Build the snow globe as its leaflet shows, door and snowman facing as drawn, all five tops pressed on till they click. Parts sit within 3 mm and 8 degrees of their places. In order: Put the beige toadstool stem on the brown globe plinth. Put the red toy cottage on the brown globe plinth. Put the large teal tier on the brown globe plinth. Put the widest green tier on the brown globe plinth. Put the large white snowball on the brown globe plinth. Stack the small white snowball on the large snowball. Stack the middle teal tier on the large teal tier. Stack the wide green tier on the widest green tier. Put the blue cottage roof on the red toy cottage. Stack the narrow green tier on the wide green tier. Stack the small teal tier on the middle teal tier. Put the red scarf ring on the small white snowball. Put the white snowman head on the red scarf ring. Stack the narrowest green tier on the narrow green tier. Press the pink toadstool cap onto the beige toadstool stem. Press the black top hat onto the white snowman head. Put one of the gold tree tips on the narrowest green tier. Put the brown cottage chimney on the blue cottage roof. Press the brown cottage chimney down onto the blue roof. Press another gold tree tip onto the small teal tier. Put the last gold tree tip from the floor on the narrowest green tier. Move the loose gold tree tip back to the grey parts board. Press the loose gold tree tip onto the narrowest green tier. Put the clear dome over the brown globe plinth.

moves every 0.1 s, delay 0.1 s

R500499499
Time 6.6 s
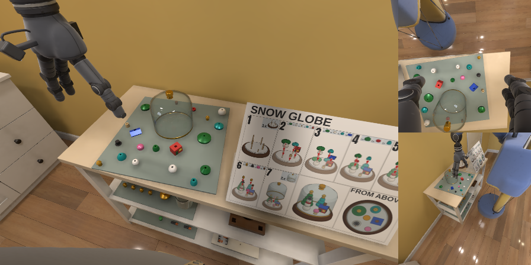C547 R436566334500600500409500542152t500408677i515590678m485590678e544477321 E525546

R501499499
R503499501 B499500502
R505499502500501500500 B498500505
R507499504500502500500 B497500507
R509499505 B496501508
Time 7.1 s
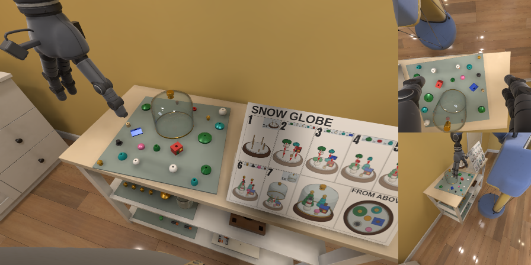C547 R438566335500600500410500543152t500408677i515590678m485590678e545477322 E525546

R512499507500502500500 B496501510
R514499509501503500500e514498500 B495500513
R516499510501503500500e515497499 B494500515
R518498510500503500500e516499500 B493501516
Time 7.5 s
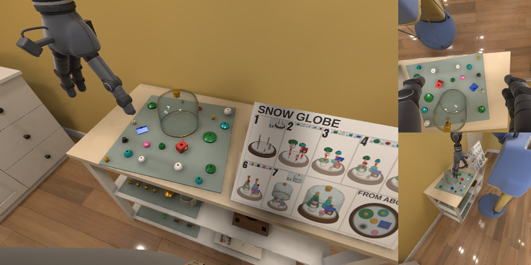C547 R443567339500600500411500546152t500408677i515590678m485590678e550477322 E525546

R519498511500504500500e518501501 B492501517
R521499513500504500500e519500500 B491501519
R523499513500504500500 B491501521
R525499514500504500500 B491501522
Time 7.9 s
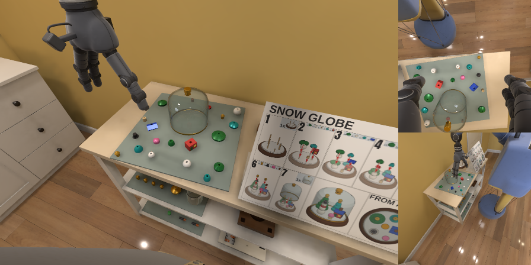C547 R451566345500600500414500551152t500408677i515590678m485590678e558477322 E525546

R526499514500505499500 B490501523
R527499514500505499500e522499498 B490501523
R527499513501505500500e523498497 B490500524
R529499513501505500500e525499497 B489500524
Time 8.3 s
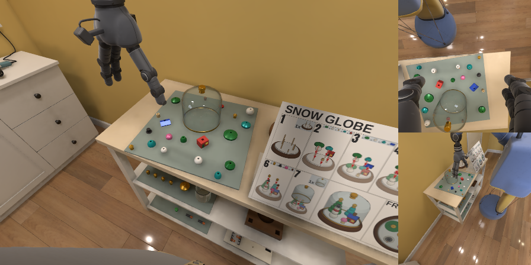C547 R463566351500600500418500557152t500408677i515590678m485590678e568476321 E525546

R530499513500505500500e524500497 B489501525
R529498513500505500500 B489501525
R529499513500505499500 B489501525
R528499511500505499500 B490501524
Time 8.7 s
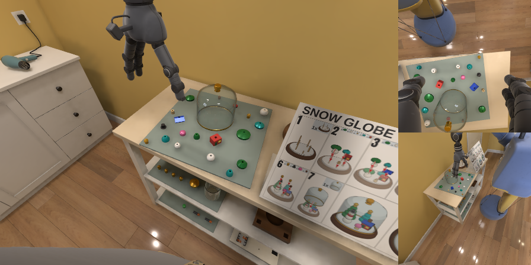C547 R475566357499600500422499563152t500408677i515590678m485590678e578477320 E525546

R528499510500504500500e521499494 B490501523
R527499509500504500500 B490501522
R526498508500504499500 B491501521
R525499508500504499500 B491501521
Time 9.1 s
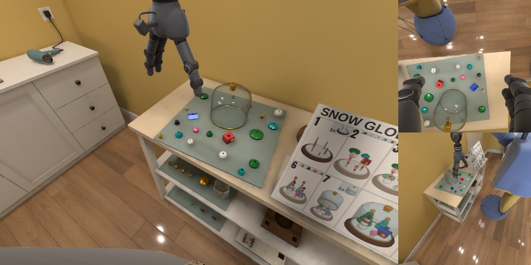C547 R487566362499600500426500567152t500408677i515590678m485590678e587476318 E525546

R523500507500504500500e518500495 B492501519
R521499506501504500500 B492500518
R519498505501504500500 B493500516
R517499504500503499500 B494501515
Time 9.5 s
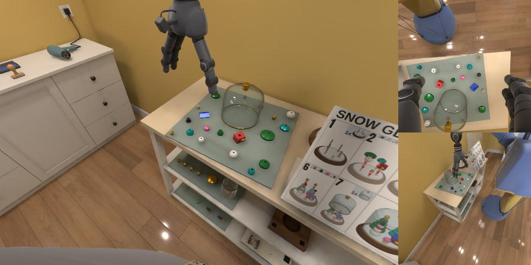C547 R497566365500600500430500572152t500408677i515590678m485590678e594477316 E525546

R515499504500502499500 B495501513
R511500504500502500500e509499496 B495500510
R509499502500502500500 B496500508
R507498500 B497500507
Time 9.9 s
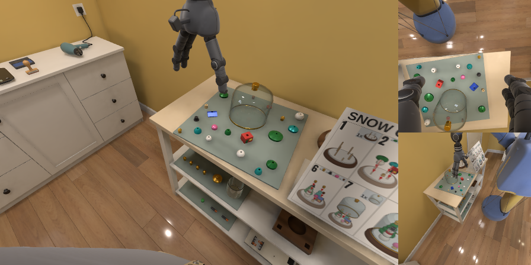C547 R503566367500600500433500574152t500408677i515590678m485590678e599476314 E525546

R504499501 B498500505
hold
hold
R499499499
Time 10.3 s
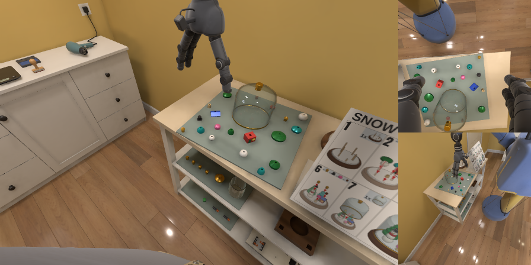C547 R505566367500600500433500574152t500408677i515590678m485590678e600476313 E525546

hold
hold
hold
E496499
E476495
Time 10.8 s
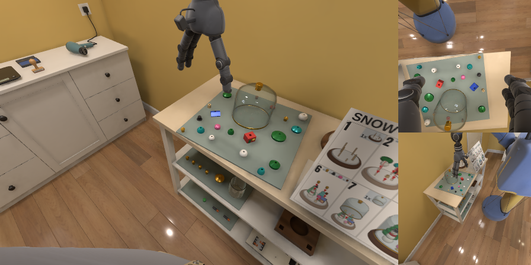C547 R505566367500600500433500574152t500408677i515590678m485590678e599476314 E525546

E445488
E411481
E390476
E386476
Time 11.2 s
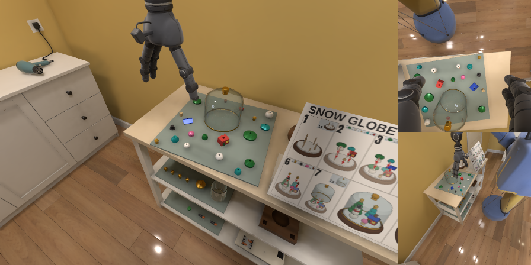C543 R464568361500600500414500551152t500408677i515590678m485590678e570478338 E508542

E403479
E436486
hold
hold
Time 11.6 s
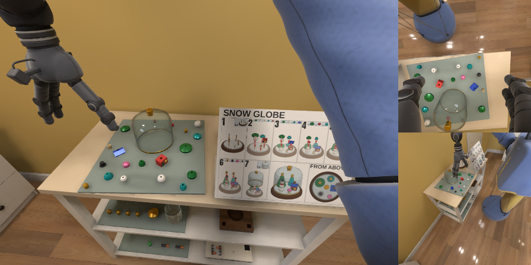C539 R422569340500600500402500520152t500408677i515590678m485590678e529479353 E488538

hold
hold
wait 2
R496498505500498500500t500503500i500497500m500497500e499492494
R493498511500495500500t500512500i500489500m500489500e498482486
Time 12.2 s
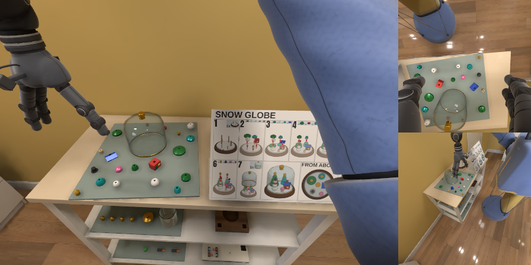C539 R420569339500600500402500518152t500408677i515590678m485590678e527478353 E488538

R491506515500493500500i500489500m500489500e496480483
R490517516500492500500t500510499i500489499m500489499e494483484
R490522518500493500500t500508499i500490499m500490499e491490488
R490522519501493501500t500507500i500489500m500489500e491501498
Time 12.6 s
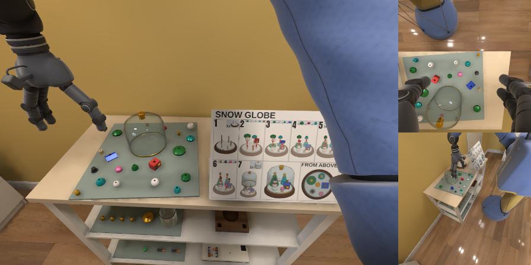C539 R416574347501600499400501508132t500421677i515576678m485576678e524470346 E488538

R491523518501492501500t500506500i500488500m500488500e491510505
R491523518500492501500t500506500i500488500m500488500e490513508
R491523517500493501500t500507500i500488500m500488500
R490522517501493500500t500508500i500488500m500488500
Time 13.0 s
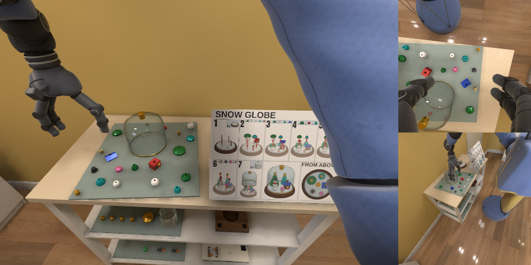C539 R412584355500600499400500497110t500430677i515562678m485562678e520475348 E488538

R490522517501493500500t500508500i500488500m500488500
R490523517501492501500t500509500i500488500m500488500
R491523518501492501500t500509500i500488500m500488500
R491522517501493500500t500510500i500488500m500488500
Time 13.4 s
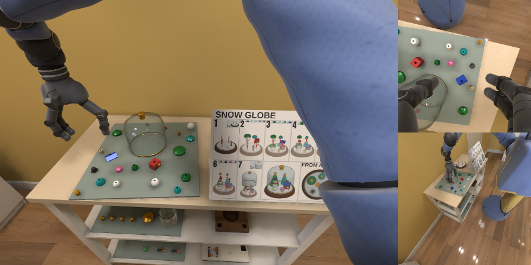C539 R408594363500600500401500486086t500440677i515548678m485548678e514481350 E488538

R491522517500493500500t500509500i500488500m500488500
R490523517500493500500t500510500i500488500m500488500e488521509
R490523518501493501500t500512500i500488500m500488500
R490523517501492501500t500512500i500488500m500488500
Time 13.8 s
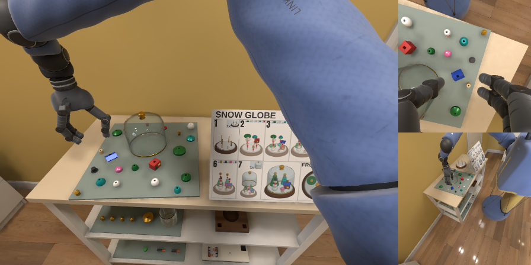C539 R404604370501600499403500475060t500451677i515534678m485534678e509488353 E488538

R491522517501492500500t500512500i500489500m500489500
R491523517501493500500t500512500i500495500m500495500
R491524516501493501500t500512500i500496500m500496500
R493524515501494501500t500512500
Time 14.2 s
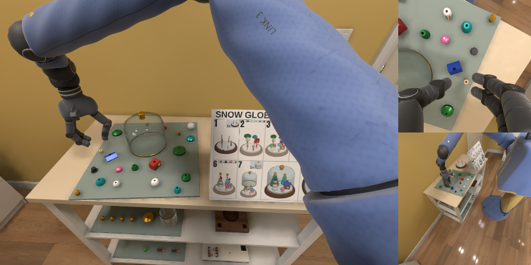C539 R401615378501600500407500464034t500466677i515523678m485523678e503495354 E488538

R494522511501495500500t500502499i500496499m500496499
R496518507501497500500t500508497i500492498m500492498e490512502
R498510502t500502500i500499500m500499500
R500502500t500508498i500496499m500496499
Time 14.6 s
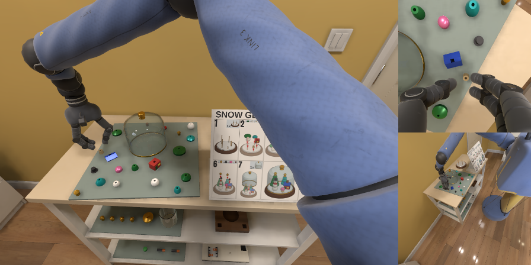C539 R398624383501600500409500459020t500475675i515518677m485518677e500500355 E488538

Rt500499501i500504501m500504501
Rt500501500i500500499m500500499
Rt500499502i500503501m500503501
Rt500500501i500502501m500502501
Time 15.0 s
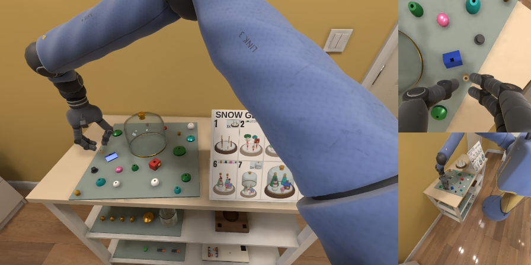C539 R398624383500600500409500459020t500478677i515520678m485520678e500500355 E488538

hold
R499498498
hold
R500498499
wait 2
R500500499
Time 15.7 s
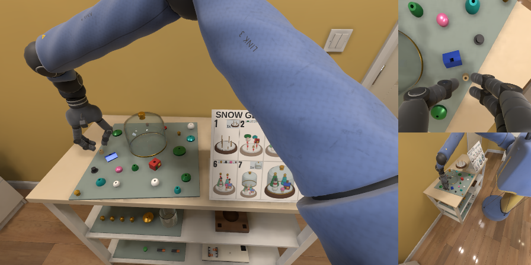C539 R398624383500600500409500459020t500478677i515520678m485520678e500499355 E488538

R500503499
R500505499
R500505499500499500500
R501504500
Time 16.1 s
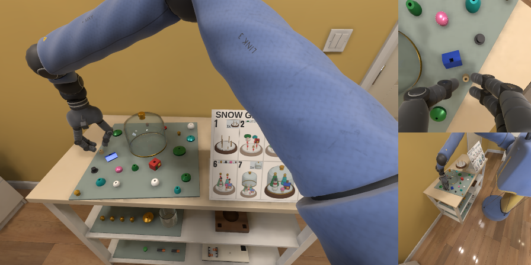C539 R398626383500600500409500458020t500478677i515520678m485520678e499501356 E488538

R501504500
R500505500
R500505499
R500505499
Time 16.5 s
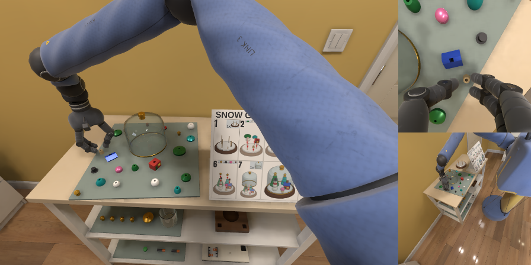C539 R398628383500600500409500458020t500478677i515520678m485520678e499502356 E488538

R500504499
R500504499
R500505499
R500505499
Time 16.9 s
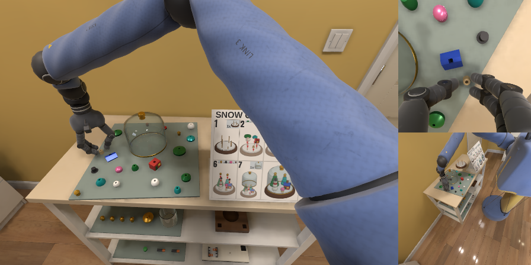C539 R399631383500600500409500458020t500478677i515520678m485520678e499504357 E488538

R500504499
R500503499
R500503499
R500503499
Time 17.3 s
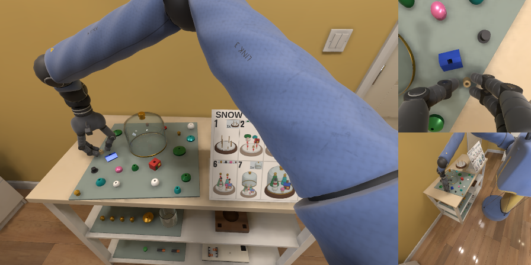C539 R399633383500600500409500458020t500478677i515520678m485520678e499505358 E488538

R500504499
R500499499
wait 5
Rt500504500i500496500m500496500
Rt500505500i500495500m500495500
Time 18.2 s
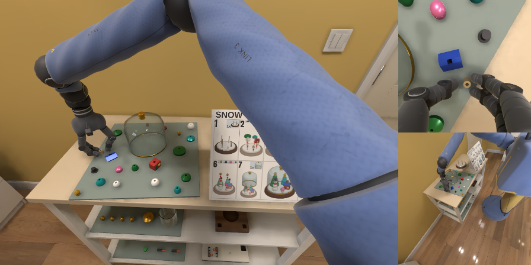C539 R399633383500600500409500458020t500478676i515521678m485520678e499505358 E488538

Ri500495500m500495500
Rt500505500i500495500m500495500
Rt500505500i500495500m500495500
Ri500495500m500495500
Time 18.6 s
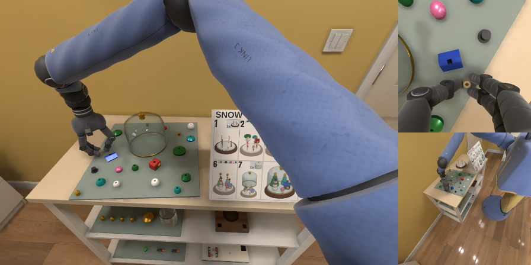C539 R399633383500600500409500458009t500484676i515515678m485515678e499506358 E488538

Rt500505500i500494500m500495500
Rt500499500i500499500m500494500
R500499499500500500500t500502499i500497499m500498499
Rt500505498i500496498m500498498
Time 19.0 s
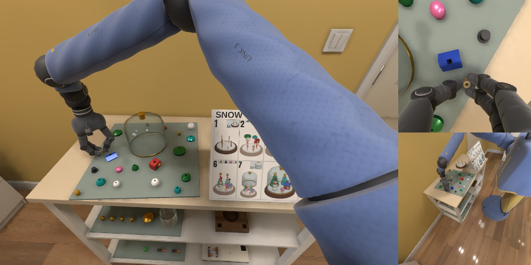C539 R398633383500600500409500458004t500485677i515513679m485510679e499506358 E488538

Rt500505498m500500499
hold
Rm500497499
R501493498
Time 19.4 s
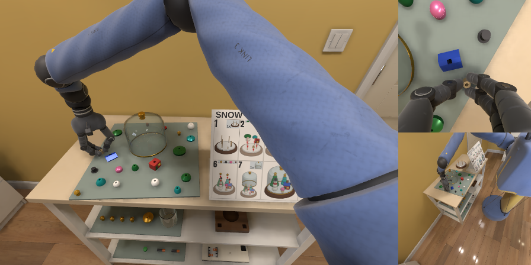C539 R398633383500600500409500458002t500487676i515512678m485511678e499505358 E488538

R503486499
R508476499
R513469499500499500500
R521461499e522475497
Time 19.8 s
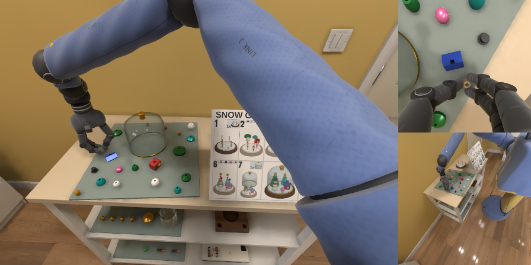C539 R401626383500600500409500458002t500487676i515512678m485511678e504500357 E488538

R528457499499499500500t500504499i500496499e529471496
R532455499499498500500e533470496
R535456499e535472496
R539459499500498499500e537473495
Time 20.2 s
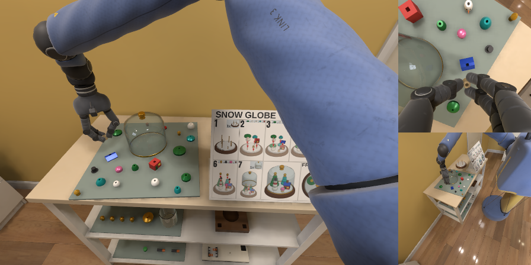C539 R413608383499600500410499456002t500487677i515512678m485511678e518486355 E488538

R542464499t500504498e540476495
R546471499499498499500e543480497
R550480500499497499500e546484499
R553488501499497499500e548489500
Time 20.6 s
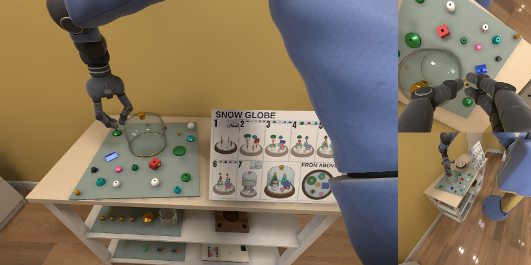C539 R431595383499600500412499453001t500487676i515512678m485511678e538476354 E488538

R554495502499497499500e548494501
R555499503e549496500
R555501503500498499500e548498500
R554502503500497499500e547500499
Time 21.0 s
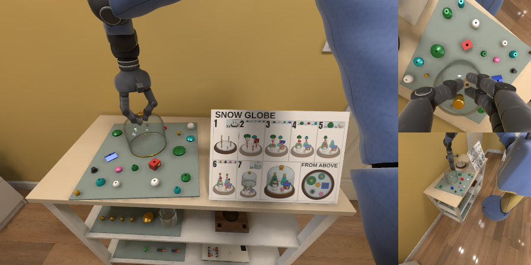C539 R455593384499600500413499450001t500487676i515512678m485511678e560474354 E488538

R554502504500497499500e547501497
R555503506499497499500e546501495
R554503506499497499500e545502494
R554503506500497499500e545503493
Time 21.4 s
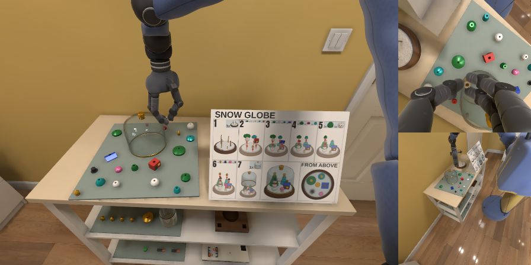C539 R478595387499600499416499446001t500487676i515512678m485511678e581474351 E488538

R553503506e544504492
R554504507500498499500e544506491
R553505507500497499500
R553506507500497499500e548522497
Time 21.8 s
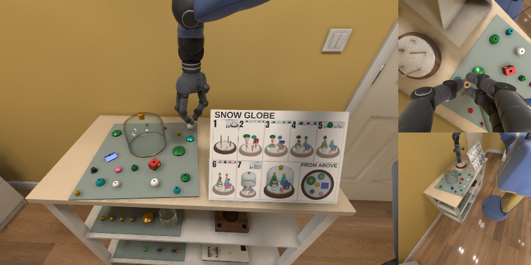C539 R501597390499600500418499443001t500487676i515512678m485511678e600476347 E488538

R553507506500497499500e549525497
R554509506500497499500e544519492
R553508506500498499500e540513487
R552509506500498499500e539514486
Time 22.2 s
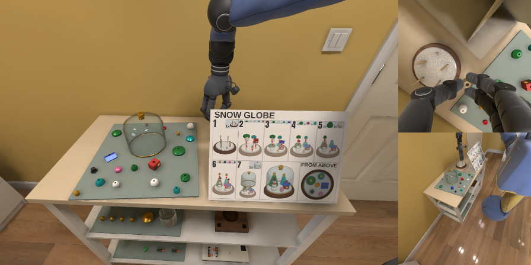C539 R524601394499600499421499439001t500487676i515512678m485511678e620484343 E488538

R551512505500498499500e536516487
R543522504500498499500e530519492
R532531503501498499500
R517530502e515527507
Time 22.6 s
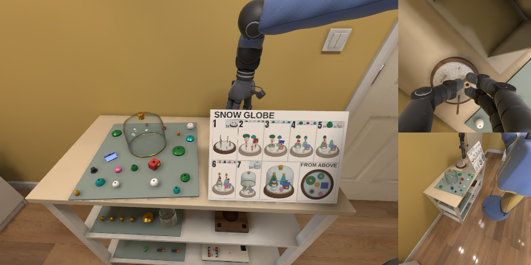C539 R544609396499600499422499437001t500487676i515512678m485511678e633492340 E488538

R506522500e511528510
R501512499e507519507
hold
hold
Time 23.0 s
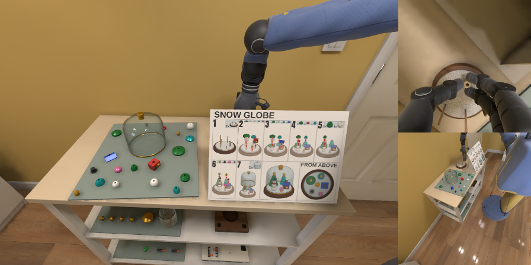C539 R547618397500600500423499436001t500487676i515512678m485511678e636499342 E488538

hold
hold
hold
R498501500499500502500
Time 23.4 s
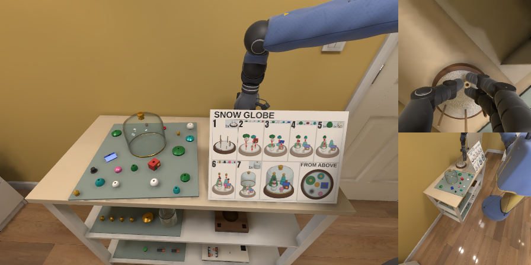C539 R547618397500600500423500436001t500487676i515512678m485511678e636499342 E488538

R496503501498500503500
R497505501498500503500
R497505500498500502500
R498505498
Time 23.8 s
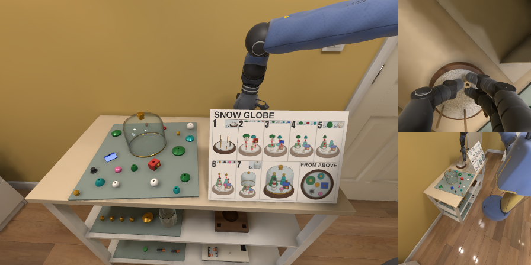C539 R546620397496600497423495437001t500487676i515512678m485511678e637502343 E488538

R499504498
R500503499
R500503499
R499504499
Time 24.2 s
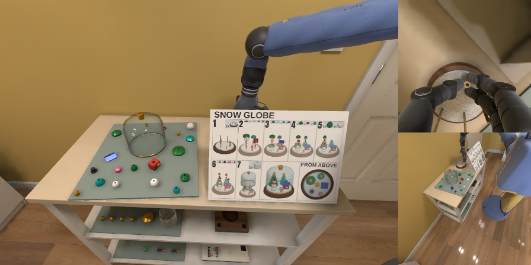C539 R546622397496600496423494437001t500487676i515512678m485511678e637503344 E488538

R499506499
R499507499
R499507499
R499506499
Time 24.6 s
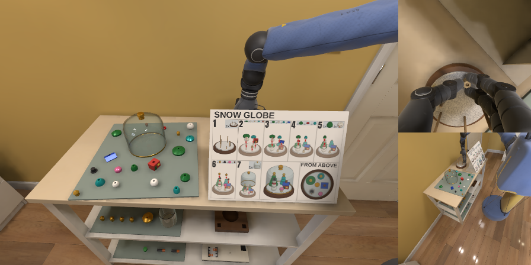C539 R546625397496600496423494437001t500487676i515512678m485511678e637505345 E488538

R499505499
hold
hold
hold
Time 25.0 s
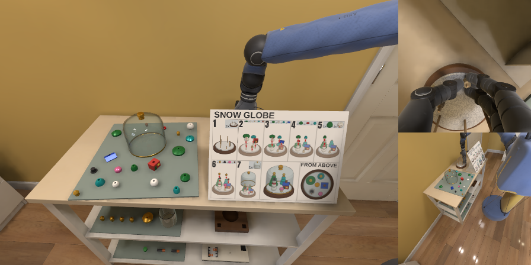C539 R546627397496600496423494437001t500487676i515512678m485511678e637506345 E488538

hold
Rt500497500i500503499m500503500
Rt500486501i500513500m500514500
Rt500484500i500521500m500521500
Rt500481500i500519500m500520500
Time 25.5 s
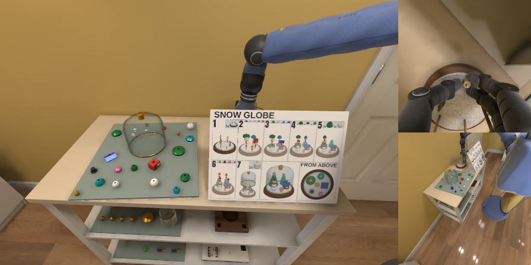C539 R546627397496600496423494437021t500478676i515522678m485521678e637506345 E488538

Rt500482500
Rt500485500
Rt500489500
R500498498
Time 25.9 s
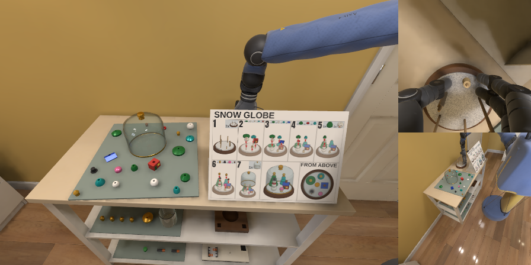C539 R546627397496600496423495437051t500460676i515533678m485534678e637505345 E488538

R500490498501500500500t500498501
R499478499501500499500t500503501e500489494
R498463499501500498500t500506500e497480491
R495452498501500498500t500506500e495477490
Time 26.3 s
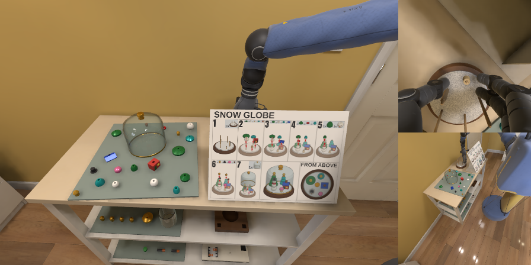C539 R546619397497600498423496436051t500460677i515534678m485534678e636500342 E488538

R484452498501498498500t500504500e488476495
R471460499501497498500e476476503
R457475499501496498500e465480513
R449488497501495498500e459485518
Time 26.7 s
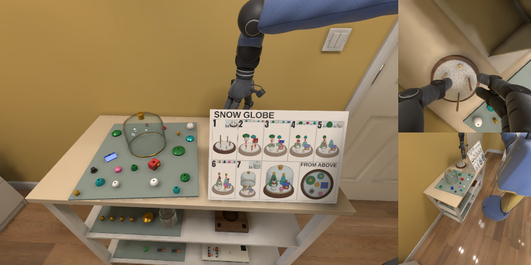C539 R535603397499600500425499434047t500464677i515534678m485534678e627490343 E488538

R446495496501494499500e458490520
R445495493500494500500e459492518
R446494490500494501500e460493516
R447495487500494501500e461495515
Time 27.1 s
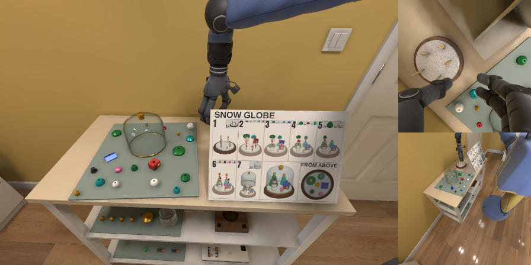C539 R513601395500600500431500427047t500464677i515534678m485534678e608485350 E488538

R447497484500494501500e461496514
R448501482500495500500e461498513
R451508479500495501500e463502513
R454515476500494501500
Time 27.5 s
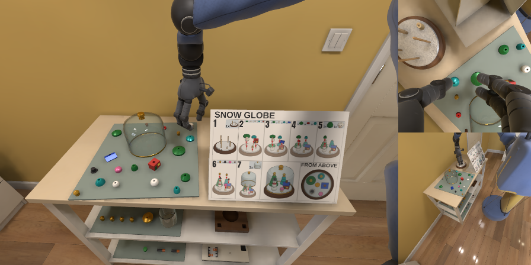C539 R491602387501600500437500422047t500464677i515534678m485534678e590483356 E488538

R457519474500494501500
R459522472500495501500
R460523470500495501500e465512514
R461523469500495500500e463510512
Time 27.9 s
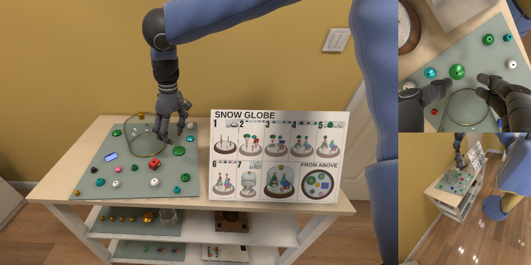C539 R474611376500600500444500417047t500464677i515534678m485534678e574486361 E488538

R463523469500495501500e464512511
R467524471500496501500e467514511
R478522479500497501500
R487517488
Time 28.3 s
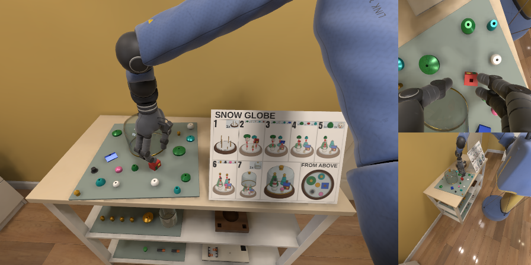C539 R461622365500600501449501414047t500464677i515534678m485534678e560491365 E488538

R494509495
R498502498
hold
hold
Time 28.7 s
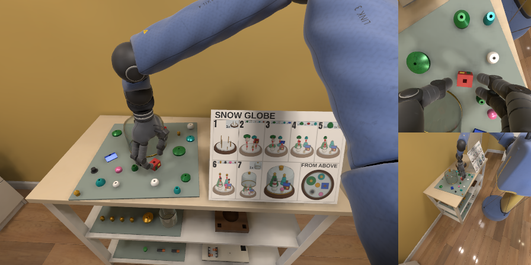C539 R459624364500600500449500414047t500464677i515534678m485534678e558493366 E488538

R499501499
R498504500500501499500
R498507500500502499500
R498509499500502500500
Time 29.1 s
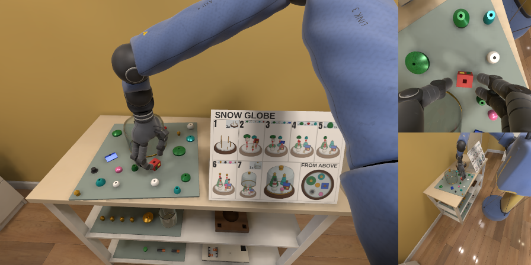C539 R459626364500600500448500415047t500464677i515534678m485534678e557494367 E488538

R499510499
R499509499500501500500
R499507499
R499505499
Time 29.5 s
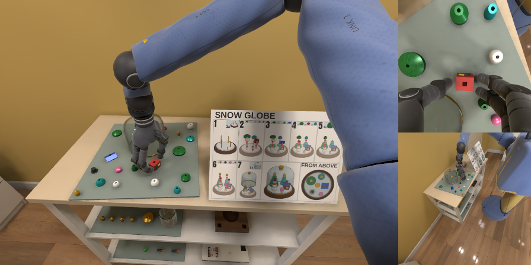C539 R458631364500600500447500415047t500464677i515534678m485534678e556497369 E488538

R500502499
hold
hold
hold
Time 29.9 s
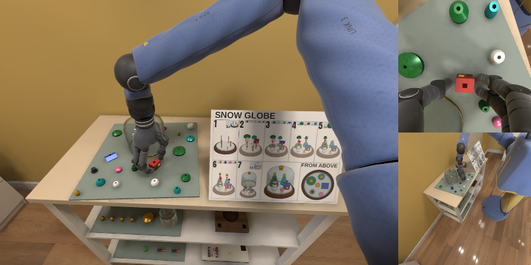C539 R459631364500600500447500415047t500464677i515534678m485534678e556498369 E488538

Rt500508500i500492500m500492500
Rt500512500i500488500m500488500
Rt500512500i500488500m500488500
Rt500502499i500499499m500498499
Rt500505497i500498498m500497498
Rt500509496i500495497m500495497
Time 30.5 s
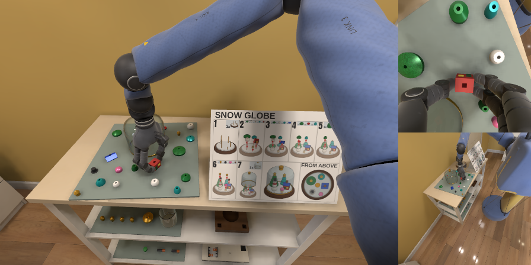C539 R459631364500600500447500415033t500471677i515527678m485527678e556498369 E488538

R499496499i500494498m500494498
R500491500i500493499m500493499e502494497
R504484503500501500500
R509477508500503500500
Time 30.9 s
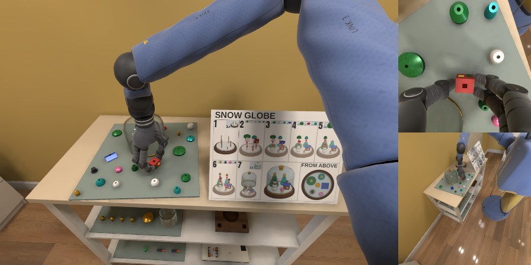C539 R459629364500600500447500415032t500473676i515527678m485527678e558495367 E488538

R517475517500507500500m500493498
R527479526500510500500
R534483532500512500500e536496494
R537484534500513499500e535496493
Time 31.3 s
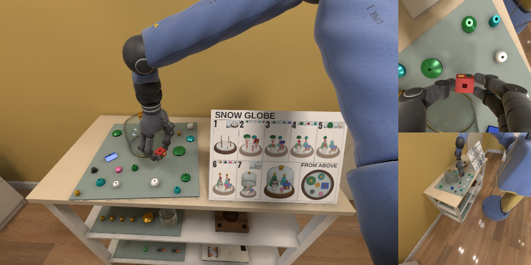C539 R468620373500600500438500422031t500472676i515526678m485526678e571492365 E488538

R537484533500514499500e535498494
R539484532501514499500e536500494
R541484530501514500500e536499492
R542484528501514500500e536500491
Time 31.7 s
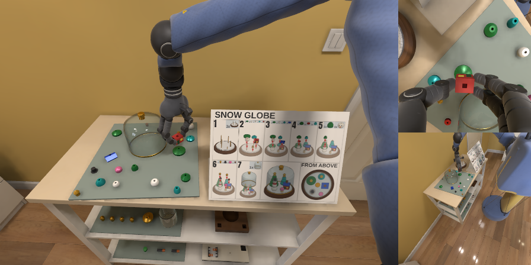C539 R485614388500600500423500436031t500472676i515526678m485526678e587491362 E488538

R543484525500514499500e534500490
R544484523500514499500e533501489
R546483520500514499500e535500487
R548484517501514499500e535501487
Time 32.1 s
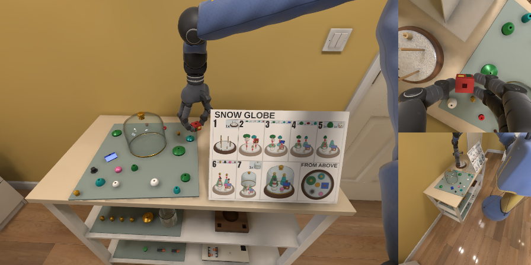C539 R503607399499600500412499453031t500472676i515526678m485526678e602490356 E488538

R549483516501514499500e535502486
R549485513500514499500e534503485
R550489511500514499500e534505485
R550495509500513499500e534508485
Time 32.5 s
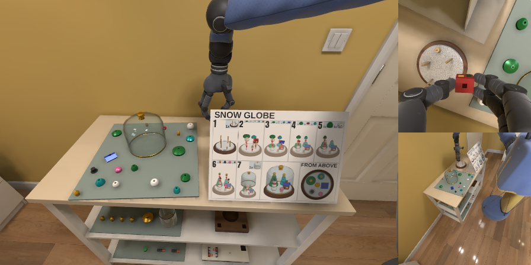C539 R524602406499600500404499473031t500472676i515526678m485526678e618491349 E488538

R549505507500513499500e533513488
R546515506500512499500e531518491
R536519504501510499500e524517494
R523518502500507499500
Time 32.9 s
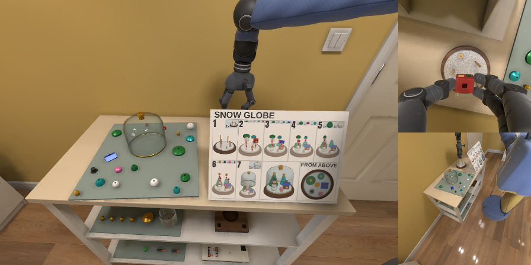C539 R545606409499600500400499491031t500472676i515526678m485526678e631497345 E488538

R511511500
hold
hold
R499498499
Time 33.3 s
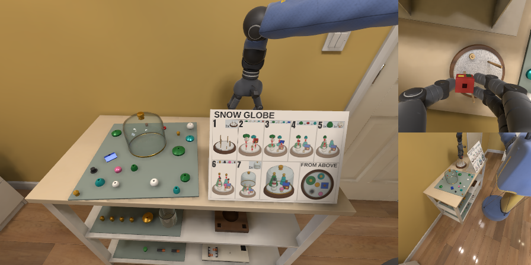C539 R549610410500600499400500495031t500472676i515526678m485526678e633499344 E488538

hold
R499500499501501500500
R500502499500501501500
R500503498500501502500
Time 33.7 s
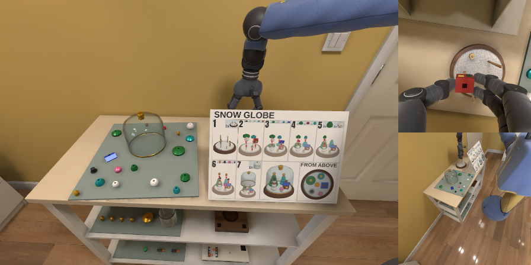C539 R549611410499600500400499496031t500472676i515526678m485526678e633500345 E488538

R500504499500501502500
R499504499
R499504499
R499503499500500500500
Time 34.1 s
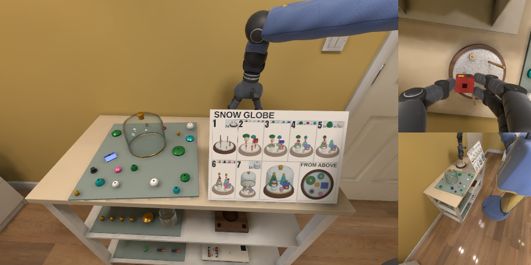C539 R549613410498600500400498497031t500472676i515526678m485526678e635502345 E488538

R499503499
R499504499
R499505498
R499508498
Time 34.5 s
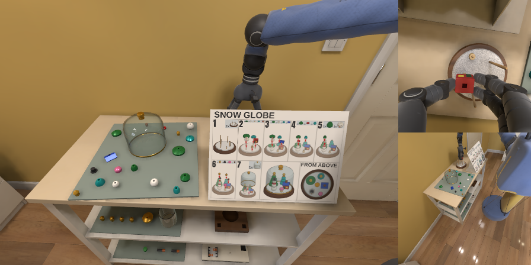C539 R549615410498600499400498497031t500472676i515526678m485526678e635503345 E488538

R499511499
R500514499e500507504
R500515499e500507504
R499513499
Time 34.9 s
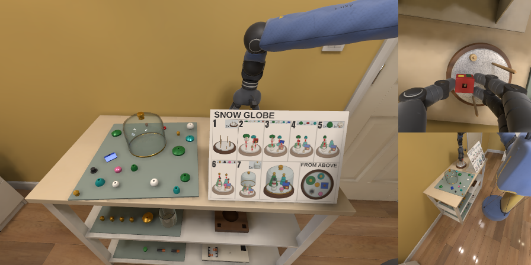C539 R549622410498600499400498497031t500472676i515526678m485526678e634505347 E488538

R499510499
R500506499
R500503499
R499501499
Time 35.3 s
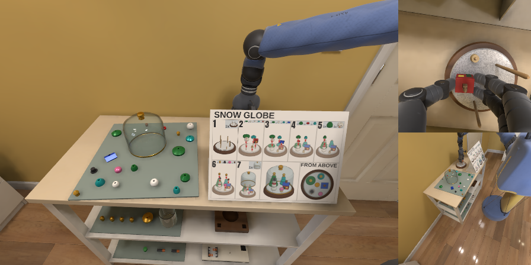C539 R549626410498600499400498497031t500473676i515526678m485526678e635508348 E488538

R499500499
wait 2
Rt500504499i500496499m500497499
Rt500499500i500499500m500499500
Rt500498500i500502500m500501500
Rt500497500i500503500m500503500
Rt500497500i500504500m500504500
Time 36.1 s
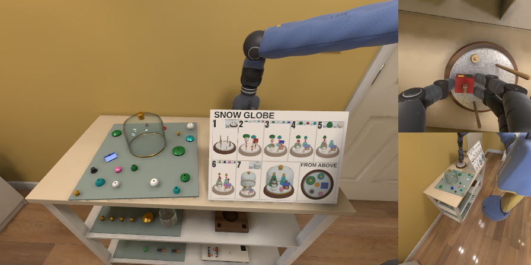C539 R549626410498600499400498497035t500470676i515528678m485528678e635508348 E488538

Rt500498500
hold
Rt500499500i500501500m500501500
R499494499i500501500m500501500
R499486499
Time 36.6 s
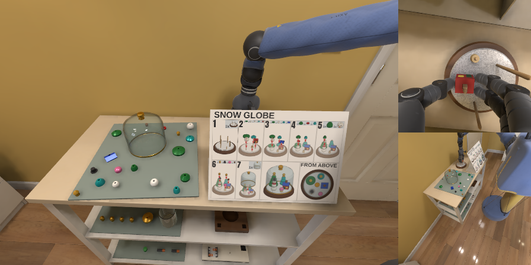C539 R549626410498600499400498497041t500468676i515531678m485531678e635508348 E488538

R499473499500500499500
R500461499e496482493
R499454499500500499500e495478491
R499452499e495478491
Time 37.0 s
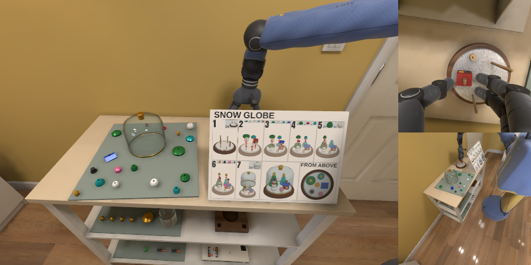C539 R549614410498600500400498497042t500467676i515531678m485531678e634500344 E488538

R499459499500500499500
R499470499500500498500
R499483499
hold
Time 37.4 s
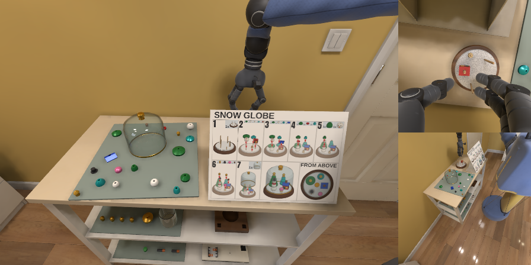C539 R549599410500600500400500497042t500467676i515532678m485531678e633494342 E488538

R499497499
hold
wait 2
Rt500499501
Rt500491503i500509502m500509502
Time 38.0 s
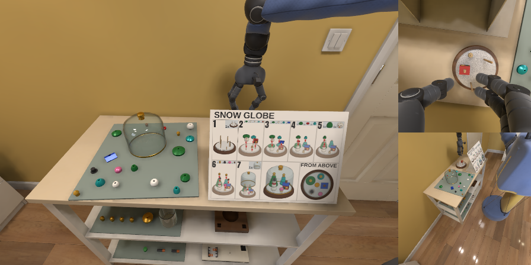C539 R549598410500600500400500497042t500467676i515532678m485531678e632494342 E488538

Rt500475506i500526505m500526505
Rt500453503i500546503m500546503
Rt500454498i500547498m500547498
Rt500468496i500531496m500531496
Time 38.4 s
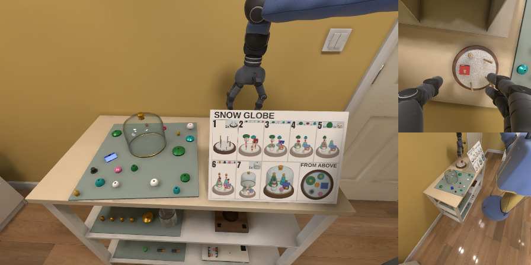C539 R549598410500600500400500497125t500425681i515573683m485573683e632494342 E488538

Rt500483495i500518495m500518495
hold
hold
R492493498500499500500t500503500i500497500m500496500
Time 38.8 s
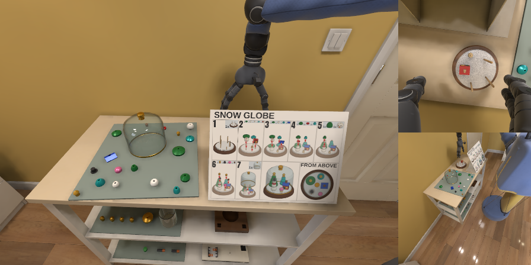C539 R549598410500600500400500497152t500409677i515590678m485590678e632494342 E488538

R482490498500498500500t500512500i500488500m500488500e485486501
R471496497500497500500i500488500m500488500e474480504
R463505496500496500500t500510499i500489499m500489499e472488511
R460511497501496500500t500507499i500489499m500489499e473498516
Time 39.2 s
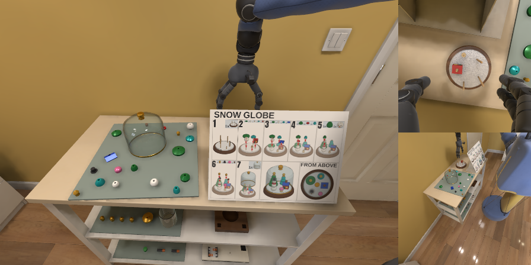C539 R539597409500600500400500493133t500421677i515577678m485577678e623487344 E488538

R461514497501496500500t500506500i500489500m500488500
R462514497500496500500t500506500i500488500m500488500
R462514497500495501500t500507500i500487500m500487500
R462515496500495501500t500507500i500488500m500488500e478514520
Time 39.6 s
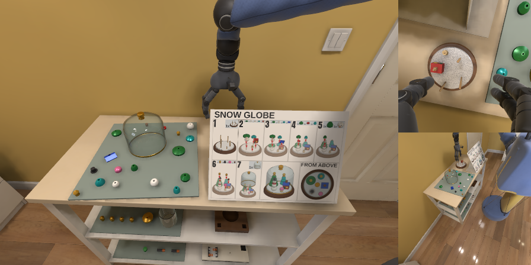C539 R522604408501600500401501486111t500429677i515563678m485562678e611488351 E488538

R463517496500496501500t500508500i500488500m500488500
R465521497500497501500t500509500i500488500m500487499
R466523497501496501500t500509500i500488495m500488494
R468525497501496501500t500510500i500488490m500488489
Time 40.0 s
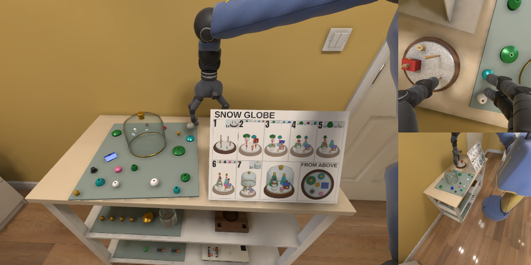C539 R508613407500600500402500481085t500439677i515548677m485546676e600494359 E488538

R469526497501497500500t500510500i500487483m500487484e474513516
R471527497500497500500t500509500i500489487m500491488e474514516
R473527497500497501500t500511493i500496492m500497493e477516515
R480526497t500512488i500498498m500499498
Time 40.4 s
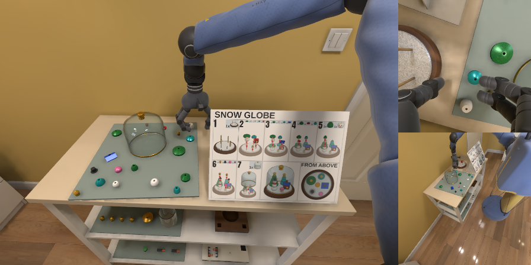C539 R496625406501600500403501476059t500451676i515533661m485533661e589499366 E488538

R487520498501499501500t500512484
R494510498t500510491i500498500m500498500
R498502499t500504501i500497499m500497499
Rt500499501i500500499m500499500
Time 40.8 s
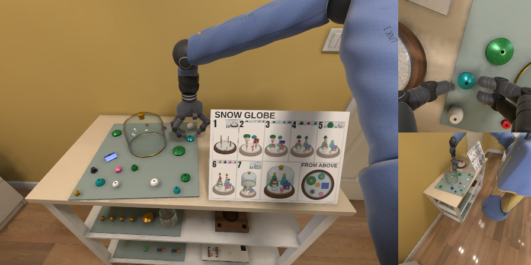C539 R492631406500600500403500475045t500465663i515532660m485532660e586503368 E488538

R499498499500499500500t500501496i500501500
R499499499t500500497i500499500m500499500
Rt500500497i500501500m500501500
Rt500500499i500499500m500499500
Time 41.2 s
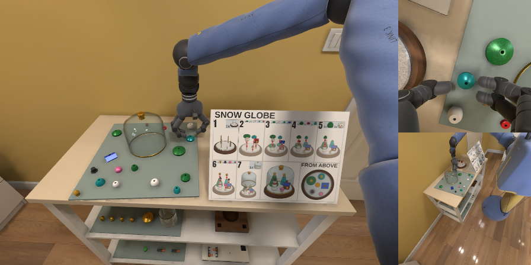C539 R492631406500600500403500474045t500464660i515532660m485532660e586503368 E488538

R499500499t500502498i500501500m500501500
R499503499500501500500
R499505499t500501499
R499505500
R498504500
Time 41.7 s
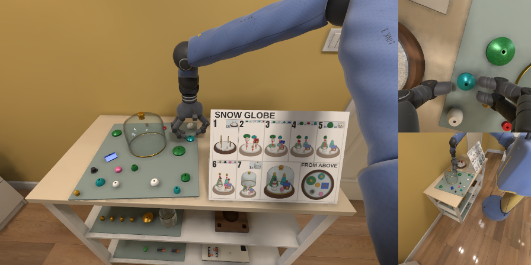C539 R492633406500600500403500475044t500466659i515532660m485532660e586504369 E488538

R499504499
R499504499
R500504499
R500503499
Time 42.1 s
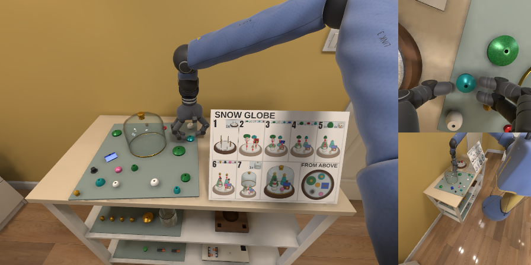C539 R492635406500600500403500475044t500466659i515532660m485532660e585506369 E488538

R500503499
R499503499
R499504499
R499503499
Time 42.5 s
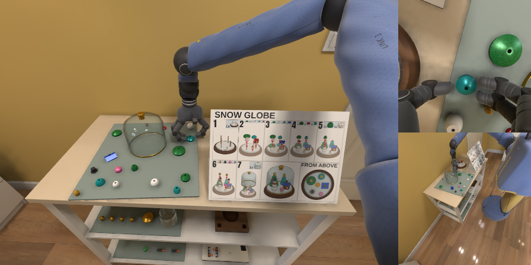C539 R492637406500600500403500475044t500466659i515532660m485532660e585507370 E488538

R499503499
R499503499
R500498499
R500498499
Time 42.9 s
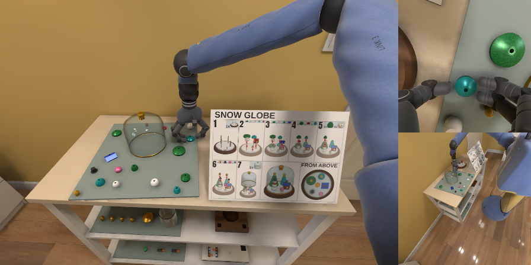C539 R492638407500600500403500475044t500466658i515532659m485532660e585508370 E488538

hold
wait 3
R499498499
R499497499
hold
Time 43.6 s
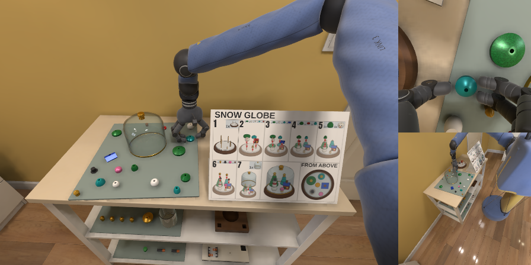C539 R492638406500600500403500475044t500466658i515532660m485532660e585508370 E488538

hold
hold
Rt500510500i500492500m500492500
Rt500513500i500488500m500488500
Ri500488500m500488500
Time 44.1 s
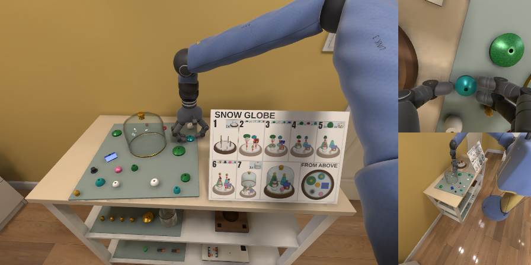C539 R492638407500600500403500475031t500473659i515527660m485527660e585507370 E488538

Rt500498500i500501500m500501500
Rt500500498i500499498m500501498
R500500499t500501497
R501496499t500503499i500497499m500497499
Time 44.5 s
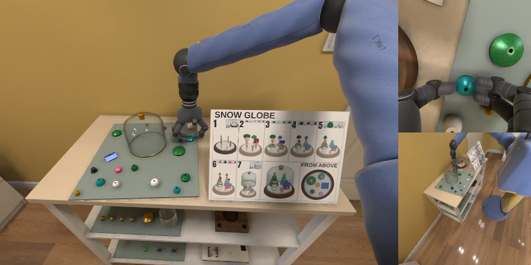C539 R492638407500600500403500475031t500473658i515527660m485526659e585508370 E488538

R501490499
R504481500500502500500
R509473502500503500500t500503499i500496499
R517465505500505500500t500504499m500497499e515484489
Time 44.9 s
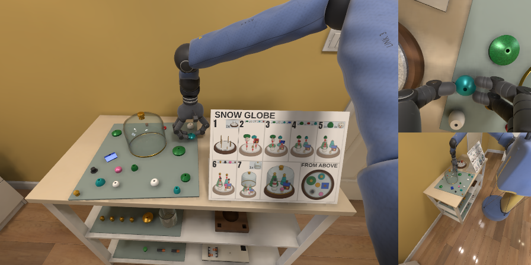C539 R494631407500600500403500477030t500473659i515526660m485525660e588504368 E488538

R525460507500507499500t500505498e520481486
R530457509500509499500i500495498m500496498e524483484
R533458510500510499500t500506497m500495498e525485484
R538463512500511499500t500507497i500494498e527488484
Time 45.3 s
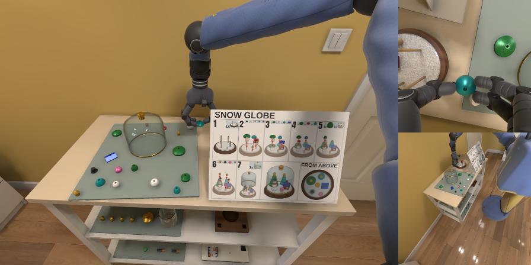C539 R506614411500600500401500490030t500473659i515526660m485525660e599496361 E488538

R543472513500513499500e529493485
R548483514499514499500t500508497m500494498e531500487
R550490515500515500500i500493497e531505488
R549500515500515499500t500509496i500492497m500493497e529510491
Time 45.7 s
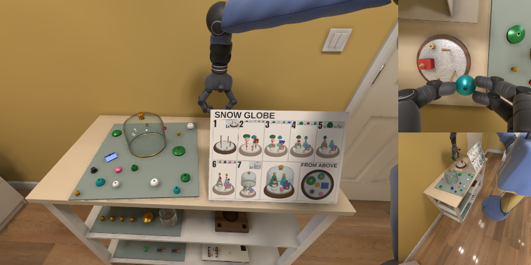C539 R526606418499600500400499510029t500474659i515526660m485525660e613495354 E488538

R547509514500514499500t500507497i500493497m500495498e526514494
R536514511500511499500e520514497
R522516506500507499500
R509512502t500508496m500494498
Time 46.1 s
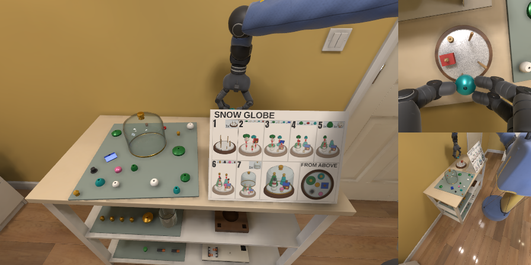C539 R542612423500600499403500526029t500474659i515526660m485525660e621500352 E488538

R502505500t500507497m500495498
hold
R499498498501500500500
hold
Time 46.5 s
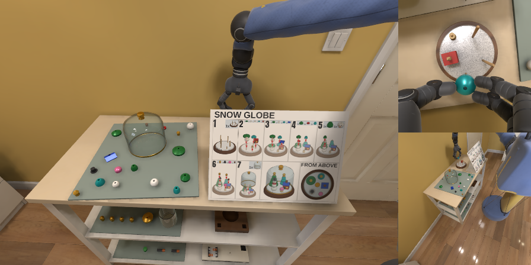C539 R543613423500600500404500527029t500474659i515526660m485524660e622501353 E488538

hold
hold
hold
R498498499
hold
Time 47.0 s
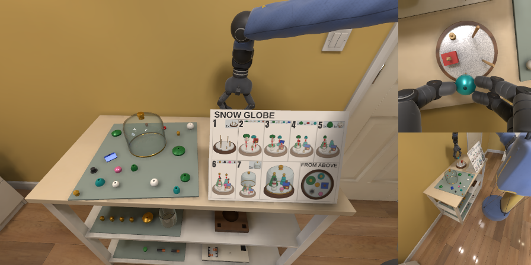C539 R543613423500600500404500527029t500474659i515526660m485524660e622501353 E488538

hold
hold
R499499500499500499500
R499501500498500498500
R498502500498500498500
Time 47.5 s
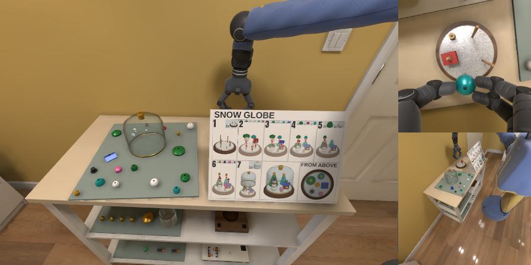C539 R542614423501600499404502526029t500474659i515526660m485524660e620501354 E488538

R499502500498500499500
R500502499
R500503499
R500503498
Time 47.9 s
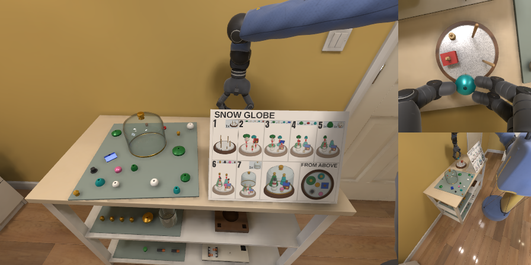C539 R542615423502600497404503526029t500474659i515526660m485524660e619501355 E488538

R499503499
R499505499
R499507499
R499510499
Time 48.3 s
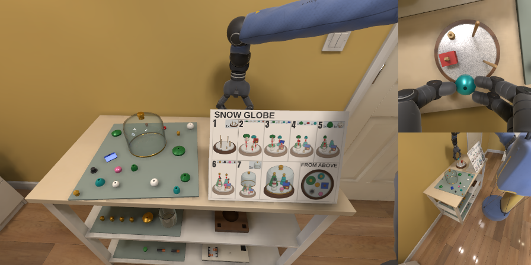C539 R542618423502600497404503526029t500474659i515526660m485524660e619503356 E488538

R499513499
R499518499e499509505
R499521498
R500518498
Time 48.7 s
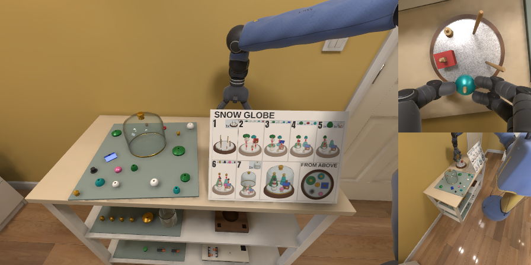C539 R542626423502600496404503527029t500474659i515526660m485524660e618506357 E488538

R500512499
R499507499
R499505498
hold
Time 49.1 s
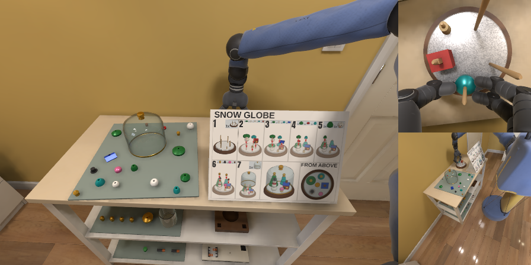C539 R542631423502600497404503526029t500474659i515526660m485524660e619509358 E488538

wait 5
R500498499
hold
hold
hold
Rt500504498i500497499m500498499
Rt500501500i500499500m500499500
Rt500498500i500502500m500502500
Rt500497500i500503500m500503500
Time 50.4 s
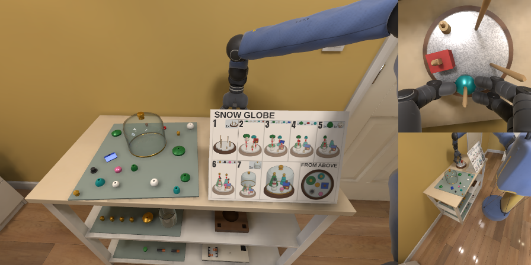C539 R543631423502600497404503526029t500474659i515526660m485524660e619509358 E488538

Rt500495500i500505500m500505500
Rt500490501i500511504m500511503
Rt500490503i500509504m500510504
Rt500493503m500508504
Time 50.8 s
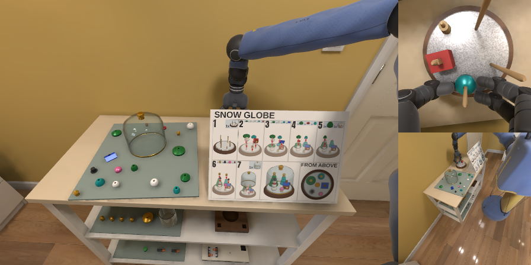C539 R543631423502600497404503526044t500466660i515534663m485532662e619509358 E488538

hold
hold
R499494499
R499484499501500500500m500502501
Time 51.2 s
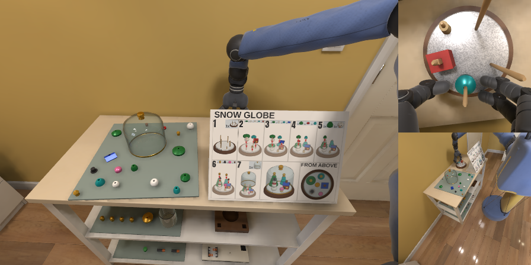C539 R543631423502600497404503526053t500461663i515537664m485537664e619509358 E488538

R499469498e503486492
R499454497501500500500m500501500e502479489
R492448494501497501500m500499500e499477489
R481453489501492501500e493478492
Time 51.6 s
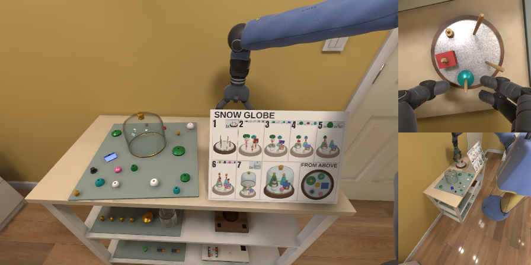C539 R542616423501600499403502526054t500461663i515537664m485538665e620501353 E488538

R470468482501487500500e487482497
R461485477501483500500t500500501e482488503
R456498474500481500500e480494507
R455502473500481500500e477496509
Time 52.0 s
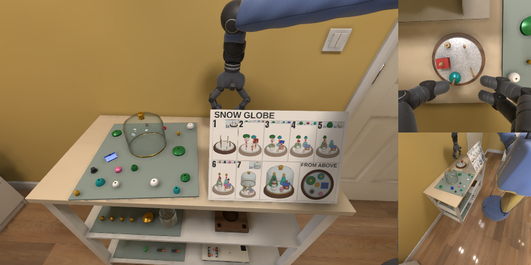C539 R529606415501600501400501506053t500461663i515537664m485537665e613494353 E488538

R455503473500481500500m500501500e476496509
R455504472499481501500e474497510
R454504472499481501500e473498510
R454504473500480500500e470497510
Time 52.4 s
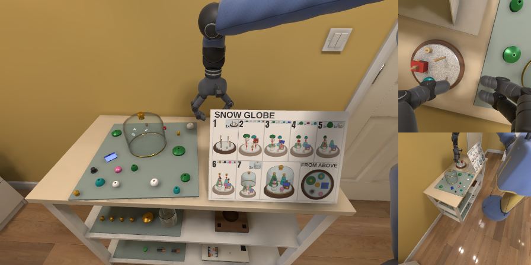C539 R510608404501600500403501478054t500461664i515537664m485538665e602491357 E488538

R455504473500480500500e469498510
R455504473499481501500e469498509
R457509473499482501500e468501509
R458515474500482501500e467505511
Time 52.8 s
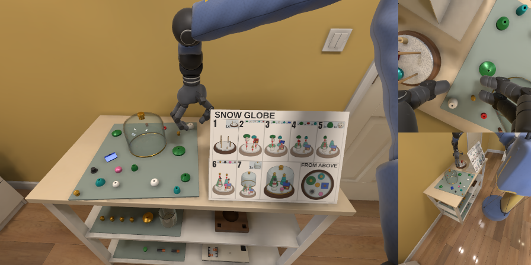C539 R491610393501600500413501451054t500461664i515537664m485538665e587489360 E488538

R467526480500486501500e472513514
R482539490500492501500e483522516
R495543496
R500534499
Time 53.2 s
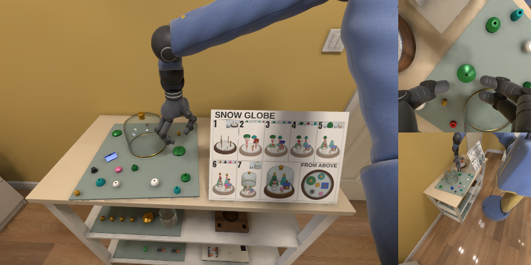C539 R480624386501600500423501436054t500461664i515537664m485538665e578496366 E488538

R501519499
hold
hold
R499498499500500500500
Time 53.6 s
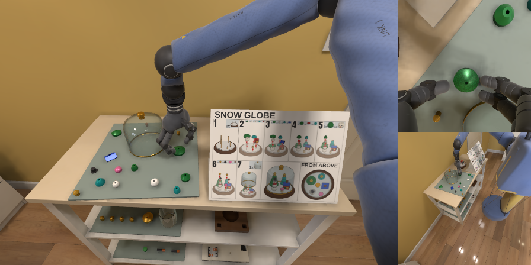C539 R480631386500600500423500436054t500461664i515537664m485538665e578499368 E488538

hold
R499500499
R499502498
R500504498
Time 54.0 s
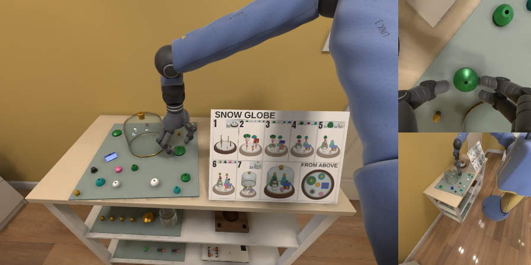C539 R480631386500600500423500436054t500461664i515537664m485538665e578500368 E488538

R500506498
R499507498
R499508499
R499507499
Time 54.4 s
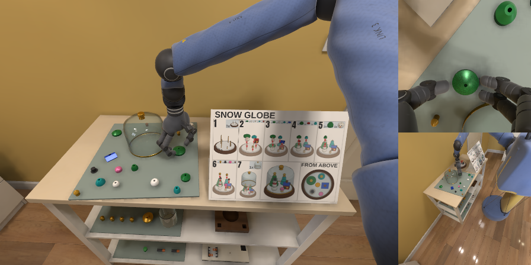C539 R480634386500600500423500436054t500461664i515537664m485538665e577502369 E488538

R500505499500500500500
hold
hold
R499499499
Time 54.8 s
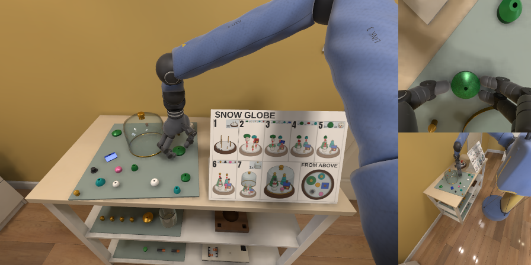C539 R480636386500600500423500436054t500461663i515537664m485538665e577503370 E488538

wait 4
R499500499t500499499
hold
hold
hold
Rt500500501
hold
hold
hold
Rt500501500
Rt500501499i500498497m500498497
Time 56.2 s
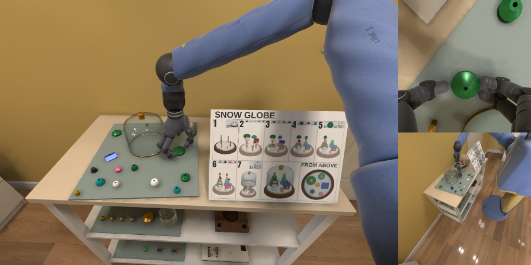C539 R480637386500600500423500436054t500461663i515537664m485538665e577503370 E488538

R499500499t500505496i500495496m500495496
R499501499m500495496
R500501499i500496498m500496498
R500501499t500500501i500501500m500496499e499499500
Rt500500503i500499500m500499500e499500500
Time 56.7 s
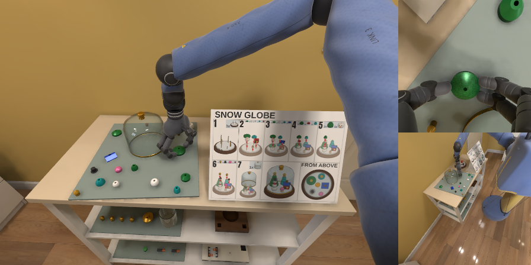C539 R480637386500600500423500436046t500465659i515533661m485533661e576503370 E488538

hold
Rt500503499i500497499m500498499
Rt500504497
hold
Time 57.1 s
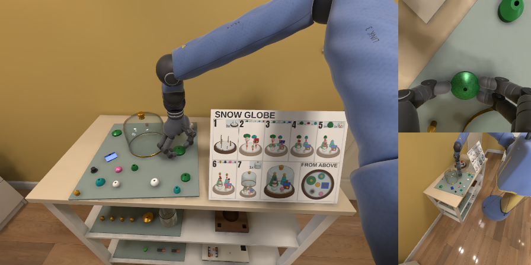C539 R480637386500600500423500436046t500464661i515533661m485533660e576503370 E488538

Ri500497499
R499496499t500503498
R499490499
R499479499
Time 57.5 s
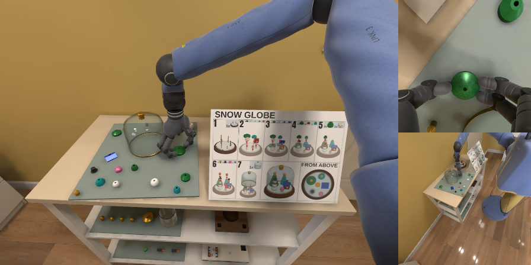C539 R480636386500600500423500436045t500465659i515533660m485533660e577502369 E488538

R500469499
R500460499t500503499i500496499m500497499e506479489
R501453500500499500500e507475486
R510454506500496500500t500504498i500495498m500496499e514476484
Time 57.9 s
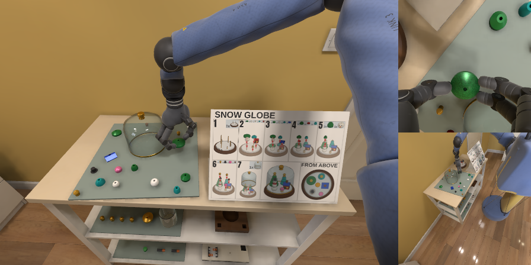C539 R481621386500600500423500436045t500465659i515533660m485532660e580493364 E488538

R523463514499493500500t500505498e522482485
R536476522499489499500i500494498
R542486526500487499500t500506498m500495499
R544492527500486500500e530499490
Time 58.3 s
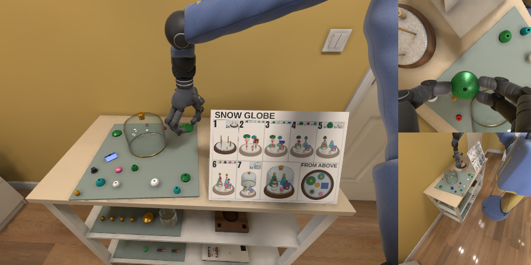C539 R494610395500600500433500425045t500465659i515533660m485532660e592488359 E488538

R544493527500486500500e528498489
R545492527501486499500t500508497i500493498m500494498e526499489
R545493527501486499500e524500490
R543494526501487499500t500509496i500492497m500493497e521501492
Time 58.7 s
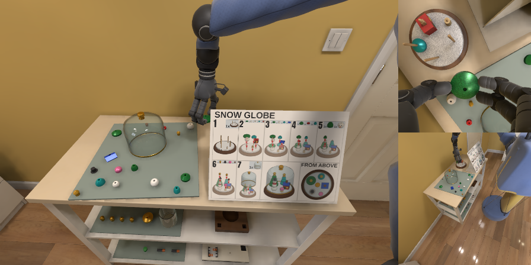C539 R513607407499600499451499413045t500465659i515533660m485532660e604486353 E488538

R541496526501487499500e521506495
R532501520501490499500e520516501
R522505513500493499500t500510496i500491497m500492497e514518505
R511505506
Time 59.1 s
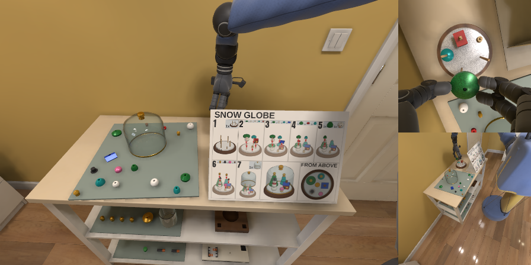C539 R527608416499600499465499407045t500465659i515533660m485532660e612491352 E488538

R503501501t500511496i500490497m500491497
hold
Rt500512495i500489496
R499499499
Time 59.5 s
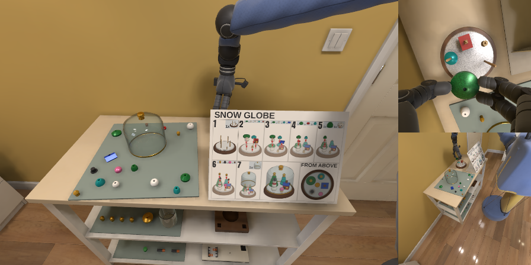C539 R529608417500600499465500406045t500465659i515533660m485532660e612492353 E488538

R499500499501500500500
R499500497501500501500
R499500497501500502500
R500501498
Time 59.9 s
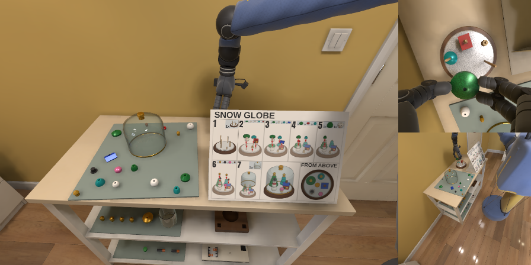C539 R528609416499600500465500406045t500465659i515533660m485532660e614492352 E488538

R500502498
R499503499
R499503499
R499503499
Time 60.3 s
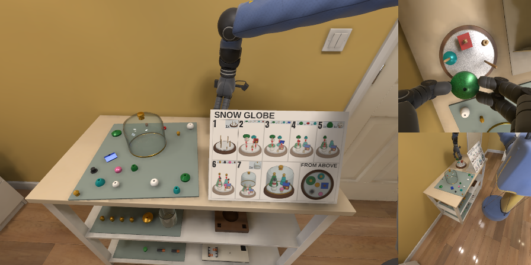C539 R529611416498600501465500406045t500465659i515533660m485532660e614493353 E488538

R499504498
R499506498
R499509499
R500513499
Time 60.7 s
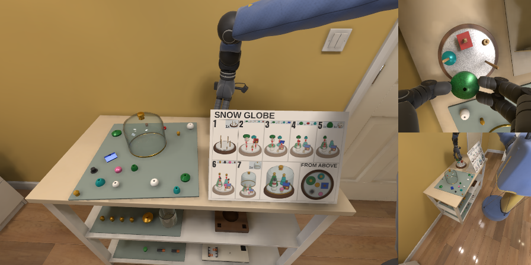C539 R528614416498600500465500406045t500465659i515533660m485532660e615495354 E488538

R500517499501500500500
R500521499
R500524499e505526511
R500525499e506529512
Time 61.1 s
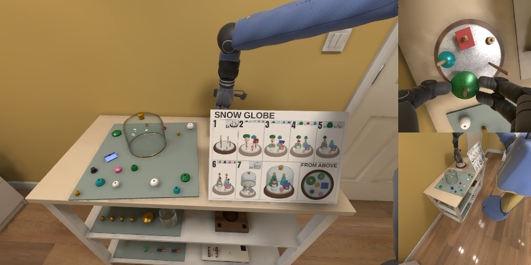C539 R528623416498600501465501406045t500465659i515532660m485532660e615502357 E488538

R500520499
R499512499
R499507499
R500505499
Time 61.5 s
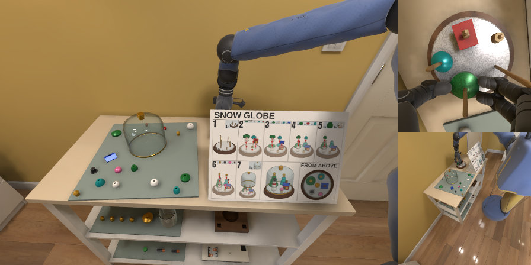C539 R528630416498600501465501406045t500465659i515533660m485532660e616507359 E488538

R500503499
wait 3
Rt500508497i500493498m500494498
Rt500502499i500498499m500498499
Rt500499501i500501500m500501500
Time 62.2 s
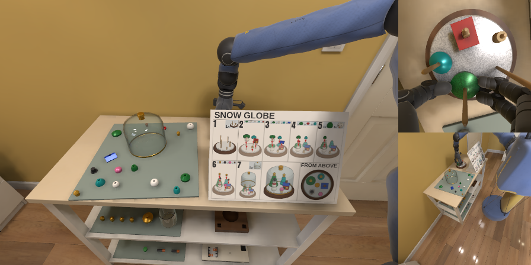C539 R528631416498600501465501406045t500465659i515533660m485532660e616508359 E488538

Rt500497504i500503501m500503500
Rt500496506i500504503m500504502
Rt500496507i500505505m500505504
Rt500498503i500504506m500505507
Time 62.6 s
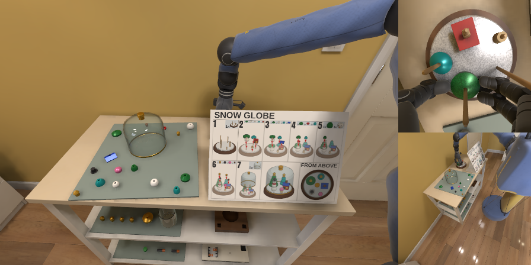C539 R529631416498600501465501406051t500462664i515537663m485536662e616508359 E488538

Rt500494503m500503505
Ri500501502
Rt500498498
R499499499
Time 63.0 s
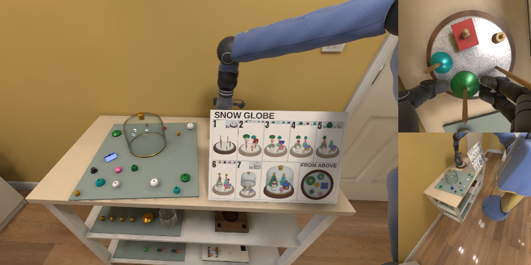C539 R529630416498600501465501406056t500460665i515538666m485539667e616508359 E488538

R499491499t500501496i500502501
R499478499t500501500
R499462498499500499500t500500502i500501500e498482492
R494455500499499499500e492478493
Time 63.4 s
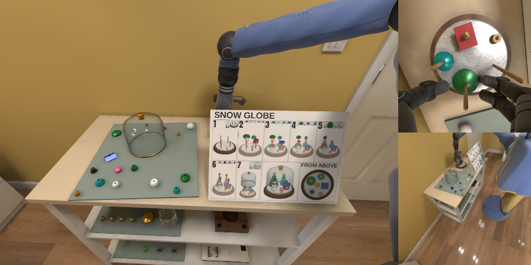C539 R528622416499600501465500406056t500460664i515540667m485539667e616503357 E488538

R481463504500496499500i500499500e480482500
R469479509500494499500e468489509
R459500512499492499500e458499518
R454514514499491499500e455507522
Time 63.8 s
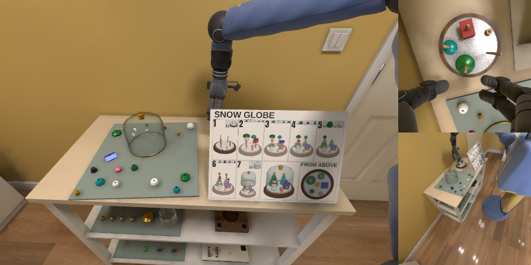C539 R517613420499600500473500404057t500460665i515539667m485539667e604497360 E488538

R453522513500491500500e454511522
R454521512501491500500
R458521511501492500500
R462522510501493501500
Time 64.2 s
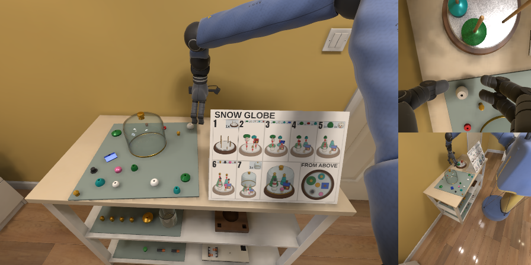C539 R498623425501600499485499401056t500460665i515539667m485539667e585501368 E488538

R474520507501495501500
R487515503501497501500
R495506500
hold
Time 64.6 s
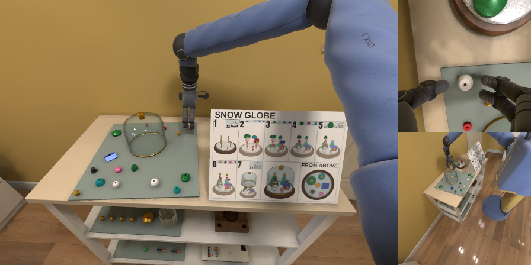C539 R491630427500600499491499400056t500460665i515539667m485539667e578506371 E488538

R499498499501500500500
hold
R500500499t500503497i500496493m500495493
R500502499t500505493
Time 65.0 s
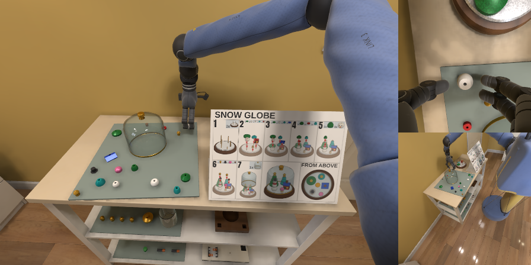C539 R491630427500600500491500400055t500461665i515538666m485538666e578506371 E488538

R500504500i500496494m500496494
R499508500i500497498m500497498
R499511499
R499512499t500501500
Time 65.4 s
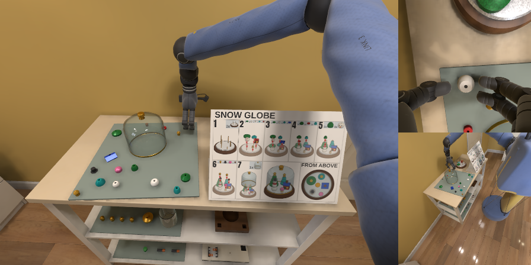C539 R491633428500600500491500400045t500465658i515533660m485533660e578508372 E488538

R499511499t500500503
R499508499t500501502i500497499m500497499
R499505499t500499501i500499500m500499500
Rt500501498i500498499m500498499
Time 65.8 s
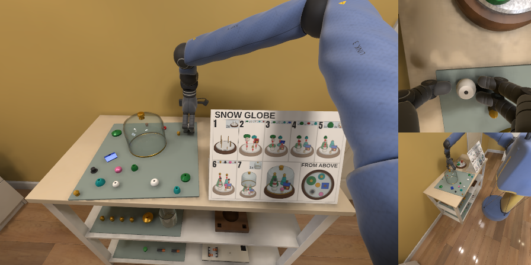C539 R491638428500600500491500400043t500465660i515531660m485531660e577511373 E488538

Rt500499498i500501500m500501500
Rt500500499i500499500
Rt500503499i500498500m500499500
Rt500504500i500496500m500496500
Rt500511500i500489500m500489500
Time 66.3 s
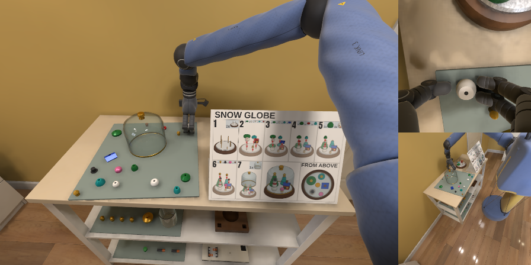C539 R491638428500600500491500400040t500467658i515529660m485530659e578511373 E488538

Rt500506501i500497501m500496501
Rt500502500i500499500m500501500
Rt500502498i500499499m500500499
Rt500504497i500497498m500498498
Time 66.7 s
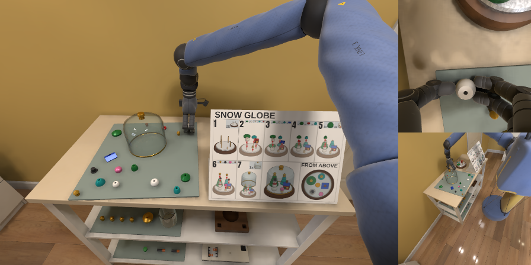C539 R491638428500600500491500400030t500473658i515525660m485526660e578511373 E488538

R500497498t500505498i500496499m500496499
R502492497i500496499m500496499e499495498
R505485495501501499500i500496499
R511476491501503499500t500504499
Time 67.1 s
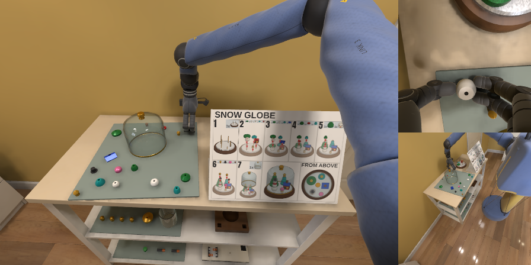C539 R492635427500600501490501400027t500475657i515524660m485524659e578508371 E488538

R518471486500505500500i500495499
R528467480500507500500m500496500
R535467475499508500500
R537466473499509500500
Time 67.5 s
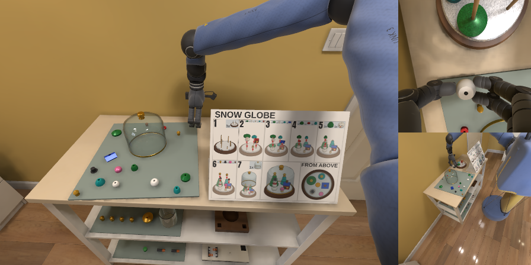C539 R503622419500600501481501402026t500475658i515524660m485523660e593501365 E488538

R537466473499509499500e540484479
R538467473499509499500e538484477
R539470472499509499500e541489476
R540479471499510499500e543497477
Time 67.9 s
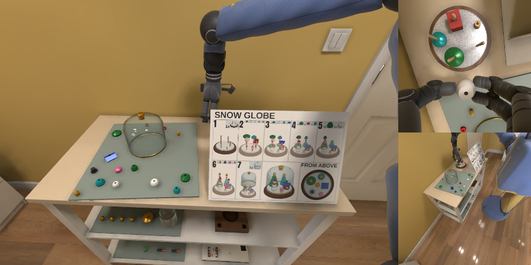C539 R520609408500600501468501405026t500475658i515524660m485523660e612495355 E488538

R538489473499510499500e539502480
R529499479499507499500e529505486
R518505486499504499500e518507493
R507504493e507505499
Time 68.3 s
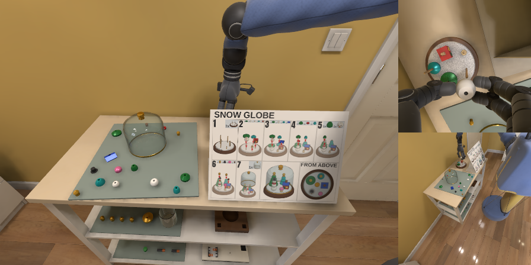C539 R532608400500600501458501409026t500475658i515524660m485523660e624496348 E488538

R501500498499501500500e502503501
R499498499499500500500
hold
hold
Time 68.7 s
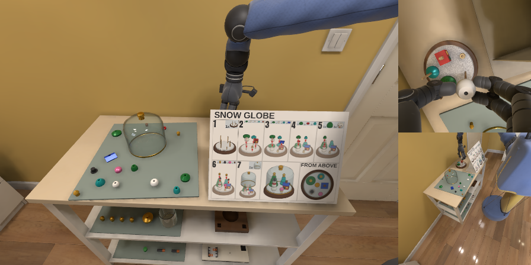C539 R533608400500600500458500409026t500475658i515524660m485523660e625496348 E488538

R499500499500500502500
R499502498500500504500
R499504498500500504500
R499504499t500505499i500495498m500496498
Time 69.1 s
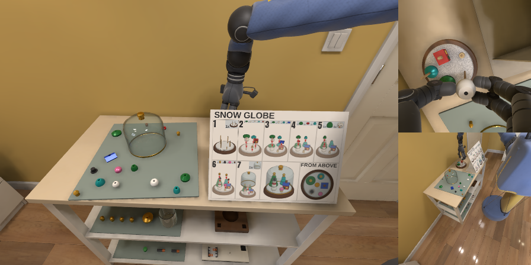C539 R533610399496600500458498409026t500475658i515524660m485523660e628499348 E488538

R499504499500500501500
R499503499
R499503498
R499504498
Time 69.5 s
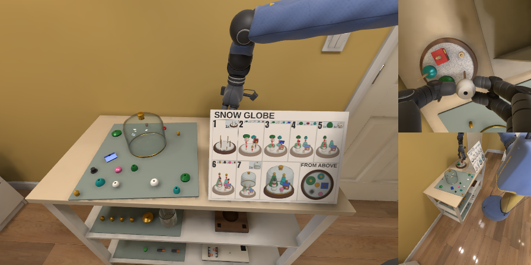C539 R532612399495600500458498409026t500474659i515523660m485523660e629500348 E488538

R499505499
R500506499
R499510499
R499513499
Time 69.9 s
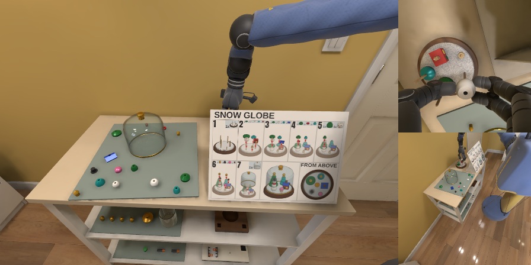C539 R532615399495600500458498409026t500474659i515523660m485523659e629502349 E488538

R500519499e500510505
R500523498e501512505
R499524498e502514506
R500522499e501515507
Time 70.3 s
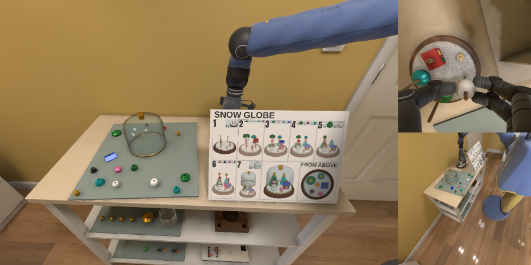C539 R532624399495600500458498409026t500474659i515523660m485523659e628506351 E488538

R500517499e501511505
R499511499
R499506498
R499504499
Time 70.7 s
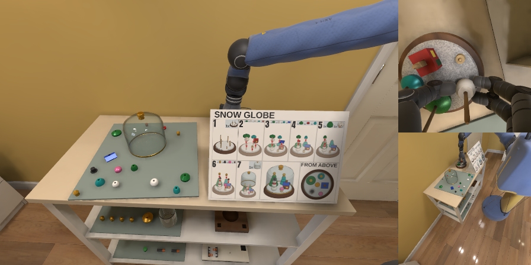C539 R532631399495600500458498409026t500474659i515523660m485523659e628509353 E488538

R500502499
hold
hold
Rt500504499i500497499m500497499
Rt500501500i500499500m500499500
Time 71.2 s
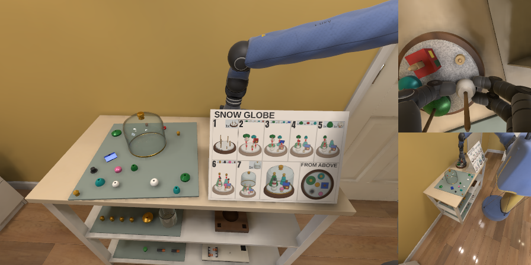C539 R533631399495600500458498409027t500474659i515524660m485523660e628510353 E488538

Rt500499500i500501500m500501500
Rt500498500i500502500m500502500
Rt500497500i500503500m500504500
Rt500495501i500504500m500504500
Rt500496500i500505500m500505500
hold
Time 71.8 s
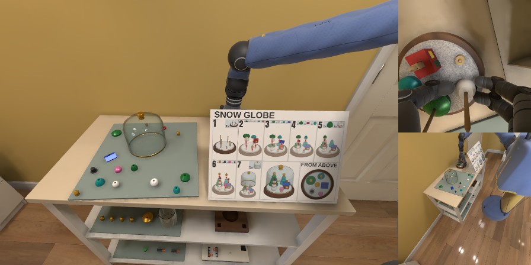C539 R533631399495600500458498409036t500469659i515528660m485528660e628510353 E488538

hold
hold
R499497499
R499489499
R499478499501500499500
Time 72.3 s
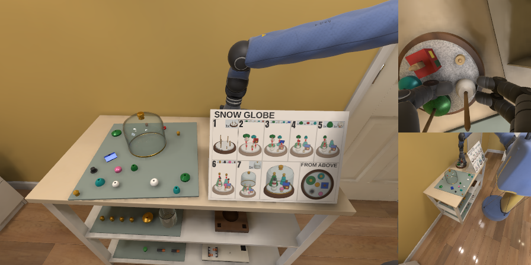C539 R533630399495600500458498409039t500468659i515530660m485530660e628509353 E488538

R498463498501500498500e496481493
R494453499500500498500e492475493
R481454501500500498500e481475499
R467464503499500498500e468479508
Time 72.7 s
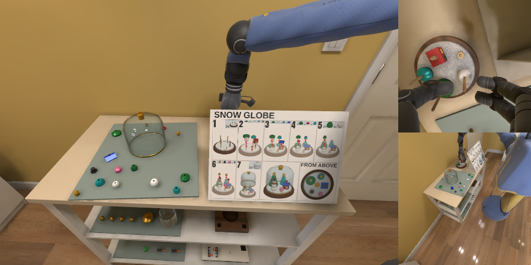C539 R529613400497600501457500410039t500468659i515530660m485530660e625500350 E488538

R454481504499500498500e456485516
R448495503500500498500
R446505497
R447508492e456503520
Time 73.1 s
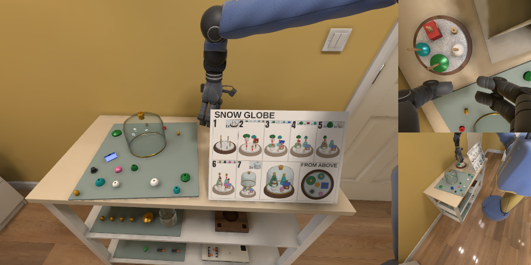C539 R509609401500600500458500409039t500468659i515530660m485530660e605495358 E488538

R450510484e462503516
R452511476e465505514
R458512467e471506512
R463511461e476506510
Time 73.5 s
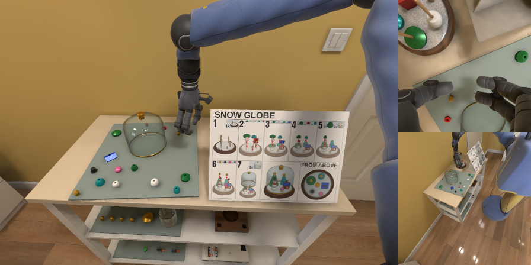C539 R489615391500600501458501409039t500468659i515530660m485530660e589495363 E488538

R470511457e480506508
R474511453e481506507
R476510451e481506507
R476510451e478506507
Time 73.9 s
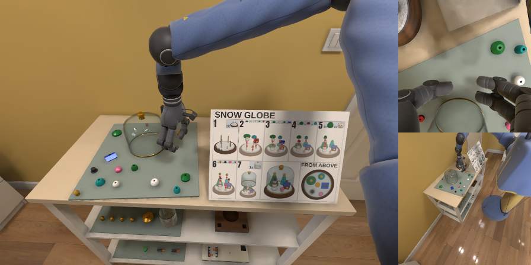C539 R478620372500600501457501410039t500468659i515530660m485530660e579496366 E488538

R476512451499501500500e475506507
R475512452e471507507
R475513455e469508507
R476514460e469509507
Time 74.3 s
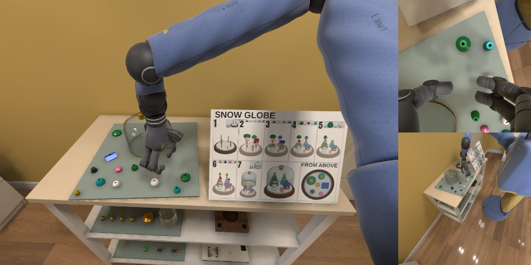C539 R468625353500600501457501410039t500468659i515530660m485530660e566498369 E488538

R482515470
R489513481
R495508492
R499502497
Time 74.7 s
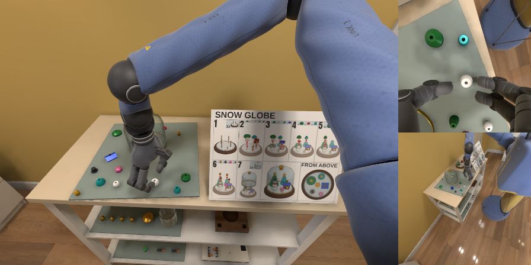C539 R463631344500600501457501410039t500468659i515530660m485530660e557501370 E488538

hold
hold
Rt500502499i500498499m500498500
R499501500
R500504500t500502500i500498500
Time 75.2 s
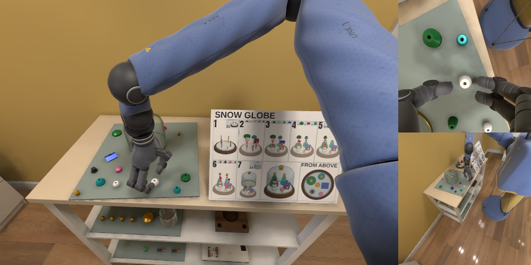C539 R463631344500600500457500410038t500469658i515530660m485529660e557501371 E488538

R500505500
R500505500500499500500
R499505500
R499505499
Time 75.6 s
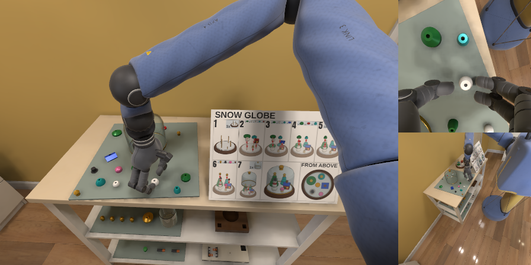C539 R463634344500600500457500410035t500470659i515528660m485528660e557503372 E488538

R499504498
R500504498
R500504499
R499504499
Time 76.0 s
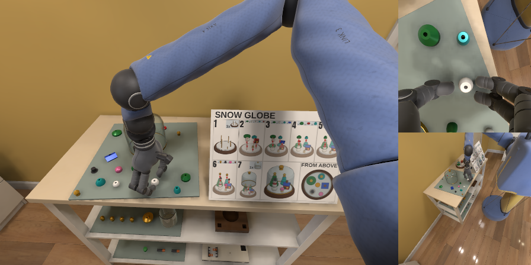C539 R463636344500600500457500410035t500470659i515528660m485528660e557505372 E488538

R499504499
R499503499
R499503499
R499503499
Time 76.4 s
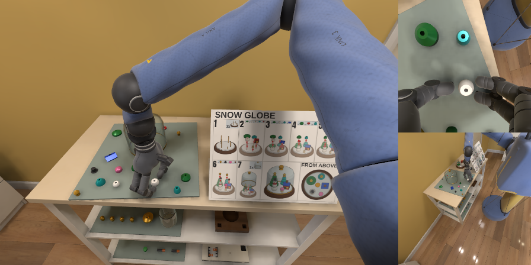C539 R463638344500600500457500410035t500470659i515528660m485528660e556506373 E488538

R499504499
R499499499
hold
hold
R500499499
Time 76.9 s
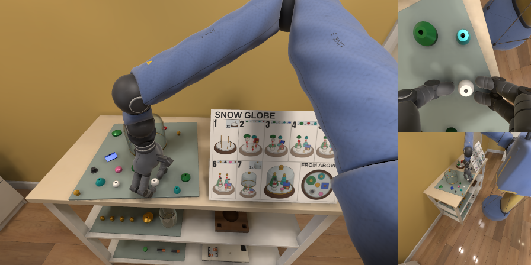C539 R463638344500600500457500410035t500471659i515528660m485528660e556507373 E488538

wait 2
Rt500504500i500495500m500495500
Rt500511500i500488500m500488500
Ri500488500
Rt500509500i500495500m500495500
Rt500496499i500500499m500500499
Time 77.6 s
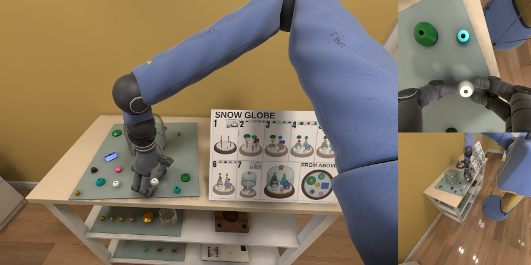C539 R463638344500600500457500410019t500478659i515520661m485520660e556507373 E488538

Rt500498498i500499499m500499499
Rt500500497i500496498m500497498
Rt500503498
Rt500505499i500496499m500496499
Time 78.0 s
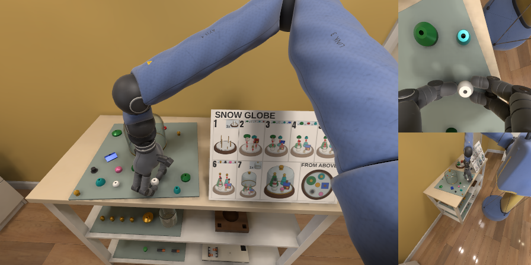C539 R463638344500600500457500409020t500476658i515519660m485519659e556507373 E488538

hold
R500498499i500496499m500496499
R501493501
R503488506m500496499
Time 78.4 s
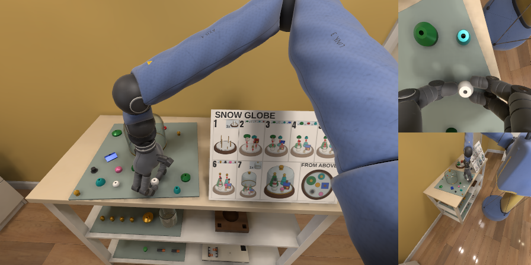C539 R463638344500600500457500409019t500477658i515518660m485519660e557506373 E488538

R508483514t500504498
R514481522
R520481532
R523482540e538495495
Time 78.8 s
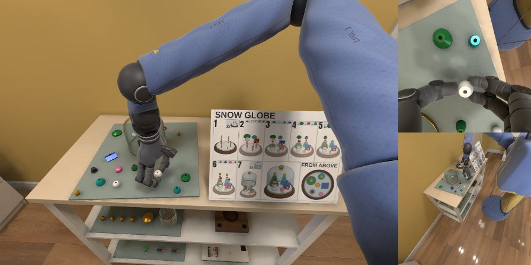C539 R467631352500600500458500409018t500477658i515518660m485518660e567503371 E488538

R524483545e535493493
R523484546500501500500e532494493
R523485546e528497494
R523484547e524497494
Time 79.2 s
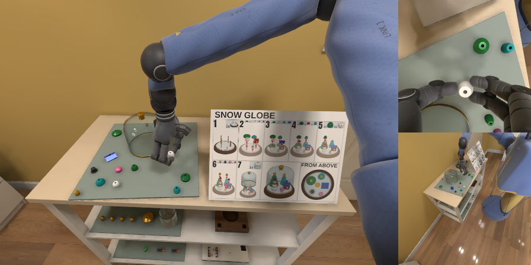C539 R477624371499600499457499410018t500477658i515518660m485518660e581500368 E488538

R525484545e522496493
R527483543e522496493
R533483539e525496491
R538483533e529496490
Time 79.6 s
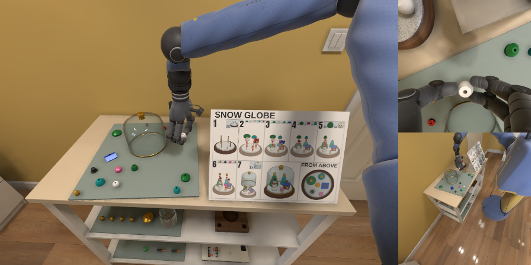C539 R489618391499600499457499410018t500477658i515518660m485518660e591498364 E488538

R544483525e534497487
R548483517e538497485
R551484508e541498482
R552485502e543499480
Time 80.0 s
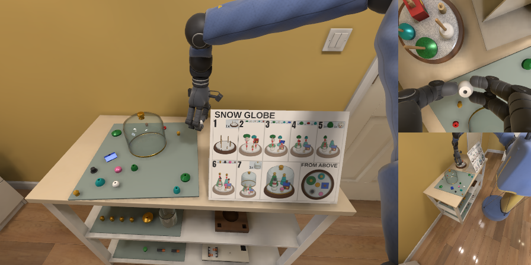C539 R508612401499600499457499410018t500477658i515518660m485518660e608496357 E488538

R550489497e542502480
R547493494e538503481
R536499494
R522503496
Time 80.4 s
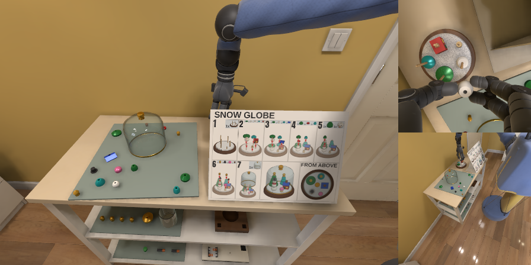C539 R529608400499600500457499410018t500477658i515518660m485518660e624497349 E488538

R509503498
hold
hold
hold
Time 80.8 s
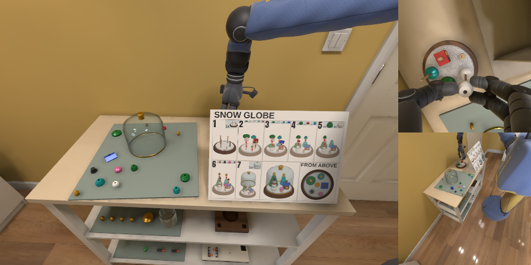C539 R533609400499600500457499410018t500477658i515518660m485518660e626498349 E488538

hold
R499500498
R499501497501500501500
R499502498501500502500
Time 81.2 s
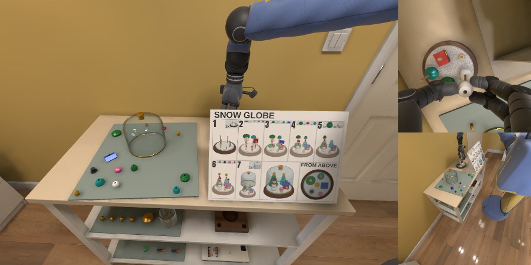C539 R533610399499600500457500410018t500477658i515518660m485518660e627499348 E488538

R499502498
R499503498
R499503498501500500500
R499503499
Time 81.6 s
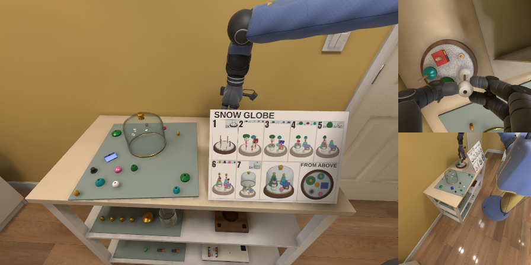C539 R533612399498600501457500410018t500477658i515518660m485518660e628500349 E488538

R499503499t500504499i500496498m500495498
R500505499
R500507499
R500510499
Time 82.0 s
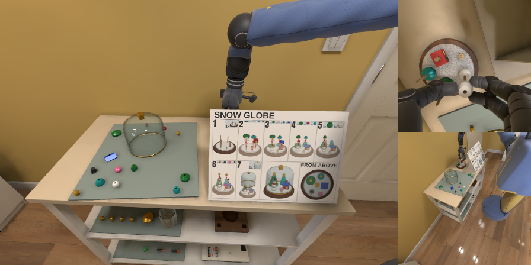C539 R533614399498600501457500410018t500477659i515518660m485518660e628501349 E488538

R499513499
R500517498e500509505
R500519498e500509505
R500515498
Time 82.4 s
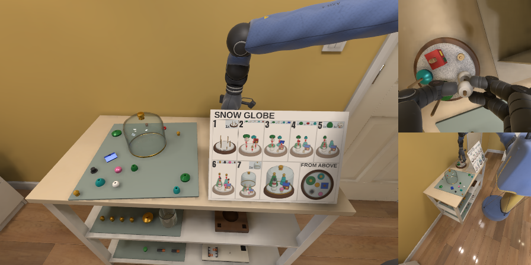C539 R533621399498600501457500410018t500477659i515518660m485518660e627504351 E488538

R500510498
R500506498
R500504499
R500502499
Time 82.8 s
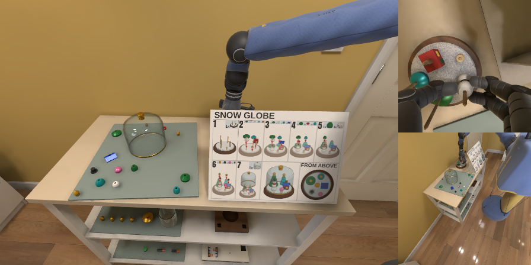C539 R533625399498600501457500410018t500477659i515518660m485518660e627506352 E488538

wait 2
Rt500503498i500498499m500497498
Rt500501500i500499500m500499500
Rt500499500i500501500m500501500
Rt500498500i500502500m500502500
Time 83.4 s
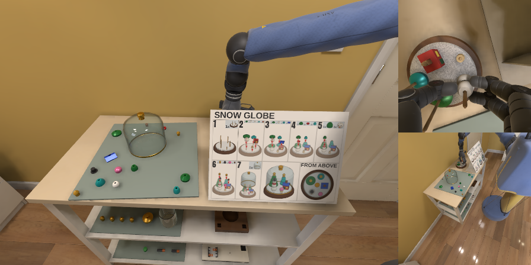C539 R533625399498600501457500410019t500476659i515518660m485519660e627507352 E488538

Rt500496500i500504500m500503500
Rt500495501i500505500m500504500
Rt500493500i500508500m500509500
Rt500497500m500507500
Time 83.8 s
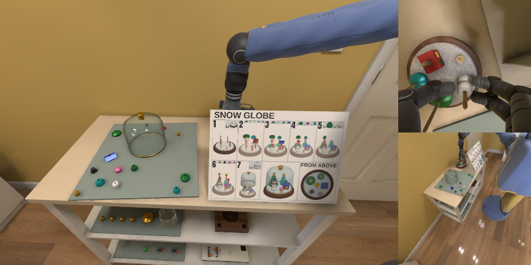C539 R533625399498600501457500410030t500471659i515523660m485524660e628507352 E488538

Ri500505500
hold
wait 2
R499497498
R499489498
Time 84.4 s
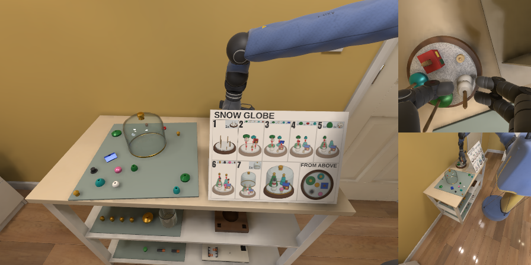C539 R533625399498600501457500410036t500470659i515528660m485528660e628506352 E488538

R498478499
R492465500499499499500e493482495
R483458500
R467465501500499499500
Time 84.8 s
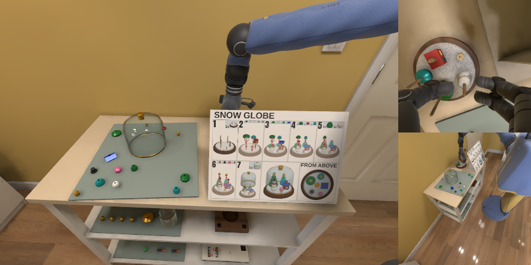C539 R531615399498600501457500409036t500470659i515528660m485528660e624499350 E488538

R454479501500498499500
R446490500499497498500e451488519
R445494498499497499500e450490518
R445494493500497500500e455493515
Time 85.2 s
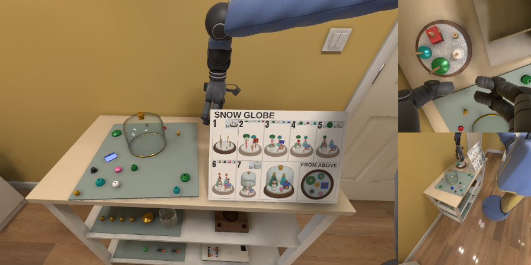C539 R512607400500600500460500408036t500470659i515528660m485528660e605493357 E488538

R447494489500497500500e459495513
R448494485500497500500e459497512
R448494481501497501500e461497510
R450494476501496501500e464497507
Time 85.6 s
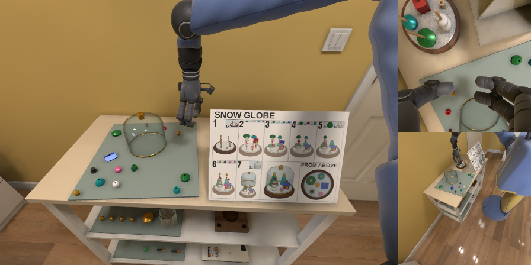C539 R489605395500600500464500407036t500470659i515528660m485528660e587490361 E488538

R452494472500496501500e464497505
R455495469500497500500e465497504
R456495466500497500500e466497504
R457495465500497501500e466497503
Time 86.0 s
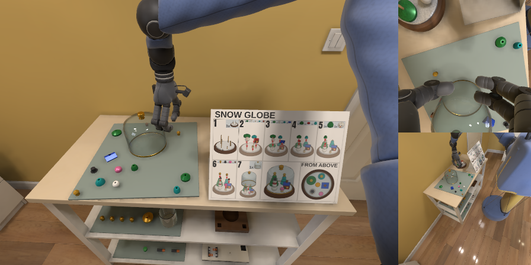C539 R470603383500600501469501405036t500470659i515528660m485528660e571487362 E488538

R458495465499497501500e466498501
R458497464499497501500e464500501
R457501464500497500500e461502501
R457507467500497500500e459505502
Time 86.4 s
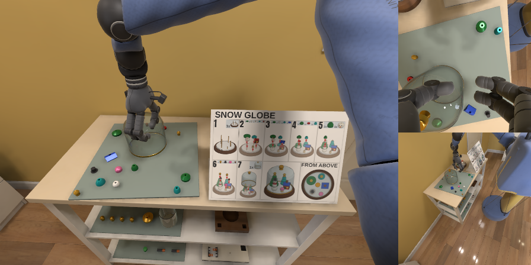C539 R452602368500600500473500404036t500470659i515528660m485528660e555486362 E488538

R457515469500497500500e458510504
R459522472500497501500e458515505
R461528475499497501500e459519505
R461530477
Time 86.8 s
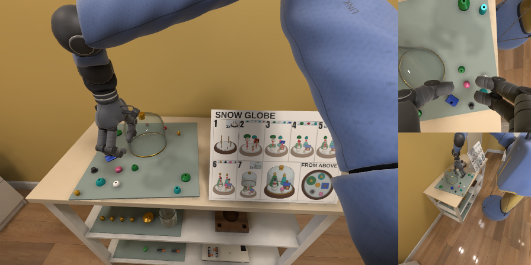C539 R435609356500600500477500403036t500470659i515528660m485528660e536491363 E488538

R460531478500498501500
R462532481501497501500
R466532483
R476526488500499501500e473518500
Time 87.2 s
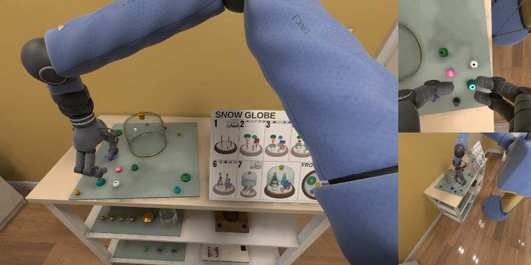C539 R419623348500600500481500402036t500470659i515528660m485528660e518500363 E488538

R487519493500499501500
R495509497
hold
hold
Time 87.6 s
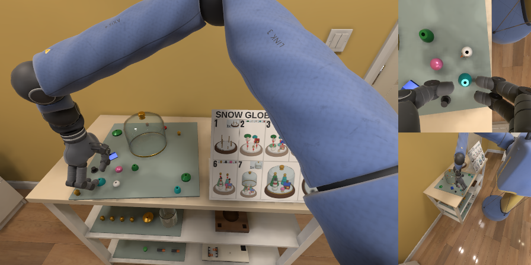C539 R413630345500600500482500402036t500470659i515528660m485528660e513503363 E488538

hold
R499502499
R499504500
R500508500500500499500
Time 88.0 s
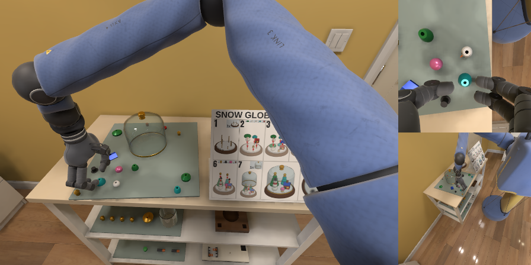C539 R413631345499600500482500402036t500470659i515528660m485528660e513504364 E488538

R500510500
R500511499
R500510499
R500508499
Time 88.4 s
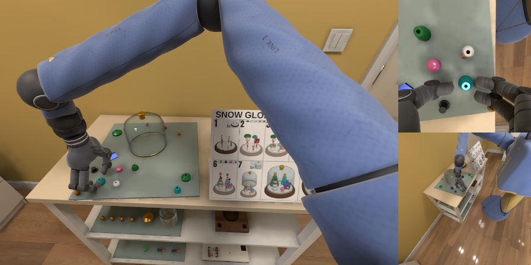C539 R414635345500600500482500402036t500470659i515528660m485528660e512507364 E488538

R499506499
hold
hold
hold
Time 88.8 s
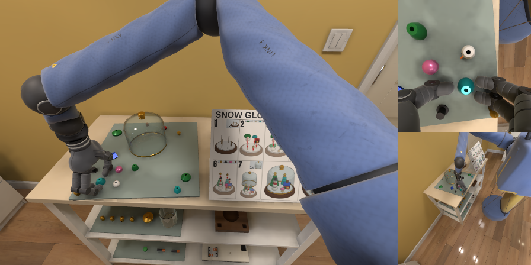C539 R413638345500600500482500402036t500470659i515528660m485528660e511508365 E488538

Rt500511499i500492500m500491499
Rt500514499i500488500m500488499
Rt500512500i500488500m500488500
Rt500498500i500501500m500501500
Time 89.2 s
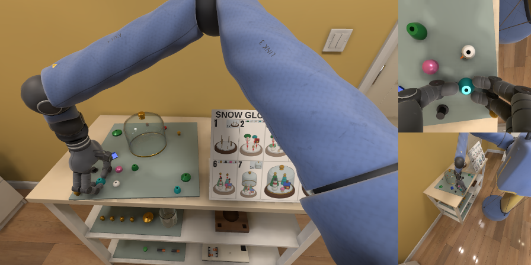C539 R413637345500600500482500402021t500478660i515522661m485522661e511508365 E488538

Rt500501497i500499497m500499497
Rt500504495i500496496m500497496
R501497500t500506496m500496497
R502491500t500507497i500494497m500494498
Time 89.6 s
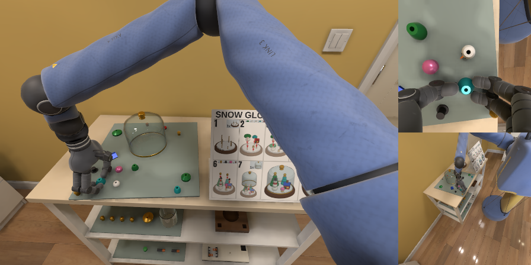C539 R414637346500600500482500402021t500478657i515523660m485522659e512508365 E488538

R507483501500502500500
R513476504500505500500
R522471508500508500500e528483502
R532468513500511500500i500493497e538481503
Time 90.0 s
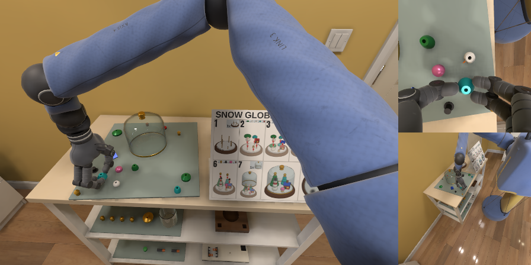C539 R419628348500600500475500403021t500478658i515523660m485522660e520503365 E488538

R538467515500513500500e545483504
R541467517500514500500e548485503
R542470518500514499500e548487502
R544476519500515499500e548491502
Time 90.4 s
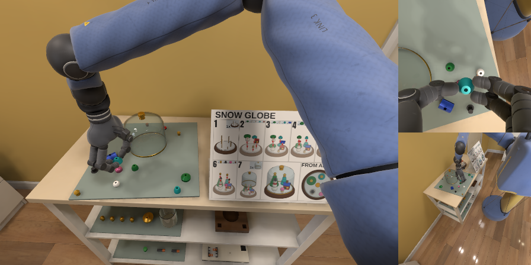C539 R436615355499600500457500410021t500478658i515523660m485522660e540495366 E488538

R544482521500516499500e548495502
R547487524500517499500e549499502
R547491525500517499500e546491496
R546493526500517499500e543484490
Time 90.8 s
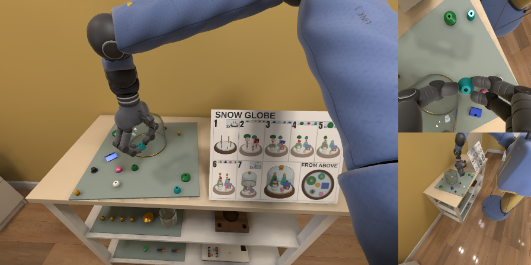C539 R456610365499600501436500423021t500478658i515522660m485521660e561493366 E488538

R545493527500517499500e543490491
R545493528500517499500e544500495
R545494529500517499500e543505497
R545494530500517499500e541505496
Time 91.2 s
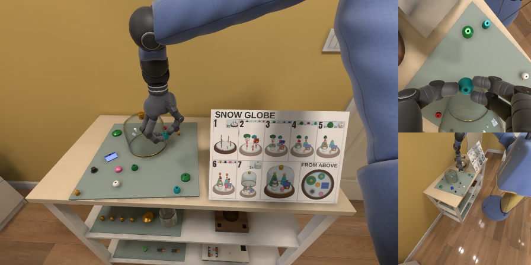C539 R475607378499600500419500441021t500478658i515522660m485521660e579490363 E488538

R544494530500517499500e539506495
R543492531500517500500e537506493
R544494531500517499500e532496488
R544495530501517499500e527490485
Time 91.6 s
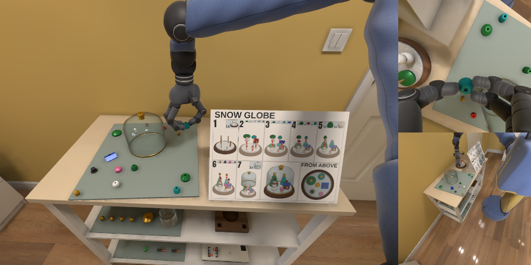C539 R494605391499600499407499463021t500478658i515522660m485521660e595491359 E488538

R544497530501517499500e527496488
R544499530501517499500e528507493
R545500530500518499500e529511495
R545500529500518500500e527511495
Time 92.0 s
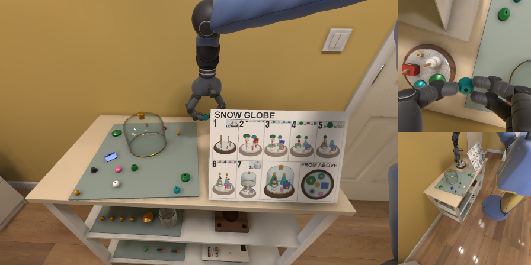C539 R513605405499600500401499489021t500478658i515522660m485521660e607492355 E488538

R545500528501517499500e526510494
R545500527501517499500e523511494
R544504526501516499500e521513496
R542511525501515499500e519515498
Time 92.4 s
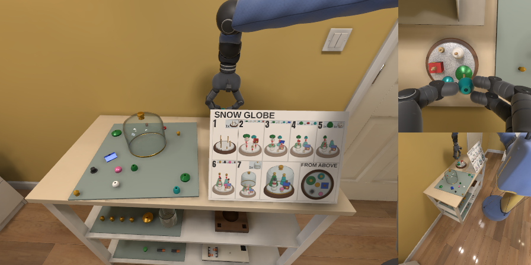C539 R533606417499600500401499514021t500478658i515522660m485521660e618496352 E488538

R533515520501512499500e514515501
R519516511500508499500e508514503
R507512504e503510504
R501506500501501500500e501506503
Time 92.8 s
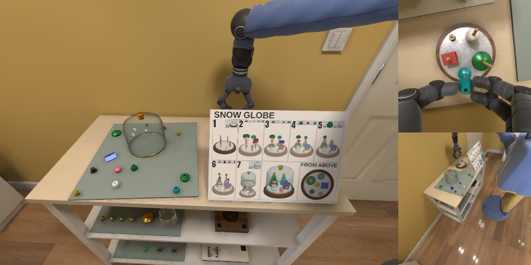C539 R543613423500600499403500526021t500478658i515522660m485521660e622501353 E488538

hold
hold
R500498499
hold
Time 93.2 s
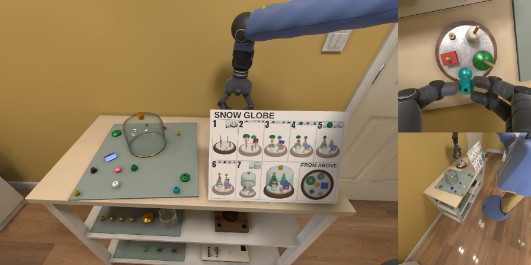C539 R543614423499600500404499526021t500478658i515522660m485521660e623501352 E488538

hold
R499498499t500506498m500494497
hold
hold
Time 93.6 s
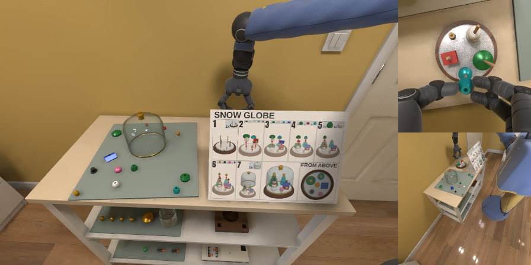C539 R543614423499600500404499526021t500478658i515522660m485521660e623501352 E488538

R500498499
hold
R499498499500500499500
R499499499501500497500
R498501499502500495500
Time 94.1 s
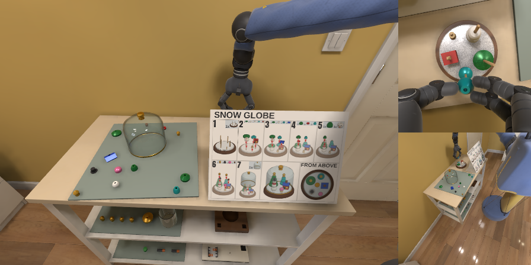C539 R543614423500600500404500526021t500478658i515522660m485521659e621501353 E488538

R498503499502500496500
R498503500501500497500
R500503499
R500503499
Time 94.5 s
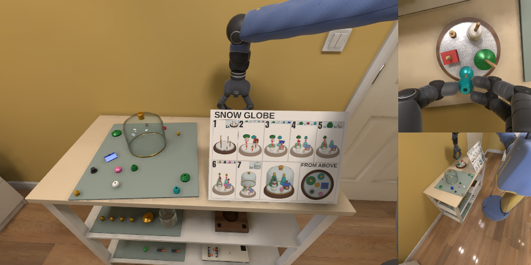C539 R543615424505600502404505526021t500478658i515522660m485521659e619500354 E488538

R500503499
R499503499
R499505499
R499508499
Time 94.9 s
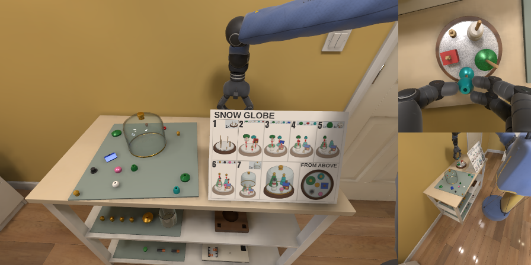C539 R543617424506600502404505526021t500478658i515522659m485521659e619501355 E488538

R500511500
R500513500
R500514499
R500513499
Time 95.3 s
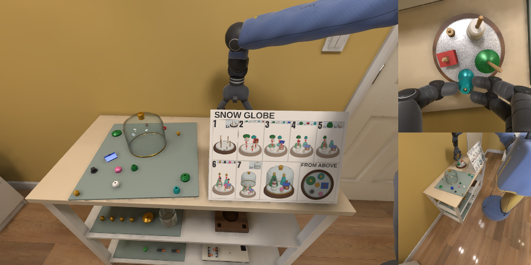C539 R543622424506600502404505526021t500478658i515522659m485521659e619504356 E488538

R500509499e499505503
R500506499
R499503499
R499502499
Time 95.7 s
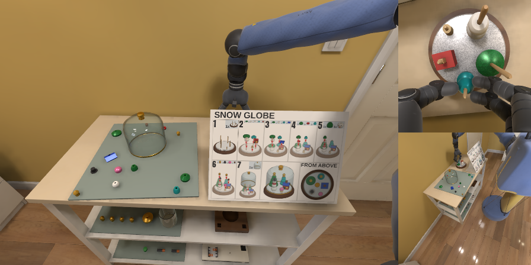C539 R543627424506600502404505526021t500478658i515522659m485521659e618506357 E488538

hold
R500499499
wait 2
Rt500504499i500497499m500497499
Rt500500499i500499500m500499500
Rt500498500i500502500m500502500
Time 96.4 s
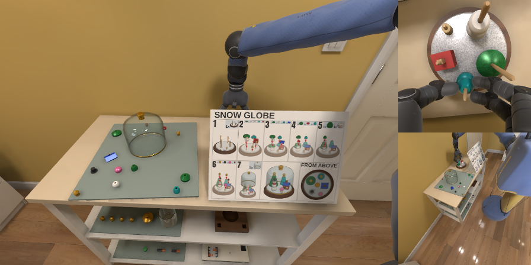C539 R543627423506600502404505526021t500478659i515522660m485521660e619506357 E488538

Rt500497500i500503500m500503500
Rt500495501i500504500m500505500
Rt500491501i500508500m500508500
Rt500489500i500510500m500511500
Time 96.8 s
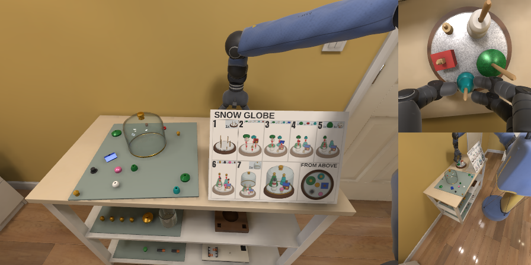C539 R543627424506600502404505526028t500474659i515526660m485524660e619506357 E488538

hold
Rt500495500
hold
R499493499500500501500
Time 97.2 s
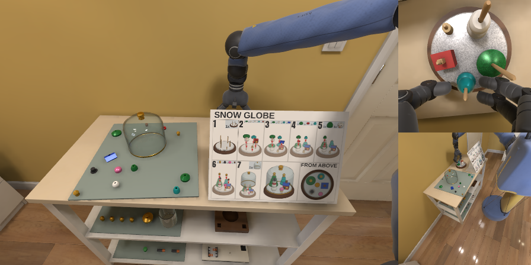C539 R543627423506600502404505526047t500464659i515534660m485534660e619506357 E488538

R499483499
R497469499500500502500
R492456499499501502500m500500501e498483492
R480456498499502502500e487481497
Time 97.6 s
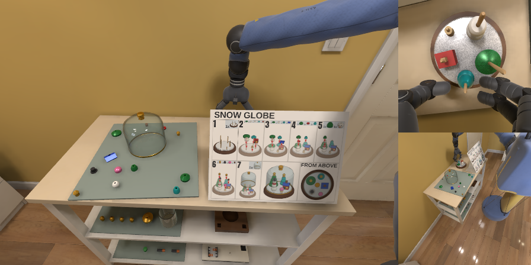C539 R542618423503600502404502526048t500464659i515535660m485534660e620501354 E488538

R461468497499503501500e474486506
R449482497499504501500e466494514
R444491497499505501500e463499517
R443493497499505502500e462500516
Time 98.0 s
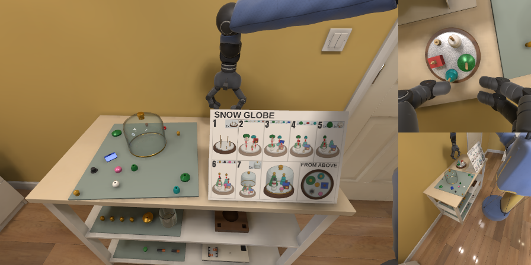C539 R526607423501600501405501531048t500464659i515535660m485535661e607496358 E488538

R444493496500505501500e460499515
R444493496500505501500e458499514
R443493496500505501500e456498512
R442494496500505501500e450489507
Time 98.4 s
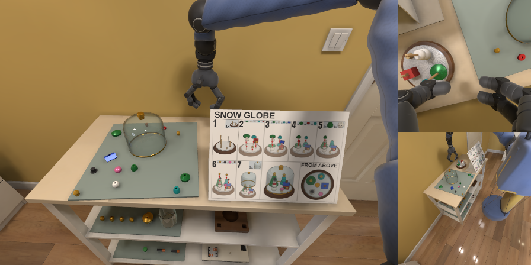C539 R502604422500600500408500539048t500464659i515535660m485535661e588494363 E488538

R442494497501505500500e448489505
R444493496501505500500e451496506
R444493496500505501500e454503507
R444493497500505501500e453505506
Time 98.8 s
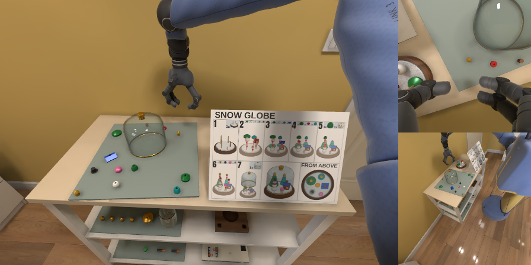C539 R478602420500600500411500546048t500464659i515535660m485535661e567491365 E488538

R444494497501505500500e451506504
R443494496501505500500e449506502
R443493496501505501500e447504499
R443494496500504501500e444497492
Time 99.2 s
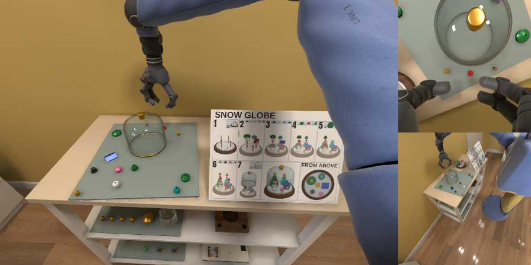C539 R454600419500600500415500552048t500464659i515535660m485535661e545492365 E488538

R444495496500504500500e442499490
R443496496501505500500e443507492
R444501497501505501500e445515494
R446508497501505501500
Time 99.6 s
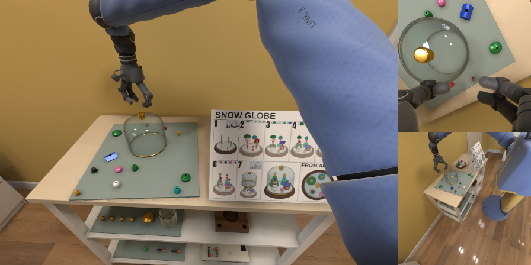C539 R430599418500600499419501558048t500464659i515535660m485534661e521493360 E488538

R448517497501505500500
R452528497501504500500
R460537497501503501500
R470544497501502501500e471536502
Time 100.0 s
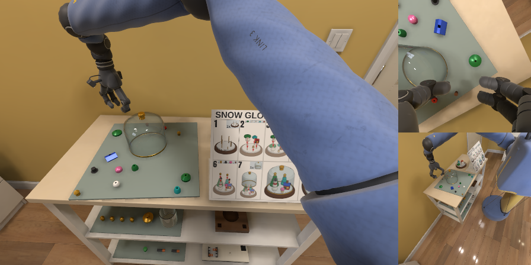C539 R409608417501600499422501563048t500464659i515535660m485535661e501505358 E488538

R481548498501502501500e479535505
R490544499e488533508
R497533499e498528510
R500519499
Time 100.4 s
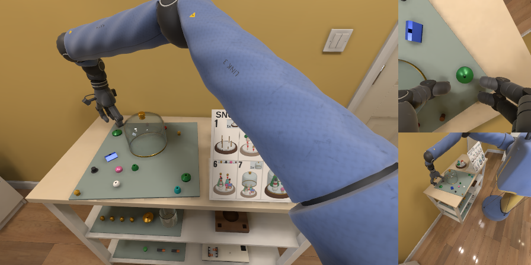C539 R402627417500600499424501565048t500464659i515535660m485534661e495518360 E488538

R501507499
hold
hold
hold
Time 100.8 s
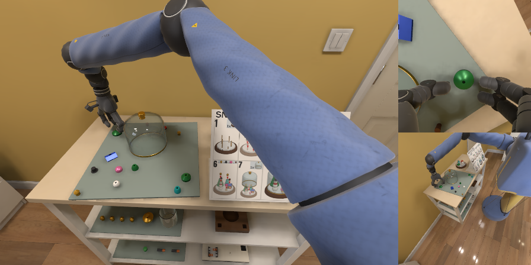C539 R402630417500600500424500565048t500464659i515535660m485534661e496519361 E488538

hold
hold
R501499499
hold
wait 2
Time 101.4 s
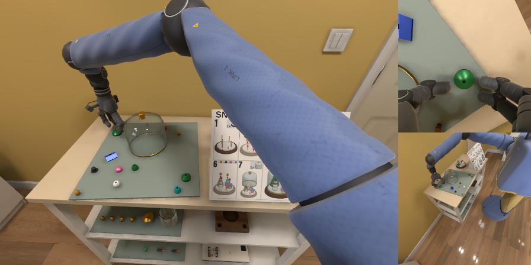C539 R402630417500600500424500565048t500464659i515535660m485534661e496519362 E488538

R500501498
R500504497
R500507496
R500509497500500499500
R500510498
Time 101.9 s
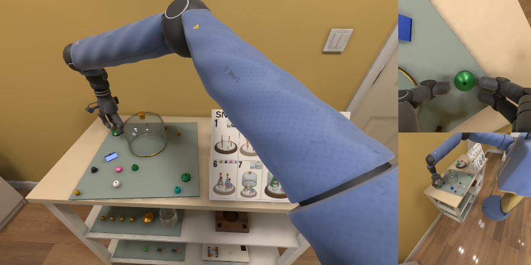C539 R402633416500600500424500565048t500464659i515535660m485534661e496521362 E488538

R500510498
R501508499
R501505499
R500502499
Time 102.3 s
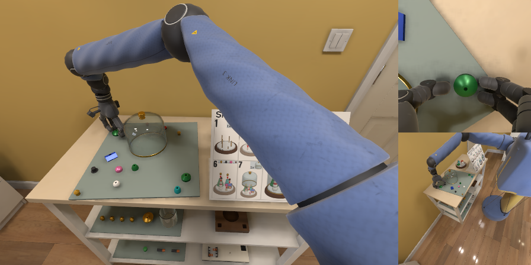C539 R402637416501600500424500565048t500464659i515535660m485534661e496523363 E488538

hold
hold
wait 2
Rt500508499i500491500m500492499
Rt500512499i500488500m500489499
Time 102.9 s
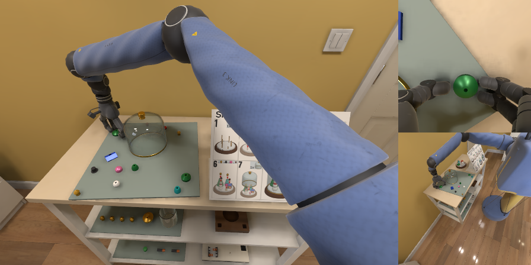C539 R402638416500600500424500565046t500465659i515533660m485533661e496523363 E488538

Rm500493499
Rt500499500i500499500m500499500
Rt500503498i500497498m500497498
Rt500507496i500494496m500494497
Rt500507497i500494497m500495498
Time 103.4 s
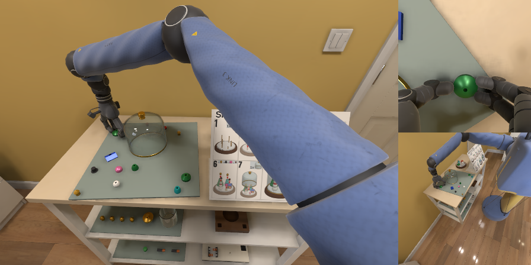C539 R402638416500600500424500565036t500469659i515528660m485528660e496523363 E488538

Rt500507497i500494498m500494498
R500496499t500508498i500493498m500493498
R500490499t500508497
R500480499t500509496i500492497m500492497
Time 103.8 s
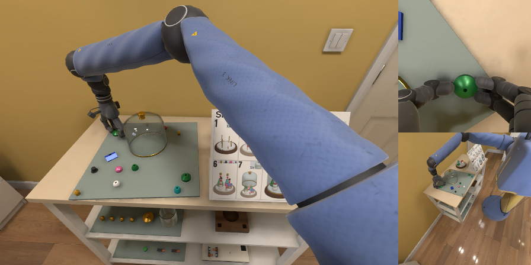C539 R402637416501600500424500565035t500470659i515528660m485528660e496522362 E488538

R501471499
R503461499e503479493
R507452500t500510496i500491497m500491497e505474492
R516449501500500500500e512471494
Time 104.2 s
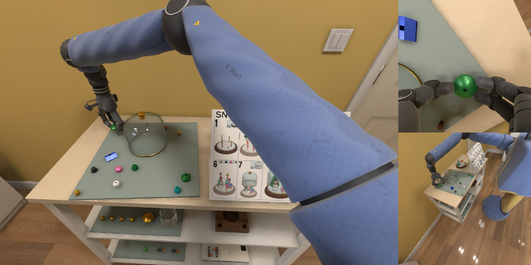C539 R403624416500600500424500565035t500470659i515528660m485528660e498513360 E488538

R525452502e521473498
R534458504e529472500
R542465505e534467498
R548475504e539471500
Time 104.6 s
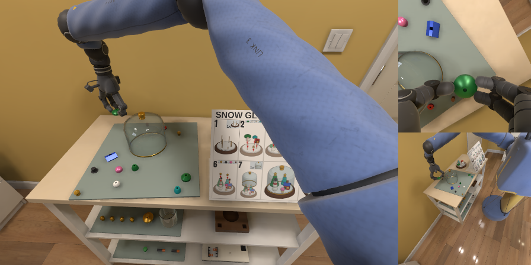C539 R414605418500600501424499565035t500470659i515528661m485528660e512498360 E488538

R552483503e545480504
R554492503e548489508
R555497503e549493508
R555501501e549495507
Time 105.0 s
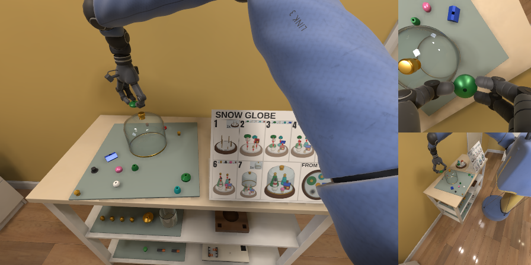C539 R437599420499600501424499565035t500470659i515528661m485528660e533491362 E488538

R555502500e549497505
R554502498e548498503
R554502497e548499502
R554503497e548499500
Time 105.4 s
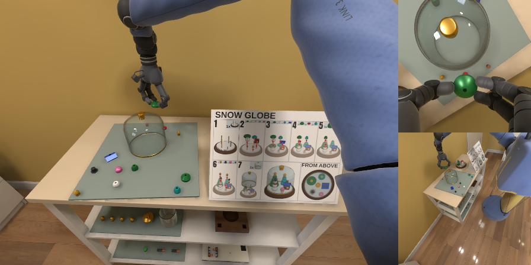C539 R460600420500600501424499565035t500470659i515528661m485528660e556488363 E488538

R554502497e548499498
R554502495e547500496
R554503495e549507498
R554503495
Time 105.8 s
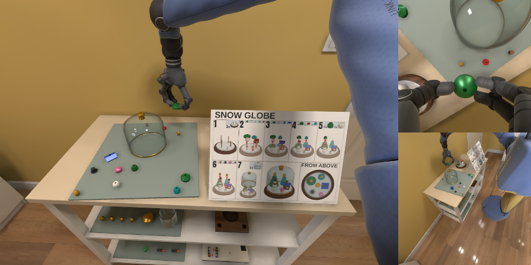C539 R483602419500600501424499565035t500470659i515528661m485528660e578488362 E488538

R554503496
R554502496
R554502495e544504488
R552503495e541503487
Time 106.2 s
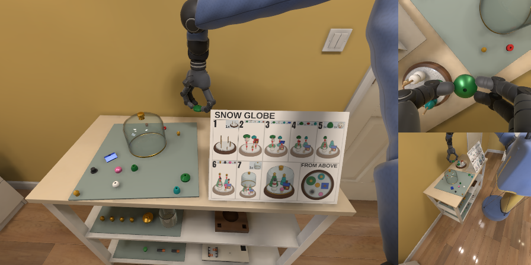C539 R507604418499600501424499565035t500470659i515528661m485528660e599490358 E488538

R551505496e539506487
R542506497e532508490
R530509498e522509495
R515507498e511506499
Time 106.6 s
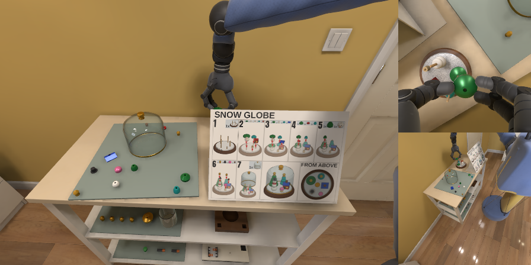C539 R526607417499600500424499565035t500470659i515528661m485528660e613492353 E488538

R505503498
hold
R499498499
hold
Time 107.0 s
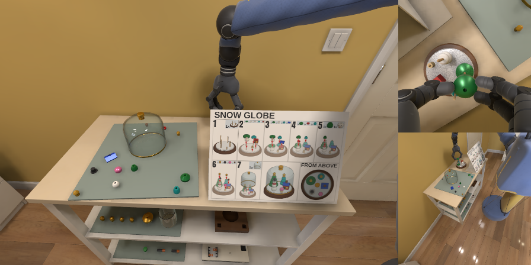C539 R529609416500600500424500565035t500470659i515528661m485528660e614493353 E488538

hold
hold
R498498499
hold
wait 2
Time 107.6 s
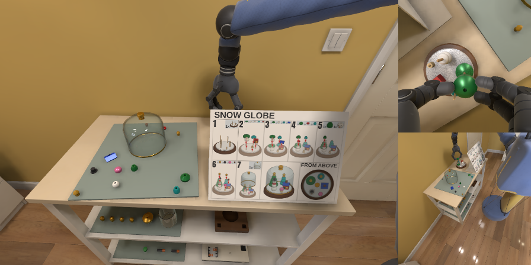C539 R529609417500600500424500565035t500470659i515528661m485528660e613493353 E488538

R499500498499499500500
R498501497499499499500
R498502497499500498500
R499502498
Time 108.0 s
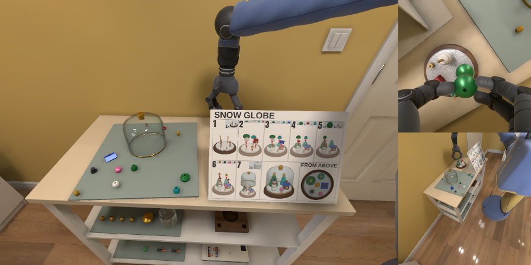C539 R528610416501600499423502564035t500470659i515528661m485528660e612493354 E488538

R499503498
R500503498
R500503499
R499503499
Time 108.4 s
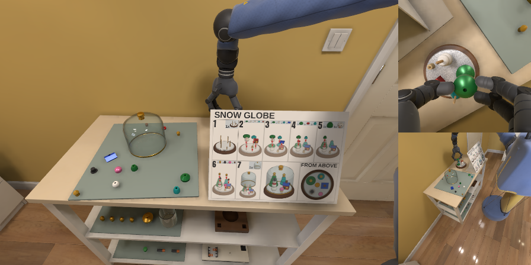C539 R529612416502600499424502564035t500470659i515528661m485528660e612494354 E488538

R499504499
R499506499
R499510499
R499514498
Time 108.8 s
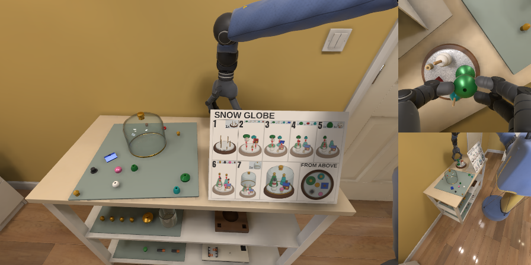C539 R528615416502600499424502565035t500470659i515528661m485528660e612496356 E488538

R499519498e500511506
R499522499e499512507
R499518499e498512507
R499513499e501510505
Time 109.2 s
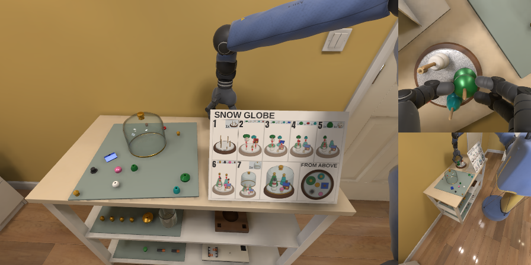C539 R529624416502600498424503564035t500470659i515528661m485528660e611500358 E488538

R499508499
R499506499
hold
hold
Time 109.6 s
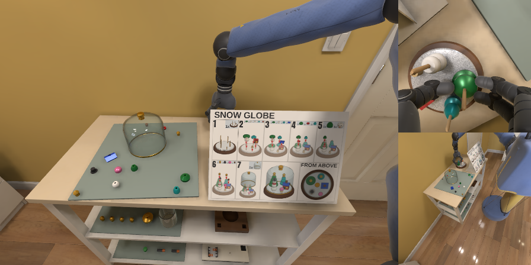C539 R528627416502600499424502564035t500470659i515528661m485528660e611502359 E488538

hold
Rt500506498i500495498m500495498
Rt500500499i500499500m500499500
Rt500498500i500502500m500502500
Rt500497500i500503500m500503500
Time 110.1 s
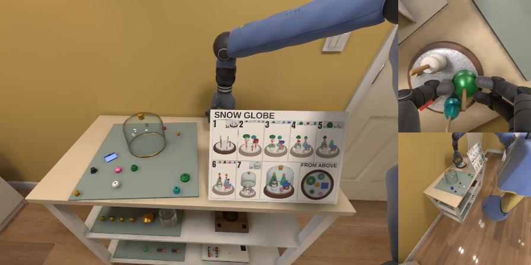C539 R528627416502600499424502564036t500470659i515528661m485528661e611502359 E488538

Rt500496500i500505500m500505500
Rt500496500i500505500m500505500
hold
hold
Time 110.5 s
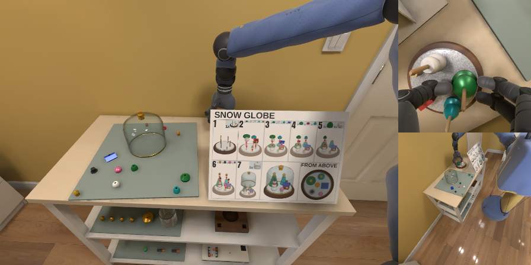C539 R528627416502600499424502564045t500465659i515533661m485533661e611502359 E488538

R499493498
R499484498
R496471498501500501500
R490458496e498482491
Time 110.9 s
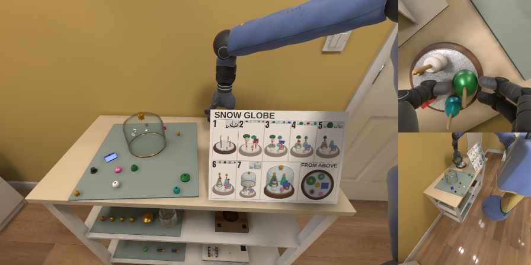C539 R528623415502600499424502564047t500465659i515534661m485534661e612499357 E488538

R479457492500501500500e488478493
R464465488500502500500e477482500
R453477485500502500500e472489506
R449483483500502500500e469492508
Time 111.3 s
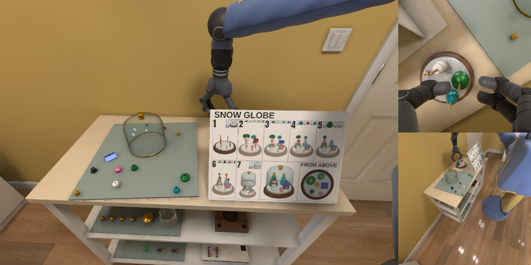C539 R517607412500600500425500566047t500465659i515534661m485534661e604491356 E488538

R449486482500502501500e467493508
R449486482500502501500e466494508
R449485482500502500500e464494508
R448486482500502500500e462495507
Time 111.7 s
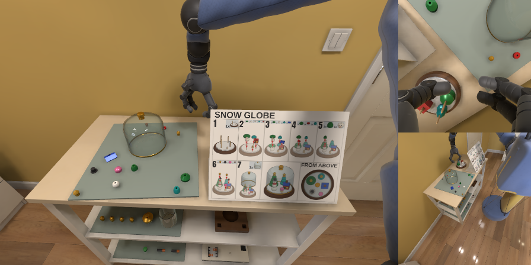C539 R496602405500600500427500568047t500465659i515534661m485534661e589487359 E488538

R448487483500502501500e462496506
R448487483500502501500e462496505
R449486482500502500500e460496504
R449486482500502500500e459496502
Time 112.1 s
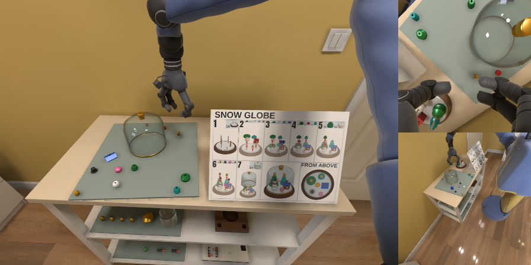C539 R474596398500600500429500571047t500465659i515534661m485534661e572484360 E488538

R449488482500502501500e459498502
R449491483500502501500e458499501
R448496482500502501500e456503502
R448502482500502500500e454507502
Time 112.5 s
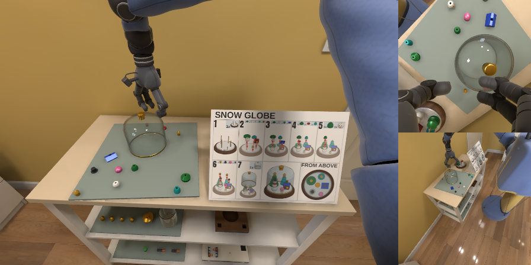C539 R453592391500600500431500573047t500465659i515534661m485534661e553482360 E488538

R449510483500502500500e455511504
R451518484500502501500e457515505
R455526484500502501500
R459531485501502501500
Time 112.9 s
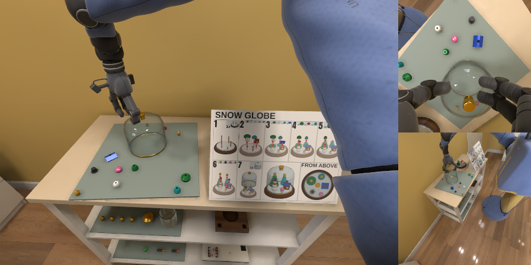C539 R432598384500600500434501575047t500465659i515534661m485534661e534488361 E488538

R462536487501502501500
R466541488e466529507
R472544490500501501500e470529506
R476544490
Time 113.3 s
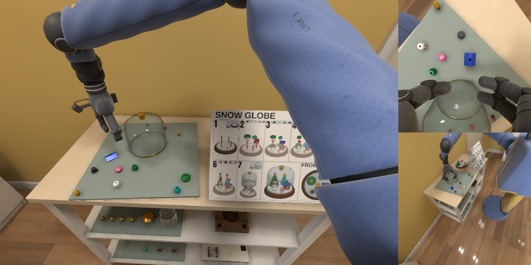C539 R417614379500600500435500576047t500465659i515534661m485534661e519499363 E488538

R482538493501501501500
R489529495
R494517497
R498506498
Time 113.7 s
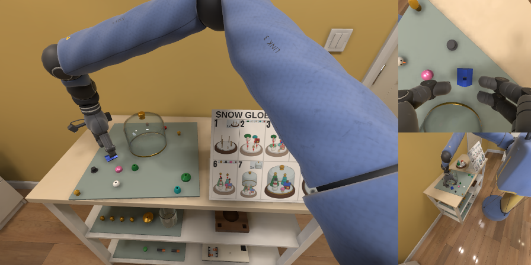C539 R410629377500600500436500577047t500465659i515534661m485534661e513507365 E488538

hold
R500499499500500500500
hold
hold
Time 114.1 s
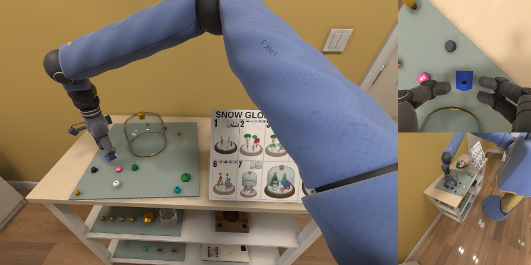C539 R410630377500600500436500577047t500465659i515534661m485534661e513508365 E488538

hold
R499501499500499500500t500499501i500501500m500501500
R500504499500498500500t500501500i500499499m500499499
R500508499500497500500e496504501
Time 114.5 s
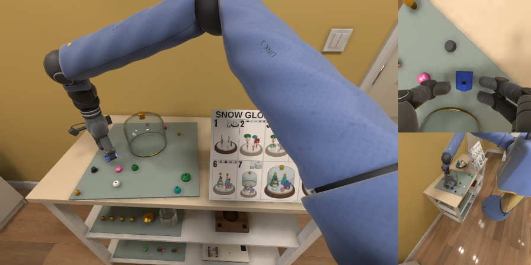C539 R410631377500600500435500576047t500464659i515534661m485534661e513508365 E488538

R500510499t500503499i500498499m500498499
R500511498t500501499i500499500m500499500
R500511499t500501500i500498500m500498500
R500508499i500500501m500500501
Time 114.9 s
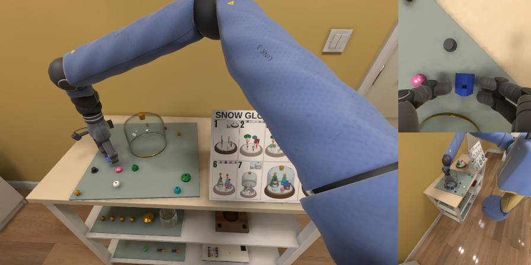C539 R410637377500600500434500575044t500466658i515532660m485532660e512511366 E488538

R500506499
Ri500501500m500501500
hold
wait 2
Rt500505500i500496500m500496500
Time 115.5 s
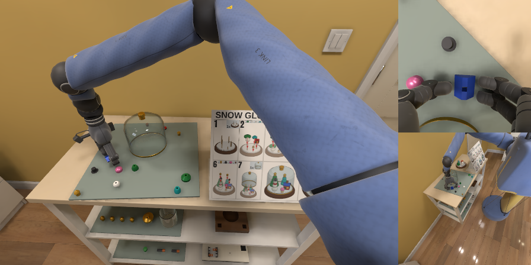C539 R410638377500600500434500575044t500466659i515533660m485533660e512512367 E488538

Rt500513500i500488500m500488500
hold
Rt500499500i500500499m500500499
Rt500500497i500500498m500500498
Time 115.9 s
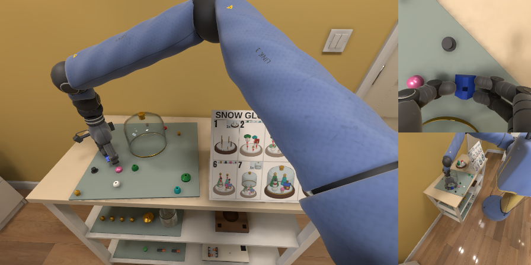C539 R410638377500600500434500575030t500473660i515526661m485526661e512512367 E488538

hold
Rt500503499i500498500m500498500
R500493499500499500500
R501486499t500503499i500498500m500498500
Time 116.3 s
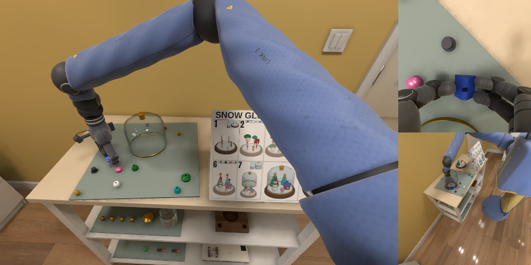C539 R410638377500600500434500575030t500473658i515526660m485526659e512512366 E488538

R504476499501498500500t500503498i500497499m500497499e504484495
R507467499501496499500t500504498i500496499m500496499e507478493
R511456500500494499500e513473492
R515451501499493500500t500505498i500495498m500495498e518469491
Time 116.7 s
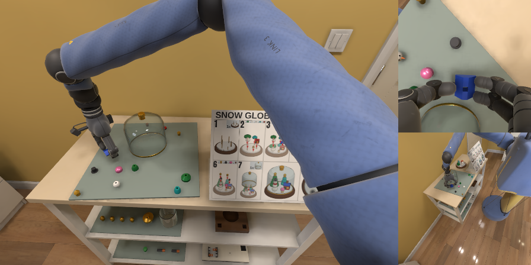C539 R413625377500600501430500571030t500473658i515526660m485526660e517503364 E488538

R520449501499491500500t500506498
R523451500500488499500
R529458501500485499500i500495498
R535468502500483499500e532474492
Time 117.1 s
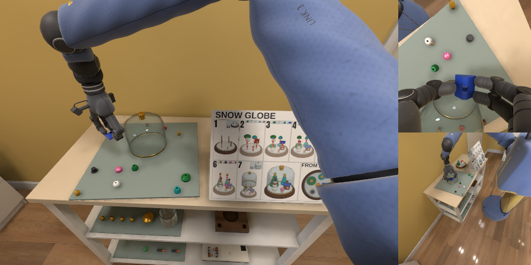C539 R423605378500600501418499558030t500473659i515526660m485526660e528488360 E488538

R538477504499482499500e534478493
R539484504499481499500e534483494
R537490504500481499500e533488496
R538492505500481499500e533489496
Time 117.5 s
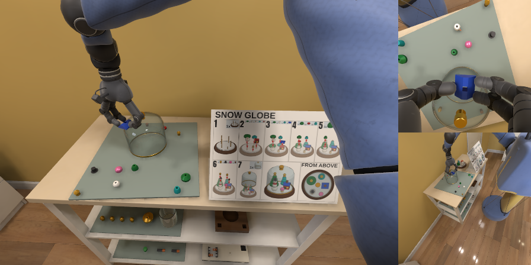C539 R440597380500600501406499533030t500473659i515526660m485526660e544479357 E488538

R537494505499481499500e531491497
R537495505500481499500e531492496
R537498507500482499500e531493496
R536499507500482500500e530495496
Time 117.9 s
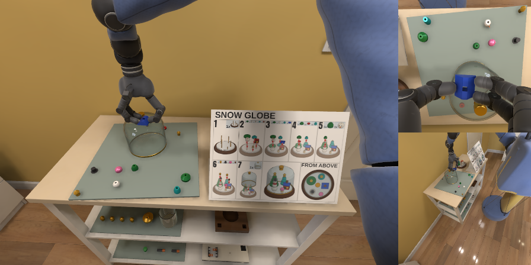C539 R456596383500600501400500506030t500473659i515526660m485526660e558476355 E488538

R537501508500481499500e529497496
R536503509500481499500e528498496
R536503510500481499500e528498496
R536503510500481500500e527498496
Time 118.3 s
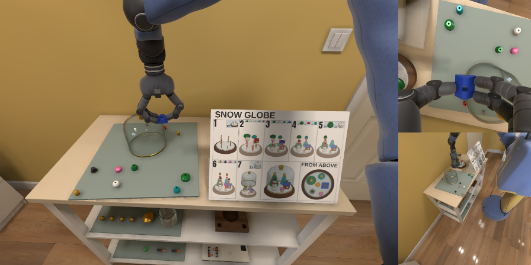C539 R471597387500600501403500477030t500473659i515526660m485526660e571474353 E488538

R536504510500482499500e526499495
R537504510500482499500e526499495
R536503511500481499500e528505498
R536503511500481499500e533514503
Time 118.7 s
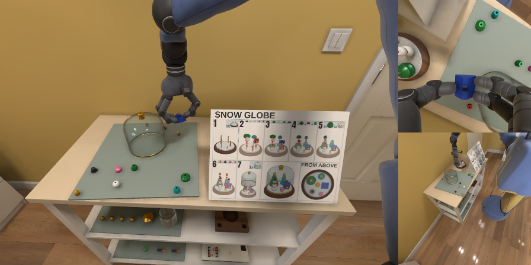C539 R487599392500600500413500451030t500473659i515526660m485526660e583474351 E488538

R536504511500482499500e532515503
R536504511500482500500e532515502
R536503511500481500500e533517502
R536503511500481499500e530514499
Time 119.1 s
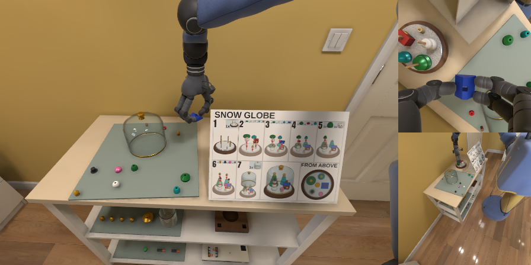C539 R503602397499600500429499429030t500473659i515526660m485526660e597480351 E488538

R536503511501481499500e525507495
R535503510501481499500e527511497
R536503509500481499500e531518499
R537504509500481499500
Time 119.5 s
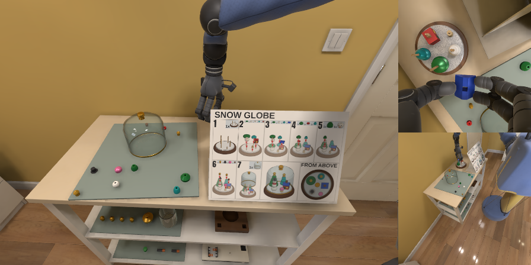C539 R518604402500600500452500412030t500473659i515526660m485526660e610485350 E488538

R537504509500481499500
R535503509501482499500
R536504509501482499500
R536507508500481499500
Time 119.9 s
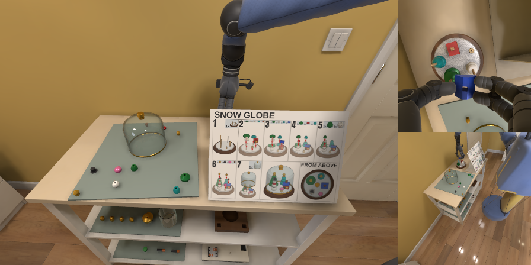C539 R534606407500600500478500402030t500473659i515526660m485526660e620488346 E488538

R536514508500481500500e527522498
R533521507500483500500e526527501
R524522505500488499500
R513517502501493499500
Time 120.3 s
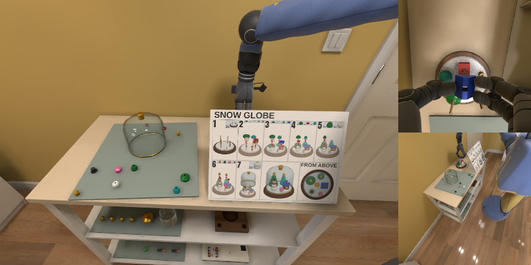C539 R547614410500600499502499400030t500473659i515526660m485526660e629496345 E488538

R504508500
R501501499
hold
hold
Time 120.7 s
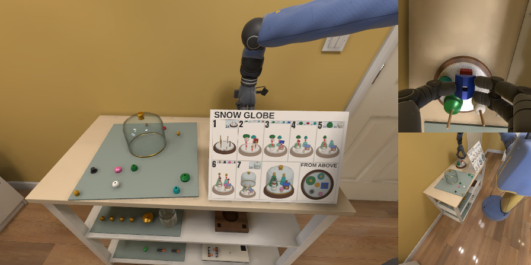C539 R549617410500600500505500400030t500473659i515526660m485526660e630497345 E488538

R499501498
R499502497500501500500
R499504497
R499504498
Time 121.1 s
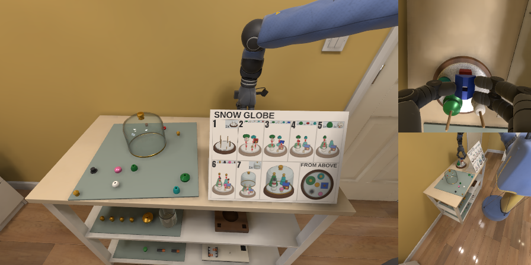C539 R549618410500600500504500400030t500473659i515526660m485526660e630498345 E488538

R499504498
R499503499
R499503499
R499504499
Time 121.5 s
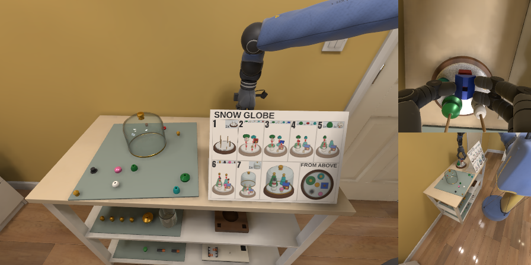C539 R549620410500600500504500400030t500473659i515526660m485526660e630499346 E488538

R500505499
R500506499e504512504
R499506499e506517505
R499506499e506517505
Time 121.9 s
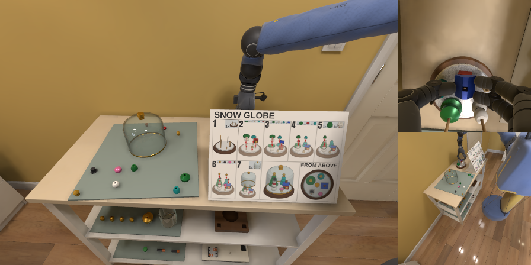C539 R549623410500600500504500400030t500473659i515526660m485526660e632503347 E488538

R499505499
R499502499
R499501498
hold
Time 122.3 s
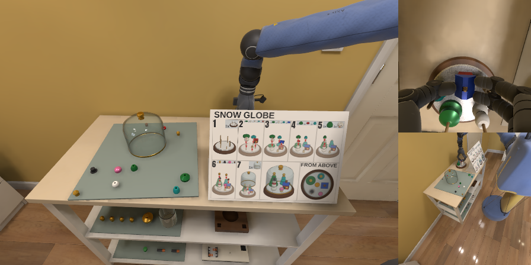C539 R549625410500600500504500400030t500473659i515526660m485526659e632505348 E488538

hold
Rt500505498i500496499m500496499
Rt500502500i500499500m500499500
Rt500499500i500501500m500501500
Rt500498500i500502500m500502500
Rt500496500i500504500m500504500
hold
Rt500497500
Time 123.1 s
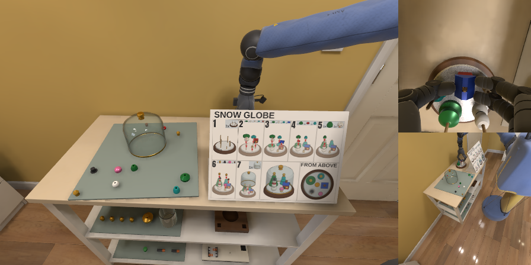C539 R549625410500600500504500400035t500471659i515528660m485528660e632505348 E488538

hold
R499496499
R499489499
R497479499
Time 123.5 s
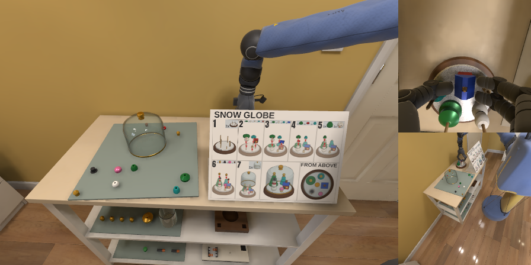C539 R549624410500600500504500400039t500469659i515530660m485530660e632504348 E488538

R491467496500498500500
R481459493500496500500e490480496
R468462489500494500500e480478501
R457471486500492500500e473481507
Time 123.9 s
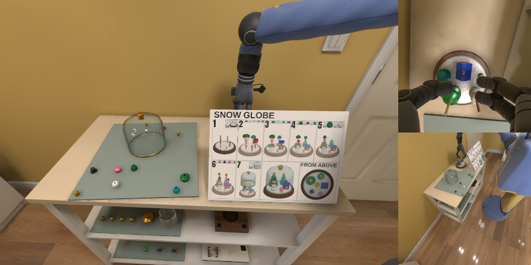C539 R541609407500600501509501400039t500469659i515530660m485530660e628496346 E488538

R452481486499490500500e468486512
R449486488499490500500e465488513
R448488489500490500500e463490514
R448489488500490500500e463491513
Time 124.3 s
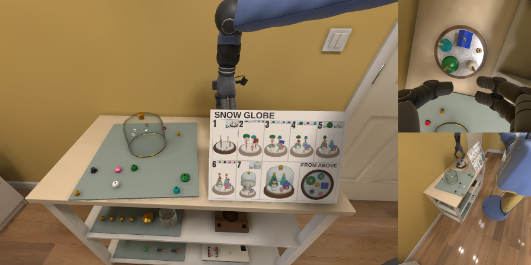C539 R521603402500600500523500403039t500469659i515530660m485530660e613490351 E488538

R447490487500490500500e462491512
R448492485500490501500e463493511
R450493480500489501500e466493509
R455495473500489501500e471494507
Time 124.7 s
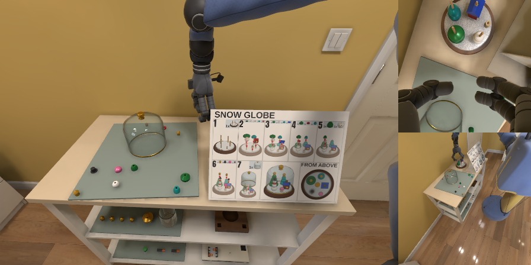C539 R499600396500600500538500407039t500469659i515530660m485530660e597485355 E488538

R464496463500489501500
R473495454500489501500
R484495449500490500500
R493496447499491500500e502494495
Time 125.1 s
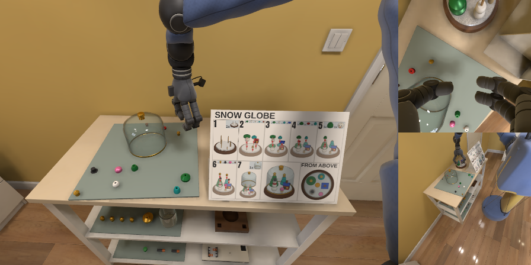C539 R487599378500600501552501415039t500469659i515530660m485530660e590482355 E488538

R499497446499491500500e507494493
R503500446499492500500e509496494
R504511452499494500500e507503500
R504524461499495500500e503511508
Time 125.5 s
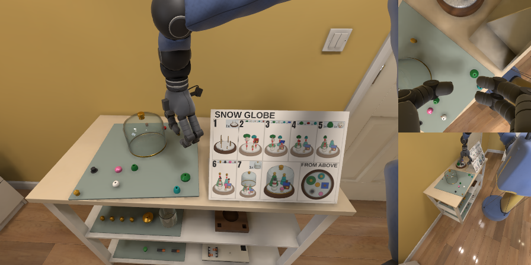C539 R488600357500600501561501421039t500469659i515530660m485530660e591479353 E488538

R503539476e498521516
R501548490e494528522
R500550497e492532523
R500547498e492531521
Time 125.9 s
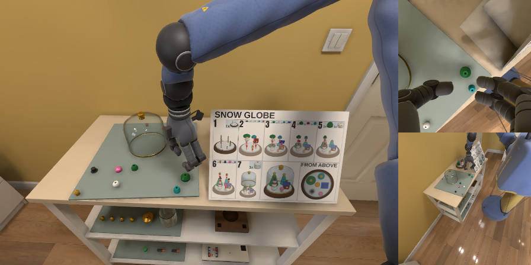C539 R489619351500600500563500423039t500469659i515530660m485530660e587489361 E488538

R500536498e495525516
R500523499e499517511
R499511499500499501500e501510505
hold
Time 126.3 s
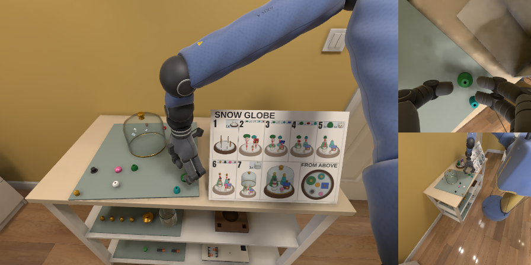C539 R489631351500600500564500423039t500469659i515530660m485530660e585496365 E488538

hold
hold
R500501499
R500504499
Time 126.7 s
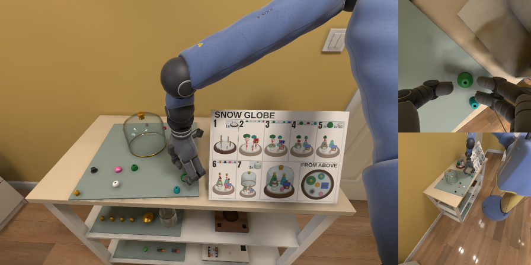C539 R489631351500600500564500423039t500469659i515530660m485530660e585496365 E488538

R500507500501501499500
R499509500
R499510499
R500510498
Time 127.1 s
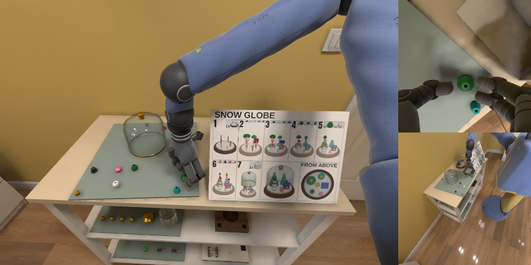C539 R489635351501600500563500423039t500469659i515530660m485530660e583499367 E488538

R500508499
R499505499
hold
hold
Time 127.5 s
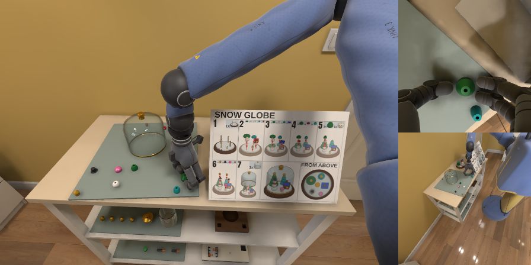C539 R489638351500600501563500423039t500469659i515530660m485530660e582501368 E488538

hold
Rt500510500i500492501m500492501
Rt500513500i500488501m500489501
Ri500488500m500488500
Rt500500499i500500499m500500499
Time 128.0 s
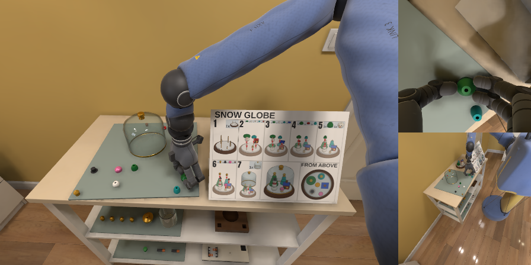C539 R489637351500600501563500423025t500476660i515524662m485524662e582501368 E488538

Rt500503496i500498496m500497496
Rt500506494i500495495m500495495
R500497499
R500491499t500508497i500493497m500493497
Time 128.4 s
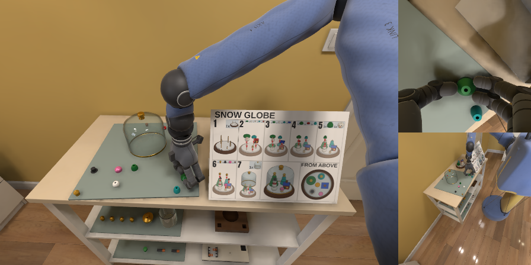C539 R489637351500600501563500423026t500476657i515524660m485524660e583501368 E488538

R499482499
R499472499499500500500e510484490
R499462499e513477485
R499454499e515474482
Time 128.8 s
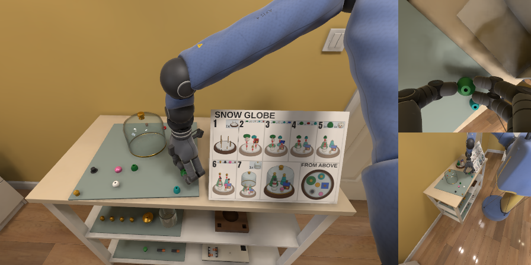C539 R489627351500600500563500423026t500476658i515524660m485524660e586494363 E488538

R499449499500500500500e515473480
R499447500e515473479
R496451508500499500500e510477482
R492461521500496500500e503484488
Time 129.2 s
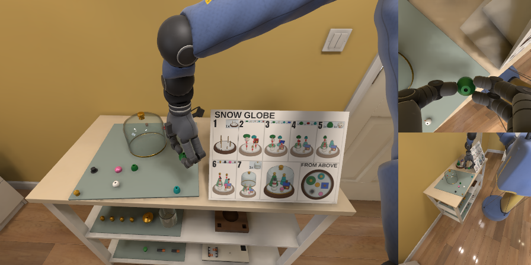C539 R489606352499600500564501423026t500476658i515524660m485524660e591482355 E488538

R488475535500494499500e494492496
R486491545499493499500e487501504
R488500550500492500500e486505507
R494503552501490500500e490506507
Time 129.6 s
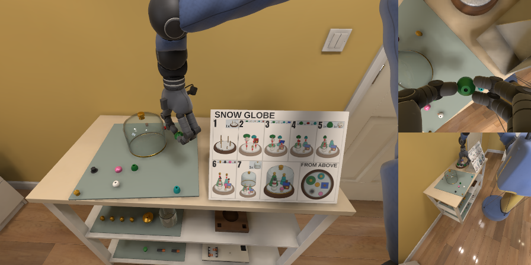C539 R484600370500600499571499430026t500476658i515524660m485524660e587480355 E488538

R504503550501489500500e496507506
R515504547501489500500e505507504
R526504543502488500500e514506501
R535504536502488500500e522506498
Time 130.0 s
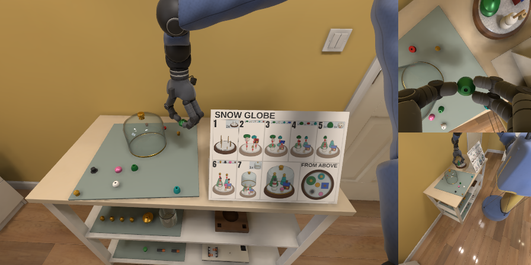C539 R489602390500600498582499443025t500476658i515524660m485524660e588482356 E488538

R542503531502489500500e528506495
R545503526501490500500e530505493
R547504525501489500500e529505493
R546504525501489499500
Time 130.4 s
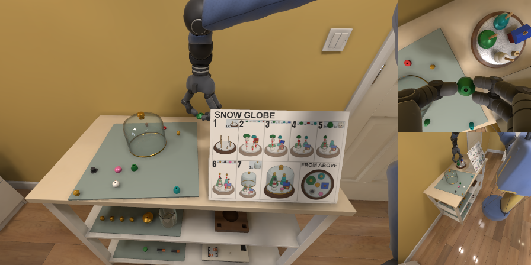C539 R508604403499600499590500457025t500476658i515524660m485524660e601484353 E488538

R544504525501490499500
R541505525501490500500
R533507521501491500500e521518502
R523508515501494499500e514520506
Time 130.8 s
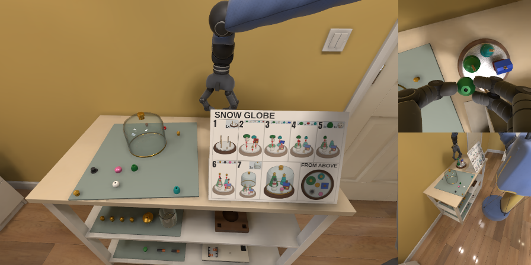C539 R525607414499600499596501471025t500476658i515524660m485524660e611488351 E488538

R512507508e507515506
R503503502500499499500
hold
hold
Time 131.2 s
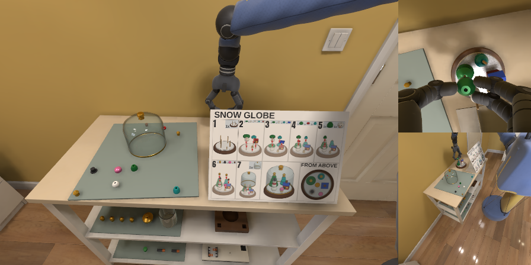C539 R528609416500600499596500474025t500476658i515524660m485524660e612492353 E488538

hold
R499500499502500500500
R498501499503500501500
R499501499
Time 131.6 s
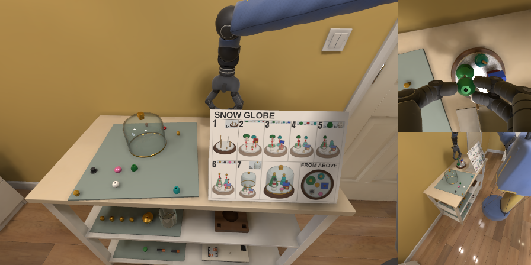C539 R528609416499600501596501474025t500476658i515524660m485524660e613492352 E488538

R499501499501500501500
R499502499
R499503499
R499503499
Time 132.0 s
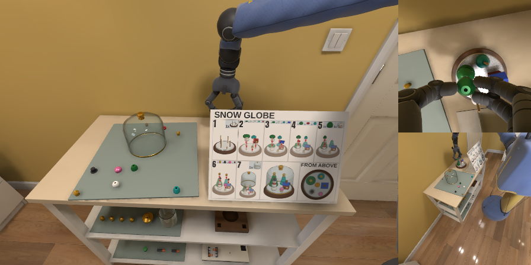C539 R528611416499600502596502474025t500476658i515524660m485524660e614493352 E488538

R499504499
R499505499
R499507499
R499510499
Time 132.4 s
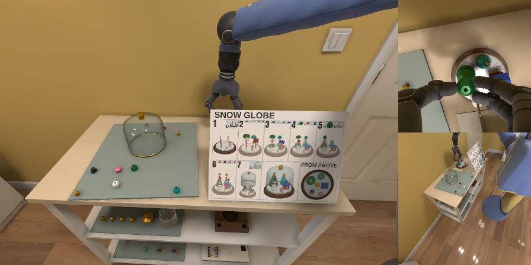C539 R528613417499600502596502474025t500476658i515524660m485524659e614494354 E488538

R500514499
R500514499
R499513499e504516507
R499510500e506519507
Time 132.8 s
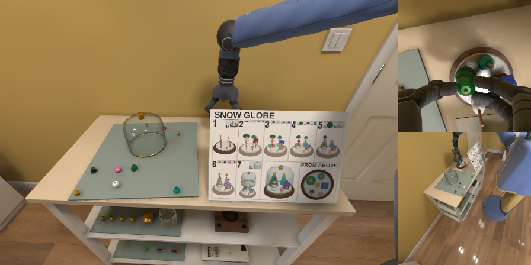C539 R528620416499600502596502474025t500476658i515524660m485524660e615499356 E488538

R500507500e506517506
R500504499
R499502499
hold
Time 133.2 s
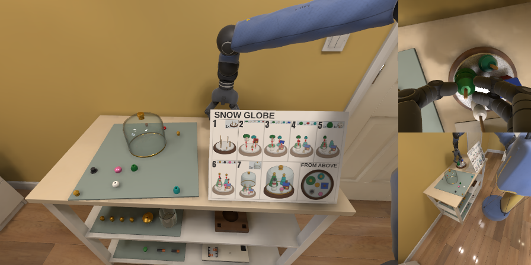C539 R528622416499600502596502474025t500476658i515524660m485524660e616503357 E488538

R499499499
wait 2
Rt500504498i500496499m500496499
Rt500501500i500499500m500499500
Rt500498500i500502500m500502500
Rt500497500i500503500m500503500
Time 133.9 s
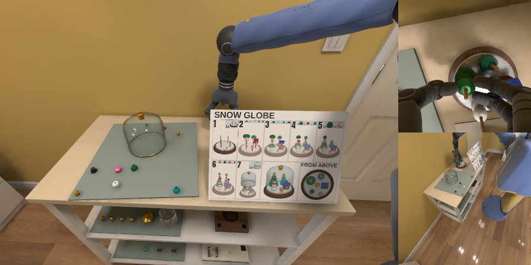C539 R528622416499600502596502474026t500476658i515524660m485524660e616503357 E488538

Rt500496500i500504500m500504500
Rt500496500
Rt500497500
hold
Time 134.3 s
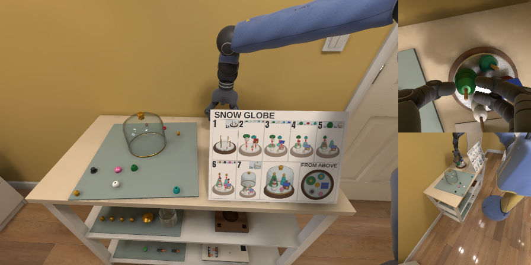C539 R528622416499600502596502474034t500472658i515528660m485528660e616503357 E488538

R500493499
R500484499t500499500
R496471497499500500500
R490458495
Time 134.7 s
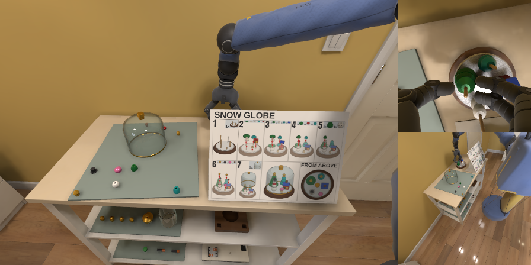C539 R528618416498600502596502474035t500471658i515528660m485528660e616500355 E488538

R479459489499500499500
R465469482e476482501
R455483476499500499500e469486506
R452489473
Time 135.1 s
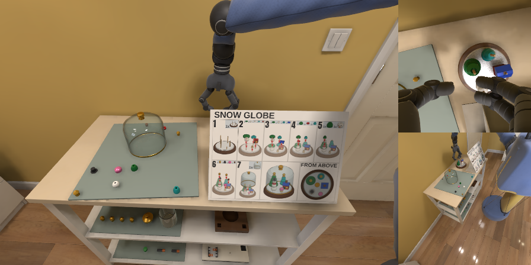C539 R517604411499600501596501473036t500470658i515529660m485529660e607492355 E488538

R453492470
R455493468499500500500
R458494464e474494506
R462494460
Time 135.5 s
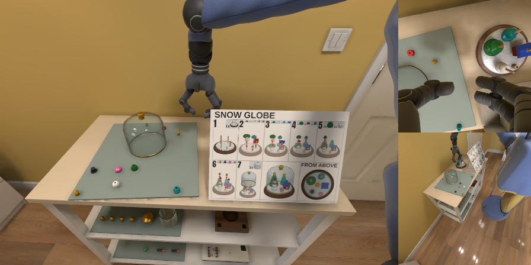C539 R498601398500600500596500473036t500470658i515529660m485529660e595488358 E488538

R467499456
R473508453
R479516452
R484522452e490509508
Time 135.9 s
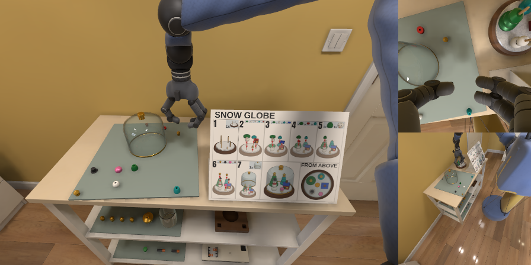C539 R485603380500600501596500473036t500470658i515529660m485529660e588489360 E488538

R489525451e491509508
R493525451e493511508
R497525450e494513509
R499525450e492513509
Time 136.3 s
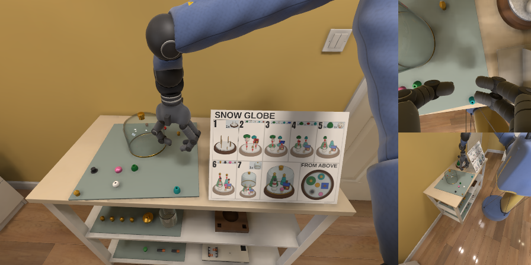C539 R482614360500600501596500473036t500470658i515529660m485529660e583492363 E488538

R500525453e490513509
R501527455
R501526466
R501523479
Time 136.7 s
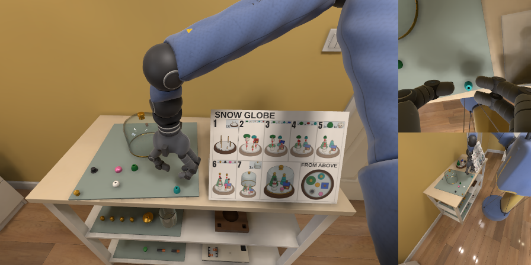C539 R482625341500600501596501473036t500470658i515529660m485529660e577497367 E488538

R500516490
hold
hold
hold
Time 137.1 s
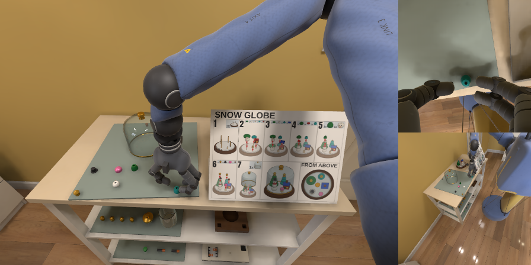C539 R482631337500600500596500473036t500470658i515529660m485529660e575500369 E488538

R500501499t500505500i500495500m500495500
R500504499
R499507499t500501500i500499500m500499500
R499508499500500499500t500502499i500498499m500498499
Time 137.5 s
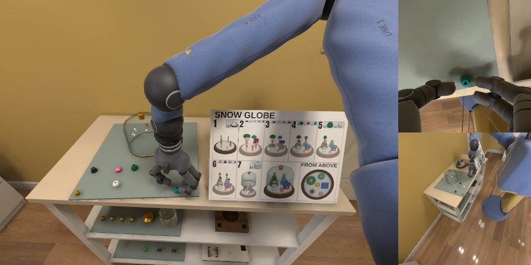C539 R482632337500600500596500473028t500474658i515525660m485525660e575501370 E488538

R499510499t500498500i500499500m500499500
R499510499t500502499i500496499m500496499e498507504
R500508499t500501501i500499501m500499501e499504502
R500504499t500503500i500498500m500499500e501504502
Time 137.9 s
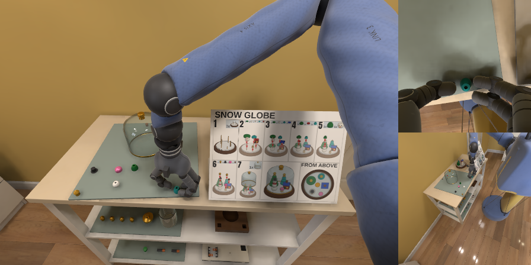C539 R482637337500600500596500473026t500474658i515523659m485523659e573503371 E488538

R499502499t500500501i500501501m500501501
R499500499
Ri500501500
hold
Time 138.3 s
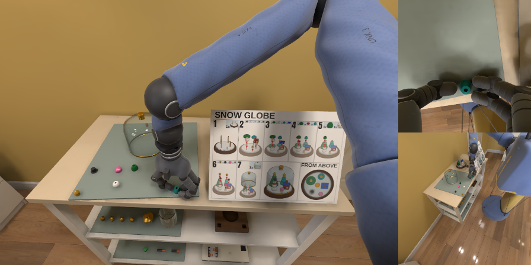C539 R482638337500600500596500473026t500475659i515523660m485523660e572504371 E488538

Rt500504500i500495500m500496500
Rt500505500m500495500
Rt500505500i500495500m500495500
Rt500504500i500495500m500495500
Rt500503500i500495500m500495500
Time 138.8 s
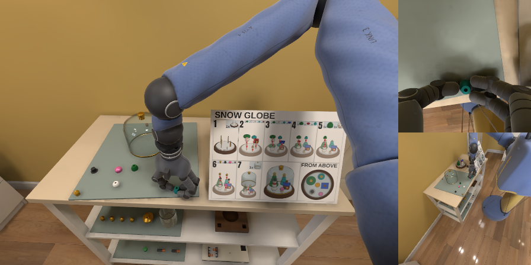C539 R482638337500600500596500473015t500480659i515518660m485518660e573504371 E488538

Rt500503500i500495500m500495500
Rt500500499i500499499m500499499
Rt500502498i500498498m500497498
Rt500505496i500496497m500496497
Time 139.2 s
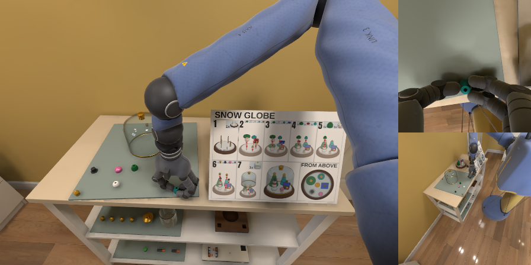C539 R482638337500600500596500473013t500481658i515516660m485516660e572504371 E488538

Rt500506496i500495497m500495497
Rt500507497i500494497m500494497
Rm500493497
R499498499
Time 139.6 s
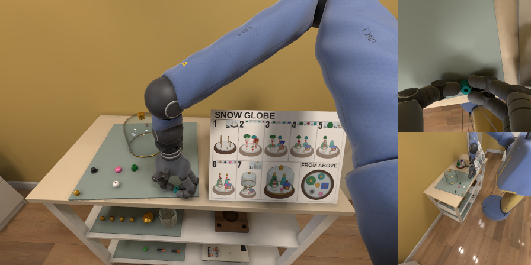C539 R482638337500600500596500473012t500481658i515516660m485516660e573504371 E488538

R499494501
R499489505
R499483514
R499480522500499500500
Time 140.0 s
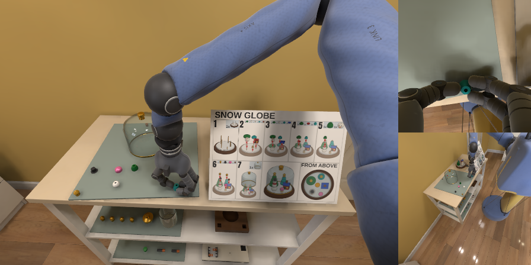C539 R482634340500600500596500473012t500481658i515516660m485516661e575502370 E488538

R499480533e519492493
R499481543e518492493
R500481548501499500500e516494494
R501481550e515495495
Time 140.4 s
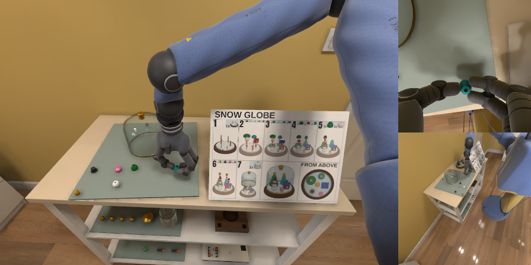C539 R482626357500600500597500475012t500481658i515516660m485516661e582498367 E488538

R504481549501499500500e513495495
R506481549e512495495
R510481548501499500500e512496495
R514483547e512498496
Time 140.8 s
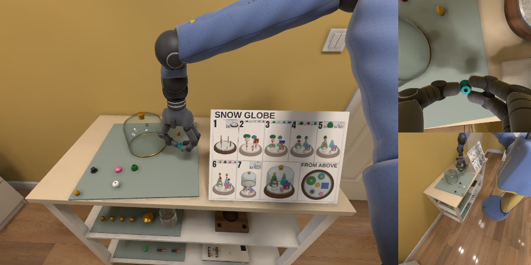C539 R485618378500600499597500476012t500481658i515516660m485516661e587496364 E488538

R519484547501499500500e514499496
R523486544501498500500e514498495
R529487541
R534487537501499499500
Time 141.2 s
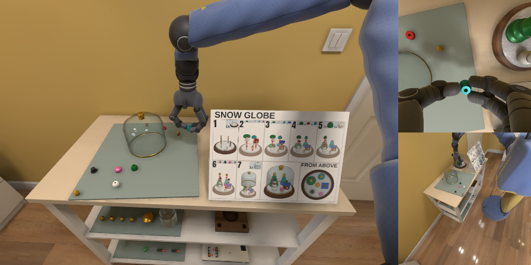C539 R495613398499600499598501478012t500481658i515516660m485516661e594495362 E488538

R538487533501499499500
R541487530
R543489526501499500500e525498489
R546490523
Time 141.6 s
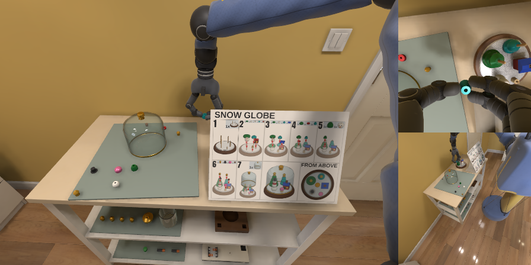C539 R512608411499600499598501480012t500481658i515516660m485516661e604494358 E488538

R547492521501499499500
R548497519
R545506517501499499500
R541513514e522511495
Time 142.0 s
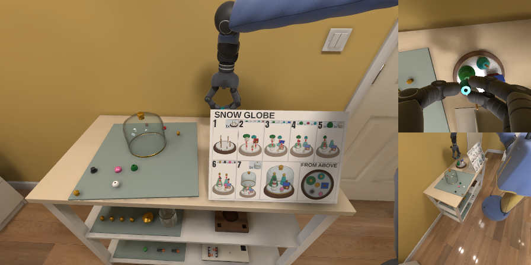C539 R532607420499600500598501481012t500481658i515516660m485516661e616496353 E488538

R530515509500499499500
R517512505
R507507502t500506498m500492496
hold
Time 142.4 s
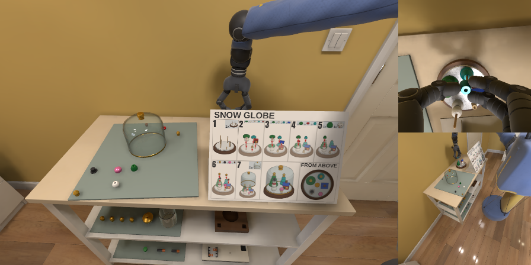C539 R541613423500600500598500482012t500481658i515516660m485516661e620499353 E488538

hold
hold
R500500498
R500502498499500499500
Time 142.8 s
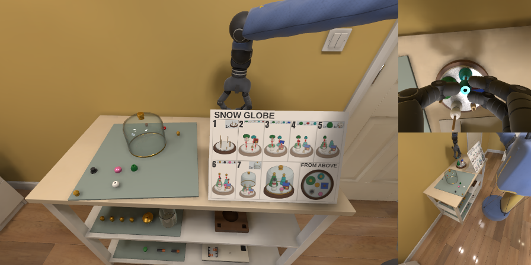C539 R542614423500600500598500482012t500481659i515516660m485516661e620499353 E488538

R500503499
R499503499
R500503498
R500503498
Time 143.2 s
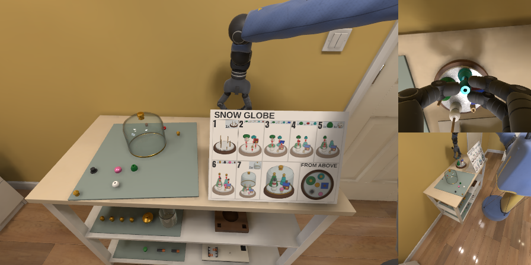C539 R542616423501600499598499482012t500481659i515516660m485516661e620500353 E488538

R499503499
R499503499
R499504499
R499506499
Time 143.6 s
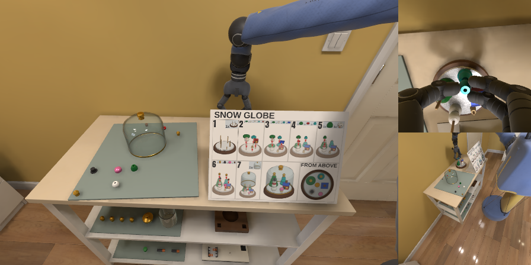C539 R542618423501600499598499482012t500481659i515516660m485516661e620501354 E488538

R499508499
R500508499
R500507499
R500505499
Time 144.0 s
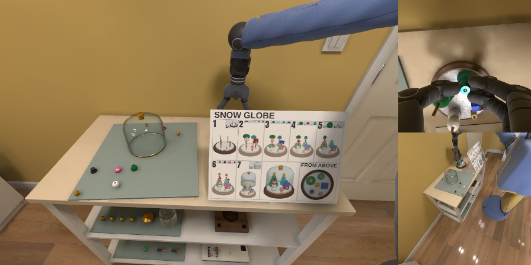C539 R542622423501600499598499482012t500481659i515516660m485516661e620503355 E488538

R499502499
hold
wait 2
Rt500503499i500497499m500496498
Rt500500499i500499500m500499500
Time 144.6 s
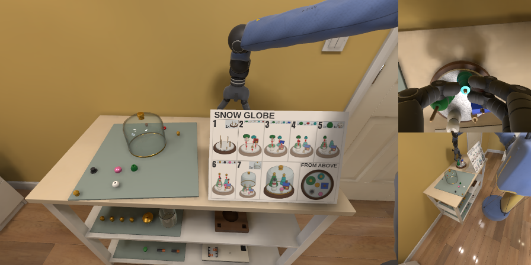C539 R542623423501600499598499482012t500481659i515516660m485516661e620504355 E488538

Rt500498500i500502500m500502500
Rt500497500i500503500m500503500
Rt500496501i500505500m500505500
Rt500495500i500506500m500507500
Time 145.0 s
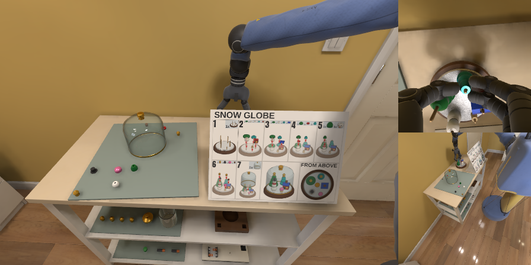C539 R542623423501600499598499482016t500479659i515518660m485518661e620504355 E488538

Ri500505500
Rt500498500
Rm500501499
hold
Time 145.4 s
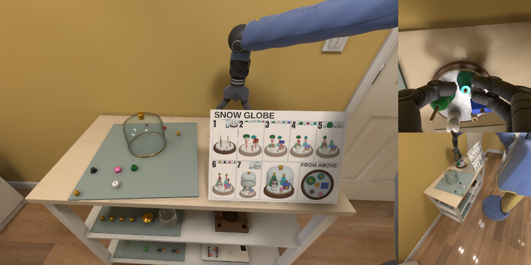C539 R542623423501600499598499482026t500475659i515523660m485524660e620504355 E488538

R499493498
R499483498
R492472499500501501500e494487496
R480463500500502501500
R466463501500503500500
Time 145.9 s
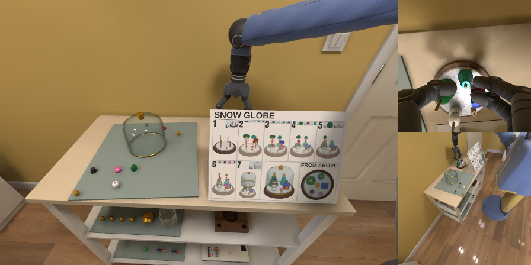C539 R540615423500600499598500481026t500475659i515523660m485524660e617498353 E488538

R455473501500503499500
R449487502500504499500
R446498502501505500500
R446506502501505501500e460505518
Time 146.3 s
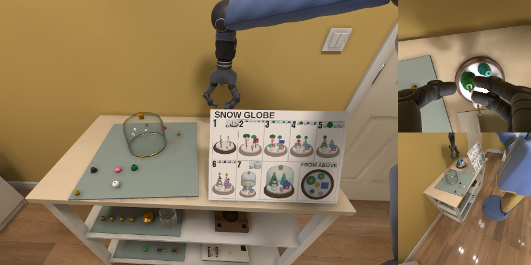C539 R521605424501600499597499476026t500475659i515523660m485524660e602495359 E488538

R447511501500504501500e459507518
R446514500500505501500
R446515501501505500500
R447516502501504500500
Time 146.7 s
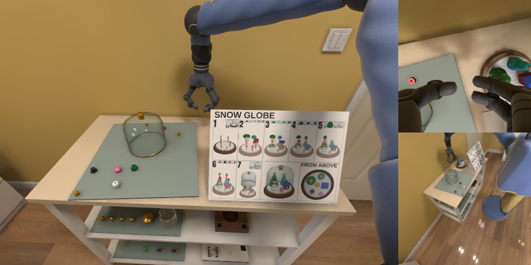C539 R498611425500600499595500469026t500475659i515523660m485524660e583498366 E488538

R447516501500504501500
R447516501500505501500e455516513
R448516501501505501500e453515511
R448517501501504500500
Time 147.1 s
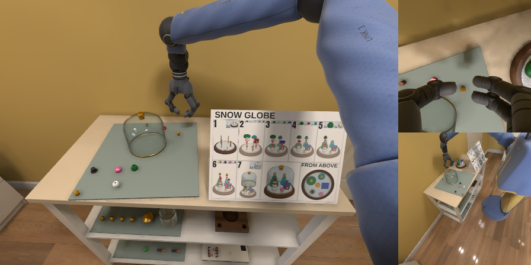C539 R476618426500600499593499462026t500475659i515523660m485524660e564504371 E488538

R452521501501504500500
R462522501501503501500
R478520500501502501500
R491514499
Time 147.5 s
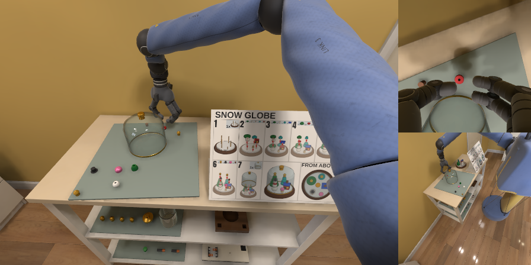C539 R459627427500600499591499458026t500475659i515523660m485524660e549511374 E488538

R497505499
R499500499
hold
hold
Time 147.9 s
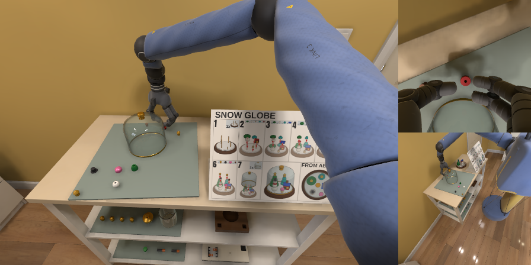C539 R457630427500600500590500457026t500475659i515523660m485524660e549512375 E488538

hold
hold
R500499499
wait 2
R500498499
hold
R500499499
R499501498
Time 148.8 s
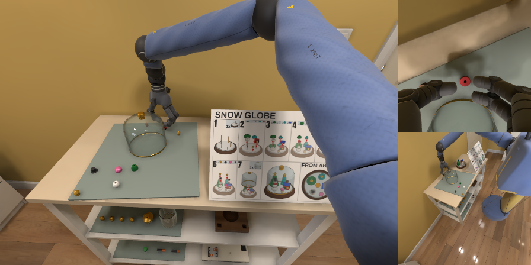C539 R457630427500600500590500457026t500475659i515523660m485524660e549513375 E488538

R499503498
R498506498
R499509498
R499511499
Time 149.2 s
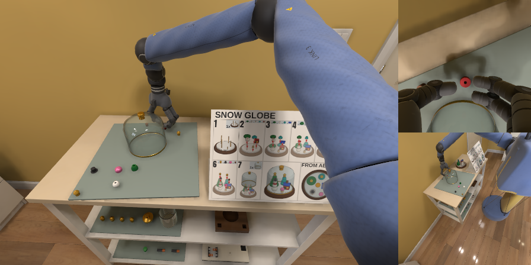C539 R457633427500600500590500457026t500475659i515523660m485524660e549514375 E488538

R499510499
R499507499
R499504499
hold
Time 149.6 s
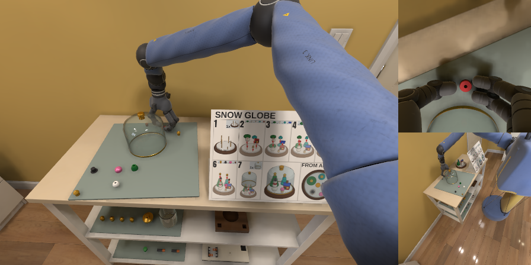C539 R457637427500600500590500457026t500475659i515523660m485524660e548517376 E488538

R500500499
hold
hold
Rt500505500i500495500m500496501
Rt500506500m500495501
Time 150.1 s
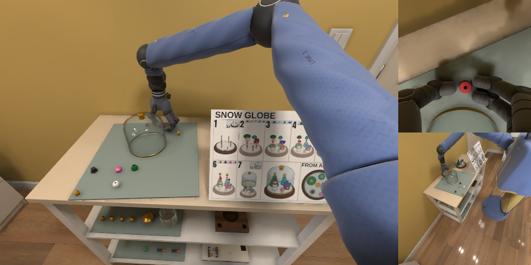C539 R457638427500600500590500457026t500475659i515523660m485523660e549517376 E488538

Ri500495500m500495500
Rt500504500i500494500m500494500
Ri500495500m500494500
Rt500503500i500495500m500494500
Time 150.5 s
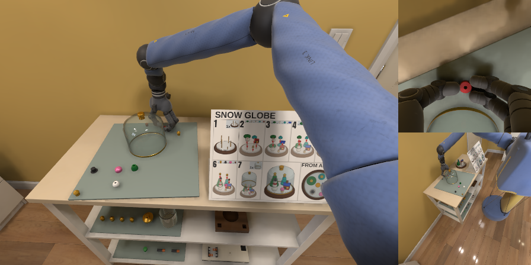C539 R457638427500600500590500457013t500481659i515517661m485517661e549517376 E488538

Rt500499499i500499499m500499499
Rt500501498i500498498m500498498
Rt500503497i500497497m500497497
Rt500504498i500497498
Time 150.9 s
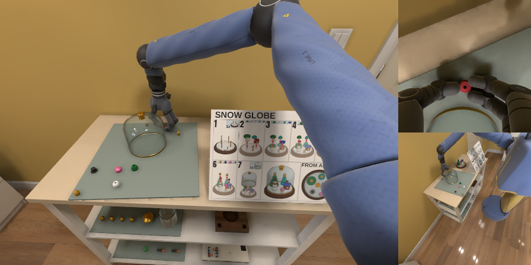C539 R457638427500600500590500457012t500481658i515515660m485516660e549517376 E488538

Rt500505498i500496498m500496498
hold
R499498498
R501494498
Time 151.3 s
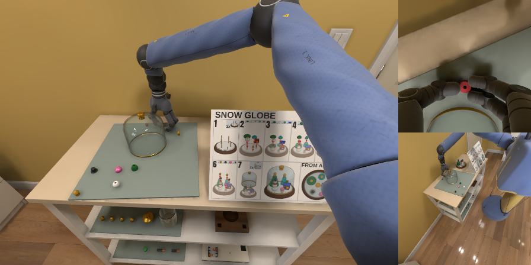C539 R457638427500600500590500457012t500481658i515515660m485516660e549517376 E488538

R504489497501501499500
R511483495
R519479492500502500500
R530478488500503500500
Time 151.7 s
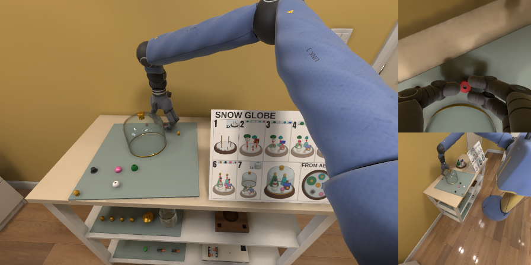C539 R461633426500600501590500456012t500481658i515515660m485516660e555513375 E488538

R538480484500504500500e539486494
R542480483500504500500
R544480482499505499500
R545480482499505499500
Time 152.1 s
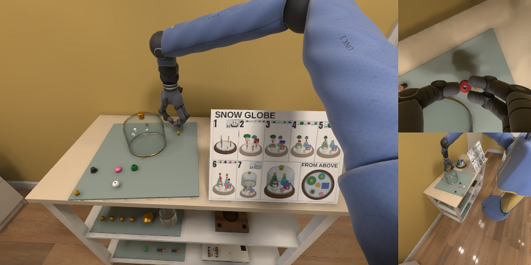C539 R477624420500600501587501451012t500481658i515515660m485516660e573506371 E488538

R544481483499504500500
R544481483499504500500
R544481482499505499500e542491485
R544480482499505499500e540487482
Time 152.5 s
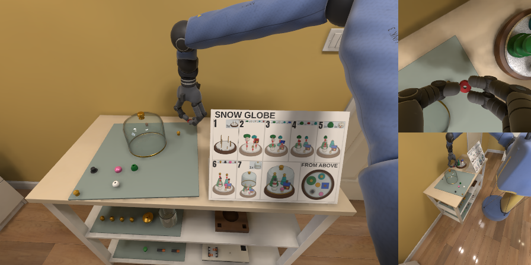C539 R496617413499600501584501445012t500481658i515515660m485516660e594502365 E488538

R545480482499504499500e537478476
R545481482499504499500e537479474
R545482482499505499500e538489477
R543487483499505499500e540499480
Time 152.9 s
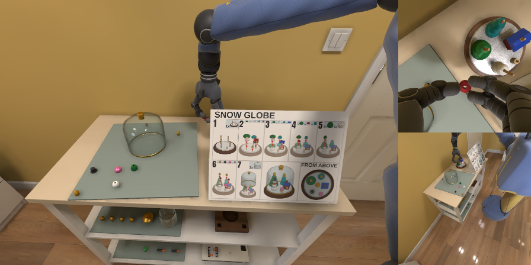C539 R515609406500600501580501440012t500481658i515515660m485516660e611494355 E488538

R541493484499504500500e538504482
R531499487499503499500e528505487
R519503492500502499500e517506493
R507503496500501499500
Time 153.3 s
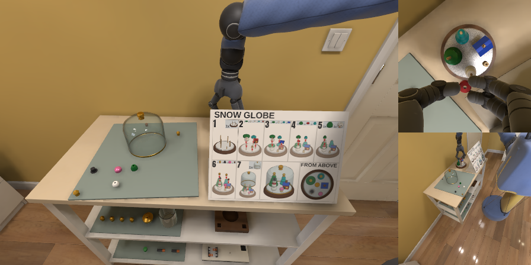C539 R530608400500600501576501435012t500481658i515515660m485516660e624496349 E488538

hold
hold
hold
R501500499
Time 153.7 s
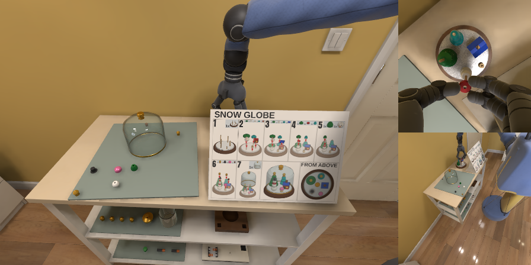C539 R532608400500600500576500435012t500481658i515515660m485516660e624496348 E488538

R502501499501500499500
R501503499
R500503499
R500504499501500500500
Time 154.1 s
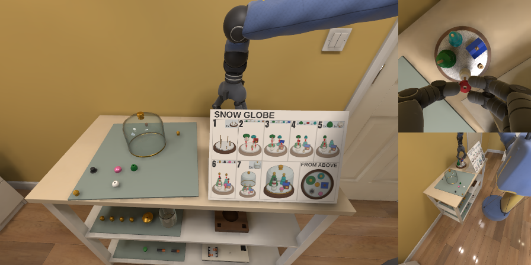C539 R532609400501600501576500435012t500481658i515515660m485516660e624496349 E488538

R499503499
R499503498
R499503499
R500505499
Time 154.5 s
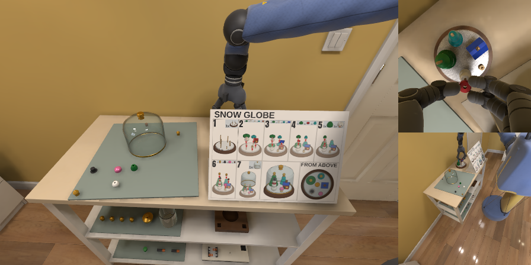C539 R532611400501600502576501435012t500481658i515515660m485516660e624497349 E488538

R500507499
R500510499
R499512499
R499510499
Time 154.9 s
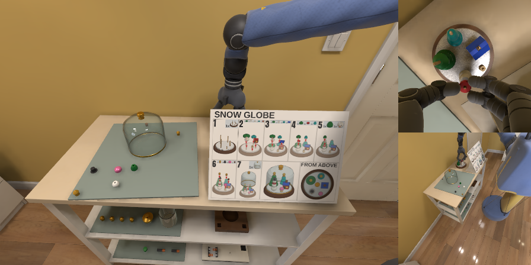C539 R533615400501600502576500435012t500481658i515515660m485516660e624500351 E488538

R499507499
R499504499
R500503499
hold
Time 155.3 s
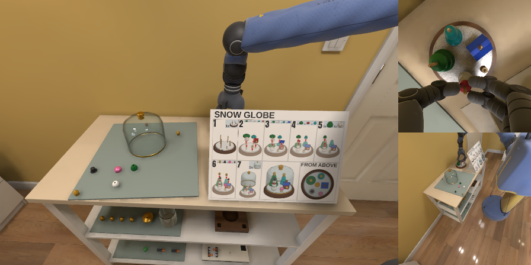C539 R532619400501600502576500435012t500481658i515515660m485516660e624501352 E488538

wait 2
Rt500502499i500498499m500498499
Rt500500499i500499500m500499500
Rt500498500i500502500m500502500
Rt500497500i500503500m500503500
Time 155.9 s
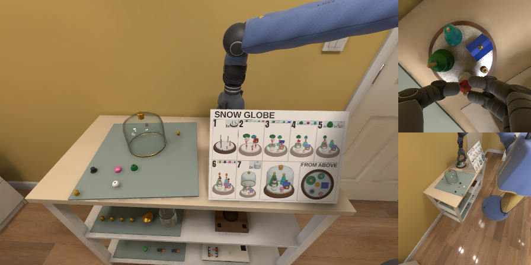C539 R533619400501600502576501435012t500481658i515515660m485516660e625502352 E488538

Rt500496500i500505500m500505500
Rt500494500i500508500m500508500
hold
Rm500504500
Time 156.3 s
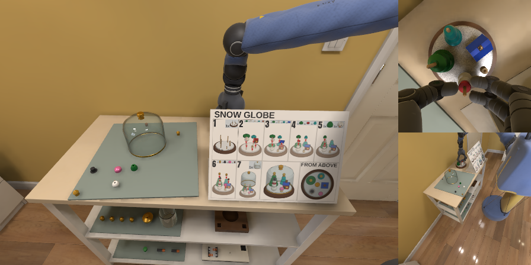C539 R533619400501600502576501435024t500475658i515521660m485522660e625502352 E488538

hold
hold
R498493499e499496499
R498483499e499491496
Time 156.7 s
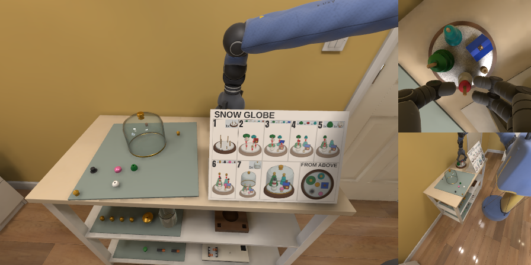C539 R532619400501600502576501435028t500473658i515524660m485524660e624501351 E488538

R490473498499498500500
R477466496499496500500
R462468495499494500500
R451479493499493500500e463485511
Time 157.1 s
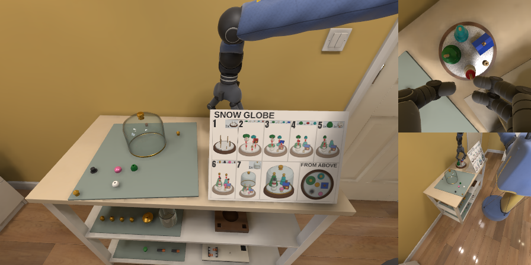C539 R524606399500600501579500439028t500473658i515524660m485524660e618494351 E488538

R446487491499492500500e458487514
R446488489499491500500e458490513
R447490485499491501500e460492511
R447493482500491501500
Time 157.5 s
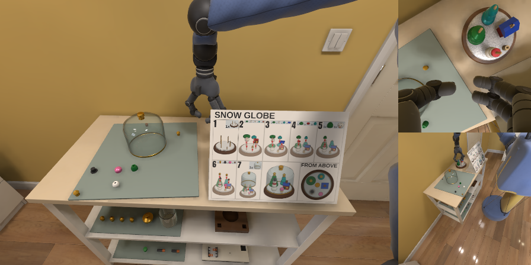C539 R501602394501600500586499449028t500473658i515524660m485524660e599488356 E488538

R448496478500491501500
R449499474500490501500
R452502471500491500500e462497508
R453503468500491500500e462496506
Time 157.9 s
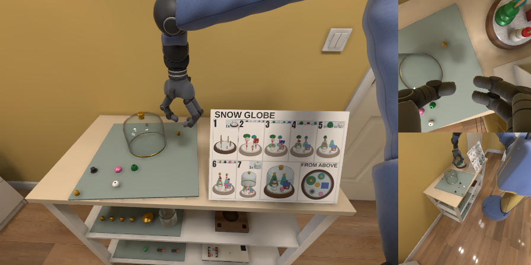C539 R480602384501600500592499462028t500473658i515524660m485524660e582486359 E488538

R455505466500491501500e464499506
R457508464500491501500
R459513464500491501500
R460518465500491501500
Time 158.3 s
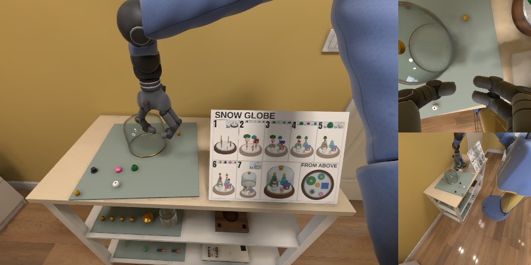C539 R462606369501600500597500475028t500473658i515524660m485524660e565486362 E488538

R462522467499492500500
R461524466499492500500e458512506
R461524466500492501500e457512504
R461523467500491501500e457514504
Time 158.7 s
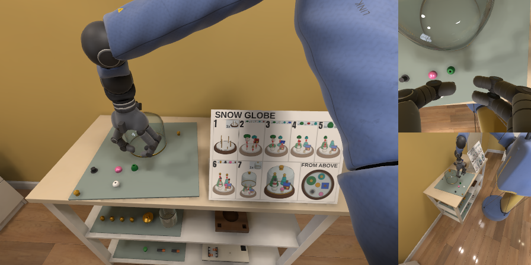C539 R446616355501600500599499486028t500473658i515524660m485524660e546489364 E488538

R462524469500492501500e457516503
R463526471500492501500e456518502
R470525476500494501500e464518502
R480520484500496501500
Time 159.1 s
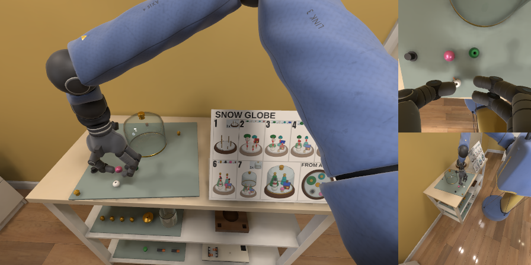C539 R431627344501600500600499498028t500473658i515524660m485524660e528496364 E488538

R490514491
hold
hold
hold
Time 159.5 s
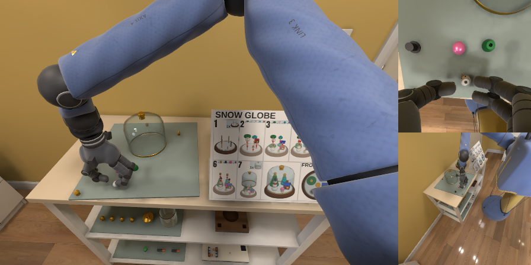C539 R428631342500600500600500499028t500473658i515524660m485524660e524498364 E488538

hold
R499502500500501500500
R499505500500503500500
R500508500500504500500
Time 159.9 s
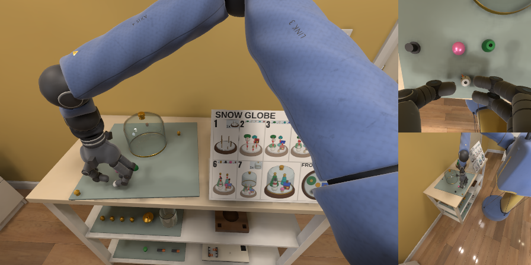C539 R428632342500600500600500497028t500473658i515524660m485524660e524499365 E488538

R500510500500503500500
R500510500500502500500
R499510500
R499508499
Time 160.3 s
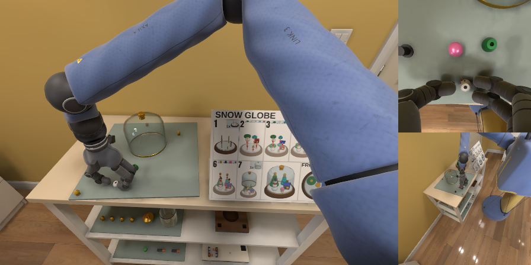C539 R428636342500600499600500494028t500473658i515524660m485524660e524503366 E488538

R499506499
hold
R500500499
hold
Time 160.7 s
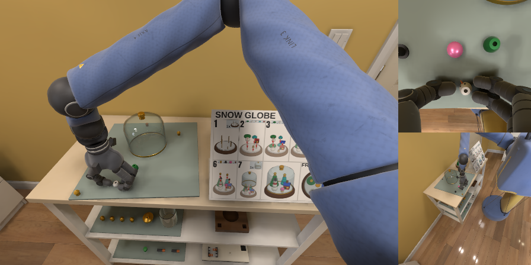C539 R428638342500600500600500494028t500473658i515524660m485524660e523504367 E488538

hold
Rt500505500i500496500m500496500
Rt500506500i500495500m500495500
Ri500495500m500495500
Rt500503500i500495500m500495500
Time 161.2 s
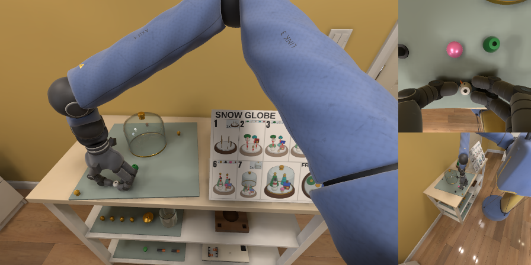C539 R428638342500600500600500494019t500479658i515520660m485520660e523504367 E488538

Rt500502500i500495500m500495500
Rt500503500i500495500m500495500
Rt500503500i500495500m500495500
Rt500499500i500499500m500499500
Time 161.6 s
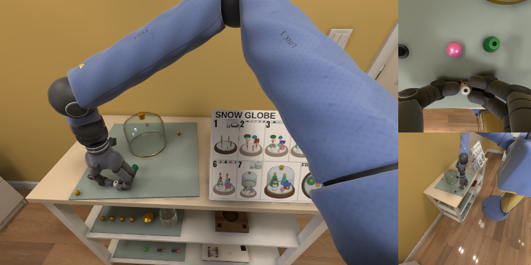C539 R428638342500600500600500494012t500480659i515515660m485515661e523504367 E488538

Rt500501499i500499499m500499499
Rt500503498i500498498m500498498
Rt500505497m500497498
Rt500504498
R499498499t500505498i500496499m500496498
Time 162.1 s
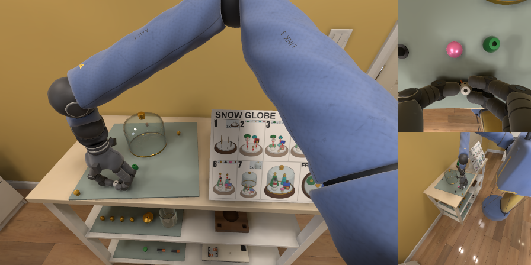C539 R428638342500600500600500494011t500481658i515515660m485515660e523504367 E488538

R501493500501502499500
R503487501501504499500
R507483502500507500500
R511481505500511500500
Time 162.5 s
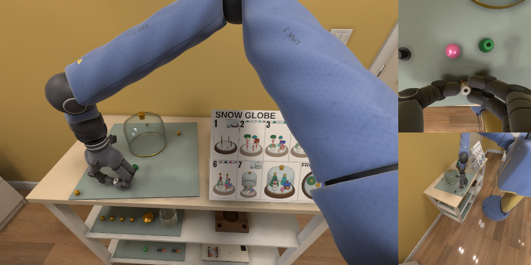C539 R430634343500600500599500488011t500482658i515514660m485515660e526502367 E488538

R515481507500515500500
R517482508500518500500e522493501
R518484509500520500500
R519485510500520499500
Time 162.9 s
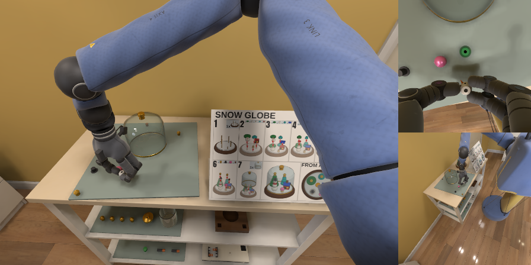C539 R437626347500600500593500464011t500482658i515514660m485515660e536498367 E488538

R519485510500519499500
R519485510500519499500
R518485509500519500500
R518484509500519500500
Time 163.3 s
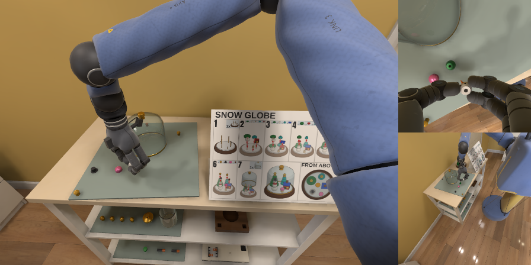C539 R445621352500600500579500439011t500482658i515514660m485515660e546497368 E488538

R519484509500520499500e523494499
R519485509500520499500
R518485509501519499500
R519486510500519499500
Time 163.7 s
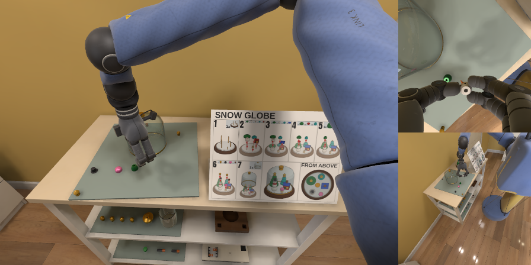C539 R454614356500600501558500418011t500482658i515514660m485515660e556495367 E488538

R519487510500520500500e523494496
R519488510500520500500e520482489
R519489509500519499500e519482489
R519489508500519499500
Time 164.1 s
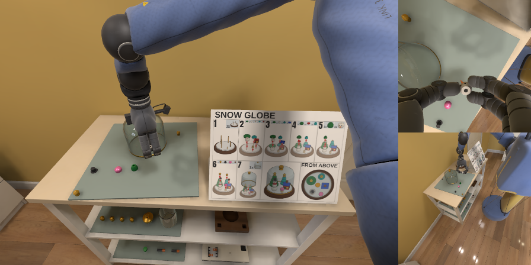C539 R462609361500600500532500405011t500482658i515514660m485515660e565489364 E488538

R519490509500520500500
R519490510500519500500
R519490510500519499500
R518490509501520499500e517490492
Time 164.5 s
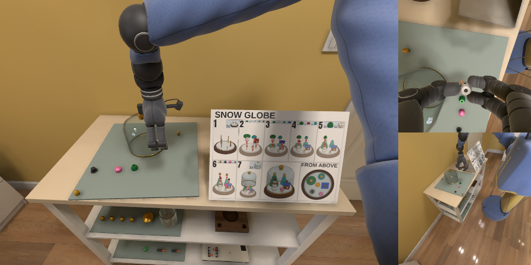C539 R470606365500600500504500400011t500482658i515514660m485515660e575489363 E488538

R518490509501520499500e516481486
R518489508500519500500e518488489
R519490509500519500500e522498494
R520491510500520500500e521502497
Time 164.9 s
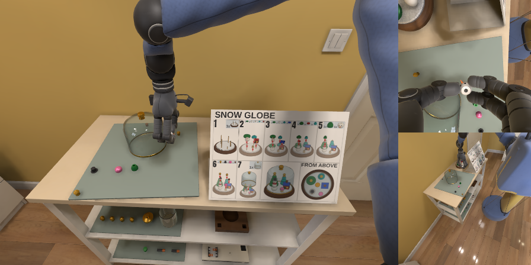C539 R479602370500600500475500403011t500482658i515514660m485515660e583484359 E488538

R519490510500520499500
R518489509500519499500
R518490509501519500500t500503499i500496498e519498493
R519490509501520500500e516487486
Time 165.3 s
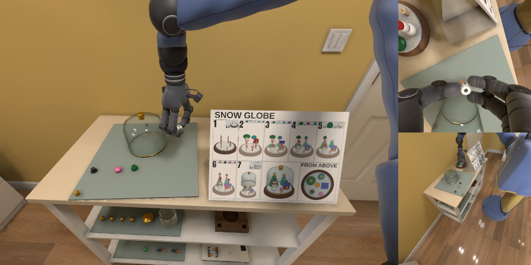C539 R487598374500600500448500415011t500481658i515514660m485515660e591484356 E488538

R519490509500519499500e515488487
R519491510500519499500e517497492
R519494510500520500500e519504496
R519495509500520500500e519505497
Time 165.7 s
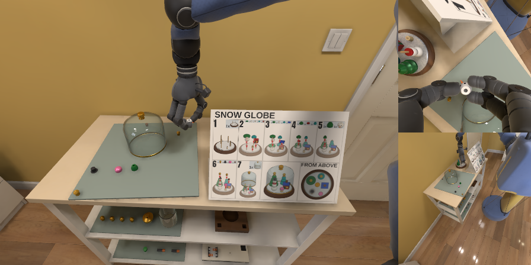C539 R495595379500600500425500433011t500481658i515514660m485515660e598481352 E488538

R519496509501519499500e518506498
R518497509501519499500e516507498
R518498509500520500500e517507498
R519498509500520500500e514498493
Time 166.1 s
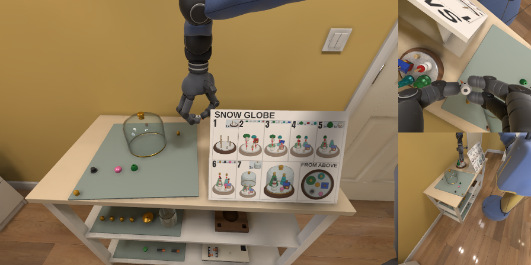C539 R504594383500600500409500458011t500481658i515514660m485515660e605483351 E488538

R519498509500519499500e511491489
R518498509501519499500e511496491
R519499510501520500500e515504495
R520501510500519500500e517508498
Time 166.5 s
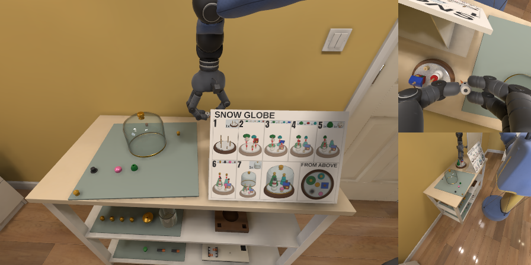C539 R512594388500600501401501486011t500481658i515514660m485515660e610481347 E488538

R519501509500519500500e516509499
R518503509500520500500e515510500
R518505509501520499500
R519507509501519499500
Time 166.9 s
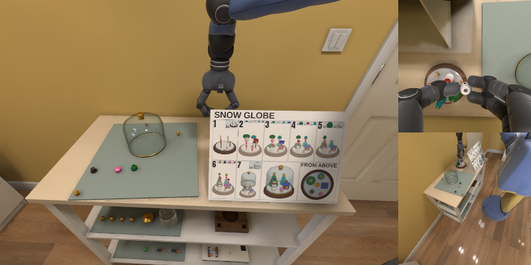C539 R520596392500600500401500515011t500481658i515514660m485515660e616485346 E488538

R519510509500519500500
R520512509500520500500
R519515509501519500500e513515501
R517517509501517500500e512514501
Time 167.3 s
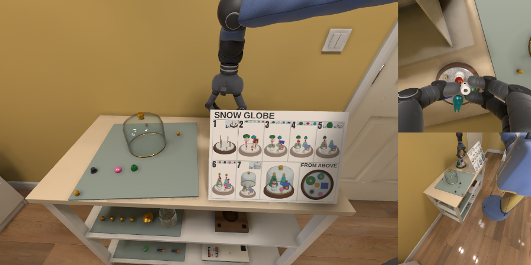C539 R529602397500600500409500542011t500481658i515514660m485515660e622491347 E488538

R512517506500514500500
R508514503500510499500
R504508501
R501502500501501500500
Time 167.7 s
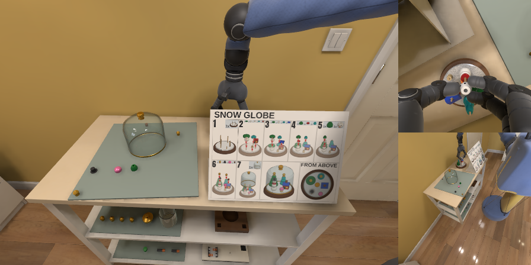C539 R533608399501600500417501556011t500481658i515514660m485515660e624495348 E488538

hold
hold
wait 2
R498498498
hold
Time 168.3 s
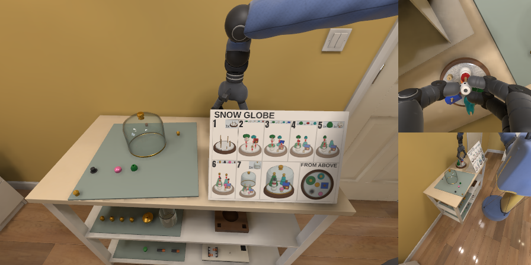C539 R533608399501600501417500556011t500481658i515514660m485515660e625495348 E488538

hold
hold
R499501499500499500500m500497500
R499503499500497500500t500502499m500498500
R499505499i500497498
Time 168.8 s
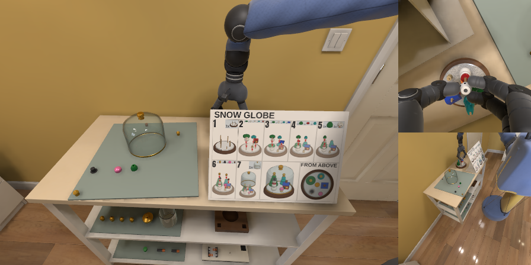C539 R533609399501600501416500555011t500481658i515514660m485515660e625496348 E488538

R499506499500499500500
R499505499
R499503499t500502500i500498499
R499503499
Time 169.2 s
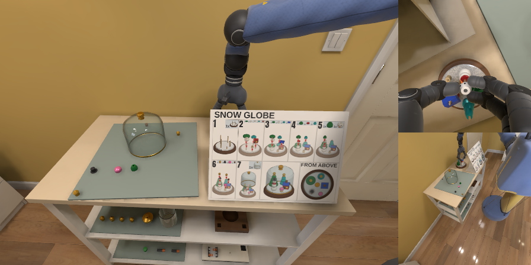C539 R533612399500600500415500553011t500481658i515514660m485515661e625497349 E488538

R499504499t500501500m500499499
R499505499t500502499
R499506499
R499508498i500499499e500504502
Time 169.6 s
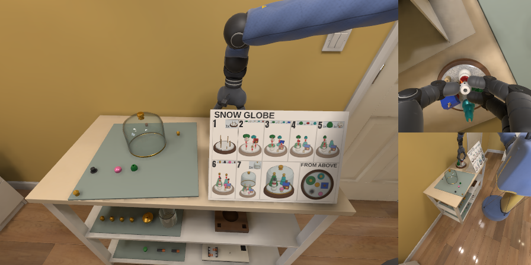C539 R533614399501600500415500553012t500480659i515514660m485515660e624498350 E488538

R499508498
R499506499
R499505499i500499500
hold
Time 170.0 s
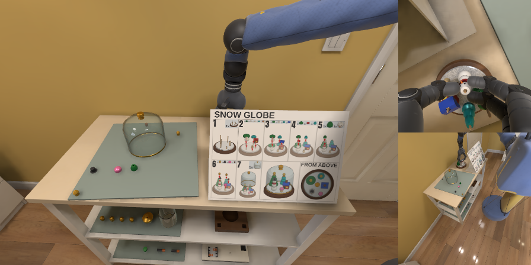C539 R533617399500600500415500553012t500480659i515514659m485515660e624499351 E488538

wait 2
Rt500501499m500499500
Rt500501500i500499500
Rt500499500i500501500m500501500
Rt500498500i500503500m500502500
Rt500496500i500504500m500504500
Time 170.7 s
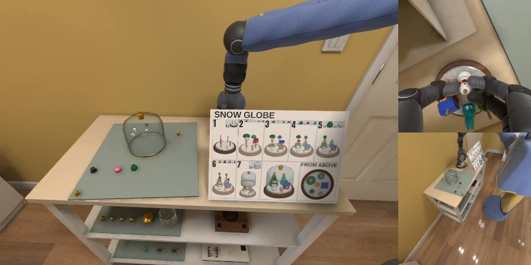C539 R532618399500600500415500553014t500479659i515515659m485516660e624499351 E488538

Rt500495500i500505500m500505500
Ri500507501m500506500
Rt500499500
hold
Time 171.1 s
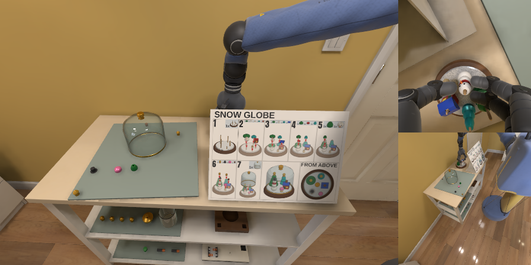C539 R532618399500600500415500553024t500475659i515521660m485522660e624499351 E488538

hold
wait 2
R499489499t500499500i500502500m500502500
R496478499
R485468498e490485498
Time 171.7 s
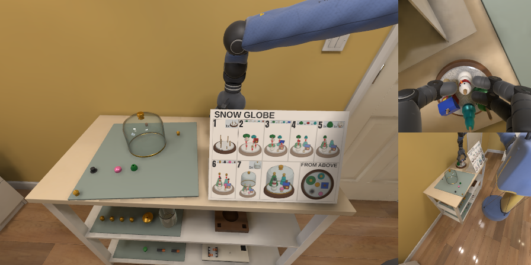C539 R532615399500600500415500553026t500475659i515523660m485524660e624498349 E488538

R472465496500501500500e479481501
R458471495e469483508
R450481494500502500500e462488513
R446488492499502500500e459491515
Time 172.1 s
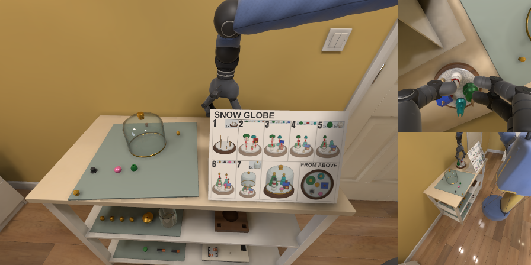C539 R519603398500600501416500554028t500474659i515525660m485525660e612490352 E488538

R446489488499502500500e460493513
R448489484500502500500e462493511
R448490481500502501500e463494510
R450493478500502501500e463497510
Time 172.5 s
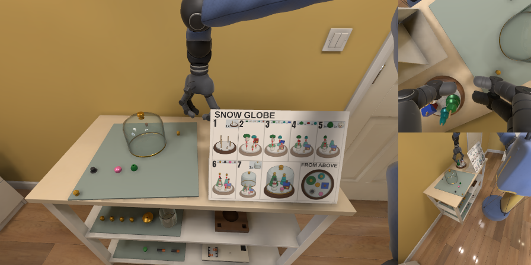C539 R497599392501600500418501557028t500474659i515525660m485525660e594486356 E488538

R450496476500502501500e463499509
R451498473500502501500e463499508
R452499472500503500500e463499507
R453498470e462500507
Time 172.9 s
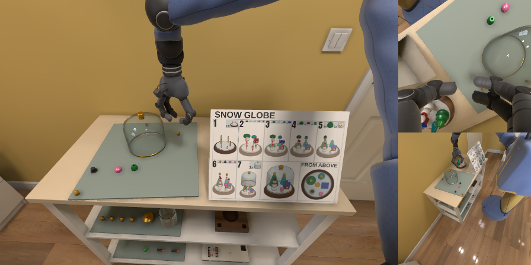C539 R476598382500600500420500560028t500474659i515525660m485525660e577484359 E488538

R453499470500502501500e462501506
R453502470500502501500e461503505
R453506470500502501500e458506506
R455514473500502500500e458510507
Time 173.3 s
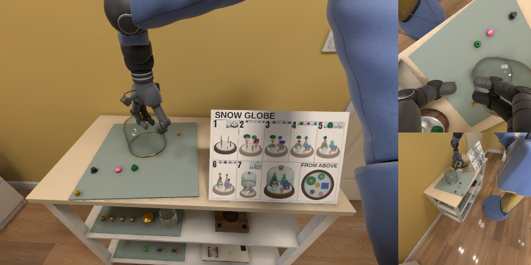C539 R456599370501600501422500562028t500474659i515525660m485525660e559484361 E488538

R458522475500502501500e459515508
R467535481e466524512
R478543488500501501500e475528514
R489549493e483532516
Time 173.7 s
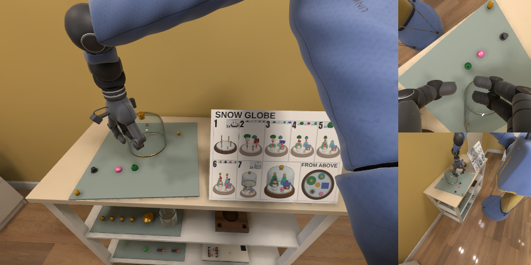C539 R441610361501600500423500564028t500474659i515525660m485525660e543492365 E488538

R496548497e490533516
R500537499e495526512
R500525499e497518508
R500512498
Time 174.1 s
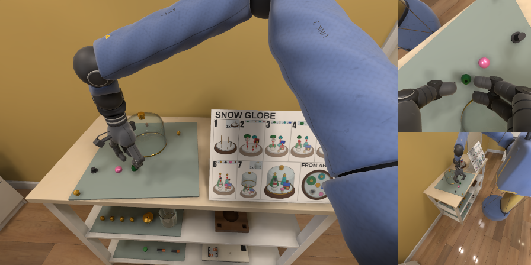C539 R439629360500600500424500564028t500474659i515525660m485525660e539502369 E488538

hold
hold
hold
R500501501
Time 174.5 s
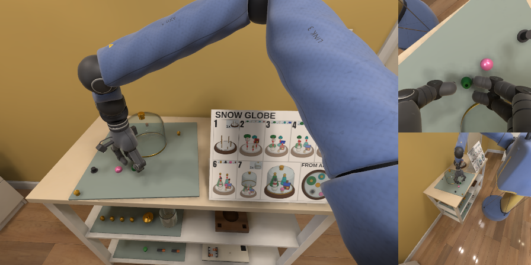C539 R439631360500600500424500564028t500474659i515525660m485525660e539503370 E488538

R501504502
R501507502499501500500
R501509501
R500510501
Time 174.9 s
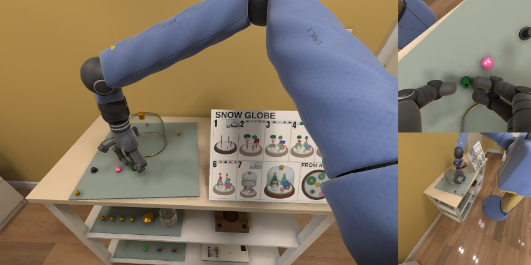C539 R440633361500600499424500565028t500474659i515525660m485525660e540505371 E488538

R499509500
R499507499
R500505499
R500502499
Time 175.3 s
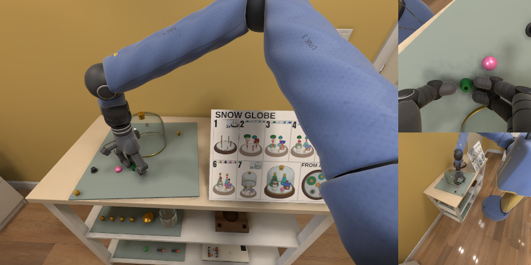C539 R440637361500600499424500565028t500474659i515525660m485525660e539508372 E488538

hold
hold
Rt500506500i500495500m500495500
hold
Ri500495500m500495500
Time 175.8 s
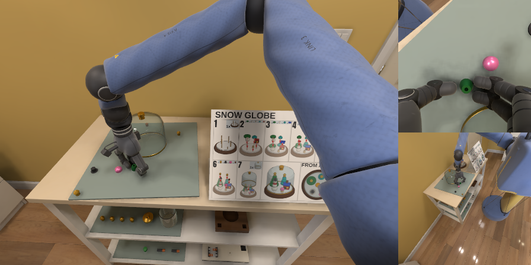C539 R440638361500600499424500565023t500477659i515523660m485523660e539508372 E488538

Rt500503500i500495500m500494500
Rt500502500i500495500m500495500
Rt500498500i500500499m500495500
Ri500500499m500498499
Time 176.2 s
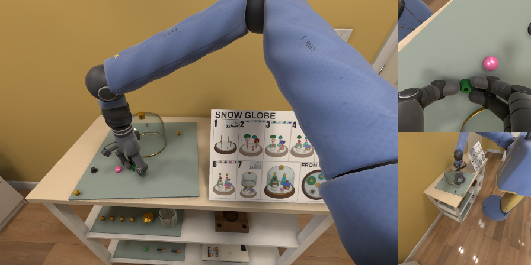C539 R440637361500600499424500565015t500480659i515519661m485517661e539508372 E488538

Rt500502498i500497498m500498498
Rt500505497i500495498m500497498
Rt500504498i500496499m500498499
hold
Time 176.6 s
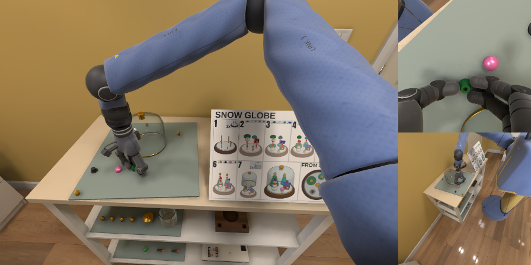C539 R440638361500600499424500565015t500480658i515518660m485515660e539508372 E488538

Rt500504498i500495498m500497499
R499496499t500505498
R499491499i500494498
R499481499501500500500m500496498e502487495
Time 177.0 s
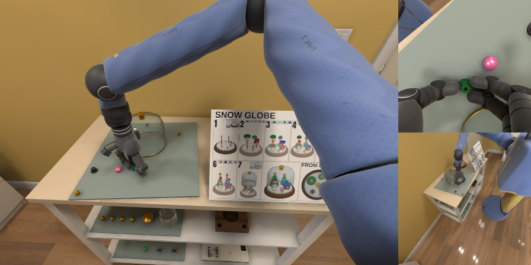C539 R440636361500600499424500565014t500480658i515518660m485515660e539507372 E488538

R500470499t500506498i500493497e505480492
R500458499e508475489
R500449499e510472487
R505446503t500507497i500492496m500495498e515470486
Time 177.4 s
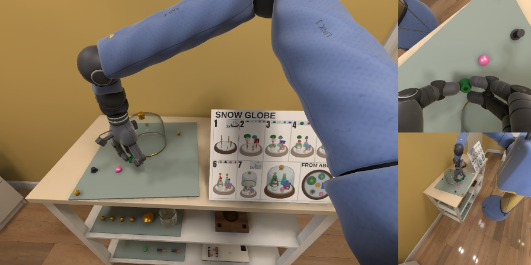C539 R440620361499600500424499565014t500480659i515518661m485515660e543496367 E488538

R514449508t500507496e522473487
R526458515e531479490
R537470522e539486494
R544483526m500495497e543494497
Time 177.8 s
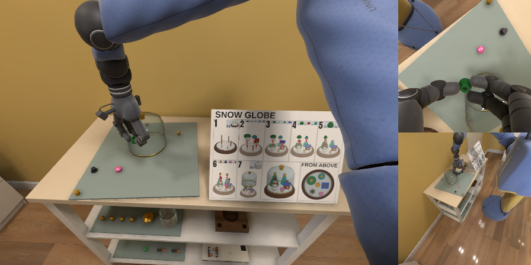C539 R451602368499600500424499565014t500480659i515518661m485515660e557486363 E488538

R547492527e543499498
R547497527e542503498
R547501528e540505498
R547502528e540506497
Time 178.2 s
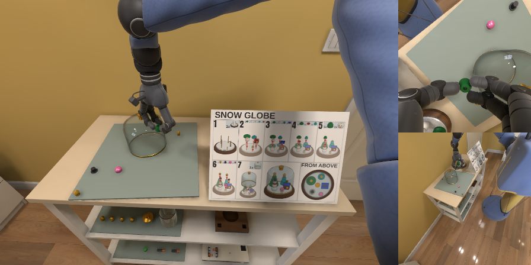C539 R471601380499600500424500565014t500480659i515518661m485515660e575486361 E488538

R547502528e539506496
R548502528e538506495
R548502528e536507495
R548502528e534508495
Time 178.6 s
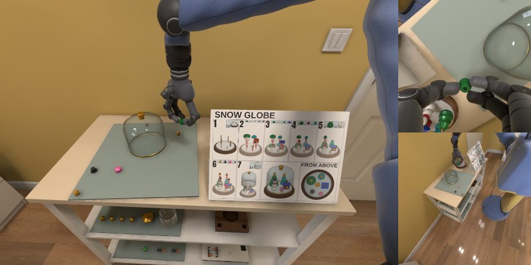C539 R491602393499600500424500565014t500480659i515518661m485515660e592489359 E488538

R547503528e532508494
R547503528e531508493
R548502528501500499500e529508493
R546502527e527508493
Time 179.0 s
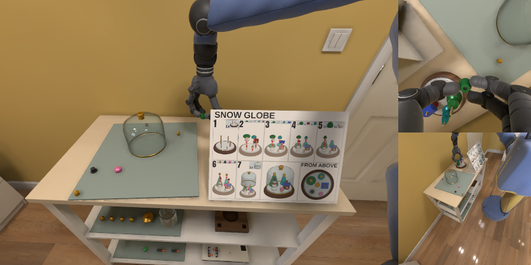C539 R512604405499600500424500565014t500480659i515518661m485515660e606492355 E488538

R544504527e524509494
R538507523e519510497
R526508515e513509499
R514507508i500491495m500495498
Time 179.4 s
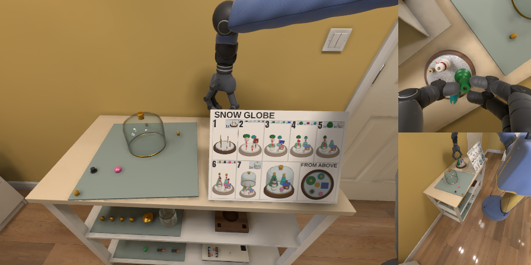C539 R528607415499600500424500565014t500480659i515518661m485515660e614495353 E488538

R504502502
R500499499
hold
hold
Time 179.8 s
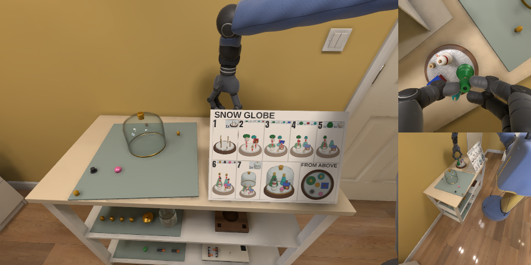C539 R529608416500600500424500565014t500480659i515518661m485515660e615495353 E488538

R499499500500500499500
R499501501499500498500
R498502501498500498500
R498502500
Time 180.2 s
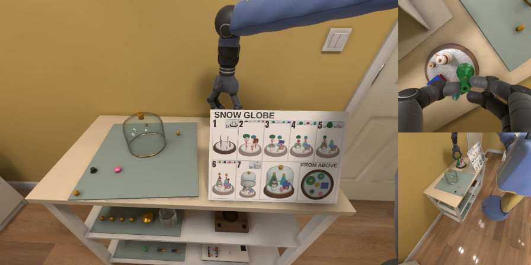C539 R529609416502600499424502565014t500480659i515518661m485515660e613495355 E488538

R499502499500500499500
R500503498
R500504498
R500504499
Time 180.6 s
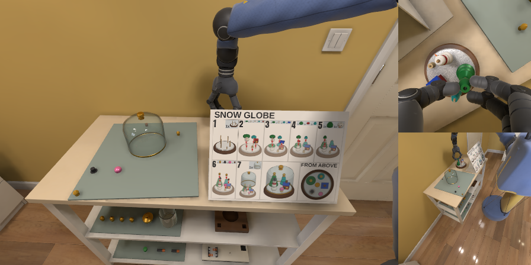C539 R529611416503600499424503565014t500480659i515518661m485515660e612496355 E488538

R499505499
R499506499
R499508499
R500509499
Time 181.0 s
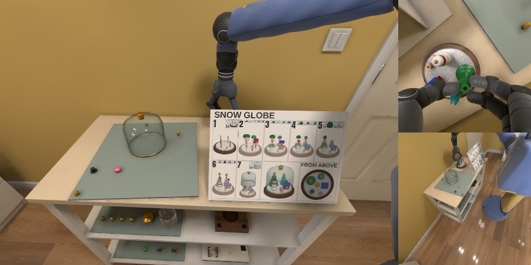C539 R529614416503600498424503565014t500480659i515518661m485515660e612498356 E488538

R500508499
R499506499
R499503498
hold
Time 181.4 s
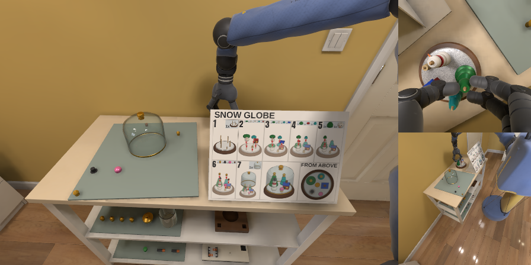C539 R529618416503600498424503565014t500480659i515518660m485514660e612500357 E488538

hold
R499498499
Rt500505497i500493496m500497498
Rt500502500i500498499m500499500
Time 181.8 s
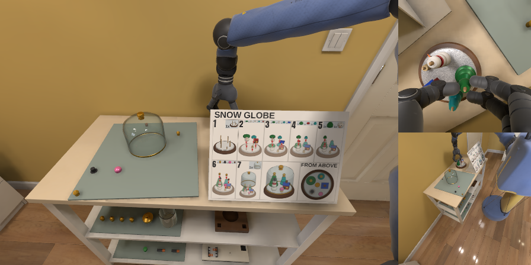C539 R529618416503600499424503565013t500480659i515518660m485514660e612500357 E488538

Rt500499500i500501500m500501500
Rt500497500i500502500m500502500
Rt500496500i500504500m500504500
Rt500495500i500505500m500506500
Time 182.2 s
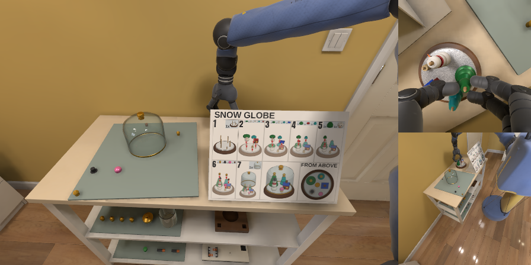C539 R529618416503600499424503565018t500478659i515520660m485516660e612500357 E488538

Rt500495500i500506500m500509500
hold
hold
hold
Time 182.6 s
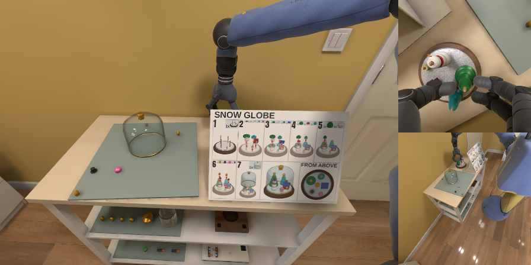C539 R529618416503600499424503565029t500473659i515525661m485525660e612500357 E488538

R499497499
R498489498500499500500e499495498
R494480495500498501500e499490495
R482475487501494501500
R469477478501490501500
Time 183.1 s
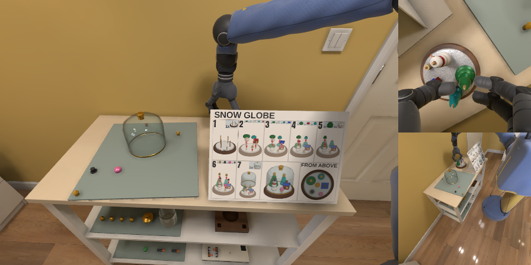C539 R527612415502600499422502563030t500473659i515526661m485525660e611496355 E488538

R459484472500487501500e481489502
R455491469500486501500e478490504
R455494467500485501500e477493506
R455494466500485501500e476494506
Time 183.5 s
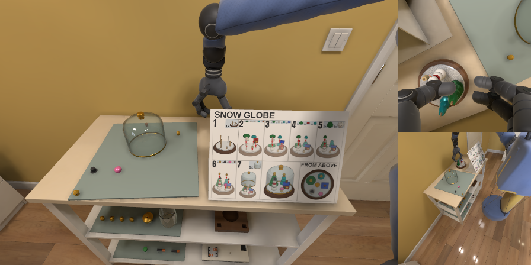C539 R510607404501600500412500547030t500473659i515526661m485525660e603490356 E488538

R456495466500485501500e473494506
R455495466500485501500e469494506
R455495466499485500500e468493506
R454495467499485500500e466494505
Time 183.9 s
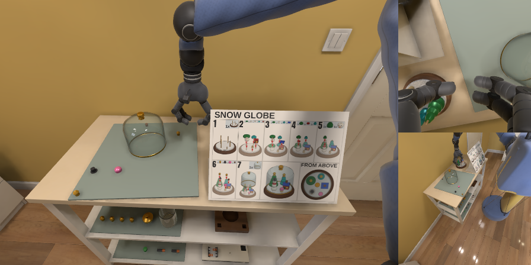C539 R492605389500600501404500526030t500473659i515526661m485525660e589486358 E488538

R454495468499485501500e465494504
R453496469500485501500e464495504
R452497471500485501500e460496504
R451501472499485500500e457499505
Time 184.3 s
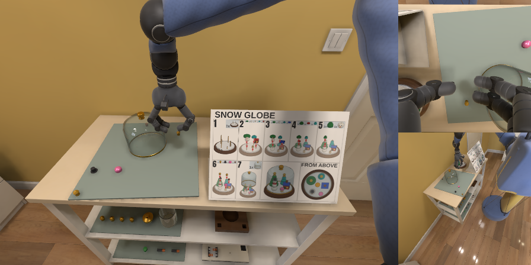C539 R472604376500600501400500504030t500473659i515526661m485525660e572483359 E488538

R451507475499486500500e456503506
R452513479500486501500e454507506
R452519482500486501500e453510506
R452521483500486501500e452512505
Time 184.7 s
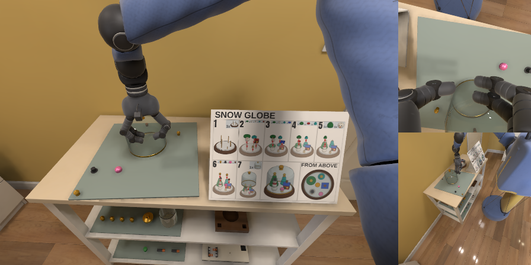C539 R452608367501600500402501483030t500473659i515526661m485525660e551484361 E488538

R452522485500487501500e451514504
R453523487500487501500
R458528489500489501500
R467533492501491501500
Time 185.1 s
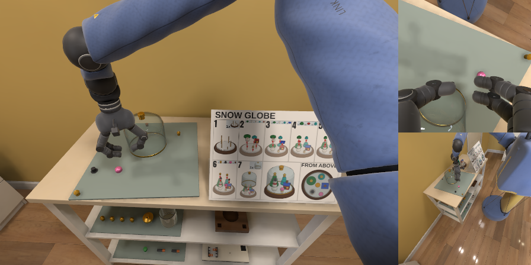C539 R432618361501600499407500464030t500473659i515526661m485525660e531490362 E488538

R480530495501495501500e476520505
R492523497e489515505
R499511499
hold
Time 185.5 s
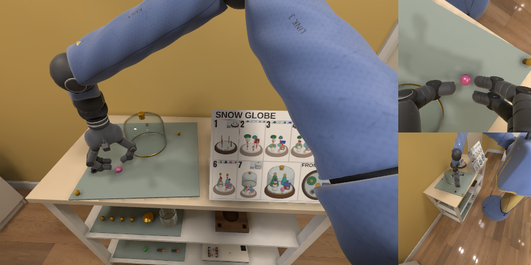C539 R425630359500600500409500458030t500473659i515526661m485525660e524496363 E488538

R500499500
hold
hold
hold
R499501499
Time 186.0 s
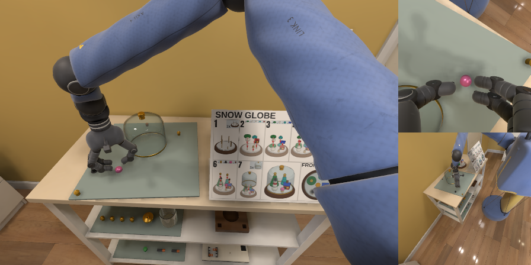C539 R425630359500600500409500458030t500473659i515526661m485525660e524496363 E488538

R499504499
R499508500
R499510500
R500511499
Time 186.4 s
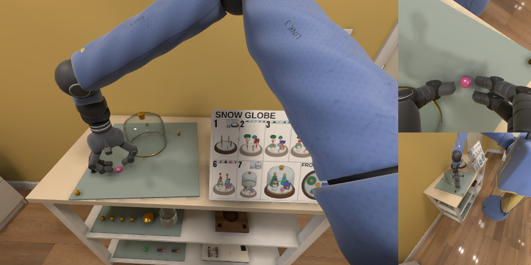C539 R425634360500600500409500458030t500473659i515526661m485525660e523499364 E488538

R500511499
R499509499
R499506499
hold
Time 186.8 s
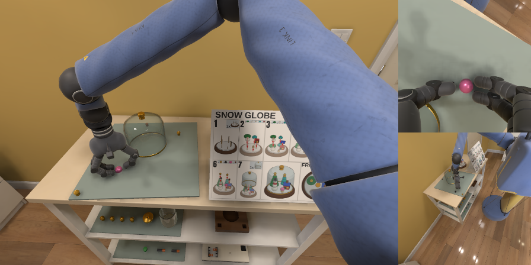C539 R425638360500600500409500458030t500473659i515526661m485525660e522502365 E488538

hold
hold
Rt500507500i500494500m500495500
hold
Rm500495500
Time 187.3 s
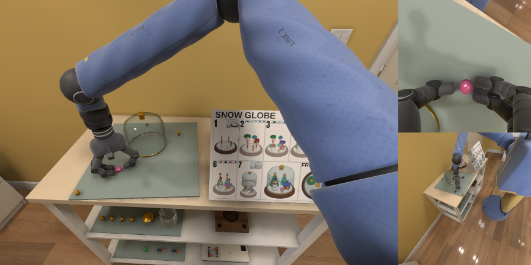C539 R425638360500600500409500458025t500476659i515523661m485523660e522502366 E488538

Rt500503500i500494500m500495500
Rt500502500i500494500m500495500
Rt500497500i500500499m500495500
Rt500499499i500498499m500499500
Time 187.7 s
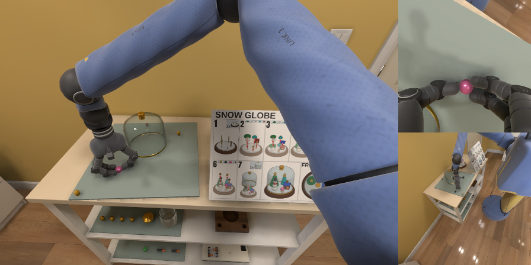C539 R425638360500600500409500458016t500479659i515518661m485518660e522502366 E488538

Rt500503498i500497498m500499499
Rt500505497i500496498
Rt500503498i500497499
Rt500504499i500496499m500498499
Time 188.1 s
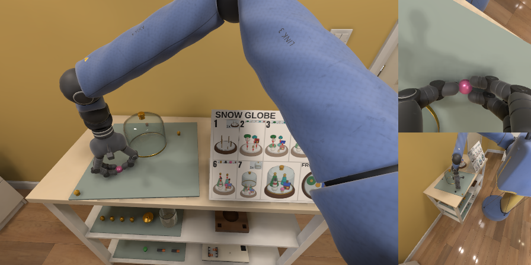C539 R425638360500600500409500458015t500479658i515518660m485517660e522502366 E488538

Rt500504499i500495498m500497499
R499497499
R499491499m500496498
R500482499e502488495
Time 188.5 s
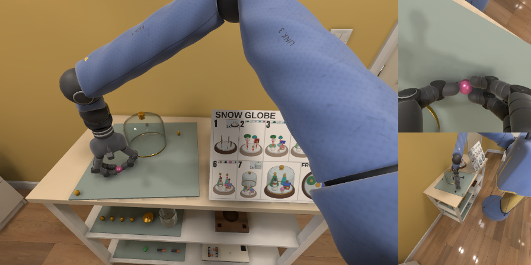C539 R425637360500600500409500458015t500480658i515518660m485517660e523501365 E488538

R501472499i500494497
R504462500500498500500
R510455503500495499500
R519454506500492499500t500504498e524469487
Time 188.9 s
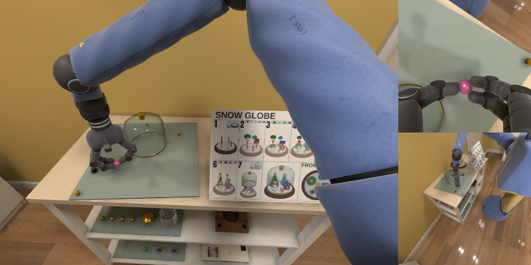C539 R426625360499600500410500456015t500480658i515517660m485517660e528491362 E488538

R527456508500488499500t500505498
R535463511500485500500t500506498i500493497m500495498
R540473514499483500500i500493496m500495497
R543484517499482499500e539485494
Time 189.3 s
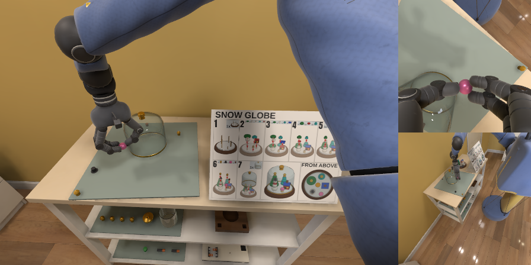C539 R439608365499600501420500441015t500480658i515518661m485517660e544480357 E488538

R543492519500481499500i500492496e535487494
R542496520500481499500e534492495
R541498522500481499500e533496497
R541499524500481499500e532497497
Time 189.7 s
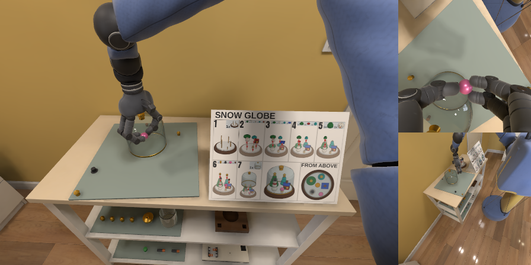C539 R457605373500600500439500421015t500480658i515517660m485517660e560475355 E488538

R541500525500482499500e530497496
R540500526500482499500e529498496
R540499526501482500500e528498495
R540499525501482500500e532506500
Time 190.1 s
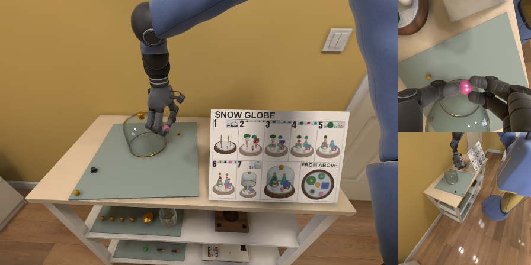C539 R475605385500600499463499407015t500480658i515517660m485517660e573474353 E488538

R541499524501481499500e535514504
R541500523500481499500e537519507
R542500520500481499500e539518504
R543500516501481499500e540520503
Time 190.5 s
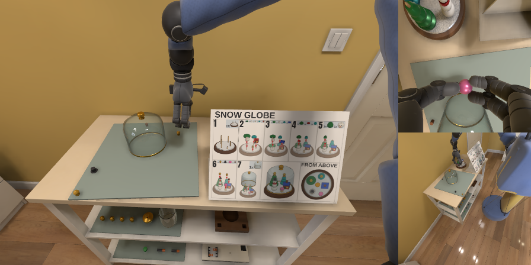C539 R492605395500600499490499400015t500480658i515517660m485517660e590480354 E488538

R544499512501482499500e541520500
R546498508500482499500e538512494
R547499505500481499500e536504488
R547499500500481499500e536501484
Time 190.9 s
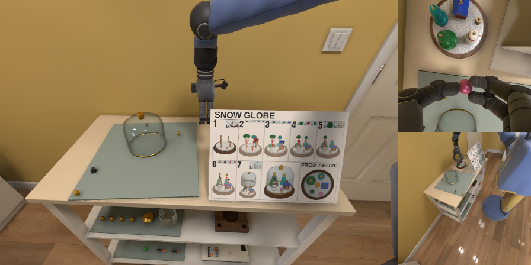C539 R512606400500600500518500402015t500480658i515517660m485517660e606485351 E488538

R549499497500482499500e538502482
R550503494500482499500e544514485
R550508491500482499500e548524487
R543519491500485499500
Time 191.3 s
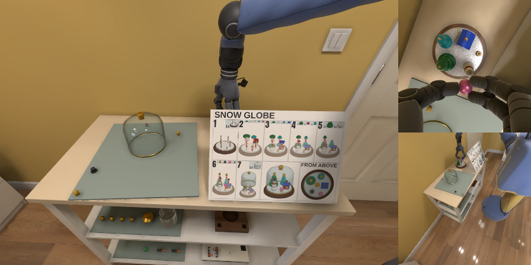C539 R533607399500600500544500410015t500480658i515517660m485517660e625490344 E488538

R530531493500489499500
R515535496500493499500
R506529497
R502517498e506518507
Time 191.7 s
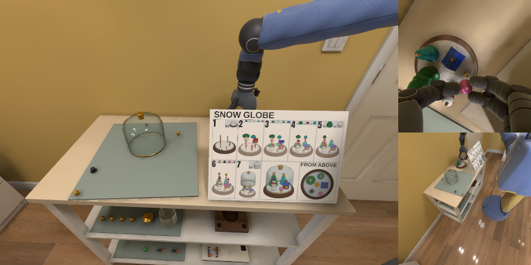C539 R544620397500600499557499418015t500480658i515517660m485517660e632498345 E488538

Rt500503499i500493496m500496498
hold
hold
hold
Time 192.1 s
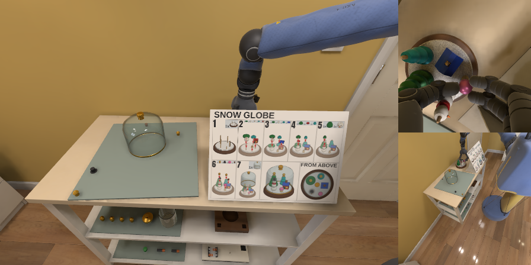C539 R545623397500600500557499418015t500480658i515517660m485517660e633501345 E488538

hold
R499501499
R500502498
R500503498
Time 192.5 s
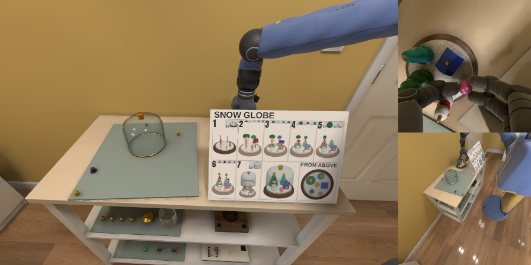C539 R545623397501600500557499418015t500480658i515517660m485517660e633501346 E488538

R500504499
R499504499
R499504499
R499503498
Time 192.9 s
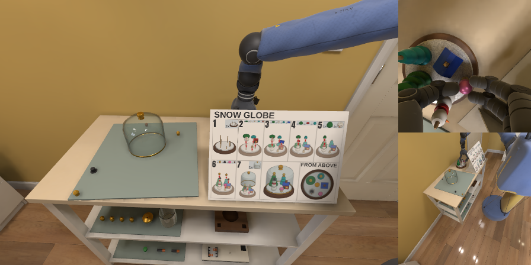C539 R545626397501600500557499418015t500480658i515517660m485517660e633502346 E488538

R499503498
R499502499
R499502499
R499501499
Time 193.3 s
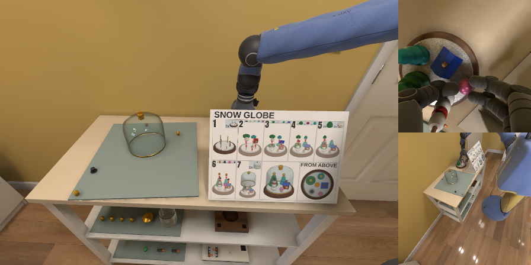C539 R545627397501600500557499418015t500480658i515517660m485517660e633503347 E488538

R499501499
R499502499t500504499i500493496
R499503500t500505499
R499504500i500492496m500496498
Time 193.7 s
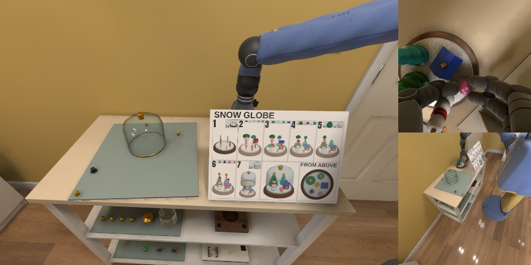C539 R545628397501600500557499418015t500479658i515517660m485517659e633504347 E488538

Rm500495498
R499501500i500491496
R499499500t500505498
R499498499
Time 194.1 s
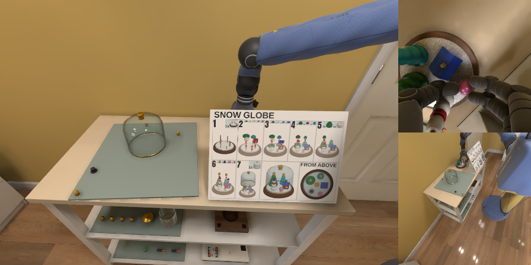C539 R545628397501600500557499418015t500480659i515517660m485517659e633504348 E488538

R499497499
hold
R499497499
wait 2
Rt500503499i500496498m500497499
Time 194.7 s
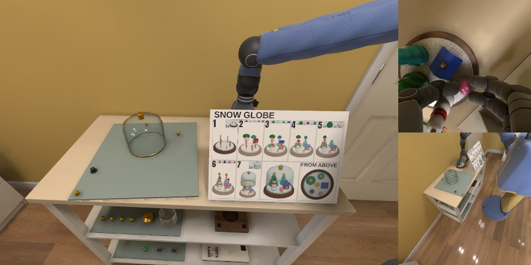C539 R545628397501600500557499418015t500479659i515518660m485517660e633504347 E488538

Rt500500499i500499500m500500499
Rt500498500i500502500m500502500
Rt500497500i500503500m500503500
Rt500496500i500504499m500504500
Ri500504500m500505500
Rt500499500i500503500
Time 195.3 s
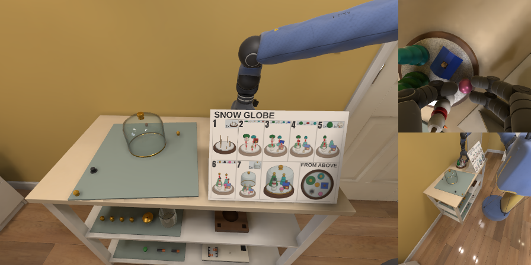C539 R545628397501600500557499418023t500475659i515521660m485521660e633504347 E488538

hold
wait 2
R499493499
R499484499e502495496
R500471499e503487491
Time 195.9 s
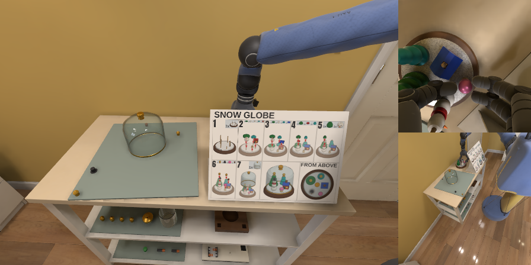C539 R545626397500600500557500418025t500475659i515523660m485523660e633502346 E488538

R500458498e503482487
R499448499501500500500e503479485
R499445499e501478484
R499446499e499478485
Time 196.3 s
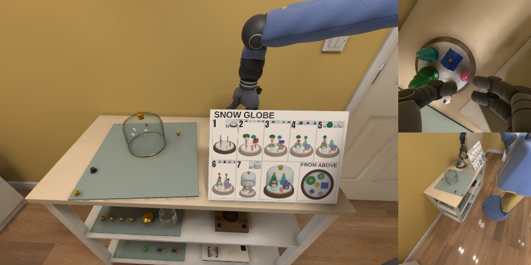C539 R545608397500600501557501418025t500476659i515523660m485523660e635493339 E488538

R499448499e497479487
R499455499e497482489
R499468499e497488493
R499481498e498493496
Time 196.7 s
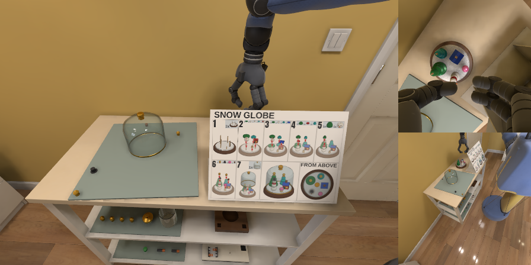C539 R545588397500600501557501418025t500476659i515523660m485523660e634485334 E488538

R499491499
hold
hold
hold
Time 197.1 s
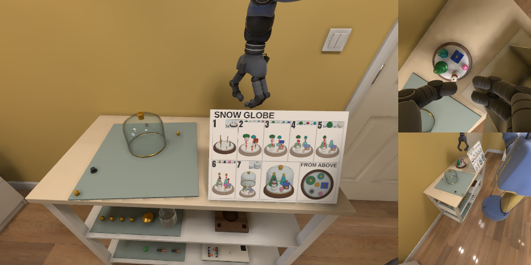C539 R545585397500600501557500418025t500476659i515523660m485523660e633484334 E488538

Rt500497503i500503503m500503503
Rt500487512i500517513m500517513
Rt500462520i500541520m500541520
Rt500445516i500552516m500552516
Rt500450506i500546506m500545506
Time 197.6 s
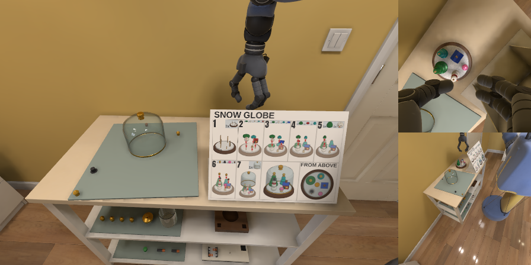C539 R545585397500600500557500418076t500452676i515550678m485550678e633484334 E488538

Rt500469498i500526499
Rt500485497i500516497m500515497
Rt500494498i500508498m500508498
hold
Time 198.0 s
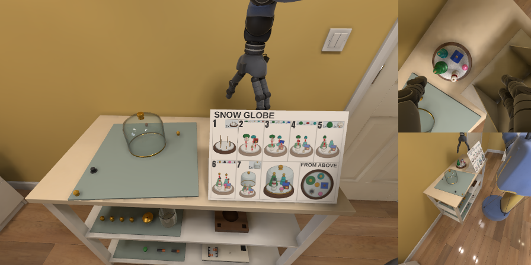C539 R545585397500600500557500418152t500409677i515588679m485587679e633484334 E488538

R495495499t500508499i500492499m500492499e497496499
R488489499t500512500i500488500m500489500e488484496
R475487500t500512499m500489499e477480501
R459492500500500500500t500510499i500490499m500490499e468485512
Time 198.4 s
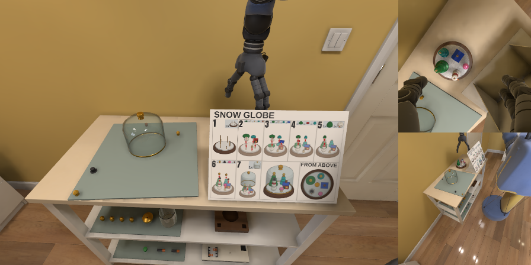C539 R542583397500600501557500418140t500418677i515580679m485580679e627478333 E488538

R448500500t500507500i500490500m500489500e462493520
R444505500t500506500i500489499m500488500e461497523
R444506498t500506500i500489500m500488500e461499522
R445505495500500501500t500507500i500489500m500488500e461500521
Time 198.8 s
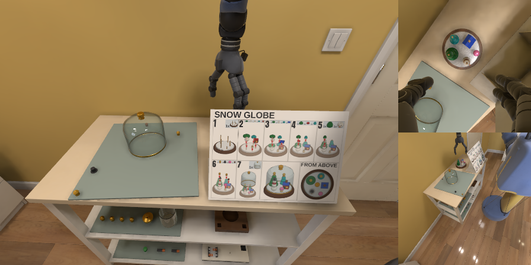C539 R521583397501600500557500418118t500427677i515568678m485567678e609474341 E488538

R444506491t500507500i500488500m500488500e461502520
R444506489t500508500i500488500m500488500e461502518
R445506487t500509500i500488500m500488500e461503517
R446505485t500509500i500488500m500488500e461504515
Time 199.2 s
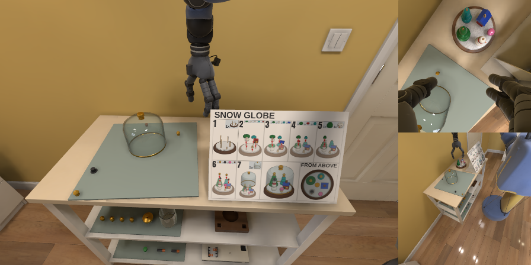C539 R497586394501600500557500418095t500436677i515554678m485552678e591474349 E488538

R446506482t500509500i500488500m500488500e461504514
R447506480t500509500i500488500m500488500e461504512
R447506479t500510500i500488500m500488500e460504511
R449506478t500512500i500488500m500488500e460505509
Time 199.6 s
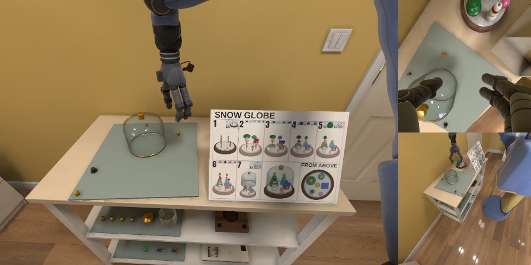C539 R475589387501600500557500418070t500447677i515540678m485538678e573474353 E488538

R449506476t500512500i500488500m500488500e459506508
R449506476t500512500i500488500m500489500e458506507
R449507477t500512500i500495500m500495500e457507506
R449511477t500512500i500495500m500496500e456510506
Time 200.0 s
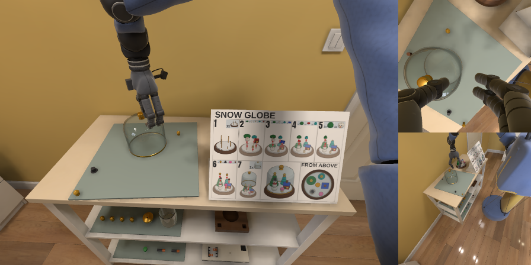C539 R453592377501600500557500418042t500461677i515526678m485525678e554476355 E488538

R451517479t500512500i500497500e456514506
R452522480t500501500m500497500e455517507
R453526482t500503499i500494499m500495499e455520507
R453528483t500501500i500499500m500499500e455522506
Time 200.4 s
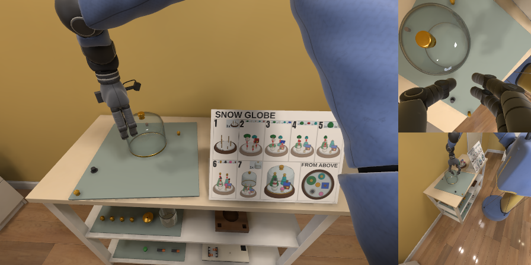C539 R433601369501600500557500418028t500471677i515523678m485522678e534481357 E488538

R455529484t500507499i500497499m500497499e457529508
R455528485t500502500i500502500m500502500e457531507
R456529486t500501500i500500499m500500499
R458530488t500501501i500502501m500502501
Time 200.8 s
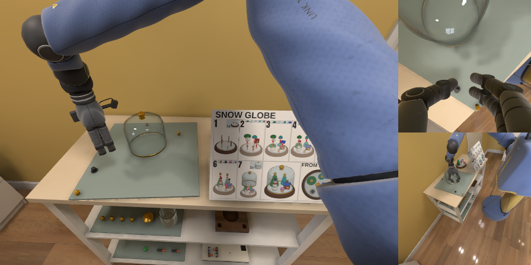C539 R414613362501600500557499418023t500475676i515521678m485520678e515492358 E488538

R465529489
R477523493i500501501
R489515496
hold
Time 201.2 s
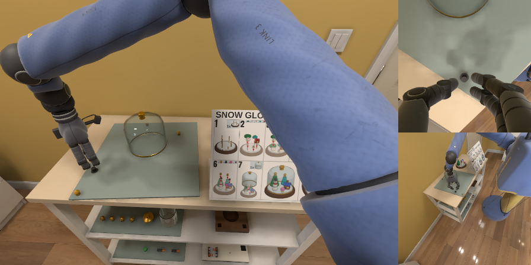C539 R401624359501600500557499418023t500476677i515522678m485522678e504500358 E488538

R500500499
hold
hold
hold
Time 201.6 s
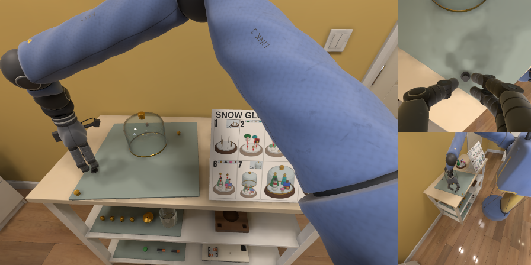C539 R401625359500600500557500418023t500476677i515522678m485522678e504501358 E488538

hold
R501499500
hold
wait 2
R499502499
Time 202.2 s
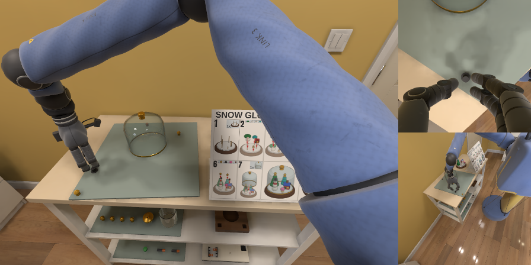C539 R401625359500600500557500418023t500476677i515522678m485522678e504501358 E488538

R499504499
R500507499
R500508500
R500510500
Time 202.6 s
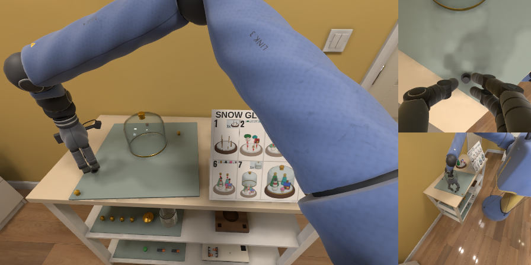C539 R401628359500600500557500418023t500476677i515522678m485522678e504503359 E488538

R500510499
R500508499
R500505499
hold
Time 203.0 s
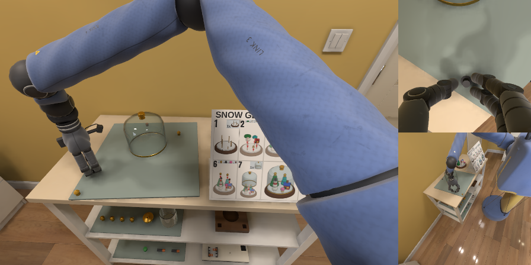C539 R401632359500600500557500418023t500476677i515522678m485522678e503505360 E488538

hold
R500499499
hold
Rt500505500i500495500m500495500
Rt500506500i500494500m500494500
Rt500506500i500494500m500494500
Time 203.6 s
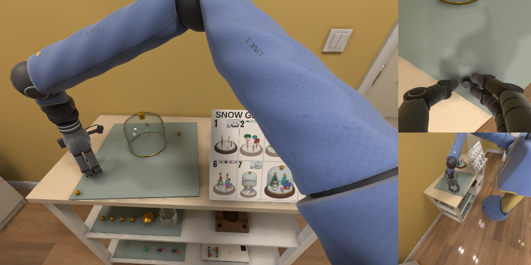C539 R401632359500600500557500418019t500479677i515520678m485520679e503505360 E488538

Rt500506500i500494500m500494500
Rt500506500i500494500m500494500
Rt500506500i500494500m500494500
Rt500503500i500497500m500494500
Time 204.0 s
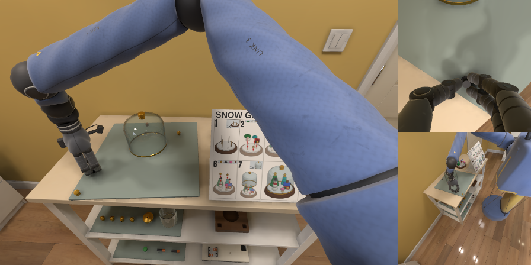C539 R401632359500600500557500418005t500486677i515513679m485513679e503505360 E488538

Rt500503499i500498499m500498499
Rt500505497i500496498m500497498
Rt500506497
Rt500506497i500494498m500495498
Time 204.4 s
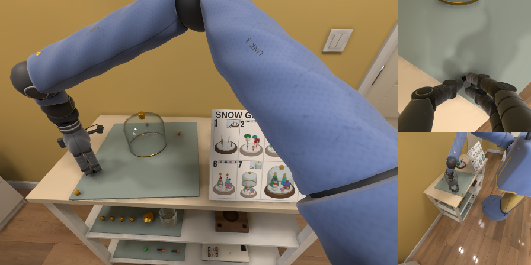C539 R401632359500600500557500418002t500487677i515512679m485511678e503505360 E488538

Rt500506498
R500498499
R502494500
R505487501e504491498
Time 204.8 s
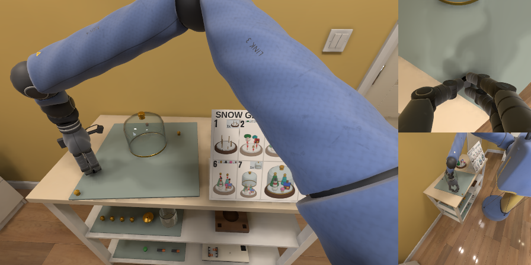C539 R401632359500600500557500418001t500487677i515512679m485511678e504505360 E488538

R511479503
R517473505
R527469508
R536467512
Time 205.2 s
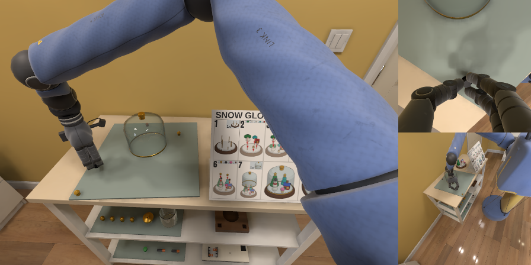C539 R407623361500600500557500418001t500487677i515512679m485511678e512497360 E488538

R540466514
R540466514499500499500e538477498
R540466514
R541466514
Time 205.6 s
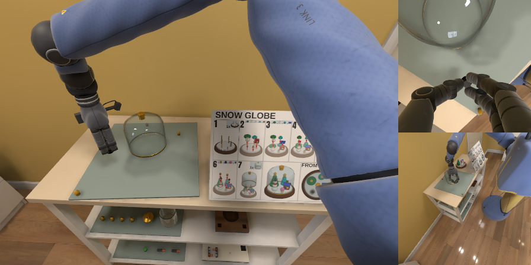C539 R423609368500600500557500418001t500487677i515512679m485511678e530487359 E488538

R542468515
R543471516
R545479516
R548486518e541491496
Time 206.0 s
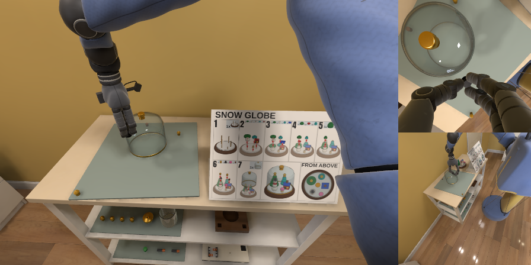C539 R442597374499600500557500418001t500487677i515512679m485511678e550481358 E488538

R550494518
R550498518
R550501517
R550502517e541502497
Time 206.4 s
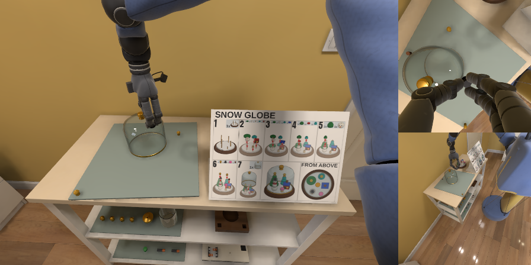C539 R463595383500600500557500418001t500487677i515512679m485511678e569480358 E488538

R550503516e540501495
R551502515
R552502514
R552503513
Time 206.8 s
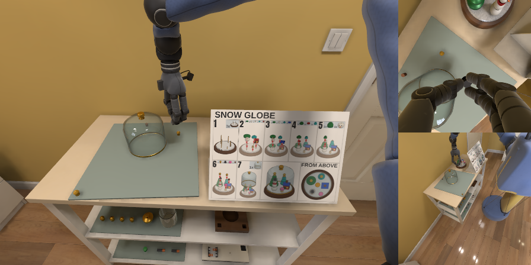C539 R485596390500600500557500418001t500487677i515512679m485511678e588481355 E488538

R552503513e540506491
R552502512e539505489
R552502510e539506488
R552502510e539508488
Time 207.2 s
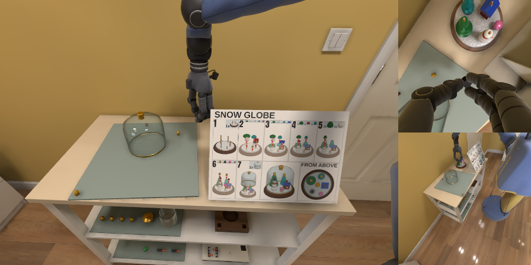C539 R507598396500600499557500418001t500487677i515512679m485511678e606483350 E488538

R550504509e537510489
R547506508e534510489
R535508505
R522508503
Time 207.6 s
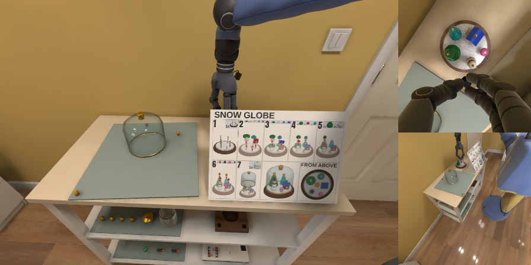C539 R528601400499600499557500418001t500487677i515512679m485511678e620487345 E488538

R509505500
R502501499
hold
hold
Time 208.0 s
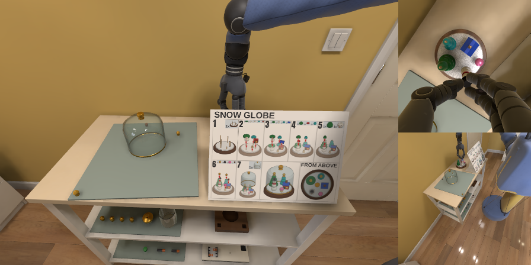C539 R532603401500600499557499418001t500487677i515512679m485511678e622488345 E488538

hold
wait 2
R498498498
hold
R499498499
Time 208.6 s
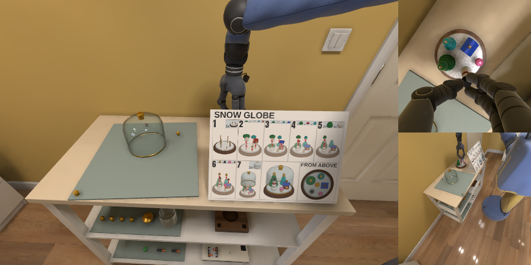C539 R532603401500600499557499418001t500487677i515512679m485511678e621488345 E488538

hold
hold
R499501498i500494498m500497499
R499503498
R500504498
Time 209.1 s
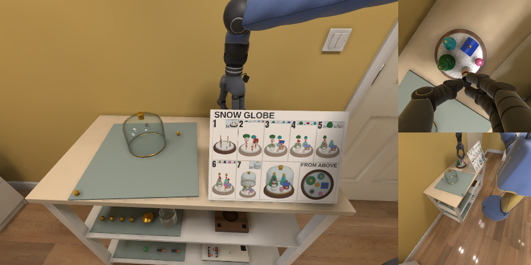C539 R532604401500600499557499418001t500487677i515512679m485511678e621489346 E488538

R500505499
R499504499
R499503499
R499503499
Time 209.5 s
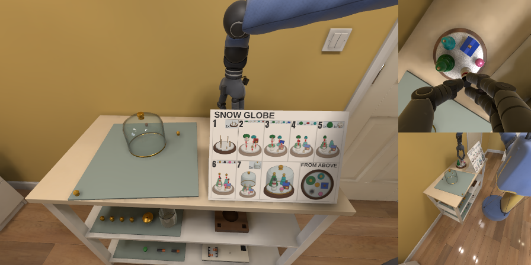C539 R532606401500600499557499418001t500487677i515512679m485511678e621490346 E488538

R499503499
R499502499
R499501499
R499502499
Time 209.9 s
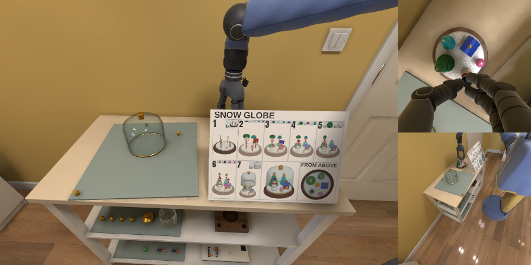C539 R532608401500600499557499418001t500488677i515511679m485511678e622491347 E488538

R500502499
R500502499
R500502499
R499503499
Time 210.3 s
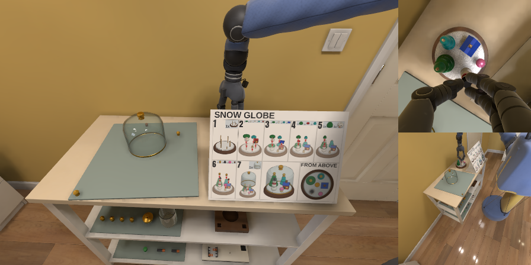C539 R532609401500600499557499418001t500488677i515511678m485511678e622491347 E488538

R500503499
R500501499
R500499499
R500498499
R500497499
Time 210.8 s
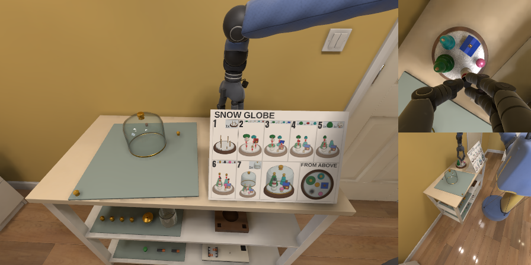C539 R532608401500600499557499418001t500488677i515511678m485511678e622491347 E488538

R500496499
hold
R499497499
hold
Rt500505498i500496498m500495498
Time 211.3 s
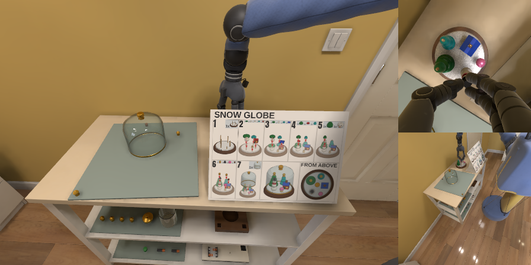C539 R532608400500600499557499418001t500488677i515512679m485511679e622491347 E488538

Rt500501499i500499499m500499499
Rt500495499i500505499m500505499
Rt500490500i500509500m500509500
Rt500490500i500509500m500509500
Ri500507500m500507500
Rt500498500i500503500m500503500
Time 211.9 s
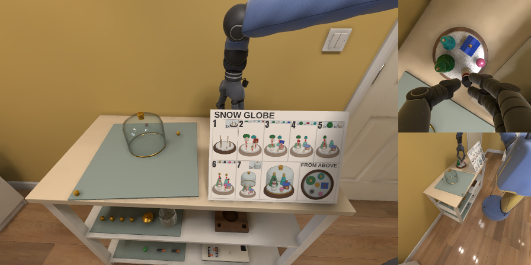C539 R532608401500600500557499418019t500478677i515520678m485520678e622491347 E488538

hold
R499497499i500499500
R496489498e498494498
R491481496e494490497
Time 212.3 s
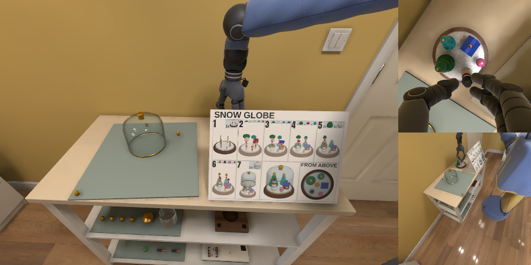C539 R531607400500600499557499418022t500477677i515521678m485522678e621490346 E488538

R476476493501500500500e484487500
R461478490e474487506
R450482487e465488510
R446488485e463491513
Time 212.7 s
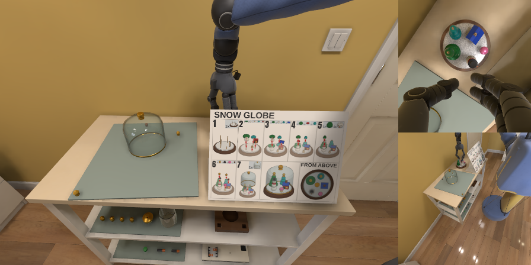C539 R517598397500600500557500418021t500477677i515521678m485522678e611483348 E488538

R446493483e463495513
R447496482e462496513
R448499481e462498513
R448501480e462500513
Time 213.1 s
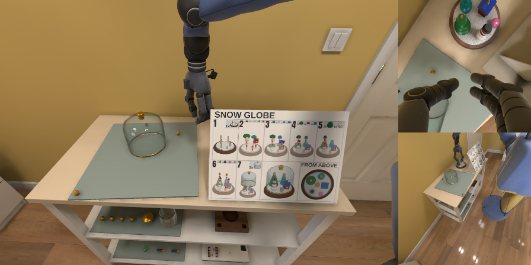C539 R495596390501600500557500418021t500477677i515521678m485522678e594480353 E488538

R449503478e461501512
R449502476e461501510
R450502474e461501509
R451503473e460502508
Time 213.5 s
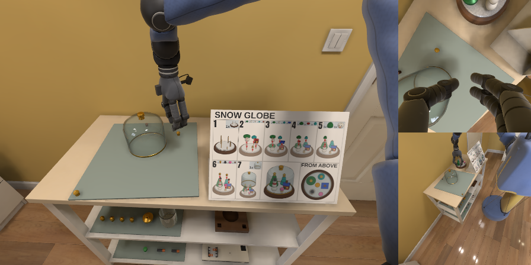C539 R474598380501600500557500418021t500477677i515521678m485522678e576479356 E488538

R451503472e460503506
R451504471
R453507471
R454511471
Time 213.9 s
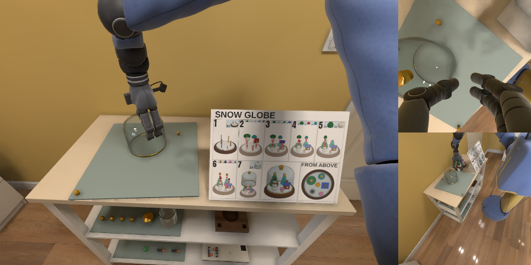C539 R454600369501600500557500418021t500477677i515521678m485522678e557480358 E488538

R455515470e457509505
R455517470e455510503
R455517470
R455517471
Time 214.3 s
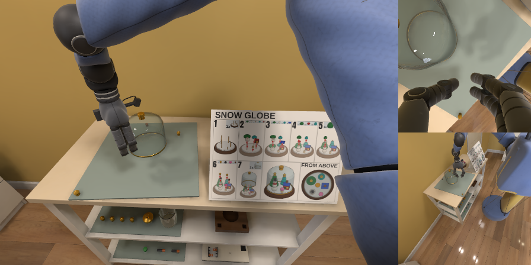C539 R435607356501600500557500418021t500477677i515521678m485522678e537484359 E488538

R456516471
R456516471e454513496
R456517471
R455517472
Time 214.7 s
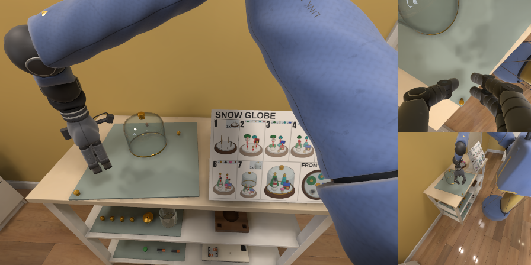C539 R416615344501600500557500418021t500477677i515521678m485522678e517489357 E488538

R457519473
R461520476
R471519482
R483515489e481510496
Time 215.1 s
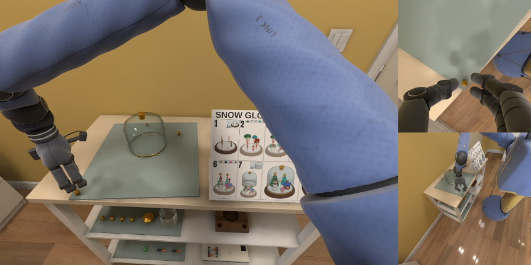C539 R400623335501600500557500418021t500477677i515521678m485522678e500497354 E488538

R494509495e492505499
R499502498e499503501
hold
hold
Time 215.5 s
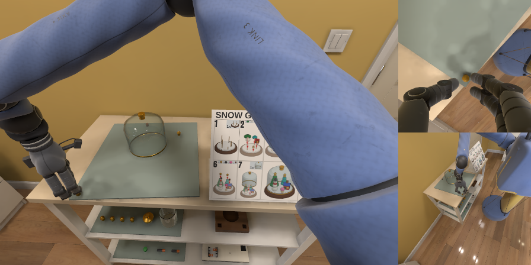C539 R398626334500600500557500418021t500477677i515521678m485522678e497498353 E488538

hold
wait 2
R501499499
hold
hold
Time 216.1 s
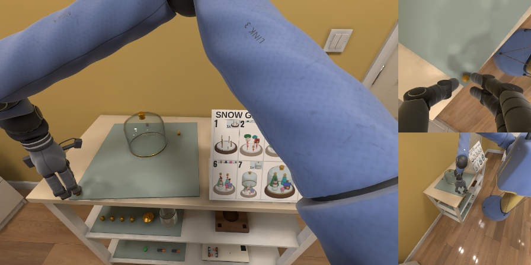C539 R399626334500600500557500418021t500477677i515521678m485522678e498498353 E488538

hold
R500500500
R500502500
R500504500
R500505500
R500505500
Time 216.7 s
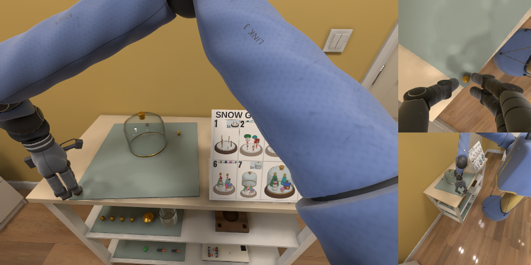C539 R399627334500600500557500418021t500477677i515521678m485522678e498499354 E488538

R501505500
R501505499
R500504499
R500504499
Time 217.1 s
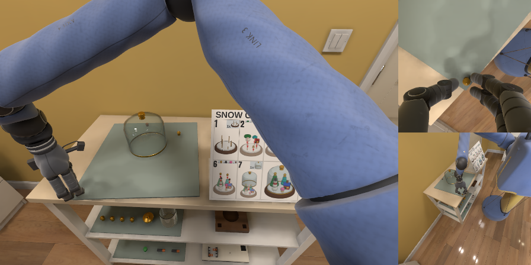C539 R399630334500600500557500418021t500477677i515521678m485522678e497500354 E488538

R500504499
R500504499
R500504499
R500504500
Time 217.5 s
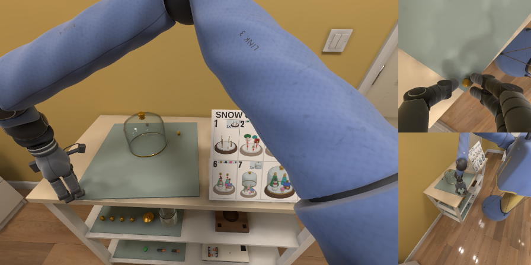C539 R399632334500600500557500418021t500477677i515521678m485522678e497502355 E488538

R500503500
R500503499
R500499499
hold
hold
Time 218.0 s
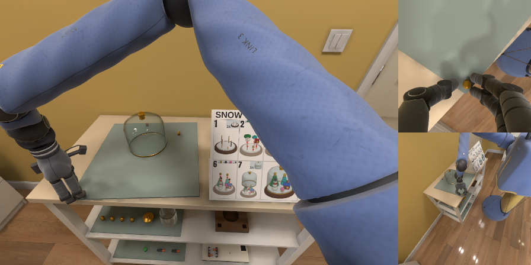C539 R399633334500600500557500418021t500477677i515521678m485521678e496503355 E488538

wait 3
Rt500502500i500497500m500497500
Rt500505500i500495500m500495500
Ri500495500
R500499499t500505500i500495500m500495500
Rt500505500i500495500m500495500
Rt500505500i500495500m500495500
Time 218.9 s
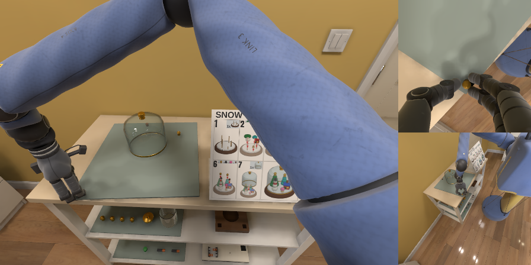C539 R399633334500600500557500418010t500483677i515515678m485516678e496503355 E488538

Rt500502500i500495500m500494500
Ri500498499m500499499
Rt500504498i500496498m500498498
Rt500506497m500498498
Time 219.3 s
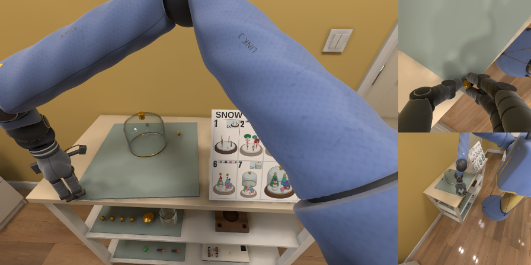C539 R399633334500600500557500418006t500484677i515513679m485513678e496502355 E488538

Rt500507497i500496498m500497499
hold
Rt500505499i500496499
R502495500
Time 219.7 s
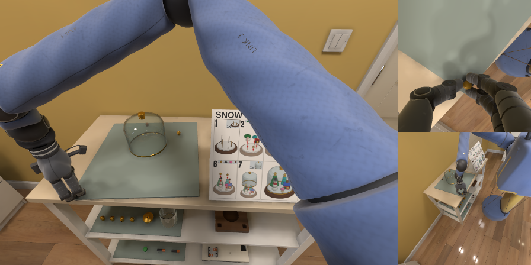C539 R399633334500600500557500418003t500487676i515512678m485513678e496503355 E488538

R505490501
R511484505
R519480509i500495498m500496499
R529479515
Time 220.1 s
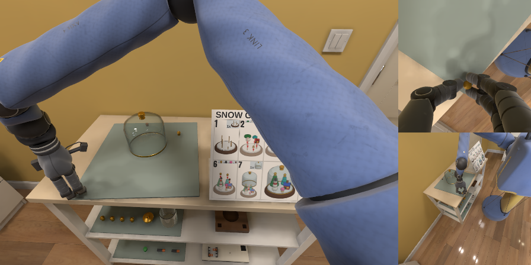C539 R402629336500600501557500418003t500487676i515512678m485513678e503499356 E488538

R538481519
R543481523e546485510
R544481523e547485508
R545481523e548487507
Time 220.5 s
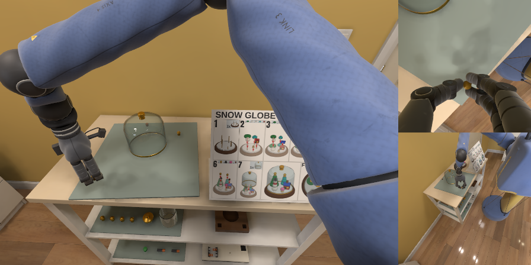C539 R418621345499600501557501418002t500487677i515511678m485512678e521492360 E488538

R545482524e548489506
R544482525e547489503
R542482524e545489501
R543482524e545490500
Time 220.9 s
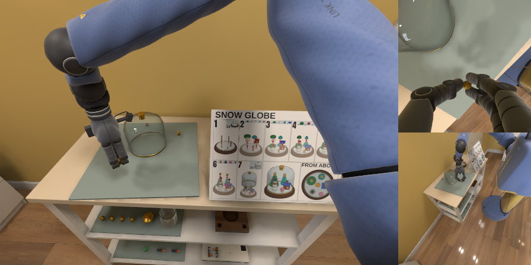C539 R437613355499600500557501418002t500487677i515511678m485512678e542487362 E488538

R543482524e545491498
R543484525e544493497
R543486526e542494496
R544489527e542496496
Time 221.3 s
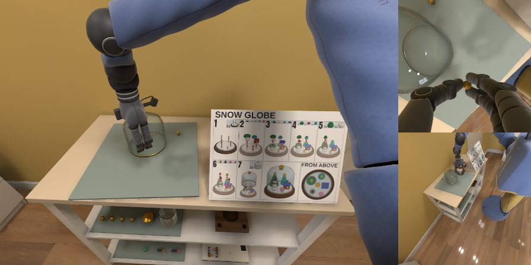C539 R456606366499600500557501418002t500487677i515511678m485512678e562483360 E488538

R544492527e541500497
R545495528e540502497
R544496529e538502496
R543496529e536502494
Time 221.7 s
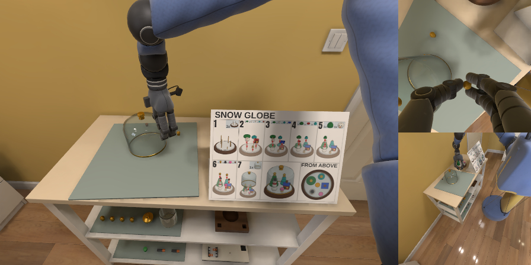C539 R475604379499600500557500418002t500487677i515511678m485512678e579483359 E488538

R543496529e535504494
R543496529e533504494
R543496530e531504494
R543496530e529504493
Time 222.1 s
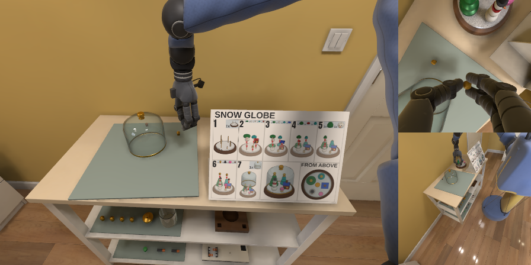C539 R493603392499600500557500418002t500487677i515511678m485512678e594484355 E488538

R543496530e527505493
R542496530e525504493
R542496531e522505494
R541497530e520506495
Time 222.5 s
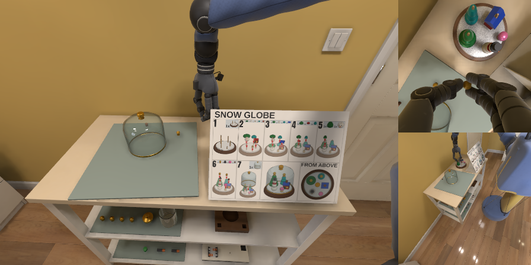C539 R512602405499600500557500418002t500487677i515511678m485512678e605486352 E488538

R539499528e518506496
R530502522
R520505515
R509504506
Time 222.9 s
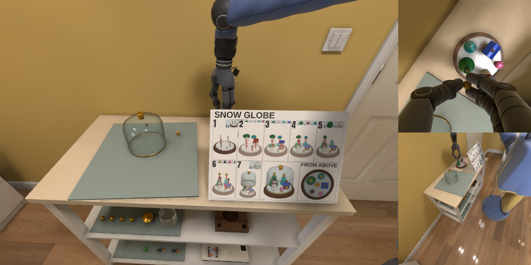C539 R527603417499600500557500418002t500487677i515511678m485512678e611488351 E488538

R502501501
hold
hold
hold
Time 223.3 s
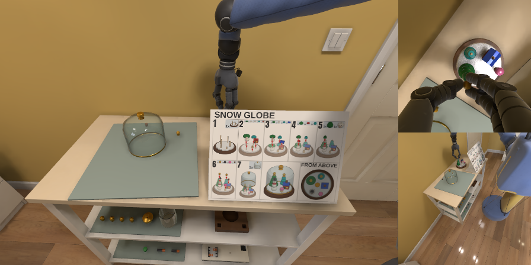C539 R528604418500600500557500418002t500487677i515511678m485512678e611488351 E488538

hold
R499498499t500505497i500496499m500497499
hold
R498498499
hold
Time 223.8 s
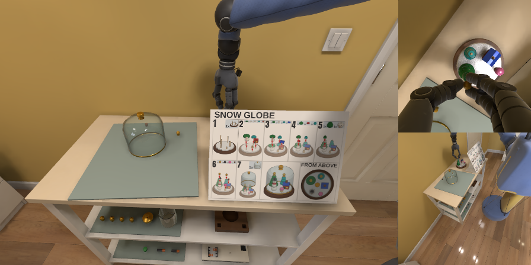C539 R528604418500600500557500418002t500487676i515511678m485512678e611488351 E488538

hold
hold
R500500498
R500503497
R500505497
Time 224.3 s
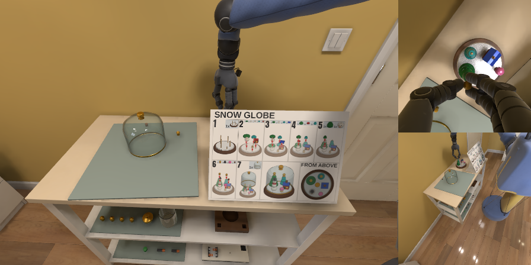C539 R528604418500600500557500418002t500487675i515511678m485512678e611489351 E488538

R500505498
R500505498
R500504498
R499504498
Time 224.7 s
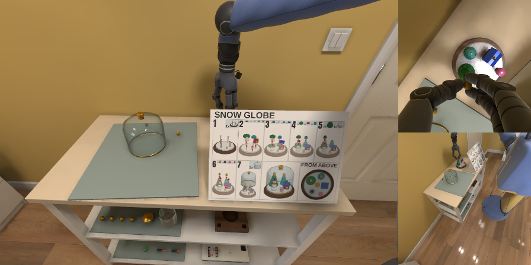C539 R528607417500600500557500418002t500487675i515511678m485512678e612490352 E488538

R499503498
hold
R499500499t500503500i500497499
Rt500502500i500498499
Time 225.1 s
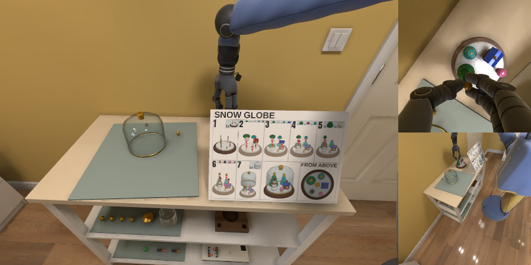C539 R528608417500600500557500418001t500488675i515511678m485512678e612491352 E488538

hold
hold
R500500499t500504499i500497499m500497499
R500501499t500506497i500496498m500495498
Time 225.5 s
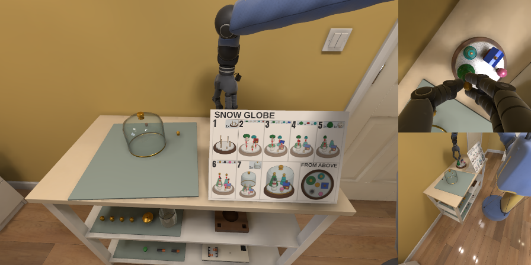C539 R528608417500600500557500418000t500488676i515510677m485511678e612491353 E488538

R500502499
R499501499t500506497i500495498
R499501498
R499502498t500506498m500495498
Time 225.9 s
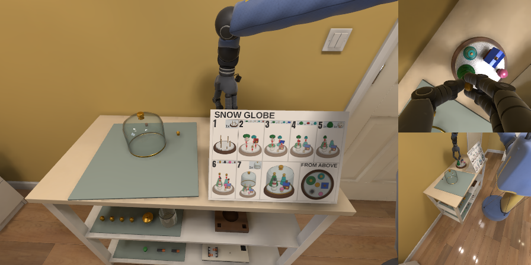C539 R528610417500600500557500418000t500490674i515508676m485509677e612492353 E488538

R500503499t500505498
R500503499t500506498i500496499
R500501498t500508497m500495498
R501499498i500496499
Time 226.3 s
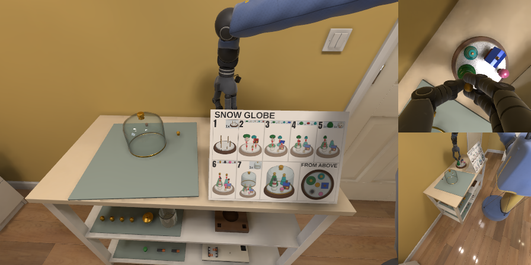C539 R528610417500600500557500418000t500490675i515506676m485508676e612492353 E488538

R501497498
Ri500496498
R500498498
Rt500506498i500497499m500497499
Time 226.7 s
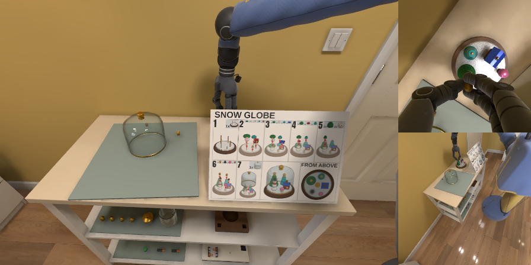C539 R528610417500600500557500418000t500491675i515506676m485507676e612492353 E488538

Rt500507497i500496499m500496499
Rt500508497m500495499
Ri500495498
R500500498
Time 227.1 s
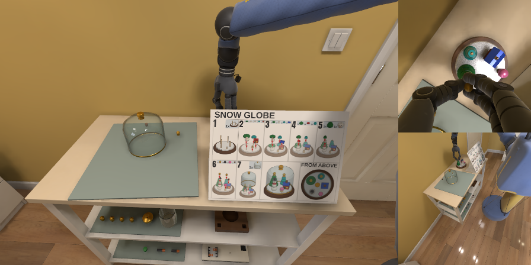C539 R528610417500600500557500418000t500491675i515506677m485507676e612492353 E488538

R500501498
R500502498
R500503499
R500504499
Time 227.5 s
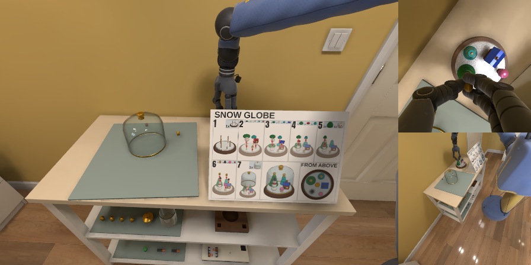C539 R528610417500600500557500418000t500491675i515505676m485506676e612492353 E488538

R500503498
R500499498e500499500
R501496498
R500495498t500508497m500497499
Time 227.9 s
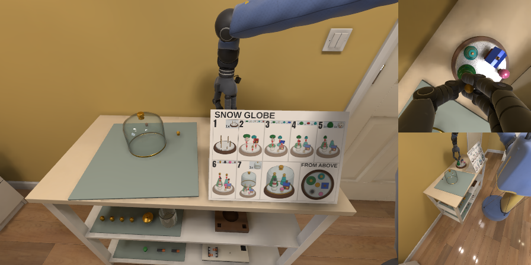C539 R528611417500600500557500418000t500492675i515503675m485505676e612492353 E488538

R499495498
R499497499t500504498i500499500m500499499
R499498499t500504498m500498499
hold
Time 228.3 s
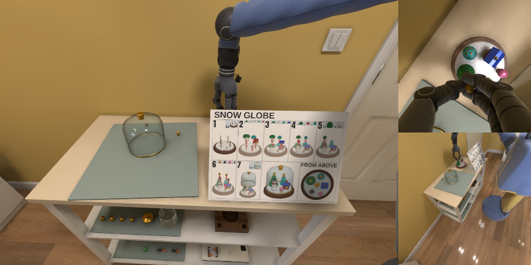C539 R528610417500600500557500418000t500493675i515504676m485506676e611491353 E488538

hold
R499500499
R499501499
R499501499
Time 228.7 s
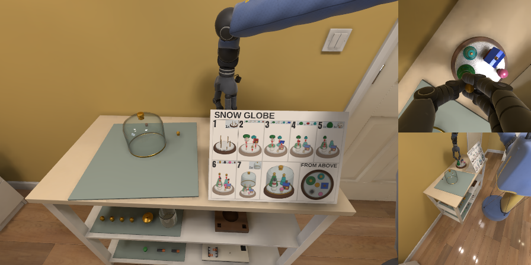C539 R528610417500600500557500418000t500493675i515504676m485506676e611492353 E488538

R499501499
R499502499
R499503499t500505498
Rt500506497i500497499m500496499
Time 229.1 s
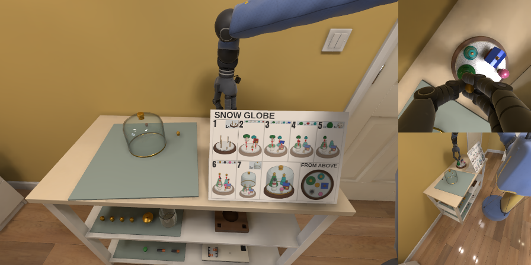C539 R528611417500600500557500418000t500493675i515504676m485505676e611492353 E488538

R500503498t500507497i500496499
R500500498t500508497m500495499
R500497499
R500496499
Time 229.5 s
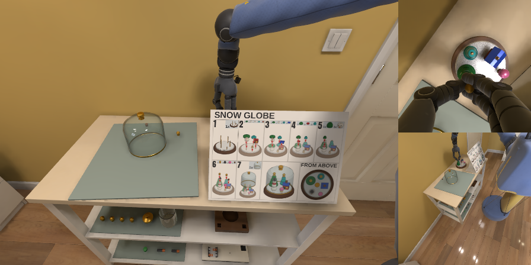C539 R528611417500600500557500418000t500494675i515503676m485505676e611492353 E488538

R500495498
R499496498t500505498i500498500m500497499
hold
hold
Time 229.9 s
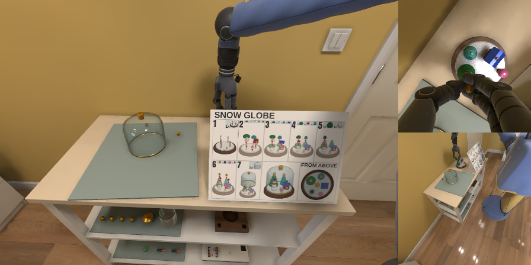C539 R528610417500600500557500418000t500494675i515503677m485505677e611492353 E488538

Ri500497499m500496499
R499497499
R497490497
R493482493
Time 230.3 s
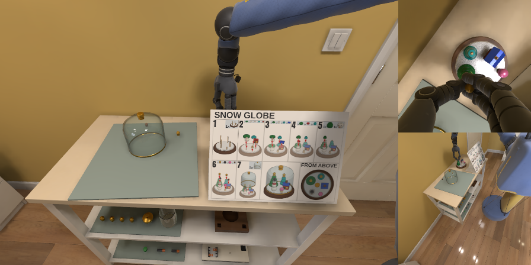C539 R528609417500600500557500418000t500493675i515503677m485505677e611491352 E488538

R481481483
R469486474e487491500
R461495469e482494504
R459502466t500506497e481498507
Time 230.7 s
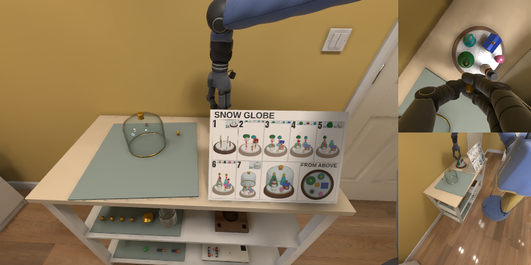C539 R517603408500600501557500418000t500493675i515503677m485505677e606487352 E488538

R459506465t500507497i500496498m500495498e480501509
R459507465e479502510
R458506466499499501500e477502510
R459506466t500507497e475502510
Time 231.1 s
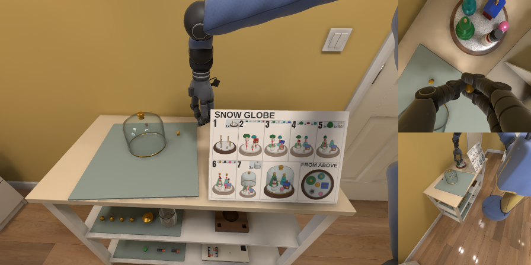C539 R499606393500600500557500418000t500494675i515503676m485505677e596486356 E488538

R459506465t500508496i500495498m500494497e473502510
R458506465t500509496m500493497e471503510
R459507465e469503510
R459507466t500506497i500498499m500495498e468504510
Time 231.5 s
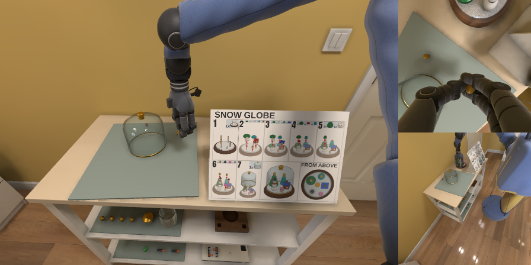C539 R482610379500600500557500418000t500495675i515501676m485505677e583485359 E488538

R460509467t500507497i500497499m500494498e466506510
R463516469t500504498i500499500m500496499e466510511
R473527478t500505497i500497499m500495498e473517513
R486538487t500505498m500496498e482524516
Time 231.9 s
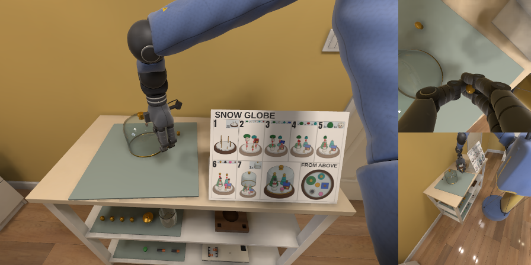C539 R468617367500600500557500418000t500495675i515502676m485505677e568488363 E488538

R495539495t500506497m500495497
R499532498t500507497i500496498m500494497
R500522498i500495498
R500513498t500504498i500498499m500496499
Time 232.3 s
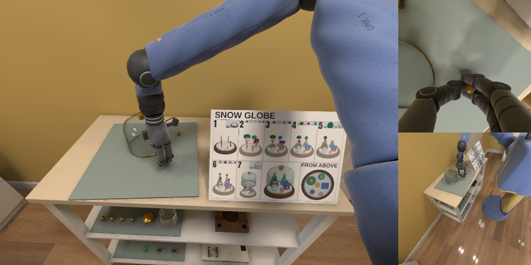C539 R466632366500600500557500418000t500496675i515502676m485504677e564497368 E488538

R499506499
hold
Ri500497499
Rt500505498
Rt500504498i500498499
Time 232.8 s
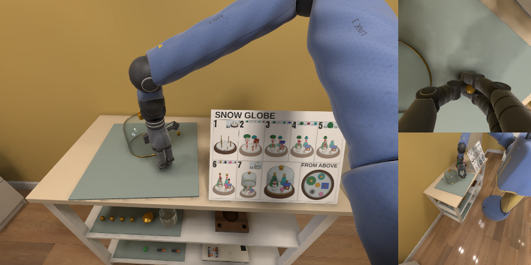C539 R466633366500600500557500418000t500495675i515502676m485505677e564499369 E488538

Rt500500499i500502500m500500499
Rt500491501i500511501m500508500
Rt500485502i500514502m500513501
Rt500485502i500515502m500514501
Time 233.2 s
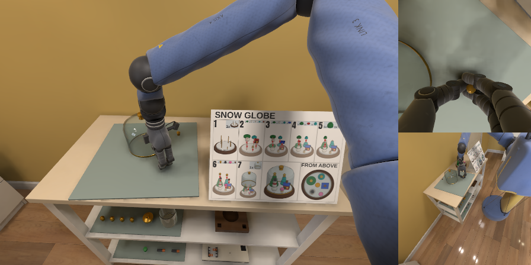C539 R466633366500600500557500418000t500488676i515509677m485511677e564499369 E488538

Rt500491501i500513501m500511501
Ri500510500m500508500
Ri500508500
Rm500502500
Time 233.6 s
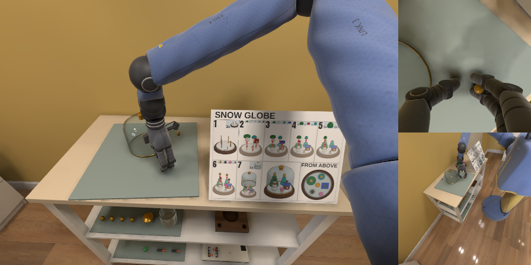C539 R466633366500600500557500418020t500480677i515522678m485523678e564499369 E488538

Ri500503501m500499500
Ri500500501m500498500
Rt500501499i500502500m500500499
Rt500506498i500496499m500496499
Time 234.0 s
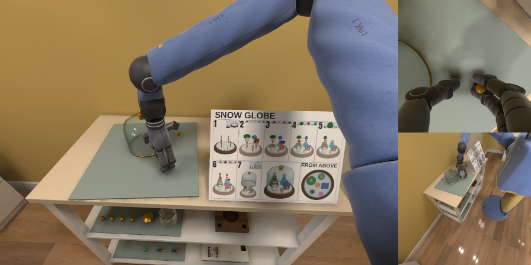C539 R466633366500600500557500418021t500480676i515524678m485523678e564499369 E488538

R500499498t500509497i500493498m500493498
R502498495t500510496i500491497m500491497
R504497492t500506498i500493498m500493498
R505498491t500492503i500501502m500502502
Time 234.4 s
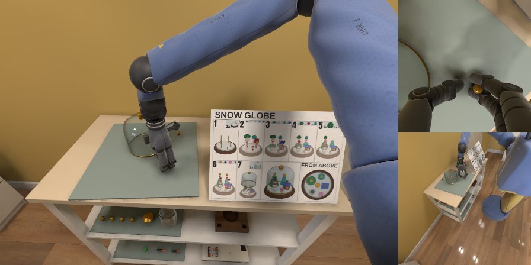C539 R467633364500600500557500418003t500490673i515516676m485515675e565499369 E488538

R505499491m500505503
R503499493i500504503m500506503
hold
R499499499
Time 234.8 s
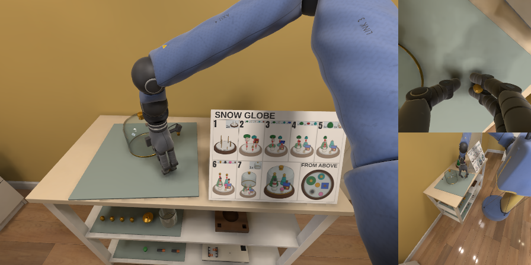C539 R469633362500600500557500418017t500480677i515520679m485520679e566498369 E488538

hold
hold
hold
Ri500505499m500494499
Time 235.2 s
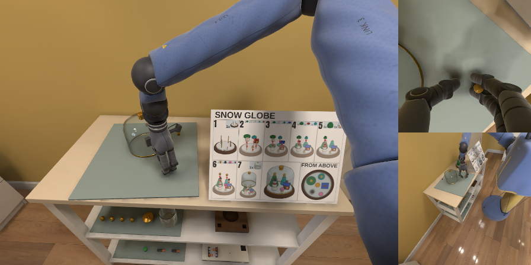C539 R469633362500600500557500418018t500480677i515520679m485521679e566499369 E488538

Ri500504499
Ri500504499m500495500
Ri500505500m500495500
Ri500506500m500496500
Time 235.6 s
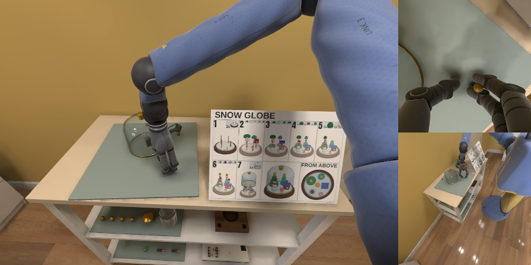C539 R469633362500600500557500418017t500480677i515525678m485514678e566499369 E488538

Ri500508501
hold
hold
Ri500508501m500505500
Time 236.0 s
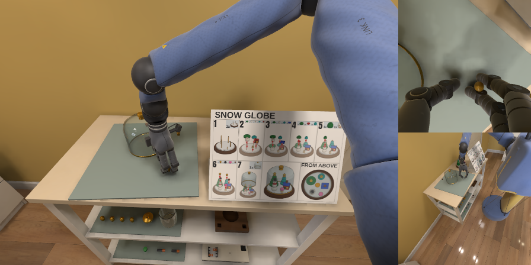C539 R469633362500600500557500418020t500480677i515533679m485511678e566499369 E488538

Ri500508501m500504500
Ri500508500m500504499
Ri500506500m500503500
Ri500503500m500501500
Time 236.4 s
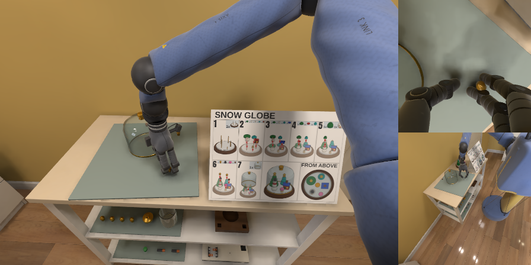C539 R469633362500600500557500418025t500480677i515541679m485515677e566498369 E488538

Ri500497500m500500501
Ri500493500
Rm500499500
Ri500493500
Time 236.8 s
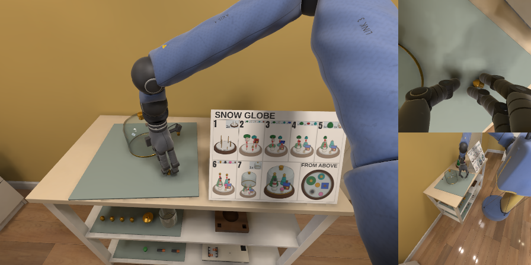C539 R469633362500600500557500418024t500480677i515537680m485515678e566498369 E488538

Ri500493499
Ri500495499
Ri500498499
R499496499i500503500m500500501e501497498
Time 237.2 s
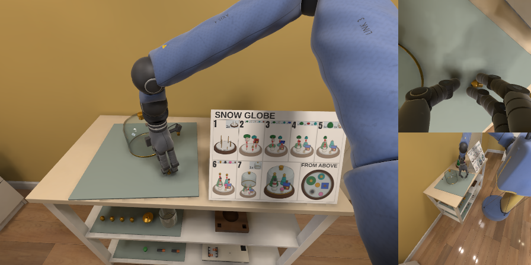C539 R469633362500600500557500418021t500480677i515532679m485514678e566499369 E488538

R499492499i500507500
R500485499i500507500
R500479499500499500500i500504500
R500478499500495500500
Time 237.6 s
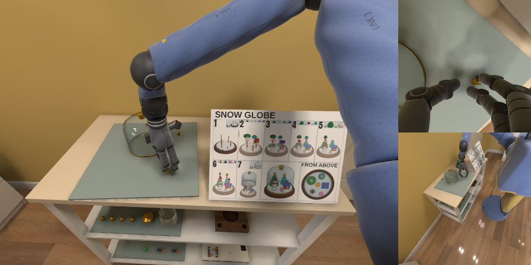C539 R469627362499600500558500418024t500480677i515539679m485515679e568494367 E488538

R500487498i500500499
hold
hold
Rt500499500m500501500
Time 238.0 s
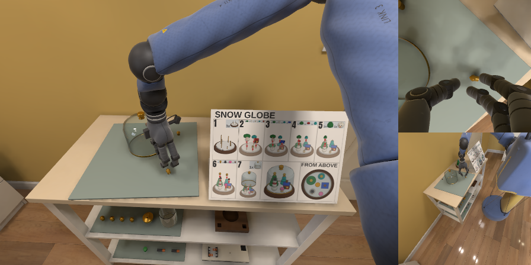C539 R469624362500600500561500421024t500480677i515538678m485515679e568493366 E488538

Rt500490504i500508502m500511503
Rt500471507i500519504m500531507
Rt500447505i500539503m500549506
Rt500445498i500539499m500553499
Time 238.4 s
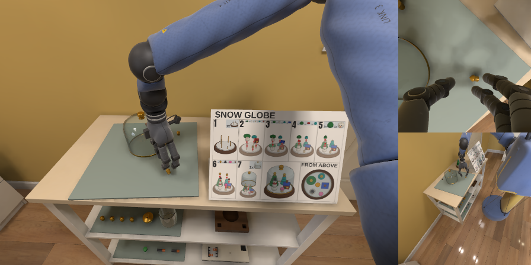C539 R469624362500600500561500421075t500452684i515558682m485542686e568493366 E488538

Rt500457493i500528497m500546494
Ri500516496m500530492
Rt500489496i500509498m500517495
Rt500493497
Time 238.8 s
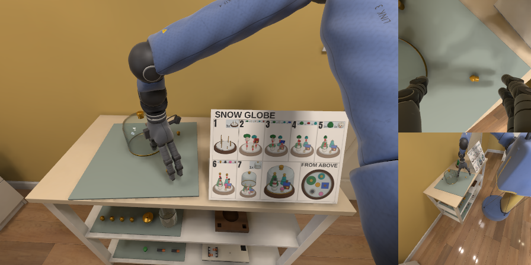C539 R469624362500600500561500421152t500412678i515588679m485588679e568493366 E488538

Rt500494497
Rm500500499
Rt500508500i500491500m500491500
Rt500513501i500488500m500488500
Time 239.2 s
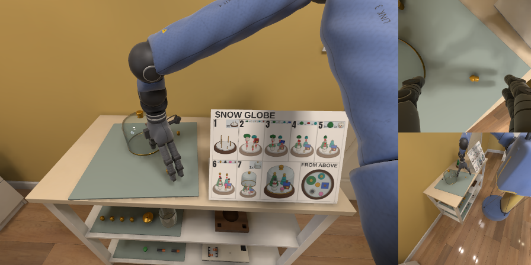C539 R469624362500600500561500421152t500409676i515588679m485588678e568493366 E488538

Rt500513501m500488500
Rt500509500i500490499m500489500
Rt500506499i500490499m500489499
Rt500506500i500489500m500489500
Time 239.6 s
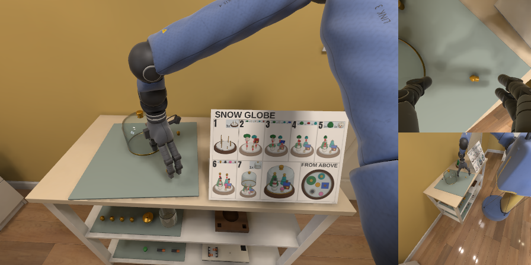C539 R469624362500600500561500421126t500424677i515573678m485572678e568493366 E488538

Rt500506500i500488500m500489500
Rt500507500i500488500m500488500
Rt500508500i500488500m500488500
Rt500508500i500488500m500488500
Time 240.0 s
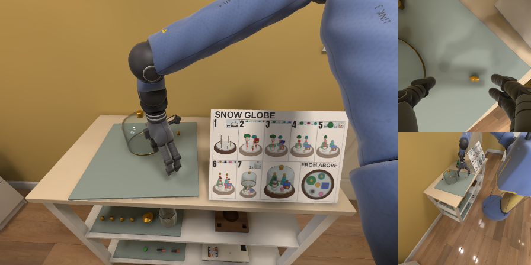C539 R469624362500600500561500421103t500432677i515559678m485558678e568493366 E488538

Rt500508500i500488500m500488499
Rt500509500i500488496m500488494
Rt500509500i500488490m500488489
Rt500510500i500487484m500487484
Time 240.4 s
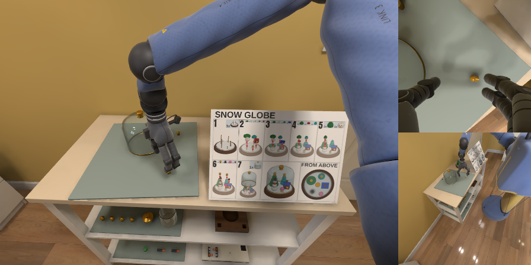C539 R469624362500600500561500421078t500442677i515543674m485542672e568493366 E488538

Rt500509500i500489486m500489488
Rt500511493i500490491m500490493
Rt500512488i500491497m500491498
Rt500512484i500494499m500494499
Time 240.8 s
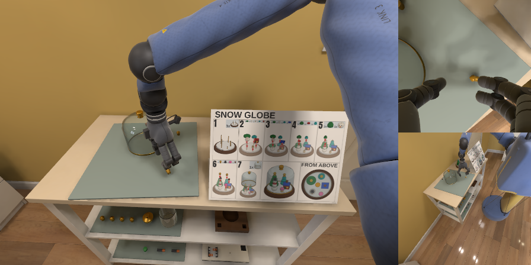C539 R469624362500600500561500421050t500456671i515530660m485529661e568493366 E488538

Rt500512488i500496500
Rt500509493i500498500
Rt500507497
Rt500506499
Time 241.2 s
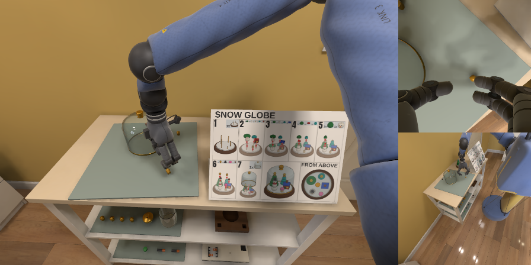C539 R469624362500600500561500421034t500469659i515526660m485526660e568493366 E488538

Rt500494503i500499500m500498500
Rt500503500m500499500
hold
hold
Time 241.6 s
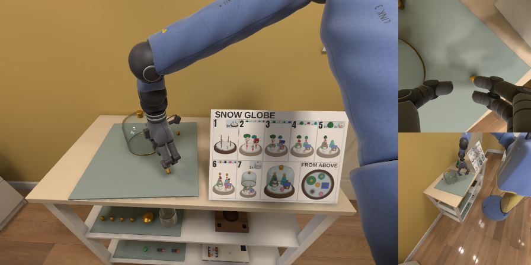C539 R469624362500600500561500421031t500471659i515525660m485525660e568493366 E488538

R500499498
hold
R500500498
hold
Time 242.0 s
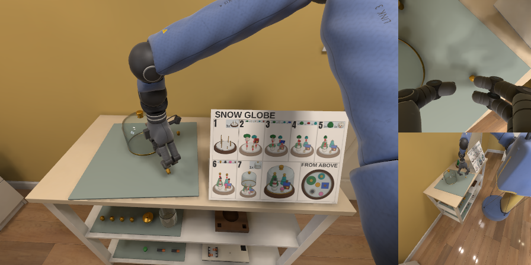C539 R469625362500600500561500421029t500473658i515525660m485525660e568493366 E488538

R500500499
R500500498
R501500498
R501500498
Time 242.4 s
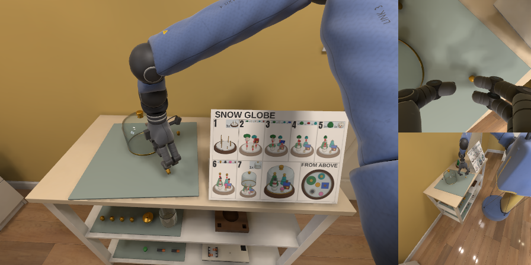C539 R470625361500600500561500421029t500473658i515525660m485525660e569493366 E488538

R501501498
hold
R500501498
R501501497
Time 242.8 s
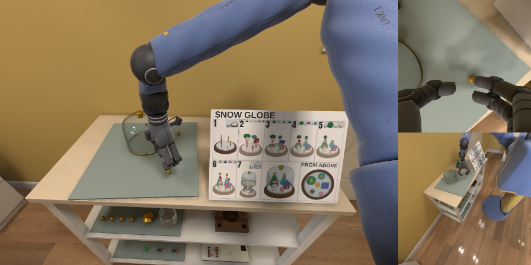C539 R470626361500600500561500421029t500474658i515525660m485525660e569493366 E488538

R501501497
R501501497
R501501497
R502502498
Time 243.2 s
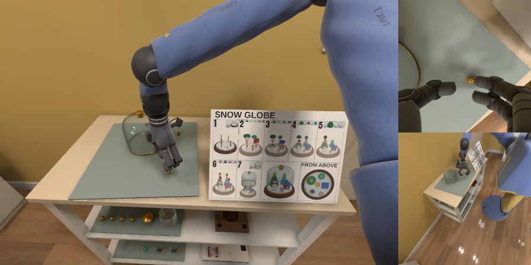C539 R471627360500600500561500421029t500474658i515525660m485525660e569494366 E488538

R502502498
R501502497
R501502497
R501502497
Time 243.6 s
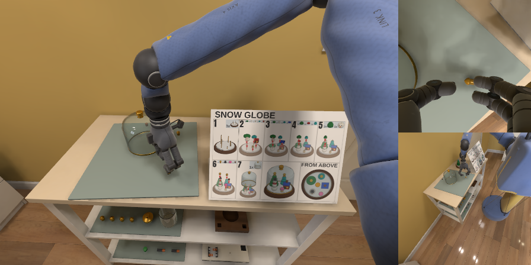C539 R472628360500600500561500421029t500474658i515525660m485525660e570495367 E488538

R502502497
R502502497
R501502497
R500500498
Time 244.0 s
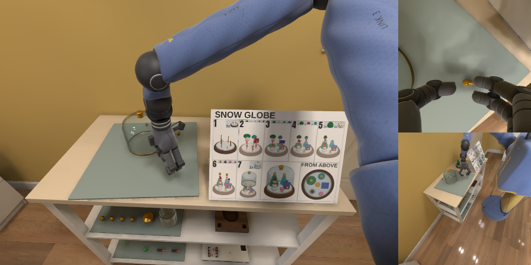C539 R473629359500600500561500421029t500474658i515525660m485525660e570496367 E488538

hold
hold
R500499499500499500500
R499499499500496500500
R499499499500492500500
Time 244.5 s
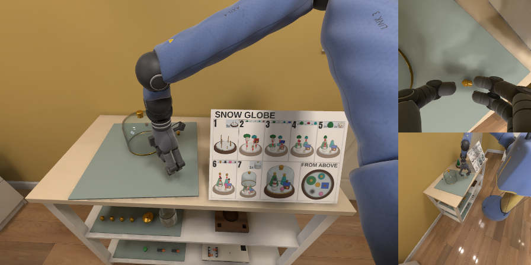C539 R473629359500600500562500421029t500474658i515525660m485525660e571496367 E488538

R499499499501487500500
R499499499501484500500e498496498
R499499499500482500500
R498498499500482500500
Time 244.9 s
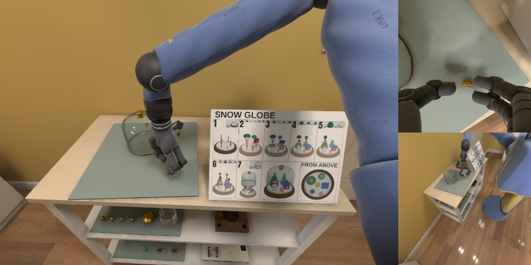C539 R473629359500600500576500435029t500474658i515525660m485525660e570494366 E488538

R499499499500482499500
R499499499500482499500
R499499499500481500500
R499498499501481500500e499495498
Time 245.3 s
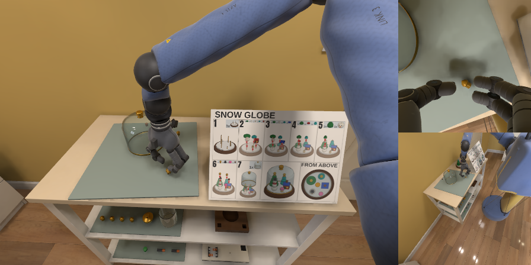C539 R472629359500600500591500458029t500474658i515525660m485525660e569493366 E488538

R499498499501482500500
R498498499500482500500
R498500499500482500500
R499499500500481500500e499497498
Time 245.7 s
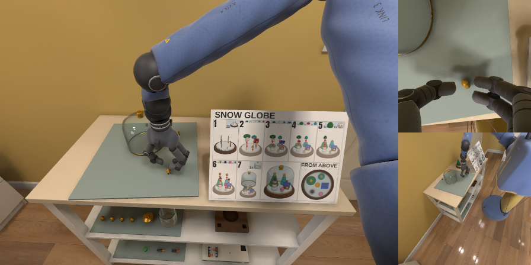C539 R472629359500600500599500485029t500474658i515525660m485525660e567491365 E488538

R499499499500481500500
R499499499500482500500
R499499499500482500500
R499498499500482500500
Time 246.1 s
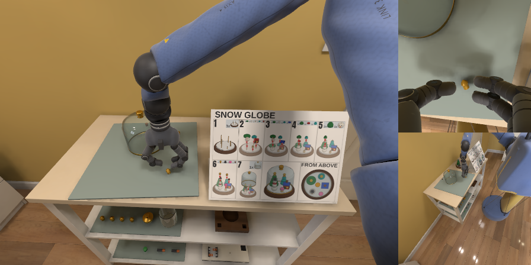C539 R472630359500600500599500512029t500474658i515525660m485525660e567489364 E488538

R498498499500482500500e499496498
R498499499500482500500
R499499499500482500500
R500499499500483500500
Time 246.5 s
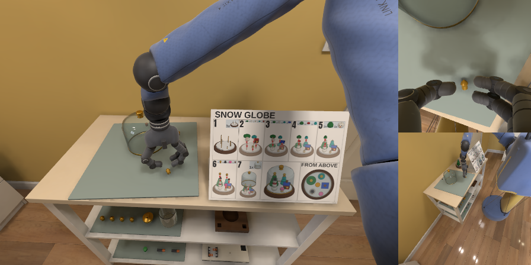C539 R472629359500600500592500539029t500474658i515525660m485525660e566487363 E488538

R500499499500486500500
R499499499500490500500
R499499499500495500500
hold
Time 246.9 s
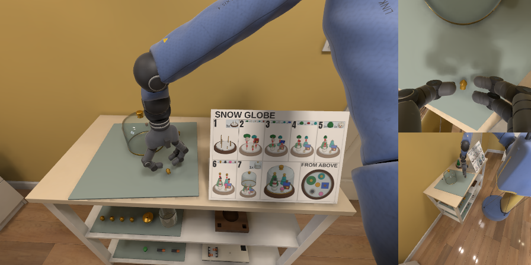C539 R472629359500600500584500555029t500474658i515525660m485525660e565487363 E488538

hold
R499506499e496503502
R498513499
R498515499
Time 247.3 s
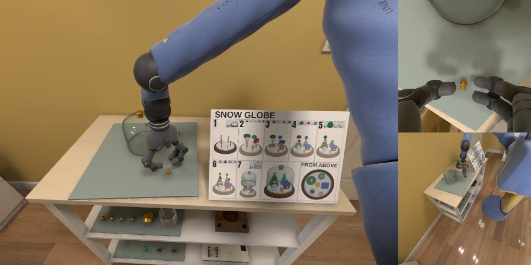C539 R471631359500600500583500555029t500474658i515525660m485525660e564488363 E488538

R499514499
R500510499
R500507499
R500504499
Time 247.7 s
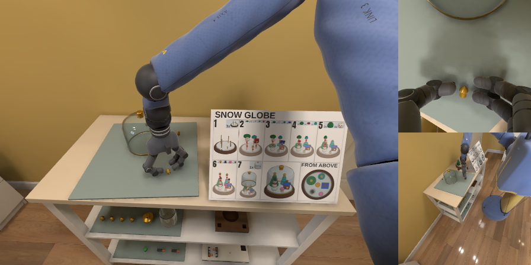C539 R471637359500600500583500555029t500474658i515525660m485525660e563491365 E488538

R499502499
hold
Ri500501500
hold
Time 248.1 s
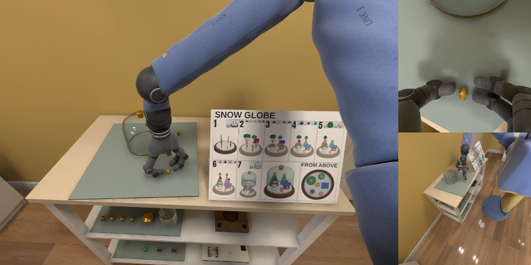C539 R471638359500600500583500555029t500474658i515525660m485525660e562492366 E488538

Rm500501500
hold
Rt500504500i500496500m500496500
Rt500505500i500495500
Rm500495500
Rt500503500i500495500m500495500
Rt500502500i500495500m500495500
Rt500502500i500495500m500495500
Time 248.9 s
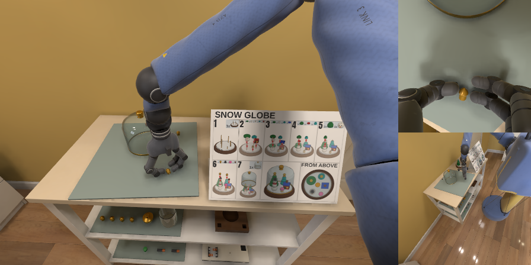C539 R471638359500600500583500555018t500479658i515520660m485519660e562492366 E488538

Rt500503500i500495500m500495500
Rt500504500i500495500m500495500
Rt500504500i500495500m500495500
Rt500499500i500495500m500501500
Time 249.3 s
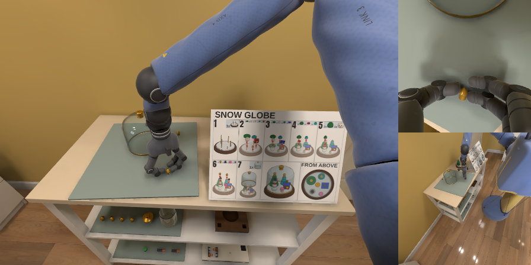C539 R471638359500600500583500555010t500482659i515514660m485514660e562492366 E488538

Ri500495500
Ri500495500m500501499
Rt500503499i500500499m500498499
Rt500505498i500500499m500496499
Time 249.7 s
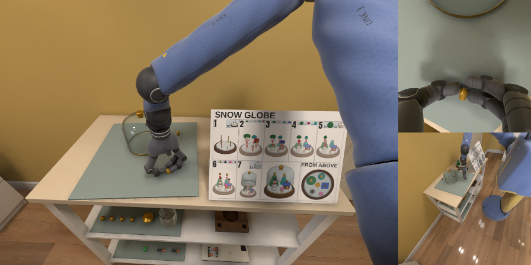C539 R471638359500600500583500555008t500481659i515508660m485515660e562492366 E488538

Rt500505498i500500499m500495499
hold
Rm500495498
R500495499t500503499
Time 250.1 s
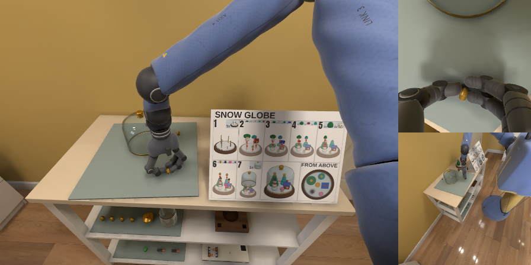C539 R471638359500600500583500555006t500483658i515508659m485514660e562492366 E488538

R500491499
R500487499m500495498
R499484499
R491480499500498500500
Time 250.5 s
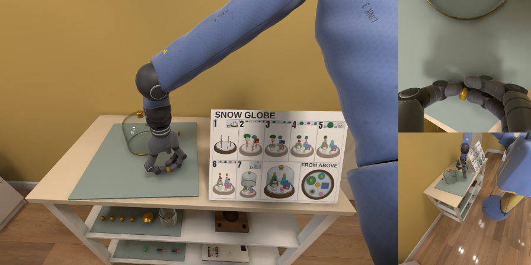C539 R472634359500600500583500555005t500483658i515508659m485514660e564489364 E488538

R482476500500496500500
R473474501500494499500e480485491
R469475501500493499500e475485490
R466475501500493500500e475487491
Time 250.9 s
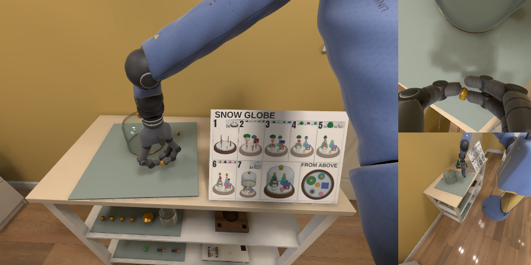C539 R463625360500600500580500560005t500483658i515508659m485514660e557483360 E488538

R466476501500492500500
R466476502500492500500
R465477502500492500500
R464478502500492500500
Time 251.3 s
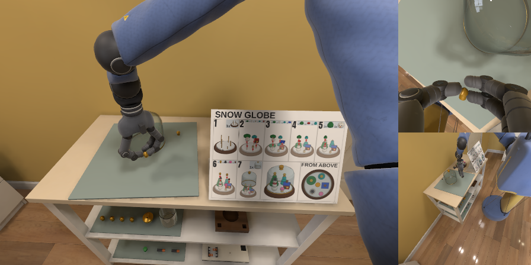C539 R449615361501600500572500569004t500484658i515508659m485513660e546478356 E488538

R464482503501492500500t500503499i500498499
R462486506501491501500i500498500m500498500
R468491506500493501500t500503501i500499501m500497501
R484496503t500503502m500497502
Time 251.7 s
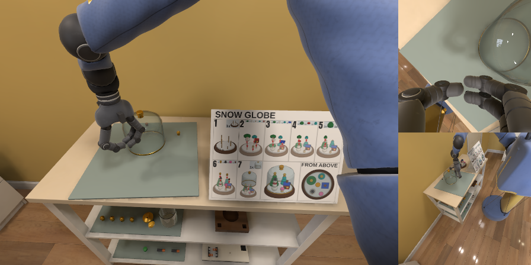C539 R434608363500600500563500578000t500488657i515507659m485509659e534476353 E488538

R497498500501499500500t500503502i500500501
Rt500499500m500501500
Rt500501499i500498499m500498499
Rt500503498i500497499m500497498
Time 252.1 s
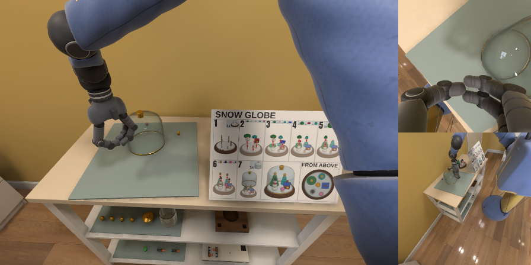C539 R432607364500600500562499579000t500489658i515507660m485507660e533476353 E488538

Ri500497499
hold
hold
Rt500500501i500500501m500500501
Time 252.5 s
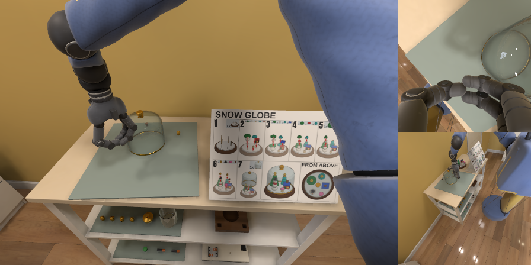C539 R432607364500600501562499579000t500491657i515505659m485505659e533476353 E488538

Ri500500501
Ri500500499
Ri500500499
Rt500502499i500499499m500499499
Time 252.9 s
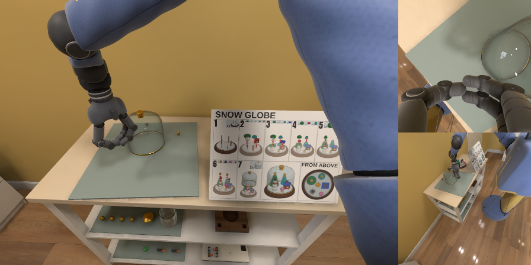C539 R432607364500600501562499579000t500491658i515506660m485506660e533476353 E488538

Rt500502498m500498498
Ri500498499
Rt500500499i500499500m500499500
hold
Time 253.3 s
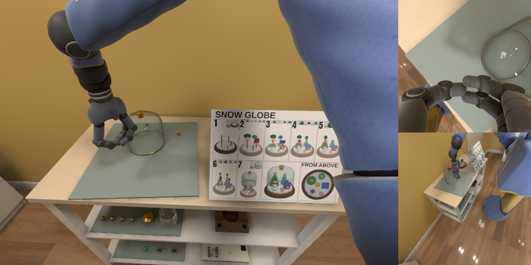C539 R432607364500600501562499579000t500492657i515505659m485505659e533476353 E488538

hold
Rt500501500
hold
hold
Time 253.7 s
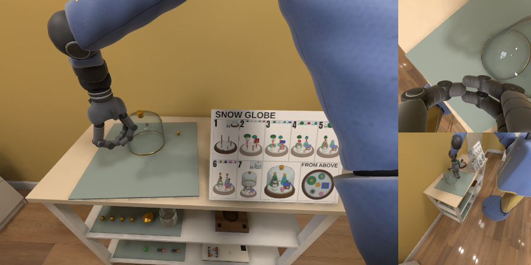C539 R432607364500600501562499579000t500491658i515505660m485505660e533476353 E488538

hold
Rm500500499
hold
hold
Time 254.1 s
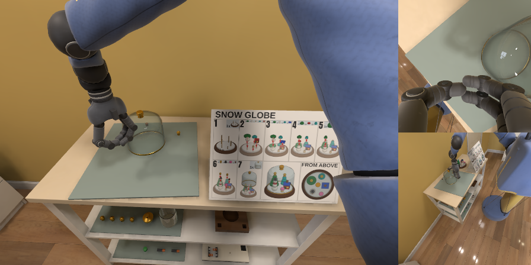C539 R432607364500600501562499579000t500491658i515505660m485505660e533476353 E488538

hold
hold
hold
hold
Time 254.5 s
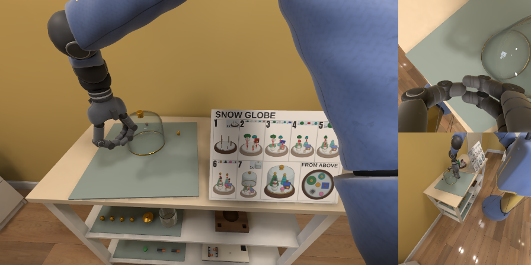C539 R432607364500600501562499579000t500491658i515505660m485506659e533476353 E488538

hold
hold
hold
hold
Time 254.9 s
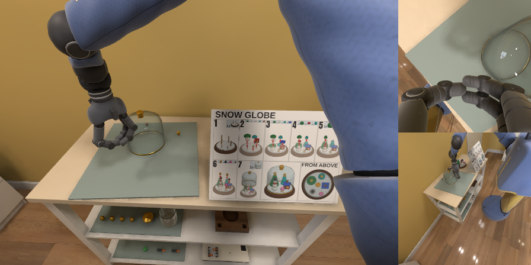C539 R432607364500600501562499579000t500491658i515505660m485506659e533476353 E488538

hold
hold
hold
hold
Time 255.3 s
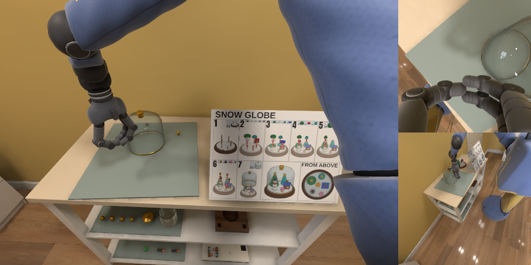C539 R432607364500600501562499579000t500491658i515505660m485506659e533476353 E488538

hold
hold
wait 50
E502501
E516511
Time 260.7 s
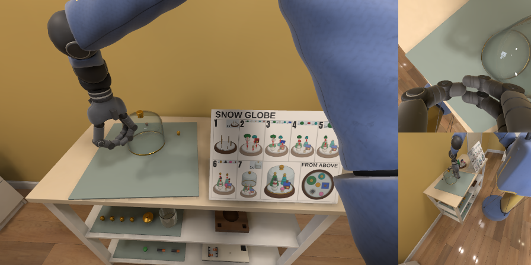C539 R432607364500600501562499579000t500491658i515505660m485506659e533476353 E488538

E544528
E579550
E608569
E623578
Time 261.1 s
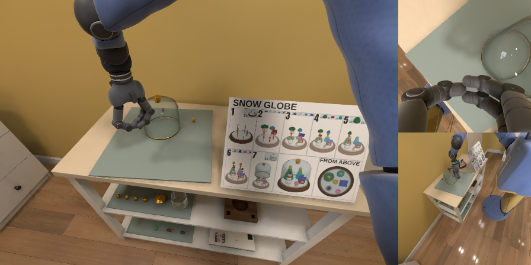C546 R461604376500600500576499565000t500491658i515505660m485506659e558473345 E499545

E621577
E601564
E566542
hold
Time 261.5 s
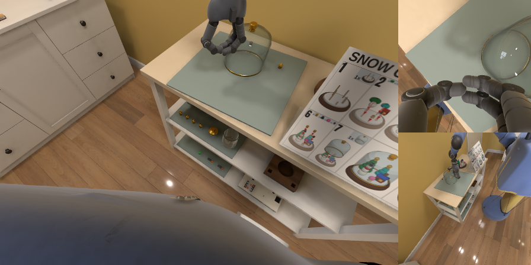C564 R536598381501600500598499521000t500491658i515505660m485506659e606466308 E527563

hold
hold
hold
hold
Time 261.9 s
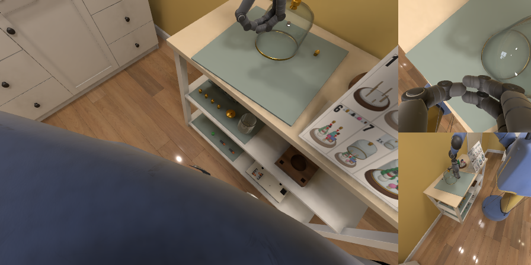C567 R547597379501600500599499514000t500491658i515505660m485506659e612466301 E531566

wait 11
R492495497500499500500t500497503i500503503m500503503
R482491493500498500500t500479513i500519510m500520512
R469491489500496500500t500454518i500543517m500547518
R458493485500495500500t500449515i500553515m500554516
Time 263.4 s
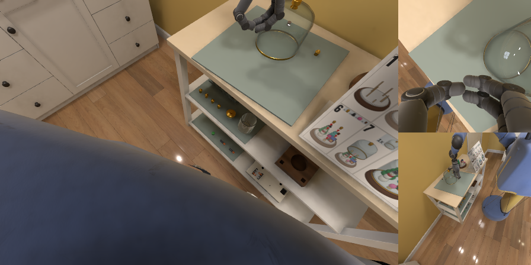C567 R542595377500600500599500516013t500480666i515515666m485516667e609464301 E531566

R452495482500494500500t500456506m500545507
R451497481500494500500i500527501m500527500
R450497482499494500500t500488499i500516499
R450497481499494500500e472497510
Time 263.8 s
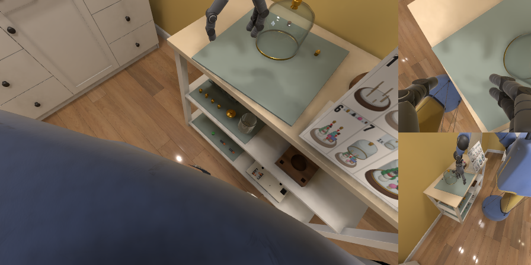C567 R523593370501600501597499524114t500429677i515564678m485568678e599462305 E531566

R450497481500494501500i500505500m500502500e472497509
R451497482500494501500
R452497483500494501500
R455498483500495500500
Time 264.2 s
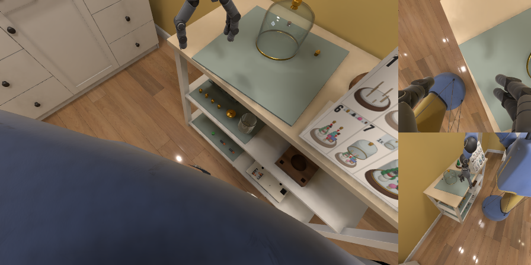C567 R503592362501600500595499533122t500427676i515572678m485572678e586460308 E531566

R465498486499496500500
R477498491499497501500
R489499496
R497499498
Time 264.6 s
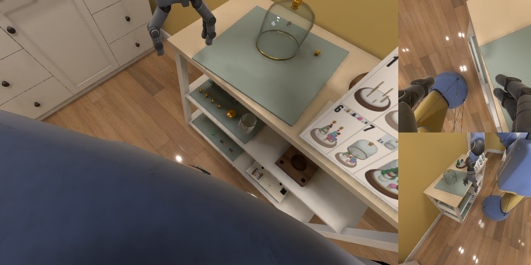C567 R490592357501600500593499538122t500427676i515572678m485572678e579460310 E531566

hold
hold
hold
hold
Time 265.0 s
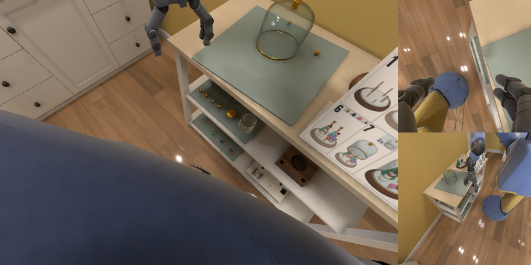C567 R490592357500600500593500538122t500427676i515572678m485572678e580460310 E531566

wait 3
Rt500498500i500501500m500501500
Rt500494501i500506501m500506501
Rt500489502i500512501m500512501
Rt500486501i500516500m500516500
Rt500487499i500512499m500512499
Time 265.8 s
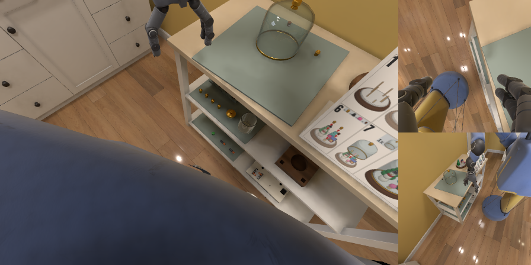C567 R490592357500600500593500538140t500419678i515581679m485581679e580461310 E531566

hold
Ri500502500
Rm500501500
hold
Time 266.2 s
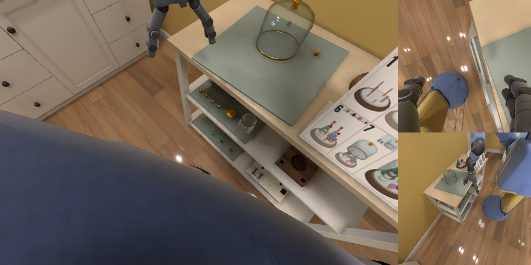C567 R490592357500600500593500538152t500408676i515590678m485590678e580460310 E531566

R502495501t500509500i500491500m500491500
R507488504500501500500t500513500i500488500m500487500
R518485511500503500500t500512500i500489500m500488500
R531487520501505499500t500509500i500490500m500489500
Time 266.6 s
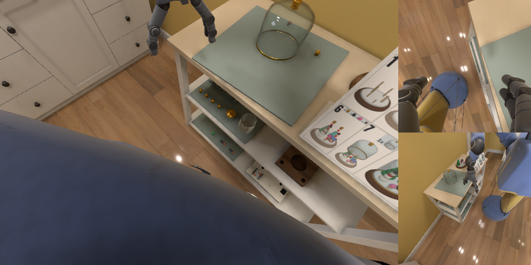C567 R492589358500600500593500537139t500418677i515580679m485580678e583459308 E531566

R541491527501507499500t500507500i500489500m500489500
R545494530500508500500t500506500i500489500m500489500e522501493
R545496532500507500500t500506500i500490500m500489500
R543496532500507499500t500506500i500489500m500489500
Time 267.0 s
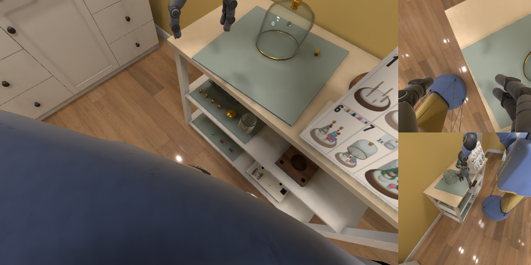C567 R509586370500600500596500527118t500427677i515568679m485567678e591459305 E531566

R542495532501507499500t500507500i500489500m500489500
R542496533501508499500t500508500i500489500m500489500
R542496534501508499500t500509500i500489500m500488500
R542496535500507499500t500509500i500489500m500488500
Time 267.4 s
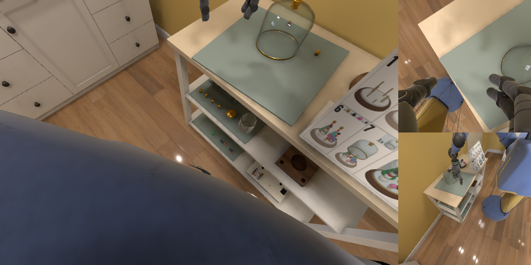C567 R528584385500600500599500516096t500436677i515555678m485554678e597461305 E531566

R541496534501507500500t500509500i500488500m500488500
R541496533501507500500t500509500i500488500m500488500
R543496532501508499500t500509500i500488500m500488500
R543496531501508499500t500511500i500488500m500488500
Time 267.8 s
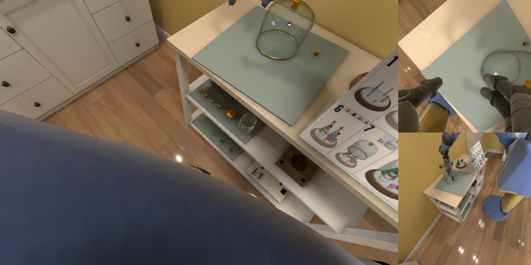C567 R546583399499600500600501506071t500447677i515542679m485540678e601464306 E531566

R544497531501507499500t500511500i500487500m500487500
R545498530500507499500t500512500i500487500m500487500
R545500527500507499500t500512500i500487500m500489500
R545504526501507499500t500513500i500494500m500494500
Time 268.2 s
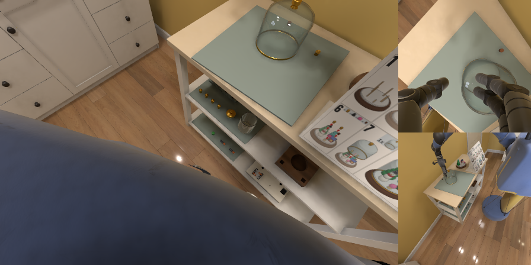C567 R566582412499600499600501495043t500460677i515527679m485525678e602469309 E531566

R545510524501507499500t500513500i500495500m500496500
R545517521501507499500t500513500
R539528518501506499500t500502499i500496499m500497499
R532538514501505499500t500504498i500494498m500495498
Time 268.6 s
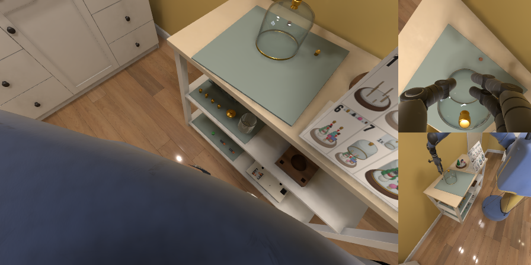C567 R585588422499600500599501484022t500476677i515520679m485520678e605477314 E531566

R522545510501504499500t500503500i500499500m500500499e515540518
R516548507501503499500i500501500m500501500e516542517
R510544505
R505532502501501499500t500501500m500501501
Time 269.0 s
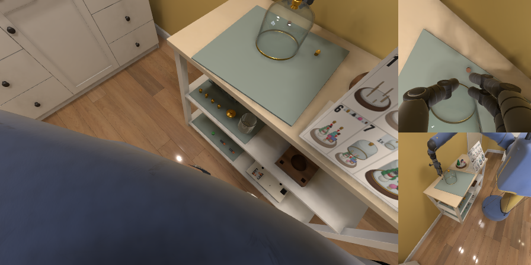C567 R595608426499600500598500479017t500478677i515518678m485518677e611492319 E531566

R501517500
hold
R499500500
R499499500
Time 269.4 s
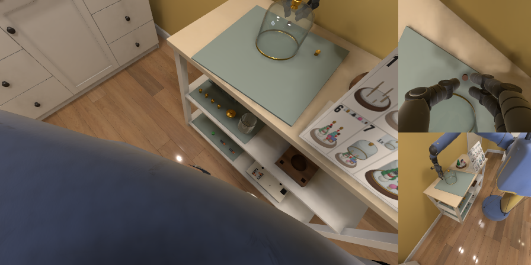C567 R596615427500600500598500479018t500479677i515519678m485519678e612495320 E531566

hold
hold
hold
R498501499
R498503500
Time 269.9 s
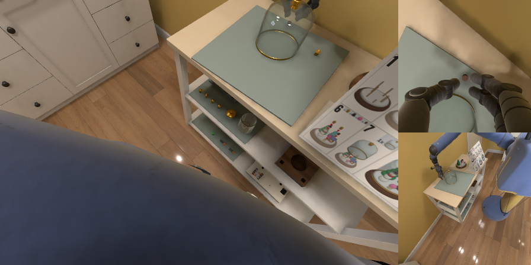C567 R596615427500600501598500479018t500479677i515519678m485519678e612495320 E531566

R498505500499500500500
R498505500
R497505501
R498504500
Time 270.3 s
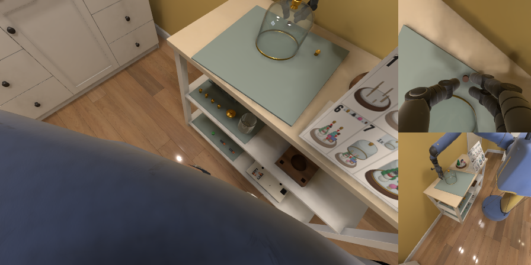C567 R596617427500600500598500479018t500479677i515519678m485519678e611497321 E531566

R499504500
R499504499
R499504500
R499503500
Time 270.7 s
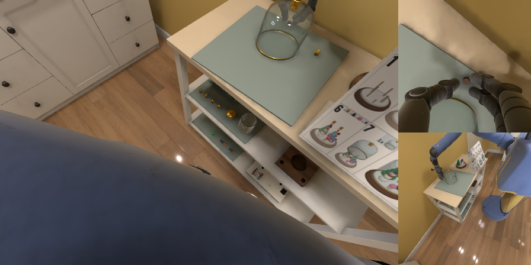C567 R596620427500600500598500479018t500479677i515519678m485519678e611498322 E531566

R499503499
R498504499
R499504499
R499503500
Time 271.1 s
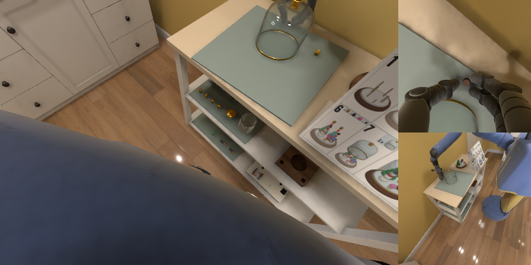C567 R596622427500600500598500479018t500479677i515519678m485519678e612499322 E531566

R499503500
R499503499
R499499499
hold
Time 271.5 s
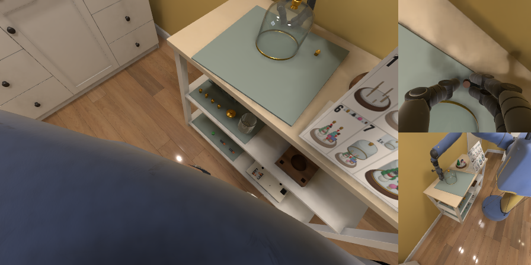C567 R596623428500600500598500479017t500479676i515519678m485519678e612500322 E531566

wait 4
Rt500504500i500496500m500496500
Ri500495500m500495500
Rt500505500m500495500
Rt500505500i500495500m500495500
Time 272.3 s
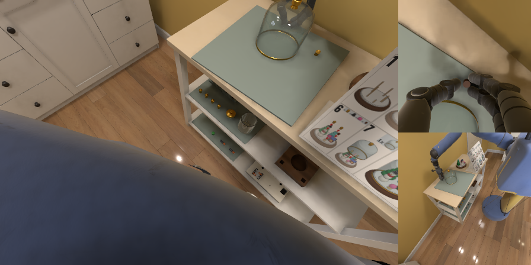C567 R596623427500600500598500479010t500482677i515515678m485515678e612500322 E531566

Rt500505500i500495500m500495500
Rt500505500i500495500m500495500
R499499499500500500500t500505500i500495500m500494500
Rt500501500i500499500m500499500
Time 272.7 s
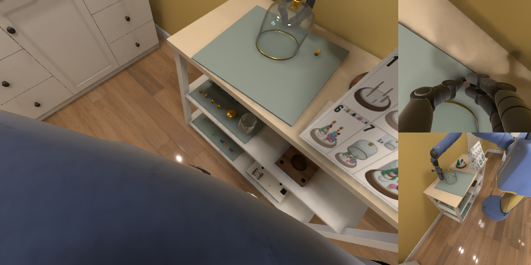C567 R596622427500600500598500479002t500486677i515511678m485511679e612500322 E531566

Rt500504498i500498499m500497498
hold
Rt500506497i500496498m500496498
R499499500t500505498m500496499
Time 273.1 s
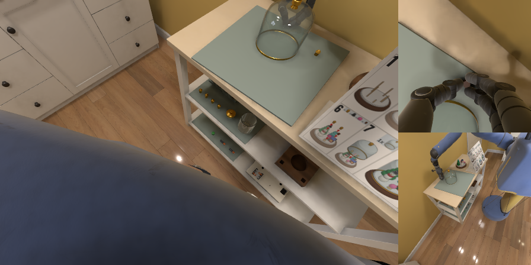C567 R596622427500600500598500479001t500487677i515510678m485510678e612500322 E531566

R499498500
R501493498
R503487496
R510480492500502500500
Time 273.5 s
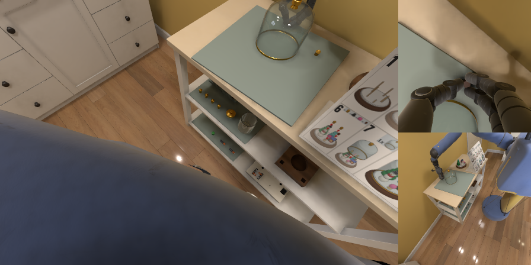C567 R597620427500600500598500479000t500487676i515510678m485510678e613498321 E531566

R517476487500503500500
R527475480500504500500
R534477474500506500500
R539480469500507500500
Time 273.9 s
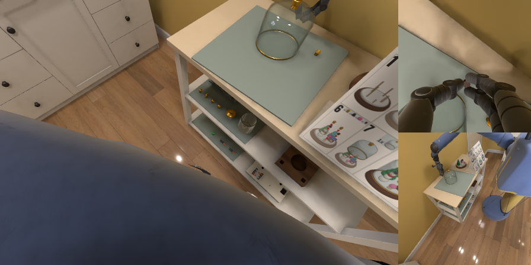C567 R608611419500600500596500472000t500487676i515510678m485510678e622491312 E531566

R538484465500507500500e541499471
R536485462499507500500e542502468
R535486460499507500500
R531486457499507500500
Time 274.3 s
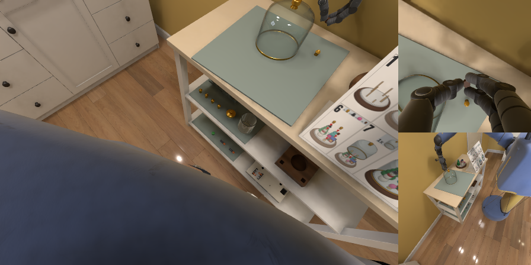C567 R624605404500600501593500462000t500487676i515510678m485510678e639488297 E531566

R526486455499507500500
R524485453499507500500
R523485452499507500500
R521486451499507500500
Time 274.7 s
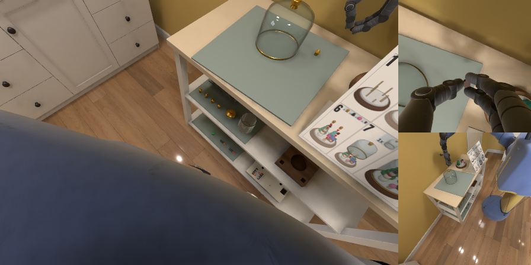C567 R635599384500600501588500453000t500487676i515510678m485510678e653483278 E531566

R520486452499507500500e523492457
R520486451499507500500
R519486451499507500500
R521486450499508500500
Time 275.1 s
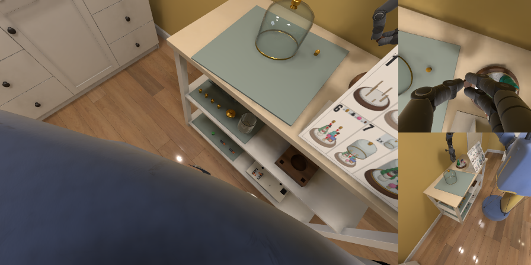C566 R644594363500600501583500444000t500487676i515510678m485510678e663480258 E531566

R523489452499508500500
R525496453499507500500e518504457
R526504454499507500500e517507459
R525513457499507500500e517512462
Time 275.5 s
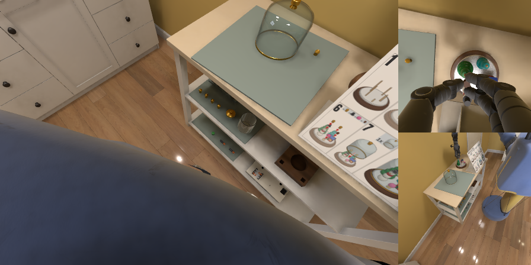C566 R655593344500600501576501435000t500487676i515510678m485510678e672481237 E531566

R523518463499506500500
R516519473499504500500
R510515484499503500500
R503508493
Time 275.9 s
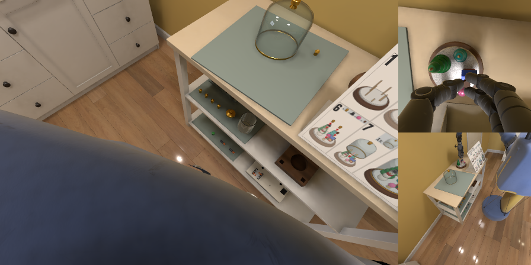C566 R663601332500600501572501430000t500487676i515510678m485510678e677487227 E531566

hold
hold
R499498499
hold
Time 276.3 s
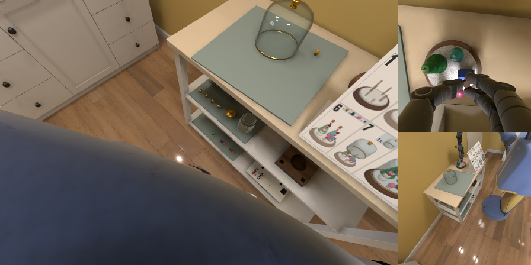C566 R663601331500600500571500430000t500487676i515510678m485510678e677487227 E531566

hold
R499500500
R499502500
R499503499
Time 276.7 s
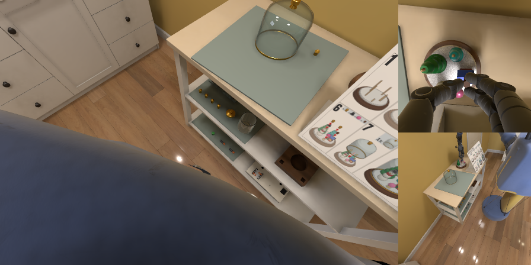C566 R663602331500600500571500430000t500487676i515510678m485510678e677488227 E531566

R499504499
R499504500
R499503500
R498503500
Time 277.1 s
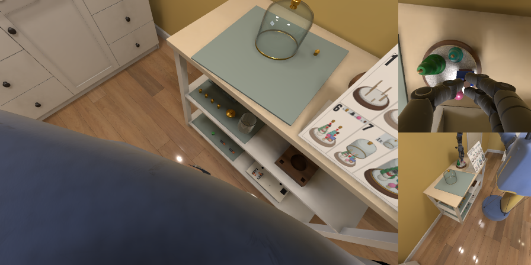C566 R663604331500600500571500430000t500487676i515510678m485510678e678489227 E531566

R498503499
hold
R499500500
hold
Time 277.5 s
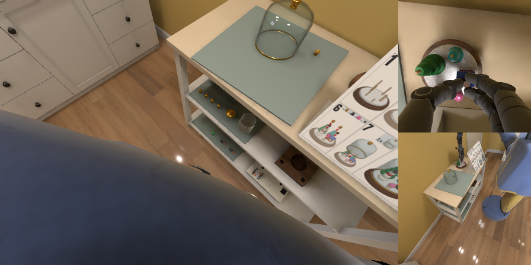C566 R663605331500600500571500430000t500487676i515510678m485509678e678489227 E531566

hold
hold
Rt500504499i500498499m500498499
Rt500500499i500502500m500502500
Rt500496500i500506500m500507500
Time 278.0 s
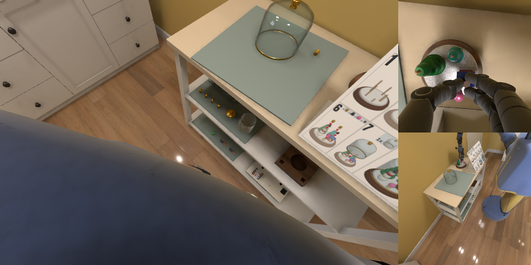C566 R663605331500600500571500430001t500487677i515510678m485510678e678490227 E531566

Rt500494500i500507500m500508500
Rt500494500i500507500m500508500
Rt500497500i500504500m500504500
Rm500501500
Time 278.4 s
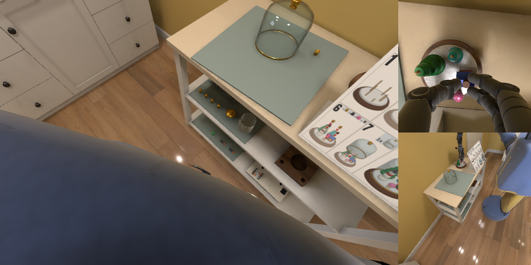C566 R663606331500600500571500430014t500481677i515517678m485518678e678490227 E531566

hold
R499495499
R499490499
R499487499
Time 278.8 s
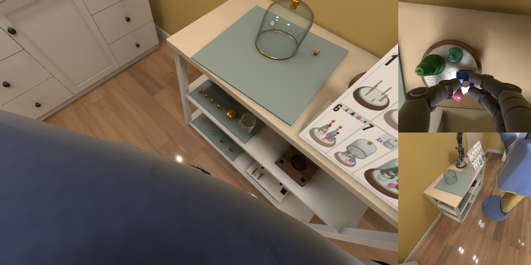C566 R663604331500600500571500430015t500480677i515518678m485518678e678489227 E531566

R499487499500500499500
R502490496
R507493492e501499491
R509497490e502501489
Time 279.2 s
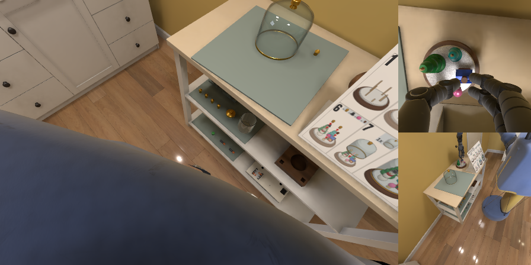C566 R665600329500600500571500430015t500480677i515518678m485518678e678487224 E531566

R507500491
R504502494
R502502497
R500503499
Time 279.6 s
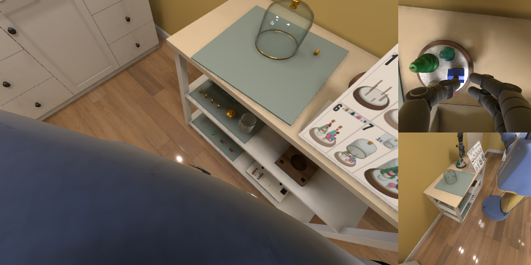C566 R668601327500600500571500430015t500480677i515518678m485518678e678488222 E531566

R498504500
R498504500
R499504499
R499505499
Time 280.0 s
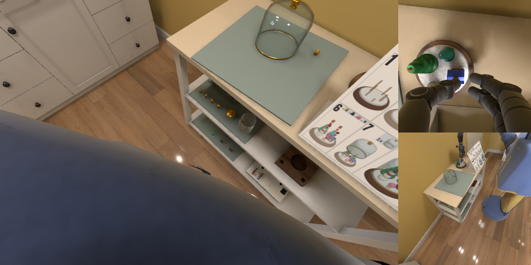C566 R668602327500600500572500430014t500482676i515518678m485518678e679489222 E531566

R499506499t500499501
hold
R500501498t500498502
R500498498t500497502
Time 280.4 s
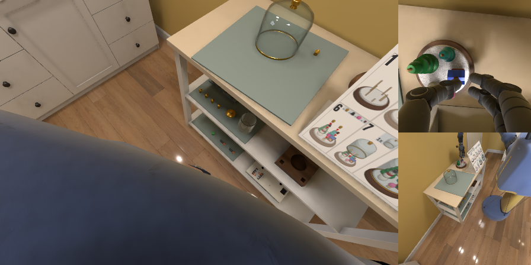C566 R668603327500600501572501430014t500482676i515518678m485518678e679489222 E531566

R499494499
R499493499t500499501
R498494500
Rt500501499
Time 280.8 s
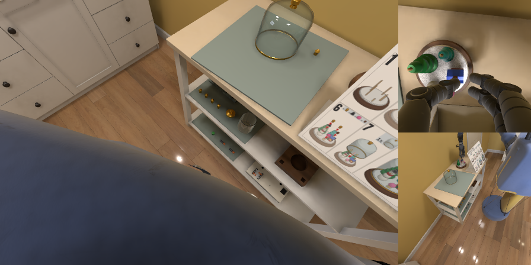C566 R668601327500600500571500430016t500480677i515518678m485518678e679488221 E531566

Rt500501499
hold
hold
hold
R498498500
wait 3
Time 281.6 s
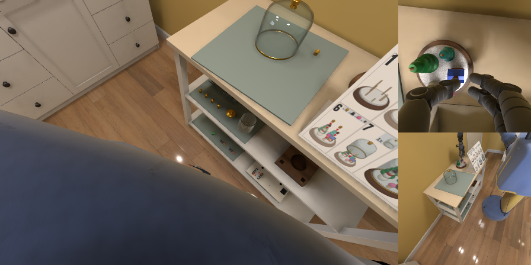C566 R667601327500600500571500430015t500481676i515518678m485518678e678488222 E531566

R495490503500501500500t500497500i500503500m500503500
R490482509500502500500
R480479521500505500500t500497500m500503500e491488520
R470482531500508500500e488487532
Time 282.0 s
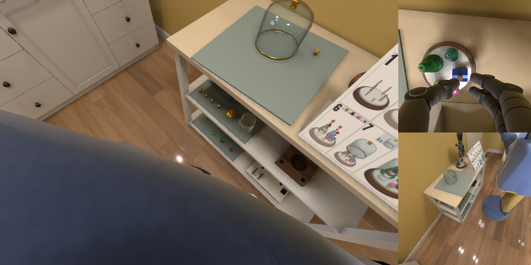C566 R663595331500600500569500427020t500478677i515521678m485520678e676485226 E531566

R465486538500510500500e487490539
R463490539500510500500e486494542
R463496539500510501500e486498543
R463500539501510501500e487501543
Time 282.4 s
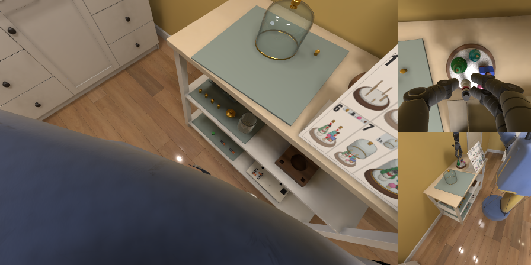C566 R649591348500600500557500418021t500477677i515521678m485521678e669480243 E531566

R464509538501510500500
R464515538501509500500
R464520537500509500500
R465520536501509500500
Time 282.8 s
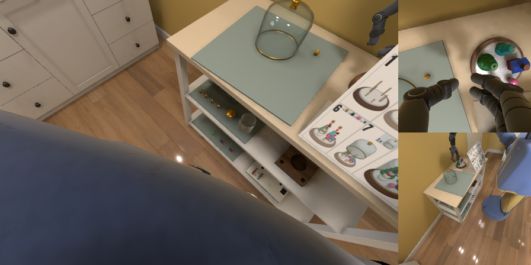C566 R634598364500600499545499411021t500477677i515521678m485521678e663484263 E531566

R465520537501509500500e484515542
R466520536501510500500e482515542
R467522534501509500500e483518540
R470523531501508500500e485520537
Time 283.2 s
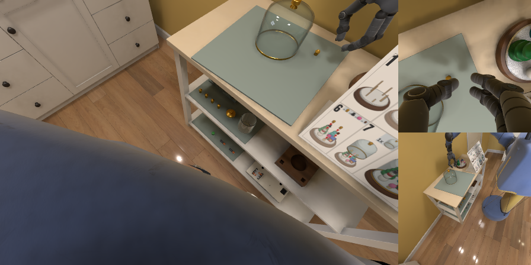C567 R620607379500600499533499405021t500477677i515521678m485521678e655490281 E531566

R479520522501506500500e490518526
R487516513e495514516
R495509505501501500500
hold
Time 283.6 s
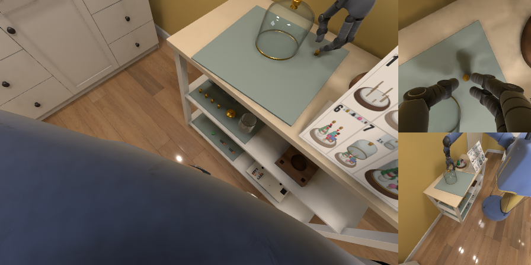C567 R614615386500600500527500404021t500477677i515521678m485521678e652495289 E531566

R499498499
R498498499
hold
R499501499
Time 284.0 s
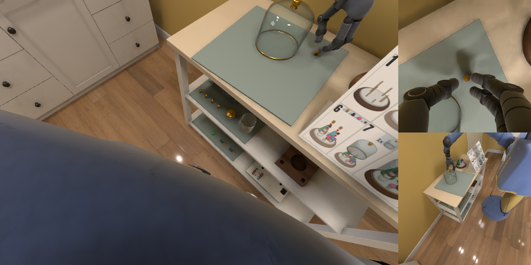C567 R614615386500600500527500404021t500477677i515521678m485521678e652495288 E531566

R500504499
R500507499
R499509499
R499511499
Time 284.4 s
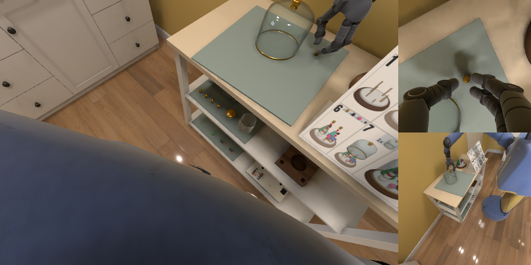C567 R614618385500600500527500404021t500477677i515521678m485521678e653497289 E531566

R499511499
R499508499
R499505500
hold
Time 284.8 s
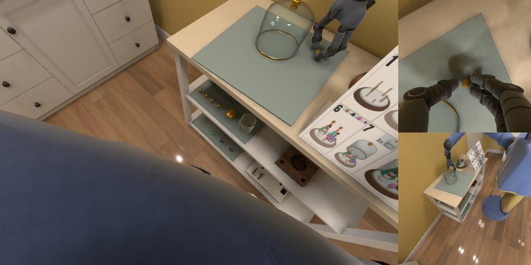C567 R614622385500600500527500404021t500477677i515521678m485521678e653499290 E531566

hold
hold
Rt500505500i500496500m500495500
hold
Rt500505500i500496500m500495500
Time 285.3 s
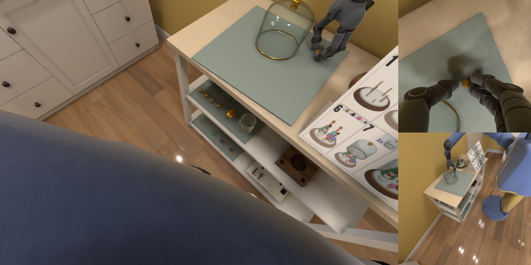C567 R614622385500600500527500404015t500481677i515519678m485518678e653499290 E531566

Rt500505500i500496500m500495500
Rt500505500i500496500m500495500
Rt500505500i500496500m500495500
Rt500501500i500495500m500494500
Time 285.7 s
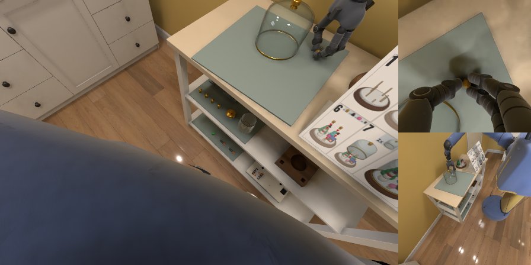C567 R614622385500600500527500404007t500485677i515515678m485513679e653499290 E531566

Rt500502499i500499500m500498499
Rt500505498i500497499m500497498
Rt500506497i500498498
Rt500507497i500496498m500496498
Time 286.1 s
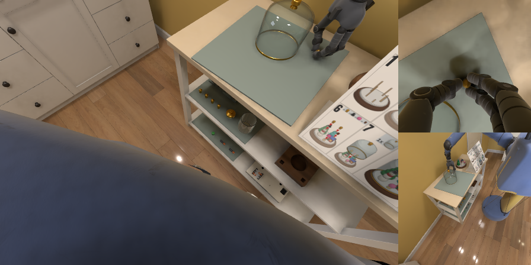C567 R614622385500600500527500404005t500486677i515514678m485512678e653499290 E531566

hold
R499496499m500495498
R501492497
R505485494
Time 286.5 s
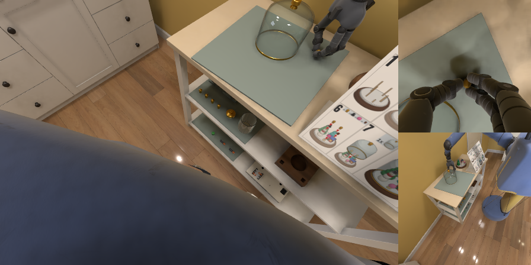C567 R614621385500600500527500404004t500486676i515514678m485512678e654499289 E531566

R511479491
R518476486500499500500
R526475479e512486473
R533474475500498500500
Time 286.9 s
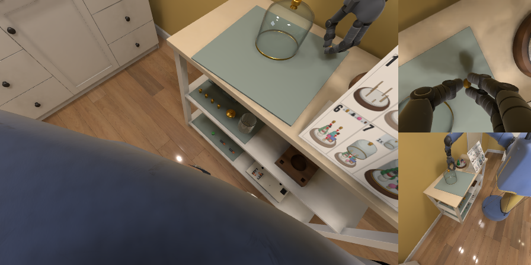C567 R622612379500600501528501404004t500486676i515514678m485512678e658493280 E531566

R535474473
R535475472499498500500
R535475472
R535475473499499499500e511488468
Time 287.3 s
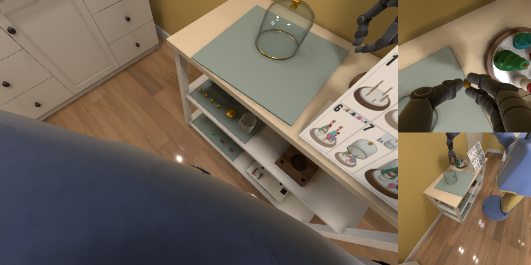C566 R638602368499600501531501405004t500486676i515514678m485512678e665488264 E531566

R536474473500498499500e510488467
R536477472e510492467
R538484470499498500500e511497468
R537493472
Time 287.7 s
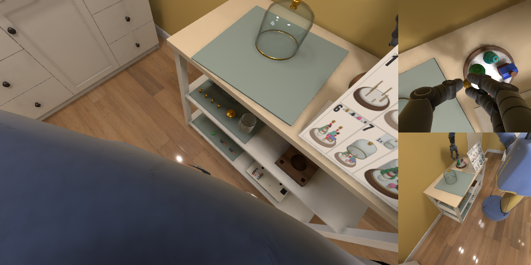C566 R654593356500600501533501406004t500486676i515514678m485512678e669484249 E531566

R536504473499498499500
R529511478
R519513485
R509509492
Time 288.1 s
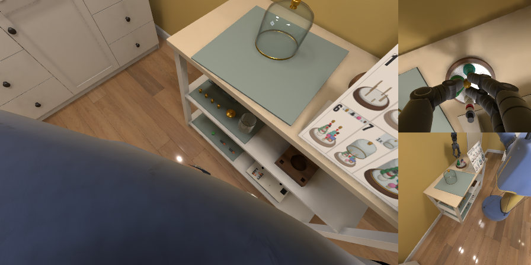C566 R667597347500600500535500406004t500486676i515514678m485512678e674487240 E531566

hold
hold
hold
hold
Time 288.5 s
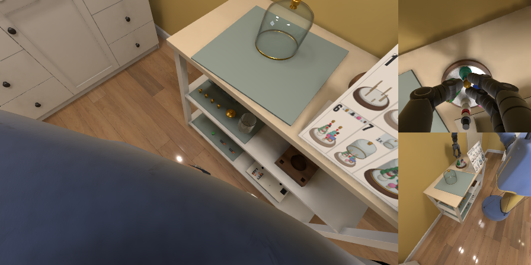C566 R668598346500600500535500406004t500486676i515514678m485512678e675488239 E531566

R498501500
R498502501
R498503501
R498504500
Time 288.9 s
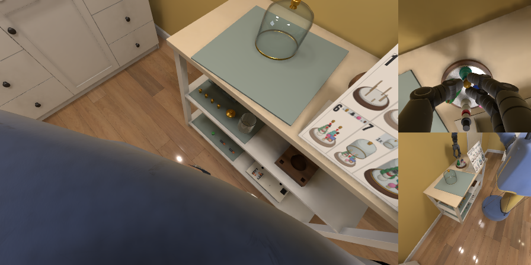C566 R668599346500600500535500406004t500486676i515514678m485512678e675488240 E531566

R498504499
R498503500
R498503500
R499502500
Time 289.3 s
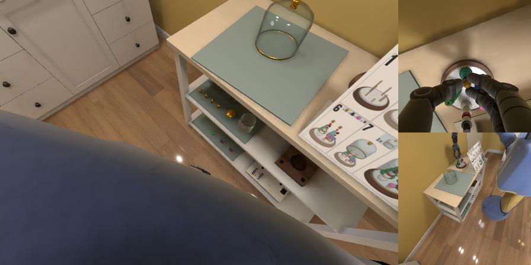C566 R667601346500600500535500406004t500486676i515514678m485512678e675489240 E531566

R499501499
hold
hold
hold
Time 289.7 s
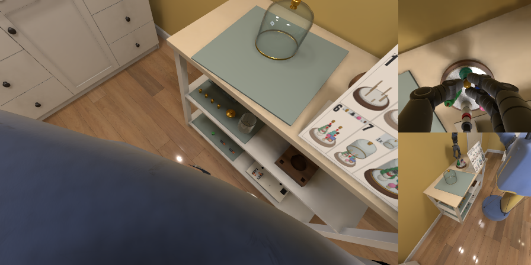C566 R667602346500600500535500406004t500487676i515514678m485512678e675490240 E531566

Rt500509497i500494498m500493498
R498501500t500513495i500490497m500490497
Rm500489496
R499501499
R499502499
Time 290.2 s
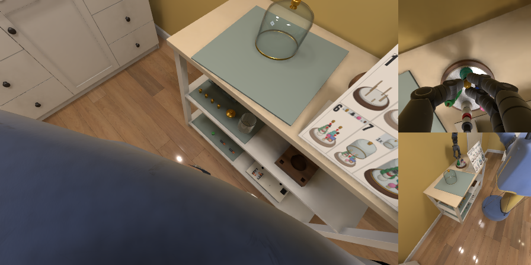C566 R667602346500600500535500406002t500487676i515513678m485512678e675490241 E531566

R499504499
R499505499e501503501
R499506499e501503501
hold
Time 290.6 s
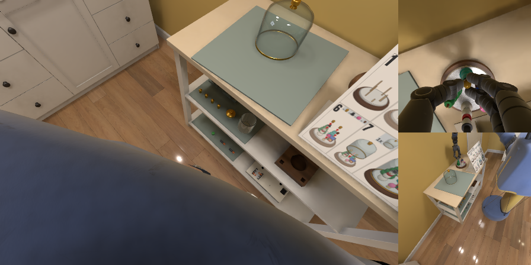C566 R667602347500600500535500406002t500487676i515513678m485511678e675490241 E531566

hold
R499500499
hold
R499500499
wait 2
Rt500506497i500495498m500495498
Rt500501500i500499500m500499500
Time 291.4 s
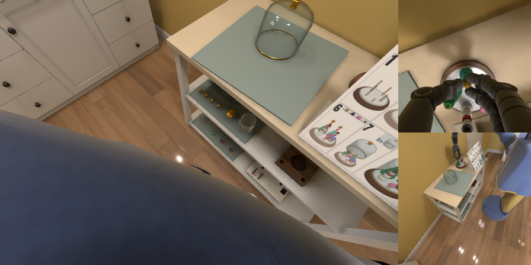C566 R667603347500600500535500406004t500486676i515513678m485512678e675490241 E531566

Rt500498500i500502500m500502500
Rt500497500i500503500m500503500
Rt500496500i500504500m500504500
Rt500492500i500509500m500509500
R498498499t500488500i500513500m500514500
Rt500491500i500509500
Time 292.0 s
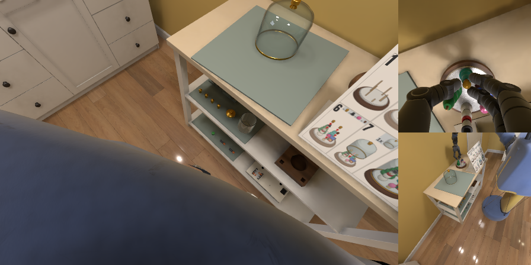C566 R667603346500600500535500406020t500478676i515522678m485520678e675490241 E531566

Rm500506500
hold
R499493500m500499500
R498484500
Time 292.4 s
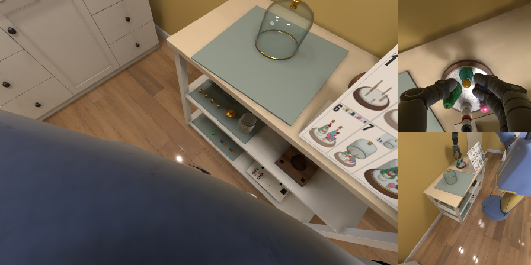C566 R667603346500600500535500406031t500473676i515526678m485527678e675489240 E531566

R492473502
R482463504500501500500
R470462507500502500500e488481507
R459468510500503500500e485480512
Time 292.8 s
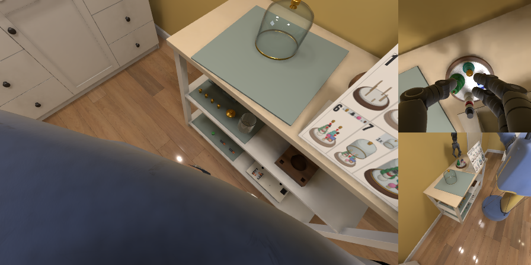C566 R660590348500600501533500406031t500473676i515526678m485526678e671483241 E531566

R453474511500503501500e478473516
R451476510499503501500e478474516
R451475509500503500500e482481515
R450477507500503500500e485487514
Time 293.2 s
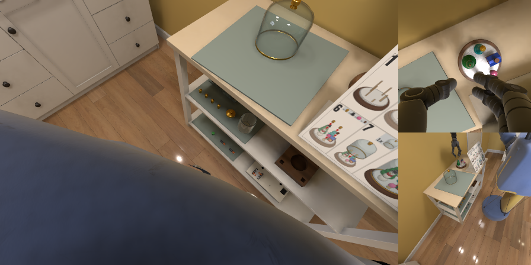C566 R641579352501600500529500404031t500473676i515526678m485526678e663472246 E531566

R450476506500503501500e483485513
R450476504500504501500e476475510
R449476501500504501500e475474508
R448477498500503501500e480481507
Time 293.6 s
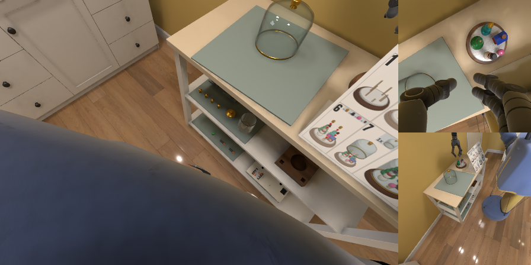C566 R620570354500600500524500403031t500473676i515526678m485526678e653462250 E531566

R448481496500503501500
R448486493499504501500
R448489490499504501500
R446491487500504500500
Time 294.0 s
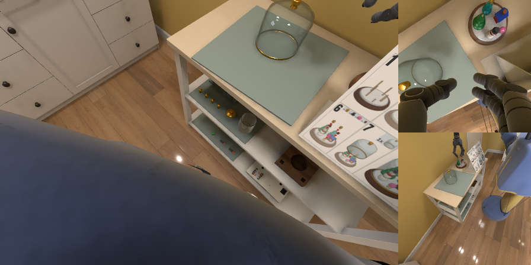C566 R598563351500600500518500402031t500473676i515526678m485526678e647457254 E531566

R447493485500504500500e490494507
R448493483500503501500e490493507
R449494482499503501500e491495508
R450495482500503501500e491496509
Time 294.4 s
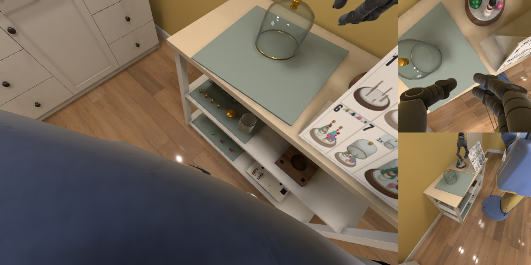C566 R577561344501600501513500401031t500473676i515526678m485526678e641453257 E531566

R458499485500503501500e492499508
R470501488e496501507
R482502493499501501500e500503505
Re502503503
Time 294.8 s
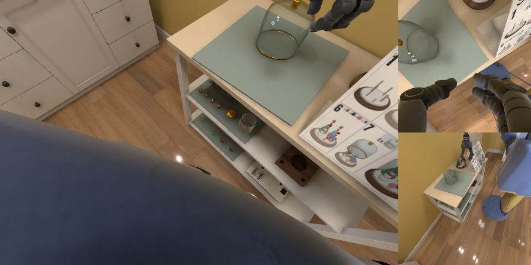C566 R564561339501600501510501401031t500473676i515526678m485526678e638452260 E531566

hold
R498499500500500501500
R498499499
B500501500
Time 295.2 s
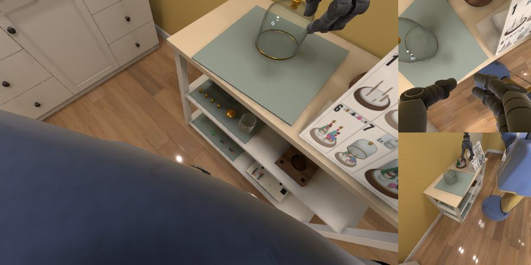C566 R563561339500600500510500401031t500473676i515526678m485526678e638452260 E531566

B501505499
B502510498
B503516497
B504521496
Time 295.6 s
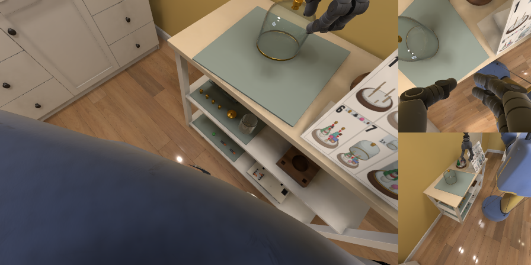C566 R563561339499600500510500401031t500473676i515526678m485526678e638452261 E531566

B506526495
B507532494
B508537493
B509541493
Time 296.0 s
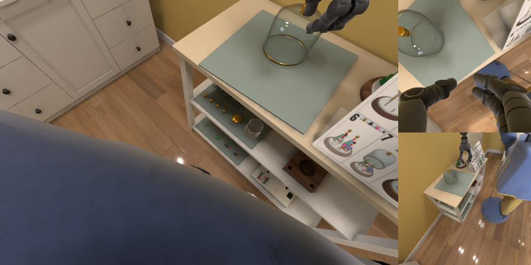C566 R563561339500600500510500401031t500473676i515526678m485526678e638452261 E531566

B510546492
B510551491
B511555490
B512558489
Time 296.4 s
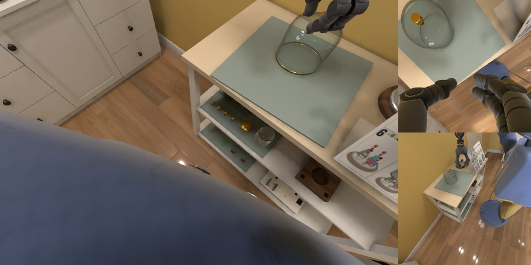C566 R563561339500600500510500401031t500473676i515526678m485526678e638452261 E531566

B513561489
B514564489
B515567488
B515570487
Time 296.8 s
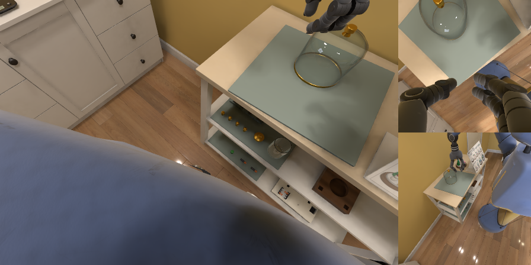C566 R563561339500600500510500401031t500473676i515526678m485526678e638452261 E531566

B515572487
B515573487
B516573486
B516574486
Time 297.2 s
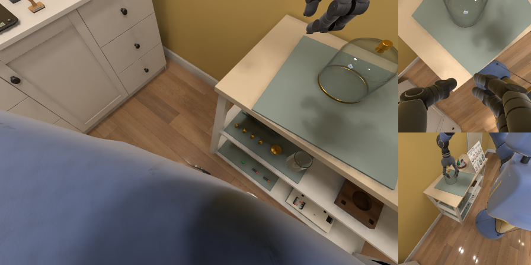C566 R563561339500600500510500401031t500473676i515526678m485526678e639452261 E531566

B516574487
B516575487
B516573487
B516573486
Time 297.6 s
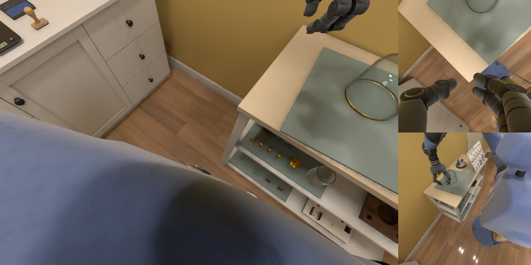C566 R563561339500600500510500401031t500473676i515526678m485526678e639452260 E531566

B516572486
B515570487
B514567488
B513564489
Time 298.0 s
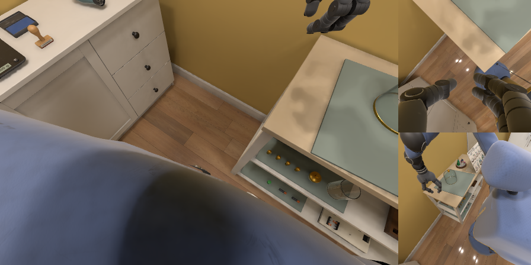C566 R563561339500600500510500401031t500473676i515526678m485526678e639452260 E531566

B513561489
B512558489
B512555490
B511550491
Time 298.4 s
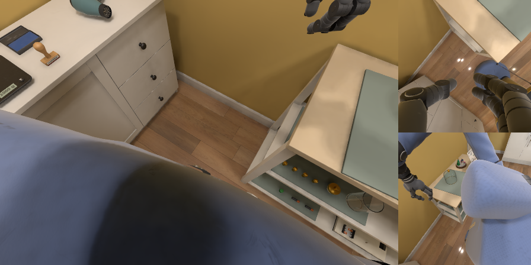C566 R563561339500600500510500401031t500473676i515526678m485526678e639452260 E531566

B510546492
B508541493
B507536493
B507532494
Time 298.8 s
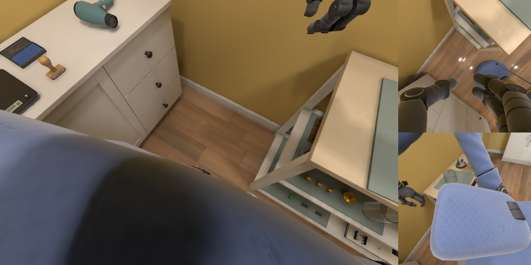C567 R564561339500600500510500401031t500473676i515526678m485526678e639452260 E531566

B506527495
B504522496
B503516497
B502510498
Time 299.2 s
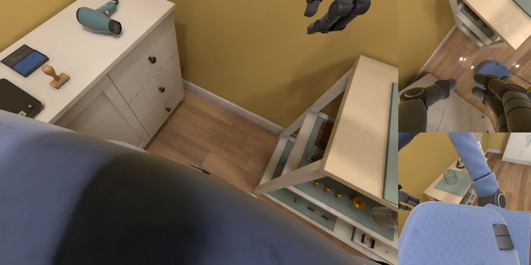C567 R564561339500600500510500401031t500473676i515526678m485526678e639452260 E531566

hold
hold
hold
hold
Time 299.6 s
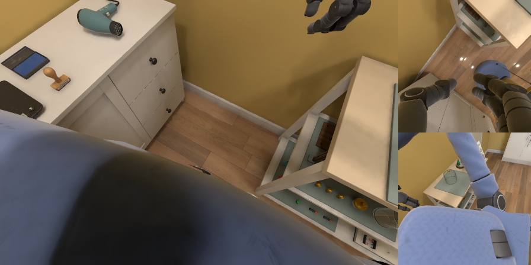C566 R563561339500600500510500401031t500473676i515526678m485526678e638452260 E531566

hold
R498499500 E497499
E484496
E461491
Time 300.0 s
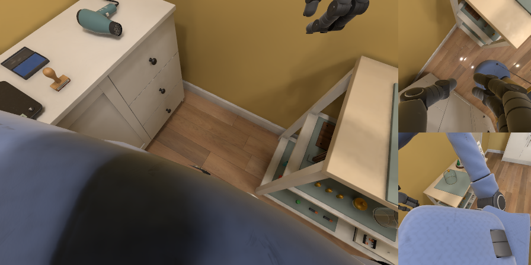C566 R562561340500600500512500401031t500473676i515526678m485526678e638452262 E531566

E433484
E405477
E379470
E358465
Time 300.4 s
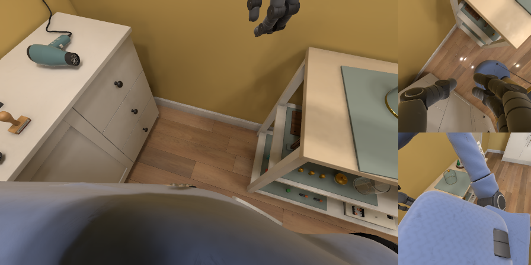C561 R521563352500600500545500411031t500473676i515526678m485526678e619454306 E511561

E341461
E331459
E326457
E327458
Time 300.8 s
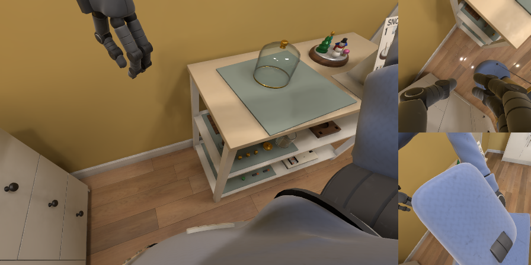C552 R438566333500600500592500461031t500473676i515526678m485526678e543457361 E470551

E334459
E347463
E366467
E389473
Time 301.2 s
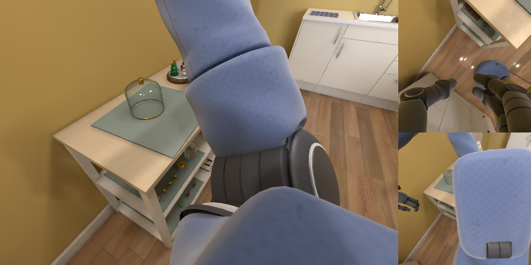C542 R386570268500600500596500527031t500473676i515526678m485526678e451461356 E432542

E416480
E446487
hold
hold
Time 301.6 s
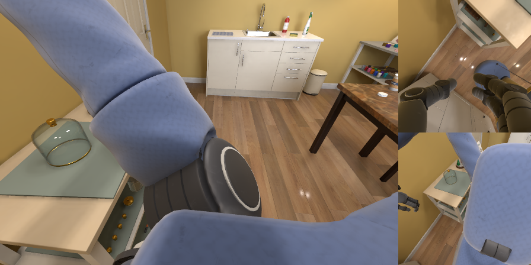C538 R379572232500600500584500554031t500473676i515526678m485526678e416463335 E415537

hold
hold
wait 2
Rt500498500i500501500m500501500
R503500500500496500500t500490500i500509500m500510500
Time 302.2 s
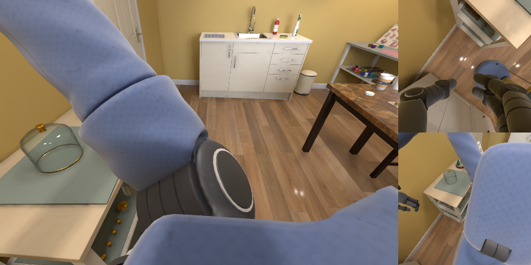C538 R379572231500600500584500555031t500473676i515526678m485526678e415463334 E414537

R506501500500492500500t500482500i500517500m500518500
R508503502500488500500t500476500i500524500m500525500
R510504503501484500500t500473500i500527500m500527500
R511505503501481500500t500474500i500528500m500528500
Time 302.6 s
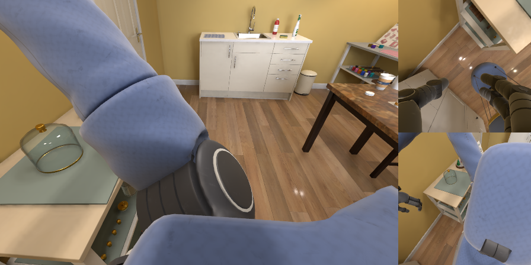C538 R382573232500600500573500568079t500448677i515549678m485550678e415463335 E414537

R512505502500481500500t500475500i500526500m500528500
R512505503500481500500i500520500e504499506
R512505503500481500500t500488500e505498505
R511505502500482500500t500493499i500505499
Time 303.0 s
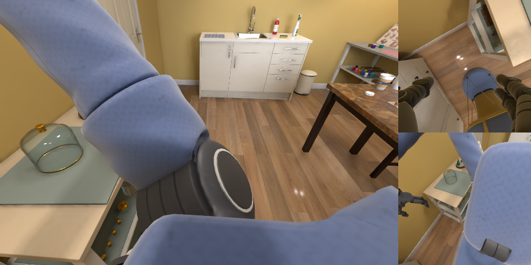C538 R387576234500600500551500586131t500424677i515577679m485577678e417462336 E414537

R512505503500482500500t500495500
R511505503500481500500t500499500
R512505503500481500500
R512505503500481500500
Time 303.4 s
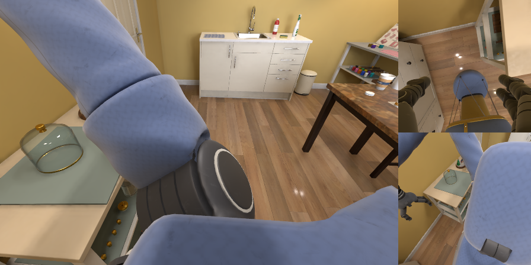C538 R391579235500600500525500597135t500420677i515578678m485578678e418463339 E414537

R512505503500482500500e504500505
R512505503501482500500e504499504
R511504503500481500500e503501505
R511505503500481499500e502502507
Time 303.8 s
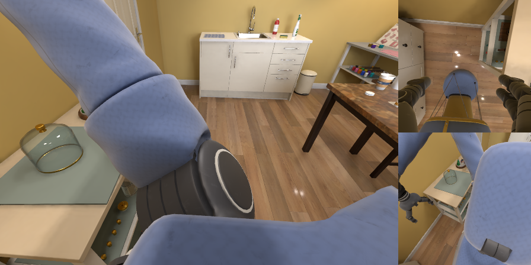C538 R396581237499600500497500600135t500420677i515578678m485578678e419462340 E414537

R511505503500481499500
R512505503500481500500
R512505503500482500500
R512505503500482500500
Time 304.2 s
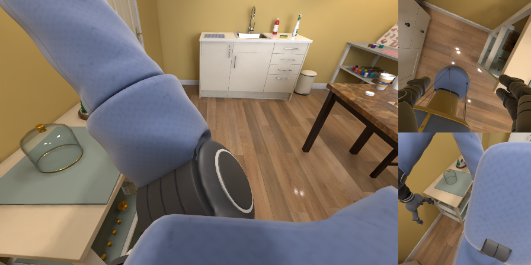C538 R400584239500600500470500595135t500420677i515578678m485578678e420463342 E414537

R511505502500482500500e503501504
R511505502500481500500
R512504503500481500500
R512505504500481500500
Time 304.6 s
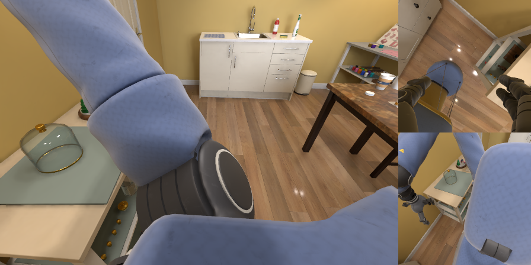C538 R405586241499600500444500583135t500420677i515578678m485578678e421463343 E414537

R511505503500482500500
R512505503501482499500e501501504
R512505503501481499500e502500503
R512505502500481500500
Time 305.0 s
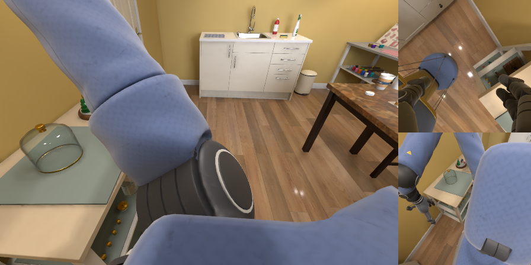C538 R409589242500600500424500565135t500420677i515578678m485578678e422463344 E414537

R512505502500481500500
R511505503500482500500
R510505502500483500500e504499503
R509504499501487499500e519479490
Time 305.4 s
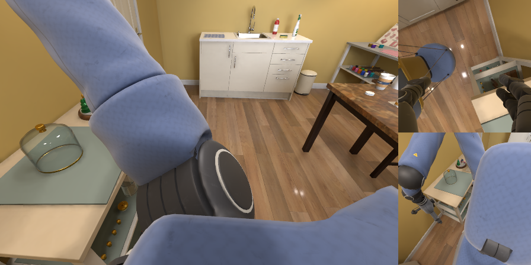C538 R414592244500600500409500542135t500420677i515578678m485578678e422463345 E414537

R507503497501493499500e537459476
R504501497500496500500e548452470
R502498501e554454470
R500496504499499500500e549465476
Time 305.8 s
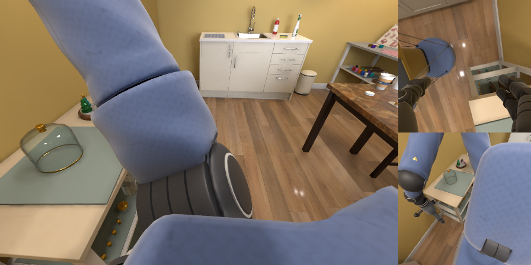C538 R415593244500600501406500534135t500420677i515578678m485578678e440444332 E414537

Re529482489
hold
hold
R500499499
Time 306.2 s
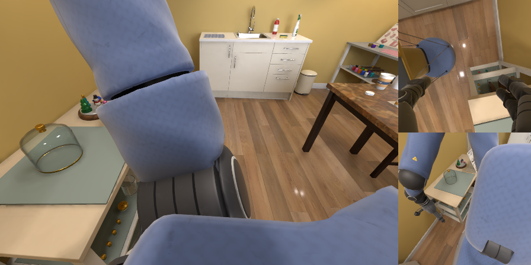C538 R415592245500600500406500534135t500420677i515578678m485578678e448439329 E414537

B499500500
B495498499
B488495498
B481491497
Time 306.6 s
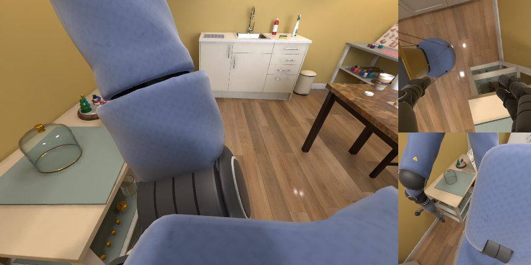C538 R415592245501600501406500534135t500420677i515578678m485578678e449439329 E414537

B474488495
B467485494
B460482493
B454479492
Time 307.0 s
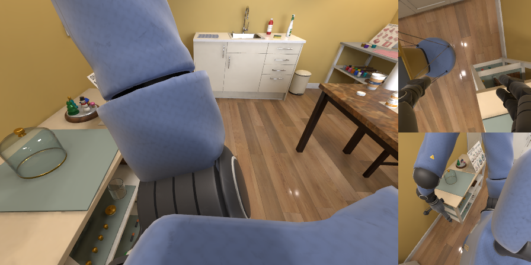C538 R415592245500600500406500534135t500420677i515578678m485578678e449439329 E414537

B450477491
B445475489
B441473489
B438472489
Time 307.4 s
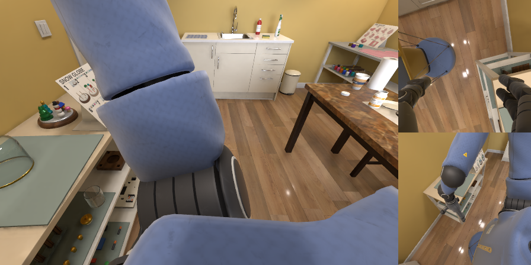C538 R415592245500600500406500534135t500420677i515578678m485578678e449439329 E414537

B435471488
B433470487
B433469488
B433469488
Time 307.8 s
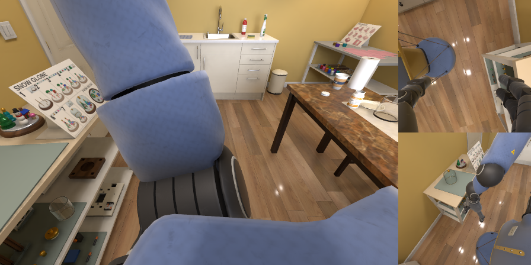C538 R415592245500600500406500534135t500420677i515578678m485578678e448439329 E414537

B434471488
B435471488
B438472488
B443474489
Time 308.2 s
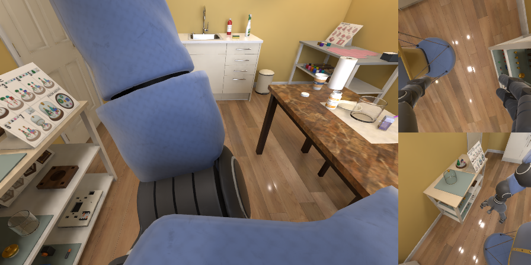C538 R415592244500600500406500534135t500420677i515578678m485578678e447439328 E414537

B447476490
B451478491
B456480492
B463483493
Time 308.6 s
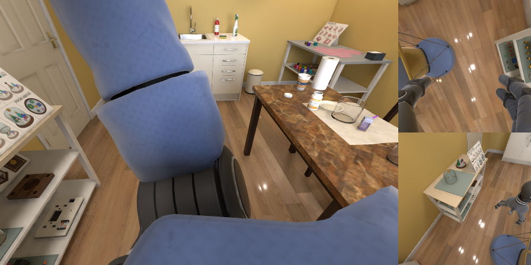C538 R414592244500600500406500534135t500420677i515578678m485578678e447439328 E414537

B469486495
B476489496
B483492497
B491496498
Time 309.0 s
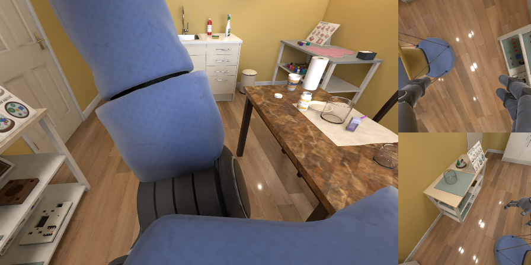C538 R414592244500600500406500534135t500420677i515578678m485578678e447439328 E414537

hold
hold
hold
hold
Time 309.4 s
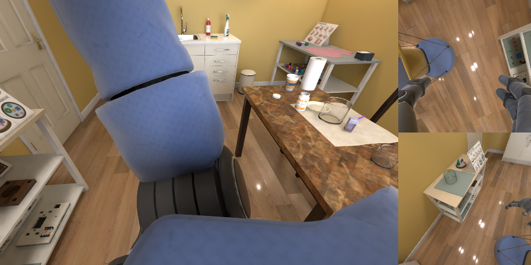C538 R415592244500600500406500534135t500420677i515578678m485578678e448439329 E414537

hold
R501500499
R500504499e499506502
R501507499e500510502
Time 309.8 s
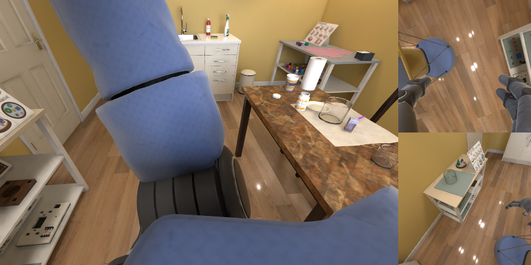C538 R414592245500600500406500534135t500420677i515578678m485578678e447439328 E414537

R501510499e500513503
R501513499e500515502
R501517499e500519502
R501519499e500522502
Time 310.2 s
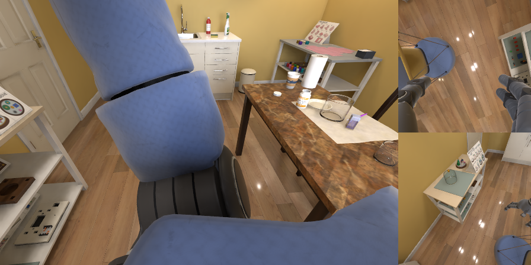C538 R415592245500600500406500534135t500420677i515578678m485578678e448439329 E414537

R501521499e498523502
R501525499e494524501
R501525499e494524500
R501522499e498522501
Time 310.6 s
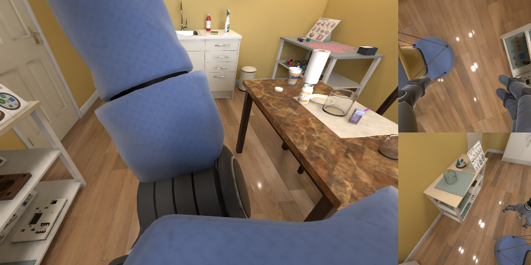C538 R415594245500600500406500534135t500420677i515578678m485578678e446440328 E414537

R501520499e499522502
R501520499e499522502
R501519499e500522502
R501518499e501521502
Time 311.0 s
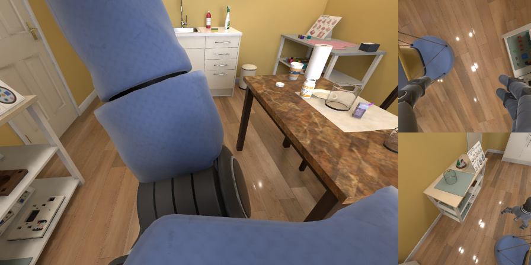C538 R415594245500600500406500534135t500420677i515578678m485578678e446440328 E414537

R501520499e499522502
R501520499e499522502
R501518499e500521502
R501518499e500521502
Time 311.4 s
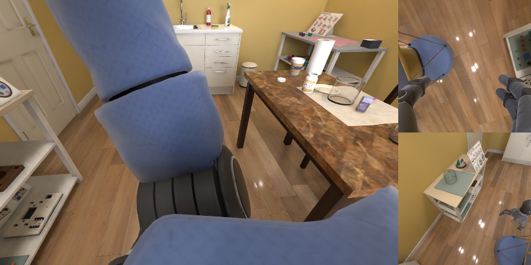C538 R415594245500600500406500534135t500420677i515578678m485578678e446440328 E414537

R501520499e498522502
R501521499e498523502
R501519499e500522502
R501519499e501521502
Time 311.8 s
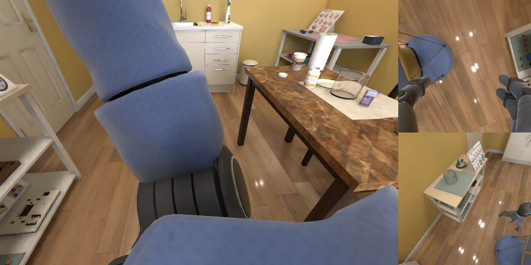C538 R415594245500600500406500534135t500420677i515578678m485578678e446440328 E414537

R501519499e500521502
R500520499e499522502
R500519499e500522502
R501521499e499523502
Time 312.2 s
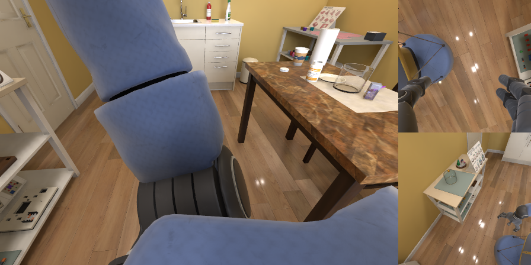C538 R414594245500600500406500534135t500420677i515578678m485578678e446440328 E414537

R501520499e499523502
R501519499e500522502
R501520499e499522502
R501521499e499522502
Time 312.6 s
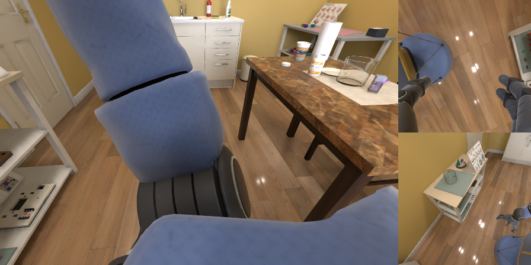C538 R415594245500600500406500534135t500420677i515578678m485578678e446440328 E414537

R500521499e499522501
R500519499e500522502
R501520499e500522502
R501520500e500522502
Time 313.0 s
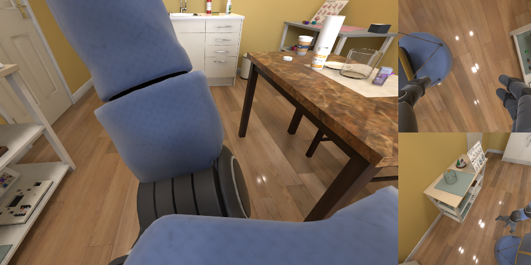C538 R414594245500600500406500534135t500420677i515578678m485578678e446440328 E414537

R501521500e499522502
R501520499e499522502
R501519499e500522502
R500519499e500522502
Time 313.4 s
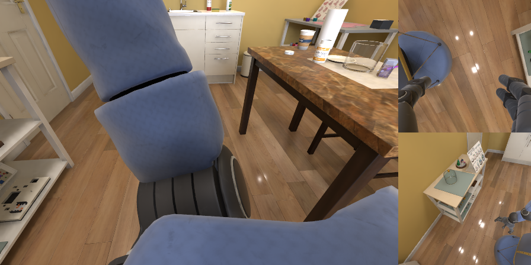C538 R415594245500600500406500534135t500420677i515578678m485578678e446440328 E414537

R500520499e499522502
R501521499e498522501
R501521499e499522501
R501520499e500522502
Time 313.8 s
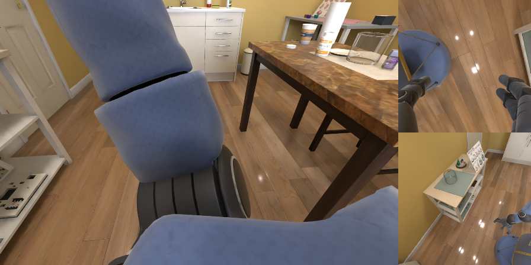C538 R415594245500600500406500534135t500420677i515578678m485578678e446440328 E414537

R501519500e500522502
R501518500e500521502
R500516499e502520503
R500513499e505519503
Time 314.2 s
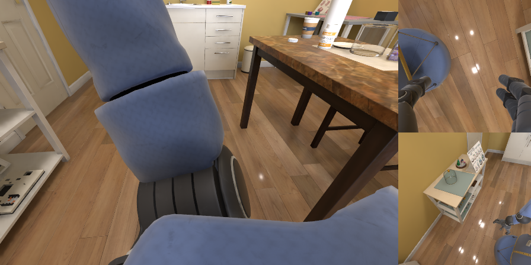C538 R414593245500600500406500534135t500420677i515578678m485578678e446439329 E414537

R501509499e504514503
R501505499e500508502
R500502499e498504501
hold
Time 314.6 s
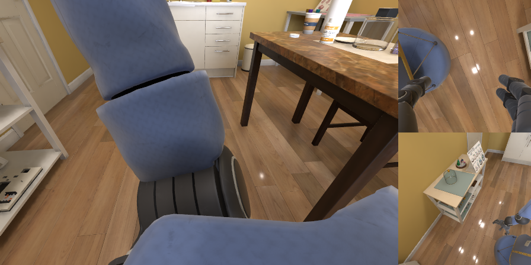C538 R415592245500600500406500534135t500420677i515578678m485578678e448439329 E414537

hold
R501500499500520500500e477519520
R501500499500539500500e466528529
R500501501500547500500
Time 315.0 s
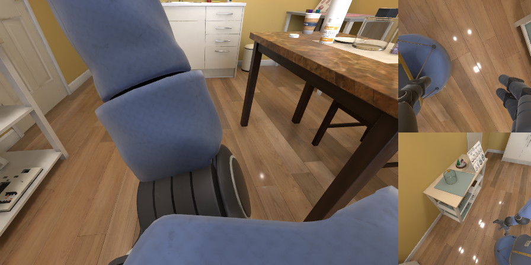C538 R415592245501600500419500559135t500420677i515578678m485578678e441445335 E414537

R500499499501547501500
R501499498501547501500e500501499
R501500499501548500500e501500500
R501500500500548500500e501500501
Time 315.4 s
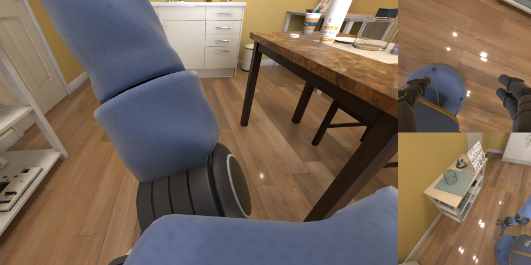C538 R415592245500600501476499597135t500420677i515578678m485578678e439446336 E414537

R500499500500547500500
R500499499500547500500e500500502
R500499499500548500500
R501499499501547501500e500500500
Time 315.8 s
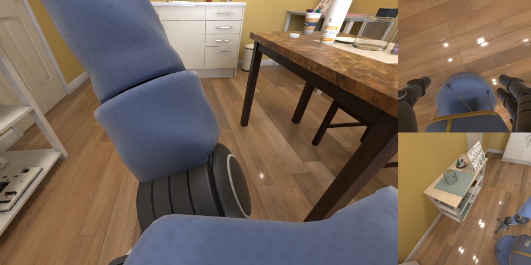C538 R414592245501600500545500589135t500420677i515578678m485578678e439446336 E414537

R501499499501547501500e500500500
R501499499500547500500e501499500
R500499500500547500500
R500499500500547500500e500501501
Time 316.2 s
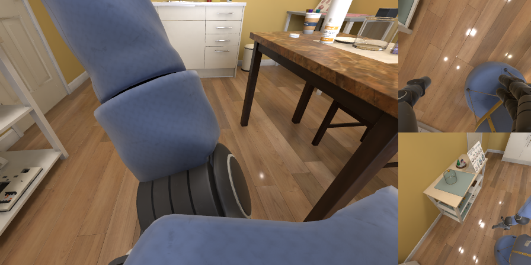C538 R414592245500600500592500539135t500420677i515578678m485578678e440446336 E414537

R500501500500546500500e492508506
R493510506500534500500e477521516
R483521514500520500500e471527518
R478528518500513500500
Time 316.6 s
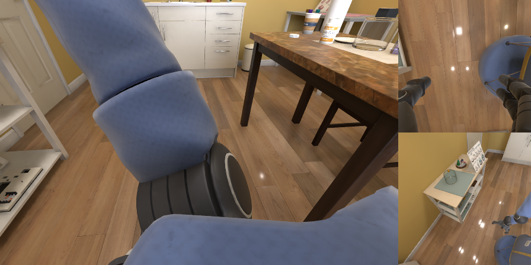C538 R411597248501600500599499489135t500420677i515578678m485578678e432452340 E414537

R477529519500512501500
R476530520501512501500
R475530520501512501500e479521509
R476530520500512501500e482521510
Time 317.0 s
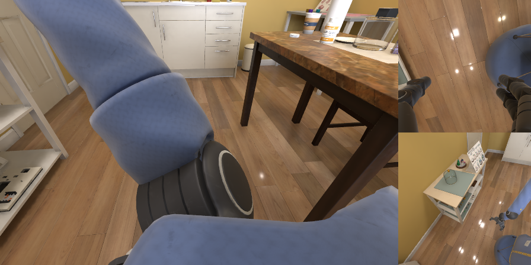C538 R400610256501600500596499471135t500420677i515578678m485578678e423462345 E414537

R476530520500513501500
R476529520501513501500e478532518
R476529520501512501500e474546528
R476529519500512501500e475556535
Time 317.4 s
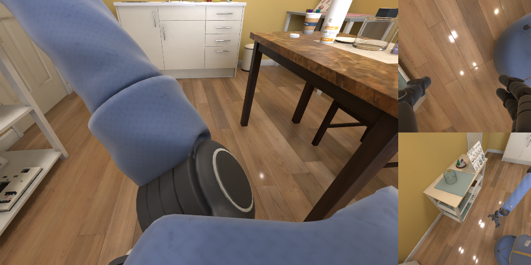C538 R390623265501600500588499453135t500420677i515578678m485578678e413476353 E414537

R477528519500512501500e478560535
R478528519500513502500e485552531
R478527518499513503500
R478527518496512505500e501543533
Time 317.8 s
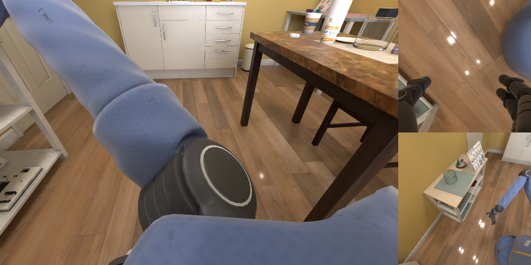C538 R381635273500600498578499437135t500420677i515578678m485578678e407497365 E414537

R478527519494513508500e510552546
R480527520492513509500e517551546
R480525518492512510500
R480525517493512510500e521544539
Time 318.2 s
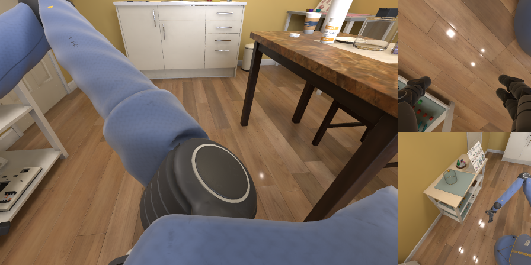C538 R371647280488599489565499424135t500420677i515578678m485578678e412516382 E414537

R480525517493513511500e522552537
R480525517493513511500e524550535
R481524517494513511500e523541529
R482523516495513512500e520534522
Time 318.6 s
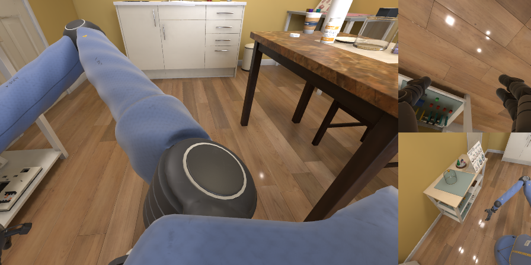C538 R362659288472595484549499413135t500420677i515578678m485578678e420535395 E414537

R483523516495513512500e520532520
R483522515495512512500e519532518
R482522515495512513500e517533516
R483522514496513513500e514533513
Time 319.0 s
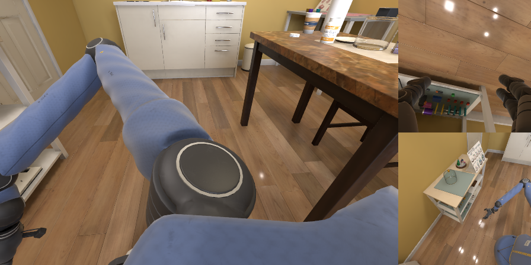C538 R354669294454588484532500405135t500420677i515578678m485578678e426547402 E414537

R483522514497513513500e513532510
R484521514497513513500e511531509
R484520513498513513500
R484520512498510513500
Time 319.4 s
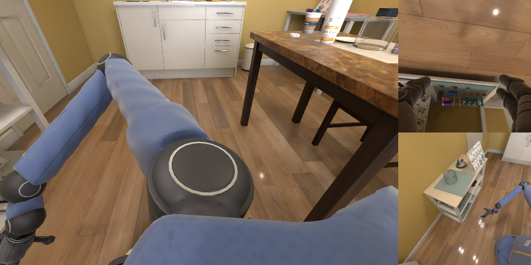C538 R346679301438578492513500401135t500420677i515578678m485578678e429558404 E414537

R485519512499507513500
R486518513499504514500
R485518512499502514500e515530507
R486517512499500514500e515533505
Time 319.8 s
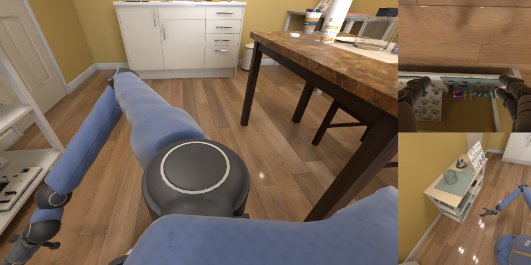C538 R340687306425566496505500400135t500420677i515578678m485578678e434571406 E414537

R486516512499499514500e515540503
R487516512500499514500e515544501
R487515511500500514500e511545497
R488514511499500514500e506541494
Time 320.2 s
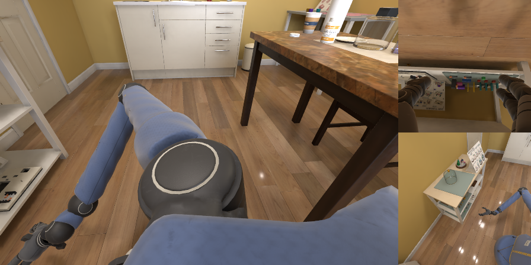C538 R334695311415553495505500400135t500420677i515578678m485578678e439587407 E414537

R489513510499500514500e503539492
R489511509500500514500e504539491
R491510508500500514500e503539489
R492509506500500514500e497535486
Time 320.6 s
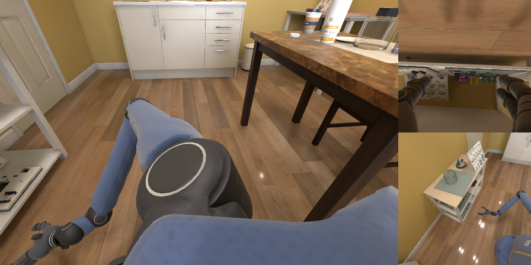C538 R329701315408538495506499400135t500420677i515578678m485578678e441601404 E414537

R493507505500500514500
R496504503500500511500
hold
R499497499
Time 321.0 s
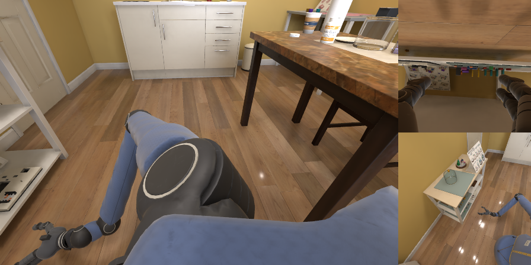C538 R328703316403525494506499400135t500420677i515578678m485578678e440610400 E414537

hold
hold
hold
hold
R500498500
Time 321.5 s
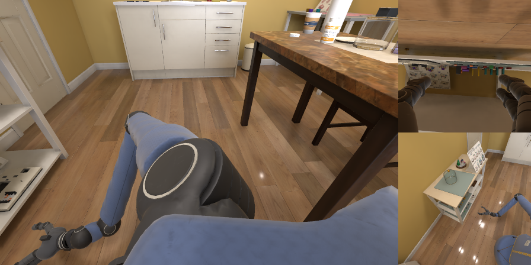C538 R327703316403525494506500400135t500420677i515578678m485578678e440610400 E414537

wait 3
B502497499
B507491496
B515484492
R500500501 B522476489
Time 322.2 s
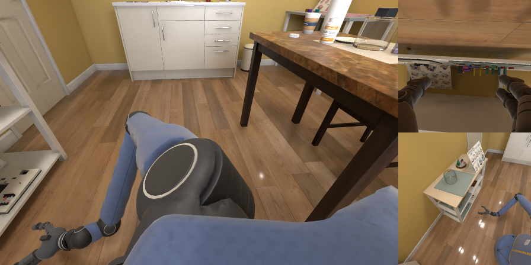C538 R327703317403524495506500400135t500420677i515578678m485578678e439610400 E414537

B529468485
B535461482
B540456480
B542452478
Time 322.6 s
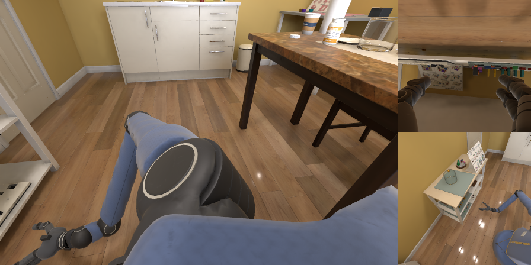C538 R327703317403525495506500400135t500420677i515578678m485578678e440610400 E414537

B544450477
B545449477
B545450477
B543453478
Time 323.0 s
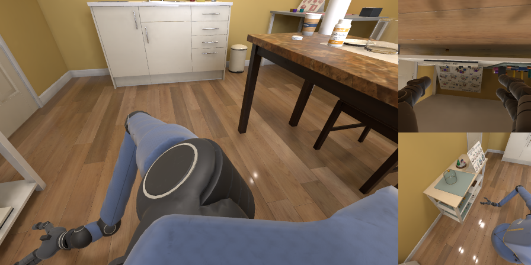C538 R328703316403525494506500400135t500420677i515578678m485578678e440610400 E414537

B539457480
B534462483
B528468486
B522476489
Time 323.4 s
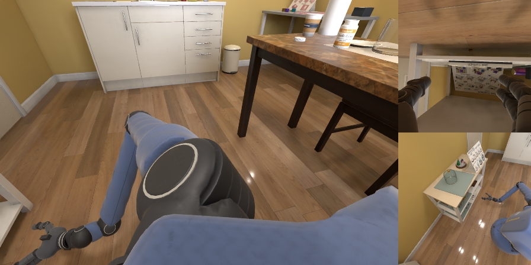C538 R328703316403525494506500400135t500420677i515578678m485578678e440610400 E414537

B515484493
hold
hold
hold
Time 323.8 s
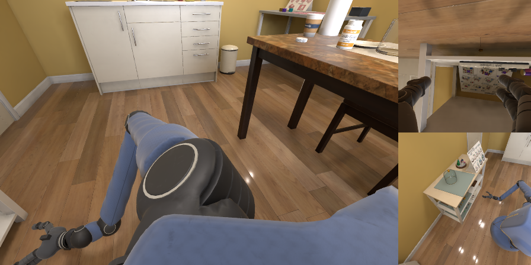C538 R328703316403524494506500400135t500420677i515578678m485578678e440610400 E414537

hold
hold
hold
hold
E506500
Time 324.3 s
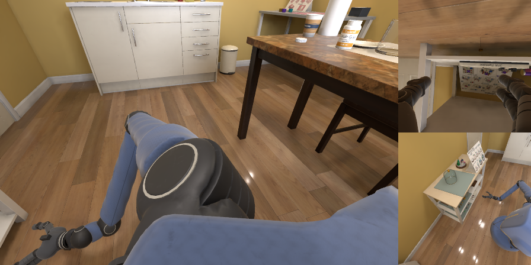C538 R327703317403524494506500400135t500420677i515578678m485578678e440610400 E414537

E525501
E554502
E588504
E619505
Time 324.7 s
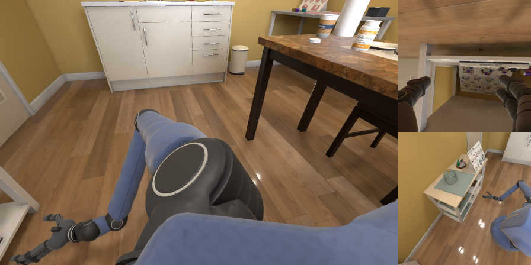C538 R340703338403524507493500400135t500420677i515578678m485578678e462610406 E421537

E640506
E651507
E650507
E636506
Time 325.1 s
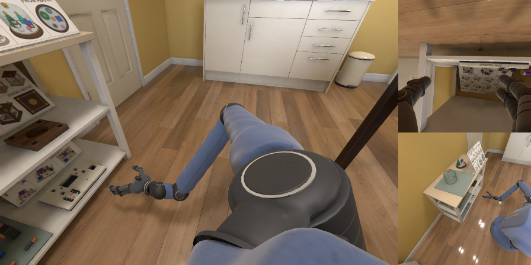C540 R429702410423525559439500421135t500420677i515578678m485578678e569609399 E455539

E612505
E579504
hold
hold
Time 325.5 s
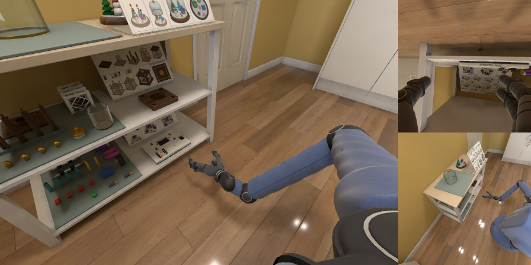C541 R519702423458524587410500457135t500420677i515578678m485578678e639609351 E482540

hold
hold
hold
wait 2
Ri500500502m500501501
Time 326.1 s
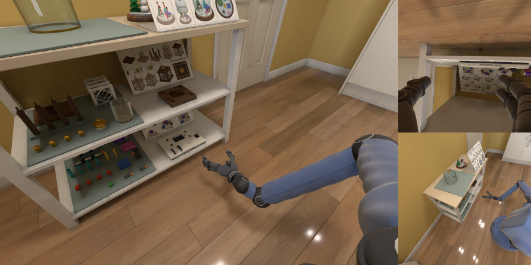C541 R527702422462524589408500460135t500420677i515578678m485578678e644609346 E484540

Ri500509498m500511497
Ri500511497
Ri500511497m500511497
Ri500511496m500511496
Ri500511496m500511496
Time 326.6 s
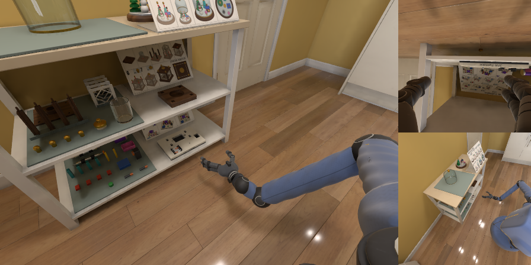C541 R527702422462524589408500460148t500420677i515591675m485591675e644609346 E484540

Ri500510495m500510495
Ri500510495m500510495
Ri500510495m500510495
Ri500509496m500508496
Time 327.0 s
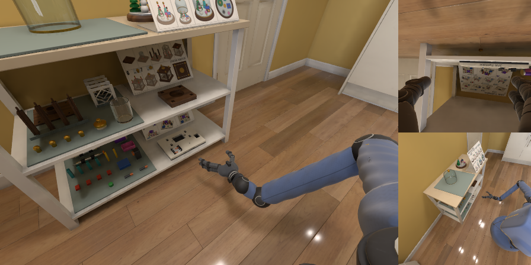C541 R527702422462524589408500460152t500420677i515603669m485603669e644609346 E484540

Ri500507497m500507497
Ri500506497m500506497
Rt500501500m500504498
Rt500518506i500492506m500491506
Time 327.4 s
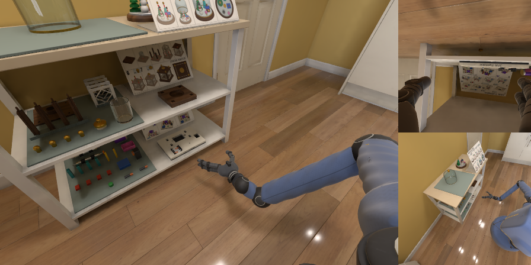C541 R527702422462524589408500460152t500421677i515611666m485611666e644609346 E484540

Rt500550511i500457521m500456521
Rt500581504i500426525m500425524
Rt500599483i500418517m500419517
Rt500586468i500442506m500442506
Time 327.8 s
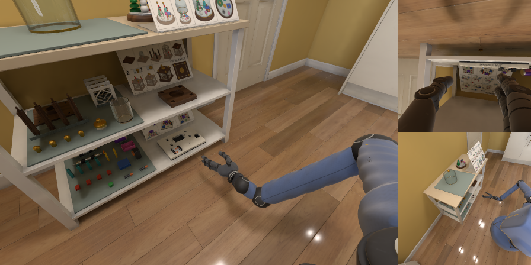C541 R527702423462524589408500460030t500497684i515550691m485548690e644609346 E484540

Rt500551474m500471500
Rt500524484i500488499
Rt500519486i500487499
Rt500497502i500481498m500481498
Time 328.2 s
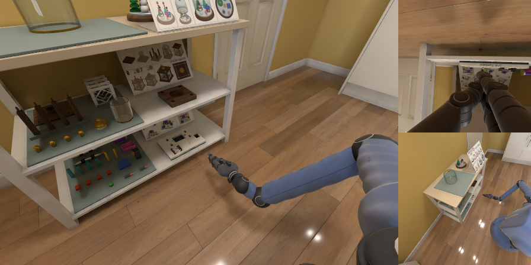C541 R527702422462525589408500460000t500528673i515535692m485534692e644609346 E484540

Rt500497502m500480498
Rt500497501
Rt500497501
Rt500497501
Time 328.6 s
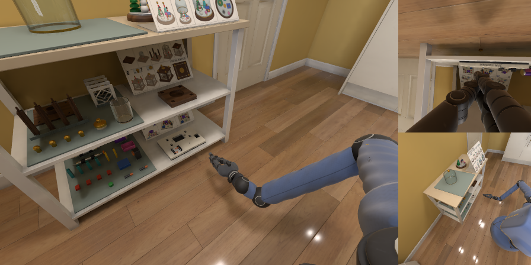C541 R527702422462524589408500460000t500520677i515527691m485527691e644609346 E484540

Rt500493503
Rt500492503
Rt500491503
Rt500490504
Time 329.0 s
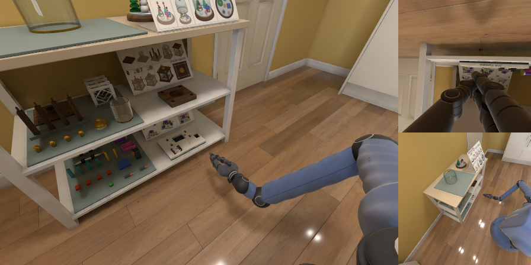C541 R527702422462524589408500460000t500515678i515522691m485522691e644609346 E484540

Rt500487505
Rt500485506
Rt500486505
Rt500486504
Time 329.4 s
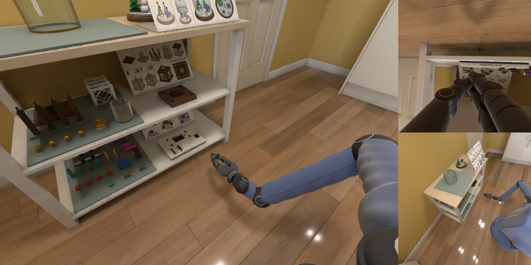C541 R527702422462524589408500460000t500501684i515516690m485515690e644609346 E484540

Rt500487503
Rt500486503
Rt500486503
Rt500486502
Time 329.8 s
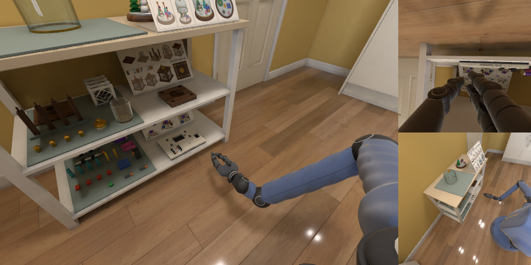C541 R527702422462524589408500460008t500484688i515516690m485514690e644609346 E484540

Rt500486502
Rt500486501
Rt500486501
Rt500486500
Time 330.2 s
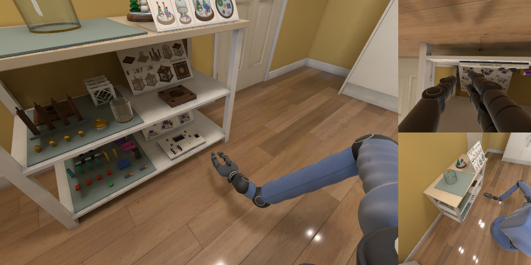C541 R527702422462524589408500460025t500468690i515516690m485514690e644609346 E484540

Rt500486500
Rt500487499
Rt500488499i500505500m500505500
Rt500489499
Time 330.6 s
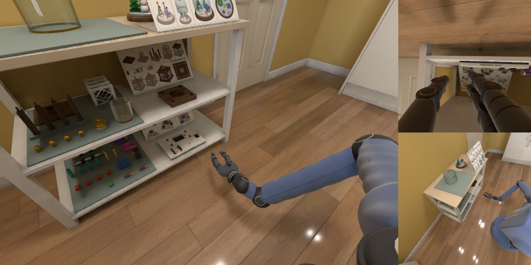C541 R527702422462524589408500460041t500451689i515516690m485515690e644609346 E484540

Rt500488498
Rt500489498i500505500m500505500
Rt500490498i500505500m500505500
Rt500489497i500505500
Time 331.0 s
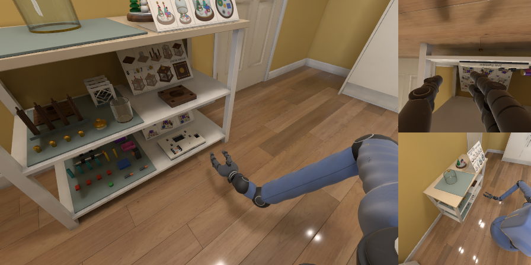C541 R527702422462524589408500460061t500438687i515522690m485521689e644609346 E484540

Rt500488497i500506500m500506500
Rt500486496i500507500m500507500
Rt500486496i500508500m500508501
Rt500486495i500509501m500509501
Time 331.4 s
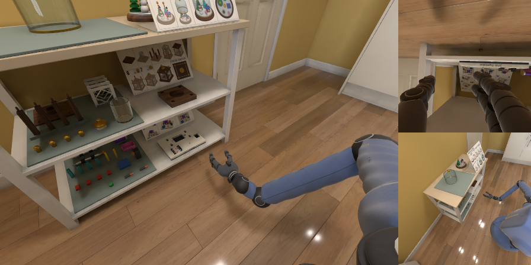C541 R527702422462524589408500460084t500422683i515529690m485528690e644609346 E484540

Rt500487495i500510500m500509500
Rt500487494i500509500m500507500
Rt500487494i500508500m500507500
Rt500487494i500509500m500509500
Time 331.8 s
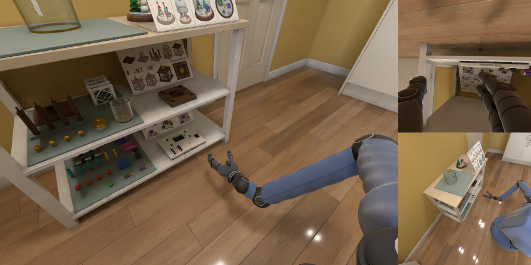C541 R527702422462524589408500460110t500406676i515540690m485537690e644609346 E484540

Rt500491495i500509500m500508500
Rt500495497i500508499m500507500
Ri500507499m500507499
Rt500498499i500507499m500506499
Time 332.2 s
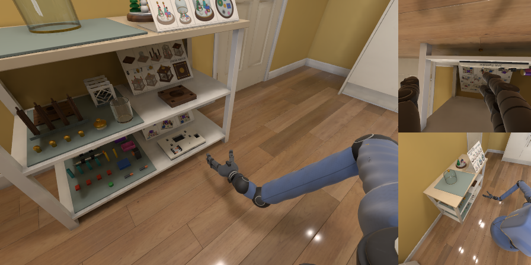C541 R527702422462525589408500460128t500397672i515549689m485546690e644609346 E484540

Rt500499500i500508499m500506499
Ri500509499m500509499
Rt500502501i500508499m500509499
Rt500502501i500508498m500509499
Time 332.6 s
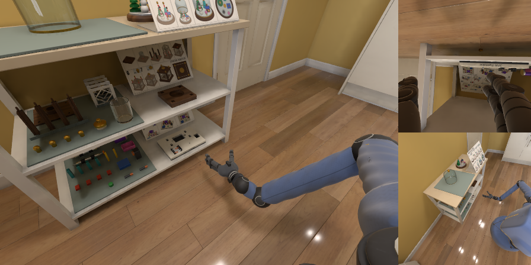C541 R527702422462524589408500460138t500397672i515559688m485555689e644609346 E484540

Ri500507498m500508499
Ri500507498m500507498
Ri500509498m500507498
Ri500509498m500507498
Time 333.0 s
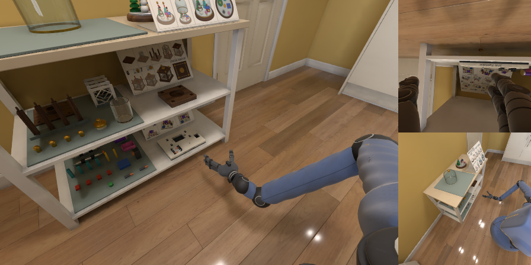C541 R527702422462524589408500460144t500398672i515567686m485563687e644609346 E484540

Rt500503502i500504498m500504498
Ri500504498m500504498
Ri500504498m500504498
Rt500501500i500504498m500504498
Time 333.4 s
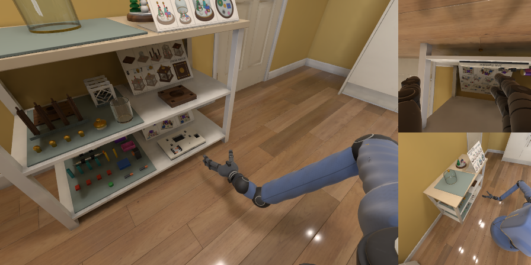C541 R527702422462524589408500460148t500401674i515573684m485569685e644609346 E484540

Ri500504498m500504498
Rt500501500i500504498m500504498
Rt500502500i500504498m500504498
Ri500504498m500504498
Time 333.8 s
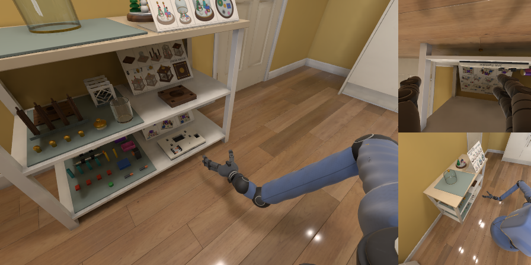C541 R527702422462524589408500460151t500402674i515578682m485573683e644609346 E484540

Ri500504498m500504498
Rt500501500i500504498m500504498
Rt500501501i500503498m500504498
Rt500502501m500503498
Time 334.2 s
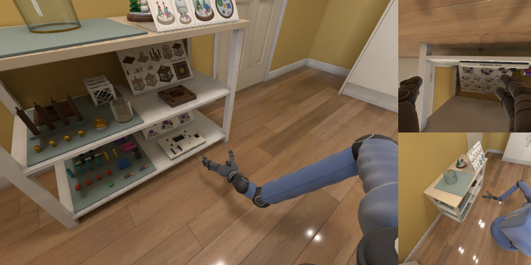C541 R527702422462524589408500460152t500404674i515582679m485578680e644609346 E484540

Ri500500499
Rt500500501i500499500
Ri500501500m500502499
Rt500501501i500504500m500505500
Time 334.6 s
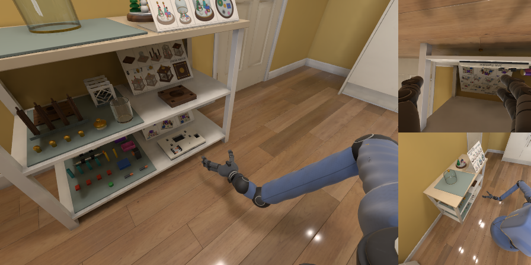C541 R527702422462524589408500460152t500404676i515582679m485580679e644609346 E484540

Rt500503501i500507500m500509500
Rt500503501i500507500m500509500
Rm500506499
Ri500501500
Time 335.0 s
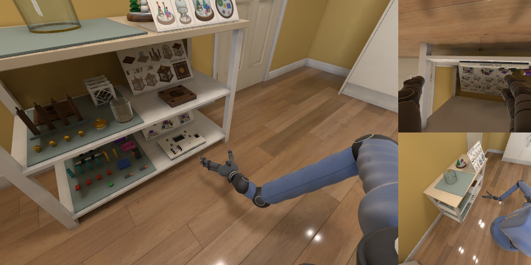C541 R527702422462524589408500460152t500408677i515591678m485590678e644609346 E484540

hold
hold
R497500502505499494500
R494501504510498489500
R492501505512497486500
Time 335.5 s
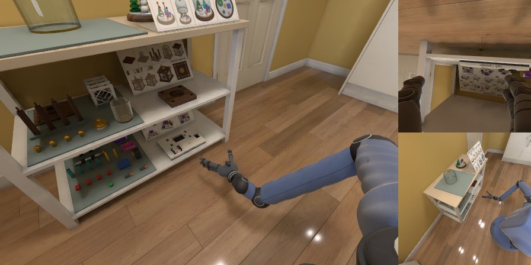C541 R526702423462521590409510459152t500408677i515590678m485591678e641611347 E484540

R493501506512497486500
R492500506513498487500
R493501505513498487500
R492502505512498486500e489519498
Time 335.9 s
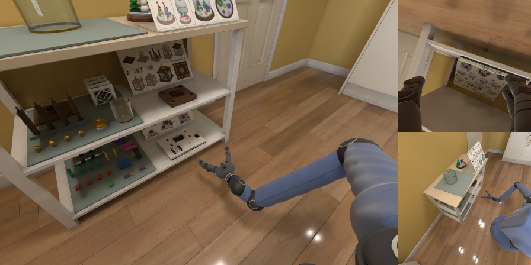C541 R523703426461513591415535459152t500408677i515590678m485591678e635617349 E484540

R493502506512497486500e491518496
R493501505512497487500e492519495
R493500505513497487500e492519494
R493501506513498486500e491517496
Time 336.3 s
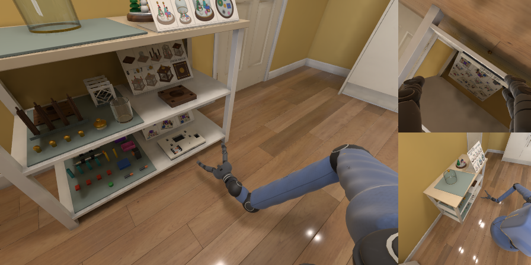C541 R520704428459504591427558464152t500408677i515590678m485591678e632624347 E484540

R493501506512498486500e492515496
R492501505512497487500e493516494
R494502505512497487500e492513496
R494501506512497487500e490509501
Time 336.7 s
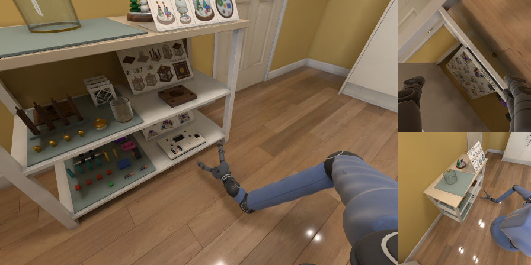C541 R516705431456497590442577474152t500408677i515590678m485591678e629630345 E484540

R493501506512497486500e492510499
R492501506512497486500e494512495
R493501505512498487500
R494501505512498487500
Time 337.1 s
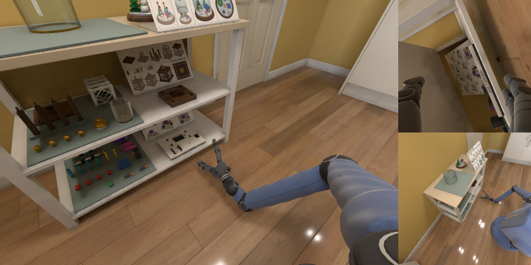C541 R513706433451490587460591487152t500408677i515590678m485591678e626634344 E484540

R494501506512497486500
R493500506512497486500
R492501506511497486500
R493501506511497486500
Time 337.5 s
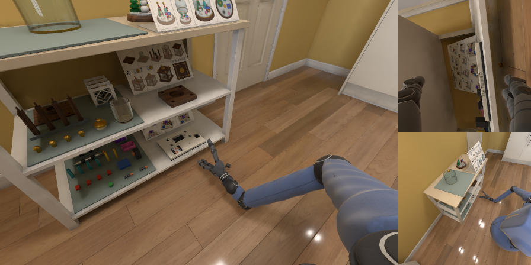C541 R510707436445486582479598503152t500408677i515590678m485591678e622634347 E484540

R494500506511497488500e489499508
R496499504507498492500
hold
hold
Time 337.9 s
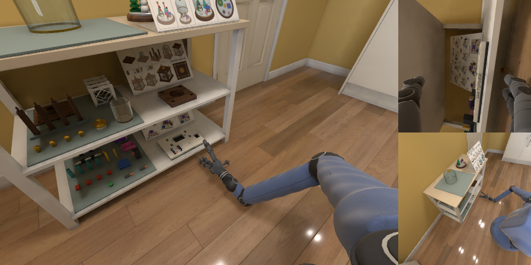C541 R509707438441485579491599513152t500408677i515590678m485591678e620633349 E484540

hold
hold
Re504509491
Re509515484
R500499499e511517480
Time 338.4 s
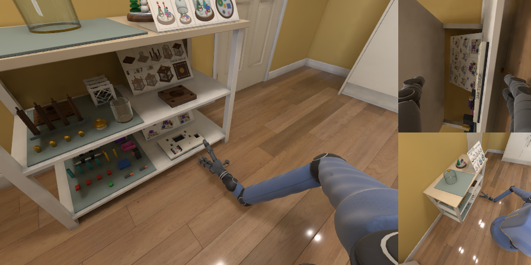C541 R509708437441485579491599512152t500408677i515590678m485591678e621635347 E484540

Re512519477
Re512519476
Re509516480
Re508516479
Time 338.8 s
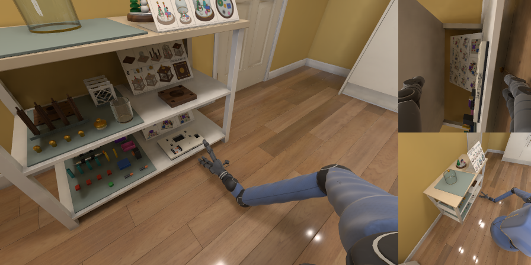C541 R508707438441485579491599512152t500408677i515590678m485591678e626642338 E484540

Re506516479
Re505516479
Re504517480
Re504517480
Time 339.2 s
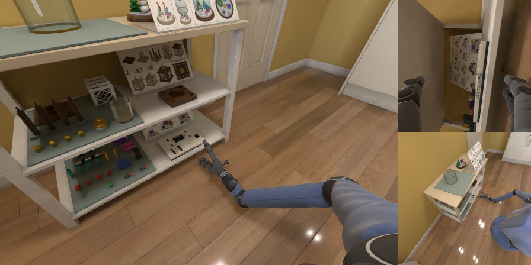C541 R508708438441485579491599512152t500408677i515590678m485591678e629648329 E484540

Re503517479
Re502517479
Re500516479
Re499517479
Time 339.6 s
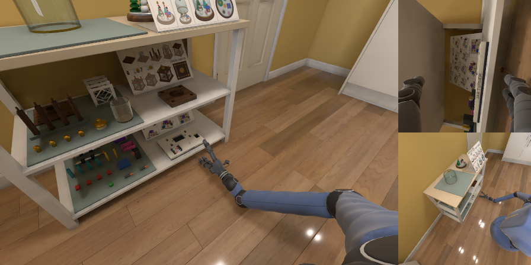C541 R508707438441485579491599512152t500408677i515590678m485591678e631654320 E484540

Re499517478
Re498517478
Re497517479
Re495517478
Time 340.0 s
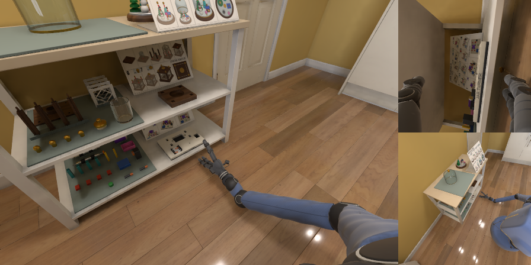C541 R508707438441485579491599512152t500408677i515590678m485591678e630661311 E484540

Re494517478
R501498500e494516479
Re495511487
hold
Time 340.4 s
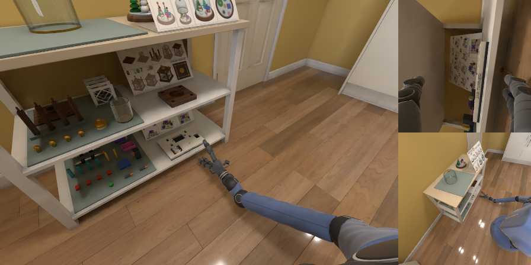C541 R508707438441485579491599512152t500408677i515590678m485591678e629666303 E484540

hold
hold
R503502508501501500500
R506506517502501501500
R507507521
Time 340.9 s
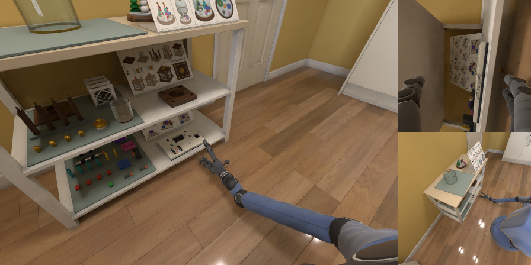C541 R509708440441484579491599513152t500408677i515590678m485591678e626668304 E484540

R506507521
R506507521
R505507520
R503504512
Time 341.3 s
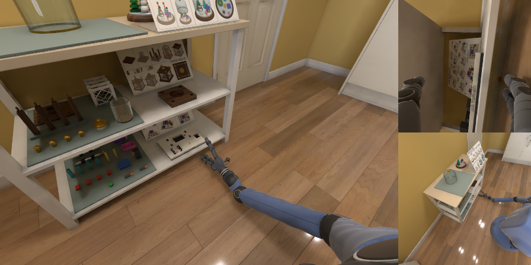C541 R512712449441482579490598514152t500408677i515590678m485591678e622668308 E484540

R500499500500500500500
hold
hold
hold
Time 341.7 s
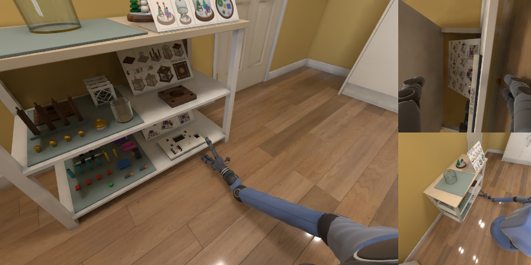C541 R512712449441482579490598514152t500408677i515590678m485591678e622669308 E484540

hold
R500493499
R499488499499500499500
R500489500
R500494500
hold
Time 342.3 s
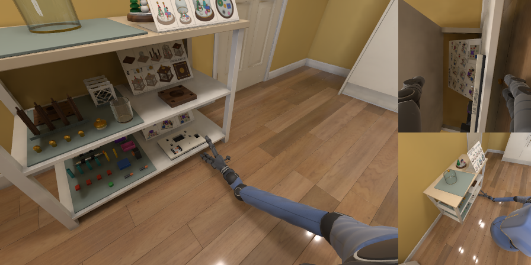C541 R512709449441484579490599513152t500408677i515590678m485591678e624667308 E484540

hold
hold
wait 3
R497504512497500498500t500505500i500495500m500494501
R493510522494500496500
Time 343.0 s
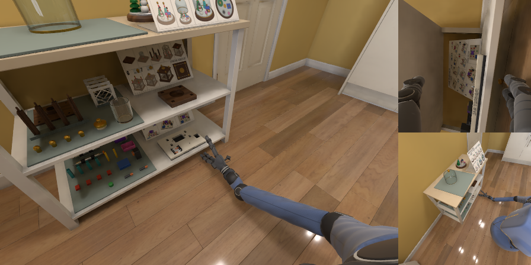C541 R511711450441486580491599512152t500409677i515589679m485589678e624667309 E484540

R490508522494500496500m500495500
R491506514495500496500t500500499i500501500m500501500
R494503508497500497500t500504502i500498501m500498501
R497503503t500502500i500498500m500499500
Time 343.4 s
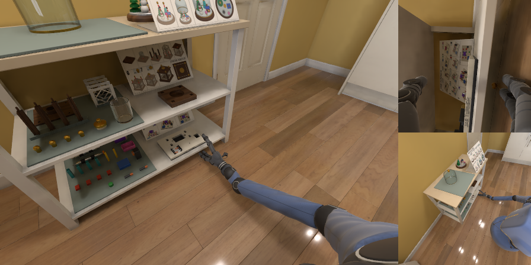C541 R508714458441494580496600505151t500413677i515586679m485586679e621665314 E484540

R498501501t500504502i500497501m500496501
Rt500508502i500494501m500493501
Rt500499499i500501499m500501499
Rt500501500i500499500m500500499
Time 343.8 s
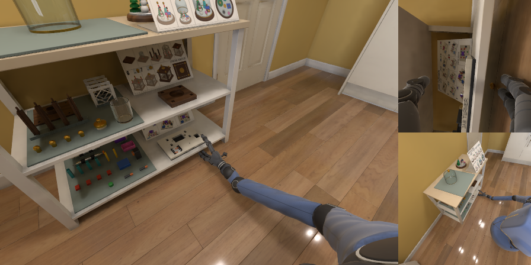C541 R508715458441494580497600505138t500419679i515581680m485580680e620665315 E484540

Rt500495498i500503499m500503499
R500500499499500500500i500502499m500502499
R499500498
R499500499
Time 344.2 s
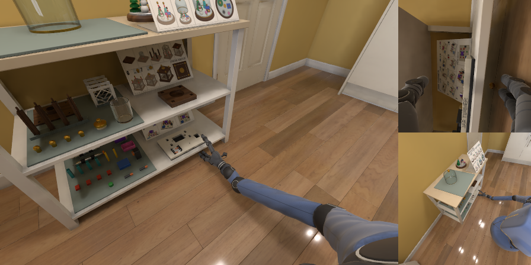C541 R508715458441495580497600504146t500415677i515584678m485583678e620665314 E484540

hold
R500499500
R500499500
R500500500
R500498500
hold
Rm500501500
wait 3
R498497505502500500500
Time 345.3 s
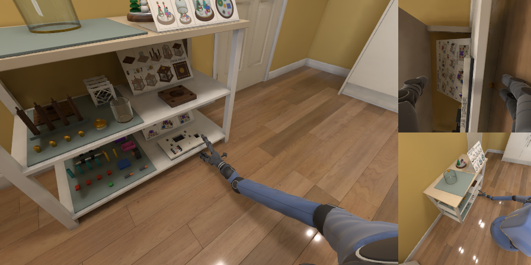C541 R507716458441495580497600504147t500414677i515584678m485584678e620665314 E484540

R494496510503499501500
R488497516504499502500
R485499518503500502500
R483499519502501501500
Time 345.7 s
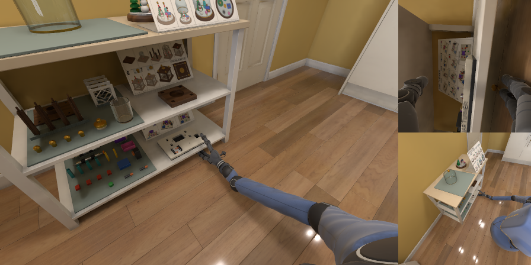C541 R504715463440490579494600508147t500414677i515584678m485584678e612668318 E484540

R485499519
R487499516500500500500
R491498512
R496498506
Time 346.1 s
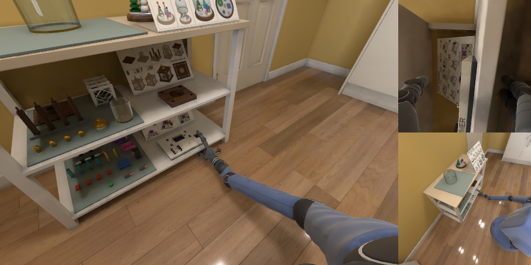C541 R498715470440489579493599509147t500414677i515584678m485584678e603668323 E484540

R498498502
hold
R500498500
hold
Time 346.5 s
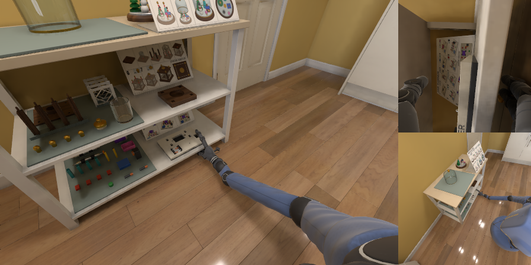C541 R497715471440489580494599509147t500414677i515584678m485584678e603668323 E484540

R499498502
R498498504
R497498505501500501500
R497498504
R496498503
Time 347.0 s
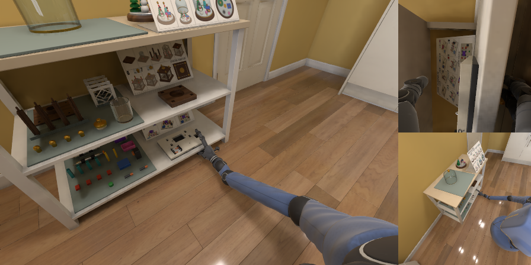C541 R496715473440488579493599510147t500414677i515584678m485584678e600669324 E484540

R497498504
R498499503
R498499503
hold
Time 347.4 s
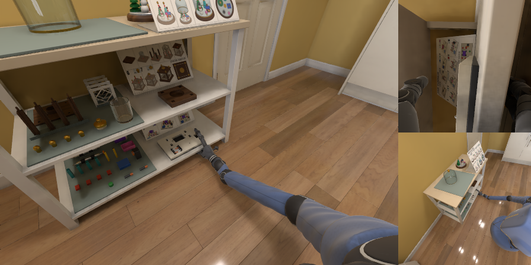C541 R495715474441488579493599510147t500414677i515584678m485584678e599669325 E484540

R498498501
R499498501
hold
R499498501
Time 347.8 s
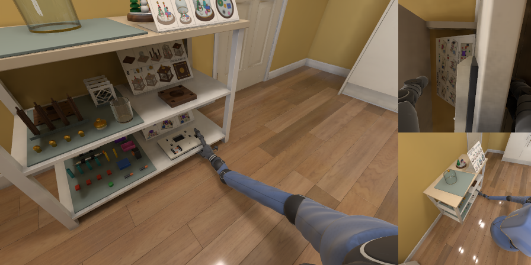C541 R495715475441488579493599510147t500414677i515584678m485584678e598669326 E484540

R499498501
R499498501
R499498501
R498498502
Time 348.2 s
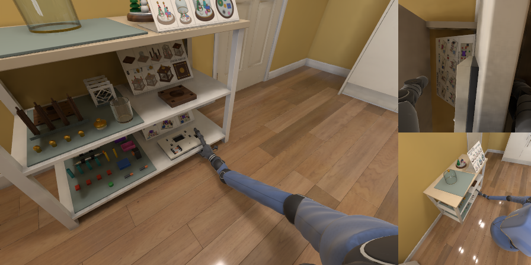C541 R494715475441488579493599510147t500414677i515584678m485584678e597669326 E484540

hold
R499498501
R499498501
hold
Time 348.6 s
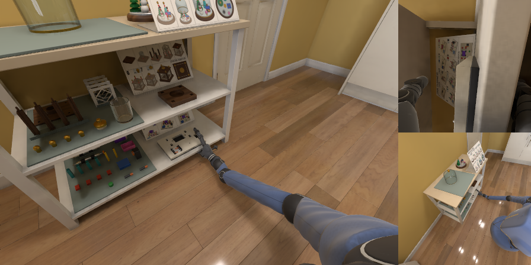C541 R494715476441488579493599510147t500414677i515584678m485584678e597668327 E484540

R499498501
R499498501
R499498501
hold
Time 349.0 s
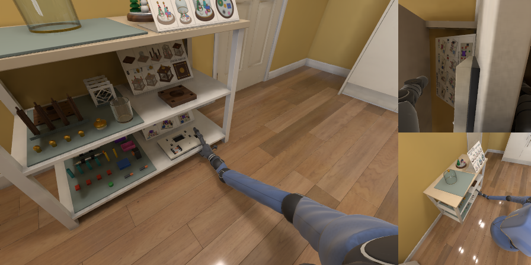C541 R493715476441488579493599510147t500414677i515584678m485584678e596668327 E484540

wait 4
R499498500
hold
hold
hold
R499499499500501499500
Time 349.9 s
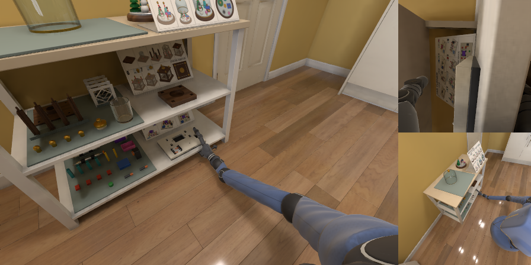C541 R493715476441488579493599510147t500414677i515584678m485584678e596668327 E484540

R498499498499501499500
R497499498
R498498498
R497498498
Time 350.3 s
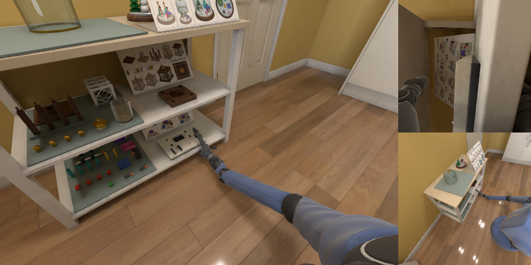C541 R492715476441489580494599509147t500414677i515584678m485584678e596669327 E484540

R498498498
hold
R499498499
R499498499
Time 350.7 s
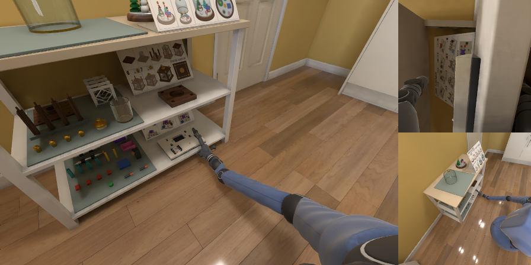C541 R492715475441489580494599509147t500414677i515584678m485584678e596669326 E484540

R499498498
R500498498
R501498498
hold
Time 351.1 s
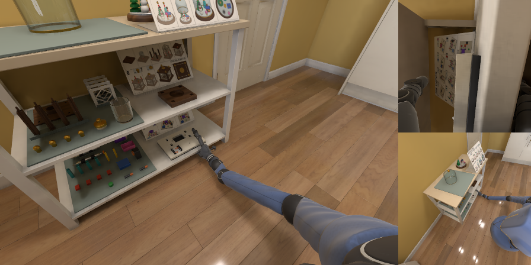C541 R492715474441489580494599509147t500414677i515584678m485584678e597669326 E484540

R500498498
R500498498
R500498498
R501498498
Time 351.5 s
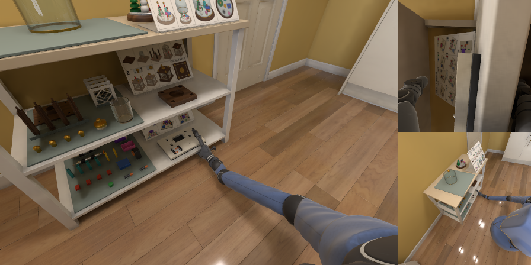C541 R492715474441489580494599509147t500414677i515584678m485584678e597669326 E484540

R501499498
R501499498
R500498498
R500498497
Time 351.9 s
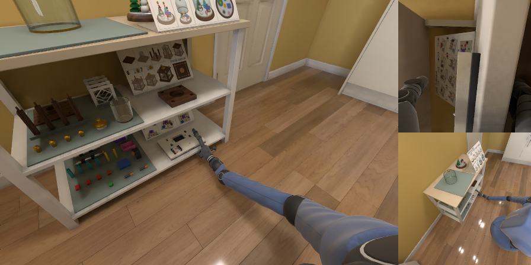C541 R492715473441489580494599509147t500414677i515584678m485584678e598669325 E484540

hold
R500498498
R500498498
R500498497
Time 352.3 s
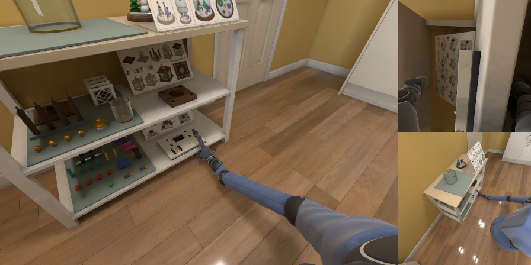C541 R492715472441489580494599509147t500414677i515584678m485584678e599669325 E484540

hold
R500498498
R500499498
R500499498
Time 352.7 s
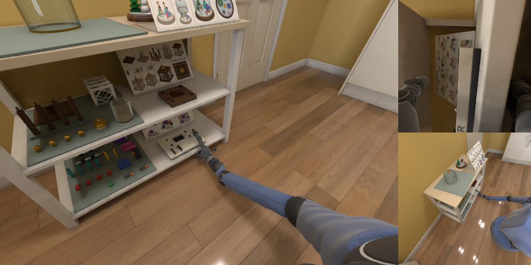C541 R492715471441489580494599509147t500414677i515584678m485584678e599669324 E484540

R500498498
R500498498
R500498498
R500498498
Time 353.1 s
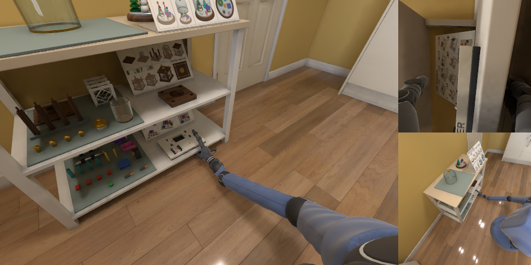C541 R492715470441489580494599509147t500414677i515584678m485584678e600669324 E484540

R500498498
R500498497
hold
R500498498
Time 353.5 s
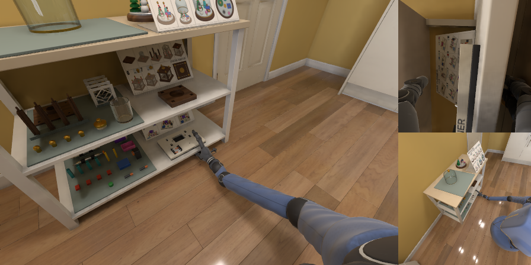C541 R492715469441489580494599509147t500414677i515584678m485584678e600670323 E484540

R499498498
R500498498
R500498498
R500498498
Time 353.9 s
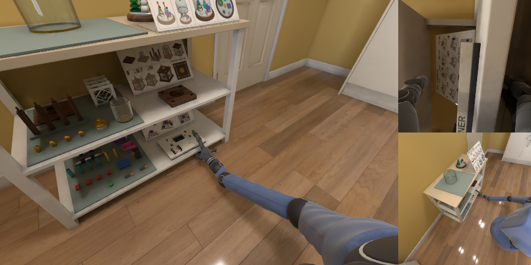C541 R492715469441489580494599509147t500414677i515584678m485584678e601670323 E484540

R499498497
hold
R499499498
R499499498
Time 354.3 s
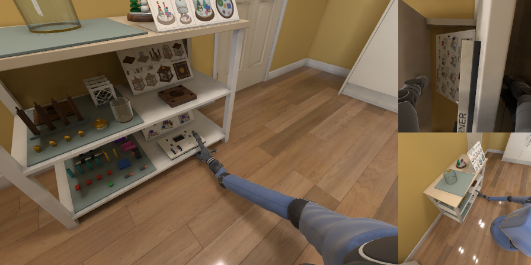C541 R492715468441489580494599509147t500414677i515584678m485584678e601670322 E484540

R499499497
R500498498
R500498498
R500498498
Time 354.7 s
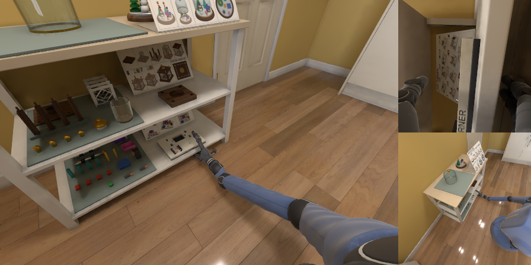C541 R491715467441489580494599509147t500414677i515584678m485584678e601670322 E484540

R499498497
hold
R499499498
R499499498
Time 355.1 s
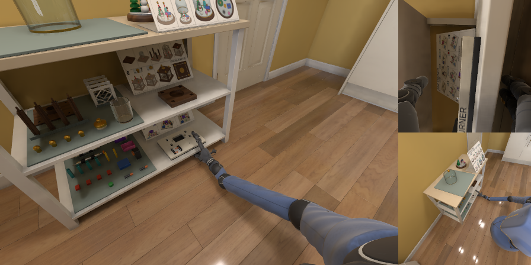C541 R491715466441489580494599509147t500414677i515584678m485584678e602670321 E484540

R499498498
R499498498
hold
R500499498
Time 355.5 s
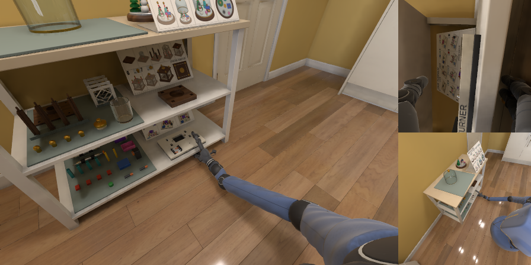C541 R491715465441489580494599509147t500414677i515584678m485584678e602670321 E484540

R500498499
R500498499
hold
hold
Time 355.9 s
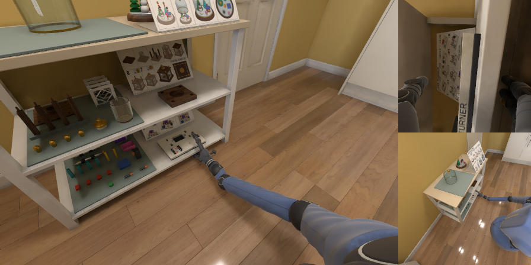C541 R491715465441489580494599509147t500414677i515584678m485584678e602670321 E484540

hold
R502498498
R505497495501500501500
R507496491
R507495487
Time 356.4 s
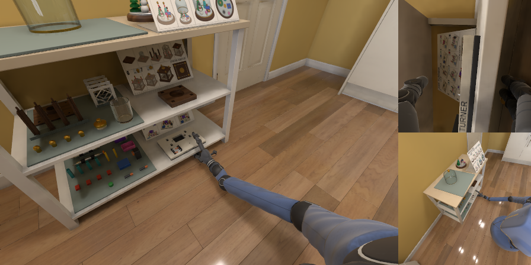C541 R493715463441488580493599509147t500414677i515584678m485584678e604671319 E484540

R506494485
R505496483
R501496486
R499496491
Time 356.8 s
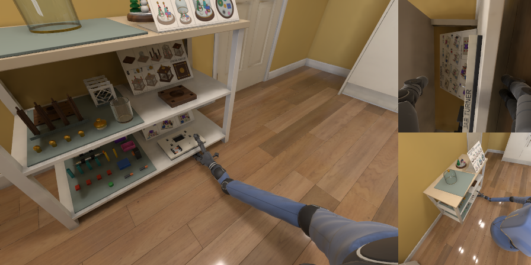C541 R494714457441488580493599509147t500414677i515584678m485584678e610670316 E484540

hold
hold
hold
R494496498500499499500
R489494496
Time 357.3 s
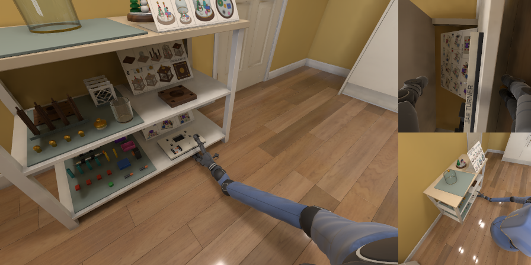C541 R494713456441488580493599509147t500414677i515584678m485584678e610670315 E484540

R486494497
R485497499
R486498505
R487498509
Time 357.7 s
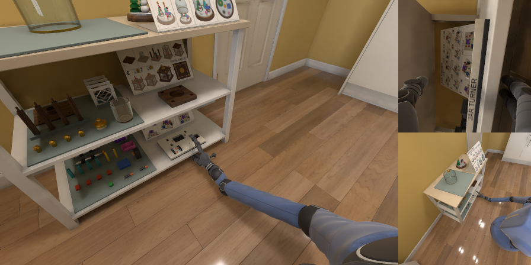C541 R488712455440489580494599509147t500414677i515584678m485584678e607671317 E484540

R489498511
R491499511
R493500509
R493499507
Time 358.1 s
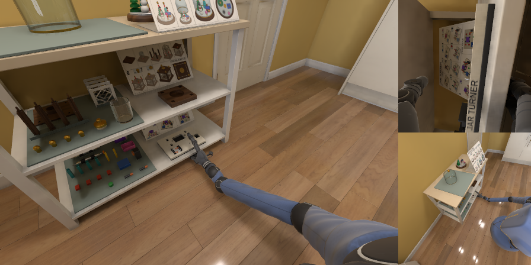C541 R484712460440489579493599509147t500414677i515584678m485584678e602671320 E484540

R496500506
hold
R499499501
R500499500
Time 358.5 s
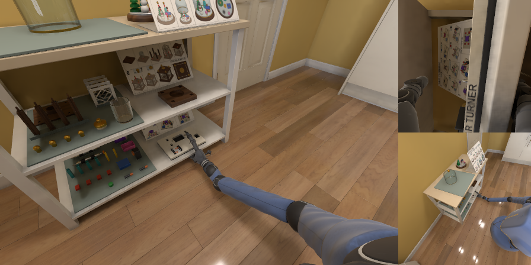C541 R482713462440489579494599509147t500414677i515584678m485584678e600671321 E484540

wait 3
R500499500
hold
R500499500
R500499500
hold
R500499500
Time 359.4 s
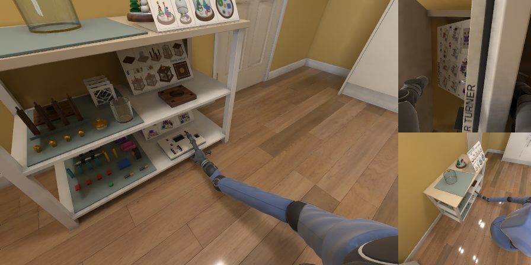C541 R482713462440489580494599509147t500414677i515584678m485584678e599672321 E484540

hold
R500499500
R500499500
hold
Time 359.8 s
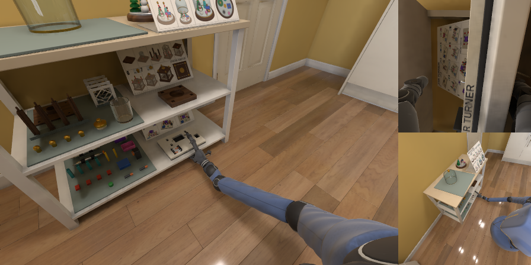C541 R482714462440489580494599509147t500414677i515584678m485584678e599672321 E484540

R500499500
hold
R500499499
R500499499
R500500500
hold
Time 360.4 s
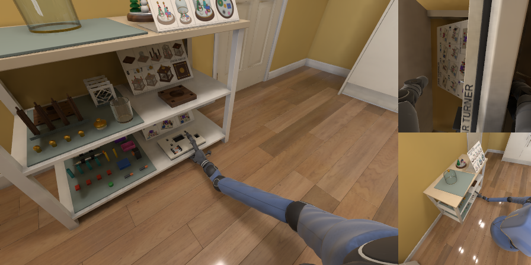C541 R482714462440489580494599509147t500414677i515584678m485584678e599672321 E484540

hold
hold
hold
hold
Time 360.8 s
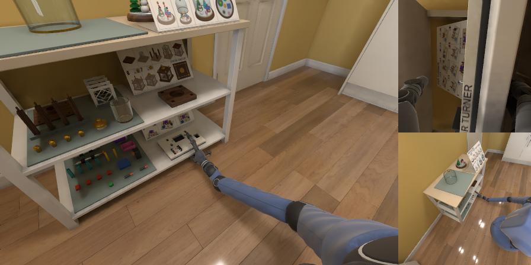C541 R482714462440489580494599509146t500414677i515583678m485583678e599672321 E484540

hold
hold
Ri500502499m500502499
hold
hold
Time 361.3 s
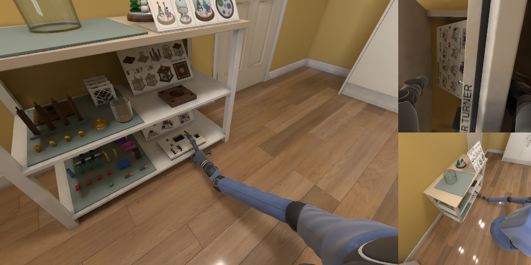C541 R482714462440489580494599509146t500414677i515583678m485583678e599672321 E484540

hold
hold
R500499499i500503500
R501499498m500503500
R502499498
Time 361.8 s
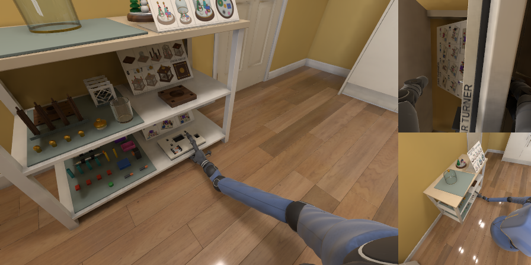C541 R483714462440489580494599509147t500414677i515584679m485584678e599672321 E484540

R502499498i500502499
R503499498i500502499m500502499
R503499497
R504499497m500502499
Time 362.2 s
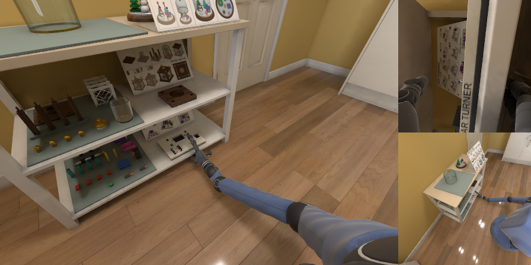C541 R484714461440489580493599509147t500414677i515584678m485584678e600672320 E484540

R504499497500500500500i500502499m500502499
R504499497
R504499497
R504498497
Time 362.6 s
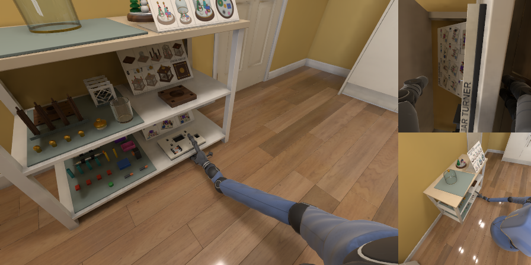C541 R485714459441489580493599509147t500414677i515585678m485583678e602672319 E484540

R504499497
R503499497m500503499
R503499496i500499500m500501500
R503499496
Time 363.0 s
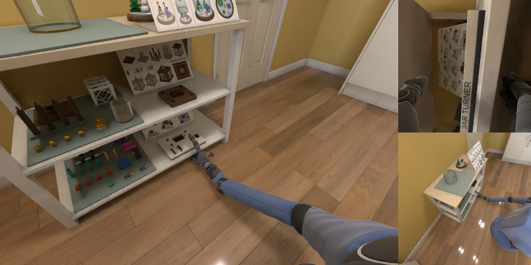C541 R487714458440489580493599509148t500414677i515585678m485585678e604672318 E484540

R503499497
R503499498
hold
R501499499m500500499
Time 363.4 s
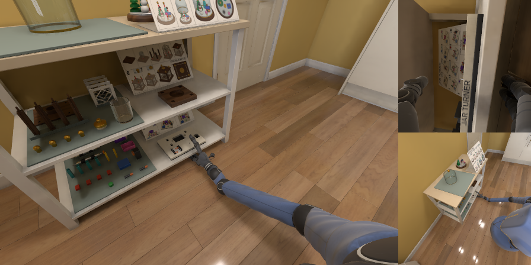C541 R488715457440489580493599509147t500414677i515584678m485584678e605672317 E484540

hold
hold
R500498500m500500501
Rm500500501
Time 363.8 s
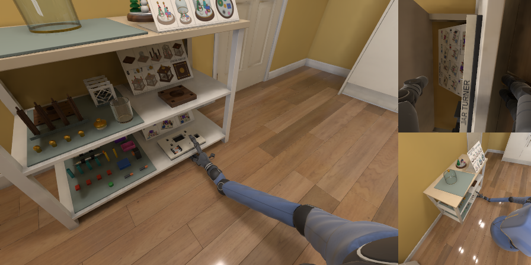C541 R488715457440489580493599509148t500414677i515584678m485584677e605672317 E484540

hold
hold
R503496496
R507494491
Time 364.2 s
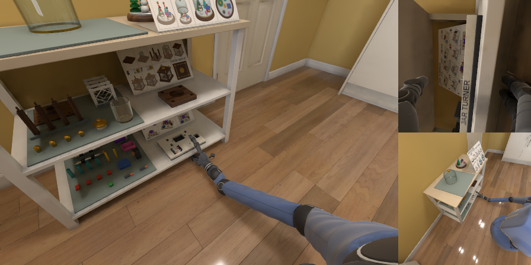C541 R488715456440489580493599509147t500414677i515584678m485584678e606672317 E484540

R511493485498500499500
R514492481496500497500
R517492478493500495500
R518492477490500493500
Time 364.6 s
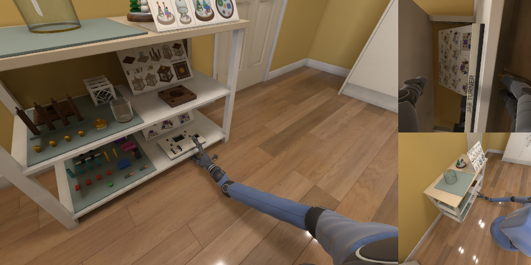C541 R494712449441496580498600503147t500414677i515584678m485584678e618668313 E484540

R518493477488500491500
R517496478487499490500
R516499480487499490500
R514501482487499491500
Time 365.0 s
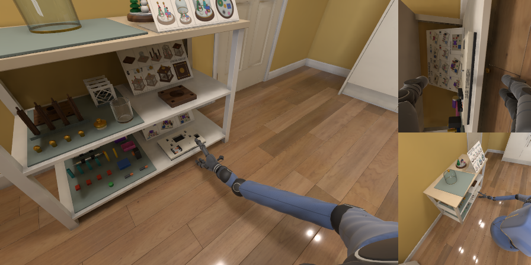C541 R501712440442519579511598485147t500414677i515584678m485584678e635657312 E484540

R510503487489500492500
R506503492492500494500
R502501496495499496500
R501499499
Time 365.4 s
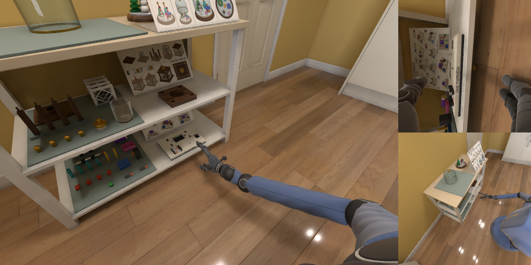C541 R504714435444534576520594473147t500414677i515584678m485584678e641651313 E484540

hold
hold
Rt500501500i500499501m500499500
Rt500514506i500493504m500490504
Rt500551512i500466511m500470510
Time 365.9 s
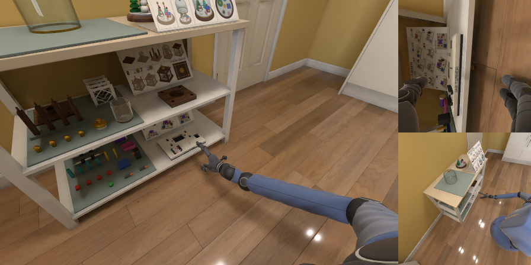C541 R505714435444534575520594472146t500415677i515584678m485584678e641651313 E484540

Rt500586505i500449512m500450512
Rt500607483i500434506m500436506
Rt500590469i500459502m500458502
Ri500479500m500479500
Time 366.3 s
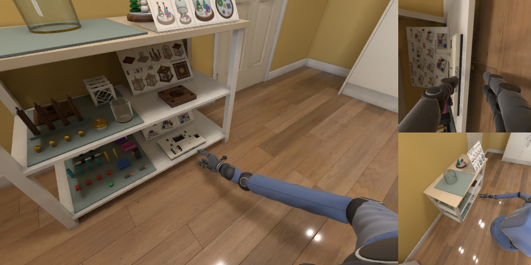C541 R505714435444534575520594472000t500512680i515529691m485530691e641651313 E484540

Rt500528481i500492499m500492499
Rt500521486i500489499m500489499
Rt500494503i500484498m500483498
Rt500493504
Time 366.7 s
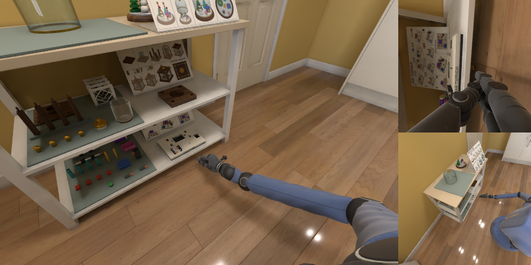C541 R505714435444534575520594472000t500526674i515531691m485531691e641651313 E484540

Rt500493504
Rt500492504
Rt500492504i500490499
Rt500492503
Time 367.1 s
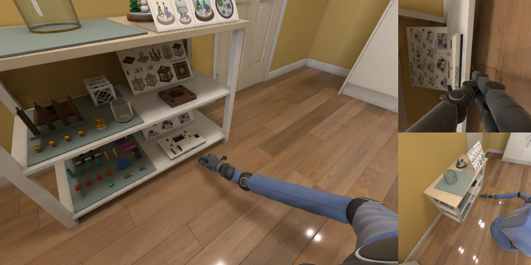C541 R505714435444534575520594472000t500518678i515524691m485524691e641651313 E484540

Rt500491504
Rt500489505
Rt500487505
Rt500489504
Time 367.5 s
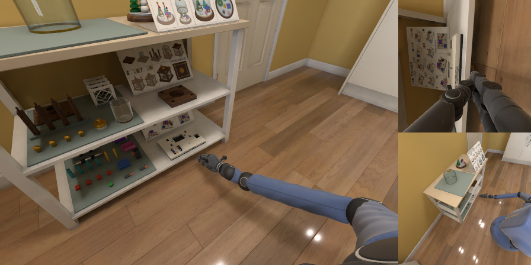C541 R505714435444534575520594472000t500510681i515520691m485519690e641651313 E484540

Rt500488504
Rt500488504
Rt500489503
Rt500490502
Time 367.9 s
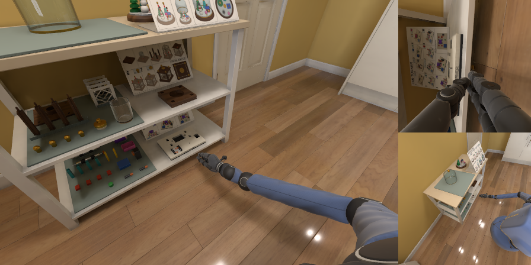C541 R505714435444534575520594472000t500496686i515516690m485516690e641651313 E484540

R499501500t500489502
R499503501t500486503
R498504502t500486503
R498504502t500486502
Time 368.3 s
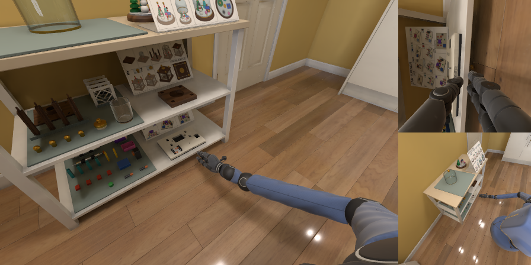C541 R504716436444534575520594472013t500481689i515516690m485516690e640652313 E484540

R499505502t500489501
R499505502t500491501
R498504502t500490500
R498504502t500491500
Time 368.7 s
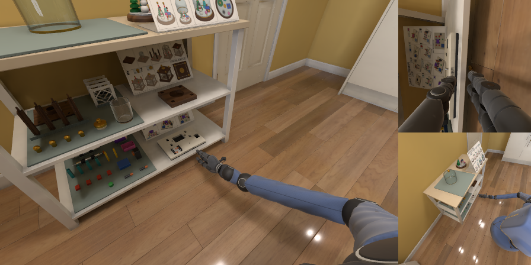C541 R504718437444534575520594472025t500469690i515516690m485516690e638653313 E484540

R498504502t500491500
R498504502499500499500t500487499
R499504502t500487499
R499504502t500487499
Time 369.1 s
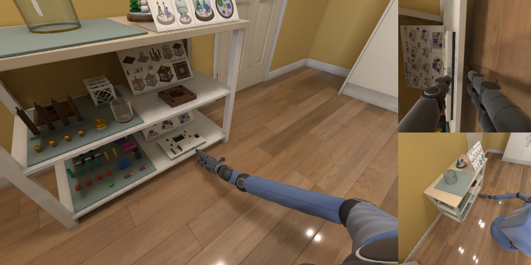C541 R503721438444535575521594472039t500455690i515516690m485516690e637654314 E484540

R499505501t500486498
R498504502t500487498
R498504502t500488498
R498504502t500487497
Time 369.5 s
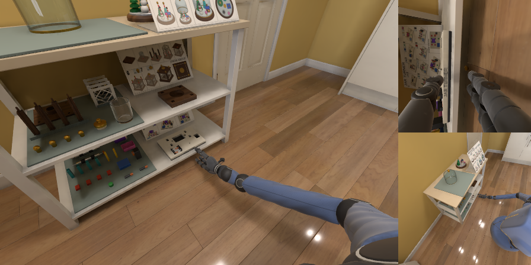C541 R502723439444535575521594472055t500439688i515516690m485516690e635655314 E484540

R499502502t500488497
R499500502t500489497
R498498502t500487496
R498498501t500486495
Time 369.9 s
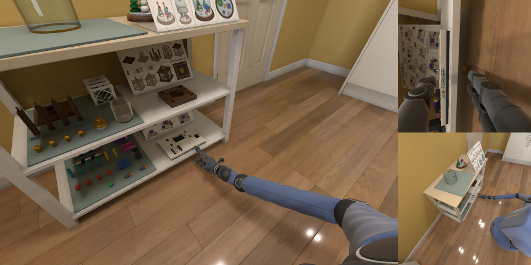C541 R502724439444535575521594472069t500424684i515516690m485516690e634656315 E484540

Rt500487495
Rt500487494
Rt500487494
Rt500487494
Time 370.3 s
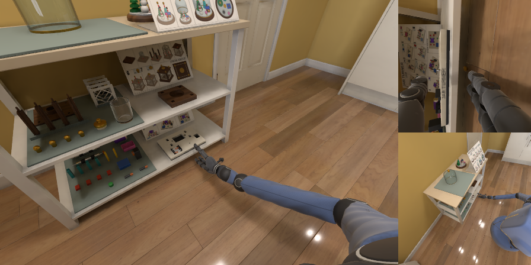C541 R501724440444535575521594472086t500408677i515516690m485516690e634656315 E484540

R499499501t500487493
R496500506t500489493
R491500511500500499500
R486501518t500490493
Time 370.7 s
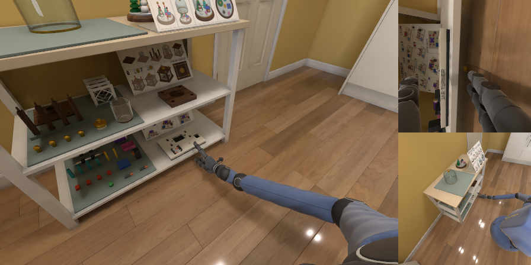C541 R500725442444536575521593472100t500394669i515516690m485516690e631657316 E484540

R483503524t500490493
R480503527
R480503527t500495496
R480501527499500500500
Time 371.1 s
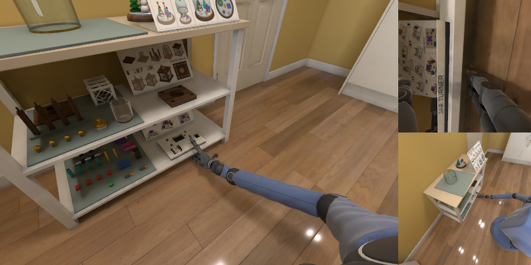C541 R492727453444536575522593472109t500384663i515516690m485516690e620659323 E484540

R482501524
R486499520499501499500t500498499
R487498517499501498500t500499500
R490498513499500498500t500499499
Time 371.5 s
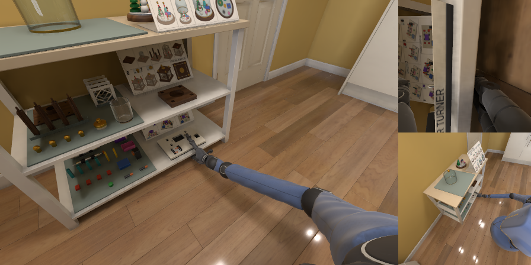C541 R485727462445537575522593470111t500382661i515516690m485516690e611660329 E484540

R492499510499500499500t500501501
R496499507498500499500
R497499504t500500501
hold
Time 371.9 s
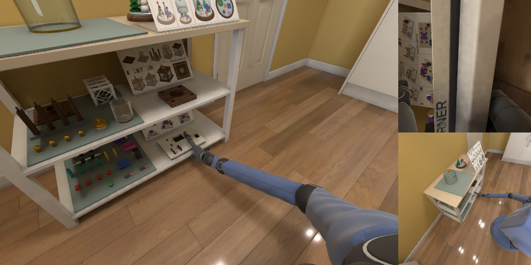C541 R483728465445540574523592468111t500383662i515516690m485516690e608659332 E484540

hold
Rt500501500
hold
Rt500499500
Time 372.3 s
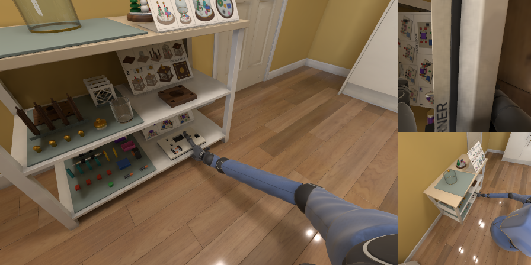C541 R482728465445540574524592468110t500384662i515516690m485516690e608659332 E484540

R500498501500500499500t500502502
Rt500504504
Rt500503502
R500499500499500499500t500498499
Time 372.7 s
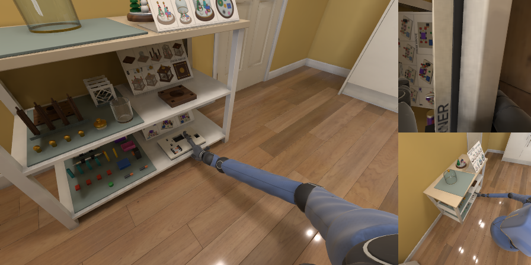C541 R482728465445540574524592468107t500386664i515516690m485516690e608659332 E484540

R500499500
hold
R500499500499500499500
R500499500
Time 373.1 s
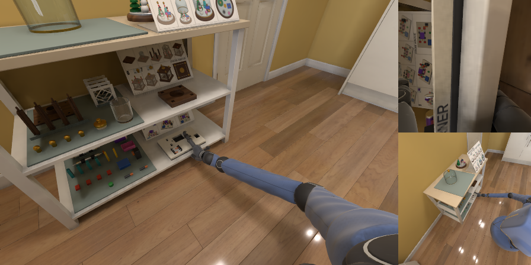C541 R482728465446542573525591467110t500383662i515516690m485516690e608659333 E484540

hold
R500499500499500500500
R500499500
R500499500499500499500
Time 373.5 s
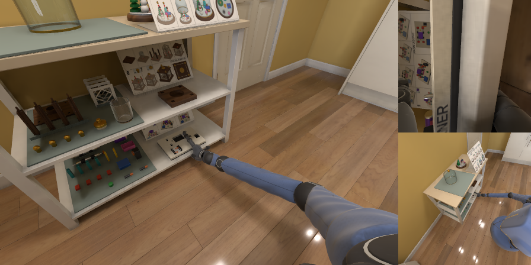C541 R482728465446543573526590466110t500383662i515516690m485516690e608658333 E484540

hold
R499499500
R500500500499500499500
hold
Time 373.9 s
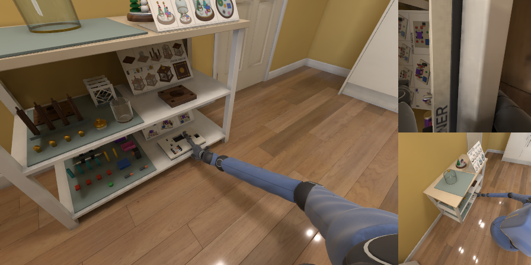C541 R482729465447544572527590465110t500383662i515516690m485516690e607658334 E484540

hold
R499499500499500499500
hold
Rt500499499
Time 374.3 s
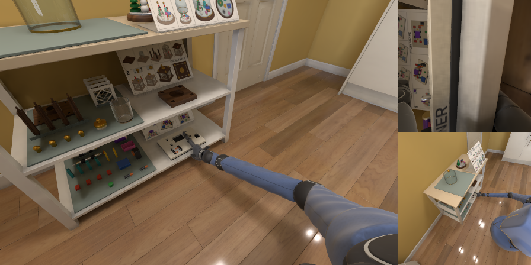C541 R482729466447546572528589464110t500383662i515516690m485516690e607658334 E484540

R500499500
R500499500499500499500
R500499500
R500499500499500499500
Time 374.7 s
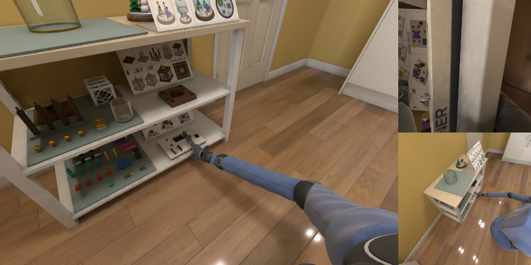C541 R482729466447547571528588463111t500382661i515516690m485515690e607657335 E484540

hold
R500499501i500501500
R500499501499500499500
hold
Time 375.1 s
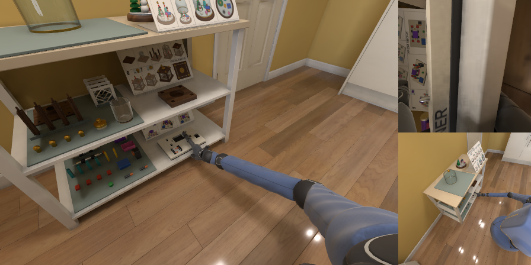C541 R482730466448548571529588462109t500382661i515515690m485514689e607657335 E484540

Rm499502501
R500499500
hold
hold
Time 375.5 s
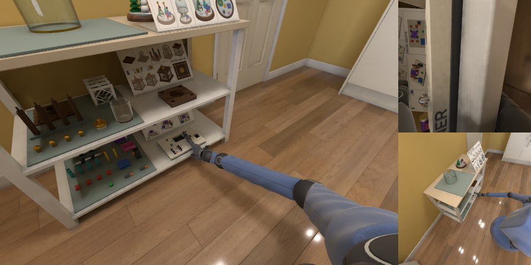C541 R482730466448548571529588462110t500382661i515514690m485515690e607657335 E484540

R500498499
R500498499499500500500
R501498498
R502498497
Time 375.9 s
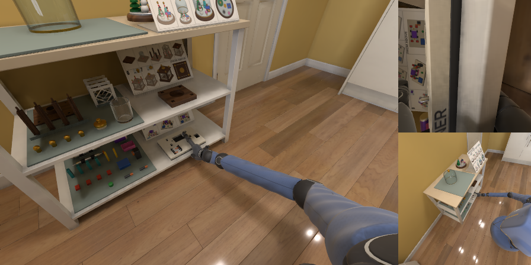C541 R482730465448548570529588461110t500382661i515514690m485515690e607657335 E484540

R502498497
R503498497
R503498496
R503499496499500499500
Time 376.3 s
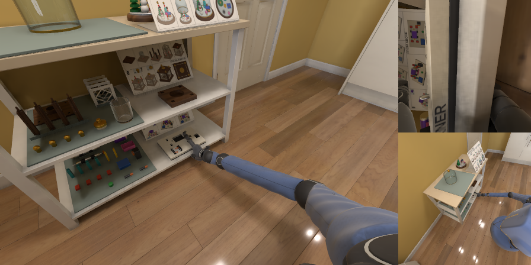C541 R484729464448548570529587461110t500382661i515515690m485515690e609657334 E484540

R502499496498500499500
R503498496498500499500i500501500
R503498496498500499500m500502500
R503498496498500498500
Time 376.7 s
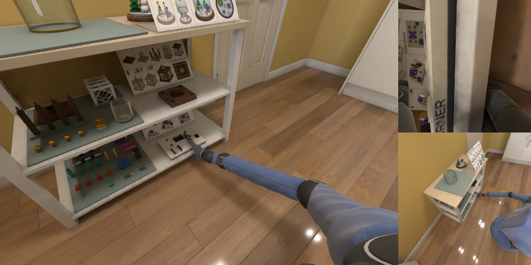C541 R485729462449551569530586459110t500382661i515514690m485515690e611656334 E484540

R502498496498500498500
R503498496498500498500
R503497496498500499500m500501500
R503497496498500499500m500501500
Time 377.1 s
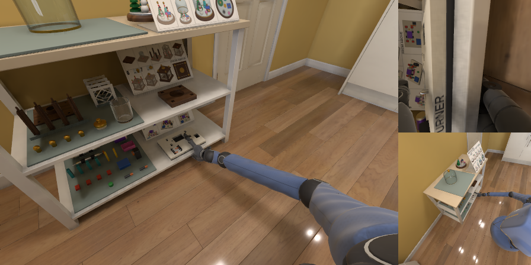C541 R486729461450554568532584456108t500382661i515515690m485511689e612655334 E484540

hold
hold
R500498500
hold
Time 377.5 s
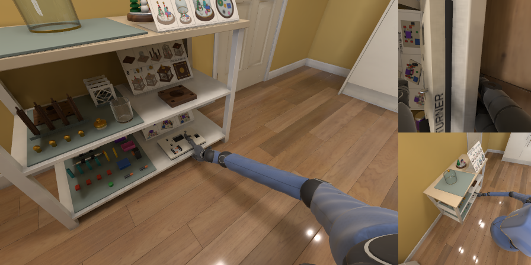C541 R486730460450555567532584456107t500382661i515515690m485508689e613655334 E484540

R501498499501500500500
R502498498
R503499496501499500500
R503499495501499501500
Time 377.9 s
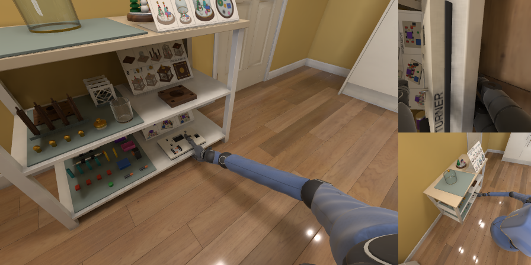C541 R487729459450554568532584457106t500382661i515515690m485507688e614655333 E484540

R504499493502500502500
R505499493503500502500m500505501
R506499492503500502500
R506499492503500502500
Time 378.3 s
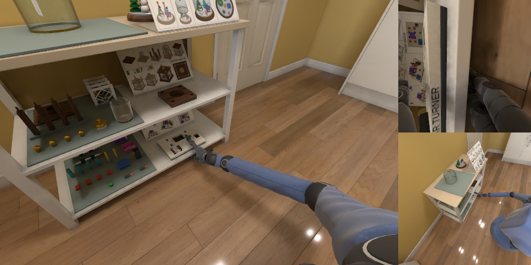C541 R489729456448550569530587460106t500382661i515515690m485507688e617656330 E484540

R506500492503500502500
R505499493503500502500
R505498493503500502500
R504499494503500502500
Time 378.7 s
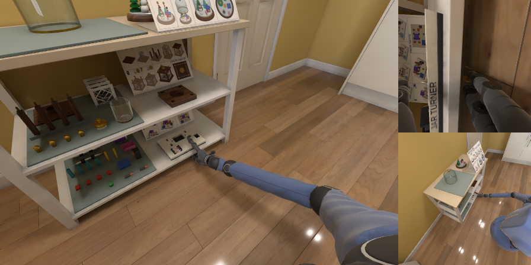C541 R491729453447546571528589463107t500382661i515515690m485507689e620657327 E484540

R503500496
hold
hold
hold
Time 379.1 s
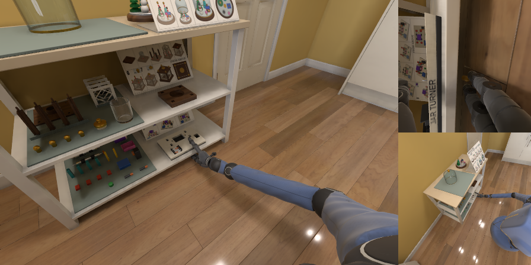C541 R492730452446544572527590465107t500382661i515515690m485507689e621657326 E484540

hold
R498496499504499498500
R496493499508497495500
R493493501509496494500
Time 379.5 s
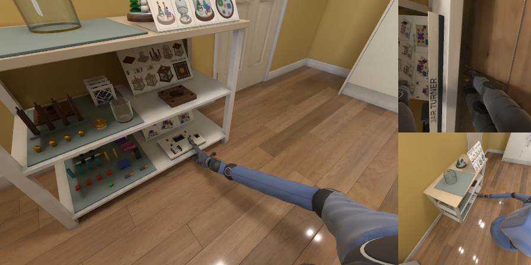C541 R491729452446542573530590470107t500382661i515515690m485507689e621657326 E484540

R491494504509495494500
R489496508508496495500
R489498512507498497500
R488499513504499499500
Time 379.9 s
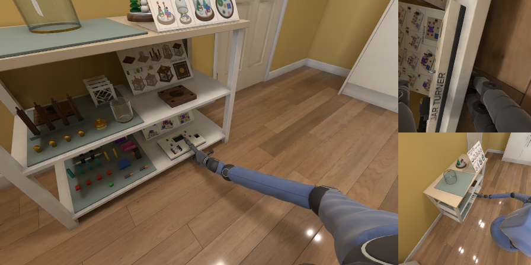C541 R487728455445537575538591482107t500382661i515515690m485507689e617657329 E484540

R490499514502500500500
R491498511
R494500509500500500500
R496500506498500499500
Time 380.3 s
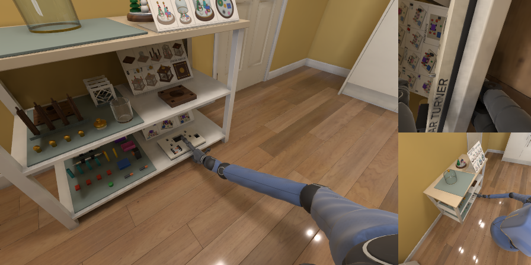C541 R483728460445536575538591484107t500382661i515515690m485507689e611658331 E484540

R497500504497500498500
R499499501498500498500
hold
hold
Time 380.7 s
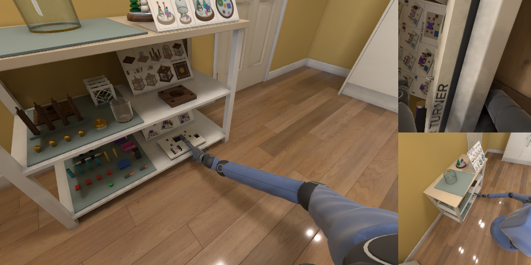C541 R483729461445539574540590481107t500382661i515515690m485507689e611657333 E484540

hold
R500499501499500499500
R499500501498500499500
R499500501498500498500
R499500500498500498500
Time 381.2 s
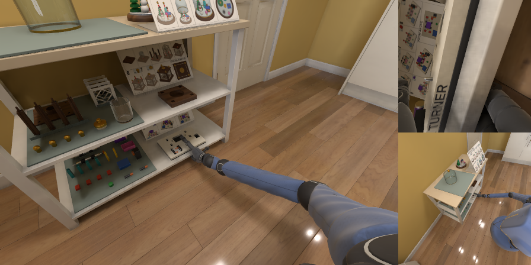C541 R483729462446542573541589479107t500382661i515515690m485507689e610657334 E484540

R500499500498499499500
R500500500498499499500
R500499501498500498500
R499499501
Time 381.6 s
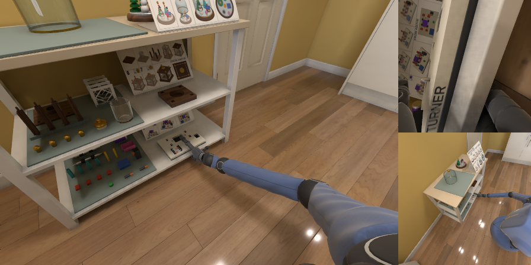C541 R482730462446545572543587477107t500382661i515515690m485507689e610655335 E484540

R500499501498500499500
R500500500
R500499500499500499500
hold
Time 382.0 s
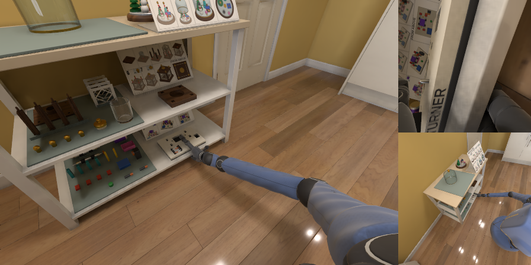C541 R482730462447547571544586475107t500382661i515515690m485507689e610655336 E484540

R499498500499500499500
R499499500
hold
R501500500499500499500
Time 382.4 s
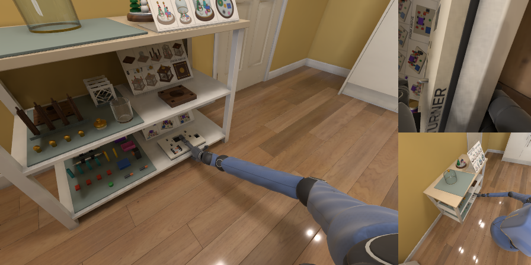C541 R482731462447548570545586474107t500382661i515515690m485507689e610655336 E484540

hold
R500499500
hold
R499499500499500499500
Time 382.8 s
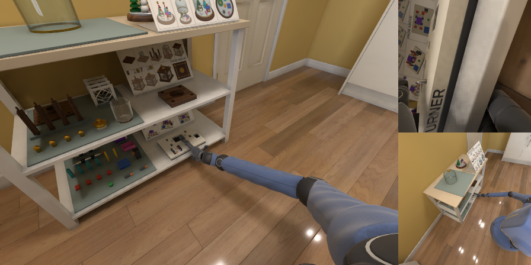C541 R482731462448549570545585474107t500382661i515515690m485507689e610654336 E484540

hold
R500499500499500499500
R500499500
hold
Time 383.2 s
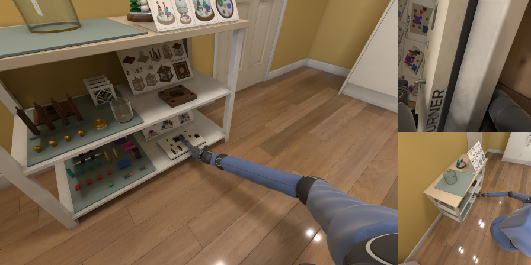C541 R482731462449551569546584473107t500382661i515515690m485507689e609654337 E484540

R500499500499500499500
R500499500
hold
R499499500
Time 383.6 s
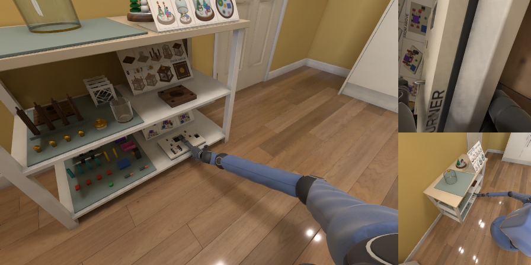C541 R482731462449552569547584472106t500382661i515515690m485507689e609654337 E484540

R500499500499500500500
R500499500
hold
hold
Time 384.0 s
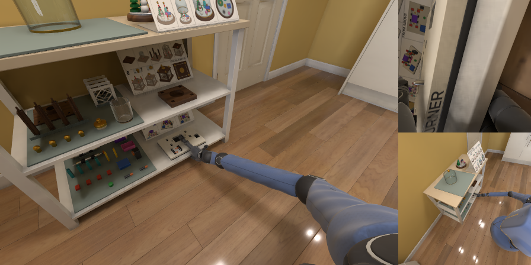C541 R482732462449553568547583471106t500382661i515515690m485507689e609654338 E484540

hold
hold
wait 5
R500498499501500499500
R501498499
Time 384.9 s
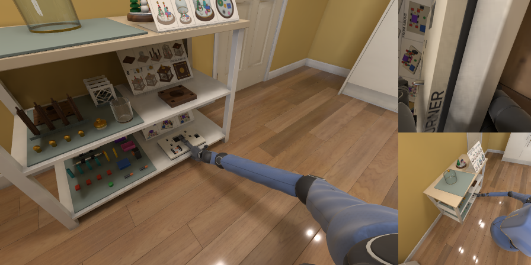C541 R482732462449553568547583471106t500382661i515515690m485507689e609654338 E484540

R501498498
R502498498m500503501
R502498497499500499500
R502498497
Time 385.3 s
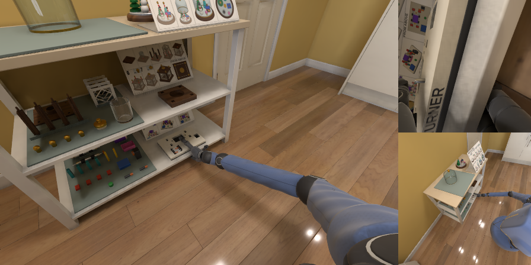C541 R483731461450553568548583471106t500382661i515515690m485507688e610653337 E484540

R503498497498500499500m500504501
R503498496498500498500
R503498496498500498500
R503498496498500498500m500502500
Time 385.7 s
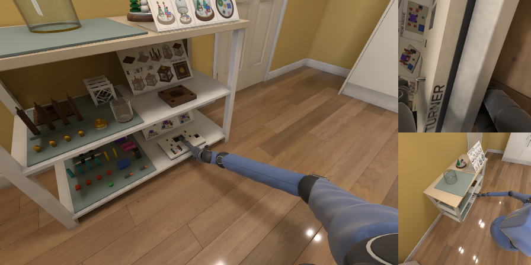C541 R484731459451556567550581469107t500382661i515515690m485508689e611652338 E484540

R503498497497500498500m500501500
R503498497
R502498496498500498500
R502498495498500498500
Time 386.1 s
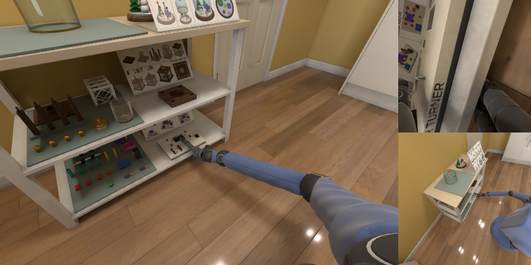C541 R485731458452559565552579466106t500382661i515515690m485507688e613651338 E484540

R502498496498500499500
R503498496498500499500
R503498496498500498500
R503498497498500498500
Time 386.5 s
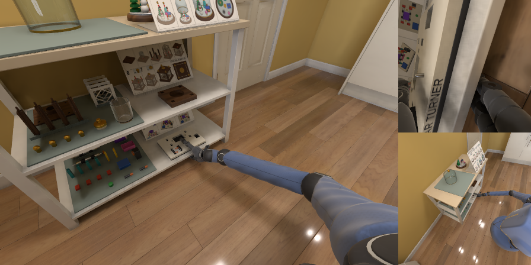C541 R486731456454562563553577464107t500382661i515515690m485508689e614650338 E484540

R503498497498500498500
R503498496498500499500
R503498496498500499500
R503498496498500498500
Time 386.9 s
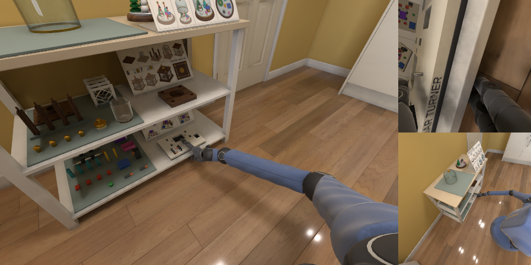C541 R488731454455565562555575462107t500382661i515515690m485509689e615649338 E484540

R502498497498500498500
R502498497
hold
hold
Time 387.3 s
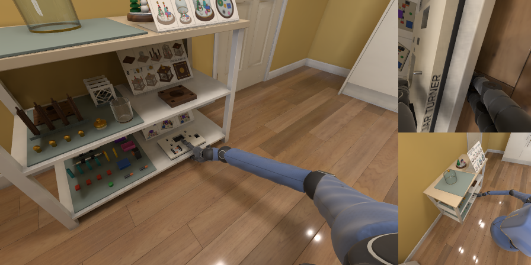C541 R489731453456567560556573460107t500382661i515515690m485509689e616648339 E484540

hold
hold
hold
R500499499498500499500
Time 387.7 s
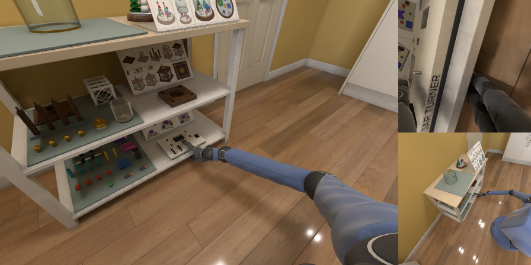C541 R489731453456567560556573460107t500382661i515515690m485509689e616648339 E484540

R501499499496500498500
R502499498
R502499497
R503499495
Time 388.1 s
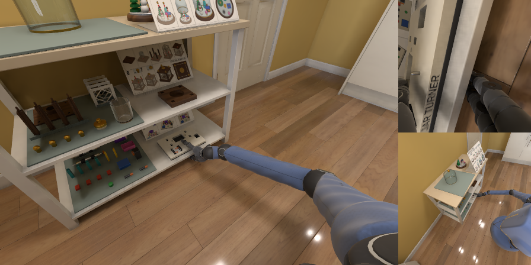C541 R489731452457569558557570458107t500382661i515514689m485508689e615648340 E484540

R504498494
R505498494
R504499493
R504499493
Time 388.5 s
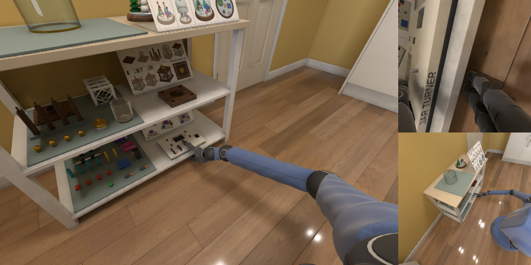C541 R491731450457569558557570458107t500382661i515515689m485509689e618647338 E484540

R505499493
R505499493
R505499493
R505499493
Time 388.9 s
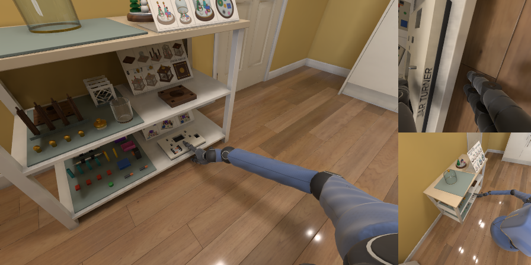C541 R493731447457569558557570458107t500382661i515514689m485509689e621647337 E484540

R505499494
R505499494
R505498493
R505498493
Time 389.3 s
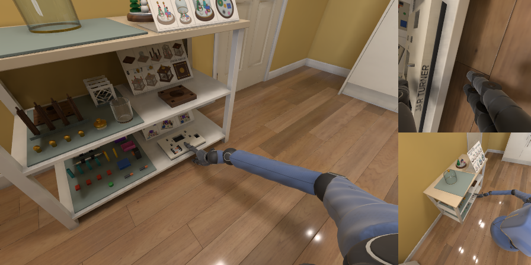C541 R495731444457569558557570458107t500382661i515514689m485508689e624646335 E484540

R505499493
R505499493
R504499493
R505499494
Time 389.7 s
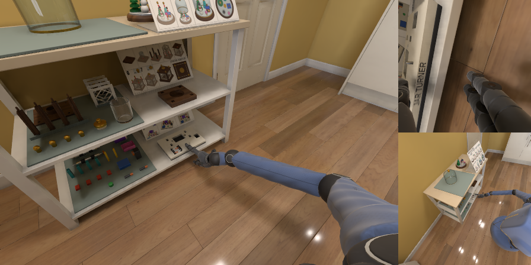C541 R497731441457569558557570458107t500382661i515514689m485508689e626646333 E484540

R505499494
R505498494
R504498495
R503499496
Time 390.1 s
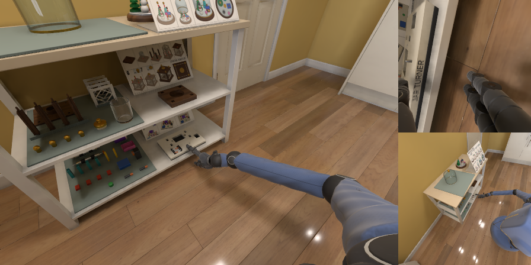C541 R499731439457569558557570458107t500382661i515514689m485508689e629645332 E484540

R501499497
hold
R500499499
hold
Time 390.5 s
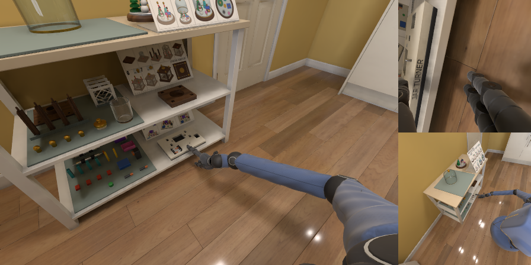C541 R500731438457569558557570458107t500382661i515514689m485508689e629645332 E484540

hold
R501499499
R501498498
R502498497499500499500
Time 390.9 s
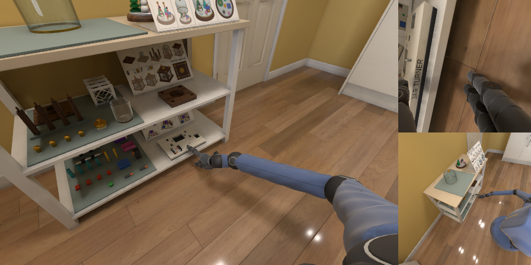C541 R500731438457569558557570458107t500382661i515514689m485508689e630645331 E484540

R503498497
R503498496
R504498495499500499500
R503498495
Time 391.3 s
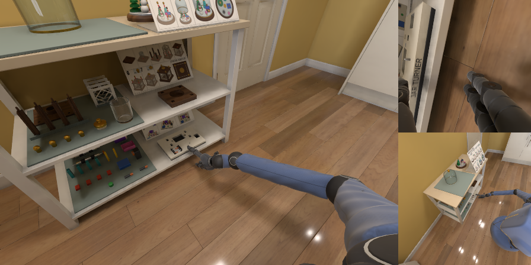C541 R501731436458571557558569457107t500382661i515514689m485509689e631644331 E484540

R502498498
hold
R500498500
hold
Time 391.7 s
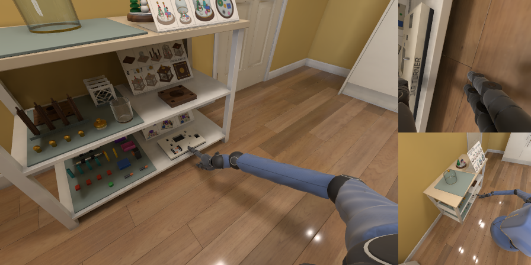C541 R502731436458571557558569457107t500382661i515515690m485509689e632644331 E484540

R500498499
R501498499
R502498498499500499500
R503498497
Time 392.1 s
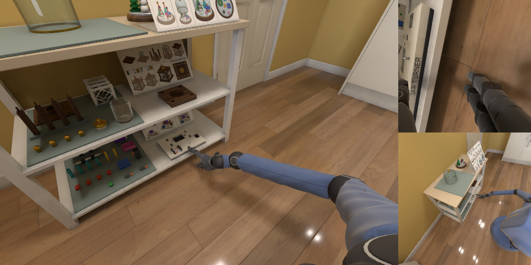C541 R502731435459572556559568456107t500382661i515515690m485509689e632644331 E484540

R503498496499500499500
R503499495498500499500
R503498495497500498500
R504498494497500498500
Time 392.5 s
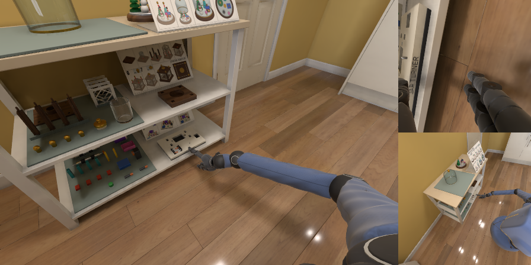C541 R504731433460574554560566454107t500382661i515515690m485509689e633643331 E484540

R505498493497500498500
R505498493497500498500
R505498494497500497500
R505498494496500497500
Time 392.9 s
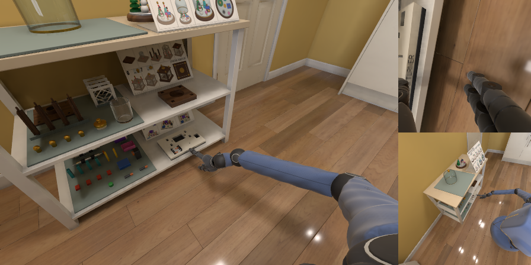C541 R506731430462577551562562452107t500382661i515515690m485509689e634641332 E484540

R505498494496500497500
R505498494496500497500
R505498494496500497500
R505498494496500497500
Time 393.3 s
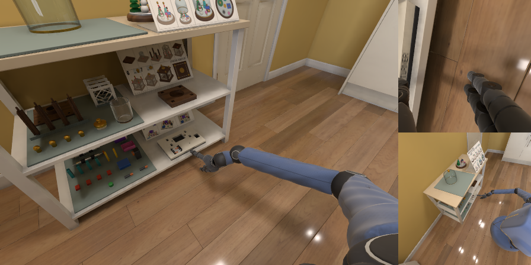C541 R508731427466581547564557448107t500382661i515515689m485509689e634640333 E484540

R505498493497500497500
R504498493497499497500
R504498493496500498500
R504498494497500498500
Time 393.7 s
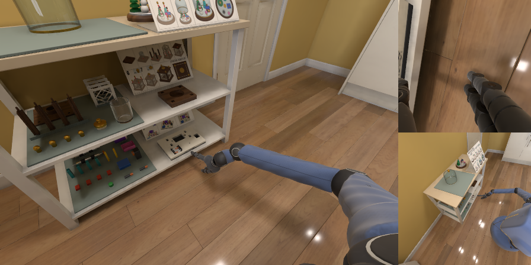C541 R510731424468585543566552446107t500382661i515514689m485509689e634639334 E484540

R505498494497500498500
R505498493497500498500
R505498493498500498500
R505499493498500498500
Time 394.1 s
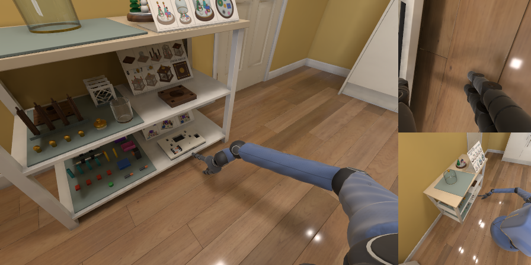C541 R512730421471587540567548444107t500382661i515515690m485509689e634638334 E484540

R505499493498500498500
R505499493498500498500
R505499493498500499500
R505499493498500499500
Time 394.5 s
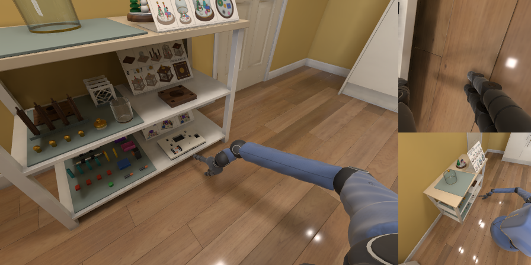C541 R515731418472589538568545443107t500382661i515514689m485509689e635637334 E484540

R505498492
R505498492
R506499492
R506499492
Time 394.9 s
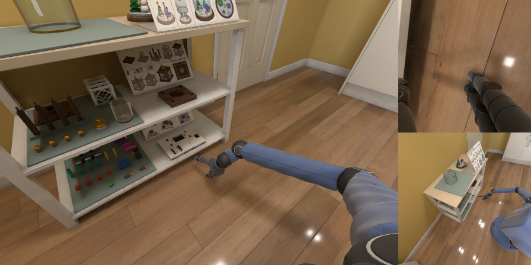C541 R517730415473589537569544442107t500382661i515514689m485509689e638636333 E484540

R505499493
R503499495
R502499497
R502499498
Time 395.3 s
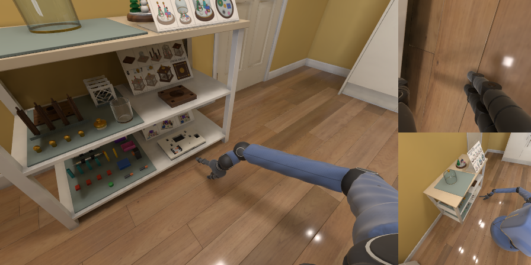C541 R519731413473589537569544442107t500382661i515514689m485509689e640635332 E484540

hold
hold
hold
R500498500
R499497500
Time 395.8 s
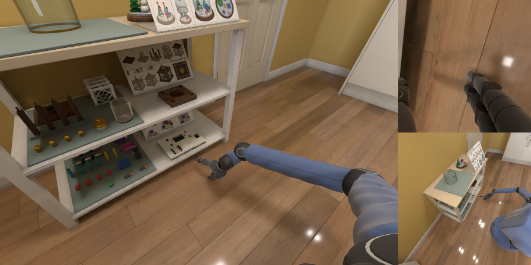C541 R519731413473589537569544442107t500382661i515514689m485509689e640635332 E484540

R498496501
R498495502
R499495502499500500500
hold
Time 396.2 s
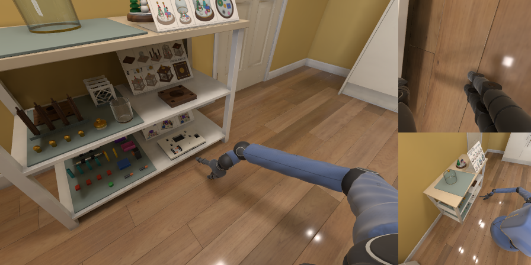C541 R518729413473589536569544442107t500382661i515515690m485509689e639635332 E484540

hold
R499495501
R498492502499500499500
R498489502497501498500
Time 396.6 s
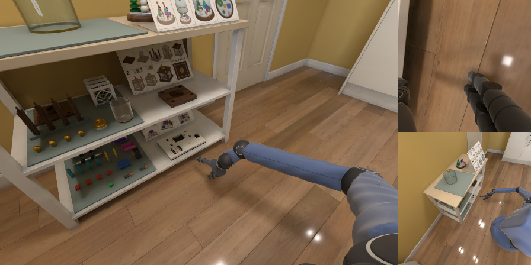C541 R518728414473589536569544442107t500382661i515515690m485509689e639634333 E484540

R498487502494503497500
R500484501491504496500
R501483500490505494500
R503483497488505493500
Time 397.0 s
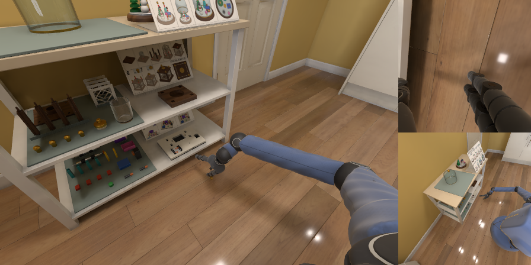C541 R518723414478593528567535435107t500382661i515515690m485509689e632633340 E484540

R504485495487506492500e473487530
R505488494487506491500e474479533
R505490493487506491500e475476533
R506493494489506492500e478476529
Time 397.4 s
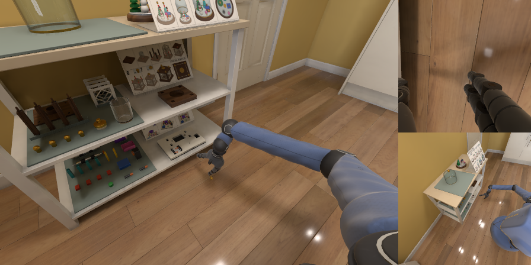C541 R520718411490599513564517425108t500382661i515515690m485509689e623625352 E484540

R504496496491505493500e481476525
R502497497492503494500e483477522
R502498499494502496500e486482517
hold
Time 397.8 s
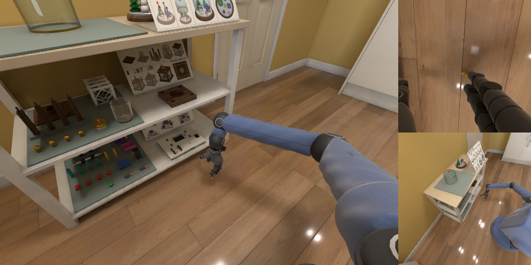C541 R522717409499600501560502420108t500382661i515515690m485509689e617616361 E484540

hold
hold
hold
Rt500502502i500504501m500505501
Rt500507506i500520502m500524503
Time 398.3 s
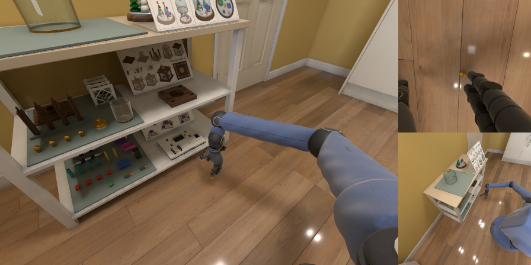C541 R522717409500600500560500420108t500382661i515515690m485509689e616615362 E484540

Rt500516511i500548498m500549500
Rt500520512i500561491m500569491
Rt500518510i500556487
Rm500532491
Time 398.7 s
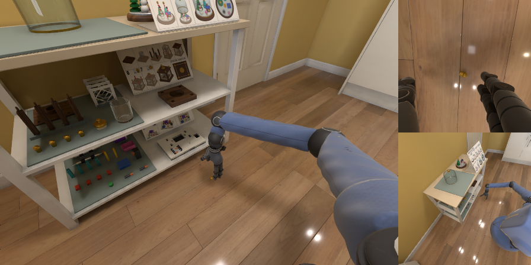C541 R522717409500600500560500420142t500399673i515564688m485563688e616615362 E484540

Ri500518493m500519492
hold
hold
R500500499500508499500t500509500i500493499m500495499e499494503
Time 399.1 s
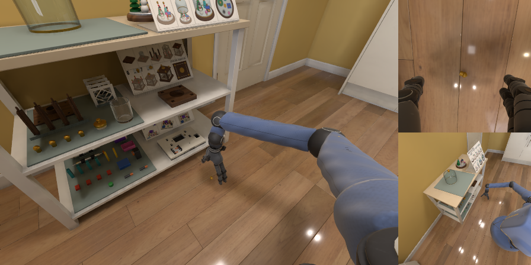C541 R522717409500600500560500420152t500407676i515590678m485589679e616615362 E484540

R500502499500515499500t500513500i500488500m500488500e499488506
R500502500500518500500t500512500i500489500m500488500e500487506
R500502499500518500500t500510500i500489500m500489500e501488505
R500502499500518500500t500507500i500489500m500489500e499488506
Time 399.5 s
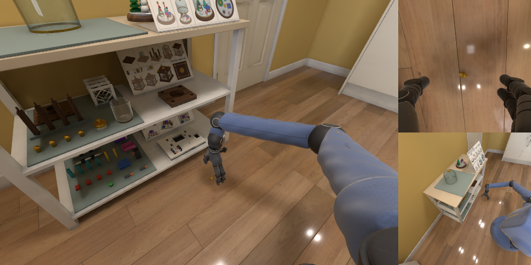C541 R522719409500600500542500409135t500420677i515578679m485577678e616610364 E484540

R500503499500518500500t500507500i500489500m500489500e499487506
R500503499500518500500t500506500i500489500m500489500e499488505
R500502499500518500500t500507500i500489500m500489500e498489505
R500502500500518500500t500507500i500489500m500489500e498489505
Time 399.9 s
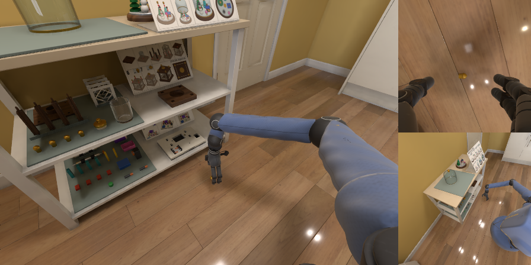C541 R522721408500600500516500401113t500429677i515565678m485564678e615604367 E484540

R501503499500518500500t500508500i500489500m500489500e499491504
R500502499500518500500t500508500i500489500m500489500
R500503498500517500500t500509499i500489497m500488496
R500503499501518500500t500509499i500488492m500488491
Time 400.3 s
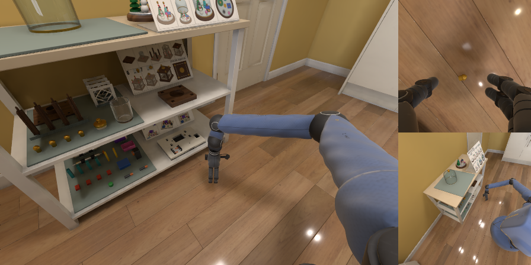C541 R522722408500600500489500401090t500438677i515551678m485551678e615602368 E484540

R500503499501518500500t500509500i500488487m500488486e500505498
R500502499500518500500t500509501i500488485m500488486
R499502500500518500500t500512493i500489489m500489490e498498502
R500503499500518500500t500512489i500490494m500490495e497494504
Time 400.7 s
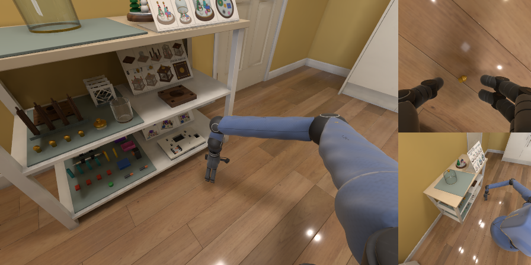C541 R522724408501600500463500407063t500449677i515535663m485534663e615603367 E484540

R500502499500517500500t500511484i500498498m500498498
R500503498500517500500t500512488i500496500m500496500
R500503499500518500500t500509492m500498500
R500503499500518500500t500508497i500497500
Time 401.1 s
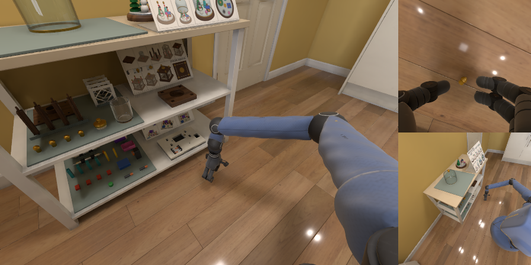C541 R522726407500600500440500420040t500465660i515529660m485528660e614603367 E484540

R499502499500518500500t500504500i500499500m500499500
R499502499500518500500t500495503i500498499m500498499e499505498
R500503499500518500500t500502500i500499500m500499500
R500503499501517500500m500500501
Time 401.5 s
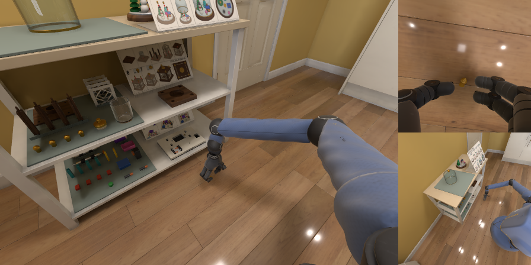C541 R522728407500600500421500439036t500468660i515526660m485526660e614606366 E484540

R500503499501516500500m500501500
R500501500500511500500
hold
hold
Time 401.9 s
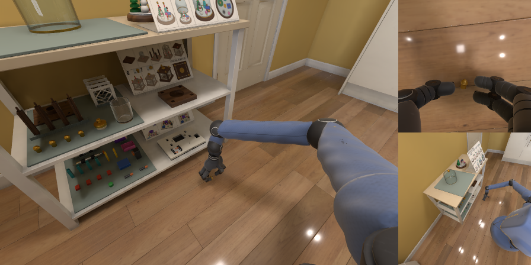C541 R522729407500600500410500456032t500472659i515526660m485526660e614608366 E484540

hold
Re499494503
Re497484508
Re496479510
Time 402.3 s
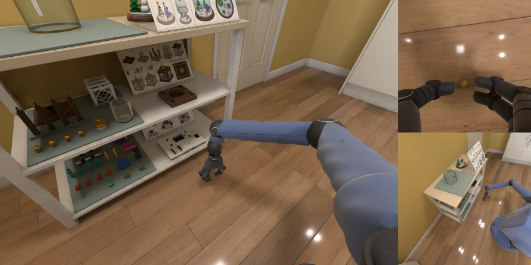C541 R522730407500600500410500455032t500472658i515526660m485526660e614604367 E484540

Re495478510
Re494477510
Re493477510
Re492477510
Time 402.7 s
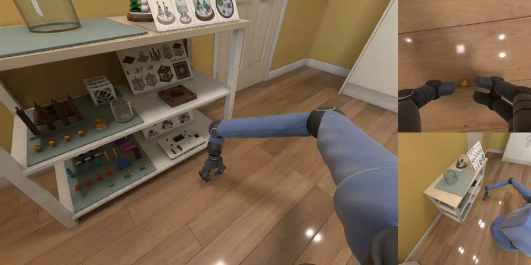C541 R522729407500600500410500456032t500472658i515526660m485526660e611594372 E484540

Re490477510
Re489476510
Re487477510
Re488478509
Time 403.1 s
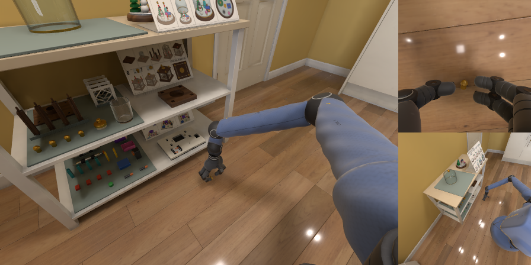C541 R522729407500600500410500455032t500472658i515526660m485526660e607584376 E484540

Re486478509
Re484478509
Re485478508
R501498499e483478508
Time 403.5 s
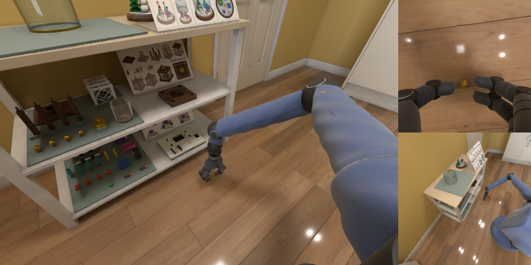C541 R522729407500600500410500456032t500472658i515526660m485526660e601573380 E484540

Re481477508
Re484483506
hold
hold
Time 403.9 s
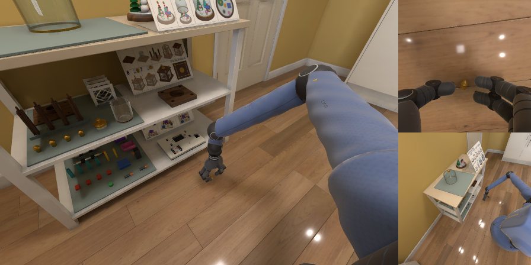C541 R522729407500600500410500455032t500472658i515526660m485526660e595566382 E484540

hold
R499504502500501500500
R499510502e500518499
R499513501500501500500e506527496
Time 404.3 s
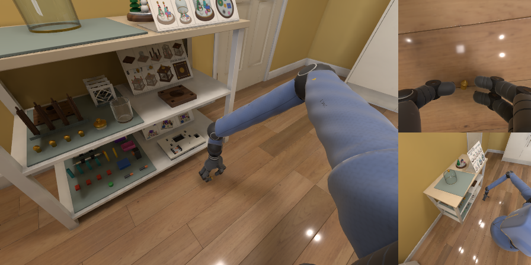C541 R522731407500600500410500456032t500472658i515526660m485526660e595569382 E484540

R500513500e508527495
R500510501e507524495
R499508500501500500500e505519496
R500503500
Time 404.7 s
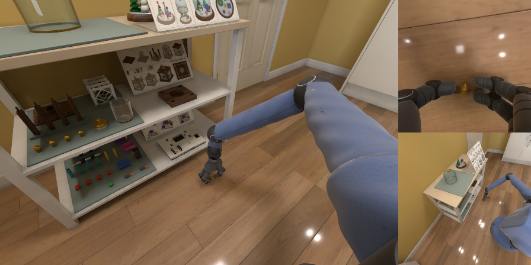C541 R522736407500600499410500457032t500472658i515526660m485526660e598578380 E484540

hold
hold
hold
hold
R499500499e503506498
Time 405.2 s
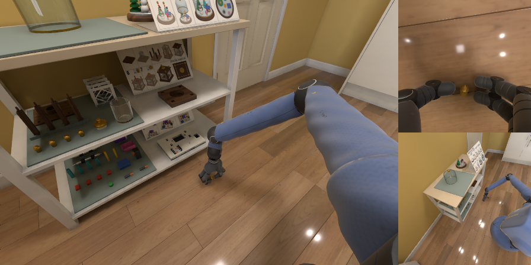C541 R522737407500600500410500457032t500472658i515526660m485526660e598579380 E484540

R499501499e504512497
Re506513496
R501500500
hold
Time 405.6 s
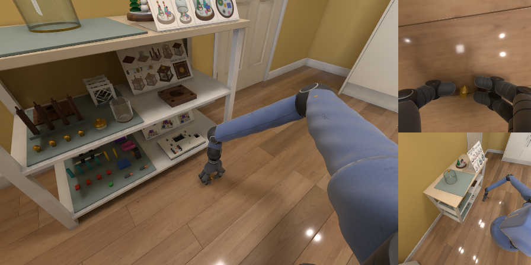C541 R522738407500600500410500457032t500472658i515526660m485526660e600582379 E484540

R500500500
hold
R500500499
R499500499
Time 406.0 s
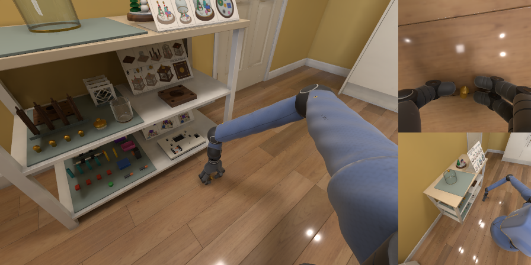C541 R522738407500600500410500457032t500472658i515526660m485526660e600582379 E484540

hold
R500500500
hold
hold
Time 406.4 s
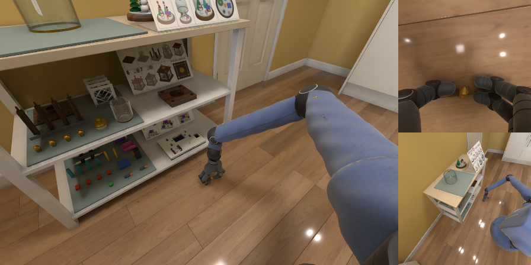C541 R522739407500600500410500457032t500472658i515527660m485526660e600583379 E484540

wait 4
Ri500501500
hold
hold
R500498500
hold
hold
Rt500501500i500499500m500499500
Rt500505500i500495500m500495500
hold
Ri500495500m500495500
Rt500503500i500495500m500495500
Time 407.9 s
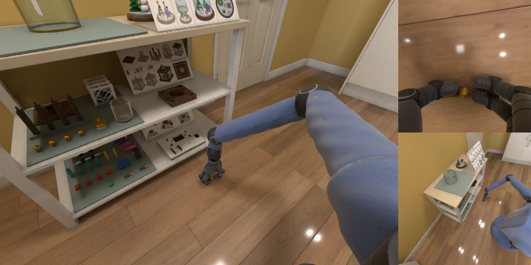C541 R522739407500600500410500457022t500477658i515522660m485522660e600582379 E484540

Ri500495500m500495500
Rt500503500i500495500m500495500
Rt500503500i500495500m500495500
Rt500504500i500495500m500495500
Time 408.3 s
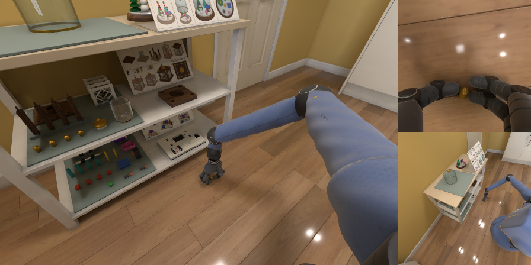C541 R522739407500600500410500457014t500480659i515516660m485516660e600582379 E484540

Rt500504500i500495500m500495500
Rt500501500i500495500m500500501
Rt500499500i500495500m500501500
Ri500495500
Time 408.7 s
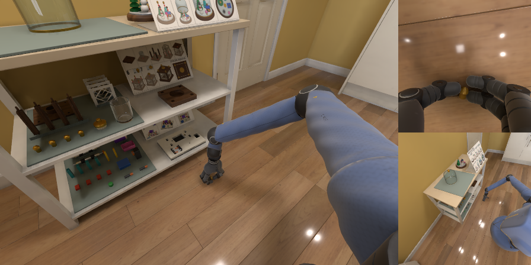C541 R522739407500600500410500457009t500481659i515511660m485515661e600582379 E484540

Rt500502499i500500499m500498499
Rt500504498i500500499m500496499
Rt500505498i500500499m500496498
Rm500496498
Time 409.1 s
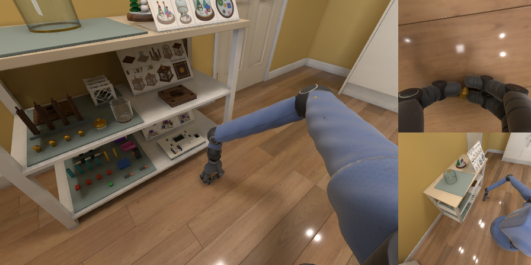C541 R522739407500600500410500457006t500483658i515509659m485514660e600582379 E484540

Rm500495498
hold
Ri500499500
hold
R501498500
R501497500
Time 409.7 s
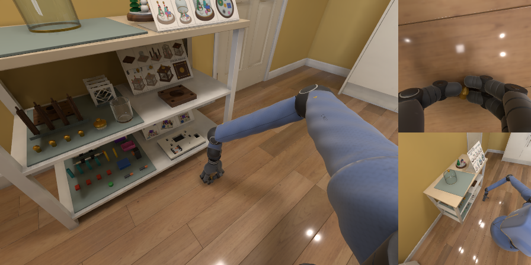C541 R522739407500600500410500457005t500483658i515508659m485514660e600582379 E484540

R500495500
R499494500
R500493500
R500493500
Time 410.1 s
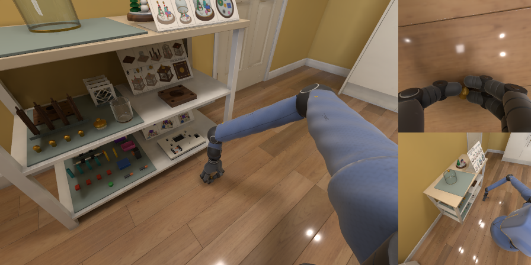C541 R522737407500600500410500457005t500483658i515508659m485514660e601581379 E484540

R500493500
R500493500
hold
hold
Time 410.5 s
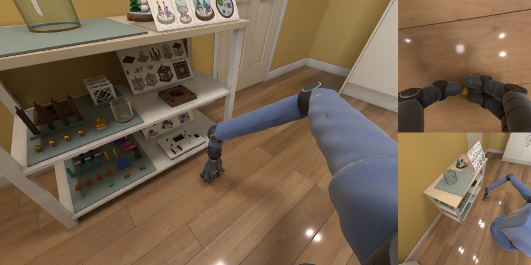C541 R522735407500600500410500457005t500483658i515508659m485514660e601580379 E484540

hold
R500498500500515500500
R500498500500531500500
R500499500500542500500e509514494
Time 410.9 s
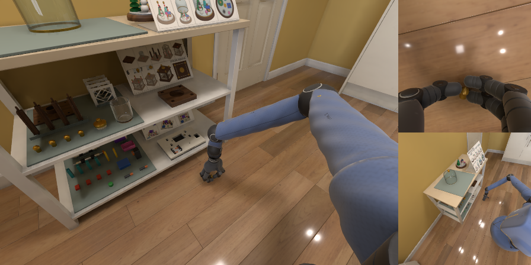C541 R522735407500600500403500477005t500483658i515508659m485514660e603583378 E484540

R500499500500548500500
R500498500500550500500e509517493
R500499499500550500500
R499499500500548500500e506516494
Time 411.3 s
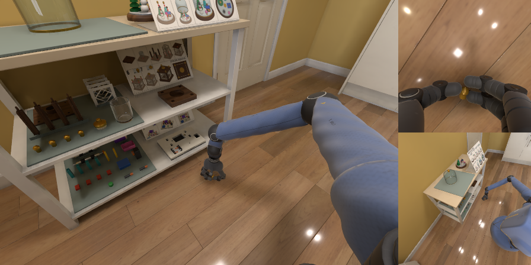C541 R522735407500600500412500547005t500483658i515508659m485514660e607589375 E484540

R500499500499543501500
R500497500497530505500
R501496500494517510500t500503500m500494497
R501497500494511514500
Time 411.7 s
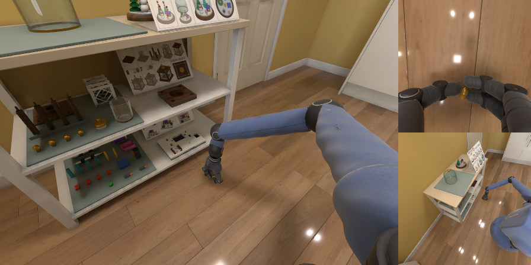C541 R521734407493600496443499582005t500483658i515508659m485514660e613594371 E484540

R501497501495510515500e530506483
R501497500495509515500
R500496500496509515500
R501497500497509515500
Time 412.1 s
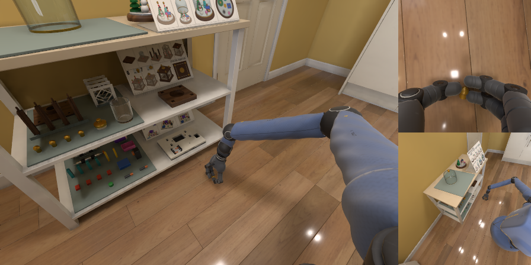C541 R521734407472596492456495590005t500483659i515508659m485514660e625597364 E484540

R501497499497508515500
R501498499498508515500
R500498500499508514500
R501498499499508514500
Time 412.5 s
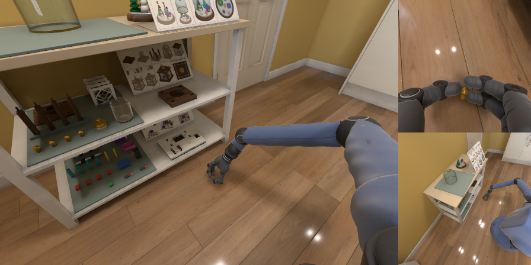C541 R521733407453588493469491595005t500483659i515508659m485514660e636601356 E484540

R501498499499508514500
R502499499500508514500e521509479
R501498499501508514500
R501498499501507514500
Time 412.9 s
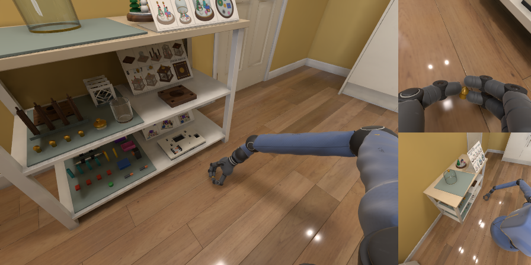C541 R521732407436577499483487598005t500483659i515508659m485514660e644604348 E484540

R501499499501507513500
R501499499502507513500
R501499498502507513500
R502499499502507512500
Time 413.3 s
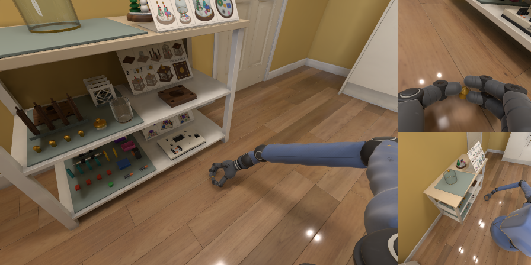C541 R521732407424565506495484599005t500483659i515508659m485514660e650609340 E484540

R501499499503506512500
R501500498503504511500
R501500498503503511500
R501499499503501511500
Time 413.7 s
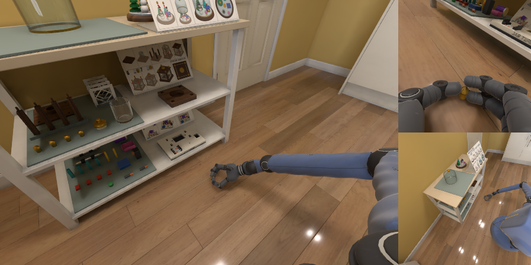C541 R521732407415552513504481598005t500483659i515508659m485514660e653615334 E484540

R501500499503499511500
R501500499503498511500
R501500498503498510500
R500500498503499509500
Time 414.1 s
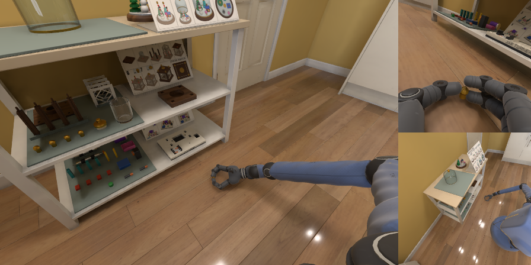C541 R521732407408538513505478598005t500483659i515508659m485514660e652620331 E484540

R500500499503499509500
R500499500502499506500
hold
hold
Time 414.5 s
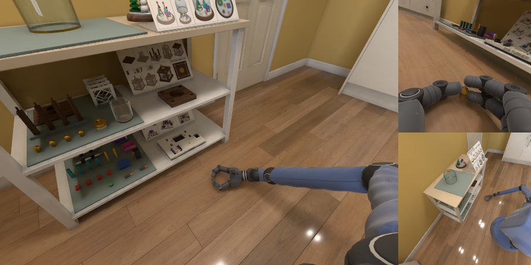C541 R521732407405530513505476597005t500483659i515508659m485514660e650624329 E484540

hold
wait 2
R501500499500500502500
R501502499500499503500e494506502
R500502499
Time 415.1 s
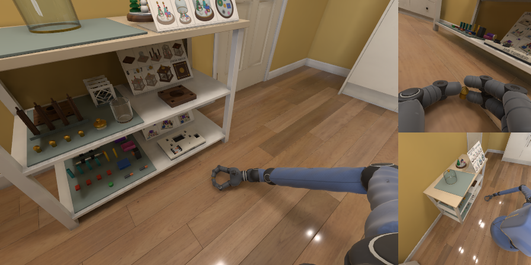C541 R522733406405528512505477597005t500483659i515508659m485514660e650625329 E484540

R499500500
hold
hold
R500499500
R500500500
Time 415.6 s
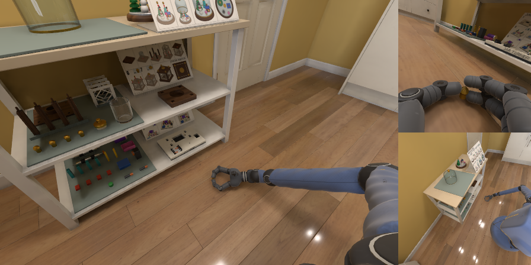C541 R521733406404527512505477597005t500483659i515508659m485514660e649626330 E484540

hold
hold
R501499500
R500500500
R500500500
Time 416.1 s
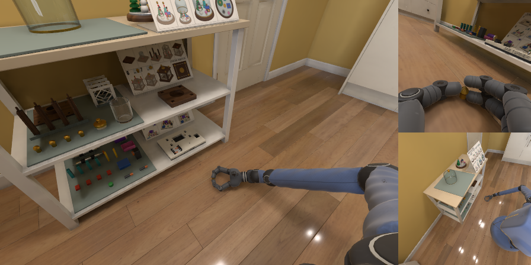C541 R522734406405527512505477597005t500483659i515508659m485514660e649626330 E484540

hold
R500499500
R500499500
R500500500t500503498m500495498
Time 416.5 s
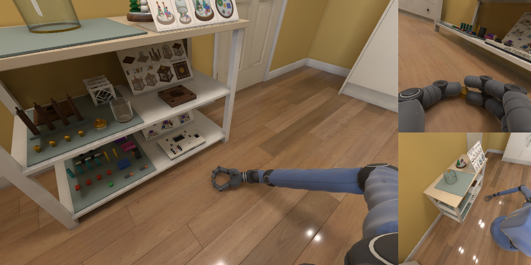C541 R521734406404527512505477597005t500483659i515508659m485514660e649626330 E484540

hold
hold
R500499500
hold
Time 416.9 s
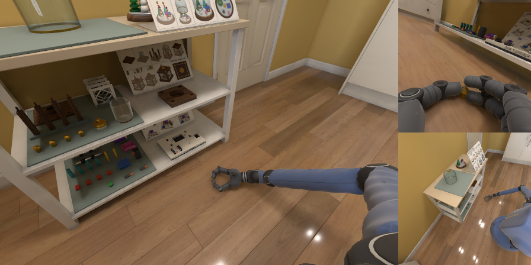C541 R521735406405527512505477597005t500483659i515508659m485514660e648627330 E484540

Rm500496498
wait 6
Rt500501499m500498499
R500498500t500499500m500501500
Rt500498500i500502500m500502500
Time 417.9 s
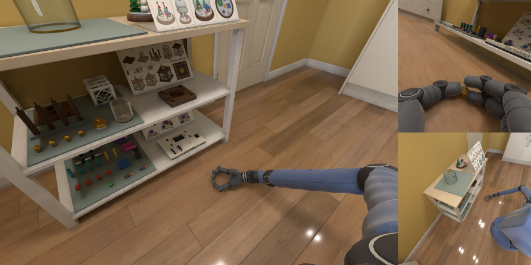C541 R521735406405527512505477597006t500483659i515508659m485515661e648626330 E484540

Rt500497500i500504500m500503500
Rt500496500i500505500m500504500
Rt500491500i500513501m500509500
Rt500493500i500513501
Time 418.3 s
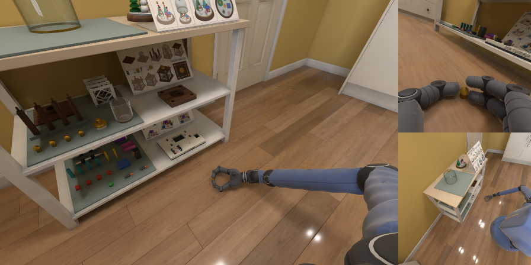C541 R521735406405527512505477597016t500478659i515514659m485519661e648626330 E484540

Ri500511501
Rm500502499
hold
Rt500498500
hold
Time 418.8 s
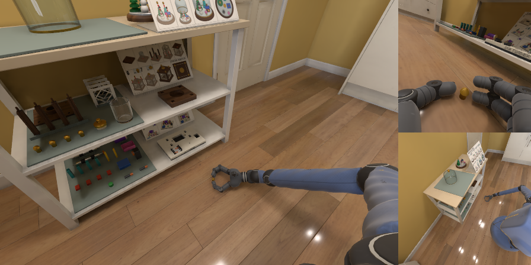C541 R521735406405527512505477597029t500473658i515524660m485525660e648626330 E484540

hold
Rt500499500
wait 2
R500498499
R501496499t500499501
R503493500
R505490500
R507486500t500501500
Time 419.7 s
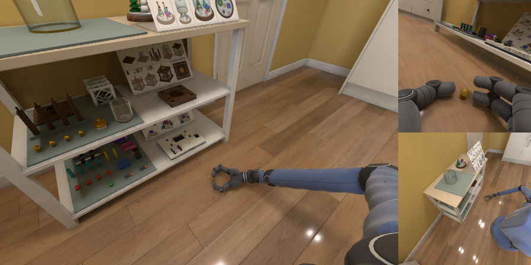C541 R522733406405527512505477597030t500472659i515524660m485525660e650625329 E484540

R506484500
R503485501499497494500
R501487501497494488500
R499486502497492485500
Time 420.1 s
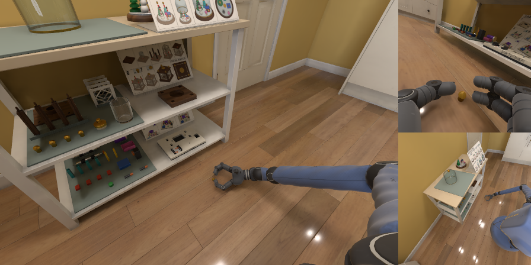C541 R524728406406532509502477597029t500473659i515525660m485525660e653617331 E484540

R499489501498492484500
R499490502499492483500
R499490501499491483500
R499490501499491483500e487474526
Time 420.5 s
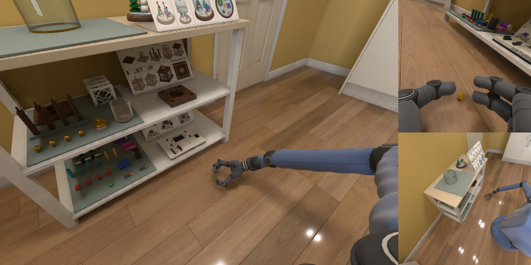C541 R524725406415553499487481597029t500473659i515525660m485525660e652606339 E484540

R499491501500491483500
R498491502501491483500
R498493501501491482500
R497493501502491482500
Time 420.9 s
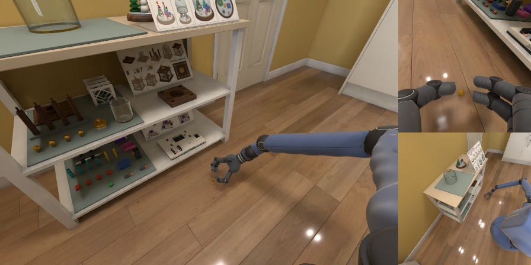C541 R524722406430571490471485595029t500473659i515525660m485525660e646597349 E484540

R498493501503490483500
R498494501504490483500
R497495501504490483500
R497495500504490483500e470485526
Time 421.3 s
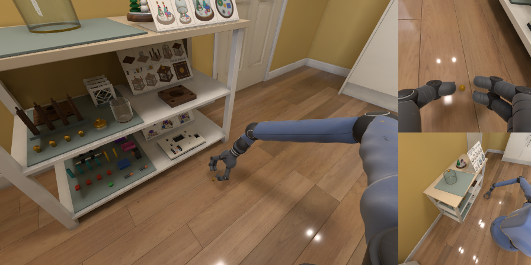C541 R524721407450585486456489589029t500473659i515525660m485525660e638590358 E484540

R497495500505490483500e470483525
R497496500506490484500
R497497500507490484500
R498497500508490484500
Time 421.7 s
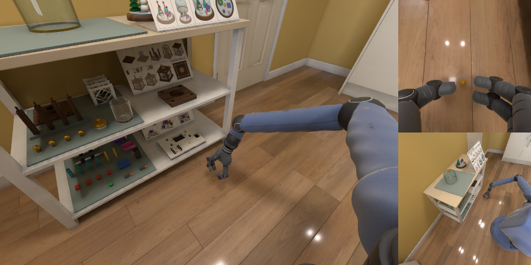C541 R524719407472595488442494582029t500473659i515525660m485525660e627584366 E484540

R497497499508489484500
R497498499509489485500
R497498499508490486500
R498498499505494491500
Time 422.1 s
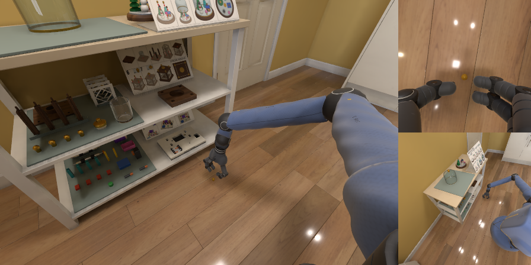C541 R524719407494600497430498571029t500473659i515525660m485525660e616580373 E484540

hold
hold
R499499500501500499500
hold
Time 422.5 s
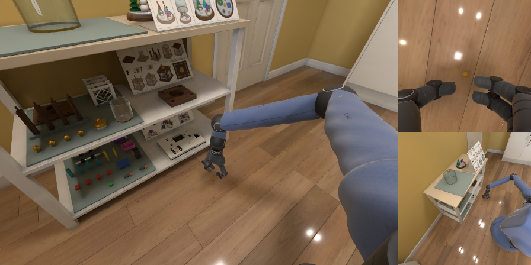C541 R524719407499600500427500569029t500473659i515525660m485525660e613580374 E484540

hold
Ri500501500
Rt500493507i500508507m500508507
Rt500474518i500528518m500528518
Rt500455520i500550519m500551520
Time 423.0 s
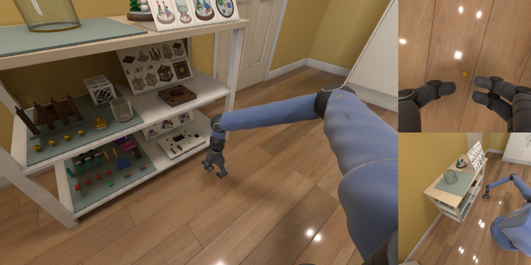C541 R524719407500600500427500569037t500470663i515529664m485529664e613580374 E484540

Rt500446511i500555510m500556510
Rt500460501
Rt500478496i500518497m500519497
Ri500506498
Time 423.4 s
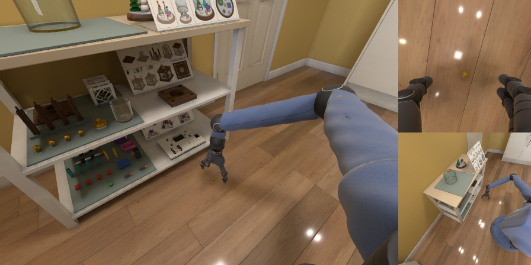C541 R524719407500600500427500569151t500413678i515586679m485587679e613580374 E484540

Rt500497499i500503499
R500498500500499500500t500504500i500497500m500496500
R500499500500492500500t500513500i500488500m500487500e496497502
R500499500500485500500t500512500
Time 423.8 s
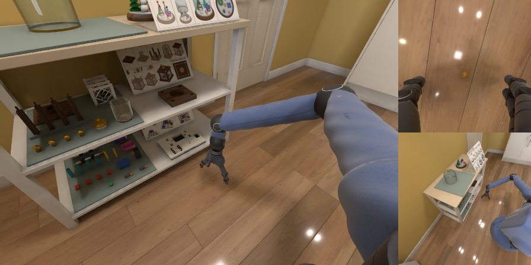C541 R524719407500600500426500567152t500411677i515588678m485588679e613579374 E484540

R500499499500482499500t500510499i500490499m500490499
R500499499500482499500t500506499i500490499m500490499
R500498500500482500500t500506500i500489500m500489500
R500498500500482500500t500506500i500488500m500488500
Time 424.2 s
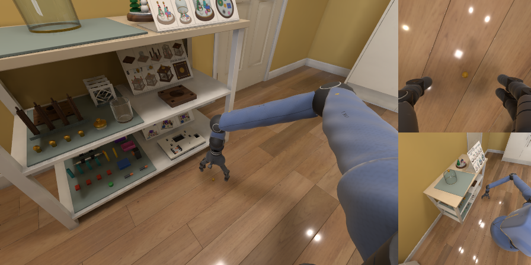C541 R524720406500600500411500546125t500425676i515572678m485572678e611578375 E484540

R500498500500482500500t500507500i500487500m500488500e497495502
R500499500500482500500t500507500i500488500m500488500
R500499500500482500500t500508500i500488500m500488500
R500499500500482500500t500508500i500488500m500488500
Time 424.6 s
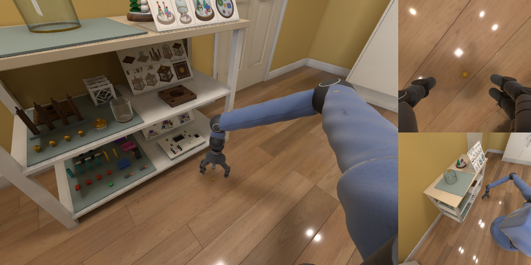C541 R524720406500600500402500520103t500433677i515557678m485558678e610576376 E484540

R500498500500482500500t500509500i500488500m500488500
R500499500501481500500t500509500i500488500m500488500e497494502
R500499500501482500500t500510500i500488500m500488500
R500499500500482500500t500509500i500488500m500488500
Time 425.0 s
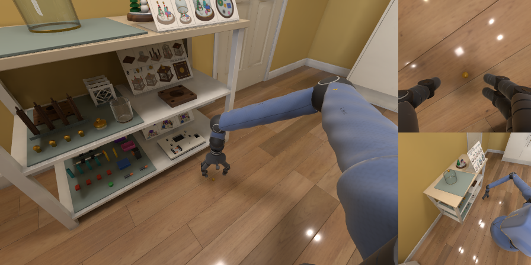C541 R524720407500600500400500493078t500443677i515543678m485544678e609573377 E484540

R500499499500482500500t500511500i500488500m500488500
R499499500500482500500t500512500i500488500m500488500
R499499500500482500500t500512500i500488500m500488500
R500499500500481500500t500512500i500494500m500489500e494494503
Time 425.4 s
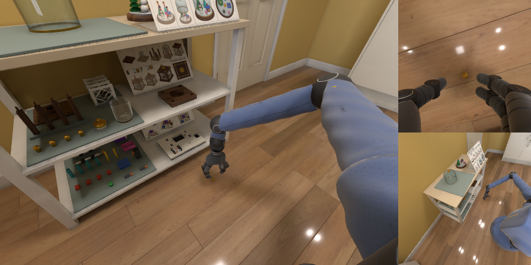C541 R524720407500600500406500467051t500456677i515529678m485530678e608572377 E484540

R500500500500481500500t500512500i500495500m500495500
R500499500500482500500t500512500i500496500m500496500
R500500500500482500500t500512500
R500499500501482500500t500502499i500497499m500496499
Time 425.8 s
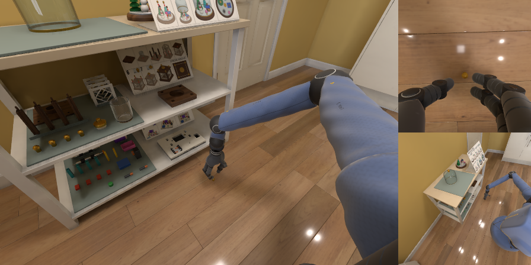C541 R524720407500600500419500442029t500471677i515523678m485522678e606569378 E484540

R500499500501482500500t500503500i500499500m500499500e499504500
R500500500500482500500t500502500i500499500m500499500e503510498
R500501500500482500500t500506499i500497499m500497499
R500500500500482500500t500501500i500499500m500501500
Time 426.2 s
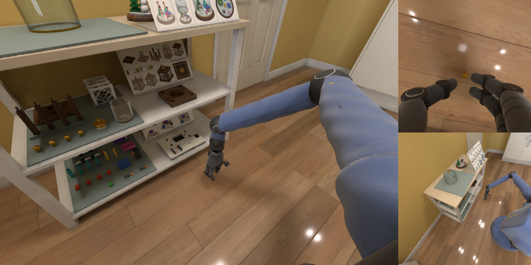C541 R524721407500600500437500422022t500476677i515521678m485520678e607570378 E484540

R500499500500482500500t500501500i500501500
R500500500500482500500
R499500500501482500500e499505500
R499500500501482500500e503510498
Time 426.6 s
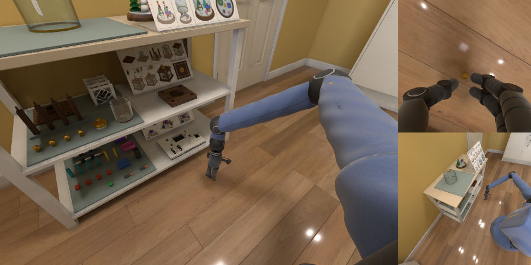C541 R524721407500600500460500408021t500477676i515521678m485521678e606569378 E484540

R500500500500481500500
R500500501500482499500
R500500500500482499500
R500500500500482500500
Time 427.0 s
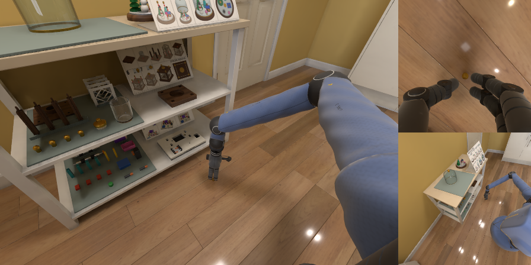C541 R524722407500600500486500401021t500477676i515521678m485521678e605570379 E484540

R500500500500482500500
R500500500500481500500e501507499
R499500500501481500500e505512497
R500501500501482500500
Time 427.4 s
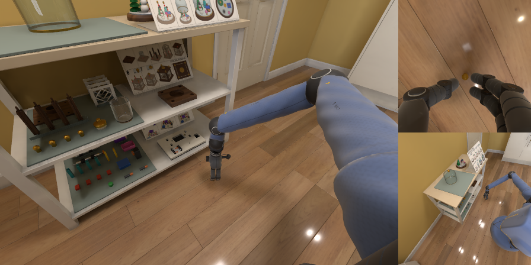C541 R524723407500600500514500401021t500477676i515521678m485521678e605571378 E484540

R499501500500482500500
R500500500500482500500
R500500500500482500500
R499501500500482500500e501507499
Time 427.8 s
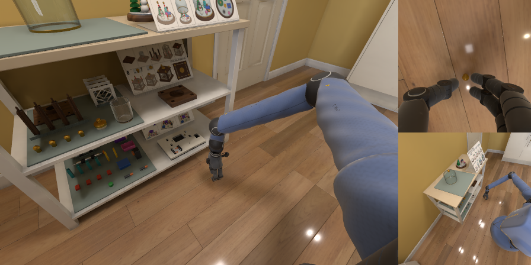C541 R524724407500600500540500408021t500477676i515521678m485521678e604571379 E484540

R499501500500482500500e505512497
R501501500500483500500
R500499500501489500500
hold
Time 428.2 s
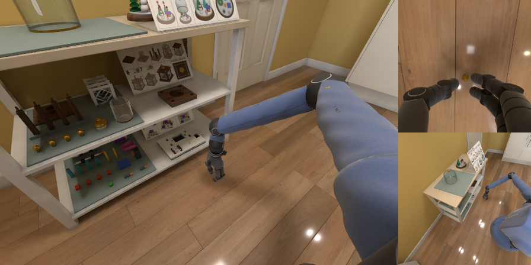C541 R523725407500600500562500421021t500477676i515521678m485521678e605573378 E484540

R500499500500500500500
hold
hold
hold
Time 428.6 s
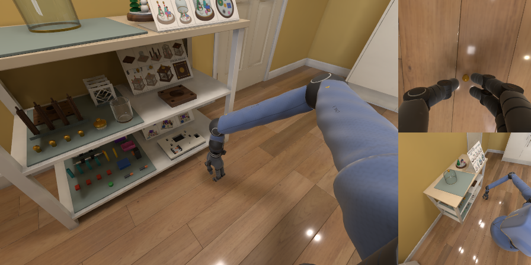C541 R523725407500600500563500422021t500477676i515521678m485521678e605573378 E484540

R500500500
R500503500
R500505500
R500504500
R499504501
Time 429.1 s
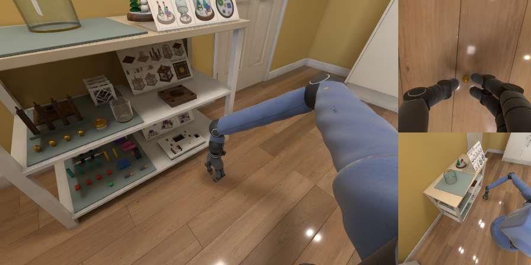C541 R523727407500600500563500422021t500477676i515521678m485521678e604574378 E484540

R499504500
R500505500
R500504500
R500504500
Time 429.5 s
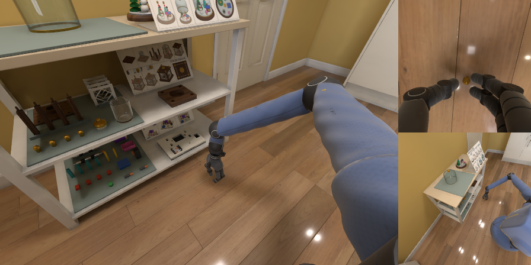C541 R523730408500600500563500422021t500477676i515521678m485521678e603576378 E484540

R500504500
R500504500
R500503500
R500502500
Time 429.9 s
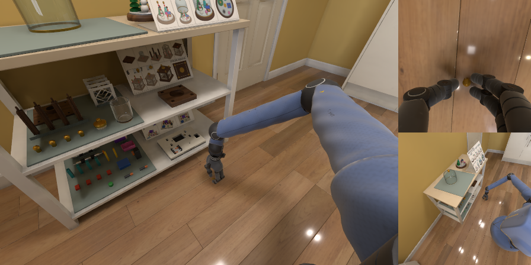C541 R523732408500600500563500422021t500477676i515521678m485521678e603577378 E484540

R500503500
R500503500
R500503499
R500503499
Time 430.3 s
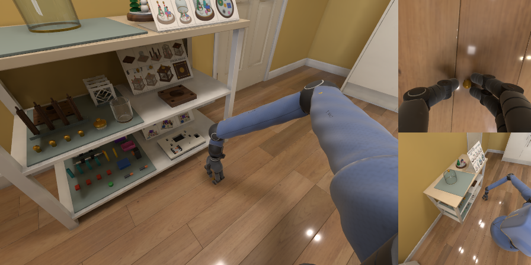C541 R523734408500600500563500422021t500477676i515521678m485521678e602579378 E484540

R500503500
R500498500
hold
hold
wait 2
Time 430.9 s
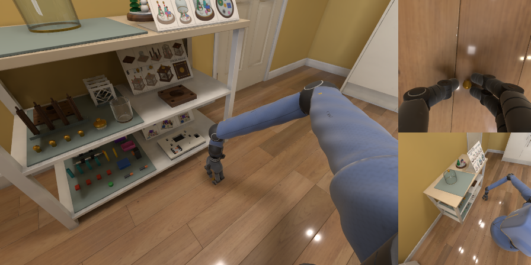C541 R523734407500600500563500422021t500478676i515521678m485521678e602579378 E484540

hold
R500498499
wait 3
Rt500504500i500496500m500496500
hold
Rt500504500i500496500m500495500
Rt500504500i500496500m500495500
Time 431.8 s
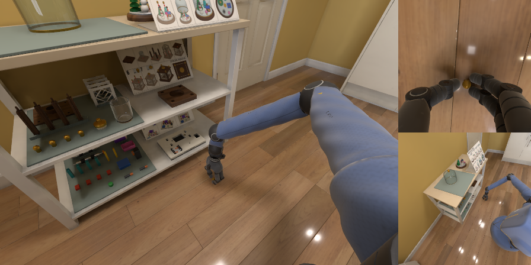C541 R523734408500600500563500422014t500481676i515518678m485518678e602579378 E484540

Rt500504500i500496500m500495500
Rt500504500i500496500m500495500
Rt500504500i500496500m500495500
Rt500501500i500501500m500499500
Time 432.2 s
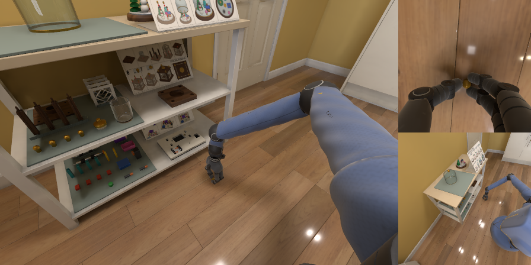C541 R523734408500600500563500422007t500484677i515515678m485514678e602579378 E484540

Rt500503499i500498499m500498499
Rt500505497i500497498m500496498
hold
Rt500505498i500496499m500495498
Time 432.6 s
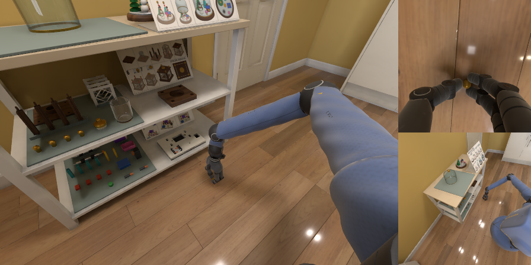C541 R523734408500600500563500422005t500486676i515514677m485513678e602579378 E484540

Ri500496499
R500497499
R500496499
R500494500
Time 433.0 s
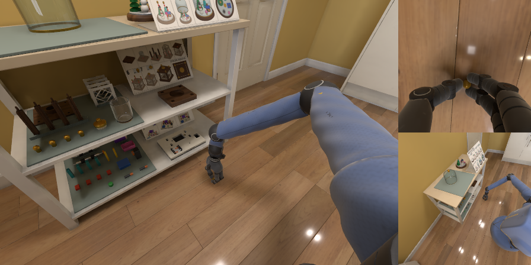C541 R523733407500600500563500422005t500486676i515514677m485513678e603578378 E484540

hold
hold
R500498500
hold
hold
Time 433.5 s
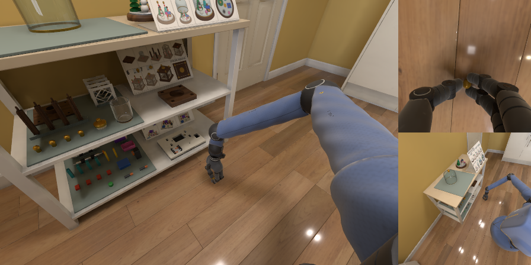C541 R523732407500600500563500422005t500486676i515514677m485513678e603578378 E484540

R500500500
R500502501
R500502501
R500501500
hold
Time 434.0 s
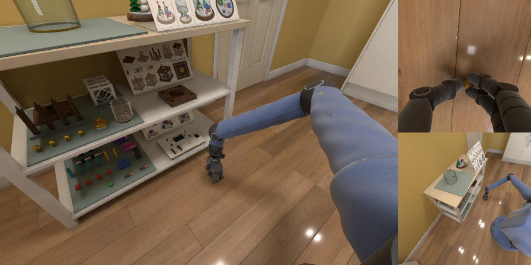C541 R523733408500600500563500422005t500486676i515514677m485513678e602579378 E484540

hold
hold
Rt500502499i500498499m500498499
R500499499t500499500i500499500m500499500
Rt500498500i500502500m500502500
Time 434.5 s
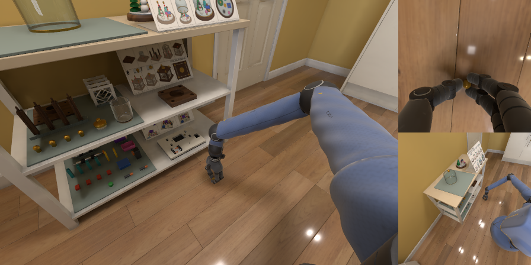C541 R523734408500600500563500422006t500485676i515514677m485513678e602579378 E484540

Rt500497500i500503500m500503500
Ri500503500m500503500
Rm500502500
Rm500502500
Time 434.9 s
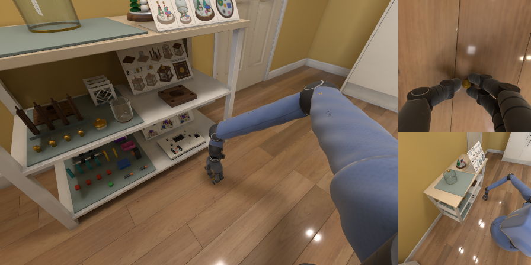C541 R523734407500600500563500422011t500482676i515516678m485516678e602579378 E484540

Rt500499500m500502500
hold
R500497500i500501500
hold
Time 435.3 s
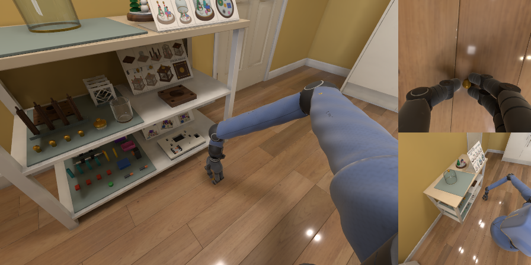C541 R523733407500600500563500422013t500481676i515517678m485517678e603579378 E484540

hold
hold
Rt500503500i500497500m500496500
Rt500504500i500496500m500495500
Rt500504500
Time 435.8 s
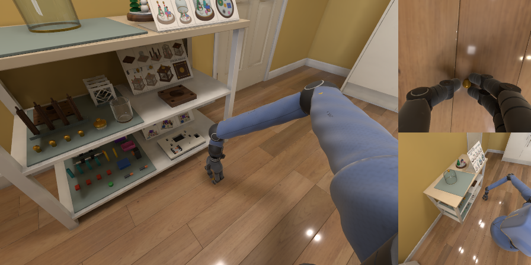C541 R523733407500600500563500422009t500483676i515516678m485515678e603579378 E484540

Rt500504500i500496500m500495500
Rt500499500i500499500m500499500
Rt500502499m500498499
Rt500505498i500497499m500496498
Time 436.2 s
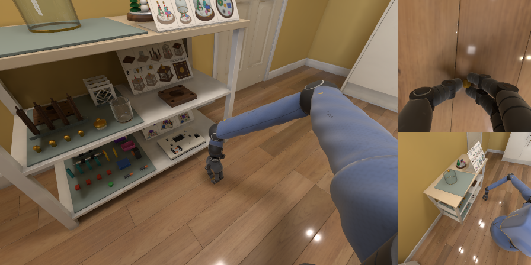C541 R523733407500600500563500422007t500484677i515514678m485513678e603579378 E484540

hold
hold
Rt500505498i500496498
hold
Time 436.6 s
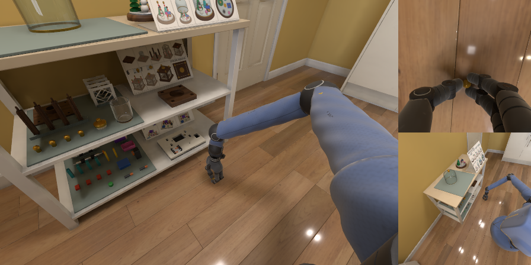C541 R523733407500600500563500422005t500486676i515514678m485512678e603579378 E484540

R500498500
R500496500m500496499
R500495500
R500494500
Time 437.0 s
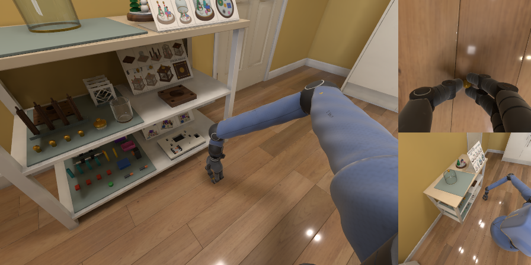C541 R523732407500600500563500422004t500486676i515513677m485512678e603578378 E484540

hold
hold
hold
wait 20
R500493499
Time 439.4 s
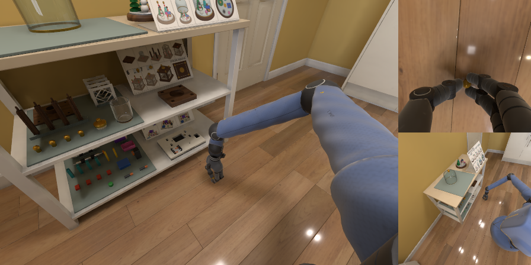C541 R523732407500600500563500422004t500486676i515513677m485512678e603578378 E484540

R500487498
R499479497
R498471496
R496462493
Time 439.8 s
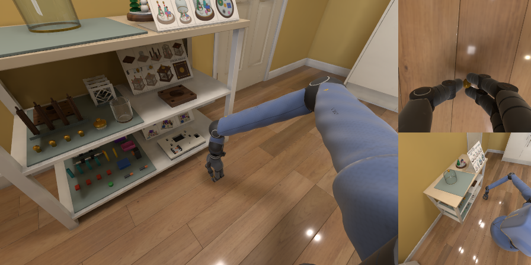C541 R523724406500600500563500422004t500486676i515513677m485512678e606573378 E484540

R493455490e505476500
R488452487e502472501
R482452483
R477455480
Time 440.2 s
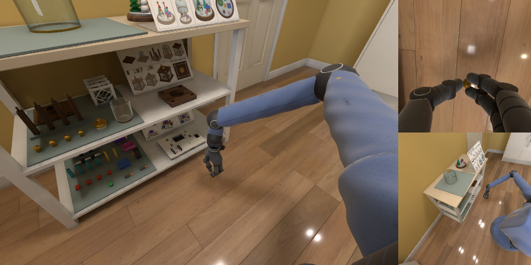C541 R518705401499600501563501422004t500486676i515513677m485512678e608562378 E484540

R473456479
R470457479
R470458478e482480506
R470459477i500498499m500496498e480478506
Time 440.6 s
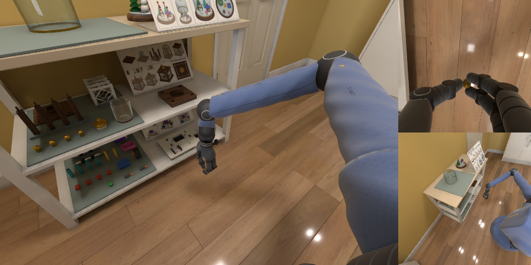C541 R506687392500600501563501422004t500486676i515513677m485512678e603554380 E484540

R471458478e479477505
R470458478
R471459478
R470458478
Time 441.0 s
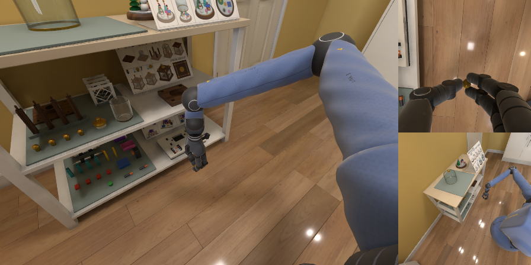C541 R494669383500600501563501422004t500486676i515513677m485512678e594542381 E484540

R470459478
R470459478e473475503
R471459477
R470458478
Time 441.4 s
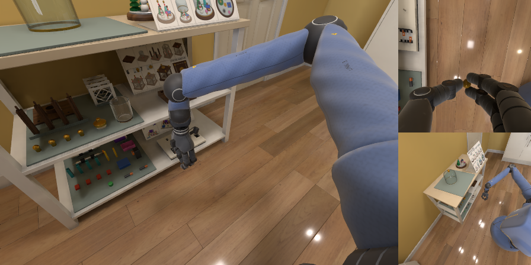C541 R482653373500600501563501422004t500486676i515513677m485512678e583533382 E484540

R471460478
R470458478
R471458478e471473496
R471459479
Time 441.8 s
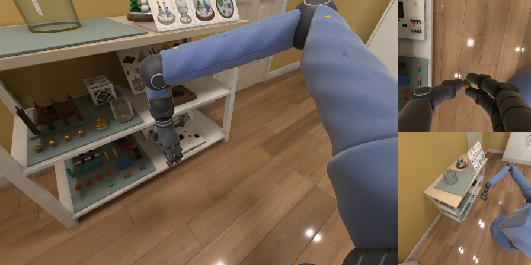C541 R469635364500600501563501422004t500486676i515513677m485512678e572522382 E484540

R471458481
R471457483
R471455485
R472454487e476470489
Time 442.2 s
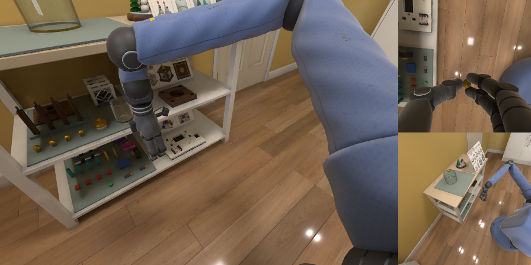C541 R457617357500600500563501422004t500486676i515513677m485512678e561510379 E484540

R474455489500500499500e477468487
R476460491e480460482
R480467493e485454477
R486474495e490456476
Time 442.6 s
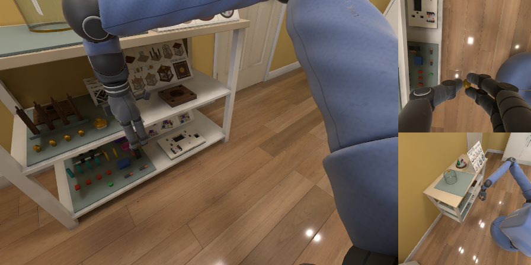C541 R447600353501600501563500422004t500486676i515513677m485512678e552492370 E484540

R491483497e495468481
R496492499e499484490
hold
R499499499
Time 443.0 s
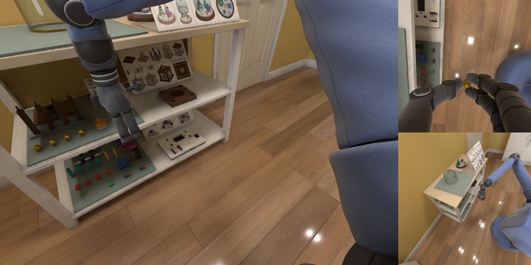C541 R445596352501600500563500422004t500486676i515513677m485512678e550483365 E484540

hold
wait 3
R499500499
hold
hold
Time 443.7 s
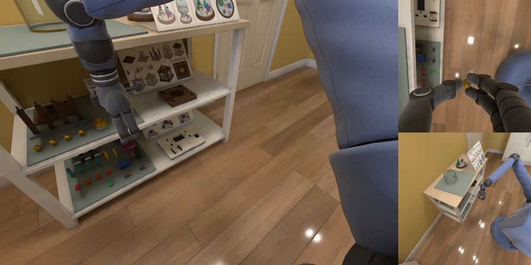C541 R445596352500600500563500422004t500486676i515513677m485512678e550483365 E484540

hold
R500498499
R500496499e501498501
R500493499e501495501
R499489499e501492502
R499486499e501489502
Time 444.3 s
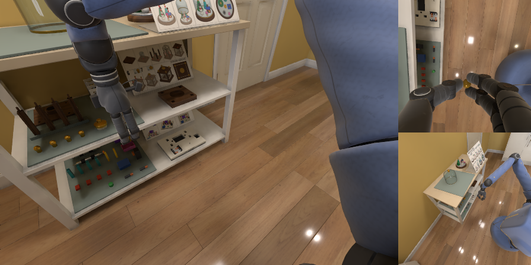C541 R445596352500600500563500422004t500486676i515513677m485512678e550483365 E484540

R500483499e501485501
R500480499e501482501
R500477500e501480501
R499474500e501478500
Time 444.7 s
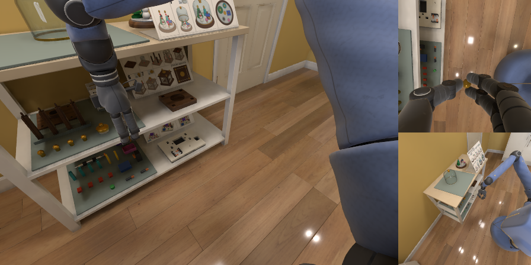C541 R445596352500600500563500422004t500486676i515513677m485512678e550482365 E484540

R499474499e501479500
R499476499e501480501
R500477499e501480501
R500478499e501480501
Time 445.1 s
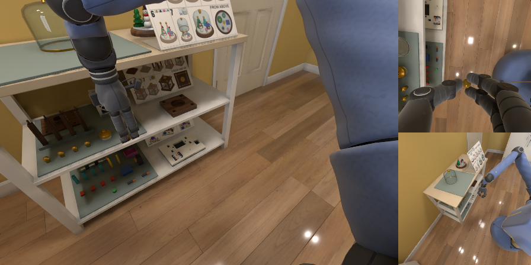C541 R445594352500600500563500422004t500486676i515513677m485512678e550481365 E484540

R500478499e501481501
R499480499e500482502
R499479499e500481502
R499478499e501480501
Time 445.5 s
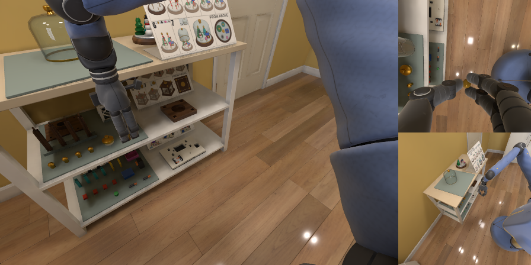C541 R445595352500600500563500422004t500486676i515513677m485512678e550482365 E484540

R500478499e501481501
R500477499e501481501
R499478499e501480501
R499479499e501481501
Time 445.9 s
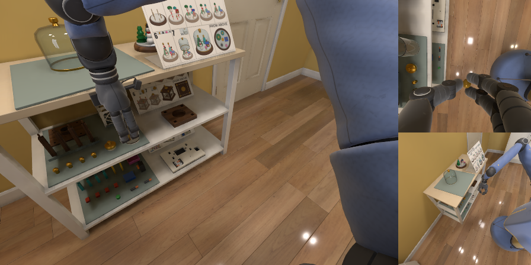C541 R445594352500600500563500422004t500486676i515513677m485512678e550481364 E484540

R500479499e501482501
R500479499e501482501
R499479499e501481501
R499479499e500482501
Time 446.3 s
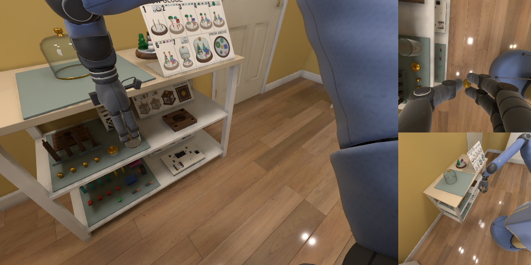C541 R445594352500600500563500422004t500486676i515513677m485512678e550481364 E484540

R499480499e501483502
R500481499e501483502
R500480499e501482502
R499477499e501480501
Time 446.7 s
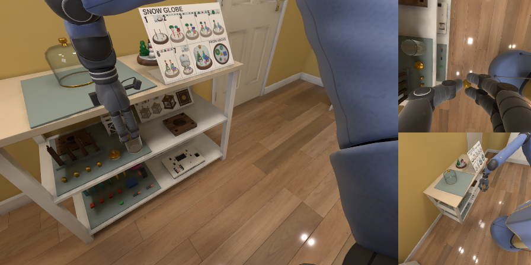C541 R445595352500600500563500422004t500486676i515513677m485512678e550481364 E484540

R499477499e501480501
R499479499e501481501
R500480499e501482501
R500480499e501482501
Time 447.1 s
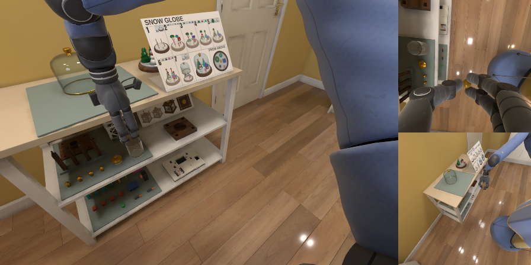C541 R445594352500600500563500422004t500486676i515513677m485512678e550481364 E484540

R499480499e501482502
R499478499e501481502
R499477499e501480501
R499477499e501480501
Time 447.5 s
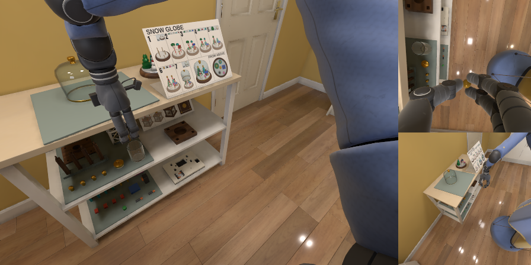C541 R445595352500600500563500422004t500486676i515513677m485512678e550481364 E484540

R499478498e501481501
R500479499e501482501
R500480499e501482501
R499480499e501482502
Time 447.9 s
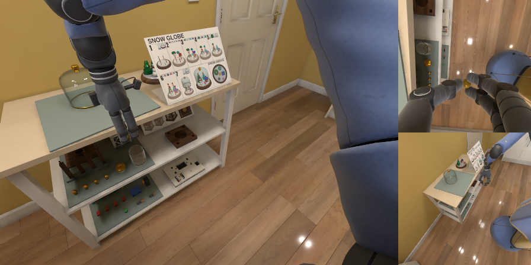C541 R445594352500600500563500422004t500486676i515513677m485512678e550481364 E484540

R499479498e501481502
R499478499e501481501
R499479499e501482501
R500480499e501483501
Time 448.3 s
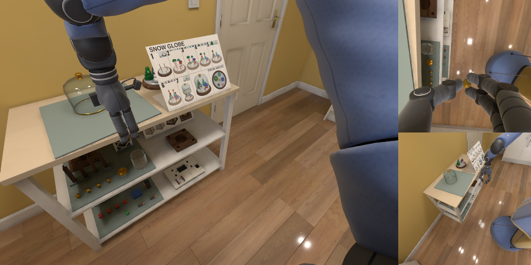C541 R445594352500600500563500422004t500486676i515513677m485512678e550481364 E484540

R500481499e501483502
R499482499e500483502
R499484498e500484503
R499487498e500487503
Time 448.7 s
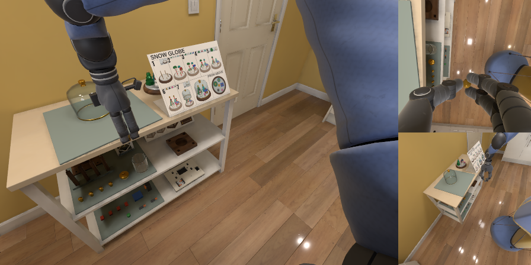C541 R445595352500600500563500422004t500486676i515513677m485512678e550482364 E484540

R499490499e501492502
R499494499e501496501
hold
hold
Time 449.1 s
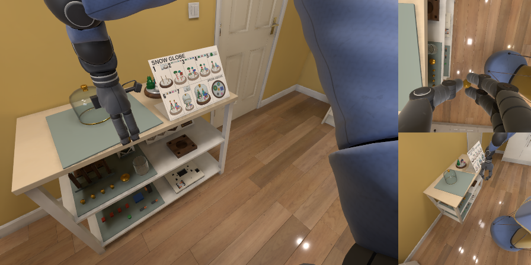C541 R445596352500600500563500422004t500486676i515513677m485512678e549483365 E484540

R500498499
hold
hold
B501499501
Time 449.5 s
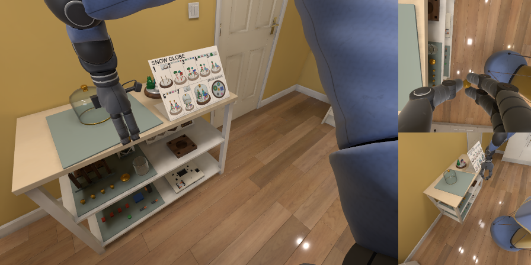C541 R445596352500600500563500422004t500486676i515513677m485512678e549483364 E484540

B504496504
B509490510
B515484516
B521478522
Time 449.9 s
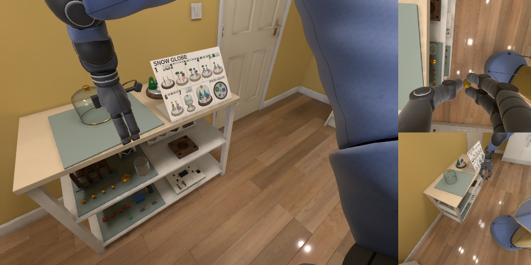C541 R445596352500600500563500422004t500486676i515513677m485512678e550483365 E484540

B527472528
B531468534
B536463539
B541459543
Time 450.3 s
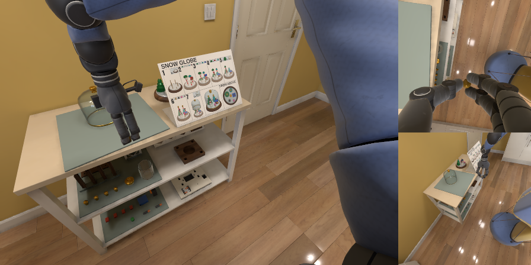C541 R445596352500600500563500422004t500486676i515513677m485512678e550483365 E484540

B545455547
B548452550
B550450552
B551450552
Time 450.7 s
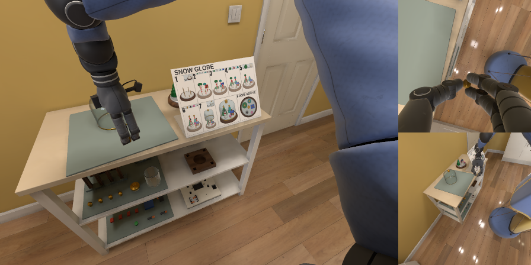C541 R445596352500600500563500422004t500486676i515513677m485512678e549483365 E484540

B552449553
B551449553
B550450552
B549451551
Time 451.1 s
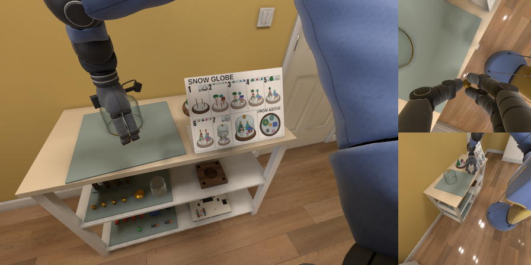C541 R445596352500600500563500422004t500486676i515513677m485512678e549483365 E484540

B546454548
B542458545
B538462540
B534465536
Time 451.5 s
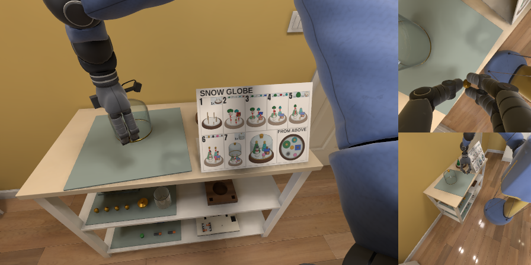C541 R445596351500600500563500422004t500486676i515513677m485512678e549483364 E484540

B528471530
B523476524
B518482518
B512488512
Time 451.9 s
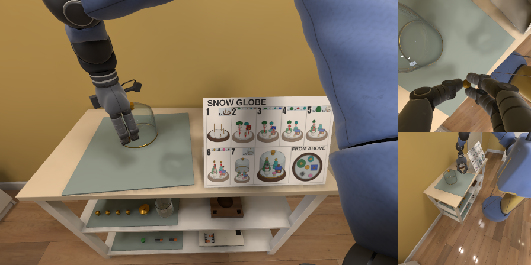C541 R445596351500600500563500422004t500486676i515513677m485512678e549483364 E484540

B505494506
hold
hold
hold
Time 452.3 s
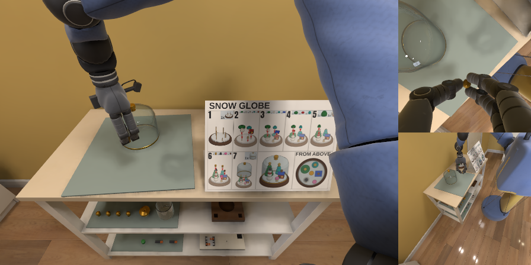C541 R445596351500600500563500422004t500486676i515513677m485512678e549483364 E484540

hold
R502495502e504495497
R505490504e508486491
R513487509e516482488
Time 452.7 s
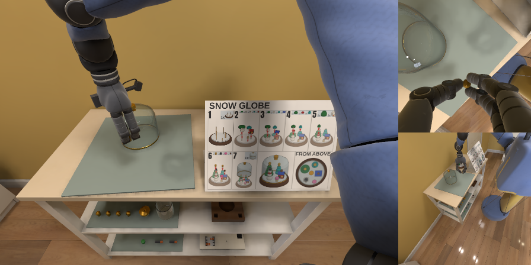C541 R446594352500600500563500422004t500486676i515513677m485512678e551480362 E484540

R521489516500499500500e524488492
R530494524e533497498
R536499530e538505502
R539502532e539507502
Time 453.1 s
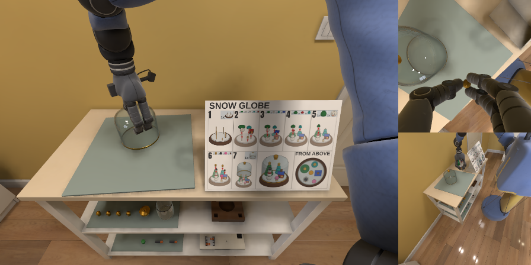C541 R458592363500600500563500423004t500486676i515513677m485512678e564477361 E484540

R540502533500499500500e539507501
R540502533e537507500
R539501532e535507499
R539501532501499499500e533507498
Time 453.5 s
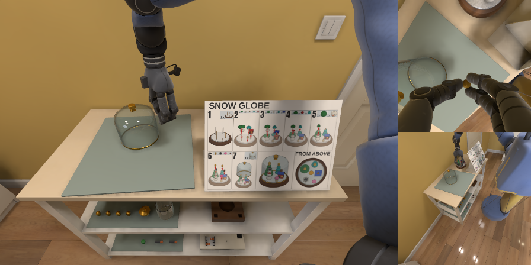C541 R475594377500600499564500423004t500486676i515513677m485512678e580480360 E484540

R540502533e532507497
R540502533e530508497
R540502533500499500500e529508497
R539502533
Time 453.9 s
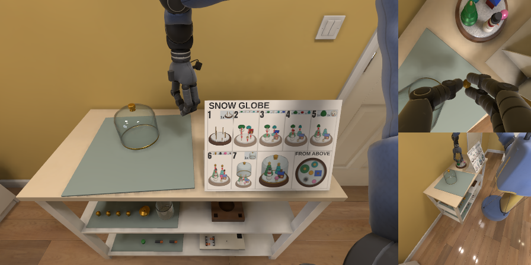C541 R492595392499600499565500424004t500486676i515513677m485512678e594483359 E484540

R539502533501499499500
R539502533
R539502532501499499500e521507495
R539503531e519507496
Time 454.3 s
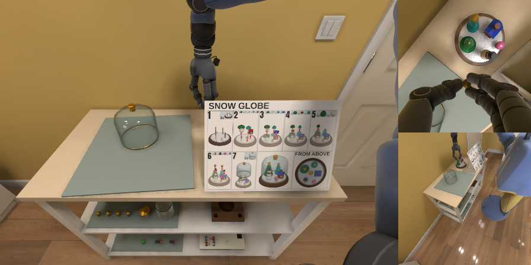C541 R509597406500600499566499425004t500486676i515513677m485512677e604486357 E484540

R535504529e516508498
R526507522e511509501
R516508513e506508502
R506504505
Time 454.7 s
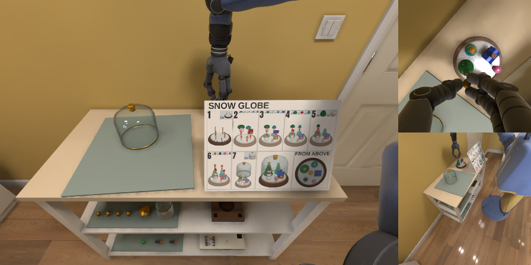C541 R521600416500600499566499425004t500486676i515513677m485512677e609489356 E484540

R501500501
hold
hold
R499501498
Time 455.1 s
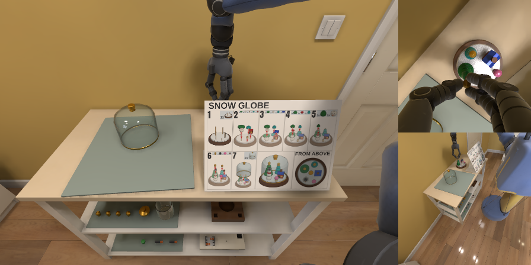C541 R521600417500600500566500425004t500486676i515513677m485512677e609489356 E484540

R498505498
R498508498500499500500
R499508498
R499506498
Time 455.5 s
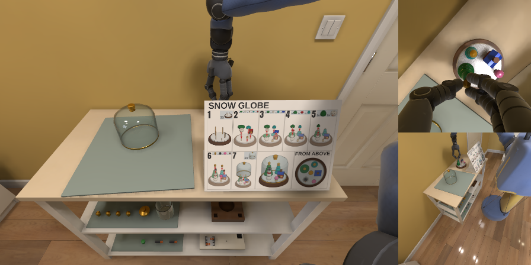C541 R521604416500600499567499426004t500486676i515513677m485512677e609491357 E484540

R499504499
R499503499
R500503498
R500502498
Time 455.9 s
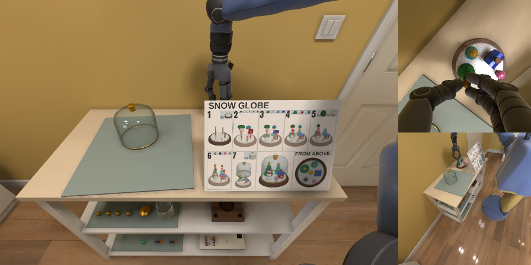C541 R521606416500600500567499426004t500486676i515513677m485512677e609492358 E484540

hold
R499501498
hold
hold
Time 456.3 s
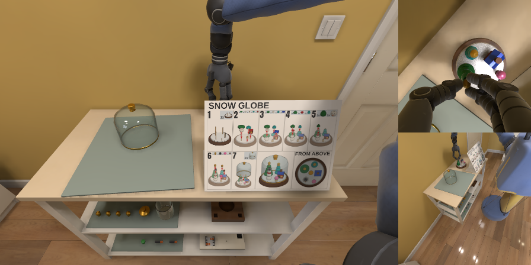C541 R521606416500600500567500426004t500486676i515513677m485512677e609493358 E484540

hold
R500499498500501500500t500504499i500498500m500498499
Rt500501500i500500501m500501500
R500498498t500497500i500503501m500504500
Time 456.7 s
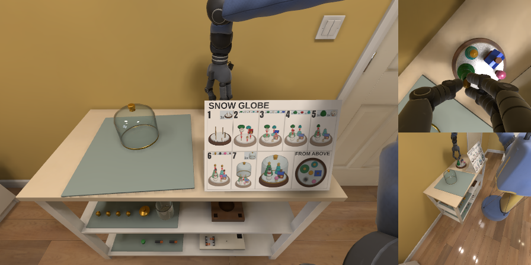C541 R521606416500600500566500425004t500486676i515513677m485512678e610493358 E484540

R499497498t500496501i500504501m500505501
R499497499
Rt500498500i500503500m500503500
Rt500499500i500501500m500501500
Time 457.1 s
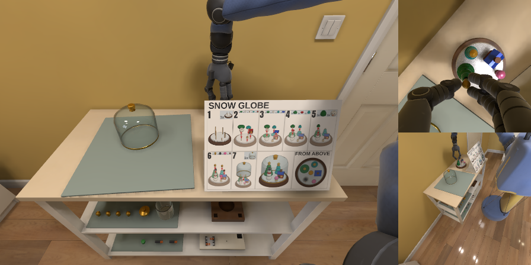C541 R521606416500600500566500425012t500482677i515517678m485517678e609492358 E484540

hold
hold
hold
R499498498
hold
R499498499
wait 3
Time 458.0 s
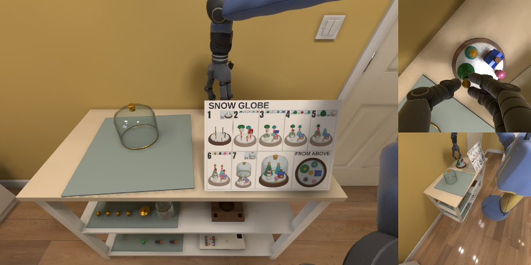C541 R521605416500600500566500425013t500482677i515517678m485517678e609492358 E484540

Rt500505500i500495500m500495500
R500500499499500500500
Rt500505500i500495500m500495500
Rt500500499i500495500m500499500
R499499498i500494500
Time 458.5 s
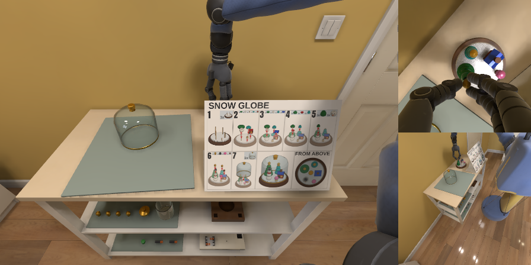C541 R521606416500600499566499425006t500485677i515513679m485514679e609493358 E484540

Rt500500499i500494499
Rt500504499i500498499m500497499
Rt500508498i500499498m500495498
Rt500506498i500500499
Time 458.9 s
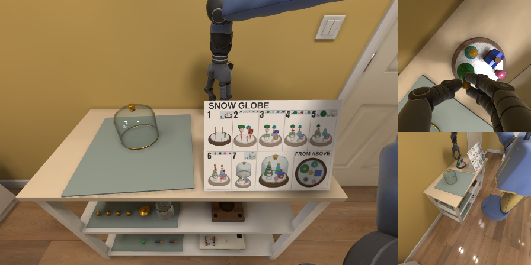C541 R521606416500600499566499425003t500486676i515510678m485513678e609493358 E484540

Rt500500499i500499500m500499500
R499498499501500500500t500496501i500500501m500502501
R500497499t500495501i500501501m500503501
R500496499m500503500
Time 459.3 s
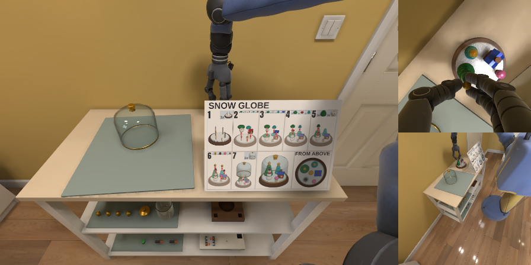C541 R521606416500600499566499425007t500483677i515511679m485514679e610493358 E484540

Rt500498500
Rt500501500i500505500
R499498499
Rm500499500
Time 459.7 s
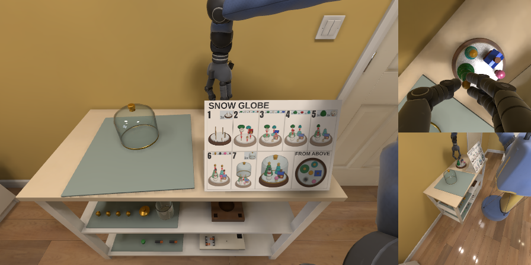C541 R521605416500600499566499425010t500483677i515514679m485516679e610492358 E484540

Rt500504500i500493500m500495500
Rt500505500i500493500m500494500
Rt500505500i500493499m500494499
Rt500502499i500497499m500498499
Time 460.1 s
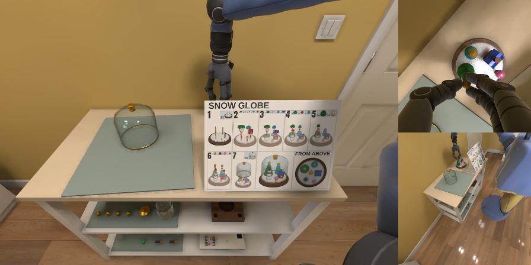C541 R521605416500600499566500425004t500485677i515511679m485512679e609492358 E484540

Rt500503498i500497498m500498498
hold
Rm500498499
hold
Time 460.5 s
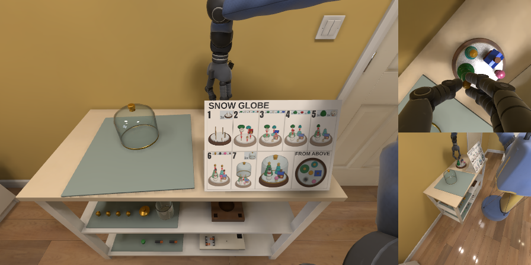C541 R521605416500600499566500425004t500485677i515511679m485512678e609492358 E484540

hold
R500496499
R499493499
R497491499
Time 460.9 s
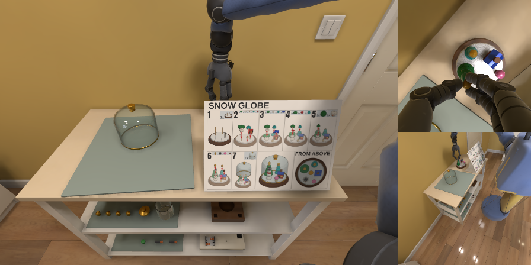C541 R521604416500600499566500425004t500485677i515511679m485513678e610492358 E484540

R492490499
R484491499e486494503
R475495500
R466505500502500501500
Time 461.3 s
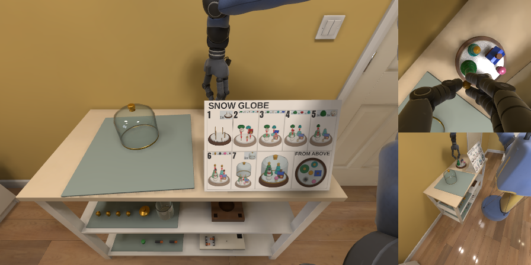C541 R515601417500600499566500425004t500485677i515511679m485513678e604489359 E484540

R461516500504500502500
R460522500504500503500
R460524500504500504500e480515515
R460523500504500504500
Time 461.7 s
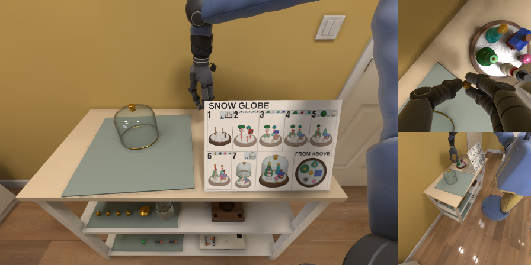C541 R499610417497600504566505425004t500485677i515511679m485513678e594494365 E484540

R460523500504500504500
R460524500504500504500
R462524500504500504500
R465524500505500504500
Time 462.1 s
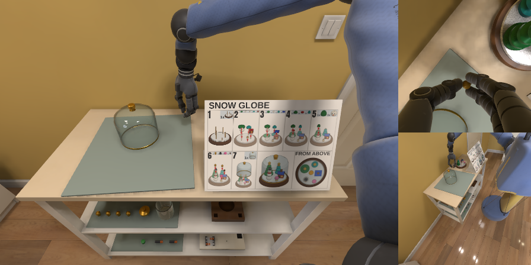C541 R482620418492599509566512426004t500485677i515511679m485513678e584500371 E484540

R471524500504500504500e485516511
R480519499503500503500
R489513499
R496506499
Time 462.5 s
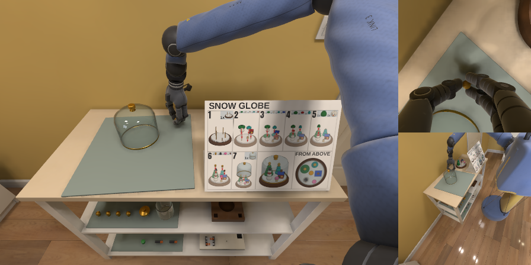C541 R473629418489599513565517426004t500485677i515511679m485513678e579505374 E484540

hold
R499499499
hold
hold
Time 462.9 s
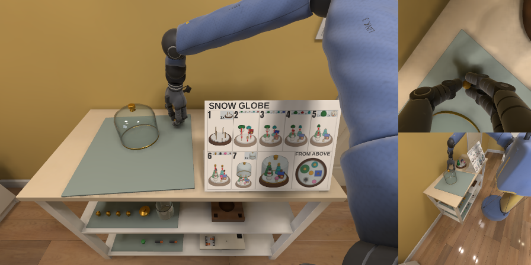C541 R473630418489598513565517426004t500485677i515511679m485513678e579505374 E484540

hold
R500499499501500499500
R499500498502501497500
R499501498503501497500
R499501499
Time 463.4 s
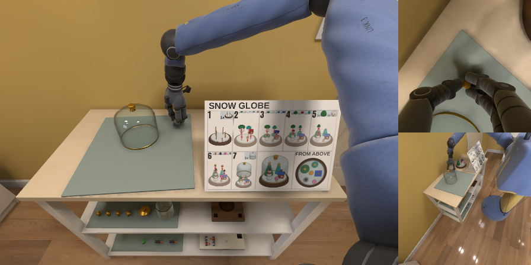C541 R472630418491598515565517426004t500485677i515511679m485513678e576504374 E484540

R500501499
hold
R500500499
R500500499
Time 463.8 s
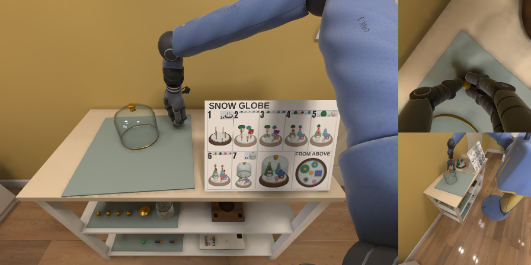C541 R473631418492598516565518426004t500485677i515511679m485513678e576505374 E484540

hold
R499498499
hold
hold
hold
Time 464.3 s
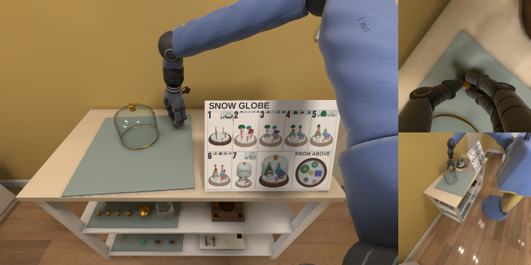C541 R473631418492598516565518426004t500485677i515511678m485512678e576505374 E484540

hold
hold
R500500499
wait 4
Ri500498499m500499500
R500500498t500501500i500499500
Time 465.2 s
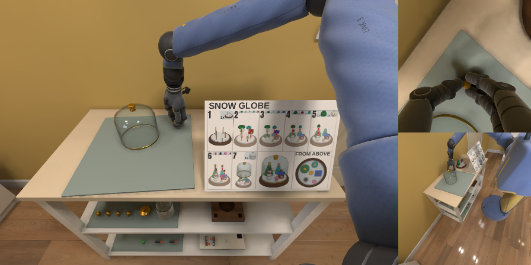C541 R473631418492598516565517426004t500485677i515511678m485512678e576505375 E484540

R501500497t500499500i500501500m500501500
R501499497t500498500i500502500m500503500
Rt500497500i500504500m500505501
R500498498t500496500i500505500m500506501
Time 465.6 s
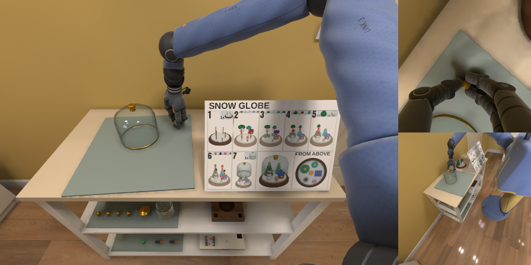C541 R473631418492598516565518426006t500483677i515512678m485512677e576505374 E484540

Rt500495500i500509500m500508501
Rt500498500i500506500m500509501
Rm500508501
Rm500507501
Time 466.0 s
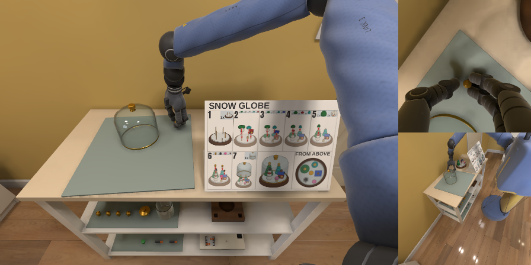C541 R473631418492598516565518426017t500479677i515519678m485518677e577505374 E484540

hold
Rt500497500i500503500m500509501
hold
R500498499499500499500m500509502
R500499499496500497500
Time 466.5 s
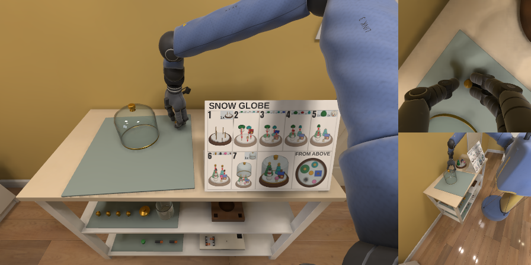C541 R473631418492598516565517426022t500477677i515521678m485523677e576505374 E484540

R499499499492499495500
R499500499490499494500
R499500499490499494500m500503501
Rm500501501
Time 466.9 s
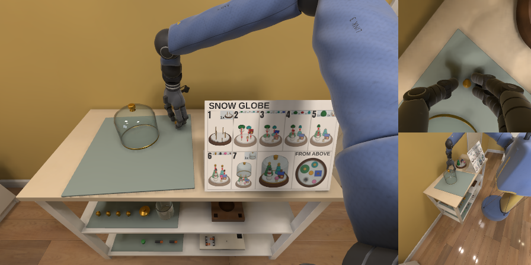C541 R474631417498600504567504426026t500476677i515522678m485527679e568505375 E484540

R499498499498500499500m500499501
Rm500498500
Rm500496499
Rt500505500i500495500m500493499
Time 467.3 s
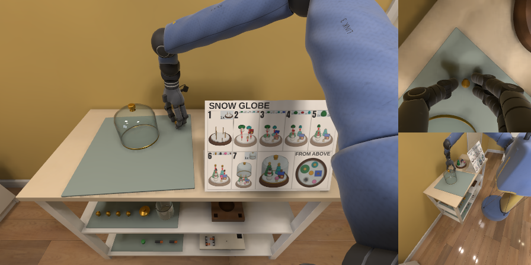C541 R474631417500600500567500426025t500476677i515522678m485527679e567505376 E484540

Rt500506500i500494500m500493499
Rt500506500m500494500
Rt500506500i500494500m500494500
Rt500506500i500494500m500494500
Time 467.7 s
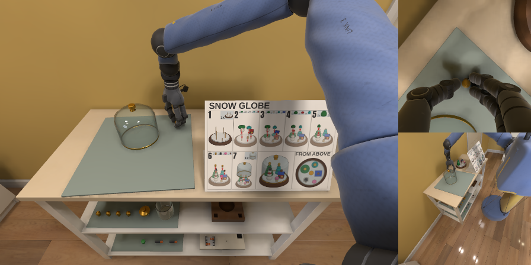C541 R474631417500600500567500426013t500482677i515517678m485519678e567505376 E484540

Rt500506500i500494500m500494500
Rt500501500i500494500m500497500
Rt500503498i500498498m500497498
Rt500506497i500496498m500496498
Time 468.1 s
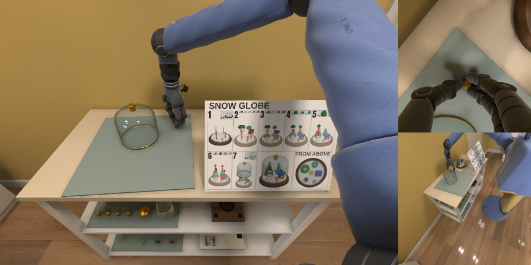C541 R474631417500600500567500426006t500485678i515512679m485515679e567505376 E484540

Rt500508497
hold
Ri500496498
Ri500495498m500496499
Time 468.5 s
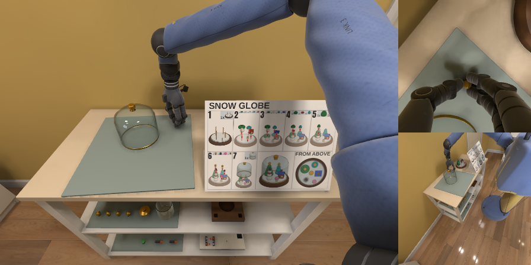C541 R474631417500600500567500426004t500487677i515513679m485515678e567505376 E484540

hold
hold
hold
Rt500504498i500496498
Rt500500499i500500499m500499499
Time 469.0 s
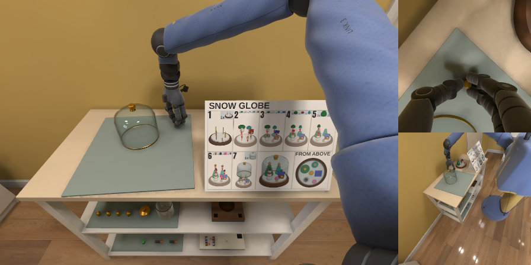C541 R474631417500600500567500426004t500487677i515513678m485515678e567505376 E484540

Rt500495500i500505500m500503500
Rt500493500i500506500m500504500
Rt500493500i500506500m500504500
Rt500497500
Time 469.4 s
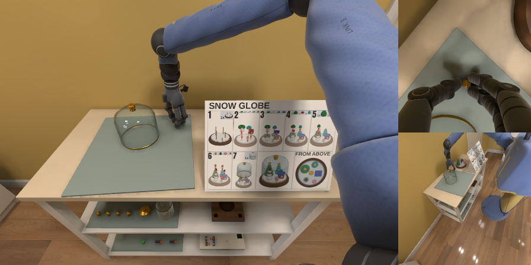C541 R474631417500600500567500426015t500481677i515518678m485518678e567505376 E484540

Ri500501500m500501500
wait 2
R499498498
hold
R499498499
hold
R500498499
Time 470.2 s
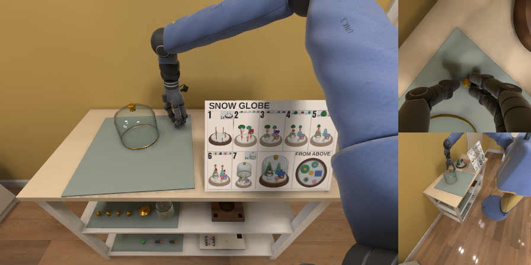C541 R474631417500600500567500426016t500480677i515519678m485519678e567505376 E484540

hold
hold
hold
R500499500
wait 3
Rt500505500i500495500m500495500
hold
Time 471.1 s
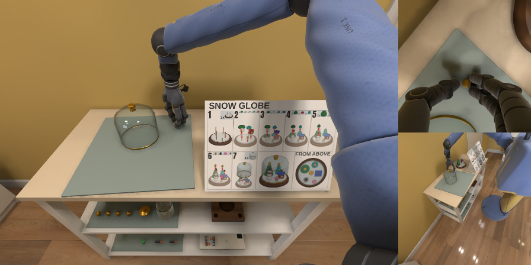C541 R474631417500600500567500426016t500480677i515519678m485519678e567505376 E484540

Rt500505500m500495500
Rt500505500i500495500m500495500
Rt500502500i500495500m500495500
Rt500499500i500495500m500499500
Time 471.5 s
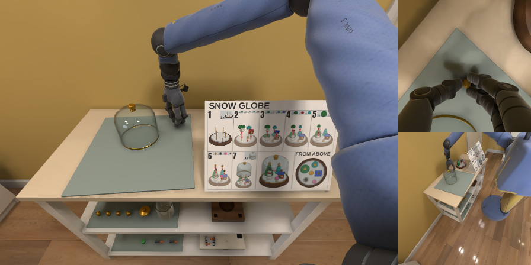C541 R474631417500600500567500426005t500485677i515513678m485513679e567505376 E484540

Rt500499499i500494499
Rt500504499i500498499m500497499
Rt500508498i500498499m500495499
Rt500507498i500499499m500496499
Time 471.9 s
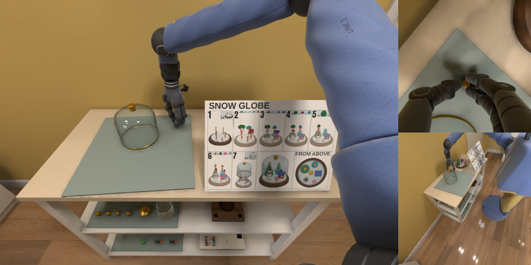C541 R474631417500600500567500426004t500485677i515511678m485512679e567505376 E484540

hold
hold
Rt500504498
hold
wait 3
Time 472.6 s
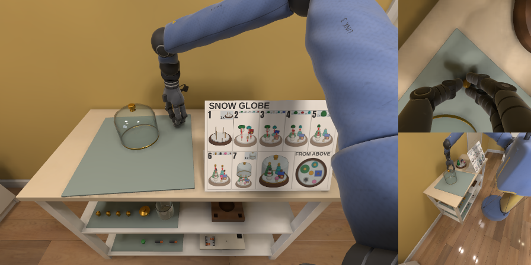C541 R474631417500600500567500426004t500485677i515512678m485512679e567505376 E484540

hold
R500499498
hold
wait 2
R500497499
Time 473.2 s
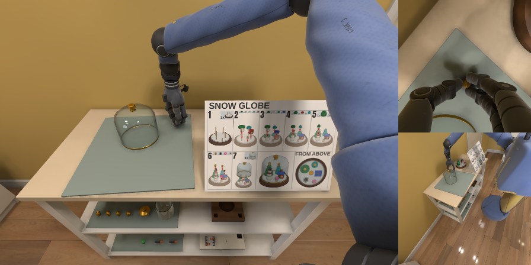C541 R474631417500600500567500426004t500485677i515512678m485512679e567505376 E484540

R500496499
hold
R499498499
hold
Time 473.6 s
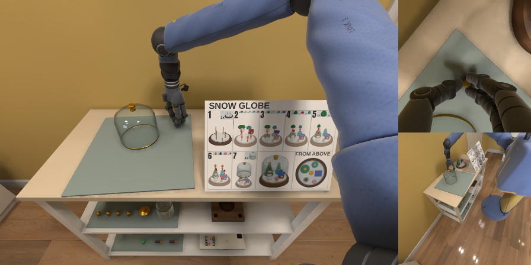C541 R474630417500600500567500426004t500486677i515512678m485512679e568505375 E484540

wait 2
R502494499
R505489499
R511483498
R518479498
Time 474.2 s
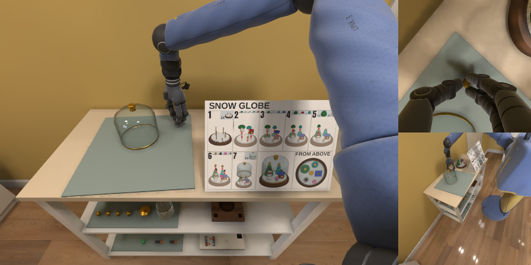C541 R477627417500600500567500426004t500486677i515512678m485512679e570503374 E484540

R526475498e523487491
R533473499e528485488
R536473498e531487488
R537473498499500500500e532489487
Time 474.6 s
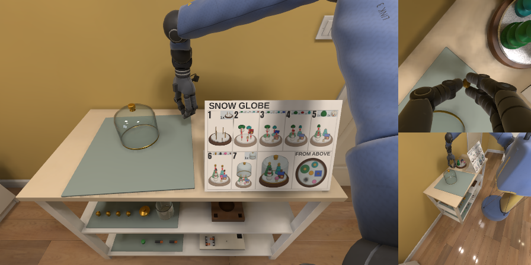C541 R490616417500600501567501426004t500486677i515512678m485512679e583496369 E484540

R537473499t500505498i500496498m500496498
R537475498t500506498m500495498
R538474498
R537476498
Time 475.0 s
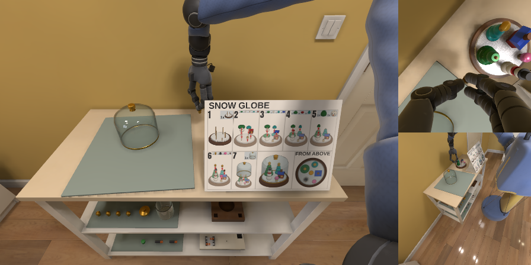C541 R506605417499600500567501426000t500490675i515509677m485508677e598491362 E484540

R535482499i500499500e525494487
R527489499t500501500
R513495498
Ri500499500m500499500
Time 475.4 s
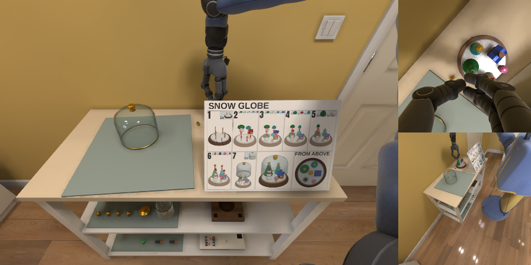C541 R517601417499600500567500426000t500492675i515508677m485508677e606490358 E484540

R498499499t500501500
R499498499500500500500
Ri500499500m500499500
hold
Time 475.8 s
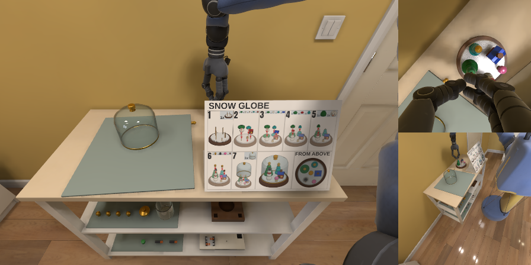C541 R517601417499600500567500426000t500492675i515507677m485507677e607490358 E484540

Rm500498500
Rt500501500i500499500
hold
Rt500502499i500498499
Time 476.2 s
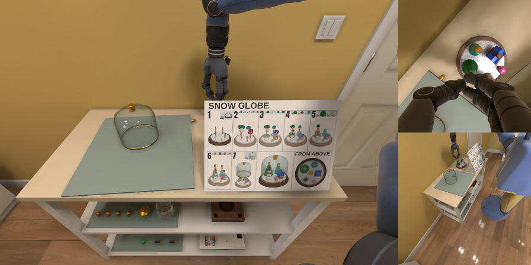C541 R517601417499600500567500426000t500492675i515507677m485506677e606490358 E484540

Rt500502499i500498499
Ri500498500m500498499
Rt500500501i500500501m500500499
Rm500500499
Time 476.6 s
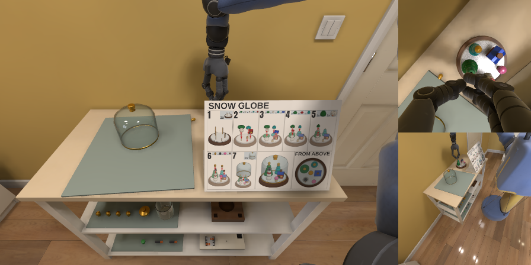C541 R517601417499600500567500426000t500492675i515507677m485506677e606490358 E484540

Rm500499500
R496499499500501500500t500495502i500505502m500505503
R490498499500504500500t500466509i500533508m500524507
R480502500500507500500t500432505i500554507m500558507
R470512502501511499500t500428498i500563501m500565502
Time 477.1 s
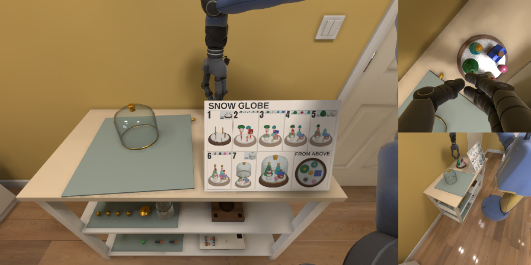C541 R514601417499600499564500423025t500474682i515524683m485520682e603490359 E484540

R464522503501513499500t500448492i500544497m500559494
R463529503500513500500t500475493i500536492m500536492
R465531502500512500500t500491497e472519519
R467530502501512500500t500496499e472519518
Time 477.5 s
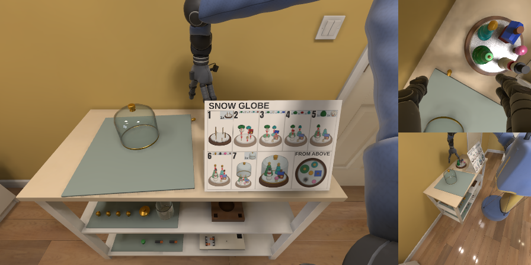C541 R500611419500600499549499413152t500410677i515583681m485587680e590497368 E484540

R472525501501510501500e477518515
R480518501501507501500
R488510500501505501500
Rt500501500
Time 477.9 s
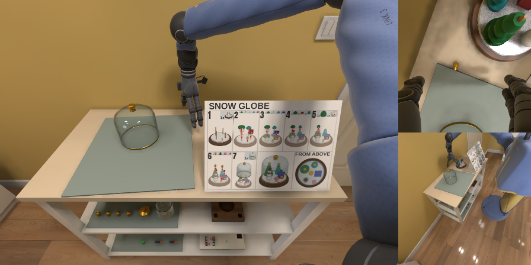C541 R490622419500600500537500407152t500407677i515590678m485590678e582502372 E484540

R499500499500500500500
R500499499
hold
hold
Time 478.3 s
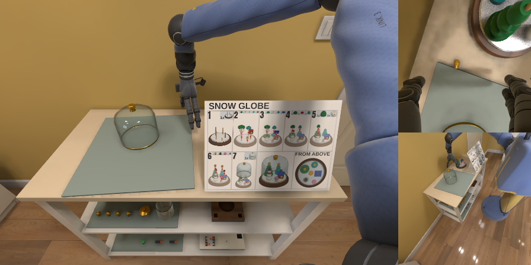C541 R489622420500600500536500407152t500408677i515590678m485590678e582502372 E484540

hold
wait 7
Rt500507500i500492500m500493500
R499499499t500512500i500488500m500488500
Rt500511500i500488500m500489500
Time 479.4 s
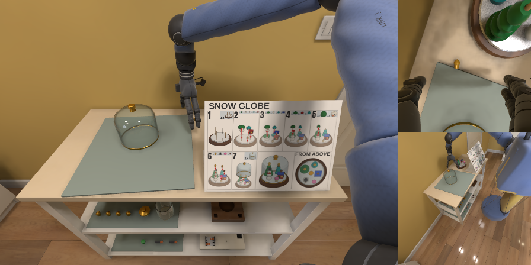C541 R489622420500600500536500407146t500415677i515583679m485583679e582502372 E484540

Rt500509499i500489499m500490499
R500499499t500507500i500489500m500490500
Rt500506500i500489500m500489500
R500499499t500506500i500488500m500489500
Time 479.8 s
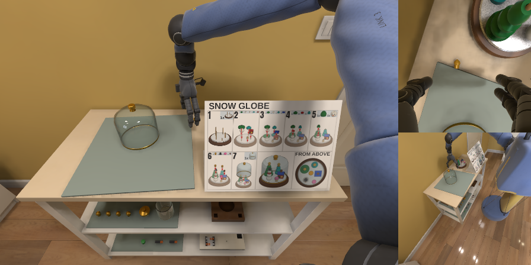C541 R489622420500600500536500407122t500426677i515569678m485570678e582502372 E484540

R500499500t500507500i500488500m500489500
Rt500507500i500488500m500489500
R500499500t500508500i500488500m500489500
R500500500t500508500i500488500m500489500
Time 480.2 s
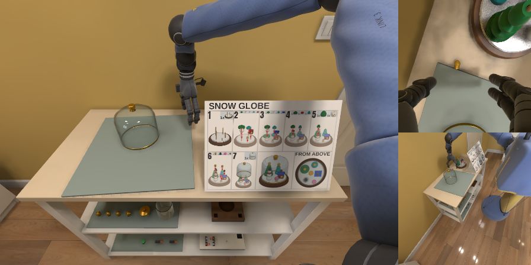C541 R489623420500600500536500407100t500434677i515555678m485557678e582502372 E484540

Rt500509499i500488494m500488498
R501500500t500509500i500488489m500488493
Rt500510500i500487483m500488488
R501499500t500509500i500489487m500487484
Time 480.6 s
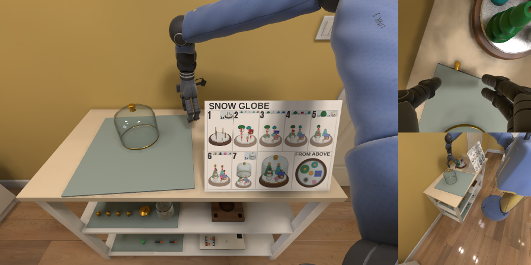C541 R490623420500600500536500407072t500445677i515538667m485541672e582503372 E484540

R500499500t500511494i500490493m500489488
R501500500t500512489i500490498m500490494
R501501500t500512485i500494499m500491498
R501500501t500513487i500495500m500494500
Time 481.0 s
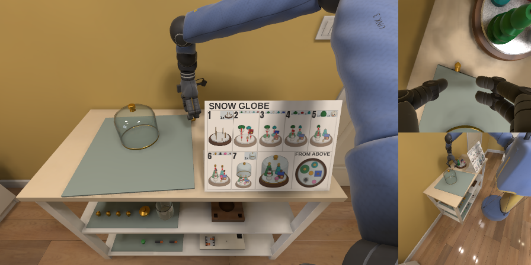C541 R491624421500600500536500407045t500460667i515526660m485528660e583503373 E484540

R501500501t500510492i500498500m500496500
R501500501t500507497
R501500501t500505499
R501500501t500505500
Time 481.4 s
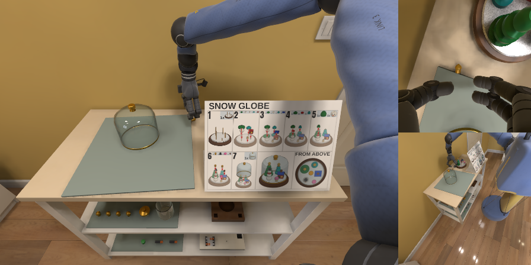C541 R491624422500600500536500407031t500470659i515524660m485524660e583504373 E484540

R501500501
R501500501
R502500501
R502501501
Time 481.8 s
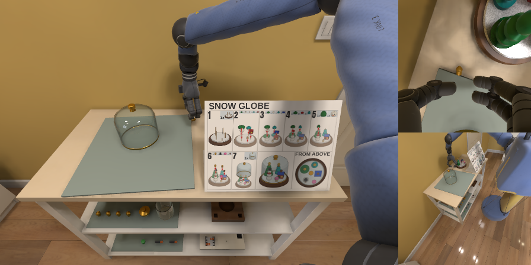C541 R492625423500600500536500407028t500474658i515524660m485524660e583504373 E484540

R502501501
R502501501
R502501502
R502501502
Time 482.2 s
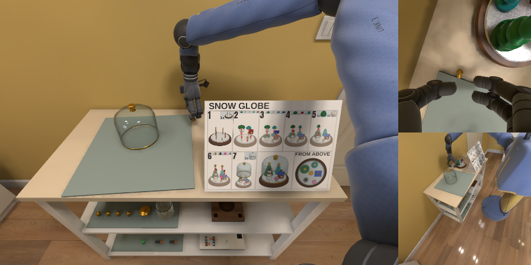C541 R493626424500600500536500407028t500474658i515524660m485524660e584505373 E484540

R502501502
R502501501
R502501502
R502501502
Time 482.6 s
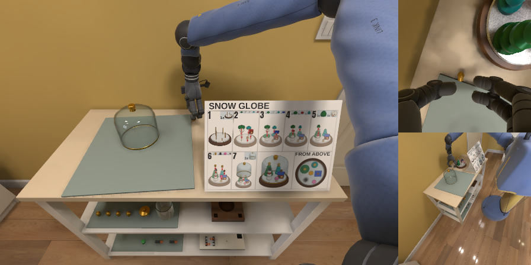C541 R494627425500600500536500407028t500474658i515524660m485524660e584506373 E484540

R503502502
R503502502
R503502502
R503502502
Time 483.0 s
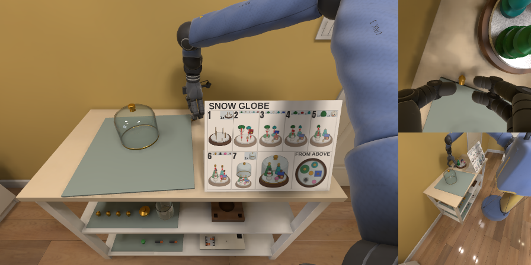C541 R496629427500600500536500407028t500474658i515524660m485524660e585507374 E484540

R503502503
R503502503
R503502502
hold
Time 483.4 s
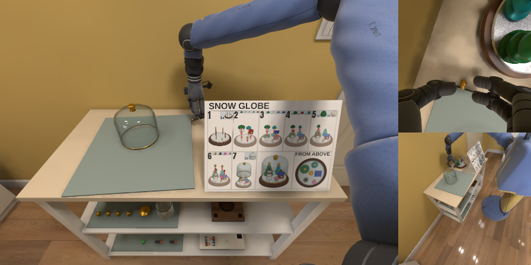C541 R497630428500600500536500407028t500474658i515524660m485524660e585508374 E484540

hold
R499498499
hold
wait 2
R499504499500497500500i500499500m500499500
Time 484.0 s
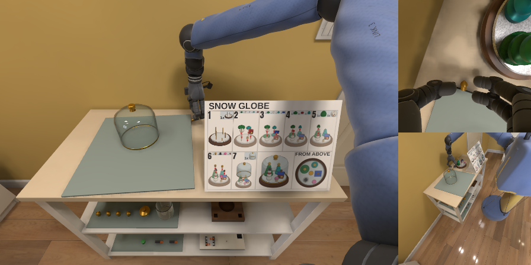C541 R497630428500600500536500407028t500474658i515524660m485524660e585508374 E484540

R499510498500495500500t500502499i500497499m500497499
R499513498t500500499i500499500m500499500
R499512499t500502499i500498499m500498499e498507503
R499509499t500500501i500501500m500501500
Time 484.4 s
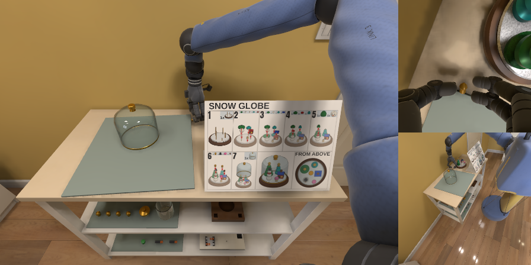C541 R497635428500600500540500408025t500475658i515523660m485523660e584510375 E484540

R499505499
R500502499i500501501
hold
hold
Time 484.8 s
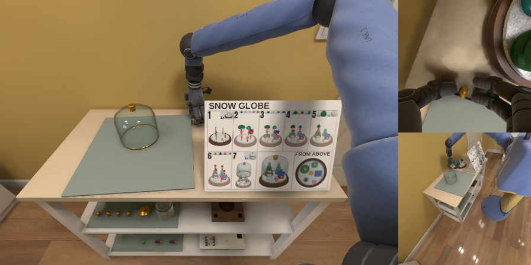C541 R497638428500600500540500408026t500475659i515524660m485523660e584511375 E484540

hold
R499499499
R499500499501500501500
R499501499
hold
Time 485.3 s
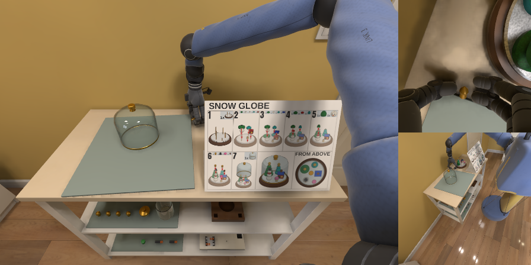C541 R497638428499600501540501408026t500475659i515524660m485523660e585511375 E484540

R499499499
R499499499
R499500499
hold
R500500499
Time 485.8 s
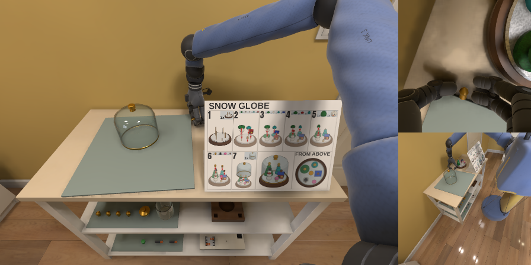C541 R497639428499600501540501408026t500475659i515523660m485523660e585512375 E484540

R499498499
R499498499
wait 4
Rt500505500i500495500m500495500
hold
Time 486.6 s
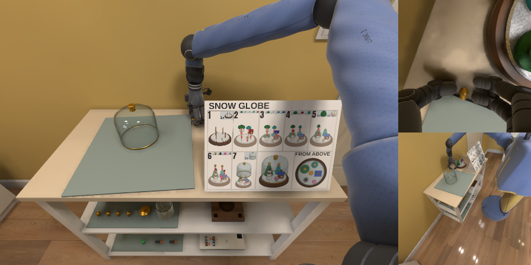C541 R497639428499600501540501408024t500476659i515523660m485523660e585512375 E484540

Rt500505500i500495500
Rt500503500i500495500m500495500
Rt500503500i500495500m500495500
Rt500503500i500495500
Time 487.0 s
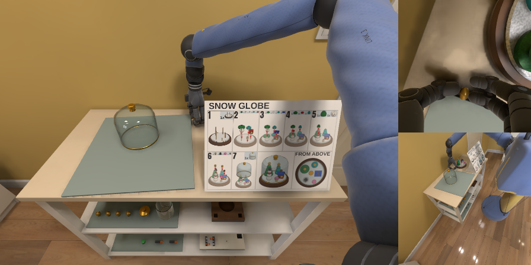C541 R497639428499600501540501408012t500481659i515516660m485516660e585512375 E484540

Rt500504500i500495500m500495500
Rt500499500i500495500m500501500
Ri500495500m500501500
Rt500498499i500495499
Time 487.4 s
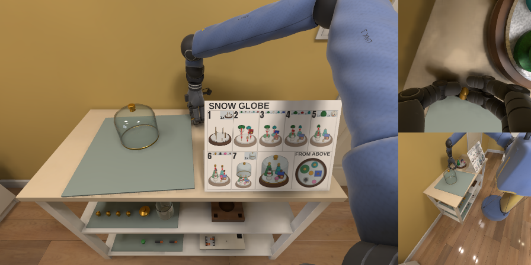C541 R497639428499600501540501408009t500482659i515511660m485516660e585512375 E484540

Rt500503498i500500499m500497499
Rt500505498i500500499m500496499
Ri500500499
Rt500504499m500496499
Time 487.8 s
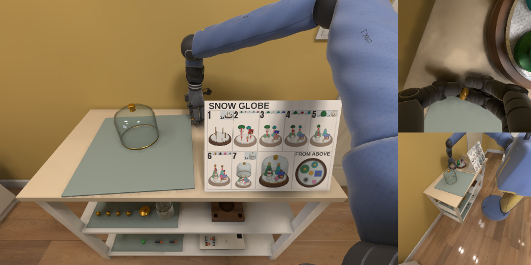C541 R497639428499600501540501408006t500484658i515509659m485515660e585512375 E484540

Rm500495498
hold
Ri500499500
R500496499
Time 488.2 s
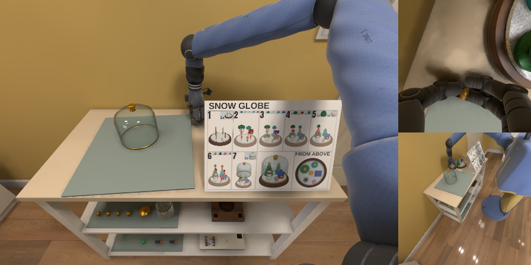C541 R497639428499600501540501408005t500484658i515509659m485515660e585512375 E484540

R500493499
R499491499
R499490498
R499488498
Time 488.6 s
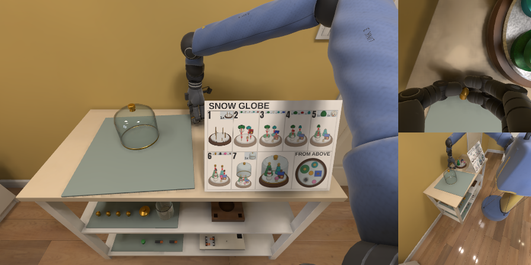C541 R497636428499600501540501408005t500484658i515508659m485515660e585510375 E484540

R500490499
hold
hold
R499498499
hold
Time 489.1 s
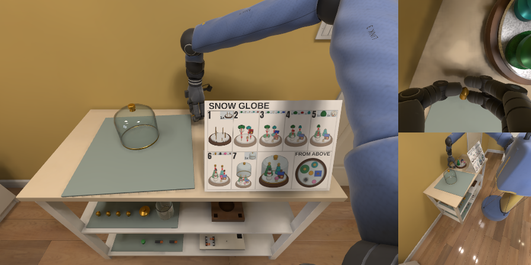C541 R497634428499600500540501408005t500484658i515508659m485515660e585509374 E484540

hold
R499498498500496499500
R498498496500491499500
R496499493500488499500
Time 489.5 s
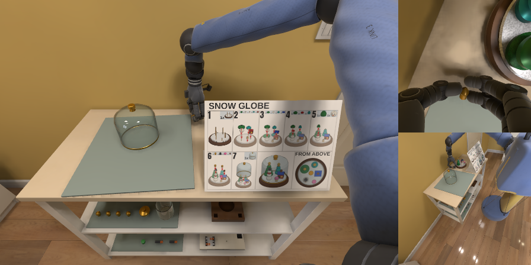C541 R497633428500600500546500411005t500484658i515508659m485515660e584508374 E484540

R496499490500487499500
R495498487500485500500
R494498485500483500500
R494499482500482500500e496494498
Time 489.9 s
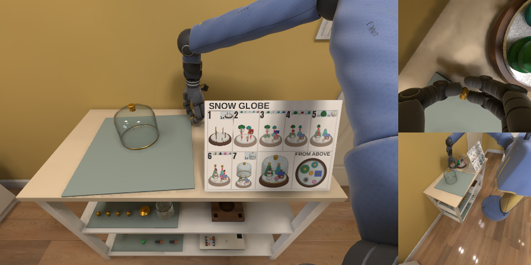C541 R495633423500600500564500423005t500484658i515508659m485515660e584506374 E484540

R493499480500482500500
R491498478499482500500
R490498476499482500500e500504502
R489499474500482500500e503510504
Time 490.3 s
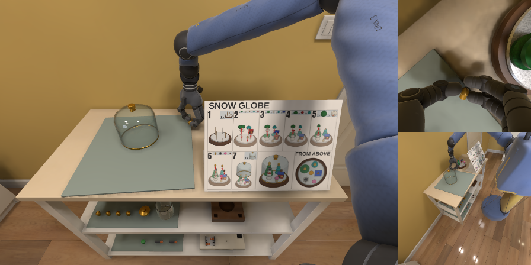C541 R491633414500600500582500443005t500484658i515508659m485515660e583504373 E484540

R490500473500481500500e502508503
R488498473500481500500
R488498471499481500500
R487498470499482500500
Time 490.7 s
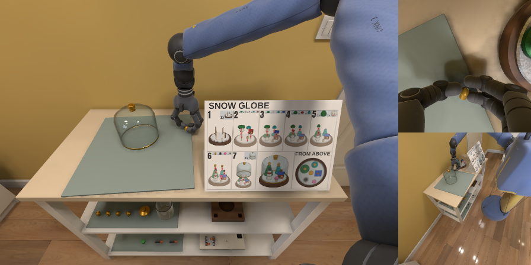C541 R487633403500600500595500468005t500484658i515508659m485515660e582504373 E484540

R487499470500482500500
R487499470500483500500
R487499470499483500500
R488499471499484500500e489494499
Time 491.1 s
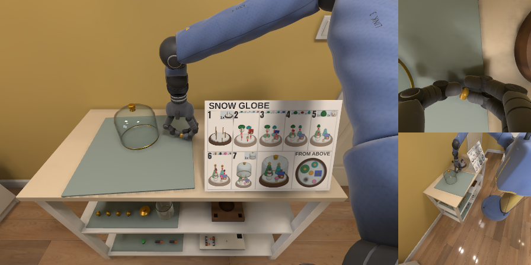C541 R482633391500600500600500494005t500484658i515508659m485515660e579502373 E484540

R488499471500485500500
R487498472500485500500
R488498472499486500500
R488499473499487500500
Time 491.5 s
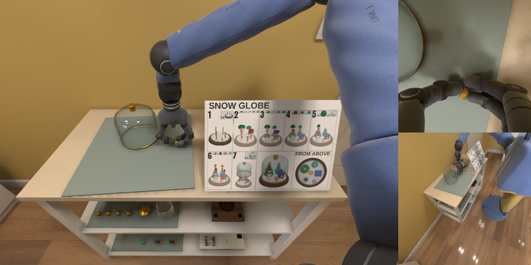C541 R477633379501600500599499516005t500484658i515508659m485515660e574498372 E484540

R489499475500488500500
R489499476500489500500
R490499478499490500500
R491499481499490500500
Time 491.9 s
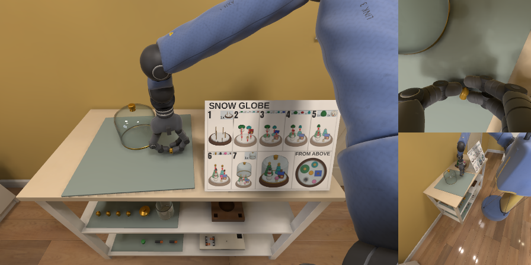C541 R472633369501600500595499533005t500484658i515508659m485515660e568497372 E484540

R492499484500492500500
R493498485500494500500e492496499
R494499487500495500500
R496499491500496500500
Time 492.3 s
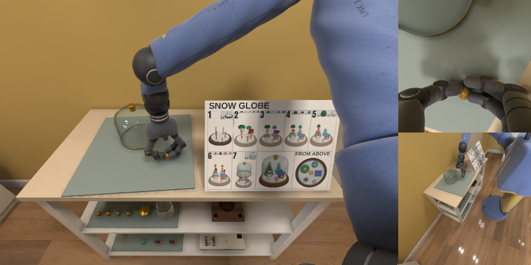C541 R470633363501600500591499542005t500484658i515508659m485515660e564495371 E484540

R498499495
hold
R499499498
hold
R499499499500499500500
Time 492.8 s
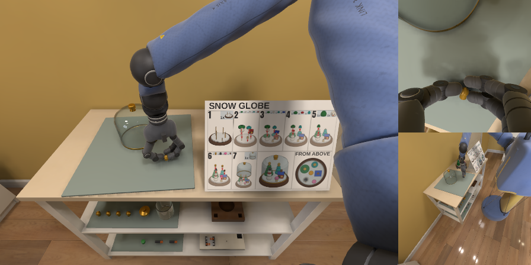C541 R469634362501600500590499544005t500484658i515508659m485515660e564495372 E484540

Rm500494497
hold
hold
hold
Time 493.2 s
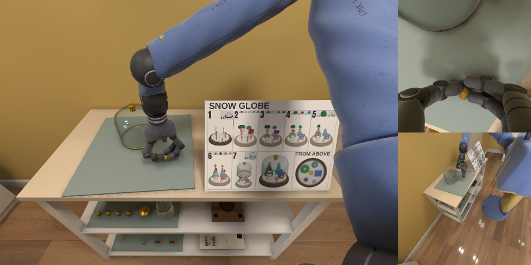C541 R469634362501600500590500544005t500484658i515508659m485514660e564495372 E484540

R499499500 B499500500
R499499502 B498500500
R499498502 B497500500
R498498503 B496500500
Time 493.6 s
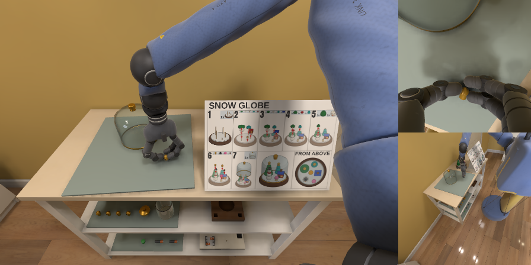C541 R469634363501600500590500544005t500484658i515508659m485514660e564496371 E484540

R498499504 B495500500
R498499504 B494500500
R497499505 B493500500
R497499506 B492500500
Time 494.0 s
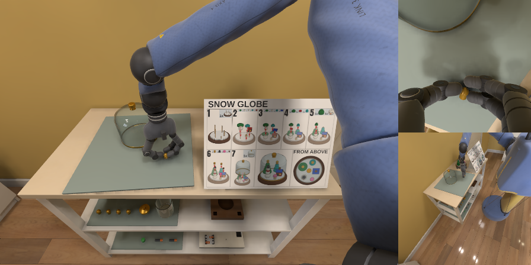C541 R468634365501600500590500544005t500484658i515508659m485514660e563496372 E484540

R497499507 B491500500
R497498508 B491500500
R497498509 B490500500
R496499509 B489500500
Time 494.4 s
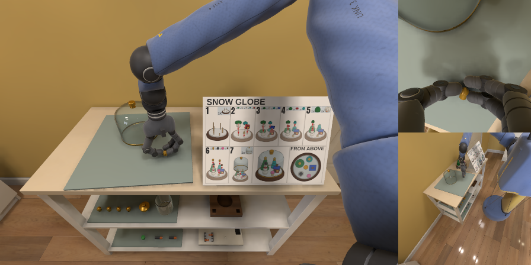C541 R467633369501600500590500544005t500484658i515508659m485514660e563496372 E484540

R496499510 B488500500
R496499510 B488500499
R496499511 B487500499
R496499512 B487500500
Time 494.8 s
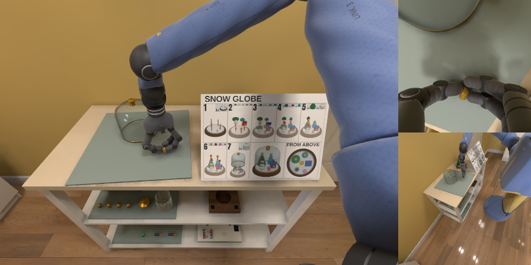C541 R466634374501600500590500544005t500484658i515508659m485514660e562497372 E484540

R496499512e497501501 B486500500
R495499514e496501501 B485500500
R495498513e496502501 B485500500
R495498513 B485500500
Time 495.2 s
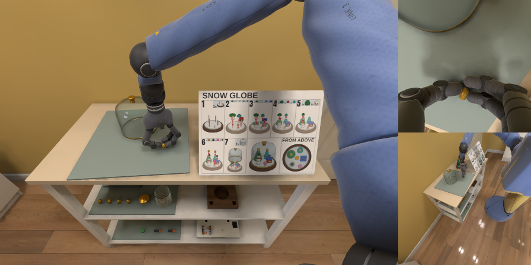C541 R464634380501600500590500544005t500484658i515508659m485514660e560497373 E484540

R495499515 B484500500
R495499515 B483500500
R495499515 B483500500
R495499515 B483500500
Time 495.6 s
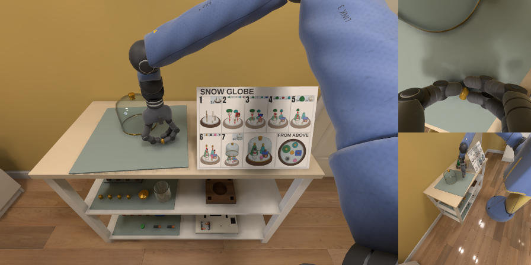C541 R462633387501600500590500544005t500484658i515508659m485514660e558498373 E484540

R494499516 B483500500
R494499516 B482500499
R495499515 B482500499
R495498516 B482500500
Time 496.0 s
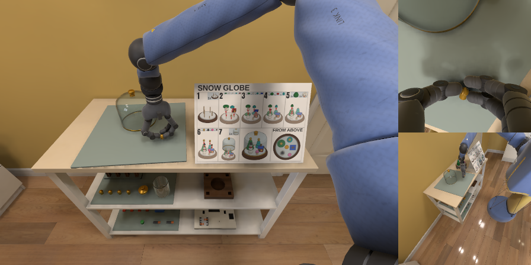C541 R460634394501600500590500544005t500484658i515508659m485514660e556500374 E484540

R494498516 B482500500
R494499516 B482500500
R494499516e492502501 B482500500
R495498516 B483500500
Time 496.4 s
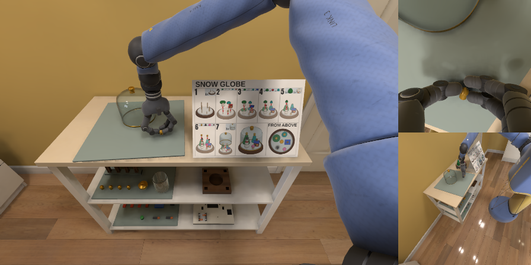C541 R458634401501600500590500544005t500484658i515508659m485514660e553500374 E484540

R495498516501500500500 B483500500
R495499515 B483500500
R495499515 B483500500
R495499515 B483500499
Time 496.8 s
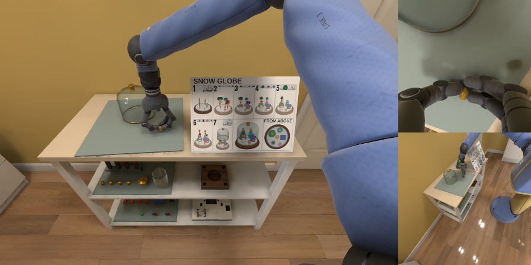C541 R456634408501600500590499544005t500484658i515508659m485514660e550501374 E484540

R495499515 B483500499
R495498514 B484500500
R494498514 B484500500
R494499513 B485500500
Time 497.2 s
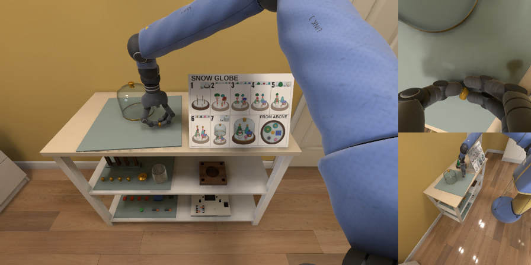C541 R454634415501600500590500544005t500484658i515508659m485514660e546503375 E484540

R496499513 B486500500
R496499513 B486500500
R496498512 B486500500
R496498511 B487500500
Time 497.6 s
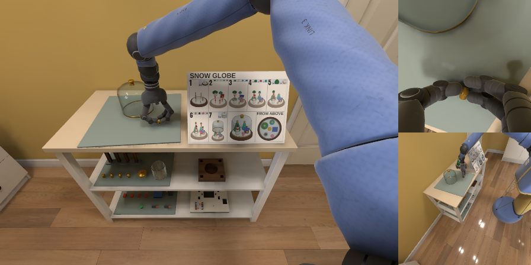C541 R452634421501600500590500544005t500484658i515508659m485514660e543504375 E484540

R496499510 B488500500
R496499510 B489500500
R496499509 B489500500
R497498508 B490500500
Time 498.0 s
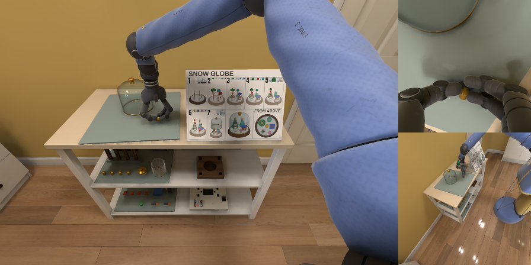C541 R451634425501600500590500544005t500484658i515508659m485514660e540505375 E484540

R497499507 B491500500
R497499507 B491500500
R497499506 B492500500
R498498505 B493500500
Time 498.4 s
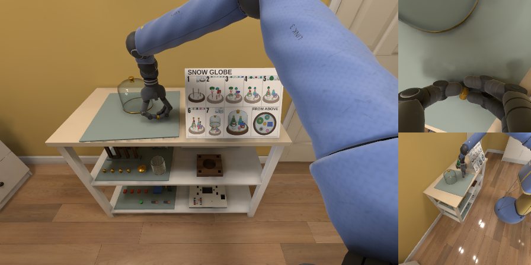C541 R450634429501600500590500544005t500484658i515508659m485514660e538506375 E484540

R498498505 B494500499
R498499504 B495500499
R499498503 B496500500
R499499502
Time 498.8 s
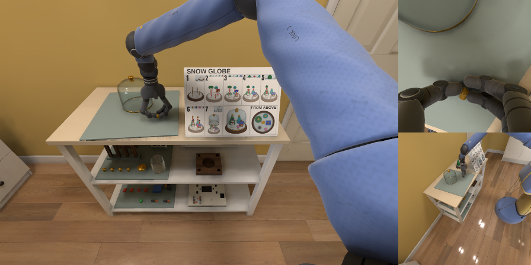C541 R449634431501600500590500544005t500484658i515508659m485514660e537507375 E484540

B498500500
R499499500
hold
hold
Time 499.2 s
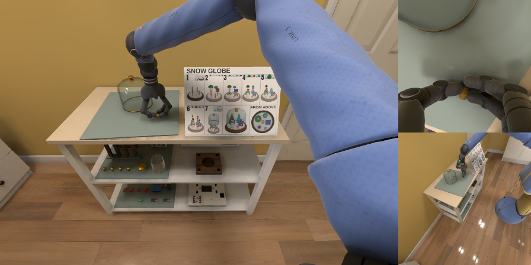C541 R449634431500600500590499544005t500484658i515508659m485514660e536507375 E484540

hold
R500498499503500501500
R500496498506500502500
R500496498508500502500
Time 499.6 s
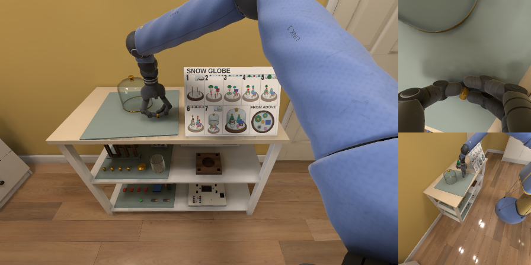C541 R449633431499600504590499544005t500484658i515508659m485514660e539506375 E484540

R499497498509500502500
R499498498511500502500
R499498498512500503500
R500498497512500503500
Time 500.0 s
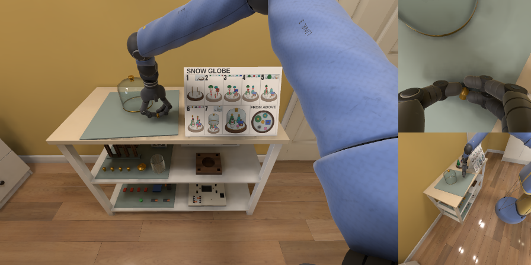C541 R449633432496598519590495544005t500484658i515508659m485514660e544503374 E484540

R500498498513500503500
R500498498514500503500
R499499498514500503500e510505503
R499499497514500503500e512513506
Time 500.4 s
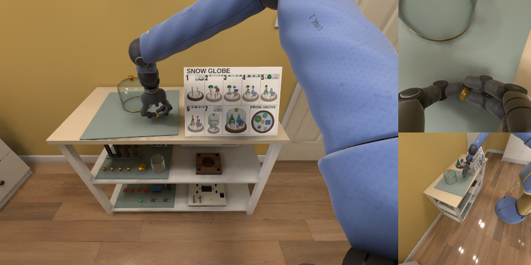C541 R449632432492592538590491542005t500484658i515508659m485514660e549502374 E484540

R500499498515500503500
R500498498515500503500
R499497498516500503500
R499498497516500503500
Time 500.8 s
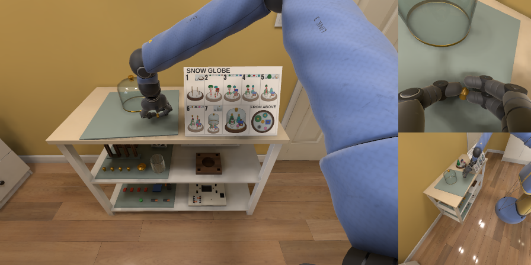C541 R449632432488582557591486540005t500484658i515508659m485514660e550503375 E484540

R500499498516500503500e501513506
R500499498515500504500e505523510
R501500498515500504500
R500500498515500503500e491515505
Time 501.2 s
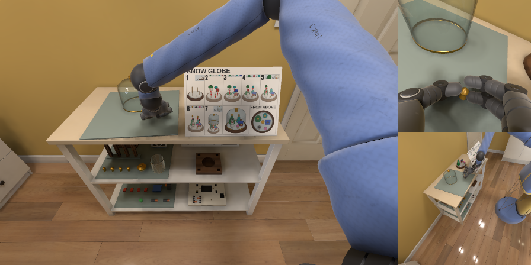C541 R449632432484567573591483536005t500484658i515508659m485514660e550508377 E484540

R499498497515500503500e492521507
R500499497515501503500e496529510
R501500499514501503500
R500501499513500502500
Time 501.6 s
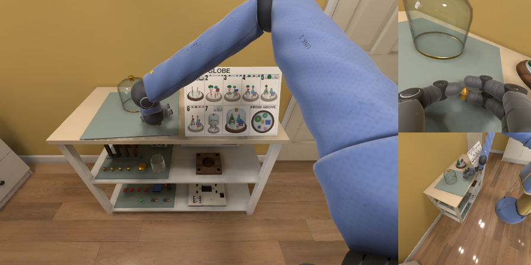C541 R449631432481550585592480532005t500484658i515508659m485514660e547516380 E484540

R499499498513500502500
R499499497512500502500
R500499498511501502500
R500500499509501502500
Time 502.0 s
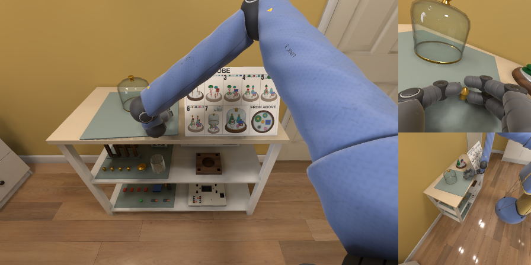C541 R449630432480535592593478529005t500484658i515508659m485514660e540521381 E484540

R500500499508500501500
hold
hold
R499498498501501500500
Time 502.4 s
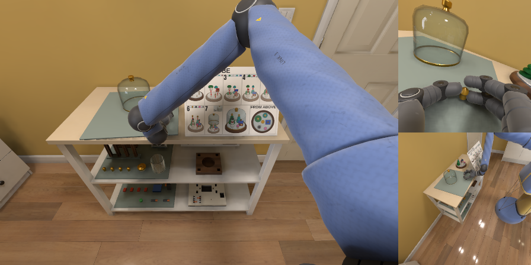C541 R449630432479528594593477528005t500484658i515508659m485514660e537524381 E484540

hold
hold
hold
R499501498
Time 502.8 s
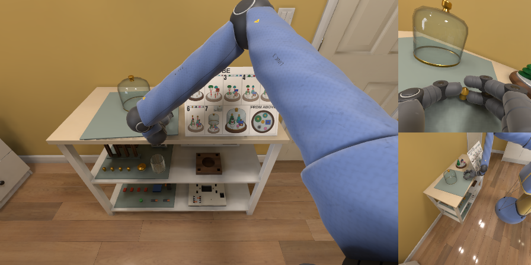C541 R449630432480528594593477527005t500484658i515508659m485514660e536525381 E484540

R499502498
R499502499
R500501499
hold
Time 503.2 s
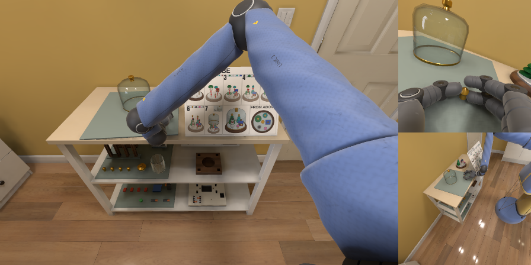C541 R449632432480528594593477527005t500484658i515508659m485514660e536526381 E484540

R500500498
hold
R499500498
hold
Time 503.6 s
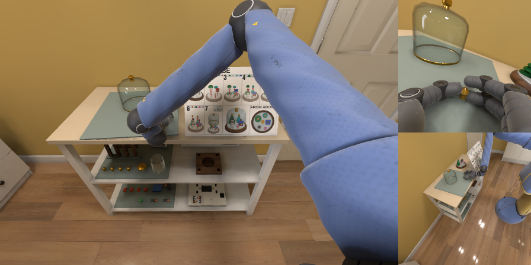C541 R449632432480528594593477527005t500484658i515508659m485514660e536527381 E484540

R500500498
hold
R499500498
R499499498
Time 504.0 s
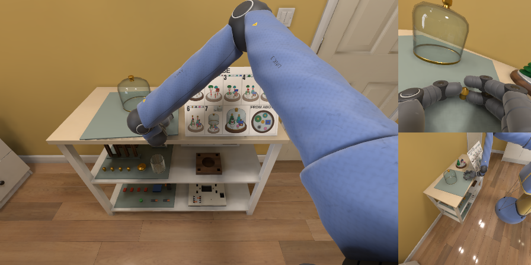C541 R449633432480528594593477527005t500484658i515508659m485514660e535527382 E484540

hold
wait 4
Rm500496499
Rt500501500m500499500
Rt500499500i500501500m500501500
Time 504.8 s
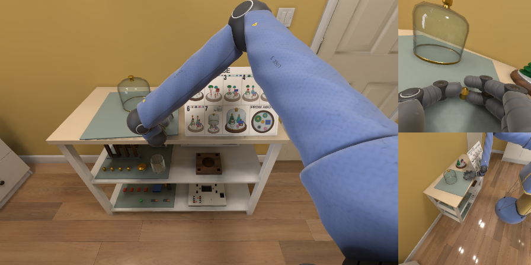C541 R449632432480528594593477527005t500484658i515508659m485515661e535527382 E484540

Rt500497500i500503500m500502500
Rt500496500i500504500m500503500
Rt500494500i500508500m500505499
R500498499t500493500i500512501m500509500
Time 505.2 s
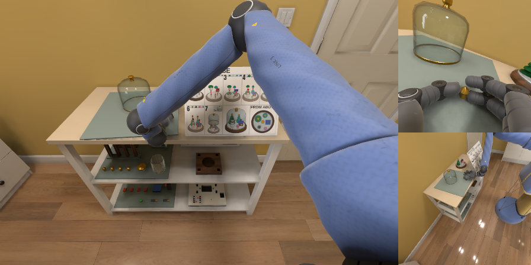C541 R449633432480528594593477527012t500480659i515512659m485518660e535527381 E484540

Rm500506500
Rt500496500m500503500
Rt500498501
Rm500499500
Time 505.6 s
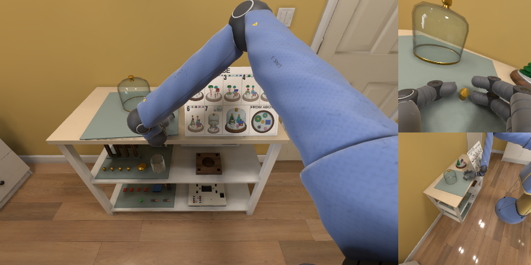C541 R449632432480528594593477527026t500474659i515522660m485523660e536527382 E484540

R499499498t500499500
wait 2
R499497498t500496500i500504500m500504500
R499494498t500495500
R499490498m500503500
R500486498t500501500
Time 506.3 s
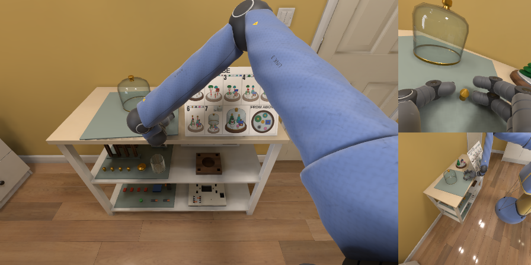C541 R449631432480528594593477527032t500471658i515525660m485526660e536525381 E484540

R500483498t500502500
R500481499499500500500
R500484498493502500500
R500488496487504500500
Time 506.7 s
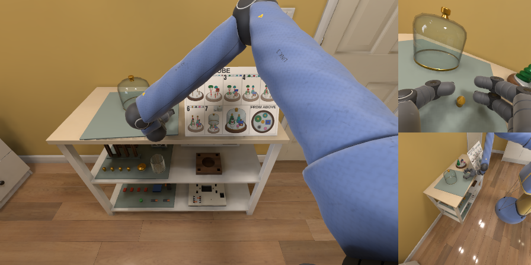C541 R449625432480529593594477527031t500472658i515526660m485526660e540520380 E484540

R500491496483505500500
R499492497482505500500
R499494498482504500500
R499494498482504500500
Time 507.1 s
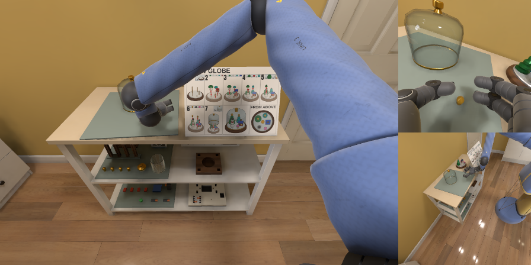C541 R450622431487551585595484525031t500472658i515526660m485526660e548514379 E484540

R500494499482504500500
R499495499482505500500
R499495499482505500500
R499496500482505500500e507499500
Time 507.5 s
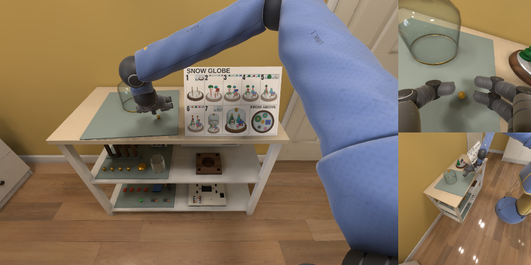C541 R449621430492571570597490522031t500472658i515526660m485526660e553513379 E484540

R500496500482504500500e502491497
R500496500482504500500e498487495
R500495500482505500500e497493497
R499495500482505500500
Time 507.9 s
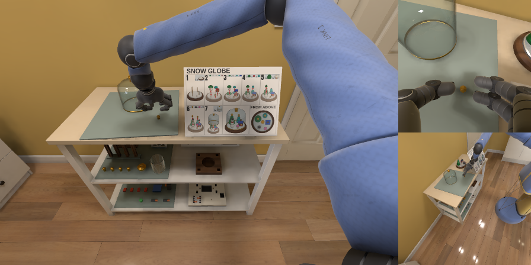C541 R450621430496587550598495517031t500472658i515526660m485526660e553508377 E484540

R500496500482505500500e493501500
R500497501482505499500e488496498
R500496501482505499500
R499496500482504500500e486506502
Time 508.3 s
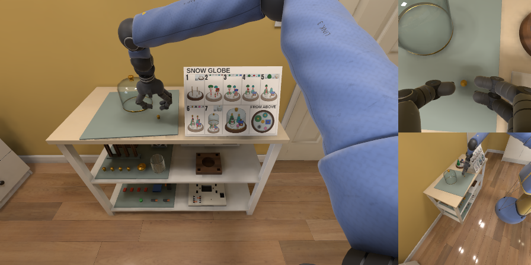C541 R450620430499597526599498511031t500472658i515526660m485526660e549508377 E484540

R500498500482505500500e483504500
R500498501484505500500e479500498
R499498500490503500500
hold
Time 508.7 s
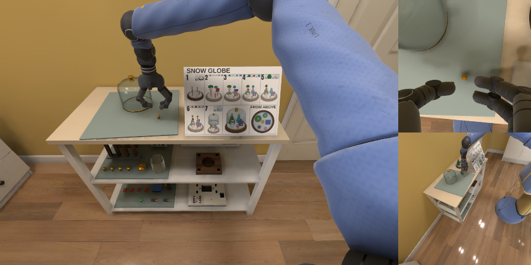C541 R450619429500600502600500504031t500472658i515526660m485526660e544507376 E484540

hold
Ri500501500
Rt500493508i500508507m500508507
Rt500475517i500527517m500527517
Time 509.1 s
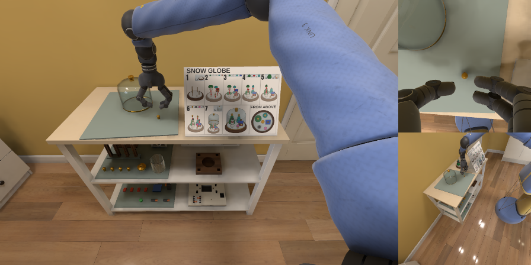C541 R450619429500600501600500504032t500472659i515526660m485526661e543507376 E484540

Rt500451520i500549519m500550519
Rt500449511i500554510m500554510
hold
Rt500480497m500518498
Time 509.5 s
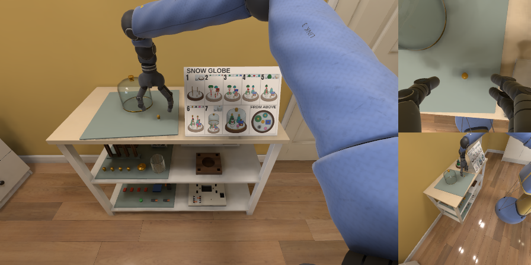C541 R450619429500600501600500504136t500421680i515579680m485580680e543507376 E484540

Ri500506499m500506499
Rm500502499
Rt500503500i500496500m500496500
Rt500512500i500488500m500488500
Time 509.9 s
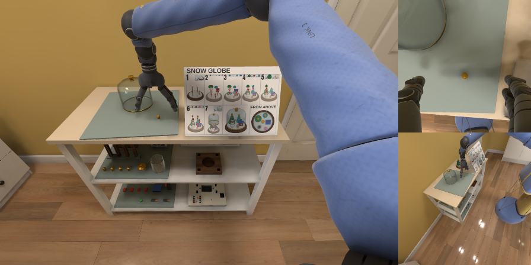C541 R450619429500600501600500504152t500409677i515589679m485589679e543507376 E484540

hold
Rt500509499i500490499m500490499
Rt500507499i500490499m500491499
Rt500507499i500489499m500490499
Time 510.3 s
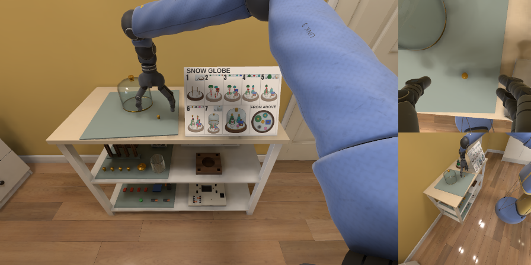C541 R450619429500600501600500504130t500422677i515574678m485575678e543507376 E484540

Rt500506500i500488500m500489500
Rt500507500i500487500m500488500
Rt500507500i500487500m500488500
Rt500508500i500488500m500488500
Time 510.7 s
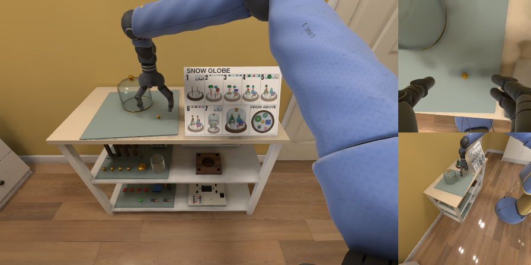C541 R450619429500600501600500504106t500431677i515559678m485561678e543507376 E484540

Rt500509500i500488500m500488500
Rt500509500i500487500m500488500
Rt500509500i500488500m500488500
Rt500510500i500488500m500488500
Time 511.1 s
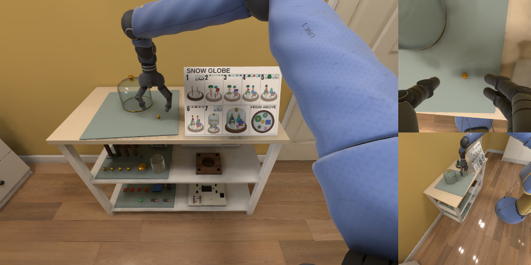C541 R450619429500600501600500504082t500441677i515544678m485547678e543507376 E484540

Rt500510500i500488500m500488500
Rt500510500i500488500m500488500
Rt500512500i500488500m500488500
Rt500512500i500488500m500488500
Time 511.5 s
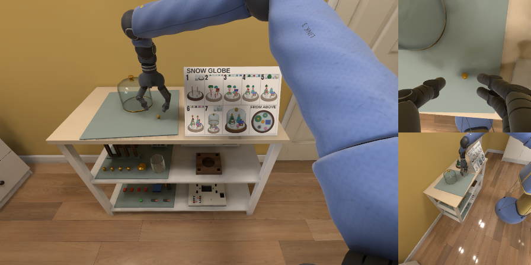C541 R450619429500600501600500504055t500453677i515530678m485532678e543507376 E484540

Rt500512500i500490500m500488500
Rt500512500i500495500m500495500
Rt500512500i500496500m500495500
Rt500513500i500498500m500497500
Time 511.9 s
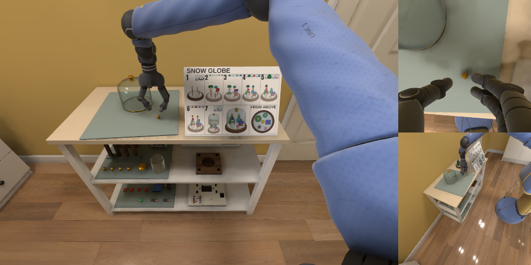C541 R450619429500600501600500504031t500468677i515522678m485523678e543507376 E484540

Rt500501500m500498500
Rt500503499i500496499m500495499
Ri500500501m500499500
Rt500506499i500498499m500498499
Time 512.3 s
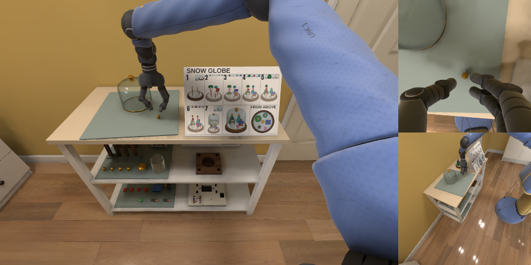C541 R450619429500600501600500504022t500474676i515519678m485519678e543507376 E484540

Rt500507499i500497499m500497499
Rt500502500i500501500m500501500
Ri500501500m500500501
R500498499t500499501i500503501m500502501
hold
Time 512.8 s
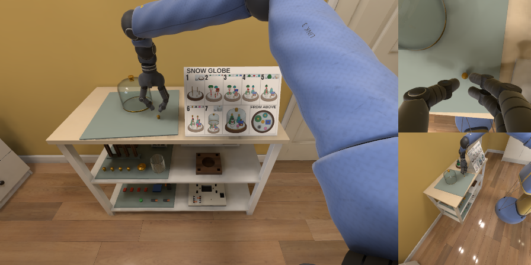C541 R450619429500600501600500504019t500478676i515519678m485519678e543507376 E484540

Rm500501500
Rt500501500
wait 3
R499498497 B501500500
R500498496 B502500500
R500499496 B503500500
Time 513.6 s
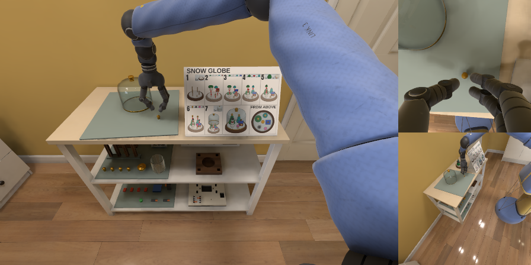C541 R450619429500600501600500504019t500479676i515520678m485520678e544507376 E484540

R501499496 B504500500
R501499495 B504500500
R501499493 B505500500
R501498492 B506500500
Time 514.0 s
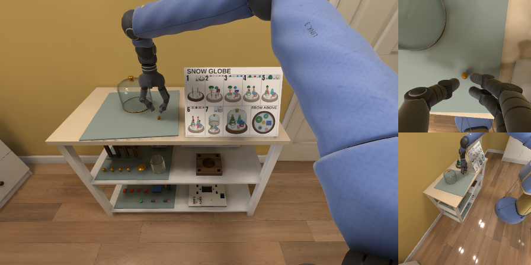C541 R451619427500600501600500504019t500479676i515520678m485520678e545507376 E484540

R502498492 B508500500
R502499491 B508500500
R502499490 B509500500
R502498489 B510500500
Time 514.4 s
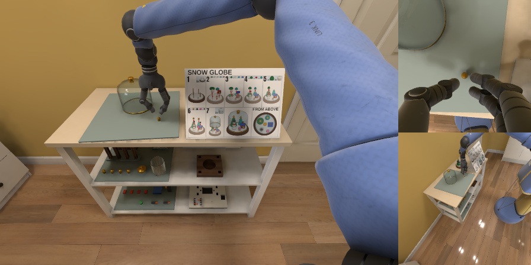C541 R452619424500600501600500504019t500479676i515520678m485520678e548507376 E484540

R502498489 B511500500
R502499488 B511500500
R503499487 B512500500
R503498486 B513500500
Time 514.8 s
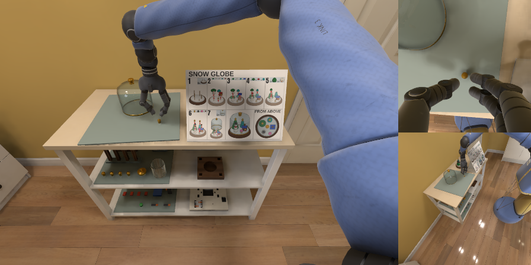C541 R453619419500600501600500504019t500479676i515520678m485520678e551506376 E484540

R503498486 B514500500
R503499485 B514500500
R504499485e505499500 B514500500
R504499484e506498499 B515500500
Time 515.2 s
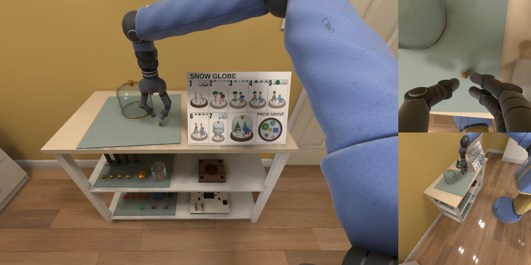C541 R455619413500600501600500504019t500479676i515520678m485520678e554505376 E484540

R504498483 B516500500
R504500483499500500500 B516500500
R504499483 B517500500
R504499483 B517500501
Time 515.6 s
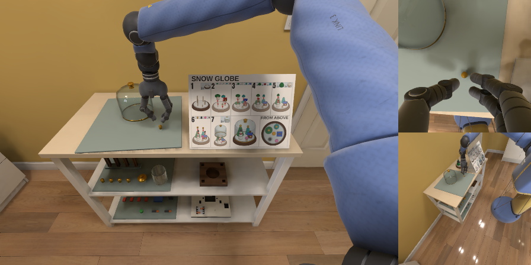C541 R457619407500600501600500504019t500479676i515520678m485520678e558504376 E484540

R504498483 B517500501
R504498481 B517500500
R504498481 B517500500
R504499482 B518500500
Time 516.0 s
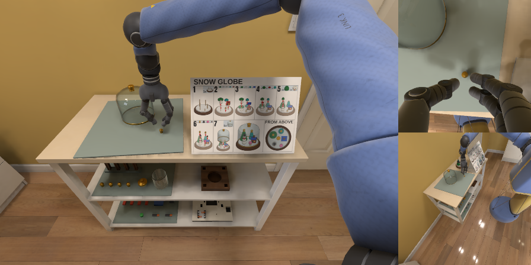C541 R459619400500600501600500504019t500479676i515520678m485520678e561504375 E484540

R504499482 B518500500
R504499482 B518500500
R505499482 B518500500
R505498482 B518500500
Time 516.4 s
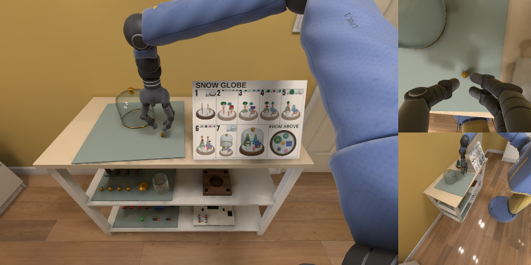C541 R461619392500600501600500504019t500479676i515520678m485520678e564503375 E484540

R504499482e505498499 B517500500
R504499482 B517500500
R504498481 B517500500
R504499482 B517500500
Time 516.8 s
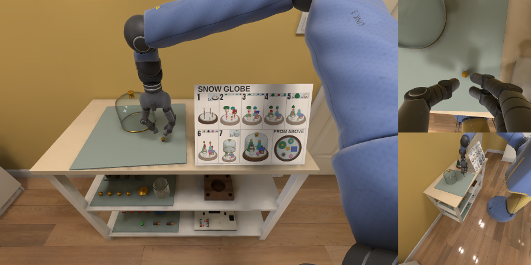C541 R463619385500600501600500504019t500479676i515520678m485520678e567502375 E484540

R504500483 B517500500
R504499484 B517500500
R504499484 B516500500
R504498483 B515500500
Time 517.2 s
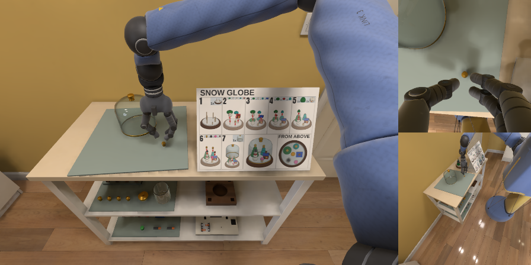C541 R465619378500600501600500504019t500479676i515520678m485520678e569502374 E484540

R503498484 B515500500
R503499485 B515500500
R503500486 B514500500
R503499486 B513500500
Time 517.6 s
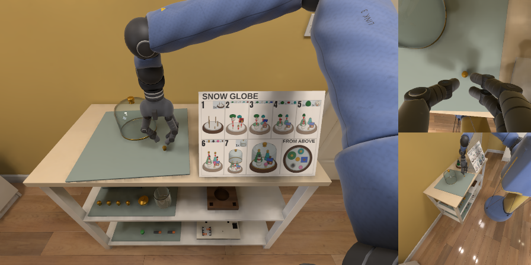C541 R467619372500600501600500504019t500479676i515520678m485520678e571502374 E484540

R503498487 B512500500
R503498487e502498499 B512500500
R503499488 B511500500
R502499489 B510500500
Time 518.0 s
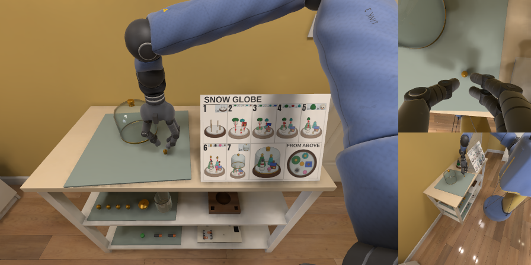C541 R468619368500600501600500504019t500479676i515520678m485520678e571501374 E484540

R502499490 B509500500
R502499491 B509500500
R502499492 B508500500
R501499492 B507500500
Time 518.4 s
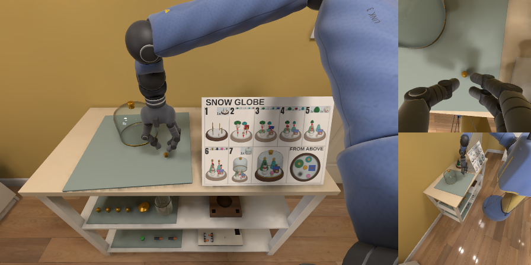C541 R469619364500600500600500504019t500479676i515520678m485520678e572501373 E484540

R501498492 B506500500
R501498494 B505500500
R501499495 B504500500
R500499496 B503500500
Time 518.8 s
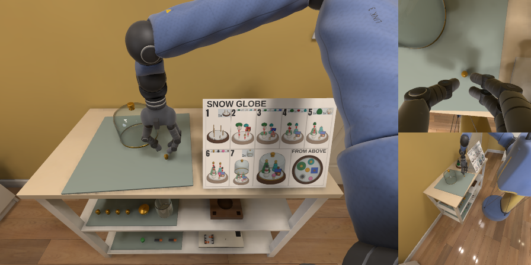C541 R470619362500600500600500504019t500479676i515520678m485520678e573501373 E484540

R499499497 B503500500
R499499497
hold
hold
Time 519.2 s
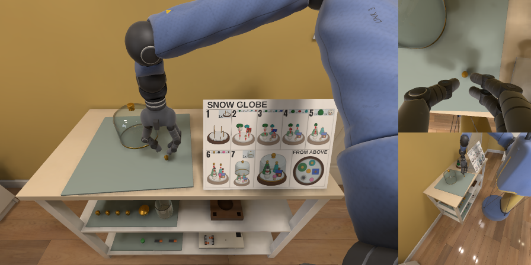C541 R470619361500600500600500504019t500479676i515520678m485520678e572501373 E484540

R498505500e496495498
R497512502e492491497
R497516502e493499500
R498518500e496509504
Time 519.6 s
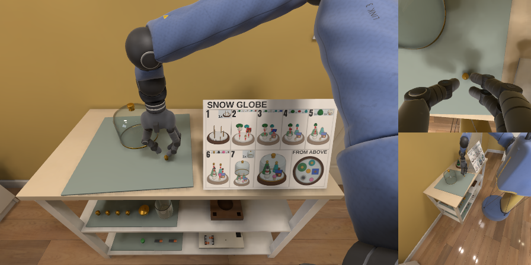C541 R469624362500600500600500504019t500479676i515520678m485520678e570499373 E484540

R500517499
R500513499500500500500
R499509499
R499506499
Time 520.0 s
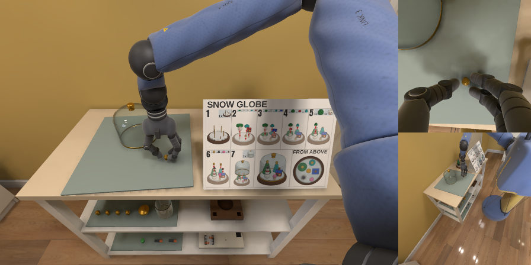C541 R469630362500600500600500504019t500479676i515520678m485520678e568503375 E484540

R499503499
hold
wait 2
Rt500505500i500495500m500495500
hold
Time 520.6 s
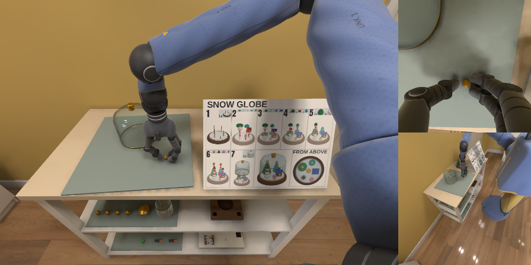C541 R469631362500600500600500504019t500479676i515520678m485520678e568503375 E484540

Ri500495500m500495500
Rt500505500i500495500m500495500
Ri500495500m500495500
Rt500499500i500495500m500495500
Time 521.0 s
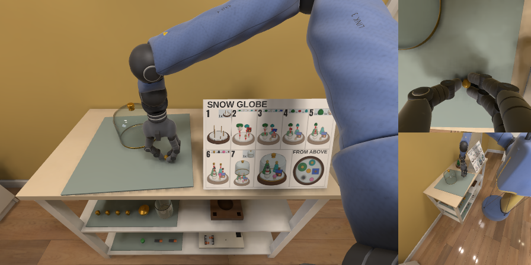C541 R469631362500600500600500504007t500484677i515514678m485514678e568503375 E484540

Rt500499500i500494500m500500499
Ri500493499
Rt500506499i500498499m500497499
Rt500506498i500498498m500495499
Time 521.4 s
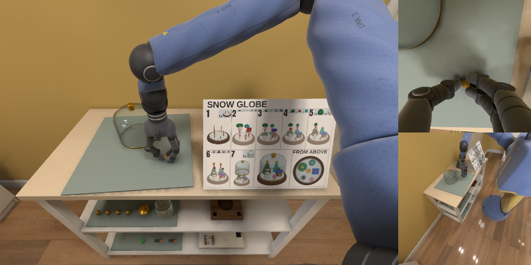C541 R469631362500600500600500504006t500483677i515510679m485513678e568503375 E484540

Rt500506498m500495499
hold
hold
hold
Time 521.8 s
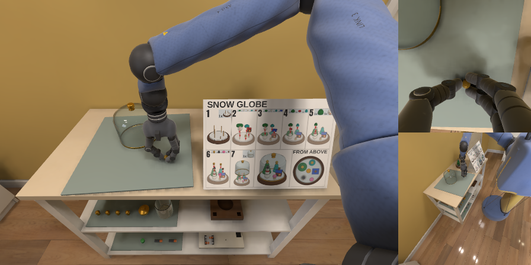C541 R469631362500600500600500504005t500485677i515511678m485512678e568503375 E484540

R500498499
R500497499
R501495501
R502493503
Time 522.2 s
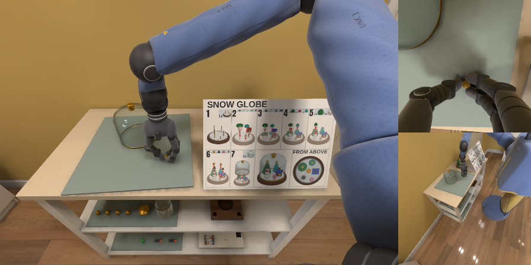C541 R469630362500600500600500504005t500485677i515511678m485512678e568503375 E484540

R505489508500501500500
R509485512500502500500
R513482518500502500500
R516481523500503500500
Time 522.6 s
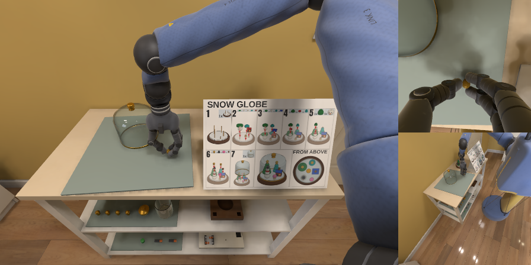C541 R473625368500600500600500502005t500485677i515511678m485512678e575501373 E484540

R518480526500503500500e523492492
R519481527500503500500e523491492
R520481527501504499500
R521481528501504499500
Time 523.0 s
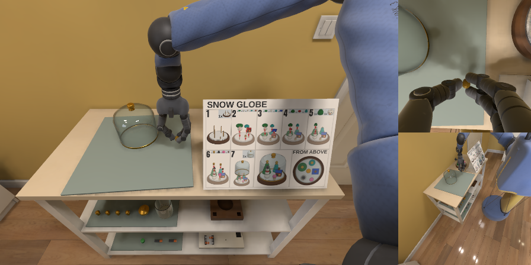C541 R481618380499600500600501497005t500485677i515511678m485512678e584497370 E484540

R523483527500504499500
R523484528500504500500
R524486527501503500500
R525486526501503500500m500495498
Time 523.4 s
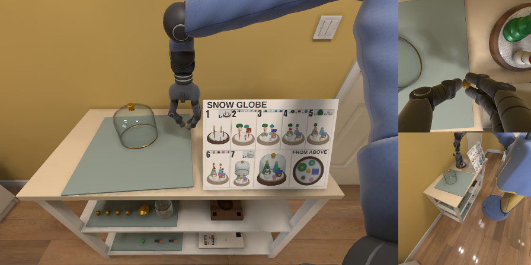C541 R491611392499600500600501491005t500485677i515511678m485512678e594496367 E484540

R525486525501504499500t500505498e517497492
R526485525500504499500e514494491
R526485525500504499500t500504498i500498499e511484487
R527486524501504499500e511484487
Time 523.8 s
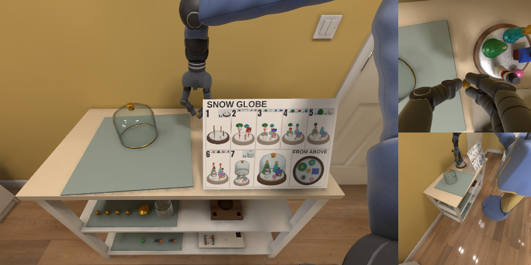C541 R503606403500600499599500486004t500485677i515511678m485512678e600493362 E484540

R528486523501504499500e513491490
R528487523500504500500e514498493
R526491521500503500500
R523495518501503499500
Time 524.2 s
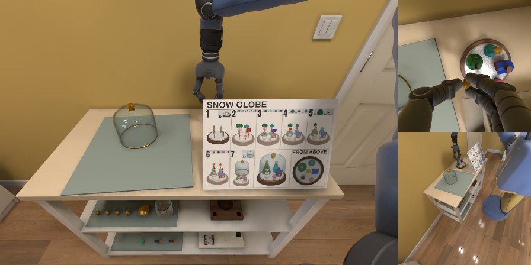C541 R514601413499600499598501480004t500484677i515511678m485512678e606490358 E484540

R516499512501502499500
R509501508
R504501503
hold
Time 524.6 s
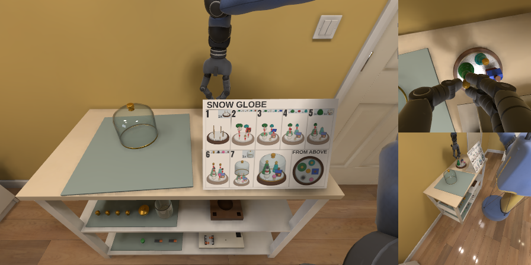C541 R520602418500600500598500479004t500484677i515511678m485512678e608491358 E484540

hold
hold
hold
R499501498
R499503498
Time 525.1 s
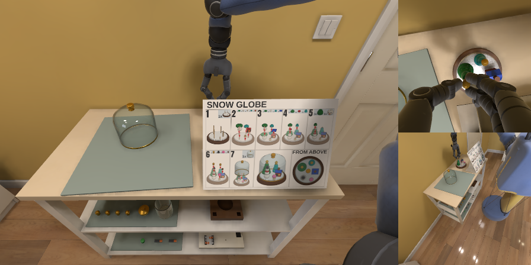C541 R520602418500600500598500479004t500484677i515511678m485512678e608491358 E484540

R500505498
R500505499
R499505499
R499504499
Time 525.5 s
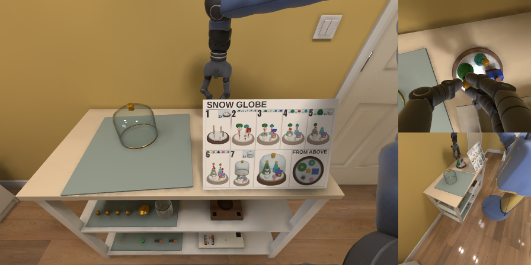C541 R520604418500600500598500479004t500484677i515511678m485512678e608493359 E484540

R499503498
R500503498
hold
hold
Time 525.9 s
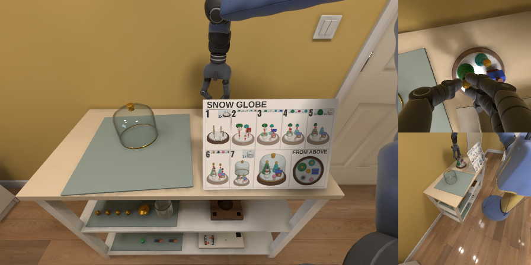C541 R520606417500600500598500479004t500484676i515511678m485512678e608493359 E484540

R499500499t500505499i500499500
Rm500494498
Rt500506498i500498499
hold
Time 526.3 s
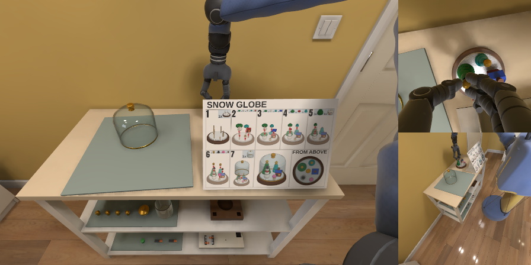C541 R519606418500600500598500479004t500485677i515511678m485512678e608494359 E484540

R500500499t500507497i500496498m500493497
Rt500511496i500493498m500490496
Rt500513494i500491497m500488495
R500500499t500514494
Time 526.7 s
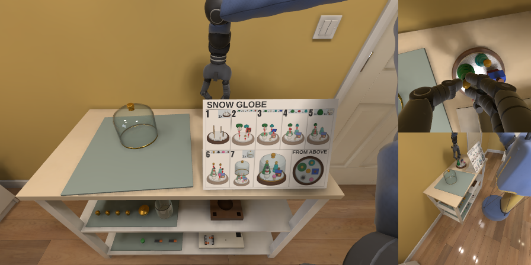C541 R520606418500600500598500479003t500485677i515510678m485511678e608494359 E484540

hold
R500501499
R500502499
R500503499
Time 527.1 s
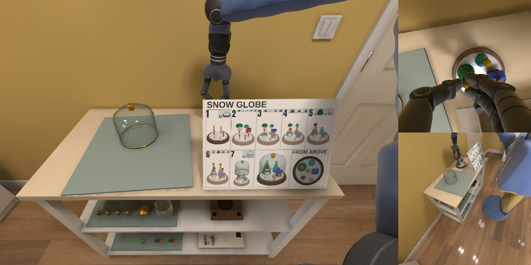C541 R520607418500600500598500479002t500486676i515510678m485511677e608494360 E484540

R501504499
R501505498
R500505498
hold
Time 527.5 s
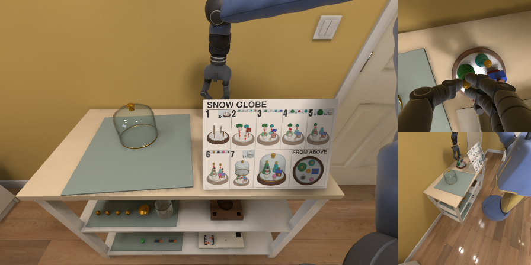C541 R520607418500600500598500479002t500486676i515510678m485511677e609495360 E484540

hold
R500500499
R500499499
hold
hold
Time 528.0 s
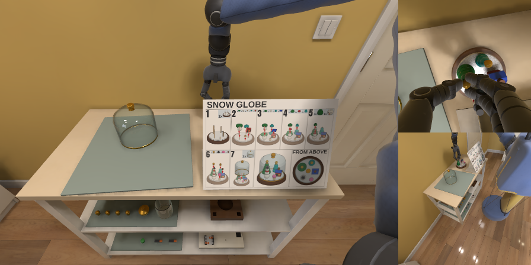C541 R520608418500600500598500479002t500486676i515510678m485511677e609495360 E484540

R501498499
R501497499
hold
hold
R500497498
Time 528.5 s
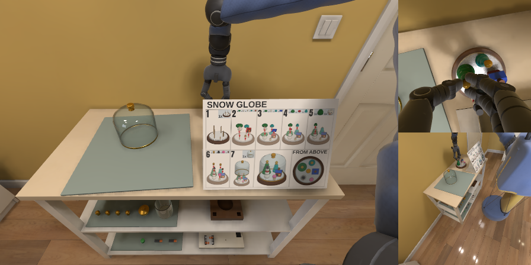C541 R520608418500600500598500479002t500486676i515510678m485511677e609494360 E484540

Rt500507498i500496499m500494498
Rt500500499i500499500m500499500
Rt500499500i500502500m500502500
Rt500498500i500503500m500503500
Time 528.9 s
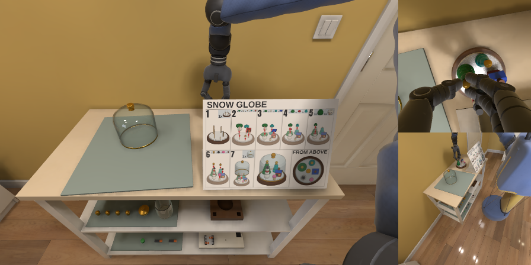C541 R520608417500600500598500479005t500484677i515510678m485511678e609494359 E484540

Rt500497500i500504500m500504500
Rt500492500i500511500m500509500
Rt500486499i500517499m500514500
Rt500491500i500513500
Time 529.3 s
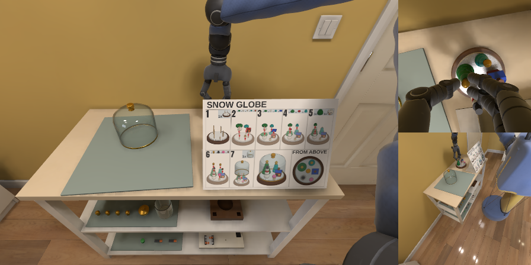C541 R520607417500600500598500479022t500476677i515520678m485520678e609494359 E484540

Rt500496500i500507500m500507500
hold
R500498499
R500497499
R499493499
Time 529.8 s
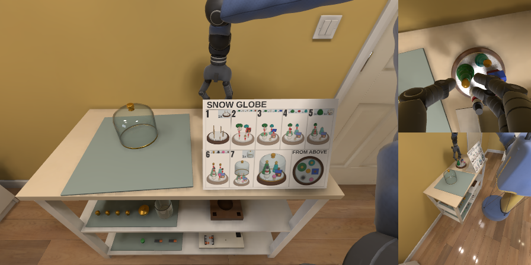C541 R520607417500600500598500479033t500472677i515527678m485527678e609494359 E484540

R499489499
R499484499e498493497
R499482498e498491496
R499484498
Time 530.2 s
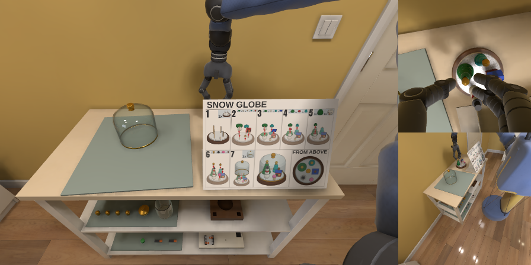C541 R520603418500600500598500479033t500472677i515527678m485527678e608491358 E484540

hold
hold
hold
R499498499
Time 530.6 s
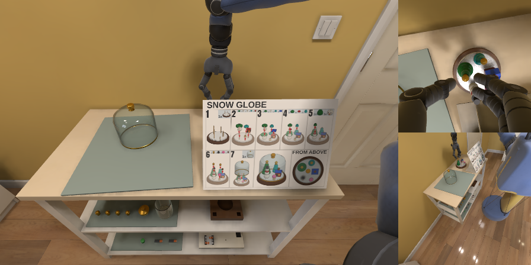C541 R520600417500600500598500479033t500472677i515527678m485527678e608490357 E484540

hold
R499497499
hold
R499498499
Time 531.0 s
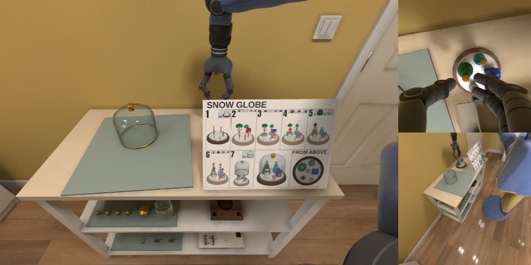C541 R520600418500600500598500479033t500472677i515527678m485527678e608490357 E484540

hold
hold
R493491497
R484483495
R469481492
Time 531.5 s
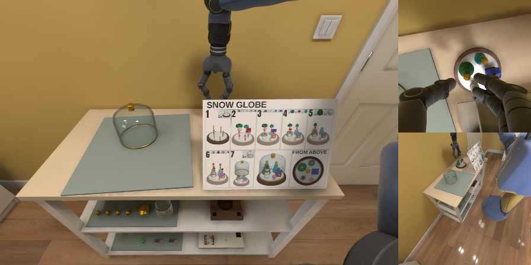C541 R517597417500600500598500479033t500472677i515527678m485527678e606488357 E484540

R455485489
R447489487e461492509
R445492486e459493509
R445492485e459495509
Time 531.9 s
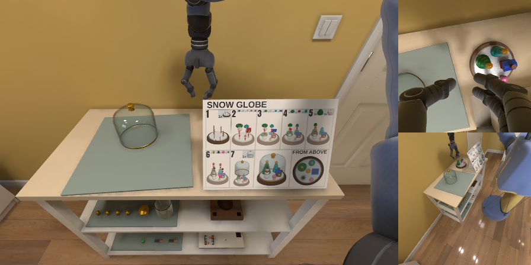C541 R496592412500600500598500479033t500472677i515527678m485527678e590484360 E484540

R446492486e458494507
R445492487e453485499
R445492486e451485498
R445492485e455493501
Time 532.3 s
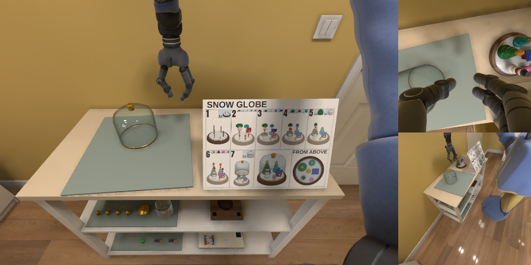C541 R474589407501600500598499479033t500472677i515527678m485527678e570478360 E484540

R445492486e456499503
R447493487e455501502
R446493487e455502500
R446494486e454503500
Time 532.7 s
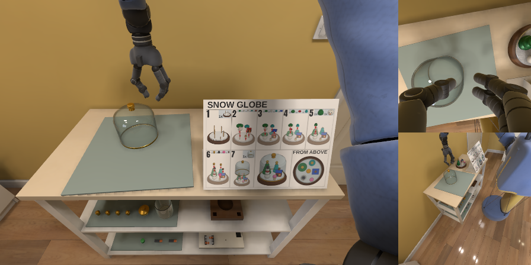C541 R451586401500600500598499479033t500472677i515527678m485527678e551477360 E484540

R450497487e457505500
R463503490e468507501
R477508493
R490505497
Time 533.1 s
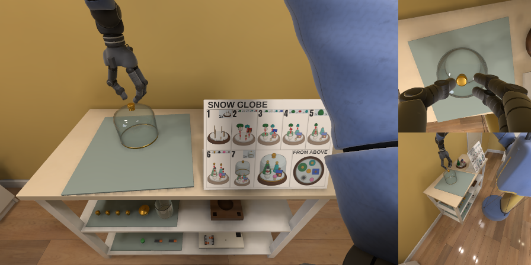C541 R435588397501600500598499479033t500472677i515527678m485527678e537478360 E484540

hold
hold
hold
hold
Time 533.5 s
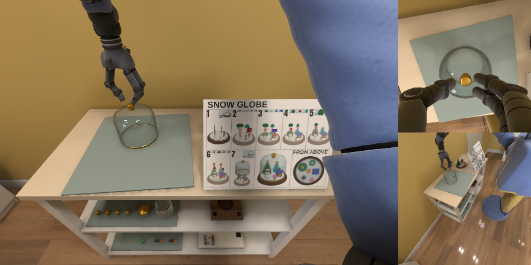C541 R434588397500600500598500479033t500472677i515527678m485527678e536479360 E484540

R499499499
R499500499
hold
hold
R500499499
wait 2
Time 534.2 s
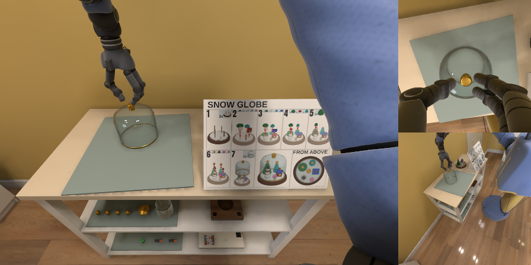C541 R434588397500600500598500479033t500472677i515527678m485527678e536479360 E484540

R499501498
R500504498
R500507498
R500509498
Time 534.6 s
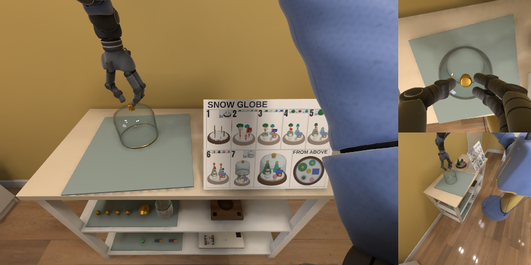C541 R434590397500600500598500479033t500472677i515527678m485527678e536480361 E484540

R500510498
R500510499
R500508499
R499505499
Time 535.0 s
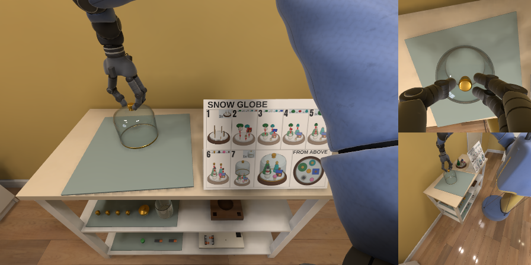C541 R434595397500600500598500479033t500472677i515527678m485527678e537482362 E484540

hold
hold
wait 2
Rt500504500i500496500m500497500
Rt500512500i500488500m500489500
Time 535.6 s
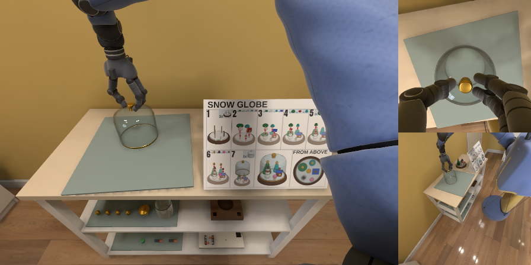C541 R434595397500600500598500479031t500472677i515527678m485526678e536483363 E484540

Rt500512500i500488500m500489500
Rt500507500i500489500m500489500
Rt500504498i500500499m500498499
Rt500511494i500496497m500492496
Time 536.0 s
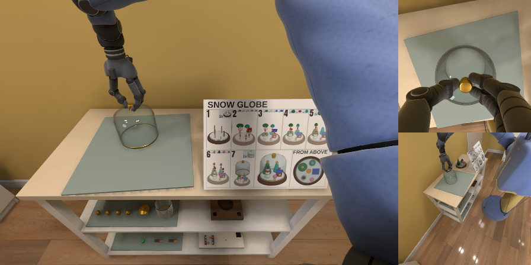C541 R434595397500600500598500479017t500479678i515517679m485520679e537483363 E484540

Rt500518491i500491495m500488494
Ri500490495m500487494
Rt500519492i500488495m500484494
Rt500513495i500493498m500488496
R500497498
R500493498
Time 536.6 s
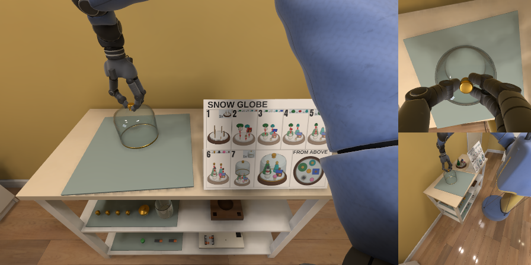C541 R434595397500600500598500479015t500481676i515517677m485521678e537483362 E484540

R501488499
R504479500
R510473500i500492497m500487495
R522470501t500515494i500491497m500485495
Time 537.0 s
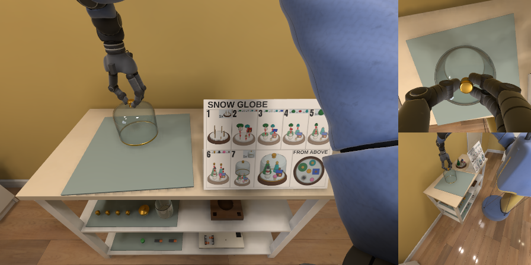C541 R437588397500600500598500479015t500481676i515517677m485521678e539479360 E484540

R533473503t500517493i500489496m500484494
R540477506t500518493m500483494
R542481506i500489496e534489494
R542482505e534489493
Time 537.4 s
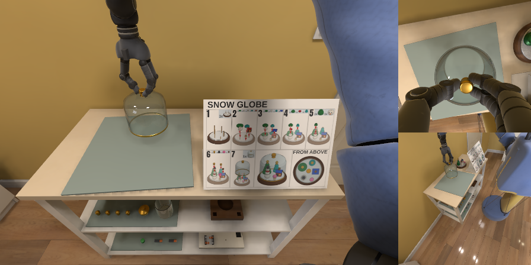C541 R453579400499600500598501479015t500481676i515517677m485521678e554474358 E484540

R542482504e533491493
R543482505e534493492
R542482505e530486485
R542481505e526481480
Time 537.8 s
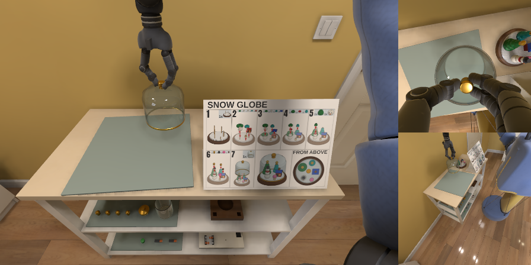C541 R471573402499600500598501479015t500481676i515517677m485521678e569469353 E484540

R542480505e527484482
R543481505e529491486
R543482506e529495488
R543483505e528496488
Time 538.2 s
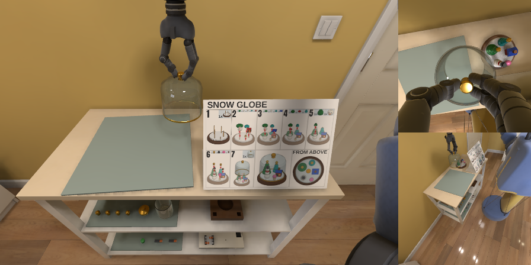C541 R489565405499600500598501479015t500481676i515517677m485521678e583463346 E484540

R543484505e528496488
R544487505e528498489
R544491505e528501490
R545495505e528503491
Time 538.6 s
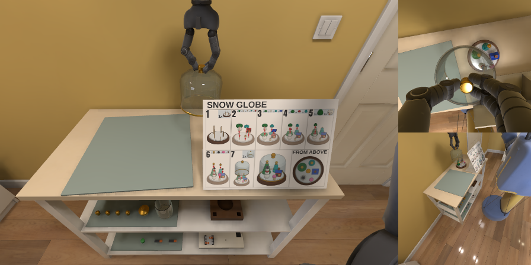C541 R508561408499600500598501479015t500481676i515517677m485521678e596462340 E484540

R545496506e527504491
R541499505e525505492
R535501504
R526502503
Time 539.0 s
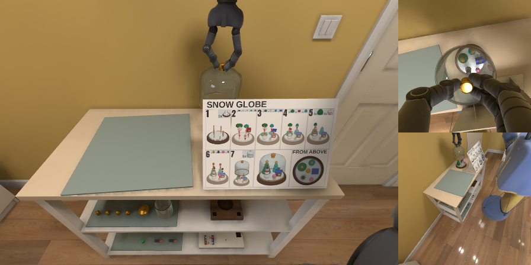C541 R526561411499600500598501479015t500482676i515517677m485521678e608464336 E484540

R516502501
R507500499
hold
hold
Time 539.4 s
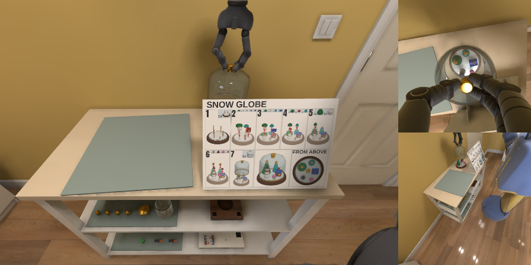C541 R530562412500600500598500479015t500482676i515517677m485521678e611465335 E484540

Rm500482493
R500498499
hold
R499499499500501499500
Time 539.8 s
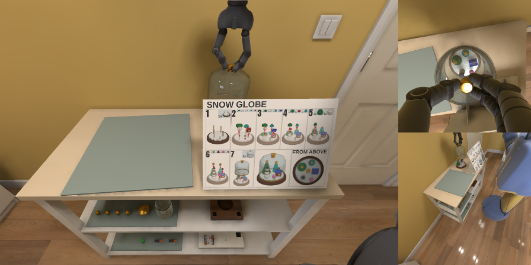C541 R531562412500600500598500479015t500482676i515517677m485521678e611465335 E484540

R498501500
R497505501500500498500
R497509501
R498514500499500498500
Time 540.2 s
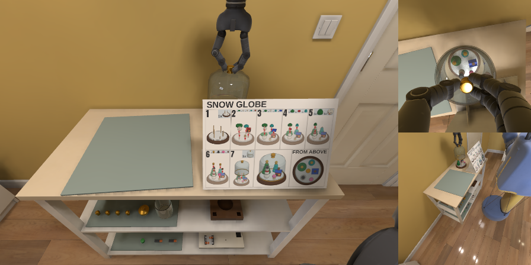C541 R530565413502600500598498478015t500482676i515517677m485521678e608466337 E484540

R499519500
R499523499e501510510
R499524499
R499525499
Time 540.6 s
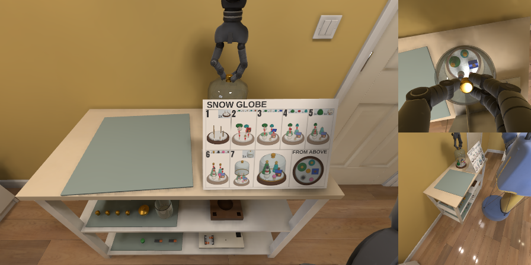C541 R530576413503600499597496478015t500482676i515517677m485521678e608469341 E484540

R499525498
R499523498
R499517499
R499512499
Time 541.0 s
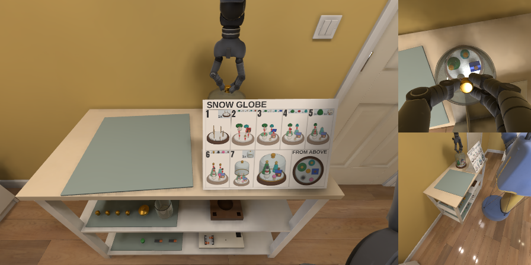C541 R530586413503600499597496478015t500482676i515517677m485521678e610474345 E484540

R499509498
R499507498
R500505499
R500503499
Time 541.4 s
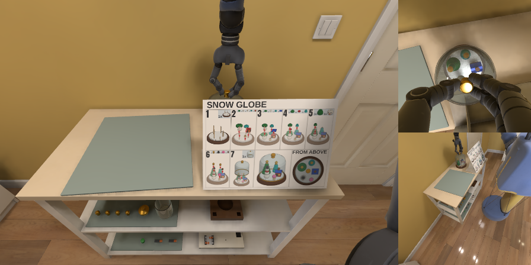C541 R530590413503600499598497478015t500482676i515517677m485521678e610477346 E484540

R499502499e499502502
R499501498e498501501
hold
hold
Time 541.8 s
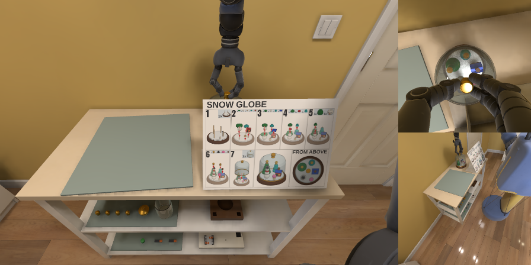C541 R530591413503600499598497478015t500482676i515517677m485521678e610476346 E484540

hold
R499499499
hold
R499499499t500517493i500490497m500481492
hold
hold
R499498499
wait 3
Rt500510496i500494498m500488496
Rt500502500i500499500m500498500
Rt500499500i500501500m500501500
R499499499t500498500i500502500m500502500
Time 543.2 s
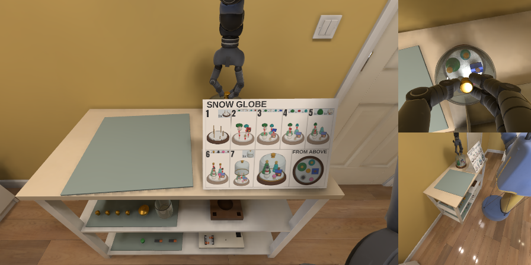C541 R530591413503600499598497478018t500480677i515519678m485523679e610476347 E484540

Rt500496499i500503499m500503499
Rt500493500i500507500m500505500
Rt500493500i500509500m500506499
hold
Ri500503500m500501500
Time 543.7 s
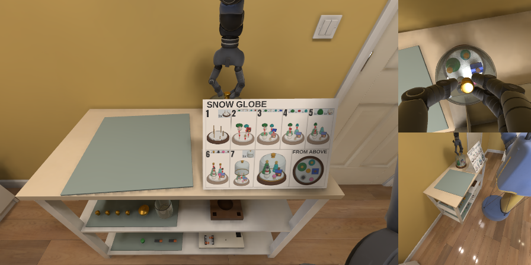C541 R530591413503600499598497478031t500473676i515526678m485528678e610477347 E484540

Rm500498500
R500497498i500499500
R499492499
R499484498
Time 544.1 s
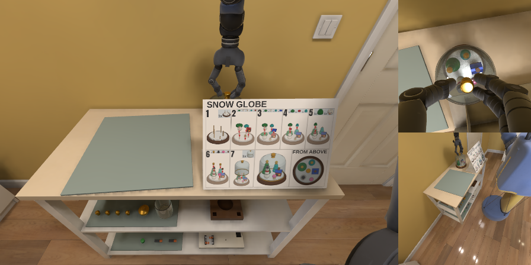C541 R530590413503600499598497478032t500472676i515527678m485527678e610476346 E484540

R499475497
R498468492
R497466484
R497469476e503485484
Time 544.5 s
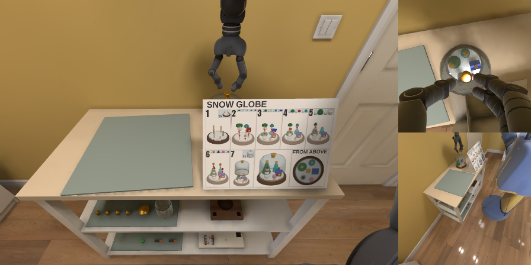C541 R529579410503600499598497478032t500472676i515527678m485527678e611471341 E484540

R496476471
R496483472
R497490479
R498495487
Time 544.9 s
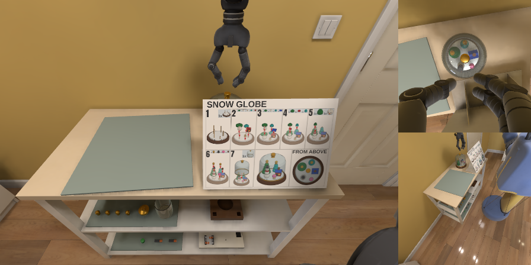C541 R528571400503600500598497478032t500472676i515527678m485527678e614467336 E484540

R498498494
hold
hold
hold
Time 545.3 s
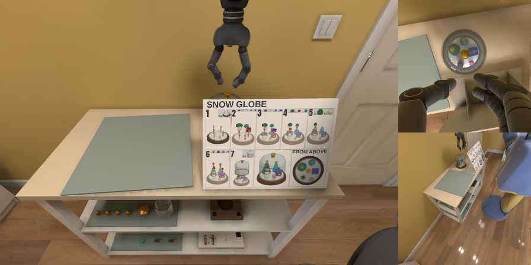C541 R528571398503600499598497478032t500472676i515527678m485527678e614467335 E484540

hold
hold
R499498498
hold
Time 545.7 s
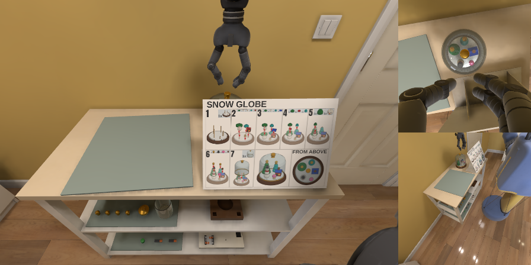C541 R528571398503600499598497478032t500472676i515527678m485527678e614467335 E484540

hold
hold
hold
hold
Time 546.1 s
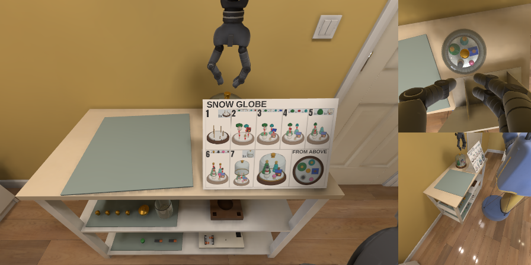C541 R528571398503600499598497478032t500472676i515527678m485527678e614467335 E484540

done
